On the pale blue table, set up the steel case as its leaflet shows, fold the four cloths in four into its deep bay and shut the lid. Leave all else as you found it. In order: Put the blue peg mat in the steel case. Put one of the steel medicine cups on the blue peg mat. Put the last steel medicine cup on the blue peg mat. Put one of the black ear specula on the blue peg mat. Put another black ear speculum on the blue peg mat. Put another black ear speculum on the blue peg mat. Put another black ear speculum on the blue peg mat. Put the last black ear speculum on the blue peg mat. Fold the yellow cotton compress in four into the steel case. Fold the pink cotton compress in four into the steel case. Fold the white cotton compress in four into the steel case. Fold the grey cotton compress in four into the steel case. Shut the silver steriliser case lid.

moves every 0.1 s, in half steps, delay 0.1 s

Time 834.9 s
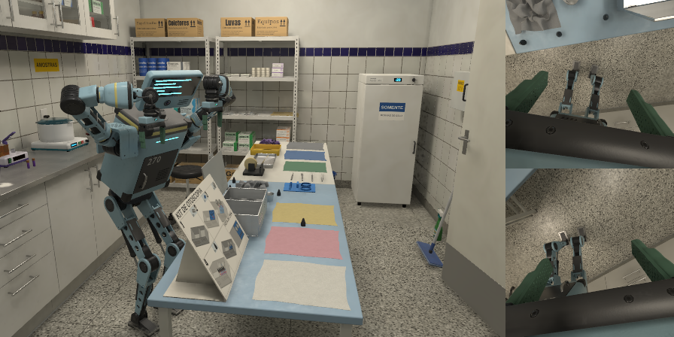C516 R391596680500600500449500414110e315544665 L453584736500600500449500414110e464551809

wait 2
B500498500
B501497501
B501495501
B501494502
B502492502
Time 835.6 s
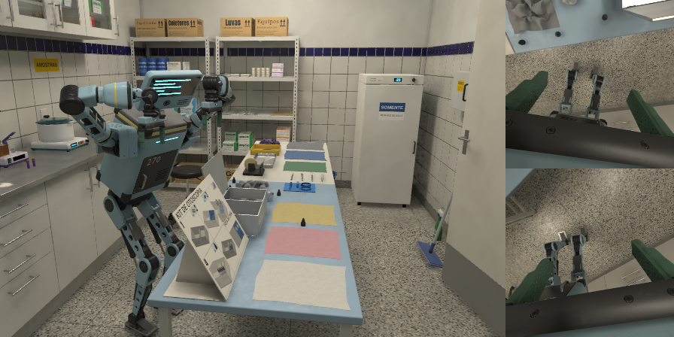C516 R391596679500600500449500414110e315544663 L452584734500600500449500414110e463551807

B502491502
B502489502
B502487503
B503486504
B503485504
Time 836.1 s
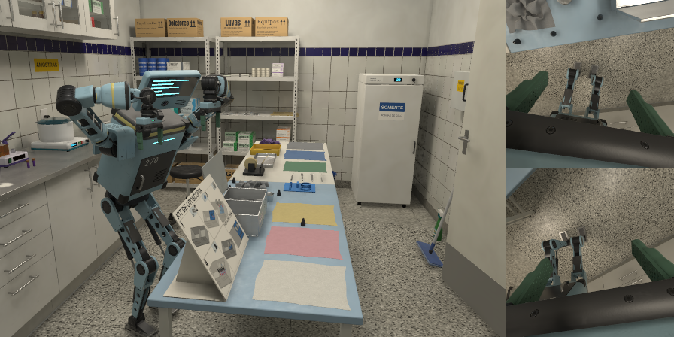C516 R390596673500600500450500414110e314544657 L450584729500600500450500413110e461551802

B504483504
B504482504
B504481505
B504479505
B504477505
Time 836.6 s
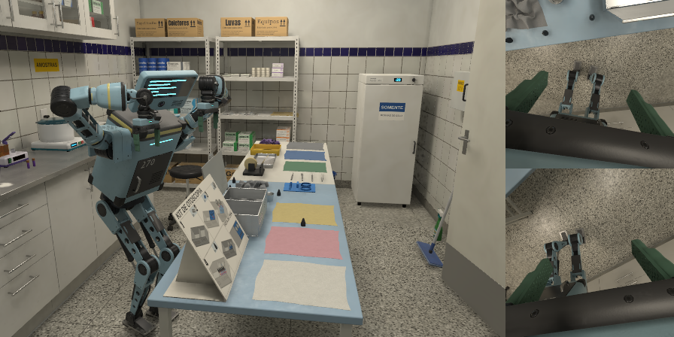C516 R389596665500600500451500413110e313544648 L448584722500600500452500412110e458551796

B505477506
B505476506
B505474506
B506473507
B506471507
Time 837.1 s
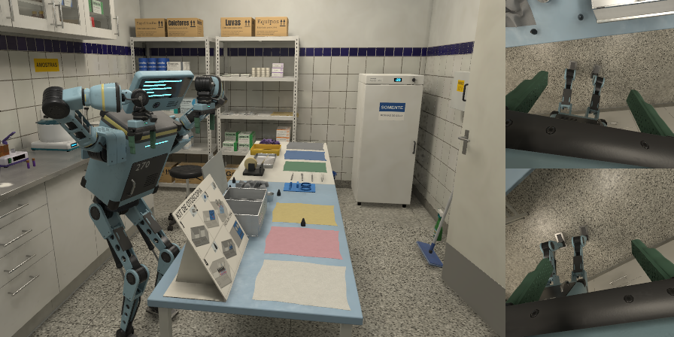C516 R387595653500600500453500412110e312544635 L445584711500600500454500411110e453551786

B506470507
B506470507
B507469508
B507468508
B507467508
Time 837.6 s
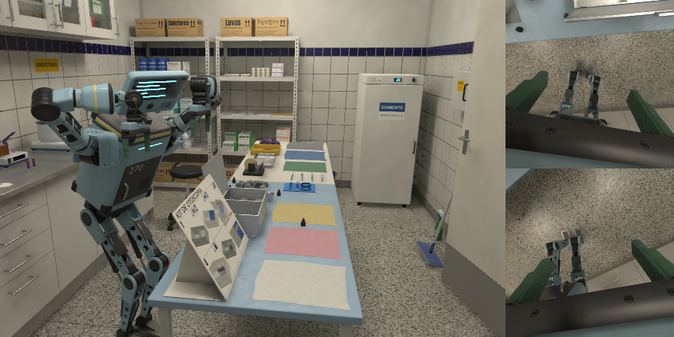C516 R385595636500600500456500410110e310544614 L441584696500600500457500410110e447551770

B507465508
B507465509
B507465509
B508464509
B508463509
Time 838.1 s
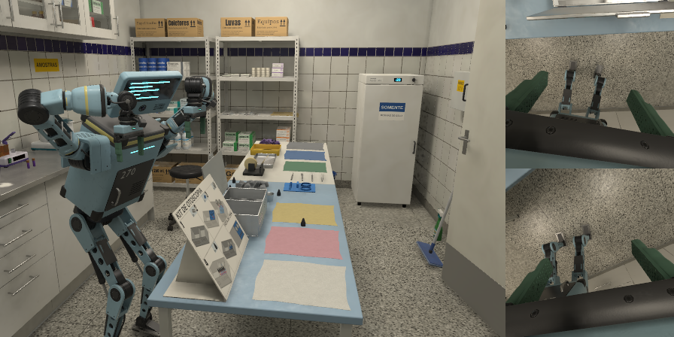C516 R383595618500600500459500409110e310544594 L438584680500600500460500409110e440551754

B508462509
B508462509
B508461509
B508460510
B508460510
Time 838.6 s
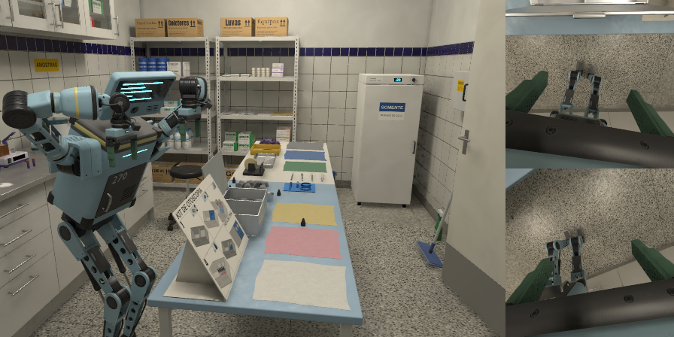C516 R382595598500600500462500407110e310544571 L435584663500600500463500407110e434551736

B509460510
B509460510
B508460509
B508459510
B508460510
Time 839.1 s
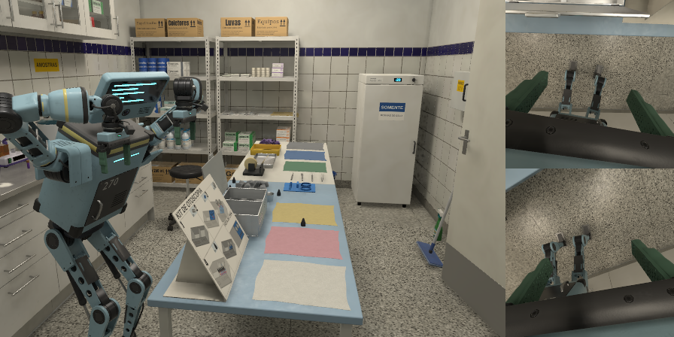C516 R382596580500600500465500406110e310544553 L432584646500600500466500406110e430551721

B509460510
B509459510
B508460510
B508460510
B508460509
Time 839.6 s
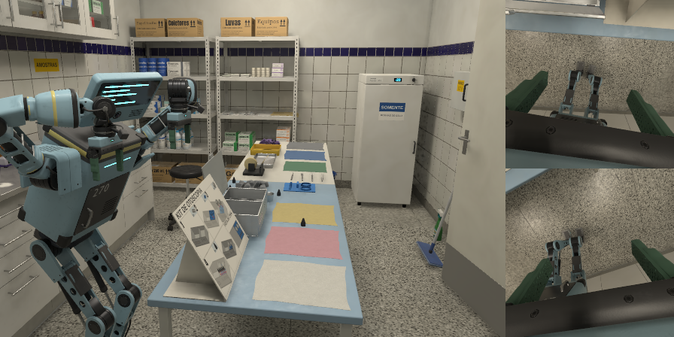C516 R382596557500600500469500405110e312544525 L430584625500600500470500405110e424551699

B509460509
B509461510
B508461510
B508461509
B508462509
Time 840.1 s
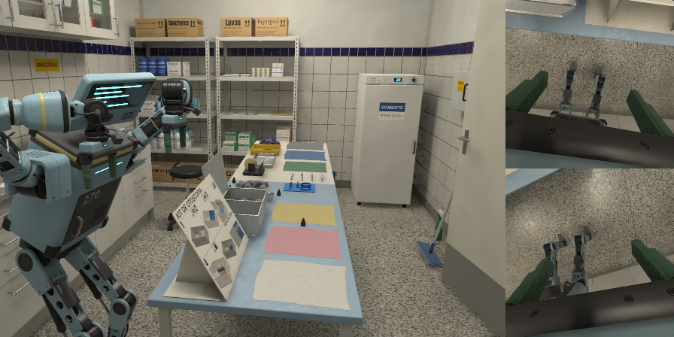C516 R384596537500600500473500404110e315544502 L429584607500600500474500404110e420551680

B508463509
B508463509
B507464509
B507465509
B507465508
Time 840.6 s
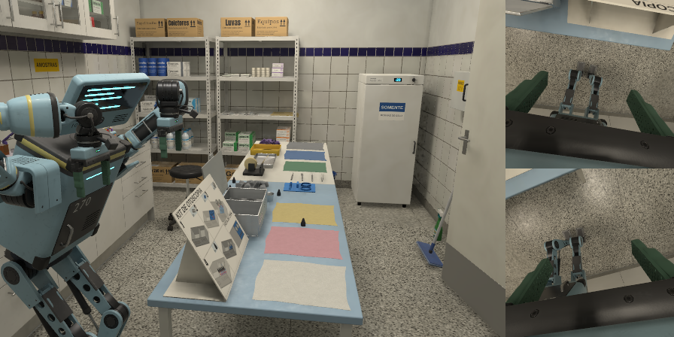C516 R385596519500600500476500403110e318544482 L428584590500600500477500403110e417551663

B507466508
B507467508
B507469508
B506469507
B506470507
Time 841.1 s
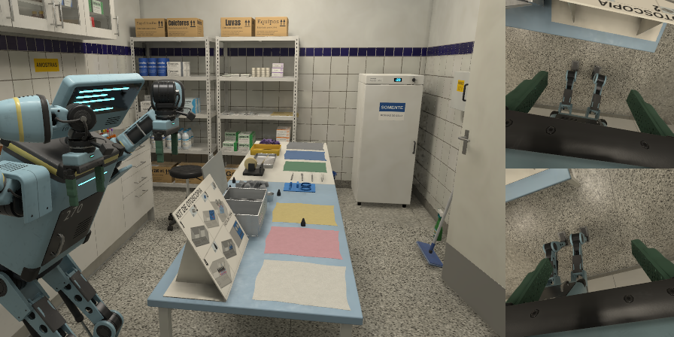C516 R388596503500600500479500402110e321544463 L428584575500600500480500402110e415551647

B506471507
B506473507
B506474507
B505475506
B505476506
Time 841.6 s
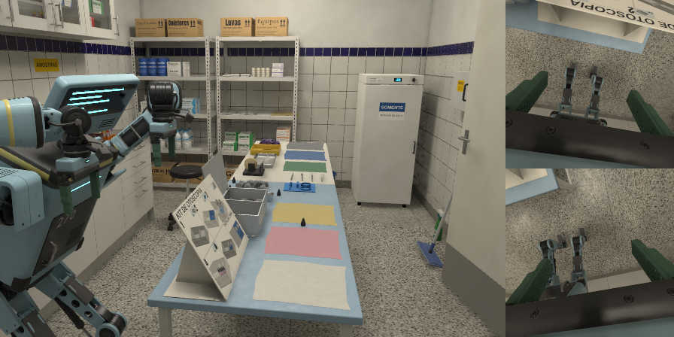C516 R390596489500600500482500402110e324544448 L428584562500600500482500402110e413551635

B505477505
B504478505
B504479505
B504481505
B503483504
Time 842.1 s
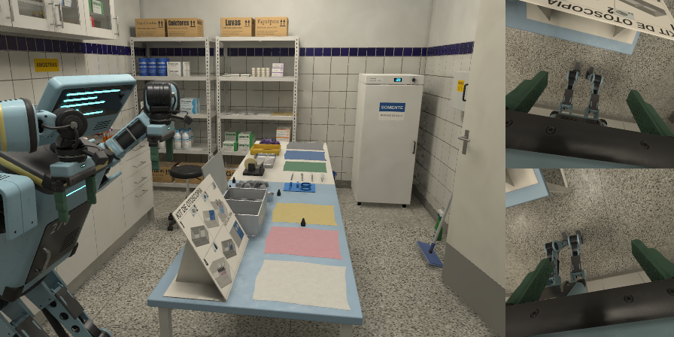C516 R392596478500600500484500401110e327544436 L429584552500600500484500401110e412551624

B503485504
B503486504
B503487503
B502488503
B502490502
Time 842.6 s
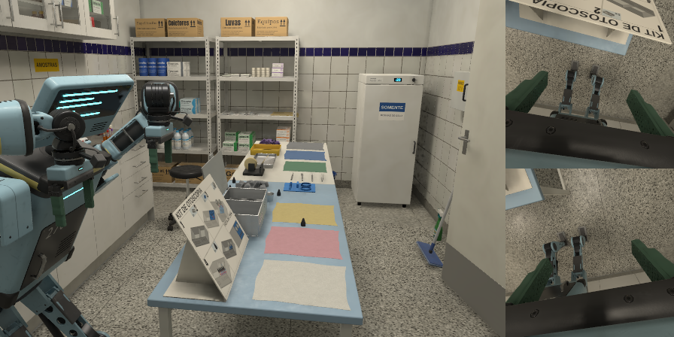C516 R393596471500600500485500401110e329544428 L429584546500600500486500401110e412551618

B502491502
B502493502
B501495501
B500496501
hold
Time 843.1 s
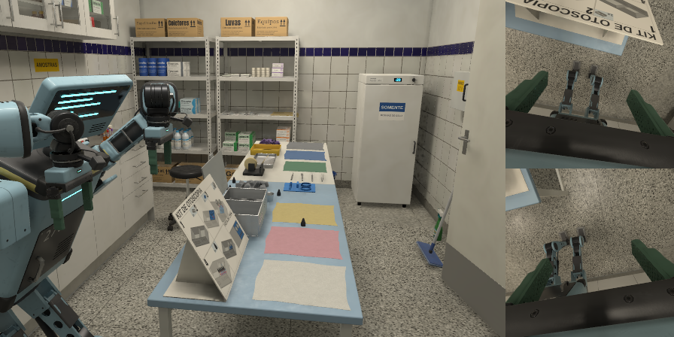C516 R394596468500600500486500401110e330544425 L429584543500600500486500401110e411551615

hold
hold
hold
hold
B500499501
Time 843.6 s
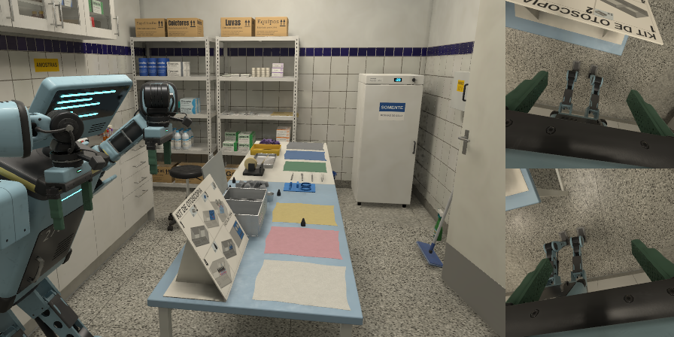C516 R394596468500600500486500401110e330544425 L429584543500600500486500401110e411551615

B500497502
B500496503
B500495504
B500494505
B500492505
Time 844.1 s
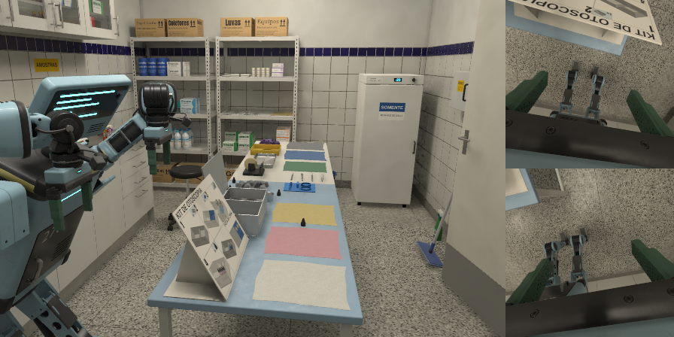C516 R394596467500600500487500401110e331544422 L429584542500600500488500401110e410551613

B500491506
B500490507
B500489509
B500488510
B500487510
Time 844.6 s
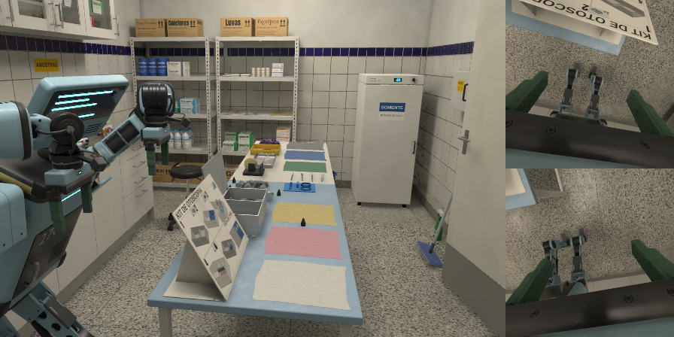C516 R396596463500600500490500401110e334544417 L428584540500600500491500400110e407551610

B500486510
B500484512
B500483513
B500482514
B500481514
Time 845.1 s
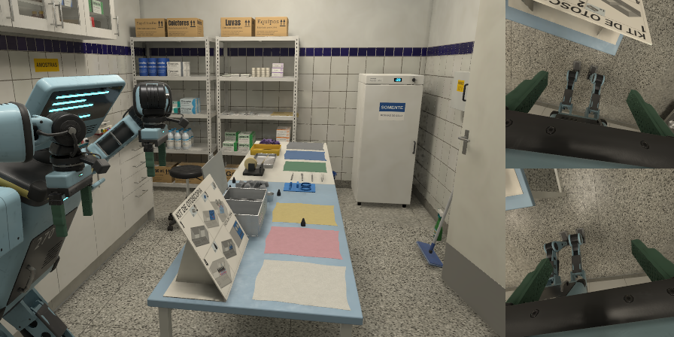C516 R399596458500600500495500400110e339544409 L427584536500600500495500400110e403551606

B500480515
B500479516
B501478517
B501476518
B500476518
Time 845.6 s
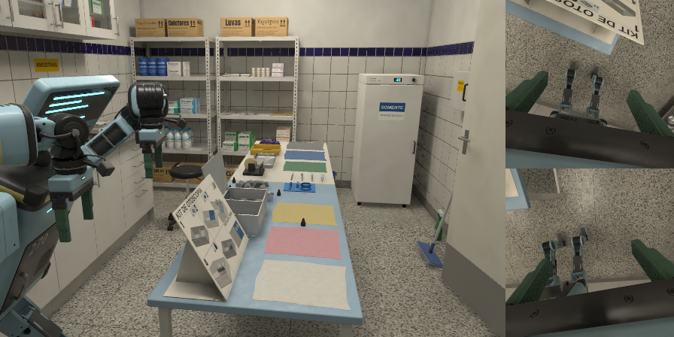C516 R402595452500600500500500400110e345544401 L427584531500600500501500400110e399551600

B500475519
B500474520
B500473520
B500472521
B501471522
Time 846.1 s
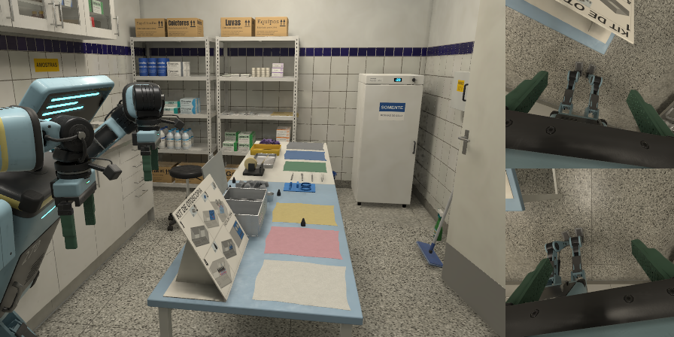C516 R409596444500600500509500400110e356544386 L426584525500600500509500400110e392551590

B501470523
B501469523
B500469523
B500468524
B500466525
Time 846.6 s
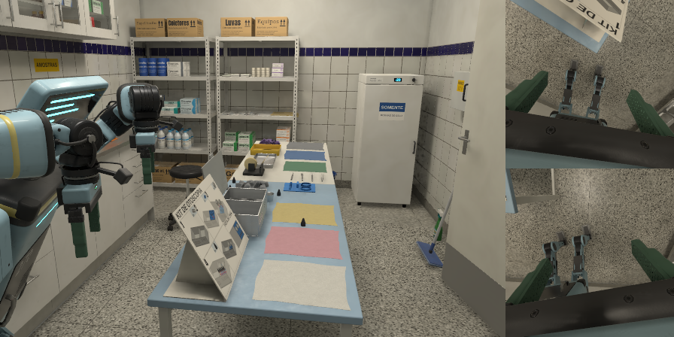C516 R416596435500600500517500402110e369544373 L426584517500600500518500402110e387551579

B501466526
B501466526
B501465526
B501464527
B501464527
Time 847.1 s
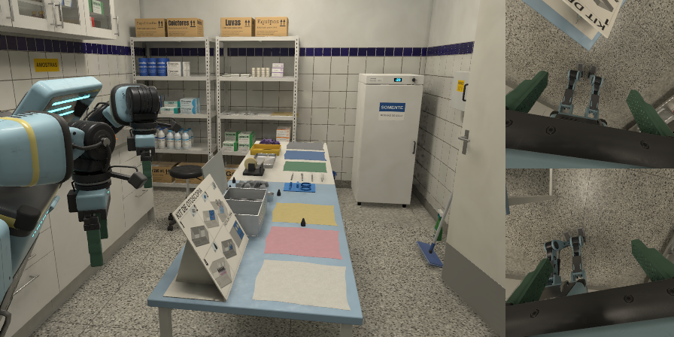C516 R425596426500600500527500404110e385544360 L427584509500600500528500404110e381551567

B500463528
B500463528
B501463528
B501462529
B501461530
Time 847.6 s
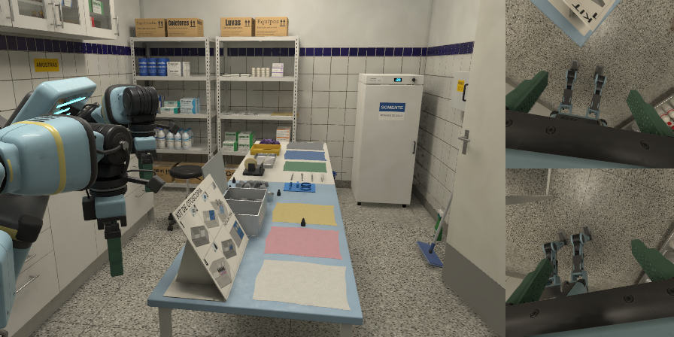C516 R436595417500600500538500407110e403544347 L428584500500600500538500408110e377551552

B501461529
B501460530
B501460530
B501460530
B501460531
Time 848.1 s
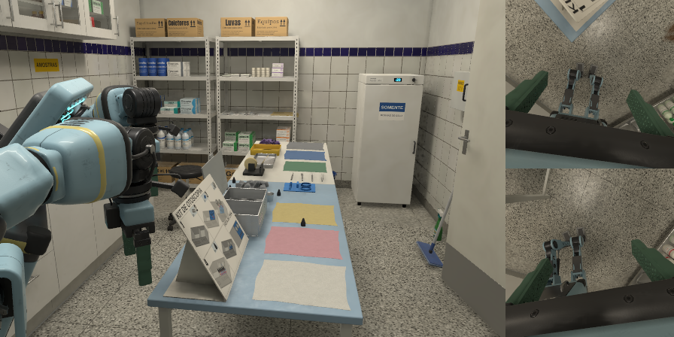C516 R448596409500600500548500412110e423544336 L432584491500600500549500413110e374551537

B501460531
B501460530
B501459530
B501459531
B501459531
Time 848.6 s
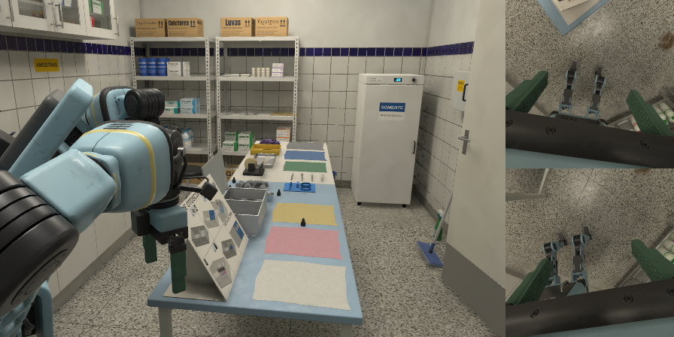C516 R460595404500600500557500418110e441544329 L435584483500600500558500418110e373551524

B501459531
B501459531
B501459531
B501459531
B501460531
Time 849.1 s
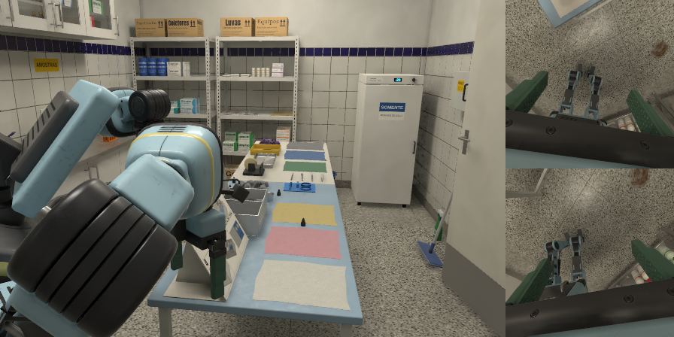C516 R476596399500600500568500426110e470544321 L441584473500600500568500427110e374551505

B501460530
B501460530
B500461530
B500461530
B501461529
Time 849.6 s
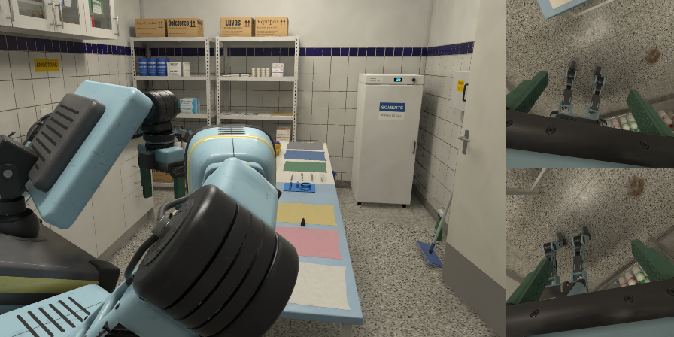C516 R491596396500600500576500435110e493544318 L447584466500600500576500435110e377551489

B501461529
B501461530
B501462529
B501462528
B501462528
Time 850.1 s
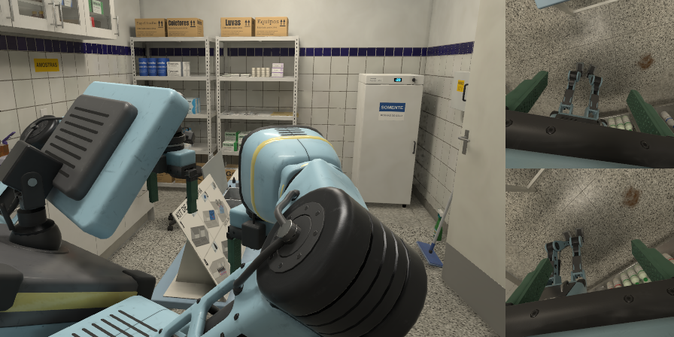C516 R505595394500600500583500443110e516544318 L453584459500600500583500444110e381551475

B501463528
B500464528
B500465527
B501465526
B501466525
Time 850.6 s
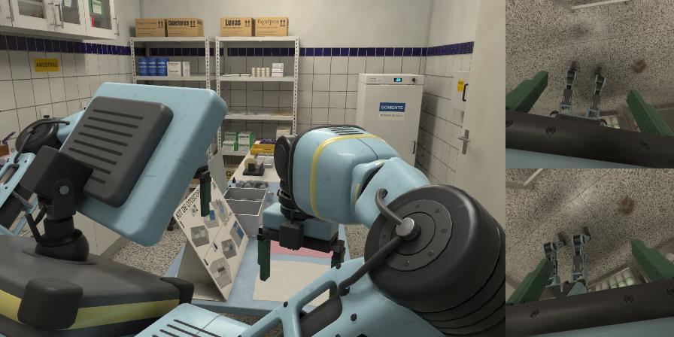C516 R518595395500600500588500452110e537544320 L460584454500600500588500453110e387551462

B501466525
B501467525
B500468525
B500469524
B500470523
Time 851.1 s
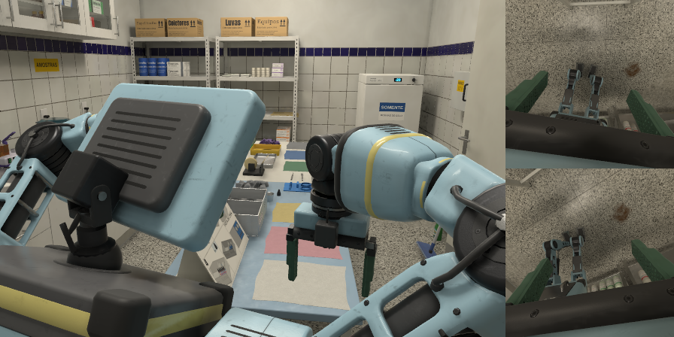C516 R530596396500600500592500461110e556544323 L467584449500600500592500462110e393551450

B501470522
B501471522
B500472521
B500473520
B500474520
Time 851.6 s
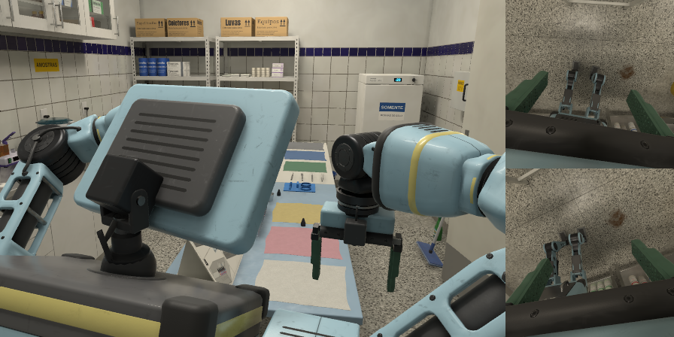C516 R541596398500600500595500469110e572544328 L473584446500600500595500470110e399551441

B500475519
B501476518
B501477518
B500478517
B500479516
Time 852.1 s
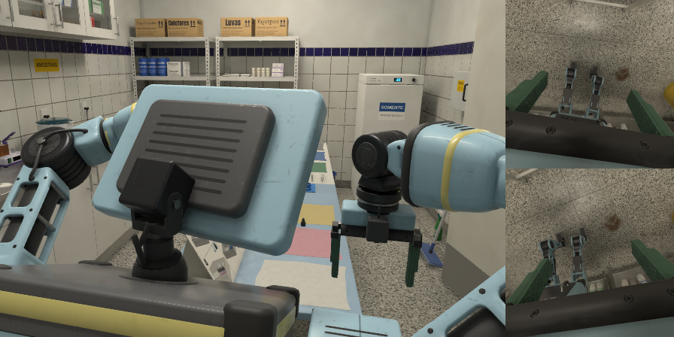C516 R549596401500600500597500476110e586544333 L478584444500600500597500476110e405551434

B500479515
B500481514
B500482514
B500483513
B500484512
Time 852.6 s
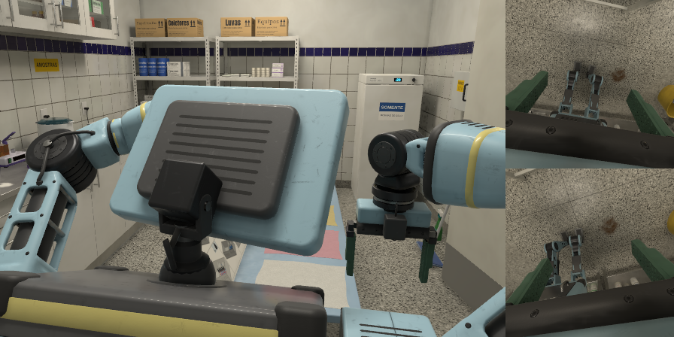C516 R555596403500600500598500481110e596544337 L482584442500600500598500482110e410551428

B500486510
B500487510
B500488509
B500489508
B500490507
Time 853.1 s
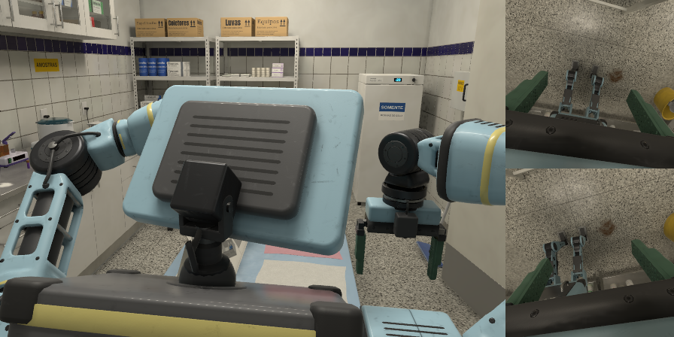C516 R560596405500600500599500485110e603544341 L485584441500600500599500485110e414551424

B500491507
B500493506
B500494505
B500495504
B500496503
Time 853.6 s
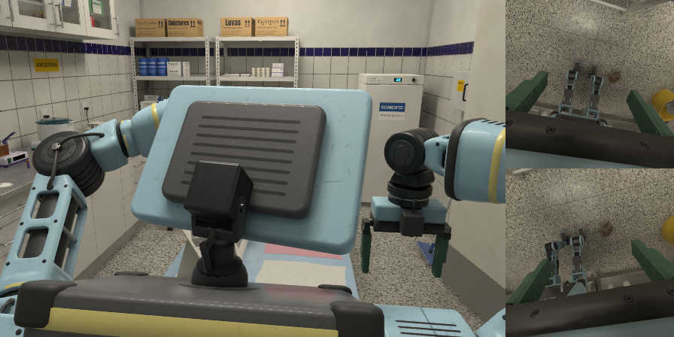C516 R562596406500600500599500487110e606544343 L487584441500600500599500487110e415551423

hold
hold
B500499500
B500498501
B500497502
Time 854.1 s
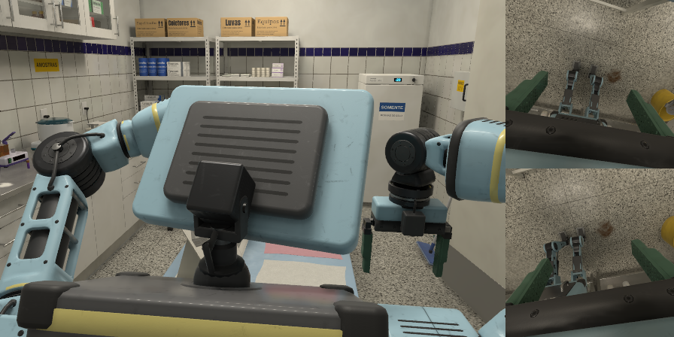C516 R562595407500600500599500487110e607544343 L487584441500600500599500488110e416551422

B500496503
B500495504
B500494505
B500493506
B501491507
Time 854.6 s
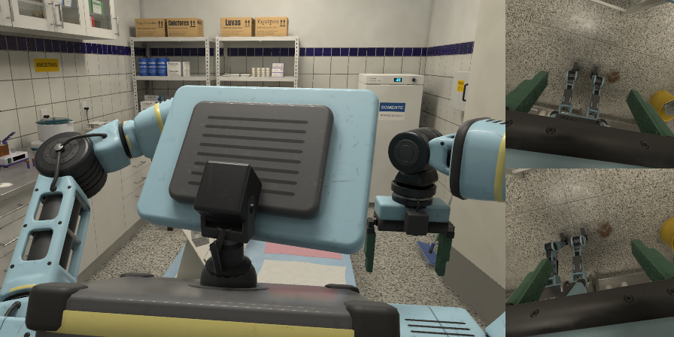C516 R564596407500600500599500489110e610544345 L488584440500600500599500490110e417551420

B501490508
B500489509
B500488509
B500486510
B500485511
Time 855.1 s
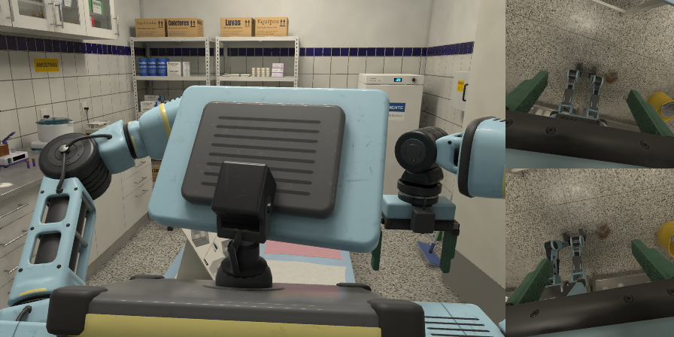C516 R568595410500600500600500492110e616544349 L491584440500600500600500493110e421551418

B500484512
B501483513
B501482515
B501481515
B500480516
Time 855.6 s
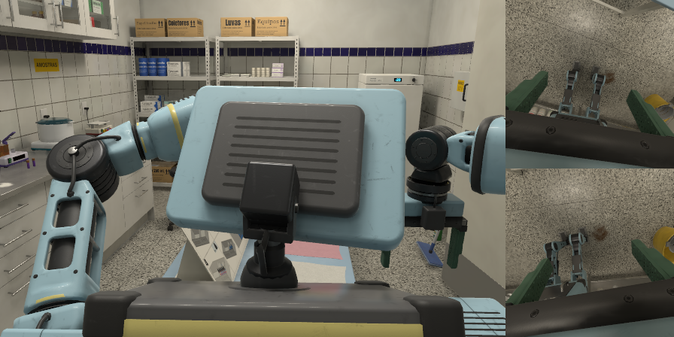C516 R573596413500600500600500497110e624544355 L495584440500600500600500498110e426551413

B500478516
B501477517
B501477518
B501476519
B501475520
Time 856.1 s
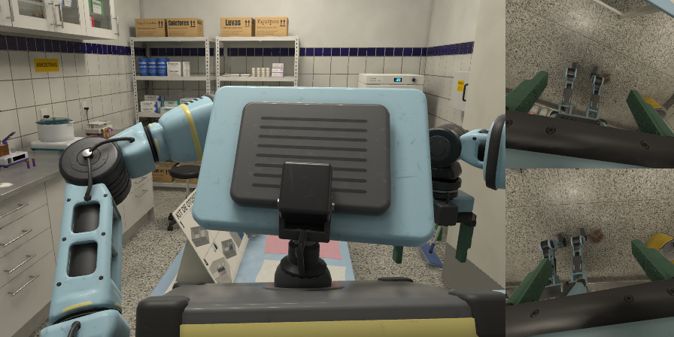C516 R581596418500600500600500504110e635544363 L500584439500600500600500505110e433551408

B501473521
B501473521
B501472521
B501471522
B501470523
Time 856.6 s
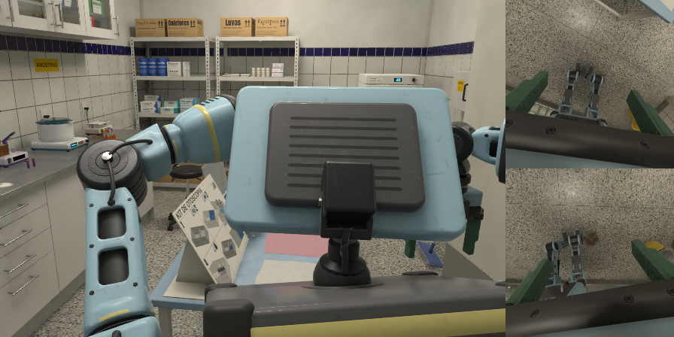C516 R588596424500600500599500512110e645544372 L506584439500600500599500512110e441551404

B501469524
B501468525
B501468525
B501467526
B501466526
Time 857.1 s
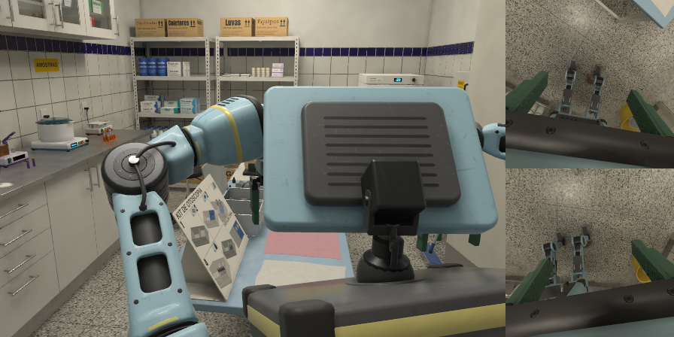C516 R597596433500600500598500522110e660544389 L514584439500600500597500523110e454551397

B501465527
B501465527
B502464528
B502463528
B501463529
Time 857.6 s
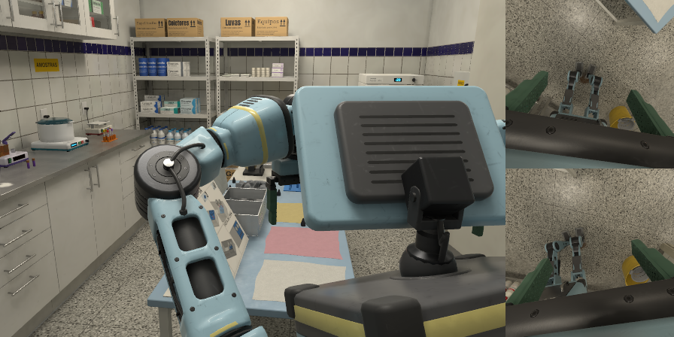C516 R605595444500600500595500532110e673544406 L522584441500600500594500533110e467551393

B501463529
B502462529
B502462529
B501462530
B501461531
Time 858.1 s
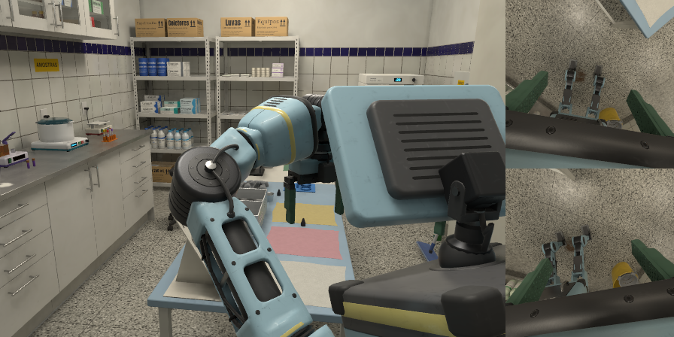C516 R613596456500600500590500543110e684544426 L531584444500600500590500543110e481551389

B502460531
B502459531
B502460530
B502460531
B501460531
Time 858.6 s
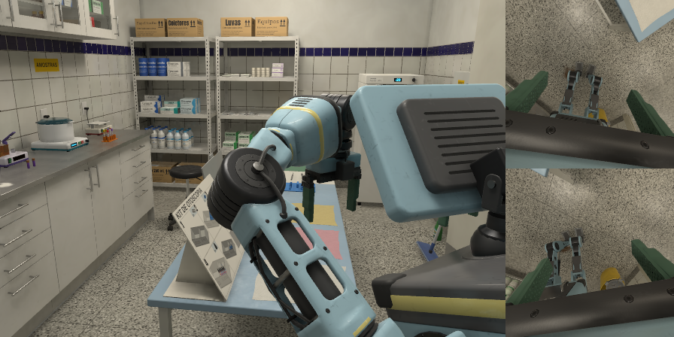C516 R619596468500600500585500552110e692544444 L539584447500600500585500553110e493551388

B501460531
B502459532
B502459532
B502459532
B502459532
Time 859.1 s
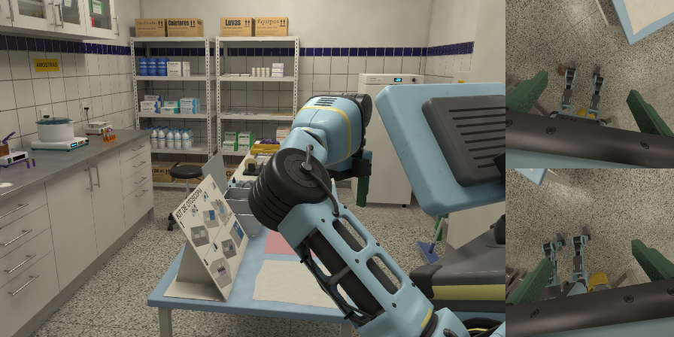C516 R624596483500600500578500563110e701544472 L548584452500600500577500564110e512551387

B501459531
B501459531
B502459532
B502459532
B502460531
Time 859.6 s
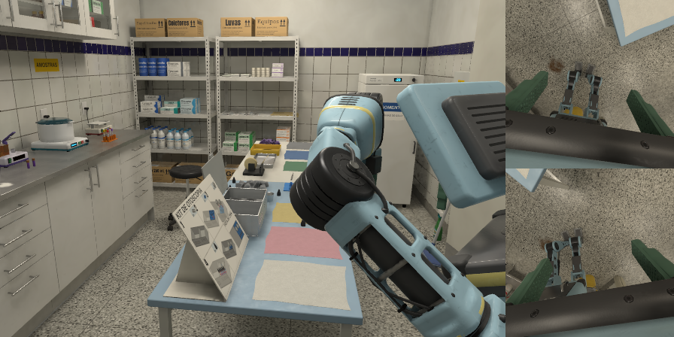C516 R628596498500600500569500572110e705544496 L555584458500600500569500573110e528551389

B502461530
B502460531
B501460531
B501461530
B501462529
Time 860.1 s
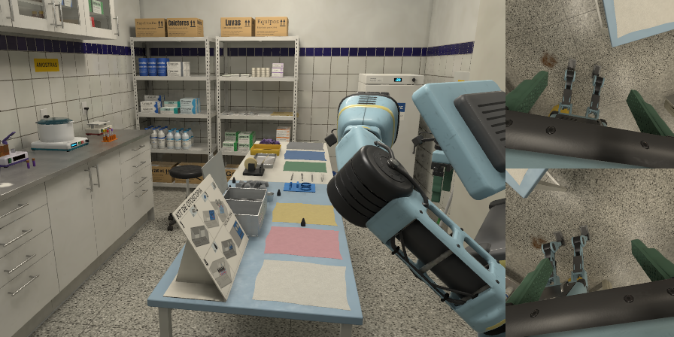C516 R629596513500600500560500580110e706544520 L562584464500600500560500580110e543551393

B502462529
B502462530
B502462530
B501463528
B501464527
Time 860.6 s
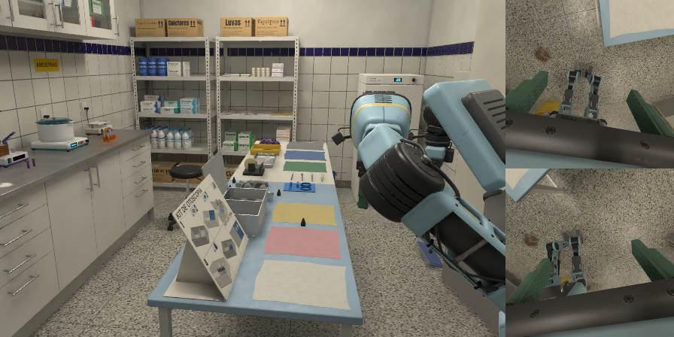C516 R629596527500600500551500586110e704544543 L568584471500600500550500586110e557551398

B501465527
B501465527
B501466527
B502466526
B502467525
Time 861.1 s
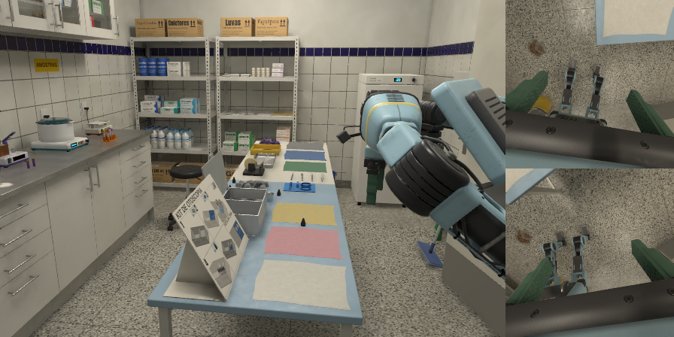C516 R627596540500600500542500591110e701544563 L572584478500600500541500591110e569551404

B501468525
B501469525
B501470523
B501470522
B501471522
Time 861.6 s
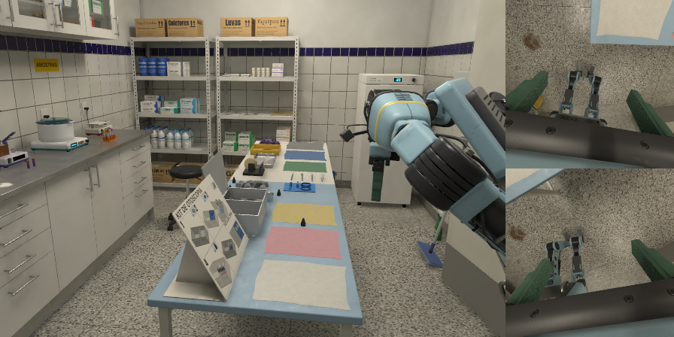C516 R625596550500600500534500594110e697544578 L575584483500600500533500594110e577551409

B501472522
B501473521
B501474520
B501476519
B500476519
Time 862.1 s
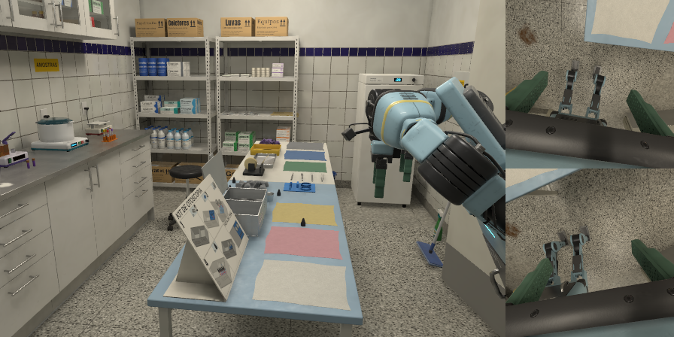C516 R621596560500600500526500597110e690544596 L578584490500600500525500597110e587551417

B500477518
B501478517
B501479516
B500480515
B500481514
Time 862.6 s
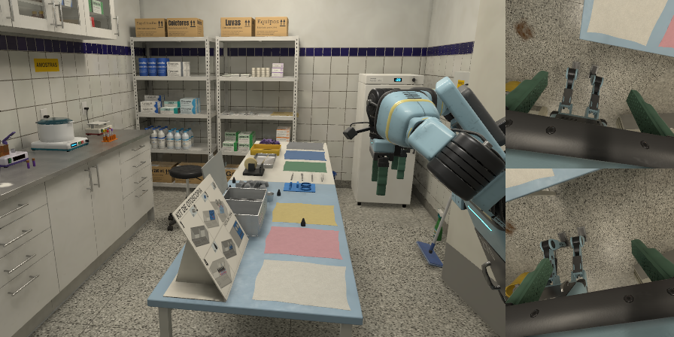C516 R618596568500600500519500598110e684544608 L579584495500600500519500598110e593551422

B501483514
B501484513
B500485512
B500486511
B500487510
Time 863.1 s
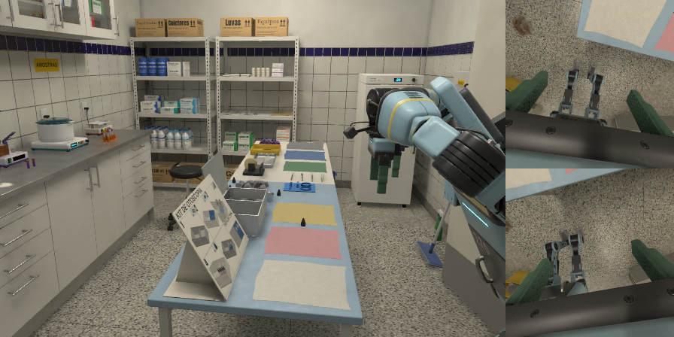C516 R616596573500600500514500599110e680544616 L580584498500600500514500599110e598551427

B500488509
B500489508
B501491507
B501492506
B500493505
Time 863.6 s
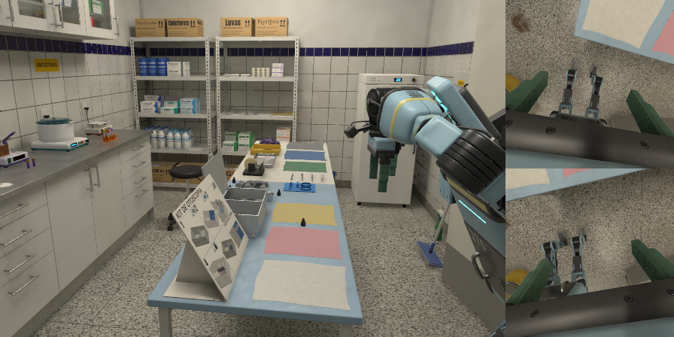C516 R614596577500600500512500599110e677544622 L581584501500600500511500599110e600551430

B500494504
B500496503
B500497503
hold
B500499500
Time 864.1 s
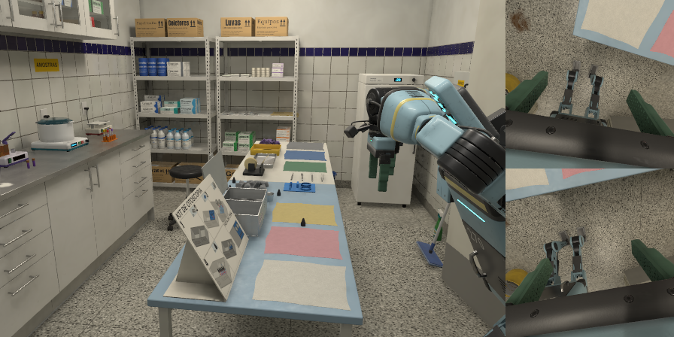C516 R613596578500600500510500599110e675544624 L581584501500600500510500600110e601551431

B502496500
B506490500
B510483500
B514477500
B517473500
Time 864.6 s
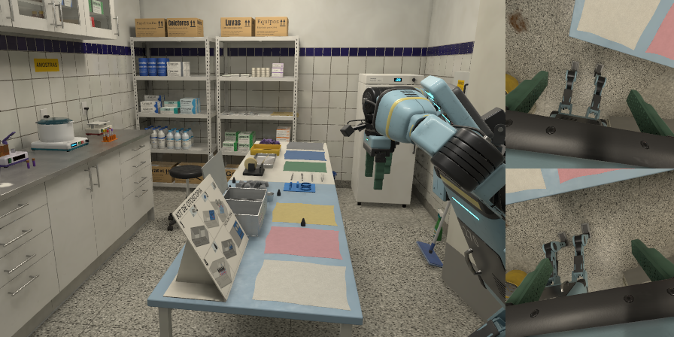C516 R610595585500600500510500599110e672544631 L578584508500600500510500600110e598551438

B519470500
B520467500
B520466501
B520467501
B519469500
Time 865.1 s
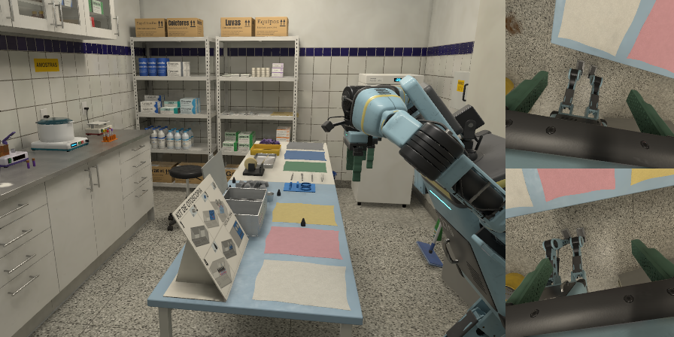C516 R601596604500600500510500599110e663544650 L569584528500600500509500600110e589551457

B517472500
B515477500
B511483500
B507488500
hold
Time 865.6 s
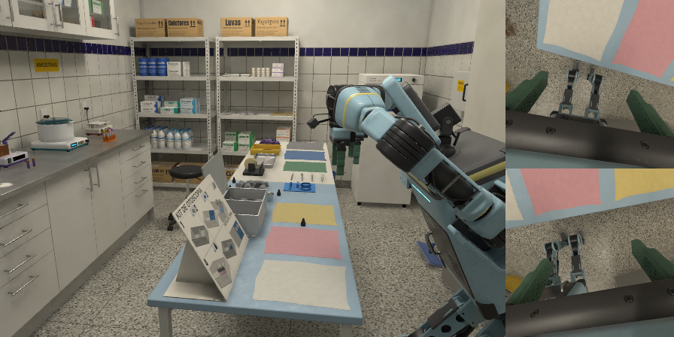C516 R594596616500600500510500599110e657544662 L562584540500600500509500600110e583551469

hold
hold
hold
hold
hold
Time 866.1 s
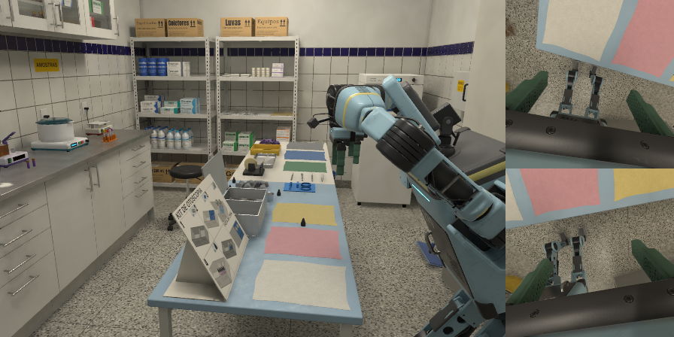C516 R595596616500600500510500599110e657544662 L562584540500600500509500600110e583551469

hold
hold
L478494502501502512500
L458490507503502524500
L451488507504502527500
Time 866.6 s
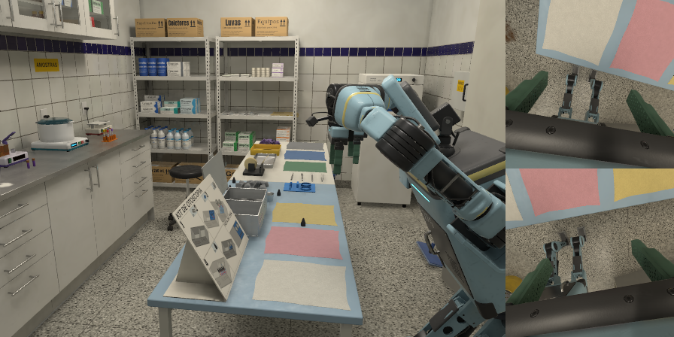C516 R595596616500600500510500599110e657544662 L559583540494600501510500599110e583551469

L451488507504502527500
L451486507504502527500
L451486507504504527500
L451486507503504529500
L451486507503502529500
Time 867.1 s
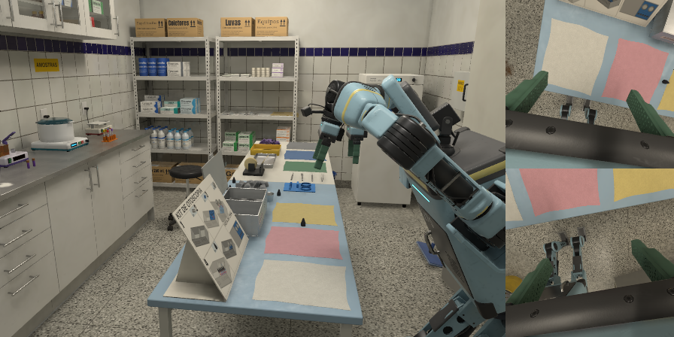C516 R595596616500600500510500599110e657544662 L545580542469595504513500599110e584550470

L453486506504502527500e495508497
L456488506505502525500
L473492504503502515500
L492496502
hold
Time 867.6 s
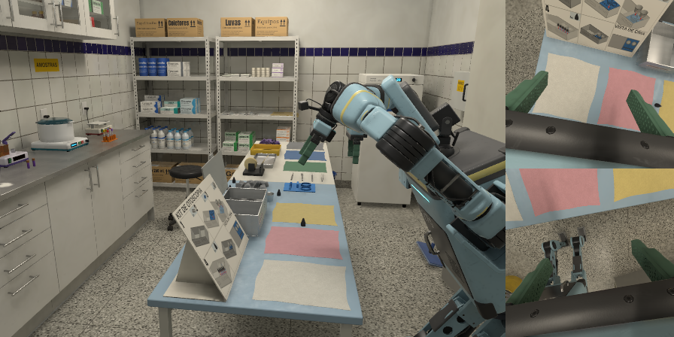C516 R595596616500600500510500599110e657544662 L535577544451587507515500599110e584551469

L500500500
hold
B500499500
B501497500
B502494500
B503491499
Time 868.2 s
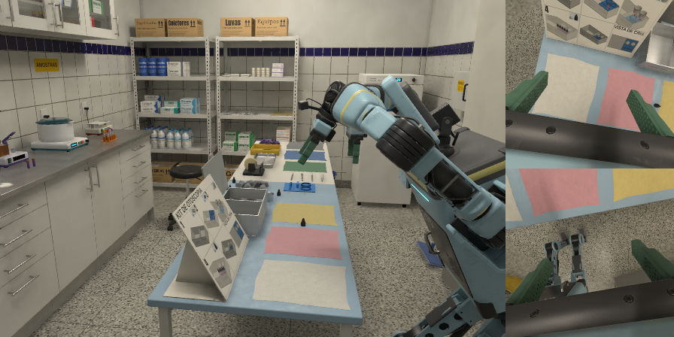C516 R595595617500600500510500599110e657544664 L535577545451587508515500599110e583551470

B504489499
B505486499
B505484499
B506482499
B507480499
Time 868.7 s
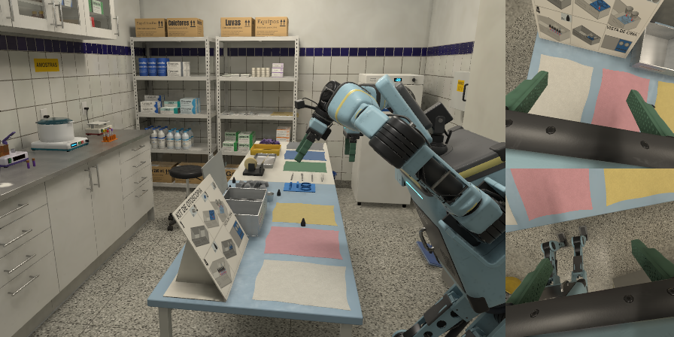C516 R593596626500600500511500599110e655544672 L533577554451587508515500599110e581551479

B507478499
B508475499
B509473498
B509472498
B510470498
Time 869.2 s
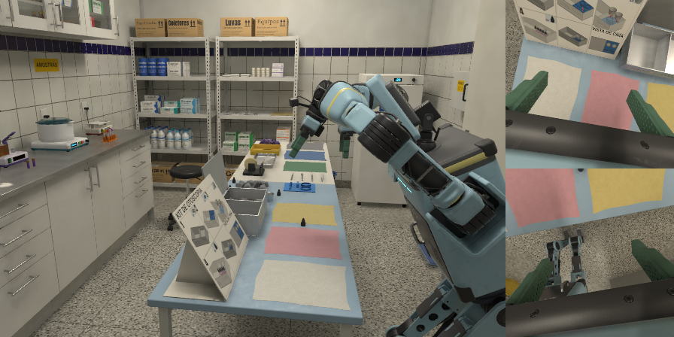C516 R590596641500600500511500599110e653544686 L530577569451587508516500599110e578551494

B510468498
B511467498
B511466498
B512465498
B512464498
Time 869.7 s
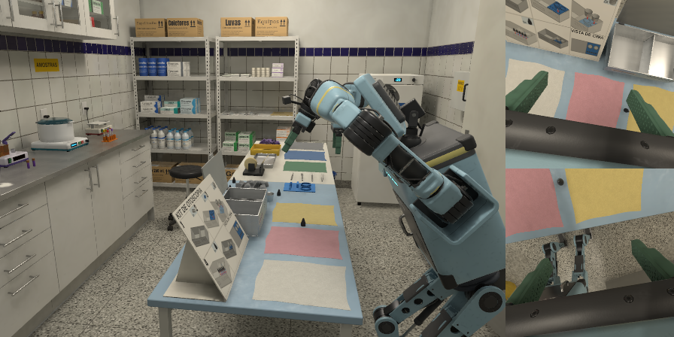C516 R587596660500600500512500599110e650544706 L526577589451587508516500599110e573551514

B512463498
B513462498
B513461498
B513461498
B513460498
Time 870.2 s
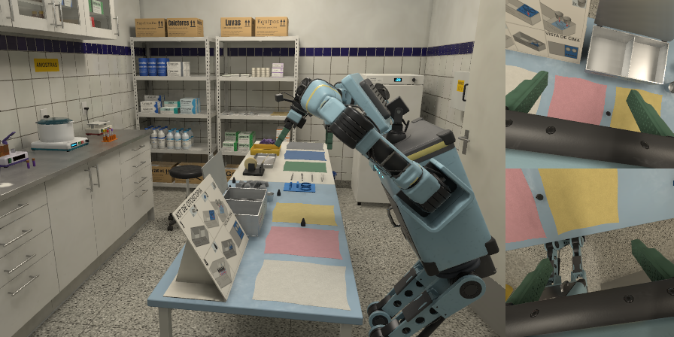C516 R583596683500600500513500599110e646544728 L522577612451587509517500599110e568551536

B513461498
B513461498
B513461497
B512461497
B512462498
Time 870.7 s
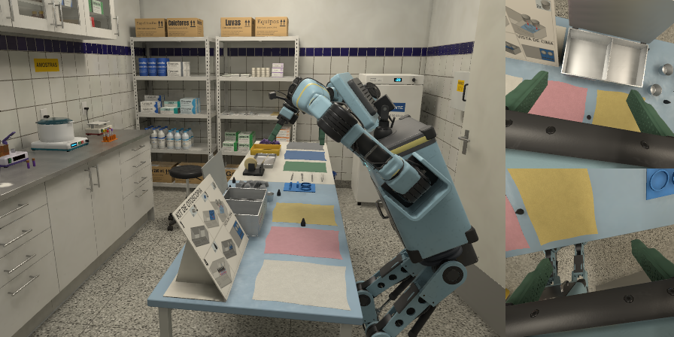C516 R580596706500600500514500599110e643544750 L518577636451587509518500598110e563551560

B513462498
B512463498
B512464498
B512466498
B511467498
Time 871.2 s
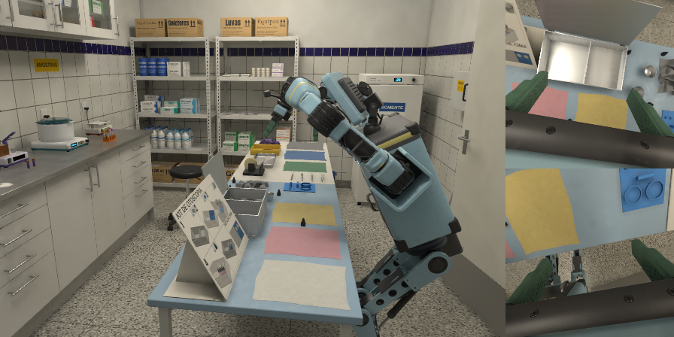C516 R577596726500600500514500599110e641544767 L514577656451587510519500598110e560551577

B510468498
B510469498
B509471498
B509473499
B509475499
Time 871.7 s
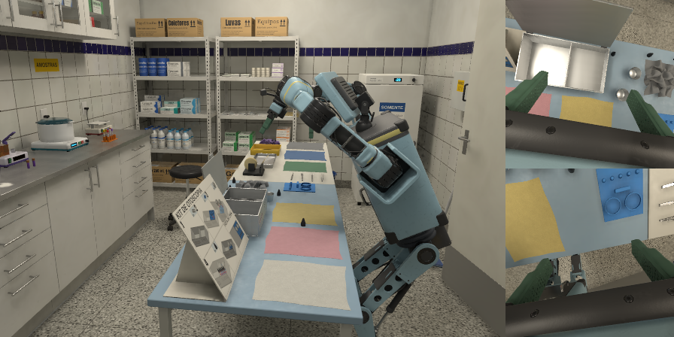C516 R574596745500600500515500599110e638544788 L511577676451587510519500598110e556551599

B508478499
B507479499
B506481499
B505484499
B504486499
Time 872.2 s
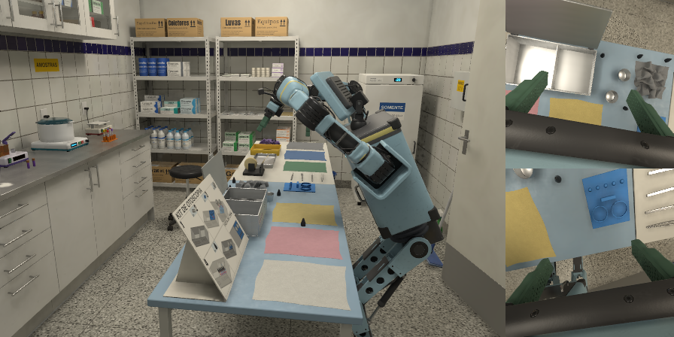C516 R572596757500600500515500599110e637544800 L509577688451587510520500598110e553551611

B504488499
B503491499
B502494500
B501496500
hold
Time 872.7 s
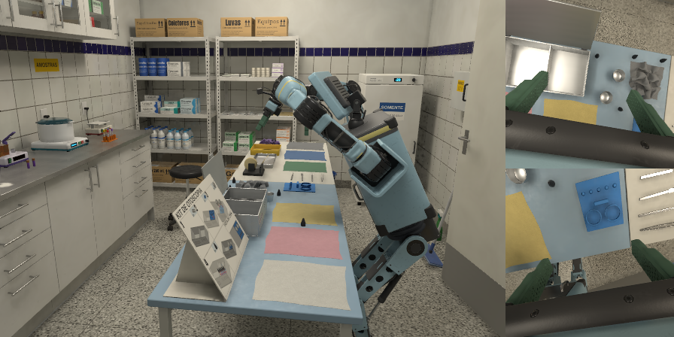C516 R572596762500600500516500599110e636544805 L508577693451587510520500598110e553551616

hold
hold
hold
hold
R500500504500502500500
R501500510499506502500
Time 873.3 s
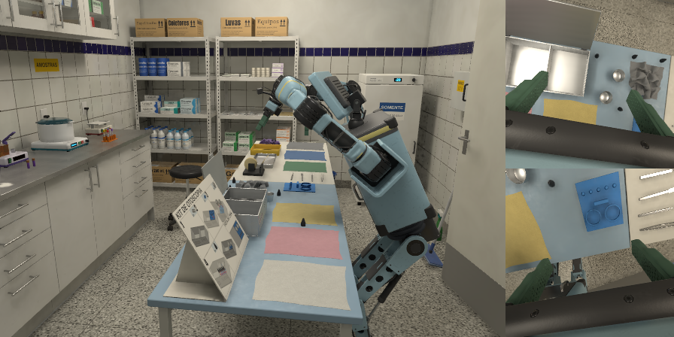C516 R572596762500600500516500599110e637544805 L508577693451587510520500598110e553551616

R503502515499510502500
R502502522499514502500
R502502526498516504500e522506505
R504504530498518504500
R507504533498522504500
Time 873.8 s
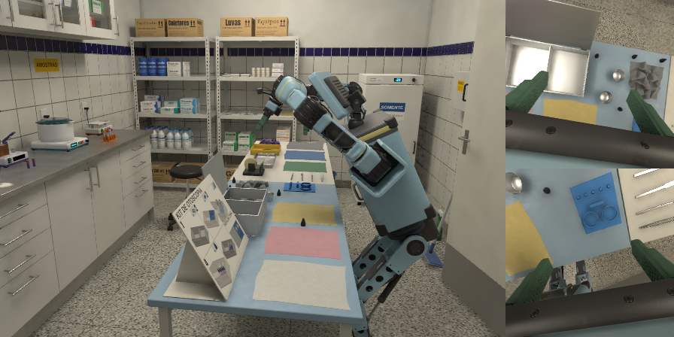C516 R572596768498600499527502596110e642547807 L508577693451587510520500598110e553551616

R508506536498526504500e530518512
R508508541498528504500e533518511
R509512541495528504500e533522515
R511514542495530504500e534528516
R513518543494532503500e534532516
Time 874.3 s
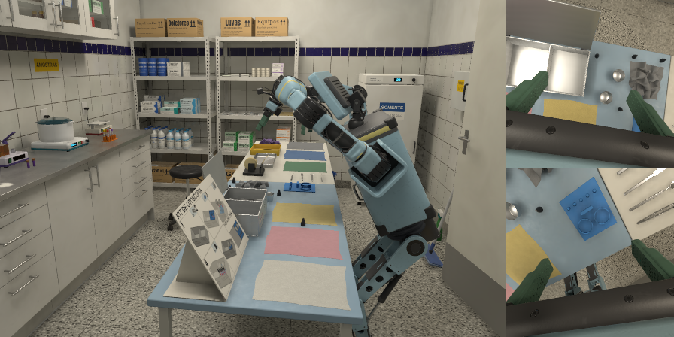C516 R575598778493600497551506586110e650553811 L509577693451587510520500598110e553551616

R513522543492534502500e533536518
R512526541492534502500
R512532536490532501500
R511534533488532501500
R511536531489532499500e522546519
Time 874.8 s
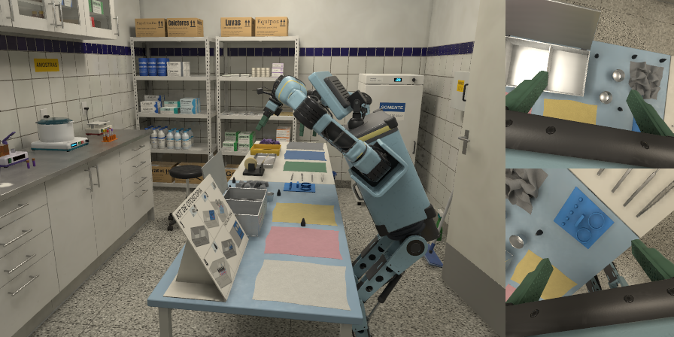C516 R579606790489599490575515564110e659565817 L508577693451587510520500598110e553551616

R509540525489532499500e516552520
R506546519488530498500e512556520
R500548513488528496500e506554519
R498550508488528496500e498554517
R495550502487526495500e495556518
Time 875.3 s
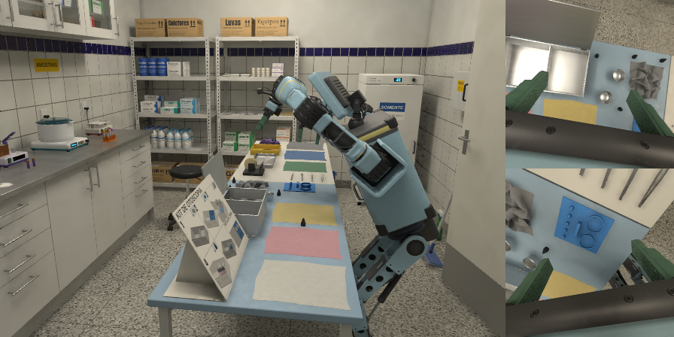C516 R580618795487598482591519538110e661580822 L508577693451587510520500598110e553551616

R492548493488524493500e486554517
R489548487490520493500e480552516
R486548483493518492500e476546514
R484544480493518492500e473540513
R481542476495516493500e467538511
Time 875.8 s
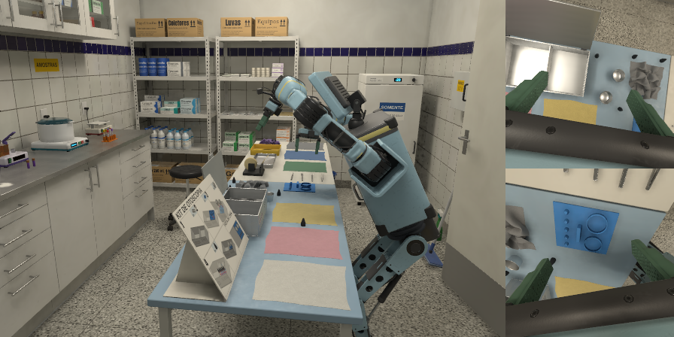C516 R577632793489596475598515516110e656594826 L508577693451587510520500598110e553551616

R482540474498514492500e462536511
R481536472498512492500e461528509
R482532470499510493500e459520508
R484532471502510492500
R483528473504510493500
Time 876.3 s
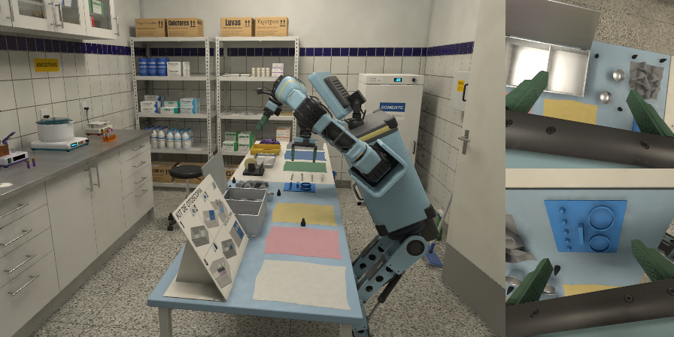C516 R572642785493596474600508504110e645601828 L508577693451587510520500598110e553551616

R485524474507508492500e458508502 Le501500498
R486522476508508493500e458502502
R486520476510508494500e453496502
R488518480510508494500e461494501
R490516485509508496500e466490500
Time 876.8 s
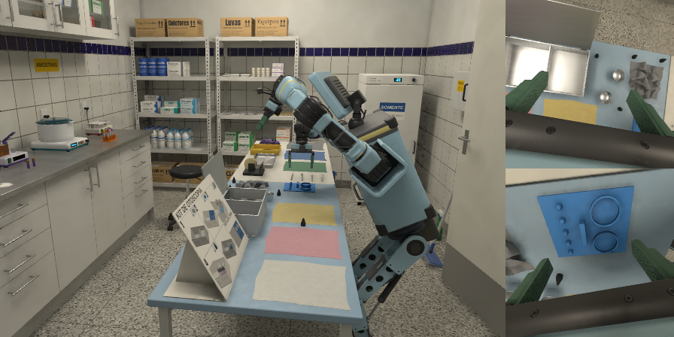C516 R568648778498598481600501496110e633602829 L508577693451587510520500598110e553551616

R492514489511506497500e469486499
R493510492510506499500e472488496
R494508494510506499500e476488498
R496508495510506499500e477488497
R495506497510506499500e479488497
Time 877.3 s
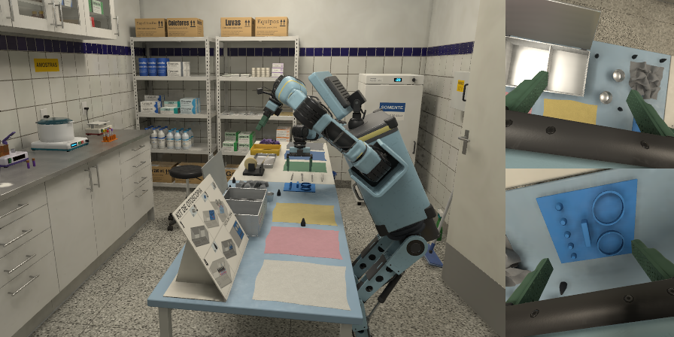C516 R566652776500600491599499489110e626598828 L508577693451587510520500598110e553551616

R496506500509506500500
R496504500507504499500e486486497 Le501500498
R497504501507502499500
R497502501504502500500
R500502500503502499500
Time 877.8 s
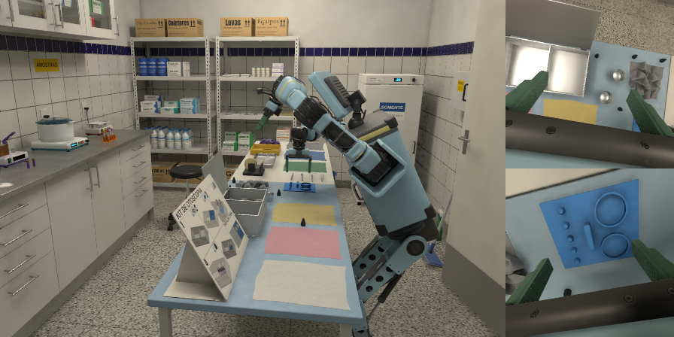C516 R565653776500600499599500485110e622596827 L508577693451587510520500598110e553551616

R500500500503502499500
R500500500
hold
hold
R499506502499500502460 L505502496498506499500
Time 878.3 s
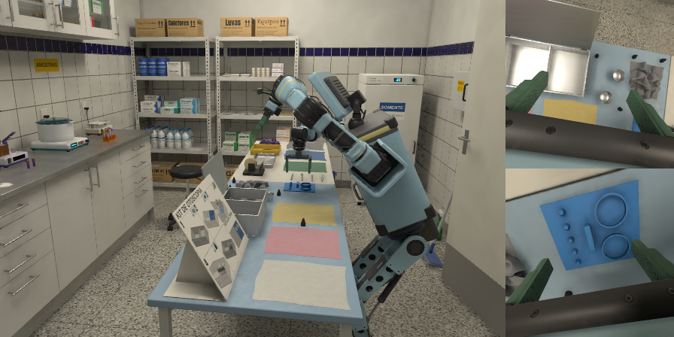C516 R565653776500600500599500484110e622595827 L508577693451587510520500598110e553551616

R499512502499500502460 L507504490497514496500
R500516500500500500460 L509504487497520496500
R500516500500500500460e497498501 L512506486497522496500
R500516500500500500460e499498502 L513506484496522495500
R500514500500500500472 L516506484496526495500
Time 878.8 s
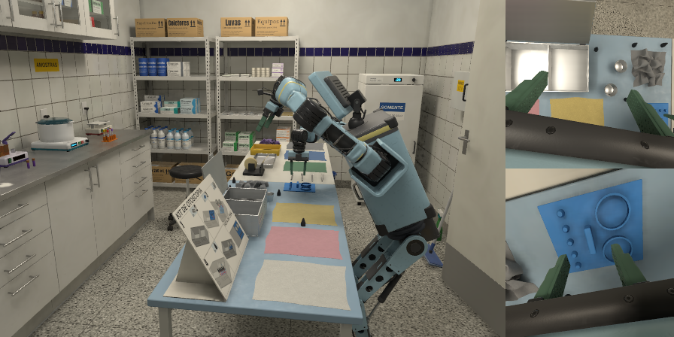C516 R565657776500600500599500484044e622596827 L511578689456589516537502593110e552553610

R502516501 L514508483496528495500
R500514500 L515506481494528494500
R500514500 L518506480494530494500
R499516502 L519506478494530494500
R500516500 L519508478495530493500
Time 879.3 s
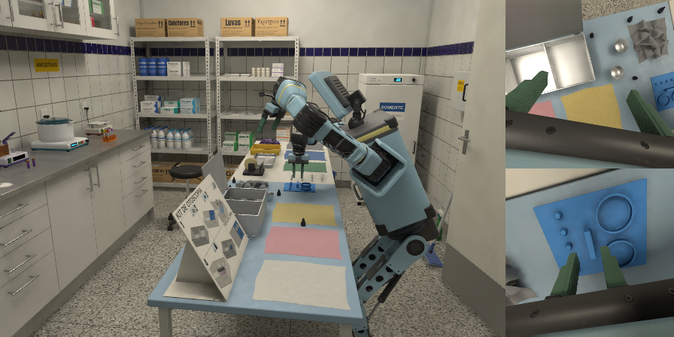C516 R565661776500600500599500484030e622597827 L516580685465591522559504580110e550556603

R500516500 L519508478495532493500
R500516500 L517506477494532494500
R500516500 L517508477494530494500
R500518500 L519508478494530494500e502510480
R500518500 L518506480494530494500e502508483
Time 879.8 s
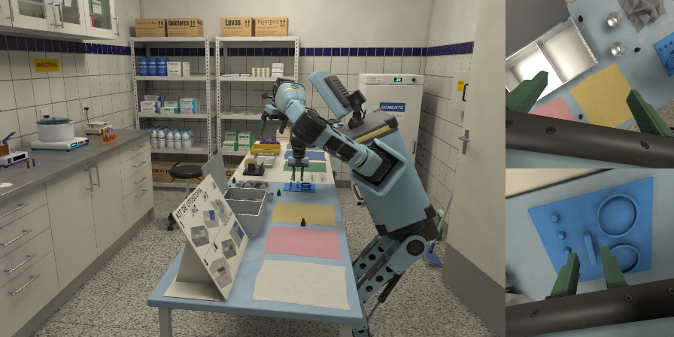C516 R565666776500600500599500484030e621599827 L521582678479594526582503556110e549562596

R500516500 L516504479496528495500
R500516500 L515506481497526494500
R500516500 L514506483497524494500
R500516500 L513506484496522495500
R498518499 L512504486495518497500
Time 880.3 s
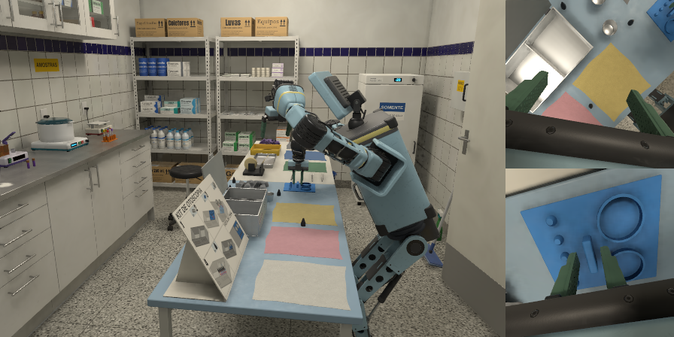C516 R565671776500600500599500484030e621600827 L525584673490596526594501534110e549565592

R500516500 L509504487496516498500
R500510500
hold
R500500500
Re498494499
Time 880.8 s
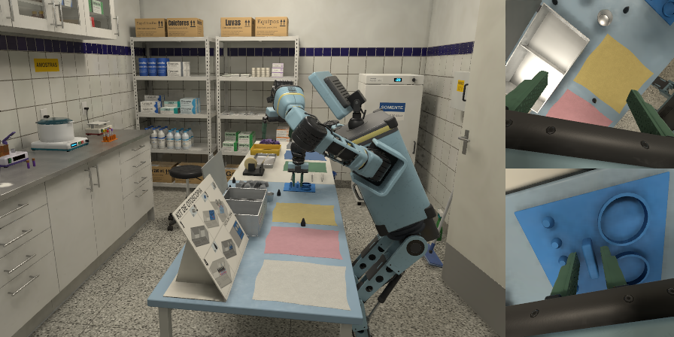C516 R565673776500600500599500484030e620601827 L526584671492597525596500528110e549566592

hold
hold
R500500500500500500491
hold
R500500500499500502491
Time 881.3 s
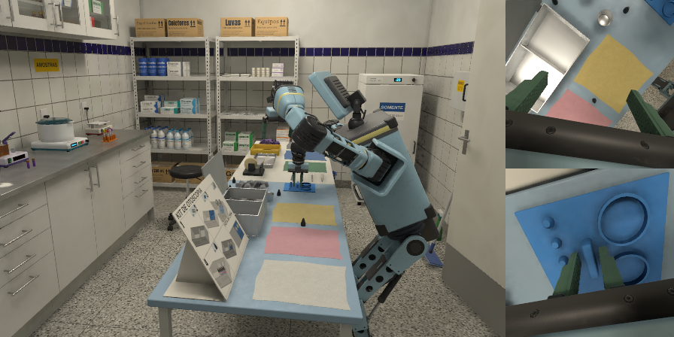C516 R565673776500600500599500484021e620600827 L526584671492597525596500528110e549566592

R500500500500500500491
R500500500500500500492
R500500500500500500495 L500500500
hold
R500500500500500500495
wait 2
R500490500
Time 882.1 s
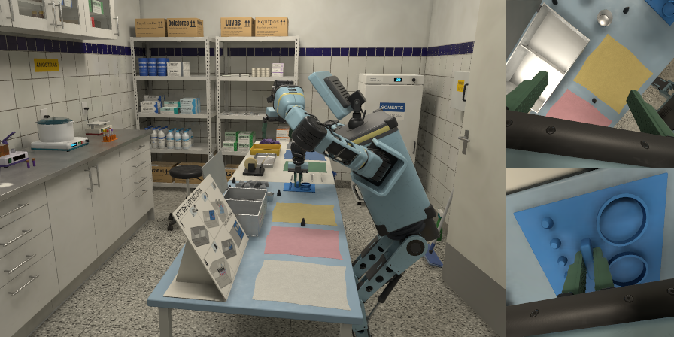C516 R565673776500600500599500484011e620600827 L526584671492597525596500528110e549566592

R500480500
R500476500
R499474497
R495460493502490501500
R490448485502480501500
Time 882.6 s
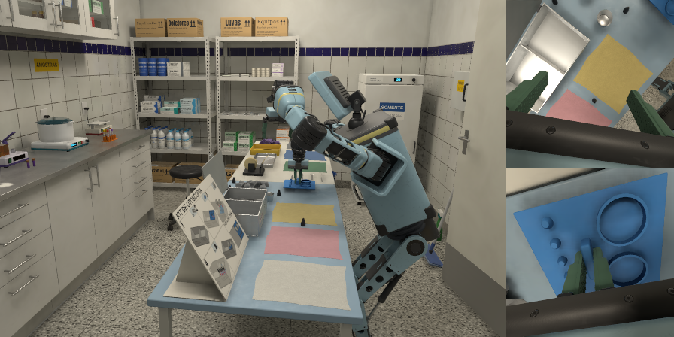C516 R564666775499600500599501487011e620598827 L526584671492597525596500528110e549566592

R489444483500478500500
R487444482500476500500e481474492 Le501500498
R489444483500476500500e481474492
R489444483501476498500e478474490
R489444483501476498500e478474490
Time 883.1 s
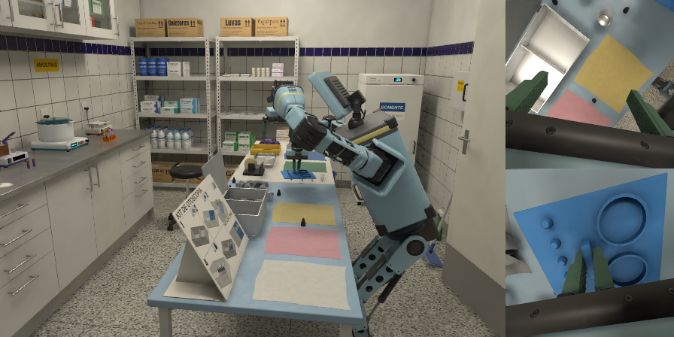C516 R561650770500600500599500510011e615592825 L526584671492597525596500528110e549566592

R488448484500480500500e481476490
R492468489500488500500
hold
hold
hold
hold
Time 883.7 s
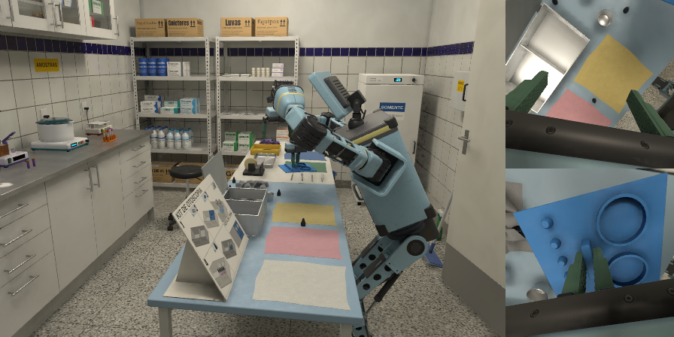C516 R559643768500600500598500520011e613589824 L526584671492597525596500528110e549566592

R500498500
B501504506
B504511516
B506519527
L496502491501500498500 B507525536
B508530543
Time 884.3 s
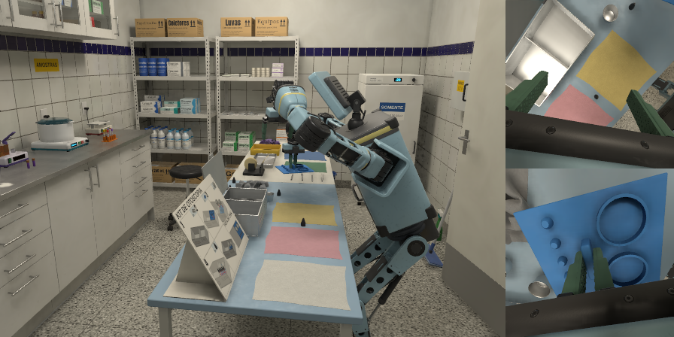C516 R552643758500600500597500525011e599589814 L525584659491597524594501533110e553566578

B509532546
B509532546
B509529543
B508525537
B506520529
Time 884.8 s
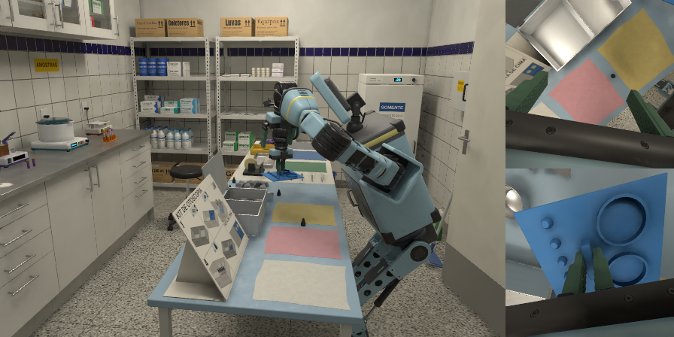C516 R533643724500600500591500541011e570588788 L523584622487596523587500549110e564566548

B503512518
B501504508
hold
hold
hold
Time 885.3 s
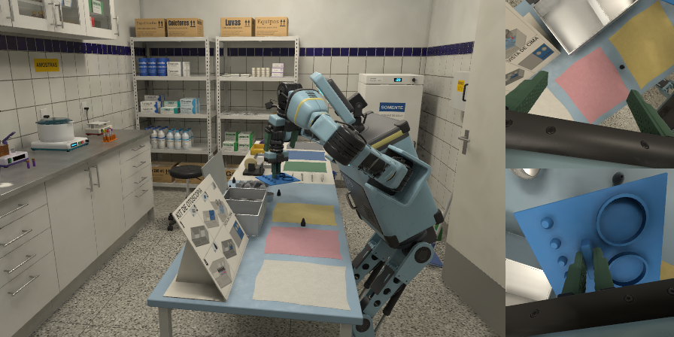C516 R529643715500600500589500546011e565589783 L524584613486597522585500553110e567566543

hold
hold
hold
hold
R495498493500490500500
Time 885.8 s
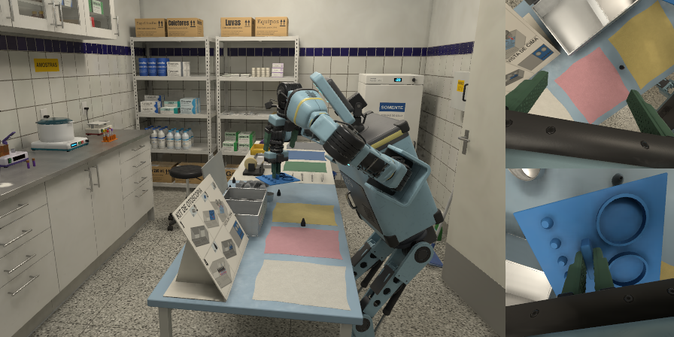C516 R529643715500600500589500546011e565589783 L524584613486597522585500553110e567566543

R491498484500480500500
R488498480500476500500
R487498482500474500500
R485498481500474500500
R486498479500474500500
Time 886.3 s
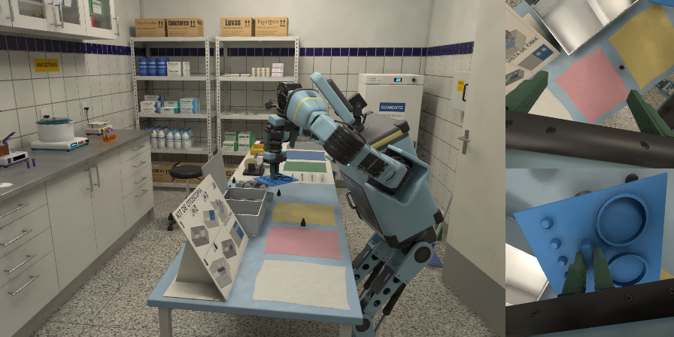C516 R527643712500600500580500560011e561588780 L524584613486597522585500553110e567566543

R486498479500472500500
R486498479500470500500
R486498479500470500500
R485498478500470500500e481492481
R485498478500468500500e480492478
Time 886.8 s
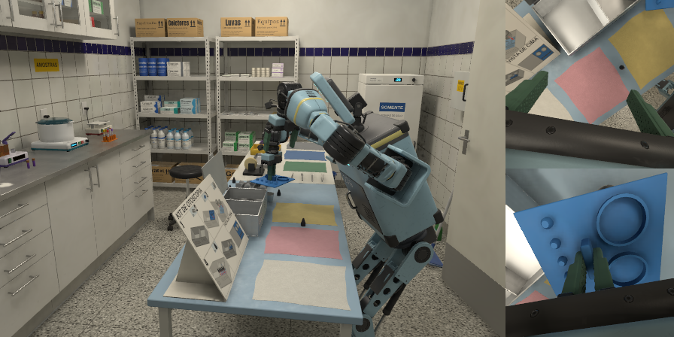C516 R522643705500600500558500581011e555586774 L524584613486597522585500553110e567566543

R485498478500468500500e483492482
R484498480500468500500
R485500481500466500500
R485500481500466500500
R484498480500466500500
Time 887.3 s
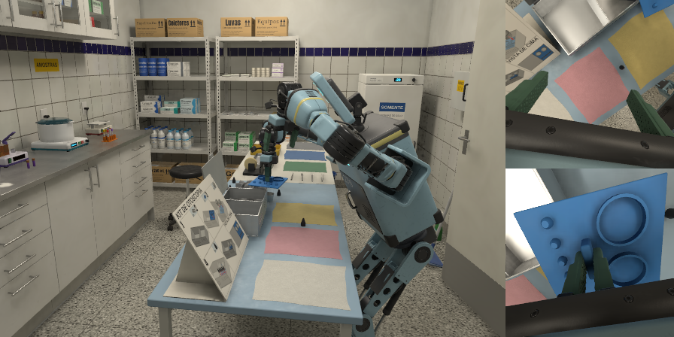C516 R518643699500600500529500596011e550586769 L524584613486597522585500553110e567566543

R484498480500466500500
R485498481500466500500
R485498481500464500500
R485498481502464501500
R484500482502466501500e486494479
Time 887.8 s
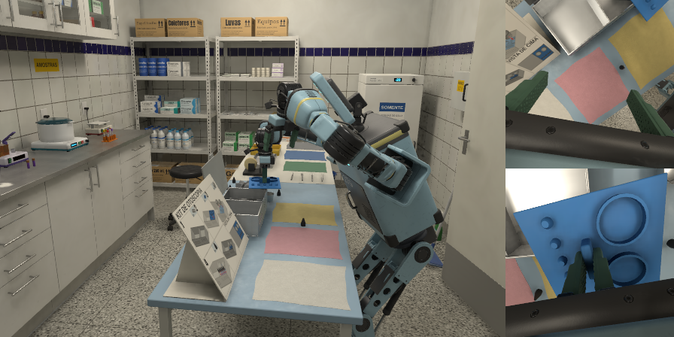C516 R514642694500600500496500600011e545586763 L524584613486597522585500553110e567566543

R484500482500466500500e489494483
R486498483500464500500
R488498484500464500500
R489500487500466500500
R489500487500466500500
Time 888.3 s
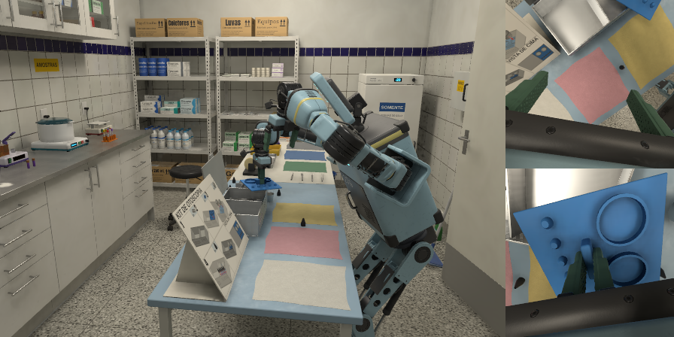C516 R510642690500600500462500593011e542586759 L524584613486597522585500553110e567566543

R489498487499466502500
R489498487500466500500
R491500488500466500500e493498487
R491500488500466500500e493496487
R490500490500466500500
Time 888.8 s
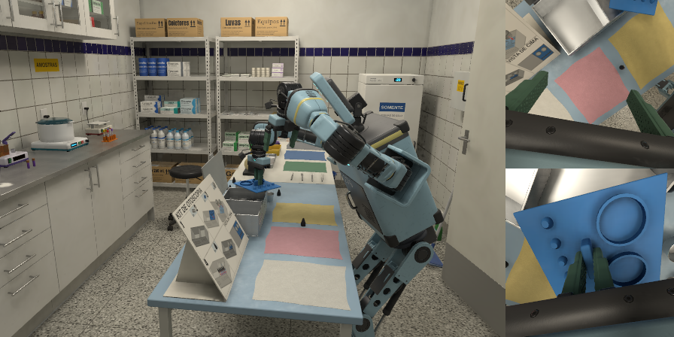C516 R507643686500600500434500575011e540587755 L524584613486597522585500553110e567566543

R488500489500468500500
R488502489500468500500
R488498489500468500500
R488500489500470500500
R485500490499472502500
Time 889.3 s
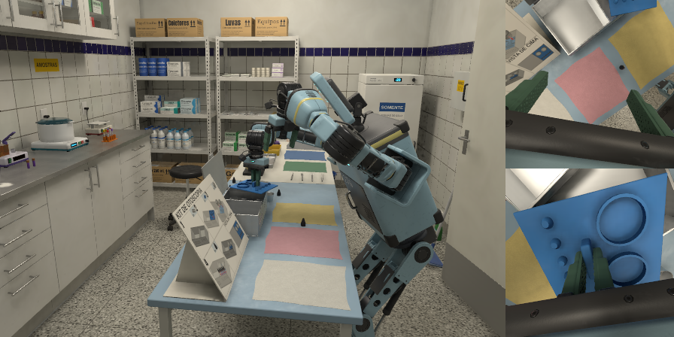C516 R503643683501600500414500551011e537588751 L524584613486597522585500553110e567566543

R485500490501472503500
R483500489502472501500
R481502490500474500500e492498482
R478506490500476500500e493496483
R473508490500476500500
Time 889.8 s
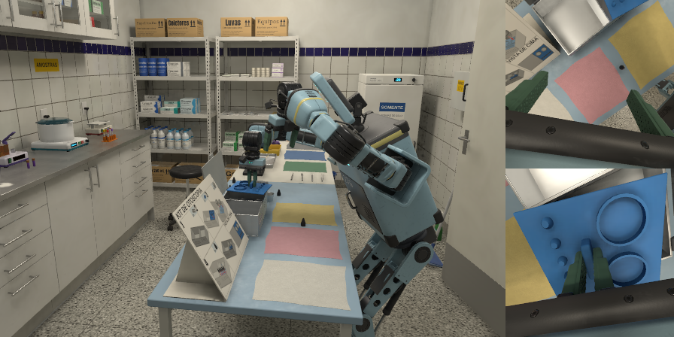C516 R499644680500600500404500527011e535588747 L524584613486597522585500553110e567566543

R473508492500478500500
R482506495500486500500
hold
hold
hold
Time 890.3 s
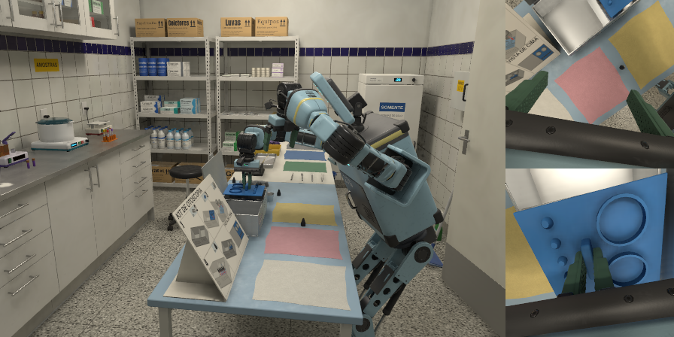C516 R494645679500600500401500514011e534589744 L524584613486597522585500553110e567566543

hold
R500500500
R501504503
R504506505
R503508506
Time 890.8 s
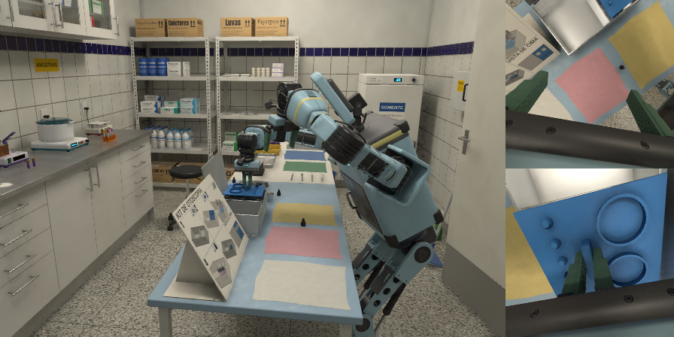C516 R494646679500600500401500514011e534590745 L524584613486597522585500553110e567566543

R503508506
R503508504
R500510500
R500510500
R500510500
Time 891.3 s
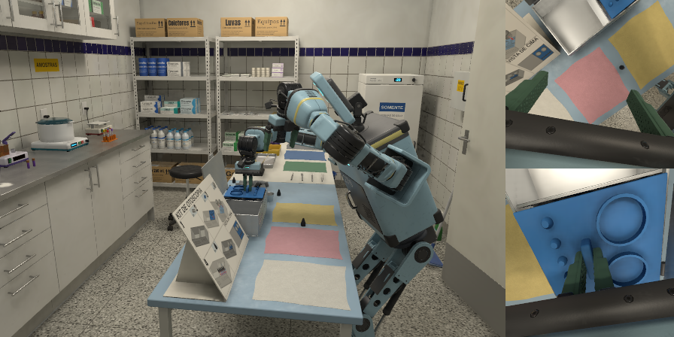C516 R495649680500600500401500514011e534591746 L524584613486597522585500553110e567566543

R500510500
R500510500
R500510500
R500510500
R500510500
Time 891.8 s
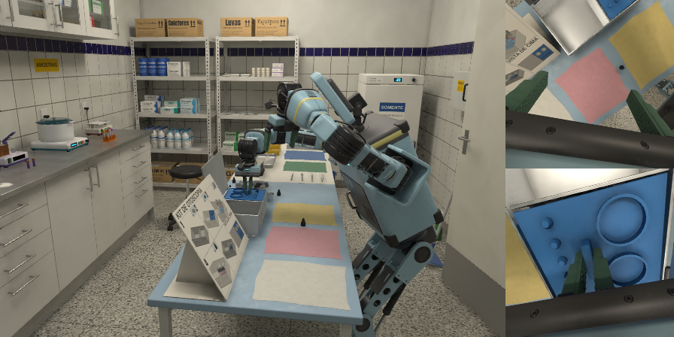C516 R495652680500600500401500514011e534593746 L524584613486597522585500553110e567566543

R500510500
R500510500
R500510500
R500512500
R500512500
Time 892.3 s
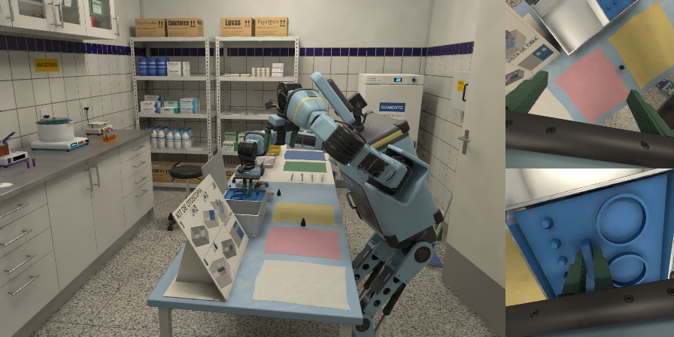C516 R495655680500600500401500514011e534595746 L524584613486597522585500553110e567566543

R500510500
R500508500
R500508500
R500510500
R500512500
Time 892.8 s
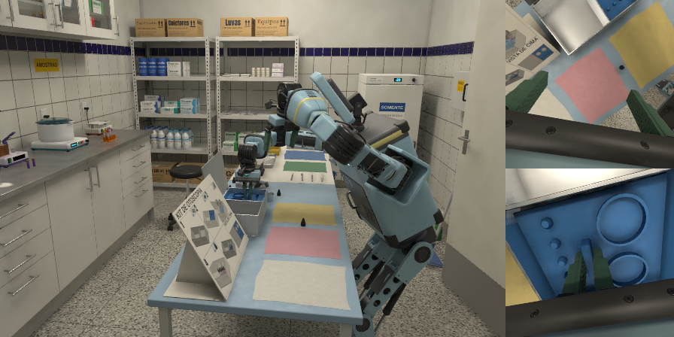C516 R495658680500600500401500514011e534596746 L524584613486597522585500553110e567566543

R500510500
R500510500
R500510500
R500510500
R500508500
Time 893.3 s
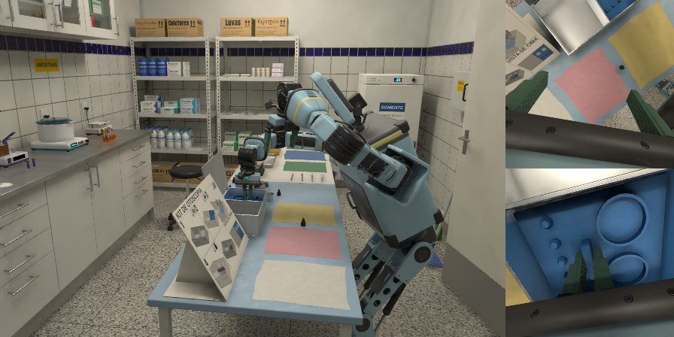C516 R495661680500600500401500514011e534598746 L524584613486597522585500553110e567566543

R500510500e500498500
R500510500499502502500
R500498500500500500500
R500498500500500500500
hold
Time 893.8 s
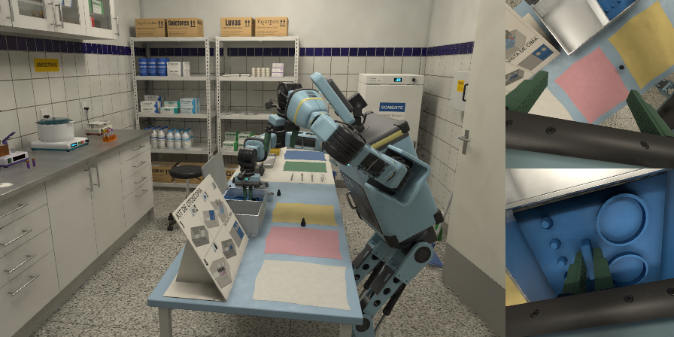C516 R495662680500600500401500514011e534597746 L524584613486597522585500553110e567566543

hold
hold
hold
R500500500498500499514
hold
hold
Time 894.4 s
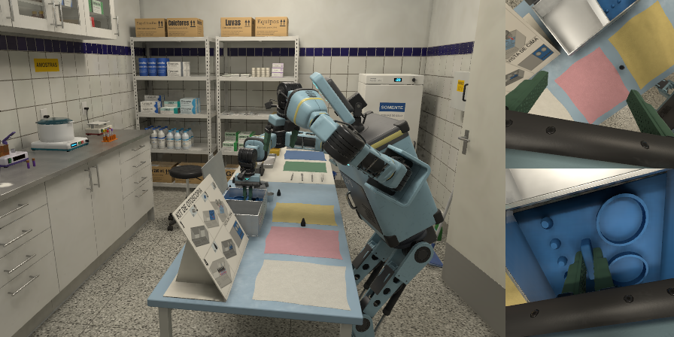C516 R495662680500600500401500515020e534598746 L524584613486597522585500553110e567566543

hold
hold
hold
R500478500
R502454501
R502446501
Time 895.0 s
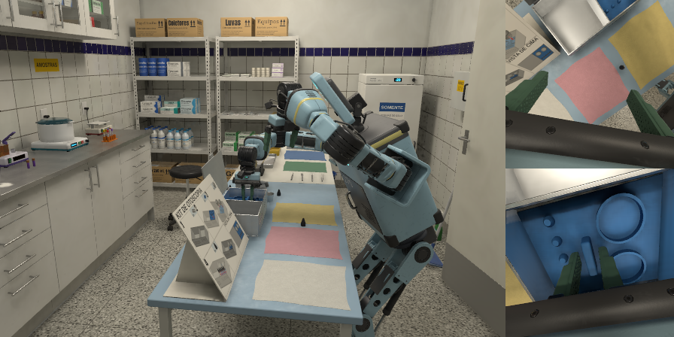C516 R495657681500600500401500515025e534595746 L524584613486597522585500553110e567566543

R502452501502500501540
R502464505502500501540
R507476513500500500540
R517484532500500500534
R528488549
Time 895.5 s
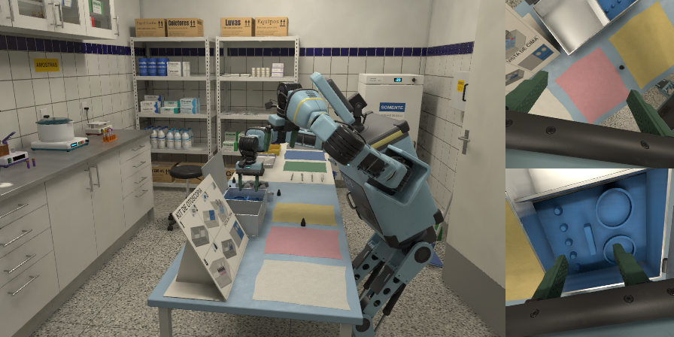C516 R496648683500600500401500515070e535592748 L524584613486597522585500553110e567566543

R535492562
R535494565
R536498560
R536502556e539496553
R537504554e540500549
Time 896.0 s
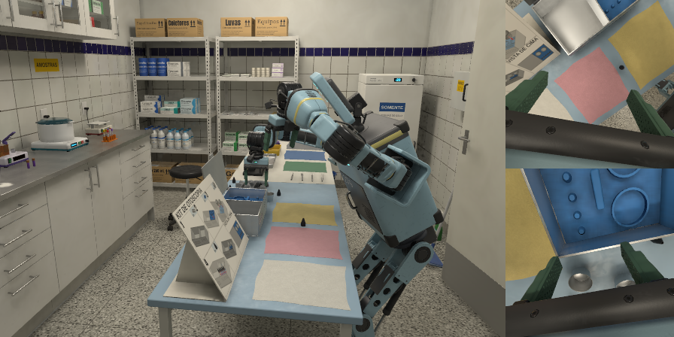C516 R506647700499600500401499515082e546592766 L524584613486597522585500553110e567566543

R537506554e540508547
R534510550e541508545
R531512548
R527514547
R525518543
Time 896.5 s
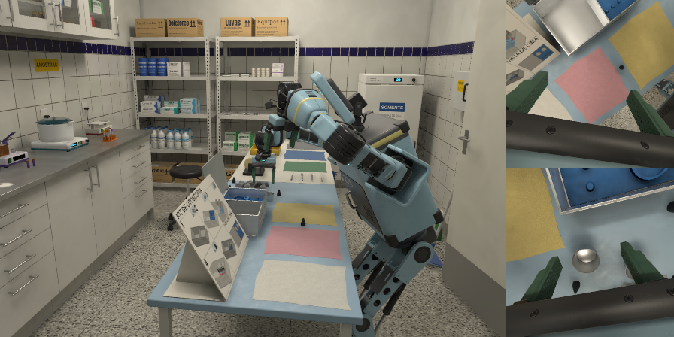C516 R515649713500600500401500515082e556594777 L524584613486597522585500553110e567566542

R518524537
R515530535
R512534532
R511534526
R507520517
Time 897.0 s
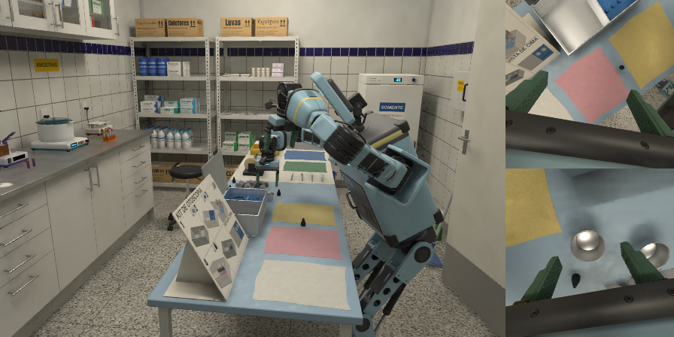C516 R520658723500600500401500515082e566599785 L524584613486597522585500553110e567566542

hold
hold
hold
R502514496500500500494
R503528495
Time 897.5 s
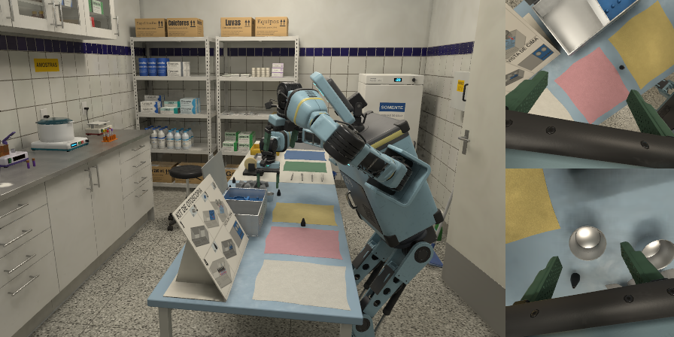C516 R521659724500600500401500515082e567599785 L524584613486597522585500553110e567566542

R503536495
R504538497
R503536499
R500532500
R498518499
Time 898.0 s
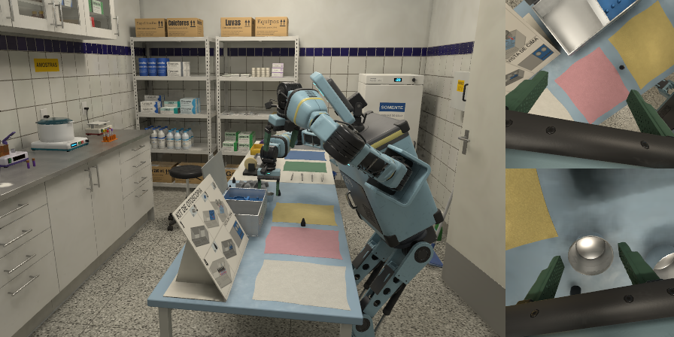C516 R521668723500600500401500515076e566602785 L524584613486597522585500553110e567566543

R500506500
hold
hold
R499500502500500500496
R501498503
R501498503500500500496
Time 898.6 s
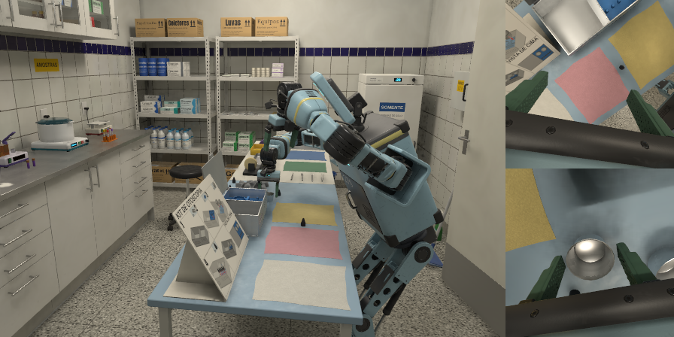C516 R521670724500600500401500515072e566603785 L524584613486597522585500553110e567566543

hold
R500500500500500500496
hold
R500500500500500500496
hold
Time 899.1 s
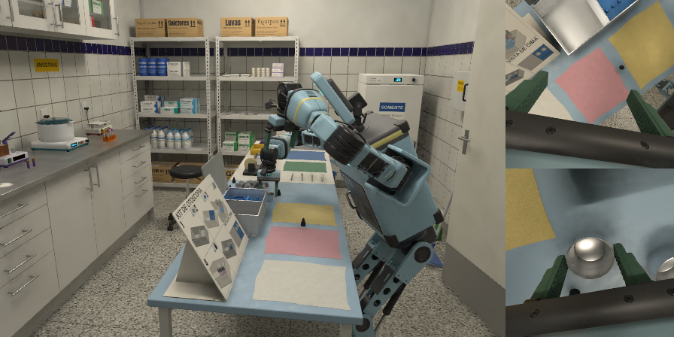C516 R521670724500600500401500515060e566603785 L524584613486597522585500553110e567566542

R500500500500500500496
hold
R500500500500500500496
R500496500
R499474497
R497450496e500478500
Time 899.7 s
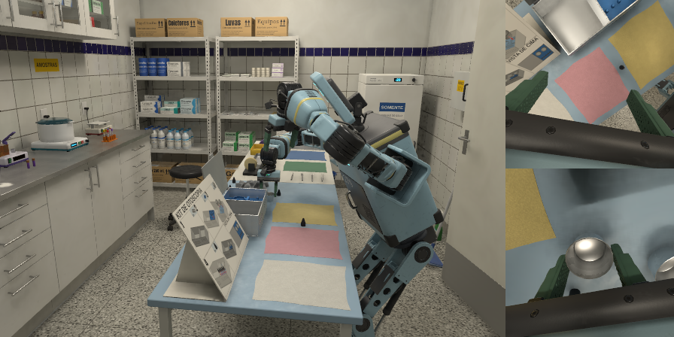C516 R521669724500600500401500515058e566602785 L524584613486597522585500553110e567566542

R498438492
R493438487
R483436477
R471436466
R457442454
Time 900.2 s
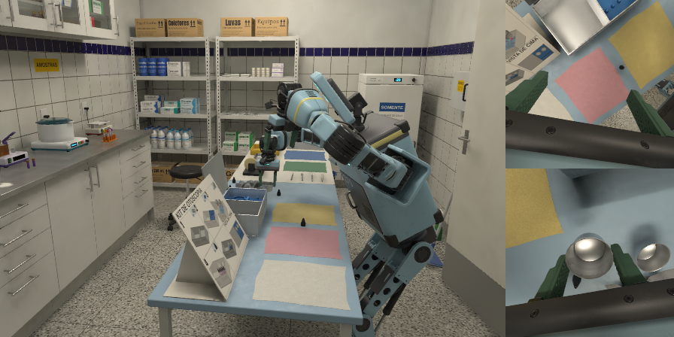C516 R519654720500600500401500515058e564597783 L524584613486597522585500553110e567566542

R451454448e446470453
R449470443
R449486438
R448494433
R447498430
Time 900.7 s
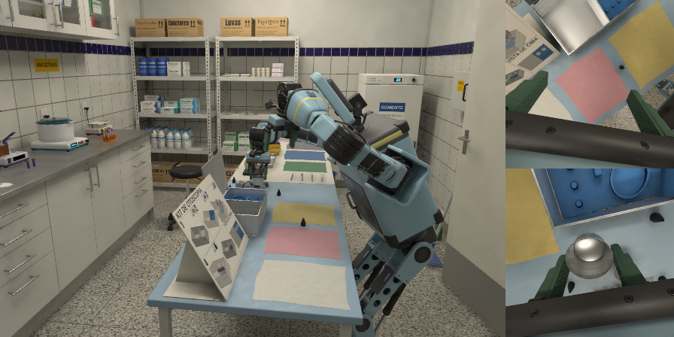C516 R505643704500600500401500515058e546591766 L524584613486597522585500553110e567566543

R450498429
R451498430
R452500433e464490428
R456502438
R460510444
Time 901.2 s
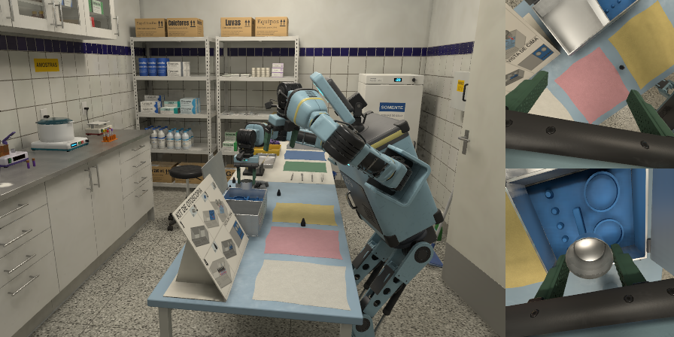C516 R491642685500600500401500515058e535589746 L524584613486597522585500553110e567566543

R467526452498500499500
R470536459
R474540463
R485526478
hold
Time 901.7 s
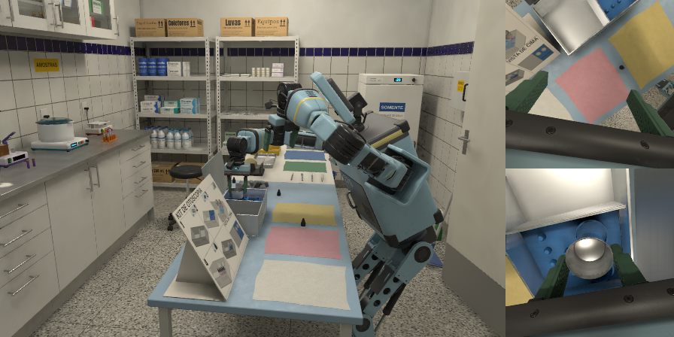C516 R482650673501600500401501515058e530594733 L524584613486597522585500553110e567566542

hold
hold
R500500500
R500504500
R501508503
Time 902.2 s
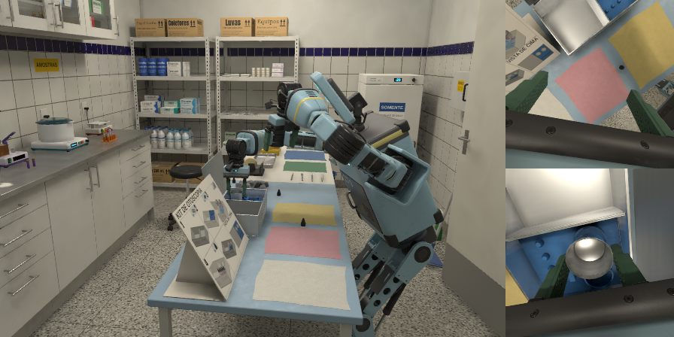C516 R482651673500600499401500515058e530594733 L524584613486597522585500553110e567566542

R500512504502500501500
R501512503
R500510500
R500508500
R500508500
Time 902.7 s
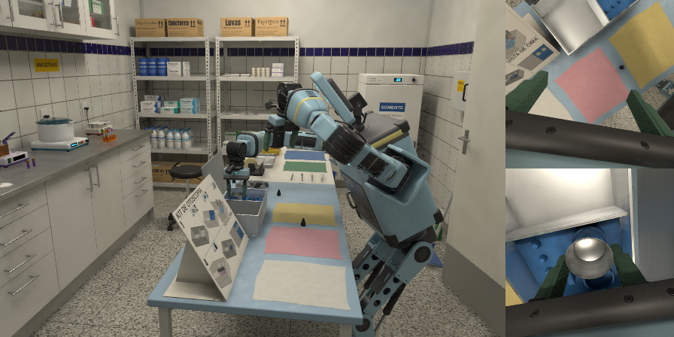C516 R482653674500600500401500515058e530595734 L524584613486597522585500553110e567566542

R500508500
R500506500
R500506500
R500506500
R500506500
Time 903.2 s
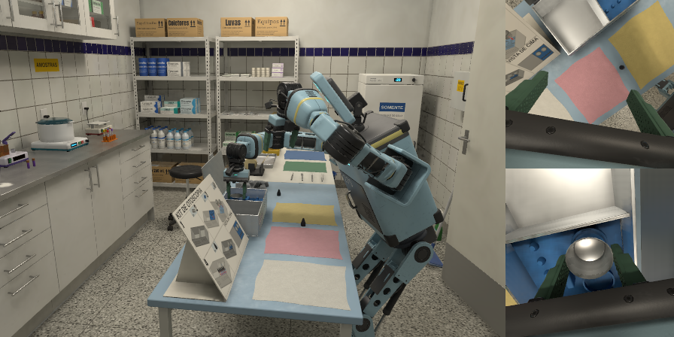C516 R482656674500600500401500515058e530597734 L524584613486597522585500553110e567566542

R500506500
R500508500
R500508500
R500506500
R500506500
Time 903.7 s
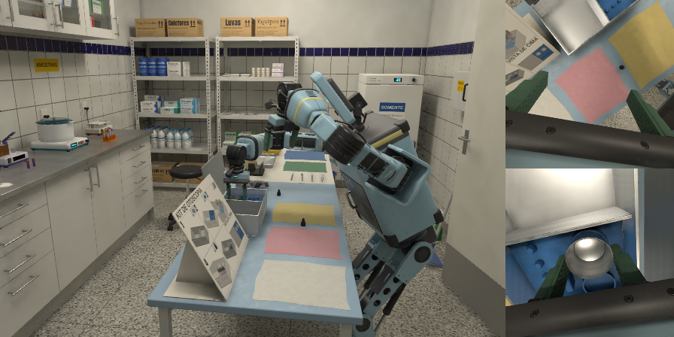C516 R482657674500600500401500515058e530597734 L524584613486597522585500553110e567566542

R500508500
R500500500
hold
hold
hold
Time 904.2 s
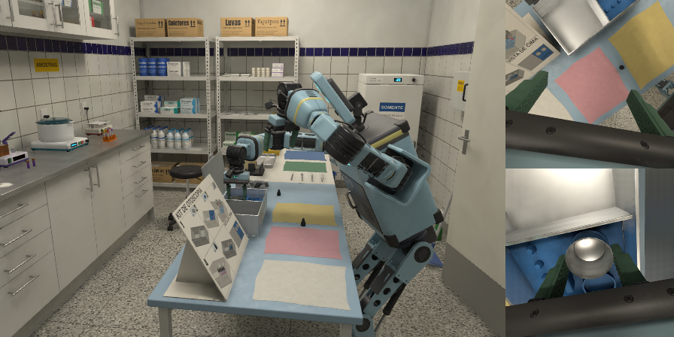C516 R482658674500600500401500515058e530598734 L524584613486597522585500553110e567566542

hold
hold
R500500500500500500510
hold
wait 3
R500476500498498499500
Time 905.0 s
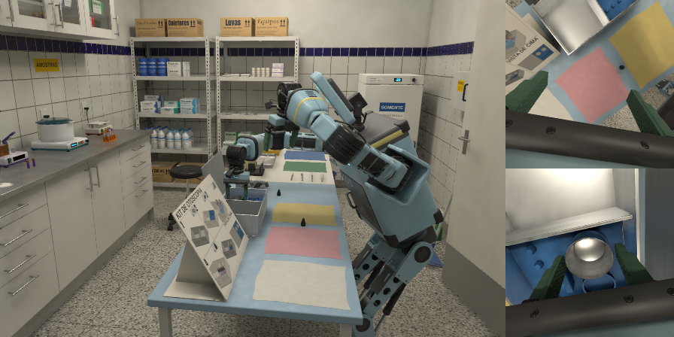C516 R482658674500600500401500515067e530598734 L524584613486597522585500553110e567566542

R500454500
R501454503
R503466506
R506478522
R511486542500500500510
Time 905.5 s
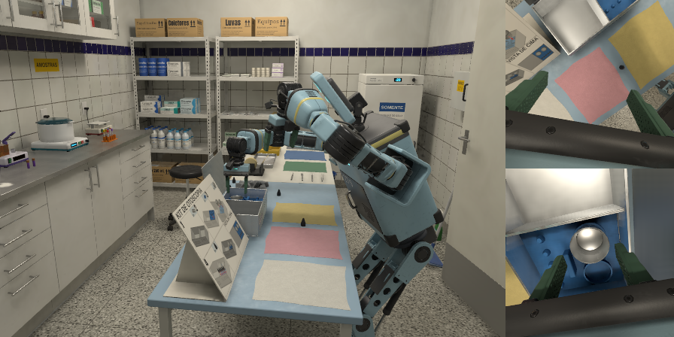C516 R483648676500600499401500514067e531594736 L524584613486597522585500553110e567566542

R517490561e520488559
R519490574
R520494577
R520498577
R517500573
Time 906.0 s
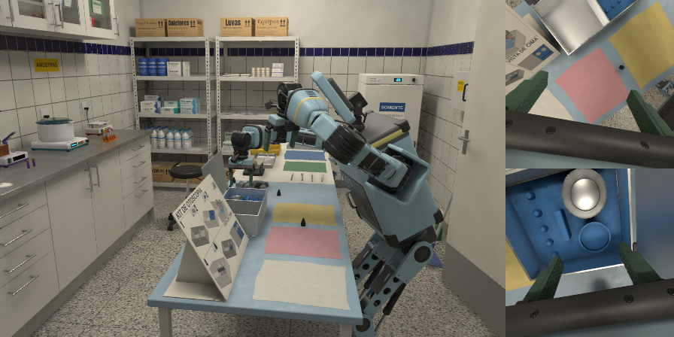C516 R488646695500600499401500514077e538593754 L524584613486597522585500553110e567566542

R514504571
R515506569
R515508569e533502548
R513510568e536502547
R514510567e534504541
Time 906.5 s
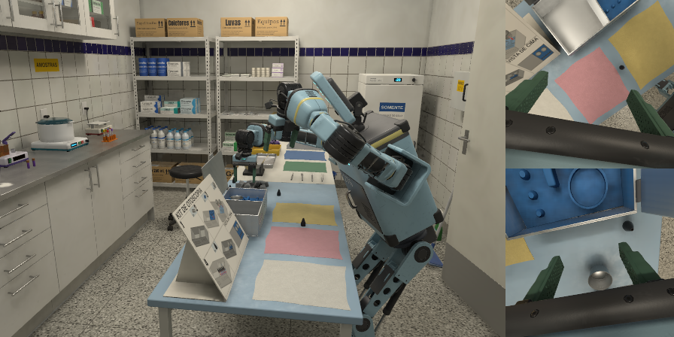C516 R492648715500600499401500514077e547594768 L524584613486597522585500553110e567566542

R510510562
R507514558
R508524552
R507526549
R505532546
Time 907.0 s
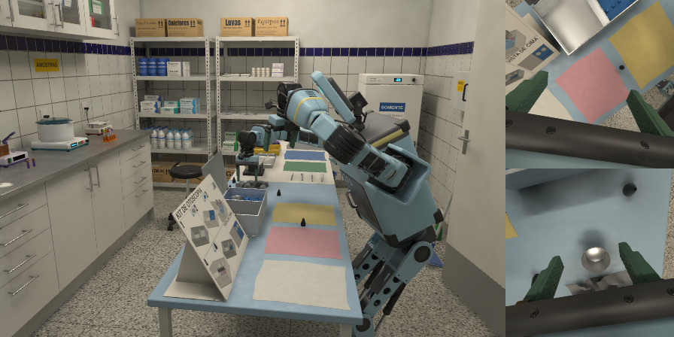C516 R495652730500600499401500514077e556597777 L524584613486597522585500553110e568565542

R505536541
R505538537
R503536531
R501522519
hold
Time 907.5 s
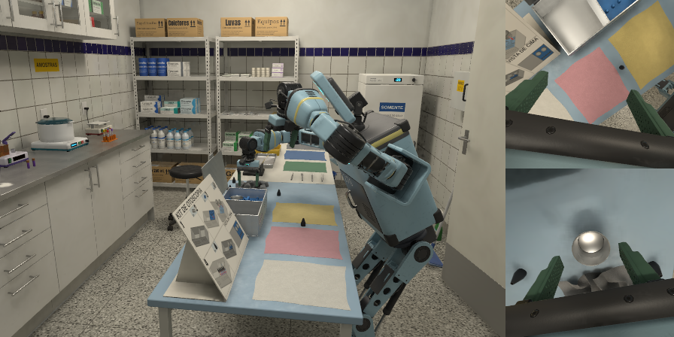C516 R496661739500600499401501514077e560601781 L524584613486597522585500553110e568565542

hold
hold
R500516500502502501496
R500532500
R500540500
R500536500
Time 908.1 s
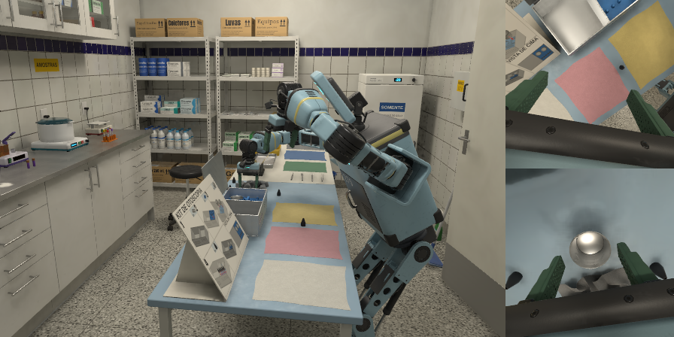C516 R496666739500600500401500515073e560603781 L524584613486597522585500553110e568565542

R500522500
hold
hold
hold
R500498500500500500496
hold
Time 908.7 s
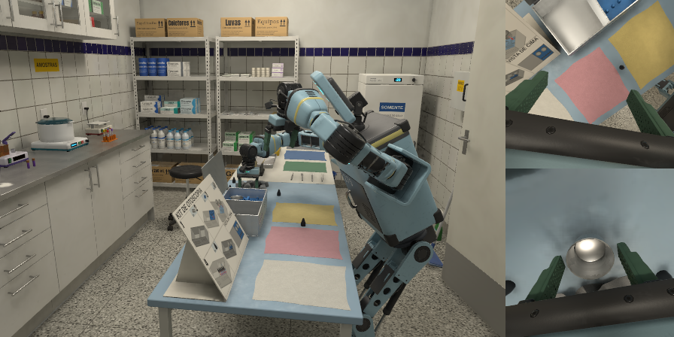C516 R496670739500600500401500515073e560604781 L524584613486597522585500553110e568565542

R499500502500500500496
hold
R500500500500500500496
hold
R500500500500500500496
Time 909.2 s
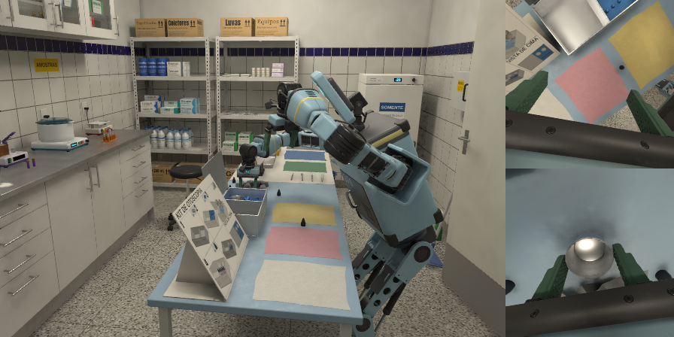C516 R496670740500600500401500515062e560604781 L524584613486597522585500553110e568565542

hold
R500496500500500500496
R499474497e500484500
R499450497
R499440493
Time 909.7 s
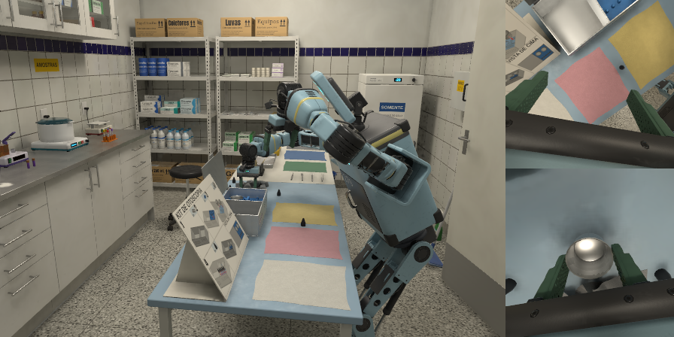C516 R496666739500600500401500515059e560601781 L524584613486597522585500553110e568565542

R499442488
R495440475
R493442462
R491446445
R489452433e463472464
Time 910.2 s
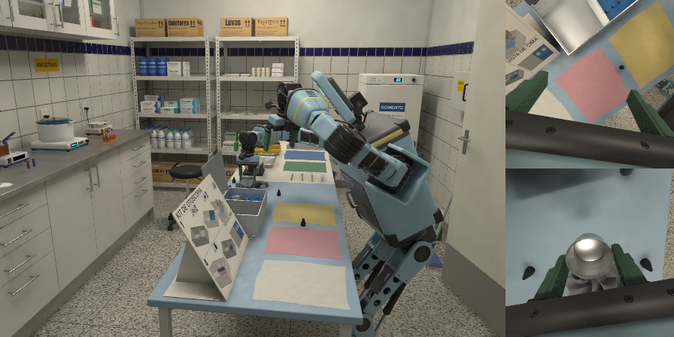C516 R495650732500600500401500515059e556596777 L524584613486597522585500553110e568565542

R485466426
R485478423
R484488421
R481496422
R480500423
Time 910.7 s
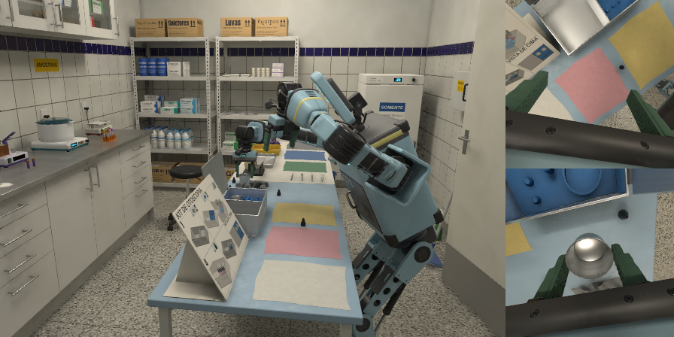C516 R490642712500600500401500515059e544592763 L524584613486597522585500553110e567566542

R481500426e466490445
R483506439
R487516452
R489536462
R489546469
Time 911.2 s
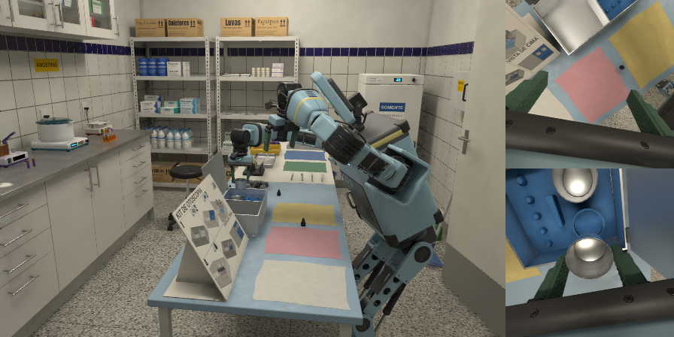C516 R486645694500600500401500515059e536593751 L524584613486597522585500553110e567566542

R493532483
hold
hold
R502500501
hold
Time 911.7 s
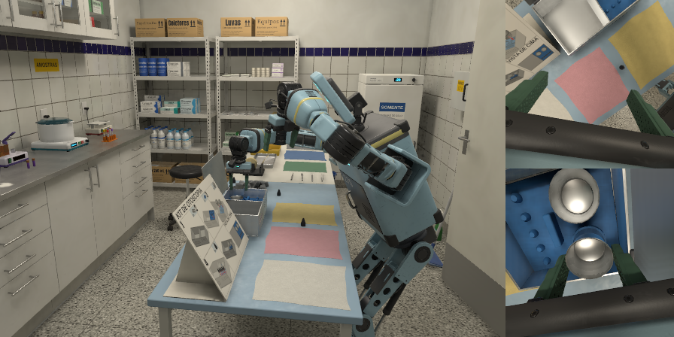C516 R485651691500600500401500515059e535595749 L524584613486597522585500553110e567566542

R502506501
R504508502
R503510504
R501510503
R500512500
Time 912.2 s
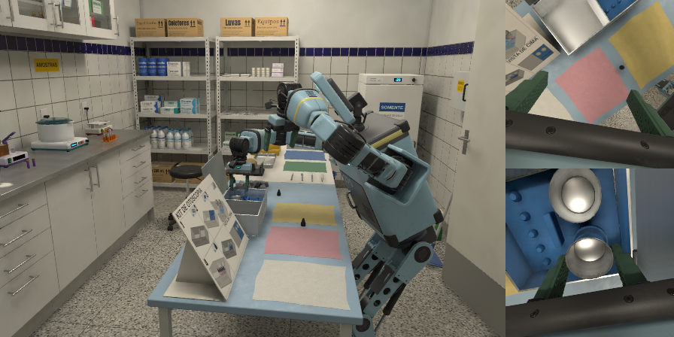C516 R485652692500600500401500515059e535596750 L524584613486597522585500553110e567566542

R498510499
R500508500
R500506500
R500506500
R500506500
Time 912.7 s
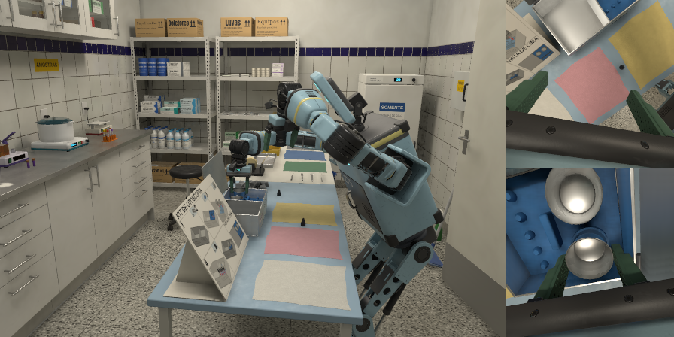C516 R485655692500600500401500515059e535597750 L524584613486597522585500553110e567566542

R500506500
R500506500
R500506500
R500508500
R500500500
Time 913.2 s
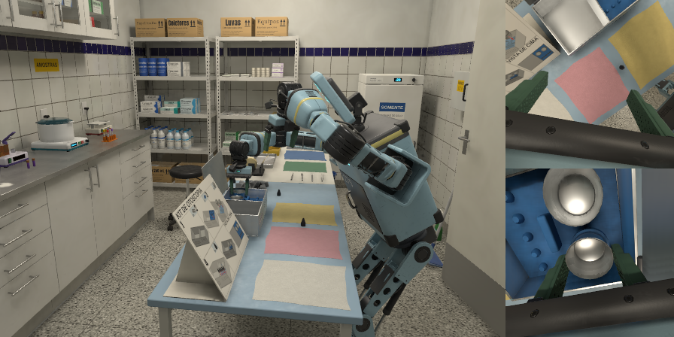C516 R485656692500600500401500515059e535598750 L524584613486597522585500553110e567566542

R501498503
hold
hold
hold
hold
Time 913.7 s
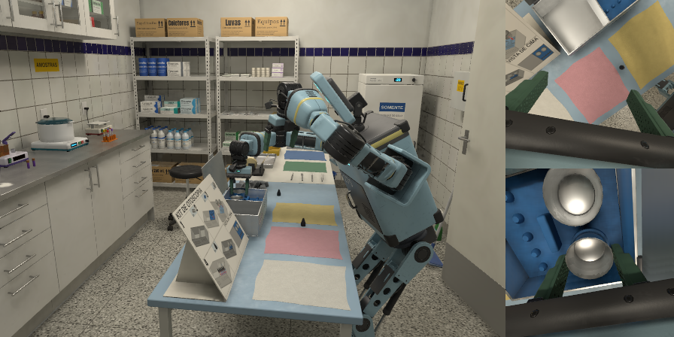C516 R485656692500600500401500515059e535598750 L524584613486597522585500553110e567566542

hold
R500500500
hold
R498502499
R501504498
R501504498
R500504500
R500504500
R500504500
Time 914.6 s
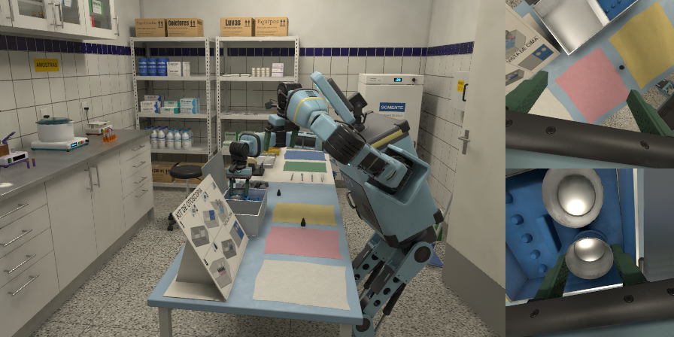C516 R485657692500600500401500515059e535598749 L524584613486597522585500553110e567566542

R500504500
R500506500
R500506500
R500500500
hold
hold
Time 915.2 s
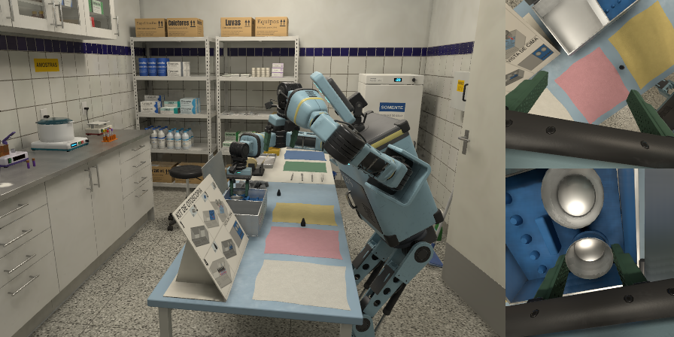C516 R485657691500600500401500515059e535599749 L524584613486597522585500553110e567566542

hold
hold
hold
R500500500498500499510
R500500500498500499509
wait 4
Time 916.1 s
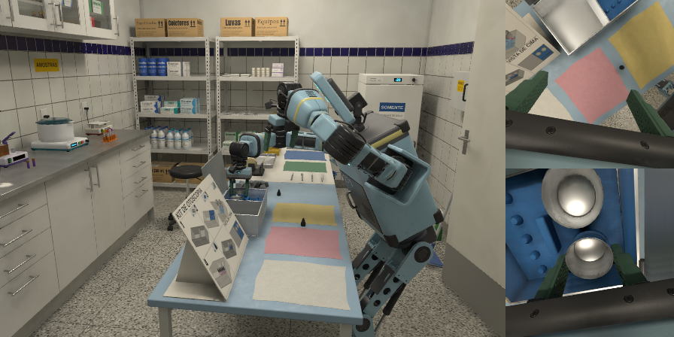C516 R485657691500600499401500515059e535599750 L524584613486597522585500553110e567566542

hold
hold
R500480500
R500460500
R500456500502500501500
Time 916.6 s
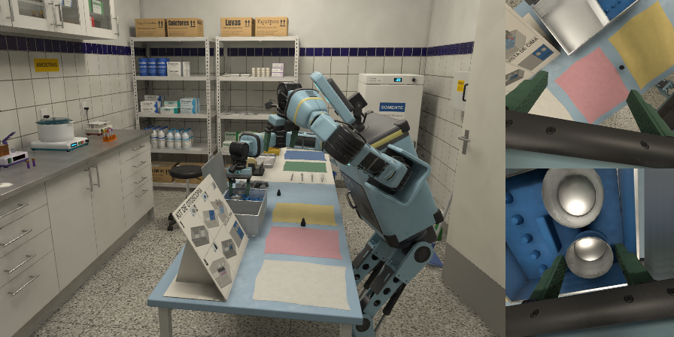C516 R485654691500600499401500515068e535597750 L524584613486597522585500553110e567566542

R501468503502500501496
R501476514497500501500
R503486529494500499496
R503490545491500500500
R505492557490500501496
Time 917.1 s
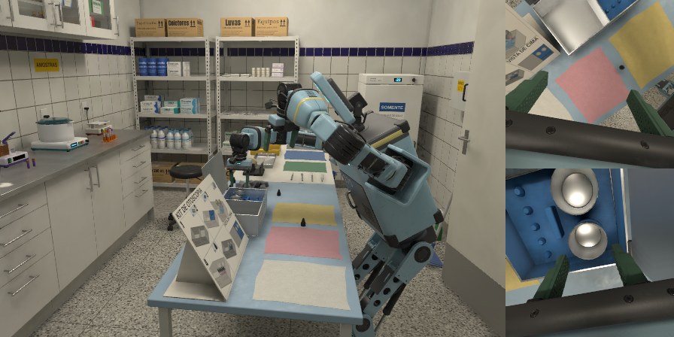C516 R485647695500600498401500515060e537595753 L524584613486597522585500553110e567566542

R504496559490500501500e531500551
R501502557490500501496
R493510555488500501500
R486518551486500501496
R481524540487500502500
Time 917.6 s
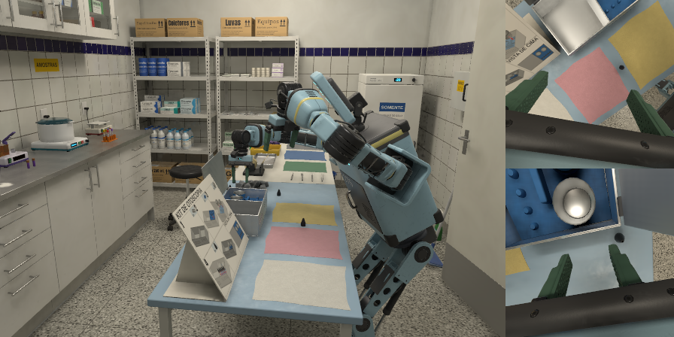C516 R486647710498599488401500515052e545597766 L524584613486597522585500553110e567566542

R477530526490500501496
R473532513493500501500
R473534504
R471534498
R471536498
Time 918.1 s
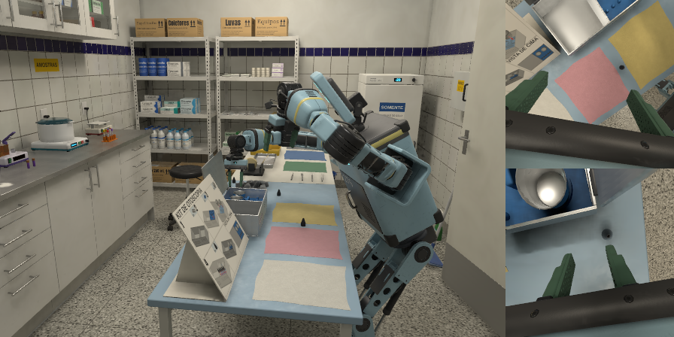C516 R479655717498598479401501514044e547602768 L524584613486597522585500553110e567566542

R472536496
R476534494502500501497
R484520496502500501497e492502486
Re497496496
hold
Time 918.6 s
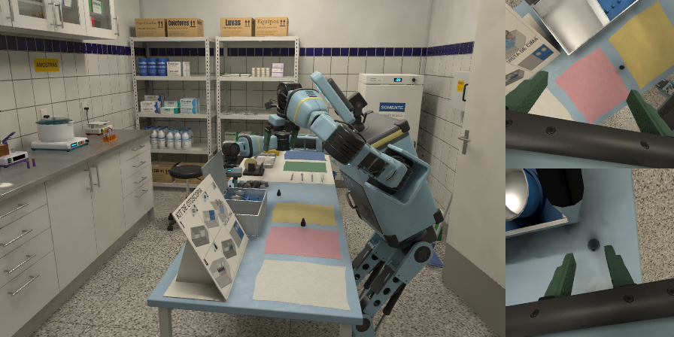C516 R473664716497598480401500514041e542605762 L524584613486597522585500553110e567566542

hold
hold
hold
R496510498498500499496
R495518497
R494524494499500502500
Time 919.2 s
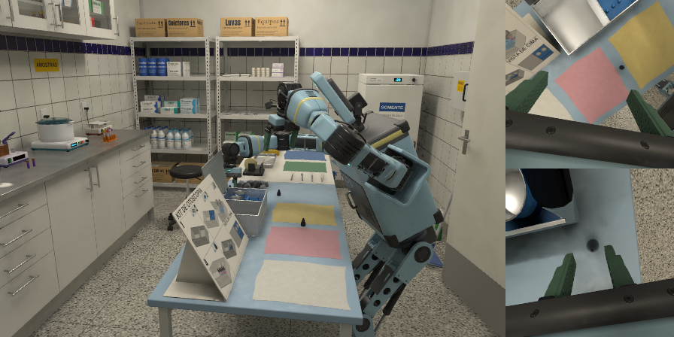C516 R472665716498598479401501515037e542606761 L524584613486597522585500553110e567566542

R495526497
R498526499
R500526500
R500526500
R498520499
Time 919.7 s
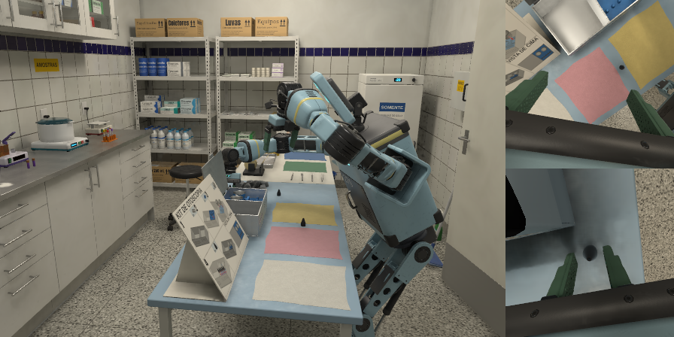C516 R472672715497598479401500514037e542610761 L524584613486597522585500553110e567566542

R500512500
hold
R500500500
hold
R500500500500500500497
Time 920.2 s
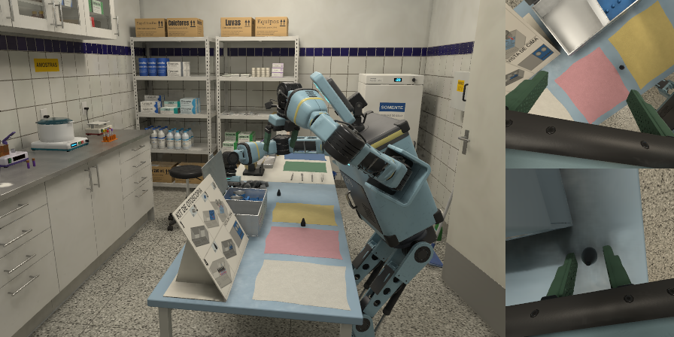C516 R471675715497598479401500515037e541610760 L524584613486597522585500553110e567566542

R500500500
R500498500499500497497
hold
R500500500500500500497
hold
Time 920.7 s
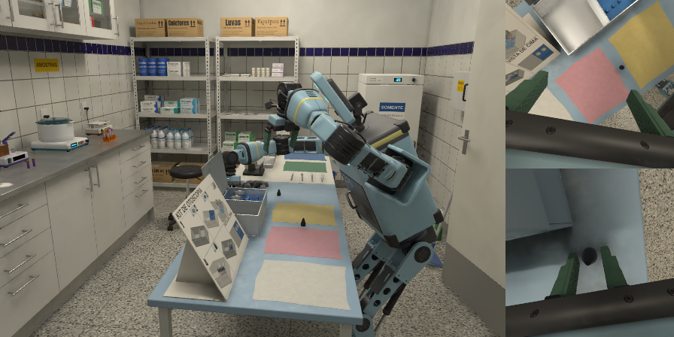C516 R471674715498598479401501514028e541610760 L524584613486597522585500553110e567566542

R500500500500500500497
hold
R500500500500500500497
R500500500
R500494500500500500497
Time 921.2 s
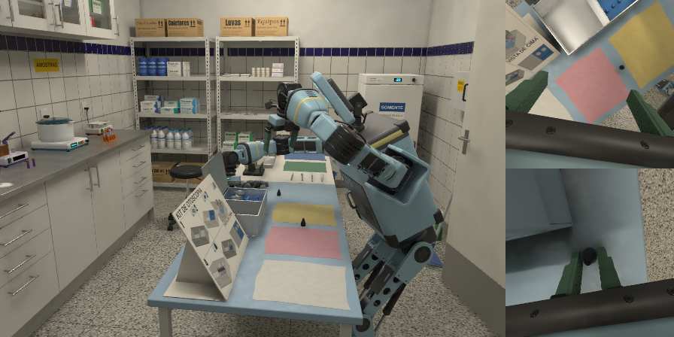C516 R471674715497598479401501515022e541610760 L524584613486597522585500553110e567566542

R502474501
R504456505502500501497e504474509
R507450504
R512450502
R524452497500500500497
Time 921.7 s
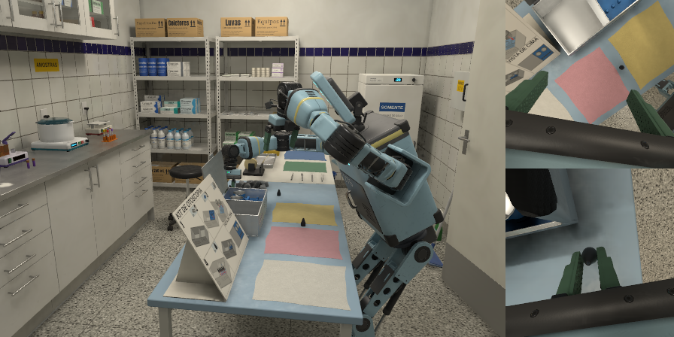C516 R473664716497598480401500515020e543605762 L524584613486597522585500553110e567566542

R537450495
R548454492
R557458488
R555464487e527482530
R552470483e522480523
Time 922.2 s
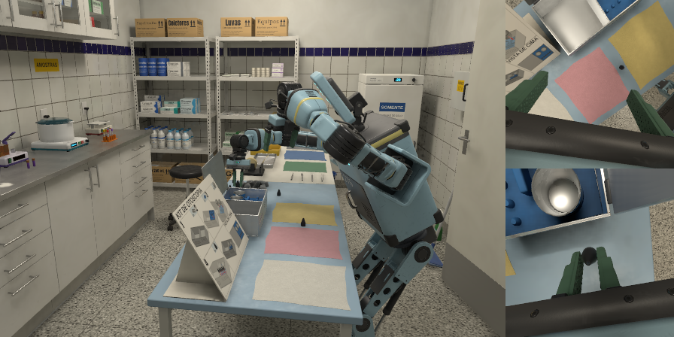C516 R486652713496598480401499515020e549600771 L524584613486597522585500553110e567566542

R546476470
R542478457
R537482440
R532482429
R528486424
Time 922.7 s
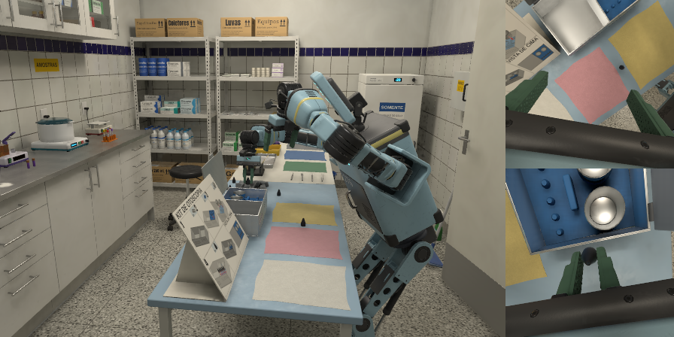C516 R497646699497598480401500515020e548597769 L524584613486597522585500553110e567566542

R525490425
R519496426e470490459
R515500426e471488457
R513504425
R510510428
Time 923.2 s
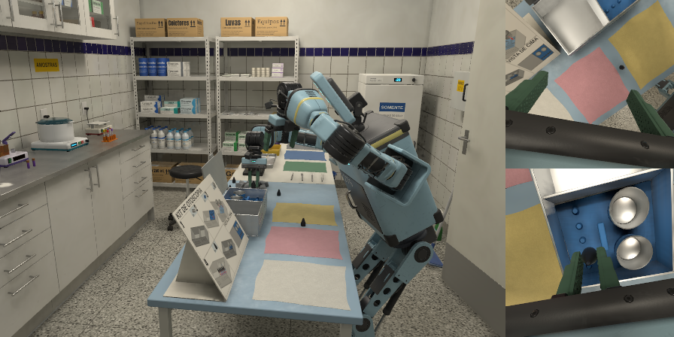C516 R502645678497598480401500515020e540595757 L524584613486597522585500553110e567566542

R505514437
R502516451
R500524470
R500538484
R499550490e494518490
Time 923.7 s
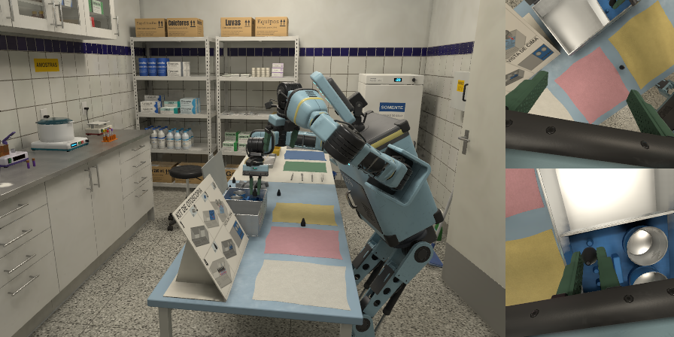C516 R503651667497598480401500515020e535598748 L524584613486597522585500553110e567566542

R499548493
R499528497
R500508500
hold
hold
hold
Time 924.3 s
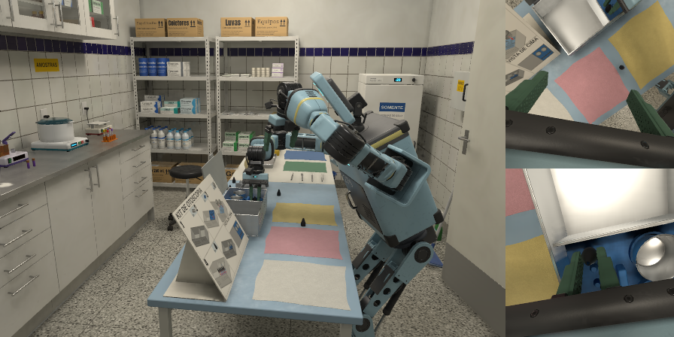C516 R502658666497598480401500515020e534601748 L524584613486597522585500553110e567566543

R500504500
R500506500
R500508500
R501508498
R501508498
R500508500
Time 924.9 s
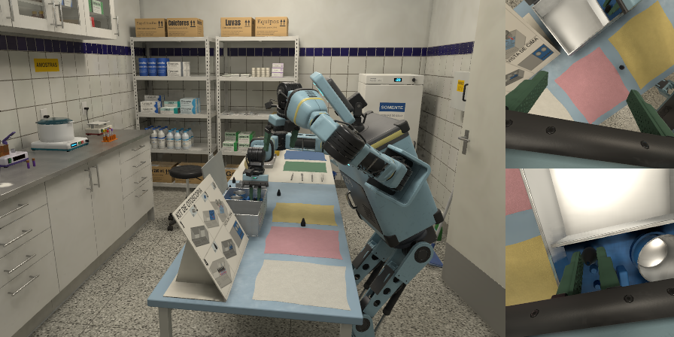C516 R502660666497598480401500515020e534602748 L524584613486597522585500553110e567566543

R500508500
R500506500
R500506500
R500508500
R500508500
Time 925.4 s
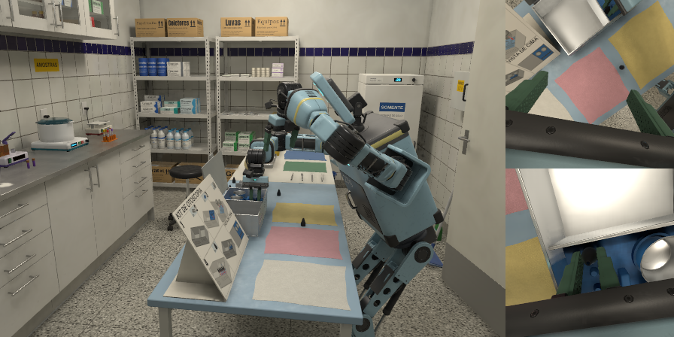C516 R502662666497598480401500515020e534603748 L524584613486597522585500553110e567566543

R500506500
R500500500
hold
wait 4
R500500500500500500510
hold
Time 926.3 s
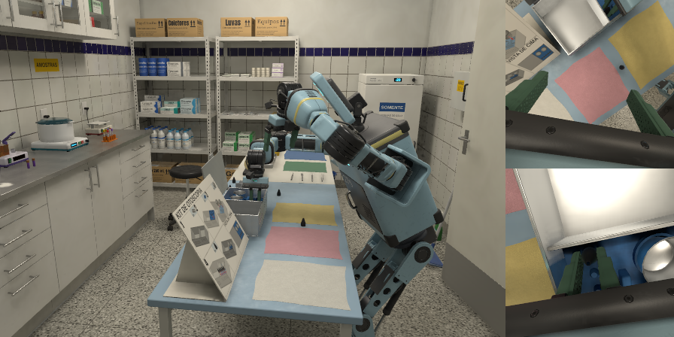C516 R502662666497598480401500515027e534603748 L524584613486597522585500553110e567566543

hold
hold
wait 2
R499468502
R501438503
R501436503500502500500
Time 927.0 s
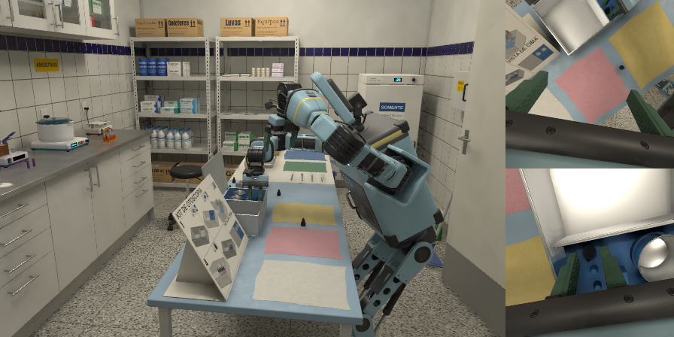C516 R502655666497598479401500515030e534600748 L524584613486597522585500553110e567566543

R500454509500506500500
R499466527500512500500
R497474548500518500500
R495480572500520500500e532486558
R494484590500522500512e541490568
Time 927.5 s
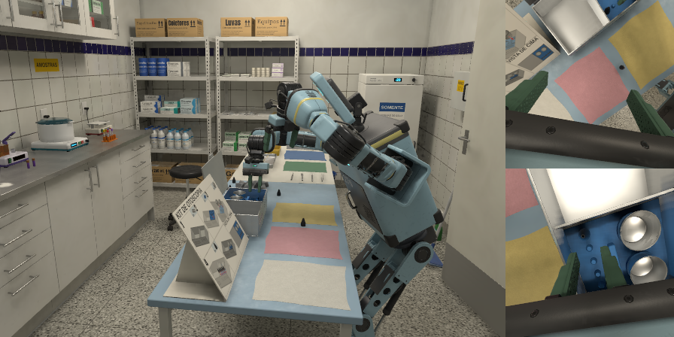C516 R502646676494598480404500527030e539596756 L524584613486597522585500553110e567566542

R492488594500524500500e545496568
R492494591500526500500
R491498584500528500500
R491502575500530500500
R489502571500532500500
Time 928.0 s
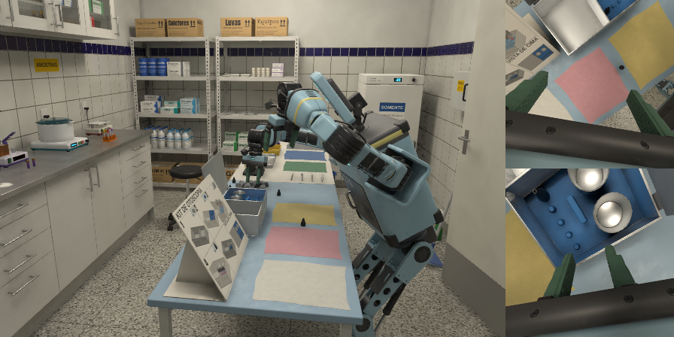C516 R500644700489598482414500551042e551597772 L524584613486597522585500553110e567566542

R488502573501534498500
R487502575501534498500
R488502573500532500500e536500531
R487502570500532500500e535494528
R485502569500534500500
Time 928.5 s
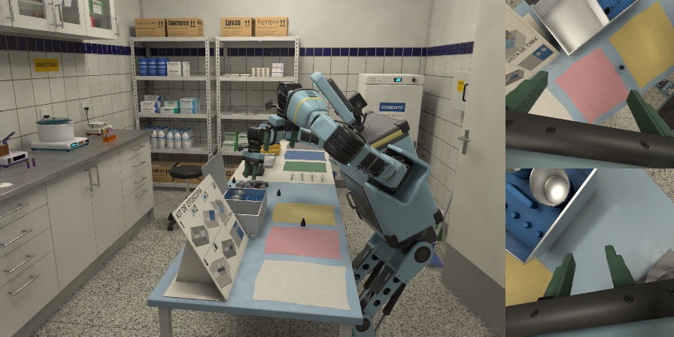C516 R497645719485598486432500573042e559597780 L524584613486597522585500553110e567566542

R485504569500534500500
R485504569500534500500
R484504571500534500500
R482504570500534500500
R482506570502534501500
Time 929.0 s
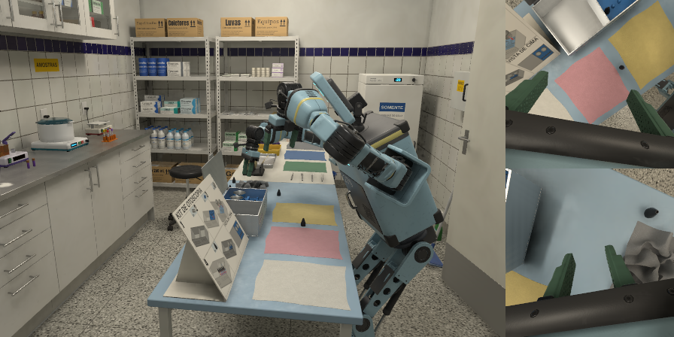C516 R493646740481598492462500593042e568599786 L524584613486597522585500553110e567566542

R483506573502534501500
R483506573500534500500
R481506572500532500500
R482508575500530500500
R481508576500530500500e509498505
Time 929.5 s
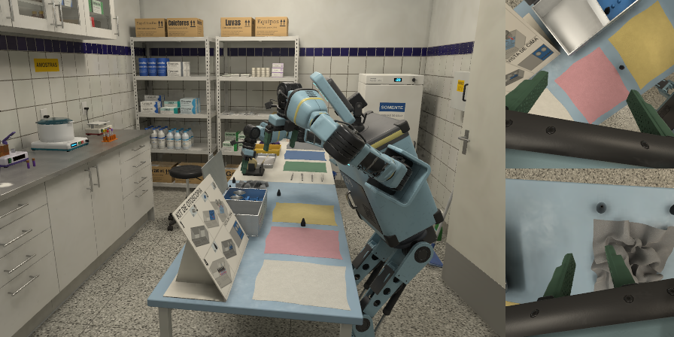C516 R488648761479598498493500600042e571600788 L524584613486597522585500553110e567566542

R480510578500528500500e504496502
R478512579500524500500e496502498
R477516581500522500500e493504496
R478520579502522501500e491502495
R477524576502522501500
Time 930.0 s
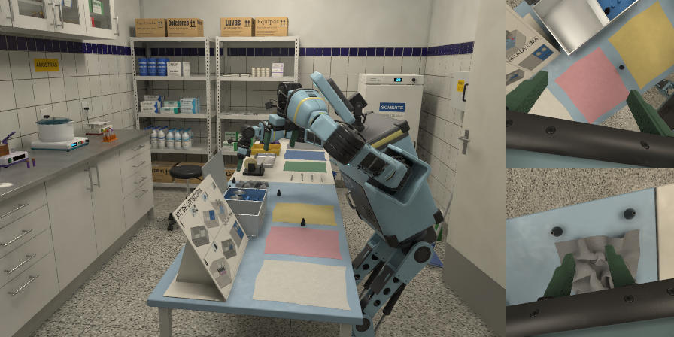C516 R483652783480598503516500599042e570600788 L524584613486597522585500553110e567566542

R478526570500520500500
R479528559500518500500
R480532550502516501500
R481538540502510501500
R485544533
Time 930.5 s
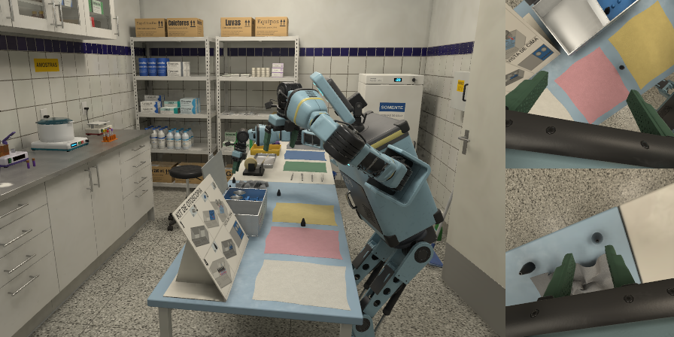C516 R478659798480598507531500595042e565602785 L524584613486597522585500553110e567566543

R490530518
hold
hold
hold
R502510501500500500497
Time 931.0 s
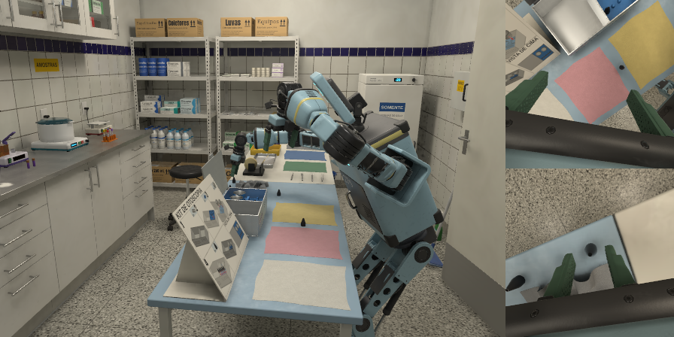C516 R476664801480598507532499595042e562604782 L524584613486597522585500553110e567566543

R502520501
R502524501
R500524500497500501497
R500526500
R500526500
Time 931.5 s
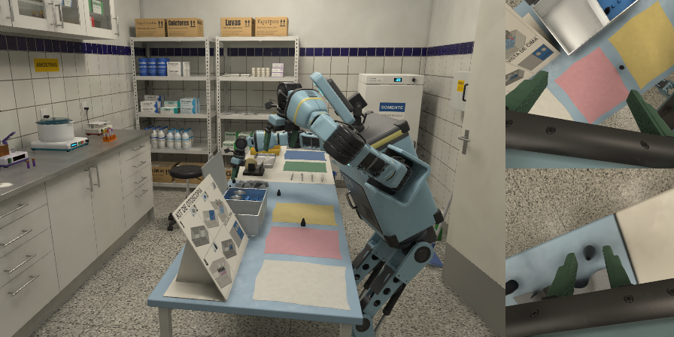C516 R476670801480598506532501595036e562607782 L524584613486597522585500553110e567566543

R500524500
R500520500
R500512500
R500504500500500500497
hold
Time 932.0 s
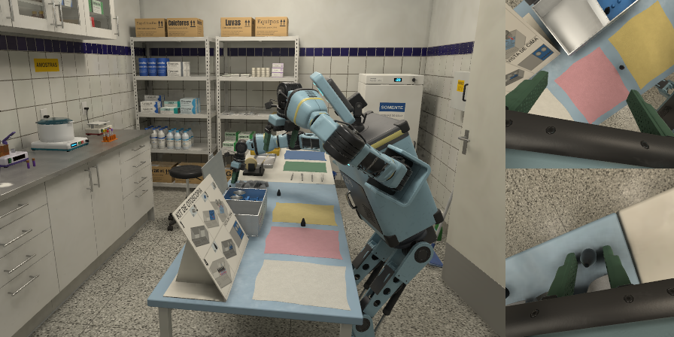C516 R476674801480598506532501595036e562608782 L524584613486597522585500553110e567566543

hold
hold
hold
R500500500500500500497
hold
R500500500500500500497
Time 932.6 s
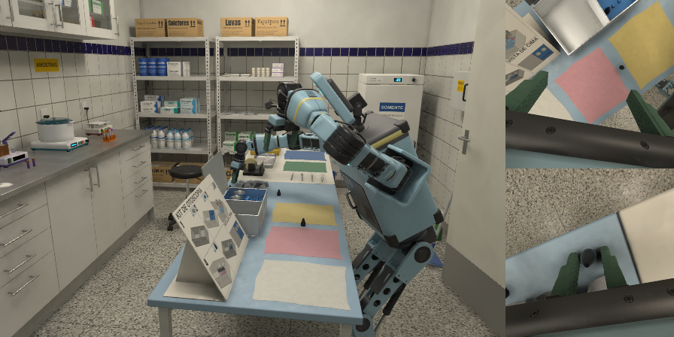C516 R476674801480598506532501595030e562608782 L524584613486597522585500553110e567566543

hold
R500500500500500500497
hold
R500500500500500500497
hold
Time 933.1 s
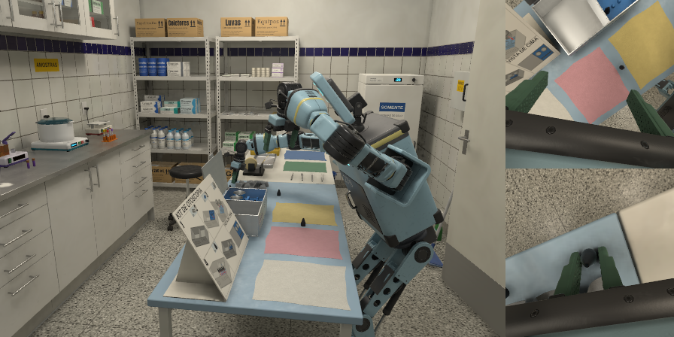C516 R476674801480598506532501595021e562608782 L524584613486597522585500553110e567566543

R500500500500500500497
hold
R500500500500500500497
hold
hold
R500500500500500500497
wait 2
R500470500
R503442499501498498500e506474506
R507436495501496498500e511470508
R509444487500490500500
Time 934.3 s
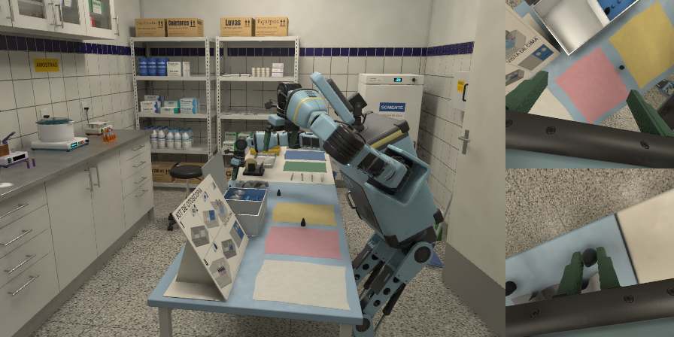C516 R477666801480598506531500595020e563604783 L524584613486597522585500553110e567566543

R510452473500482500500
R514456458500476500500
R518458437500474500500
R524460422500472500500
R525466411500470500500
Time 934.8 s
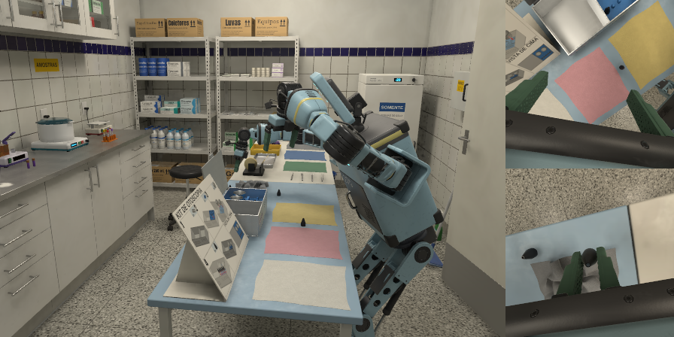C516 R480655791479598503514500599020e568601786 L524584613486597522585500553110e567566543

R526472407500470500500
R525480409501470498500e507490504
R522486414501468498500e498488499
R519490415498468499500
R519494419498466499500
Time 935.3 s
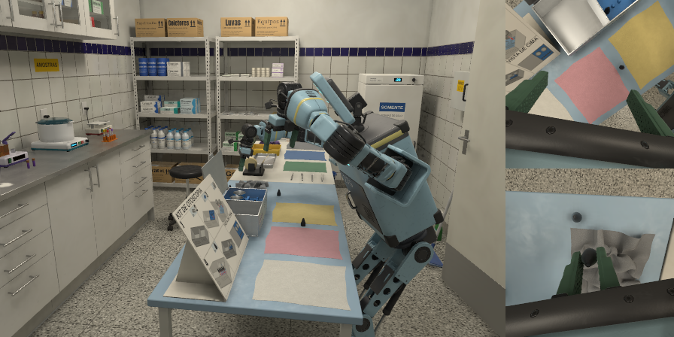C516 R487647764479598497482499598020e571599788 L524584613486597522585500553110e567566543

R518496421500466500500
R518494421500466500500
R518494421498466499500
R518494421500464500500
R517496423500466500500
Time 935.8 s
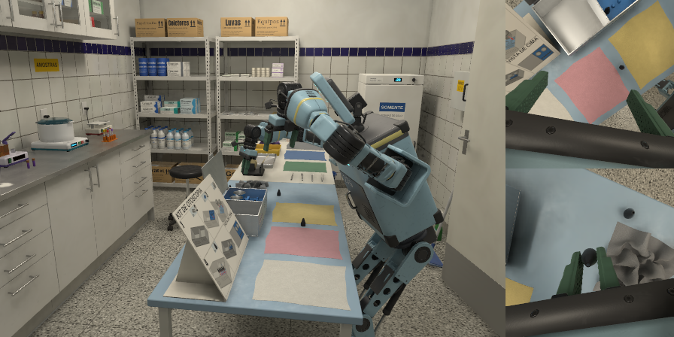C516 R491646742482598490451500587020e567599786 L524584613486597522585500553110e567566543

R518496421500466500500e472488480
R517496423500466500500
R515496422498466499500
R517502423499466497500
R515498422500466500500
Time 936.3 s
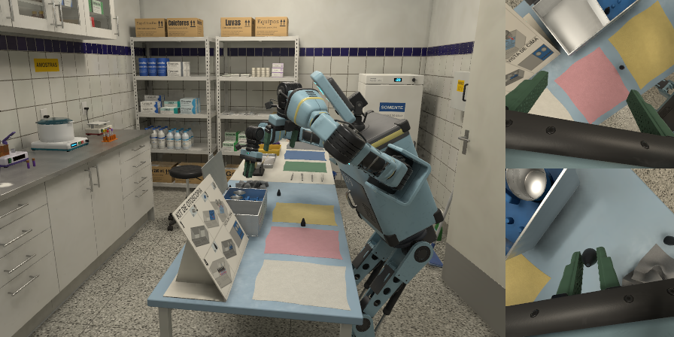C516 R496645723486598485428500569020e561597781 L524584613486597522585500553110e567565542

R515496422500466500500
R515498422500468500500e464492467
R514500424500470500500e464490465
R514498424500470500500e463492459
R513498421499470502500
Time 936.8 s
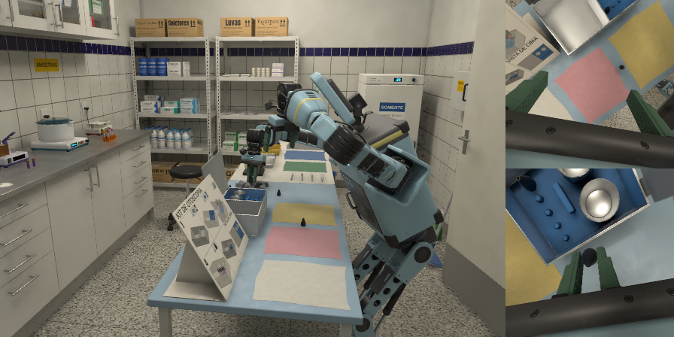C516 R500644699492598482409500541020e548596770 L524584613486597522585500553110e567566543

R516504420498474499500
R515508417498476499500
R512512423500478500500
R509520441500484500500
R502530462500488500500e482506470
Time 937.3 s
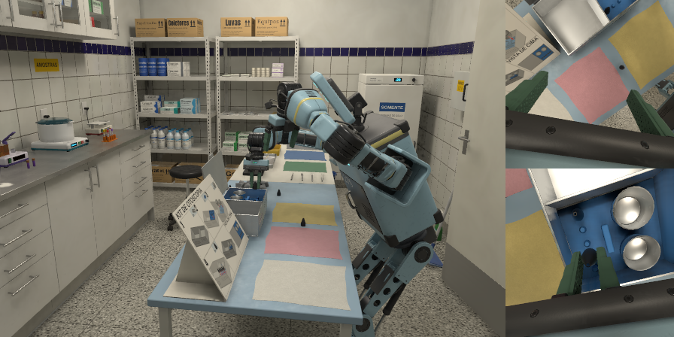C516 R504646677496598480402500518020e539597756 L524584613486597522585500553110e567566543

R499548481
R499558488
R500542496
hold
R500500500
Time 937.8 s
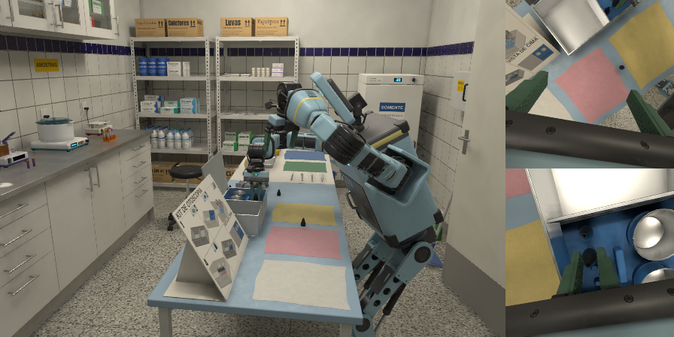C516 R503657673497598480401500514020e537601754 L524584613486597522585500553110e567566543

hold
hold
R498502499
R499506497
R501508498
R500508500
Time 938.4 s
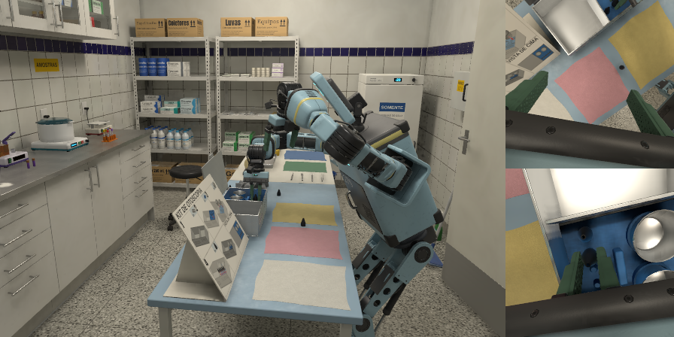C516 R503658672497598480401500514020e537602753 L524584613486597522585500553110e567566543

R500508500
R500510500
R500508500
R500508500
R500508500
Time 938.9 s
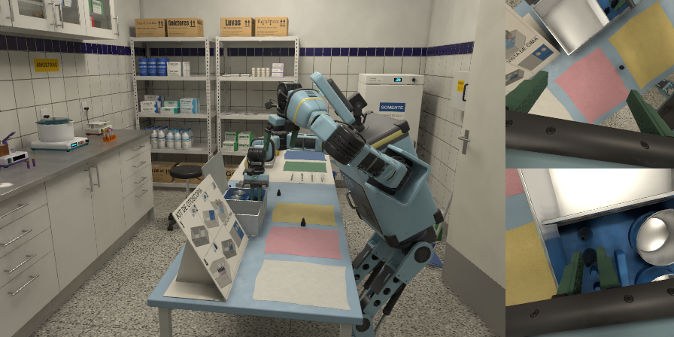C516 R503660672497598480401500514020e537603753 L524584613486597522585500553110e567566543

R500508500
R500506500
R500506500
R500508500
R500508500
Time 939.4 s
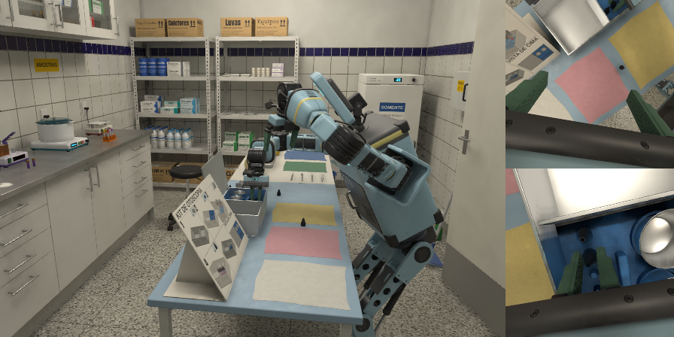C516 R503662672497598480401500514020e537604753 L524584613486597522585500553110e567566543

R500500500
hold
hold
hold
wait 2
R500500500500500500510
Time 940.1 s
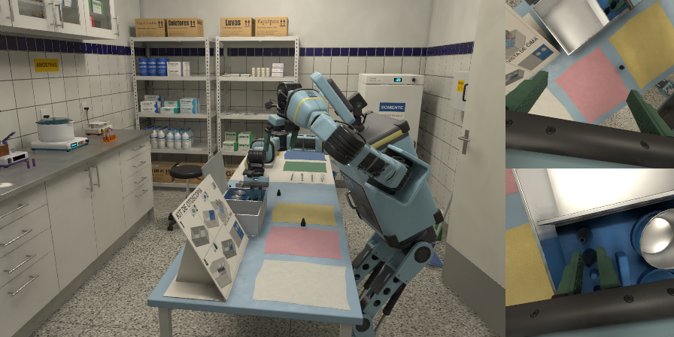C516 R503662672497598480401500514020e537604753 L524584613486597522585500553110e567566542

hold
hold
hold
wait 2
R499468502
R500440504
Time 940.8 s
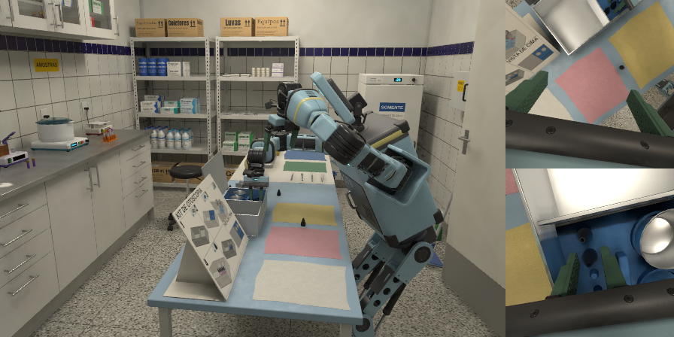C516 R504662672497598480401500514030e537603753 L524584613486597522585500553110e567566542

R501436507
R502450513
R497462530503500499500
R493472555504500500500
R488478577505500498500e527484542
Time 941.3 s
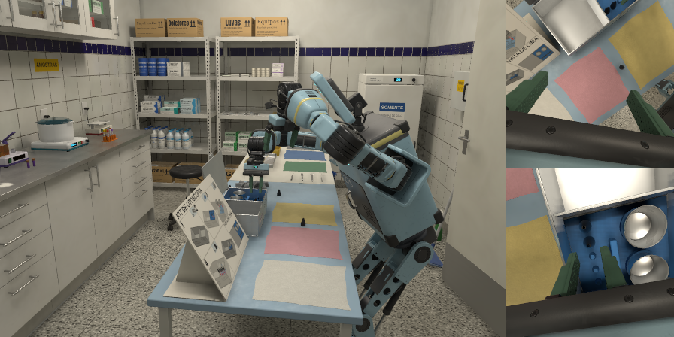C516 R503647678497598481401500514030e540598758 L524584613486597522585500553110e567566542

R483484593507500499510e536484551
R480490596507502499500
R480496591505500498500
R476502587505500498500
R472504589507500499500
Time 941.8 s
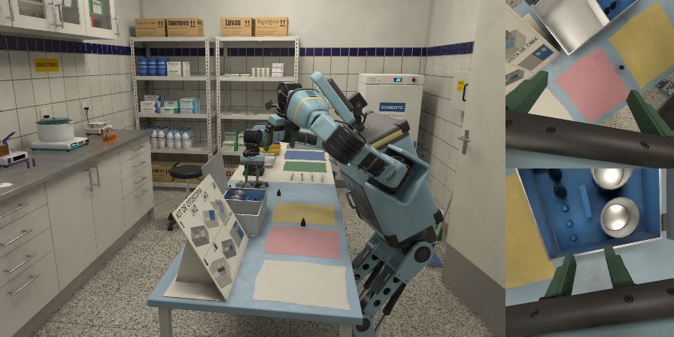C516 R498644703498599486401500515040e549597770 L524584613486597522585500553110e567566542

R469506590
R466506588504500500500e519498519
R464508587506500501500
R463510585506500501500
R461514584505500498500
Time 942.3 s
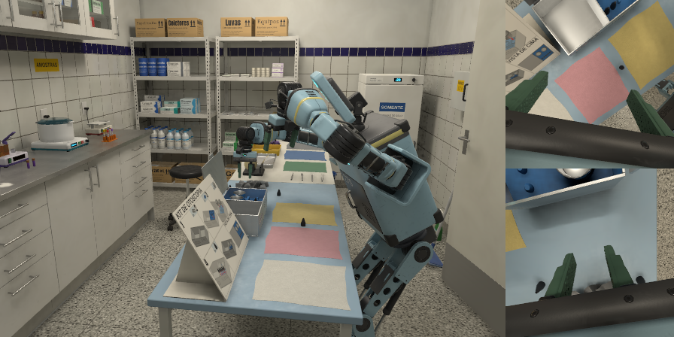C516 R491646725498600491401500514040e553597775 L524584613486597522585500553110e568565542

R462512579505500498500
R465514572504500500500
R467518569504502500500
R467522564504502500500
R469528556504500500500e491502491
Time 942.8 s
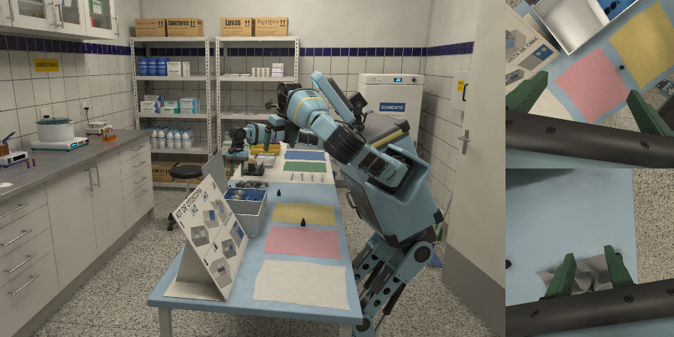C516 R481650747500600495401500515040e554599775 L524584613486597522585500553110e567566542

R471538550504500500500
R473546545504500500500
R476552539504500500500
R479548534
R487528520502500501500
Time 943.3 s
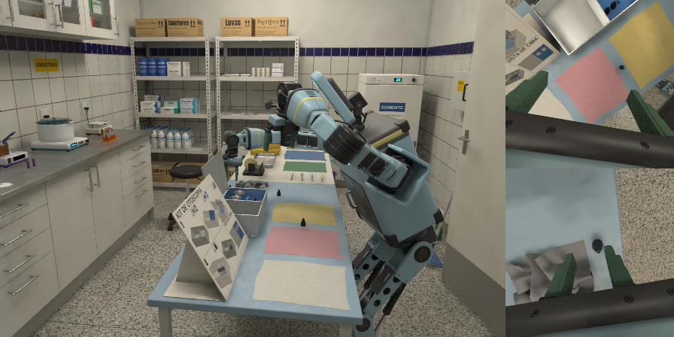C516 R473662761500600499401500515040e549604770 L524584613486597522585500553110e567566542

hold
hold
R503500499
hold
hold
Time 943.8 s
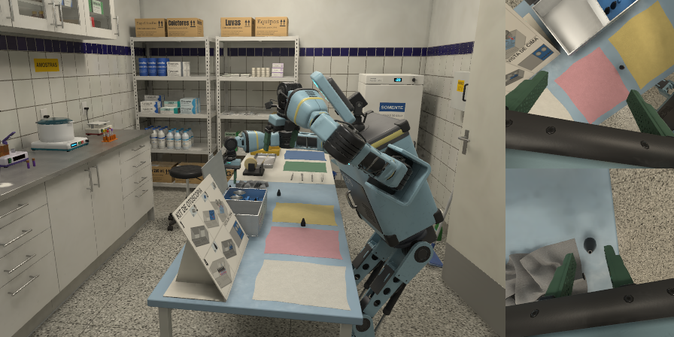C516 R472665763500600499401500515040e549604770 L524584613486597522585500553110e567566542

R497508501500500500497
R497518501
R500524500503500499500
R500526500503500499497
R500526500
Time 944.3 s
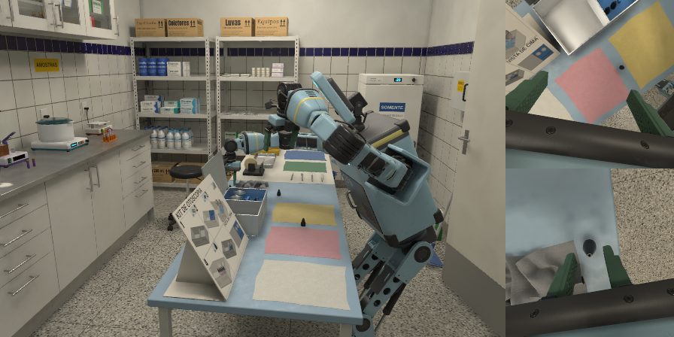C516 R472669763500600500401500515034e548606769 L524584613486597522585500553110e567566542

R499524502500500500497
R500524500
R500522500500500500497
hold
R500502500
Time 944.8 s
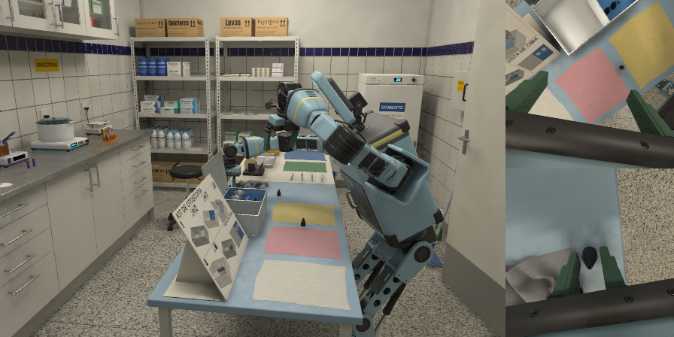C516 R472675763500600500401500515028e548609769 L524584613486597522585500553110e567566542

hold
hold
R500500500500500500497
hold
R500500500500500500497
hold
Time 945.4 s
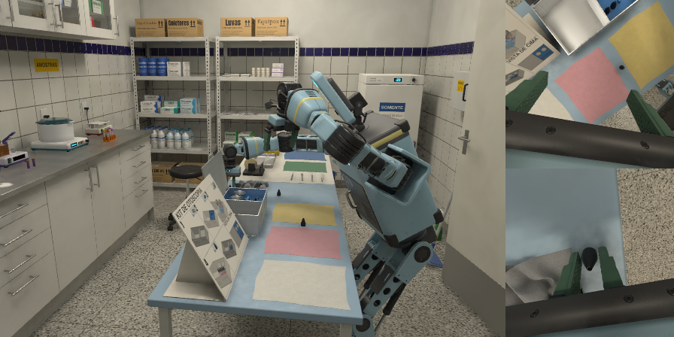C516 R472675763500600500401500515022e548609769 L524584613486597522585500553110e567566542

R500500500500500500497
hold
R500500500500500500497
hold
hold
R500500500500500500497
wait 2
R501472498
R504444497e506470510
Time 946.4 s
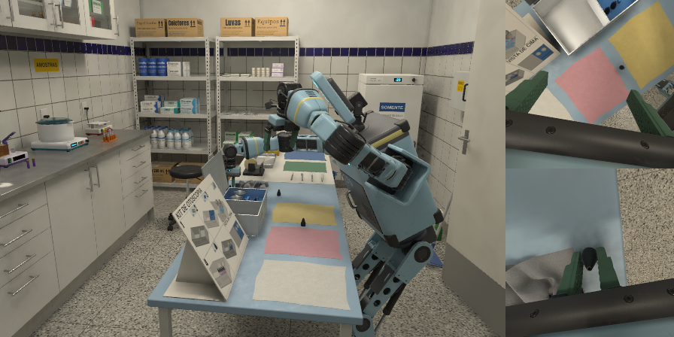C516 R472675763500600500401500515020e548609769 L524584613486597522585500553110e567566542

R505436496499500502500
R510442490
R516442475
R523446458
R532450440
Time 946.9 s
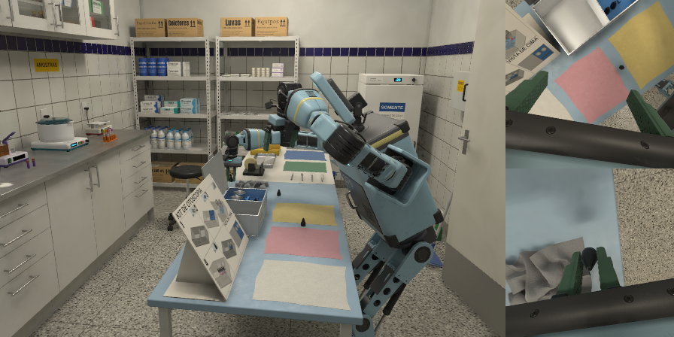C516 R475658759500600500401500515020e551601773 L524584613486597522585500553110e567566543

R538456430
R539464423e506484506
R538476423e502486501
R538484421e497490496
R538488421e491490491
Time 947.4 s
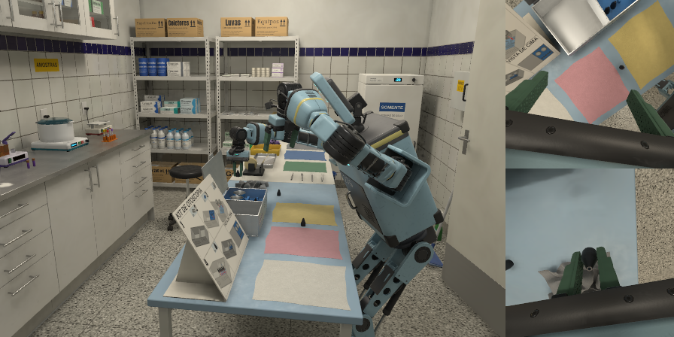C516 R485648738499600500401499515020e553597774 L524584613486597522585500553110e567566543

R538490421
R539492419
R540492415
R536494413
R532496415
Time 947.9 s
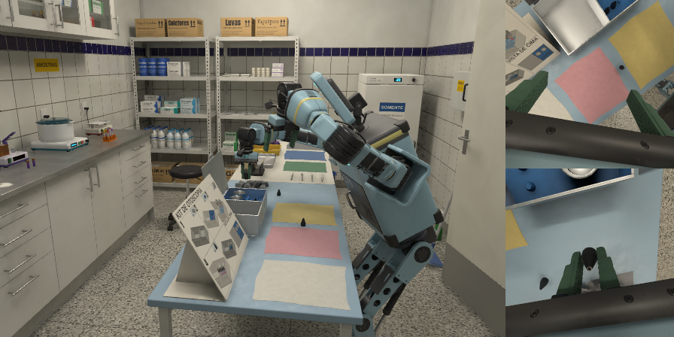C516 R495645715499600500401499515020e548596769 L524584613486597522585500553110e567566542

R531496417e473486465
R529498418
R524500418
R520508417
R517512418
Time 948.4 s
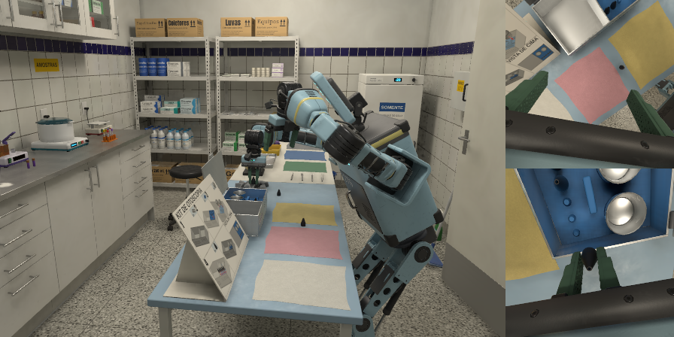C516 R502645695500600500401500515020e542594761 L524584613486597522585500553110e567566542

R510522439
R503532461
R500550479e491516484
R499560490
R498540495
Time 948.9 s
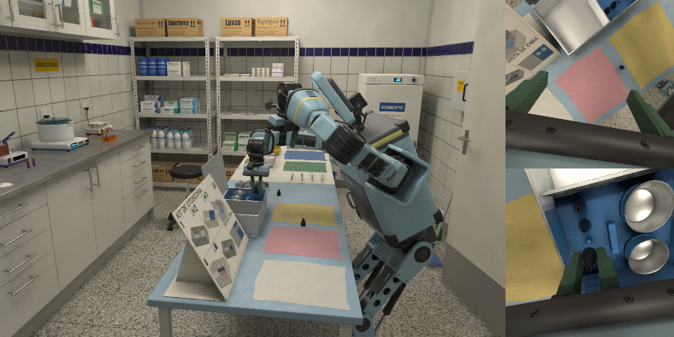C516 R504654680500600500401500515020e535598750 L524584613486597522585500553110e567566542

hold
R500500500
hold
hold
R501502503
R503506504501500498500
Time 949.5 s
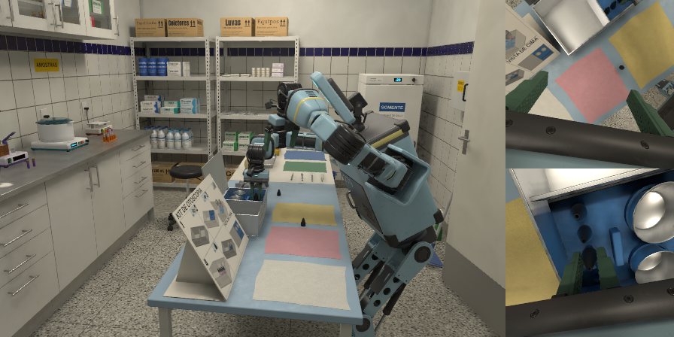C516 R504658679500600500401500515020e535599750 L524584613486597522585500553110e567566542

R502508501
R500508500
R500508500
R500508500
R500508500
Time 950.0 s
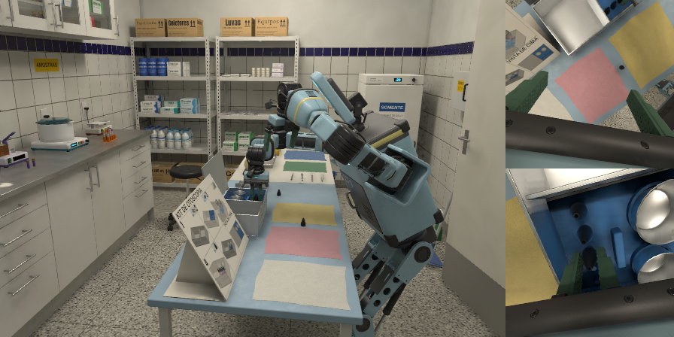C516 R505660680500600500401500515020e535600750 L524584613486597522585500553110e567566542

R500508500
R500508500
R500508500
R500508500
R500508500
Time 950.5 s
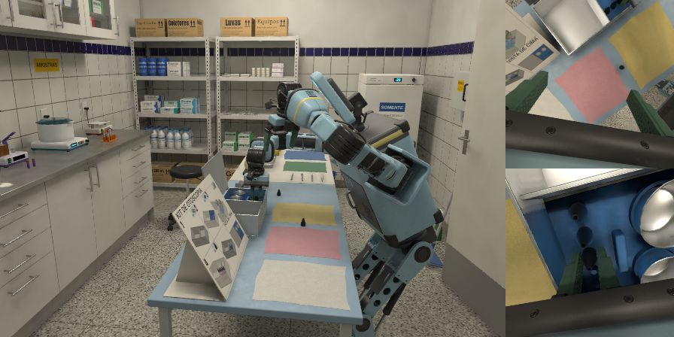C516 R505662680500600500401500515020e535602750 L524584613486597522585500553110e567566542

R500508500
R500500500
hold
hold
hold
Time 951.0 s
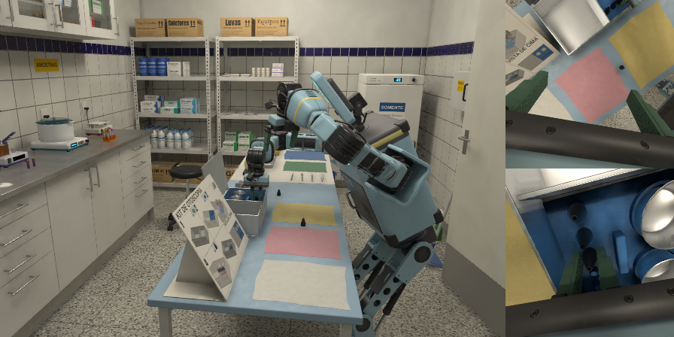C516 R505663680500600500401500515020e535602750 L524584613486597522585500553110e567566542

hold
hold
R500500500500500500510
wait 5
R499470502
R499442502
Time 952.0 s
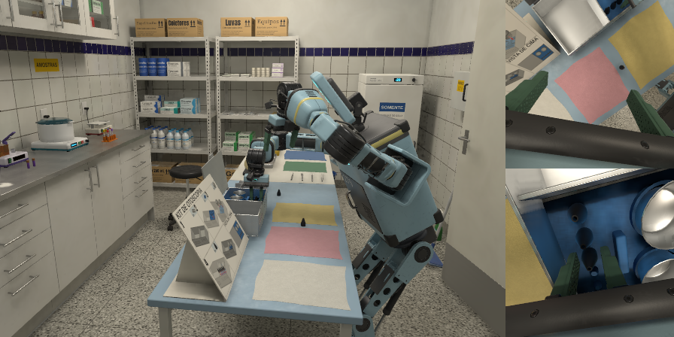C516 R505662680501600500401500515030e535601750 L524584613486597522585500553110e567566542

R501438503
R504450509
R508460527
R518470546
R528478570e538488564
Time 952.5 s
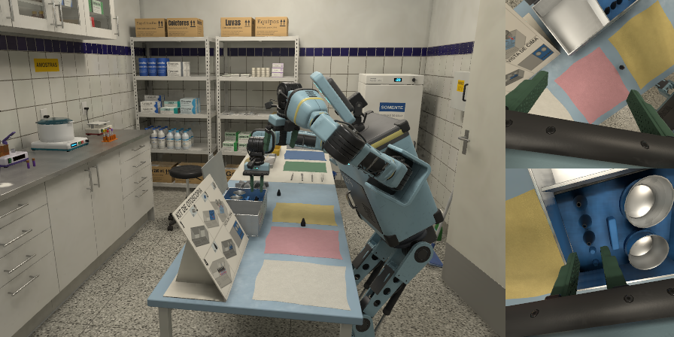C516 R506648684500600500401500515030e538596755 L524584613486597522585500553110e567566542

R534486584500500500510e550488575
R536494585e555502575
R538500582e558508570
R539506578e560508565
R539508576502500501500
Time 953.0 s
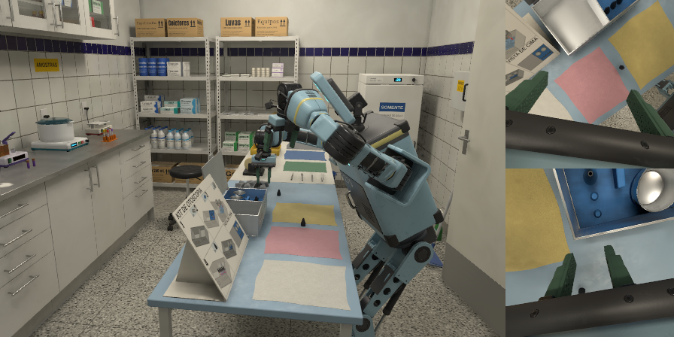C516 R516645706500600500401500515040e554595775 L524584613486597522585500553110e568565542

R540514577
R540516577
R541520572
R537524566
R533524561
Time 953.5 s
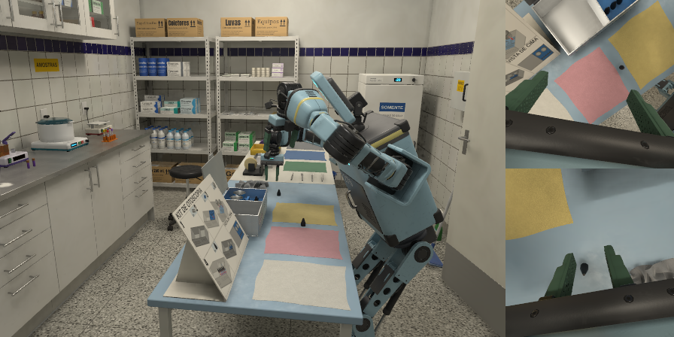C516 R527650726500600500401500515040e574600789 L524584613486597522585500553110e567566542

R529526555
R526536548
R523544542
R519548536
R514546528
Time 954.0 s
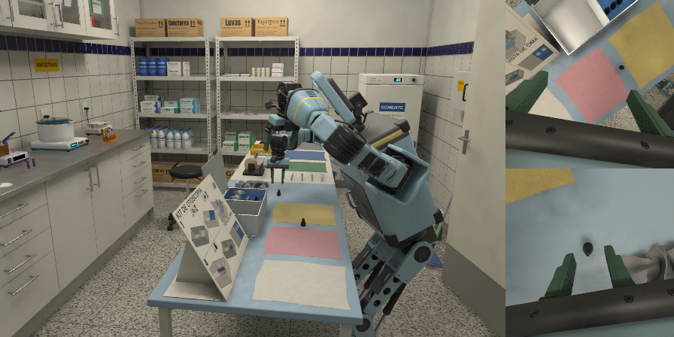C516 R535659740500600500401500515040e589602795 L524584613486597522585500553110e567566542

R508530515
hold
R500500500
hold
R500500500500500500497
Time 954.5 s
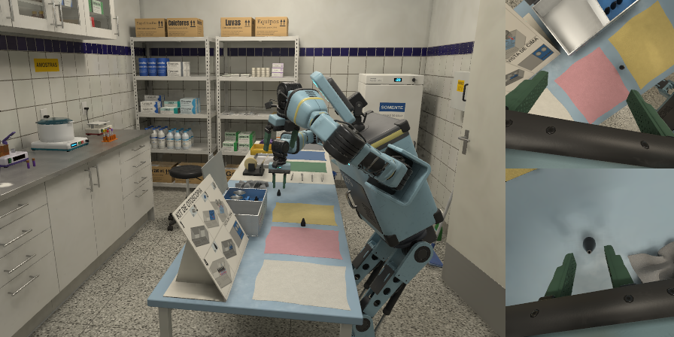C516 R536665743500600500401500515040e592603796 L524584613486597522585500553110e567566542

R500508500
R501516498498500499497
R501522498
R501526498
R501526498
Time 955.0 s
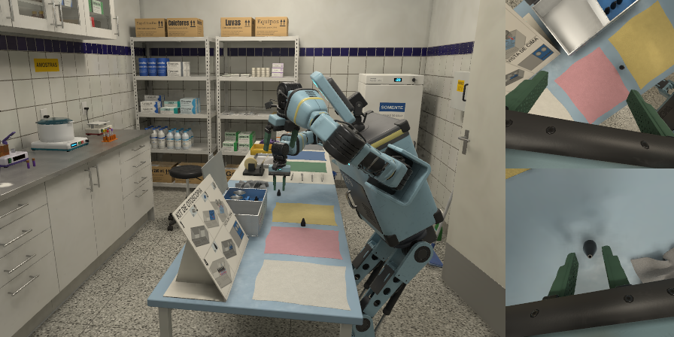C516 R537669743500600500401500515034e591603796 L524584613486597522585500553110e567566542

R500524500
R500522500
R498520499499500502497
R500512500
R500504500500500500500
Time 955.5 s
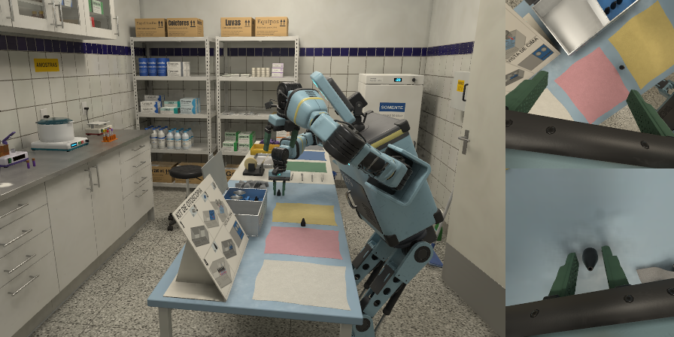C516 R537675743500600499401500514031e591604796 L524584613486597522585500553110e567566542

hold
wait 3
R500500500500500500497
hold
R500500500500500500497
R500500500500500500497
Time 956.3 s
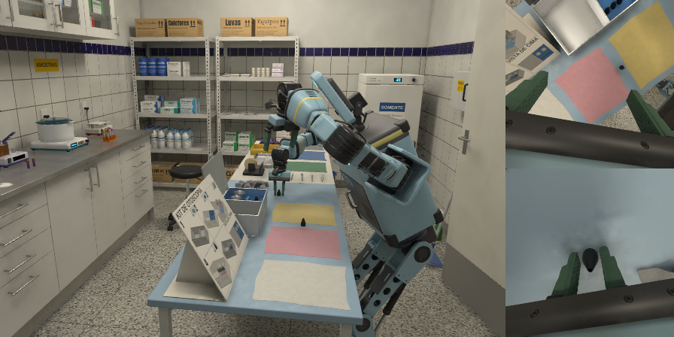C516 R537675743500600500401500514027e590604796 L524584613486597522585500553110e567566542

R500500500500500500497
R500500500500500500497
R500500500500500500497
R500500500500500500497
R500500500500500500497
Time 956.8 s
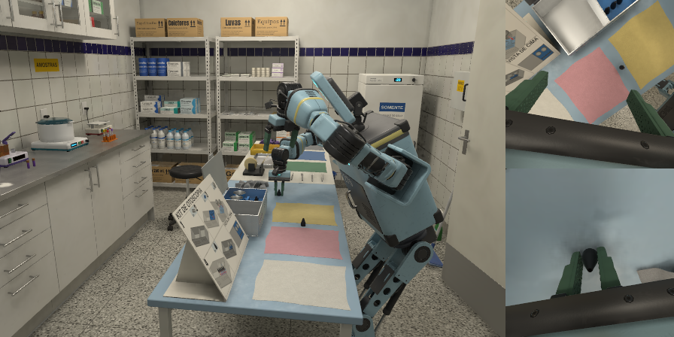C516 R537675743500600500401500514020e590604796 L524584613486597522585500553110e567566542

R500500500500500500497
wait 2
R500472500500500500497
R498446499
R496438495
R493442492
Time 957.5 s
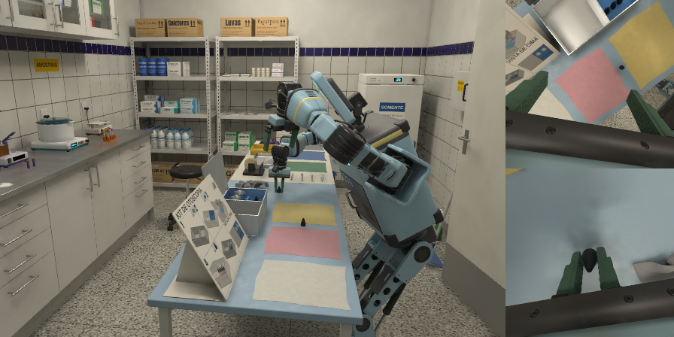C516 R536669743500600499401500515020e591603796 L524584613486597522585500553110e567566542

R488446480501500498500
R482450465
R476452448e436486479
R470456434e423480470
R467460423
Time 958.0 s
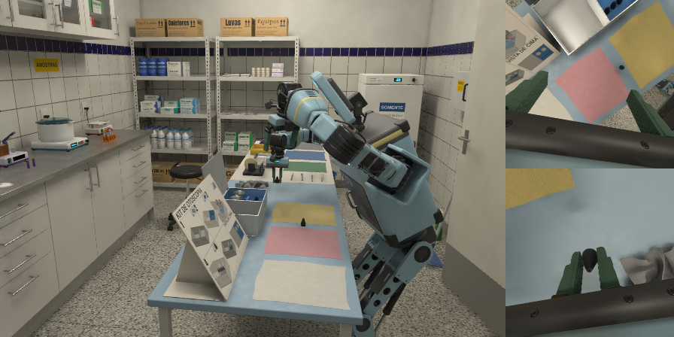C516 R531653733500600500401500515020e578600791 L524584613486597522585500553110e567566542

R464468419
R461476424
R459484428
R457488429
R455492428e437484443
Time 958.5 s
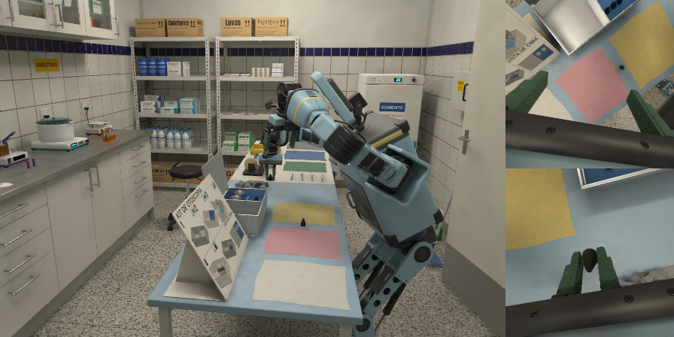C516 R520646712501600500401501515020e556596777 L524584613486597522585500553110e567566542

R454494430
R456494430
R459502430
R466512434
R475526450
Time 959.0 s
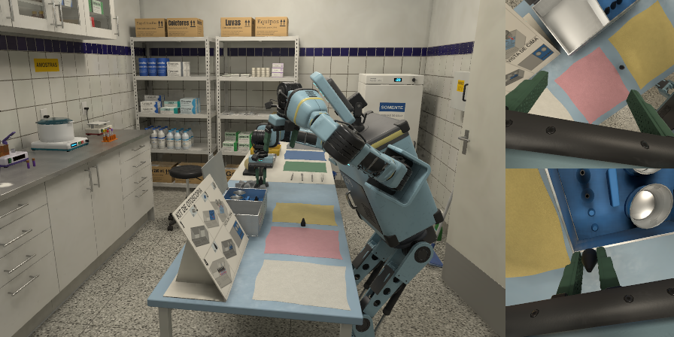C516 R509645694501600500401501515020e543594763 L524584613486597522585500553110e567566543

R487538470
R494552485
R498558495e497520496
R501538498
hold
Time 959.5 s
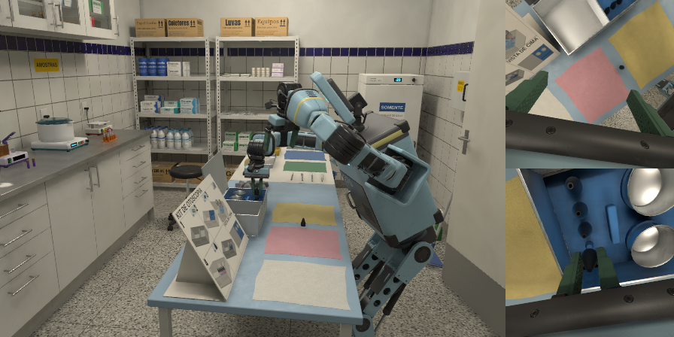C516 R505657686500600500401500515020e538599755 L524584613486597522585500553110e567565542

hold
hold
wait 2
R498502499
R498504499
R500506500
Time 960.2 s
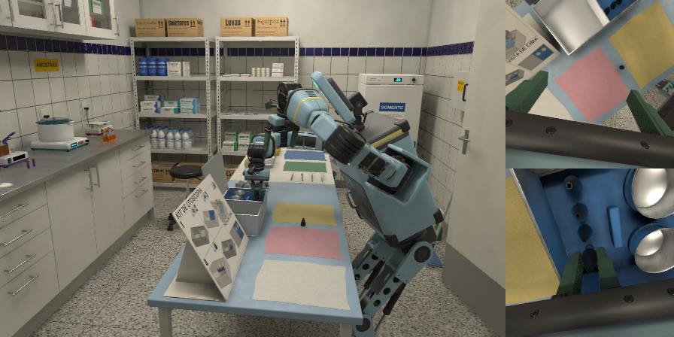C516 R505658686500600500401500515020e538600755 L524584613486597522585500553110e567566542

R500508500
R500510500
R500508500
R500508500
R500508500
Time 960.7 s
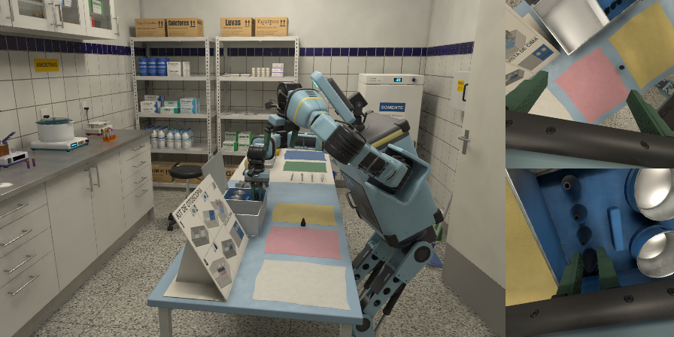C516 R505660686500600500401500515020e538601755 L524584613486597522585500553110e567566542

R500508500
R500508500
R500508500
R500508500
R500508500
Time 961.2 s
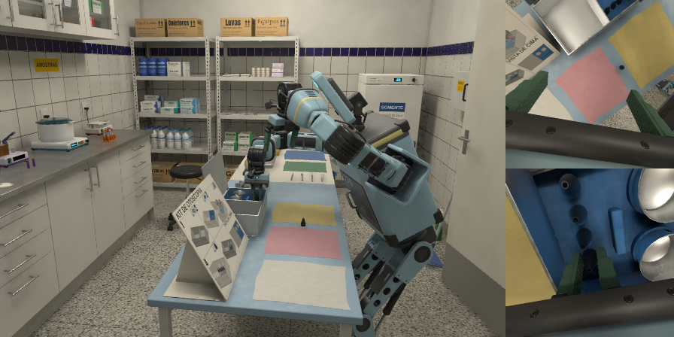C516 R505662686500600500401500515020e538602755 L524584613486597522585500553110e567566542

R500508500
R500500500
hold
hold
hold
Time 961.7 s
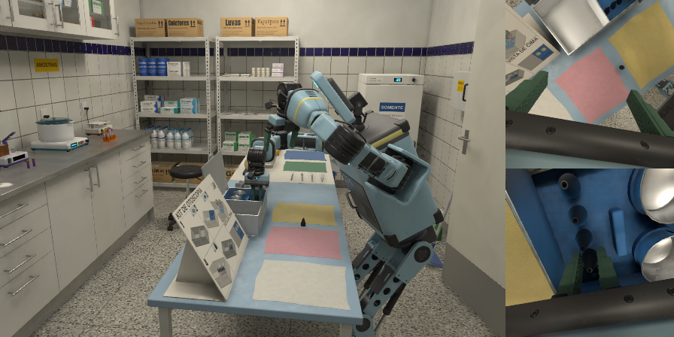C516 R505663686500600500401500515020e538602755 L524584613486597522585500553110e567566542

hold
hold
R500500500500500500510
hold
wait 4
R500472500
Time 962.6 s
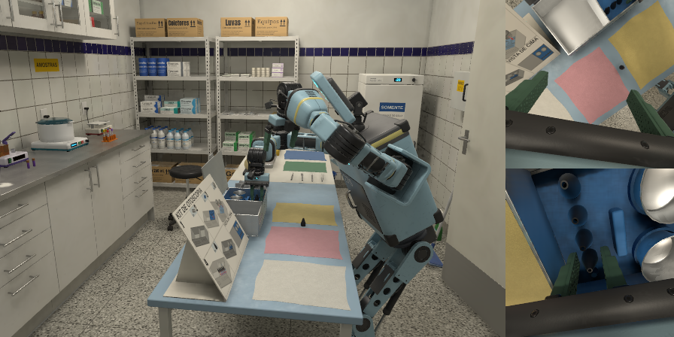C516 R505663686500600500401500515030e538602755 L524584613486597522585500553110e567566542

R500444500
R502440501
R505450498
R516462488
R530470473
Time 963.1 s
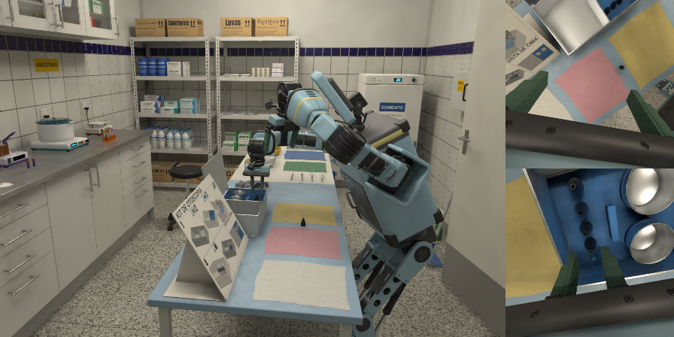C516 R506650686500600500401500515030e538597755 L524584613486597522585500553110e567566542

R550476459
R563482448500500500510e487482470
R567490443e485482465
R566496445
R564502446500500500500
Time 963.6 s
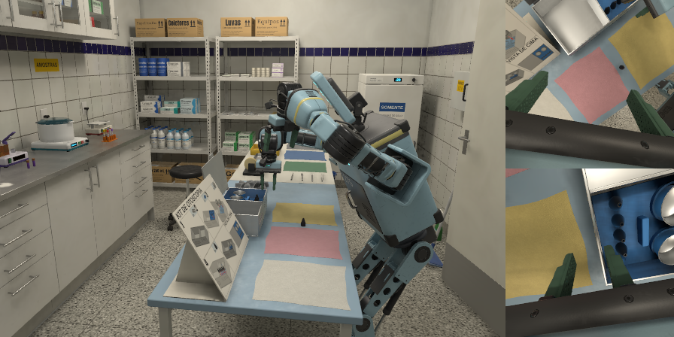C516 R521645673500600500401500515040e535593747 L524584613486597522585500553110e568565542

R564510446
R563514443
R560516444
R558520447
R554522452e489502441
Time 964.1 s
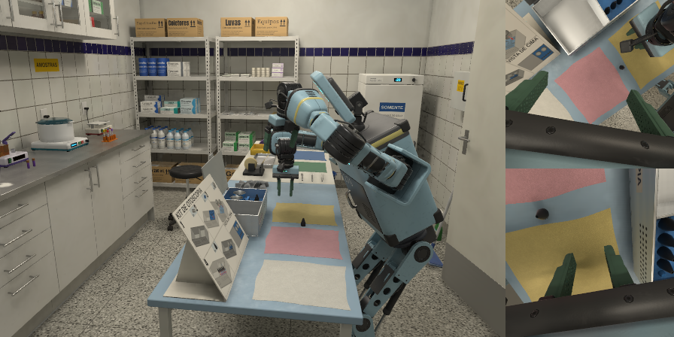C516 R538648657500600500401500515040e530594731 L524584613486597522585500553110e567565542

R550524459
R541526466
R534536471
R529544475
R525550479
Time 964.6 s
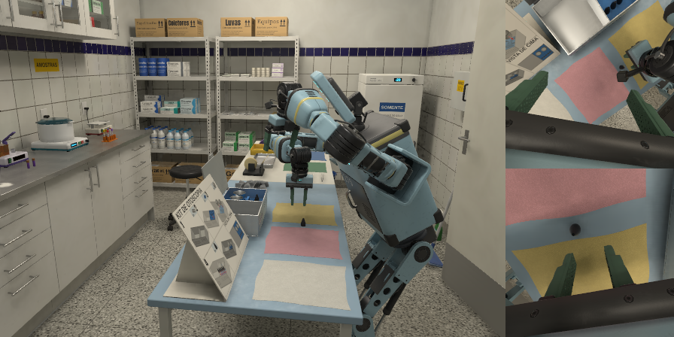C516 R549655647500600500401500515040e528596721 L524584613486597522585500553110e567565542

R520548484
R511530492
hold
hold
R500500500
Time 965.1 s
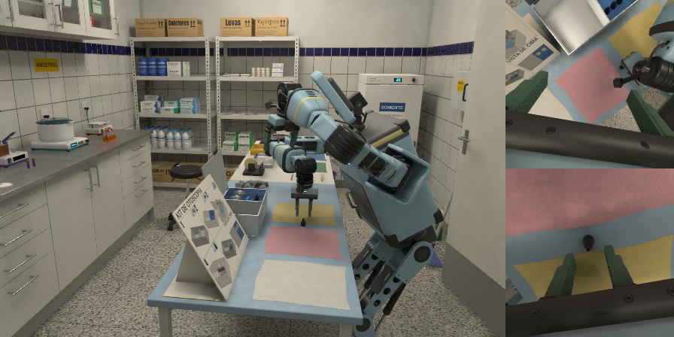C516 R554665644500600500401500515040e528602716 L524584613486597522585500553110e567565542

R501502498500500500497
R500508496
R498516495500500500497
R500522496498500499497
R500526496498500499497
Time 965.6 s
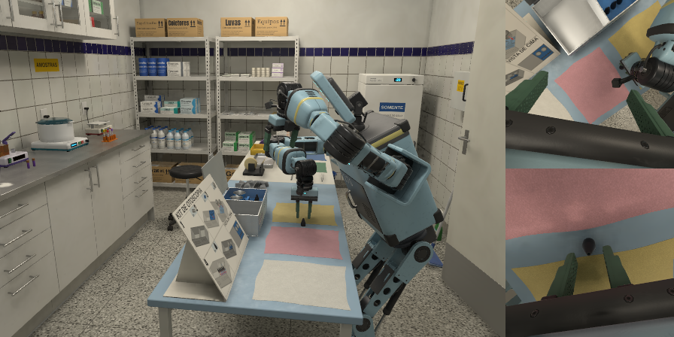C516 R554668643500600500401500514034e528604715 L524584613486597522585500553110e568565542

R499526497
R501526498e500508496
R500524500
R500520500
R500512500
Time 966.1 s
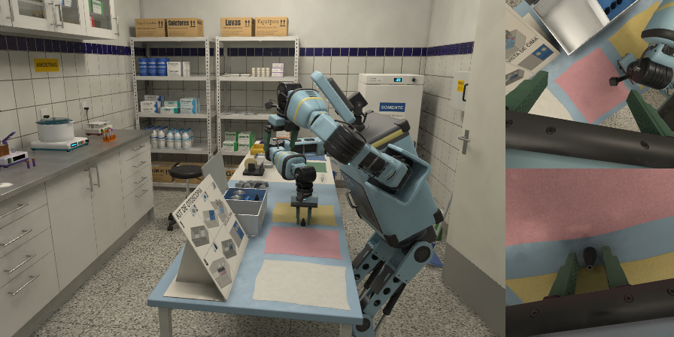C516 R554674643500600500401500514033e528607714 L524584613486597522585500553110e567566542

hold
hold
R500500500500500500497
hold
R500500500500500500497
hold
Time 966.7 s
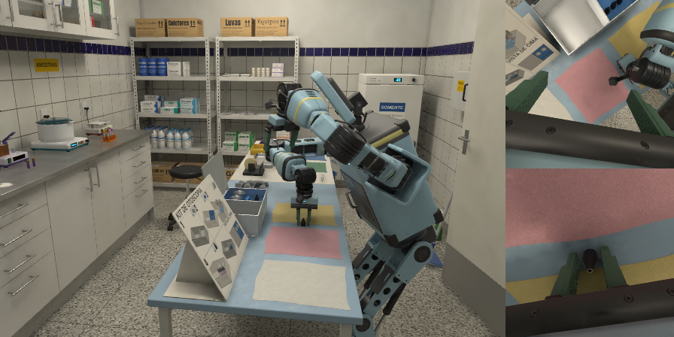C516 R554675643500600500401500514030e528608714 L524584613486597522585500553110e567565542

R500500500500500500497
hold
R500500500500500500497
hold
R500500500500500500497
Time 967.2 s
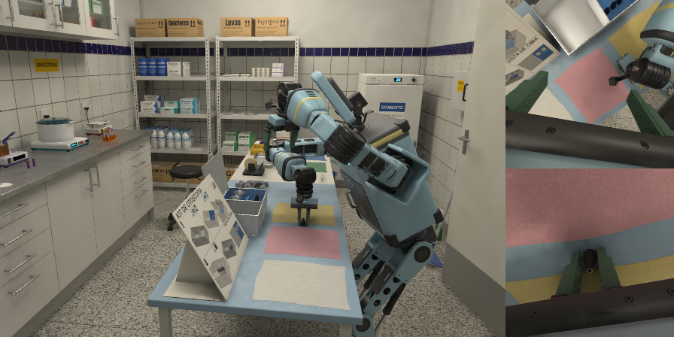C516 R554675643500600500401500514020e528608714 L524584613486597522585500553110e567565542

hold
R500500500500500500497
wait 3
R499470502500500500497
R498442504
R495436504
R493442508
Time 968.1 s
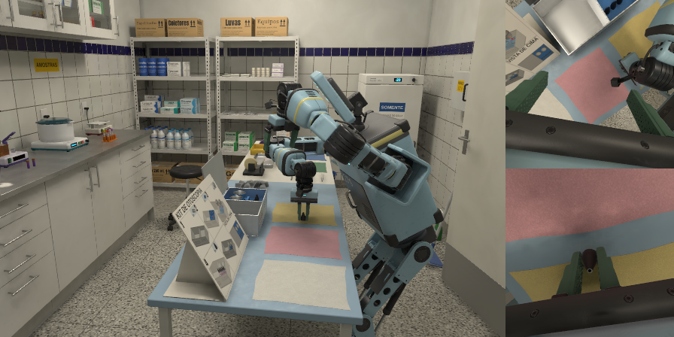C516 R553665643500600499401500515020e528602715 L524584613486597522585500553110e567565542

R482442520502500501500
R471444532
R456450547
R445454559e512470575
R440460565
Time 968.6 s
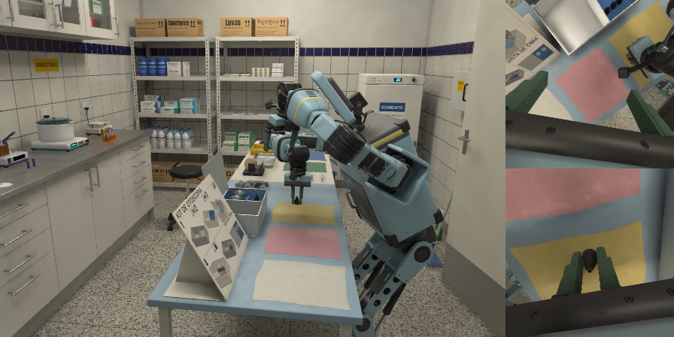C516 R544651653500600500401500515020e529594729 L524584613486597522585500553110e568565542

R438468569
R439482567
R441488563
R441492566
R441494566
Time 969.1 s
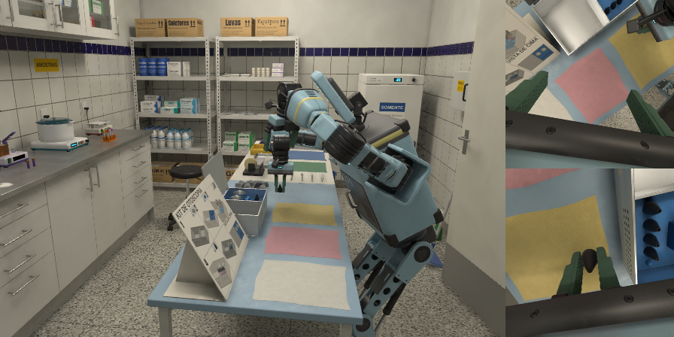C516 R527645672500600500401500515020e535593749 L524584613486597522585500553110e568565542

R440496565e525496550
R439496562
R439500558
R443508551
R452524538
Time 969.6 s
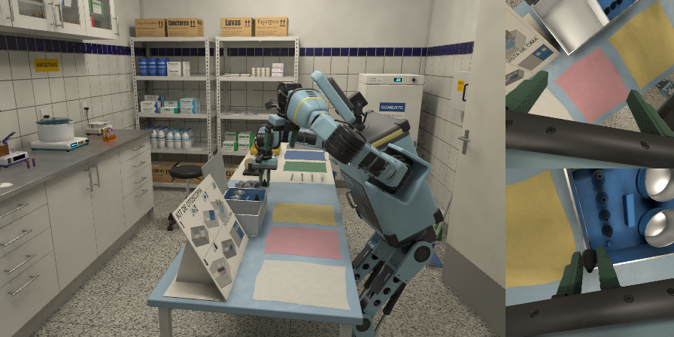C516 R512645688500600500401500515020e540594758 L524584613486597522585500553110e568565542

R469540524
R484556512
R494560503
R497538501
hold
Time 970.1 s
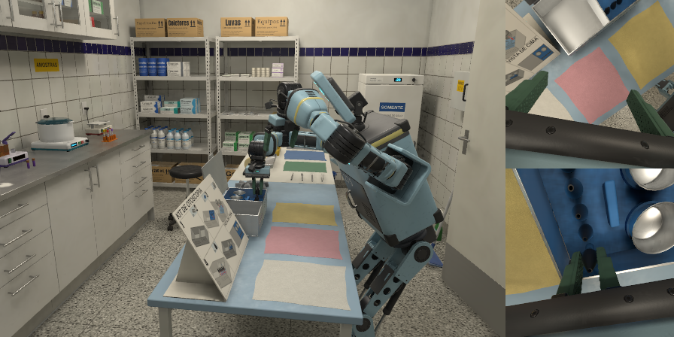C516 R506657693500600500401500514020e541600761 L524584613486597522585500553110e568565542

hold
hold
R500502500
R501506498
R503508499498500499500
R500508500
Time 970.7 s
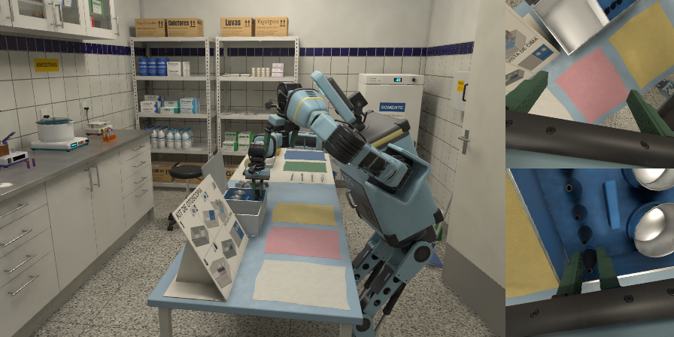C516 R507659692500600500401500515020e542601761 L524584613486597522585500553110e568565542

R500508500
R500508500
R500508500
R500508500
R500508500
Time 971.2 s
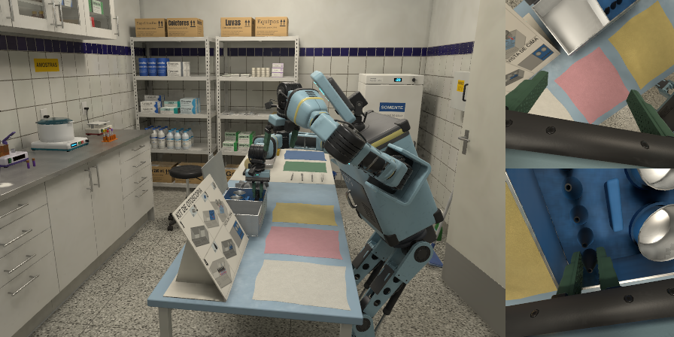C516 R507661692500600500401500515020e542602761 L524584613486597522585500553110e568565542

R500508500
R500508500
R500508500
R500508500
R500508500e498496499
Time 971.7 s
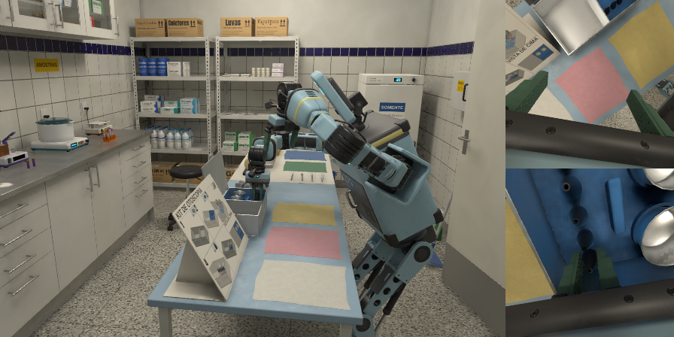C516 R507663693500600500401500515020e542603761 L524584613486597522585500553110e568565542

R500500500
hold
hold
hold
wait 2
R500500500500500500510
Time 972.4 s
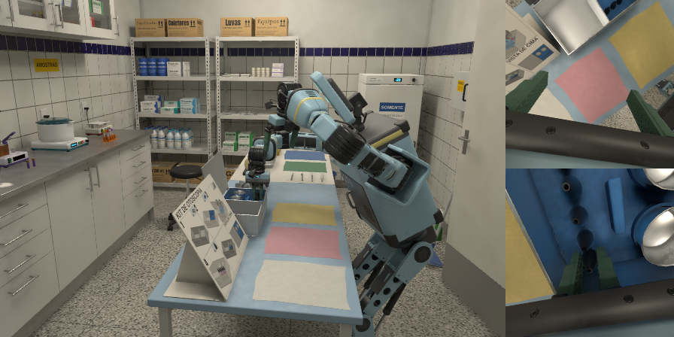C516 R507663692500600500401500515020e541602761 L524584613486597522585500553110e567566542

Re502508501
hold
hold
hold
hold
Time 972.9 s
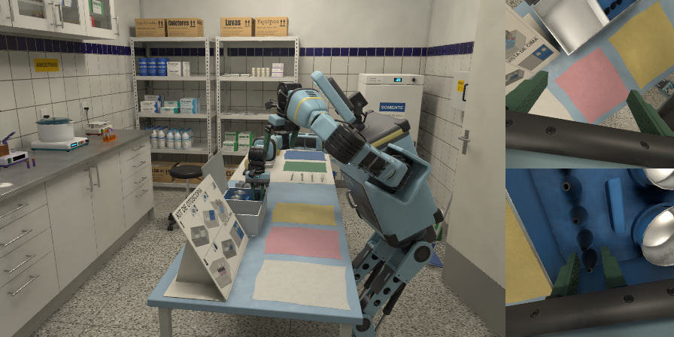C516 R507663693500600500401500515030e542603761 L524584613486597522585500553110e568565542

R500478500
R500456500
R500444500502500501500
R501444498502498501516
R503444490500492500500
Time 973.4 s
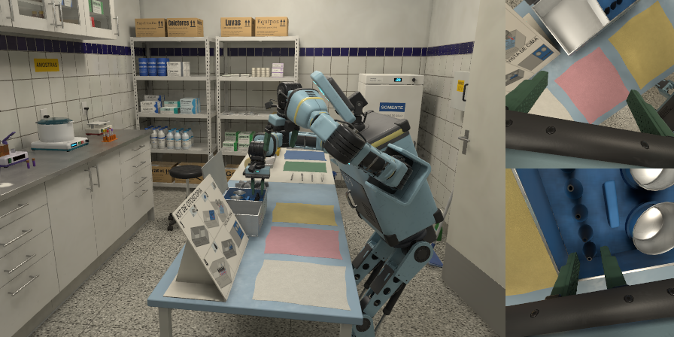C516 R507653692500600500401500514032e541599761 L524584613486597522585500553110e568565542

R504446480500486500500
R506452472500484500500
R507460470500488500500e489474478
R506478481501492498500
hold
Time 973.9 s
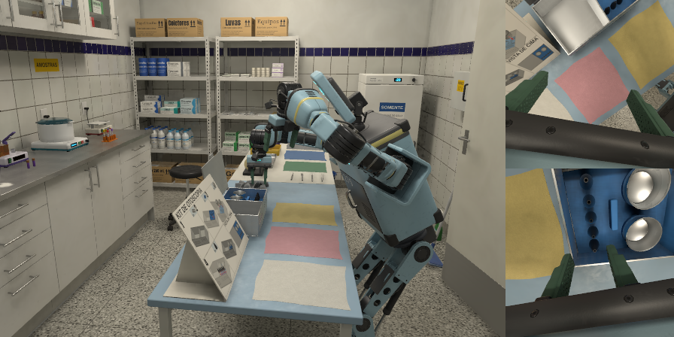C516 R508641686500600500400500503046e539593756 L524584613486597522585500553110e568565542

R500500500500500500500
R500500500
hold
B499500499
B494498490
B483494473
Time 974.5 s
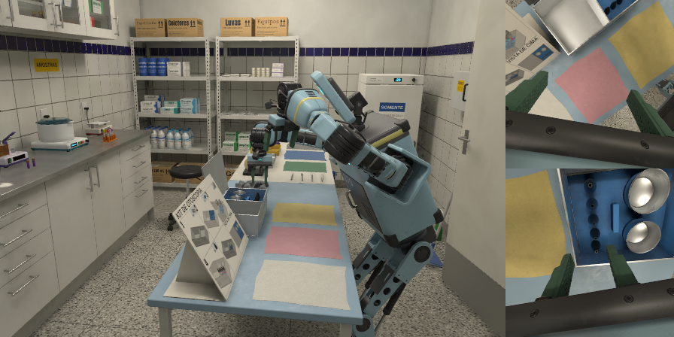C516 R508640686500600500400500503046e541593757 L524584613486597522585500553110e567565543

B472490456
B464488445
B461487441
B463488444
B470491453
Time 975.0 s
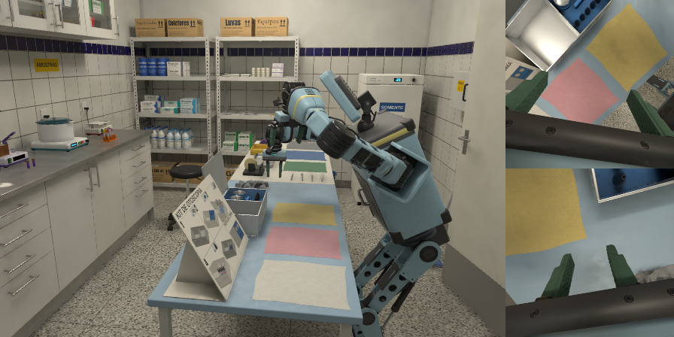C516 R534640717500600500402500521046e581593781 L536584642491597524593500536110e565565566

B481494468
B492497487
hold
hold
hold
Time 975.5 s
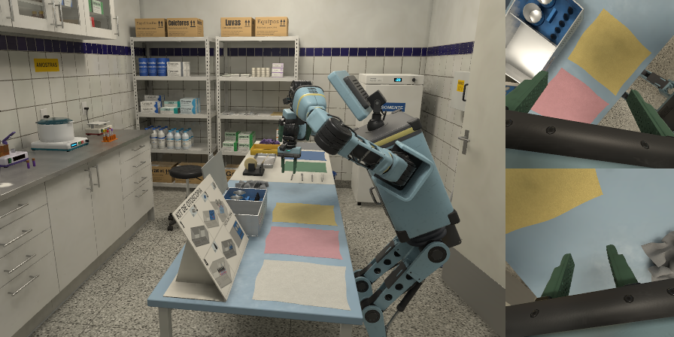C516 R545640727500600500404500529046e593593786 L541584652493597525596500529110e565565573

hold
hold
hold
hold
hold
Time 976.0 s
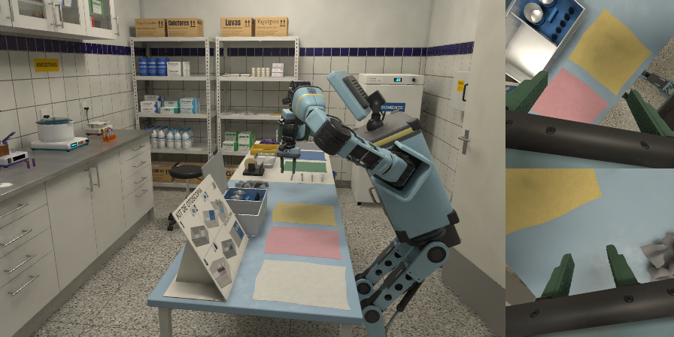C516 R545640727500600500404500529046e593593786 L541584652493597525596500529110e565565573

hold
R496506491500498500500 L497528501497506501460
R490514481500496500500 L491556500494510499460
R488518475500496500500 L487574500492512498460
R488520475500496500500 L487576500491516500460
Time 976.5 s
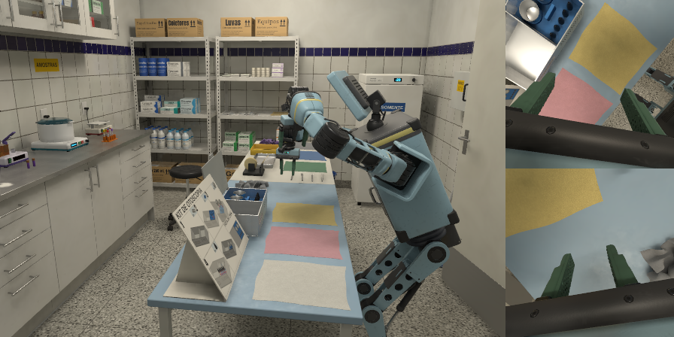C516 R544643723500600500404500527046e591594784 L540594652495597522597500523077e562570572

R490522476500494500500 L488580501491516500469e486534501
R489522478500494500500 L488586501489516499500e486532504
R487524477500494500500 L488588501489516499500e485536506
R489528478500494500500 L487592502489518499500e485540508
R490528481500494500500 L486592501489518499500e485538510
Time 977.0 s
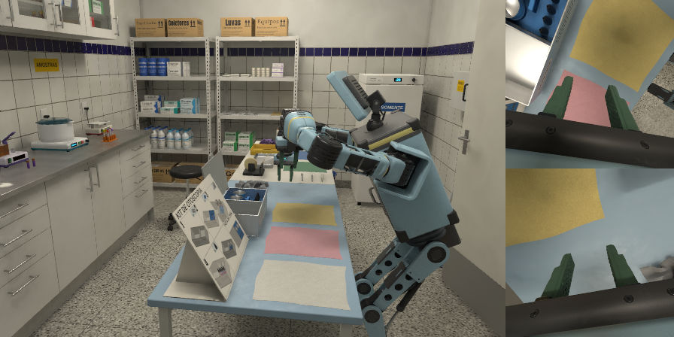C516 R540650717500600500402500521046e586597778 L536618652498599512600501507046e558581574

R491528484499494502500 L486590501491518500500e485536510
R492530485e497510496 L486592501491516500500e487540511
R493530487500496500500e492512489 L486592501491514500500e488540514
R493530487 L486590501493512501500e490542510
R492532489500496500500 L487588502496508500500e491540513
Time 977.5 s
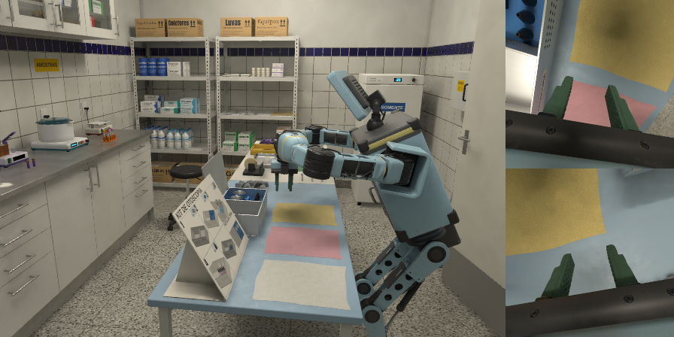C516 R538658713500600500401500517046e583601775 L532644653500600504600500492046e555592577

R493530492 L487580502496506500500
R495530493500498500500 L489576503497506501500
R498530495 L490572501497506501500
R497524496500498500500 L490562501497506501500
R498514499 L495534502
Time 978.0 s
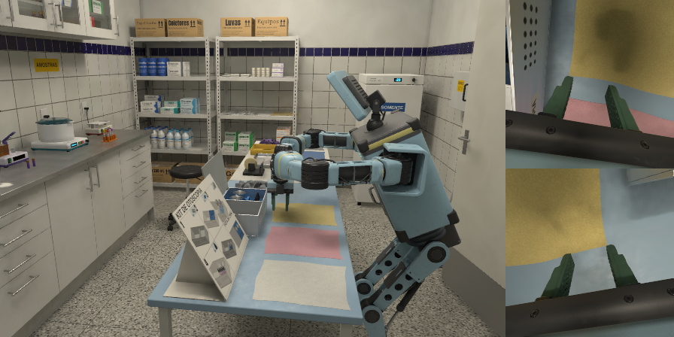C516 R537665711500600500401500515046e582605773 L530663653501600501599499486046e553600580

L498510499
L500500500499500502500
hold
R500502500500500500496 L500500500500500500496
R498510499 L497508501
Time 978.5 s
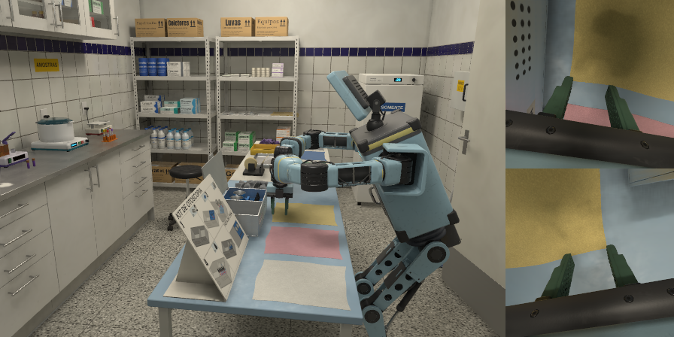C516 R537666711500600500401500515042e582606773 L529666653500600500599500486042e553602581

R499518497 L494518503
R499524497498500499500 L493524505
R498526499 L493526505e498506508
R498526499 L495526504
R496522498 L496520503499500502500
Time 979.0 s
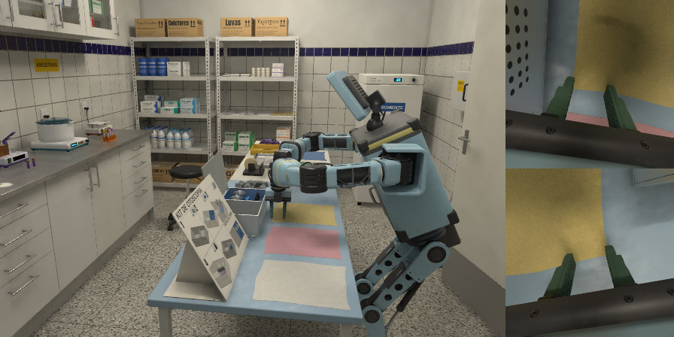C516 R537673711500600500401500515042e582609772 L528672654500600500599500486042e553605583

R498512499 L496512503
L497504501
hold
hold
R500502500 L500502500
R500504500 L500504500
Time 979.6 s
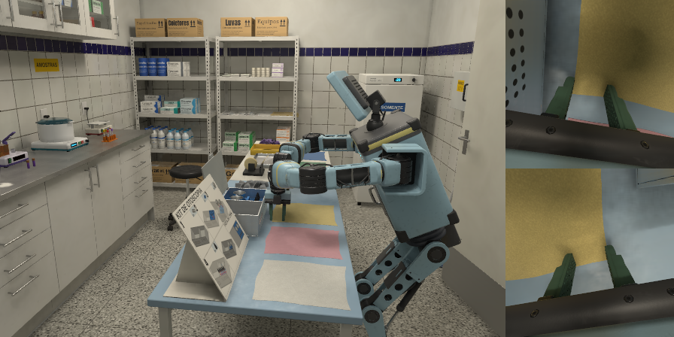C516 R537674711500600500401500515042e582610772 L527674655499600500599500486042e553606584

R500506500 L500506500
R500506500 L500506500
R500506500 L500508500
hold
hold
R501506498500500500490 L503508499500500500490
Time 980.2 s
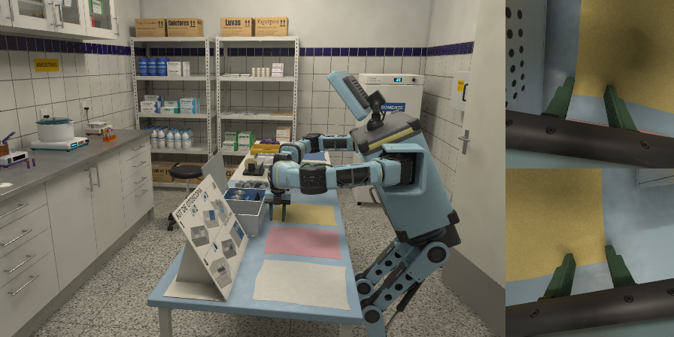C516 R537675711500600500401500515042e582610772 L527674655500600500599500486042e553606584

R503506499500500500490 L504506500500500500490
R505506498500500500490 L505506498500500500490
R507506499500500500497 L505506498
R507508499500500500490 L505506498500500500491
R507506499 L508506498
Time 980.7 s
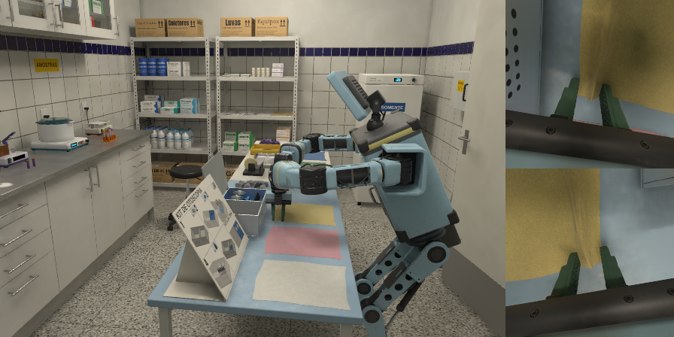C516 R538675710500600500401500515022e582611772 L528674655500600500599500486021e553606583

R506506501500500500494 L505508498500500500496
R506508501 L507508499
R506508501500500500494 L508506498500500500493
R507508499 L508506498
R507506499500500500497 L505508498498500499497
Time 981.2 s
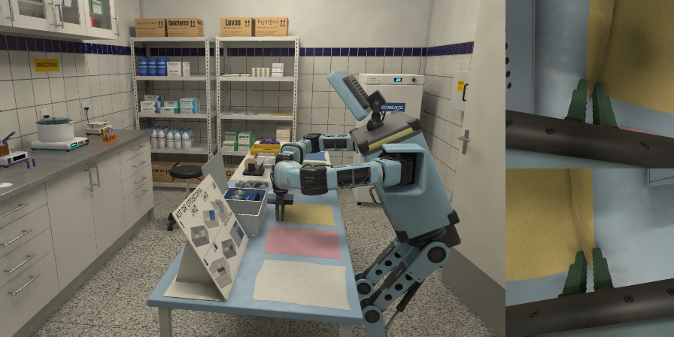C516 R539675710499600500401500515010e583611773 L530674654499600500599501486010e553606582

R507508499 L505508498
R506508501500500500495 L505506498500500500495
R509508500 L508506498
L506508497
R504506500
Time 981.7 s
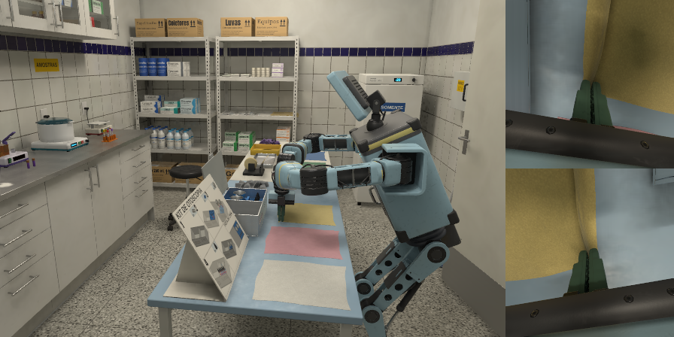C516 R541675710499600500401499515002e583611774 L531674654499600500599501486002e553606582

R503506499499500497500 L503508499
R502508501
hold
hold
R507496499 L508494498
R514484499 L514482496
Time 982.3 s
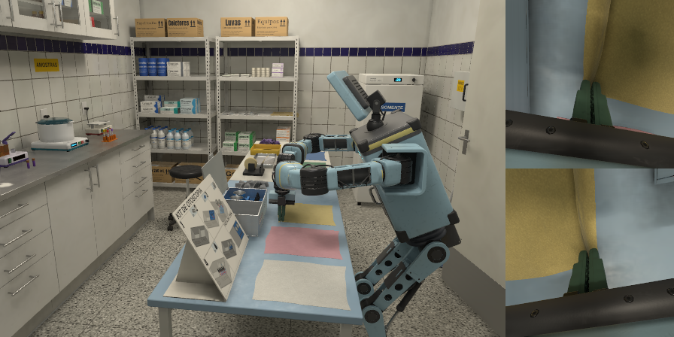C516 R541675710500600499401500515002e583611774 L532674654499600500599501486002e553606582

R517472498 L515472497
R519468499 L518470496499502497500
R520470497 L520470497
R522472498503500499500 L522470496
R524470497 L525470495
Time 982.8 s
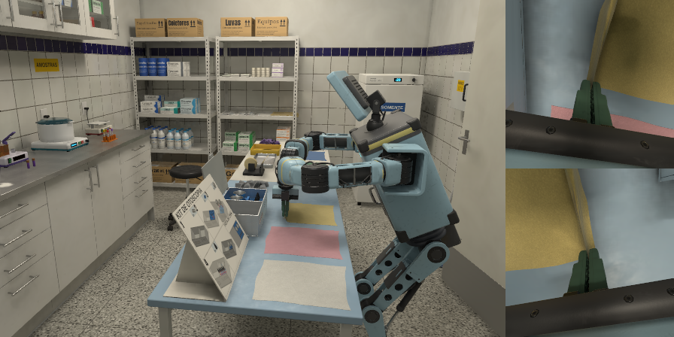C516 R546668709500600499401500515002e584607776 L537666653500600500599500485002e554602579

R528468495 L528470495
R531468494 L530470496
R534470496 L532468495
R536470497 L535468494e505476487
R537470495 L536470492
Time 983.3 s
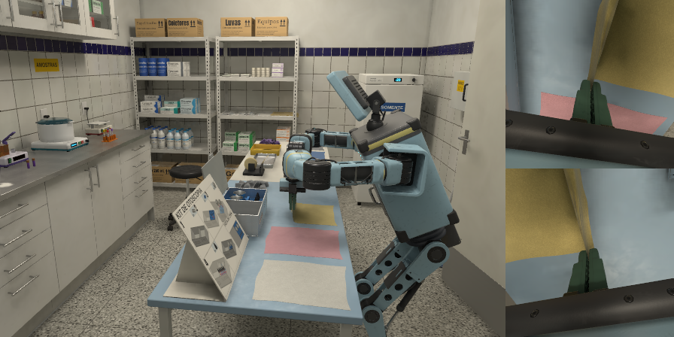C516 R554659708500600500401500515002e586603778 L545657652500600500599500485002e555597576

R538476493e505480507 L538476493
R538482493 L538482493
R537490495 L538490493
R539500496 L538498493
R540508494 L538508493
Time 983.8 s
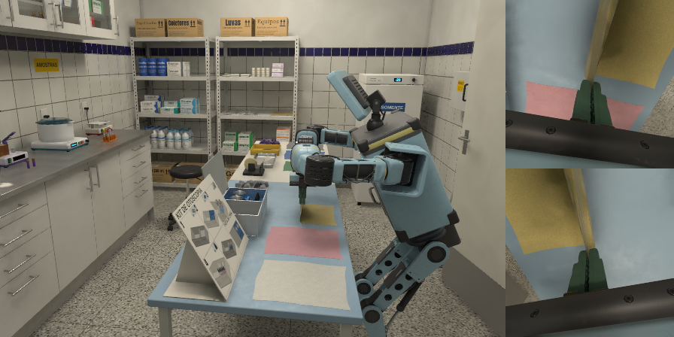C516 R565654706500600500401500515002e587600780 L555652650500600500599500485002e556595574

R538516493 L538516493
R538524493 L539524491
R537528495 L538528493
R537530495 L538530493
R537532495 L537530495
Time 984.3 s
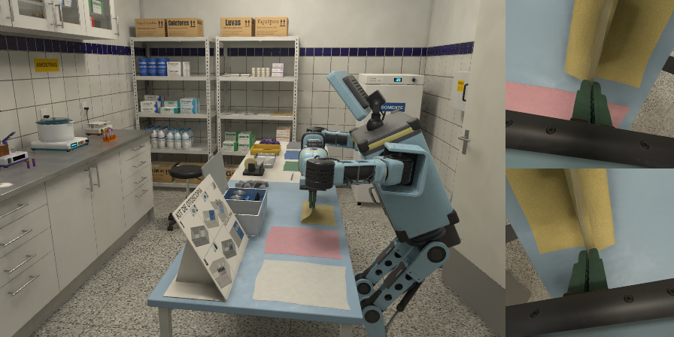C516 R575659704500600500401500515002e587604780 L566658648500600500599500485002e556598573

R532530495 L533530493e499512502
R530528496 L531528494e498510499
R527526496 L528526495e499514502
R527528496 L527528496e497514505
R524528497 L524528497e497516505
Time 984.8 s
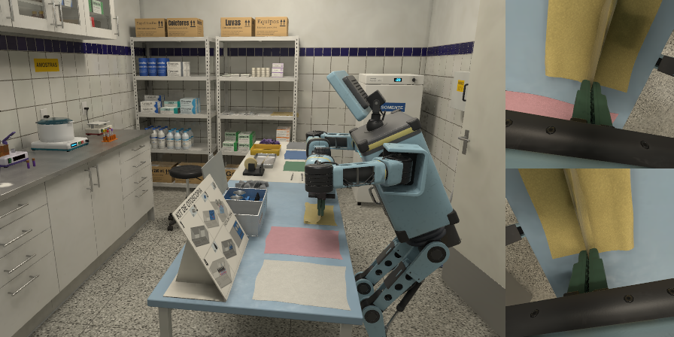C516 R584667703500600500401500515002e587610779 L575666647500600500599500485002e555602574

R522526496 L522526496
R520524497 L521524495
R517522498e499510497 L518524496
R512514499e499504497 L510514499
hold
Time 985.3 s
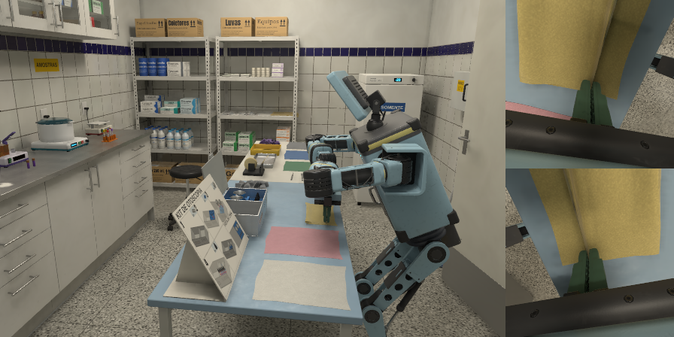C516 R589674702500600500401500515002e587613778 L580673646500600500599500485002e555607575

hold
hold
R500500500500500500512 L500500500501498498512
R500500500500500500526 L501500498501498498526
R503500499 L501500498500500500500
R503500499500500500522 L500498500500500500523
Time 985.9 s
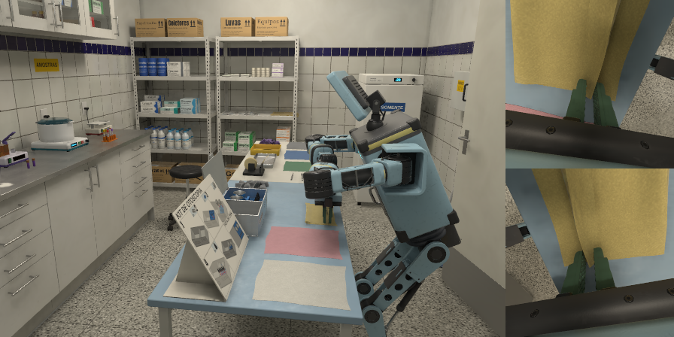C516 R589674702500600500401500515027e587613778 L580673646501600500599499486026e555607574

L502498501
R502498501500500500514 L503498499500500500514
R503498499
hold
hold
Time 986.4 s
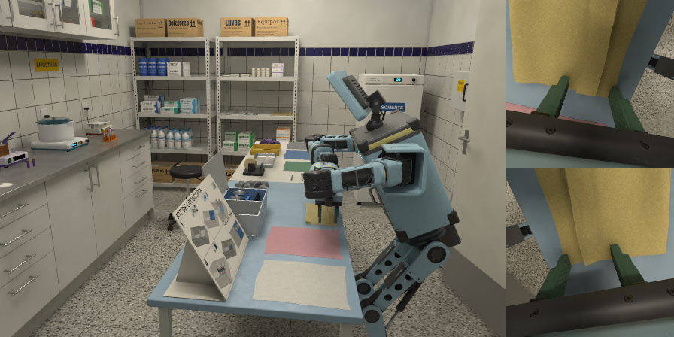C516 R590674702500600500401500515056e587613778 L581672646501600500599499485056e555607574

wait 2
R501502498 L504502502
R505504496 L505504503501500503500
R509502496499498497500 L510502503500500500500
R514498496498498495500 L513500500498500495500
R515498497498500492500 L516498500498500492500
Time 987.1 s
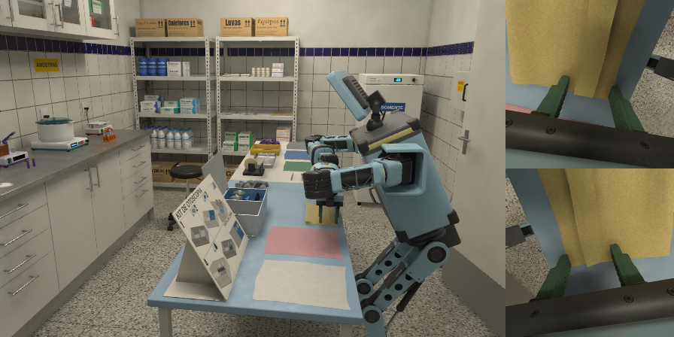C516 R591674701501600500401501514056e586614778 L582673646501600500599499486056e555607575

R515498497498500492500 L517498498499500493500
R515498497499500493500 L517498498499500493500
R518498496499500493500 L517498498499500493500
R518498496499500493500 L516498500499500493500
R515498497499500493500 L516498500499500493500
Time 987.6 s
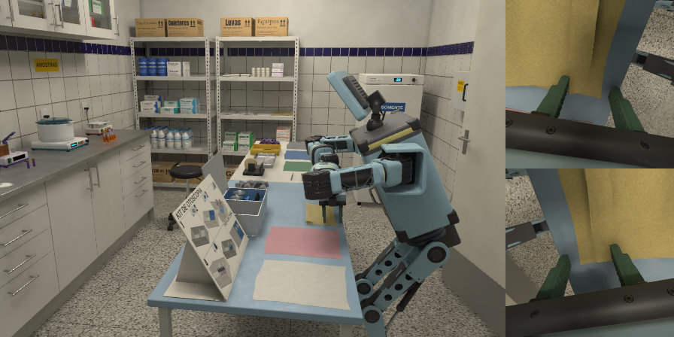C516 R596673700509600498401509514056e586615777 L587672646508600499599492486056e555608576

R515498497499500493500 L517498498498500492500
R515498497499500493500 L517498498498500492500
R515498497498500492500 L516498500499500493500
R517498498498500492500 L516498500499500493500
R515498497499500493500 L515498497499500493500
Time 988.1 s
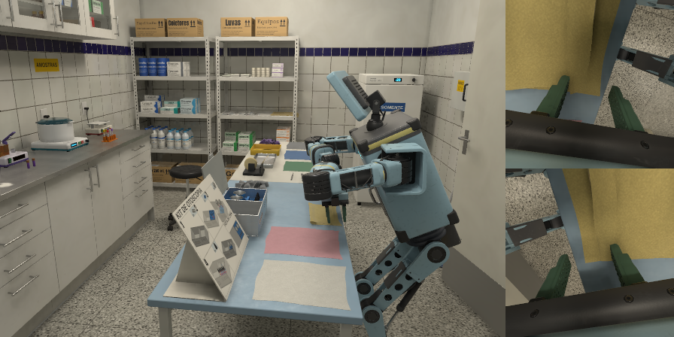C516 R600673699516599497402516514056e587616777 L592672646515599498598485486056e555609576

R516498495499500493500 L517498498499500493500
R516498495499500493500 L516498500499500493500
R515496497499500493500 L514496499499500493500
R510486499 L510486499
R505478498 L507476499
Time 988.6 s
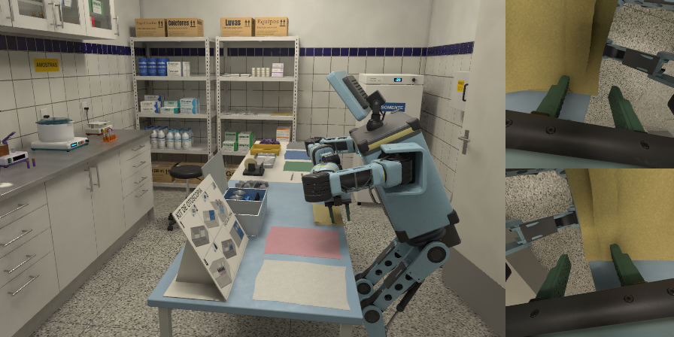C516 R604672698522598497403522514056e586617777 L596671645521598497597479486056e555610576

R504482500 L504482500498500499500
R502494501 L500494500
hold
hold
hold
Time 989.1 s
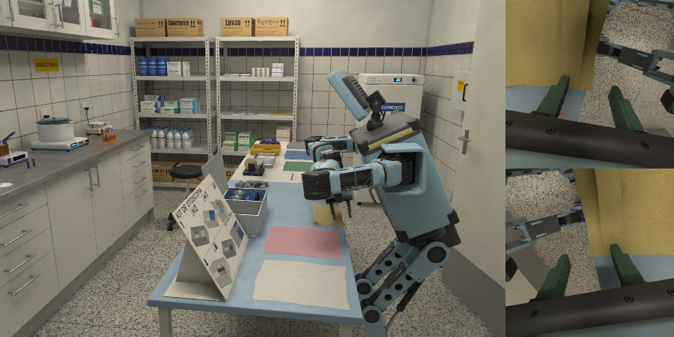C516 R605669698522597496403522514056e586615776 L596668645522597496596478486056e555608577

hold
R497500501500500500472 L498500499502500501473
R487498502501500503500 L487498502501500503500
R475494505502500505500 L475496505502500505500
R467494507501502507500 L468496505501500507500
R463496509501502507500e502482508 L464496503500500509500e502482496
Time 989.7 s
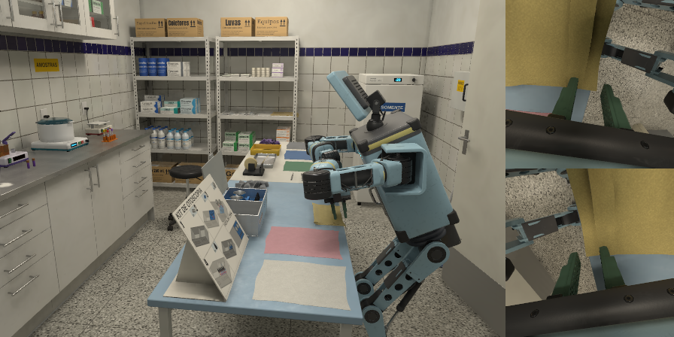C516 R602668698520598497403520514028e586614777 L594667646520598497597480486029e555608576

R461496509502500508500 L460496506501500510500
R459498508501500510500 L460496506501500510500
R457498508501500510500 L458498507501500510500
R454498509501500510500 L456500506501500510500
R451500510501500510500 L451502506501500510500
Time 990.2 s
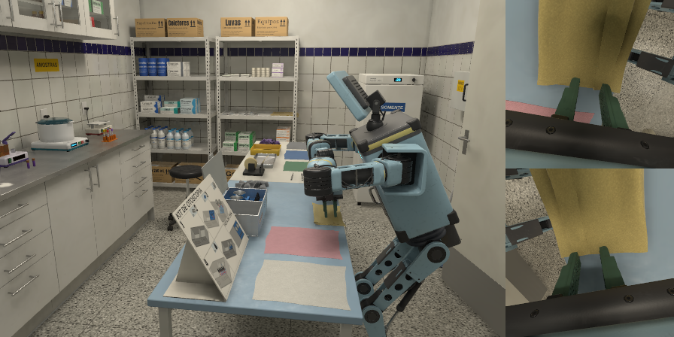C516 R590667701511599498402511515028e587610779 L582666647511599498598489486029e555604574

R450504509501500510500 L451504507503500511500
R452504508501500510500 L456504506503500511500
R459506508501500510500 L461506504501500510500
R472510505502500508500 L473510504501500507500
R485516503502500505500 L485516503500500504500
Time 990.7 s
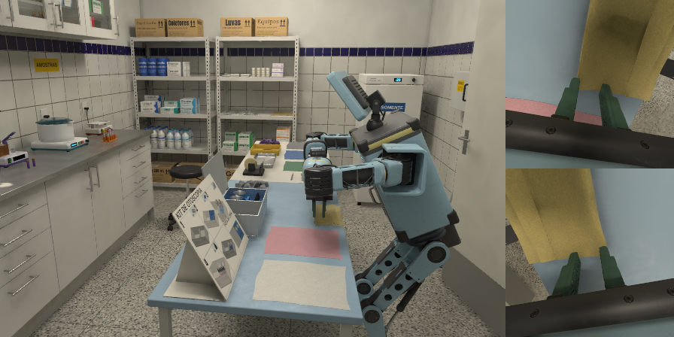C516 R578669704503600500401502515028e587610780 L570667649501600500599499486029e556604574

R493526501 L493524501e499506502
R496530500499500502500 L497528501
R498520499 L499520502
R500506500
hold
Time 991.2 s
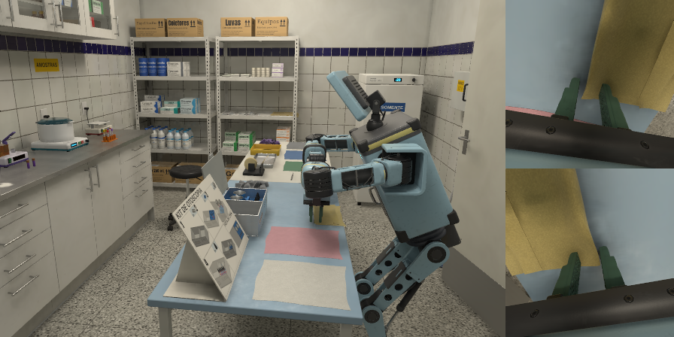C516 R576674704500600500401500514028e588613780 L568673649500600500599500486029e555606574

L501500498
hold
R500502500 L500502500
R500504500 L500506500
R500506500 L500506500
R500506500 L500504500
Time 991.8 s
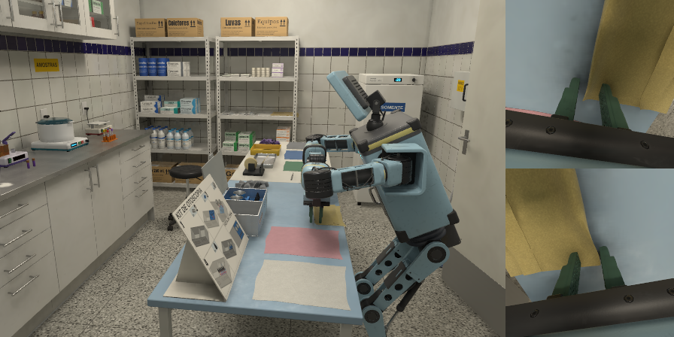C516 R576675704500600500401500514028e588613780 L568674649500600500599500486029e555607574

L500504500
hold
hold
R500506500500500500495 L500504500500500500494
hold
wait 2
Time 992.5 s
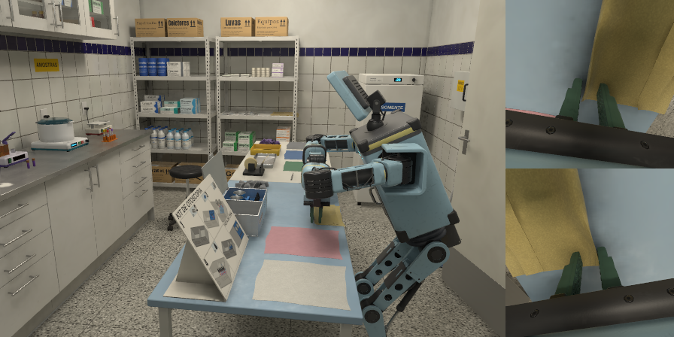C516 R577675704501600500401501514023e588613780 L569674649500600500599500486023e555607574

R500504500
hold
L498506499
R500506500
hold
hold
L498504499
hold
hold
R500504500 L500506500
hold
hold
R500506500 L498504499
hold
hold
L500506500
hold
hold
hold
hold
L497504501
hold
hold
R500504500 L500506500
hold
hold
R500506500 L498504499
hold
hold
L500506500
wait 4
L498504499
hold
hold
L500506500
hold
hold
hold
L498504499
hold
hold
R500504500 L500506500
hold
R497506501500502500490 L498506499500500500494
R500506500500502500490
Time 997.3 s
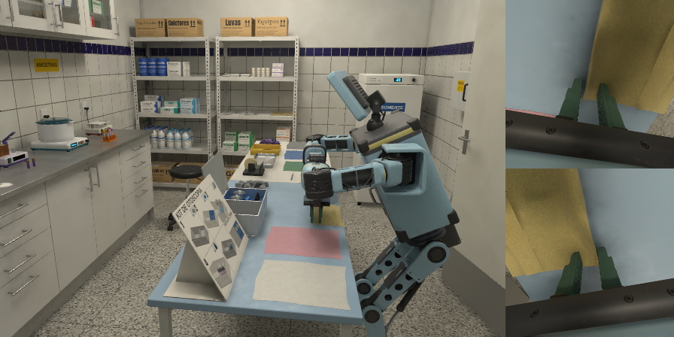C516 R577675704501600500401501515023e588613780 L569674649500600500599500486021e555607574

R500506500500500500497 L497504501
hold
R500506500500500500493 L498506499501500503493
R500504500
L500504500500500500500
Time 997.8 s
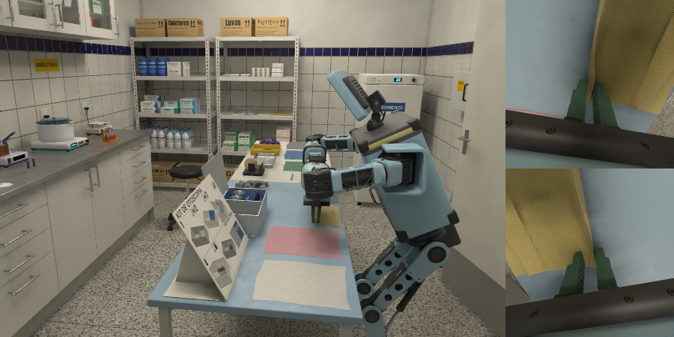C516 R577675704501600500401501515010e588613779 L568674649500600500599500486010e555607574

hold
R499506502500500500497 L498506499500500500497
hold
R500506500500500500505 L501506498500500500503
hold
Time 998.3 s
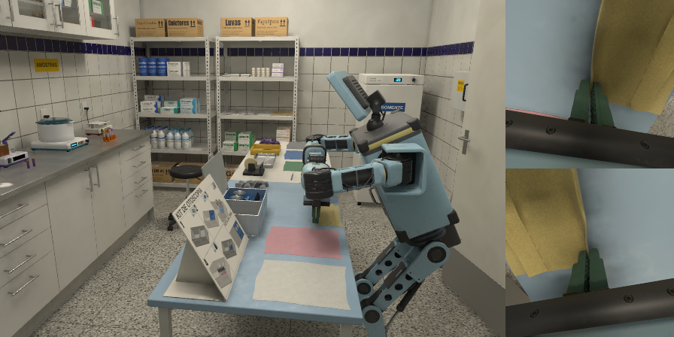C516 R576675704501600500401501515003e588613780 L568674649500600500599500486005e555607574

R500504500500500500495 L500504500500500500495
hold
R500506500 L501506498
hold
hold
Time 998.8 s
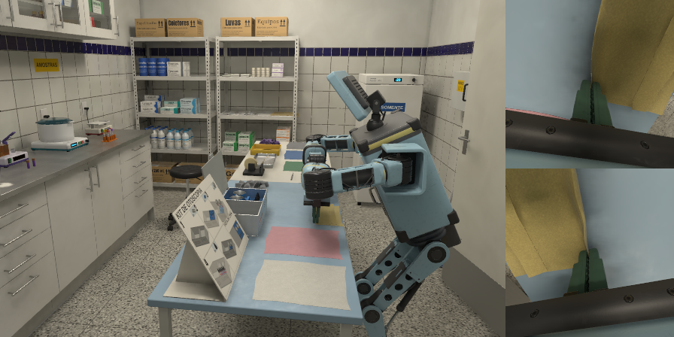C516 R576675704500600500401500515002e588613780 L568674649499600501599501485002e555607574

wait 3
R502504501
hold
hold
R500504500
Le498488504
Le495464509
Le495450513
Le496444516
Le497442521
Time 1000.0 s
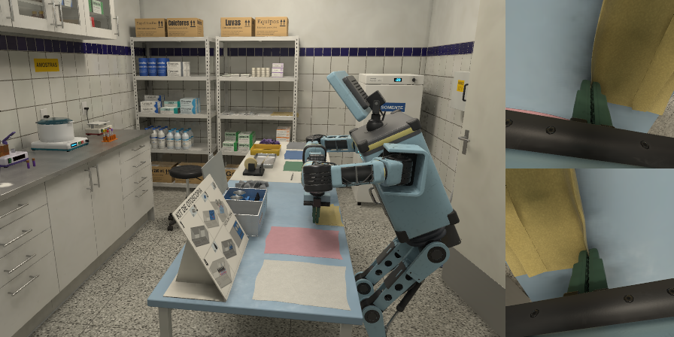C516 R576675704500600500401500515002e588613780 L568674649499600501599501486002e555597577

Le499444522
Le501444528
Le501444528
R500502500 L501502498498500499500e504448530
R500490500500498500500 L501490498e507458517
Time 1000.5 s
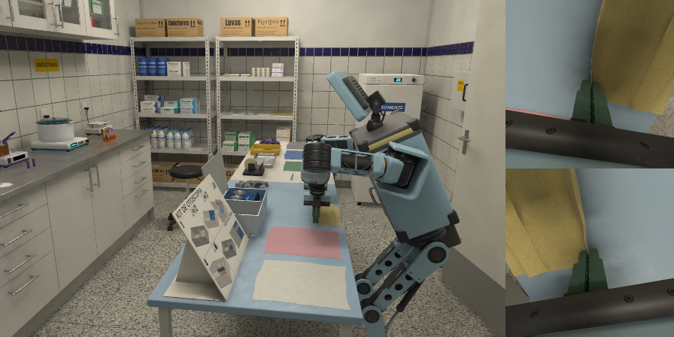C516 R577675704501600500401501515002e588613780 L568674649499600501599501486002e555584582

R504474502 L505474498499498497500
R504464500502498501500 L507462499
R503460499502498501500 L505458498500498500500
R500458500500496500500 L504460497
R496456503500494500500 L505456498500496500500
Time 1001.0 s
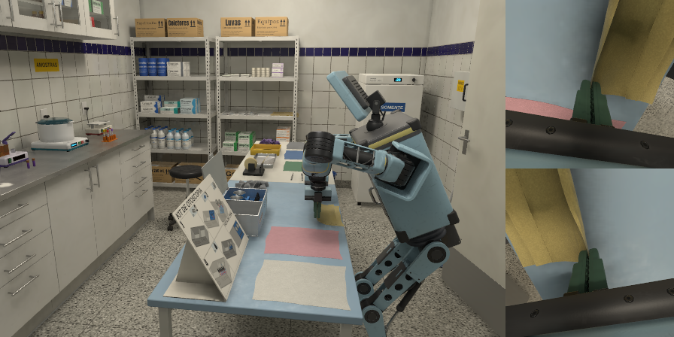C516 R577668704500600500401500514002e587610780 L570667649500600500599500487002e557576582

R495456502500494500500 L507454499498494499500e515468494
R492452502501492498500 L509452500498490499500
R483446507503484499500 L512446504500484500500
R476444510502478501500 L516442509500478500500
R471446512500474500500e506464506 L518444512500474500500
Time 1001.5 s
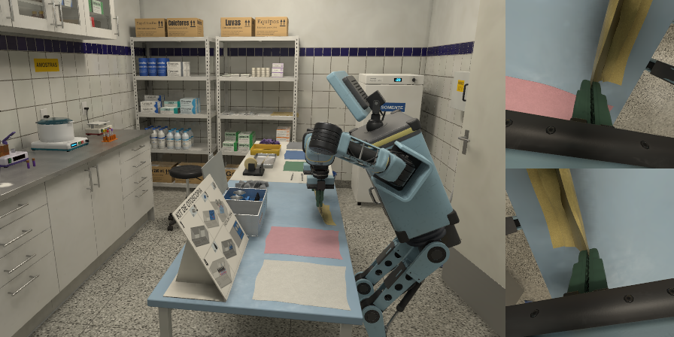C516 R574653705500600501400500502002e587601780 L572651649500600500600500497002e562566579

R466448513500472500500 L522450514498472499500
R467458511500472500500 L523462517498472499500
R467472510500472500500 L522472519500472500500
R467480510502472501500 L521478520500472500500
R468484508502472501500 L520484522500472500500
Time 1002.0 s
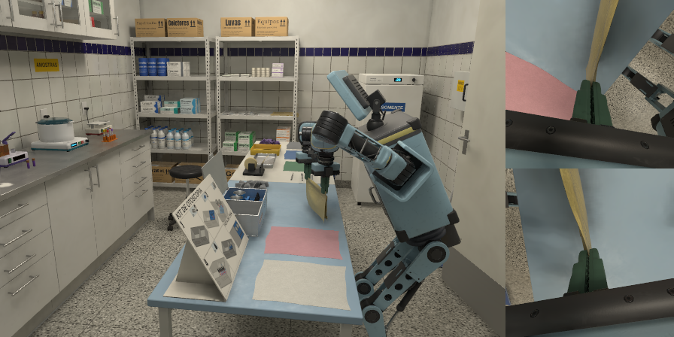C516 R566642708500600500402500479002e588595781 L578641653500600500598500521002e565559583

R469486506500472500500 L519488524500472500500
R469488506500474500500 L518488526500474500500
R469490506502474501500 L518490526501474498500
R470490504501472503500 L519490528501472498500
R471492503499472502500 L518492530500472500500
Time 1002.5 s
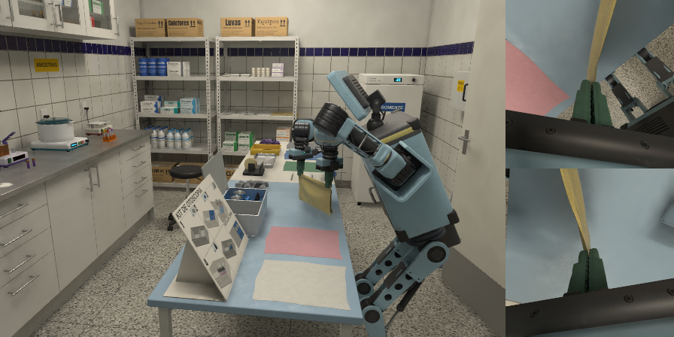C516 R557637710500600501412501452002e587595779 L583637661501600500588499548002e567553592

R473494504500472500500 L517494532500472500500
R473494504500474500500 L516496534500474500500
R472496501500474500500 L514496533498474499500
R476498498502474501500 L514498533500474500500
R478500499502472501500 L516500534500472500500
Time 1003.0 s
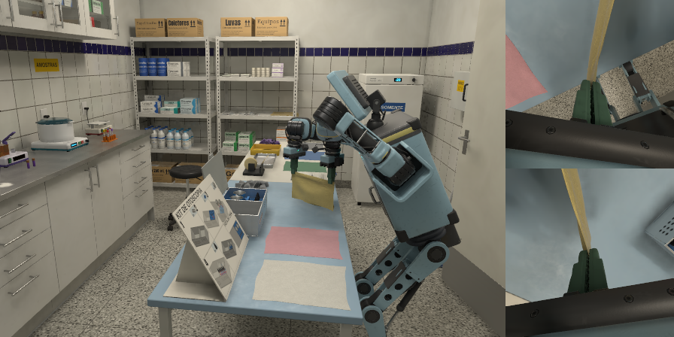C516 R549636710500600500428500431002e585595776 L588635670500600500572500569002e569549604

R480500498499474502500e495494493 L513500534500474500500
R480500498499474502500 L512500536500474500500e515488540
R481500497502474501500 L512500536501474498500e517488541
R481500497502476501500 L510502535501476498500
R484504496500478500500 L509504534500476500500
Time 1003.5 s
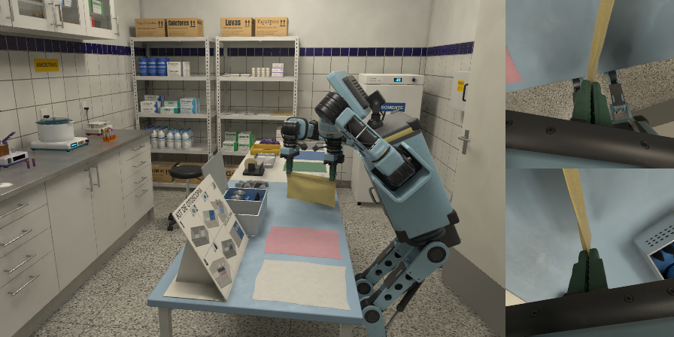C516 R544636709500600501448500415002e583594773 L591635680500600500552499585002e573546615

R486502497500476500500 L508502536500478500500
R488502498500476500500 L509502534500478500500
R488504496499478502500 L507504533501478498500
R489504494499480502500 L507506533501480498500e502510530
R489504494502482501500 L506506531498480499500e490520527
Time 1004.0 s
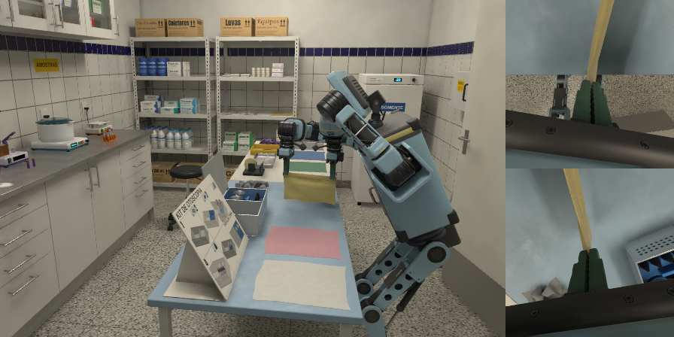C516 R541637708500600500467500405002e581595771 L593636690500600501533499594002e575546624

R491504495502482501500 L504504530500482500500e485526524
R493504496499482502500 L505504528501484498500e484528521
R493506496499484502500 L504506527501484498500e489524521
R495504497499488502500 L504506522500486500500e494518519
R496502498500492500500 L504504514
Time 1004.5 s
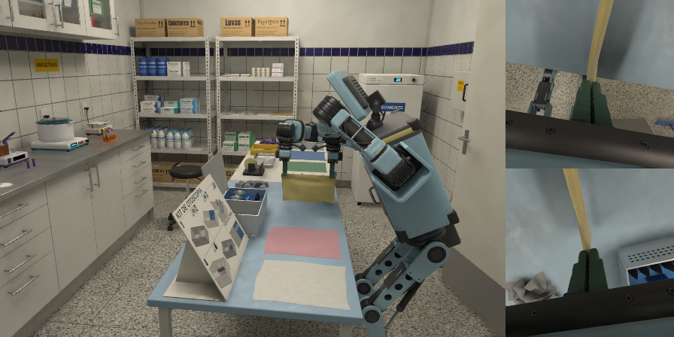C516 R539638707500600500483500401002e580596770 L593637698500600501516499599002e572552630

hold
hold
hold
hold
hold
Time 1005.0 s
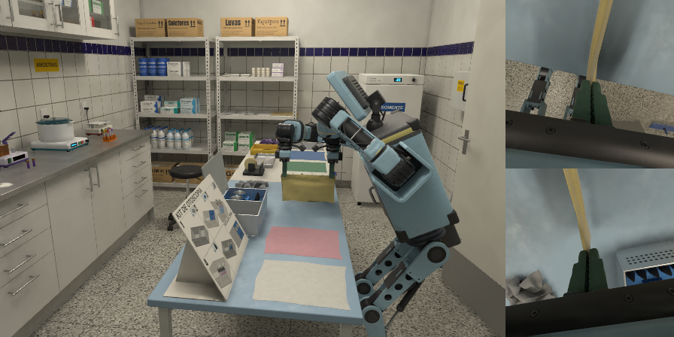C516 R539638707501600500486500401002e580596770 L593637699499600501514500599002e572553631

hold
hold
hold
hold
hold
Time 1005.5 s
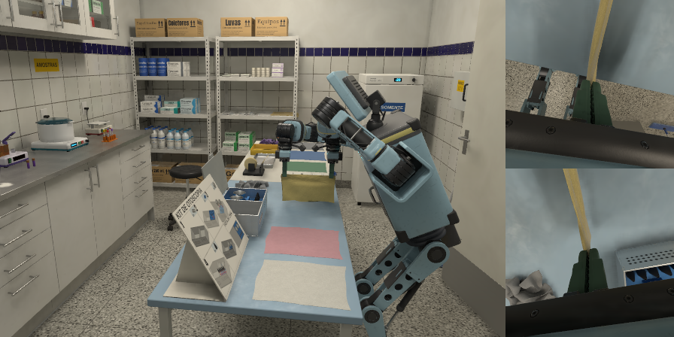C516 R539638707501600500486500401002e580596770 L593637699499600501514500599002e572553631

hold
hold
hold
hold
hold
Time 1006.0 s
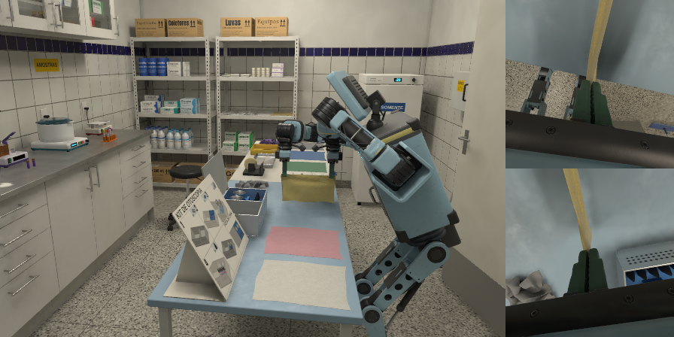C516 R539638707501600500486500401002e580596770 L593637699499600501514500599002e572553631

hold
hold
hold
hold
hold
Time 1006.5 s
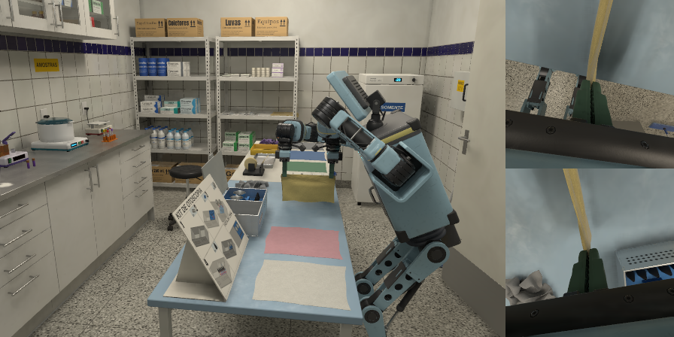C516 R539638707501600500486500401002e580596770 L593637699499600501514500599002e572553631

hold
hold
R498506492500502504500 L499506490499500497500
R498514483 L496514482e478520486
R498520478 L496520478e471528482
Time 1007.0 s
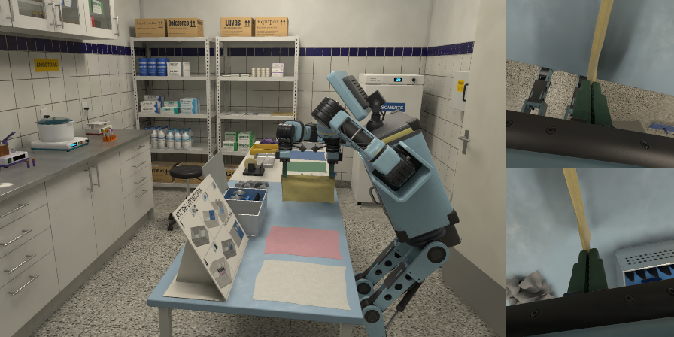C516 R539639706499600500486500401002e580597770 L593638698500600500514500599002e572553631

R496522478 L497522476e477522483
R497522476 L498522474e486512483
R496522473 L496524473e491506484
R495526472 L496526473e491504484
R495528472 L496526473e491506484
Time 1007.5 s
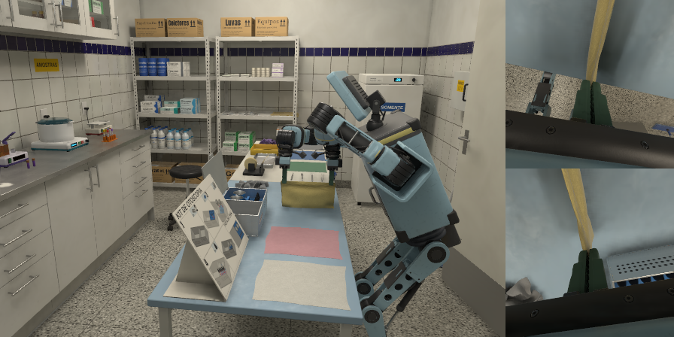C516 R538646698499600500485500401002e577600764 L592645690500600500514500599002e566558625

R495530472 L496530470e491506484
R496530470 L497530469e490510485
R496528470 L496530470e492506486
R496532470 L496530470e492508486
R496532470 L497530469e492508486
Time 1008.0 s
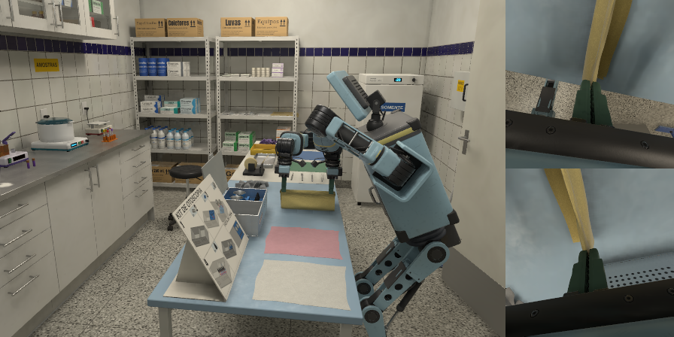C516 R537655690499600500485500401002e574604757 L591654682500600500514500599002e564560621

R495530468 L497530469e492508486
R495530468 L497530469e492508486
R497530469 L497530469e493508487
R494526469 L496528470e493508487
R494526469 L497526469e492508485
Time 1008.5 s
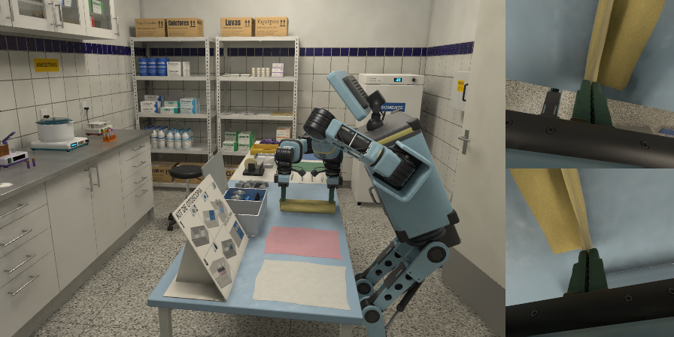C516 R535663682499600501485500401002e572608749 L590662673500600500514500599002e562562618

R494526469 L497526469e492508485
R496526470 L497526469e492508485
R496522470 L496522470e492508485
R496522470 L496520473e492508485
R496520473 L496520473e494508485
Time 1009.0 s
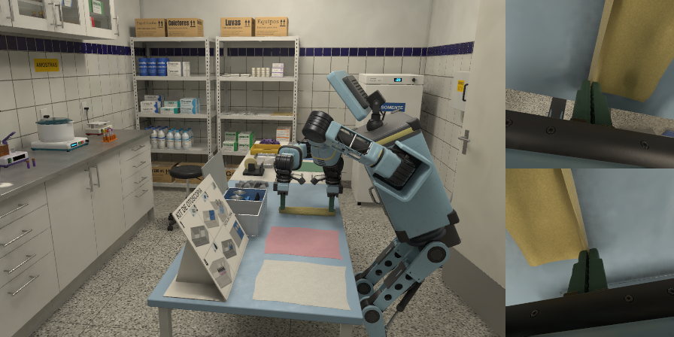C516 R534670673499600501485500401002e570611741 L588668665500600500514500599002e560564613

R495520475498502499500 L496520473e494508485
R495514477 L496516478e495506488
R497514480 L497514480e495504488
R499510488 L499508488e498502495
hold
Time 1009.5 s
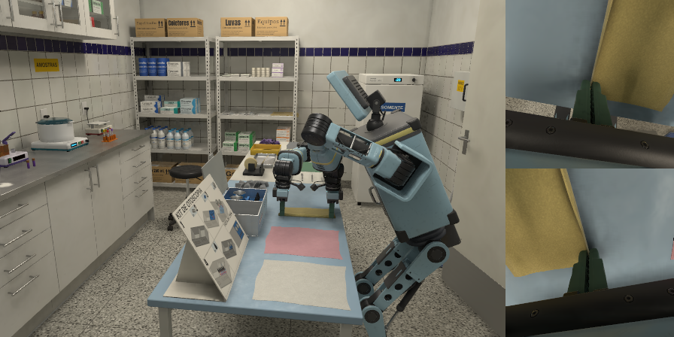C516 R533674668499600500485500401002e570614735 L588673659501600500514500599002e559566610

hold
hold
R500494500500498500518 L500494500500500500518
R500486500500498500538 L498488499500500500538
R500482500501498498500 L498484499
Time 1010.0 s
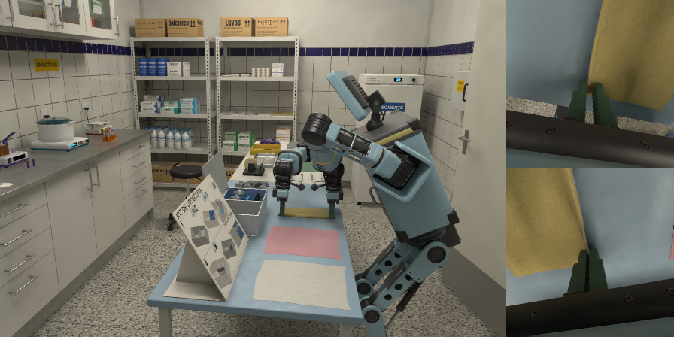C516 R533673668499600500485500401009e570614735 L588672660500600500514500599018e559565610

R501482498501498498532 L498482499500500500523
R499480497 L500480500
R500476500 L500478500
R502476501 L499478502
R501478503 L499478502
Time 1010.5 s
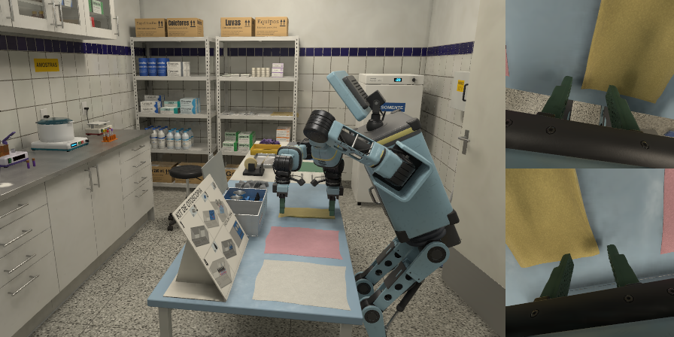C516 R533666668500600500486500401048e569610735 L587666659500600500514500599048e561561607

R501480503 L501478503
R501480503 L501480503
R501482503 L500482504
R500486504 L500486504e507488499
R499492502 L499492502
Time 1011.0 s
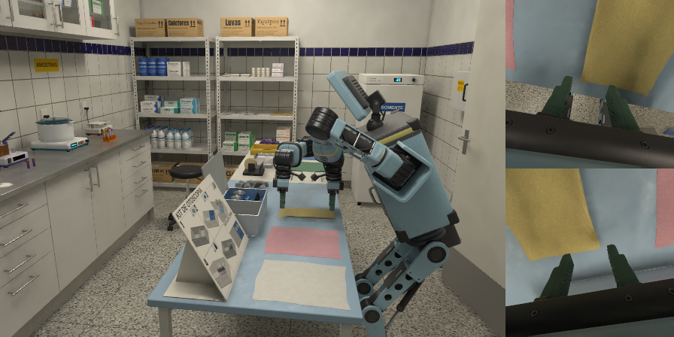C516 R534662668500600500486500401048e569608736 L587661660500600500514500599048e562559605

hold
R500500500 L500500500
hold
R501500503500502500490 L500500500500502500490
R506500515500512500500 L496500491499512502500
R509502525498522499500 L491500484499520502500e491514475
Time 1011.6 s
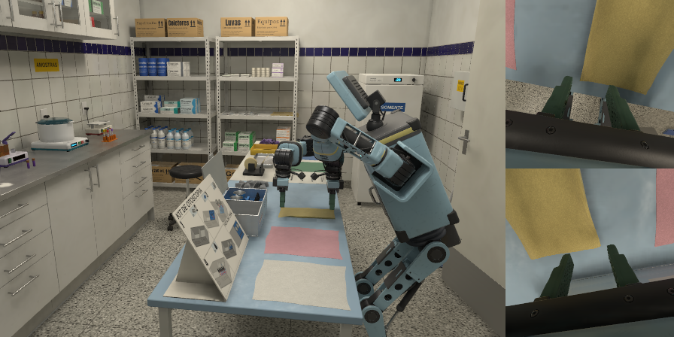C516 R534661669500600500484500401041e569608738 L587660660500600500516500599048e562558604

R513502530499526497500 L488500484499524502500e484528466
R515502531499528497500 L487500486501528503500
R518500530499528497500e506498535 L485500485501530503500
R520498531499530497500 L484500484501530503500
R520500529499532497500 L482502488501532503500
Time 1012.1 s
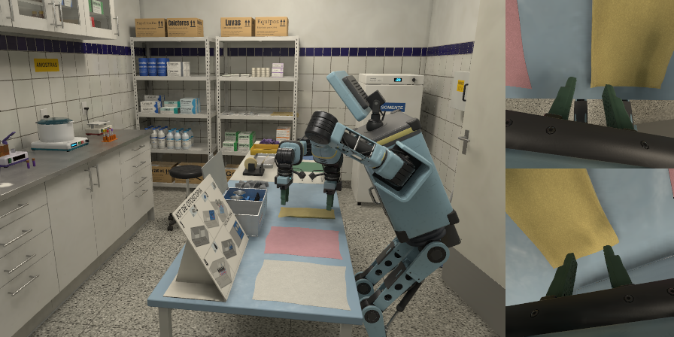C516 R538661677502600499460500408038e571608748 L584660656498600500541500591038e560562596

R523502529499532497500 L480502491501532503500
R525502529499534497500 L477502492502534501500
R526502528499536497500 L476502494502534501500
R526502523499534497500 L475502496501534503500
R528502524498534499500 L474502497501536503500e500504487
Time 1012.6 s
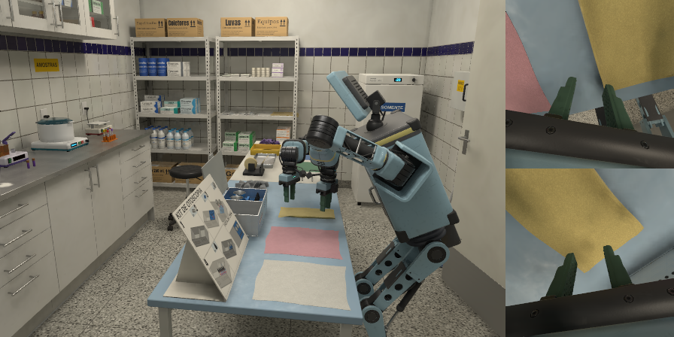C516 R544661684503600497435500424038e574610756 L578660654497600503565500576038e560565590

R529504522496536498500 L474502502502536501500e500504487
R528504520497536496500 L475502505502536501500
R529504518499536497500 L474504506502536501500
R528504515498536499500e513498526 L475504509504536502500
R527506513498534499500 L475506512504534502500
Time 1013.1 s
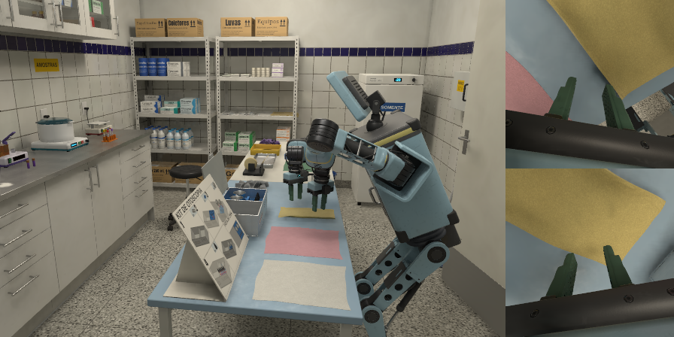C516 R553662690503600494411500454038e579612766 L570661654497600505589500546038e559568586

R526506512498534499500 L477506513502534501500
R527508510498534499500 L478508515502534501500
R523508508498532499500 L479508518502532501500
R523508503498532499500 L482508517502532501500e494510515
R521510503498530499500 L483508518500532500500
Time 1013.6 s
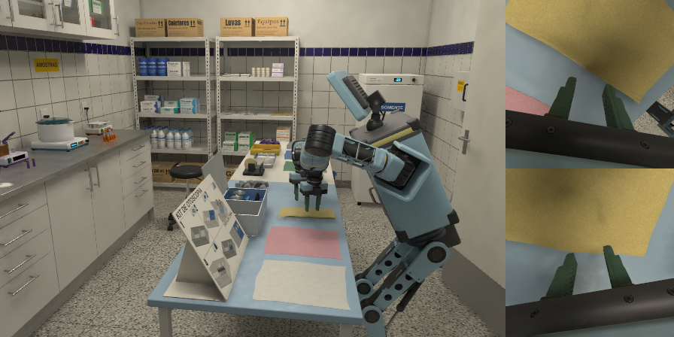C516 R560664693501600492401500484038e582614771 L564663658499600508599500516038e557572587

R517512502500528500500 L485512519500530500500
R516514500500528500500 L487514520500528500500
R514516499500526500500 L488516518502526501500
R513518498501524498500 L490518515502522501500
R507512499500514500500 L495512509500512500500
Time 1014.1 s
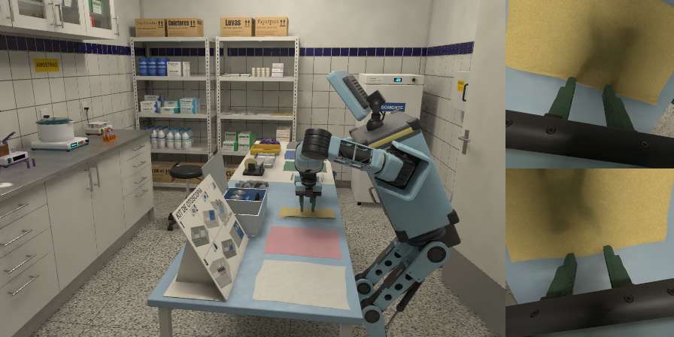C516 R564668693499600492400499509038e583617772 L561667663501600508600500491038e555576591

R503504499 L498504504500504500500
hold
hold
R501506498499500497500 L500506500
R501512498 L500510500
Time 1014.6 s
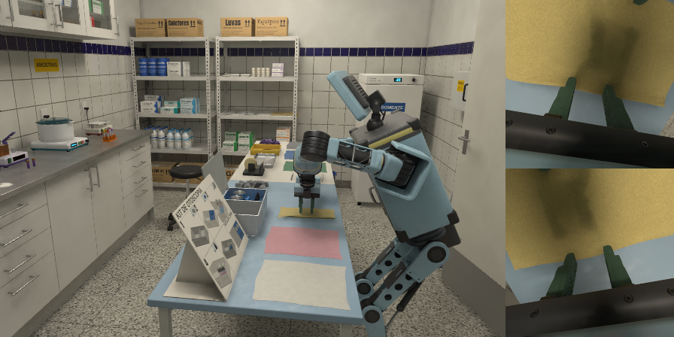C516 R565670693499600492401500515038e584618772 L560669664501600509599500485038e554578592

R501514498 L502514501
R503514499 L502514501
R503514499 L502514501
R500512500 L502514501
R500506500
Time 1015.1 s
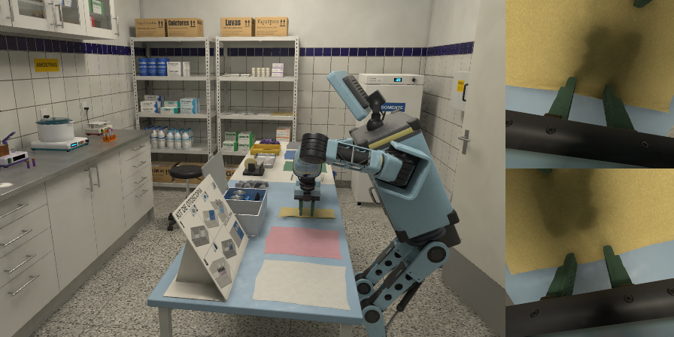C516 R565673693499600491401500515038e584620772 L560672665501600509599500485038e554580593

R500502500
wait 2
R500502500 L500502500
R500504500 L499504502
R500506500 L499504502
R500506500 L500504500
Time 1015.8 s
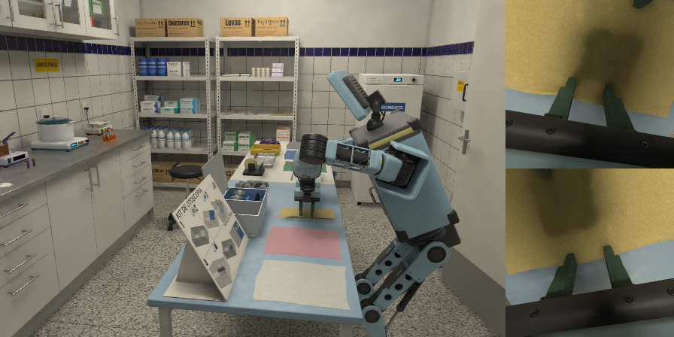C516 R566675693499600491401500515038e584621772 L560673665501600509599500485038e553581593

L500504500
R501502498
hold
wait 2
R500504500500498500490 L501504498500498500490
R500504500500498500490 L501504498500498500490
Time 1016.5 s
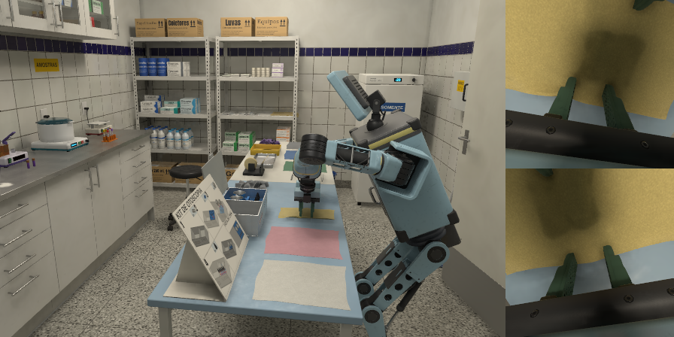C516 R566675692499600492401500515037e584621772 L560673665501600509599501485037e553581594

L500504500
R498506499500500500503 L500504500501500498504
R498506499500500500496 L500504500499502497496
L500506500
L500506500500500500500
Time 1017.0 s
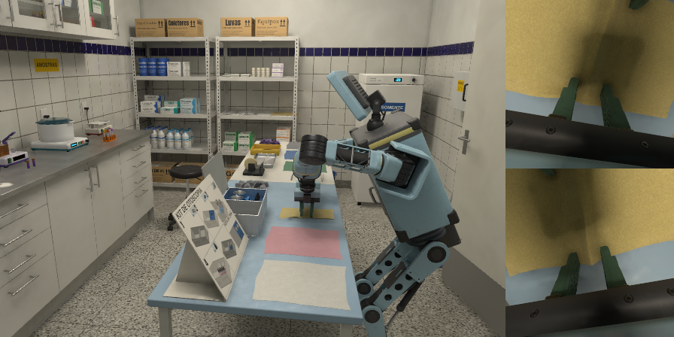C516 R565675692499600491401500514024e584621771 L560674665501600509599500485024e553581594

hold
R499506502500500500492 L500506500500500500492
hold
hold
L500504500
R499504502500502500494 L500504500500500500494
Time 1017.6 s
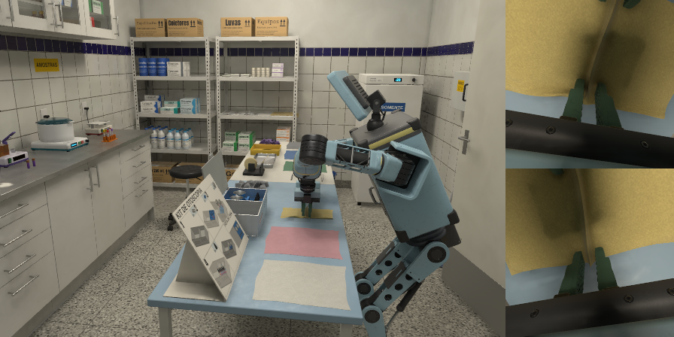C516 R565675692499600491401500514017e584621772 L560674665501600509599500485017e553581594

L500506500
R500506500500500500500
hold
R500506500500500500496 L498506499500500500496
hold
R499506502500500500504 L499504497500500500503
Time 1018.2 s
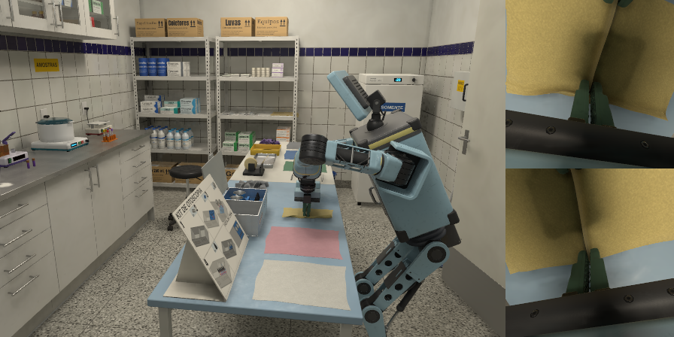C516 R566675692499600491401500515004e584621772 L560674665501600509599501486005e553581594

L501506498
R500506500500500500495 L500506500500500500495
hold
hold
hold
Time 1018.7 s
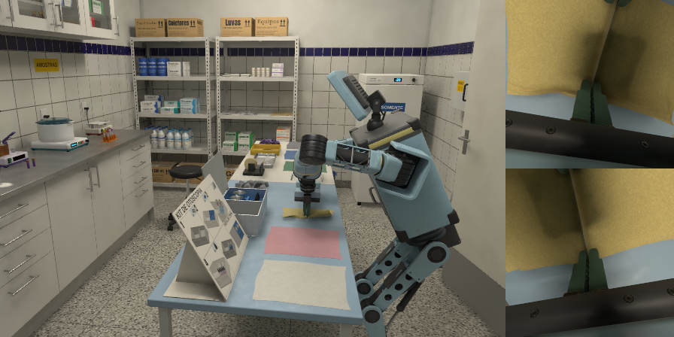C516 R565675692499600491401500515002e584621772 L560674665500600509599501486002e553581594

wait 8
R500498500 L500498500499500497500
R500490500 L500492500
R500484500 L498484499
R502480501 L500480500
R502478501 L500480500
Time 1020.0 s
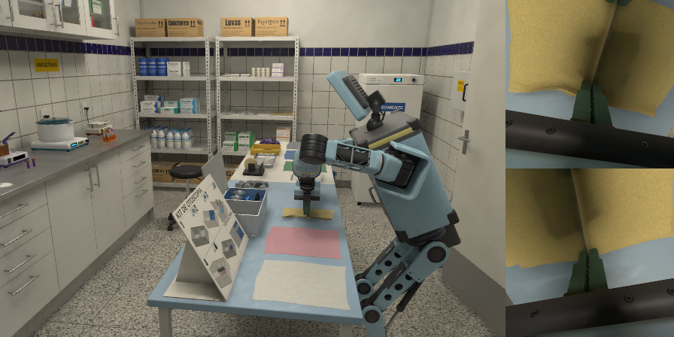C516 R566672692499600491401500515002e584620772 L560671665502600509599500486002e554580593

R500480500 L500480500
R498482499 L500482500
R500484500 L500484500
hold
hold
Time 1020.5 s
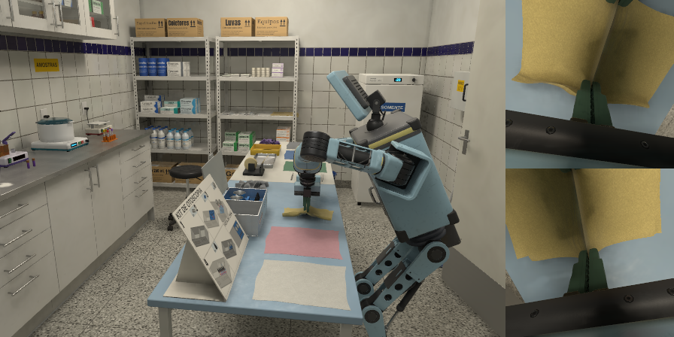C516 R566667692499600491401500515002e583618772 L560666665501600509599500486002e555577591

L500500500
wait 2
R500506500502500501500 L500506500500502500500
R500512500 L500512500
R500516500 L500516500
R500516500 L500516500
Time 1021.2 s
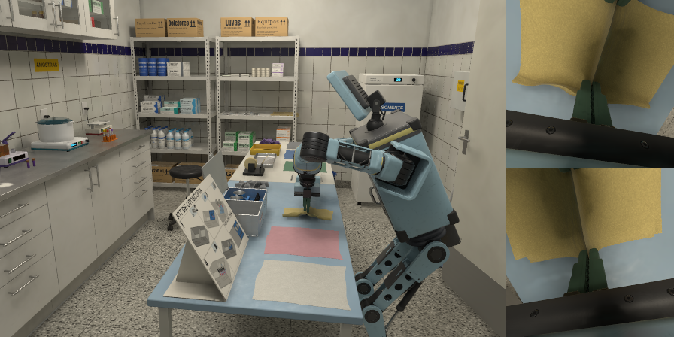C516 R566669692499600492401500515002e583619771 L560668665502600508599500485002e554579592

R500516500 L500518500
R500518500 L500518500
R500516500 L500516500e498502504
R500512500 L500512500
R500508500 L500506500
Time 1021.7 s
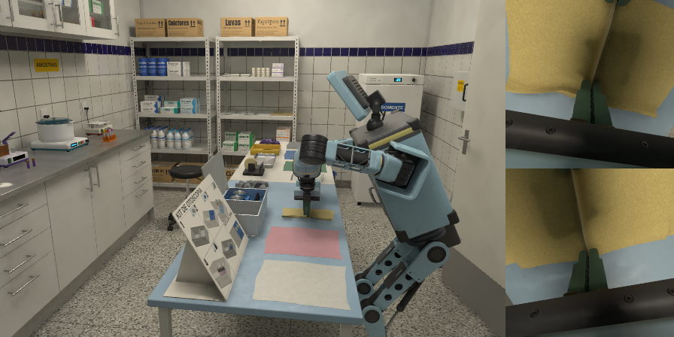C516 R566674692499600492401500515002e584621771 L560672665502600508599500485002e553581593

hold
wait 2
L500502500
R500502500
L500504500
R500504500
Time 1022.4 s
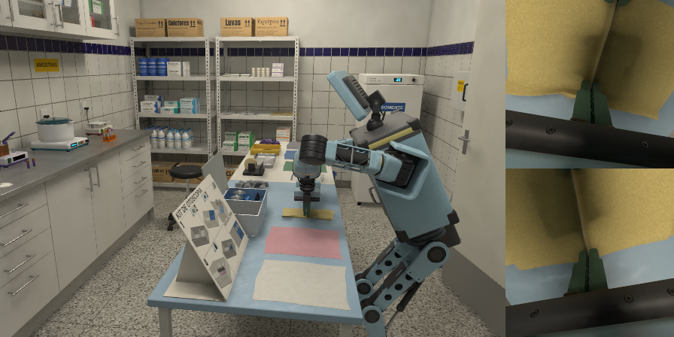C516 R566674692499600492401500515002e584621771 L560673665502600508599500485002e553581593

hold
hold
hold
R500500500500500500510 L500502500500500500510
R500500500500500500508 L500502500500500500508
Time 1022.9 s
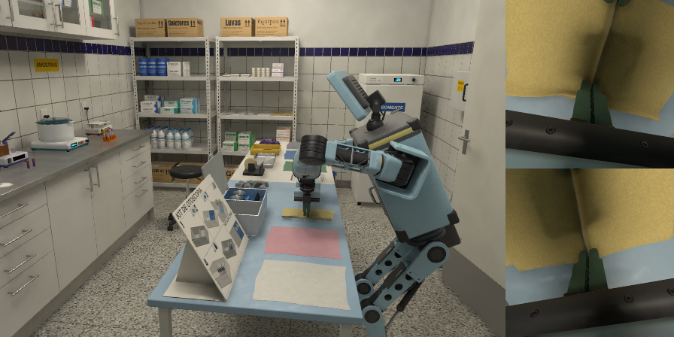C516 R566675692499600492401500515002e584622771 L560673665502600508599500485003e553581593

hold
hold
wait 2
R500502500500500500510 L502502501500500500510
hold
R500504500 L500502500
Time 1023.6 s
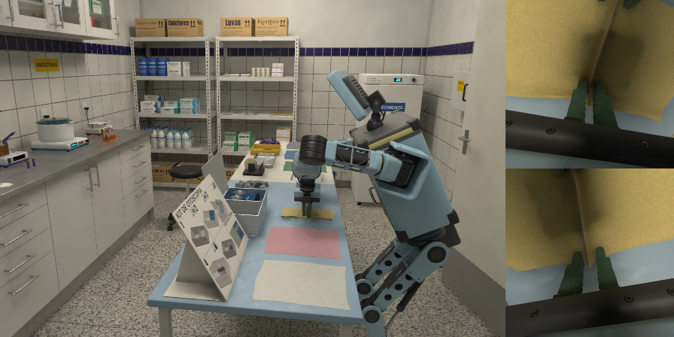C516 R566675692499600492401500515020e584622771 L561674665502600508599500485020e553581594

L498504499
R500504500500500500510 L498504499500500500510
hold
L500502500
hold
R500502500500500500510 L500502500500500500511
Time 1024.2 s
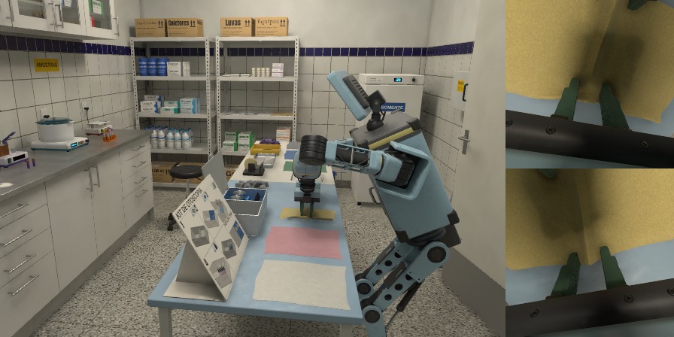C516 R565675692498600492401500515030e584622771 L561674665501600508599500485029e553581594

hold
hold
R500504500 L498504499
R500504500500500500510 L498504499500500500510
hold
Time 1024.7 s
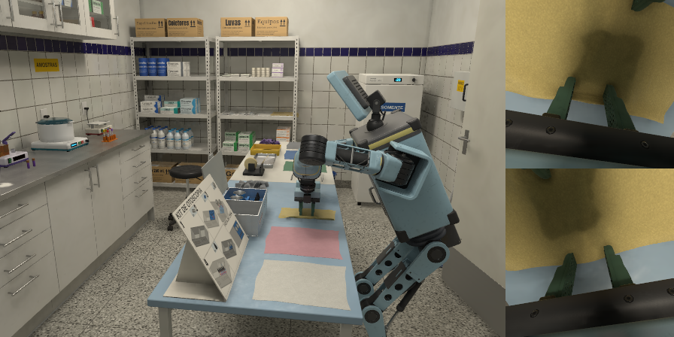C516 R565675692498600492401500515049e584622771 L561674665501600508599500485050e553581594

L498502499
R500502500
R500502500500500500511 L499502502500500500510
hold
R500504500 L498504499
hold
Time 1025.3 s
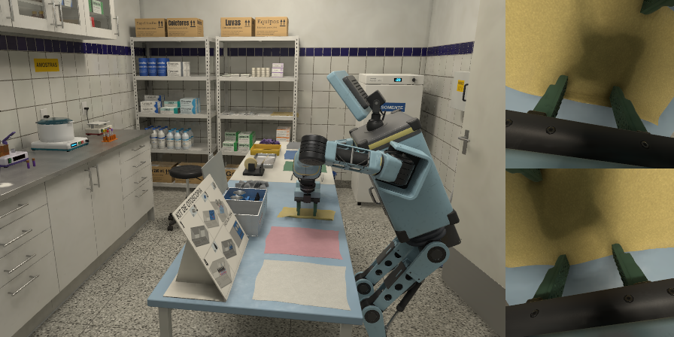C516 R565675692499600492401500515060e584622771 L561674665501600508599500485060e553581594

L498502499
hold
hold
R500502500 L500504500
hold
hold
R500504500 L498502499
hold
hold
R500502500
L500504500
hold
R500504500 L500502500
hold
hold
R500502500
hold
hold
hold
R500504500
hold
L500504500
R500502500
hold
L500502500
hold
R500504500
hold
R500502500
hold
hold
hold
hold
R500504500
hold
hold
R500502500 L498504499
hold
L500502500
hold
hold
R500504500
hold
R500502500
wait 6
R499488502 L498488499501498498500
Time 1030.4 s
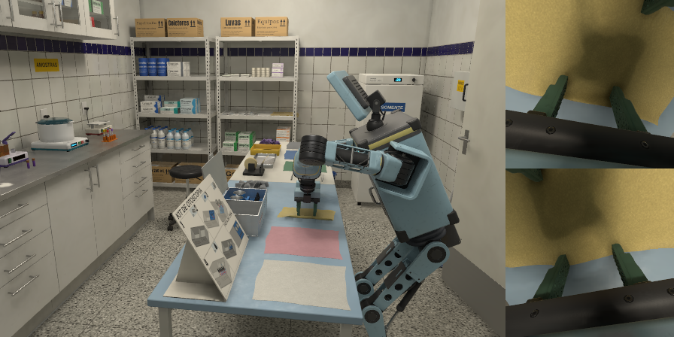C516 R565675692499600492401500515060e584622771 L561674665501600508599500485060e553582594

R498472504 L496472498
R495466502 L495468497
R493474501500500500470 L492474498500500500470
R484482500 L481482501500502500500
R474488502497504501500 L469488503502504501500
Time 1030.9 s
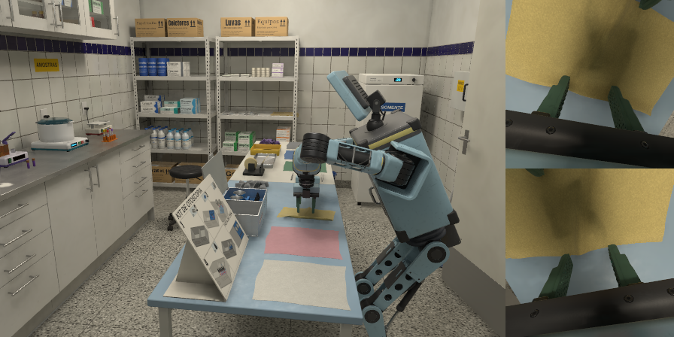C516 R563668692499600492401500515036e583618771 L558667665502600509599500485040e554579591

R462490502496508500500 L458492507503506499500
R457492504496508500500 L450492509503508499500e498508499
R454494505497508501500 L448494508503508499500e498506499
R454496505497508501500 L446496507504508500500e497510501
R456500501497508501500 L451500507504508500500
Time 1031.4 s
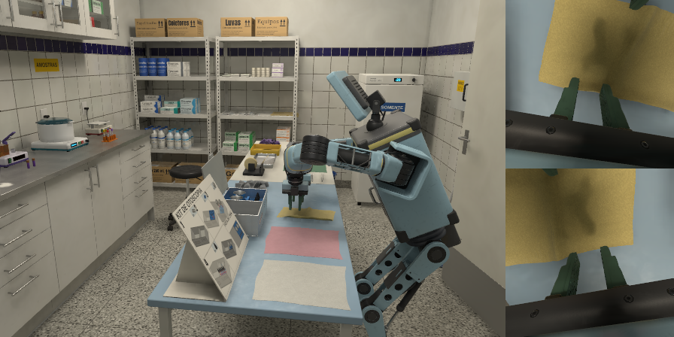C516 R552666694498599488402500522030e582617771 L545665666503599512598499478030e554581590

R462504500497508501500 L456504506503508499500
R466506500499506502500 L459506505502508501500
R466508500499506502500 L461508504502506501500
R469510499497506501500 L466510504500506500500
R473508499497506501500 L470510504500504500500
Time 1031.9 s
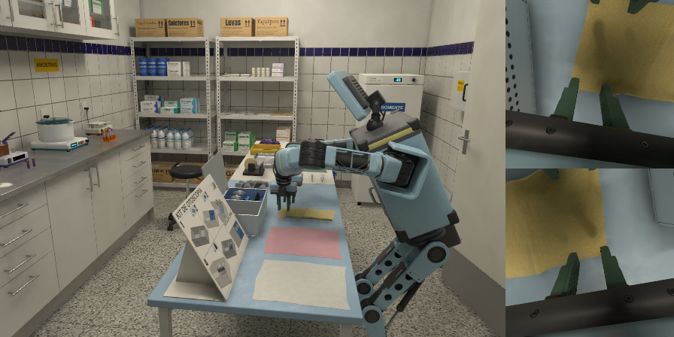C516 R543667694496599487404500528030e581618768 L534666668504599513596500472030e553585591

R484506500 L483506502
hold
L500500500
hold
hold
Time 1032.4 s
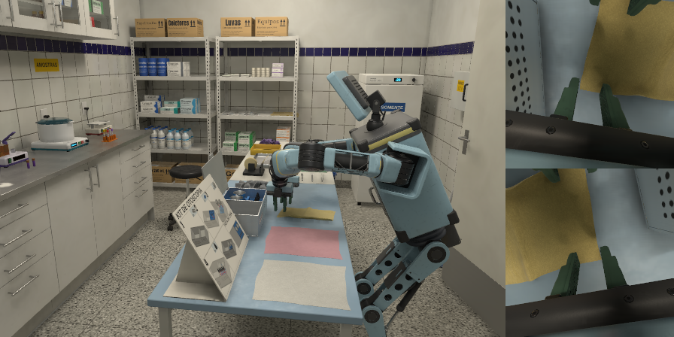C516 R540668694496599486404500530030e581619767 L531667668504599513596500471030e552588592

R500506500 L499506502
R500512500 L499512502500502500500
R502518501 L500518500
R501518503 L500518500502500501500
R499516502503500499500 L499516502e499502506
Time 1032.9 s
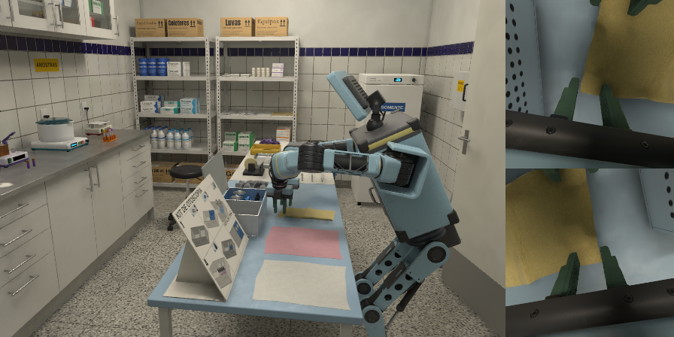C516 R540672694496599486404500530030e581621768 L531671668504599513595500470030e552590593

R499514502 L499514502
hold
hold
R500500500 L500500500
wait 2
R500502500 L500502500
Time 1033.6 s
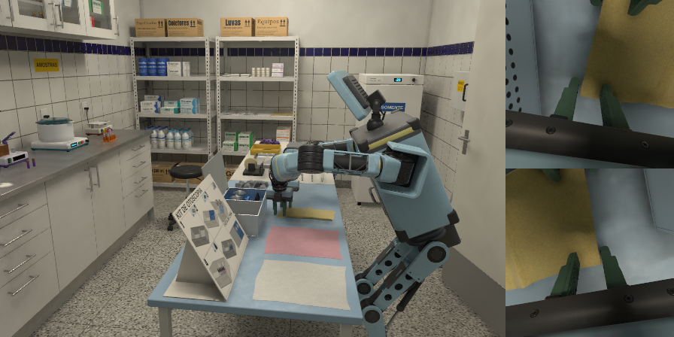C516 R540674694496599488404500530030e581621767 L531673668504599514595500470030e552590593

R500506500 L500504500
R501508498 L500506500
R499506497 L501506503
hold
L500504500
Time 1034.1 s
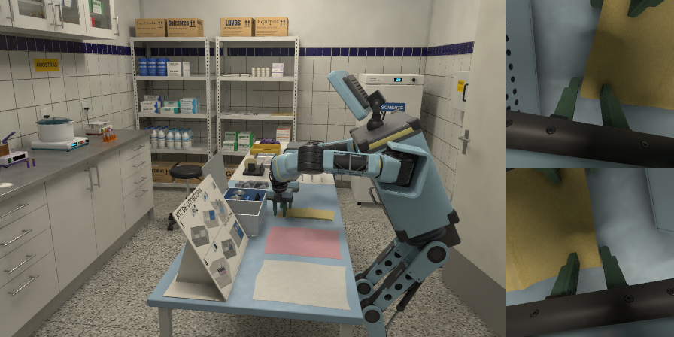C516 R540675694496599488404500530030e581621767 L531673669504599514595500470030e551590594

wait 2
R500504500500500500494 L500504500500502500494
R503504499 L503506499
R503504499499500502490 L504506497500500500490
R504504500 L505506498500500500490
R505506498500500500491 L504506497500500500496
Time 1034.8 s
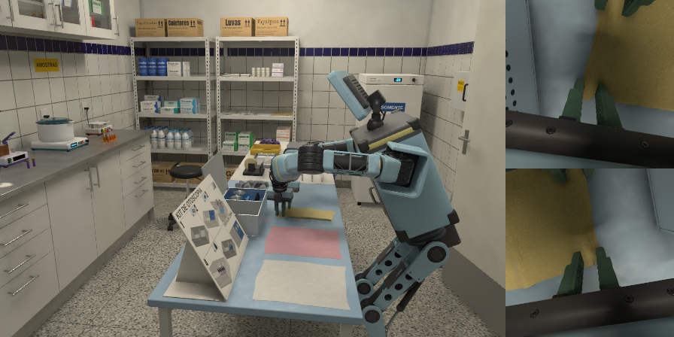C516 R541675694496599487404500530018e582622767 L532673669504599514595500470015e552590593

R505506498500500500491 L504506497
R505506498500500500497 L505506496500500500494
R505506498 L506506497500500500494
R504506500501500498495 L506508497
R506506501 L506508497498500499495
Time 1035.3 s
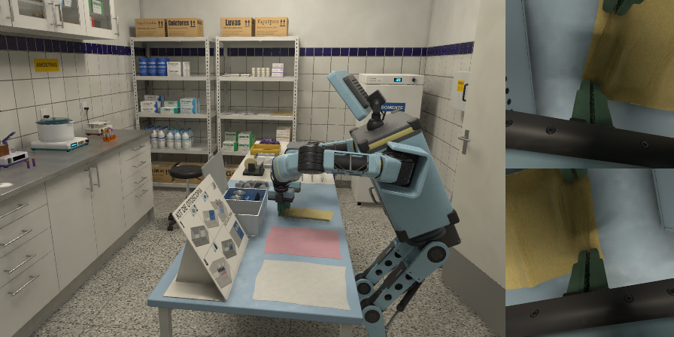C516 R542675693496599487405500530002e582622767 L533673668504599514595501469003e552590592

R506508501 L506506497
R504508500
hold
R502506501
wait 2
R499506502500500500510 L501506498500500500510
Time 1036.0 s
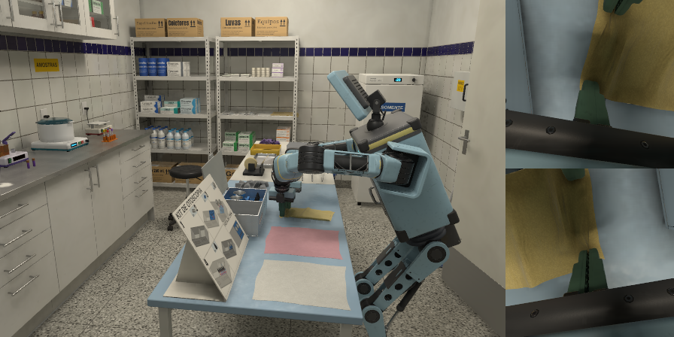C516 R543675693496599487405500530002e582622767 L534673668504599514595501470000e552590592

R496504503500500500507 L498506499500500500509
R494504503500500500510 L493504501498500499512
R492504502 L490504501
R491502504501500498511 L492502502500500500511
R491502504 L492502502
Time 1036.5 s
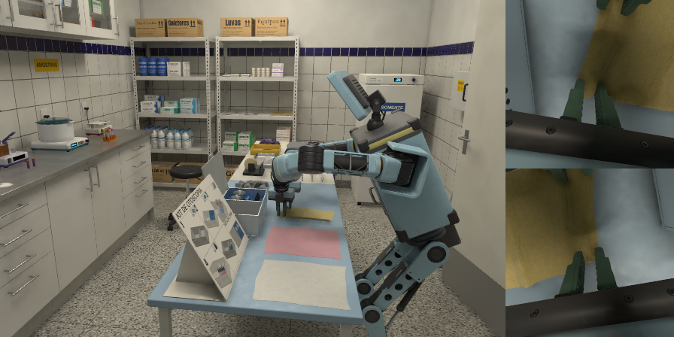C516 R542675693496599487405500530022e582622767 L532673668504599513595500470023e552590593

R492502502502500501508 L492502502501500498508
R492502502 L492502502
R495502502
L497504501
R497502501
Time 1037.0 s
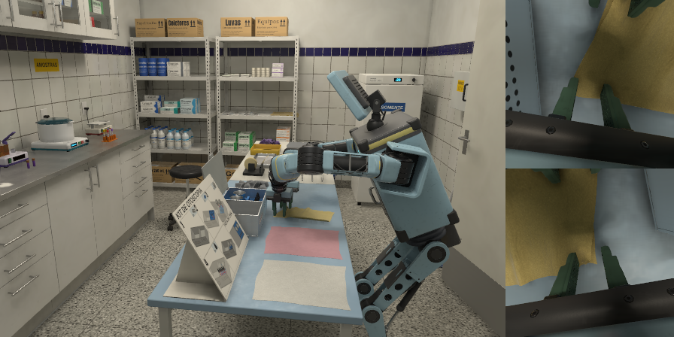C516 R540675694496599487405500530032e581622767 L531673669504599514595500469032e551591594

hold
hold
R499486502 L501488498497498501500
R501472503 L501472498
R504468500 L503468499497500501500
R509476500503500499538 L508476498496500503538
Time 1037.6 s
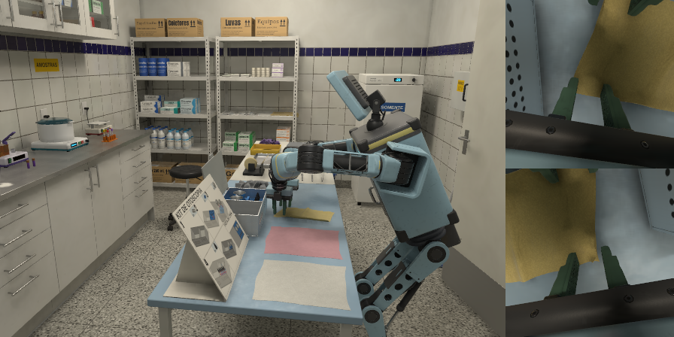C516 R540671694496599487405500530032e581620767 L531670669504599512595500470032e552588593

R519482499505500498500 L518482496496498503500
R530488496505498498500 L529488493495498502500
R541492495505498498500 L541490488495500502500e505476496
R549494494505498498500 L550492488495498502500e505476496
R549496493505498498500e501498503 L551496489493498501500e505480498
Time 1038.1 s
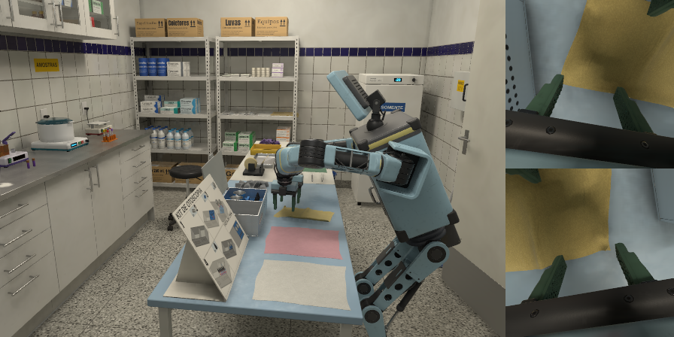C516 R546667694497600491404500529070e581618767 L537666667502600509596501471070e553584592

R548498492505498498500e498498499 L550498488e504482500
R545502493506498497500 L545502488496498500500
R540502494 L540502490495498502500
R540506494504498497500 L541508492495498502500
R537508495505498498500 L538508493496498500500
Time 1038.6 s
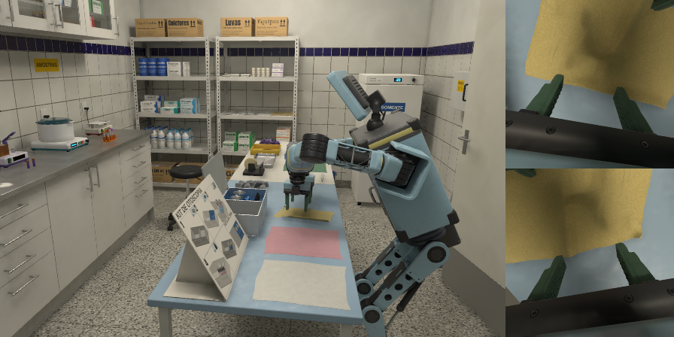C516 R559666691499600496404500528070e581618767 L550665664500600503596501473070e554579592

R532510495 L533510493496498500500
R528512495504500497500 L529510493
R517508498 L518506496497500501500
hold
hold
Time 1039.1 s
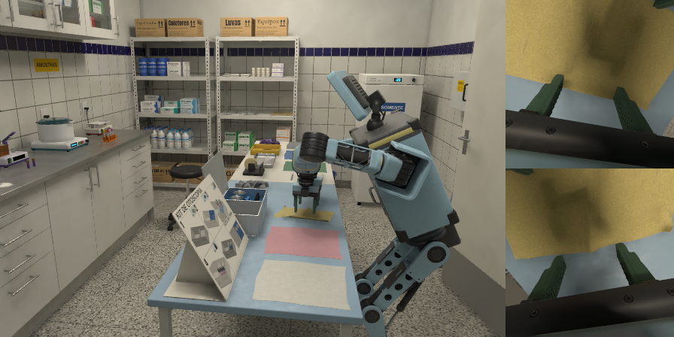C516 R567669690500600500404500527070e580620766 L558667662499600500597501474070e554578594

hold
hold
R499506497500502500500 L496508500501502498500
R499512493499504502500 L491514500501506498500
R499516490499506502500 L487516500500506500500
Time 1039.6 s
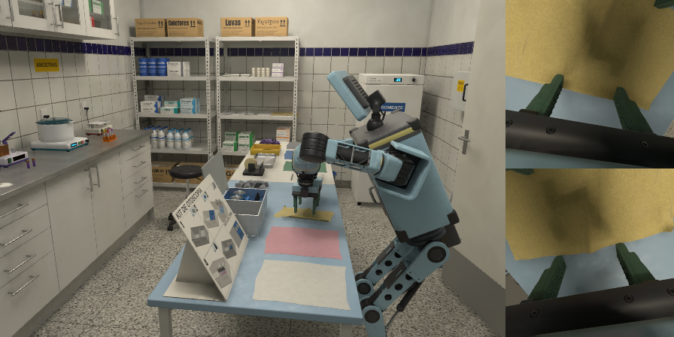C516 R567670689500600499404500528070e580621765 L557669662500600500596500472070e554580594

R498516492500506500500 L485516499502506501500e498508499
R498518492500506500500 L488516498503508499500e498510499
R498514492500506500500 L489514499501506498500e498506499
R498508495 L494508499e499502502
L498504499e499504502
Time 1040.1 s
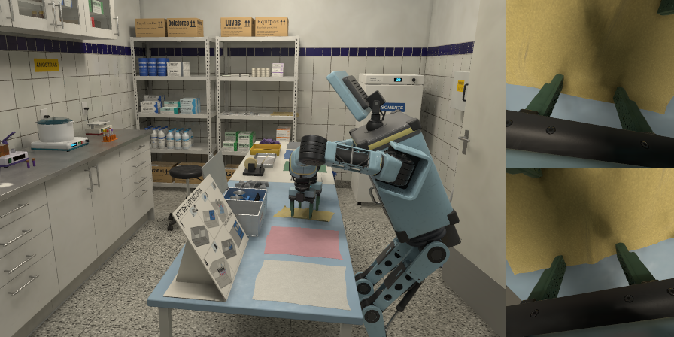C516 R566674687500600500406500533070e580623763 L554673662501600501594499467070e553582594

hold
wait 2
R500502500 L500502500
R500506500 L500506500
R500508500 L500508500
R500508500 L500508500
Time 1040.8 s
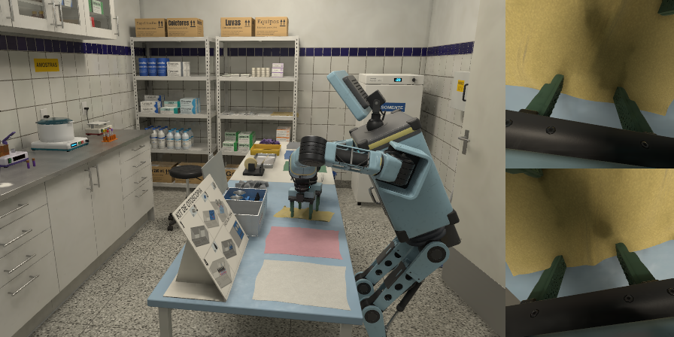C516 R566674687500600499406500533070e580623763 L554673662501600501594499467070e553582594

hold
hold
R499506502500500500492 L500506500500502500492
R499508502 L500508500
hold
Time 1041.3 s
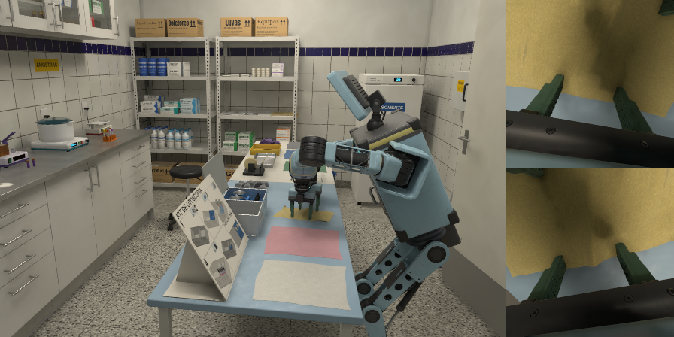C516 R566675688500600499406500533062e580623763 L554674662500600501594500467063e553583594

R500508500500500500503
R500508500500500500497 L500508500501500498496
hold
hold
L501508498498500499500
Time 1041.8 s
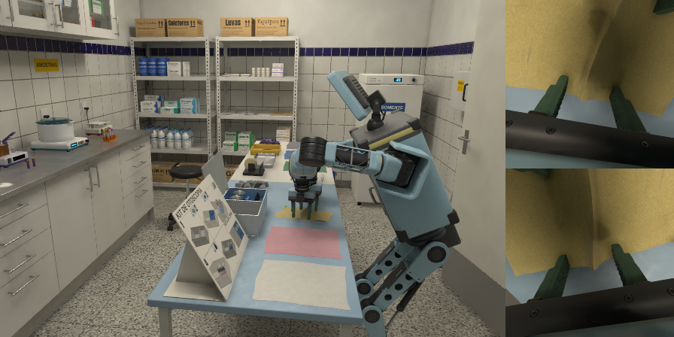C516 R566675687500600499406500533059e580624763 L554674662500600502594500467059e553583593

R499508502500500500493 L501508498498500499495
hold
hold
hold
R500508500502500501496 L500508500501500498494
hold
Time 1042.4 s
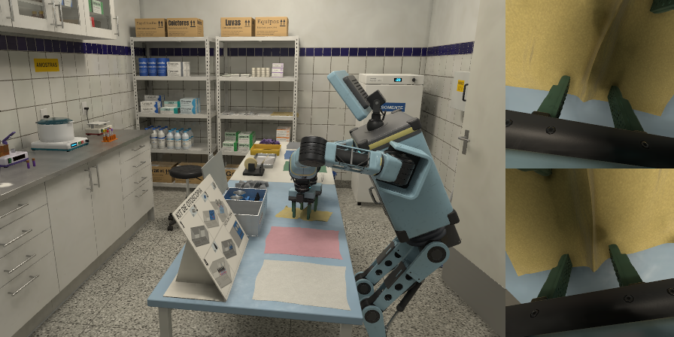C516 R566675687500600499406500533049e580624763 L554674662500600501594500467049e553583594

R499510502500500500500
hold
R499508502500500500494 L501508498498500499495
hold
hold
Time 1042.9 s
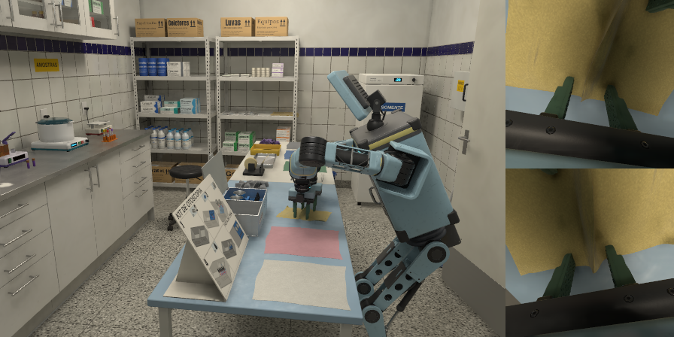C516 R566675687500600499405500533043e580624764 L554674662500600501594500467044e553583594

L501510498
R500508500502500501496 L501510498501500498495
L501508498
hold
R497510501
R497508501500500500494 L501510498498500499495
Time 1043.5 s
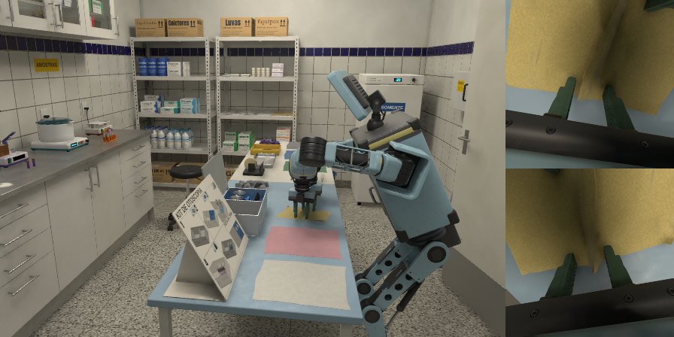C516 R566675687500600499405500533039e580624763 L554674662500600502594500467039e553583593

hold
L498508499
hold
R500510500500502500495 L501508498500500500494
hold
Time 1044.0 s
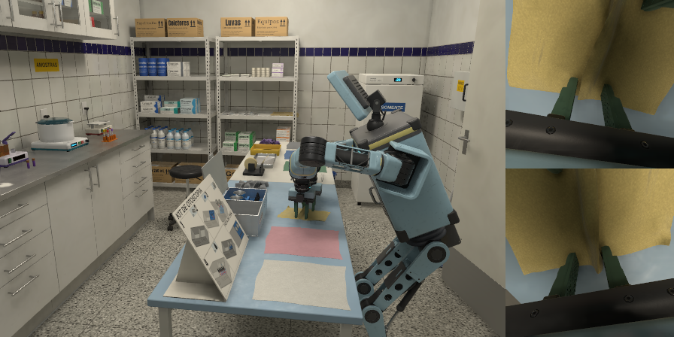C516 R566675687500600499406500533029e580624764 L554674662500600501594500467029e553583594

R499508502
hold
R500508500502500501495 L500510500501500498495
hold
L499508497
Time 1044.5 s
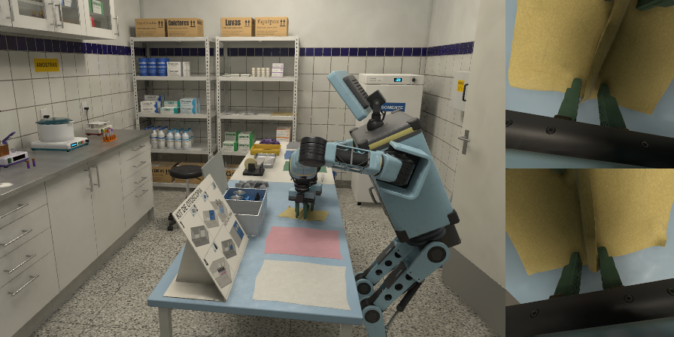C516 R566675687499600499406499533024e580624763 L554674662500600501594500467024e553583594

hold
R500510500500500500494 L501508498498500499494
hold
R499508502
hold
R499508502500500500495 L500510500500500500494
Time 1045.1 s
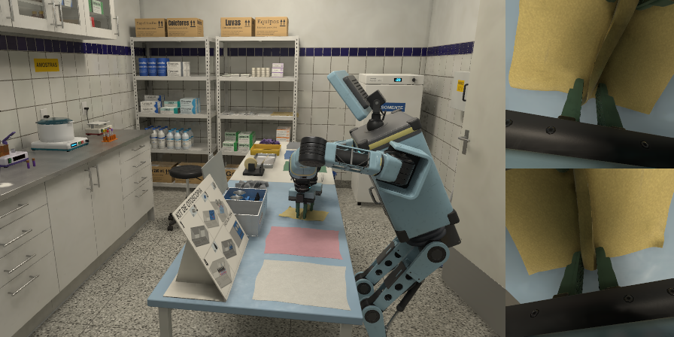C516 R566675687499600499406500533018e580624763 L554674662500600501594500467019e553583594

R499510502
L499508497
R499508502
R499508502501500498496 L501508498501500498496
hold
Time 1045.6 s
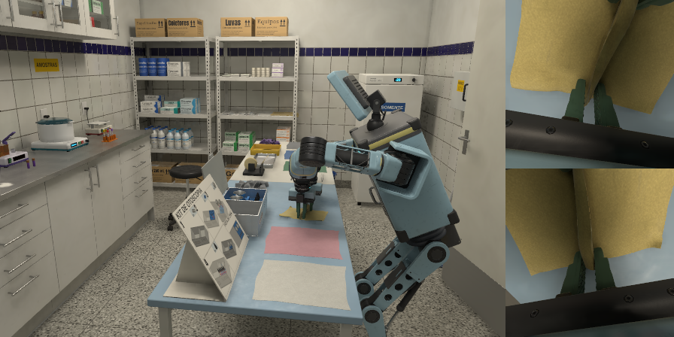C516 R566675687500600499406500533010e580624764 L554674662500600501594500467010e553583593

R499510502 L501510498
L501510498498500499500
R499508502502500501497 L499508497498500499496
R499508502502500501497
L498510499500500500503
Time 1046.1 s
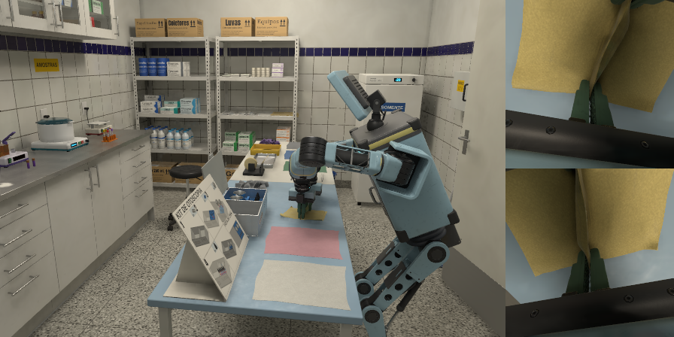C516 R566675687499600499406499533004e580624763 L554674662500600501594500467004e553583594

R501510503
R501510503500500500495 L499508497500500500495
hold
R499510502501500498500
L499510497
hold
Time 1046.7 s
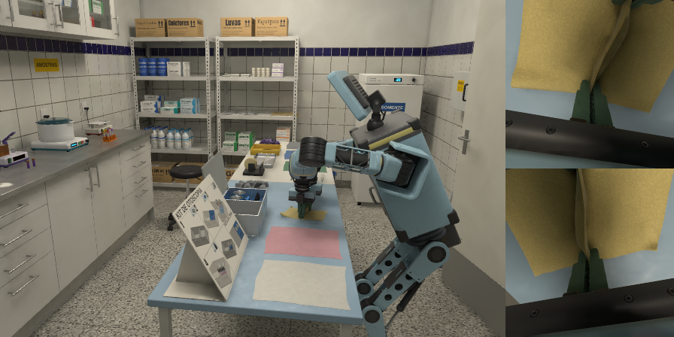C516 R566675687499600499406500533003e580624763 L554674662500600502594500467003e553583593

R501508503
L499508497
hold
R501510503
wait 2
R501492503 L499492497
R501474503 L499472497498500499500
R500458500 L498458499
R502452501 L501452498
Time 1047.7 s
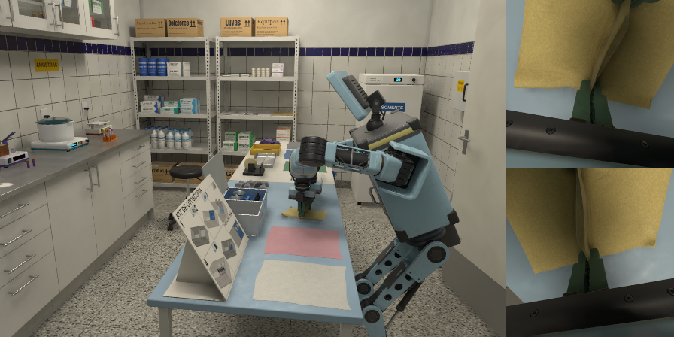C516 R566671687499600499406500533003e579621763 L554670662501600501594500467003e554580592

R502450501 L501448498
R501448503 L498446499e512466491
R499446502500498500500 L498446499500498500500
R499442502500496500500e492450498 L498442499500496500500
R495440502501494498500e493432501 L496438498500494500500
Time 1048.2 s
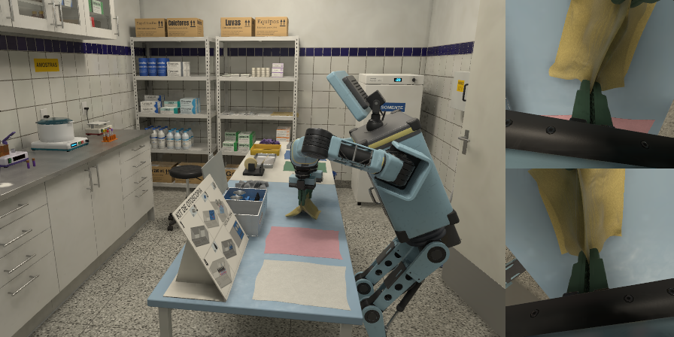C516 R566658687499600498406500533003e578615763 L555657662501600501594500467003e556574590

R489440503501492498500e496442500 L495438497498492499500
R485444506501490498500 L492444498498490499500
R483448507502488501500e498454499 L489446499500488500500
R478450506502490501500e501446503 L486450501500490500500
R474454506500490500500e503452499 L480454503497490501500
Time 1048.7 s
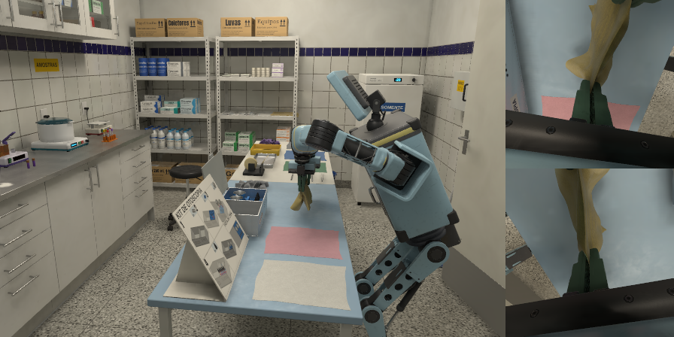C516 R562640688499600499403499524003e577598763 L553639662501600502597500475003e560566587

R466458509500490500500e503468499 L472456505497490501500
R459462512500492500500e500478496 L467460507500490500500
R454466514501492498500e504464497 L461466509500492500500
R449466514501490498500e505458496 L456468510500492500500
R447468514502490501500 L455468512499492502500
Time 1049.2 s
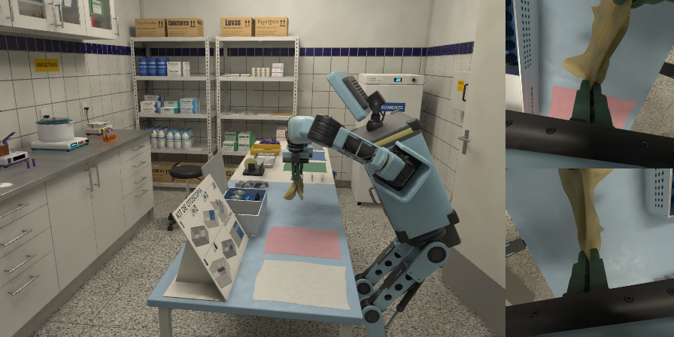C516 R553630691500600499401500517003e577590763 L546629664501600501599499483003e561563589

R448478515502492501500 L455476512499492502500
R446480516499494502500 L455478512500492500500
R451484514500494500500 L459484512500494500500
R470492509 L474492506
R489498503 L490498501499498502500
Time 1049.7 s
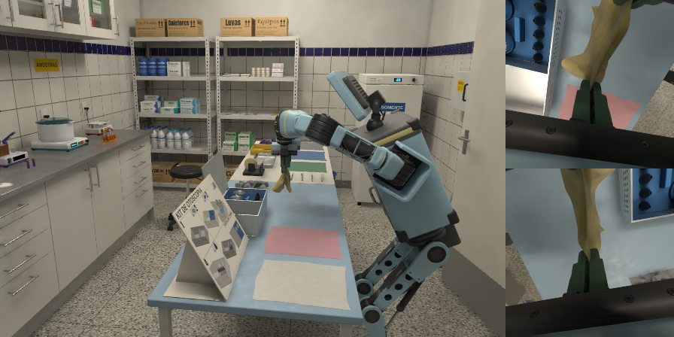C516 R538623695500600499400501510003e577586759 L533622668501600501599499490003e560563595

Le505490503
hold
hold
hold
hold
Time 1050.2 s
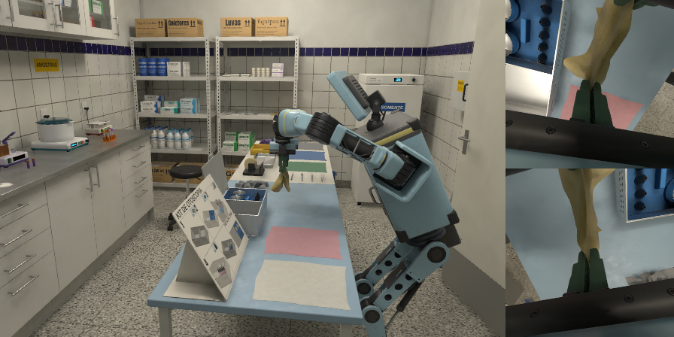C516 R538623695500600499400500510003e577586759 L532622668500600501600500490003e560562596

L501500498
hold
hold
hold
hold
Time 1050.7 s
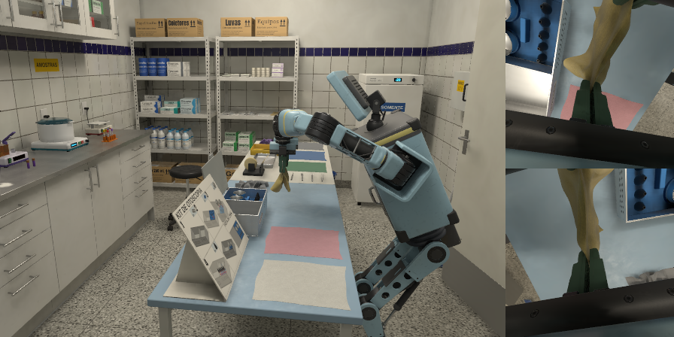C516 R538623695500600499400500510003e576586759 L533622667500600501600500490003e560562596

hold
L500500500
B500502500
B501506500
B501511500
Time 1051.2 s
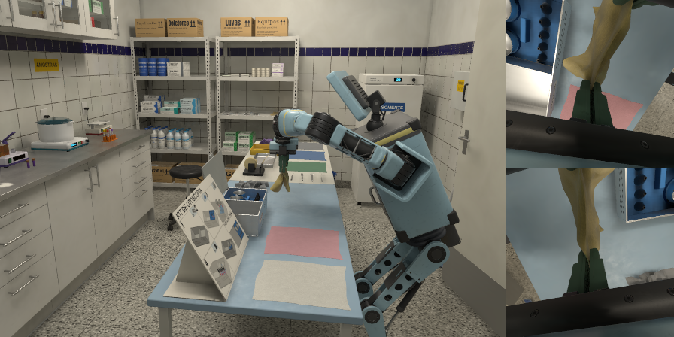C516 R538623695500600499400500510003e576586758 L532622667500600501600500490003e560562595

B501517500
B502522500
B502526500
B502530501
B502533501
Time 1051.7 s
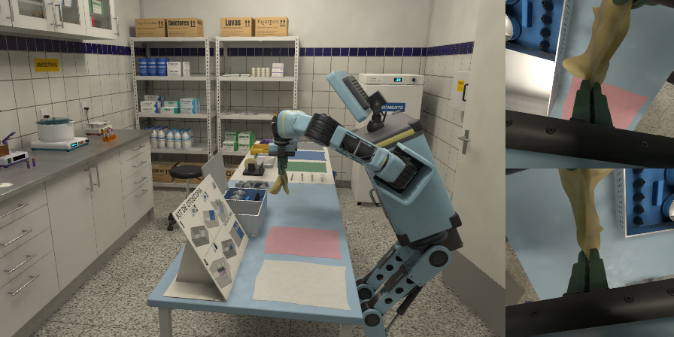C516 R536623685500600499400500510003e574586749 L530622658500600501600500491003e558562586

B503534500
B503535500
R499500502 B503535500
B503535500
B502533501
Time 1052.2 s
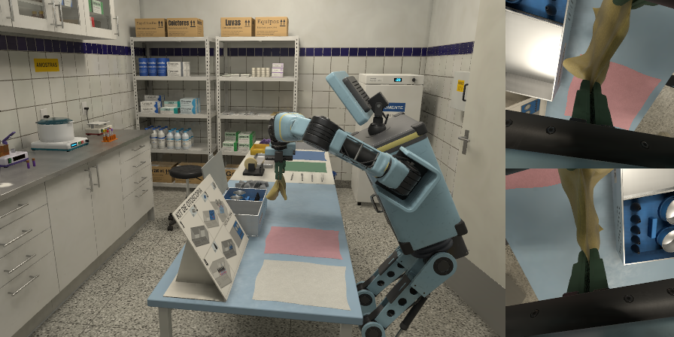C516 R531623664500600499400500509003e569586727 L526622637500600501600500491003e553562563

B502530501
B502527500
B502523500
B501518500
B501513500
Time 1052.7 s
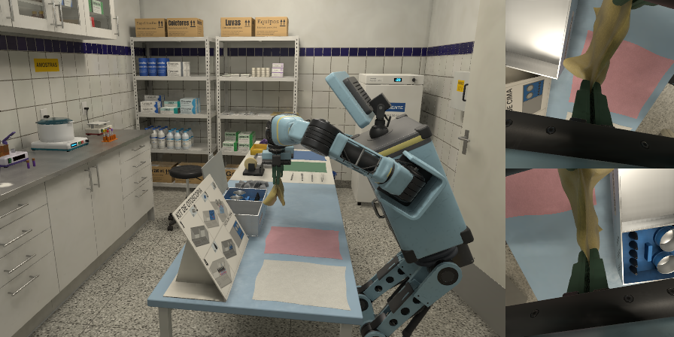C516 R528623650500600499400500509003e566586715 L522622623500600501600500491003e551562551

B501507500
hold
hold
hold
hold
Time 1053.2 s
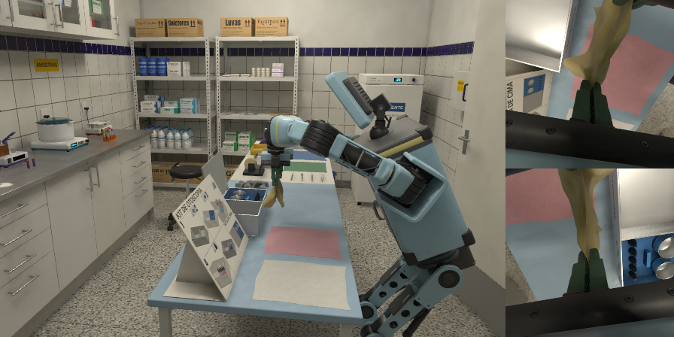C516 R527623647500600499400500509003e565586711 L522622620500600501600500491003e550562548

hold
hold
hold
hold
hold
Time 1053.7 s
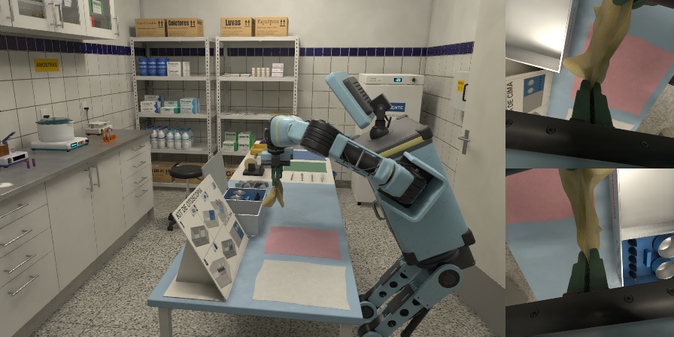C516 R527623647500600499400500509003e565586711 L522622620500600501600500491003e550562548

R502514501 L500514500
R502528501 L502528501
R501534503 L501534503
R501532503500502500500 L501534503500502500500
R502534501 L501534503
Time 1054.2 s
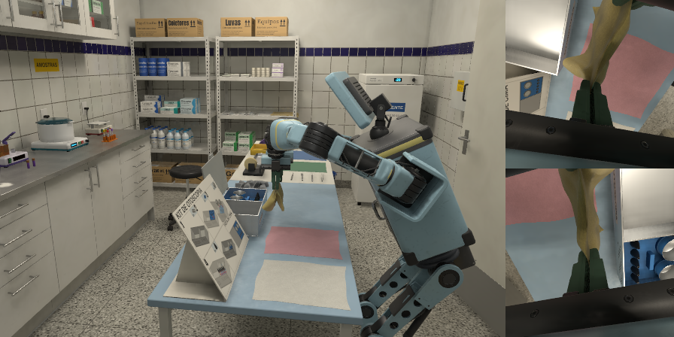C516 R527629647500600499400500509003e565590713 L522628620500600501600500491003e548565548

R501536503 L500536500
R496538503 L496538500e495512502
R490540501 L490538501e494512506
R483538502 L482538504
R476534503500502500500 L475534505500502500500
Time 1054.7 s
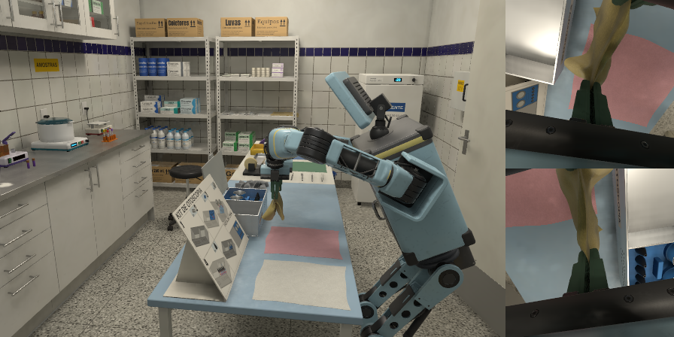C516 R526639648500600499401500510003e565596713 L520638620500600501599500490003e546570549

R469526503 L469526503
R466516504 L464518503
R460510506499500502500 L460510506501500503500
R456508506e493496483 L455508507
R456508506501502503500 L452508508501502503500
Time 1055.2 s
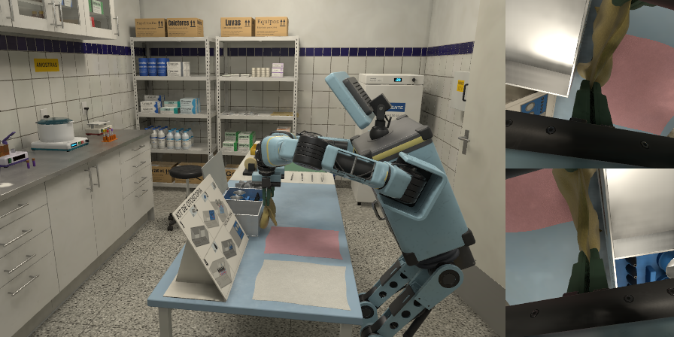C516 R517645649500600499401500511003e563598710 L511644622500600501599500489003e544576554

R456510506 L453512506
R458518507501500503500 L458516507501500503500e497514521
R460522506500500504500 L462522507500500504500
R463526505502500505500 L465526506502500505500
R466530504502500505500 L468532505502500505500
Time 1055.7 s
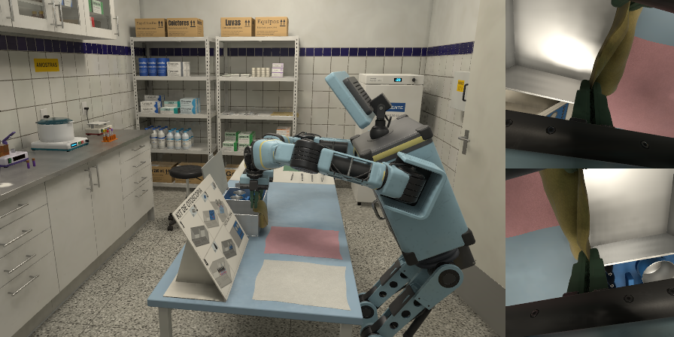C516 R505649651497600500401497512003e561599704 L499648624497600501599503488003e542581560

R467532502 L469532503
R469532503500500504500 L468532505500500504500
R471532503 L470532504502498505500
R473532504500500504500 L475532505
R473532504 L475532505501500503500
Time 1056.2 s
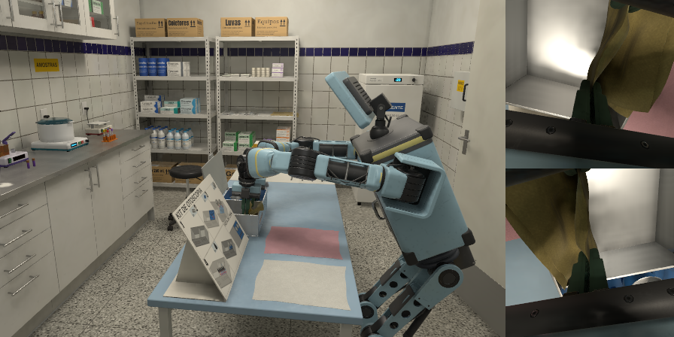C516 R497657652494600500401494512003e560603700 L491656625494600502599506488003e541587564

R474530502501500503500 L475530505500500504500
R476530503501500503500 L475530505
R473526504 L473526504501500503500
R473524504501500503500 L473524504
R474522502 L473522504501500503500
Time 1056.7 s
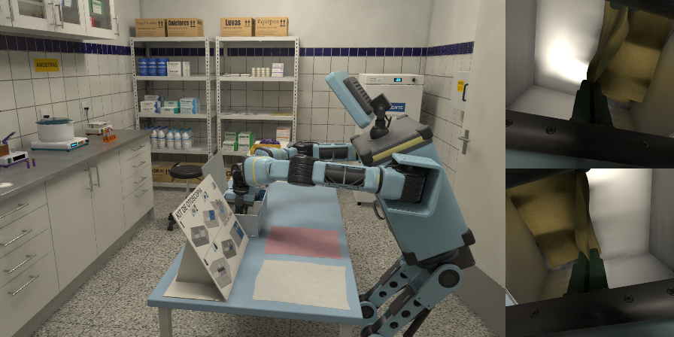C516 R489666653492600501401492512003e559608693 L483665626492600503599509488003e541597571

R476520503501500503500 L477520505501500503500
R478516504 L479518505501500503500
R486510501 L487510502
hold
R500502500
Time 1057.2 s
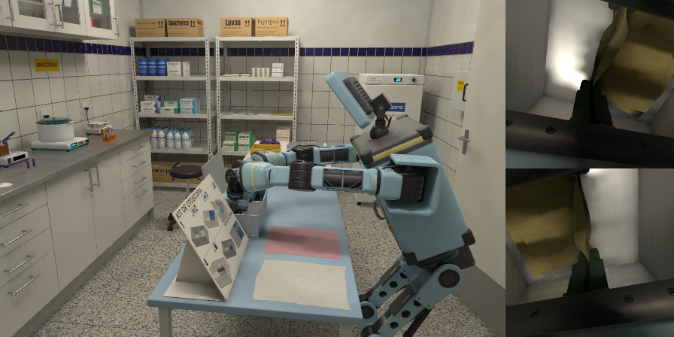C516 R484670654490600501401490512003e558610687 L478669626490599503599510488003e542601577

hold
hold
hold
R493500501501500503510 L490500501501500503510
R486498501501500507517 L485498503502500505517
R483496502502500508500 L485496503501500507500
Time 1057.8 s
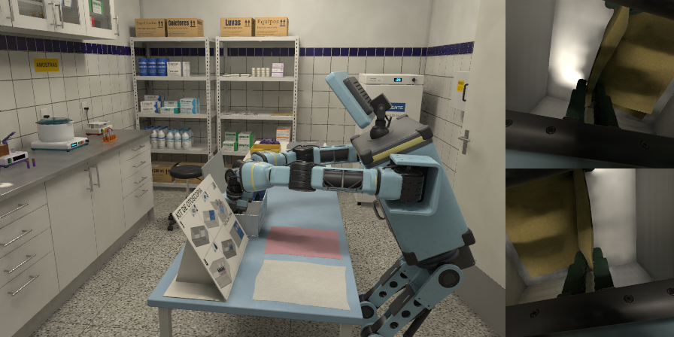C516 R483670654488599501401488512020e558610687 L477669627488599504599512488020e543602577

R485494503502500505506 L486494501501500507506
R488490501502498505500 L487490502502500505500
R488488501501500507506 L487488502502500505506
R489486503 L490486501502500505500
R492484502501500503506 L493486501500500504506e501482498
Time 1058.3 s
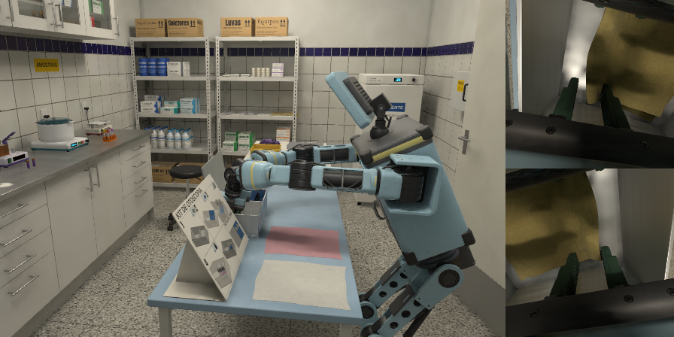C516 R479668655483598503402482512032e558608686 L473666627483598505598518488032e543601577

R496484498501500503500 L496484500
R500486500501500503508 L500484500500500500508
R502484501 L500484500
R500482500e499484502 L501484498
R503476499e498480504 L503478499
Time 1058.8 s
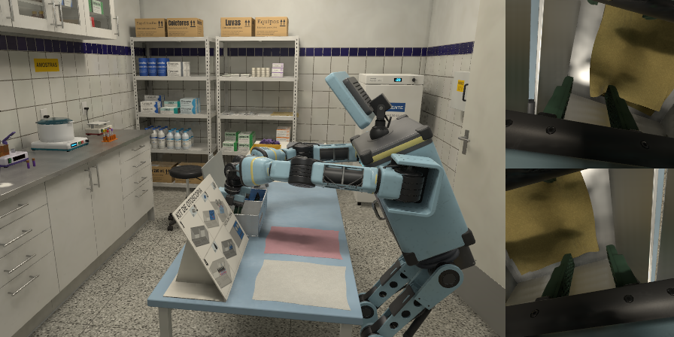C516 R479664655481598503403481512046e558607687 L473662627482598505598519488046e543598577

R505470498 L504470500
R509462500 L507460499
R511454501499500497500 L510456499
R515454501500500496500 L515454494499500497500
R520454502499500493500 L516454491499500493500
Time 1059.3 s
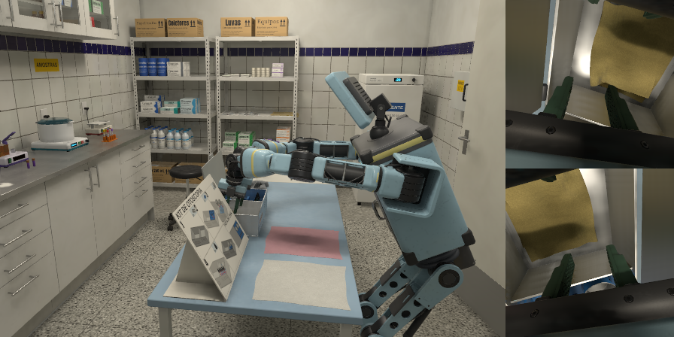C516 R481652655482598503402482512046e558600690 L475651627482598505598518488046e542590573

R524456506499500490500 L520456488499500490500
R527460508497500489500 L524458486497500489500
R530462507499500490500 L525462484497500489500
R535464507499500490500 L527464483499500490500
R538468509498500492500e507480533 L531468480498500492500e502468471
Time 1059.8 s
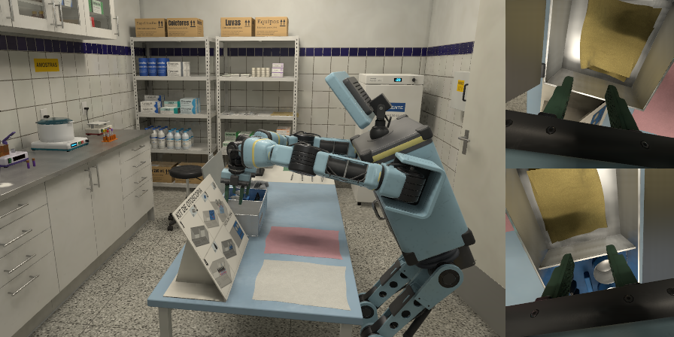C516 R489641656491600501401491512046e559595695 L482640623492600503599509488046e543584569

R540472510499500493500 L534472480498500492500e505466471
R536478508499500493500 L532476483499500493500
R530482507498500495500 L526482485500500496500
R519492503 L515492490499500497500
hold
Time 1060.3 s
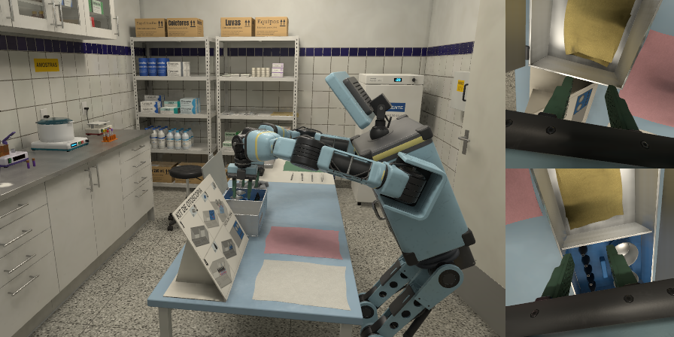C516 R498635658496600500401496512046e561592703 L489634618496600502599504488046e543577561

R500500500
hold
R503500499501500498497 L504500497
R520502493501500498497 L518502487
R535506485 L533504472499500497500
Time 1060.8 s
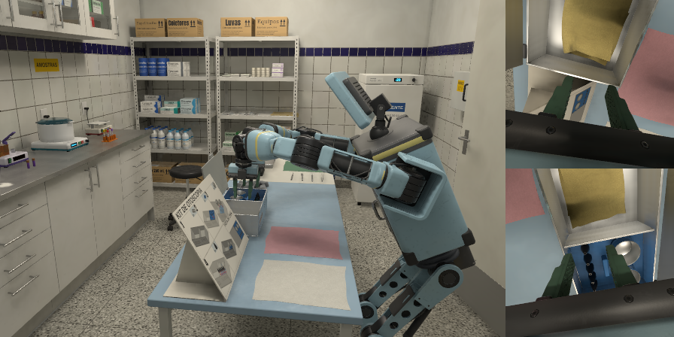C516 R499636657497600500401497512043e562592704 L491635617497600502599504488046e544576559

R546508482499502497500 L542506464
R550510479 L545506463499502497500
R553512479 L549510460e511482442
R553514479499502497500 L551512460499502497500
R555516478500502496500e506502515 L554514459
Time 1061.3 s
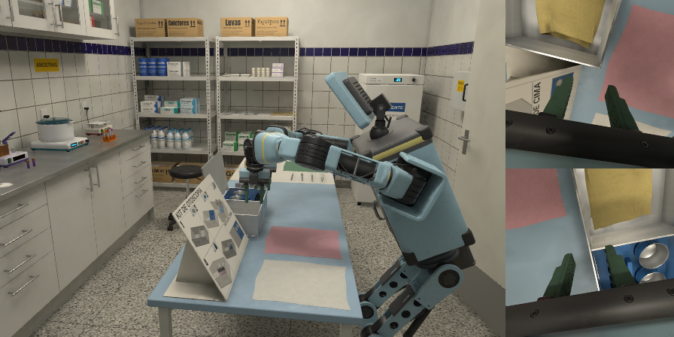C516 R513638652498600500401498514043e563595710 L504637607498600501599502487046e546572542

R556518476 L552516458499502497500
R556518476 L553516456497502496500
R559520475499502497500 L555520457
R560520473 L557520458e520498447
R560524469501500498500 L561522456e522498446
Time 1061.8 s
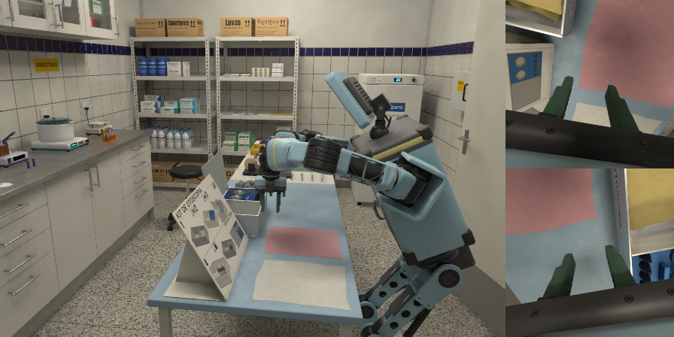C516 R529644644500600500401500515043e564597712 L519642595500600500599500486046e550572527

R560528469 L563526455e523504444
R560530469 L561530456e523506449
R556532471 L556532460e521506457
R550532475 L554532463
R544534478 L548536467
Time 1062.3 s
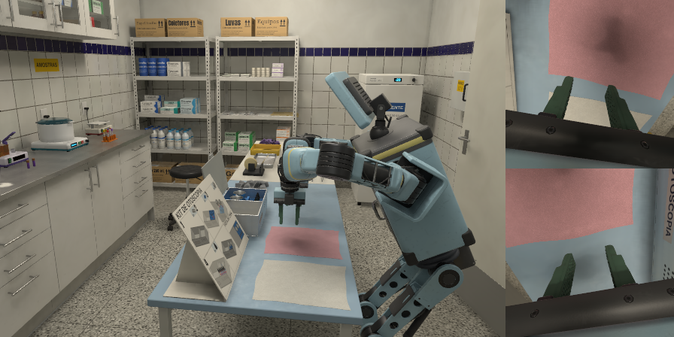C516 R544651637500600500401500514043e564600711 L534649585500600500599500486046e555573515

R537536482 L539538471
R530538487 L531540476
R523542492 L524544481
R516544495e500518496 L517546486
R511544497 L513546489
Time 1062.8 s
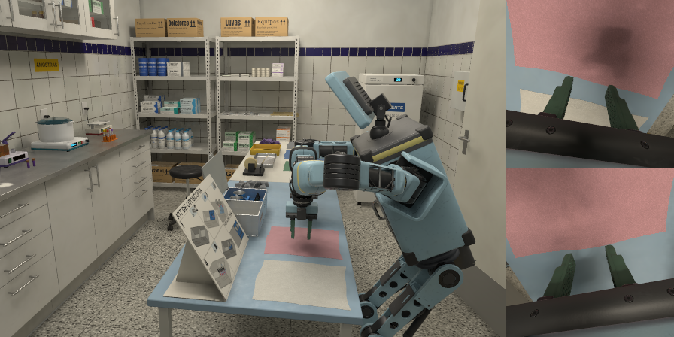C516 R553663633500600501401500514043e563607709 L543662577500600500599500486046e558579507

R506526497 L507530495
R503508499
hold
hold
R500508500 L500508500
R500518500 L500518500
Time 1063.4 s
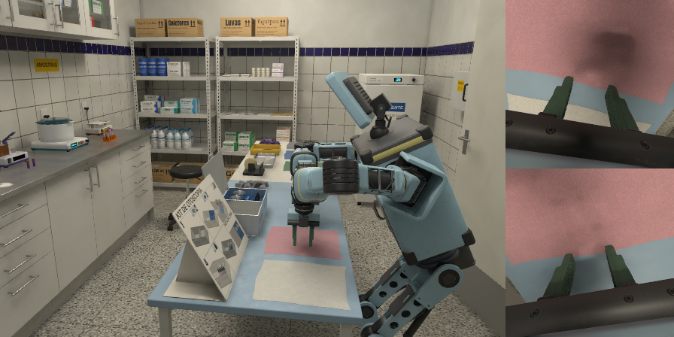C516 R554667632500600500401500514043e563609708 L544666577500600500599500486046e557582507

R499524502 L500524500e493504508
R499526502 L499524502e493504510
R500524500 L499522502e494514503
R500520500497500501500 L499520502e495522497
R500512500 L499510502
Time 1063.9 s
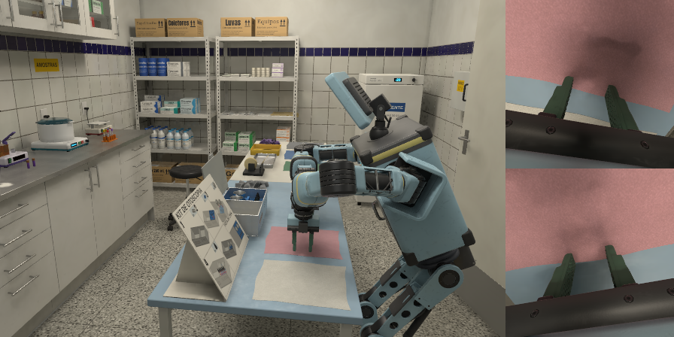C516 R554673633500600500401500514043e564613709 L544672577500600500599500486046e556585509

hold
hold
hold
L500502500
R500504500 L500504500
R500506500 L500506500
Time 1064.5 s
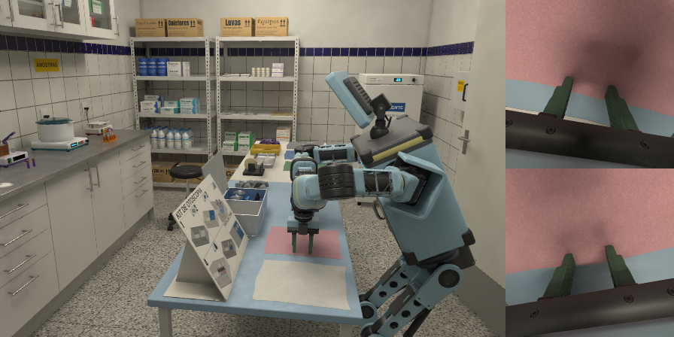C516 R554674633500600499401500514043e564614709 L544673577500600500599500486046e555586509

R500506500 L500506500
R500506500
L500502500500500500497
hold
hold
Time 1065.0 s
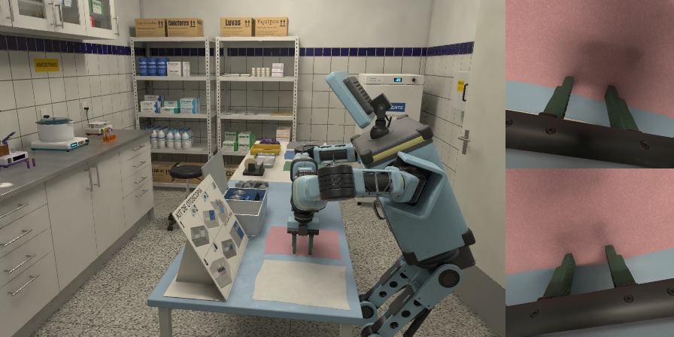C516 R554675633500600499401500514043e564614709 L544674577500600500599500486043e555586509

hold
hold
R500506500500500500494 L500502500501500498494
L500504500
R500504500
L501506498500500500500
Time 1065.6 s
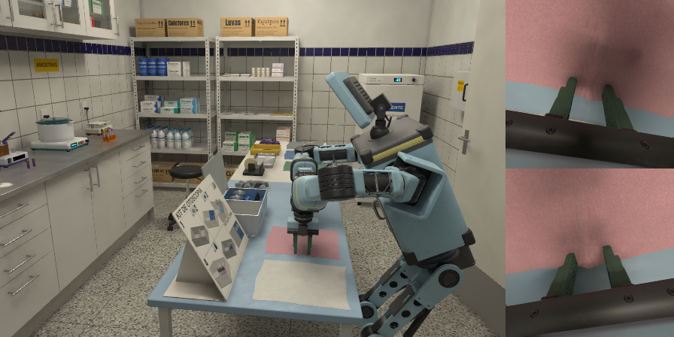C516 R554675633500600499401500514037e564614709 L544674577500600500599500486037e555586509

R500506500500500500494 L501504498500500500494
hold
L500506500
hold
R500506500500502500495 L500506500500500500495
L500504500
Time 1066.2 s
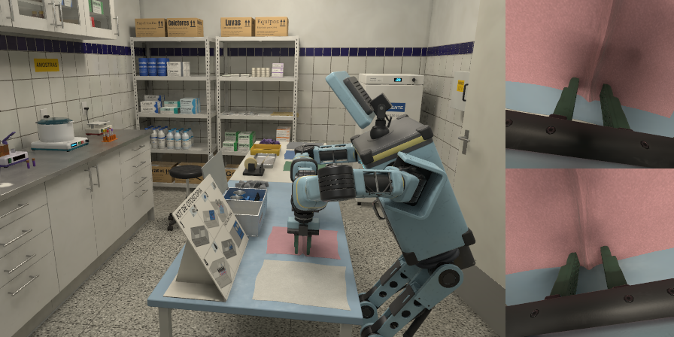C516 R554675633500600499401500515026e564614709 L544674577500600500599500486026e555586509

hold
hold
R500504500500500500494 L498506499501500498494
hold
R497506501
L501504498
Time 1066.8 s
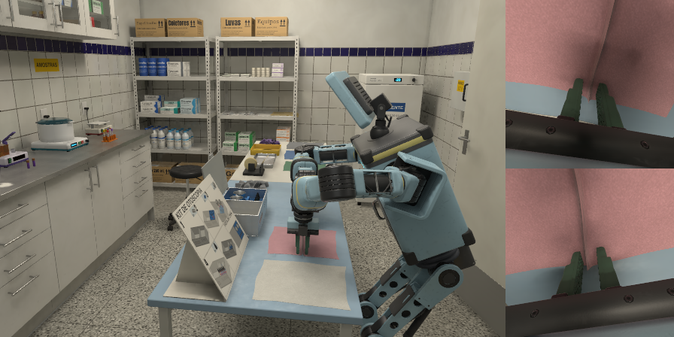C516 R554675633500600499401500515020e564614709 L544674577500600500599500485020e555586508

R500506500500500500494 L501504498500500500495
L500506500
hold
hold
R499506502500500500495 L500506500500500500494
hold
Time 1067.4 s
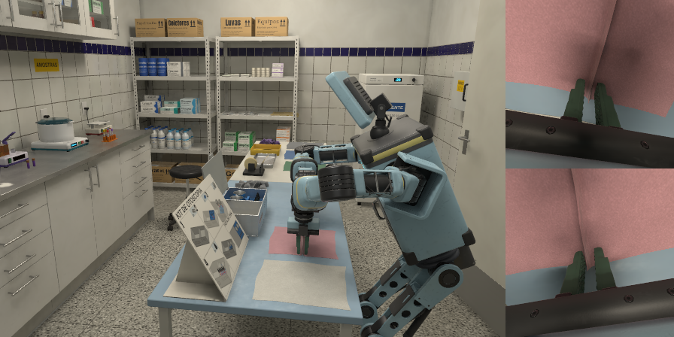C516 R554675633500600499401500515009e564614709 L544674577500600500599500485010e555586508

L500504500
hold
R500506500501500498497 L498506499500500500497
hold
R497506501500500500504 L500504500501500498505
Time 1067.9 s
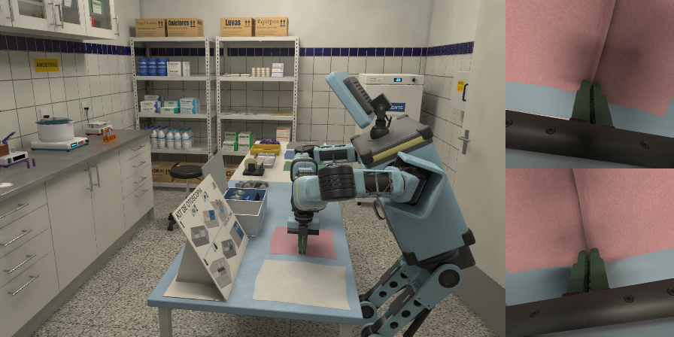C516 R554675633500600500401500515004e564614709 L544674577500600500599500485003e555586508

hold
R500506500500500500495 L500506500500500500495
hold
L501506498
hold
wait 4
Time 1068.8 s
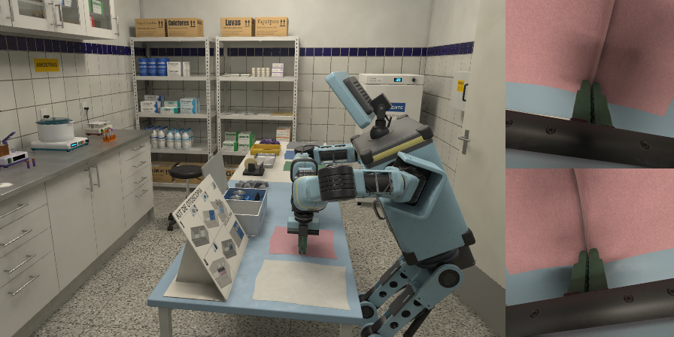C516 R554675633500600500401500514002e564614709 L544674577500600500599500485002e555587508

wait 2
R499486502 L501484498
R499464502 L501464498
R500450500 L500450500
R503446499 L500446500
R500446500 L500444500498500499500
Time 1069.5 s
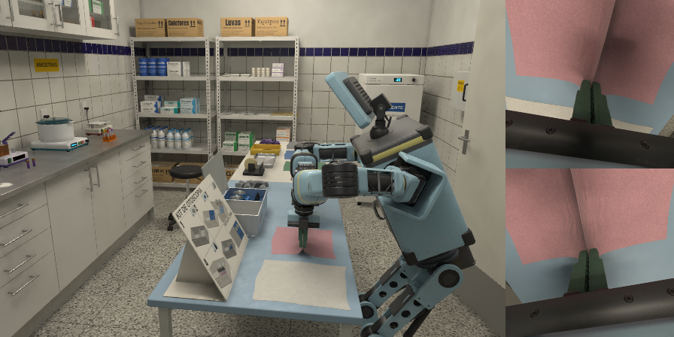C516 R554665633500600499401500515002e563609709 L544664577500600501599500485002e558582506

R500442500 L497442501
R505436498500506500500 L495436502500506500500e515466497
R510430499500512500500 L489430503500512500500
R515436497502516501500e498456495 L484434505500516500500
R519446494500522500500 L478446506500522500500
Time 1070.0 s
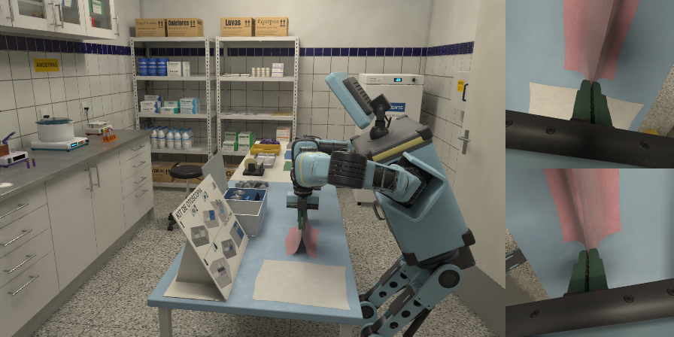C516 R556647632500600500403500522002e563599708 L542646578500600500597500478002e562574505

R520464493501524498500 L476466507498524499500
R520480493501524498500 L475480509500524500500
R524488490500526500500 L476486510500526500500
R525488488500528500500 L476488510500528500500
R524488486500530500500 L474490513500530500500
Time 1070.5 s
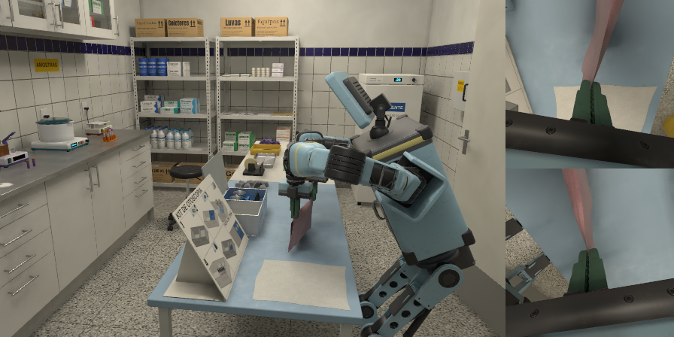C516 R562641629500600500411500545002e562594706 L535639580501600500589500455002e560573509

R525492484498530499500 L474492515500530500500
R524494481498532499500 L473492517500532500500e489494521
R523494478500534500500 L474494518500534500500
R523494478500532500500 L476494519499532502500
R522494476500532500500 L477496522501532503500
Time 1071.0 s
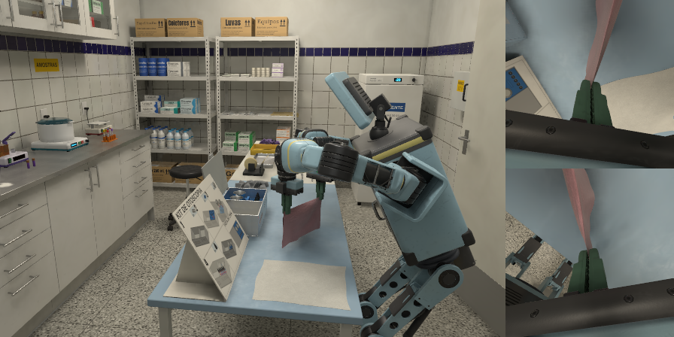C516 R568639624500600500429500570002e561591700 L528637585501600500571499430002e556573515

R521498475501532498500 L478498524502532501500
R518500476501532498500e496486473 L480498524500532500500
R516500475500532500500e497484476 L483500523500532500500
R514500474500530500500 L485500524500530500500
R514500474498530499500 L487500525499530502500
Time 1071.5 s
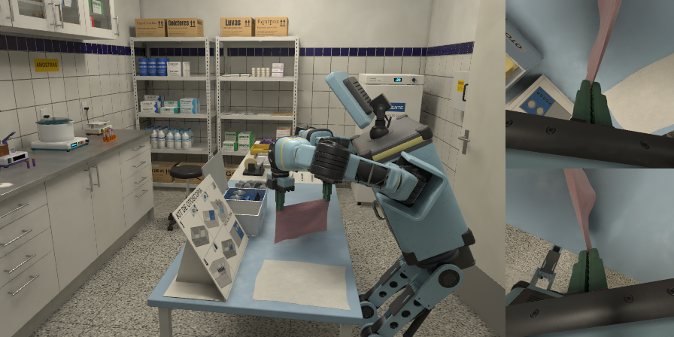C516 R573638617500600500453500588002e560588692 L523637592501600500547499412002e552574521

R512500474498530499500 L487500525499530502500
R509500475500528500500 L489502524500528500500e490500522
R508500473500528500500 L491500525502526501500e492496523
R506502472500526500500 L492500523502526501500
R505502473500526500500 L494502524500526500500
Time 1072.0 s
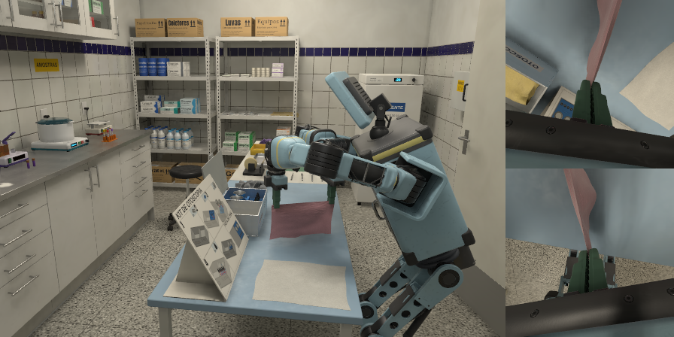C516 R575638610500600500476500597002e559586686 L521637598500600500524500403002e549574527

R504502475498526499500 L494502524500526500500
R503502477498524499500 L497502523499526502500
R502502476500522500500 L497502521501524503500
R502502476500522500500 L498502520502522501500
R501502478498522499500 L499502518500520500500
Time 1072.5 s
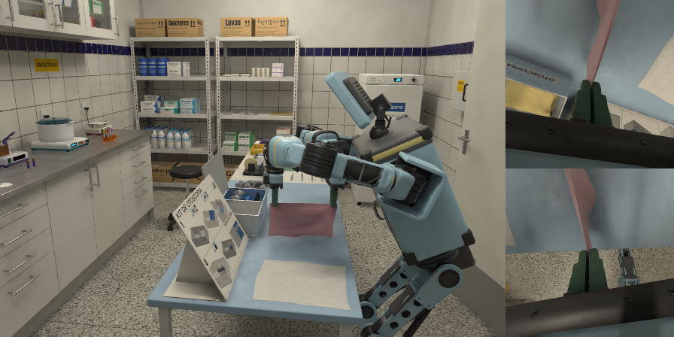C516 R575639603499600500500500600002e559585679 L520638604500600500500500400002e547576532

R499502481498520499500 L499502518500518500500
R499502488 L498502512499512502500
R501502494501502498500 L498500504
R501500498
hold
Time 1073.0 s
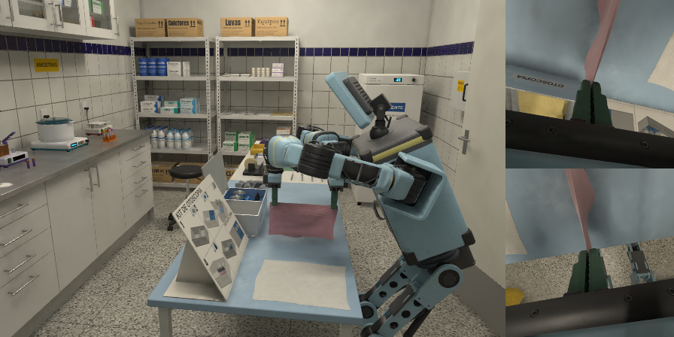C516 R575639600500600500511500599002e559585675 L520638607500600499488499401002e546577536

R502500501
hold
hold
hold
hold
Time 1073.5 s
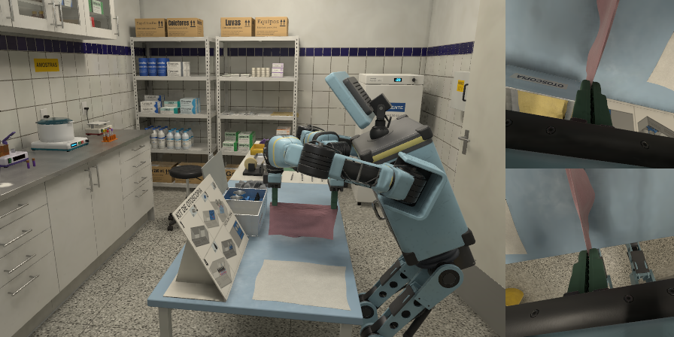C516 R575639600500600500511500599002e559585675 L520638607500600499488499401002e546577536

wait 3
R502508508 L501508507e499498506
R502516517 L502516517e498498512
R503520524 L504520522
R502522526 L505522525
R502524526 L505522523
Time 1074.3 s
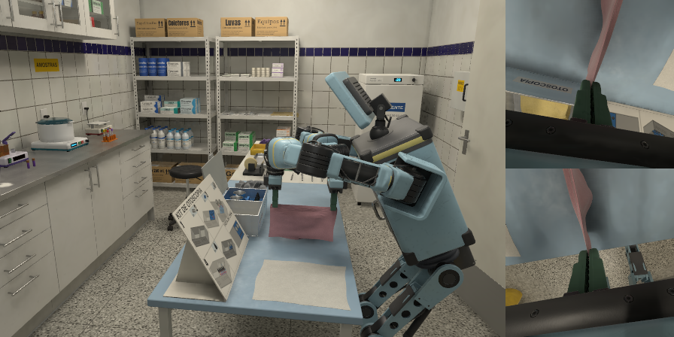C516 R575643604500600500511500599002e559587679 L521642612500600499489499401002e545578540

R505524525 L505524523
R504524527 L504526527
R504526527 L503528529
R503528529 L505528528
R503528529e501508528 L505528528
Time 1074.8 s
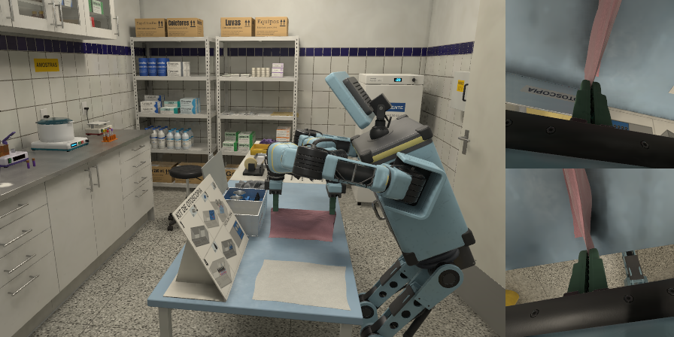C516 R577650612500600500511500599002e558591686 L523649619500600499489499401002e542582546

R503528529 L505528528503500499500
R504528530 L504530530e495512529
R505528528 L504528530
R504530530 L504528530
R503530531 L504530530
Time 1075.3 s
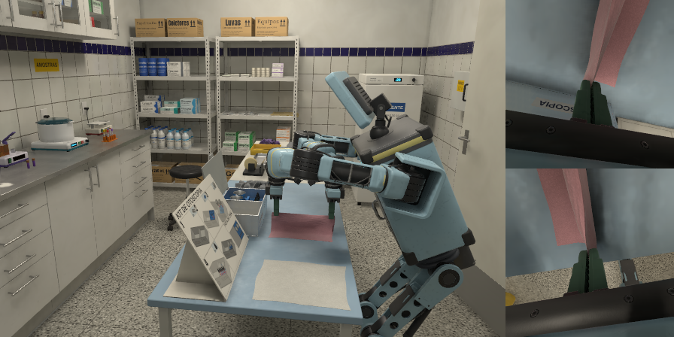C516 R578659620500600500511500599002e559595694 L524657627500600500489500401002e541586554

R504526530 L504528530
R504526530 L506526531
R504526530 L504524530
R504524530 L505524532
R504524530499502502500 L504524530
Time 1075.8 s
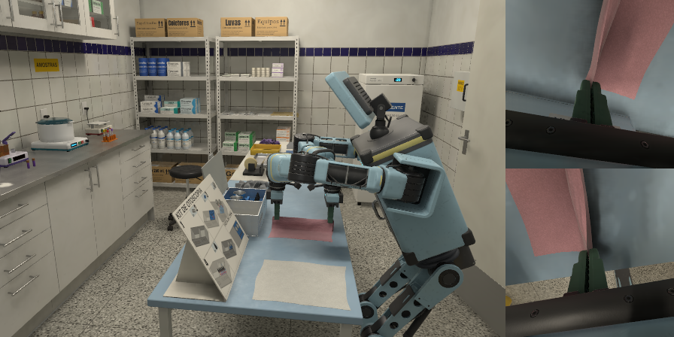C516 R579666628500600500511500599002e561599702 L525665636500600500489500401002e541591563

R504522530 L504522527e502510535
R503522529500500500500 L505522528
R502520526 L505520528
R504518527 L504520527
R503516524 L503518524
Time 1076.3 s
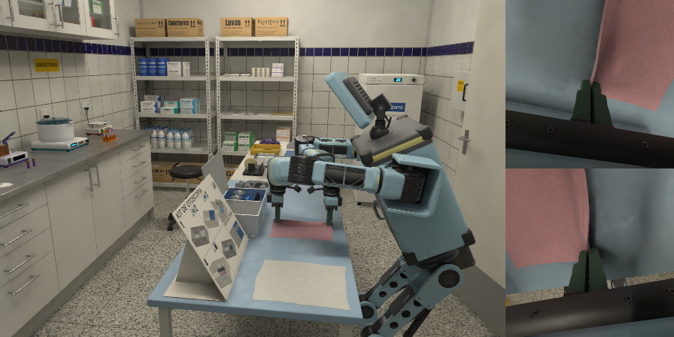C516 R580672636500600500511500599002e563602710 L526671643500600500489500401002e541595571

R503516520 L503516520
R502510513 L502508513
hold
hold
hold
R500500500500500500516 L500500500500500500516
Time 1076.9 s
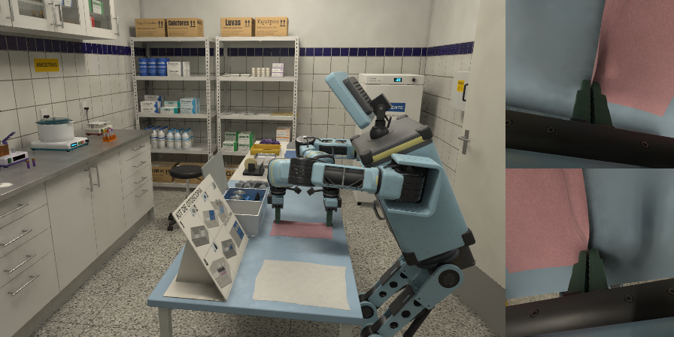C516 R581674639500600500511500599002e564604713 L527673646500600500489500401002e542596574

hold
hold
hold
R500498500500500500518 L500498500500500500518
R499496502 L499496502
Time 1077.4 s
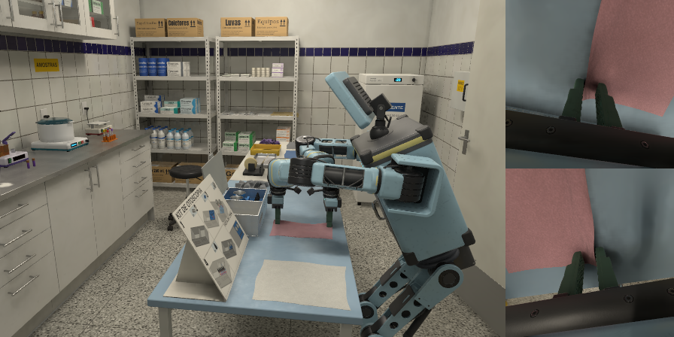C516 R581674639500600500511500599018e564604713 L527673646500600500489500401018e542596574

R501490503500500500516 L501490503500500500516
R500482504e502480501 L501482503
R500472504 L501472503
R501462503 L499462502
R500456500 L500456500e503470499
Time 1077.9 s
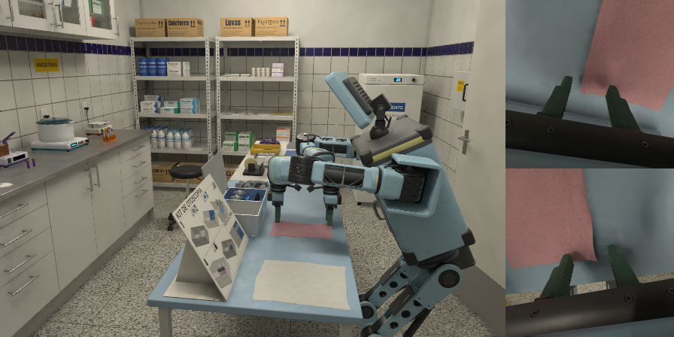C516 R581669640500600500511500599048e565599714 L527667647500600500489500401048e542593574

R501454498 L499454497
R501464498 L498464499
L500484500
R498498499
hold
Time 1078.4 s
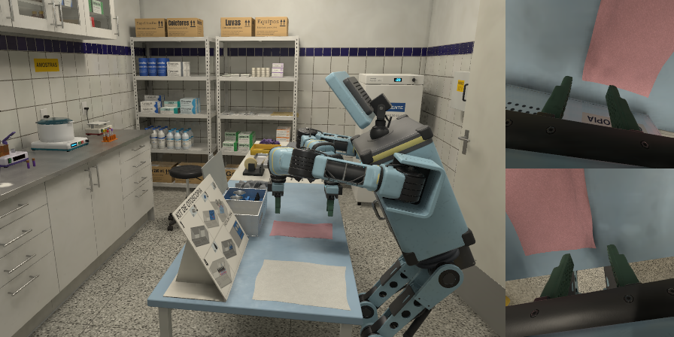C516 R581660640500600500511500599048e565594714 L527659647500600500489500401048e543589573

R500500500
R500500504500494500504 L500500491500494500504
R497500514502486501500 L500500475500486500500
R495500518503478499504 L499500463500478500503
R493498517501474498500 L500500462500474500500
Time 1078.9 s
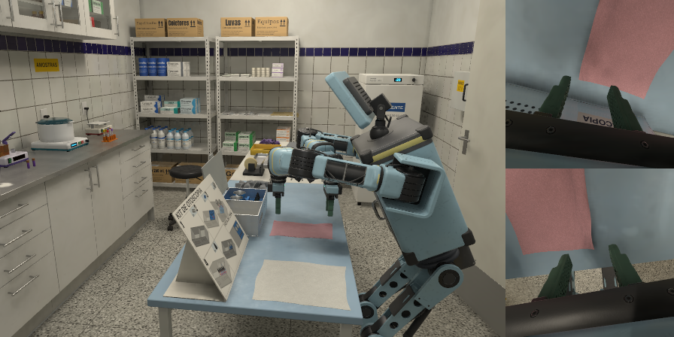C516 R580660641500600500506500600052e566594715 L527659644500600500494500400052e542588571

R490498515500472500503 L502500462500472500504
R490500515500472500500 L506498464498472499500e499484472
R488500514500470500504 L507498465498470499504
R483500514500468500500 L510500465500468500500
R482500513500468500504 L511500463500468500503
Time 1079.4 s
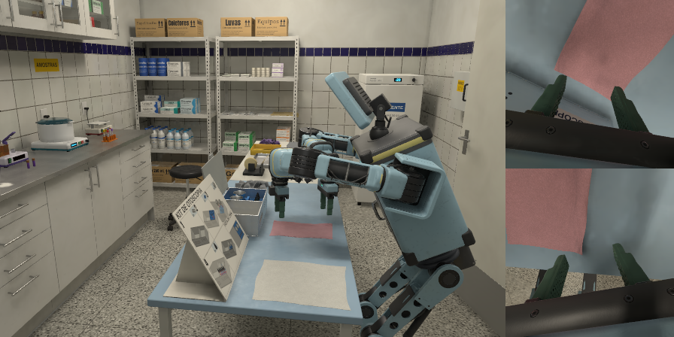C516 R577660646500600500476500597062e569594722 L528659633500600500524500403063e541585559

R481500510500468500500e508494514 L513500464500468500500
R479500509500466500503 L515500467500466500504
R476500510502466501500 L517500468498464499500
R476500507502466501500 L519502469498466499500
R475500505500464500500 L521500473500466500500e506482476
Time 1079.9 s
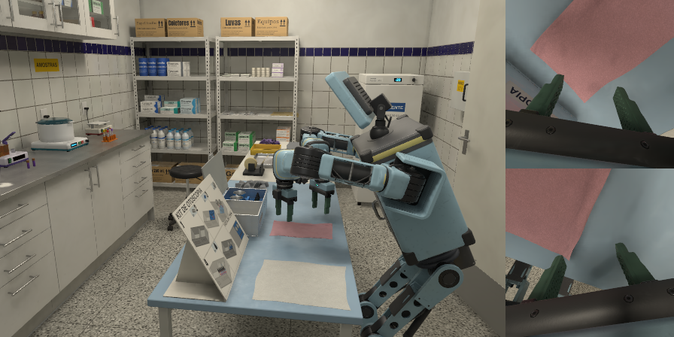C516 R571660649500600501447499585069e571594724 L532659624500600500554500416070e542582550

R474500502500464500500 L523502474500464500500
R475502500500466500500 L524502477500466500500
R473504499500466500500 L523504478500466500500
R472508496500466500500e497500494 L522506485500466500500
R474508493499466502500 L523508487499466497500
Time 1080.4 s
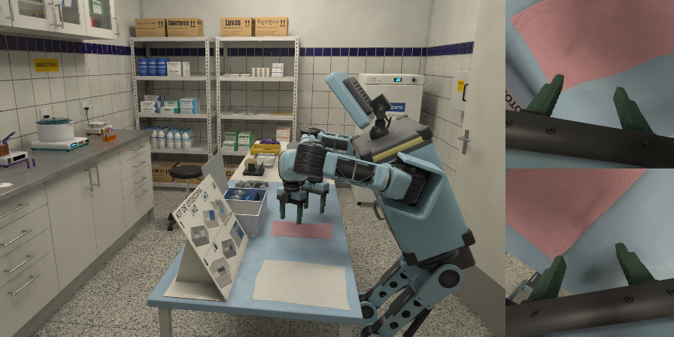C516 R565660649500600500424500565069e571595725 L538659618500600500576500435070e543579545

R475508491499466502500 L524510490499468497500
R477510492500468500500 L523512492500468500500
R476510489500470500500 L522510494500470500500
R477512488500472500500 L518510496500470500500e502492501
R482512488500472500500 L517510498500472500500
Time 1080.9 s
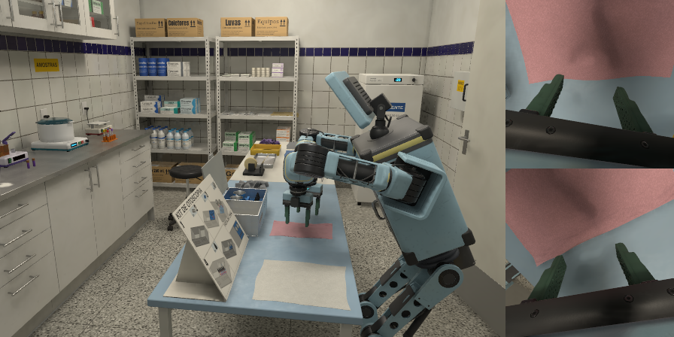C516 R557663646500600500406500535069e569597721 L545662615500600500594500465070e544578544

R484510487500474500500 L515510501500474500500
R484508487500476500500 L515510501500476500500
R488506489499482502500 L511508501500482500500
R494504494499492502500
hold
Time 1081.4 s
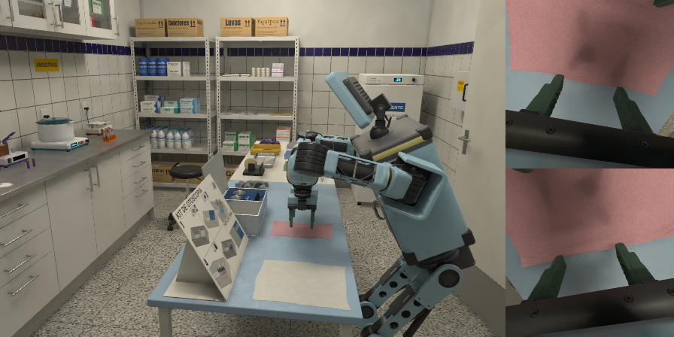C516 R553666643500600500401500515069e567599718 L548665615500600500599500485070e543578545

hold
hold
R501506503 L500506500
R501512503 L497514501
R501518503 L497518501
R500520504e499504497 L497520501
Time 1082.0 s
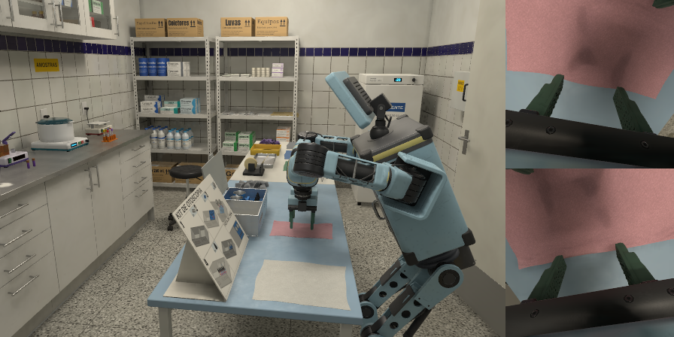C516 R553668644500600500401500515069e567600719 L548667615500600500599500485070e543580546

R500522504503500499500 L497522501
R498520504 L499522502
R498518504 L499518502e498504508
R500514504 L499514502
R501508503 L499508502
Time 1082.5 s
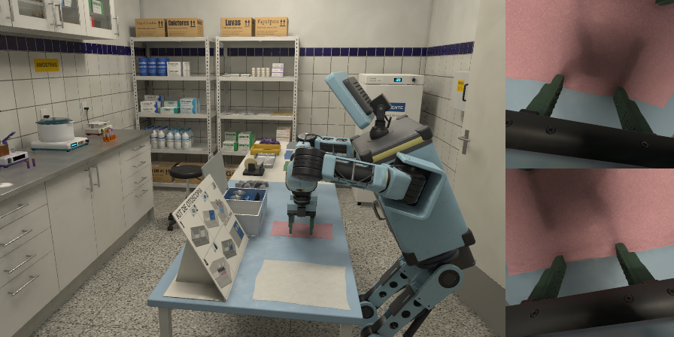C516 R553673645500600501401500515069e567602718 L547672616500600500599500485070e542582547

hold
hold
hold
R500502500
R500506500 L500504500
R500508500 L500508500
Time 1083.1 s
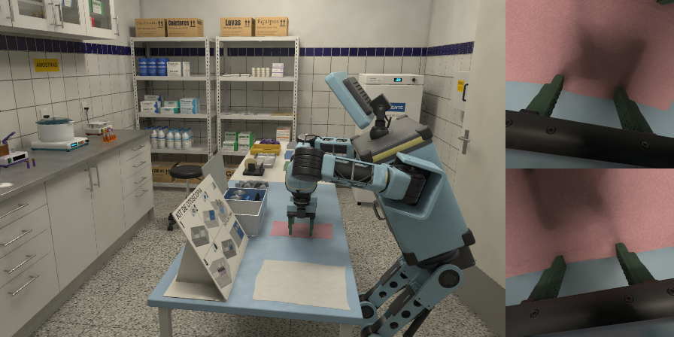C516 R553674645500600501401500515069e567602718 L547673616500600500599500485070e542583548

R500508500 L500508500
R500508500 L500506500
hold
hold
R500508500500500500493 L500508500500498500493
hold
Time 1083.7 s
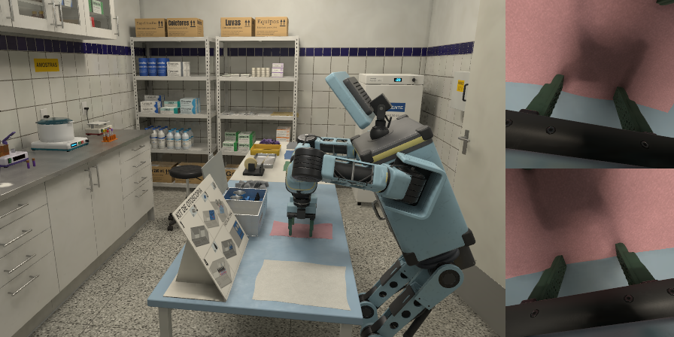C516 R553675645500600501401500515069e567603718 L547674616500600500599500485070e542583548

hold
hold
R499506502500500500496 L499508497499500497495
hold
R499508502 L499508497500500500500
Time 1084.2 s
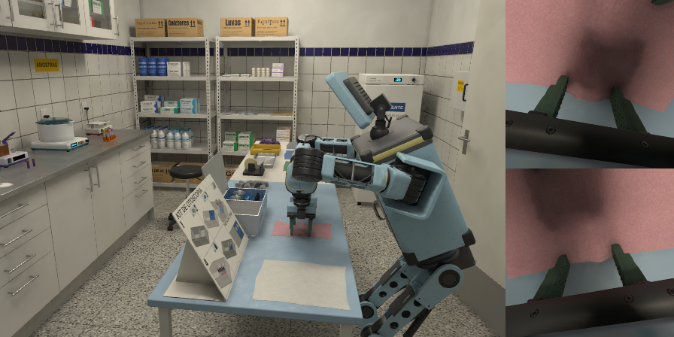C516 R553675645500600500401500515059e567603718 L547674616500600500599500486058e542583548

hold
R499508502502500501494 L501508498498500499495
hold
hold
hold
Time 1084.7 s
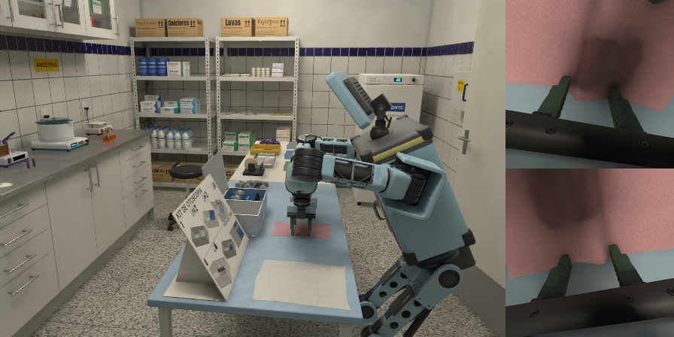C516 R553675645500600500401500514053e567603718 L547674616500600500599500486054e542583548

R499508502500500500495 L498508499501500498495
hold
hold
hold
R499508502502500501495 L501510498498500499495
hold
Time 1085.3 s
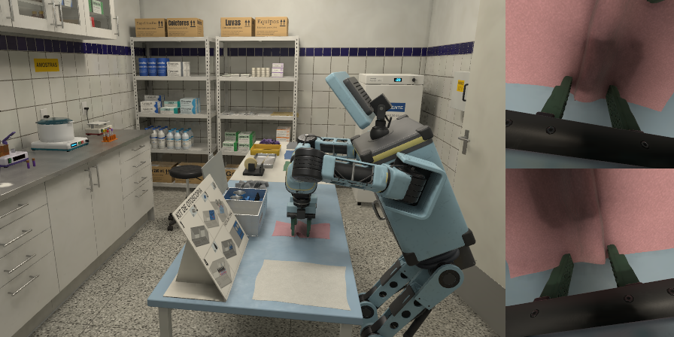C516 R553675645500600500401500514044e567603719 L547674616500600500599500486044e542583548

L501508498
hold
R499508502500500500495 L501508498501500498495
hold
hold
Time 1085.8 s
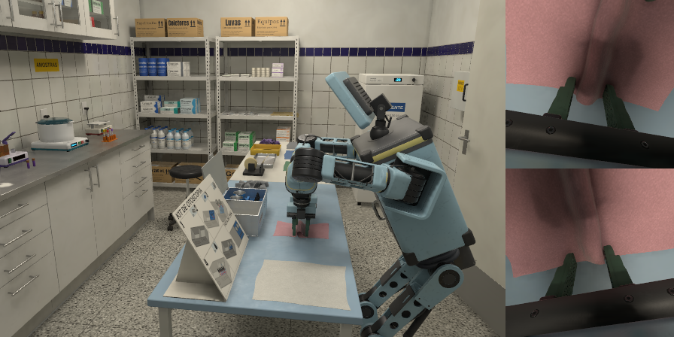C516 R553675645500600500401500514039e567603719 L547674616500600500599500485039e542584547

L501510498
R499508502502500501494 L501510498498500499494
hold
R499510502 L500508500
hold
R499508502500502500495 L501508498501500498495
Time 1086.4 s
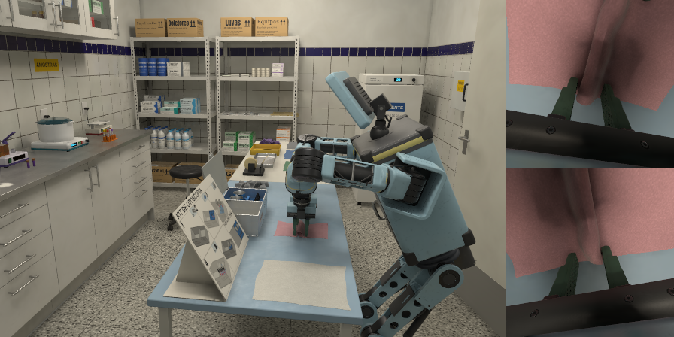C516 R553675645500600500401500514033e567603719 L547674616500600500599500485033e542584548

hold
L501510498
L501510498498500499500
R499510502503500499495 L501508498498500499495
hold
R499508502
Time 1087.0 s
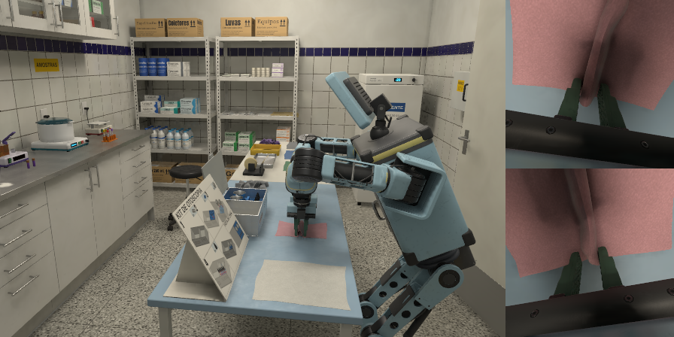C516 R553675645500600500401500515024e567603718 L547674616500600500599500485024e542584548

R499508502500500500500 L498510499
R499508502500500500494 L498510499500500500494
L501508498
hold
hold
R500510500500500500495 L501510498499500497495
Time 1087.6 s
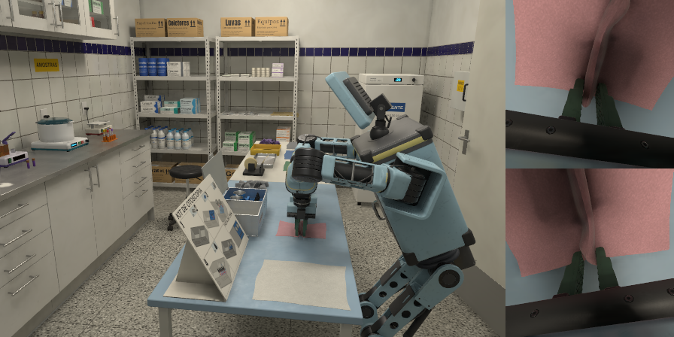C516 R553675645500600500401500515018e567603719 L547674616499600500599501485018e542584548

hold
R501508503
L499508497
R499508502503500499495 L499508497498500499496
hold
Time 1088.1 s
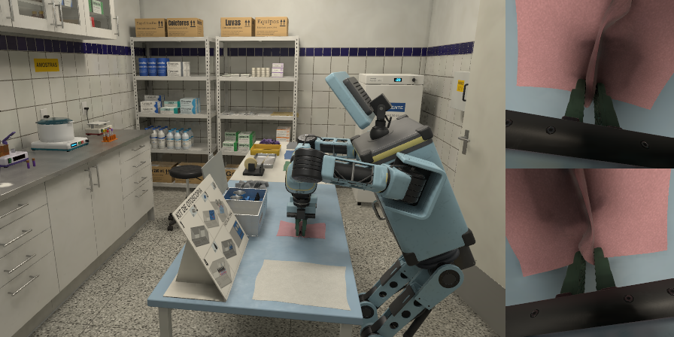C516 R553675645500600500401500515008e567603718 L547674616500600500599500485010e542584548

L501510498
R501510503500500500500
R501510503500500500497 L501510498500500500496
R499508502 L501508498
R499508502503500499504 L499508497499498497503
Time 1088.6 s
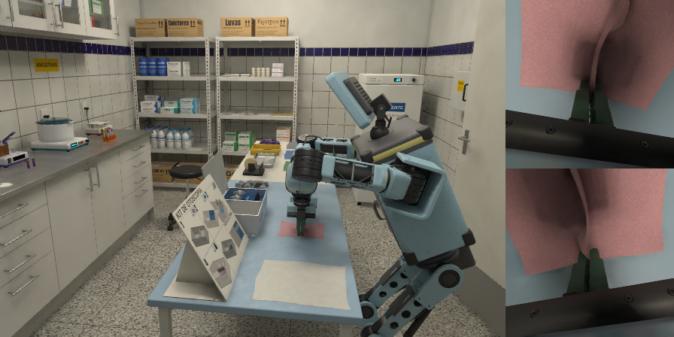C516 R553675645500600500401500515003e567603719 L547674616499600500599501485004e542584548

L499510497
R501510503500500500495 L499510497500500500495
hold
L499508497
R499508502
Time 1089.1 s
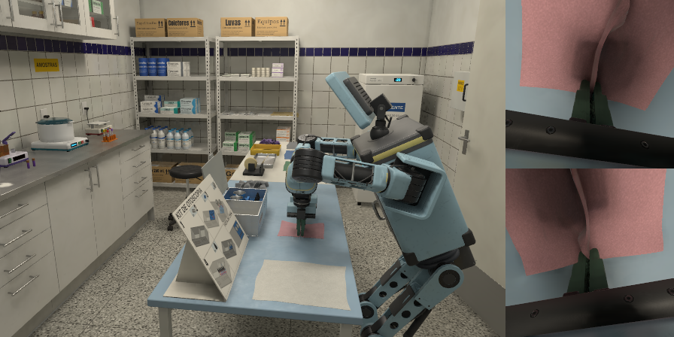C516 R553675645500600500401500515002e567603719 L547674616500600501599500486003e542584547

L499510497498500499500
hold
L499508497
R501510503
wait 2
R499492502 L499492497
R499476502 L499474497
R500460500 L499460497
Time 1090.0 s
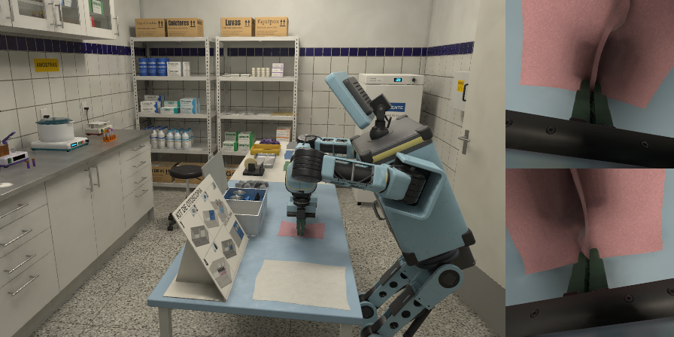C516 R553672645500600500401500515002e567602719 L547671616500600500599500486003e542583547

R501454498 L501454498
R498450499 L499450497
R497448501 L496448500e511466492
R495444502 L493444501
R492442502 L490442501
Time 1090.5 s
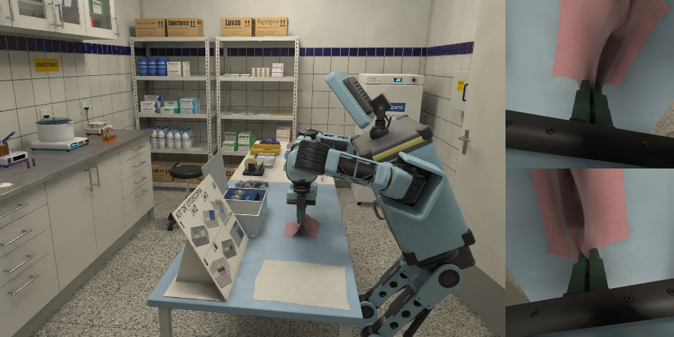C516 R552658644500600500401500515002e568594719 L546657616500600500599500486003e545574544

R487446502 L488446501
R483450502e503466495 L483448502
R480458503e501474494 L478458504
R475464505e500482496 L473466504e506486501
R468472505 L468472505
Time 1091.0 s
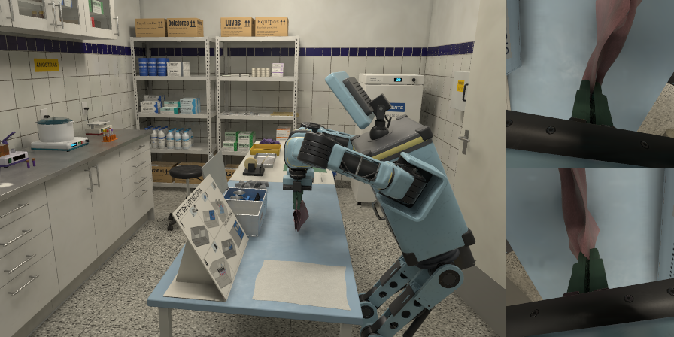C516 R548646645500600500401500515002e569588719 L542645616501600500599499486003e547571542

R458472507502498501500 L458470507
R453482506 L453482506
R449482506500500500500 L449484506
R451488507 L451488507
R456490506 L455490507e499498515
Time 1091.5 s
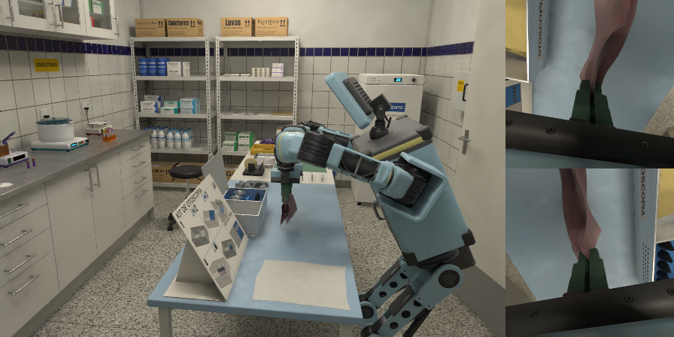C516 R535639647500600500401500515002e568586716 L529638618501600500599499486003e546571545

R473496504 L473496504e499498511
hold
hold
hold
hold
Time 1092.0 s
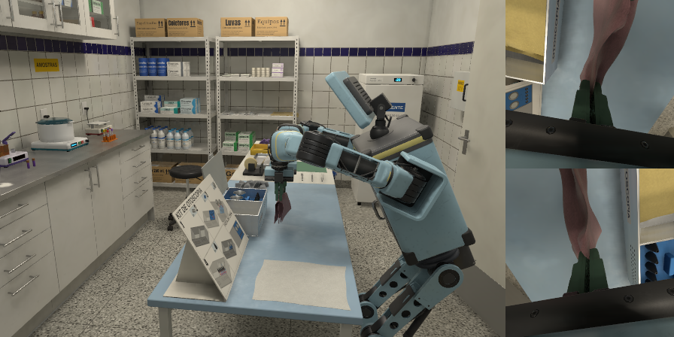C516 R531639648500600500401500514002e567586715 L525637619500600500599500486003e546570546

hold
R487506502 L487506502
R476512503 L476512503
R470516504 L470516504
R468514505 L469516506
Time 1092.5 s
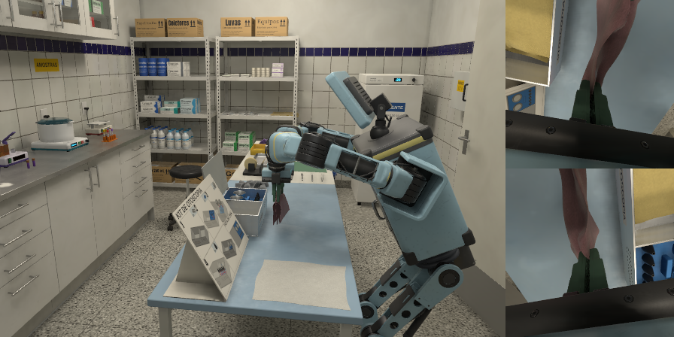C516 R527641648500600500401500515002e566587714 L521639619501600500599499486003e545573548

R466514504 L468514505
R466514504 L463512505
R461512504e492502485 L460512506e495512518
R459510505 L460512506e497510519
R459508505501500503500 L459510505501500503500e496510520
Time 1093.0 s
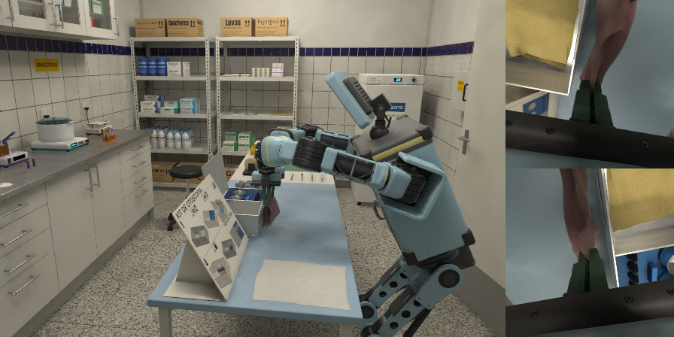C516 R517644650500600500401500514002e564589710 L511643621501600500599499486003e543577552

R459510505 L458510507500500504500
R459512505500500504500 L459514508500500504500
R460518506500500504500 L460518506
R463524505501500503500 L463522505503500504500
R463528505503500504500 L463528505502500505500
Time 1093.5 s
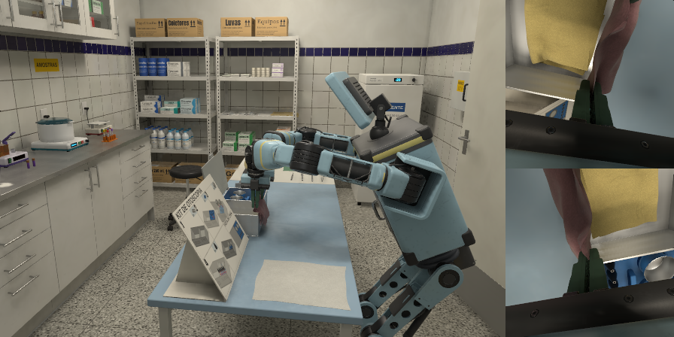C516 R507648651498600501401498514002e562592706 L501647622498600500599502486003e542581557

R464528503502500505500 L465530506
R466530504500500504500 L468530505500500504500
R468532505500500504500 L469530506502500505500
R469532503500500504500 L470532504
R470532504500500504500 L470534504501500503500
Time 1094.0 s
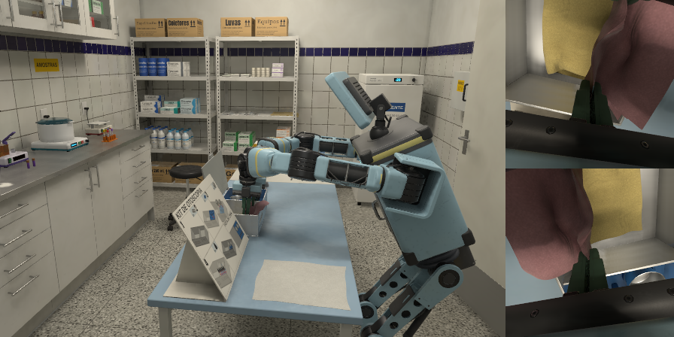C516 R497657653494600502401494514002e560598700 L491656624494600501599506486003e541589563

R471530503500500504500 L472532505500500504500e501518523
R473530504 L472528505500500504500
R473526504501500503500 L472524505503500504500
R471524503501500503500 L471524503501500503500
R471522503501500503500 L471522503501500503500
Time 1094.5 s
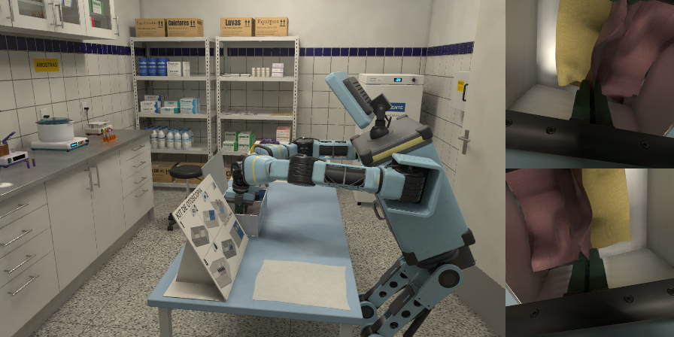C516 R489665654492600502401491514002e559603693 L483663625491600502599509486003e541596570

R473518504501500503500 L475520505501500503500
R476516503501500503500 L477516505
R485510503 L485510503
hold
hold
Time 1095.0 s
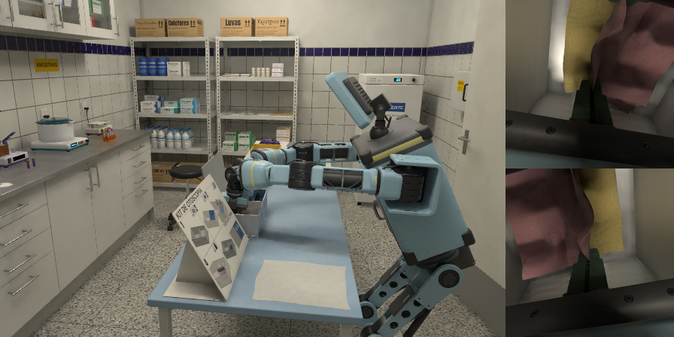C516 R484668655490599503402490514002e558606687 L478667626490600502598510486003e542601576

hold
R483492502501500507510 L483492502501500507510
R469484503502500513517 L470484504502500513517
R474470502502500513500e498478495 L475470505502500513500
R486458501502500508506 L486458501502500508506
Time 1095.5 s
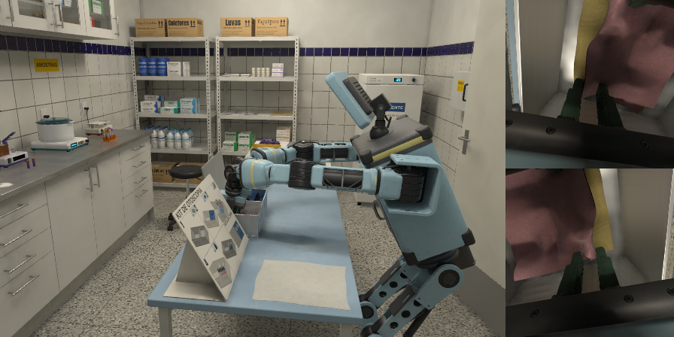C516 R479665655483599504402483514019e558603686 L474664626484599503598517486020e542599577

R497448501 L496448500502500505500
R507446499499500502506 L505446498499500502506
R513442500500500500500 L513442498
R517444498499500497506 L517444498499500497506e503456486
R525446495498500495500 L524444497499500493500
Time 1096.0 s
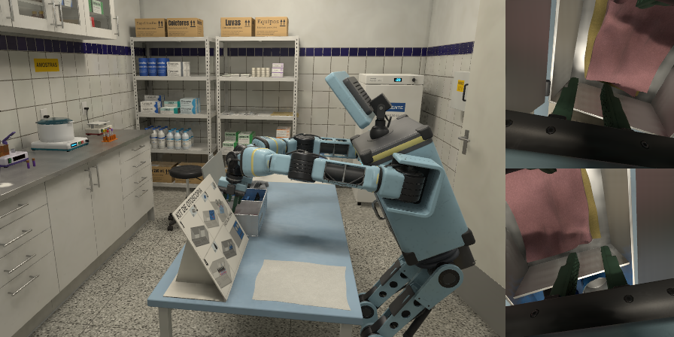C516 R481649655482598504403482514037e558595690 L476648626482598503597518486038e542589573

R531450497499500493506 L530448496499500493506
R533454498499500493500e505466516 L535454494499500493500
R537462495499500490500 L536464492498500492500
R541468495 L540470494498500492500
R544474494499500493500 L543474496499500493500
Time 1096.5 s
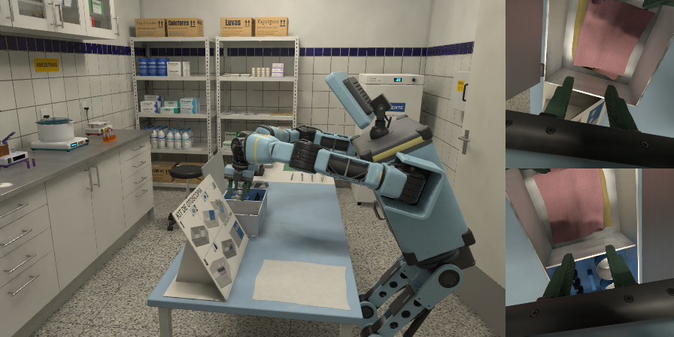C516 R490638654488599503402488514043e560589694 L484637625488599502598512486044e543582568

R544480494499500493500 L544480494499500493500
R540484494499500493500 L539484491499500493500
R524492497 L523492495498500495500
R507498499499500497500
R500502500
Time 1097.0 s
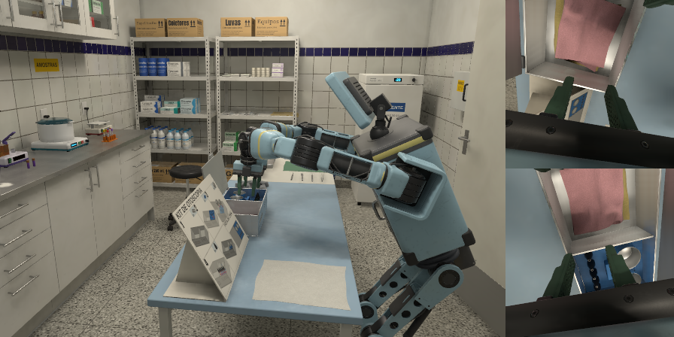C516 R499634652493600502401493514043e562586700 L493633623493600501599507486044e543577562

hold
hold
hold
R523500492 L522500485e505482471
R544502483499500497500 L545502468499500497500
R555502478 L558504456500500496500
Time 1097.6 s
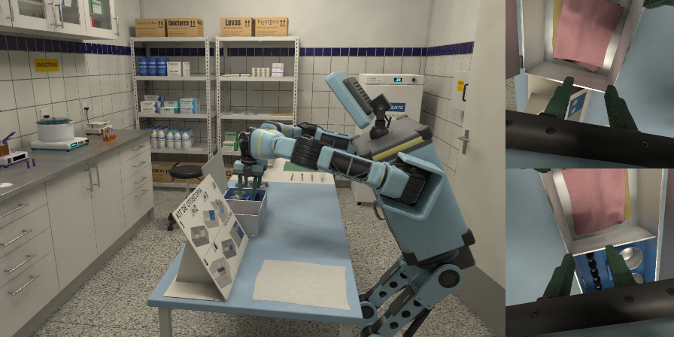C516 R502635651494600502401493514043e562585702 L496633621494600501599506485044e544575556

R557506474498500495500e507494517 L559508455500500496500
R558510472 L557508449500500496500
R559510471498500495500 L556510446498500495500e514490432
R558512468498500495500 L557514445498500495500e516490436
R557514467 L557516442498500495500
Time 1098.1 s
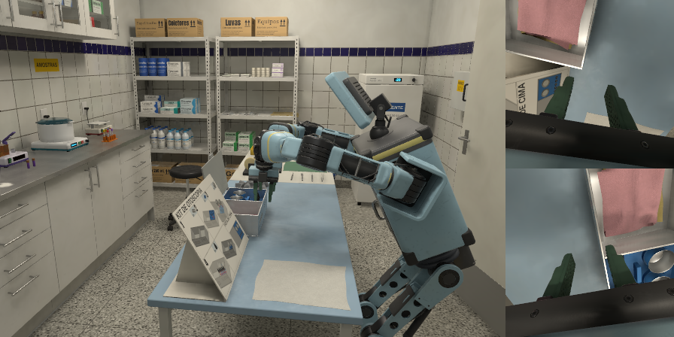C516 R518637643497600500401497515043e563585706 L512636608497600501599503485044e547572537

R555516466500500496500 L550516438
R552518462 L546520436499502497500
R550522459499502497500 L542522434
R548526458 L541526433e529508434
R546530457498502499500e492504477 L540530431499502497500e532512433
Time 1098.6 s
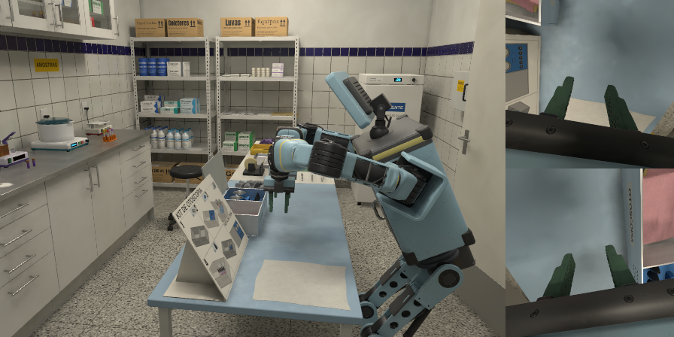C516 R533642633500600500401500516043e562587703 L526641590499600500599501485044e554574518

R542532457500502500500 L535532430e534518434
R539536453500502500500 L534536430500502500500
R537540452 L531538430500504500500
R535544453500502500500 L527542430
R531544455500504500500 L523542433
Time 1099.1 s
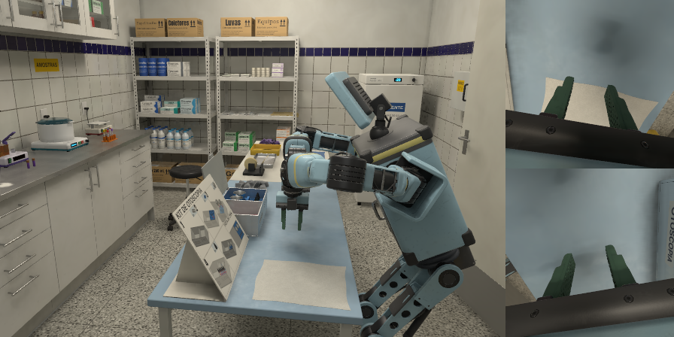C516 R544652620500600500401500517043e559591694 L535651571500600501598500482044e564581500

R528544456 L520542434500502500500e546526450
R524542456 L516540436e545526454
R520540459498502499500 L512538440
R516534463 L508534447
R510524478 L506524469498502499500
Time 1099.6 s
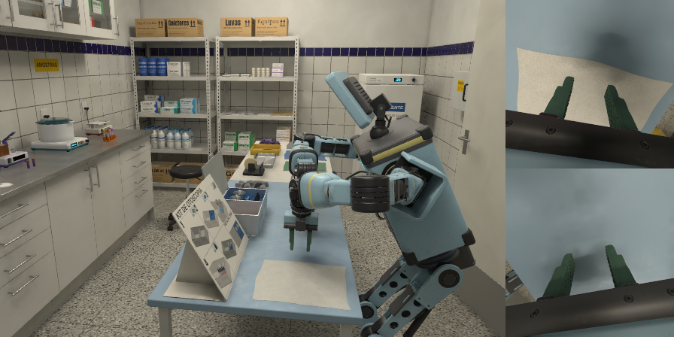C516 R550662609500600500402500519043e558596685 L539661555500600501598500481044e574588489

hold
R499500502
hold
hold
B500503500
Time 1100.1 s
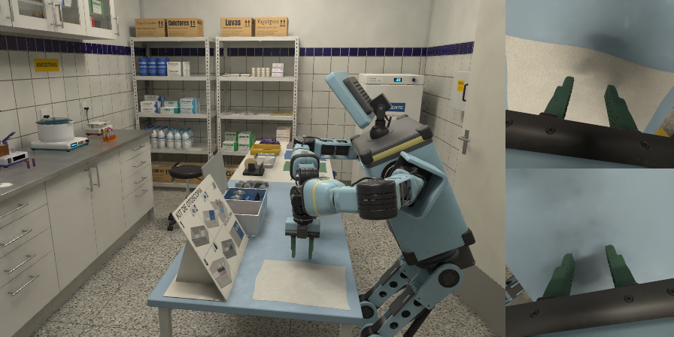C516 R551665606500600500402500520043e558598682 L540664551500600500598500480044e577590486

B500508500
B500513500
B500518500
B500523500
B500527500
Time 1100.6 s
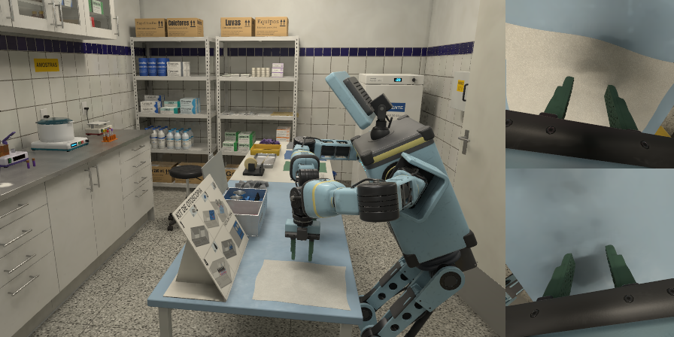C516 R550665600500600499402500519043e557598674 L539664545500600500598500480044e576590479

B500531500
B500533500
B500534499
B500535499
B500536500
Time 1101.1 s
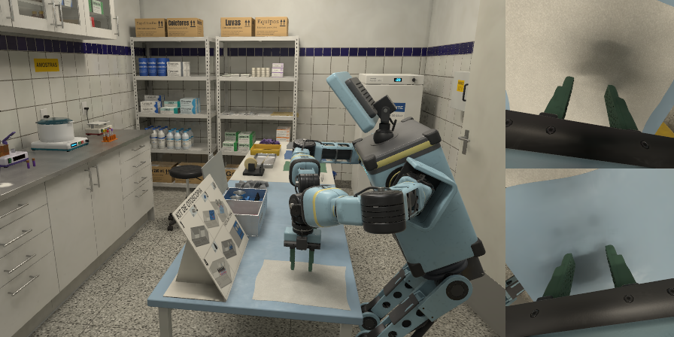C516 R548665582500600500402500520043e554598656 L537664527500600500598500480044e573590461

L501500498 B500535500
B500533500
B500530500
B500527500
B500523500
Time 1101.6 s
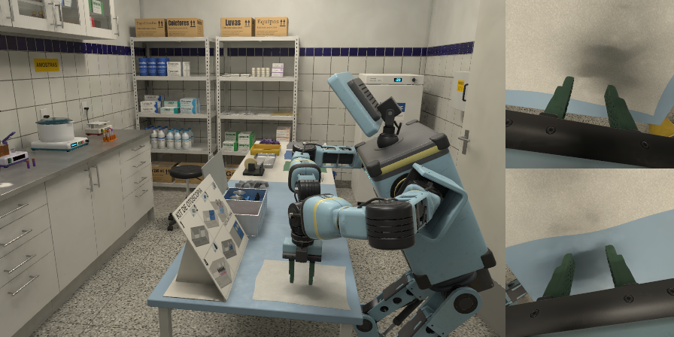C516 R545665564500600500402500520043e551598638 L534664509500600500598500480044e570590443

B500518500
B500513500
B500508500
hold
hold
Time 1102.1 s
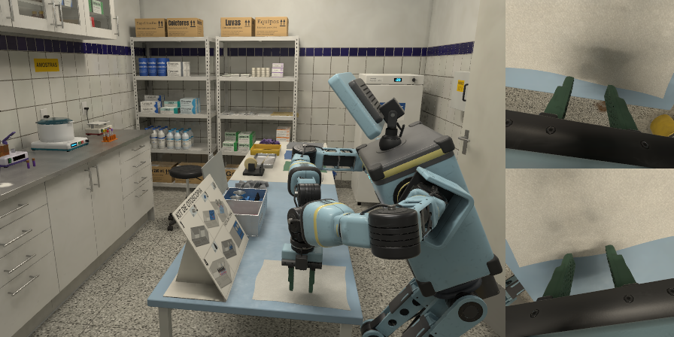C516 R544665556500600500402500520043e551598632 L533664501500600500598500480044e570590437

hold
R499506502 L499506502
R499514502 L499514502
R498522504 L500522504
R497524505 L499524506
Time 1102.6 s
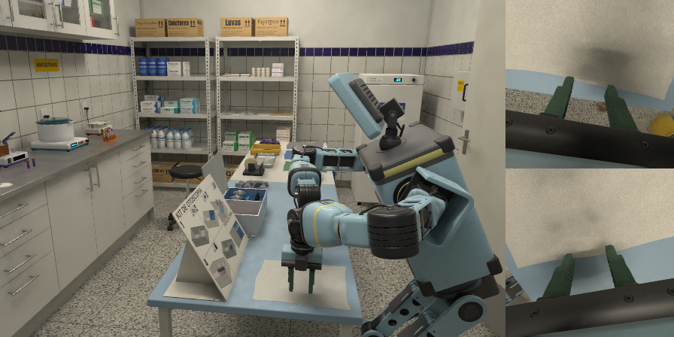C516 R544667557500600500402500520043e551599633 L533666502500600500598500480044e568591437

R496524507 L498524508500498500500
R497522505500498500500 L498522508
R497520505 L500520504e491514504
R498518504e500510504 L498516504e496518500
R499510502 L499510502
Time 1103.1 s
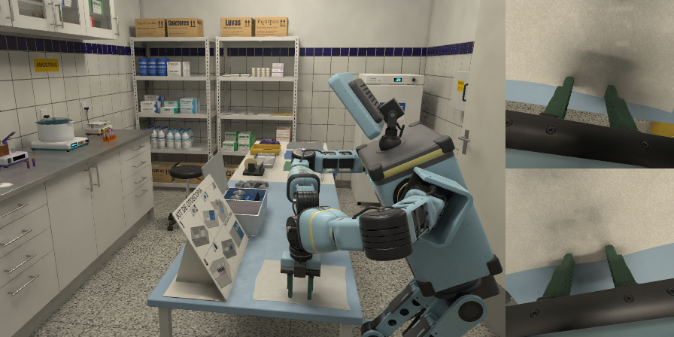C516 R543674558500600500402500519043e550603634 L533672504500600500598500481044e566594439

hold
hold
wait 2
R500502500 L500502500
R500504500 L500504500
R500506500 L500506500
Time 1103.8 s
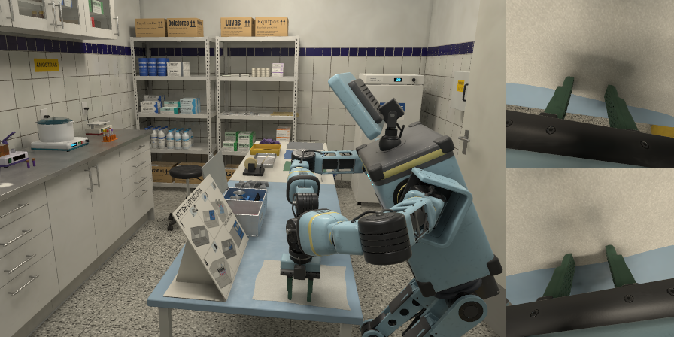C516 R543674559500600500402500519043e550603633 L532673504500600500598500481044e566594439

R500506500 L500506500
hold
hold
R500506500500500500492 L500504500500500500492
hold
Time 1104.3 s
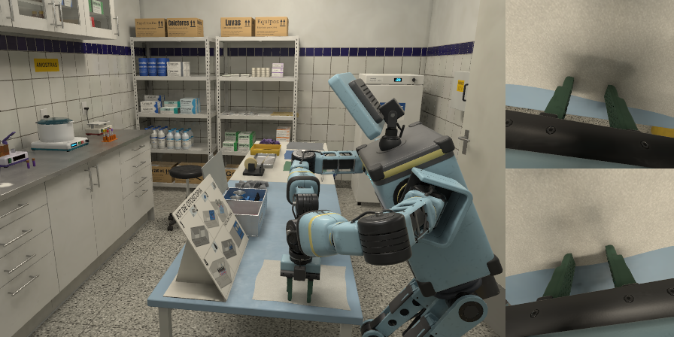C516 R543675558500600500402500519036e550603633 L532674504500600500598500481044e565595439

L500504500500500500491
R500506500500500500503 L500506500
hold
hold
R500504500500500500492 L500506500500500500497
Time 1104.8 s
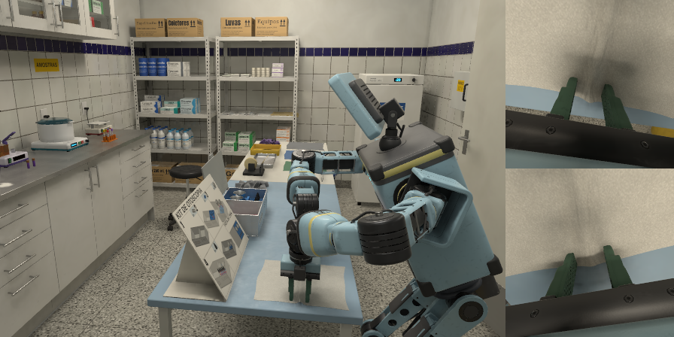C516 R543675558500600500402500519038e550603633 L532674504500600500598500481035e565595439

hold
R499506502 L500504500
hold
R499506502500500500495 L500506500500500500493
hold
hold
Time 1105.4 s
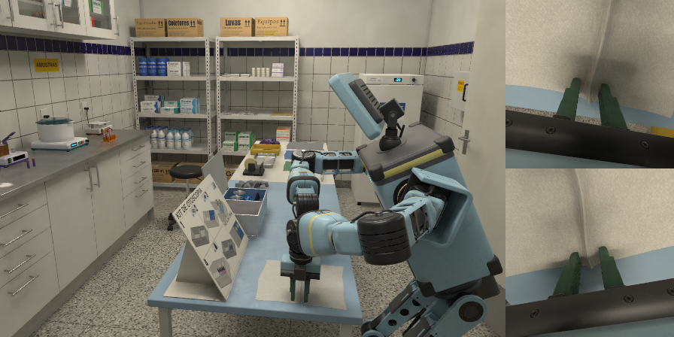C516 R543675559500600499402500519026e550603633 L532674504500600500598500481026e565595439

hold
R499506502500500500494 L500504500501500498495
hold
L500506500
hold
R500506500501500498495 L501506498500500500494
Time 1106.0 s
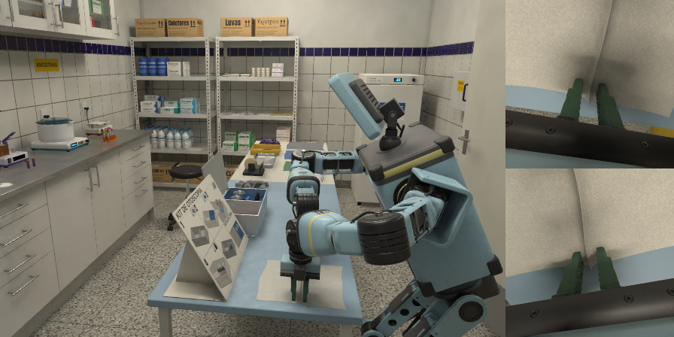C516 R543675559500600499402500519020e550604634 L532674504500600500598500481021e565595439

hold
hold
hold
R500506500500500500494 L500506500500500500495
hold
hold
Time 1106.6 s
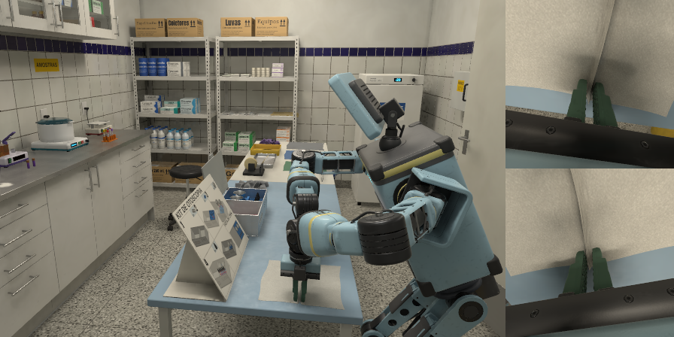C516 R543675559500600500402500519009e550604633 L532674504500600500598500481010e565595439

hold
R500506500500500500497 L501506498500500500496
hold
R499506502500500500505 L498506499500500500504
hold
R500506500500500500495 L500506500501500498495
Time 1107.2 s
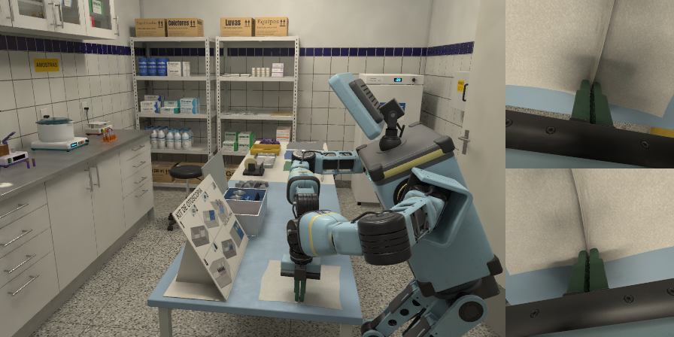C516 R543675559500600500402500519006e550604633 L532674504499600500598501482005e565595439

hold
hold
hold
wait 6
R497490501 L501490498
R498474499 L501474498
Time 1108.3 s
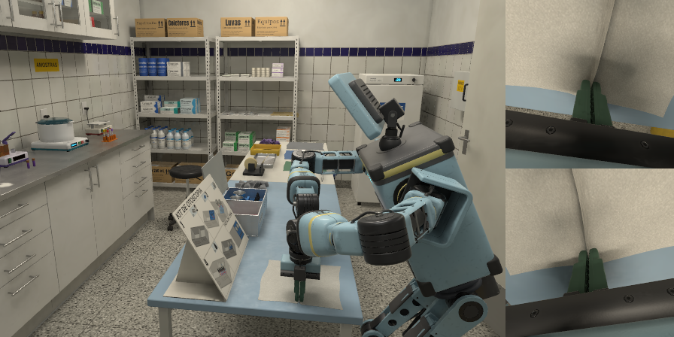C516 R543675559500600500402500518002e550603634 L532674504500600500598500482002e566595439

R500462500 L500462500
R502458501 L500458500
R500458500 L500458500
R500456500 L499456502
R502452501e503468499 L499452502500502500500e506478501
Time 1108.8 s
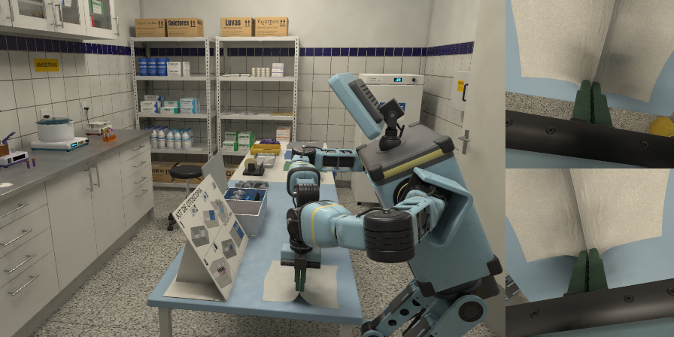C516 R543664558500600499402500519002e551597635 L532663504500600500598500482002e568592438

R502448501501502498500 L499446502
R504444500500504500500 L500444504498504499500
R504444502500504500500 L498444504498504499500
R505448503500504500500 L495448504500504500500
R505456503500506500500 L494456506500506500500
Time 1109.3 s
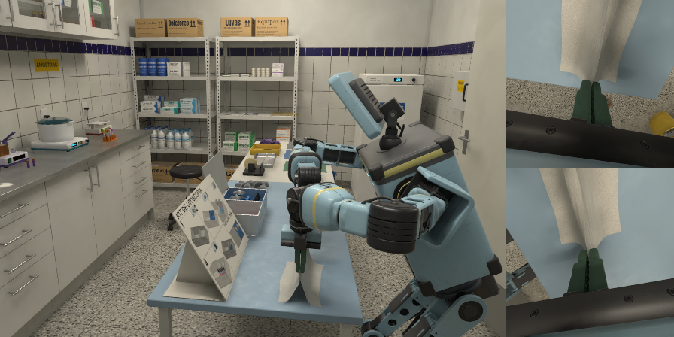C516 R543649559500600499402500521002e552589635 L532648505500600500598500479002e569586438

R505470503502506501500 L493470508500506500500
R507480504501508498500 L493480508500508500500
R512488504501512498500 L490488510500512500500
R514490503500516500500 L486490513500516500500
R519492503500520500500e504484505 L484492516500520500500e485486515
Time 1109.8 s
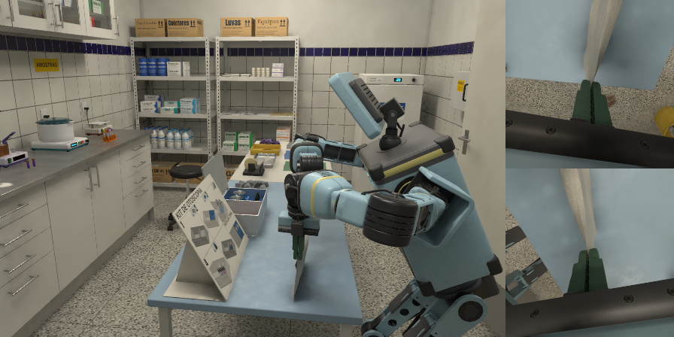C516 R546642560500600500404500530002e552586636 L530641507500600500595500470002e566583440

R521492503500522500500 L483492518500522500500e483484518
R524492502500526500500 L479492523500524500500
R524492502500528500500 L477492526500528500500
R525494500500528500500 L476494528500530500500
R526496498500530500500 L478496529500530500500
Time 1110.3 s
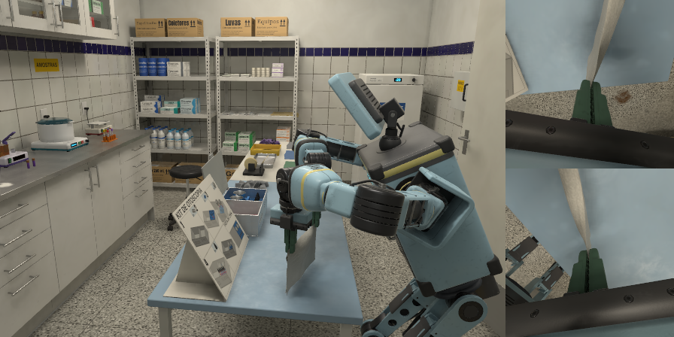C516 R552639560500600500414500551002e553582637 L524639513500600500586500449002e560580447

R525496495500532500500 L479496530502530501500
R523496495500530500500 L480496532502530501500
R522498494500528500500 L482498533500530500500
R521500495498528499500 L483500532499530502500e477492531
R519500494498528499500 L485500533499526502500e480490528
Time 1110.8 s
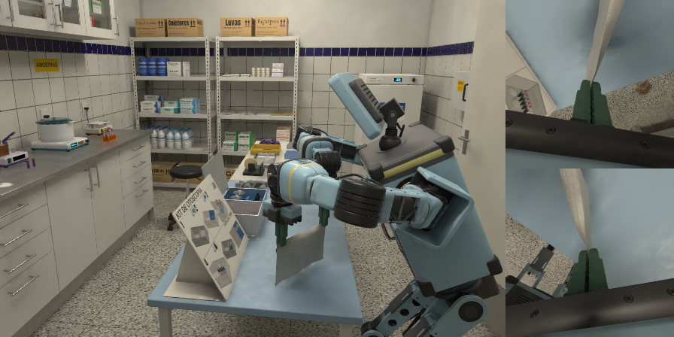C516 R559639559500600500432500573002e554579635 L519638522500600500567500426002e553579455

R517500493500526500500 L487500532500524500500e480494528
R515502492501524498500 L490502531500526500500e481500526
R514500492500524500500 L488500530502526501500e483496527
R514500492500524500500 L490500531500524500500
R511498492500524500500 L491498534500524500500
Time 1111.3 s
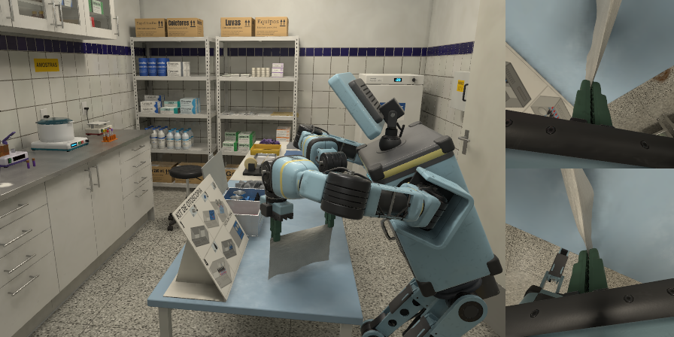C516 R563639556500600500452500588002e554577632 L515638531500600500547500412002e548577463

R511502492500524500500 L494502533500524500500
R509500491500524500500e504488488 L494500531502522501500
R510500490500524500500e504488488 L494500531502522501500
R509500491500522500500e504488488 L494500531500524500500
R507500492500522500500 L496500532500522500500
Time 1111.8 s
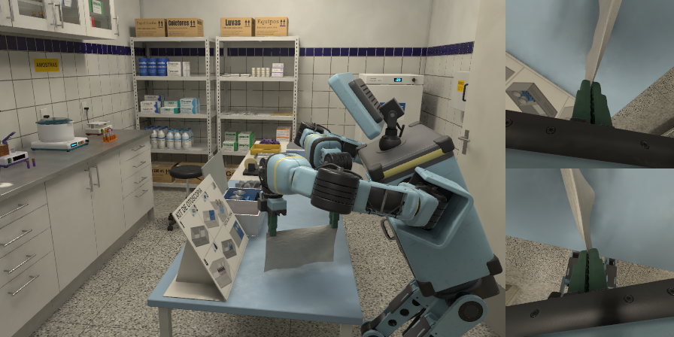C516 R566639554500600500473500596002e555574629 L514638540500600500527500404002e544578470

R505500491500522500500 L496500532499522502500
R506502489501520498500 L498502529499520502500
R506500489498520499500 L500498530500520500500
R505500491498520499500 L501498528502520501500
R504500493500520500500 L501500528502520501500
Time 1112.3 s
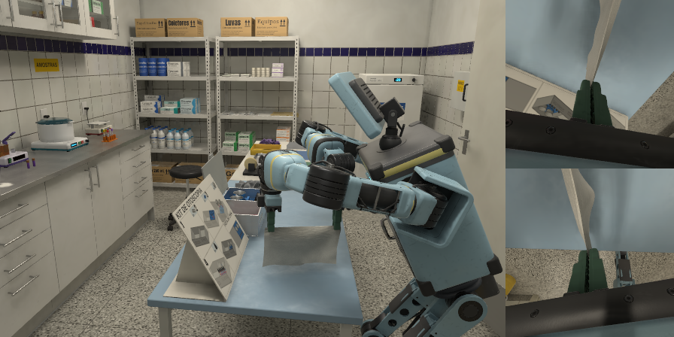C516 R567639551500600500493500600002e555573627 L513638548500600500507500400002e541578477

R502500492500518500500 L501502528500520500500
R502500492500518500500 L502500526500518500500
R501500494500518500500 L503500524500516500500e495494522
R501500494500516500500 L502500522500516500500
R500500496 L501500514
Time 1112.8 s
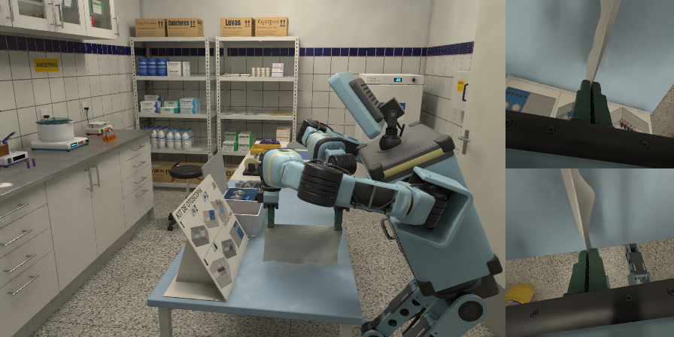C516 R567639549500600500511500599002e556572624 L514638555500600500489500401002e539578483

L500500504
hold
hold
hold
B500499500
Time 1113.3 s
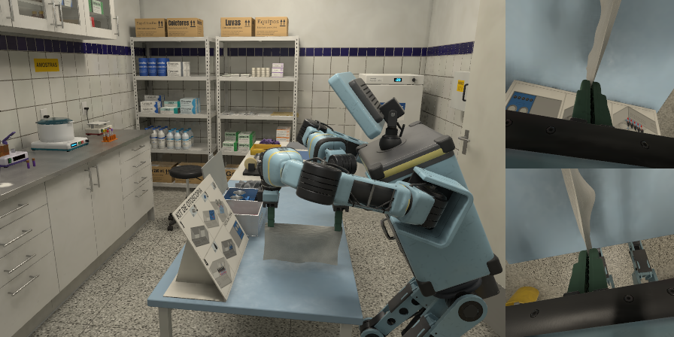C516 R567639549500600500513500599002e556572624 L514638556500600500487500401002e539578484

B500495500
B500489500
B500483500
B501479500
B501475501
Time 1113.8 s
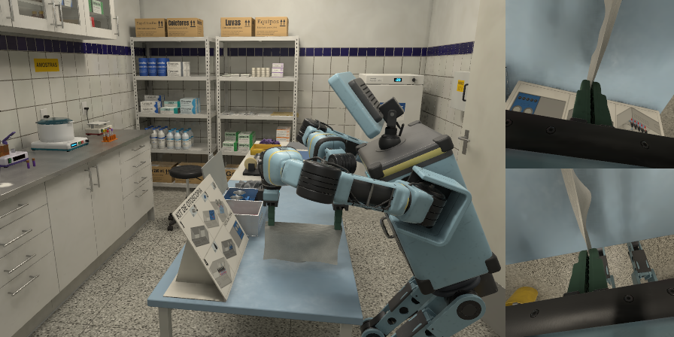C516 R568639554500600500513500599002e557572631 L515638562500600500487500401002e539578490

B500471501
B500467501
B501465500
B501464500
R500500500 B501465500
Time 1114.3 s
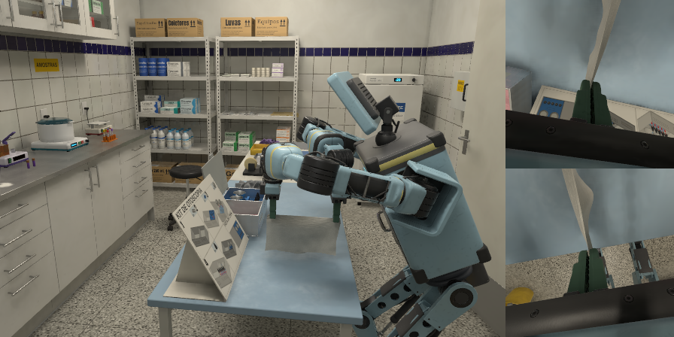C516 R570639572500600500513500599002e559572649 L517638579500600500487500401002e542578508

B500466501
B500467501
B501469501
B501472500
B500475500
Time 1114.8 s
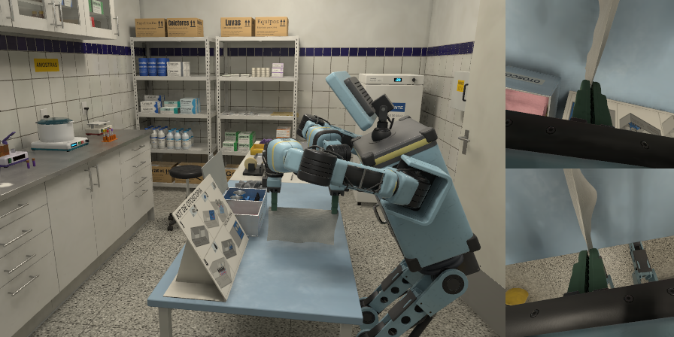C516 R573639590499600500512500599002e561572666 L519638597500600500488500401002e544578526

B500479500
B500484501
B500490500
B500495500
hold
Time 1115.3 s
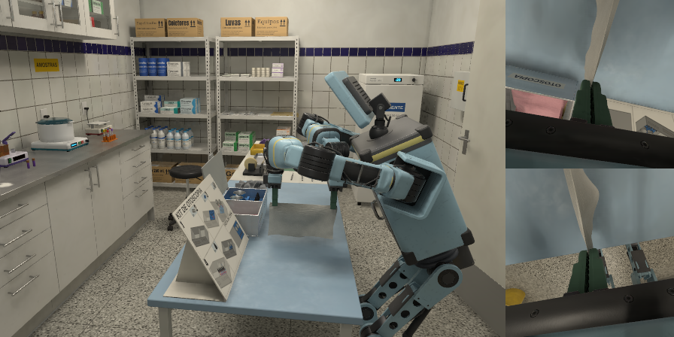C516 R574639599500600500512500599002e562572674 L520638606500600500488500401002e545578533

hold
hold
hold
hold
R500500500 L500500500
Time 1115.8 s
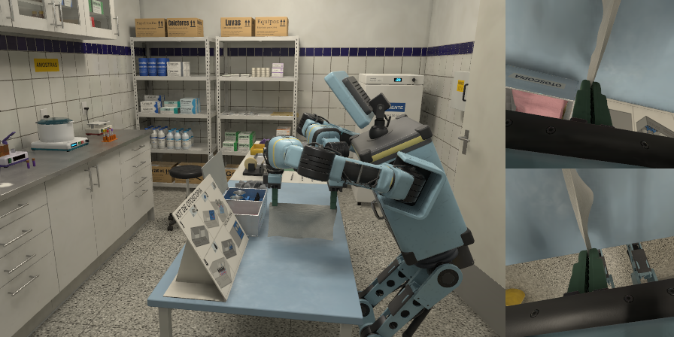C516 R574639599500600500512500599002e562572673 L520638606500600500488500401002e545578533

R501502503 L501502503
R501510510 L501510510
R503516520 L504518518
R503520524 L505520523
R505522525 L505522525
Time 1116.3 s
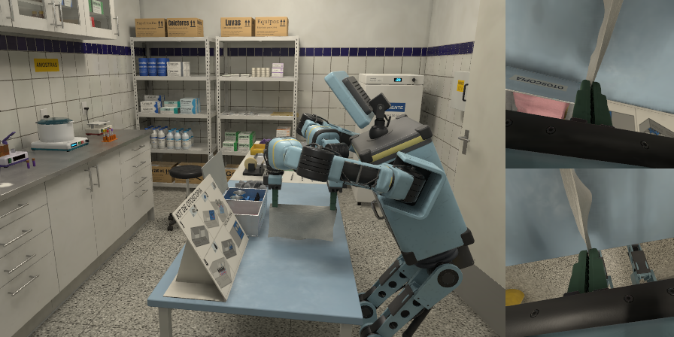C516 R574641602500600500512500599002e561573677 L521640608500600500488500401002e544579536

R505522525 L505524525
R504524527 L505524528
R504526527 L505524528
R503528529 L505528528
R504528530 L505528528e494510528
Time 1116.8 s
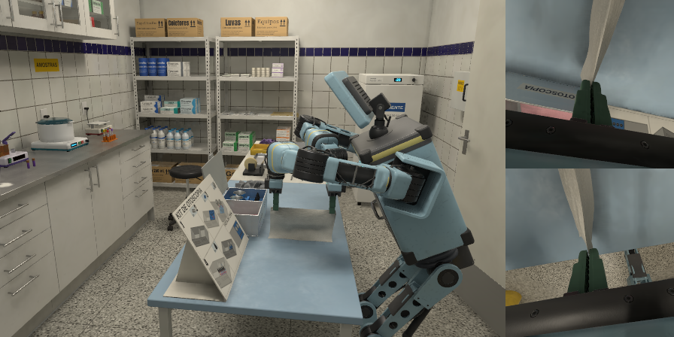C516 R576648609500600500512500599002e560576683 L522647616500600500488500401002e542583543

R504528530 L504530530e495506529
R504528530 L504528530
R504528530 L506530531
R504530530 L505530532
R503530531 L503530531
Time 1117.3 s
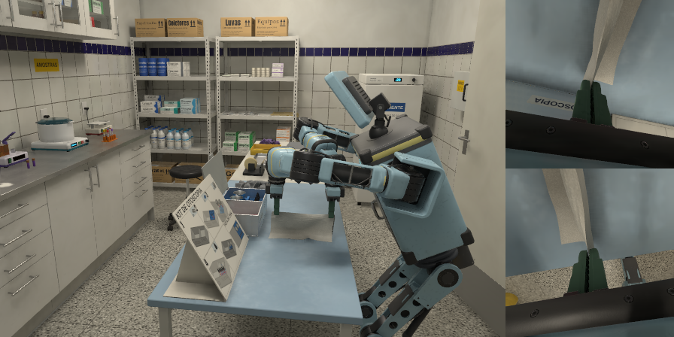C516 R577656617500600500512500599002e560580690 L524655624500600500488500401002e540587551

R505528532 L504528530
R503528531e501508523 L505528532
R503526531e501504523 L505526532
R503524531 L506526531
R504524530 L504524530
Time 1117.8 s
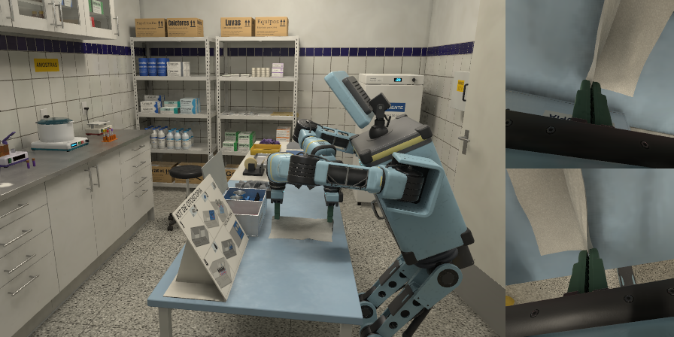C516 R578664626500600500512500599002e560583696 L525663633500600500488500401002e540592560

R504524530 L503524531
R504522530 L503522531
R504522530 L505522528e502510533
R505520528 L505520528
R504518527 L504518527
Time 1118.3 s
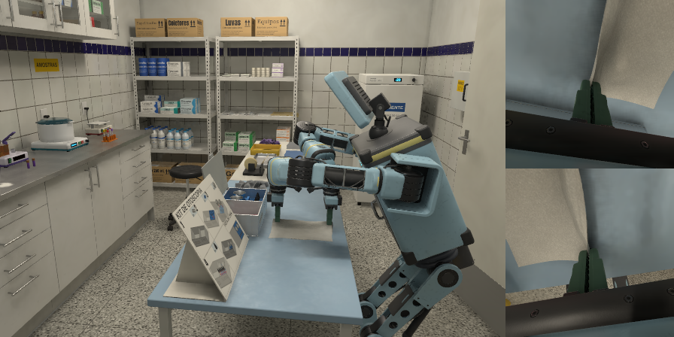C516 R579670634500600500512500599002e561586703 L526669641500600500488500401002e540595569

R503518524 L505518525
R503516520 L503514520
R501508510 L501508510
R500502504 L501502503
hold
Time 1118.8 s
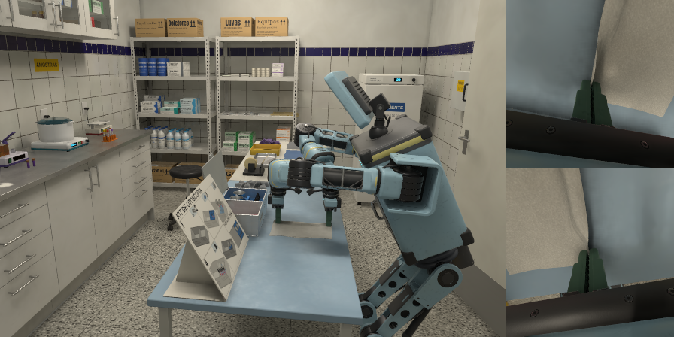C516 R580674639500600500512500599002e562588707 L527673646500600500488500401002e541598573

hold
R500500500500500500516 L500500500500500500516
hold
hold
hold
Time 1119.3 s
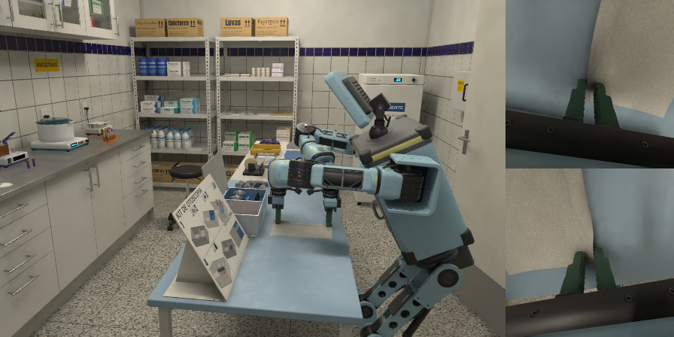C516 R580674639500600500512500599018e562588707 L527673646500600500488500401018e541598573

R500498500500500500518 L500498500500500500518
R499496502 L499496502
R501492503500500500516 L501492503500500500516
R501484503 L500484504
R501476503 L501476503
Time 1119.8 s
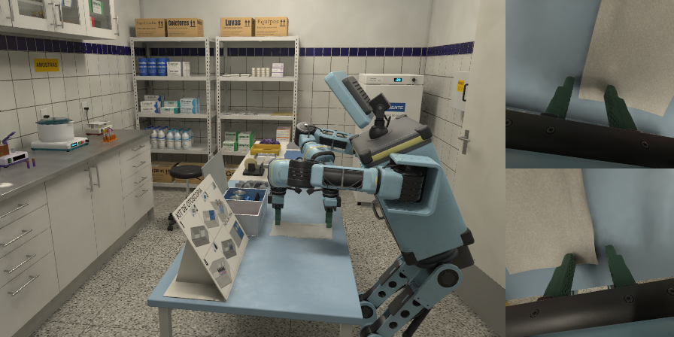C516 R580672639500600500512500599048e563587708 L527671646500600500488500401048e541597573

R501466503e509470505 L502466501
R501458503 L500458500
R500454500 L498454499
R501460498 L499460497e502474496
R501478498 L500476500
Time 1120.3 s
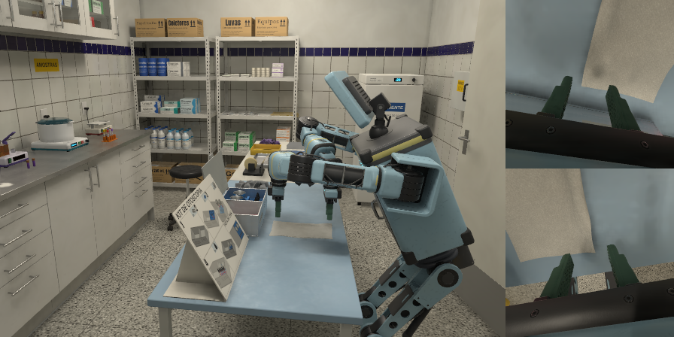C516 R580663640500600500512500599048e565580710 L527662647500600500488500401048e541593573

R500494500
hold
hold
hold
R499500506500490500504 L500500484500490500504
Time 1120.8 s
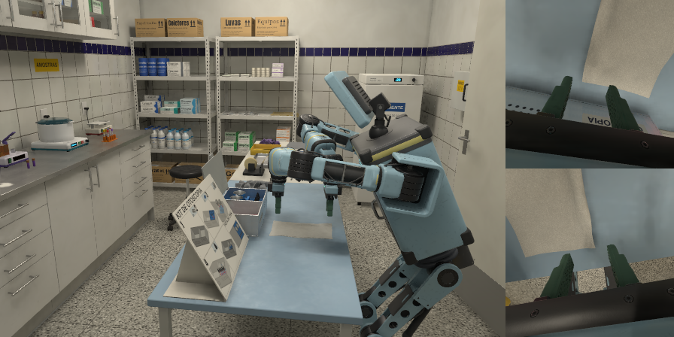C516 R580660640500600500512500599048e566578710 L527659647500600500488500401048e542590573

R495502513500480500507 L499498468500480500507
R494502515500474500500 L499498463500474500500
R492500514500472500504 L501500464500472500504
R491498516500472500500 L504500463500472500500
R490500515500472500504 L506498464500470500504e498488465
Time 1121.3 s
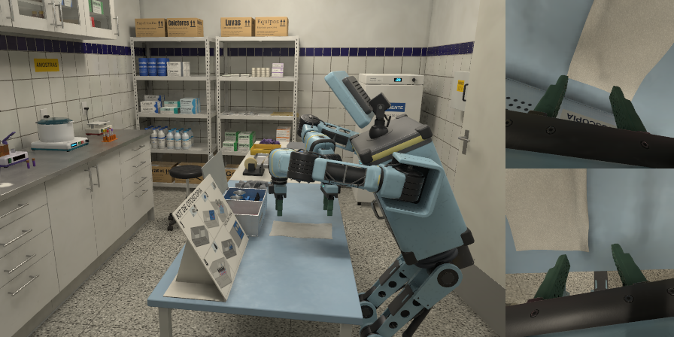C516 R579660643500600500491500600059e568579716 L527659638500600500509500400059e540589563

R486500513502470501500 L507498463500468500500e500484466
R484500512502468501503 L509500462500468500503e500488466
R483500511500466500500 L512500465501468498500e501490464
R480500512500466500504 L514502466499466497504
R478498511500466500500 L515500467498466499500
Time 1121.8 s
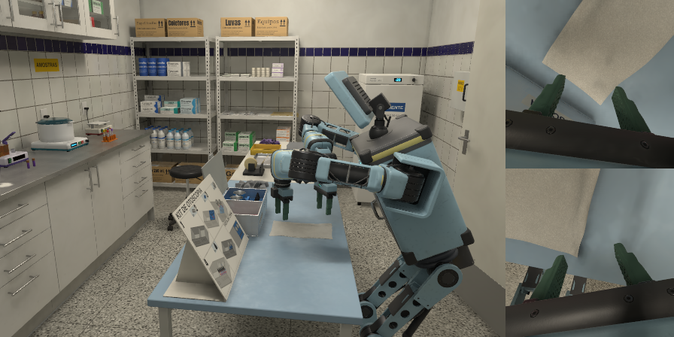C516 R574660647500600500462500592070e570580720 L530659628500600501539501408070e541586553

R476500510500466500500e507498508 L518500467500466500500
R476500507500466500500 L520498472500466500500
R475500505500464500500 L521500473500464500500
R473502504500464500500 L521504477500464500500e504488480
R474504502500464500500 L522506480498466499500e504488484
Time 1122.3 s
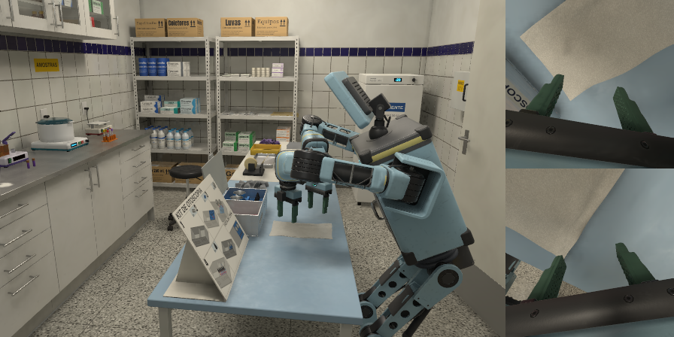C516 R568660649500600500433500574070e571581722 L535659620500600501567501426070e542583546

R473506499500466500500 L521506482498466499500e503492486
R474508497500466500500 L522508485500466500500e502498488
R475508496502468501500 L523508487500468500500e502496488
R474510493502468501500 L524510490500468500500e502494492
R476510489500468500500 L522510494500468500500
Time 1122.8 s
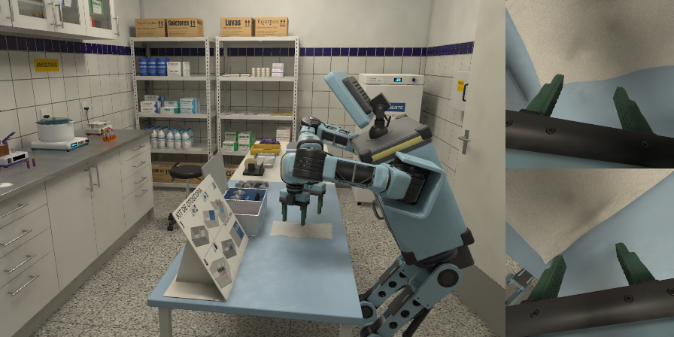C516 R561662649500600500415500552070e570583721 L541661616500600500586501448070e542582543

R478512490498470499500 L521510495499470497500
R479510489499472502500 L517510498499472497500
R482510488499472502500 L516512500500472500500
R483510489500474500500 L516510500500474500500
R485508490500478500500 L513508500500478500500
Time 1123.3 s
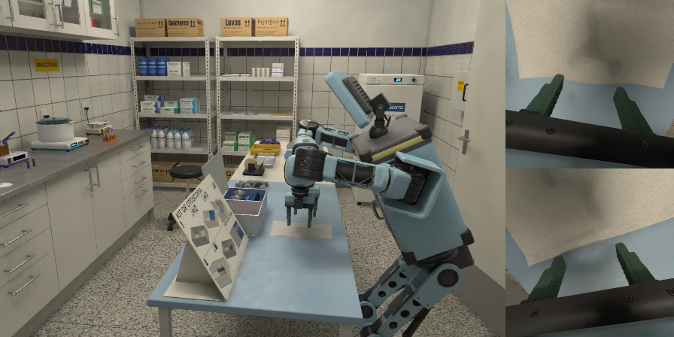C516 R555665646500600500403500525070e567586718 L546664615500600500597500475070e542582543

R492504493500486500500 L508506502500486500500
R496502498
hold
hold
R500506500 L499506502
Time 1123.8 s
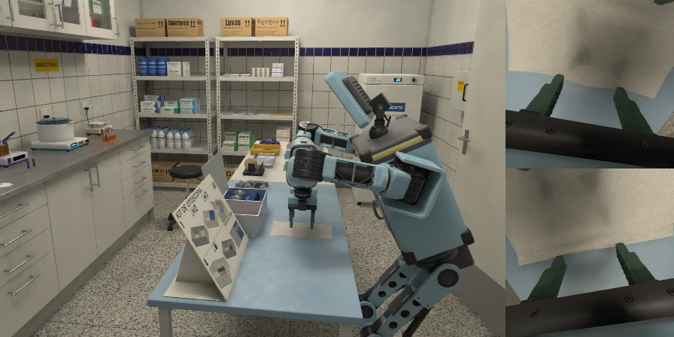C516 R553666645500600500401500514070e566587717 L548665615500600500599500486070e542583544

R500512500 L497512501
R500518500 L497518501
R500520500e497504494 L497520501
R500522500 L497522501
R500520500 L498520499e498508508
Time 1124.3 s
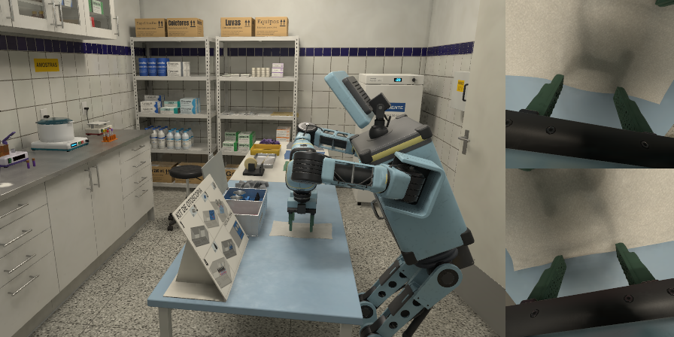C516 R553671645500600500401500514070e566589716 L547670616500600500599500486070e541586545

R499520502 L498518499e499502506
R499516502 L499514502500502500500
L499508502
hold
R500500500
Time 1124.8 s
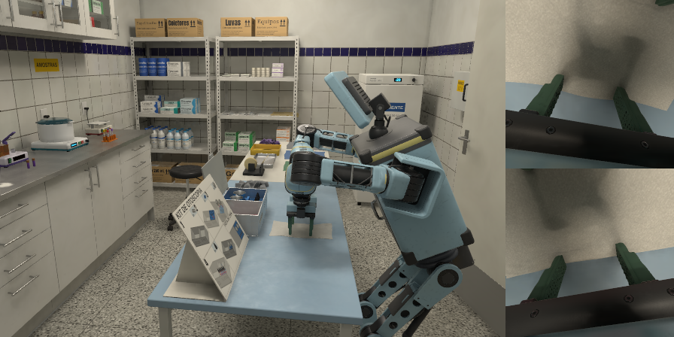C516 R553674645500600500401500514070e565591716 L547673616500600500599500485070e541586546

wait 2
R500504500 L500504500
R500506500 L500506500
R500508500 L500508500
R500508500 L500508500
R500510500
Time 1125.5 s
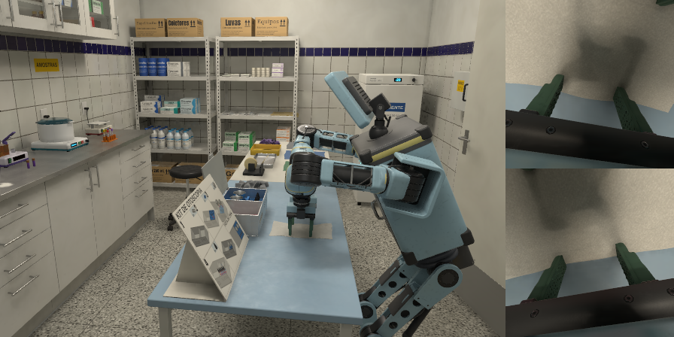C516 R553675645500600500401500514070e565592716 L547674616500600500599500485070e541587546

hold
hold
R500508500500500500492 L500506500500500500492
L500508500
hold
L498508499500500500503
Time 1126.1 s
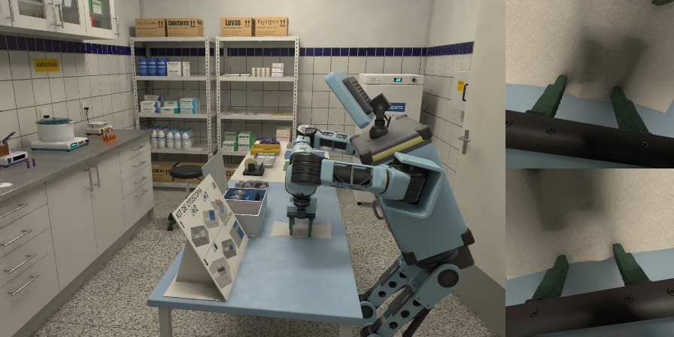C516 R553675645500600499401500514062e565592716 L547674616500600500599500485062e541587546

R500508500502500501497 L498508499500500500497
R500508500502502501497
hold
R497508501500500500500
R497508501500500500493 L501508498500500500493
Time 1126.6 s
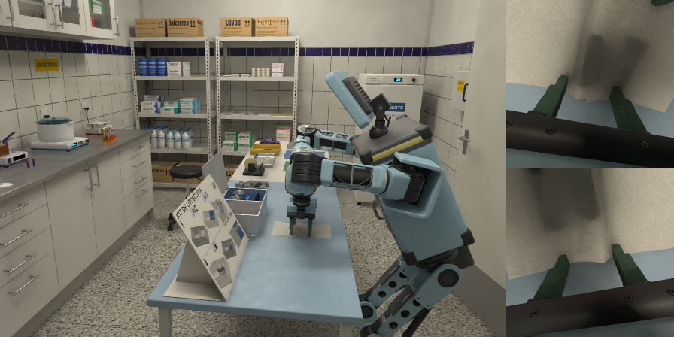C516 R553675645500600500401500515059e565592715 L547674616500600500599500485060e541587546

hold
L498508499
hold
R500508500500500500496 L498508499500500500496
hold
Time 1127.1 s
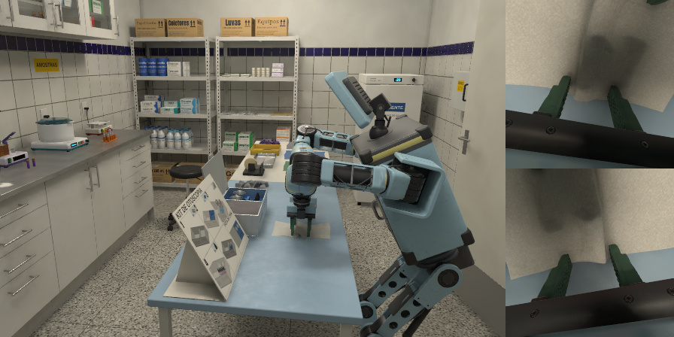C516 R553675644500600499401500515049e565592715 L547674616500600500599500485049e541587546

hold
hold
R499508502502500501494 L500508500500500500494
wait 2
R499508502500500500500
R499508502500500500495 L499508497500500500495
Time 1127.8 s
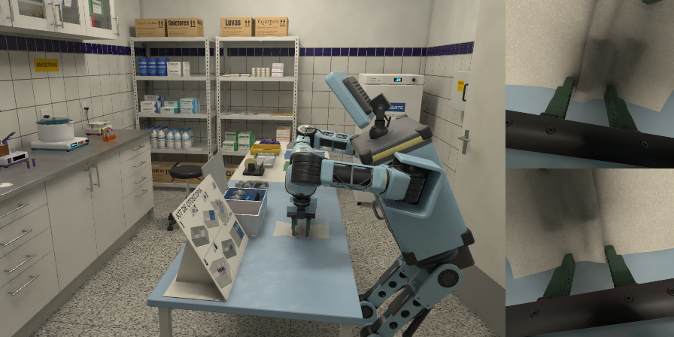C516 R553675644500600500401500515043e565592715 L547674616500600500599500485043e541587546

hold
hold
hold
R499508502502500501495 L498510499498500499495
hold
L500508500
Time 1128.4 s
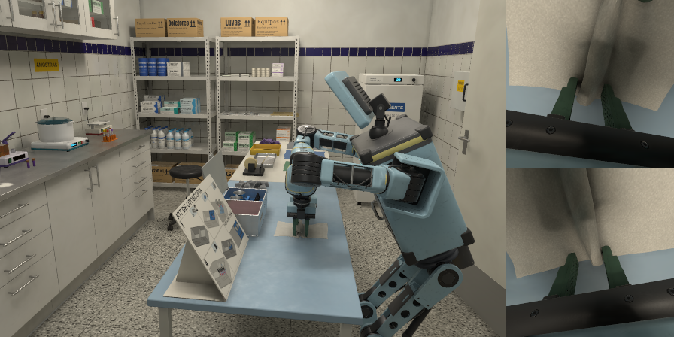C516 R553675644500600500401500515033e565592715 L547674616500600500599500485034e541587546

hold
R499508502500500500495 L500508500500500500495
hold
hold
hold
R499510502502500501494 L501508498501500498494
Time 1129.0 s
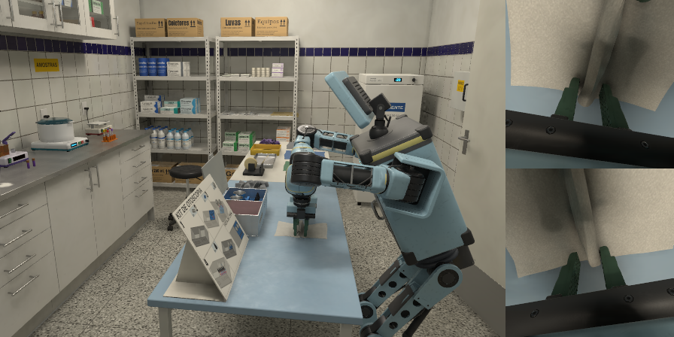C516 R553675644500600499401500515029e565592716 L547674616499600500599501485029e541587546

hold
R499508502
L498510499
R499508502500500500495 L498510499500500500495
hold
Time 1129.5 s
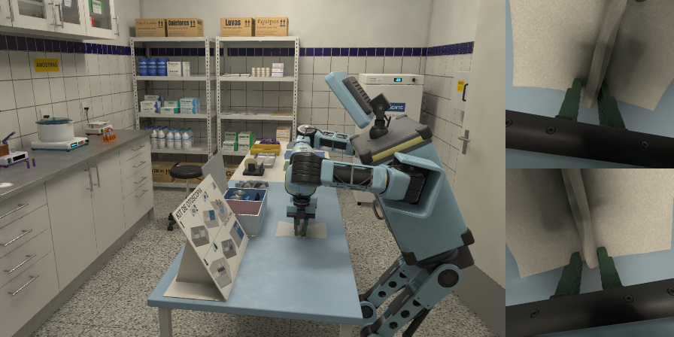C516 R553675644499600499401500515019e565592716 L547674616500600500599501485019e541587546

L501508498
hold
R499510502503500499494 L501508498498500499495
hold
R499508502500500500500 L499510497
hold
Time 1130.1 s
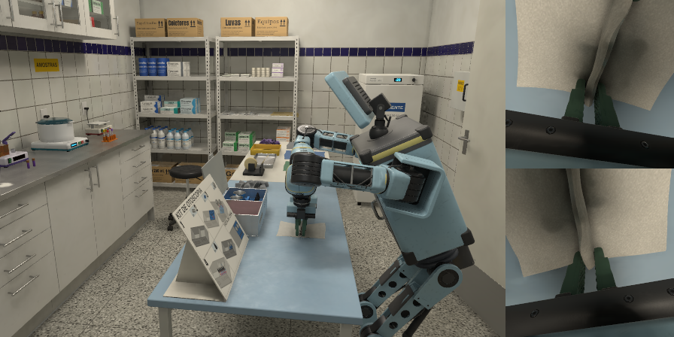C516 R553675644500600500401500515014e565592715 L547674616500600500599500485014e541587546

R499508502500500500495 L499510497500500500495
L499508497
hold
L499510497
R499510502503500499494 L499510497498498499497
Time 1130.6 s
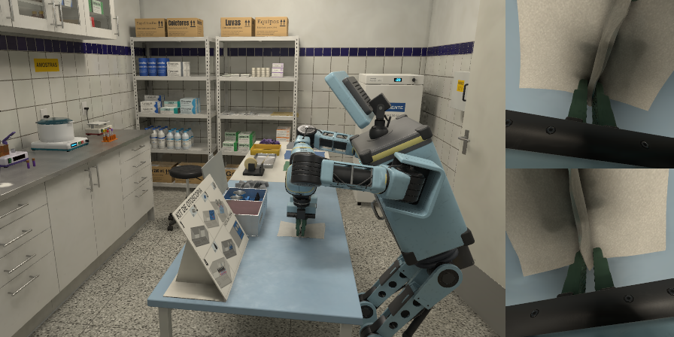C516 R553675644500600499401500515011e565592716 L547674616499600500599501485009e541587546

R499510502503500499494
R501508503500500500503 L499508497500500500504
hold
R501510503503500499495 L499510497498500499495
R501510503503500499500
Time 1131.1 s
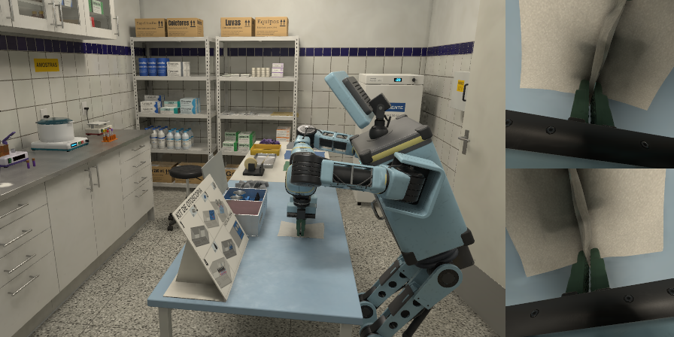C516 R553675644499600499401499515002e565592715 L547674616500600500599500485003e541587546

L499508497
R501508503
hold
L499510497
R501510503
hold
L499508497
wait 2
R501492503 L499492497
R501474503 L498474499
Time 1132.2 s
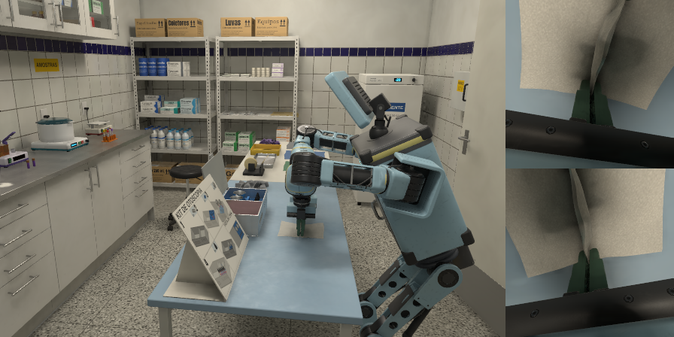C516 R553674644499600500401500515002e565592715 L547673616500600500599500485003e541587546

R499460502 L498460499500500500500
R500456500 L498454499
R500450500 L498450499
R497448501e509466505 L497448501e509466496
R495446502e509466505 L496446500
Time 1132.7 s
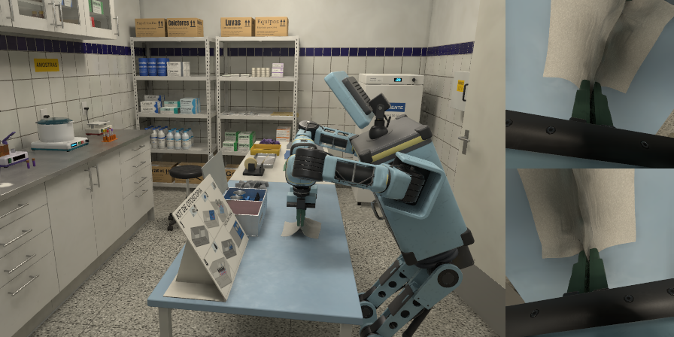C516 R552661644499600500401500515002e567584717 L547660616500600500599500485003e543580543

R492442502e510468503 L490442501e508480498
R487444502e510472503 L486444501e509476496
R485448503e509474500 L484448500
R480456503 L478456502
R475466505 L475468505
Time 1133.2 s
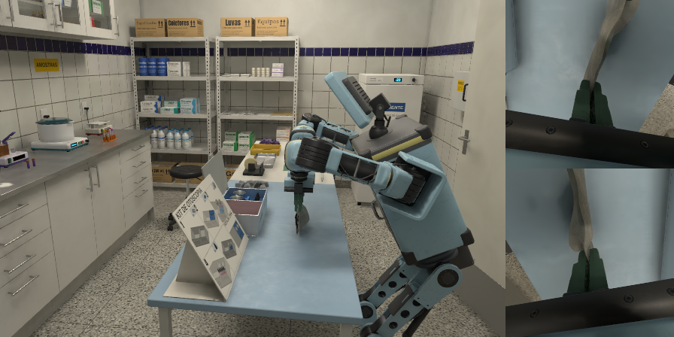C516 R549647645500600500401500515002e569578718 L544647616500600500599500485003e545574542

R465472506 L465470506
R458476507 L459474505
R453478506 L453478506
R451482506 L451484507e499496515
R451488506 L451488507
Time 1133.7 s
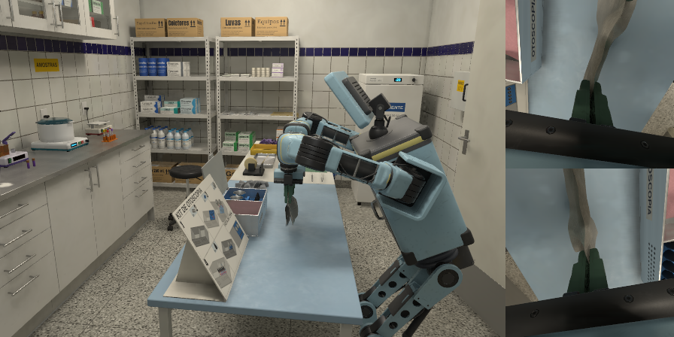C516 R539640646500600500401500515002e569576717 L533639618500600500599500485003e545573543

R455492507 L456492506
R473496504 L473498504
R490498501
hold
hold
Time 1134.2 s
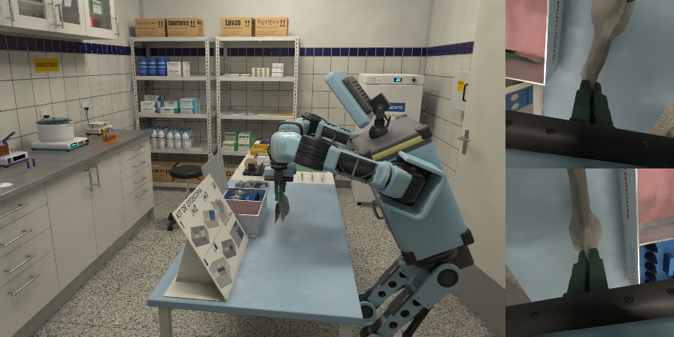C516 R531638647500600500401500515002e568577715 L525637619500600500599500485003e544573545

hold
hold
hold
hold
hold
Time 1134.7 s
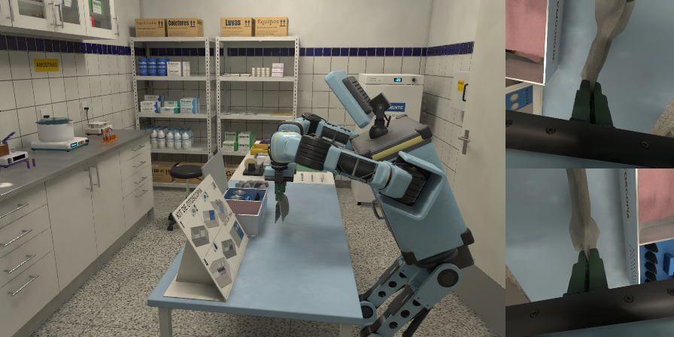C516 R531638647500600500401500515002e568577715 L525637619500600500599500485003e544573545

R488506501 L487506502
R476514503 L475514505
R468518505 L468518505
R465516506e494506490 L466516504
R465514506 L465514506e497508514
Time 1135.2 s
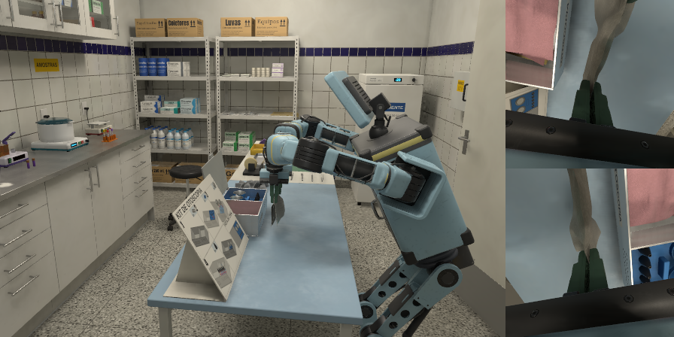C516 R525642649500600500401500515002e566579713 L519641620500600500599500485003e543577548

R463512505 L465514506
R459510505 L459510508
R458514507 L458514507499500502500
R456510506501500503500 L456510506501500503500
R456512506500500504500 L456512506501500503500
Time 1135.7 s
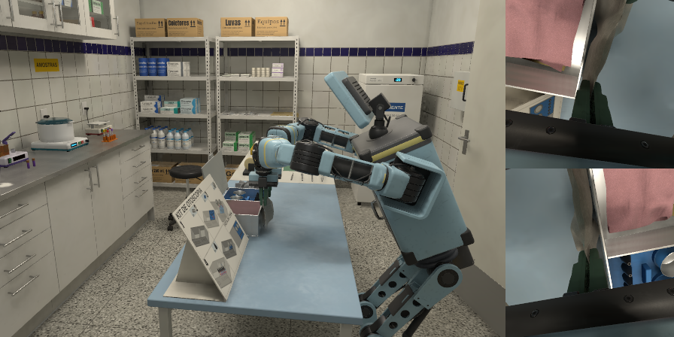C516 R513645650499600500401499515002e564583708 L508644622500600500599500485003e542580553

R456514506500500504500 L456514506500500504500
R459520505500500504500 L458520507502500505500
R459524505502500505500 L459524508502500505500e497514521
R459526505e492512477 L460526506
R461528504500500504500 L462526507500500504500
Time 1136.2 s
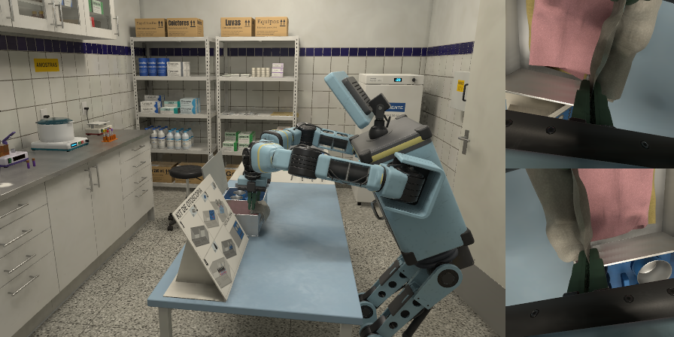C516 R502651652496600501401496515002e561587702 L496650624496600501599504485003e541585560

R463526505500500504500 L463528505502500505500
R466530504502500505500 L465530506502500505500
R466530504 L466530504502500505500
R469528503500500504500 L468530505
R468526505500500504500 L468526505500500504500
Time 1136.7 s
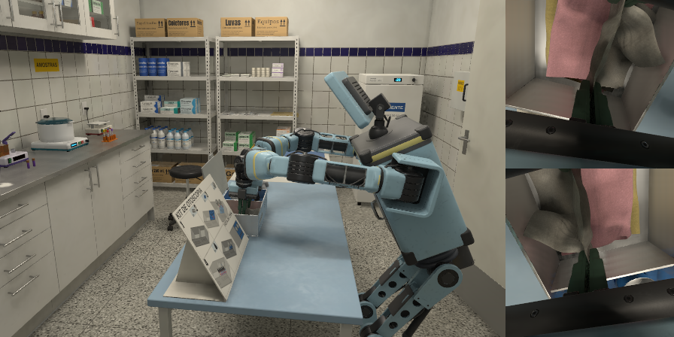C516 R492659653492600501401492515002e559593697 L486658625493600502599508485003e540593566

R469524503 L469524506
R469522503501500503500 L470520504501500503500
R471518503 L473520504501500503500
R475516505501500503500 L475516505
R485510503 L485510503
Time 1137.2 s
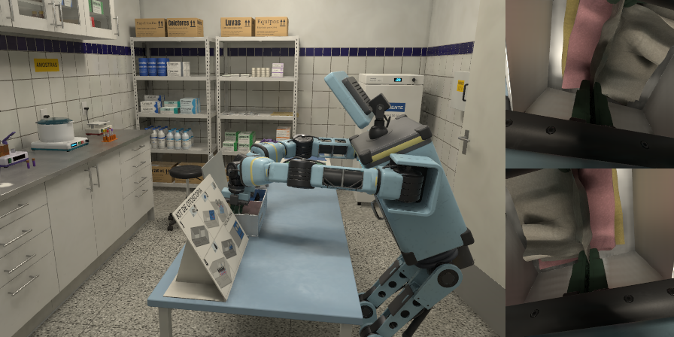C516 R485664654490600502401490514002e557598691 L479663626490600502598510485003e541598573

L495502502
hold
hold
R483494502501502507510 L485494503502500508510
R470486504502502513518 L470486504502500513517
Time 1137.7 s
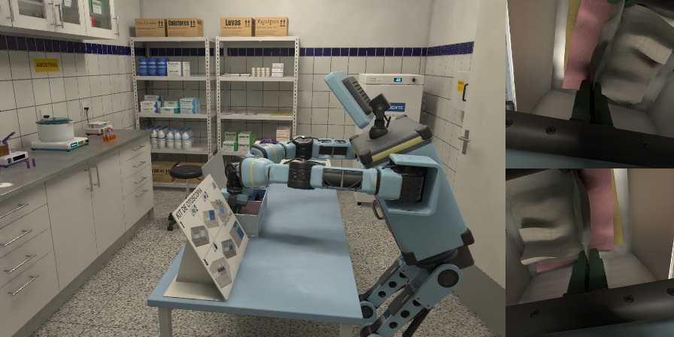C516 R482664655487599502402487515011e557599689 L477663626488599502598512485005e542600576

R474472502502500513500 L473472504502500513500
R483460502502500508506e504474497 L485460503502500508507
R497450501500500504500e502466505 L496450500
R507448499499500502506e502468513 L505448498499500502506
R512446499501500498500e506468510 L513448498500500500500
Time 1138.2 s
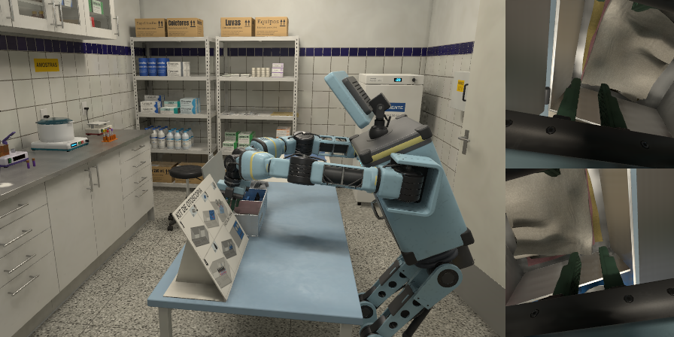C516 R479653655481598503403481515032e557593689 L473652627481598503597519485032e542594575

R517446498501500498505e506466510 L517446498499500497506e501460485
R525450495500500496500 L525450495498500495500e503460486
R531452497498500492507 L530450496499500493506
R536462497499500490500 L535462494498500492500
R537466495499500493500 L537466495498500492500
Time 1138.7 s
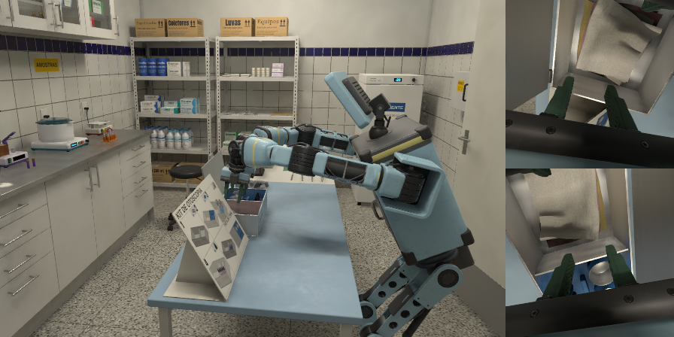C516 R486640654486599503402486515044e559585693 L481639626486599503598514485044e542584569

R541474495499500493500 L540474494498500492500
R544478494498500492500 L542478493499500493500
R542484493498500492500 L542484493499500493500
R540490494e507484520 L538490493499500493500
R524494497500500496500e508486511 L522494496
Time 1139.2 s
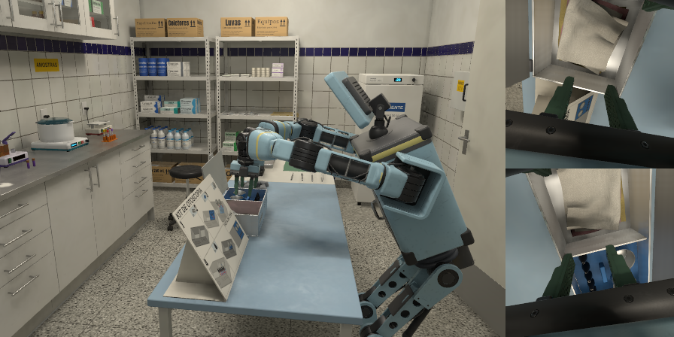C516 R496635653492600502402492515044e561581699 L491634624492600501598508485044e542580564

R507498499 L509498500
hold
hold
hold
hold
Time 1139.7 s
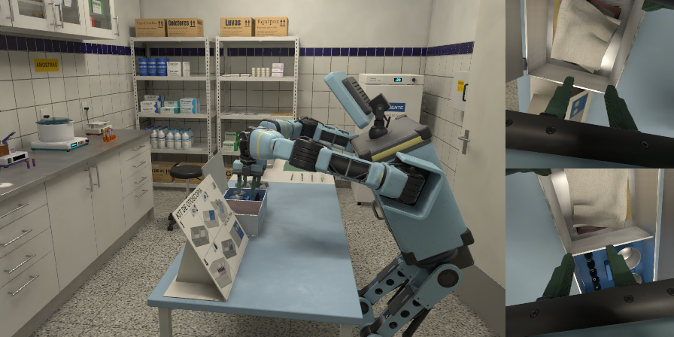C516 R498634652493600502401493515044e562579700 L493633624493600502599507485044e542579562

hold
B500497500
B500494500
B501490500
B501487500
B501484500
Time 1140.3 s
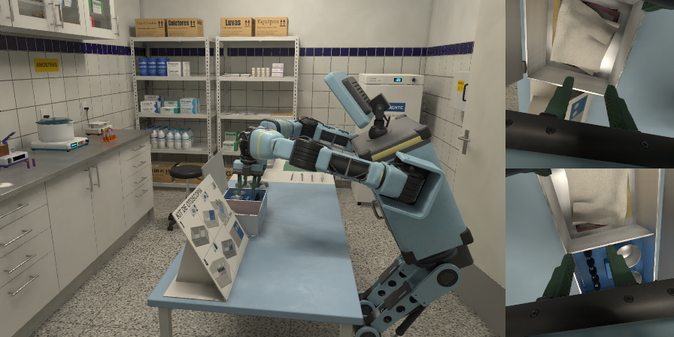C516 R499634655493600502401493515044e562579704 L493633627493600502599507485044e543579566

L500500500 B501481500
B501478500
B501475500
B501473499
B501471499
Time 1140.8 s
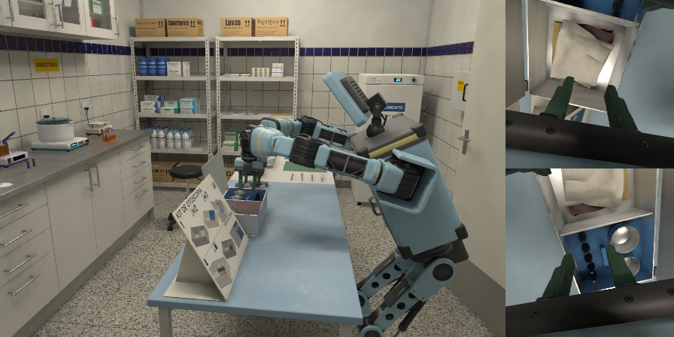C516 R500634666493600502401493515044e563579713 L494633637493600502599507485044e544579575

L500500500 B501469500
B502467500
B502466500
B502464500
B502463500
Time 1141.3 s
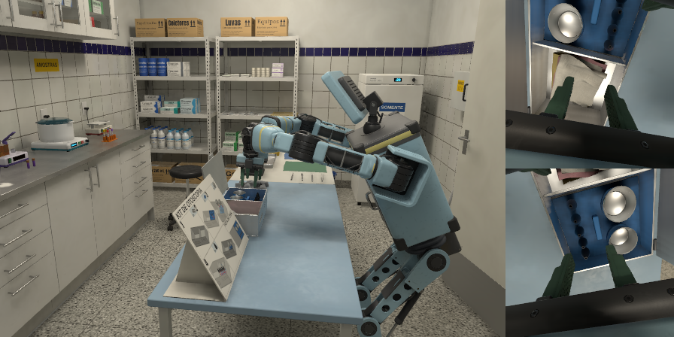C516 R501634683493600502401493515044e565579731 L496633655493600502599507485044e545579593

B502462499
B502462499
B502461500
B501462500
B501462500
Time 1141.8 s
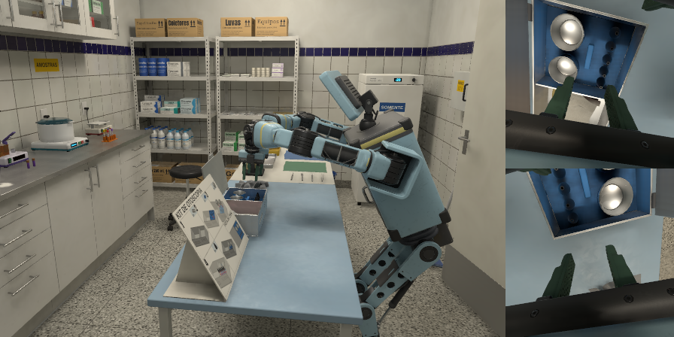C516 R503634705493600502401493515044e567579752 L497633676493600502599507485044e547579614

B502462499
B502463499
B502464500
B502466500
B502468500
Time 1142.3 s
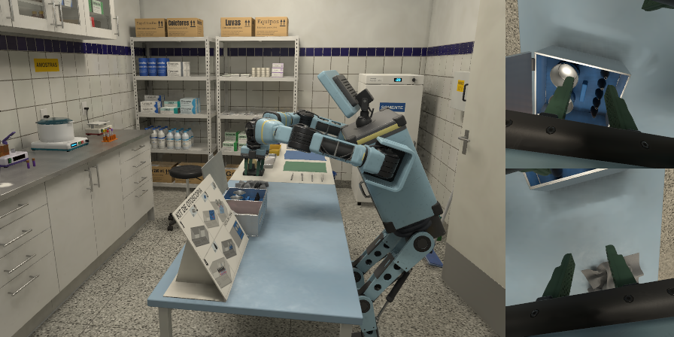C516 R505634726493600501401493516044e569579773 L499633697493600501599507484044e549579634

B501470500
B501472500
B501474499
B501477499
B501480500
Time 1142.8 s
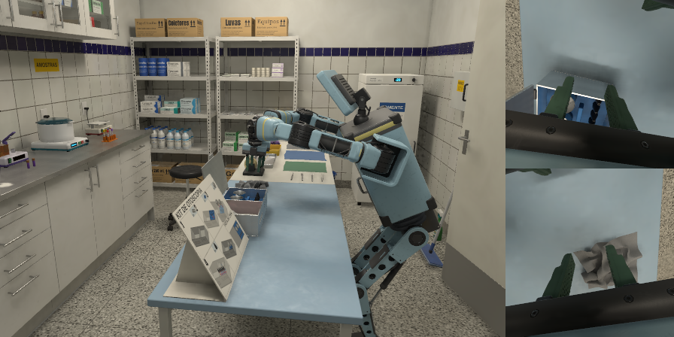C516 R507634744493600502401493516044e571579792 L501633715493600501598507484044e551579653

B501482500
B501485500
B501488500
B500492500
B500495500
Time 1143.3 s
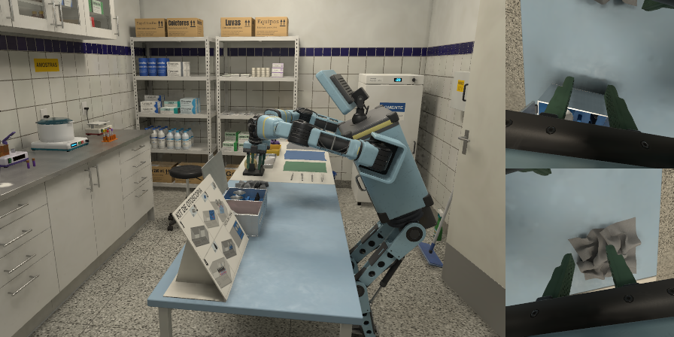C516 R508634752493600501401493516044e572579799 L502633724493600501598507484044e551579661

hold
hold
hold
R508510523501500498490 L508510518501500498490
R517520548499500497500 L519522540499500497500
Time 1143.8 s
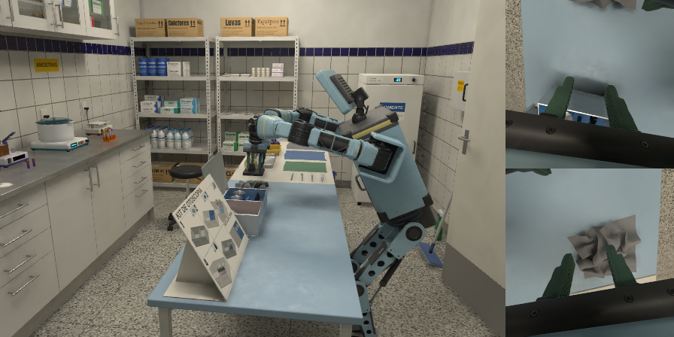C516 R508634753493600502401493516043e572580802 L502633724493600502599507484044e551579662

R521530562497500496500 L523530554497500496500
R524534565497498496500 L523534558498498495500
R524538565500498496500e523514558 L523538554
R522540564500500496500e521510553 L524540552500500496500
R522542564498500495500 L524544552500500496500
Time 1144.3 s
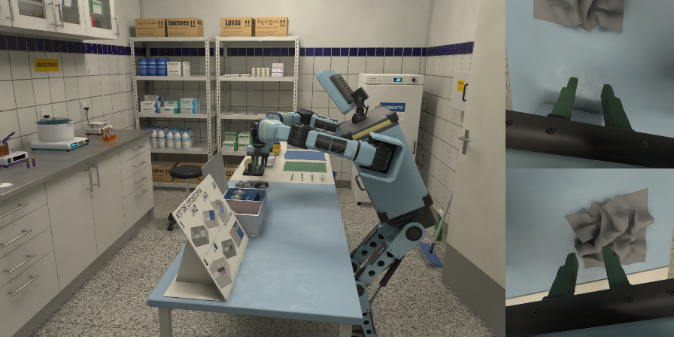C516 R514643770497600501401497515034e578584818 L508642739497600501599503485034e552586675

R522546564498500495500 L523546554500500496500
R519546561 L521546550499500497500e514524551
R518548555501500498500 L521546545
R514544549 L517544539
R512542541 L514542533
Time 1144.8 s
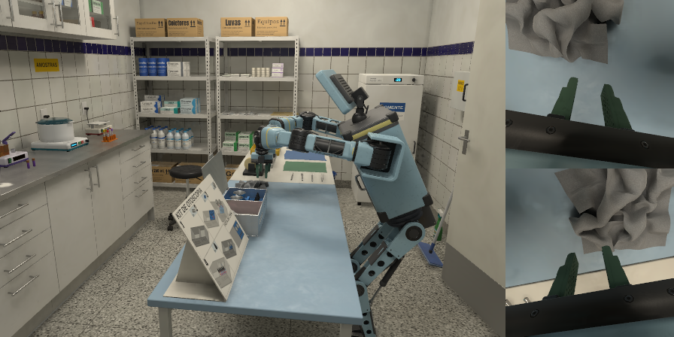C516 R520656786500600500401500515034e584590829 L515655752500600500599500485034e555594688

R507524524 L506522519
L502506505
hold
hold
R497508501 L500508500
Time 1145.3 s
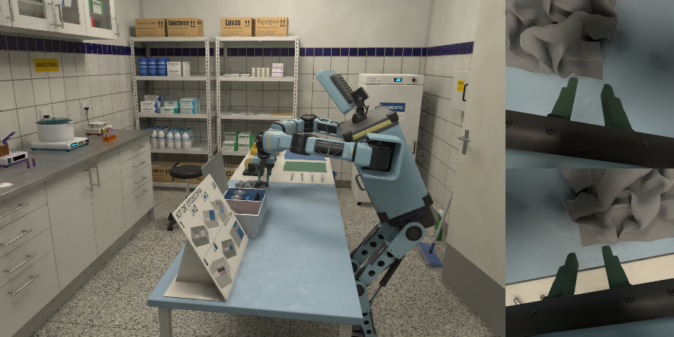C516 R522660791500600500401500515034e585592832 L516659756500600500599500485034e556596691

R497516501 L499518502
R496524500 L498524504
R496526500 L500526504
R496530500498498499500 L500528504
R495530502e494510494 L498530504
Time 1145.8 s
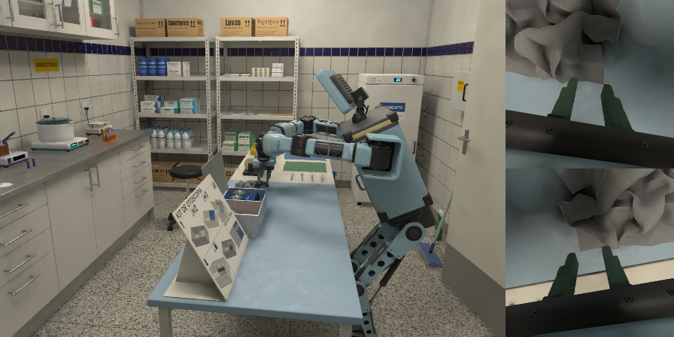C516 R521666791500600500401500515034e584595831 L516665756500600500599500485034e557600693

R496528500500500500500 L498530504
R496526500 L498528504500498500500
R496524500 L500522504
R497520501 L501520503
R498510499
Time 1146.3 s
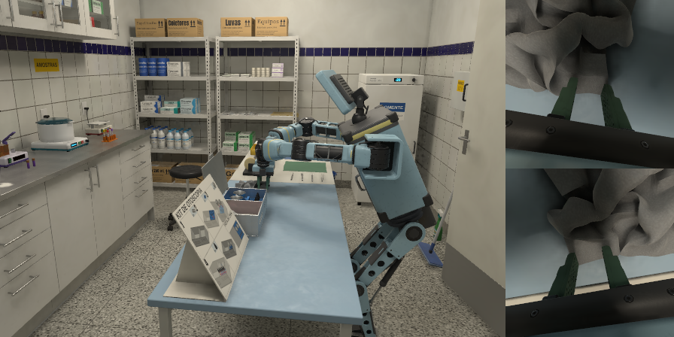C516 R520673791500600500401500514034e583598829 L515672757500600500599500486034e558604695

L500504500
hold
L500500500
hold
R499502502 L500502500
R500506500 L500506500
R500508500 L500508500
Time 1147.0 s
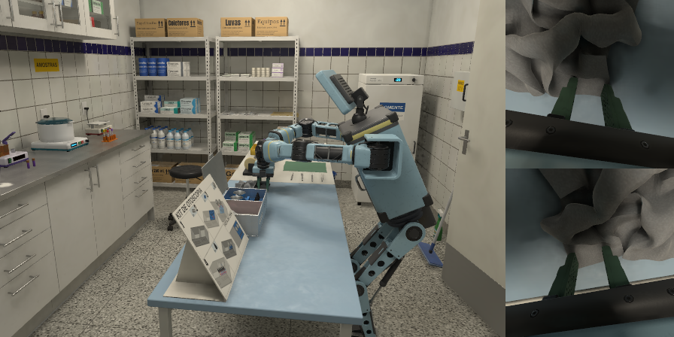C516 R519674791500600500401500514034e583599829 L515673758500600500599500486034e558605695

R500506500 L500506500
R500506500500500500497
R500506500499500497509
hold
hold
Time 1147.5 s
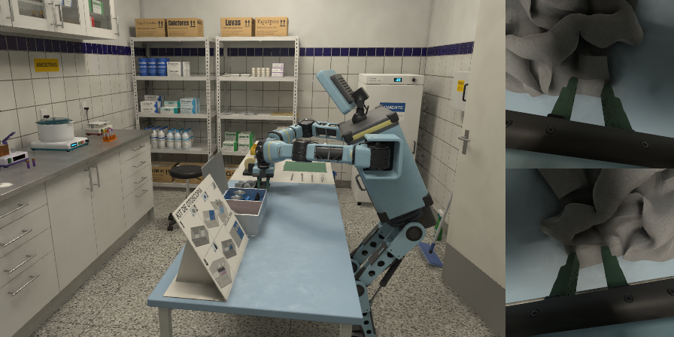C516 R519675791500600500401500514033e582599829 L515674758499600500599501486034e558606695

R500506500500500500500
hold
hold
R499506502501500498494 L500506500499500497493
hold
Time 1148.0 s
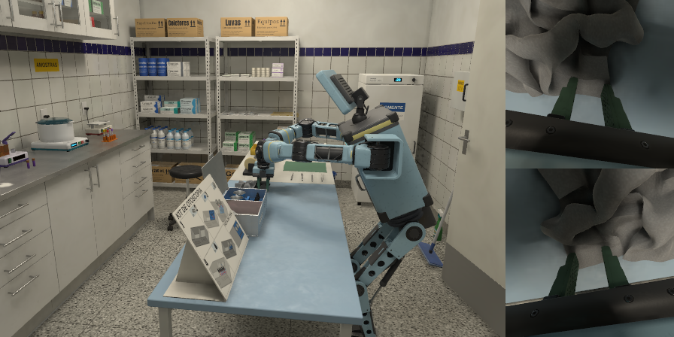C516 R519675791500600500401500514033e582599829 L515674758499600500599501486034e559606695

hold
R502508501
R502508501498500499495 L502506501501502498496
hold
hold
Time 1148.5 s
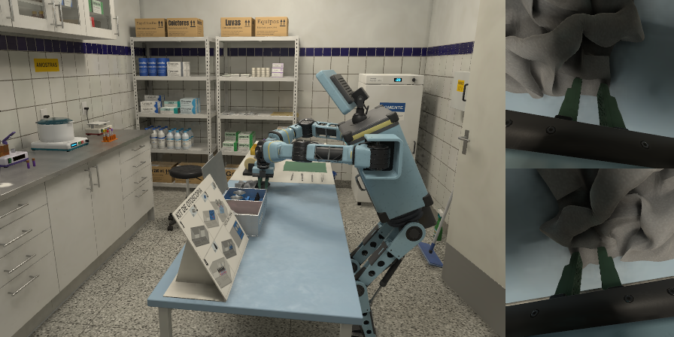C516 R519675791500600500401500515023e583599829 L515674758500600500599500486023e559606695

hold
R502506501501500498495 L503508499498500499495
hold
R500508500 L502506501
hold
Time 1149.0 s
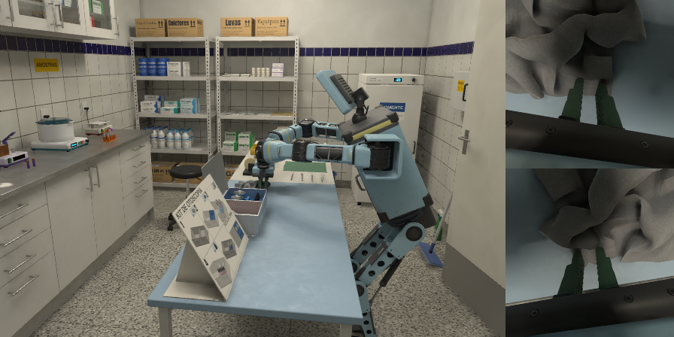C516 R519675791500600500401500515018e583599829 L515674758500600500599500486018e559606696

R502508501501500498495 L502506501501500498494
hold
hold
L503508499
R502506501498500499496 L501508498498500499497
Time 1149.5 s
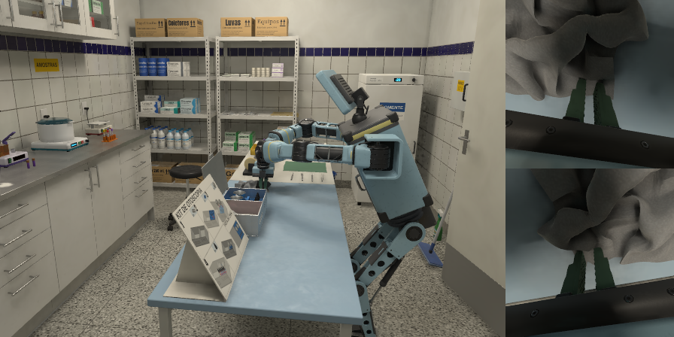C516 R519675791500600500401500515013e582599829 L515674758500600500599500486013e558606695

L500506500498500499505
R502508501
hold
R502508501501500498497 L503508499501500498497
hold
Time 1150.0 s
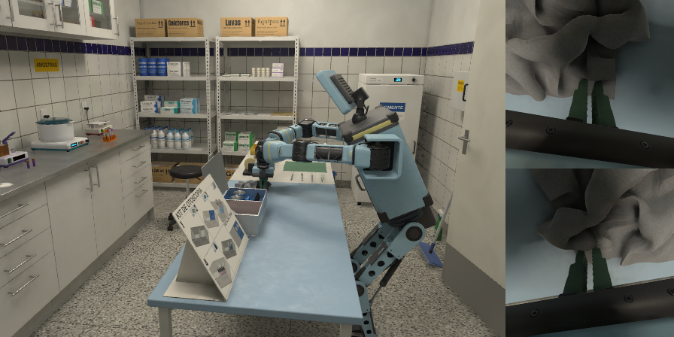C516 R519675791500600500401500515003e583599829 L515674757500600500599500486000e559606695

R499508502501500498504 L502506501501502498507
hold
L500508500498500499500
hold
R502508501498500499495 L500506500500500500495
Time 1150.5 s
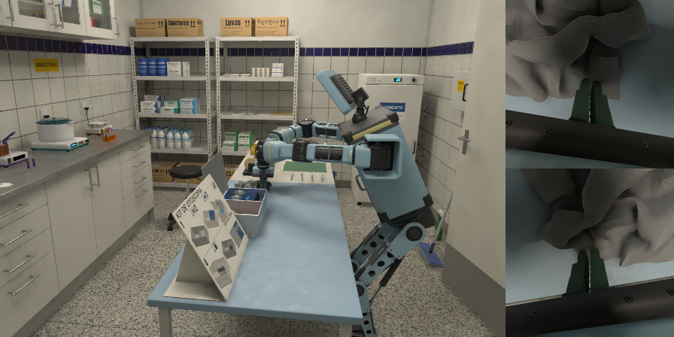C516 R519675791500600500401500515004e582599829 L515674758500600500599500486004e559606696

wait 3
L500508500
hold
hold
L500506500
hold
hold
R506510501 L503506495
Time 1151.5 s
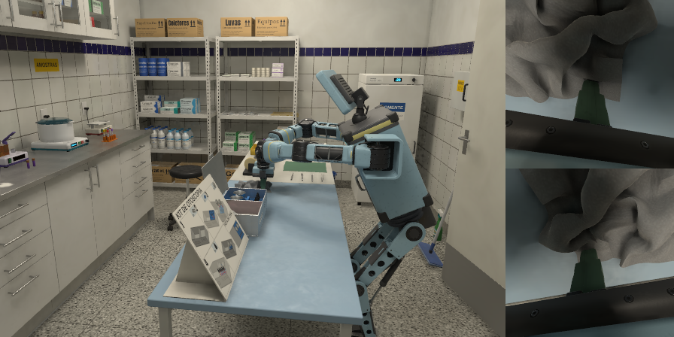C516 R519675791500600499401500515000e583599829 L515674758500600500599500486000e558606695

R513508500 L506506485
R522508501501500498500 L507506474
R527508501 L510506469
R527508501 L514506471
R530508500 L516506470
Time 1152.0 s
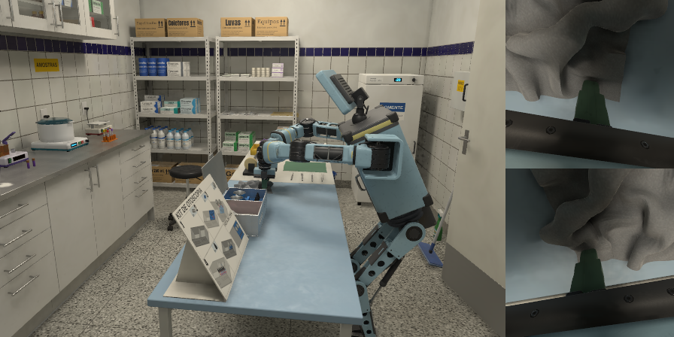C516 R524675791500600500401500515000e585599833 L518674752499600500599501486000e554603685

R530508498 L516506470
R532508499 L517508468
R533508498 L521506470
R533508498 L522506471
R531508497 L524508472
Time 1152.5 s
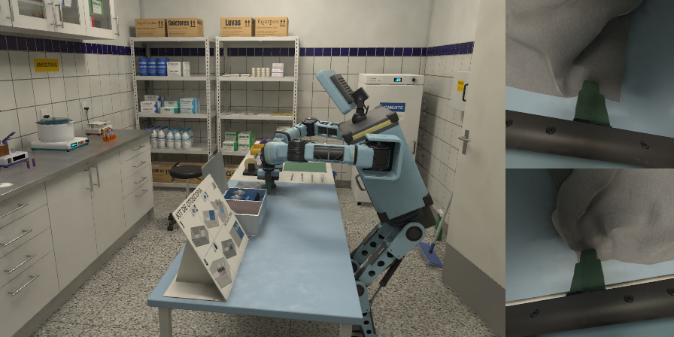C516 R532675790500600500401500515000e589598837 L523674744499600501599501486000e550601675

R532508495 L523506474
R532508495 L525506475
R533508493 L529506477
R533508493 L530508478
R531506494 L529508480
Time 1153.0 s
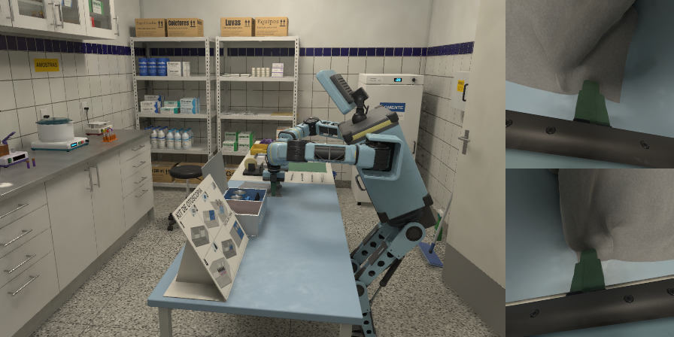C516 R540675788500600500401500515000e592598840 L530674738499600501599501486000e549599666

R529506493 L529508480
R527508492 L530506482
R526508494 L529506484
R525506495 L526508487
R519506494 L519508490
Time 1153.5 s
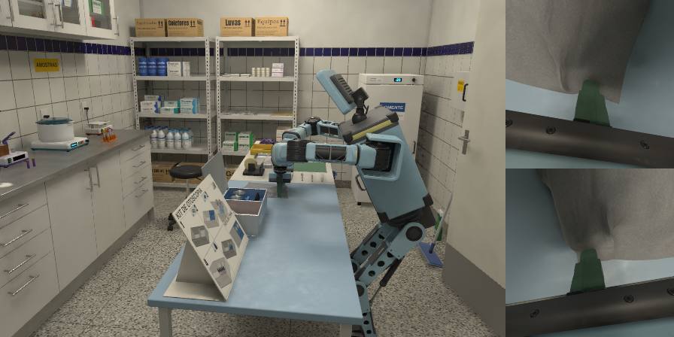C516 R547675786500600500401500515000e595598842 L537674734499600501599501486000e548598661

hold
hold
hold
R502500501 L504500497
R502492501 L503492499
R500482500 L500484500
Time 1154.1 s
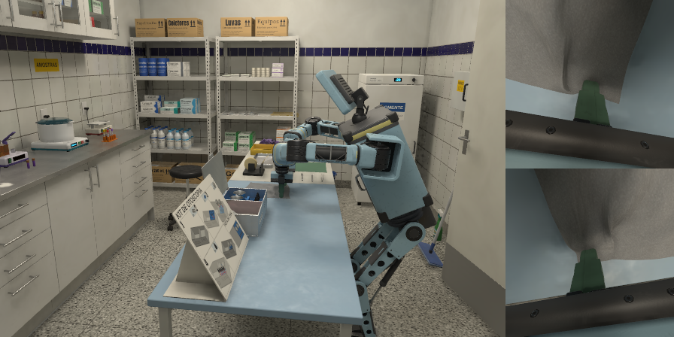C516 R548675786501600500401501515000e595598843 L538673733500600500599500486000e548597660

R498476499500500500516 L497476501500500500516
R496476500 L496474500
R492476502500500500534 L491474500500500500534
R487476502 L487476502
R485476503500500500520 L485478503498500499519
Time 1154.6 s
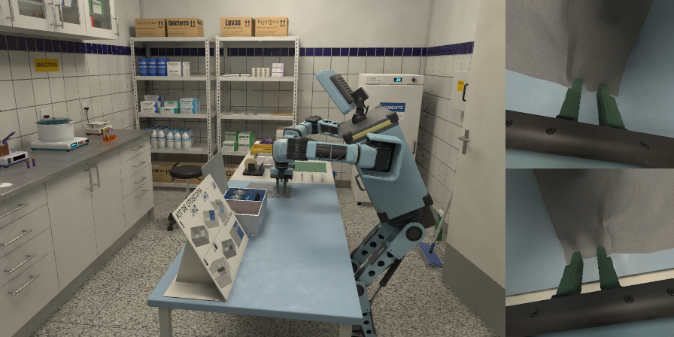C516 R547668786500600499401500515033e595595842 L537667733500600500599500486034e548594660

R486484501 L486484501e502490505
R488490501 L487490502e502490505
R493496501
L497500501
R500500500
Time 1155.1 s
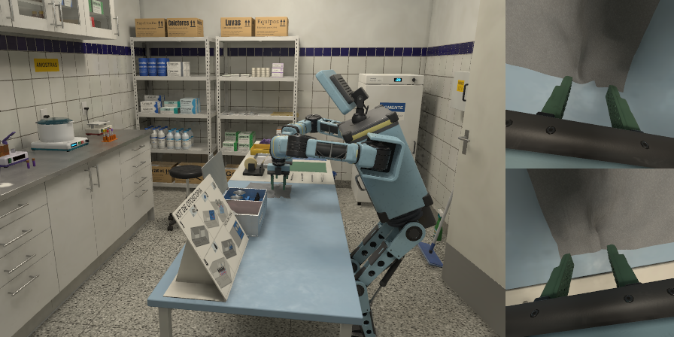C516 R544665786500600499401500515048e595594842 L534664734500600499599500486048e549592661

hold
R503500499502500501460 L503500499502500501460
R512504499502500501460 L514502499502500501460
R523506499500500500460e510492507 L526504498500500500460
R529508497500500500471e510496507 L532508499501500498470
R529510497 L532510499
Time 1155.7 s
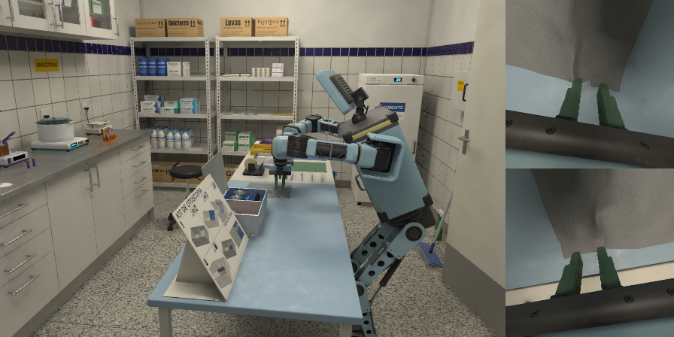C516 R547665786500600500401500515008e596593843 L538664734500600500599500486008e549592659

R526516498 L528516499
R522518498 L523518499
R517522498 L520520497
R514524499 L515524497
R510526499 L512528499
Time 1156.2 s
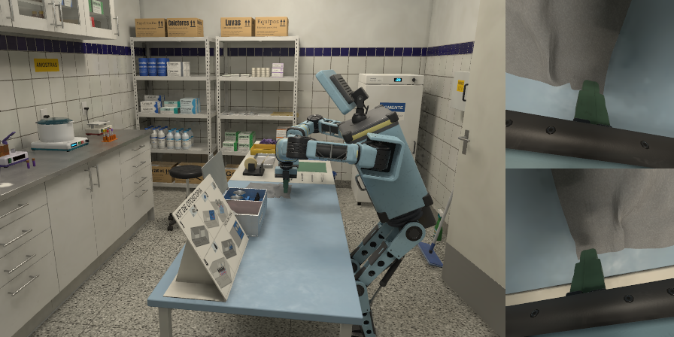C516 R553670785500600500401500514000e598596845 L544669733500600501599500486000e548595659

R507524499 L507526499
R503516499 L503516499
hold
hold
hold
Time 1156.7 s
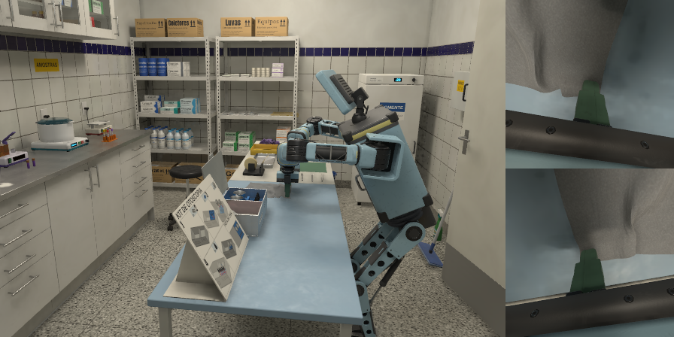C516 R554674785500600500401500514000e598598845 L546673733500600501599500486000e548597659

hold
R500502500 L500502500
R500504500 L500506500
R500506500 L500506500
R500506500 L500504500
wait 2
R506504501 L505504498
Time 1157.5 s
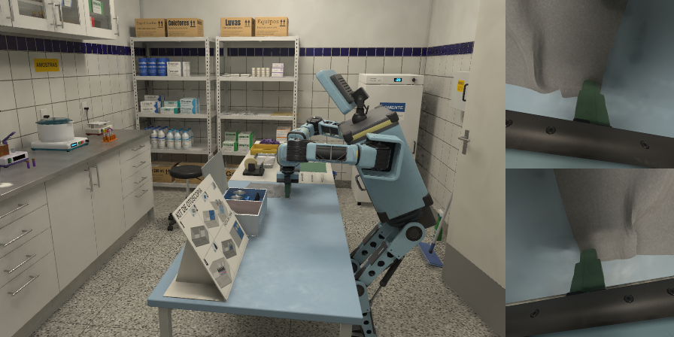C516 R554675785500600500401500514000e598598845 L546674733500600501599500486000e548597659

R516504500 L513504498
R523504499 L520504497
R528504499 L523504495
R530506498 L526504494
R530506498 L527504492
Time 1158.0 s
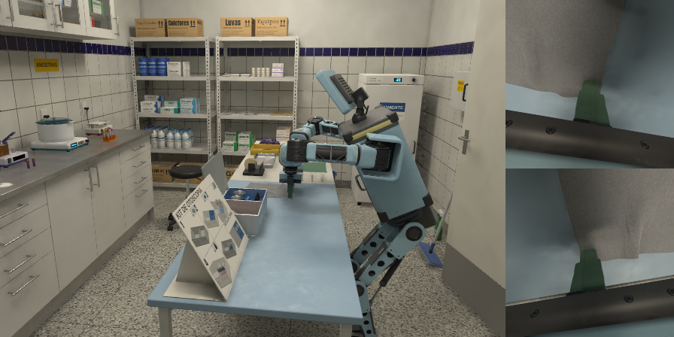C516 R560675784499600500401499514000e600599847 L551674732500600501599500486000e548597658

R532506499 L526504494
R533506498 L526504494
R530506498 L526504494
R528506499 L523504495
R521506500 L518504496
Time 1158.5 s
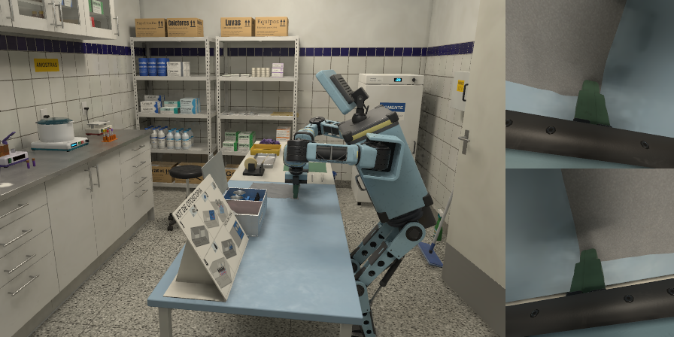C516 R568675784499600500401499514000e603599849 L557674731500600501599500486000e548597657

hold
hold
R504506502
hold
R502496501 L500496500
R497478501501500498500 L497478501497502501500
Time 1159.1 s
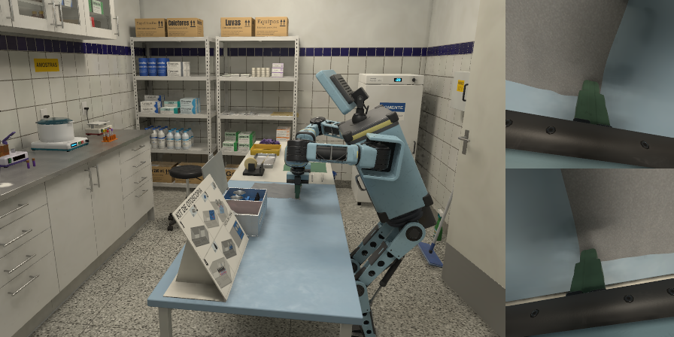C516 R569674784500600500401500514000e604599849 L558674730500600501599500486000e548597657

R485464503501500498514 L485464503497502501514
R469464506 L469464506
R454472509500500500525 L453472506500500500525
R442482510 L443482508e501492503
R440490510500502500514e479490484 L440490510500502500514e501496507
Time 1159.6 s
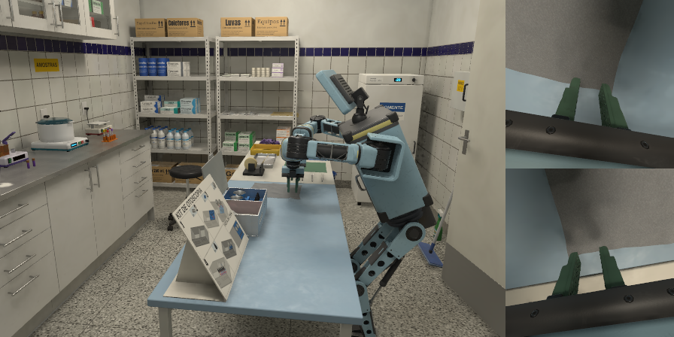C516 R559666786501600500401500514028e601596847 L549665732500600500599500485028e548593658

R441496511e479492484 L441496511e501504512
R444500511500504500505e479498484 L444500511500504500505e501508512
R444504511e477502483 L445504509e500508516
R447506510500504500500 L448506508500502500500
R451508510 L451506510500504500500
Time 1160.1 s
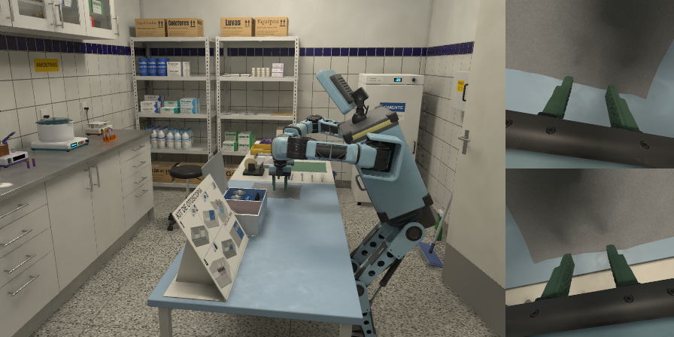C516 R544666789501600500402501518046e595595842 L533666735500600499598499482046e548595661

R464506508 L464504508
hold
hold
hold
R500500500
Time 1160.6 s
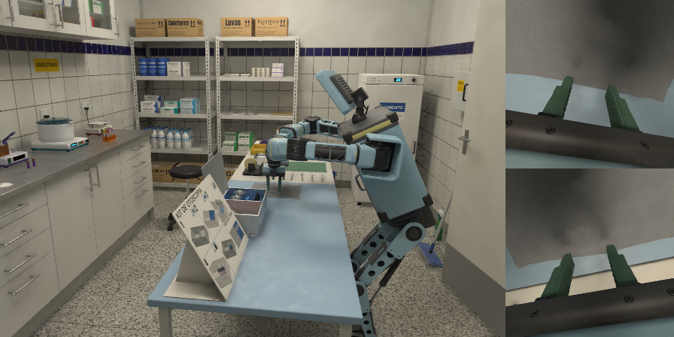C516 R539667790501600500402501518046e593596841 L529666735500600499598500481046e549596663

R499504502 L500504500
R499508502499502502500 L499508502502500501500
R500512500 L499514502
R500516500 L500518500
R498520499 L502520501
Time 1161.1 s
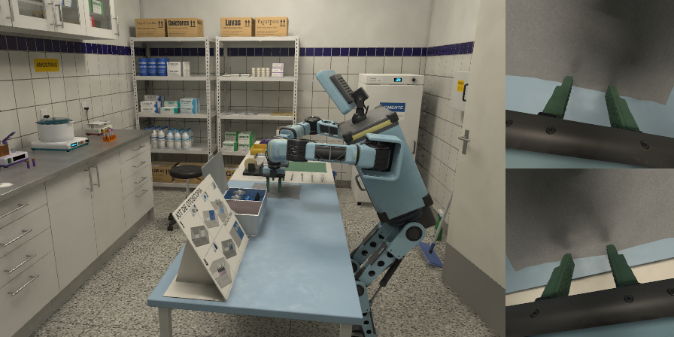C516 R539669790500600500402500519046e594597841 L528668736500600500598500481046e548597663

R497520501 L501518503
R499518502 L499516502
R499514502 L500514500
R500510500 L500512500
L500506500
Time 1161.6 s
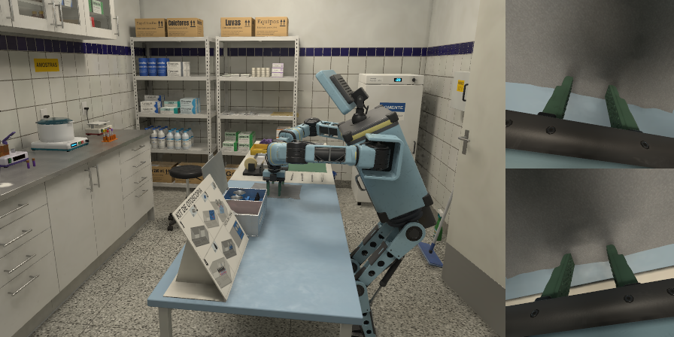C516 R539674790500600500402500519046e593600841 L529673736500600500598500481046e548600664

hold
hold
R500502500 L500500500
R500504500 L500504500
R500508500 L500508500
R500508500 L500508500
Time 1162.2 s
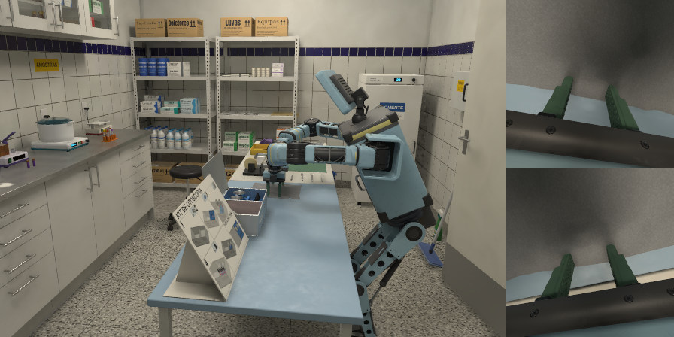C516 R539675790500600500402500519046e593600841 L529674736500600500598500481046e548601664

R500508500 L500506500
L500506500500498500500
hold
hold
R500508500499500502492 L500506500500500500492
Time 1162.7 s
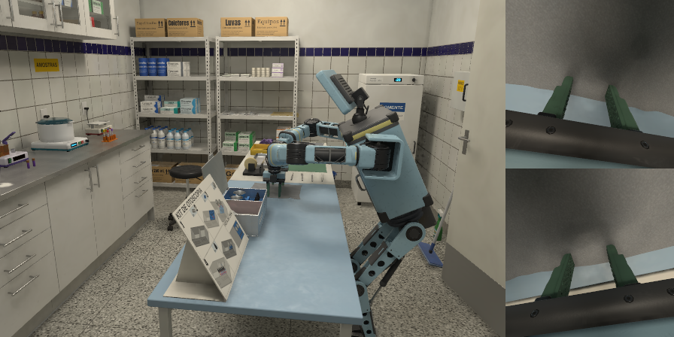C516 R539675790500600500402500519046e593600841 L529674736500600500598500482046e548601664

hold
L500508500500500500490
R499508502
L498508499500500500510
hold
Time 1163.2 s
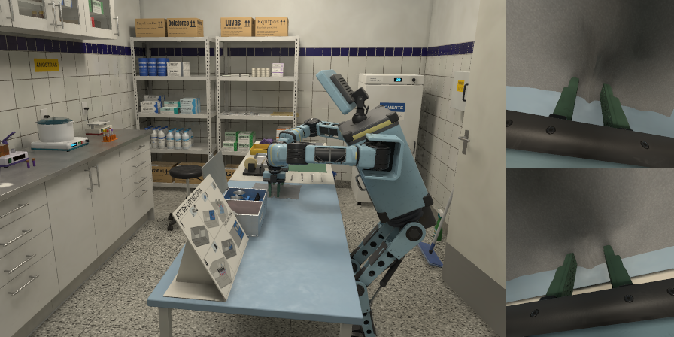C516 R539675790500600500402500519038e593600841 L529674736500600500598500481038e548601664

R499506502500500500503
hold
R499508502502500501497
L500506500
hold
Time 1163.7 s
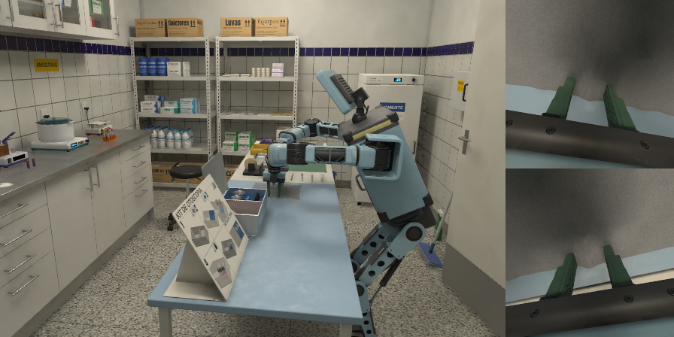C516 R539675790500600500402500519038e593600841 L529674736500600500598500481041e548601664

L500508500
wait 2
R499508502500500500503
hold
R500508500500500500497
hold
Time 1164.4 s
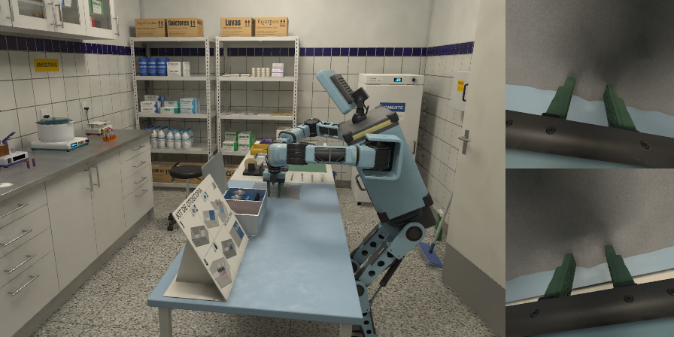C516 R539675790500600500402500519038e593600841 L529674736500600500598500481041e548601664

hold
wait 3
R499508502500500500503
hold
R502508501500500500497
hold
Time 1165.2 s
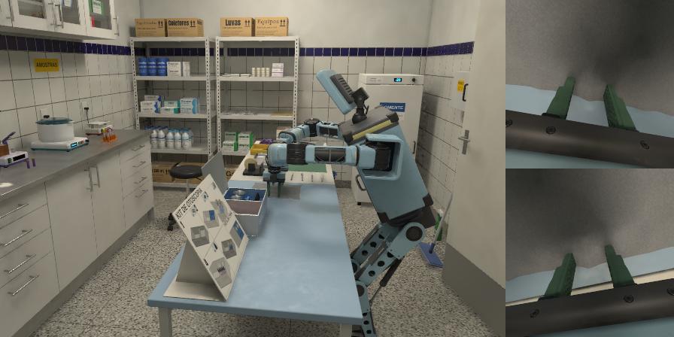C516 R539675790500600500402500519038e593600841 L529674736500600500598500481041e548601664

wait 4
R499508502500500500503
hold
hold
R502508501500500500497
L500510500
R502508501500500500490 L500508500
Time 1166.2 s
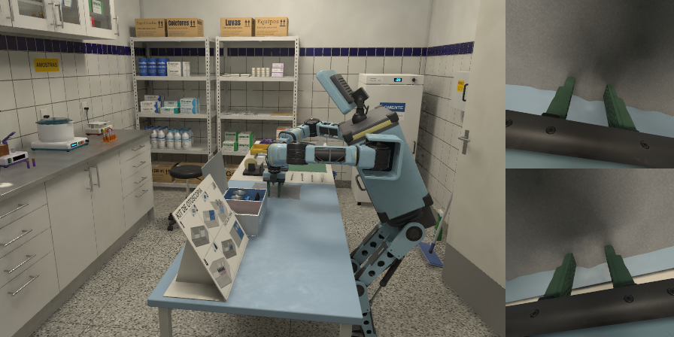C516 R539675790500600500402500519041e593600841 L529674736500600500598500481041e548601664

R502508501500500500490
R499508502500500500505
R499510502
hold
R502508501
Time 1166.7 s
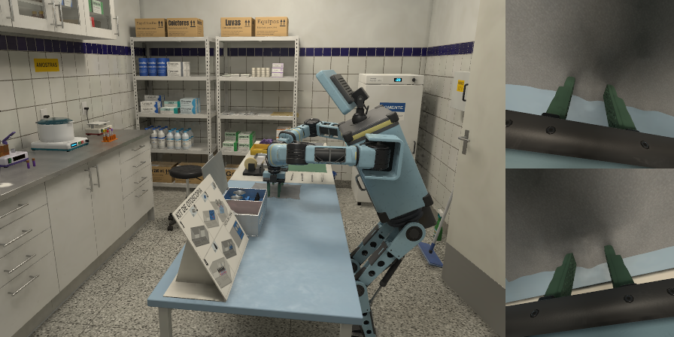C516 R538675790500600500402500519041e593600841 L529674736500600500598500481041e548601664

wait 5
R502510501
hold
R502508501
hold
R502508501500500500492 L500510500500500500492
L500508500
L500508500500500500490
R502510501
L500508500500500500510
hold
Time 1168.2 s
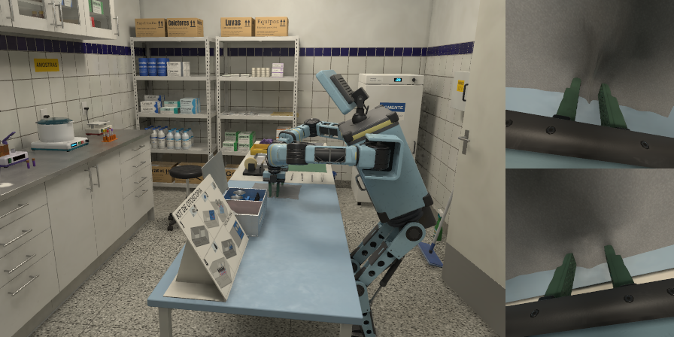C516 R539675790500600500402500519033e593600841 L529674736500600500598500481027e548601664

R499508502502500501503
hold
R500508500500500500500
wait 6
R500510500
hold
R502508501
L500510500
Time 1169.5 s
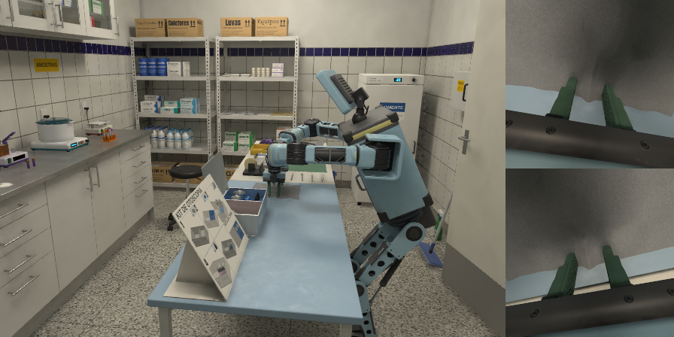C516 R539675790500600500402500519036e593600841 L529674736500600500598500481036e548601664

hold
L500508500
hold
R500510500
hold
R500508500
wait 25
R500510500500500500492 L500510500500500500492
hold
R499508502 L498508499
R499508502 L498508499
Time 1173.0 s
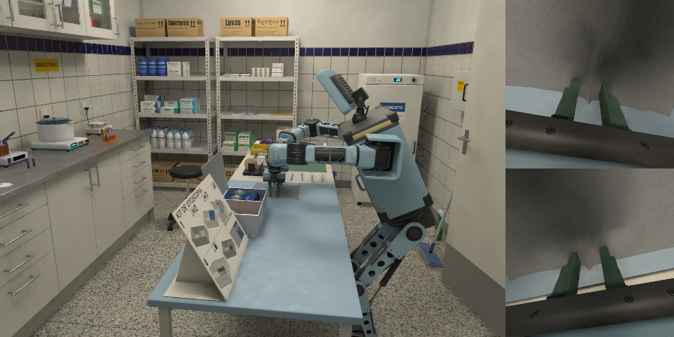C516 R539675790500600500402500519028e593600841 L529674736500600500598500481028e548601664

R499508502499500502496 L498508499500500500496
hold
R499508502500500500494 L498508499500500500494
hold
R499510502500500500495 L500508500500500500495
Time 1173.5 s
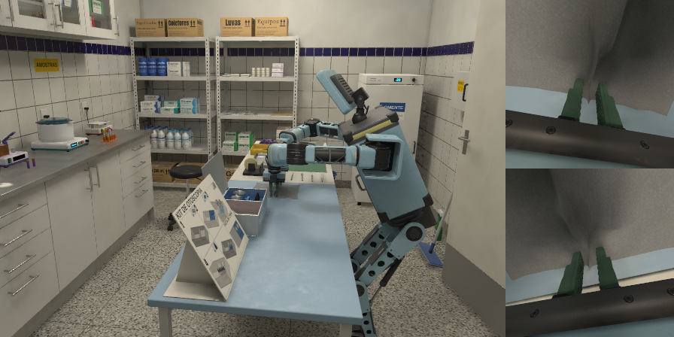C516 R539675790500600500402500519018e593600841 L529674736500600500598500481019e548601664

hold
R499508502500500500495 L500510500500500500495
hold
R499508502500500500497 L498508499500500500497
hold
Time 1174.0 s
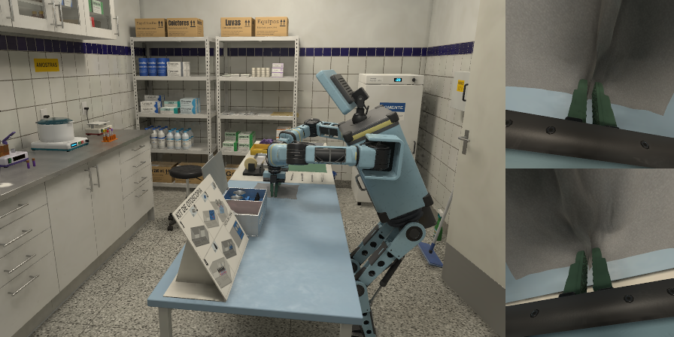C516 R539675790500600500402500519009e593600841 L529674736499600500598501481009e548601664

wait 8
L500510500
hold
hold
L500508500
R502510501
hold
R501508503
hold
hold
hold
hold
hold
hold
hold
R501510503
hold
hold
R501508503
L500510500
hold
L500508500
hold
hold
R501510503
hold
hold
R501508503
hold
hold
hold
hold
hold
hold
hold
R502510501
hold
hold
R501508503
hold
hold
hold
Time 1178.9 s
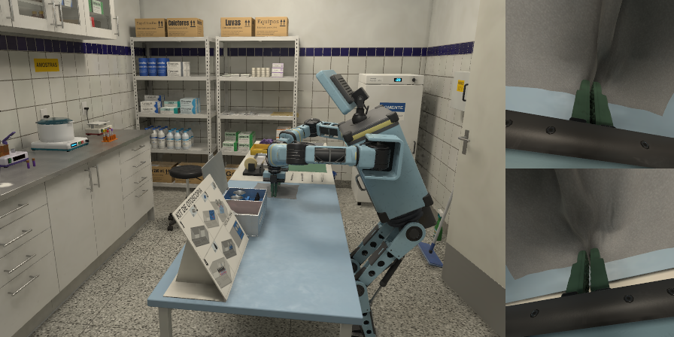C516 R539675790499600500402499519005e593601841 L529674736499600500598501481003e548601664

hold
hold
R501510503
hold
hold
hold
hold
hold
hold
hold
hold
hold
hold
hold
hold
hold
hold
R501508503501500498505 L500510500500500500506
hold
R500508500 L501508498
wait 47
R500508500500500500495 L500510500501500498495
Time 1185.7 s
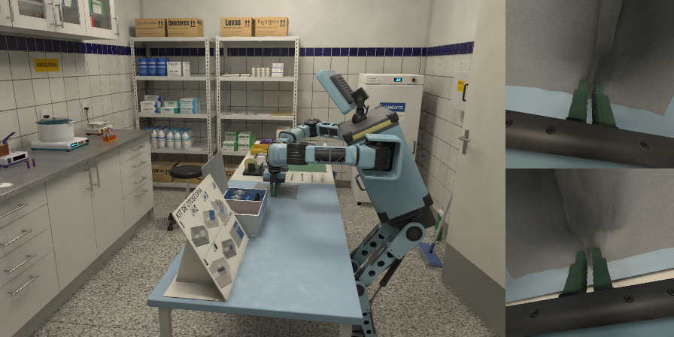C516 R539675790500600500402500519009e593601841 L529674736499600500598501481008e548601664

R500508500500500500495
L499508497
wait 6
L500510500
hold
L501508498498500499490
hold
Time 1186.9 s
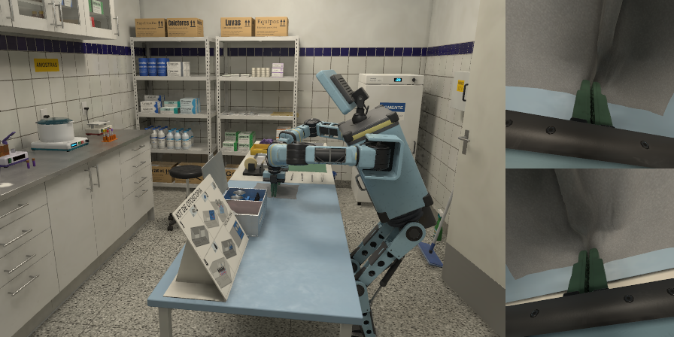C516 R539675790500600500402500519002e593601841 L529674736499600501598501481002e548601664

hold
hold
hold
L500510500
hold
hold
L500508500
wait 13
L500510500
hold
L501508498
R500510500
hold
R499508502
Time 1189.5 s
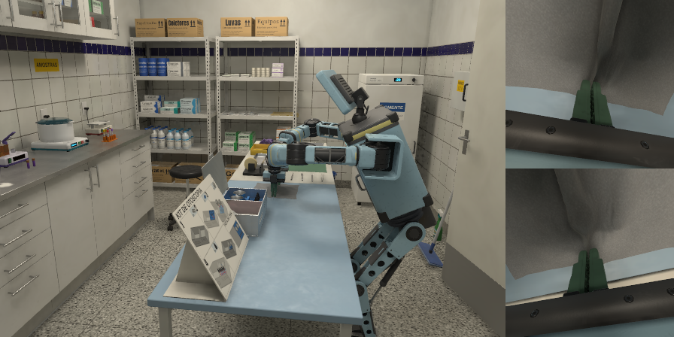C516 R539675790500600500402500519002e593601841 L528674736499600500598501481002e548601664

L500510500
hold
L500508500
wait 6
L500510500
hold
L500508500
R500510500
hold
hold
R500494500 L500494500
R500478500 L500478500
R500464500 L500464500
R502462501 L503460499
R503460499 L503460499
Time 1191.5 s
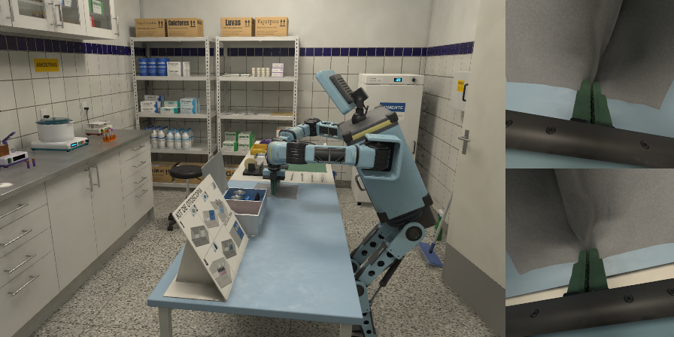C516 R539669790500600500402500519002e594598841 L528668736500600500598500481002e548598663

R503458499 L500460500
R501456498 L500456500e502470501
R504454497500502500500 L501452498
R505446496e504472500 L501446498500502500500
R507446495500504500500e502470496 L500446496500504500500
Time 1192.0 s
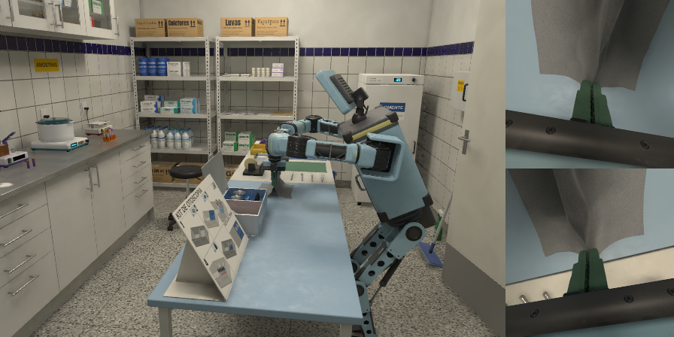C516 R539657790499600500402499520002e595592842 L529656736500600500598500481002e549591662

R507448495e502472496 L500448496500504500500
R508454493501504498500 L498454495500504500500
R510466490501506498500 L499466493500506500500
R511474488500506500500 L499474493500506500500
R516484484500510500500 L499484488500508500500
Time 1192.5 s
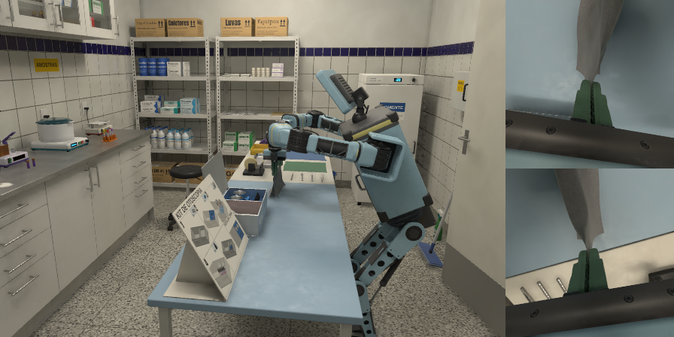C516 R542644787500600500403499524002e596587842 L529643734500600501597501476002e550585660

R520488479500512500500 L499488486500512500500
R526492473500516500500 L499490481500516500500
R532492465500520500500 L498492478500520500500
R536492458498522499500 L496492473500522500500
R539492453498524499500 L496494470500524500500
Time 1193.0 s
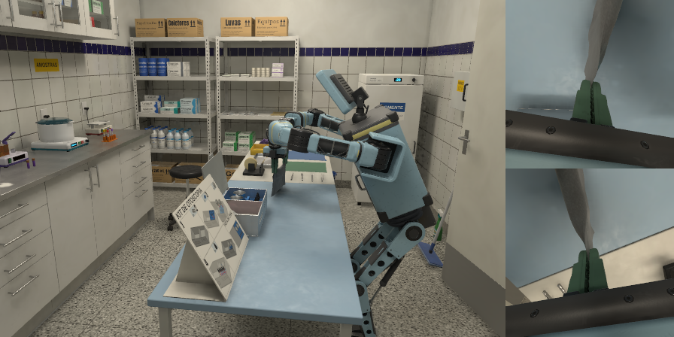C516 R549641780499600500408499538002e595585840 L528640729500600501593501463002e550584654

R542494448500526500500e487480482 L496494470500528500500
R543496446500528500500 L497494471500530500500
R544496444500530500500 L497494471500530500500
R544496440500530500500 L496496473500530500500e503496474
R540498440499530497500 L498498474498528499500e503496477
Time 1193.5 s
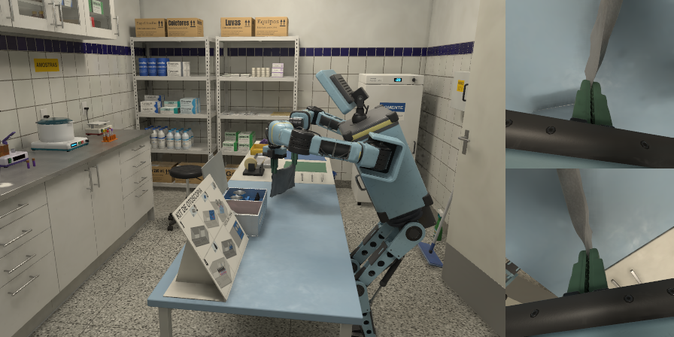C516 R560640765499600500421499561002e590580834 L527638721500600501579501439002e550585647

R537498440499530497500 L497498476500528500500e503500479
R533498443500528500500 L498498478500528500500
R531500446500526500500 L499500481500526500500
R530500448498524499500 L500500484500524500500
R526500448498524499500 L500500487500524500500
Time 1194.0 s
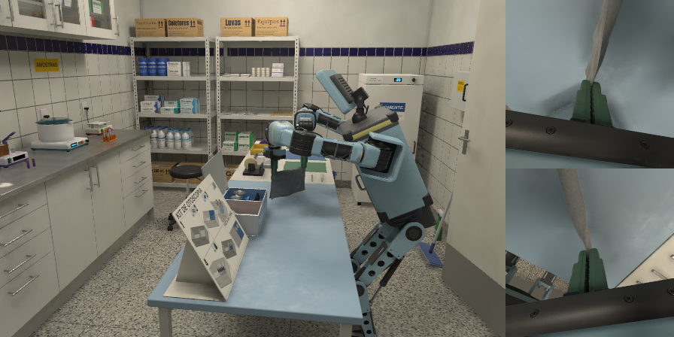C516 R570639748500600501440499580002e583575822 L527638715500600501561501421002e551585641

R523502449500524500500e480480453 L500502487500524500500
R523500449500524500500 L500500487500522500500
R522500451500524500500 L500500487500522500500
R520500450500522500500 L502500488500524500500
R519500449498522499500 L504500488500524500500
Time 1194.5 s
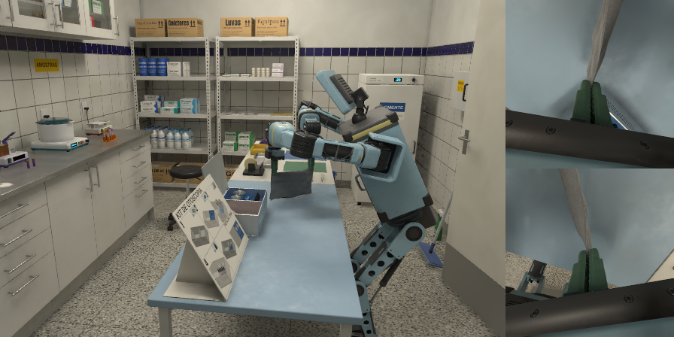C516 R576639734500600501460499591002e578571808 L527638712500600501541501409002e551587638

R518500450498522499500 L503500490500522500500e503494490
R517500452500522500500 L503500490500522500500
R517500452499522502500 L503500490500522500500
R514500453499520502500 L505500491500520500500
R511502454500520500500e495488450 L505500491500520500500
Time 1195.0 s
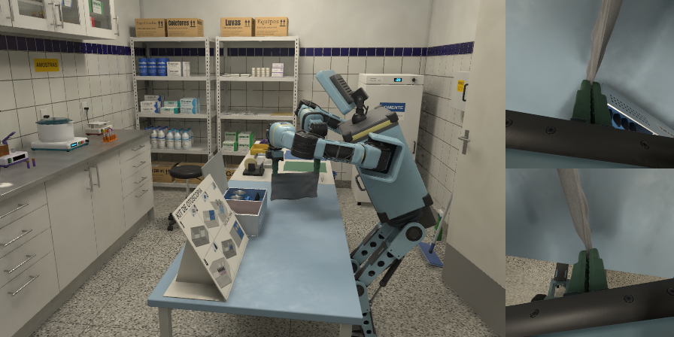C516 R581639720499600500480500598002e575568794 L528638709500600501521501402002e552587635

R510500456500520500500e499486452 L505500491500520500500
R509500457500520500500e500490454 L507500492500520500500
R509500459498520499500e500494459 L506500494500520500500
R508500461498518499500 L506498494500518500500
R507500463500518500500 L506502494500516500500
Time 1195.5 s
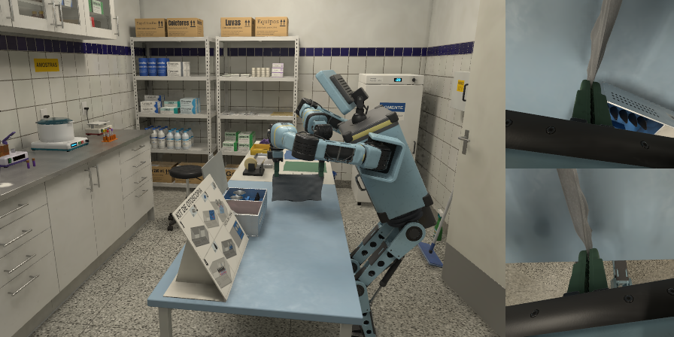C516 R583639708500600500499500600002e574565781 L530638707500600501502501400002e552587633

R507502463500516500500 L506502494500516500500
R504500463500516500500 L506500494500518500500
R504500468500514500500 L505500496500516500500
R502500480500508500500 L504500497
R501500494
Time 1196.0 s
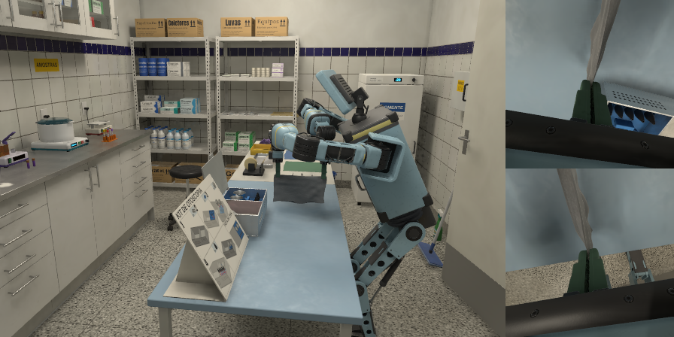C516 R584639699500600501513499599002e575565773 L531638705501600501488501401002e552588631

hold
hold
hold
hold
B500503500
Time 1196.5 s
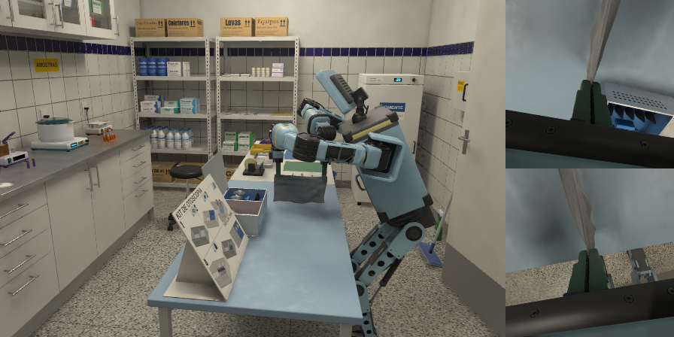C516 R585639699500600501514499599002e575565772 L531638705501600501487501401002e553588631

B500507500
L499500497500502500500 B499510500
B499513500
B499517500
B499520500
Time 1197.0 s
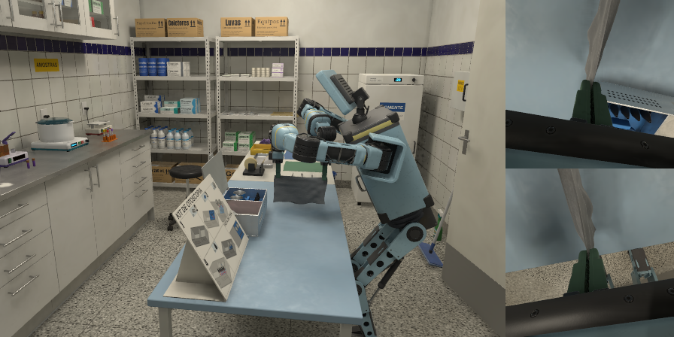C516 R584639694500600501513499599002e574565766 L531638700501600500487500401002e552588625

L498500499 B499522500
B499525500
B499527500
B498529500
B498532500
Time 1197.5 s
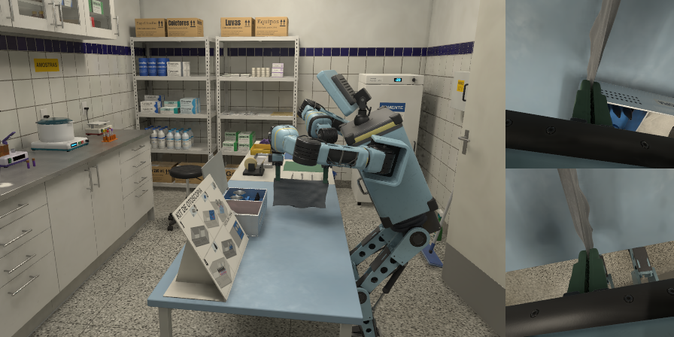C516 R583639682500600501513499599002e573565755 L530638688501600500487501401002e551588615

B498534500
B498535500
B498536500
B498537500
B498537500
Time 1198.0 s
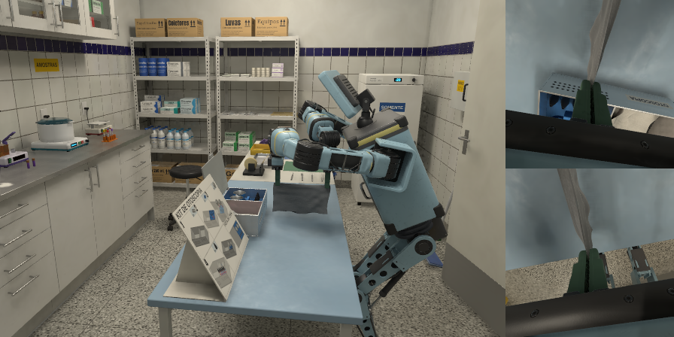C516 R581639661500600501513499599002e571565732 L528638668501600500487501401002e549588592

B498538500
B498538500
B498538500
B498538500
B498538500
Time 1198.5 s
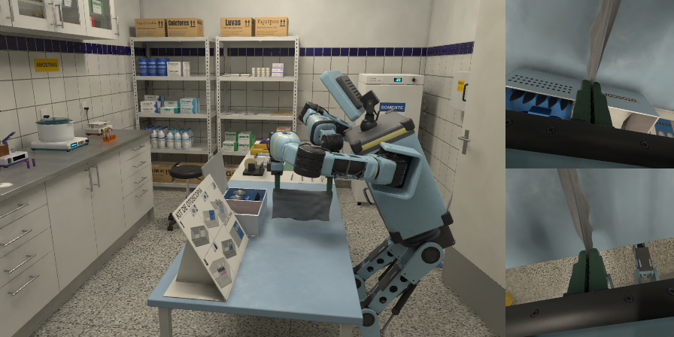C516 R579639640500600501513499599002e569565711 L526638647501600500487501401002e547588571

B498536500
L500500500 B498535500
B498533500
B499532500
B499529500
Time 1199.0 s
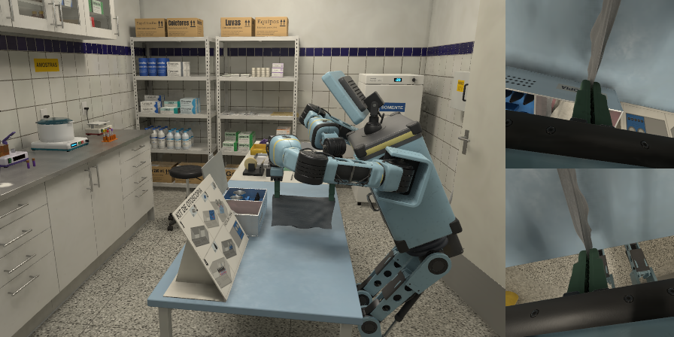C516 R577639620500600501513499599002e568565692 L524638627501600501487501401002e545588551

B499527500
B498525500
B498522500
B499519500
B500516500
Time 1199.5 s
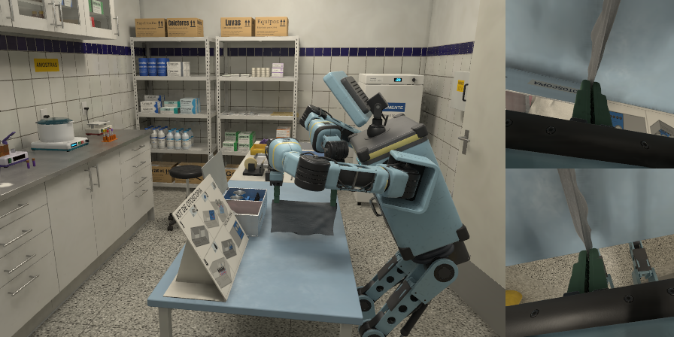C516 R576639606500600501513499599002e566565679 L523638613501600501487501401002e544588538

B500514500
B499511500
B499507500
hold
hold
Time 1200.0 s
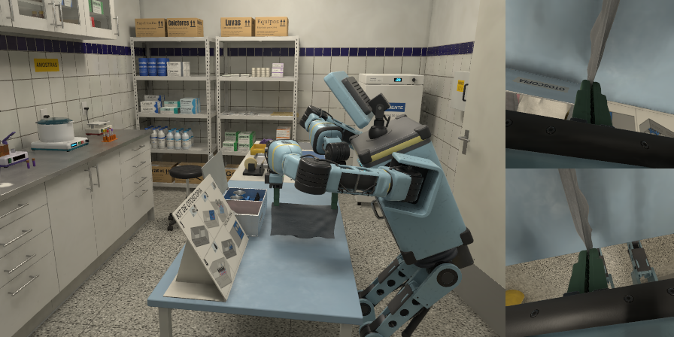C516 R576639600500600501513499599002e566565674 L522638607501600501487501401002e543588533

hold
hold
hold
hold
hold
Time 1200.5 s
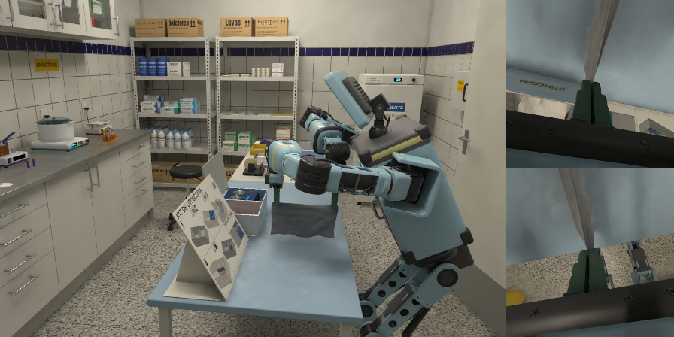C516 R576639601500600501513499599002e566565674 L522638607501600501487501401002e543588533

R500510509 L501510510
R501518519 L501518519
R501522523 L501524523
R500524525 L502524526
R502526526 L504526527
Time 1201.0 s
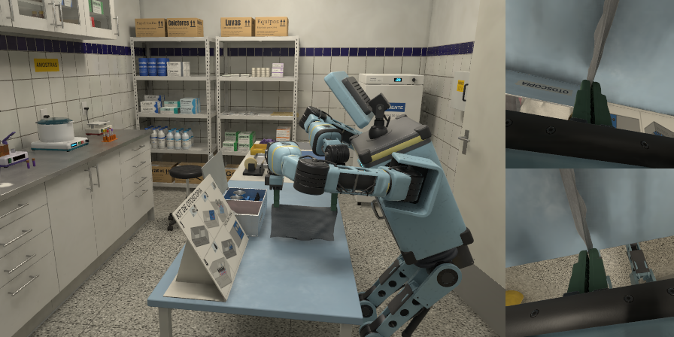C516 R576643605500600501514499599002e565567678 L523642611501600500487501401002e542590538

R504526527 L504528527
R503528529500502500500 L503530529
R503530529 L502528530500502500500
R503528529 L503528531
R503530531 L504530530
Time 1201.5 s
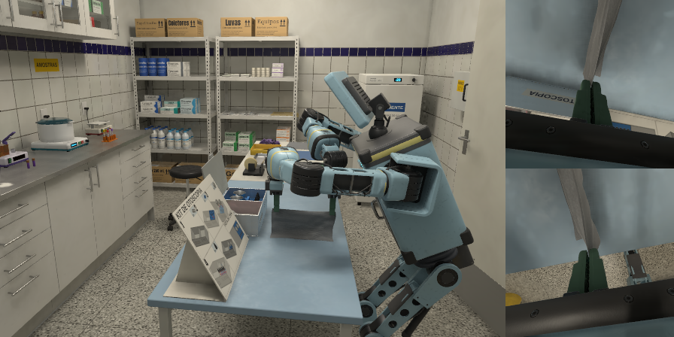C516 R576651612500600501514499599002e564570683 L523650619501600500486500401002e540594545

R503530531 L503530531e495510529
R503530531e498506520 L505532532e496510528
R503530531e499504518 L505530532e496514532
R503530531 L505530532e498514529
R505530532 L504530534
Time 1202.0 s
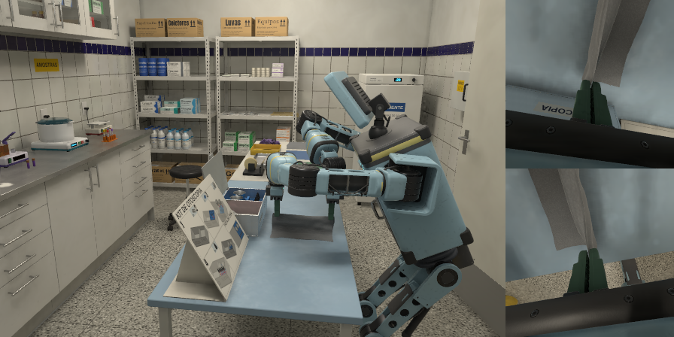C516 R577659621500600501514499599002e563572689 L525658628501600500486500401002e539598554

R505528532 L504528534
R503526531 L505528532
R503526531 L505526532
R503524531 L503524531
R504524530 L504524530
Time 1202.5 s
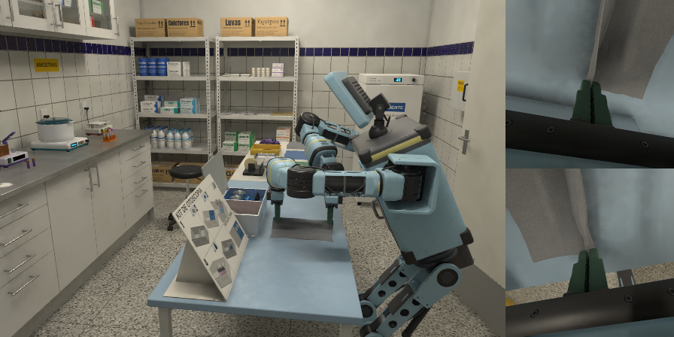C516 R579667630500600501514499599002e563576696 L526666637501600500486500401002e539602563

R504522530 L504522530
R505520528 L505522528
R504520527500502500500 L505520525
R502518522 L504516522
R501510514 L501510514
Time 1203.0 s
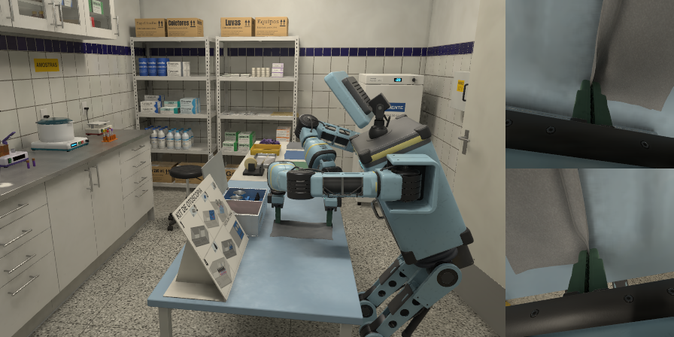C516 R580673638500600501515499599002e563579701 L527672645501600500486500401002e540606571

hold
hold
hold
R500500500500500500516 L500500500500500500516
hold
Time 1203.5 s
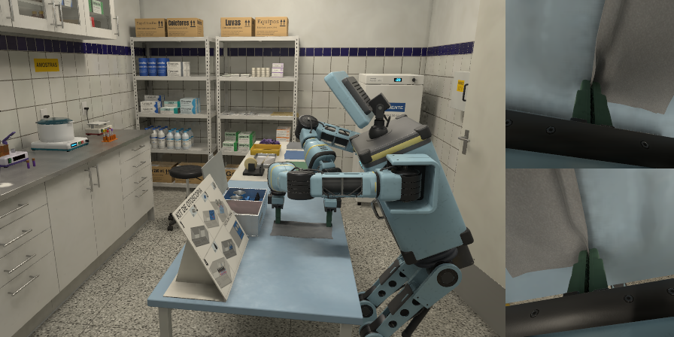C516 R580674639500600501515499599002e563579702 L527673646501600500486500401003e540607571

hold
hold
R500498500500500500518 L500498500500500500518
R500496500 L501496503
R499490502500500500516e504486500 L501490503500500500516
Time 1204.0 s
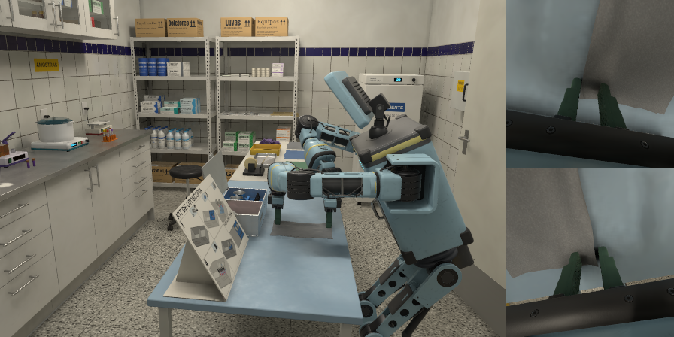C516 R580674639500600501515499599036e563579702 L527672646501600500486500401036e540606571

R500482504 L501482503
R503472504 L501472503
R501462503 L501462503e499474502
R500456500 L500454500
R501454498 L499454497
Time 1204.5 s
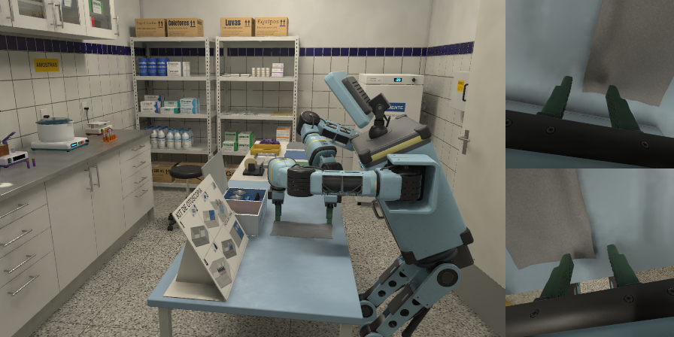C516 R580667640500600500515500599048e565574704 L527666647501600500486500401048e540603572

R501464498 L499464497
L500484500
hold
R497500501
hold
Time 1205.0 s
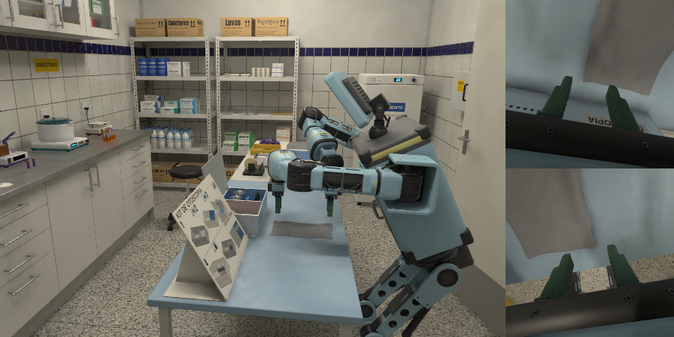C516 R580660639500600500515500599048e567570706 L527659646501600500486500401048e540599571

R500500500
R501500503500494500507 L499500493500496500507
R498500508500482500500 L498500478500486500500
R495500513500476500513 L498500470500478500509
R494500515500474500500e507498517 L500500466500474500500
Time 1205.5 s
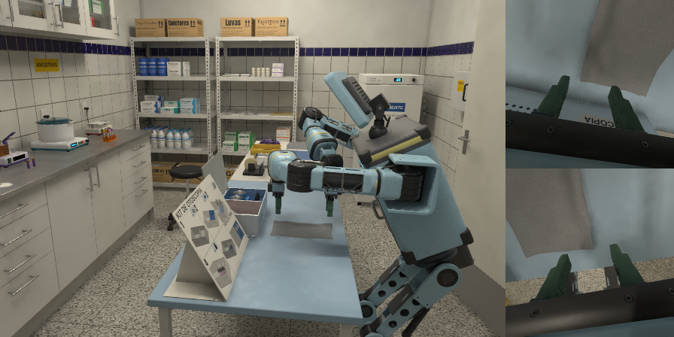C516 R580660640500600500509500600055e568570707 L527659644501600500491500400055e540599569

R492500514500472500508e508494515 L500500466500472500507
R491498513500470500500e507500517 L501500464500470500500
R488498514500470500500 L507500463500470500500
R485500515500468500500 L508498464500468500500
R482502516500466500500 L510500465500466500500e500492466
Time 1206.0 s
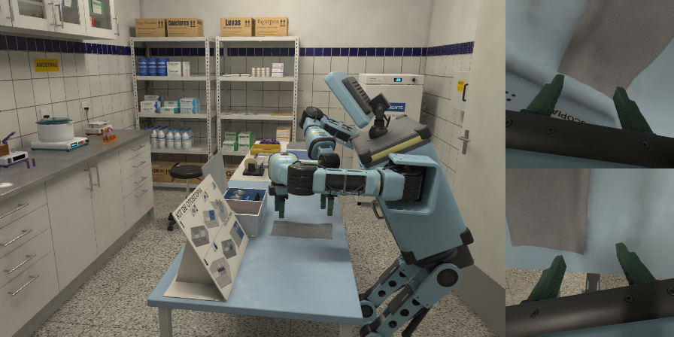C516 R577660645500600500478500598070e570571714 L528659634500600501521501402070e539598556

R481500515500466500500 L513500464500466500500e501490464
R480498512500466500500 L515500465498466499500e502494467
R478500511500466500500 L516500466498464499500e503496470
R476500510500464500500 L519500469500464500500
R476500507500464500500 L521500473500464500500
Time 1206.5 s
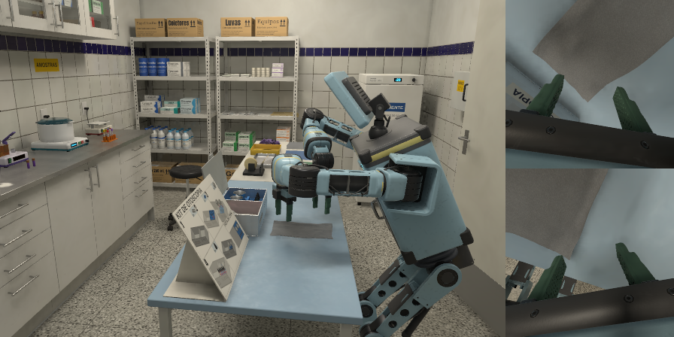C516 R572660648500600500448500585070e572573719 L532659624500600500552501415070e540597547

R475500505500464500500 L523500474500464500500
R473504504500464500500e500504504 L522502476500464500500
R472506501500464500500 L524506481499464497500
R474506497502464501500 L525508484499466497500
R475508496499466502500 L524510486500466500500
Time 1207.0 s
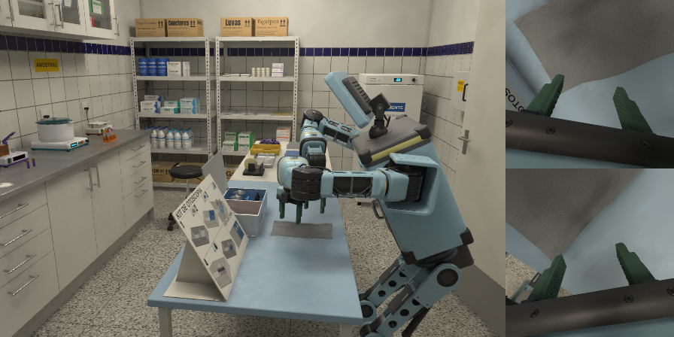C516 R565661649500600500424500565070e571575720 L538659618500600501576501435070e540597542

R473508495499466502500 L523508487500466500500
R474510493500468500500 L523510492500468500500e501498494
R476510489500470500500 L522512496500470500500e500496500
R479510489500470500500 L519510499500470500500
R481510490500472500500e491506484 L518508501498472499500
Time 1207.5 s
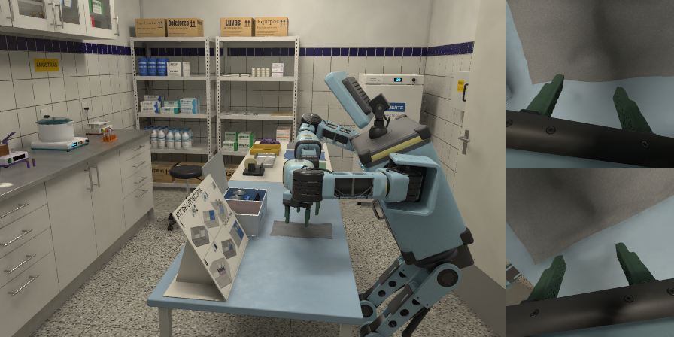C516 R558663647500600500407500535070e569579717 L545662615499600501593501464070e541597539

R482512488500474500500 L518510501498474499500
R484510487499474502500 L515512501500474500500
R490508490500480500500 L511510501501482498500
R495502497500492500500 L504502502501492498500
L502500501500498500500
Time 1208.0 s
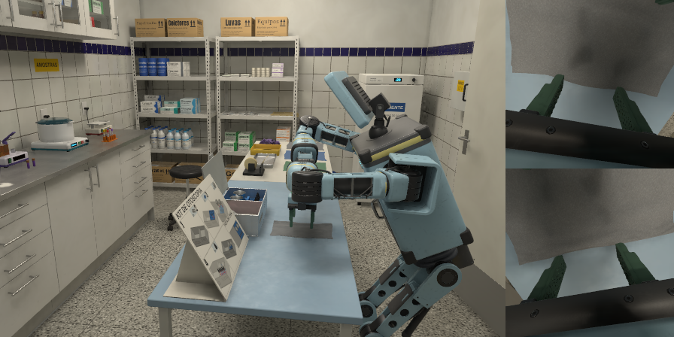C516 R554666644500600500401500514070e567581714 L548665616500600500599500485070e541598540

R500500500 L500500500
hold
R500504500 L498504499
R500510500 L500510500
R498516499 L500516500
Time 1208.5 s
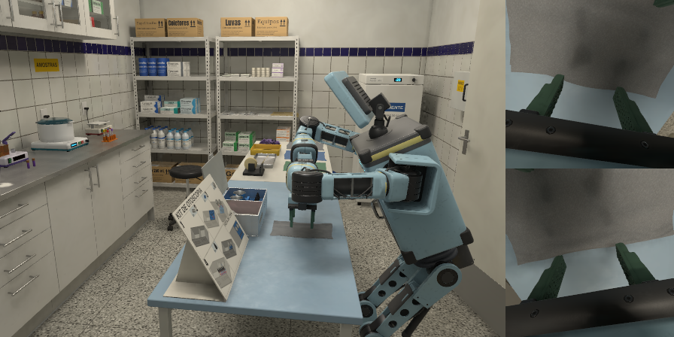C516 R553666645500600500401500514070e567581714 L548665616500600500599500485070e541599540

R498518499 L497518501
R498520499 L497520501
R498522499 L500522500
R498520499 L500522500
R498518499 L498518499
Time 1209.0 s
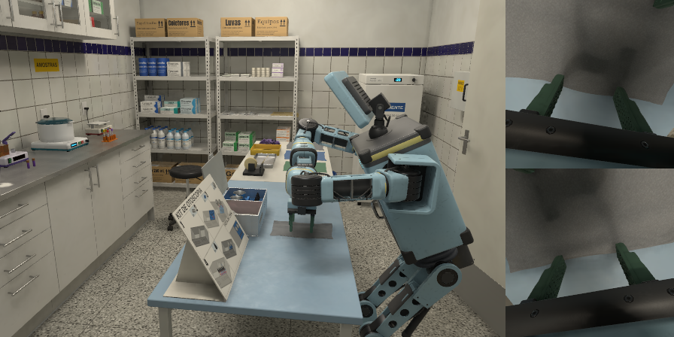C516 R553672644500600500401500514070e565585713 L548671616500600500599500485070e541603541

R500512500 L498510499
L500504500
hold
hold
R500502500 L500502500
R498506499 L500506500
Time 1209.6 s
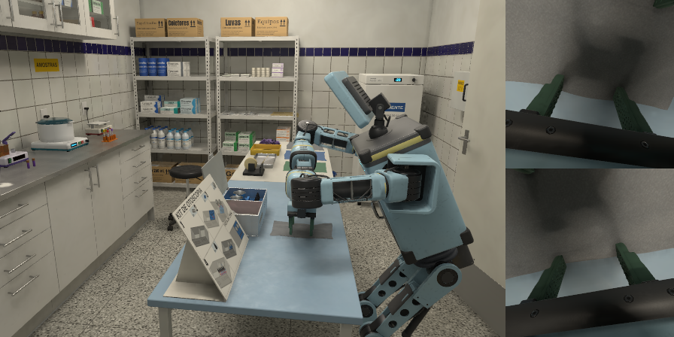C516 R553674644500600500401500514070e565586713 L548673616500600500599500485070e541603541

R500508500 L500508500
R500508500 L500508500
L500508500
hold
hold
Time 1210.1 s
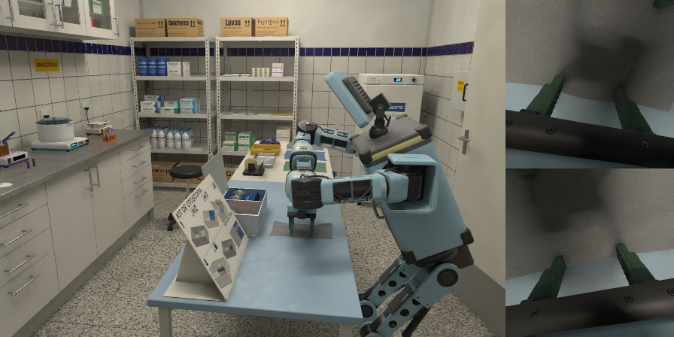C516 R553675644500600500401500514070e565587713 L548674616500600500599500485070e541604541

R500508500502502501492 L500508500500500500493
hold
R500508500500500500500
hold
R497508501500500500496 L498506499500500500496
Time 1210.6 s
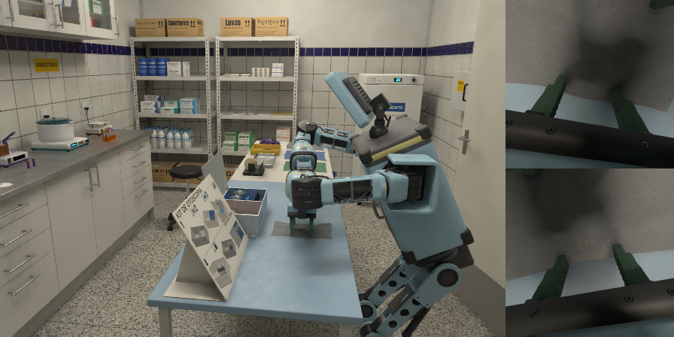C516 R553675644500600500401500515062e565587713 L548674616500600500599500485063e541604541

hold
R499506502 L498508499
hold
R499508502502500501495 L498508499500500500494
hold
hold
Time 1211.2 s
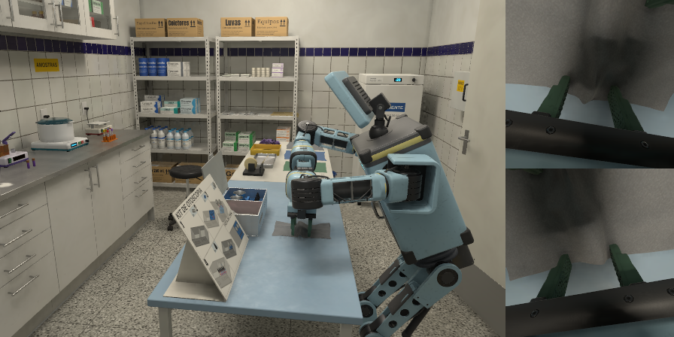C516 R553675644500600500401500515054e565587713 L548674616500600500599500485053e541604541

hold
R499508502500500500495 L500508500500500500495
hold
hold
hold
R499508502502500501494 L498508499500498500495
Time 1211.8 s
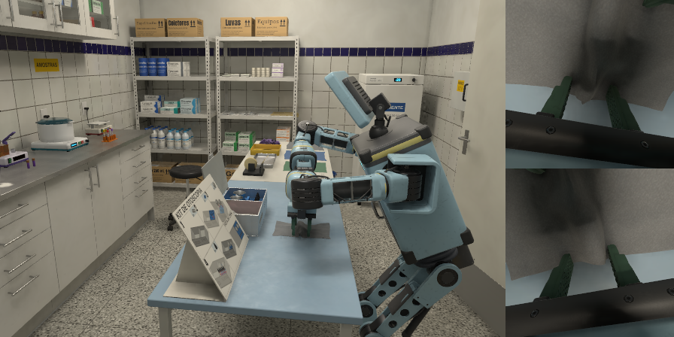C516 R553675644500600499401500515049e565587713 L548674616500600500599500485049e541604541

hold
L498510499500500500500
hold
R499508502500500500495 L498508499500500500494
hold
hold
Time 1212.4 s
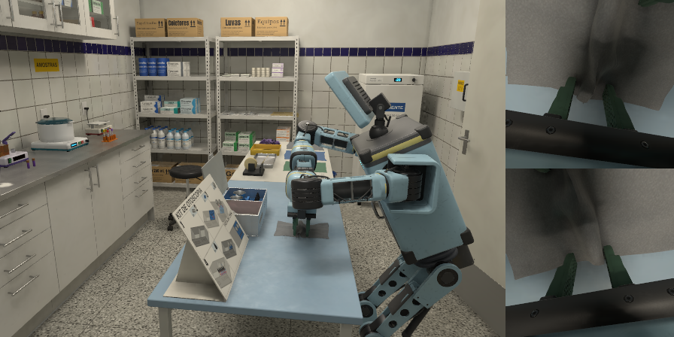C516 R553675644500600499401500515038e565587713 L548674616500600500599500485038e541604541

hold
R499508502502500501495 L498508499500500500495
hold
hold
R497510501
R497508501500500500495 L501510498500500500495
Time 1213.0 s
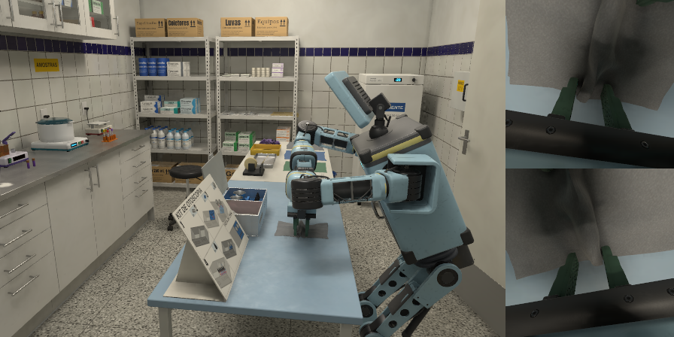C516 R553675644500600500401500515034e565587713 L548674616500600500599500485034e541604541

hold
L498508499
hold
R499510502503498499494 L498508499500500500494
hold
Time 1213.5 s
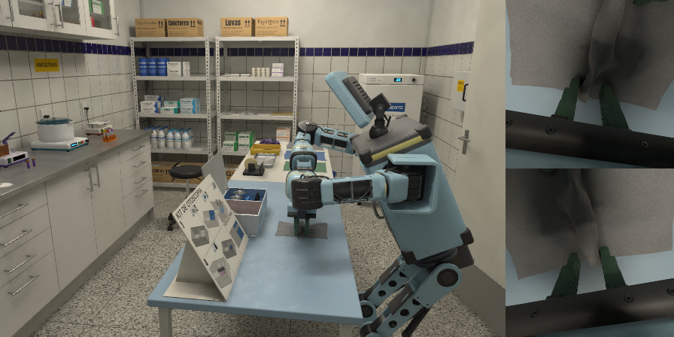C516 R553675644500600500401500515023e565587713 L548674616499600500599501485023e541604541

R499508502500500500500
L499510497
R499508502500500500495 L499510497498500499495
hold
L498508499
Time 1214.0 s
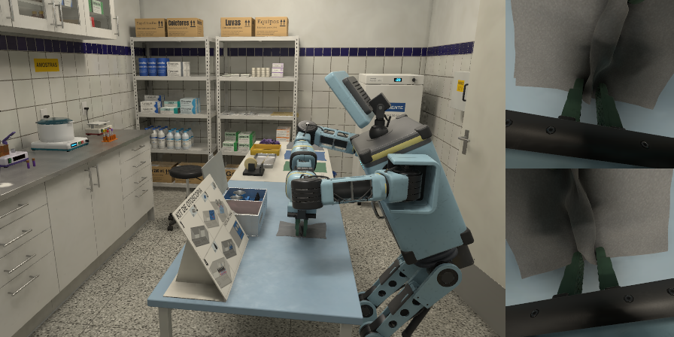C516 R553675644500600499401500515019e565587713 L548674616500600500599500485019e541604541

R499510502
R499510502503500499494 L498508499500500500495
R499508502
hold
R499508502500500500500
R499508502500500500494 L501510498500500500493
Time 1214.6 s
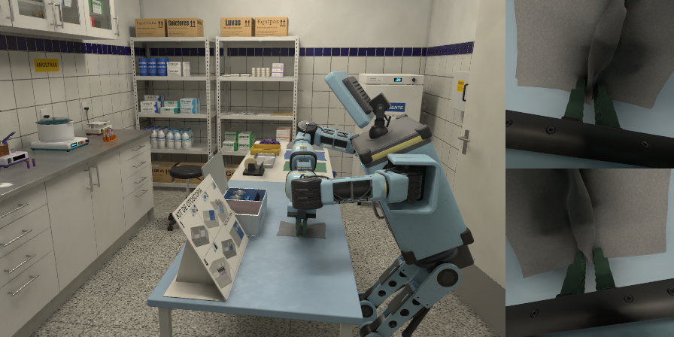C516 R553675644500600500401500515013e565587713 L548674616500600500599500485014e541604541

L501510498500500500493
R499508502500500500503 L498508499500498500503
hold
R501510503503500499495 L498508499498500499495
hold
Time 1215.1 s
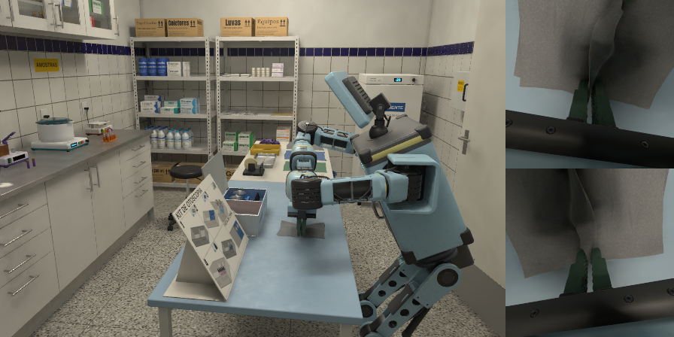C516 R553675644499600499401500515008e565587713 L548674616499600500599501485008e541604541

R499508502
R499508502500500500500 L498510499
hold
L499508497
R501510503
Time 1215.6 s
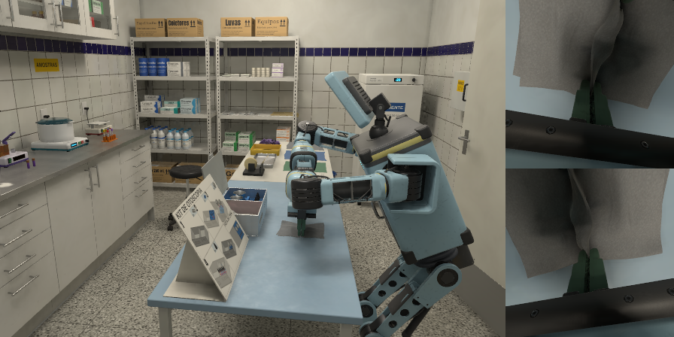C516 R553675644499600499401499515003e565587713 L548674616500600500599500485003e540604541

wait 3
R499492502 L498492499
R499474502 L498474499
R499460502 L498458499
R502454501 L501452498
R500450500 L498450499
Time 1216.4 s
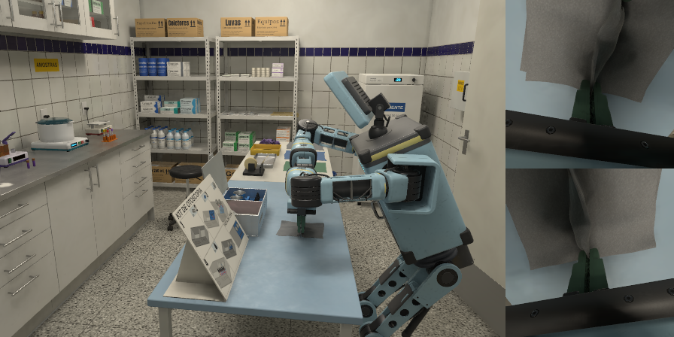C516 R553670644499600500401500515003e566584714 L548669616500600500599500485003e541602541

R497448501 L496448500
R492444502e512464502 L492444502
R490442501 L490442501
R487444502 L488444501e504464497
R485450503 L485450503
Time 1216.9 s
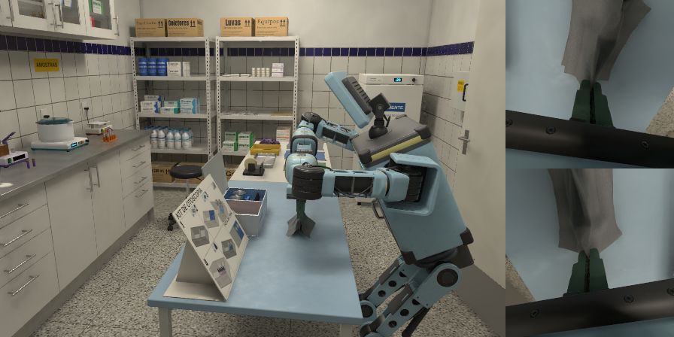C516 R551653644499600500401500515003e570575716 L546652616500600500599500485003e541592540

R480458503 L479458505
R473466504 L473466504
R466472504 L464472503
R459474505 L459474505
R453478506 L452478508
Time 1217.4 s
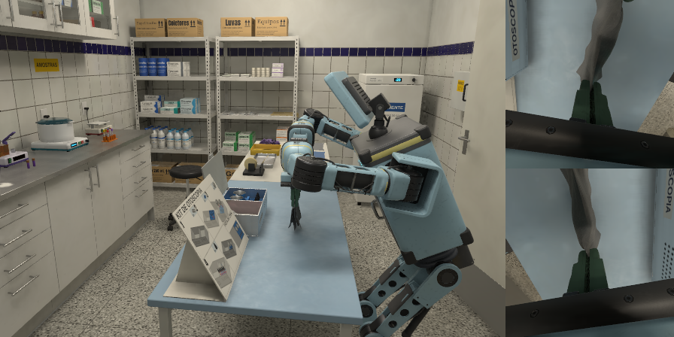C516 R545643645500600500401500515003e571572716 L540642617500600500599500485003e542588540

R451484507e496494486 L450484509
R449488506 L449488506
R453492506 L453492506
R470496504 L473496504
L492500502
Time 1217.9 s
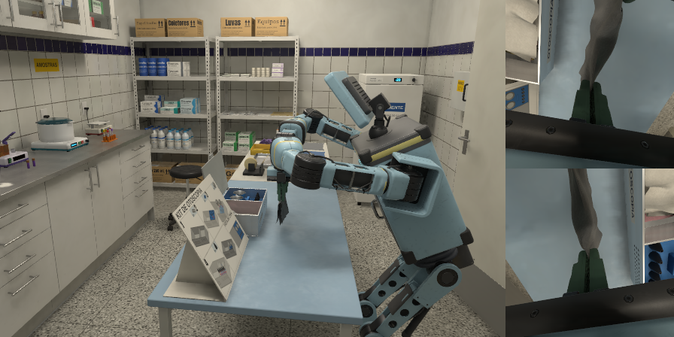C516 R531638647500600500401500515003e569573713 L526638619500600500599500485003e541587544

L500500500
hold
hold
hold
hold
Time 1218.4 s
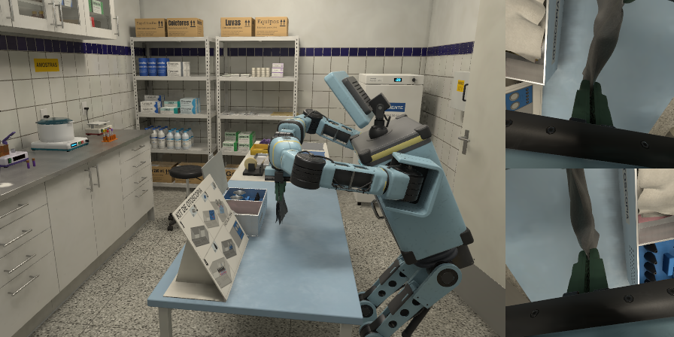C516 R530638647500600500401500515003e569573713 L525637619500600500599500485003e541587544

hold
hold
hold
hold
hold
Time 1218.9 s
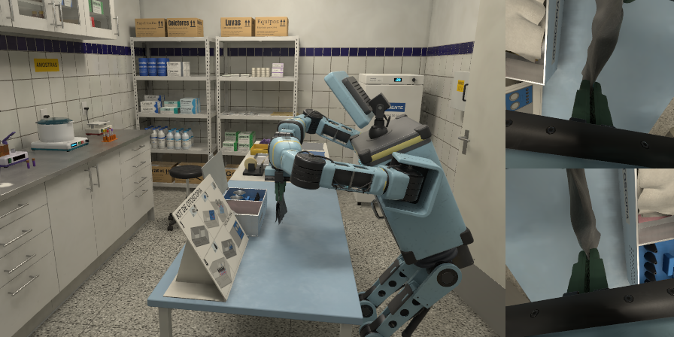C516 R530638647500600500401500515003e569573713 L525637619500600500599500485003e541587544

hold
hold
hold
hold
hold
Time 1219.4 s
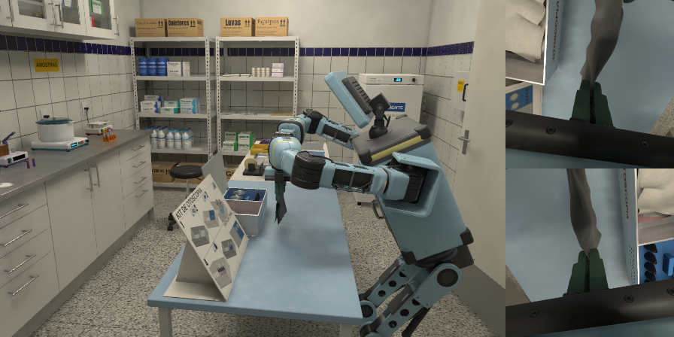C516 R530638647500600500401500515003e569573713 L525637619500600500599500485003e541587544

hold
hold
hold
hold
hold
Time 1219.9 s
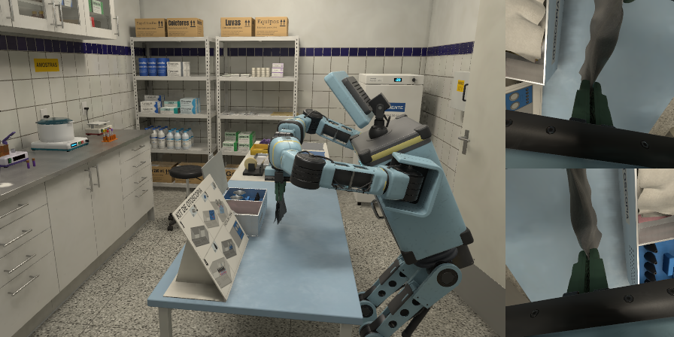C516 R530638647500600500401500515003e569573713 L525637619500600500599500485003e541587544

hold
hold
hold
hold
hold
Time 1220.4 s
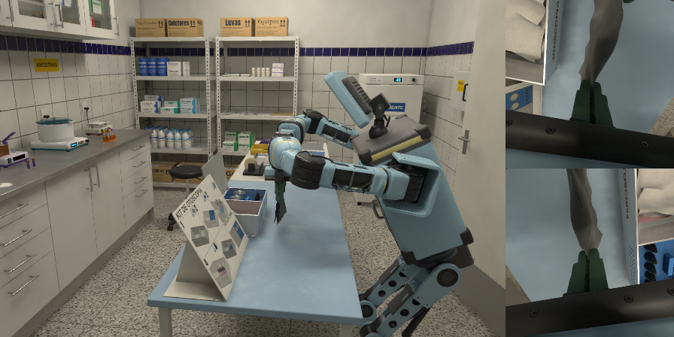C516 R530638647500600500401500515003e569573713 L525637619500600500599500485003e541587544

hold
hold
R497502501 L497502501
R488508501 L487506502
R478514504 L478514504
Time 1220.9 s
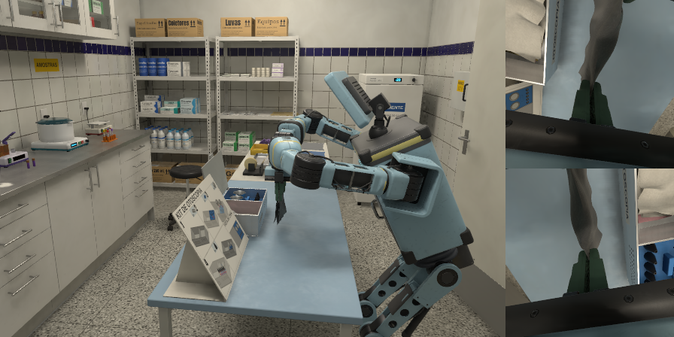C516 R530638647500600500401500515003e569573713 L525638619500600500599500485003e541587544

R470516504 L470516504e498506508
R468516505 L468516505e499500511
R465514506 L467512507e499504511
R463510505 L465512506
R461512504 L460512506
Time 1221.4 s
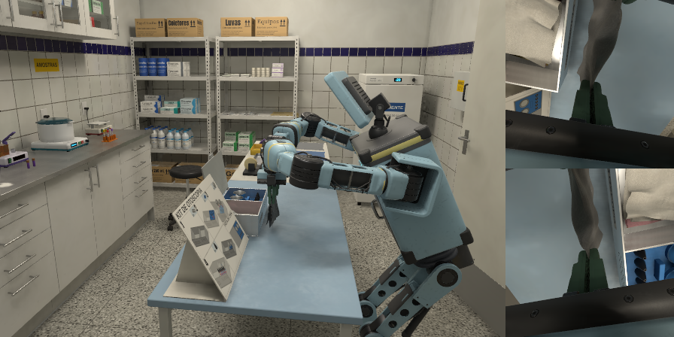C516 R521643649500600500401500515003e566577710 L517642621500600500599500485003e540589548

R459510505 L456510506501500503500
R456508506501500503500 L456510506
R456510506 L458510507501500503500
R456512506500500504500e489510478 L458512507500500504500
R456516506500500504500e490510481 L458516507500500504500
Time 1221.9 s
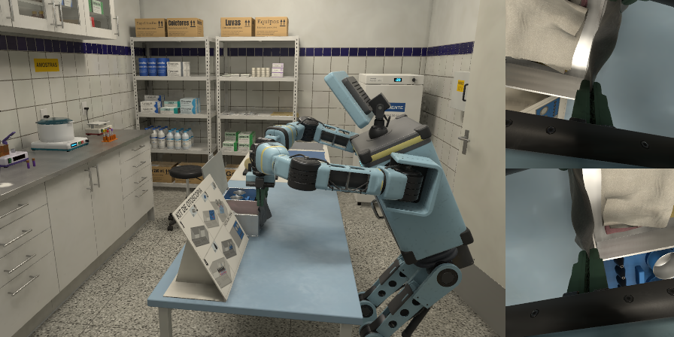C516 R510646651499600500401499515003e563581705 L505645622499600500599501485003e539592554

R458520507502500505500e489512478 L458520507503500504500
R459524505 L458522507502500505500
R461524504500500504500 L461524504
R461522504500500504500 L462522507502500505500
R465526506502500505500 L465526506502500505500
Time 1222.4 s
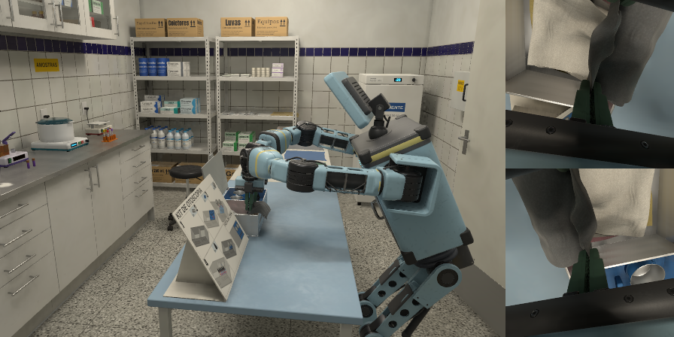C516 R499651652495600501401495514003e560587699 L494650624495600501599505485003e539596560

R466526504502500505500 L466528504500500504500e501510523
R466526504500500504500 L468526505500500504500e502508526
R468524505500500504500 L469524506502500505500
R470524504 L469524506
R471524503501502503500 L470522504501500503500
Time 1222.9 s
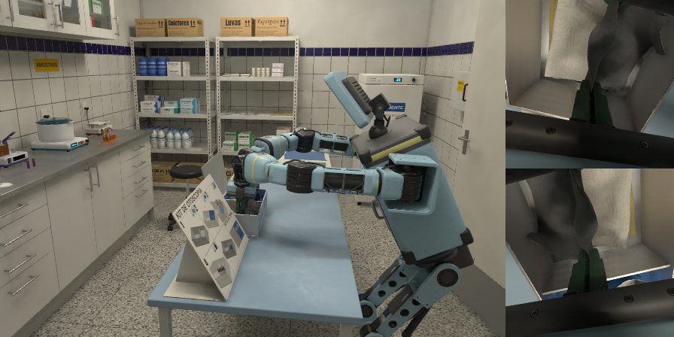C516 R489658654491600502401491514003e558593693 L484658625491600502599509485003e540600567

R471520503 L470518504
R476516503501500503500 L476516503501500503500
R486510501 L486510501
hold
hold
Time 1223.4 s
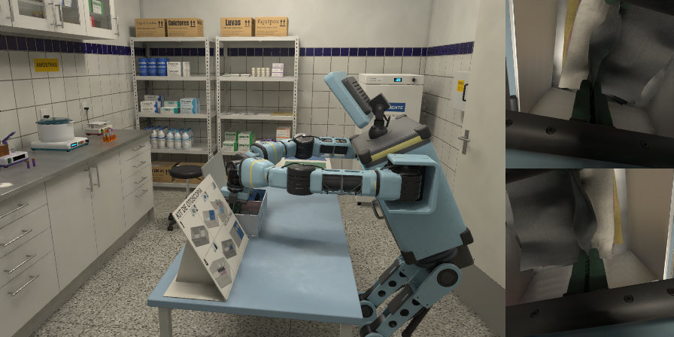C516 R484663654490599502402489515003e557597687 L478662626490599502598511485003e540603573

hold
R499500502
R496498503499500502510 L497498501500500500510
R485494503501500507509 L485494503501500507509
R473486504502500513515 L472486505502500513510
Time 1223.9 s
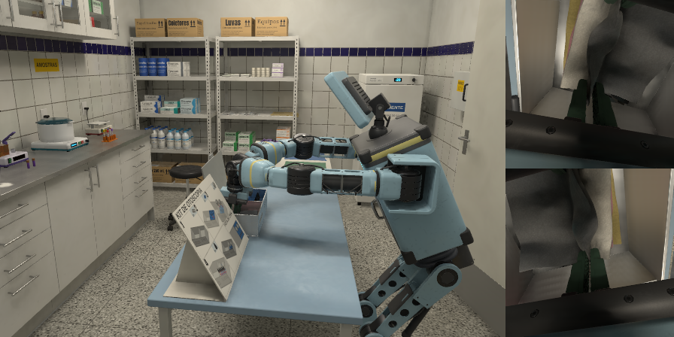C516 R482662655487599502402487515012e557597688 L477661626487599502598513485013e541602573

R474474502503500511500 L476472503501500512500
R484460500501500507507 L485460503502500508512
R496450500500500504500 L496450503
R506446501501500503506e503462511 L505448498499500502506
R514446499500500500500e503460511 L513444498498500499500
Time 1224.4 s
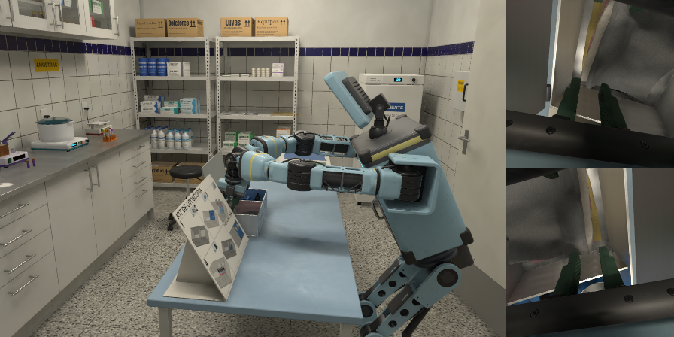C516 R479653655481598503403481514032e558593687 L474652627481598504597519486032e541599573

R519446499499500497506e505462512 L518446496499500497506
R525450495499500493500 L525450495498500495500
R532454495500500491506 L532456495498500492506e501470485
R534456496499500493500 L534456496499500493500
R539466496498500492500 L538466493499500493500
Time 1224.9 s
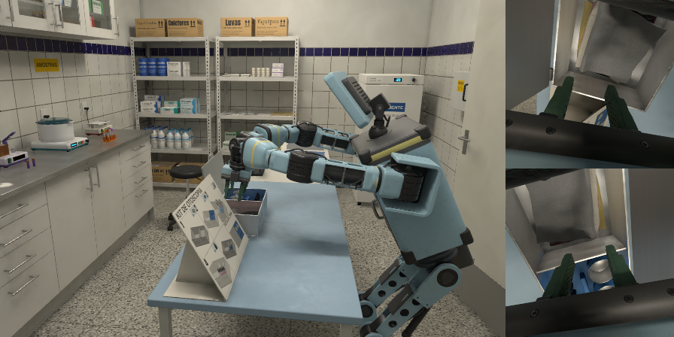C516 R486637654486599503402485515044e560582692 L481636626485599502598515485045e541589568

R541472495498500492500 L541474492499500490500
R541476495499500493500 L541476492498500492500
R542482493499500493500 L541482495499500493500
R540488494499500493500 L537486495499500493500
R524492497 L522492496
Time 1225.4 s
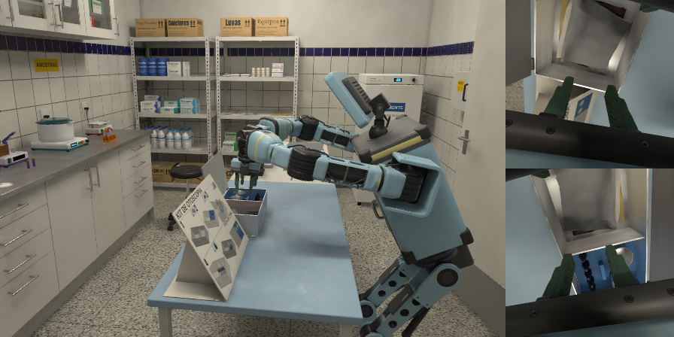C516 R498632652492600502401492515044e563577698 L492631624492600501599508485045e541586561

L507498499
hold
L500502500
hold
R498496499 L504500497
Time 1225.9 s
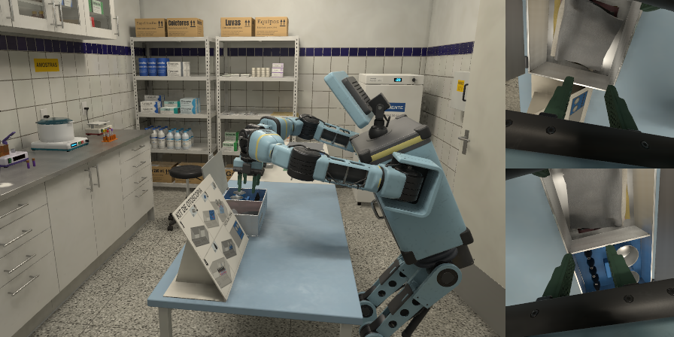C516 R498631652493600502401493515044e563577699 L493630624493600501599507485045e541586561

R488476505501500507500 L517498482
R476454510501500514500e511472501 L533496464501500498500e501490444
R468440512502500517500e512466495 L544496449499500497500e503488431
R464436512503500520500 L548496444499500497500
R456436515502498522500 L551496444500500496500
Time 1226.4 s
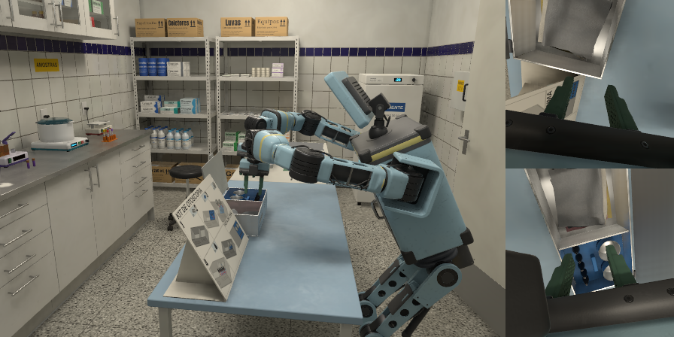C516 R492619655480598503403480515044e565571698 L502630614494600501599506485045e541584546

R450438516502498522500 L555496441498500495500
R446438516502500522500 L556496439498500495500
R443442517504500522500 L554496438e519498431
R441448516504500522500 L552496442500498496500e522496435
R437452516502500522500 L550496445
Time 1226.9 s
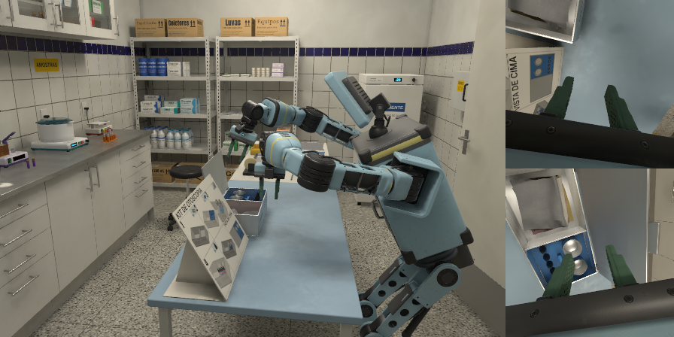C516 R478604659463593505408462513044e565568693 L516629599497600501599503485045e545584530

R440460515503500520500 L546498450498500495500
R445468513502500517500 L537498457
R467480507501500510500 L523498474
hold
hold
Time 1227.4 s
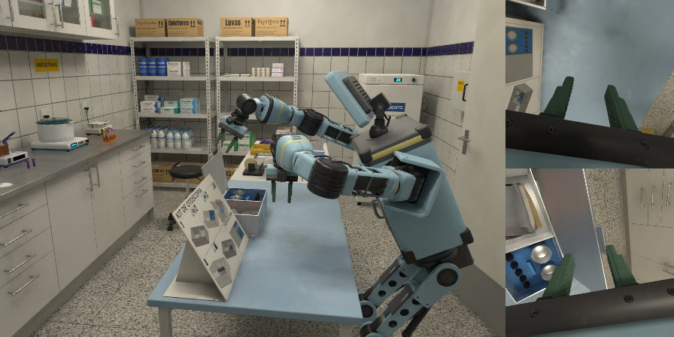C516 R466595662451587507414450512044e564569682 L526628588499600500599501486045e551585517

hold
hold
R490506501500502504500e496512495 Le496510500
R480512503501502507500
R476518503502500508500
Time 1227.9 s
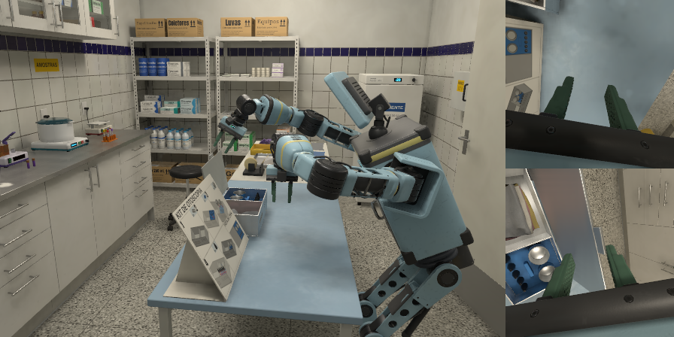C516 R465597663449586507415449513044e563570681 L526629589500600500599500486045e551585517

R473512504501500510500
R473524504501500510500
R476524503501500512494
R478524504501500510500
R479524505501500507491
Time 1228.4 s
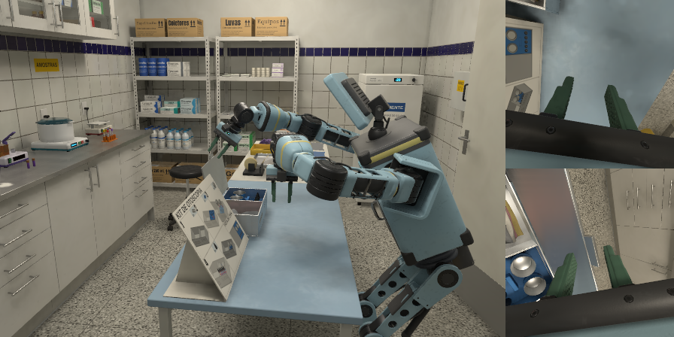C516 R457602664441580509421440512038e562575682 L525628589500600500599500486045e551586517

R483524502502500505500
R486520501502500505500
R491512500
hold
hold
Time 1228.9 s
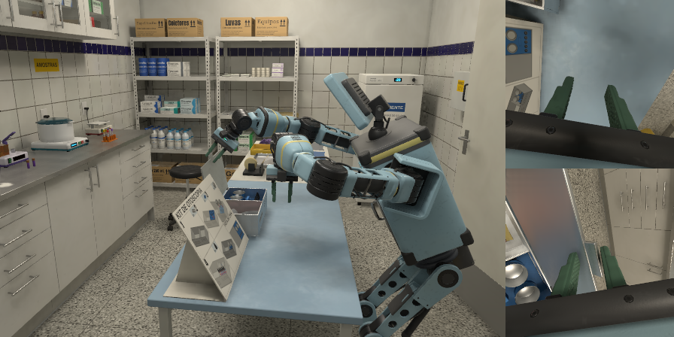C516 R454607664438578509423437511030e561578682 L526628589500600500599500486045e551586517

hold
R499500502
R503502504499500502500
R507500504
R508498502
R509498500
R511498497
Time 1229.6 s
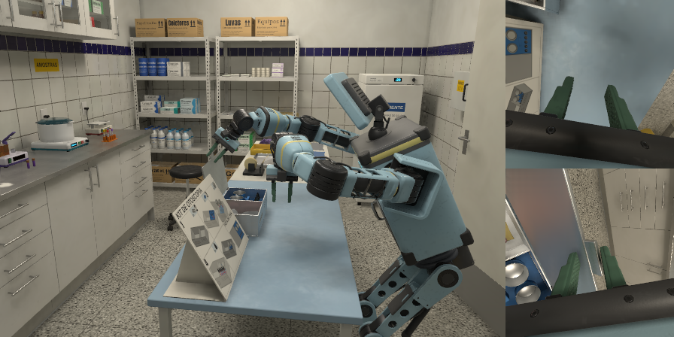C516 R456606665437577509424437512030e561576687 L525628589500600500599500486045e550586517

R513498498
R512498499
R512498499500500500496
R512498499
R512498499
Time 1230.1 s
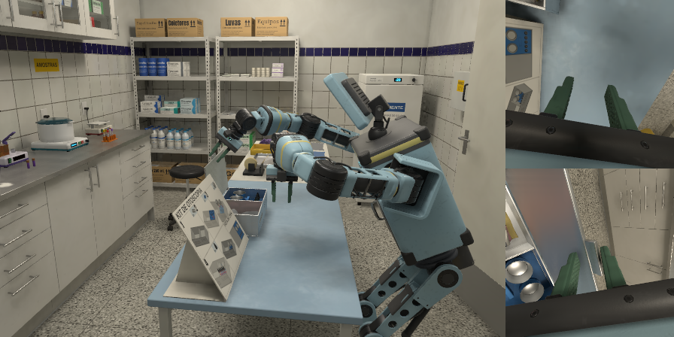C516 R459606664437577509424436512026e563574691 L525628589500600500599500486045e551586517

R512498499
R512500499
R510500499
R511500497
R511498497
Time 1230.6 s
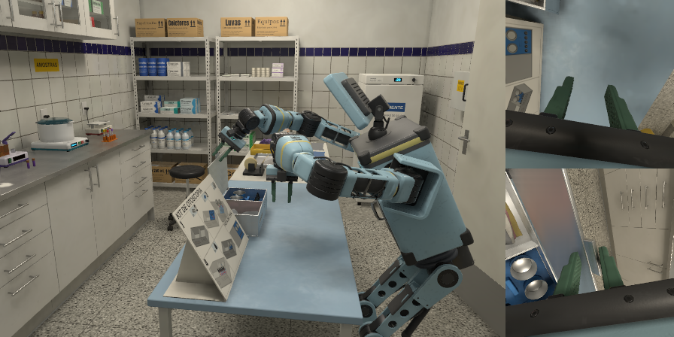C516 R462605664437577509424437512026e564572695 L525628589500600500599500486045e551586517

R512498499500500500496e507484508
R512498499e507486508
R513500498
R511502497
R510500499
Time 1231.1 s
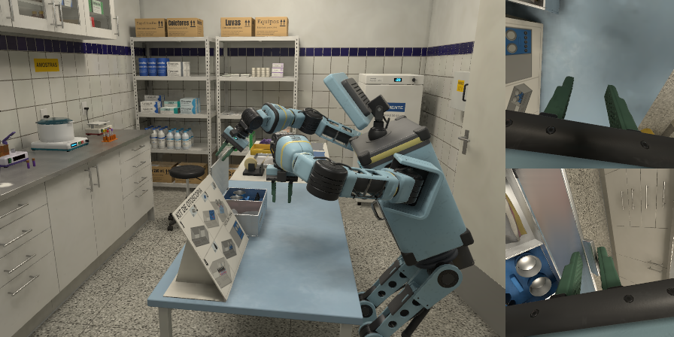C516 R465605663437577509424436512022e565570698 L526628589500600500599500486045e550586517

R510500499
R512500499
R513500498
R513500498
R512500499
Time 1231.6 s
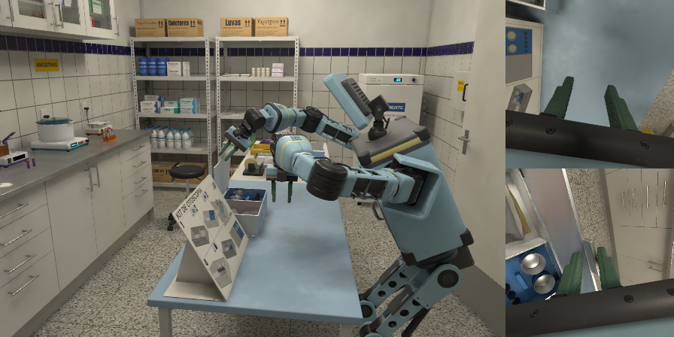C516 R468605663437577509424436512022e567568700 L525628589500600500599500486045e550586517

R512500499
R510502499
R510502499
hold
hold
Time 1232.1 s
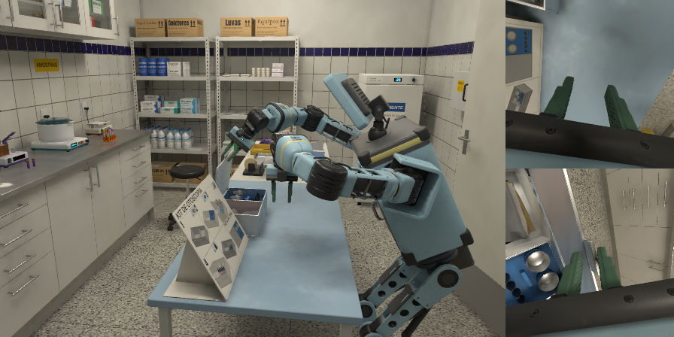C516 R471605662437577509424436512022e568567702 L525628589500600500599500486045e550586517

R500500500
hold
R503500499
R511500497
R521500495502500501496
R531504494
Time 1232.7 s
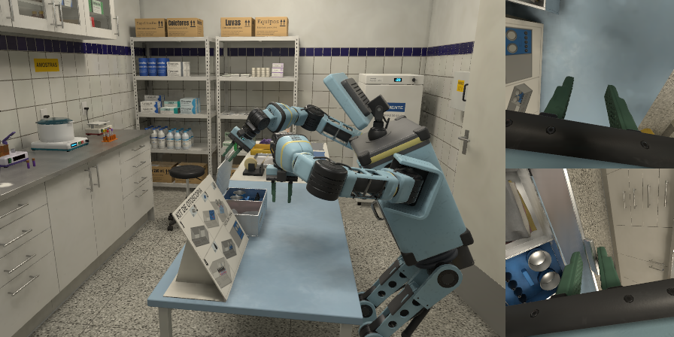C516 R473605662437577509424436512022e569566704 L525628589500600500599500486045e551586517

R537508495501500503500
R540510494502500505500e518482526
R541514495502500505496e519482524
R541516495500500504500e515488522
R541520495500500504500e515492522
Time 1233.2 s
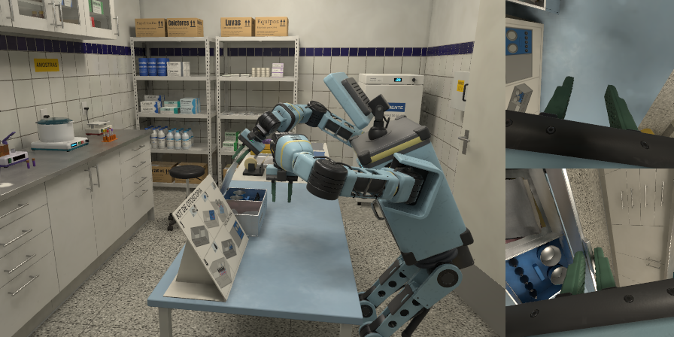C516 R483608660434574510426433511014e573563711 L525628589500600500599500486045e551586517

R541520495501500510500
R540522494502500513500
R537524495502500513500
R534528496502500513500
R534528496501500514500
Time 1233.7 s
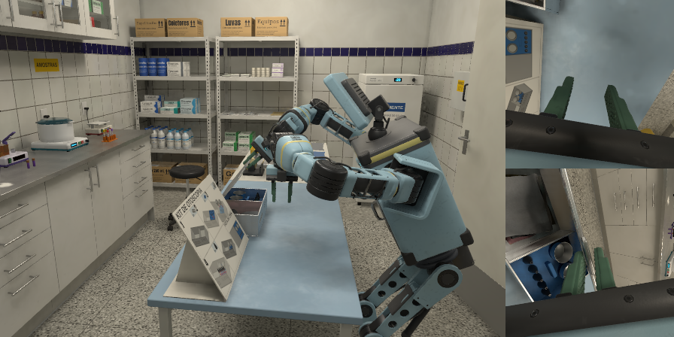C516 R494614659426567511434426510014e576562715 L525628589500600500599500486045e551586517

R534530496501500514500
R531534497503500515500
R529534497503500515500e494508499
R527536496503500515500e491510495
R527536496502500517500e486518492
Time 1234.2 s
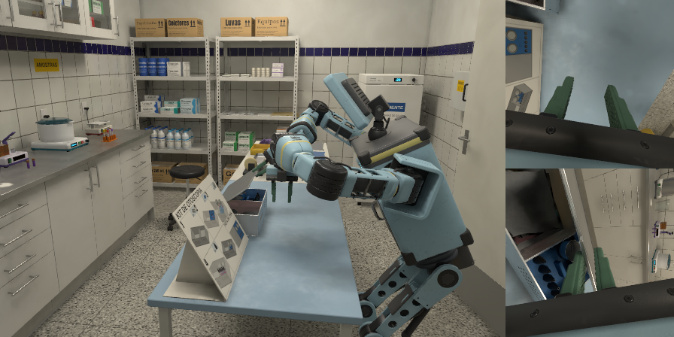C516 R503623657417555512446416508014e575564716 L525628589500600500599500486045e551586517

R524540497501500514500e484520491
R521538495501500514500e482522488
R518538496501500514500
R514534499501500514500
R512530499501500510500
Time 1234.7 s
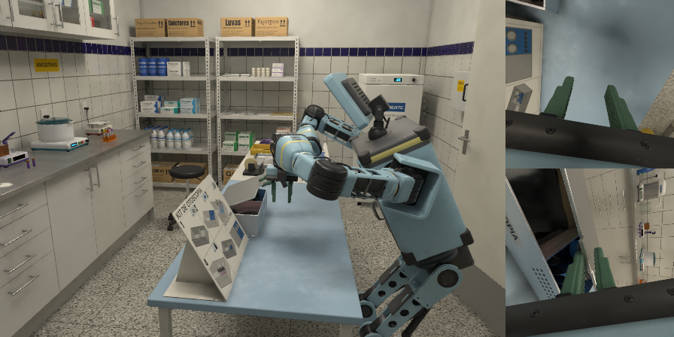C516 R509633656410542513458409506014e570571714 L525628589500600500599500486045e551586517

R507524499502500505500
R503512499
hold
R500500500
hold
R500500500501500503500
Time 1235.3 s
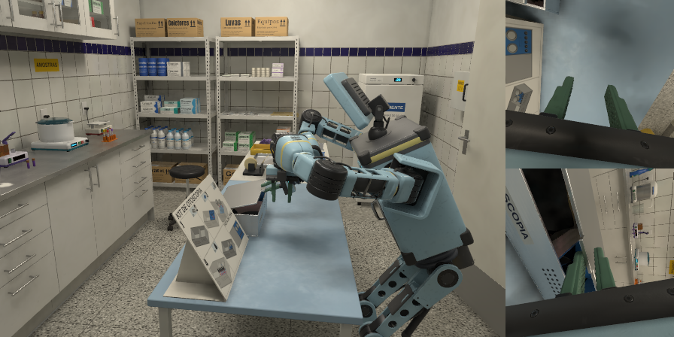C516 R510637656409539513462408505014e569574713 L525628589500600500599500486045e551586517

R504506500
R507512499500500504500
R509518500501500507500
R510520499501500507500
R508522498502500505500
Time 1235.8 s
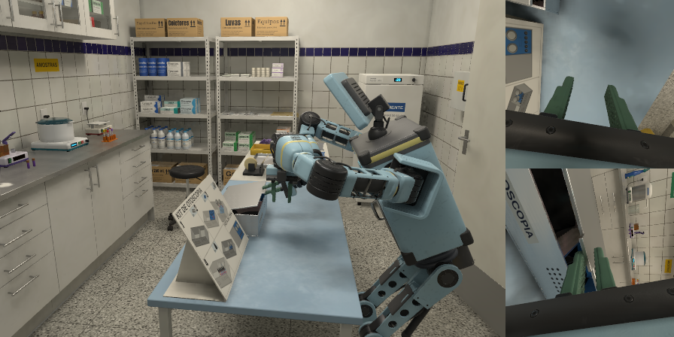C516 R512640656407534514466406505014e567576712 L525628589500600500599500486045e551586517

R507520499502500505500e491514488
R504520500502500505500e491514484
R503520499500500504500
R502516501500500504500
R500512500
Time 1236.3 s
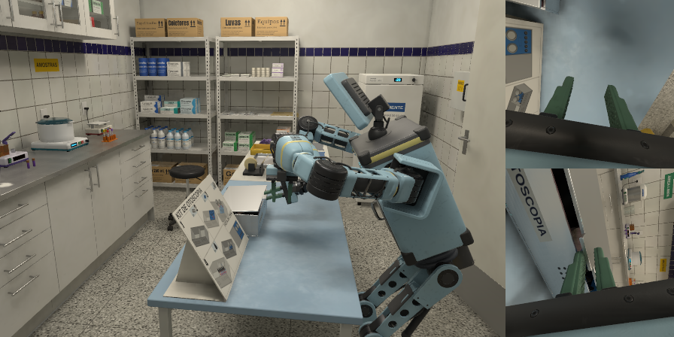C516 R513646656405529514471404504014e564582708 L525628589500600500599500486045e551586517

hold
hold
hold
R500502500499500502500
R500504500501502503500
R500506500501502503500
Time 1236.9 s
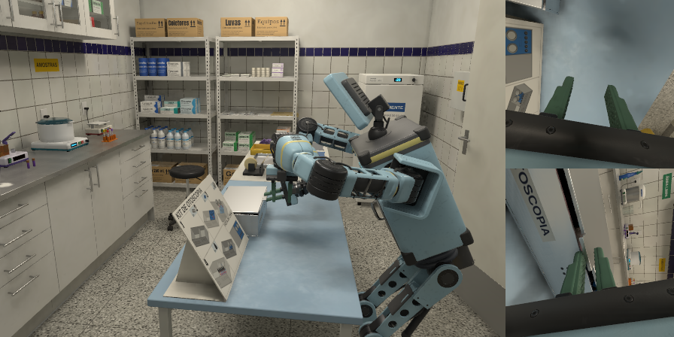C516 R513647656405528514472404504014e564583708 L525628589500600500599500486045e551586517

R500508500
R502508501499500502500
R502508501
R500508500501500503500
R500506500
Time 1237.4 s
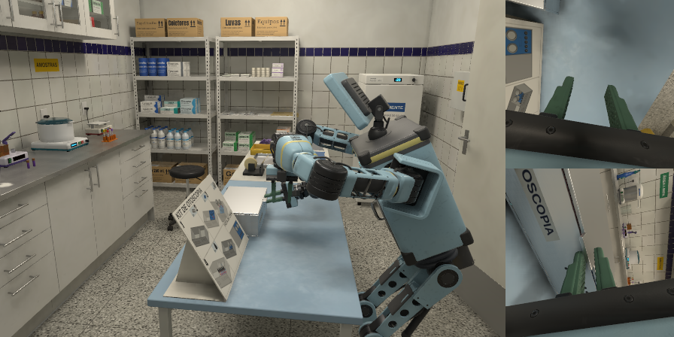C516 R513649656405527514474404504014e563585707 L525628589500600500599500486045e551586517

R501506498
R500506500
R500506500
R500506500
R500508500
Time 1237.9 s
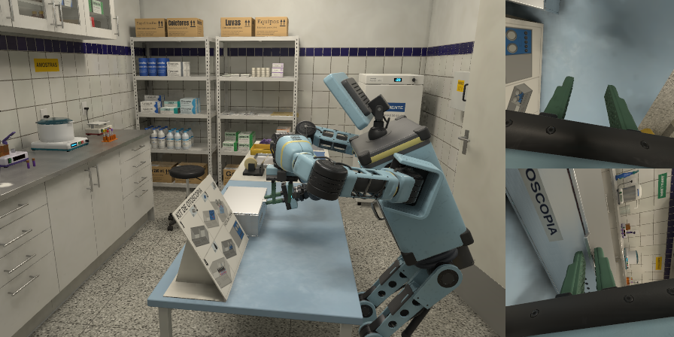C516 R513651656404525515475403504014e562587706 L525628589500600500599500486045e551586517

R500510500
R500500500
hold
hold
R500502500500500500500
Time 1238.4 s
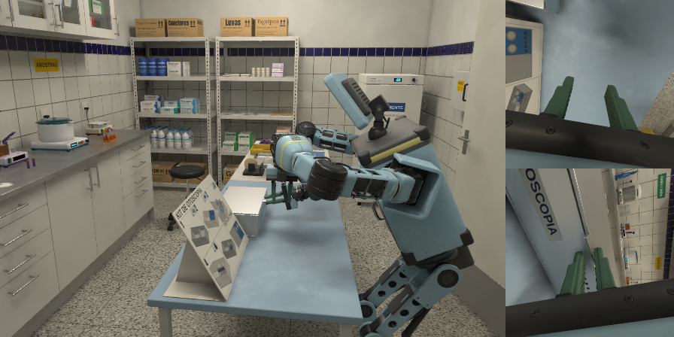C516 R513651656404525515475403504014e562587706 L525628589500600500599500486045e550586517

hold
hold
R514496499498500499512
R527492496498500499528
R534488496500500500500
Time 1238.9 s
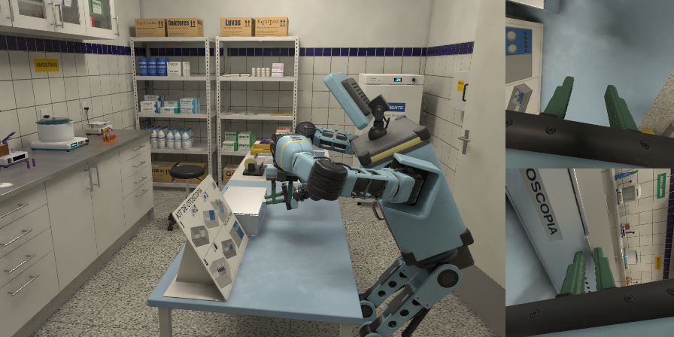C516 R516650655404526515475403504022e562587706 L525628589500600500599500486045e551586517

R537488495500500500528
R537488495501500498500
R534488496500500496514e501490494
R531484497499500493500e504482502
R530482498498500487500
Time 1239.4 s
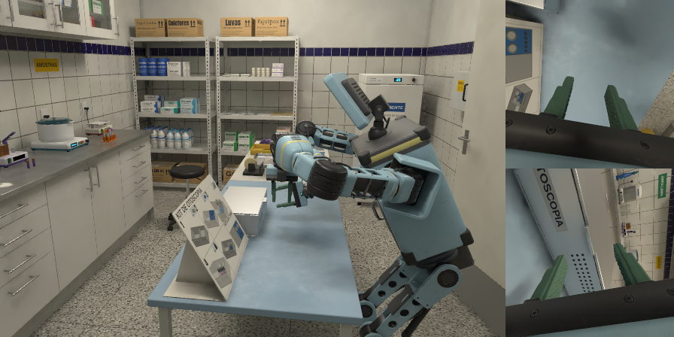C516 R525647654405528514473404504070e563585706 L525628589500600500599500486045e551586517

R529480505497500485500
R526478507497498485500
R523476508499498486500
R520474509499500486500
R515474510499500486500e523470524
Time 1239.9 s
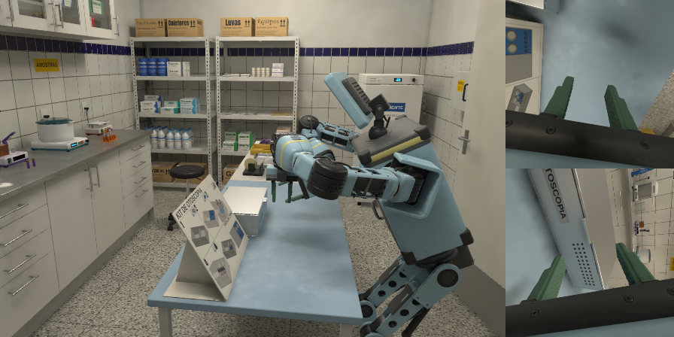C516 R533641655410541513460409506070e567578713 L525628589500600500599500486045e551586517

R510478510498500487500e523470524
R506486506
hold
hold
hold
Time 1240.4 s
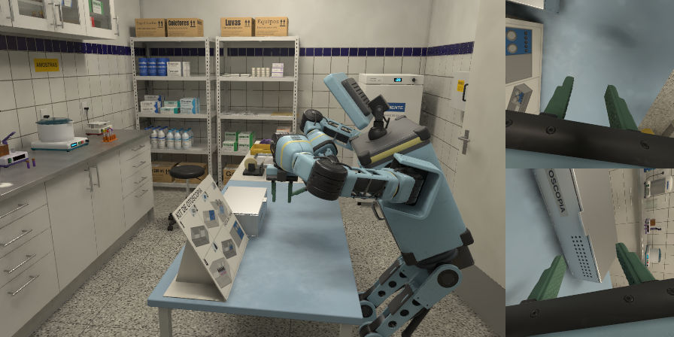C516 R535636657413547512453412507070e570574717 L525628589500600500599500486045e551586517

hold
hold
hold
hold
hold
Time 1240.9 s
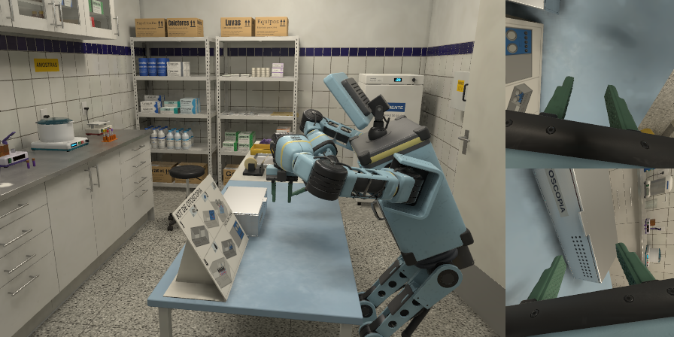C516 R535637657413547512453412507070e570574716 L525628589500600500599500486045e551586517

hold
hold
hold
hold
hold
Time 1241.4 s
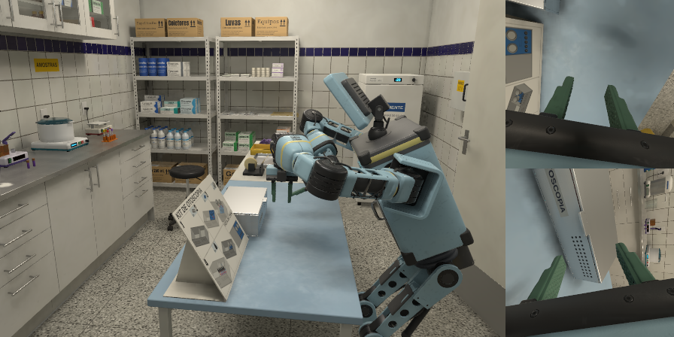C516 R535637657413547512453412507070e570574716 L525628589500600500599500486045e551586517

done
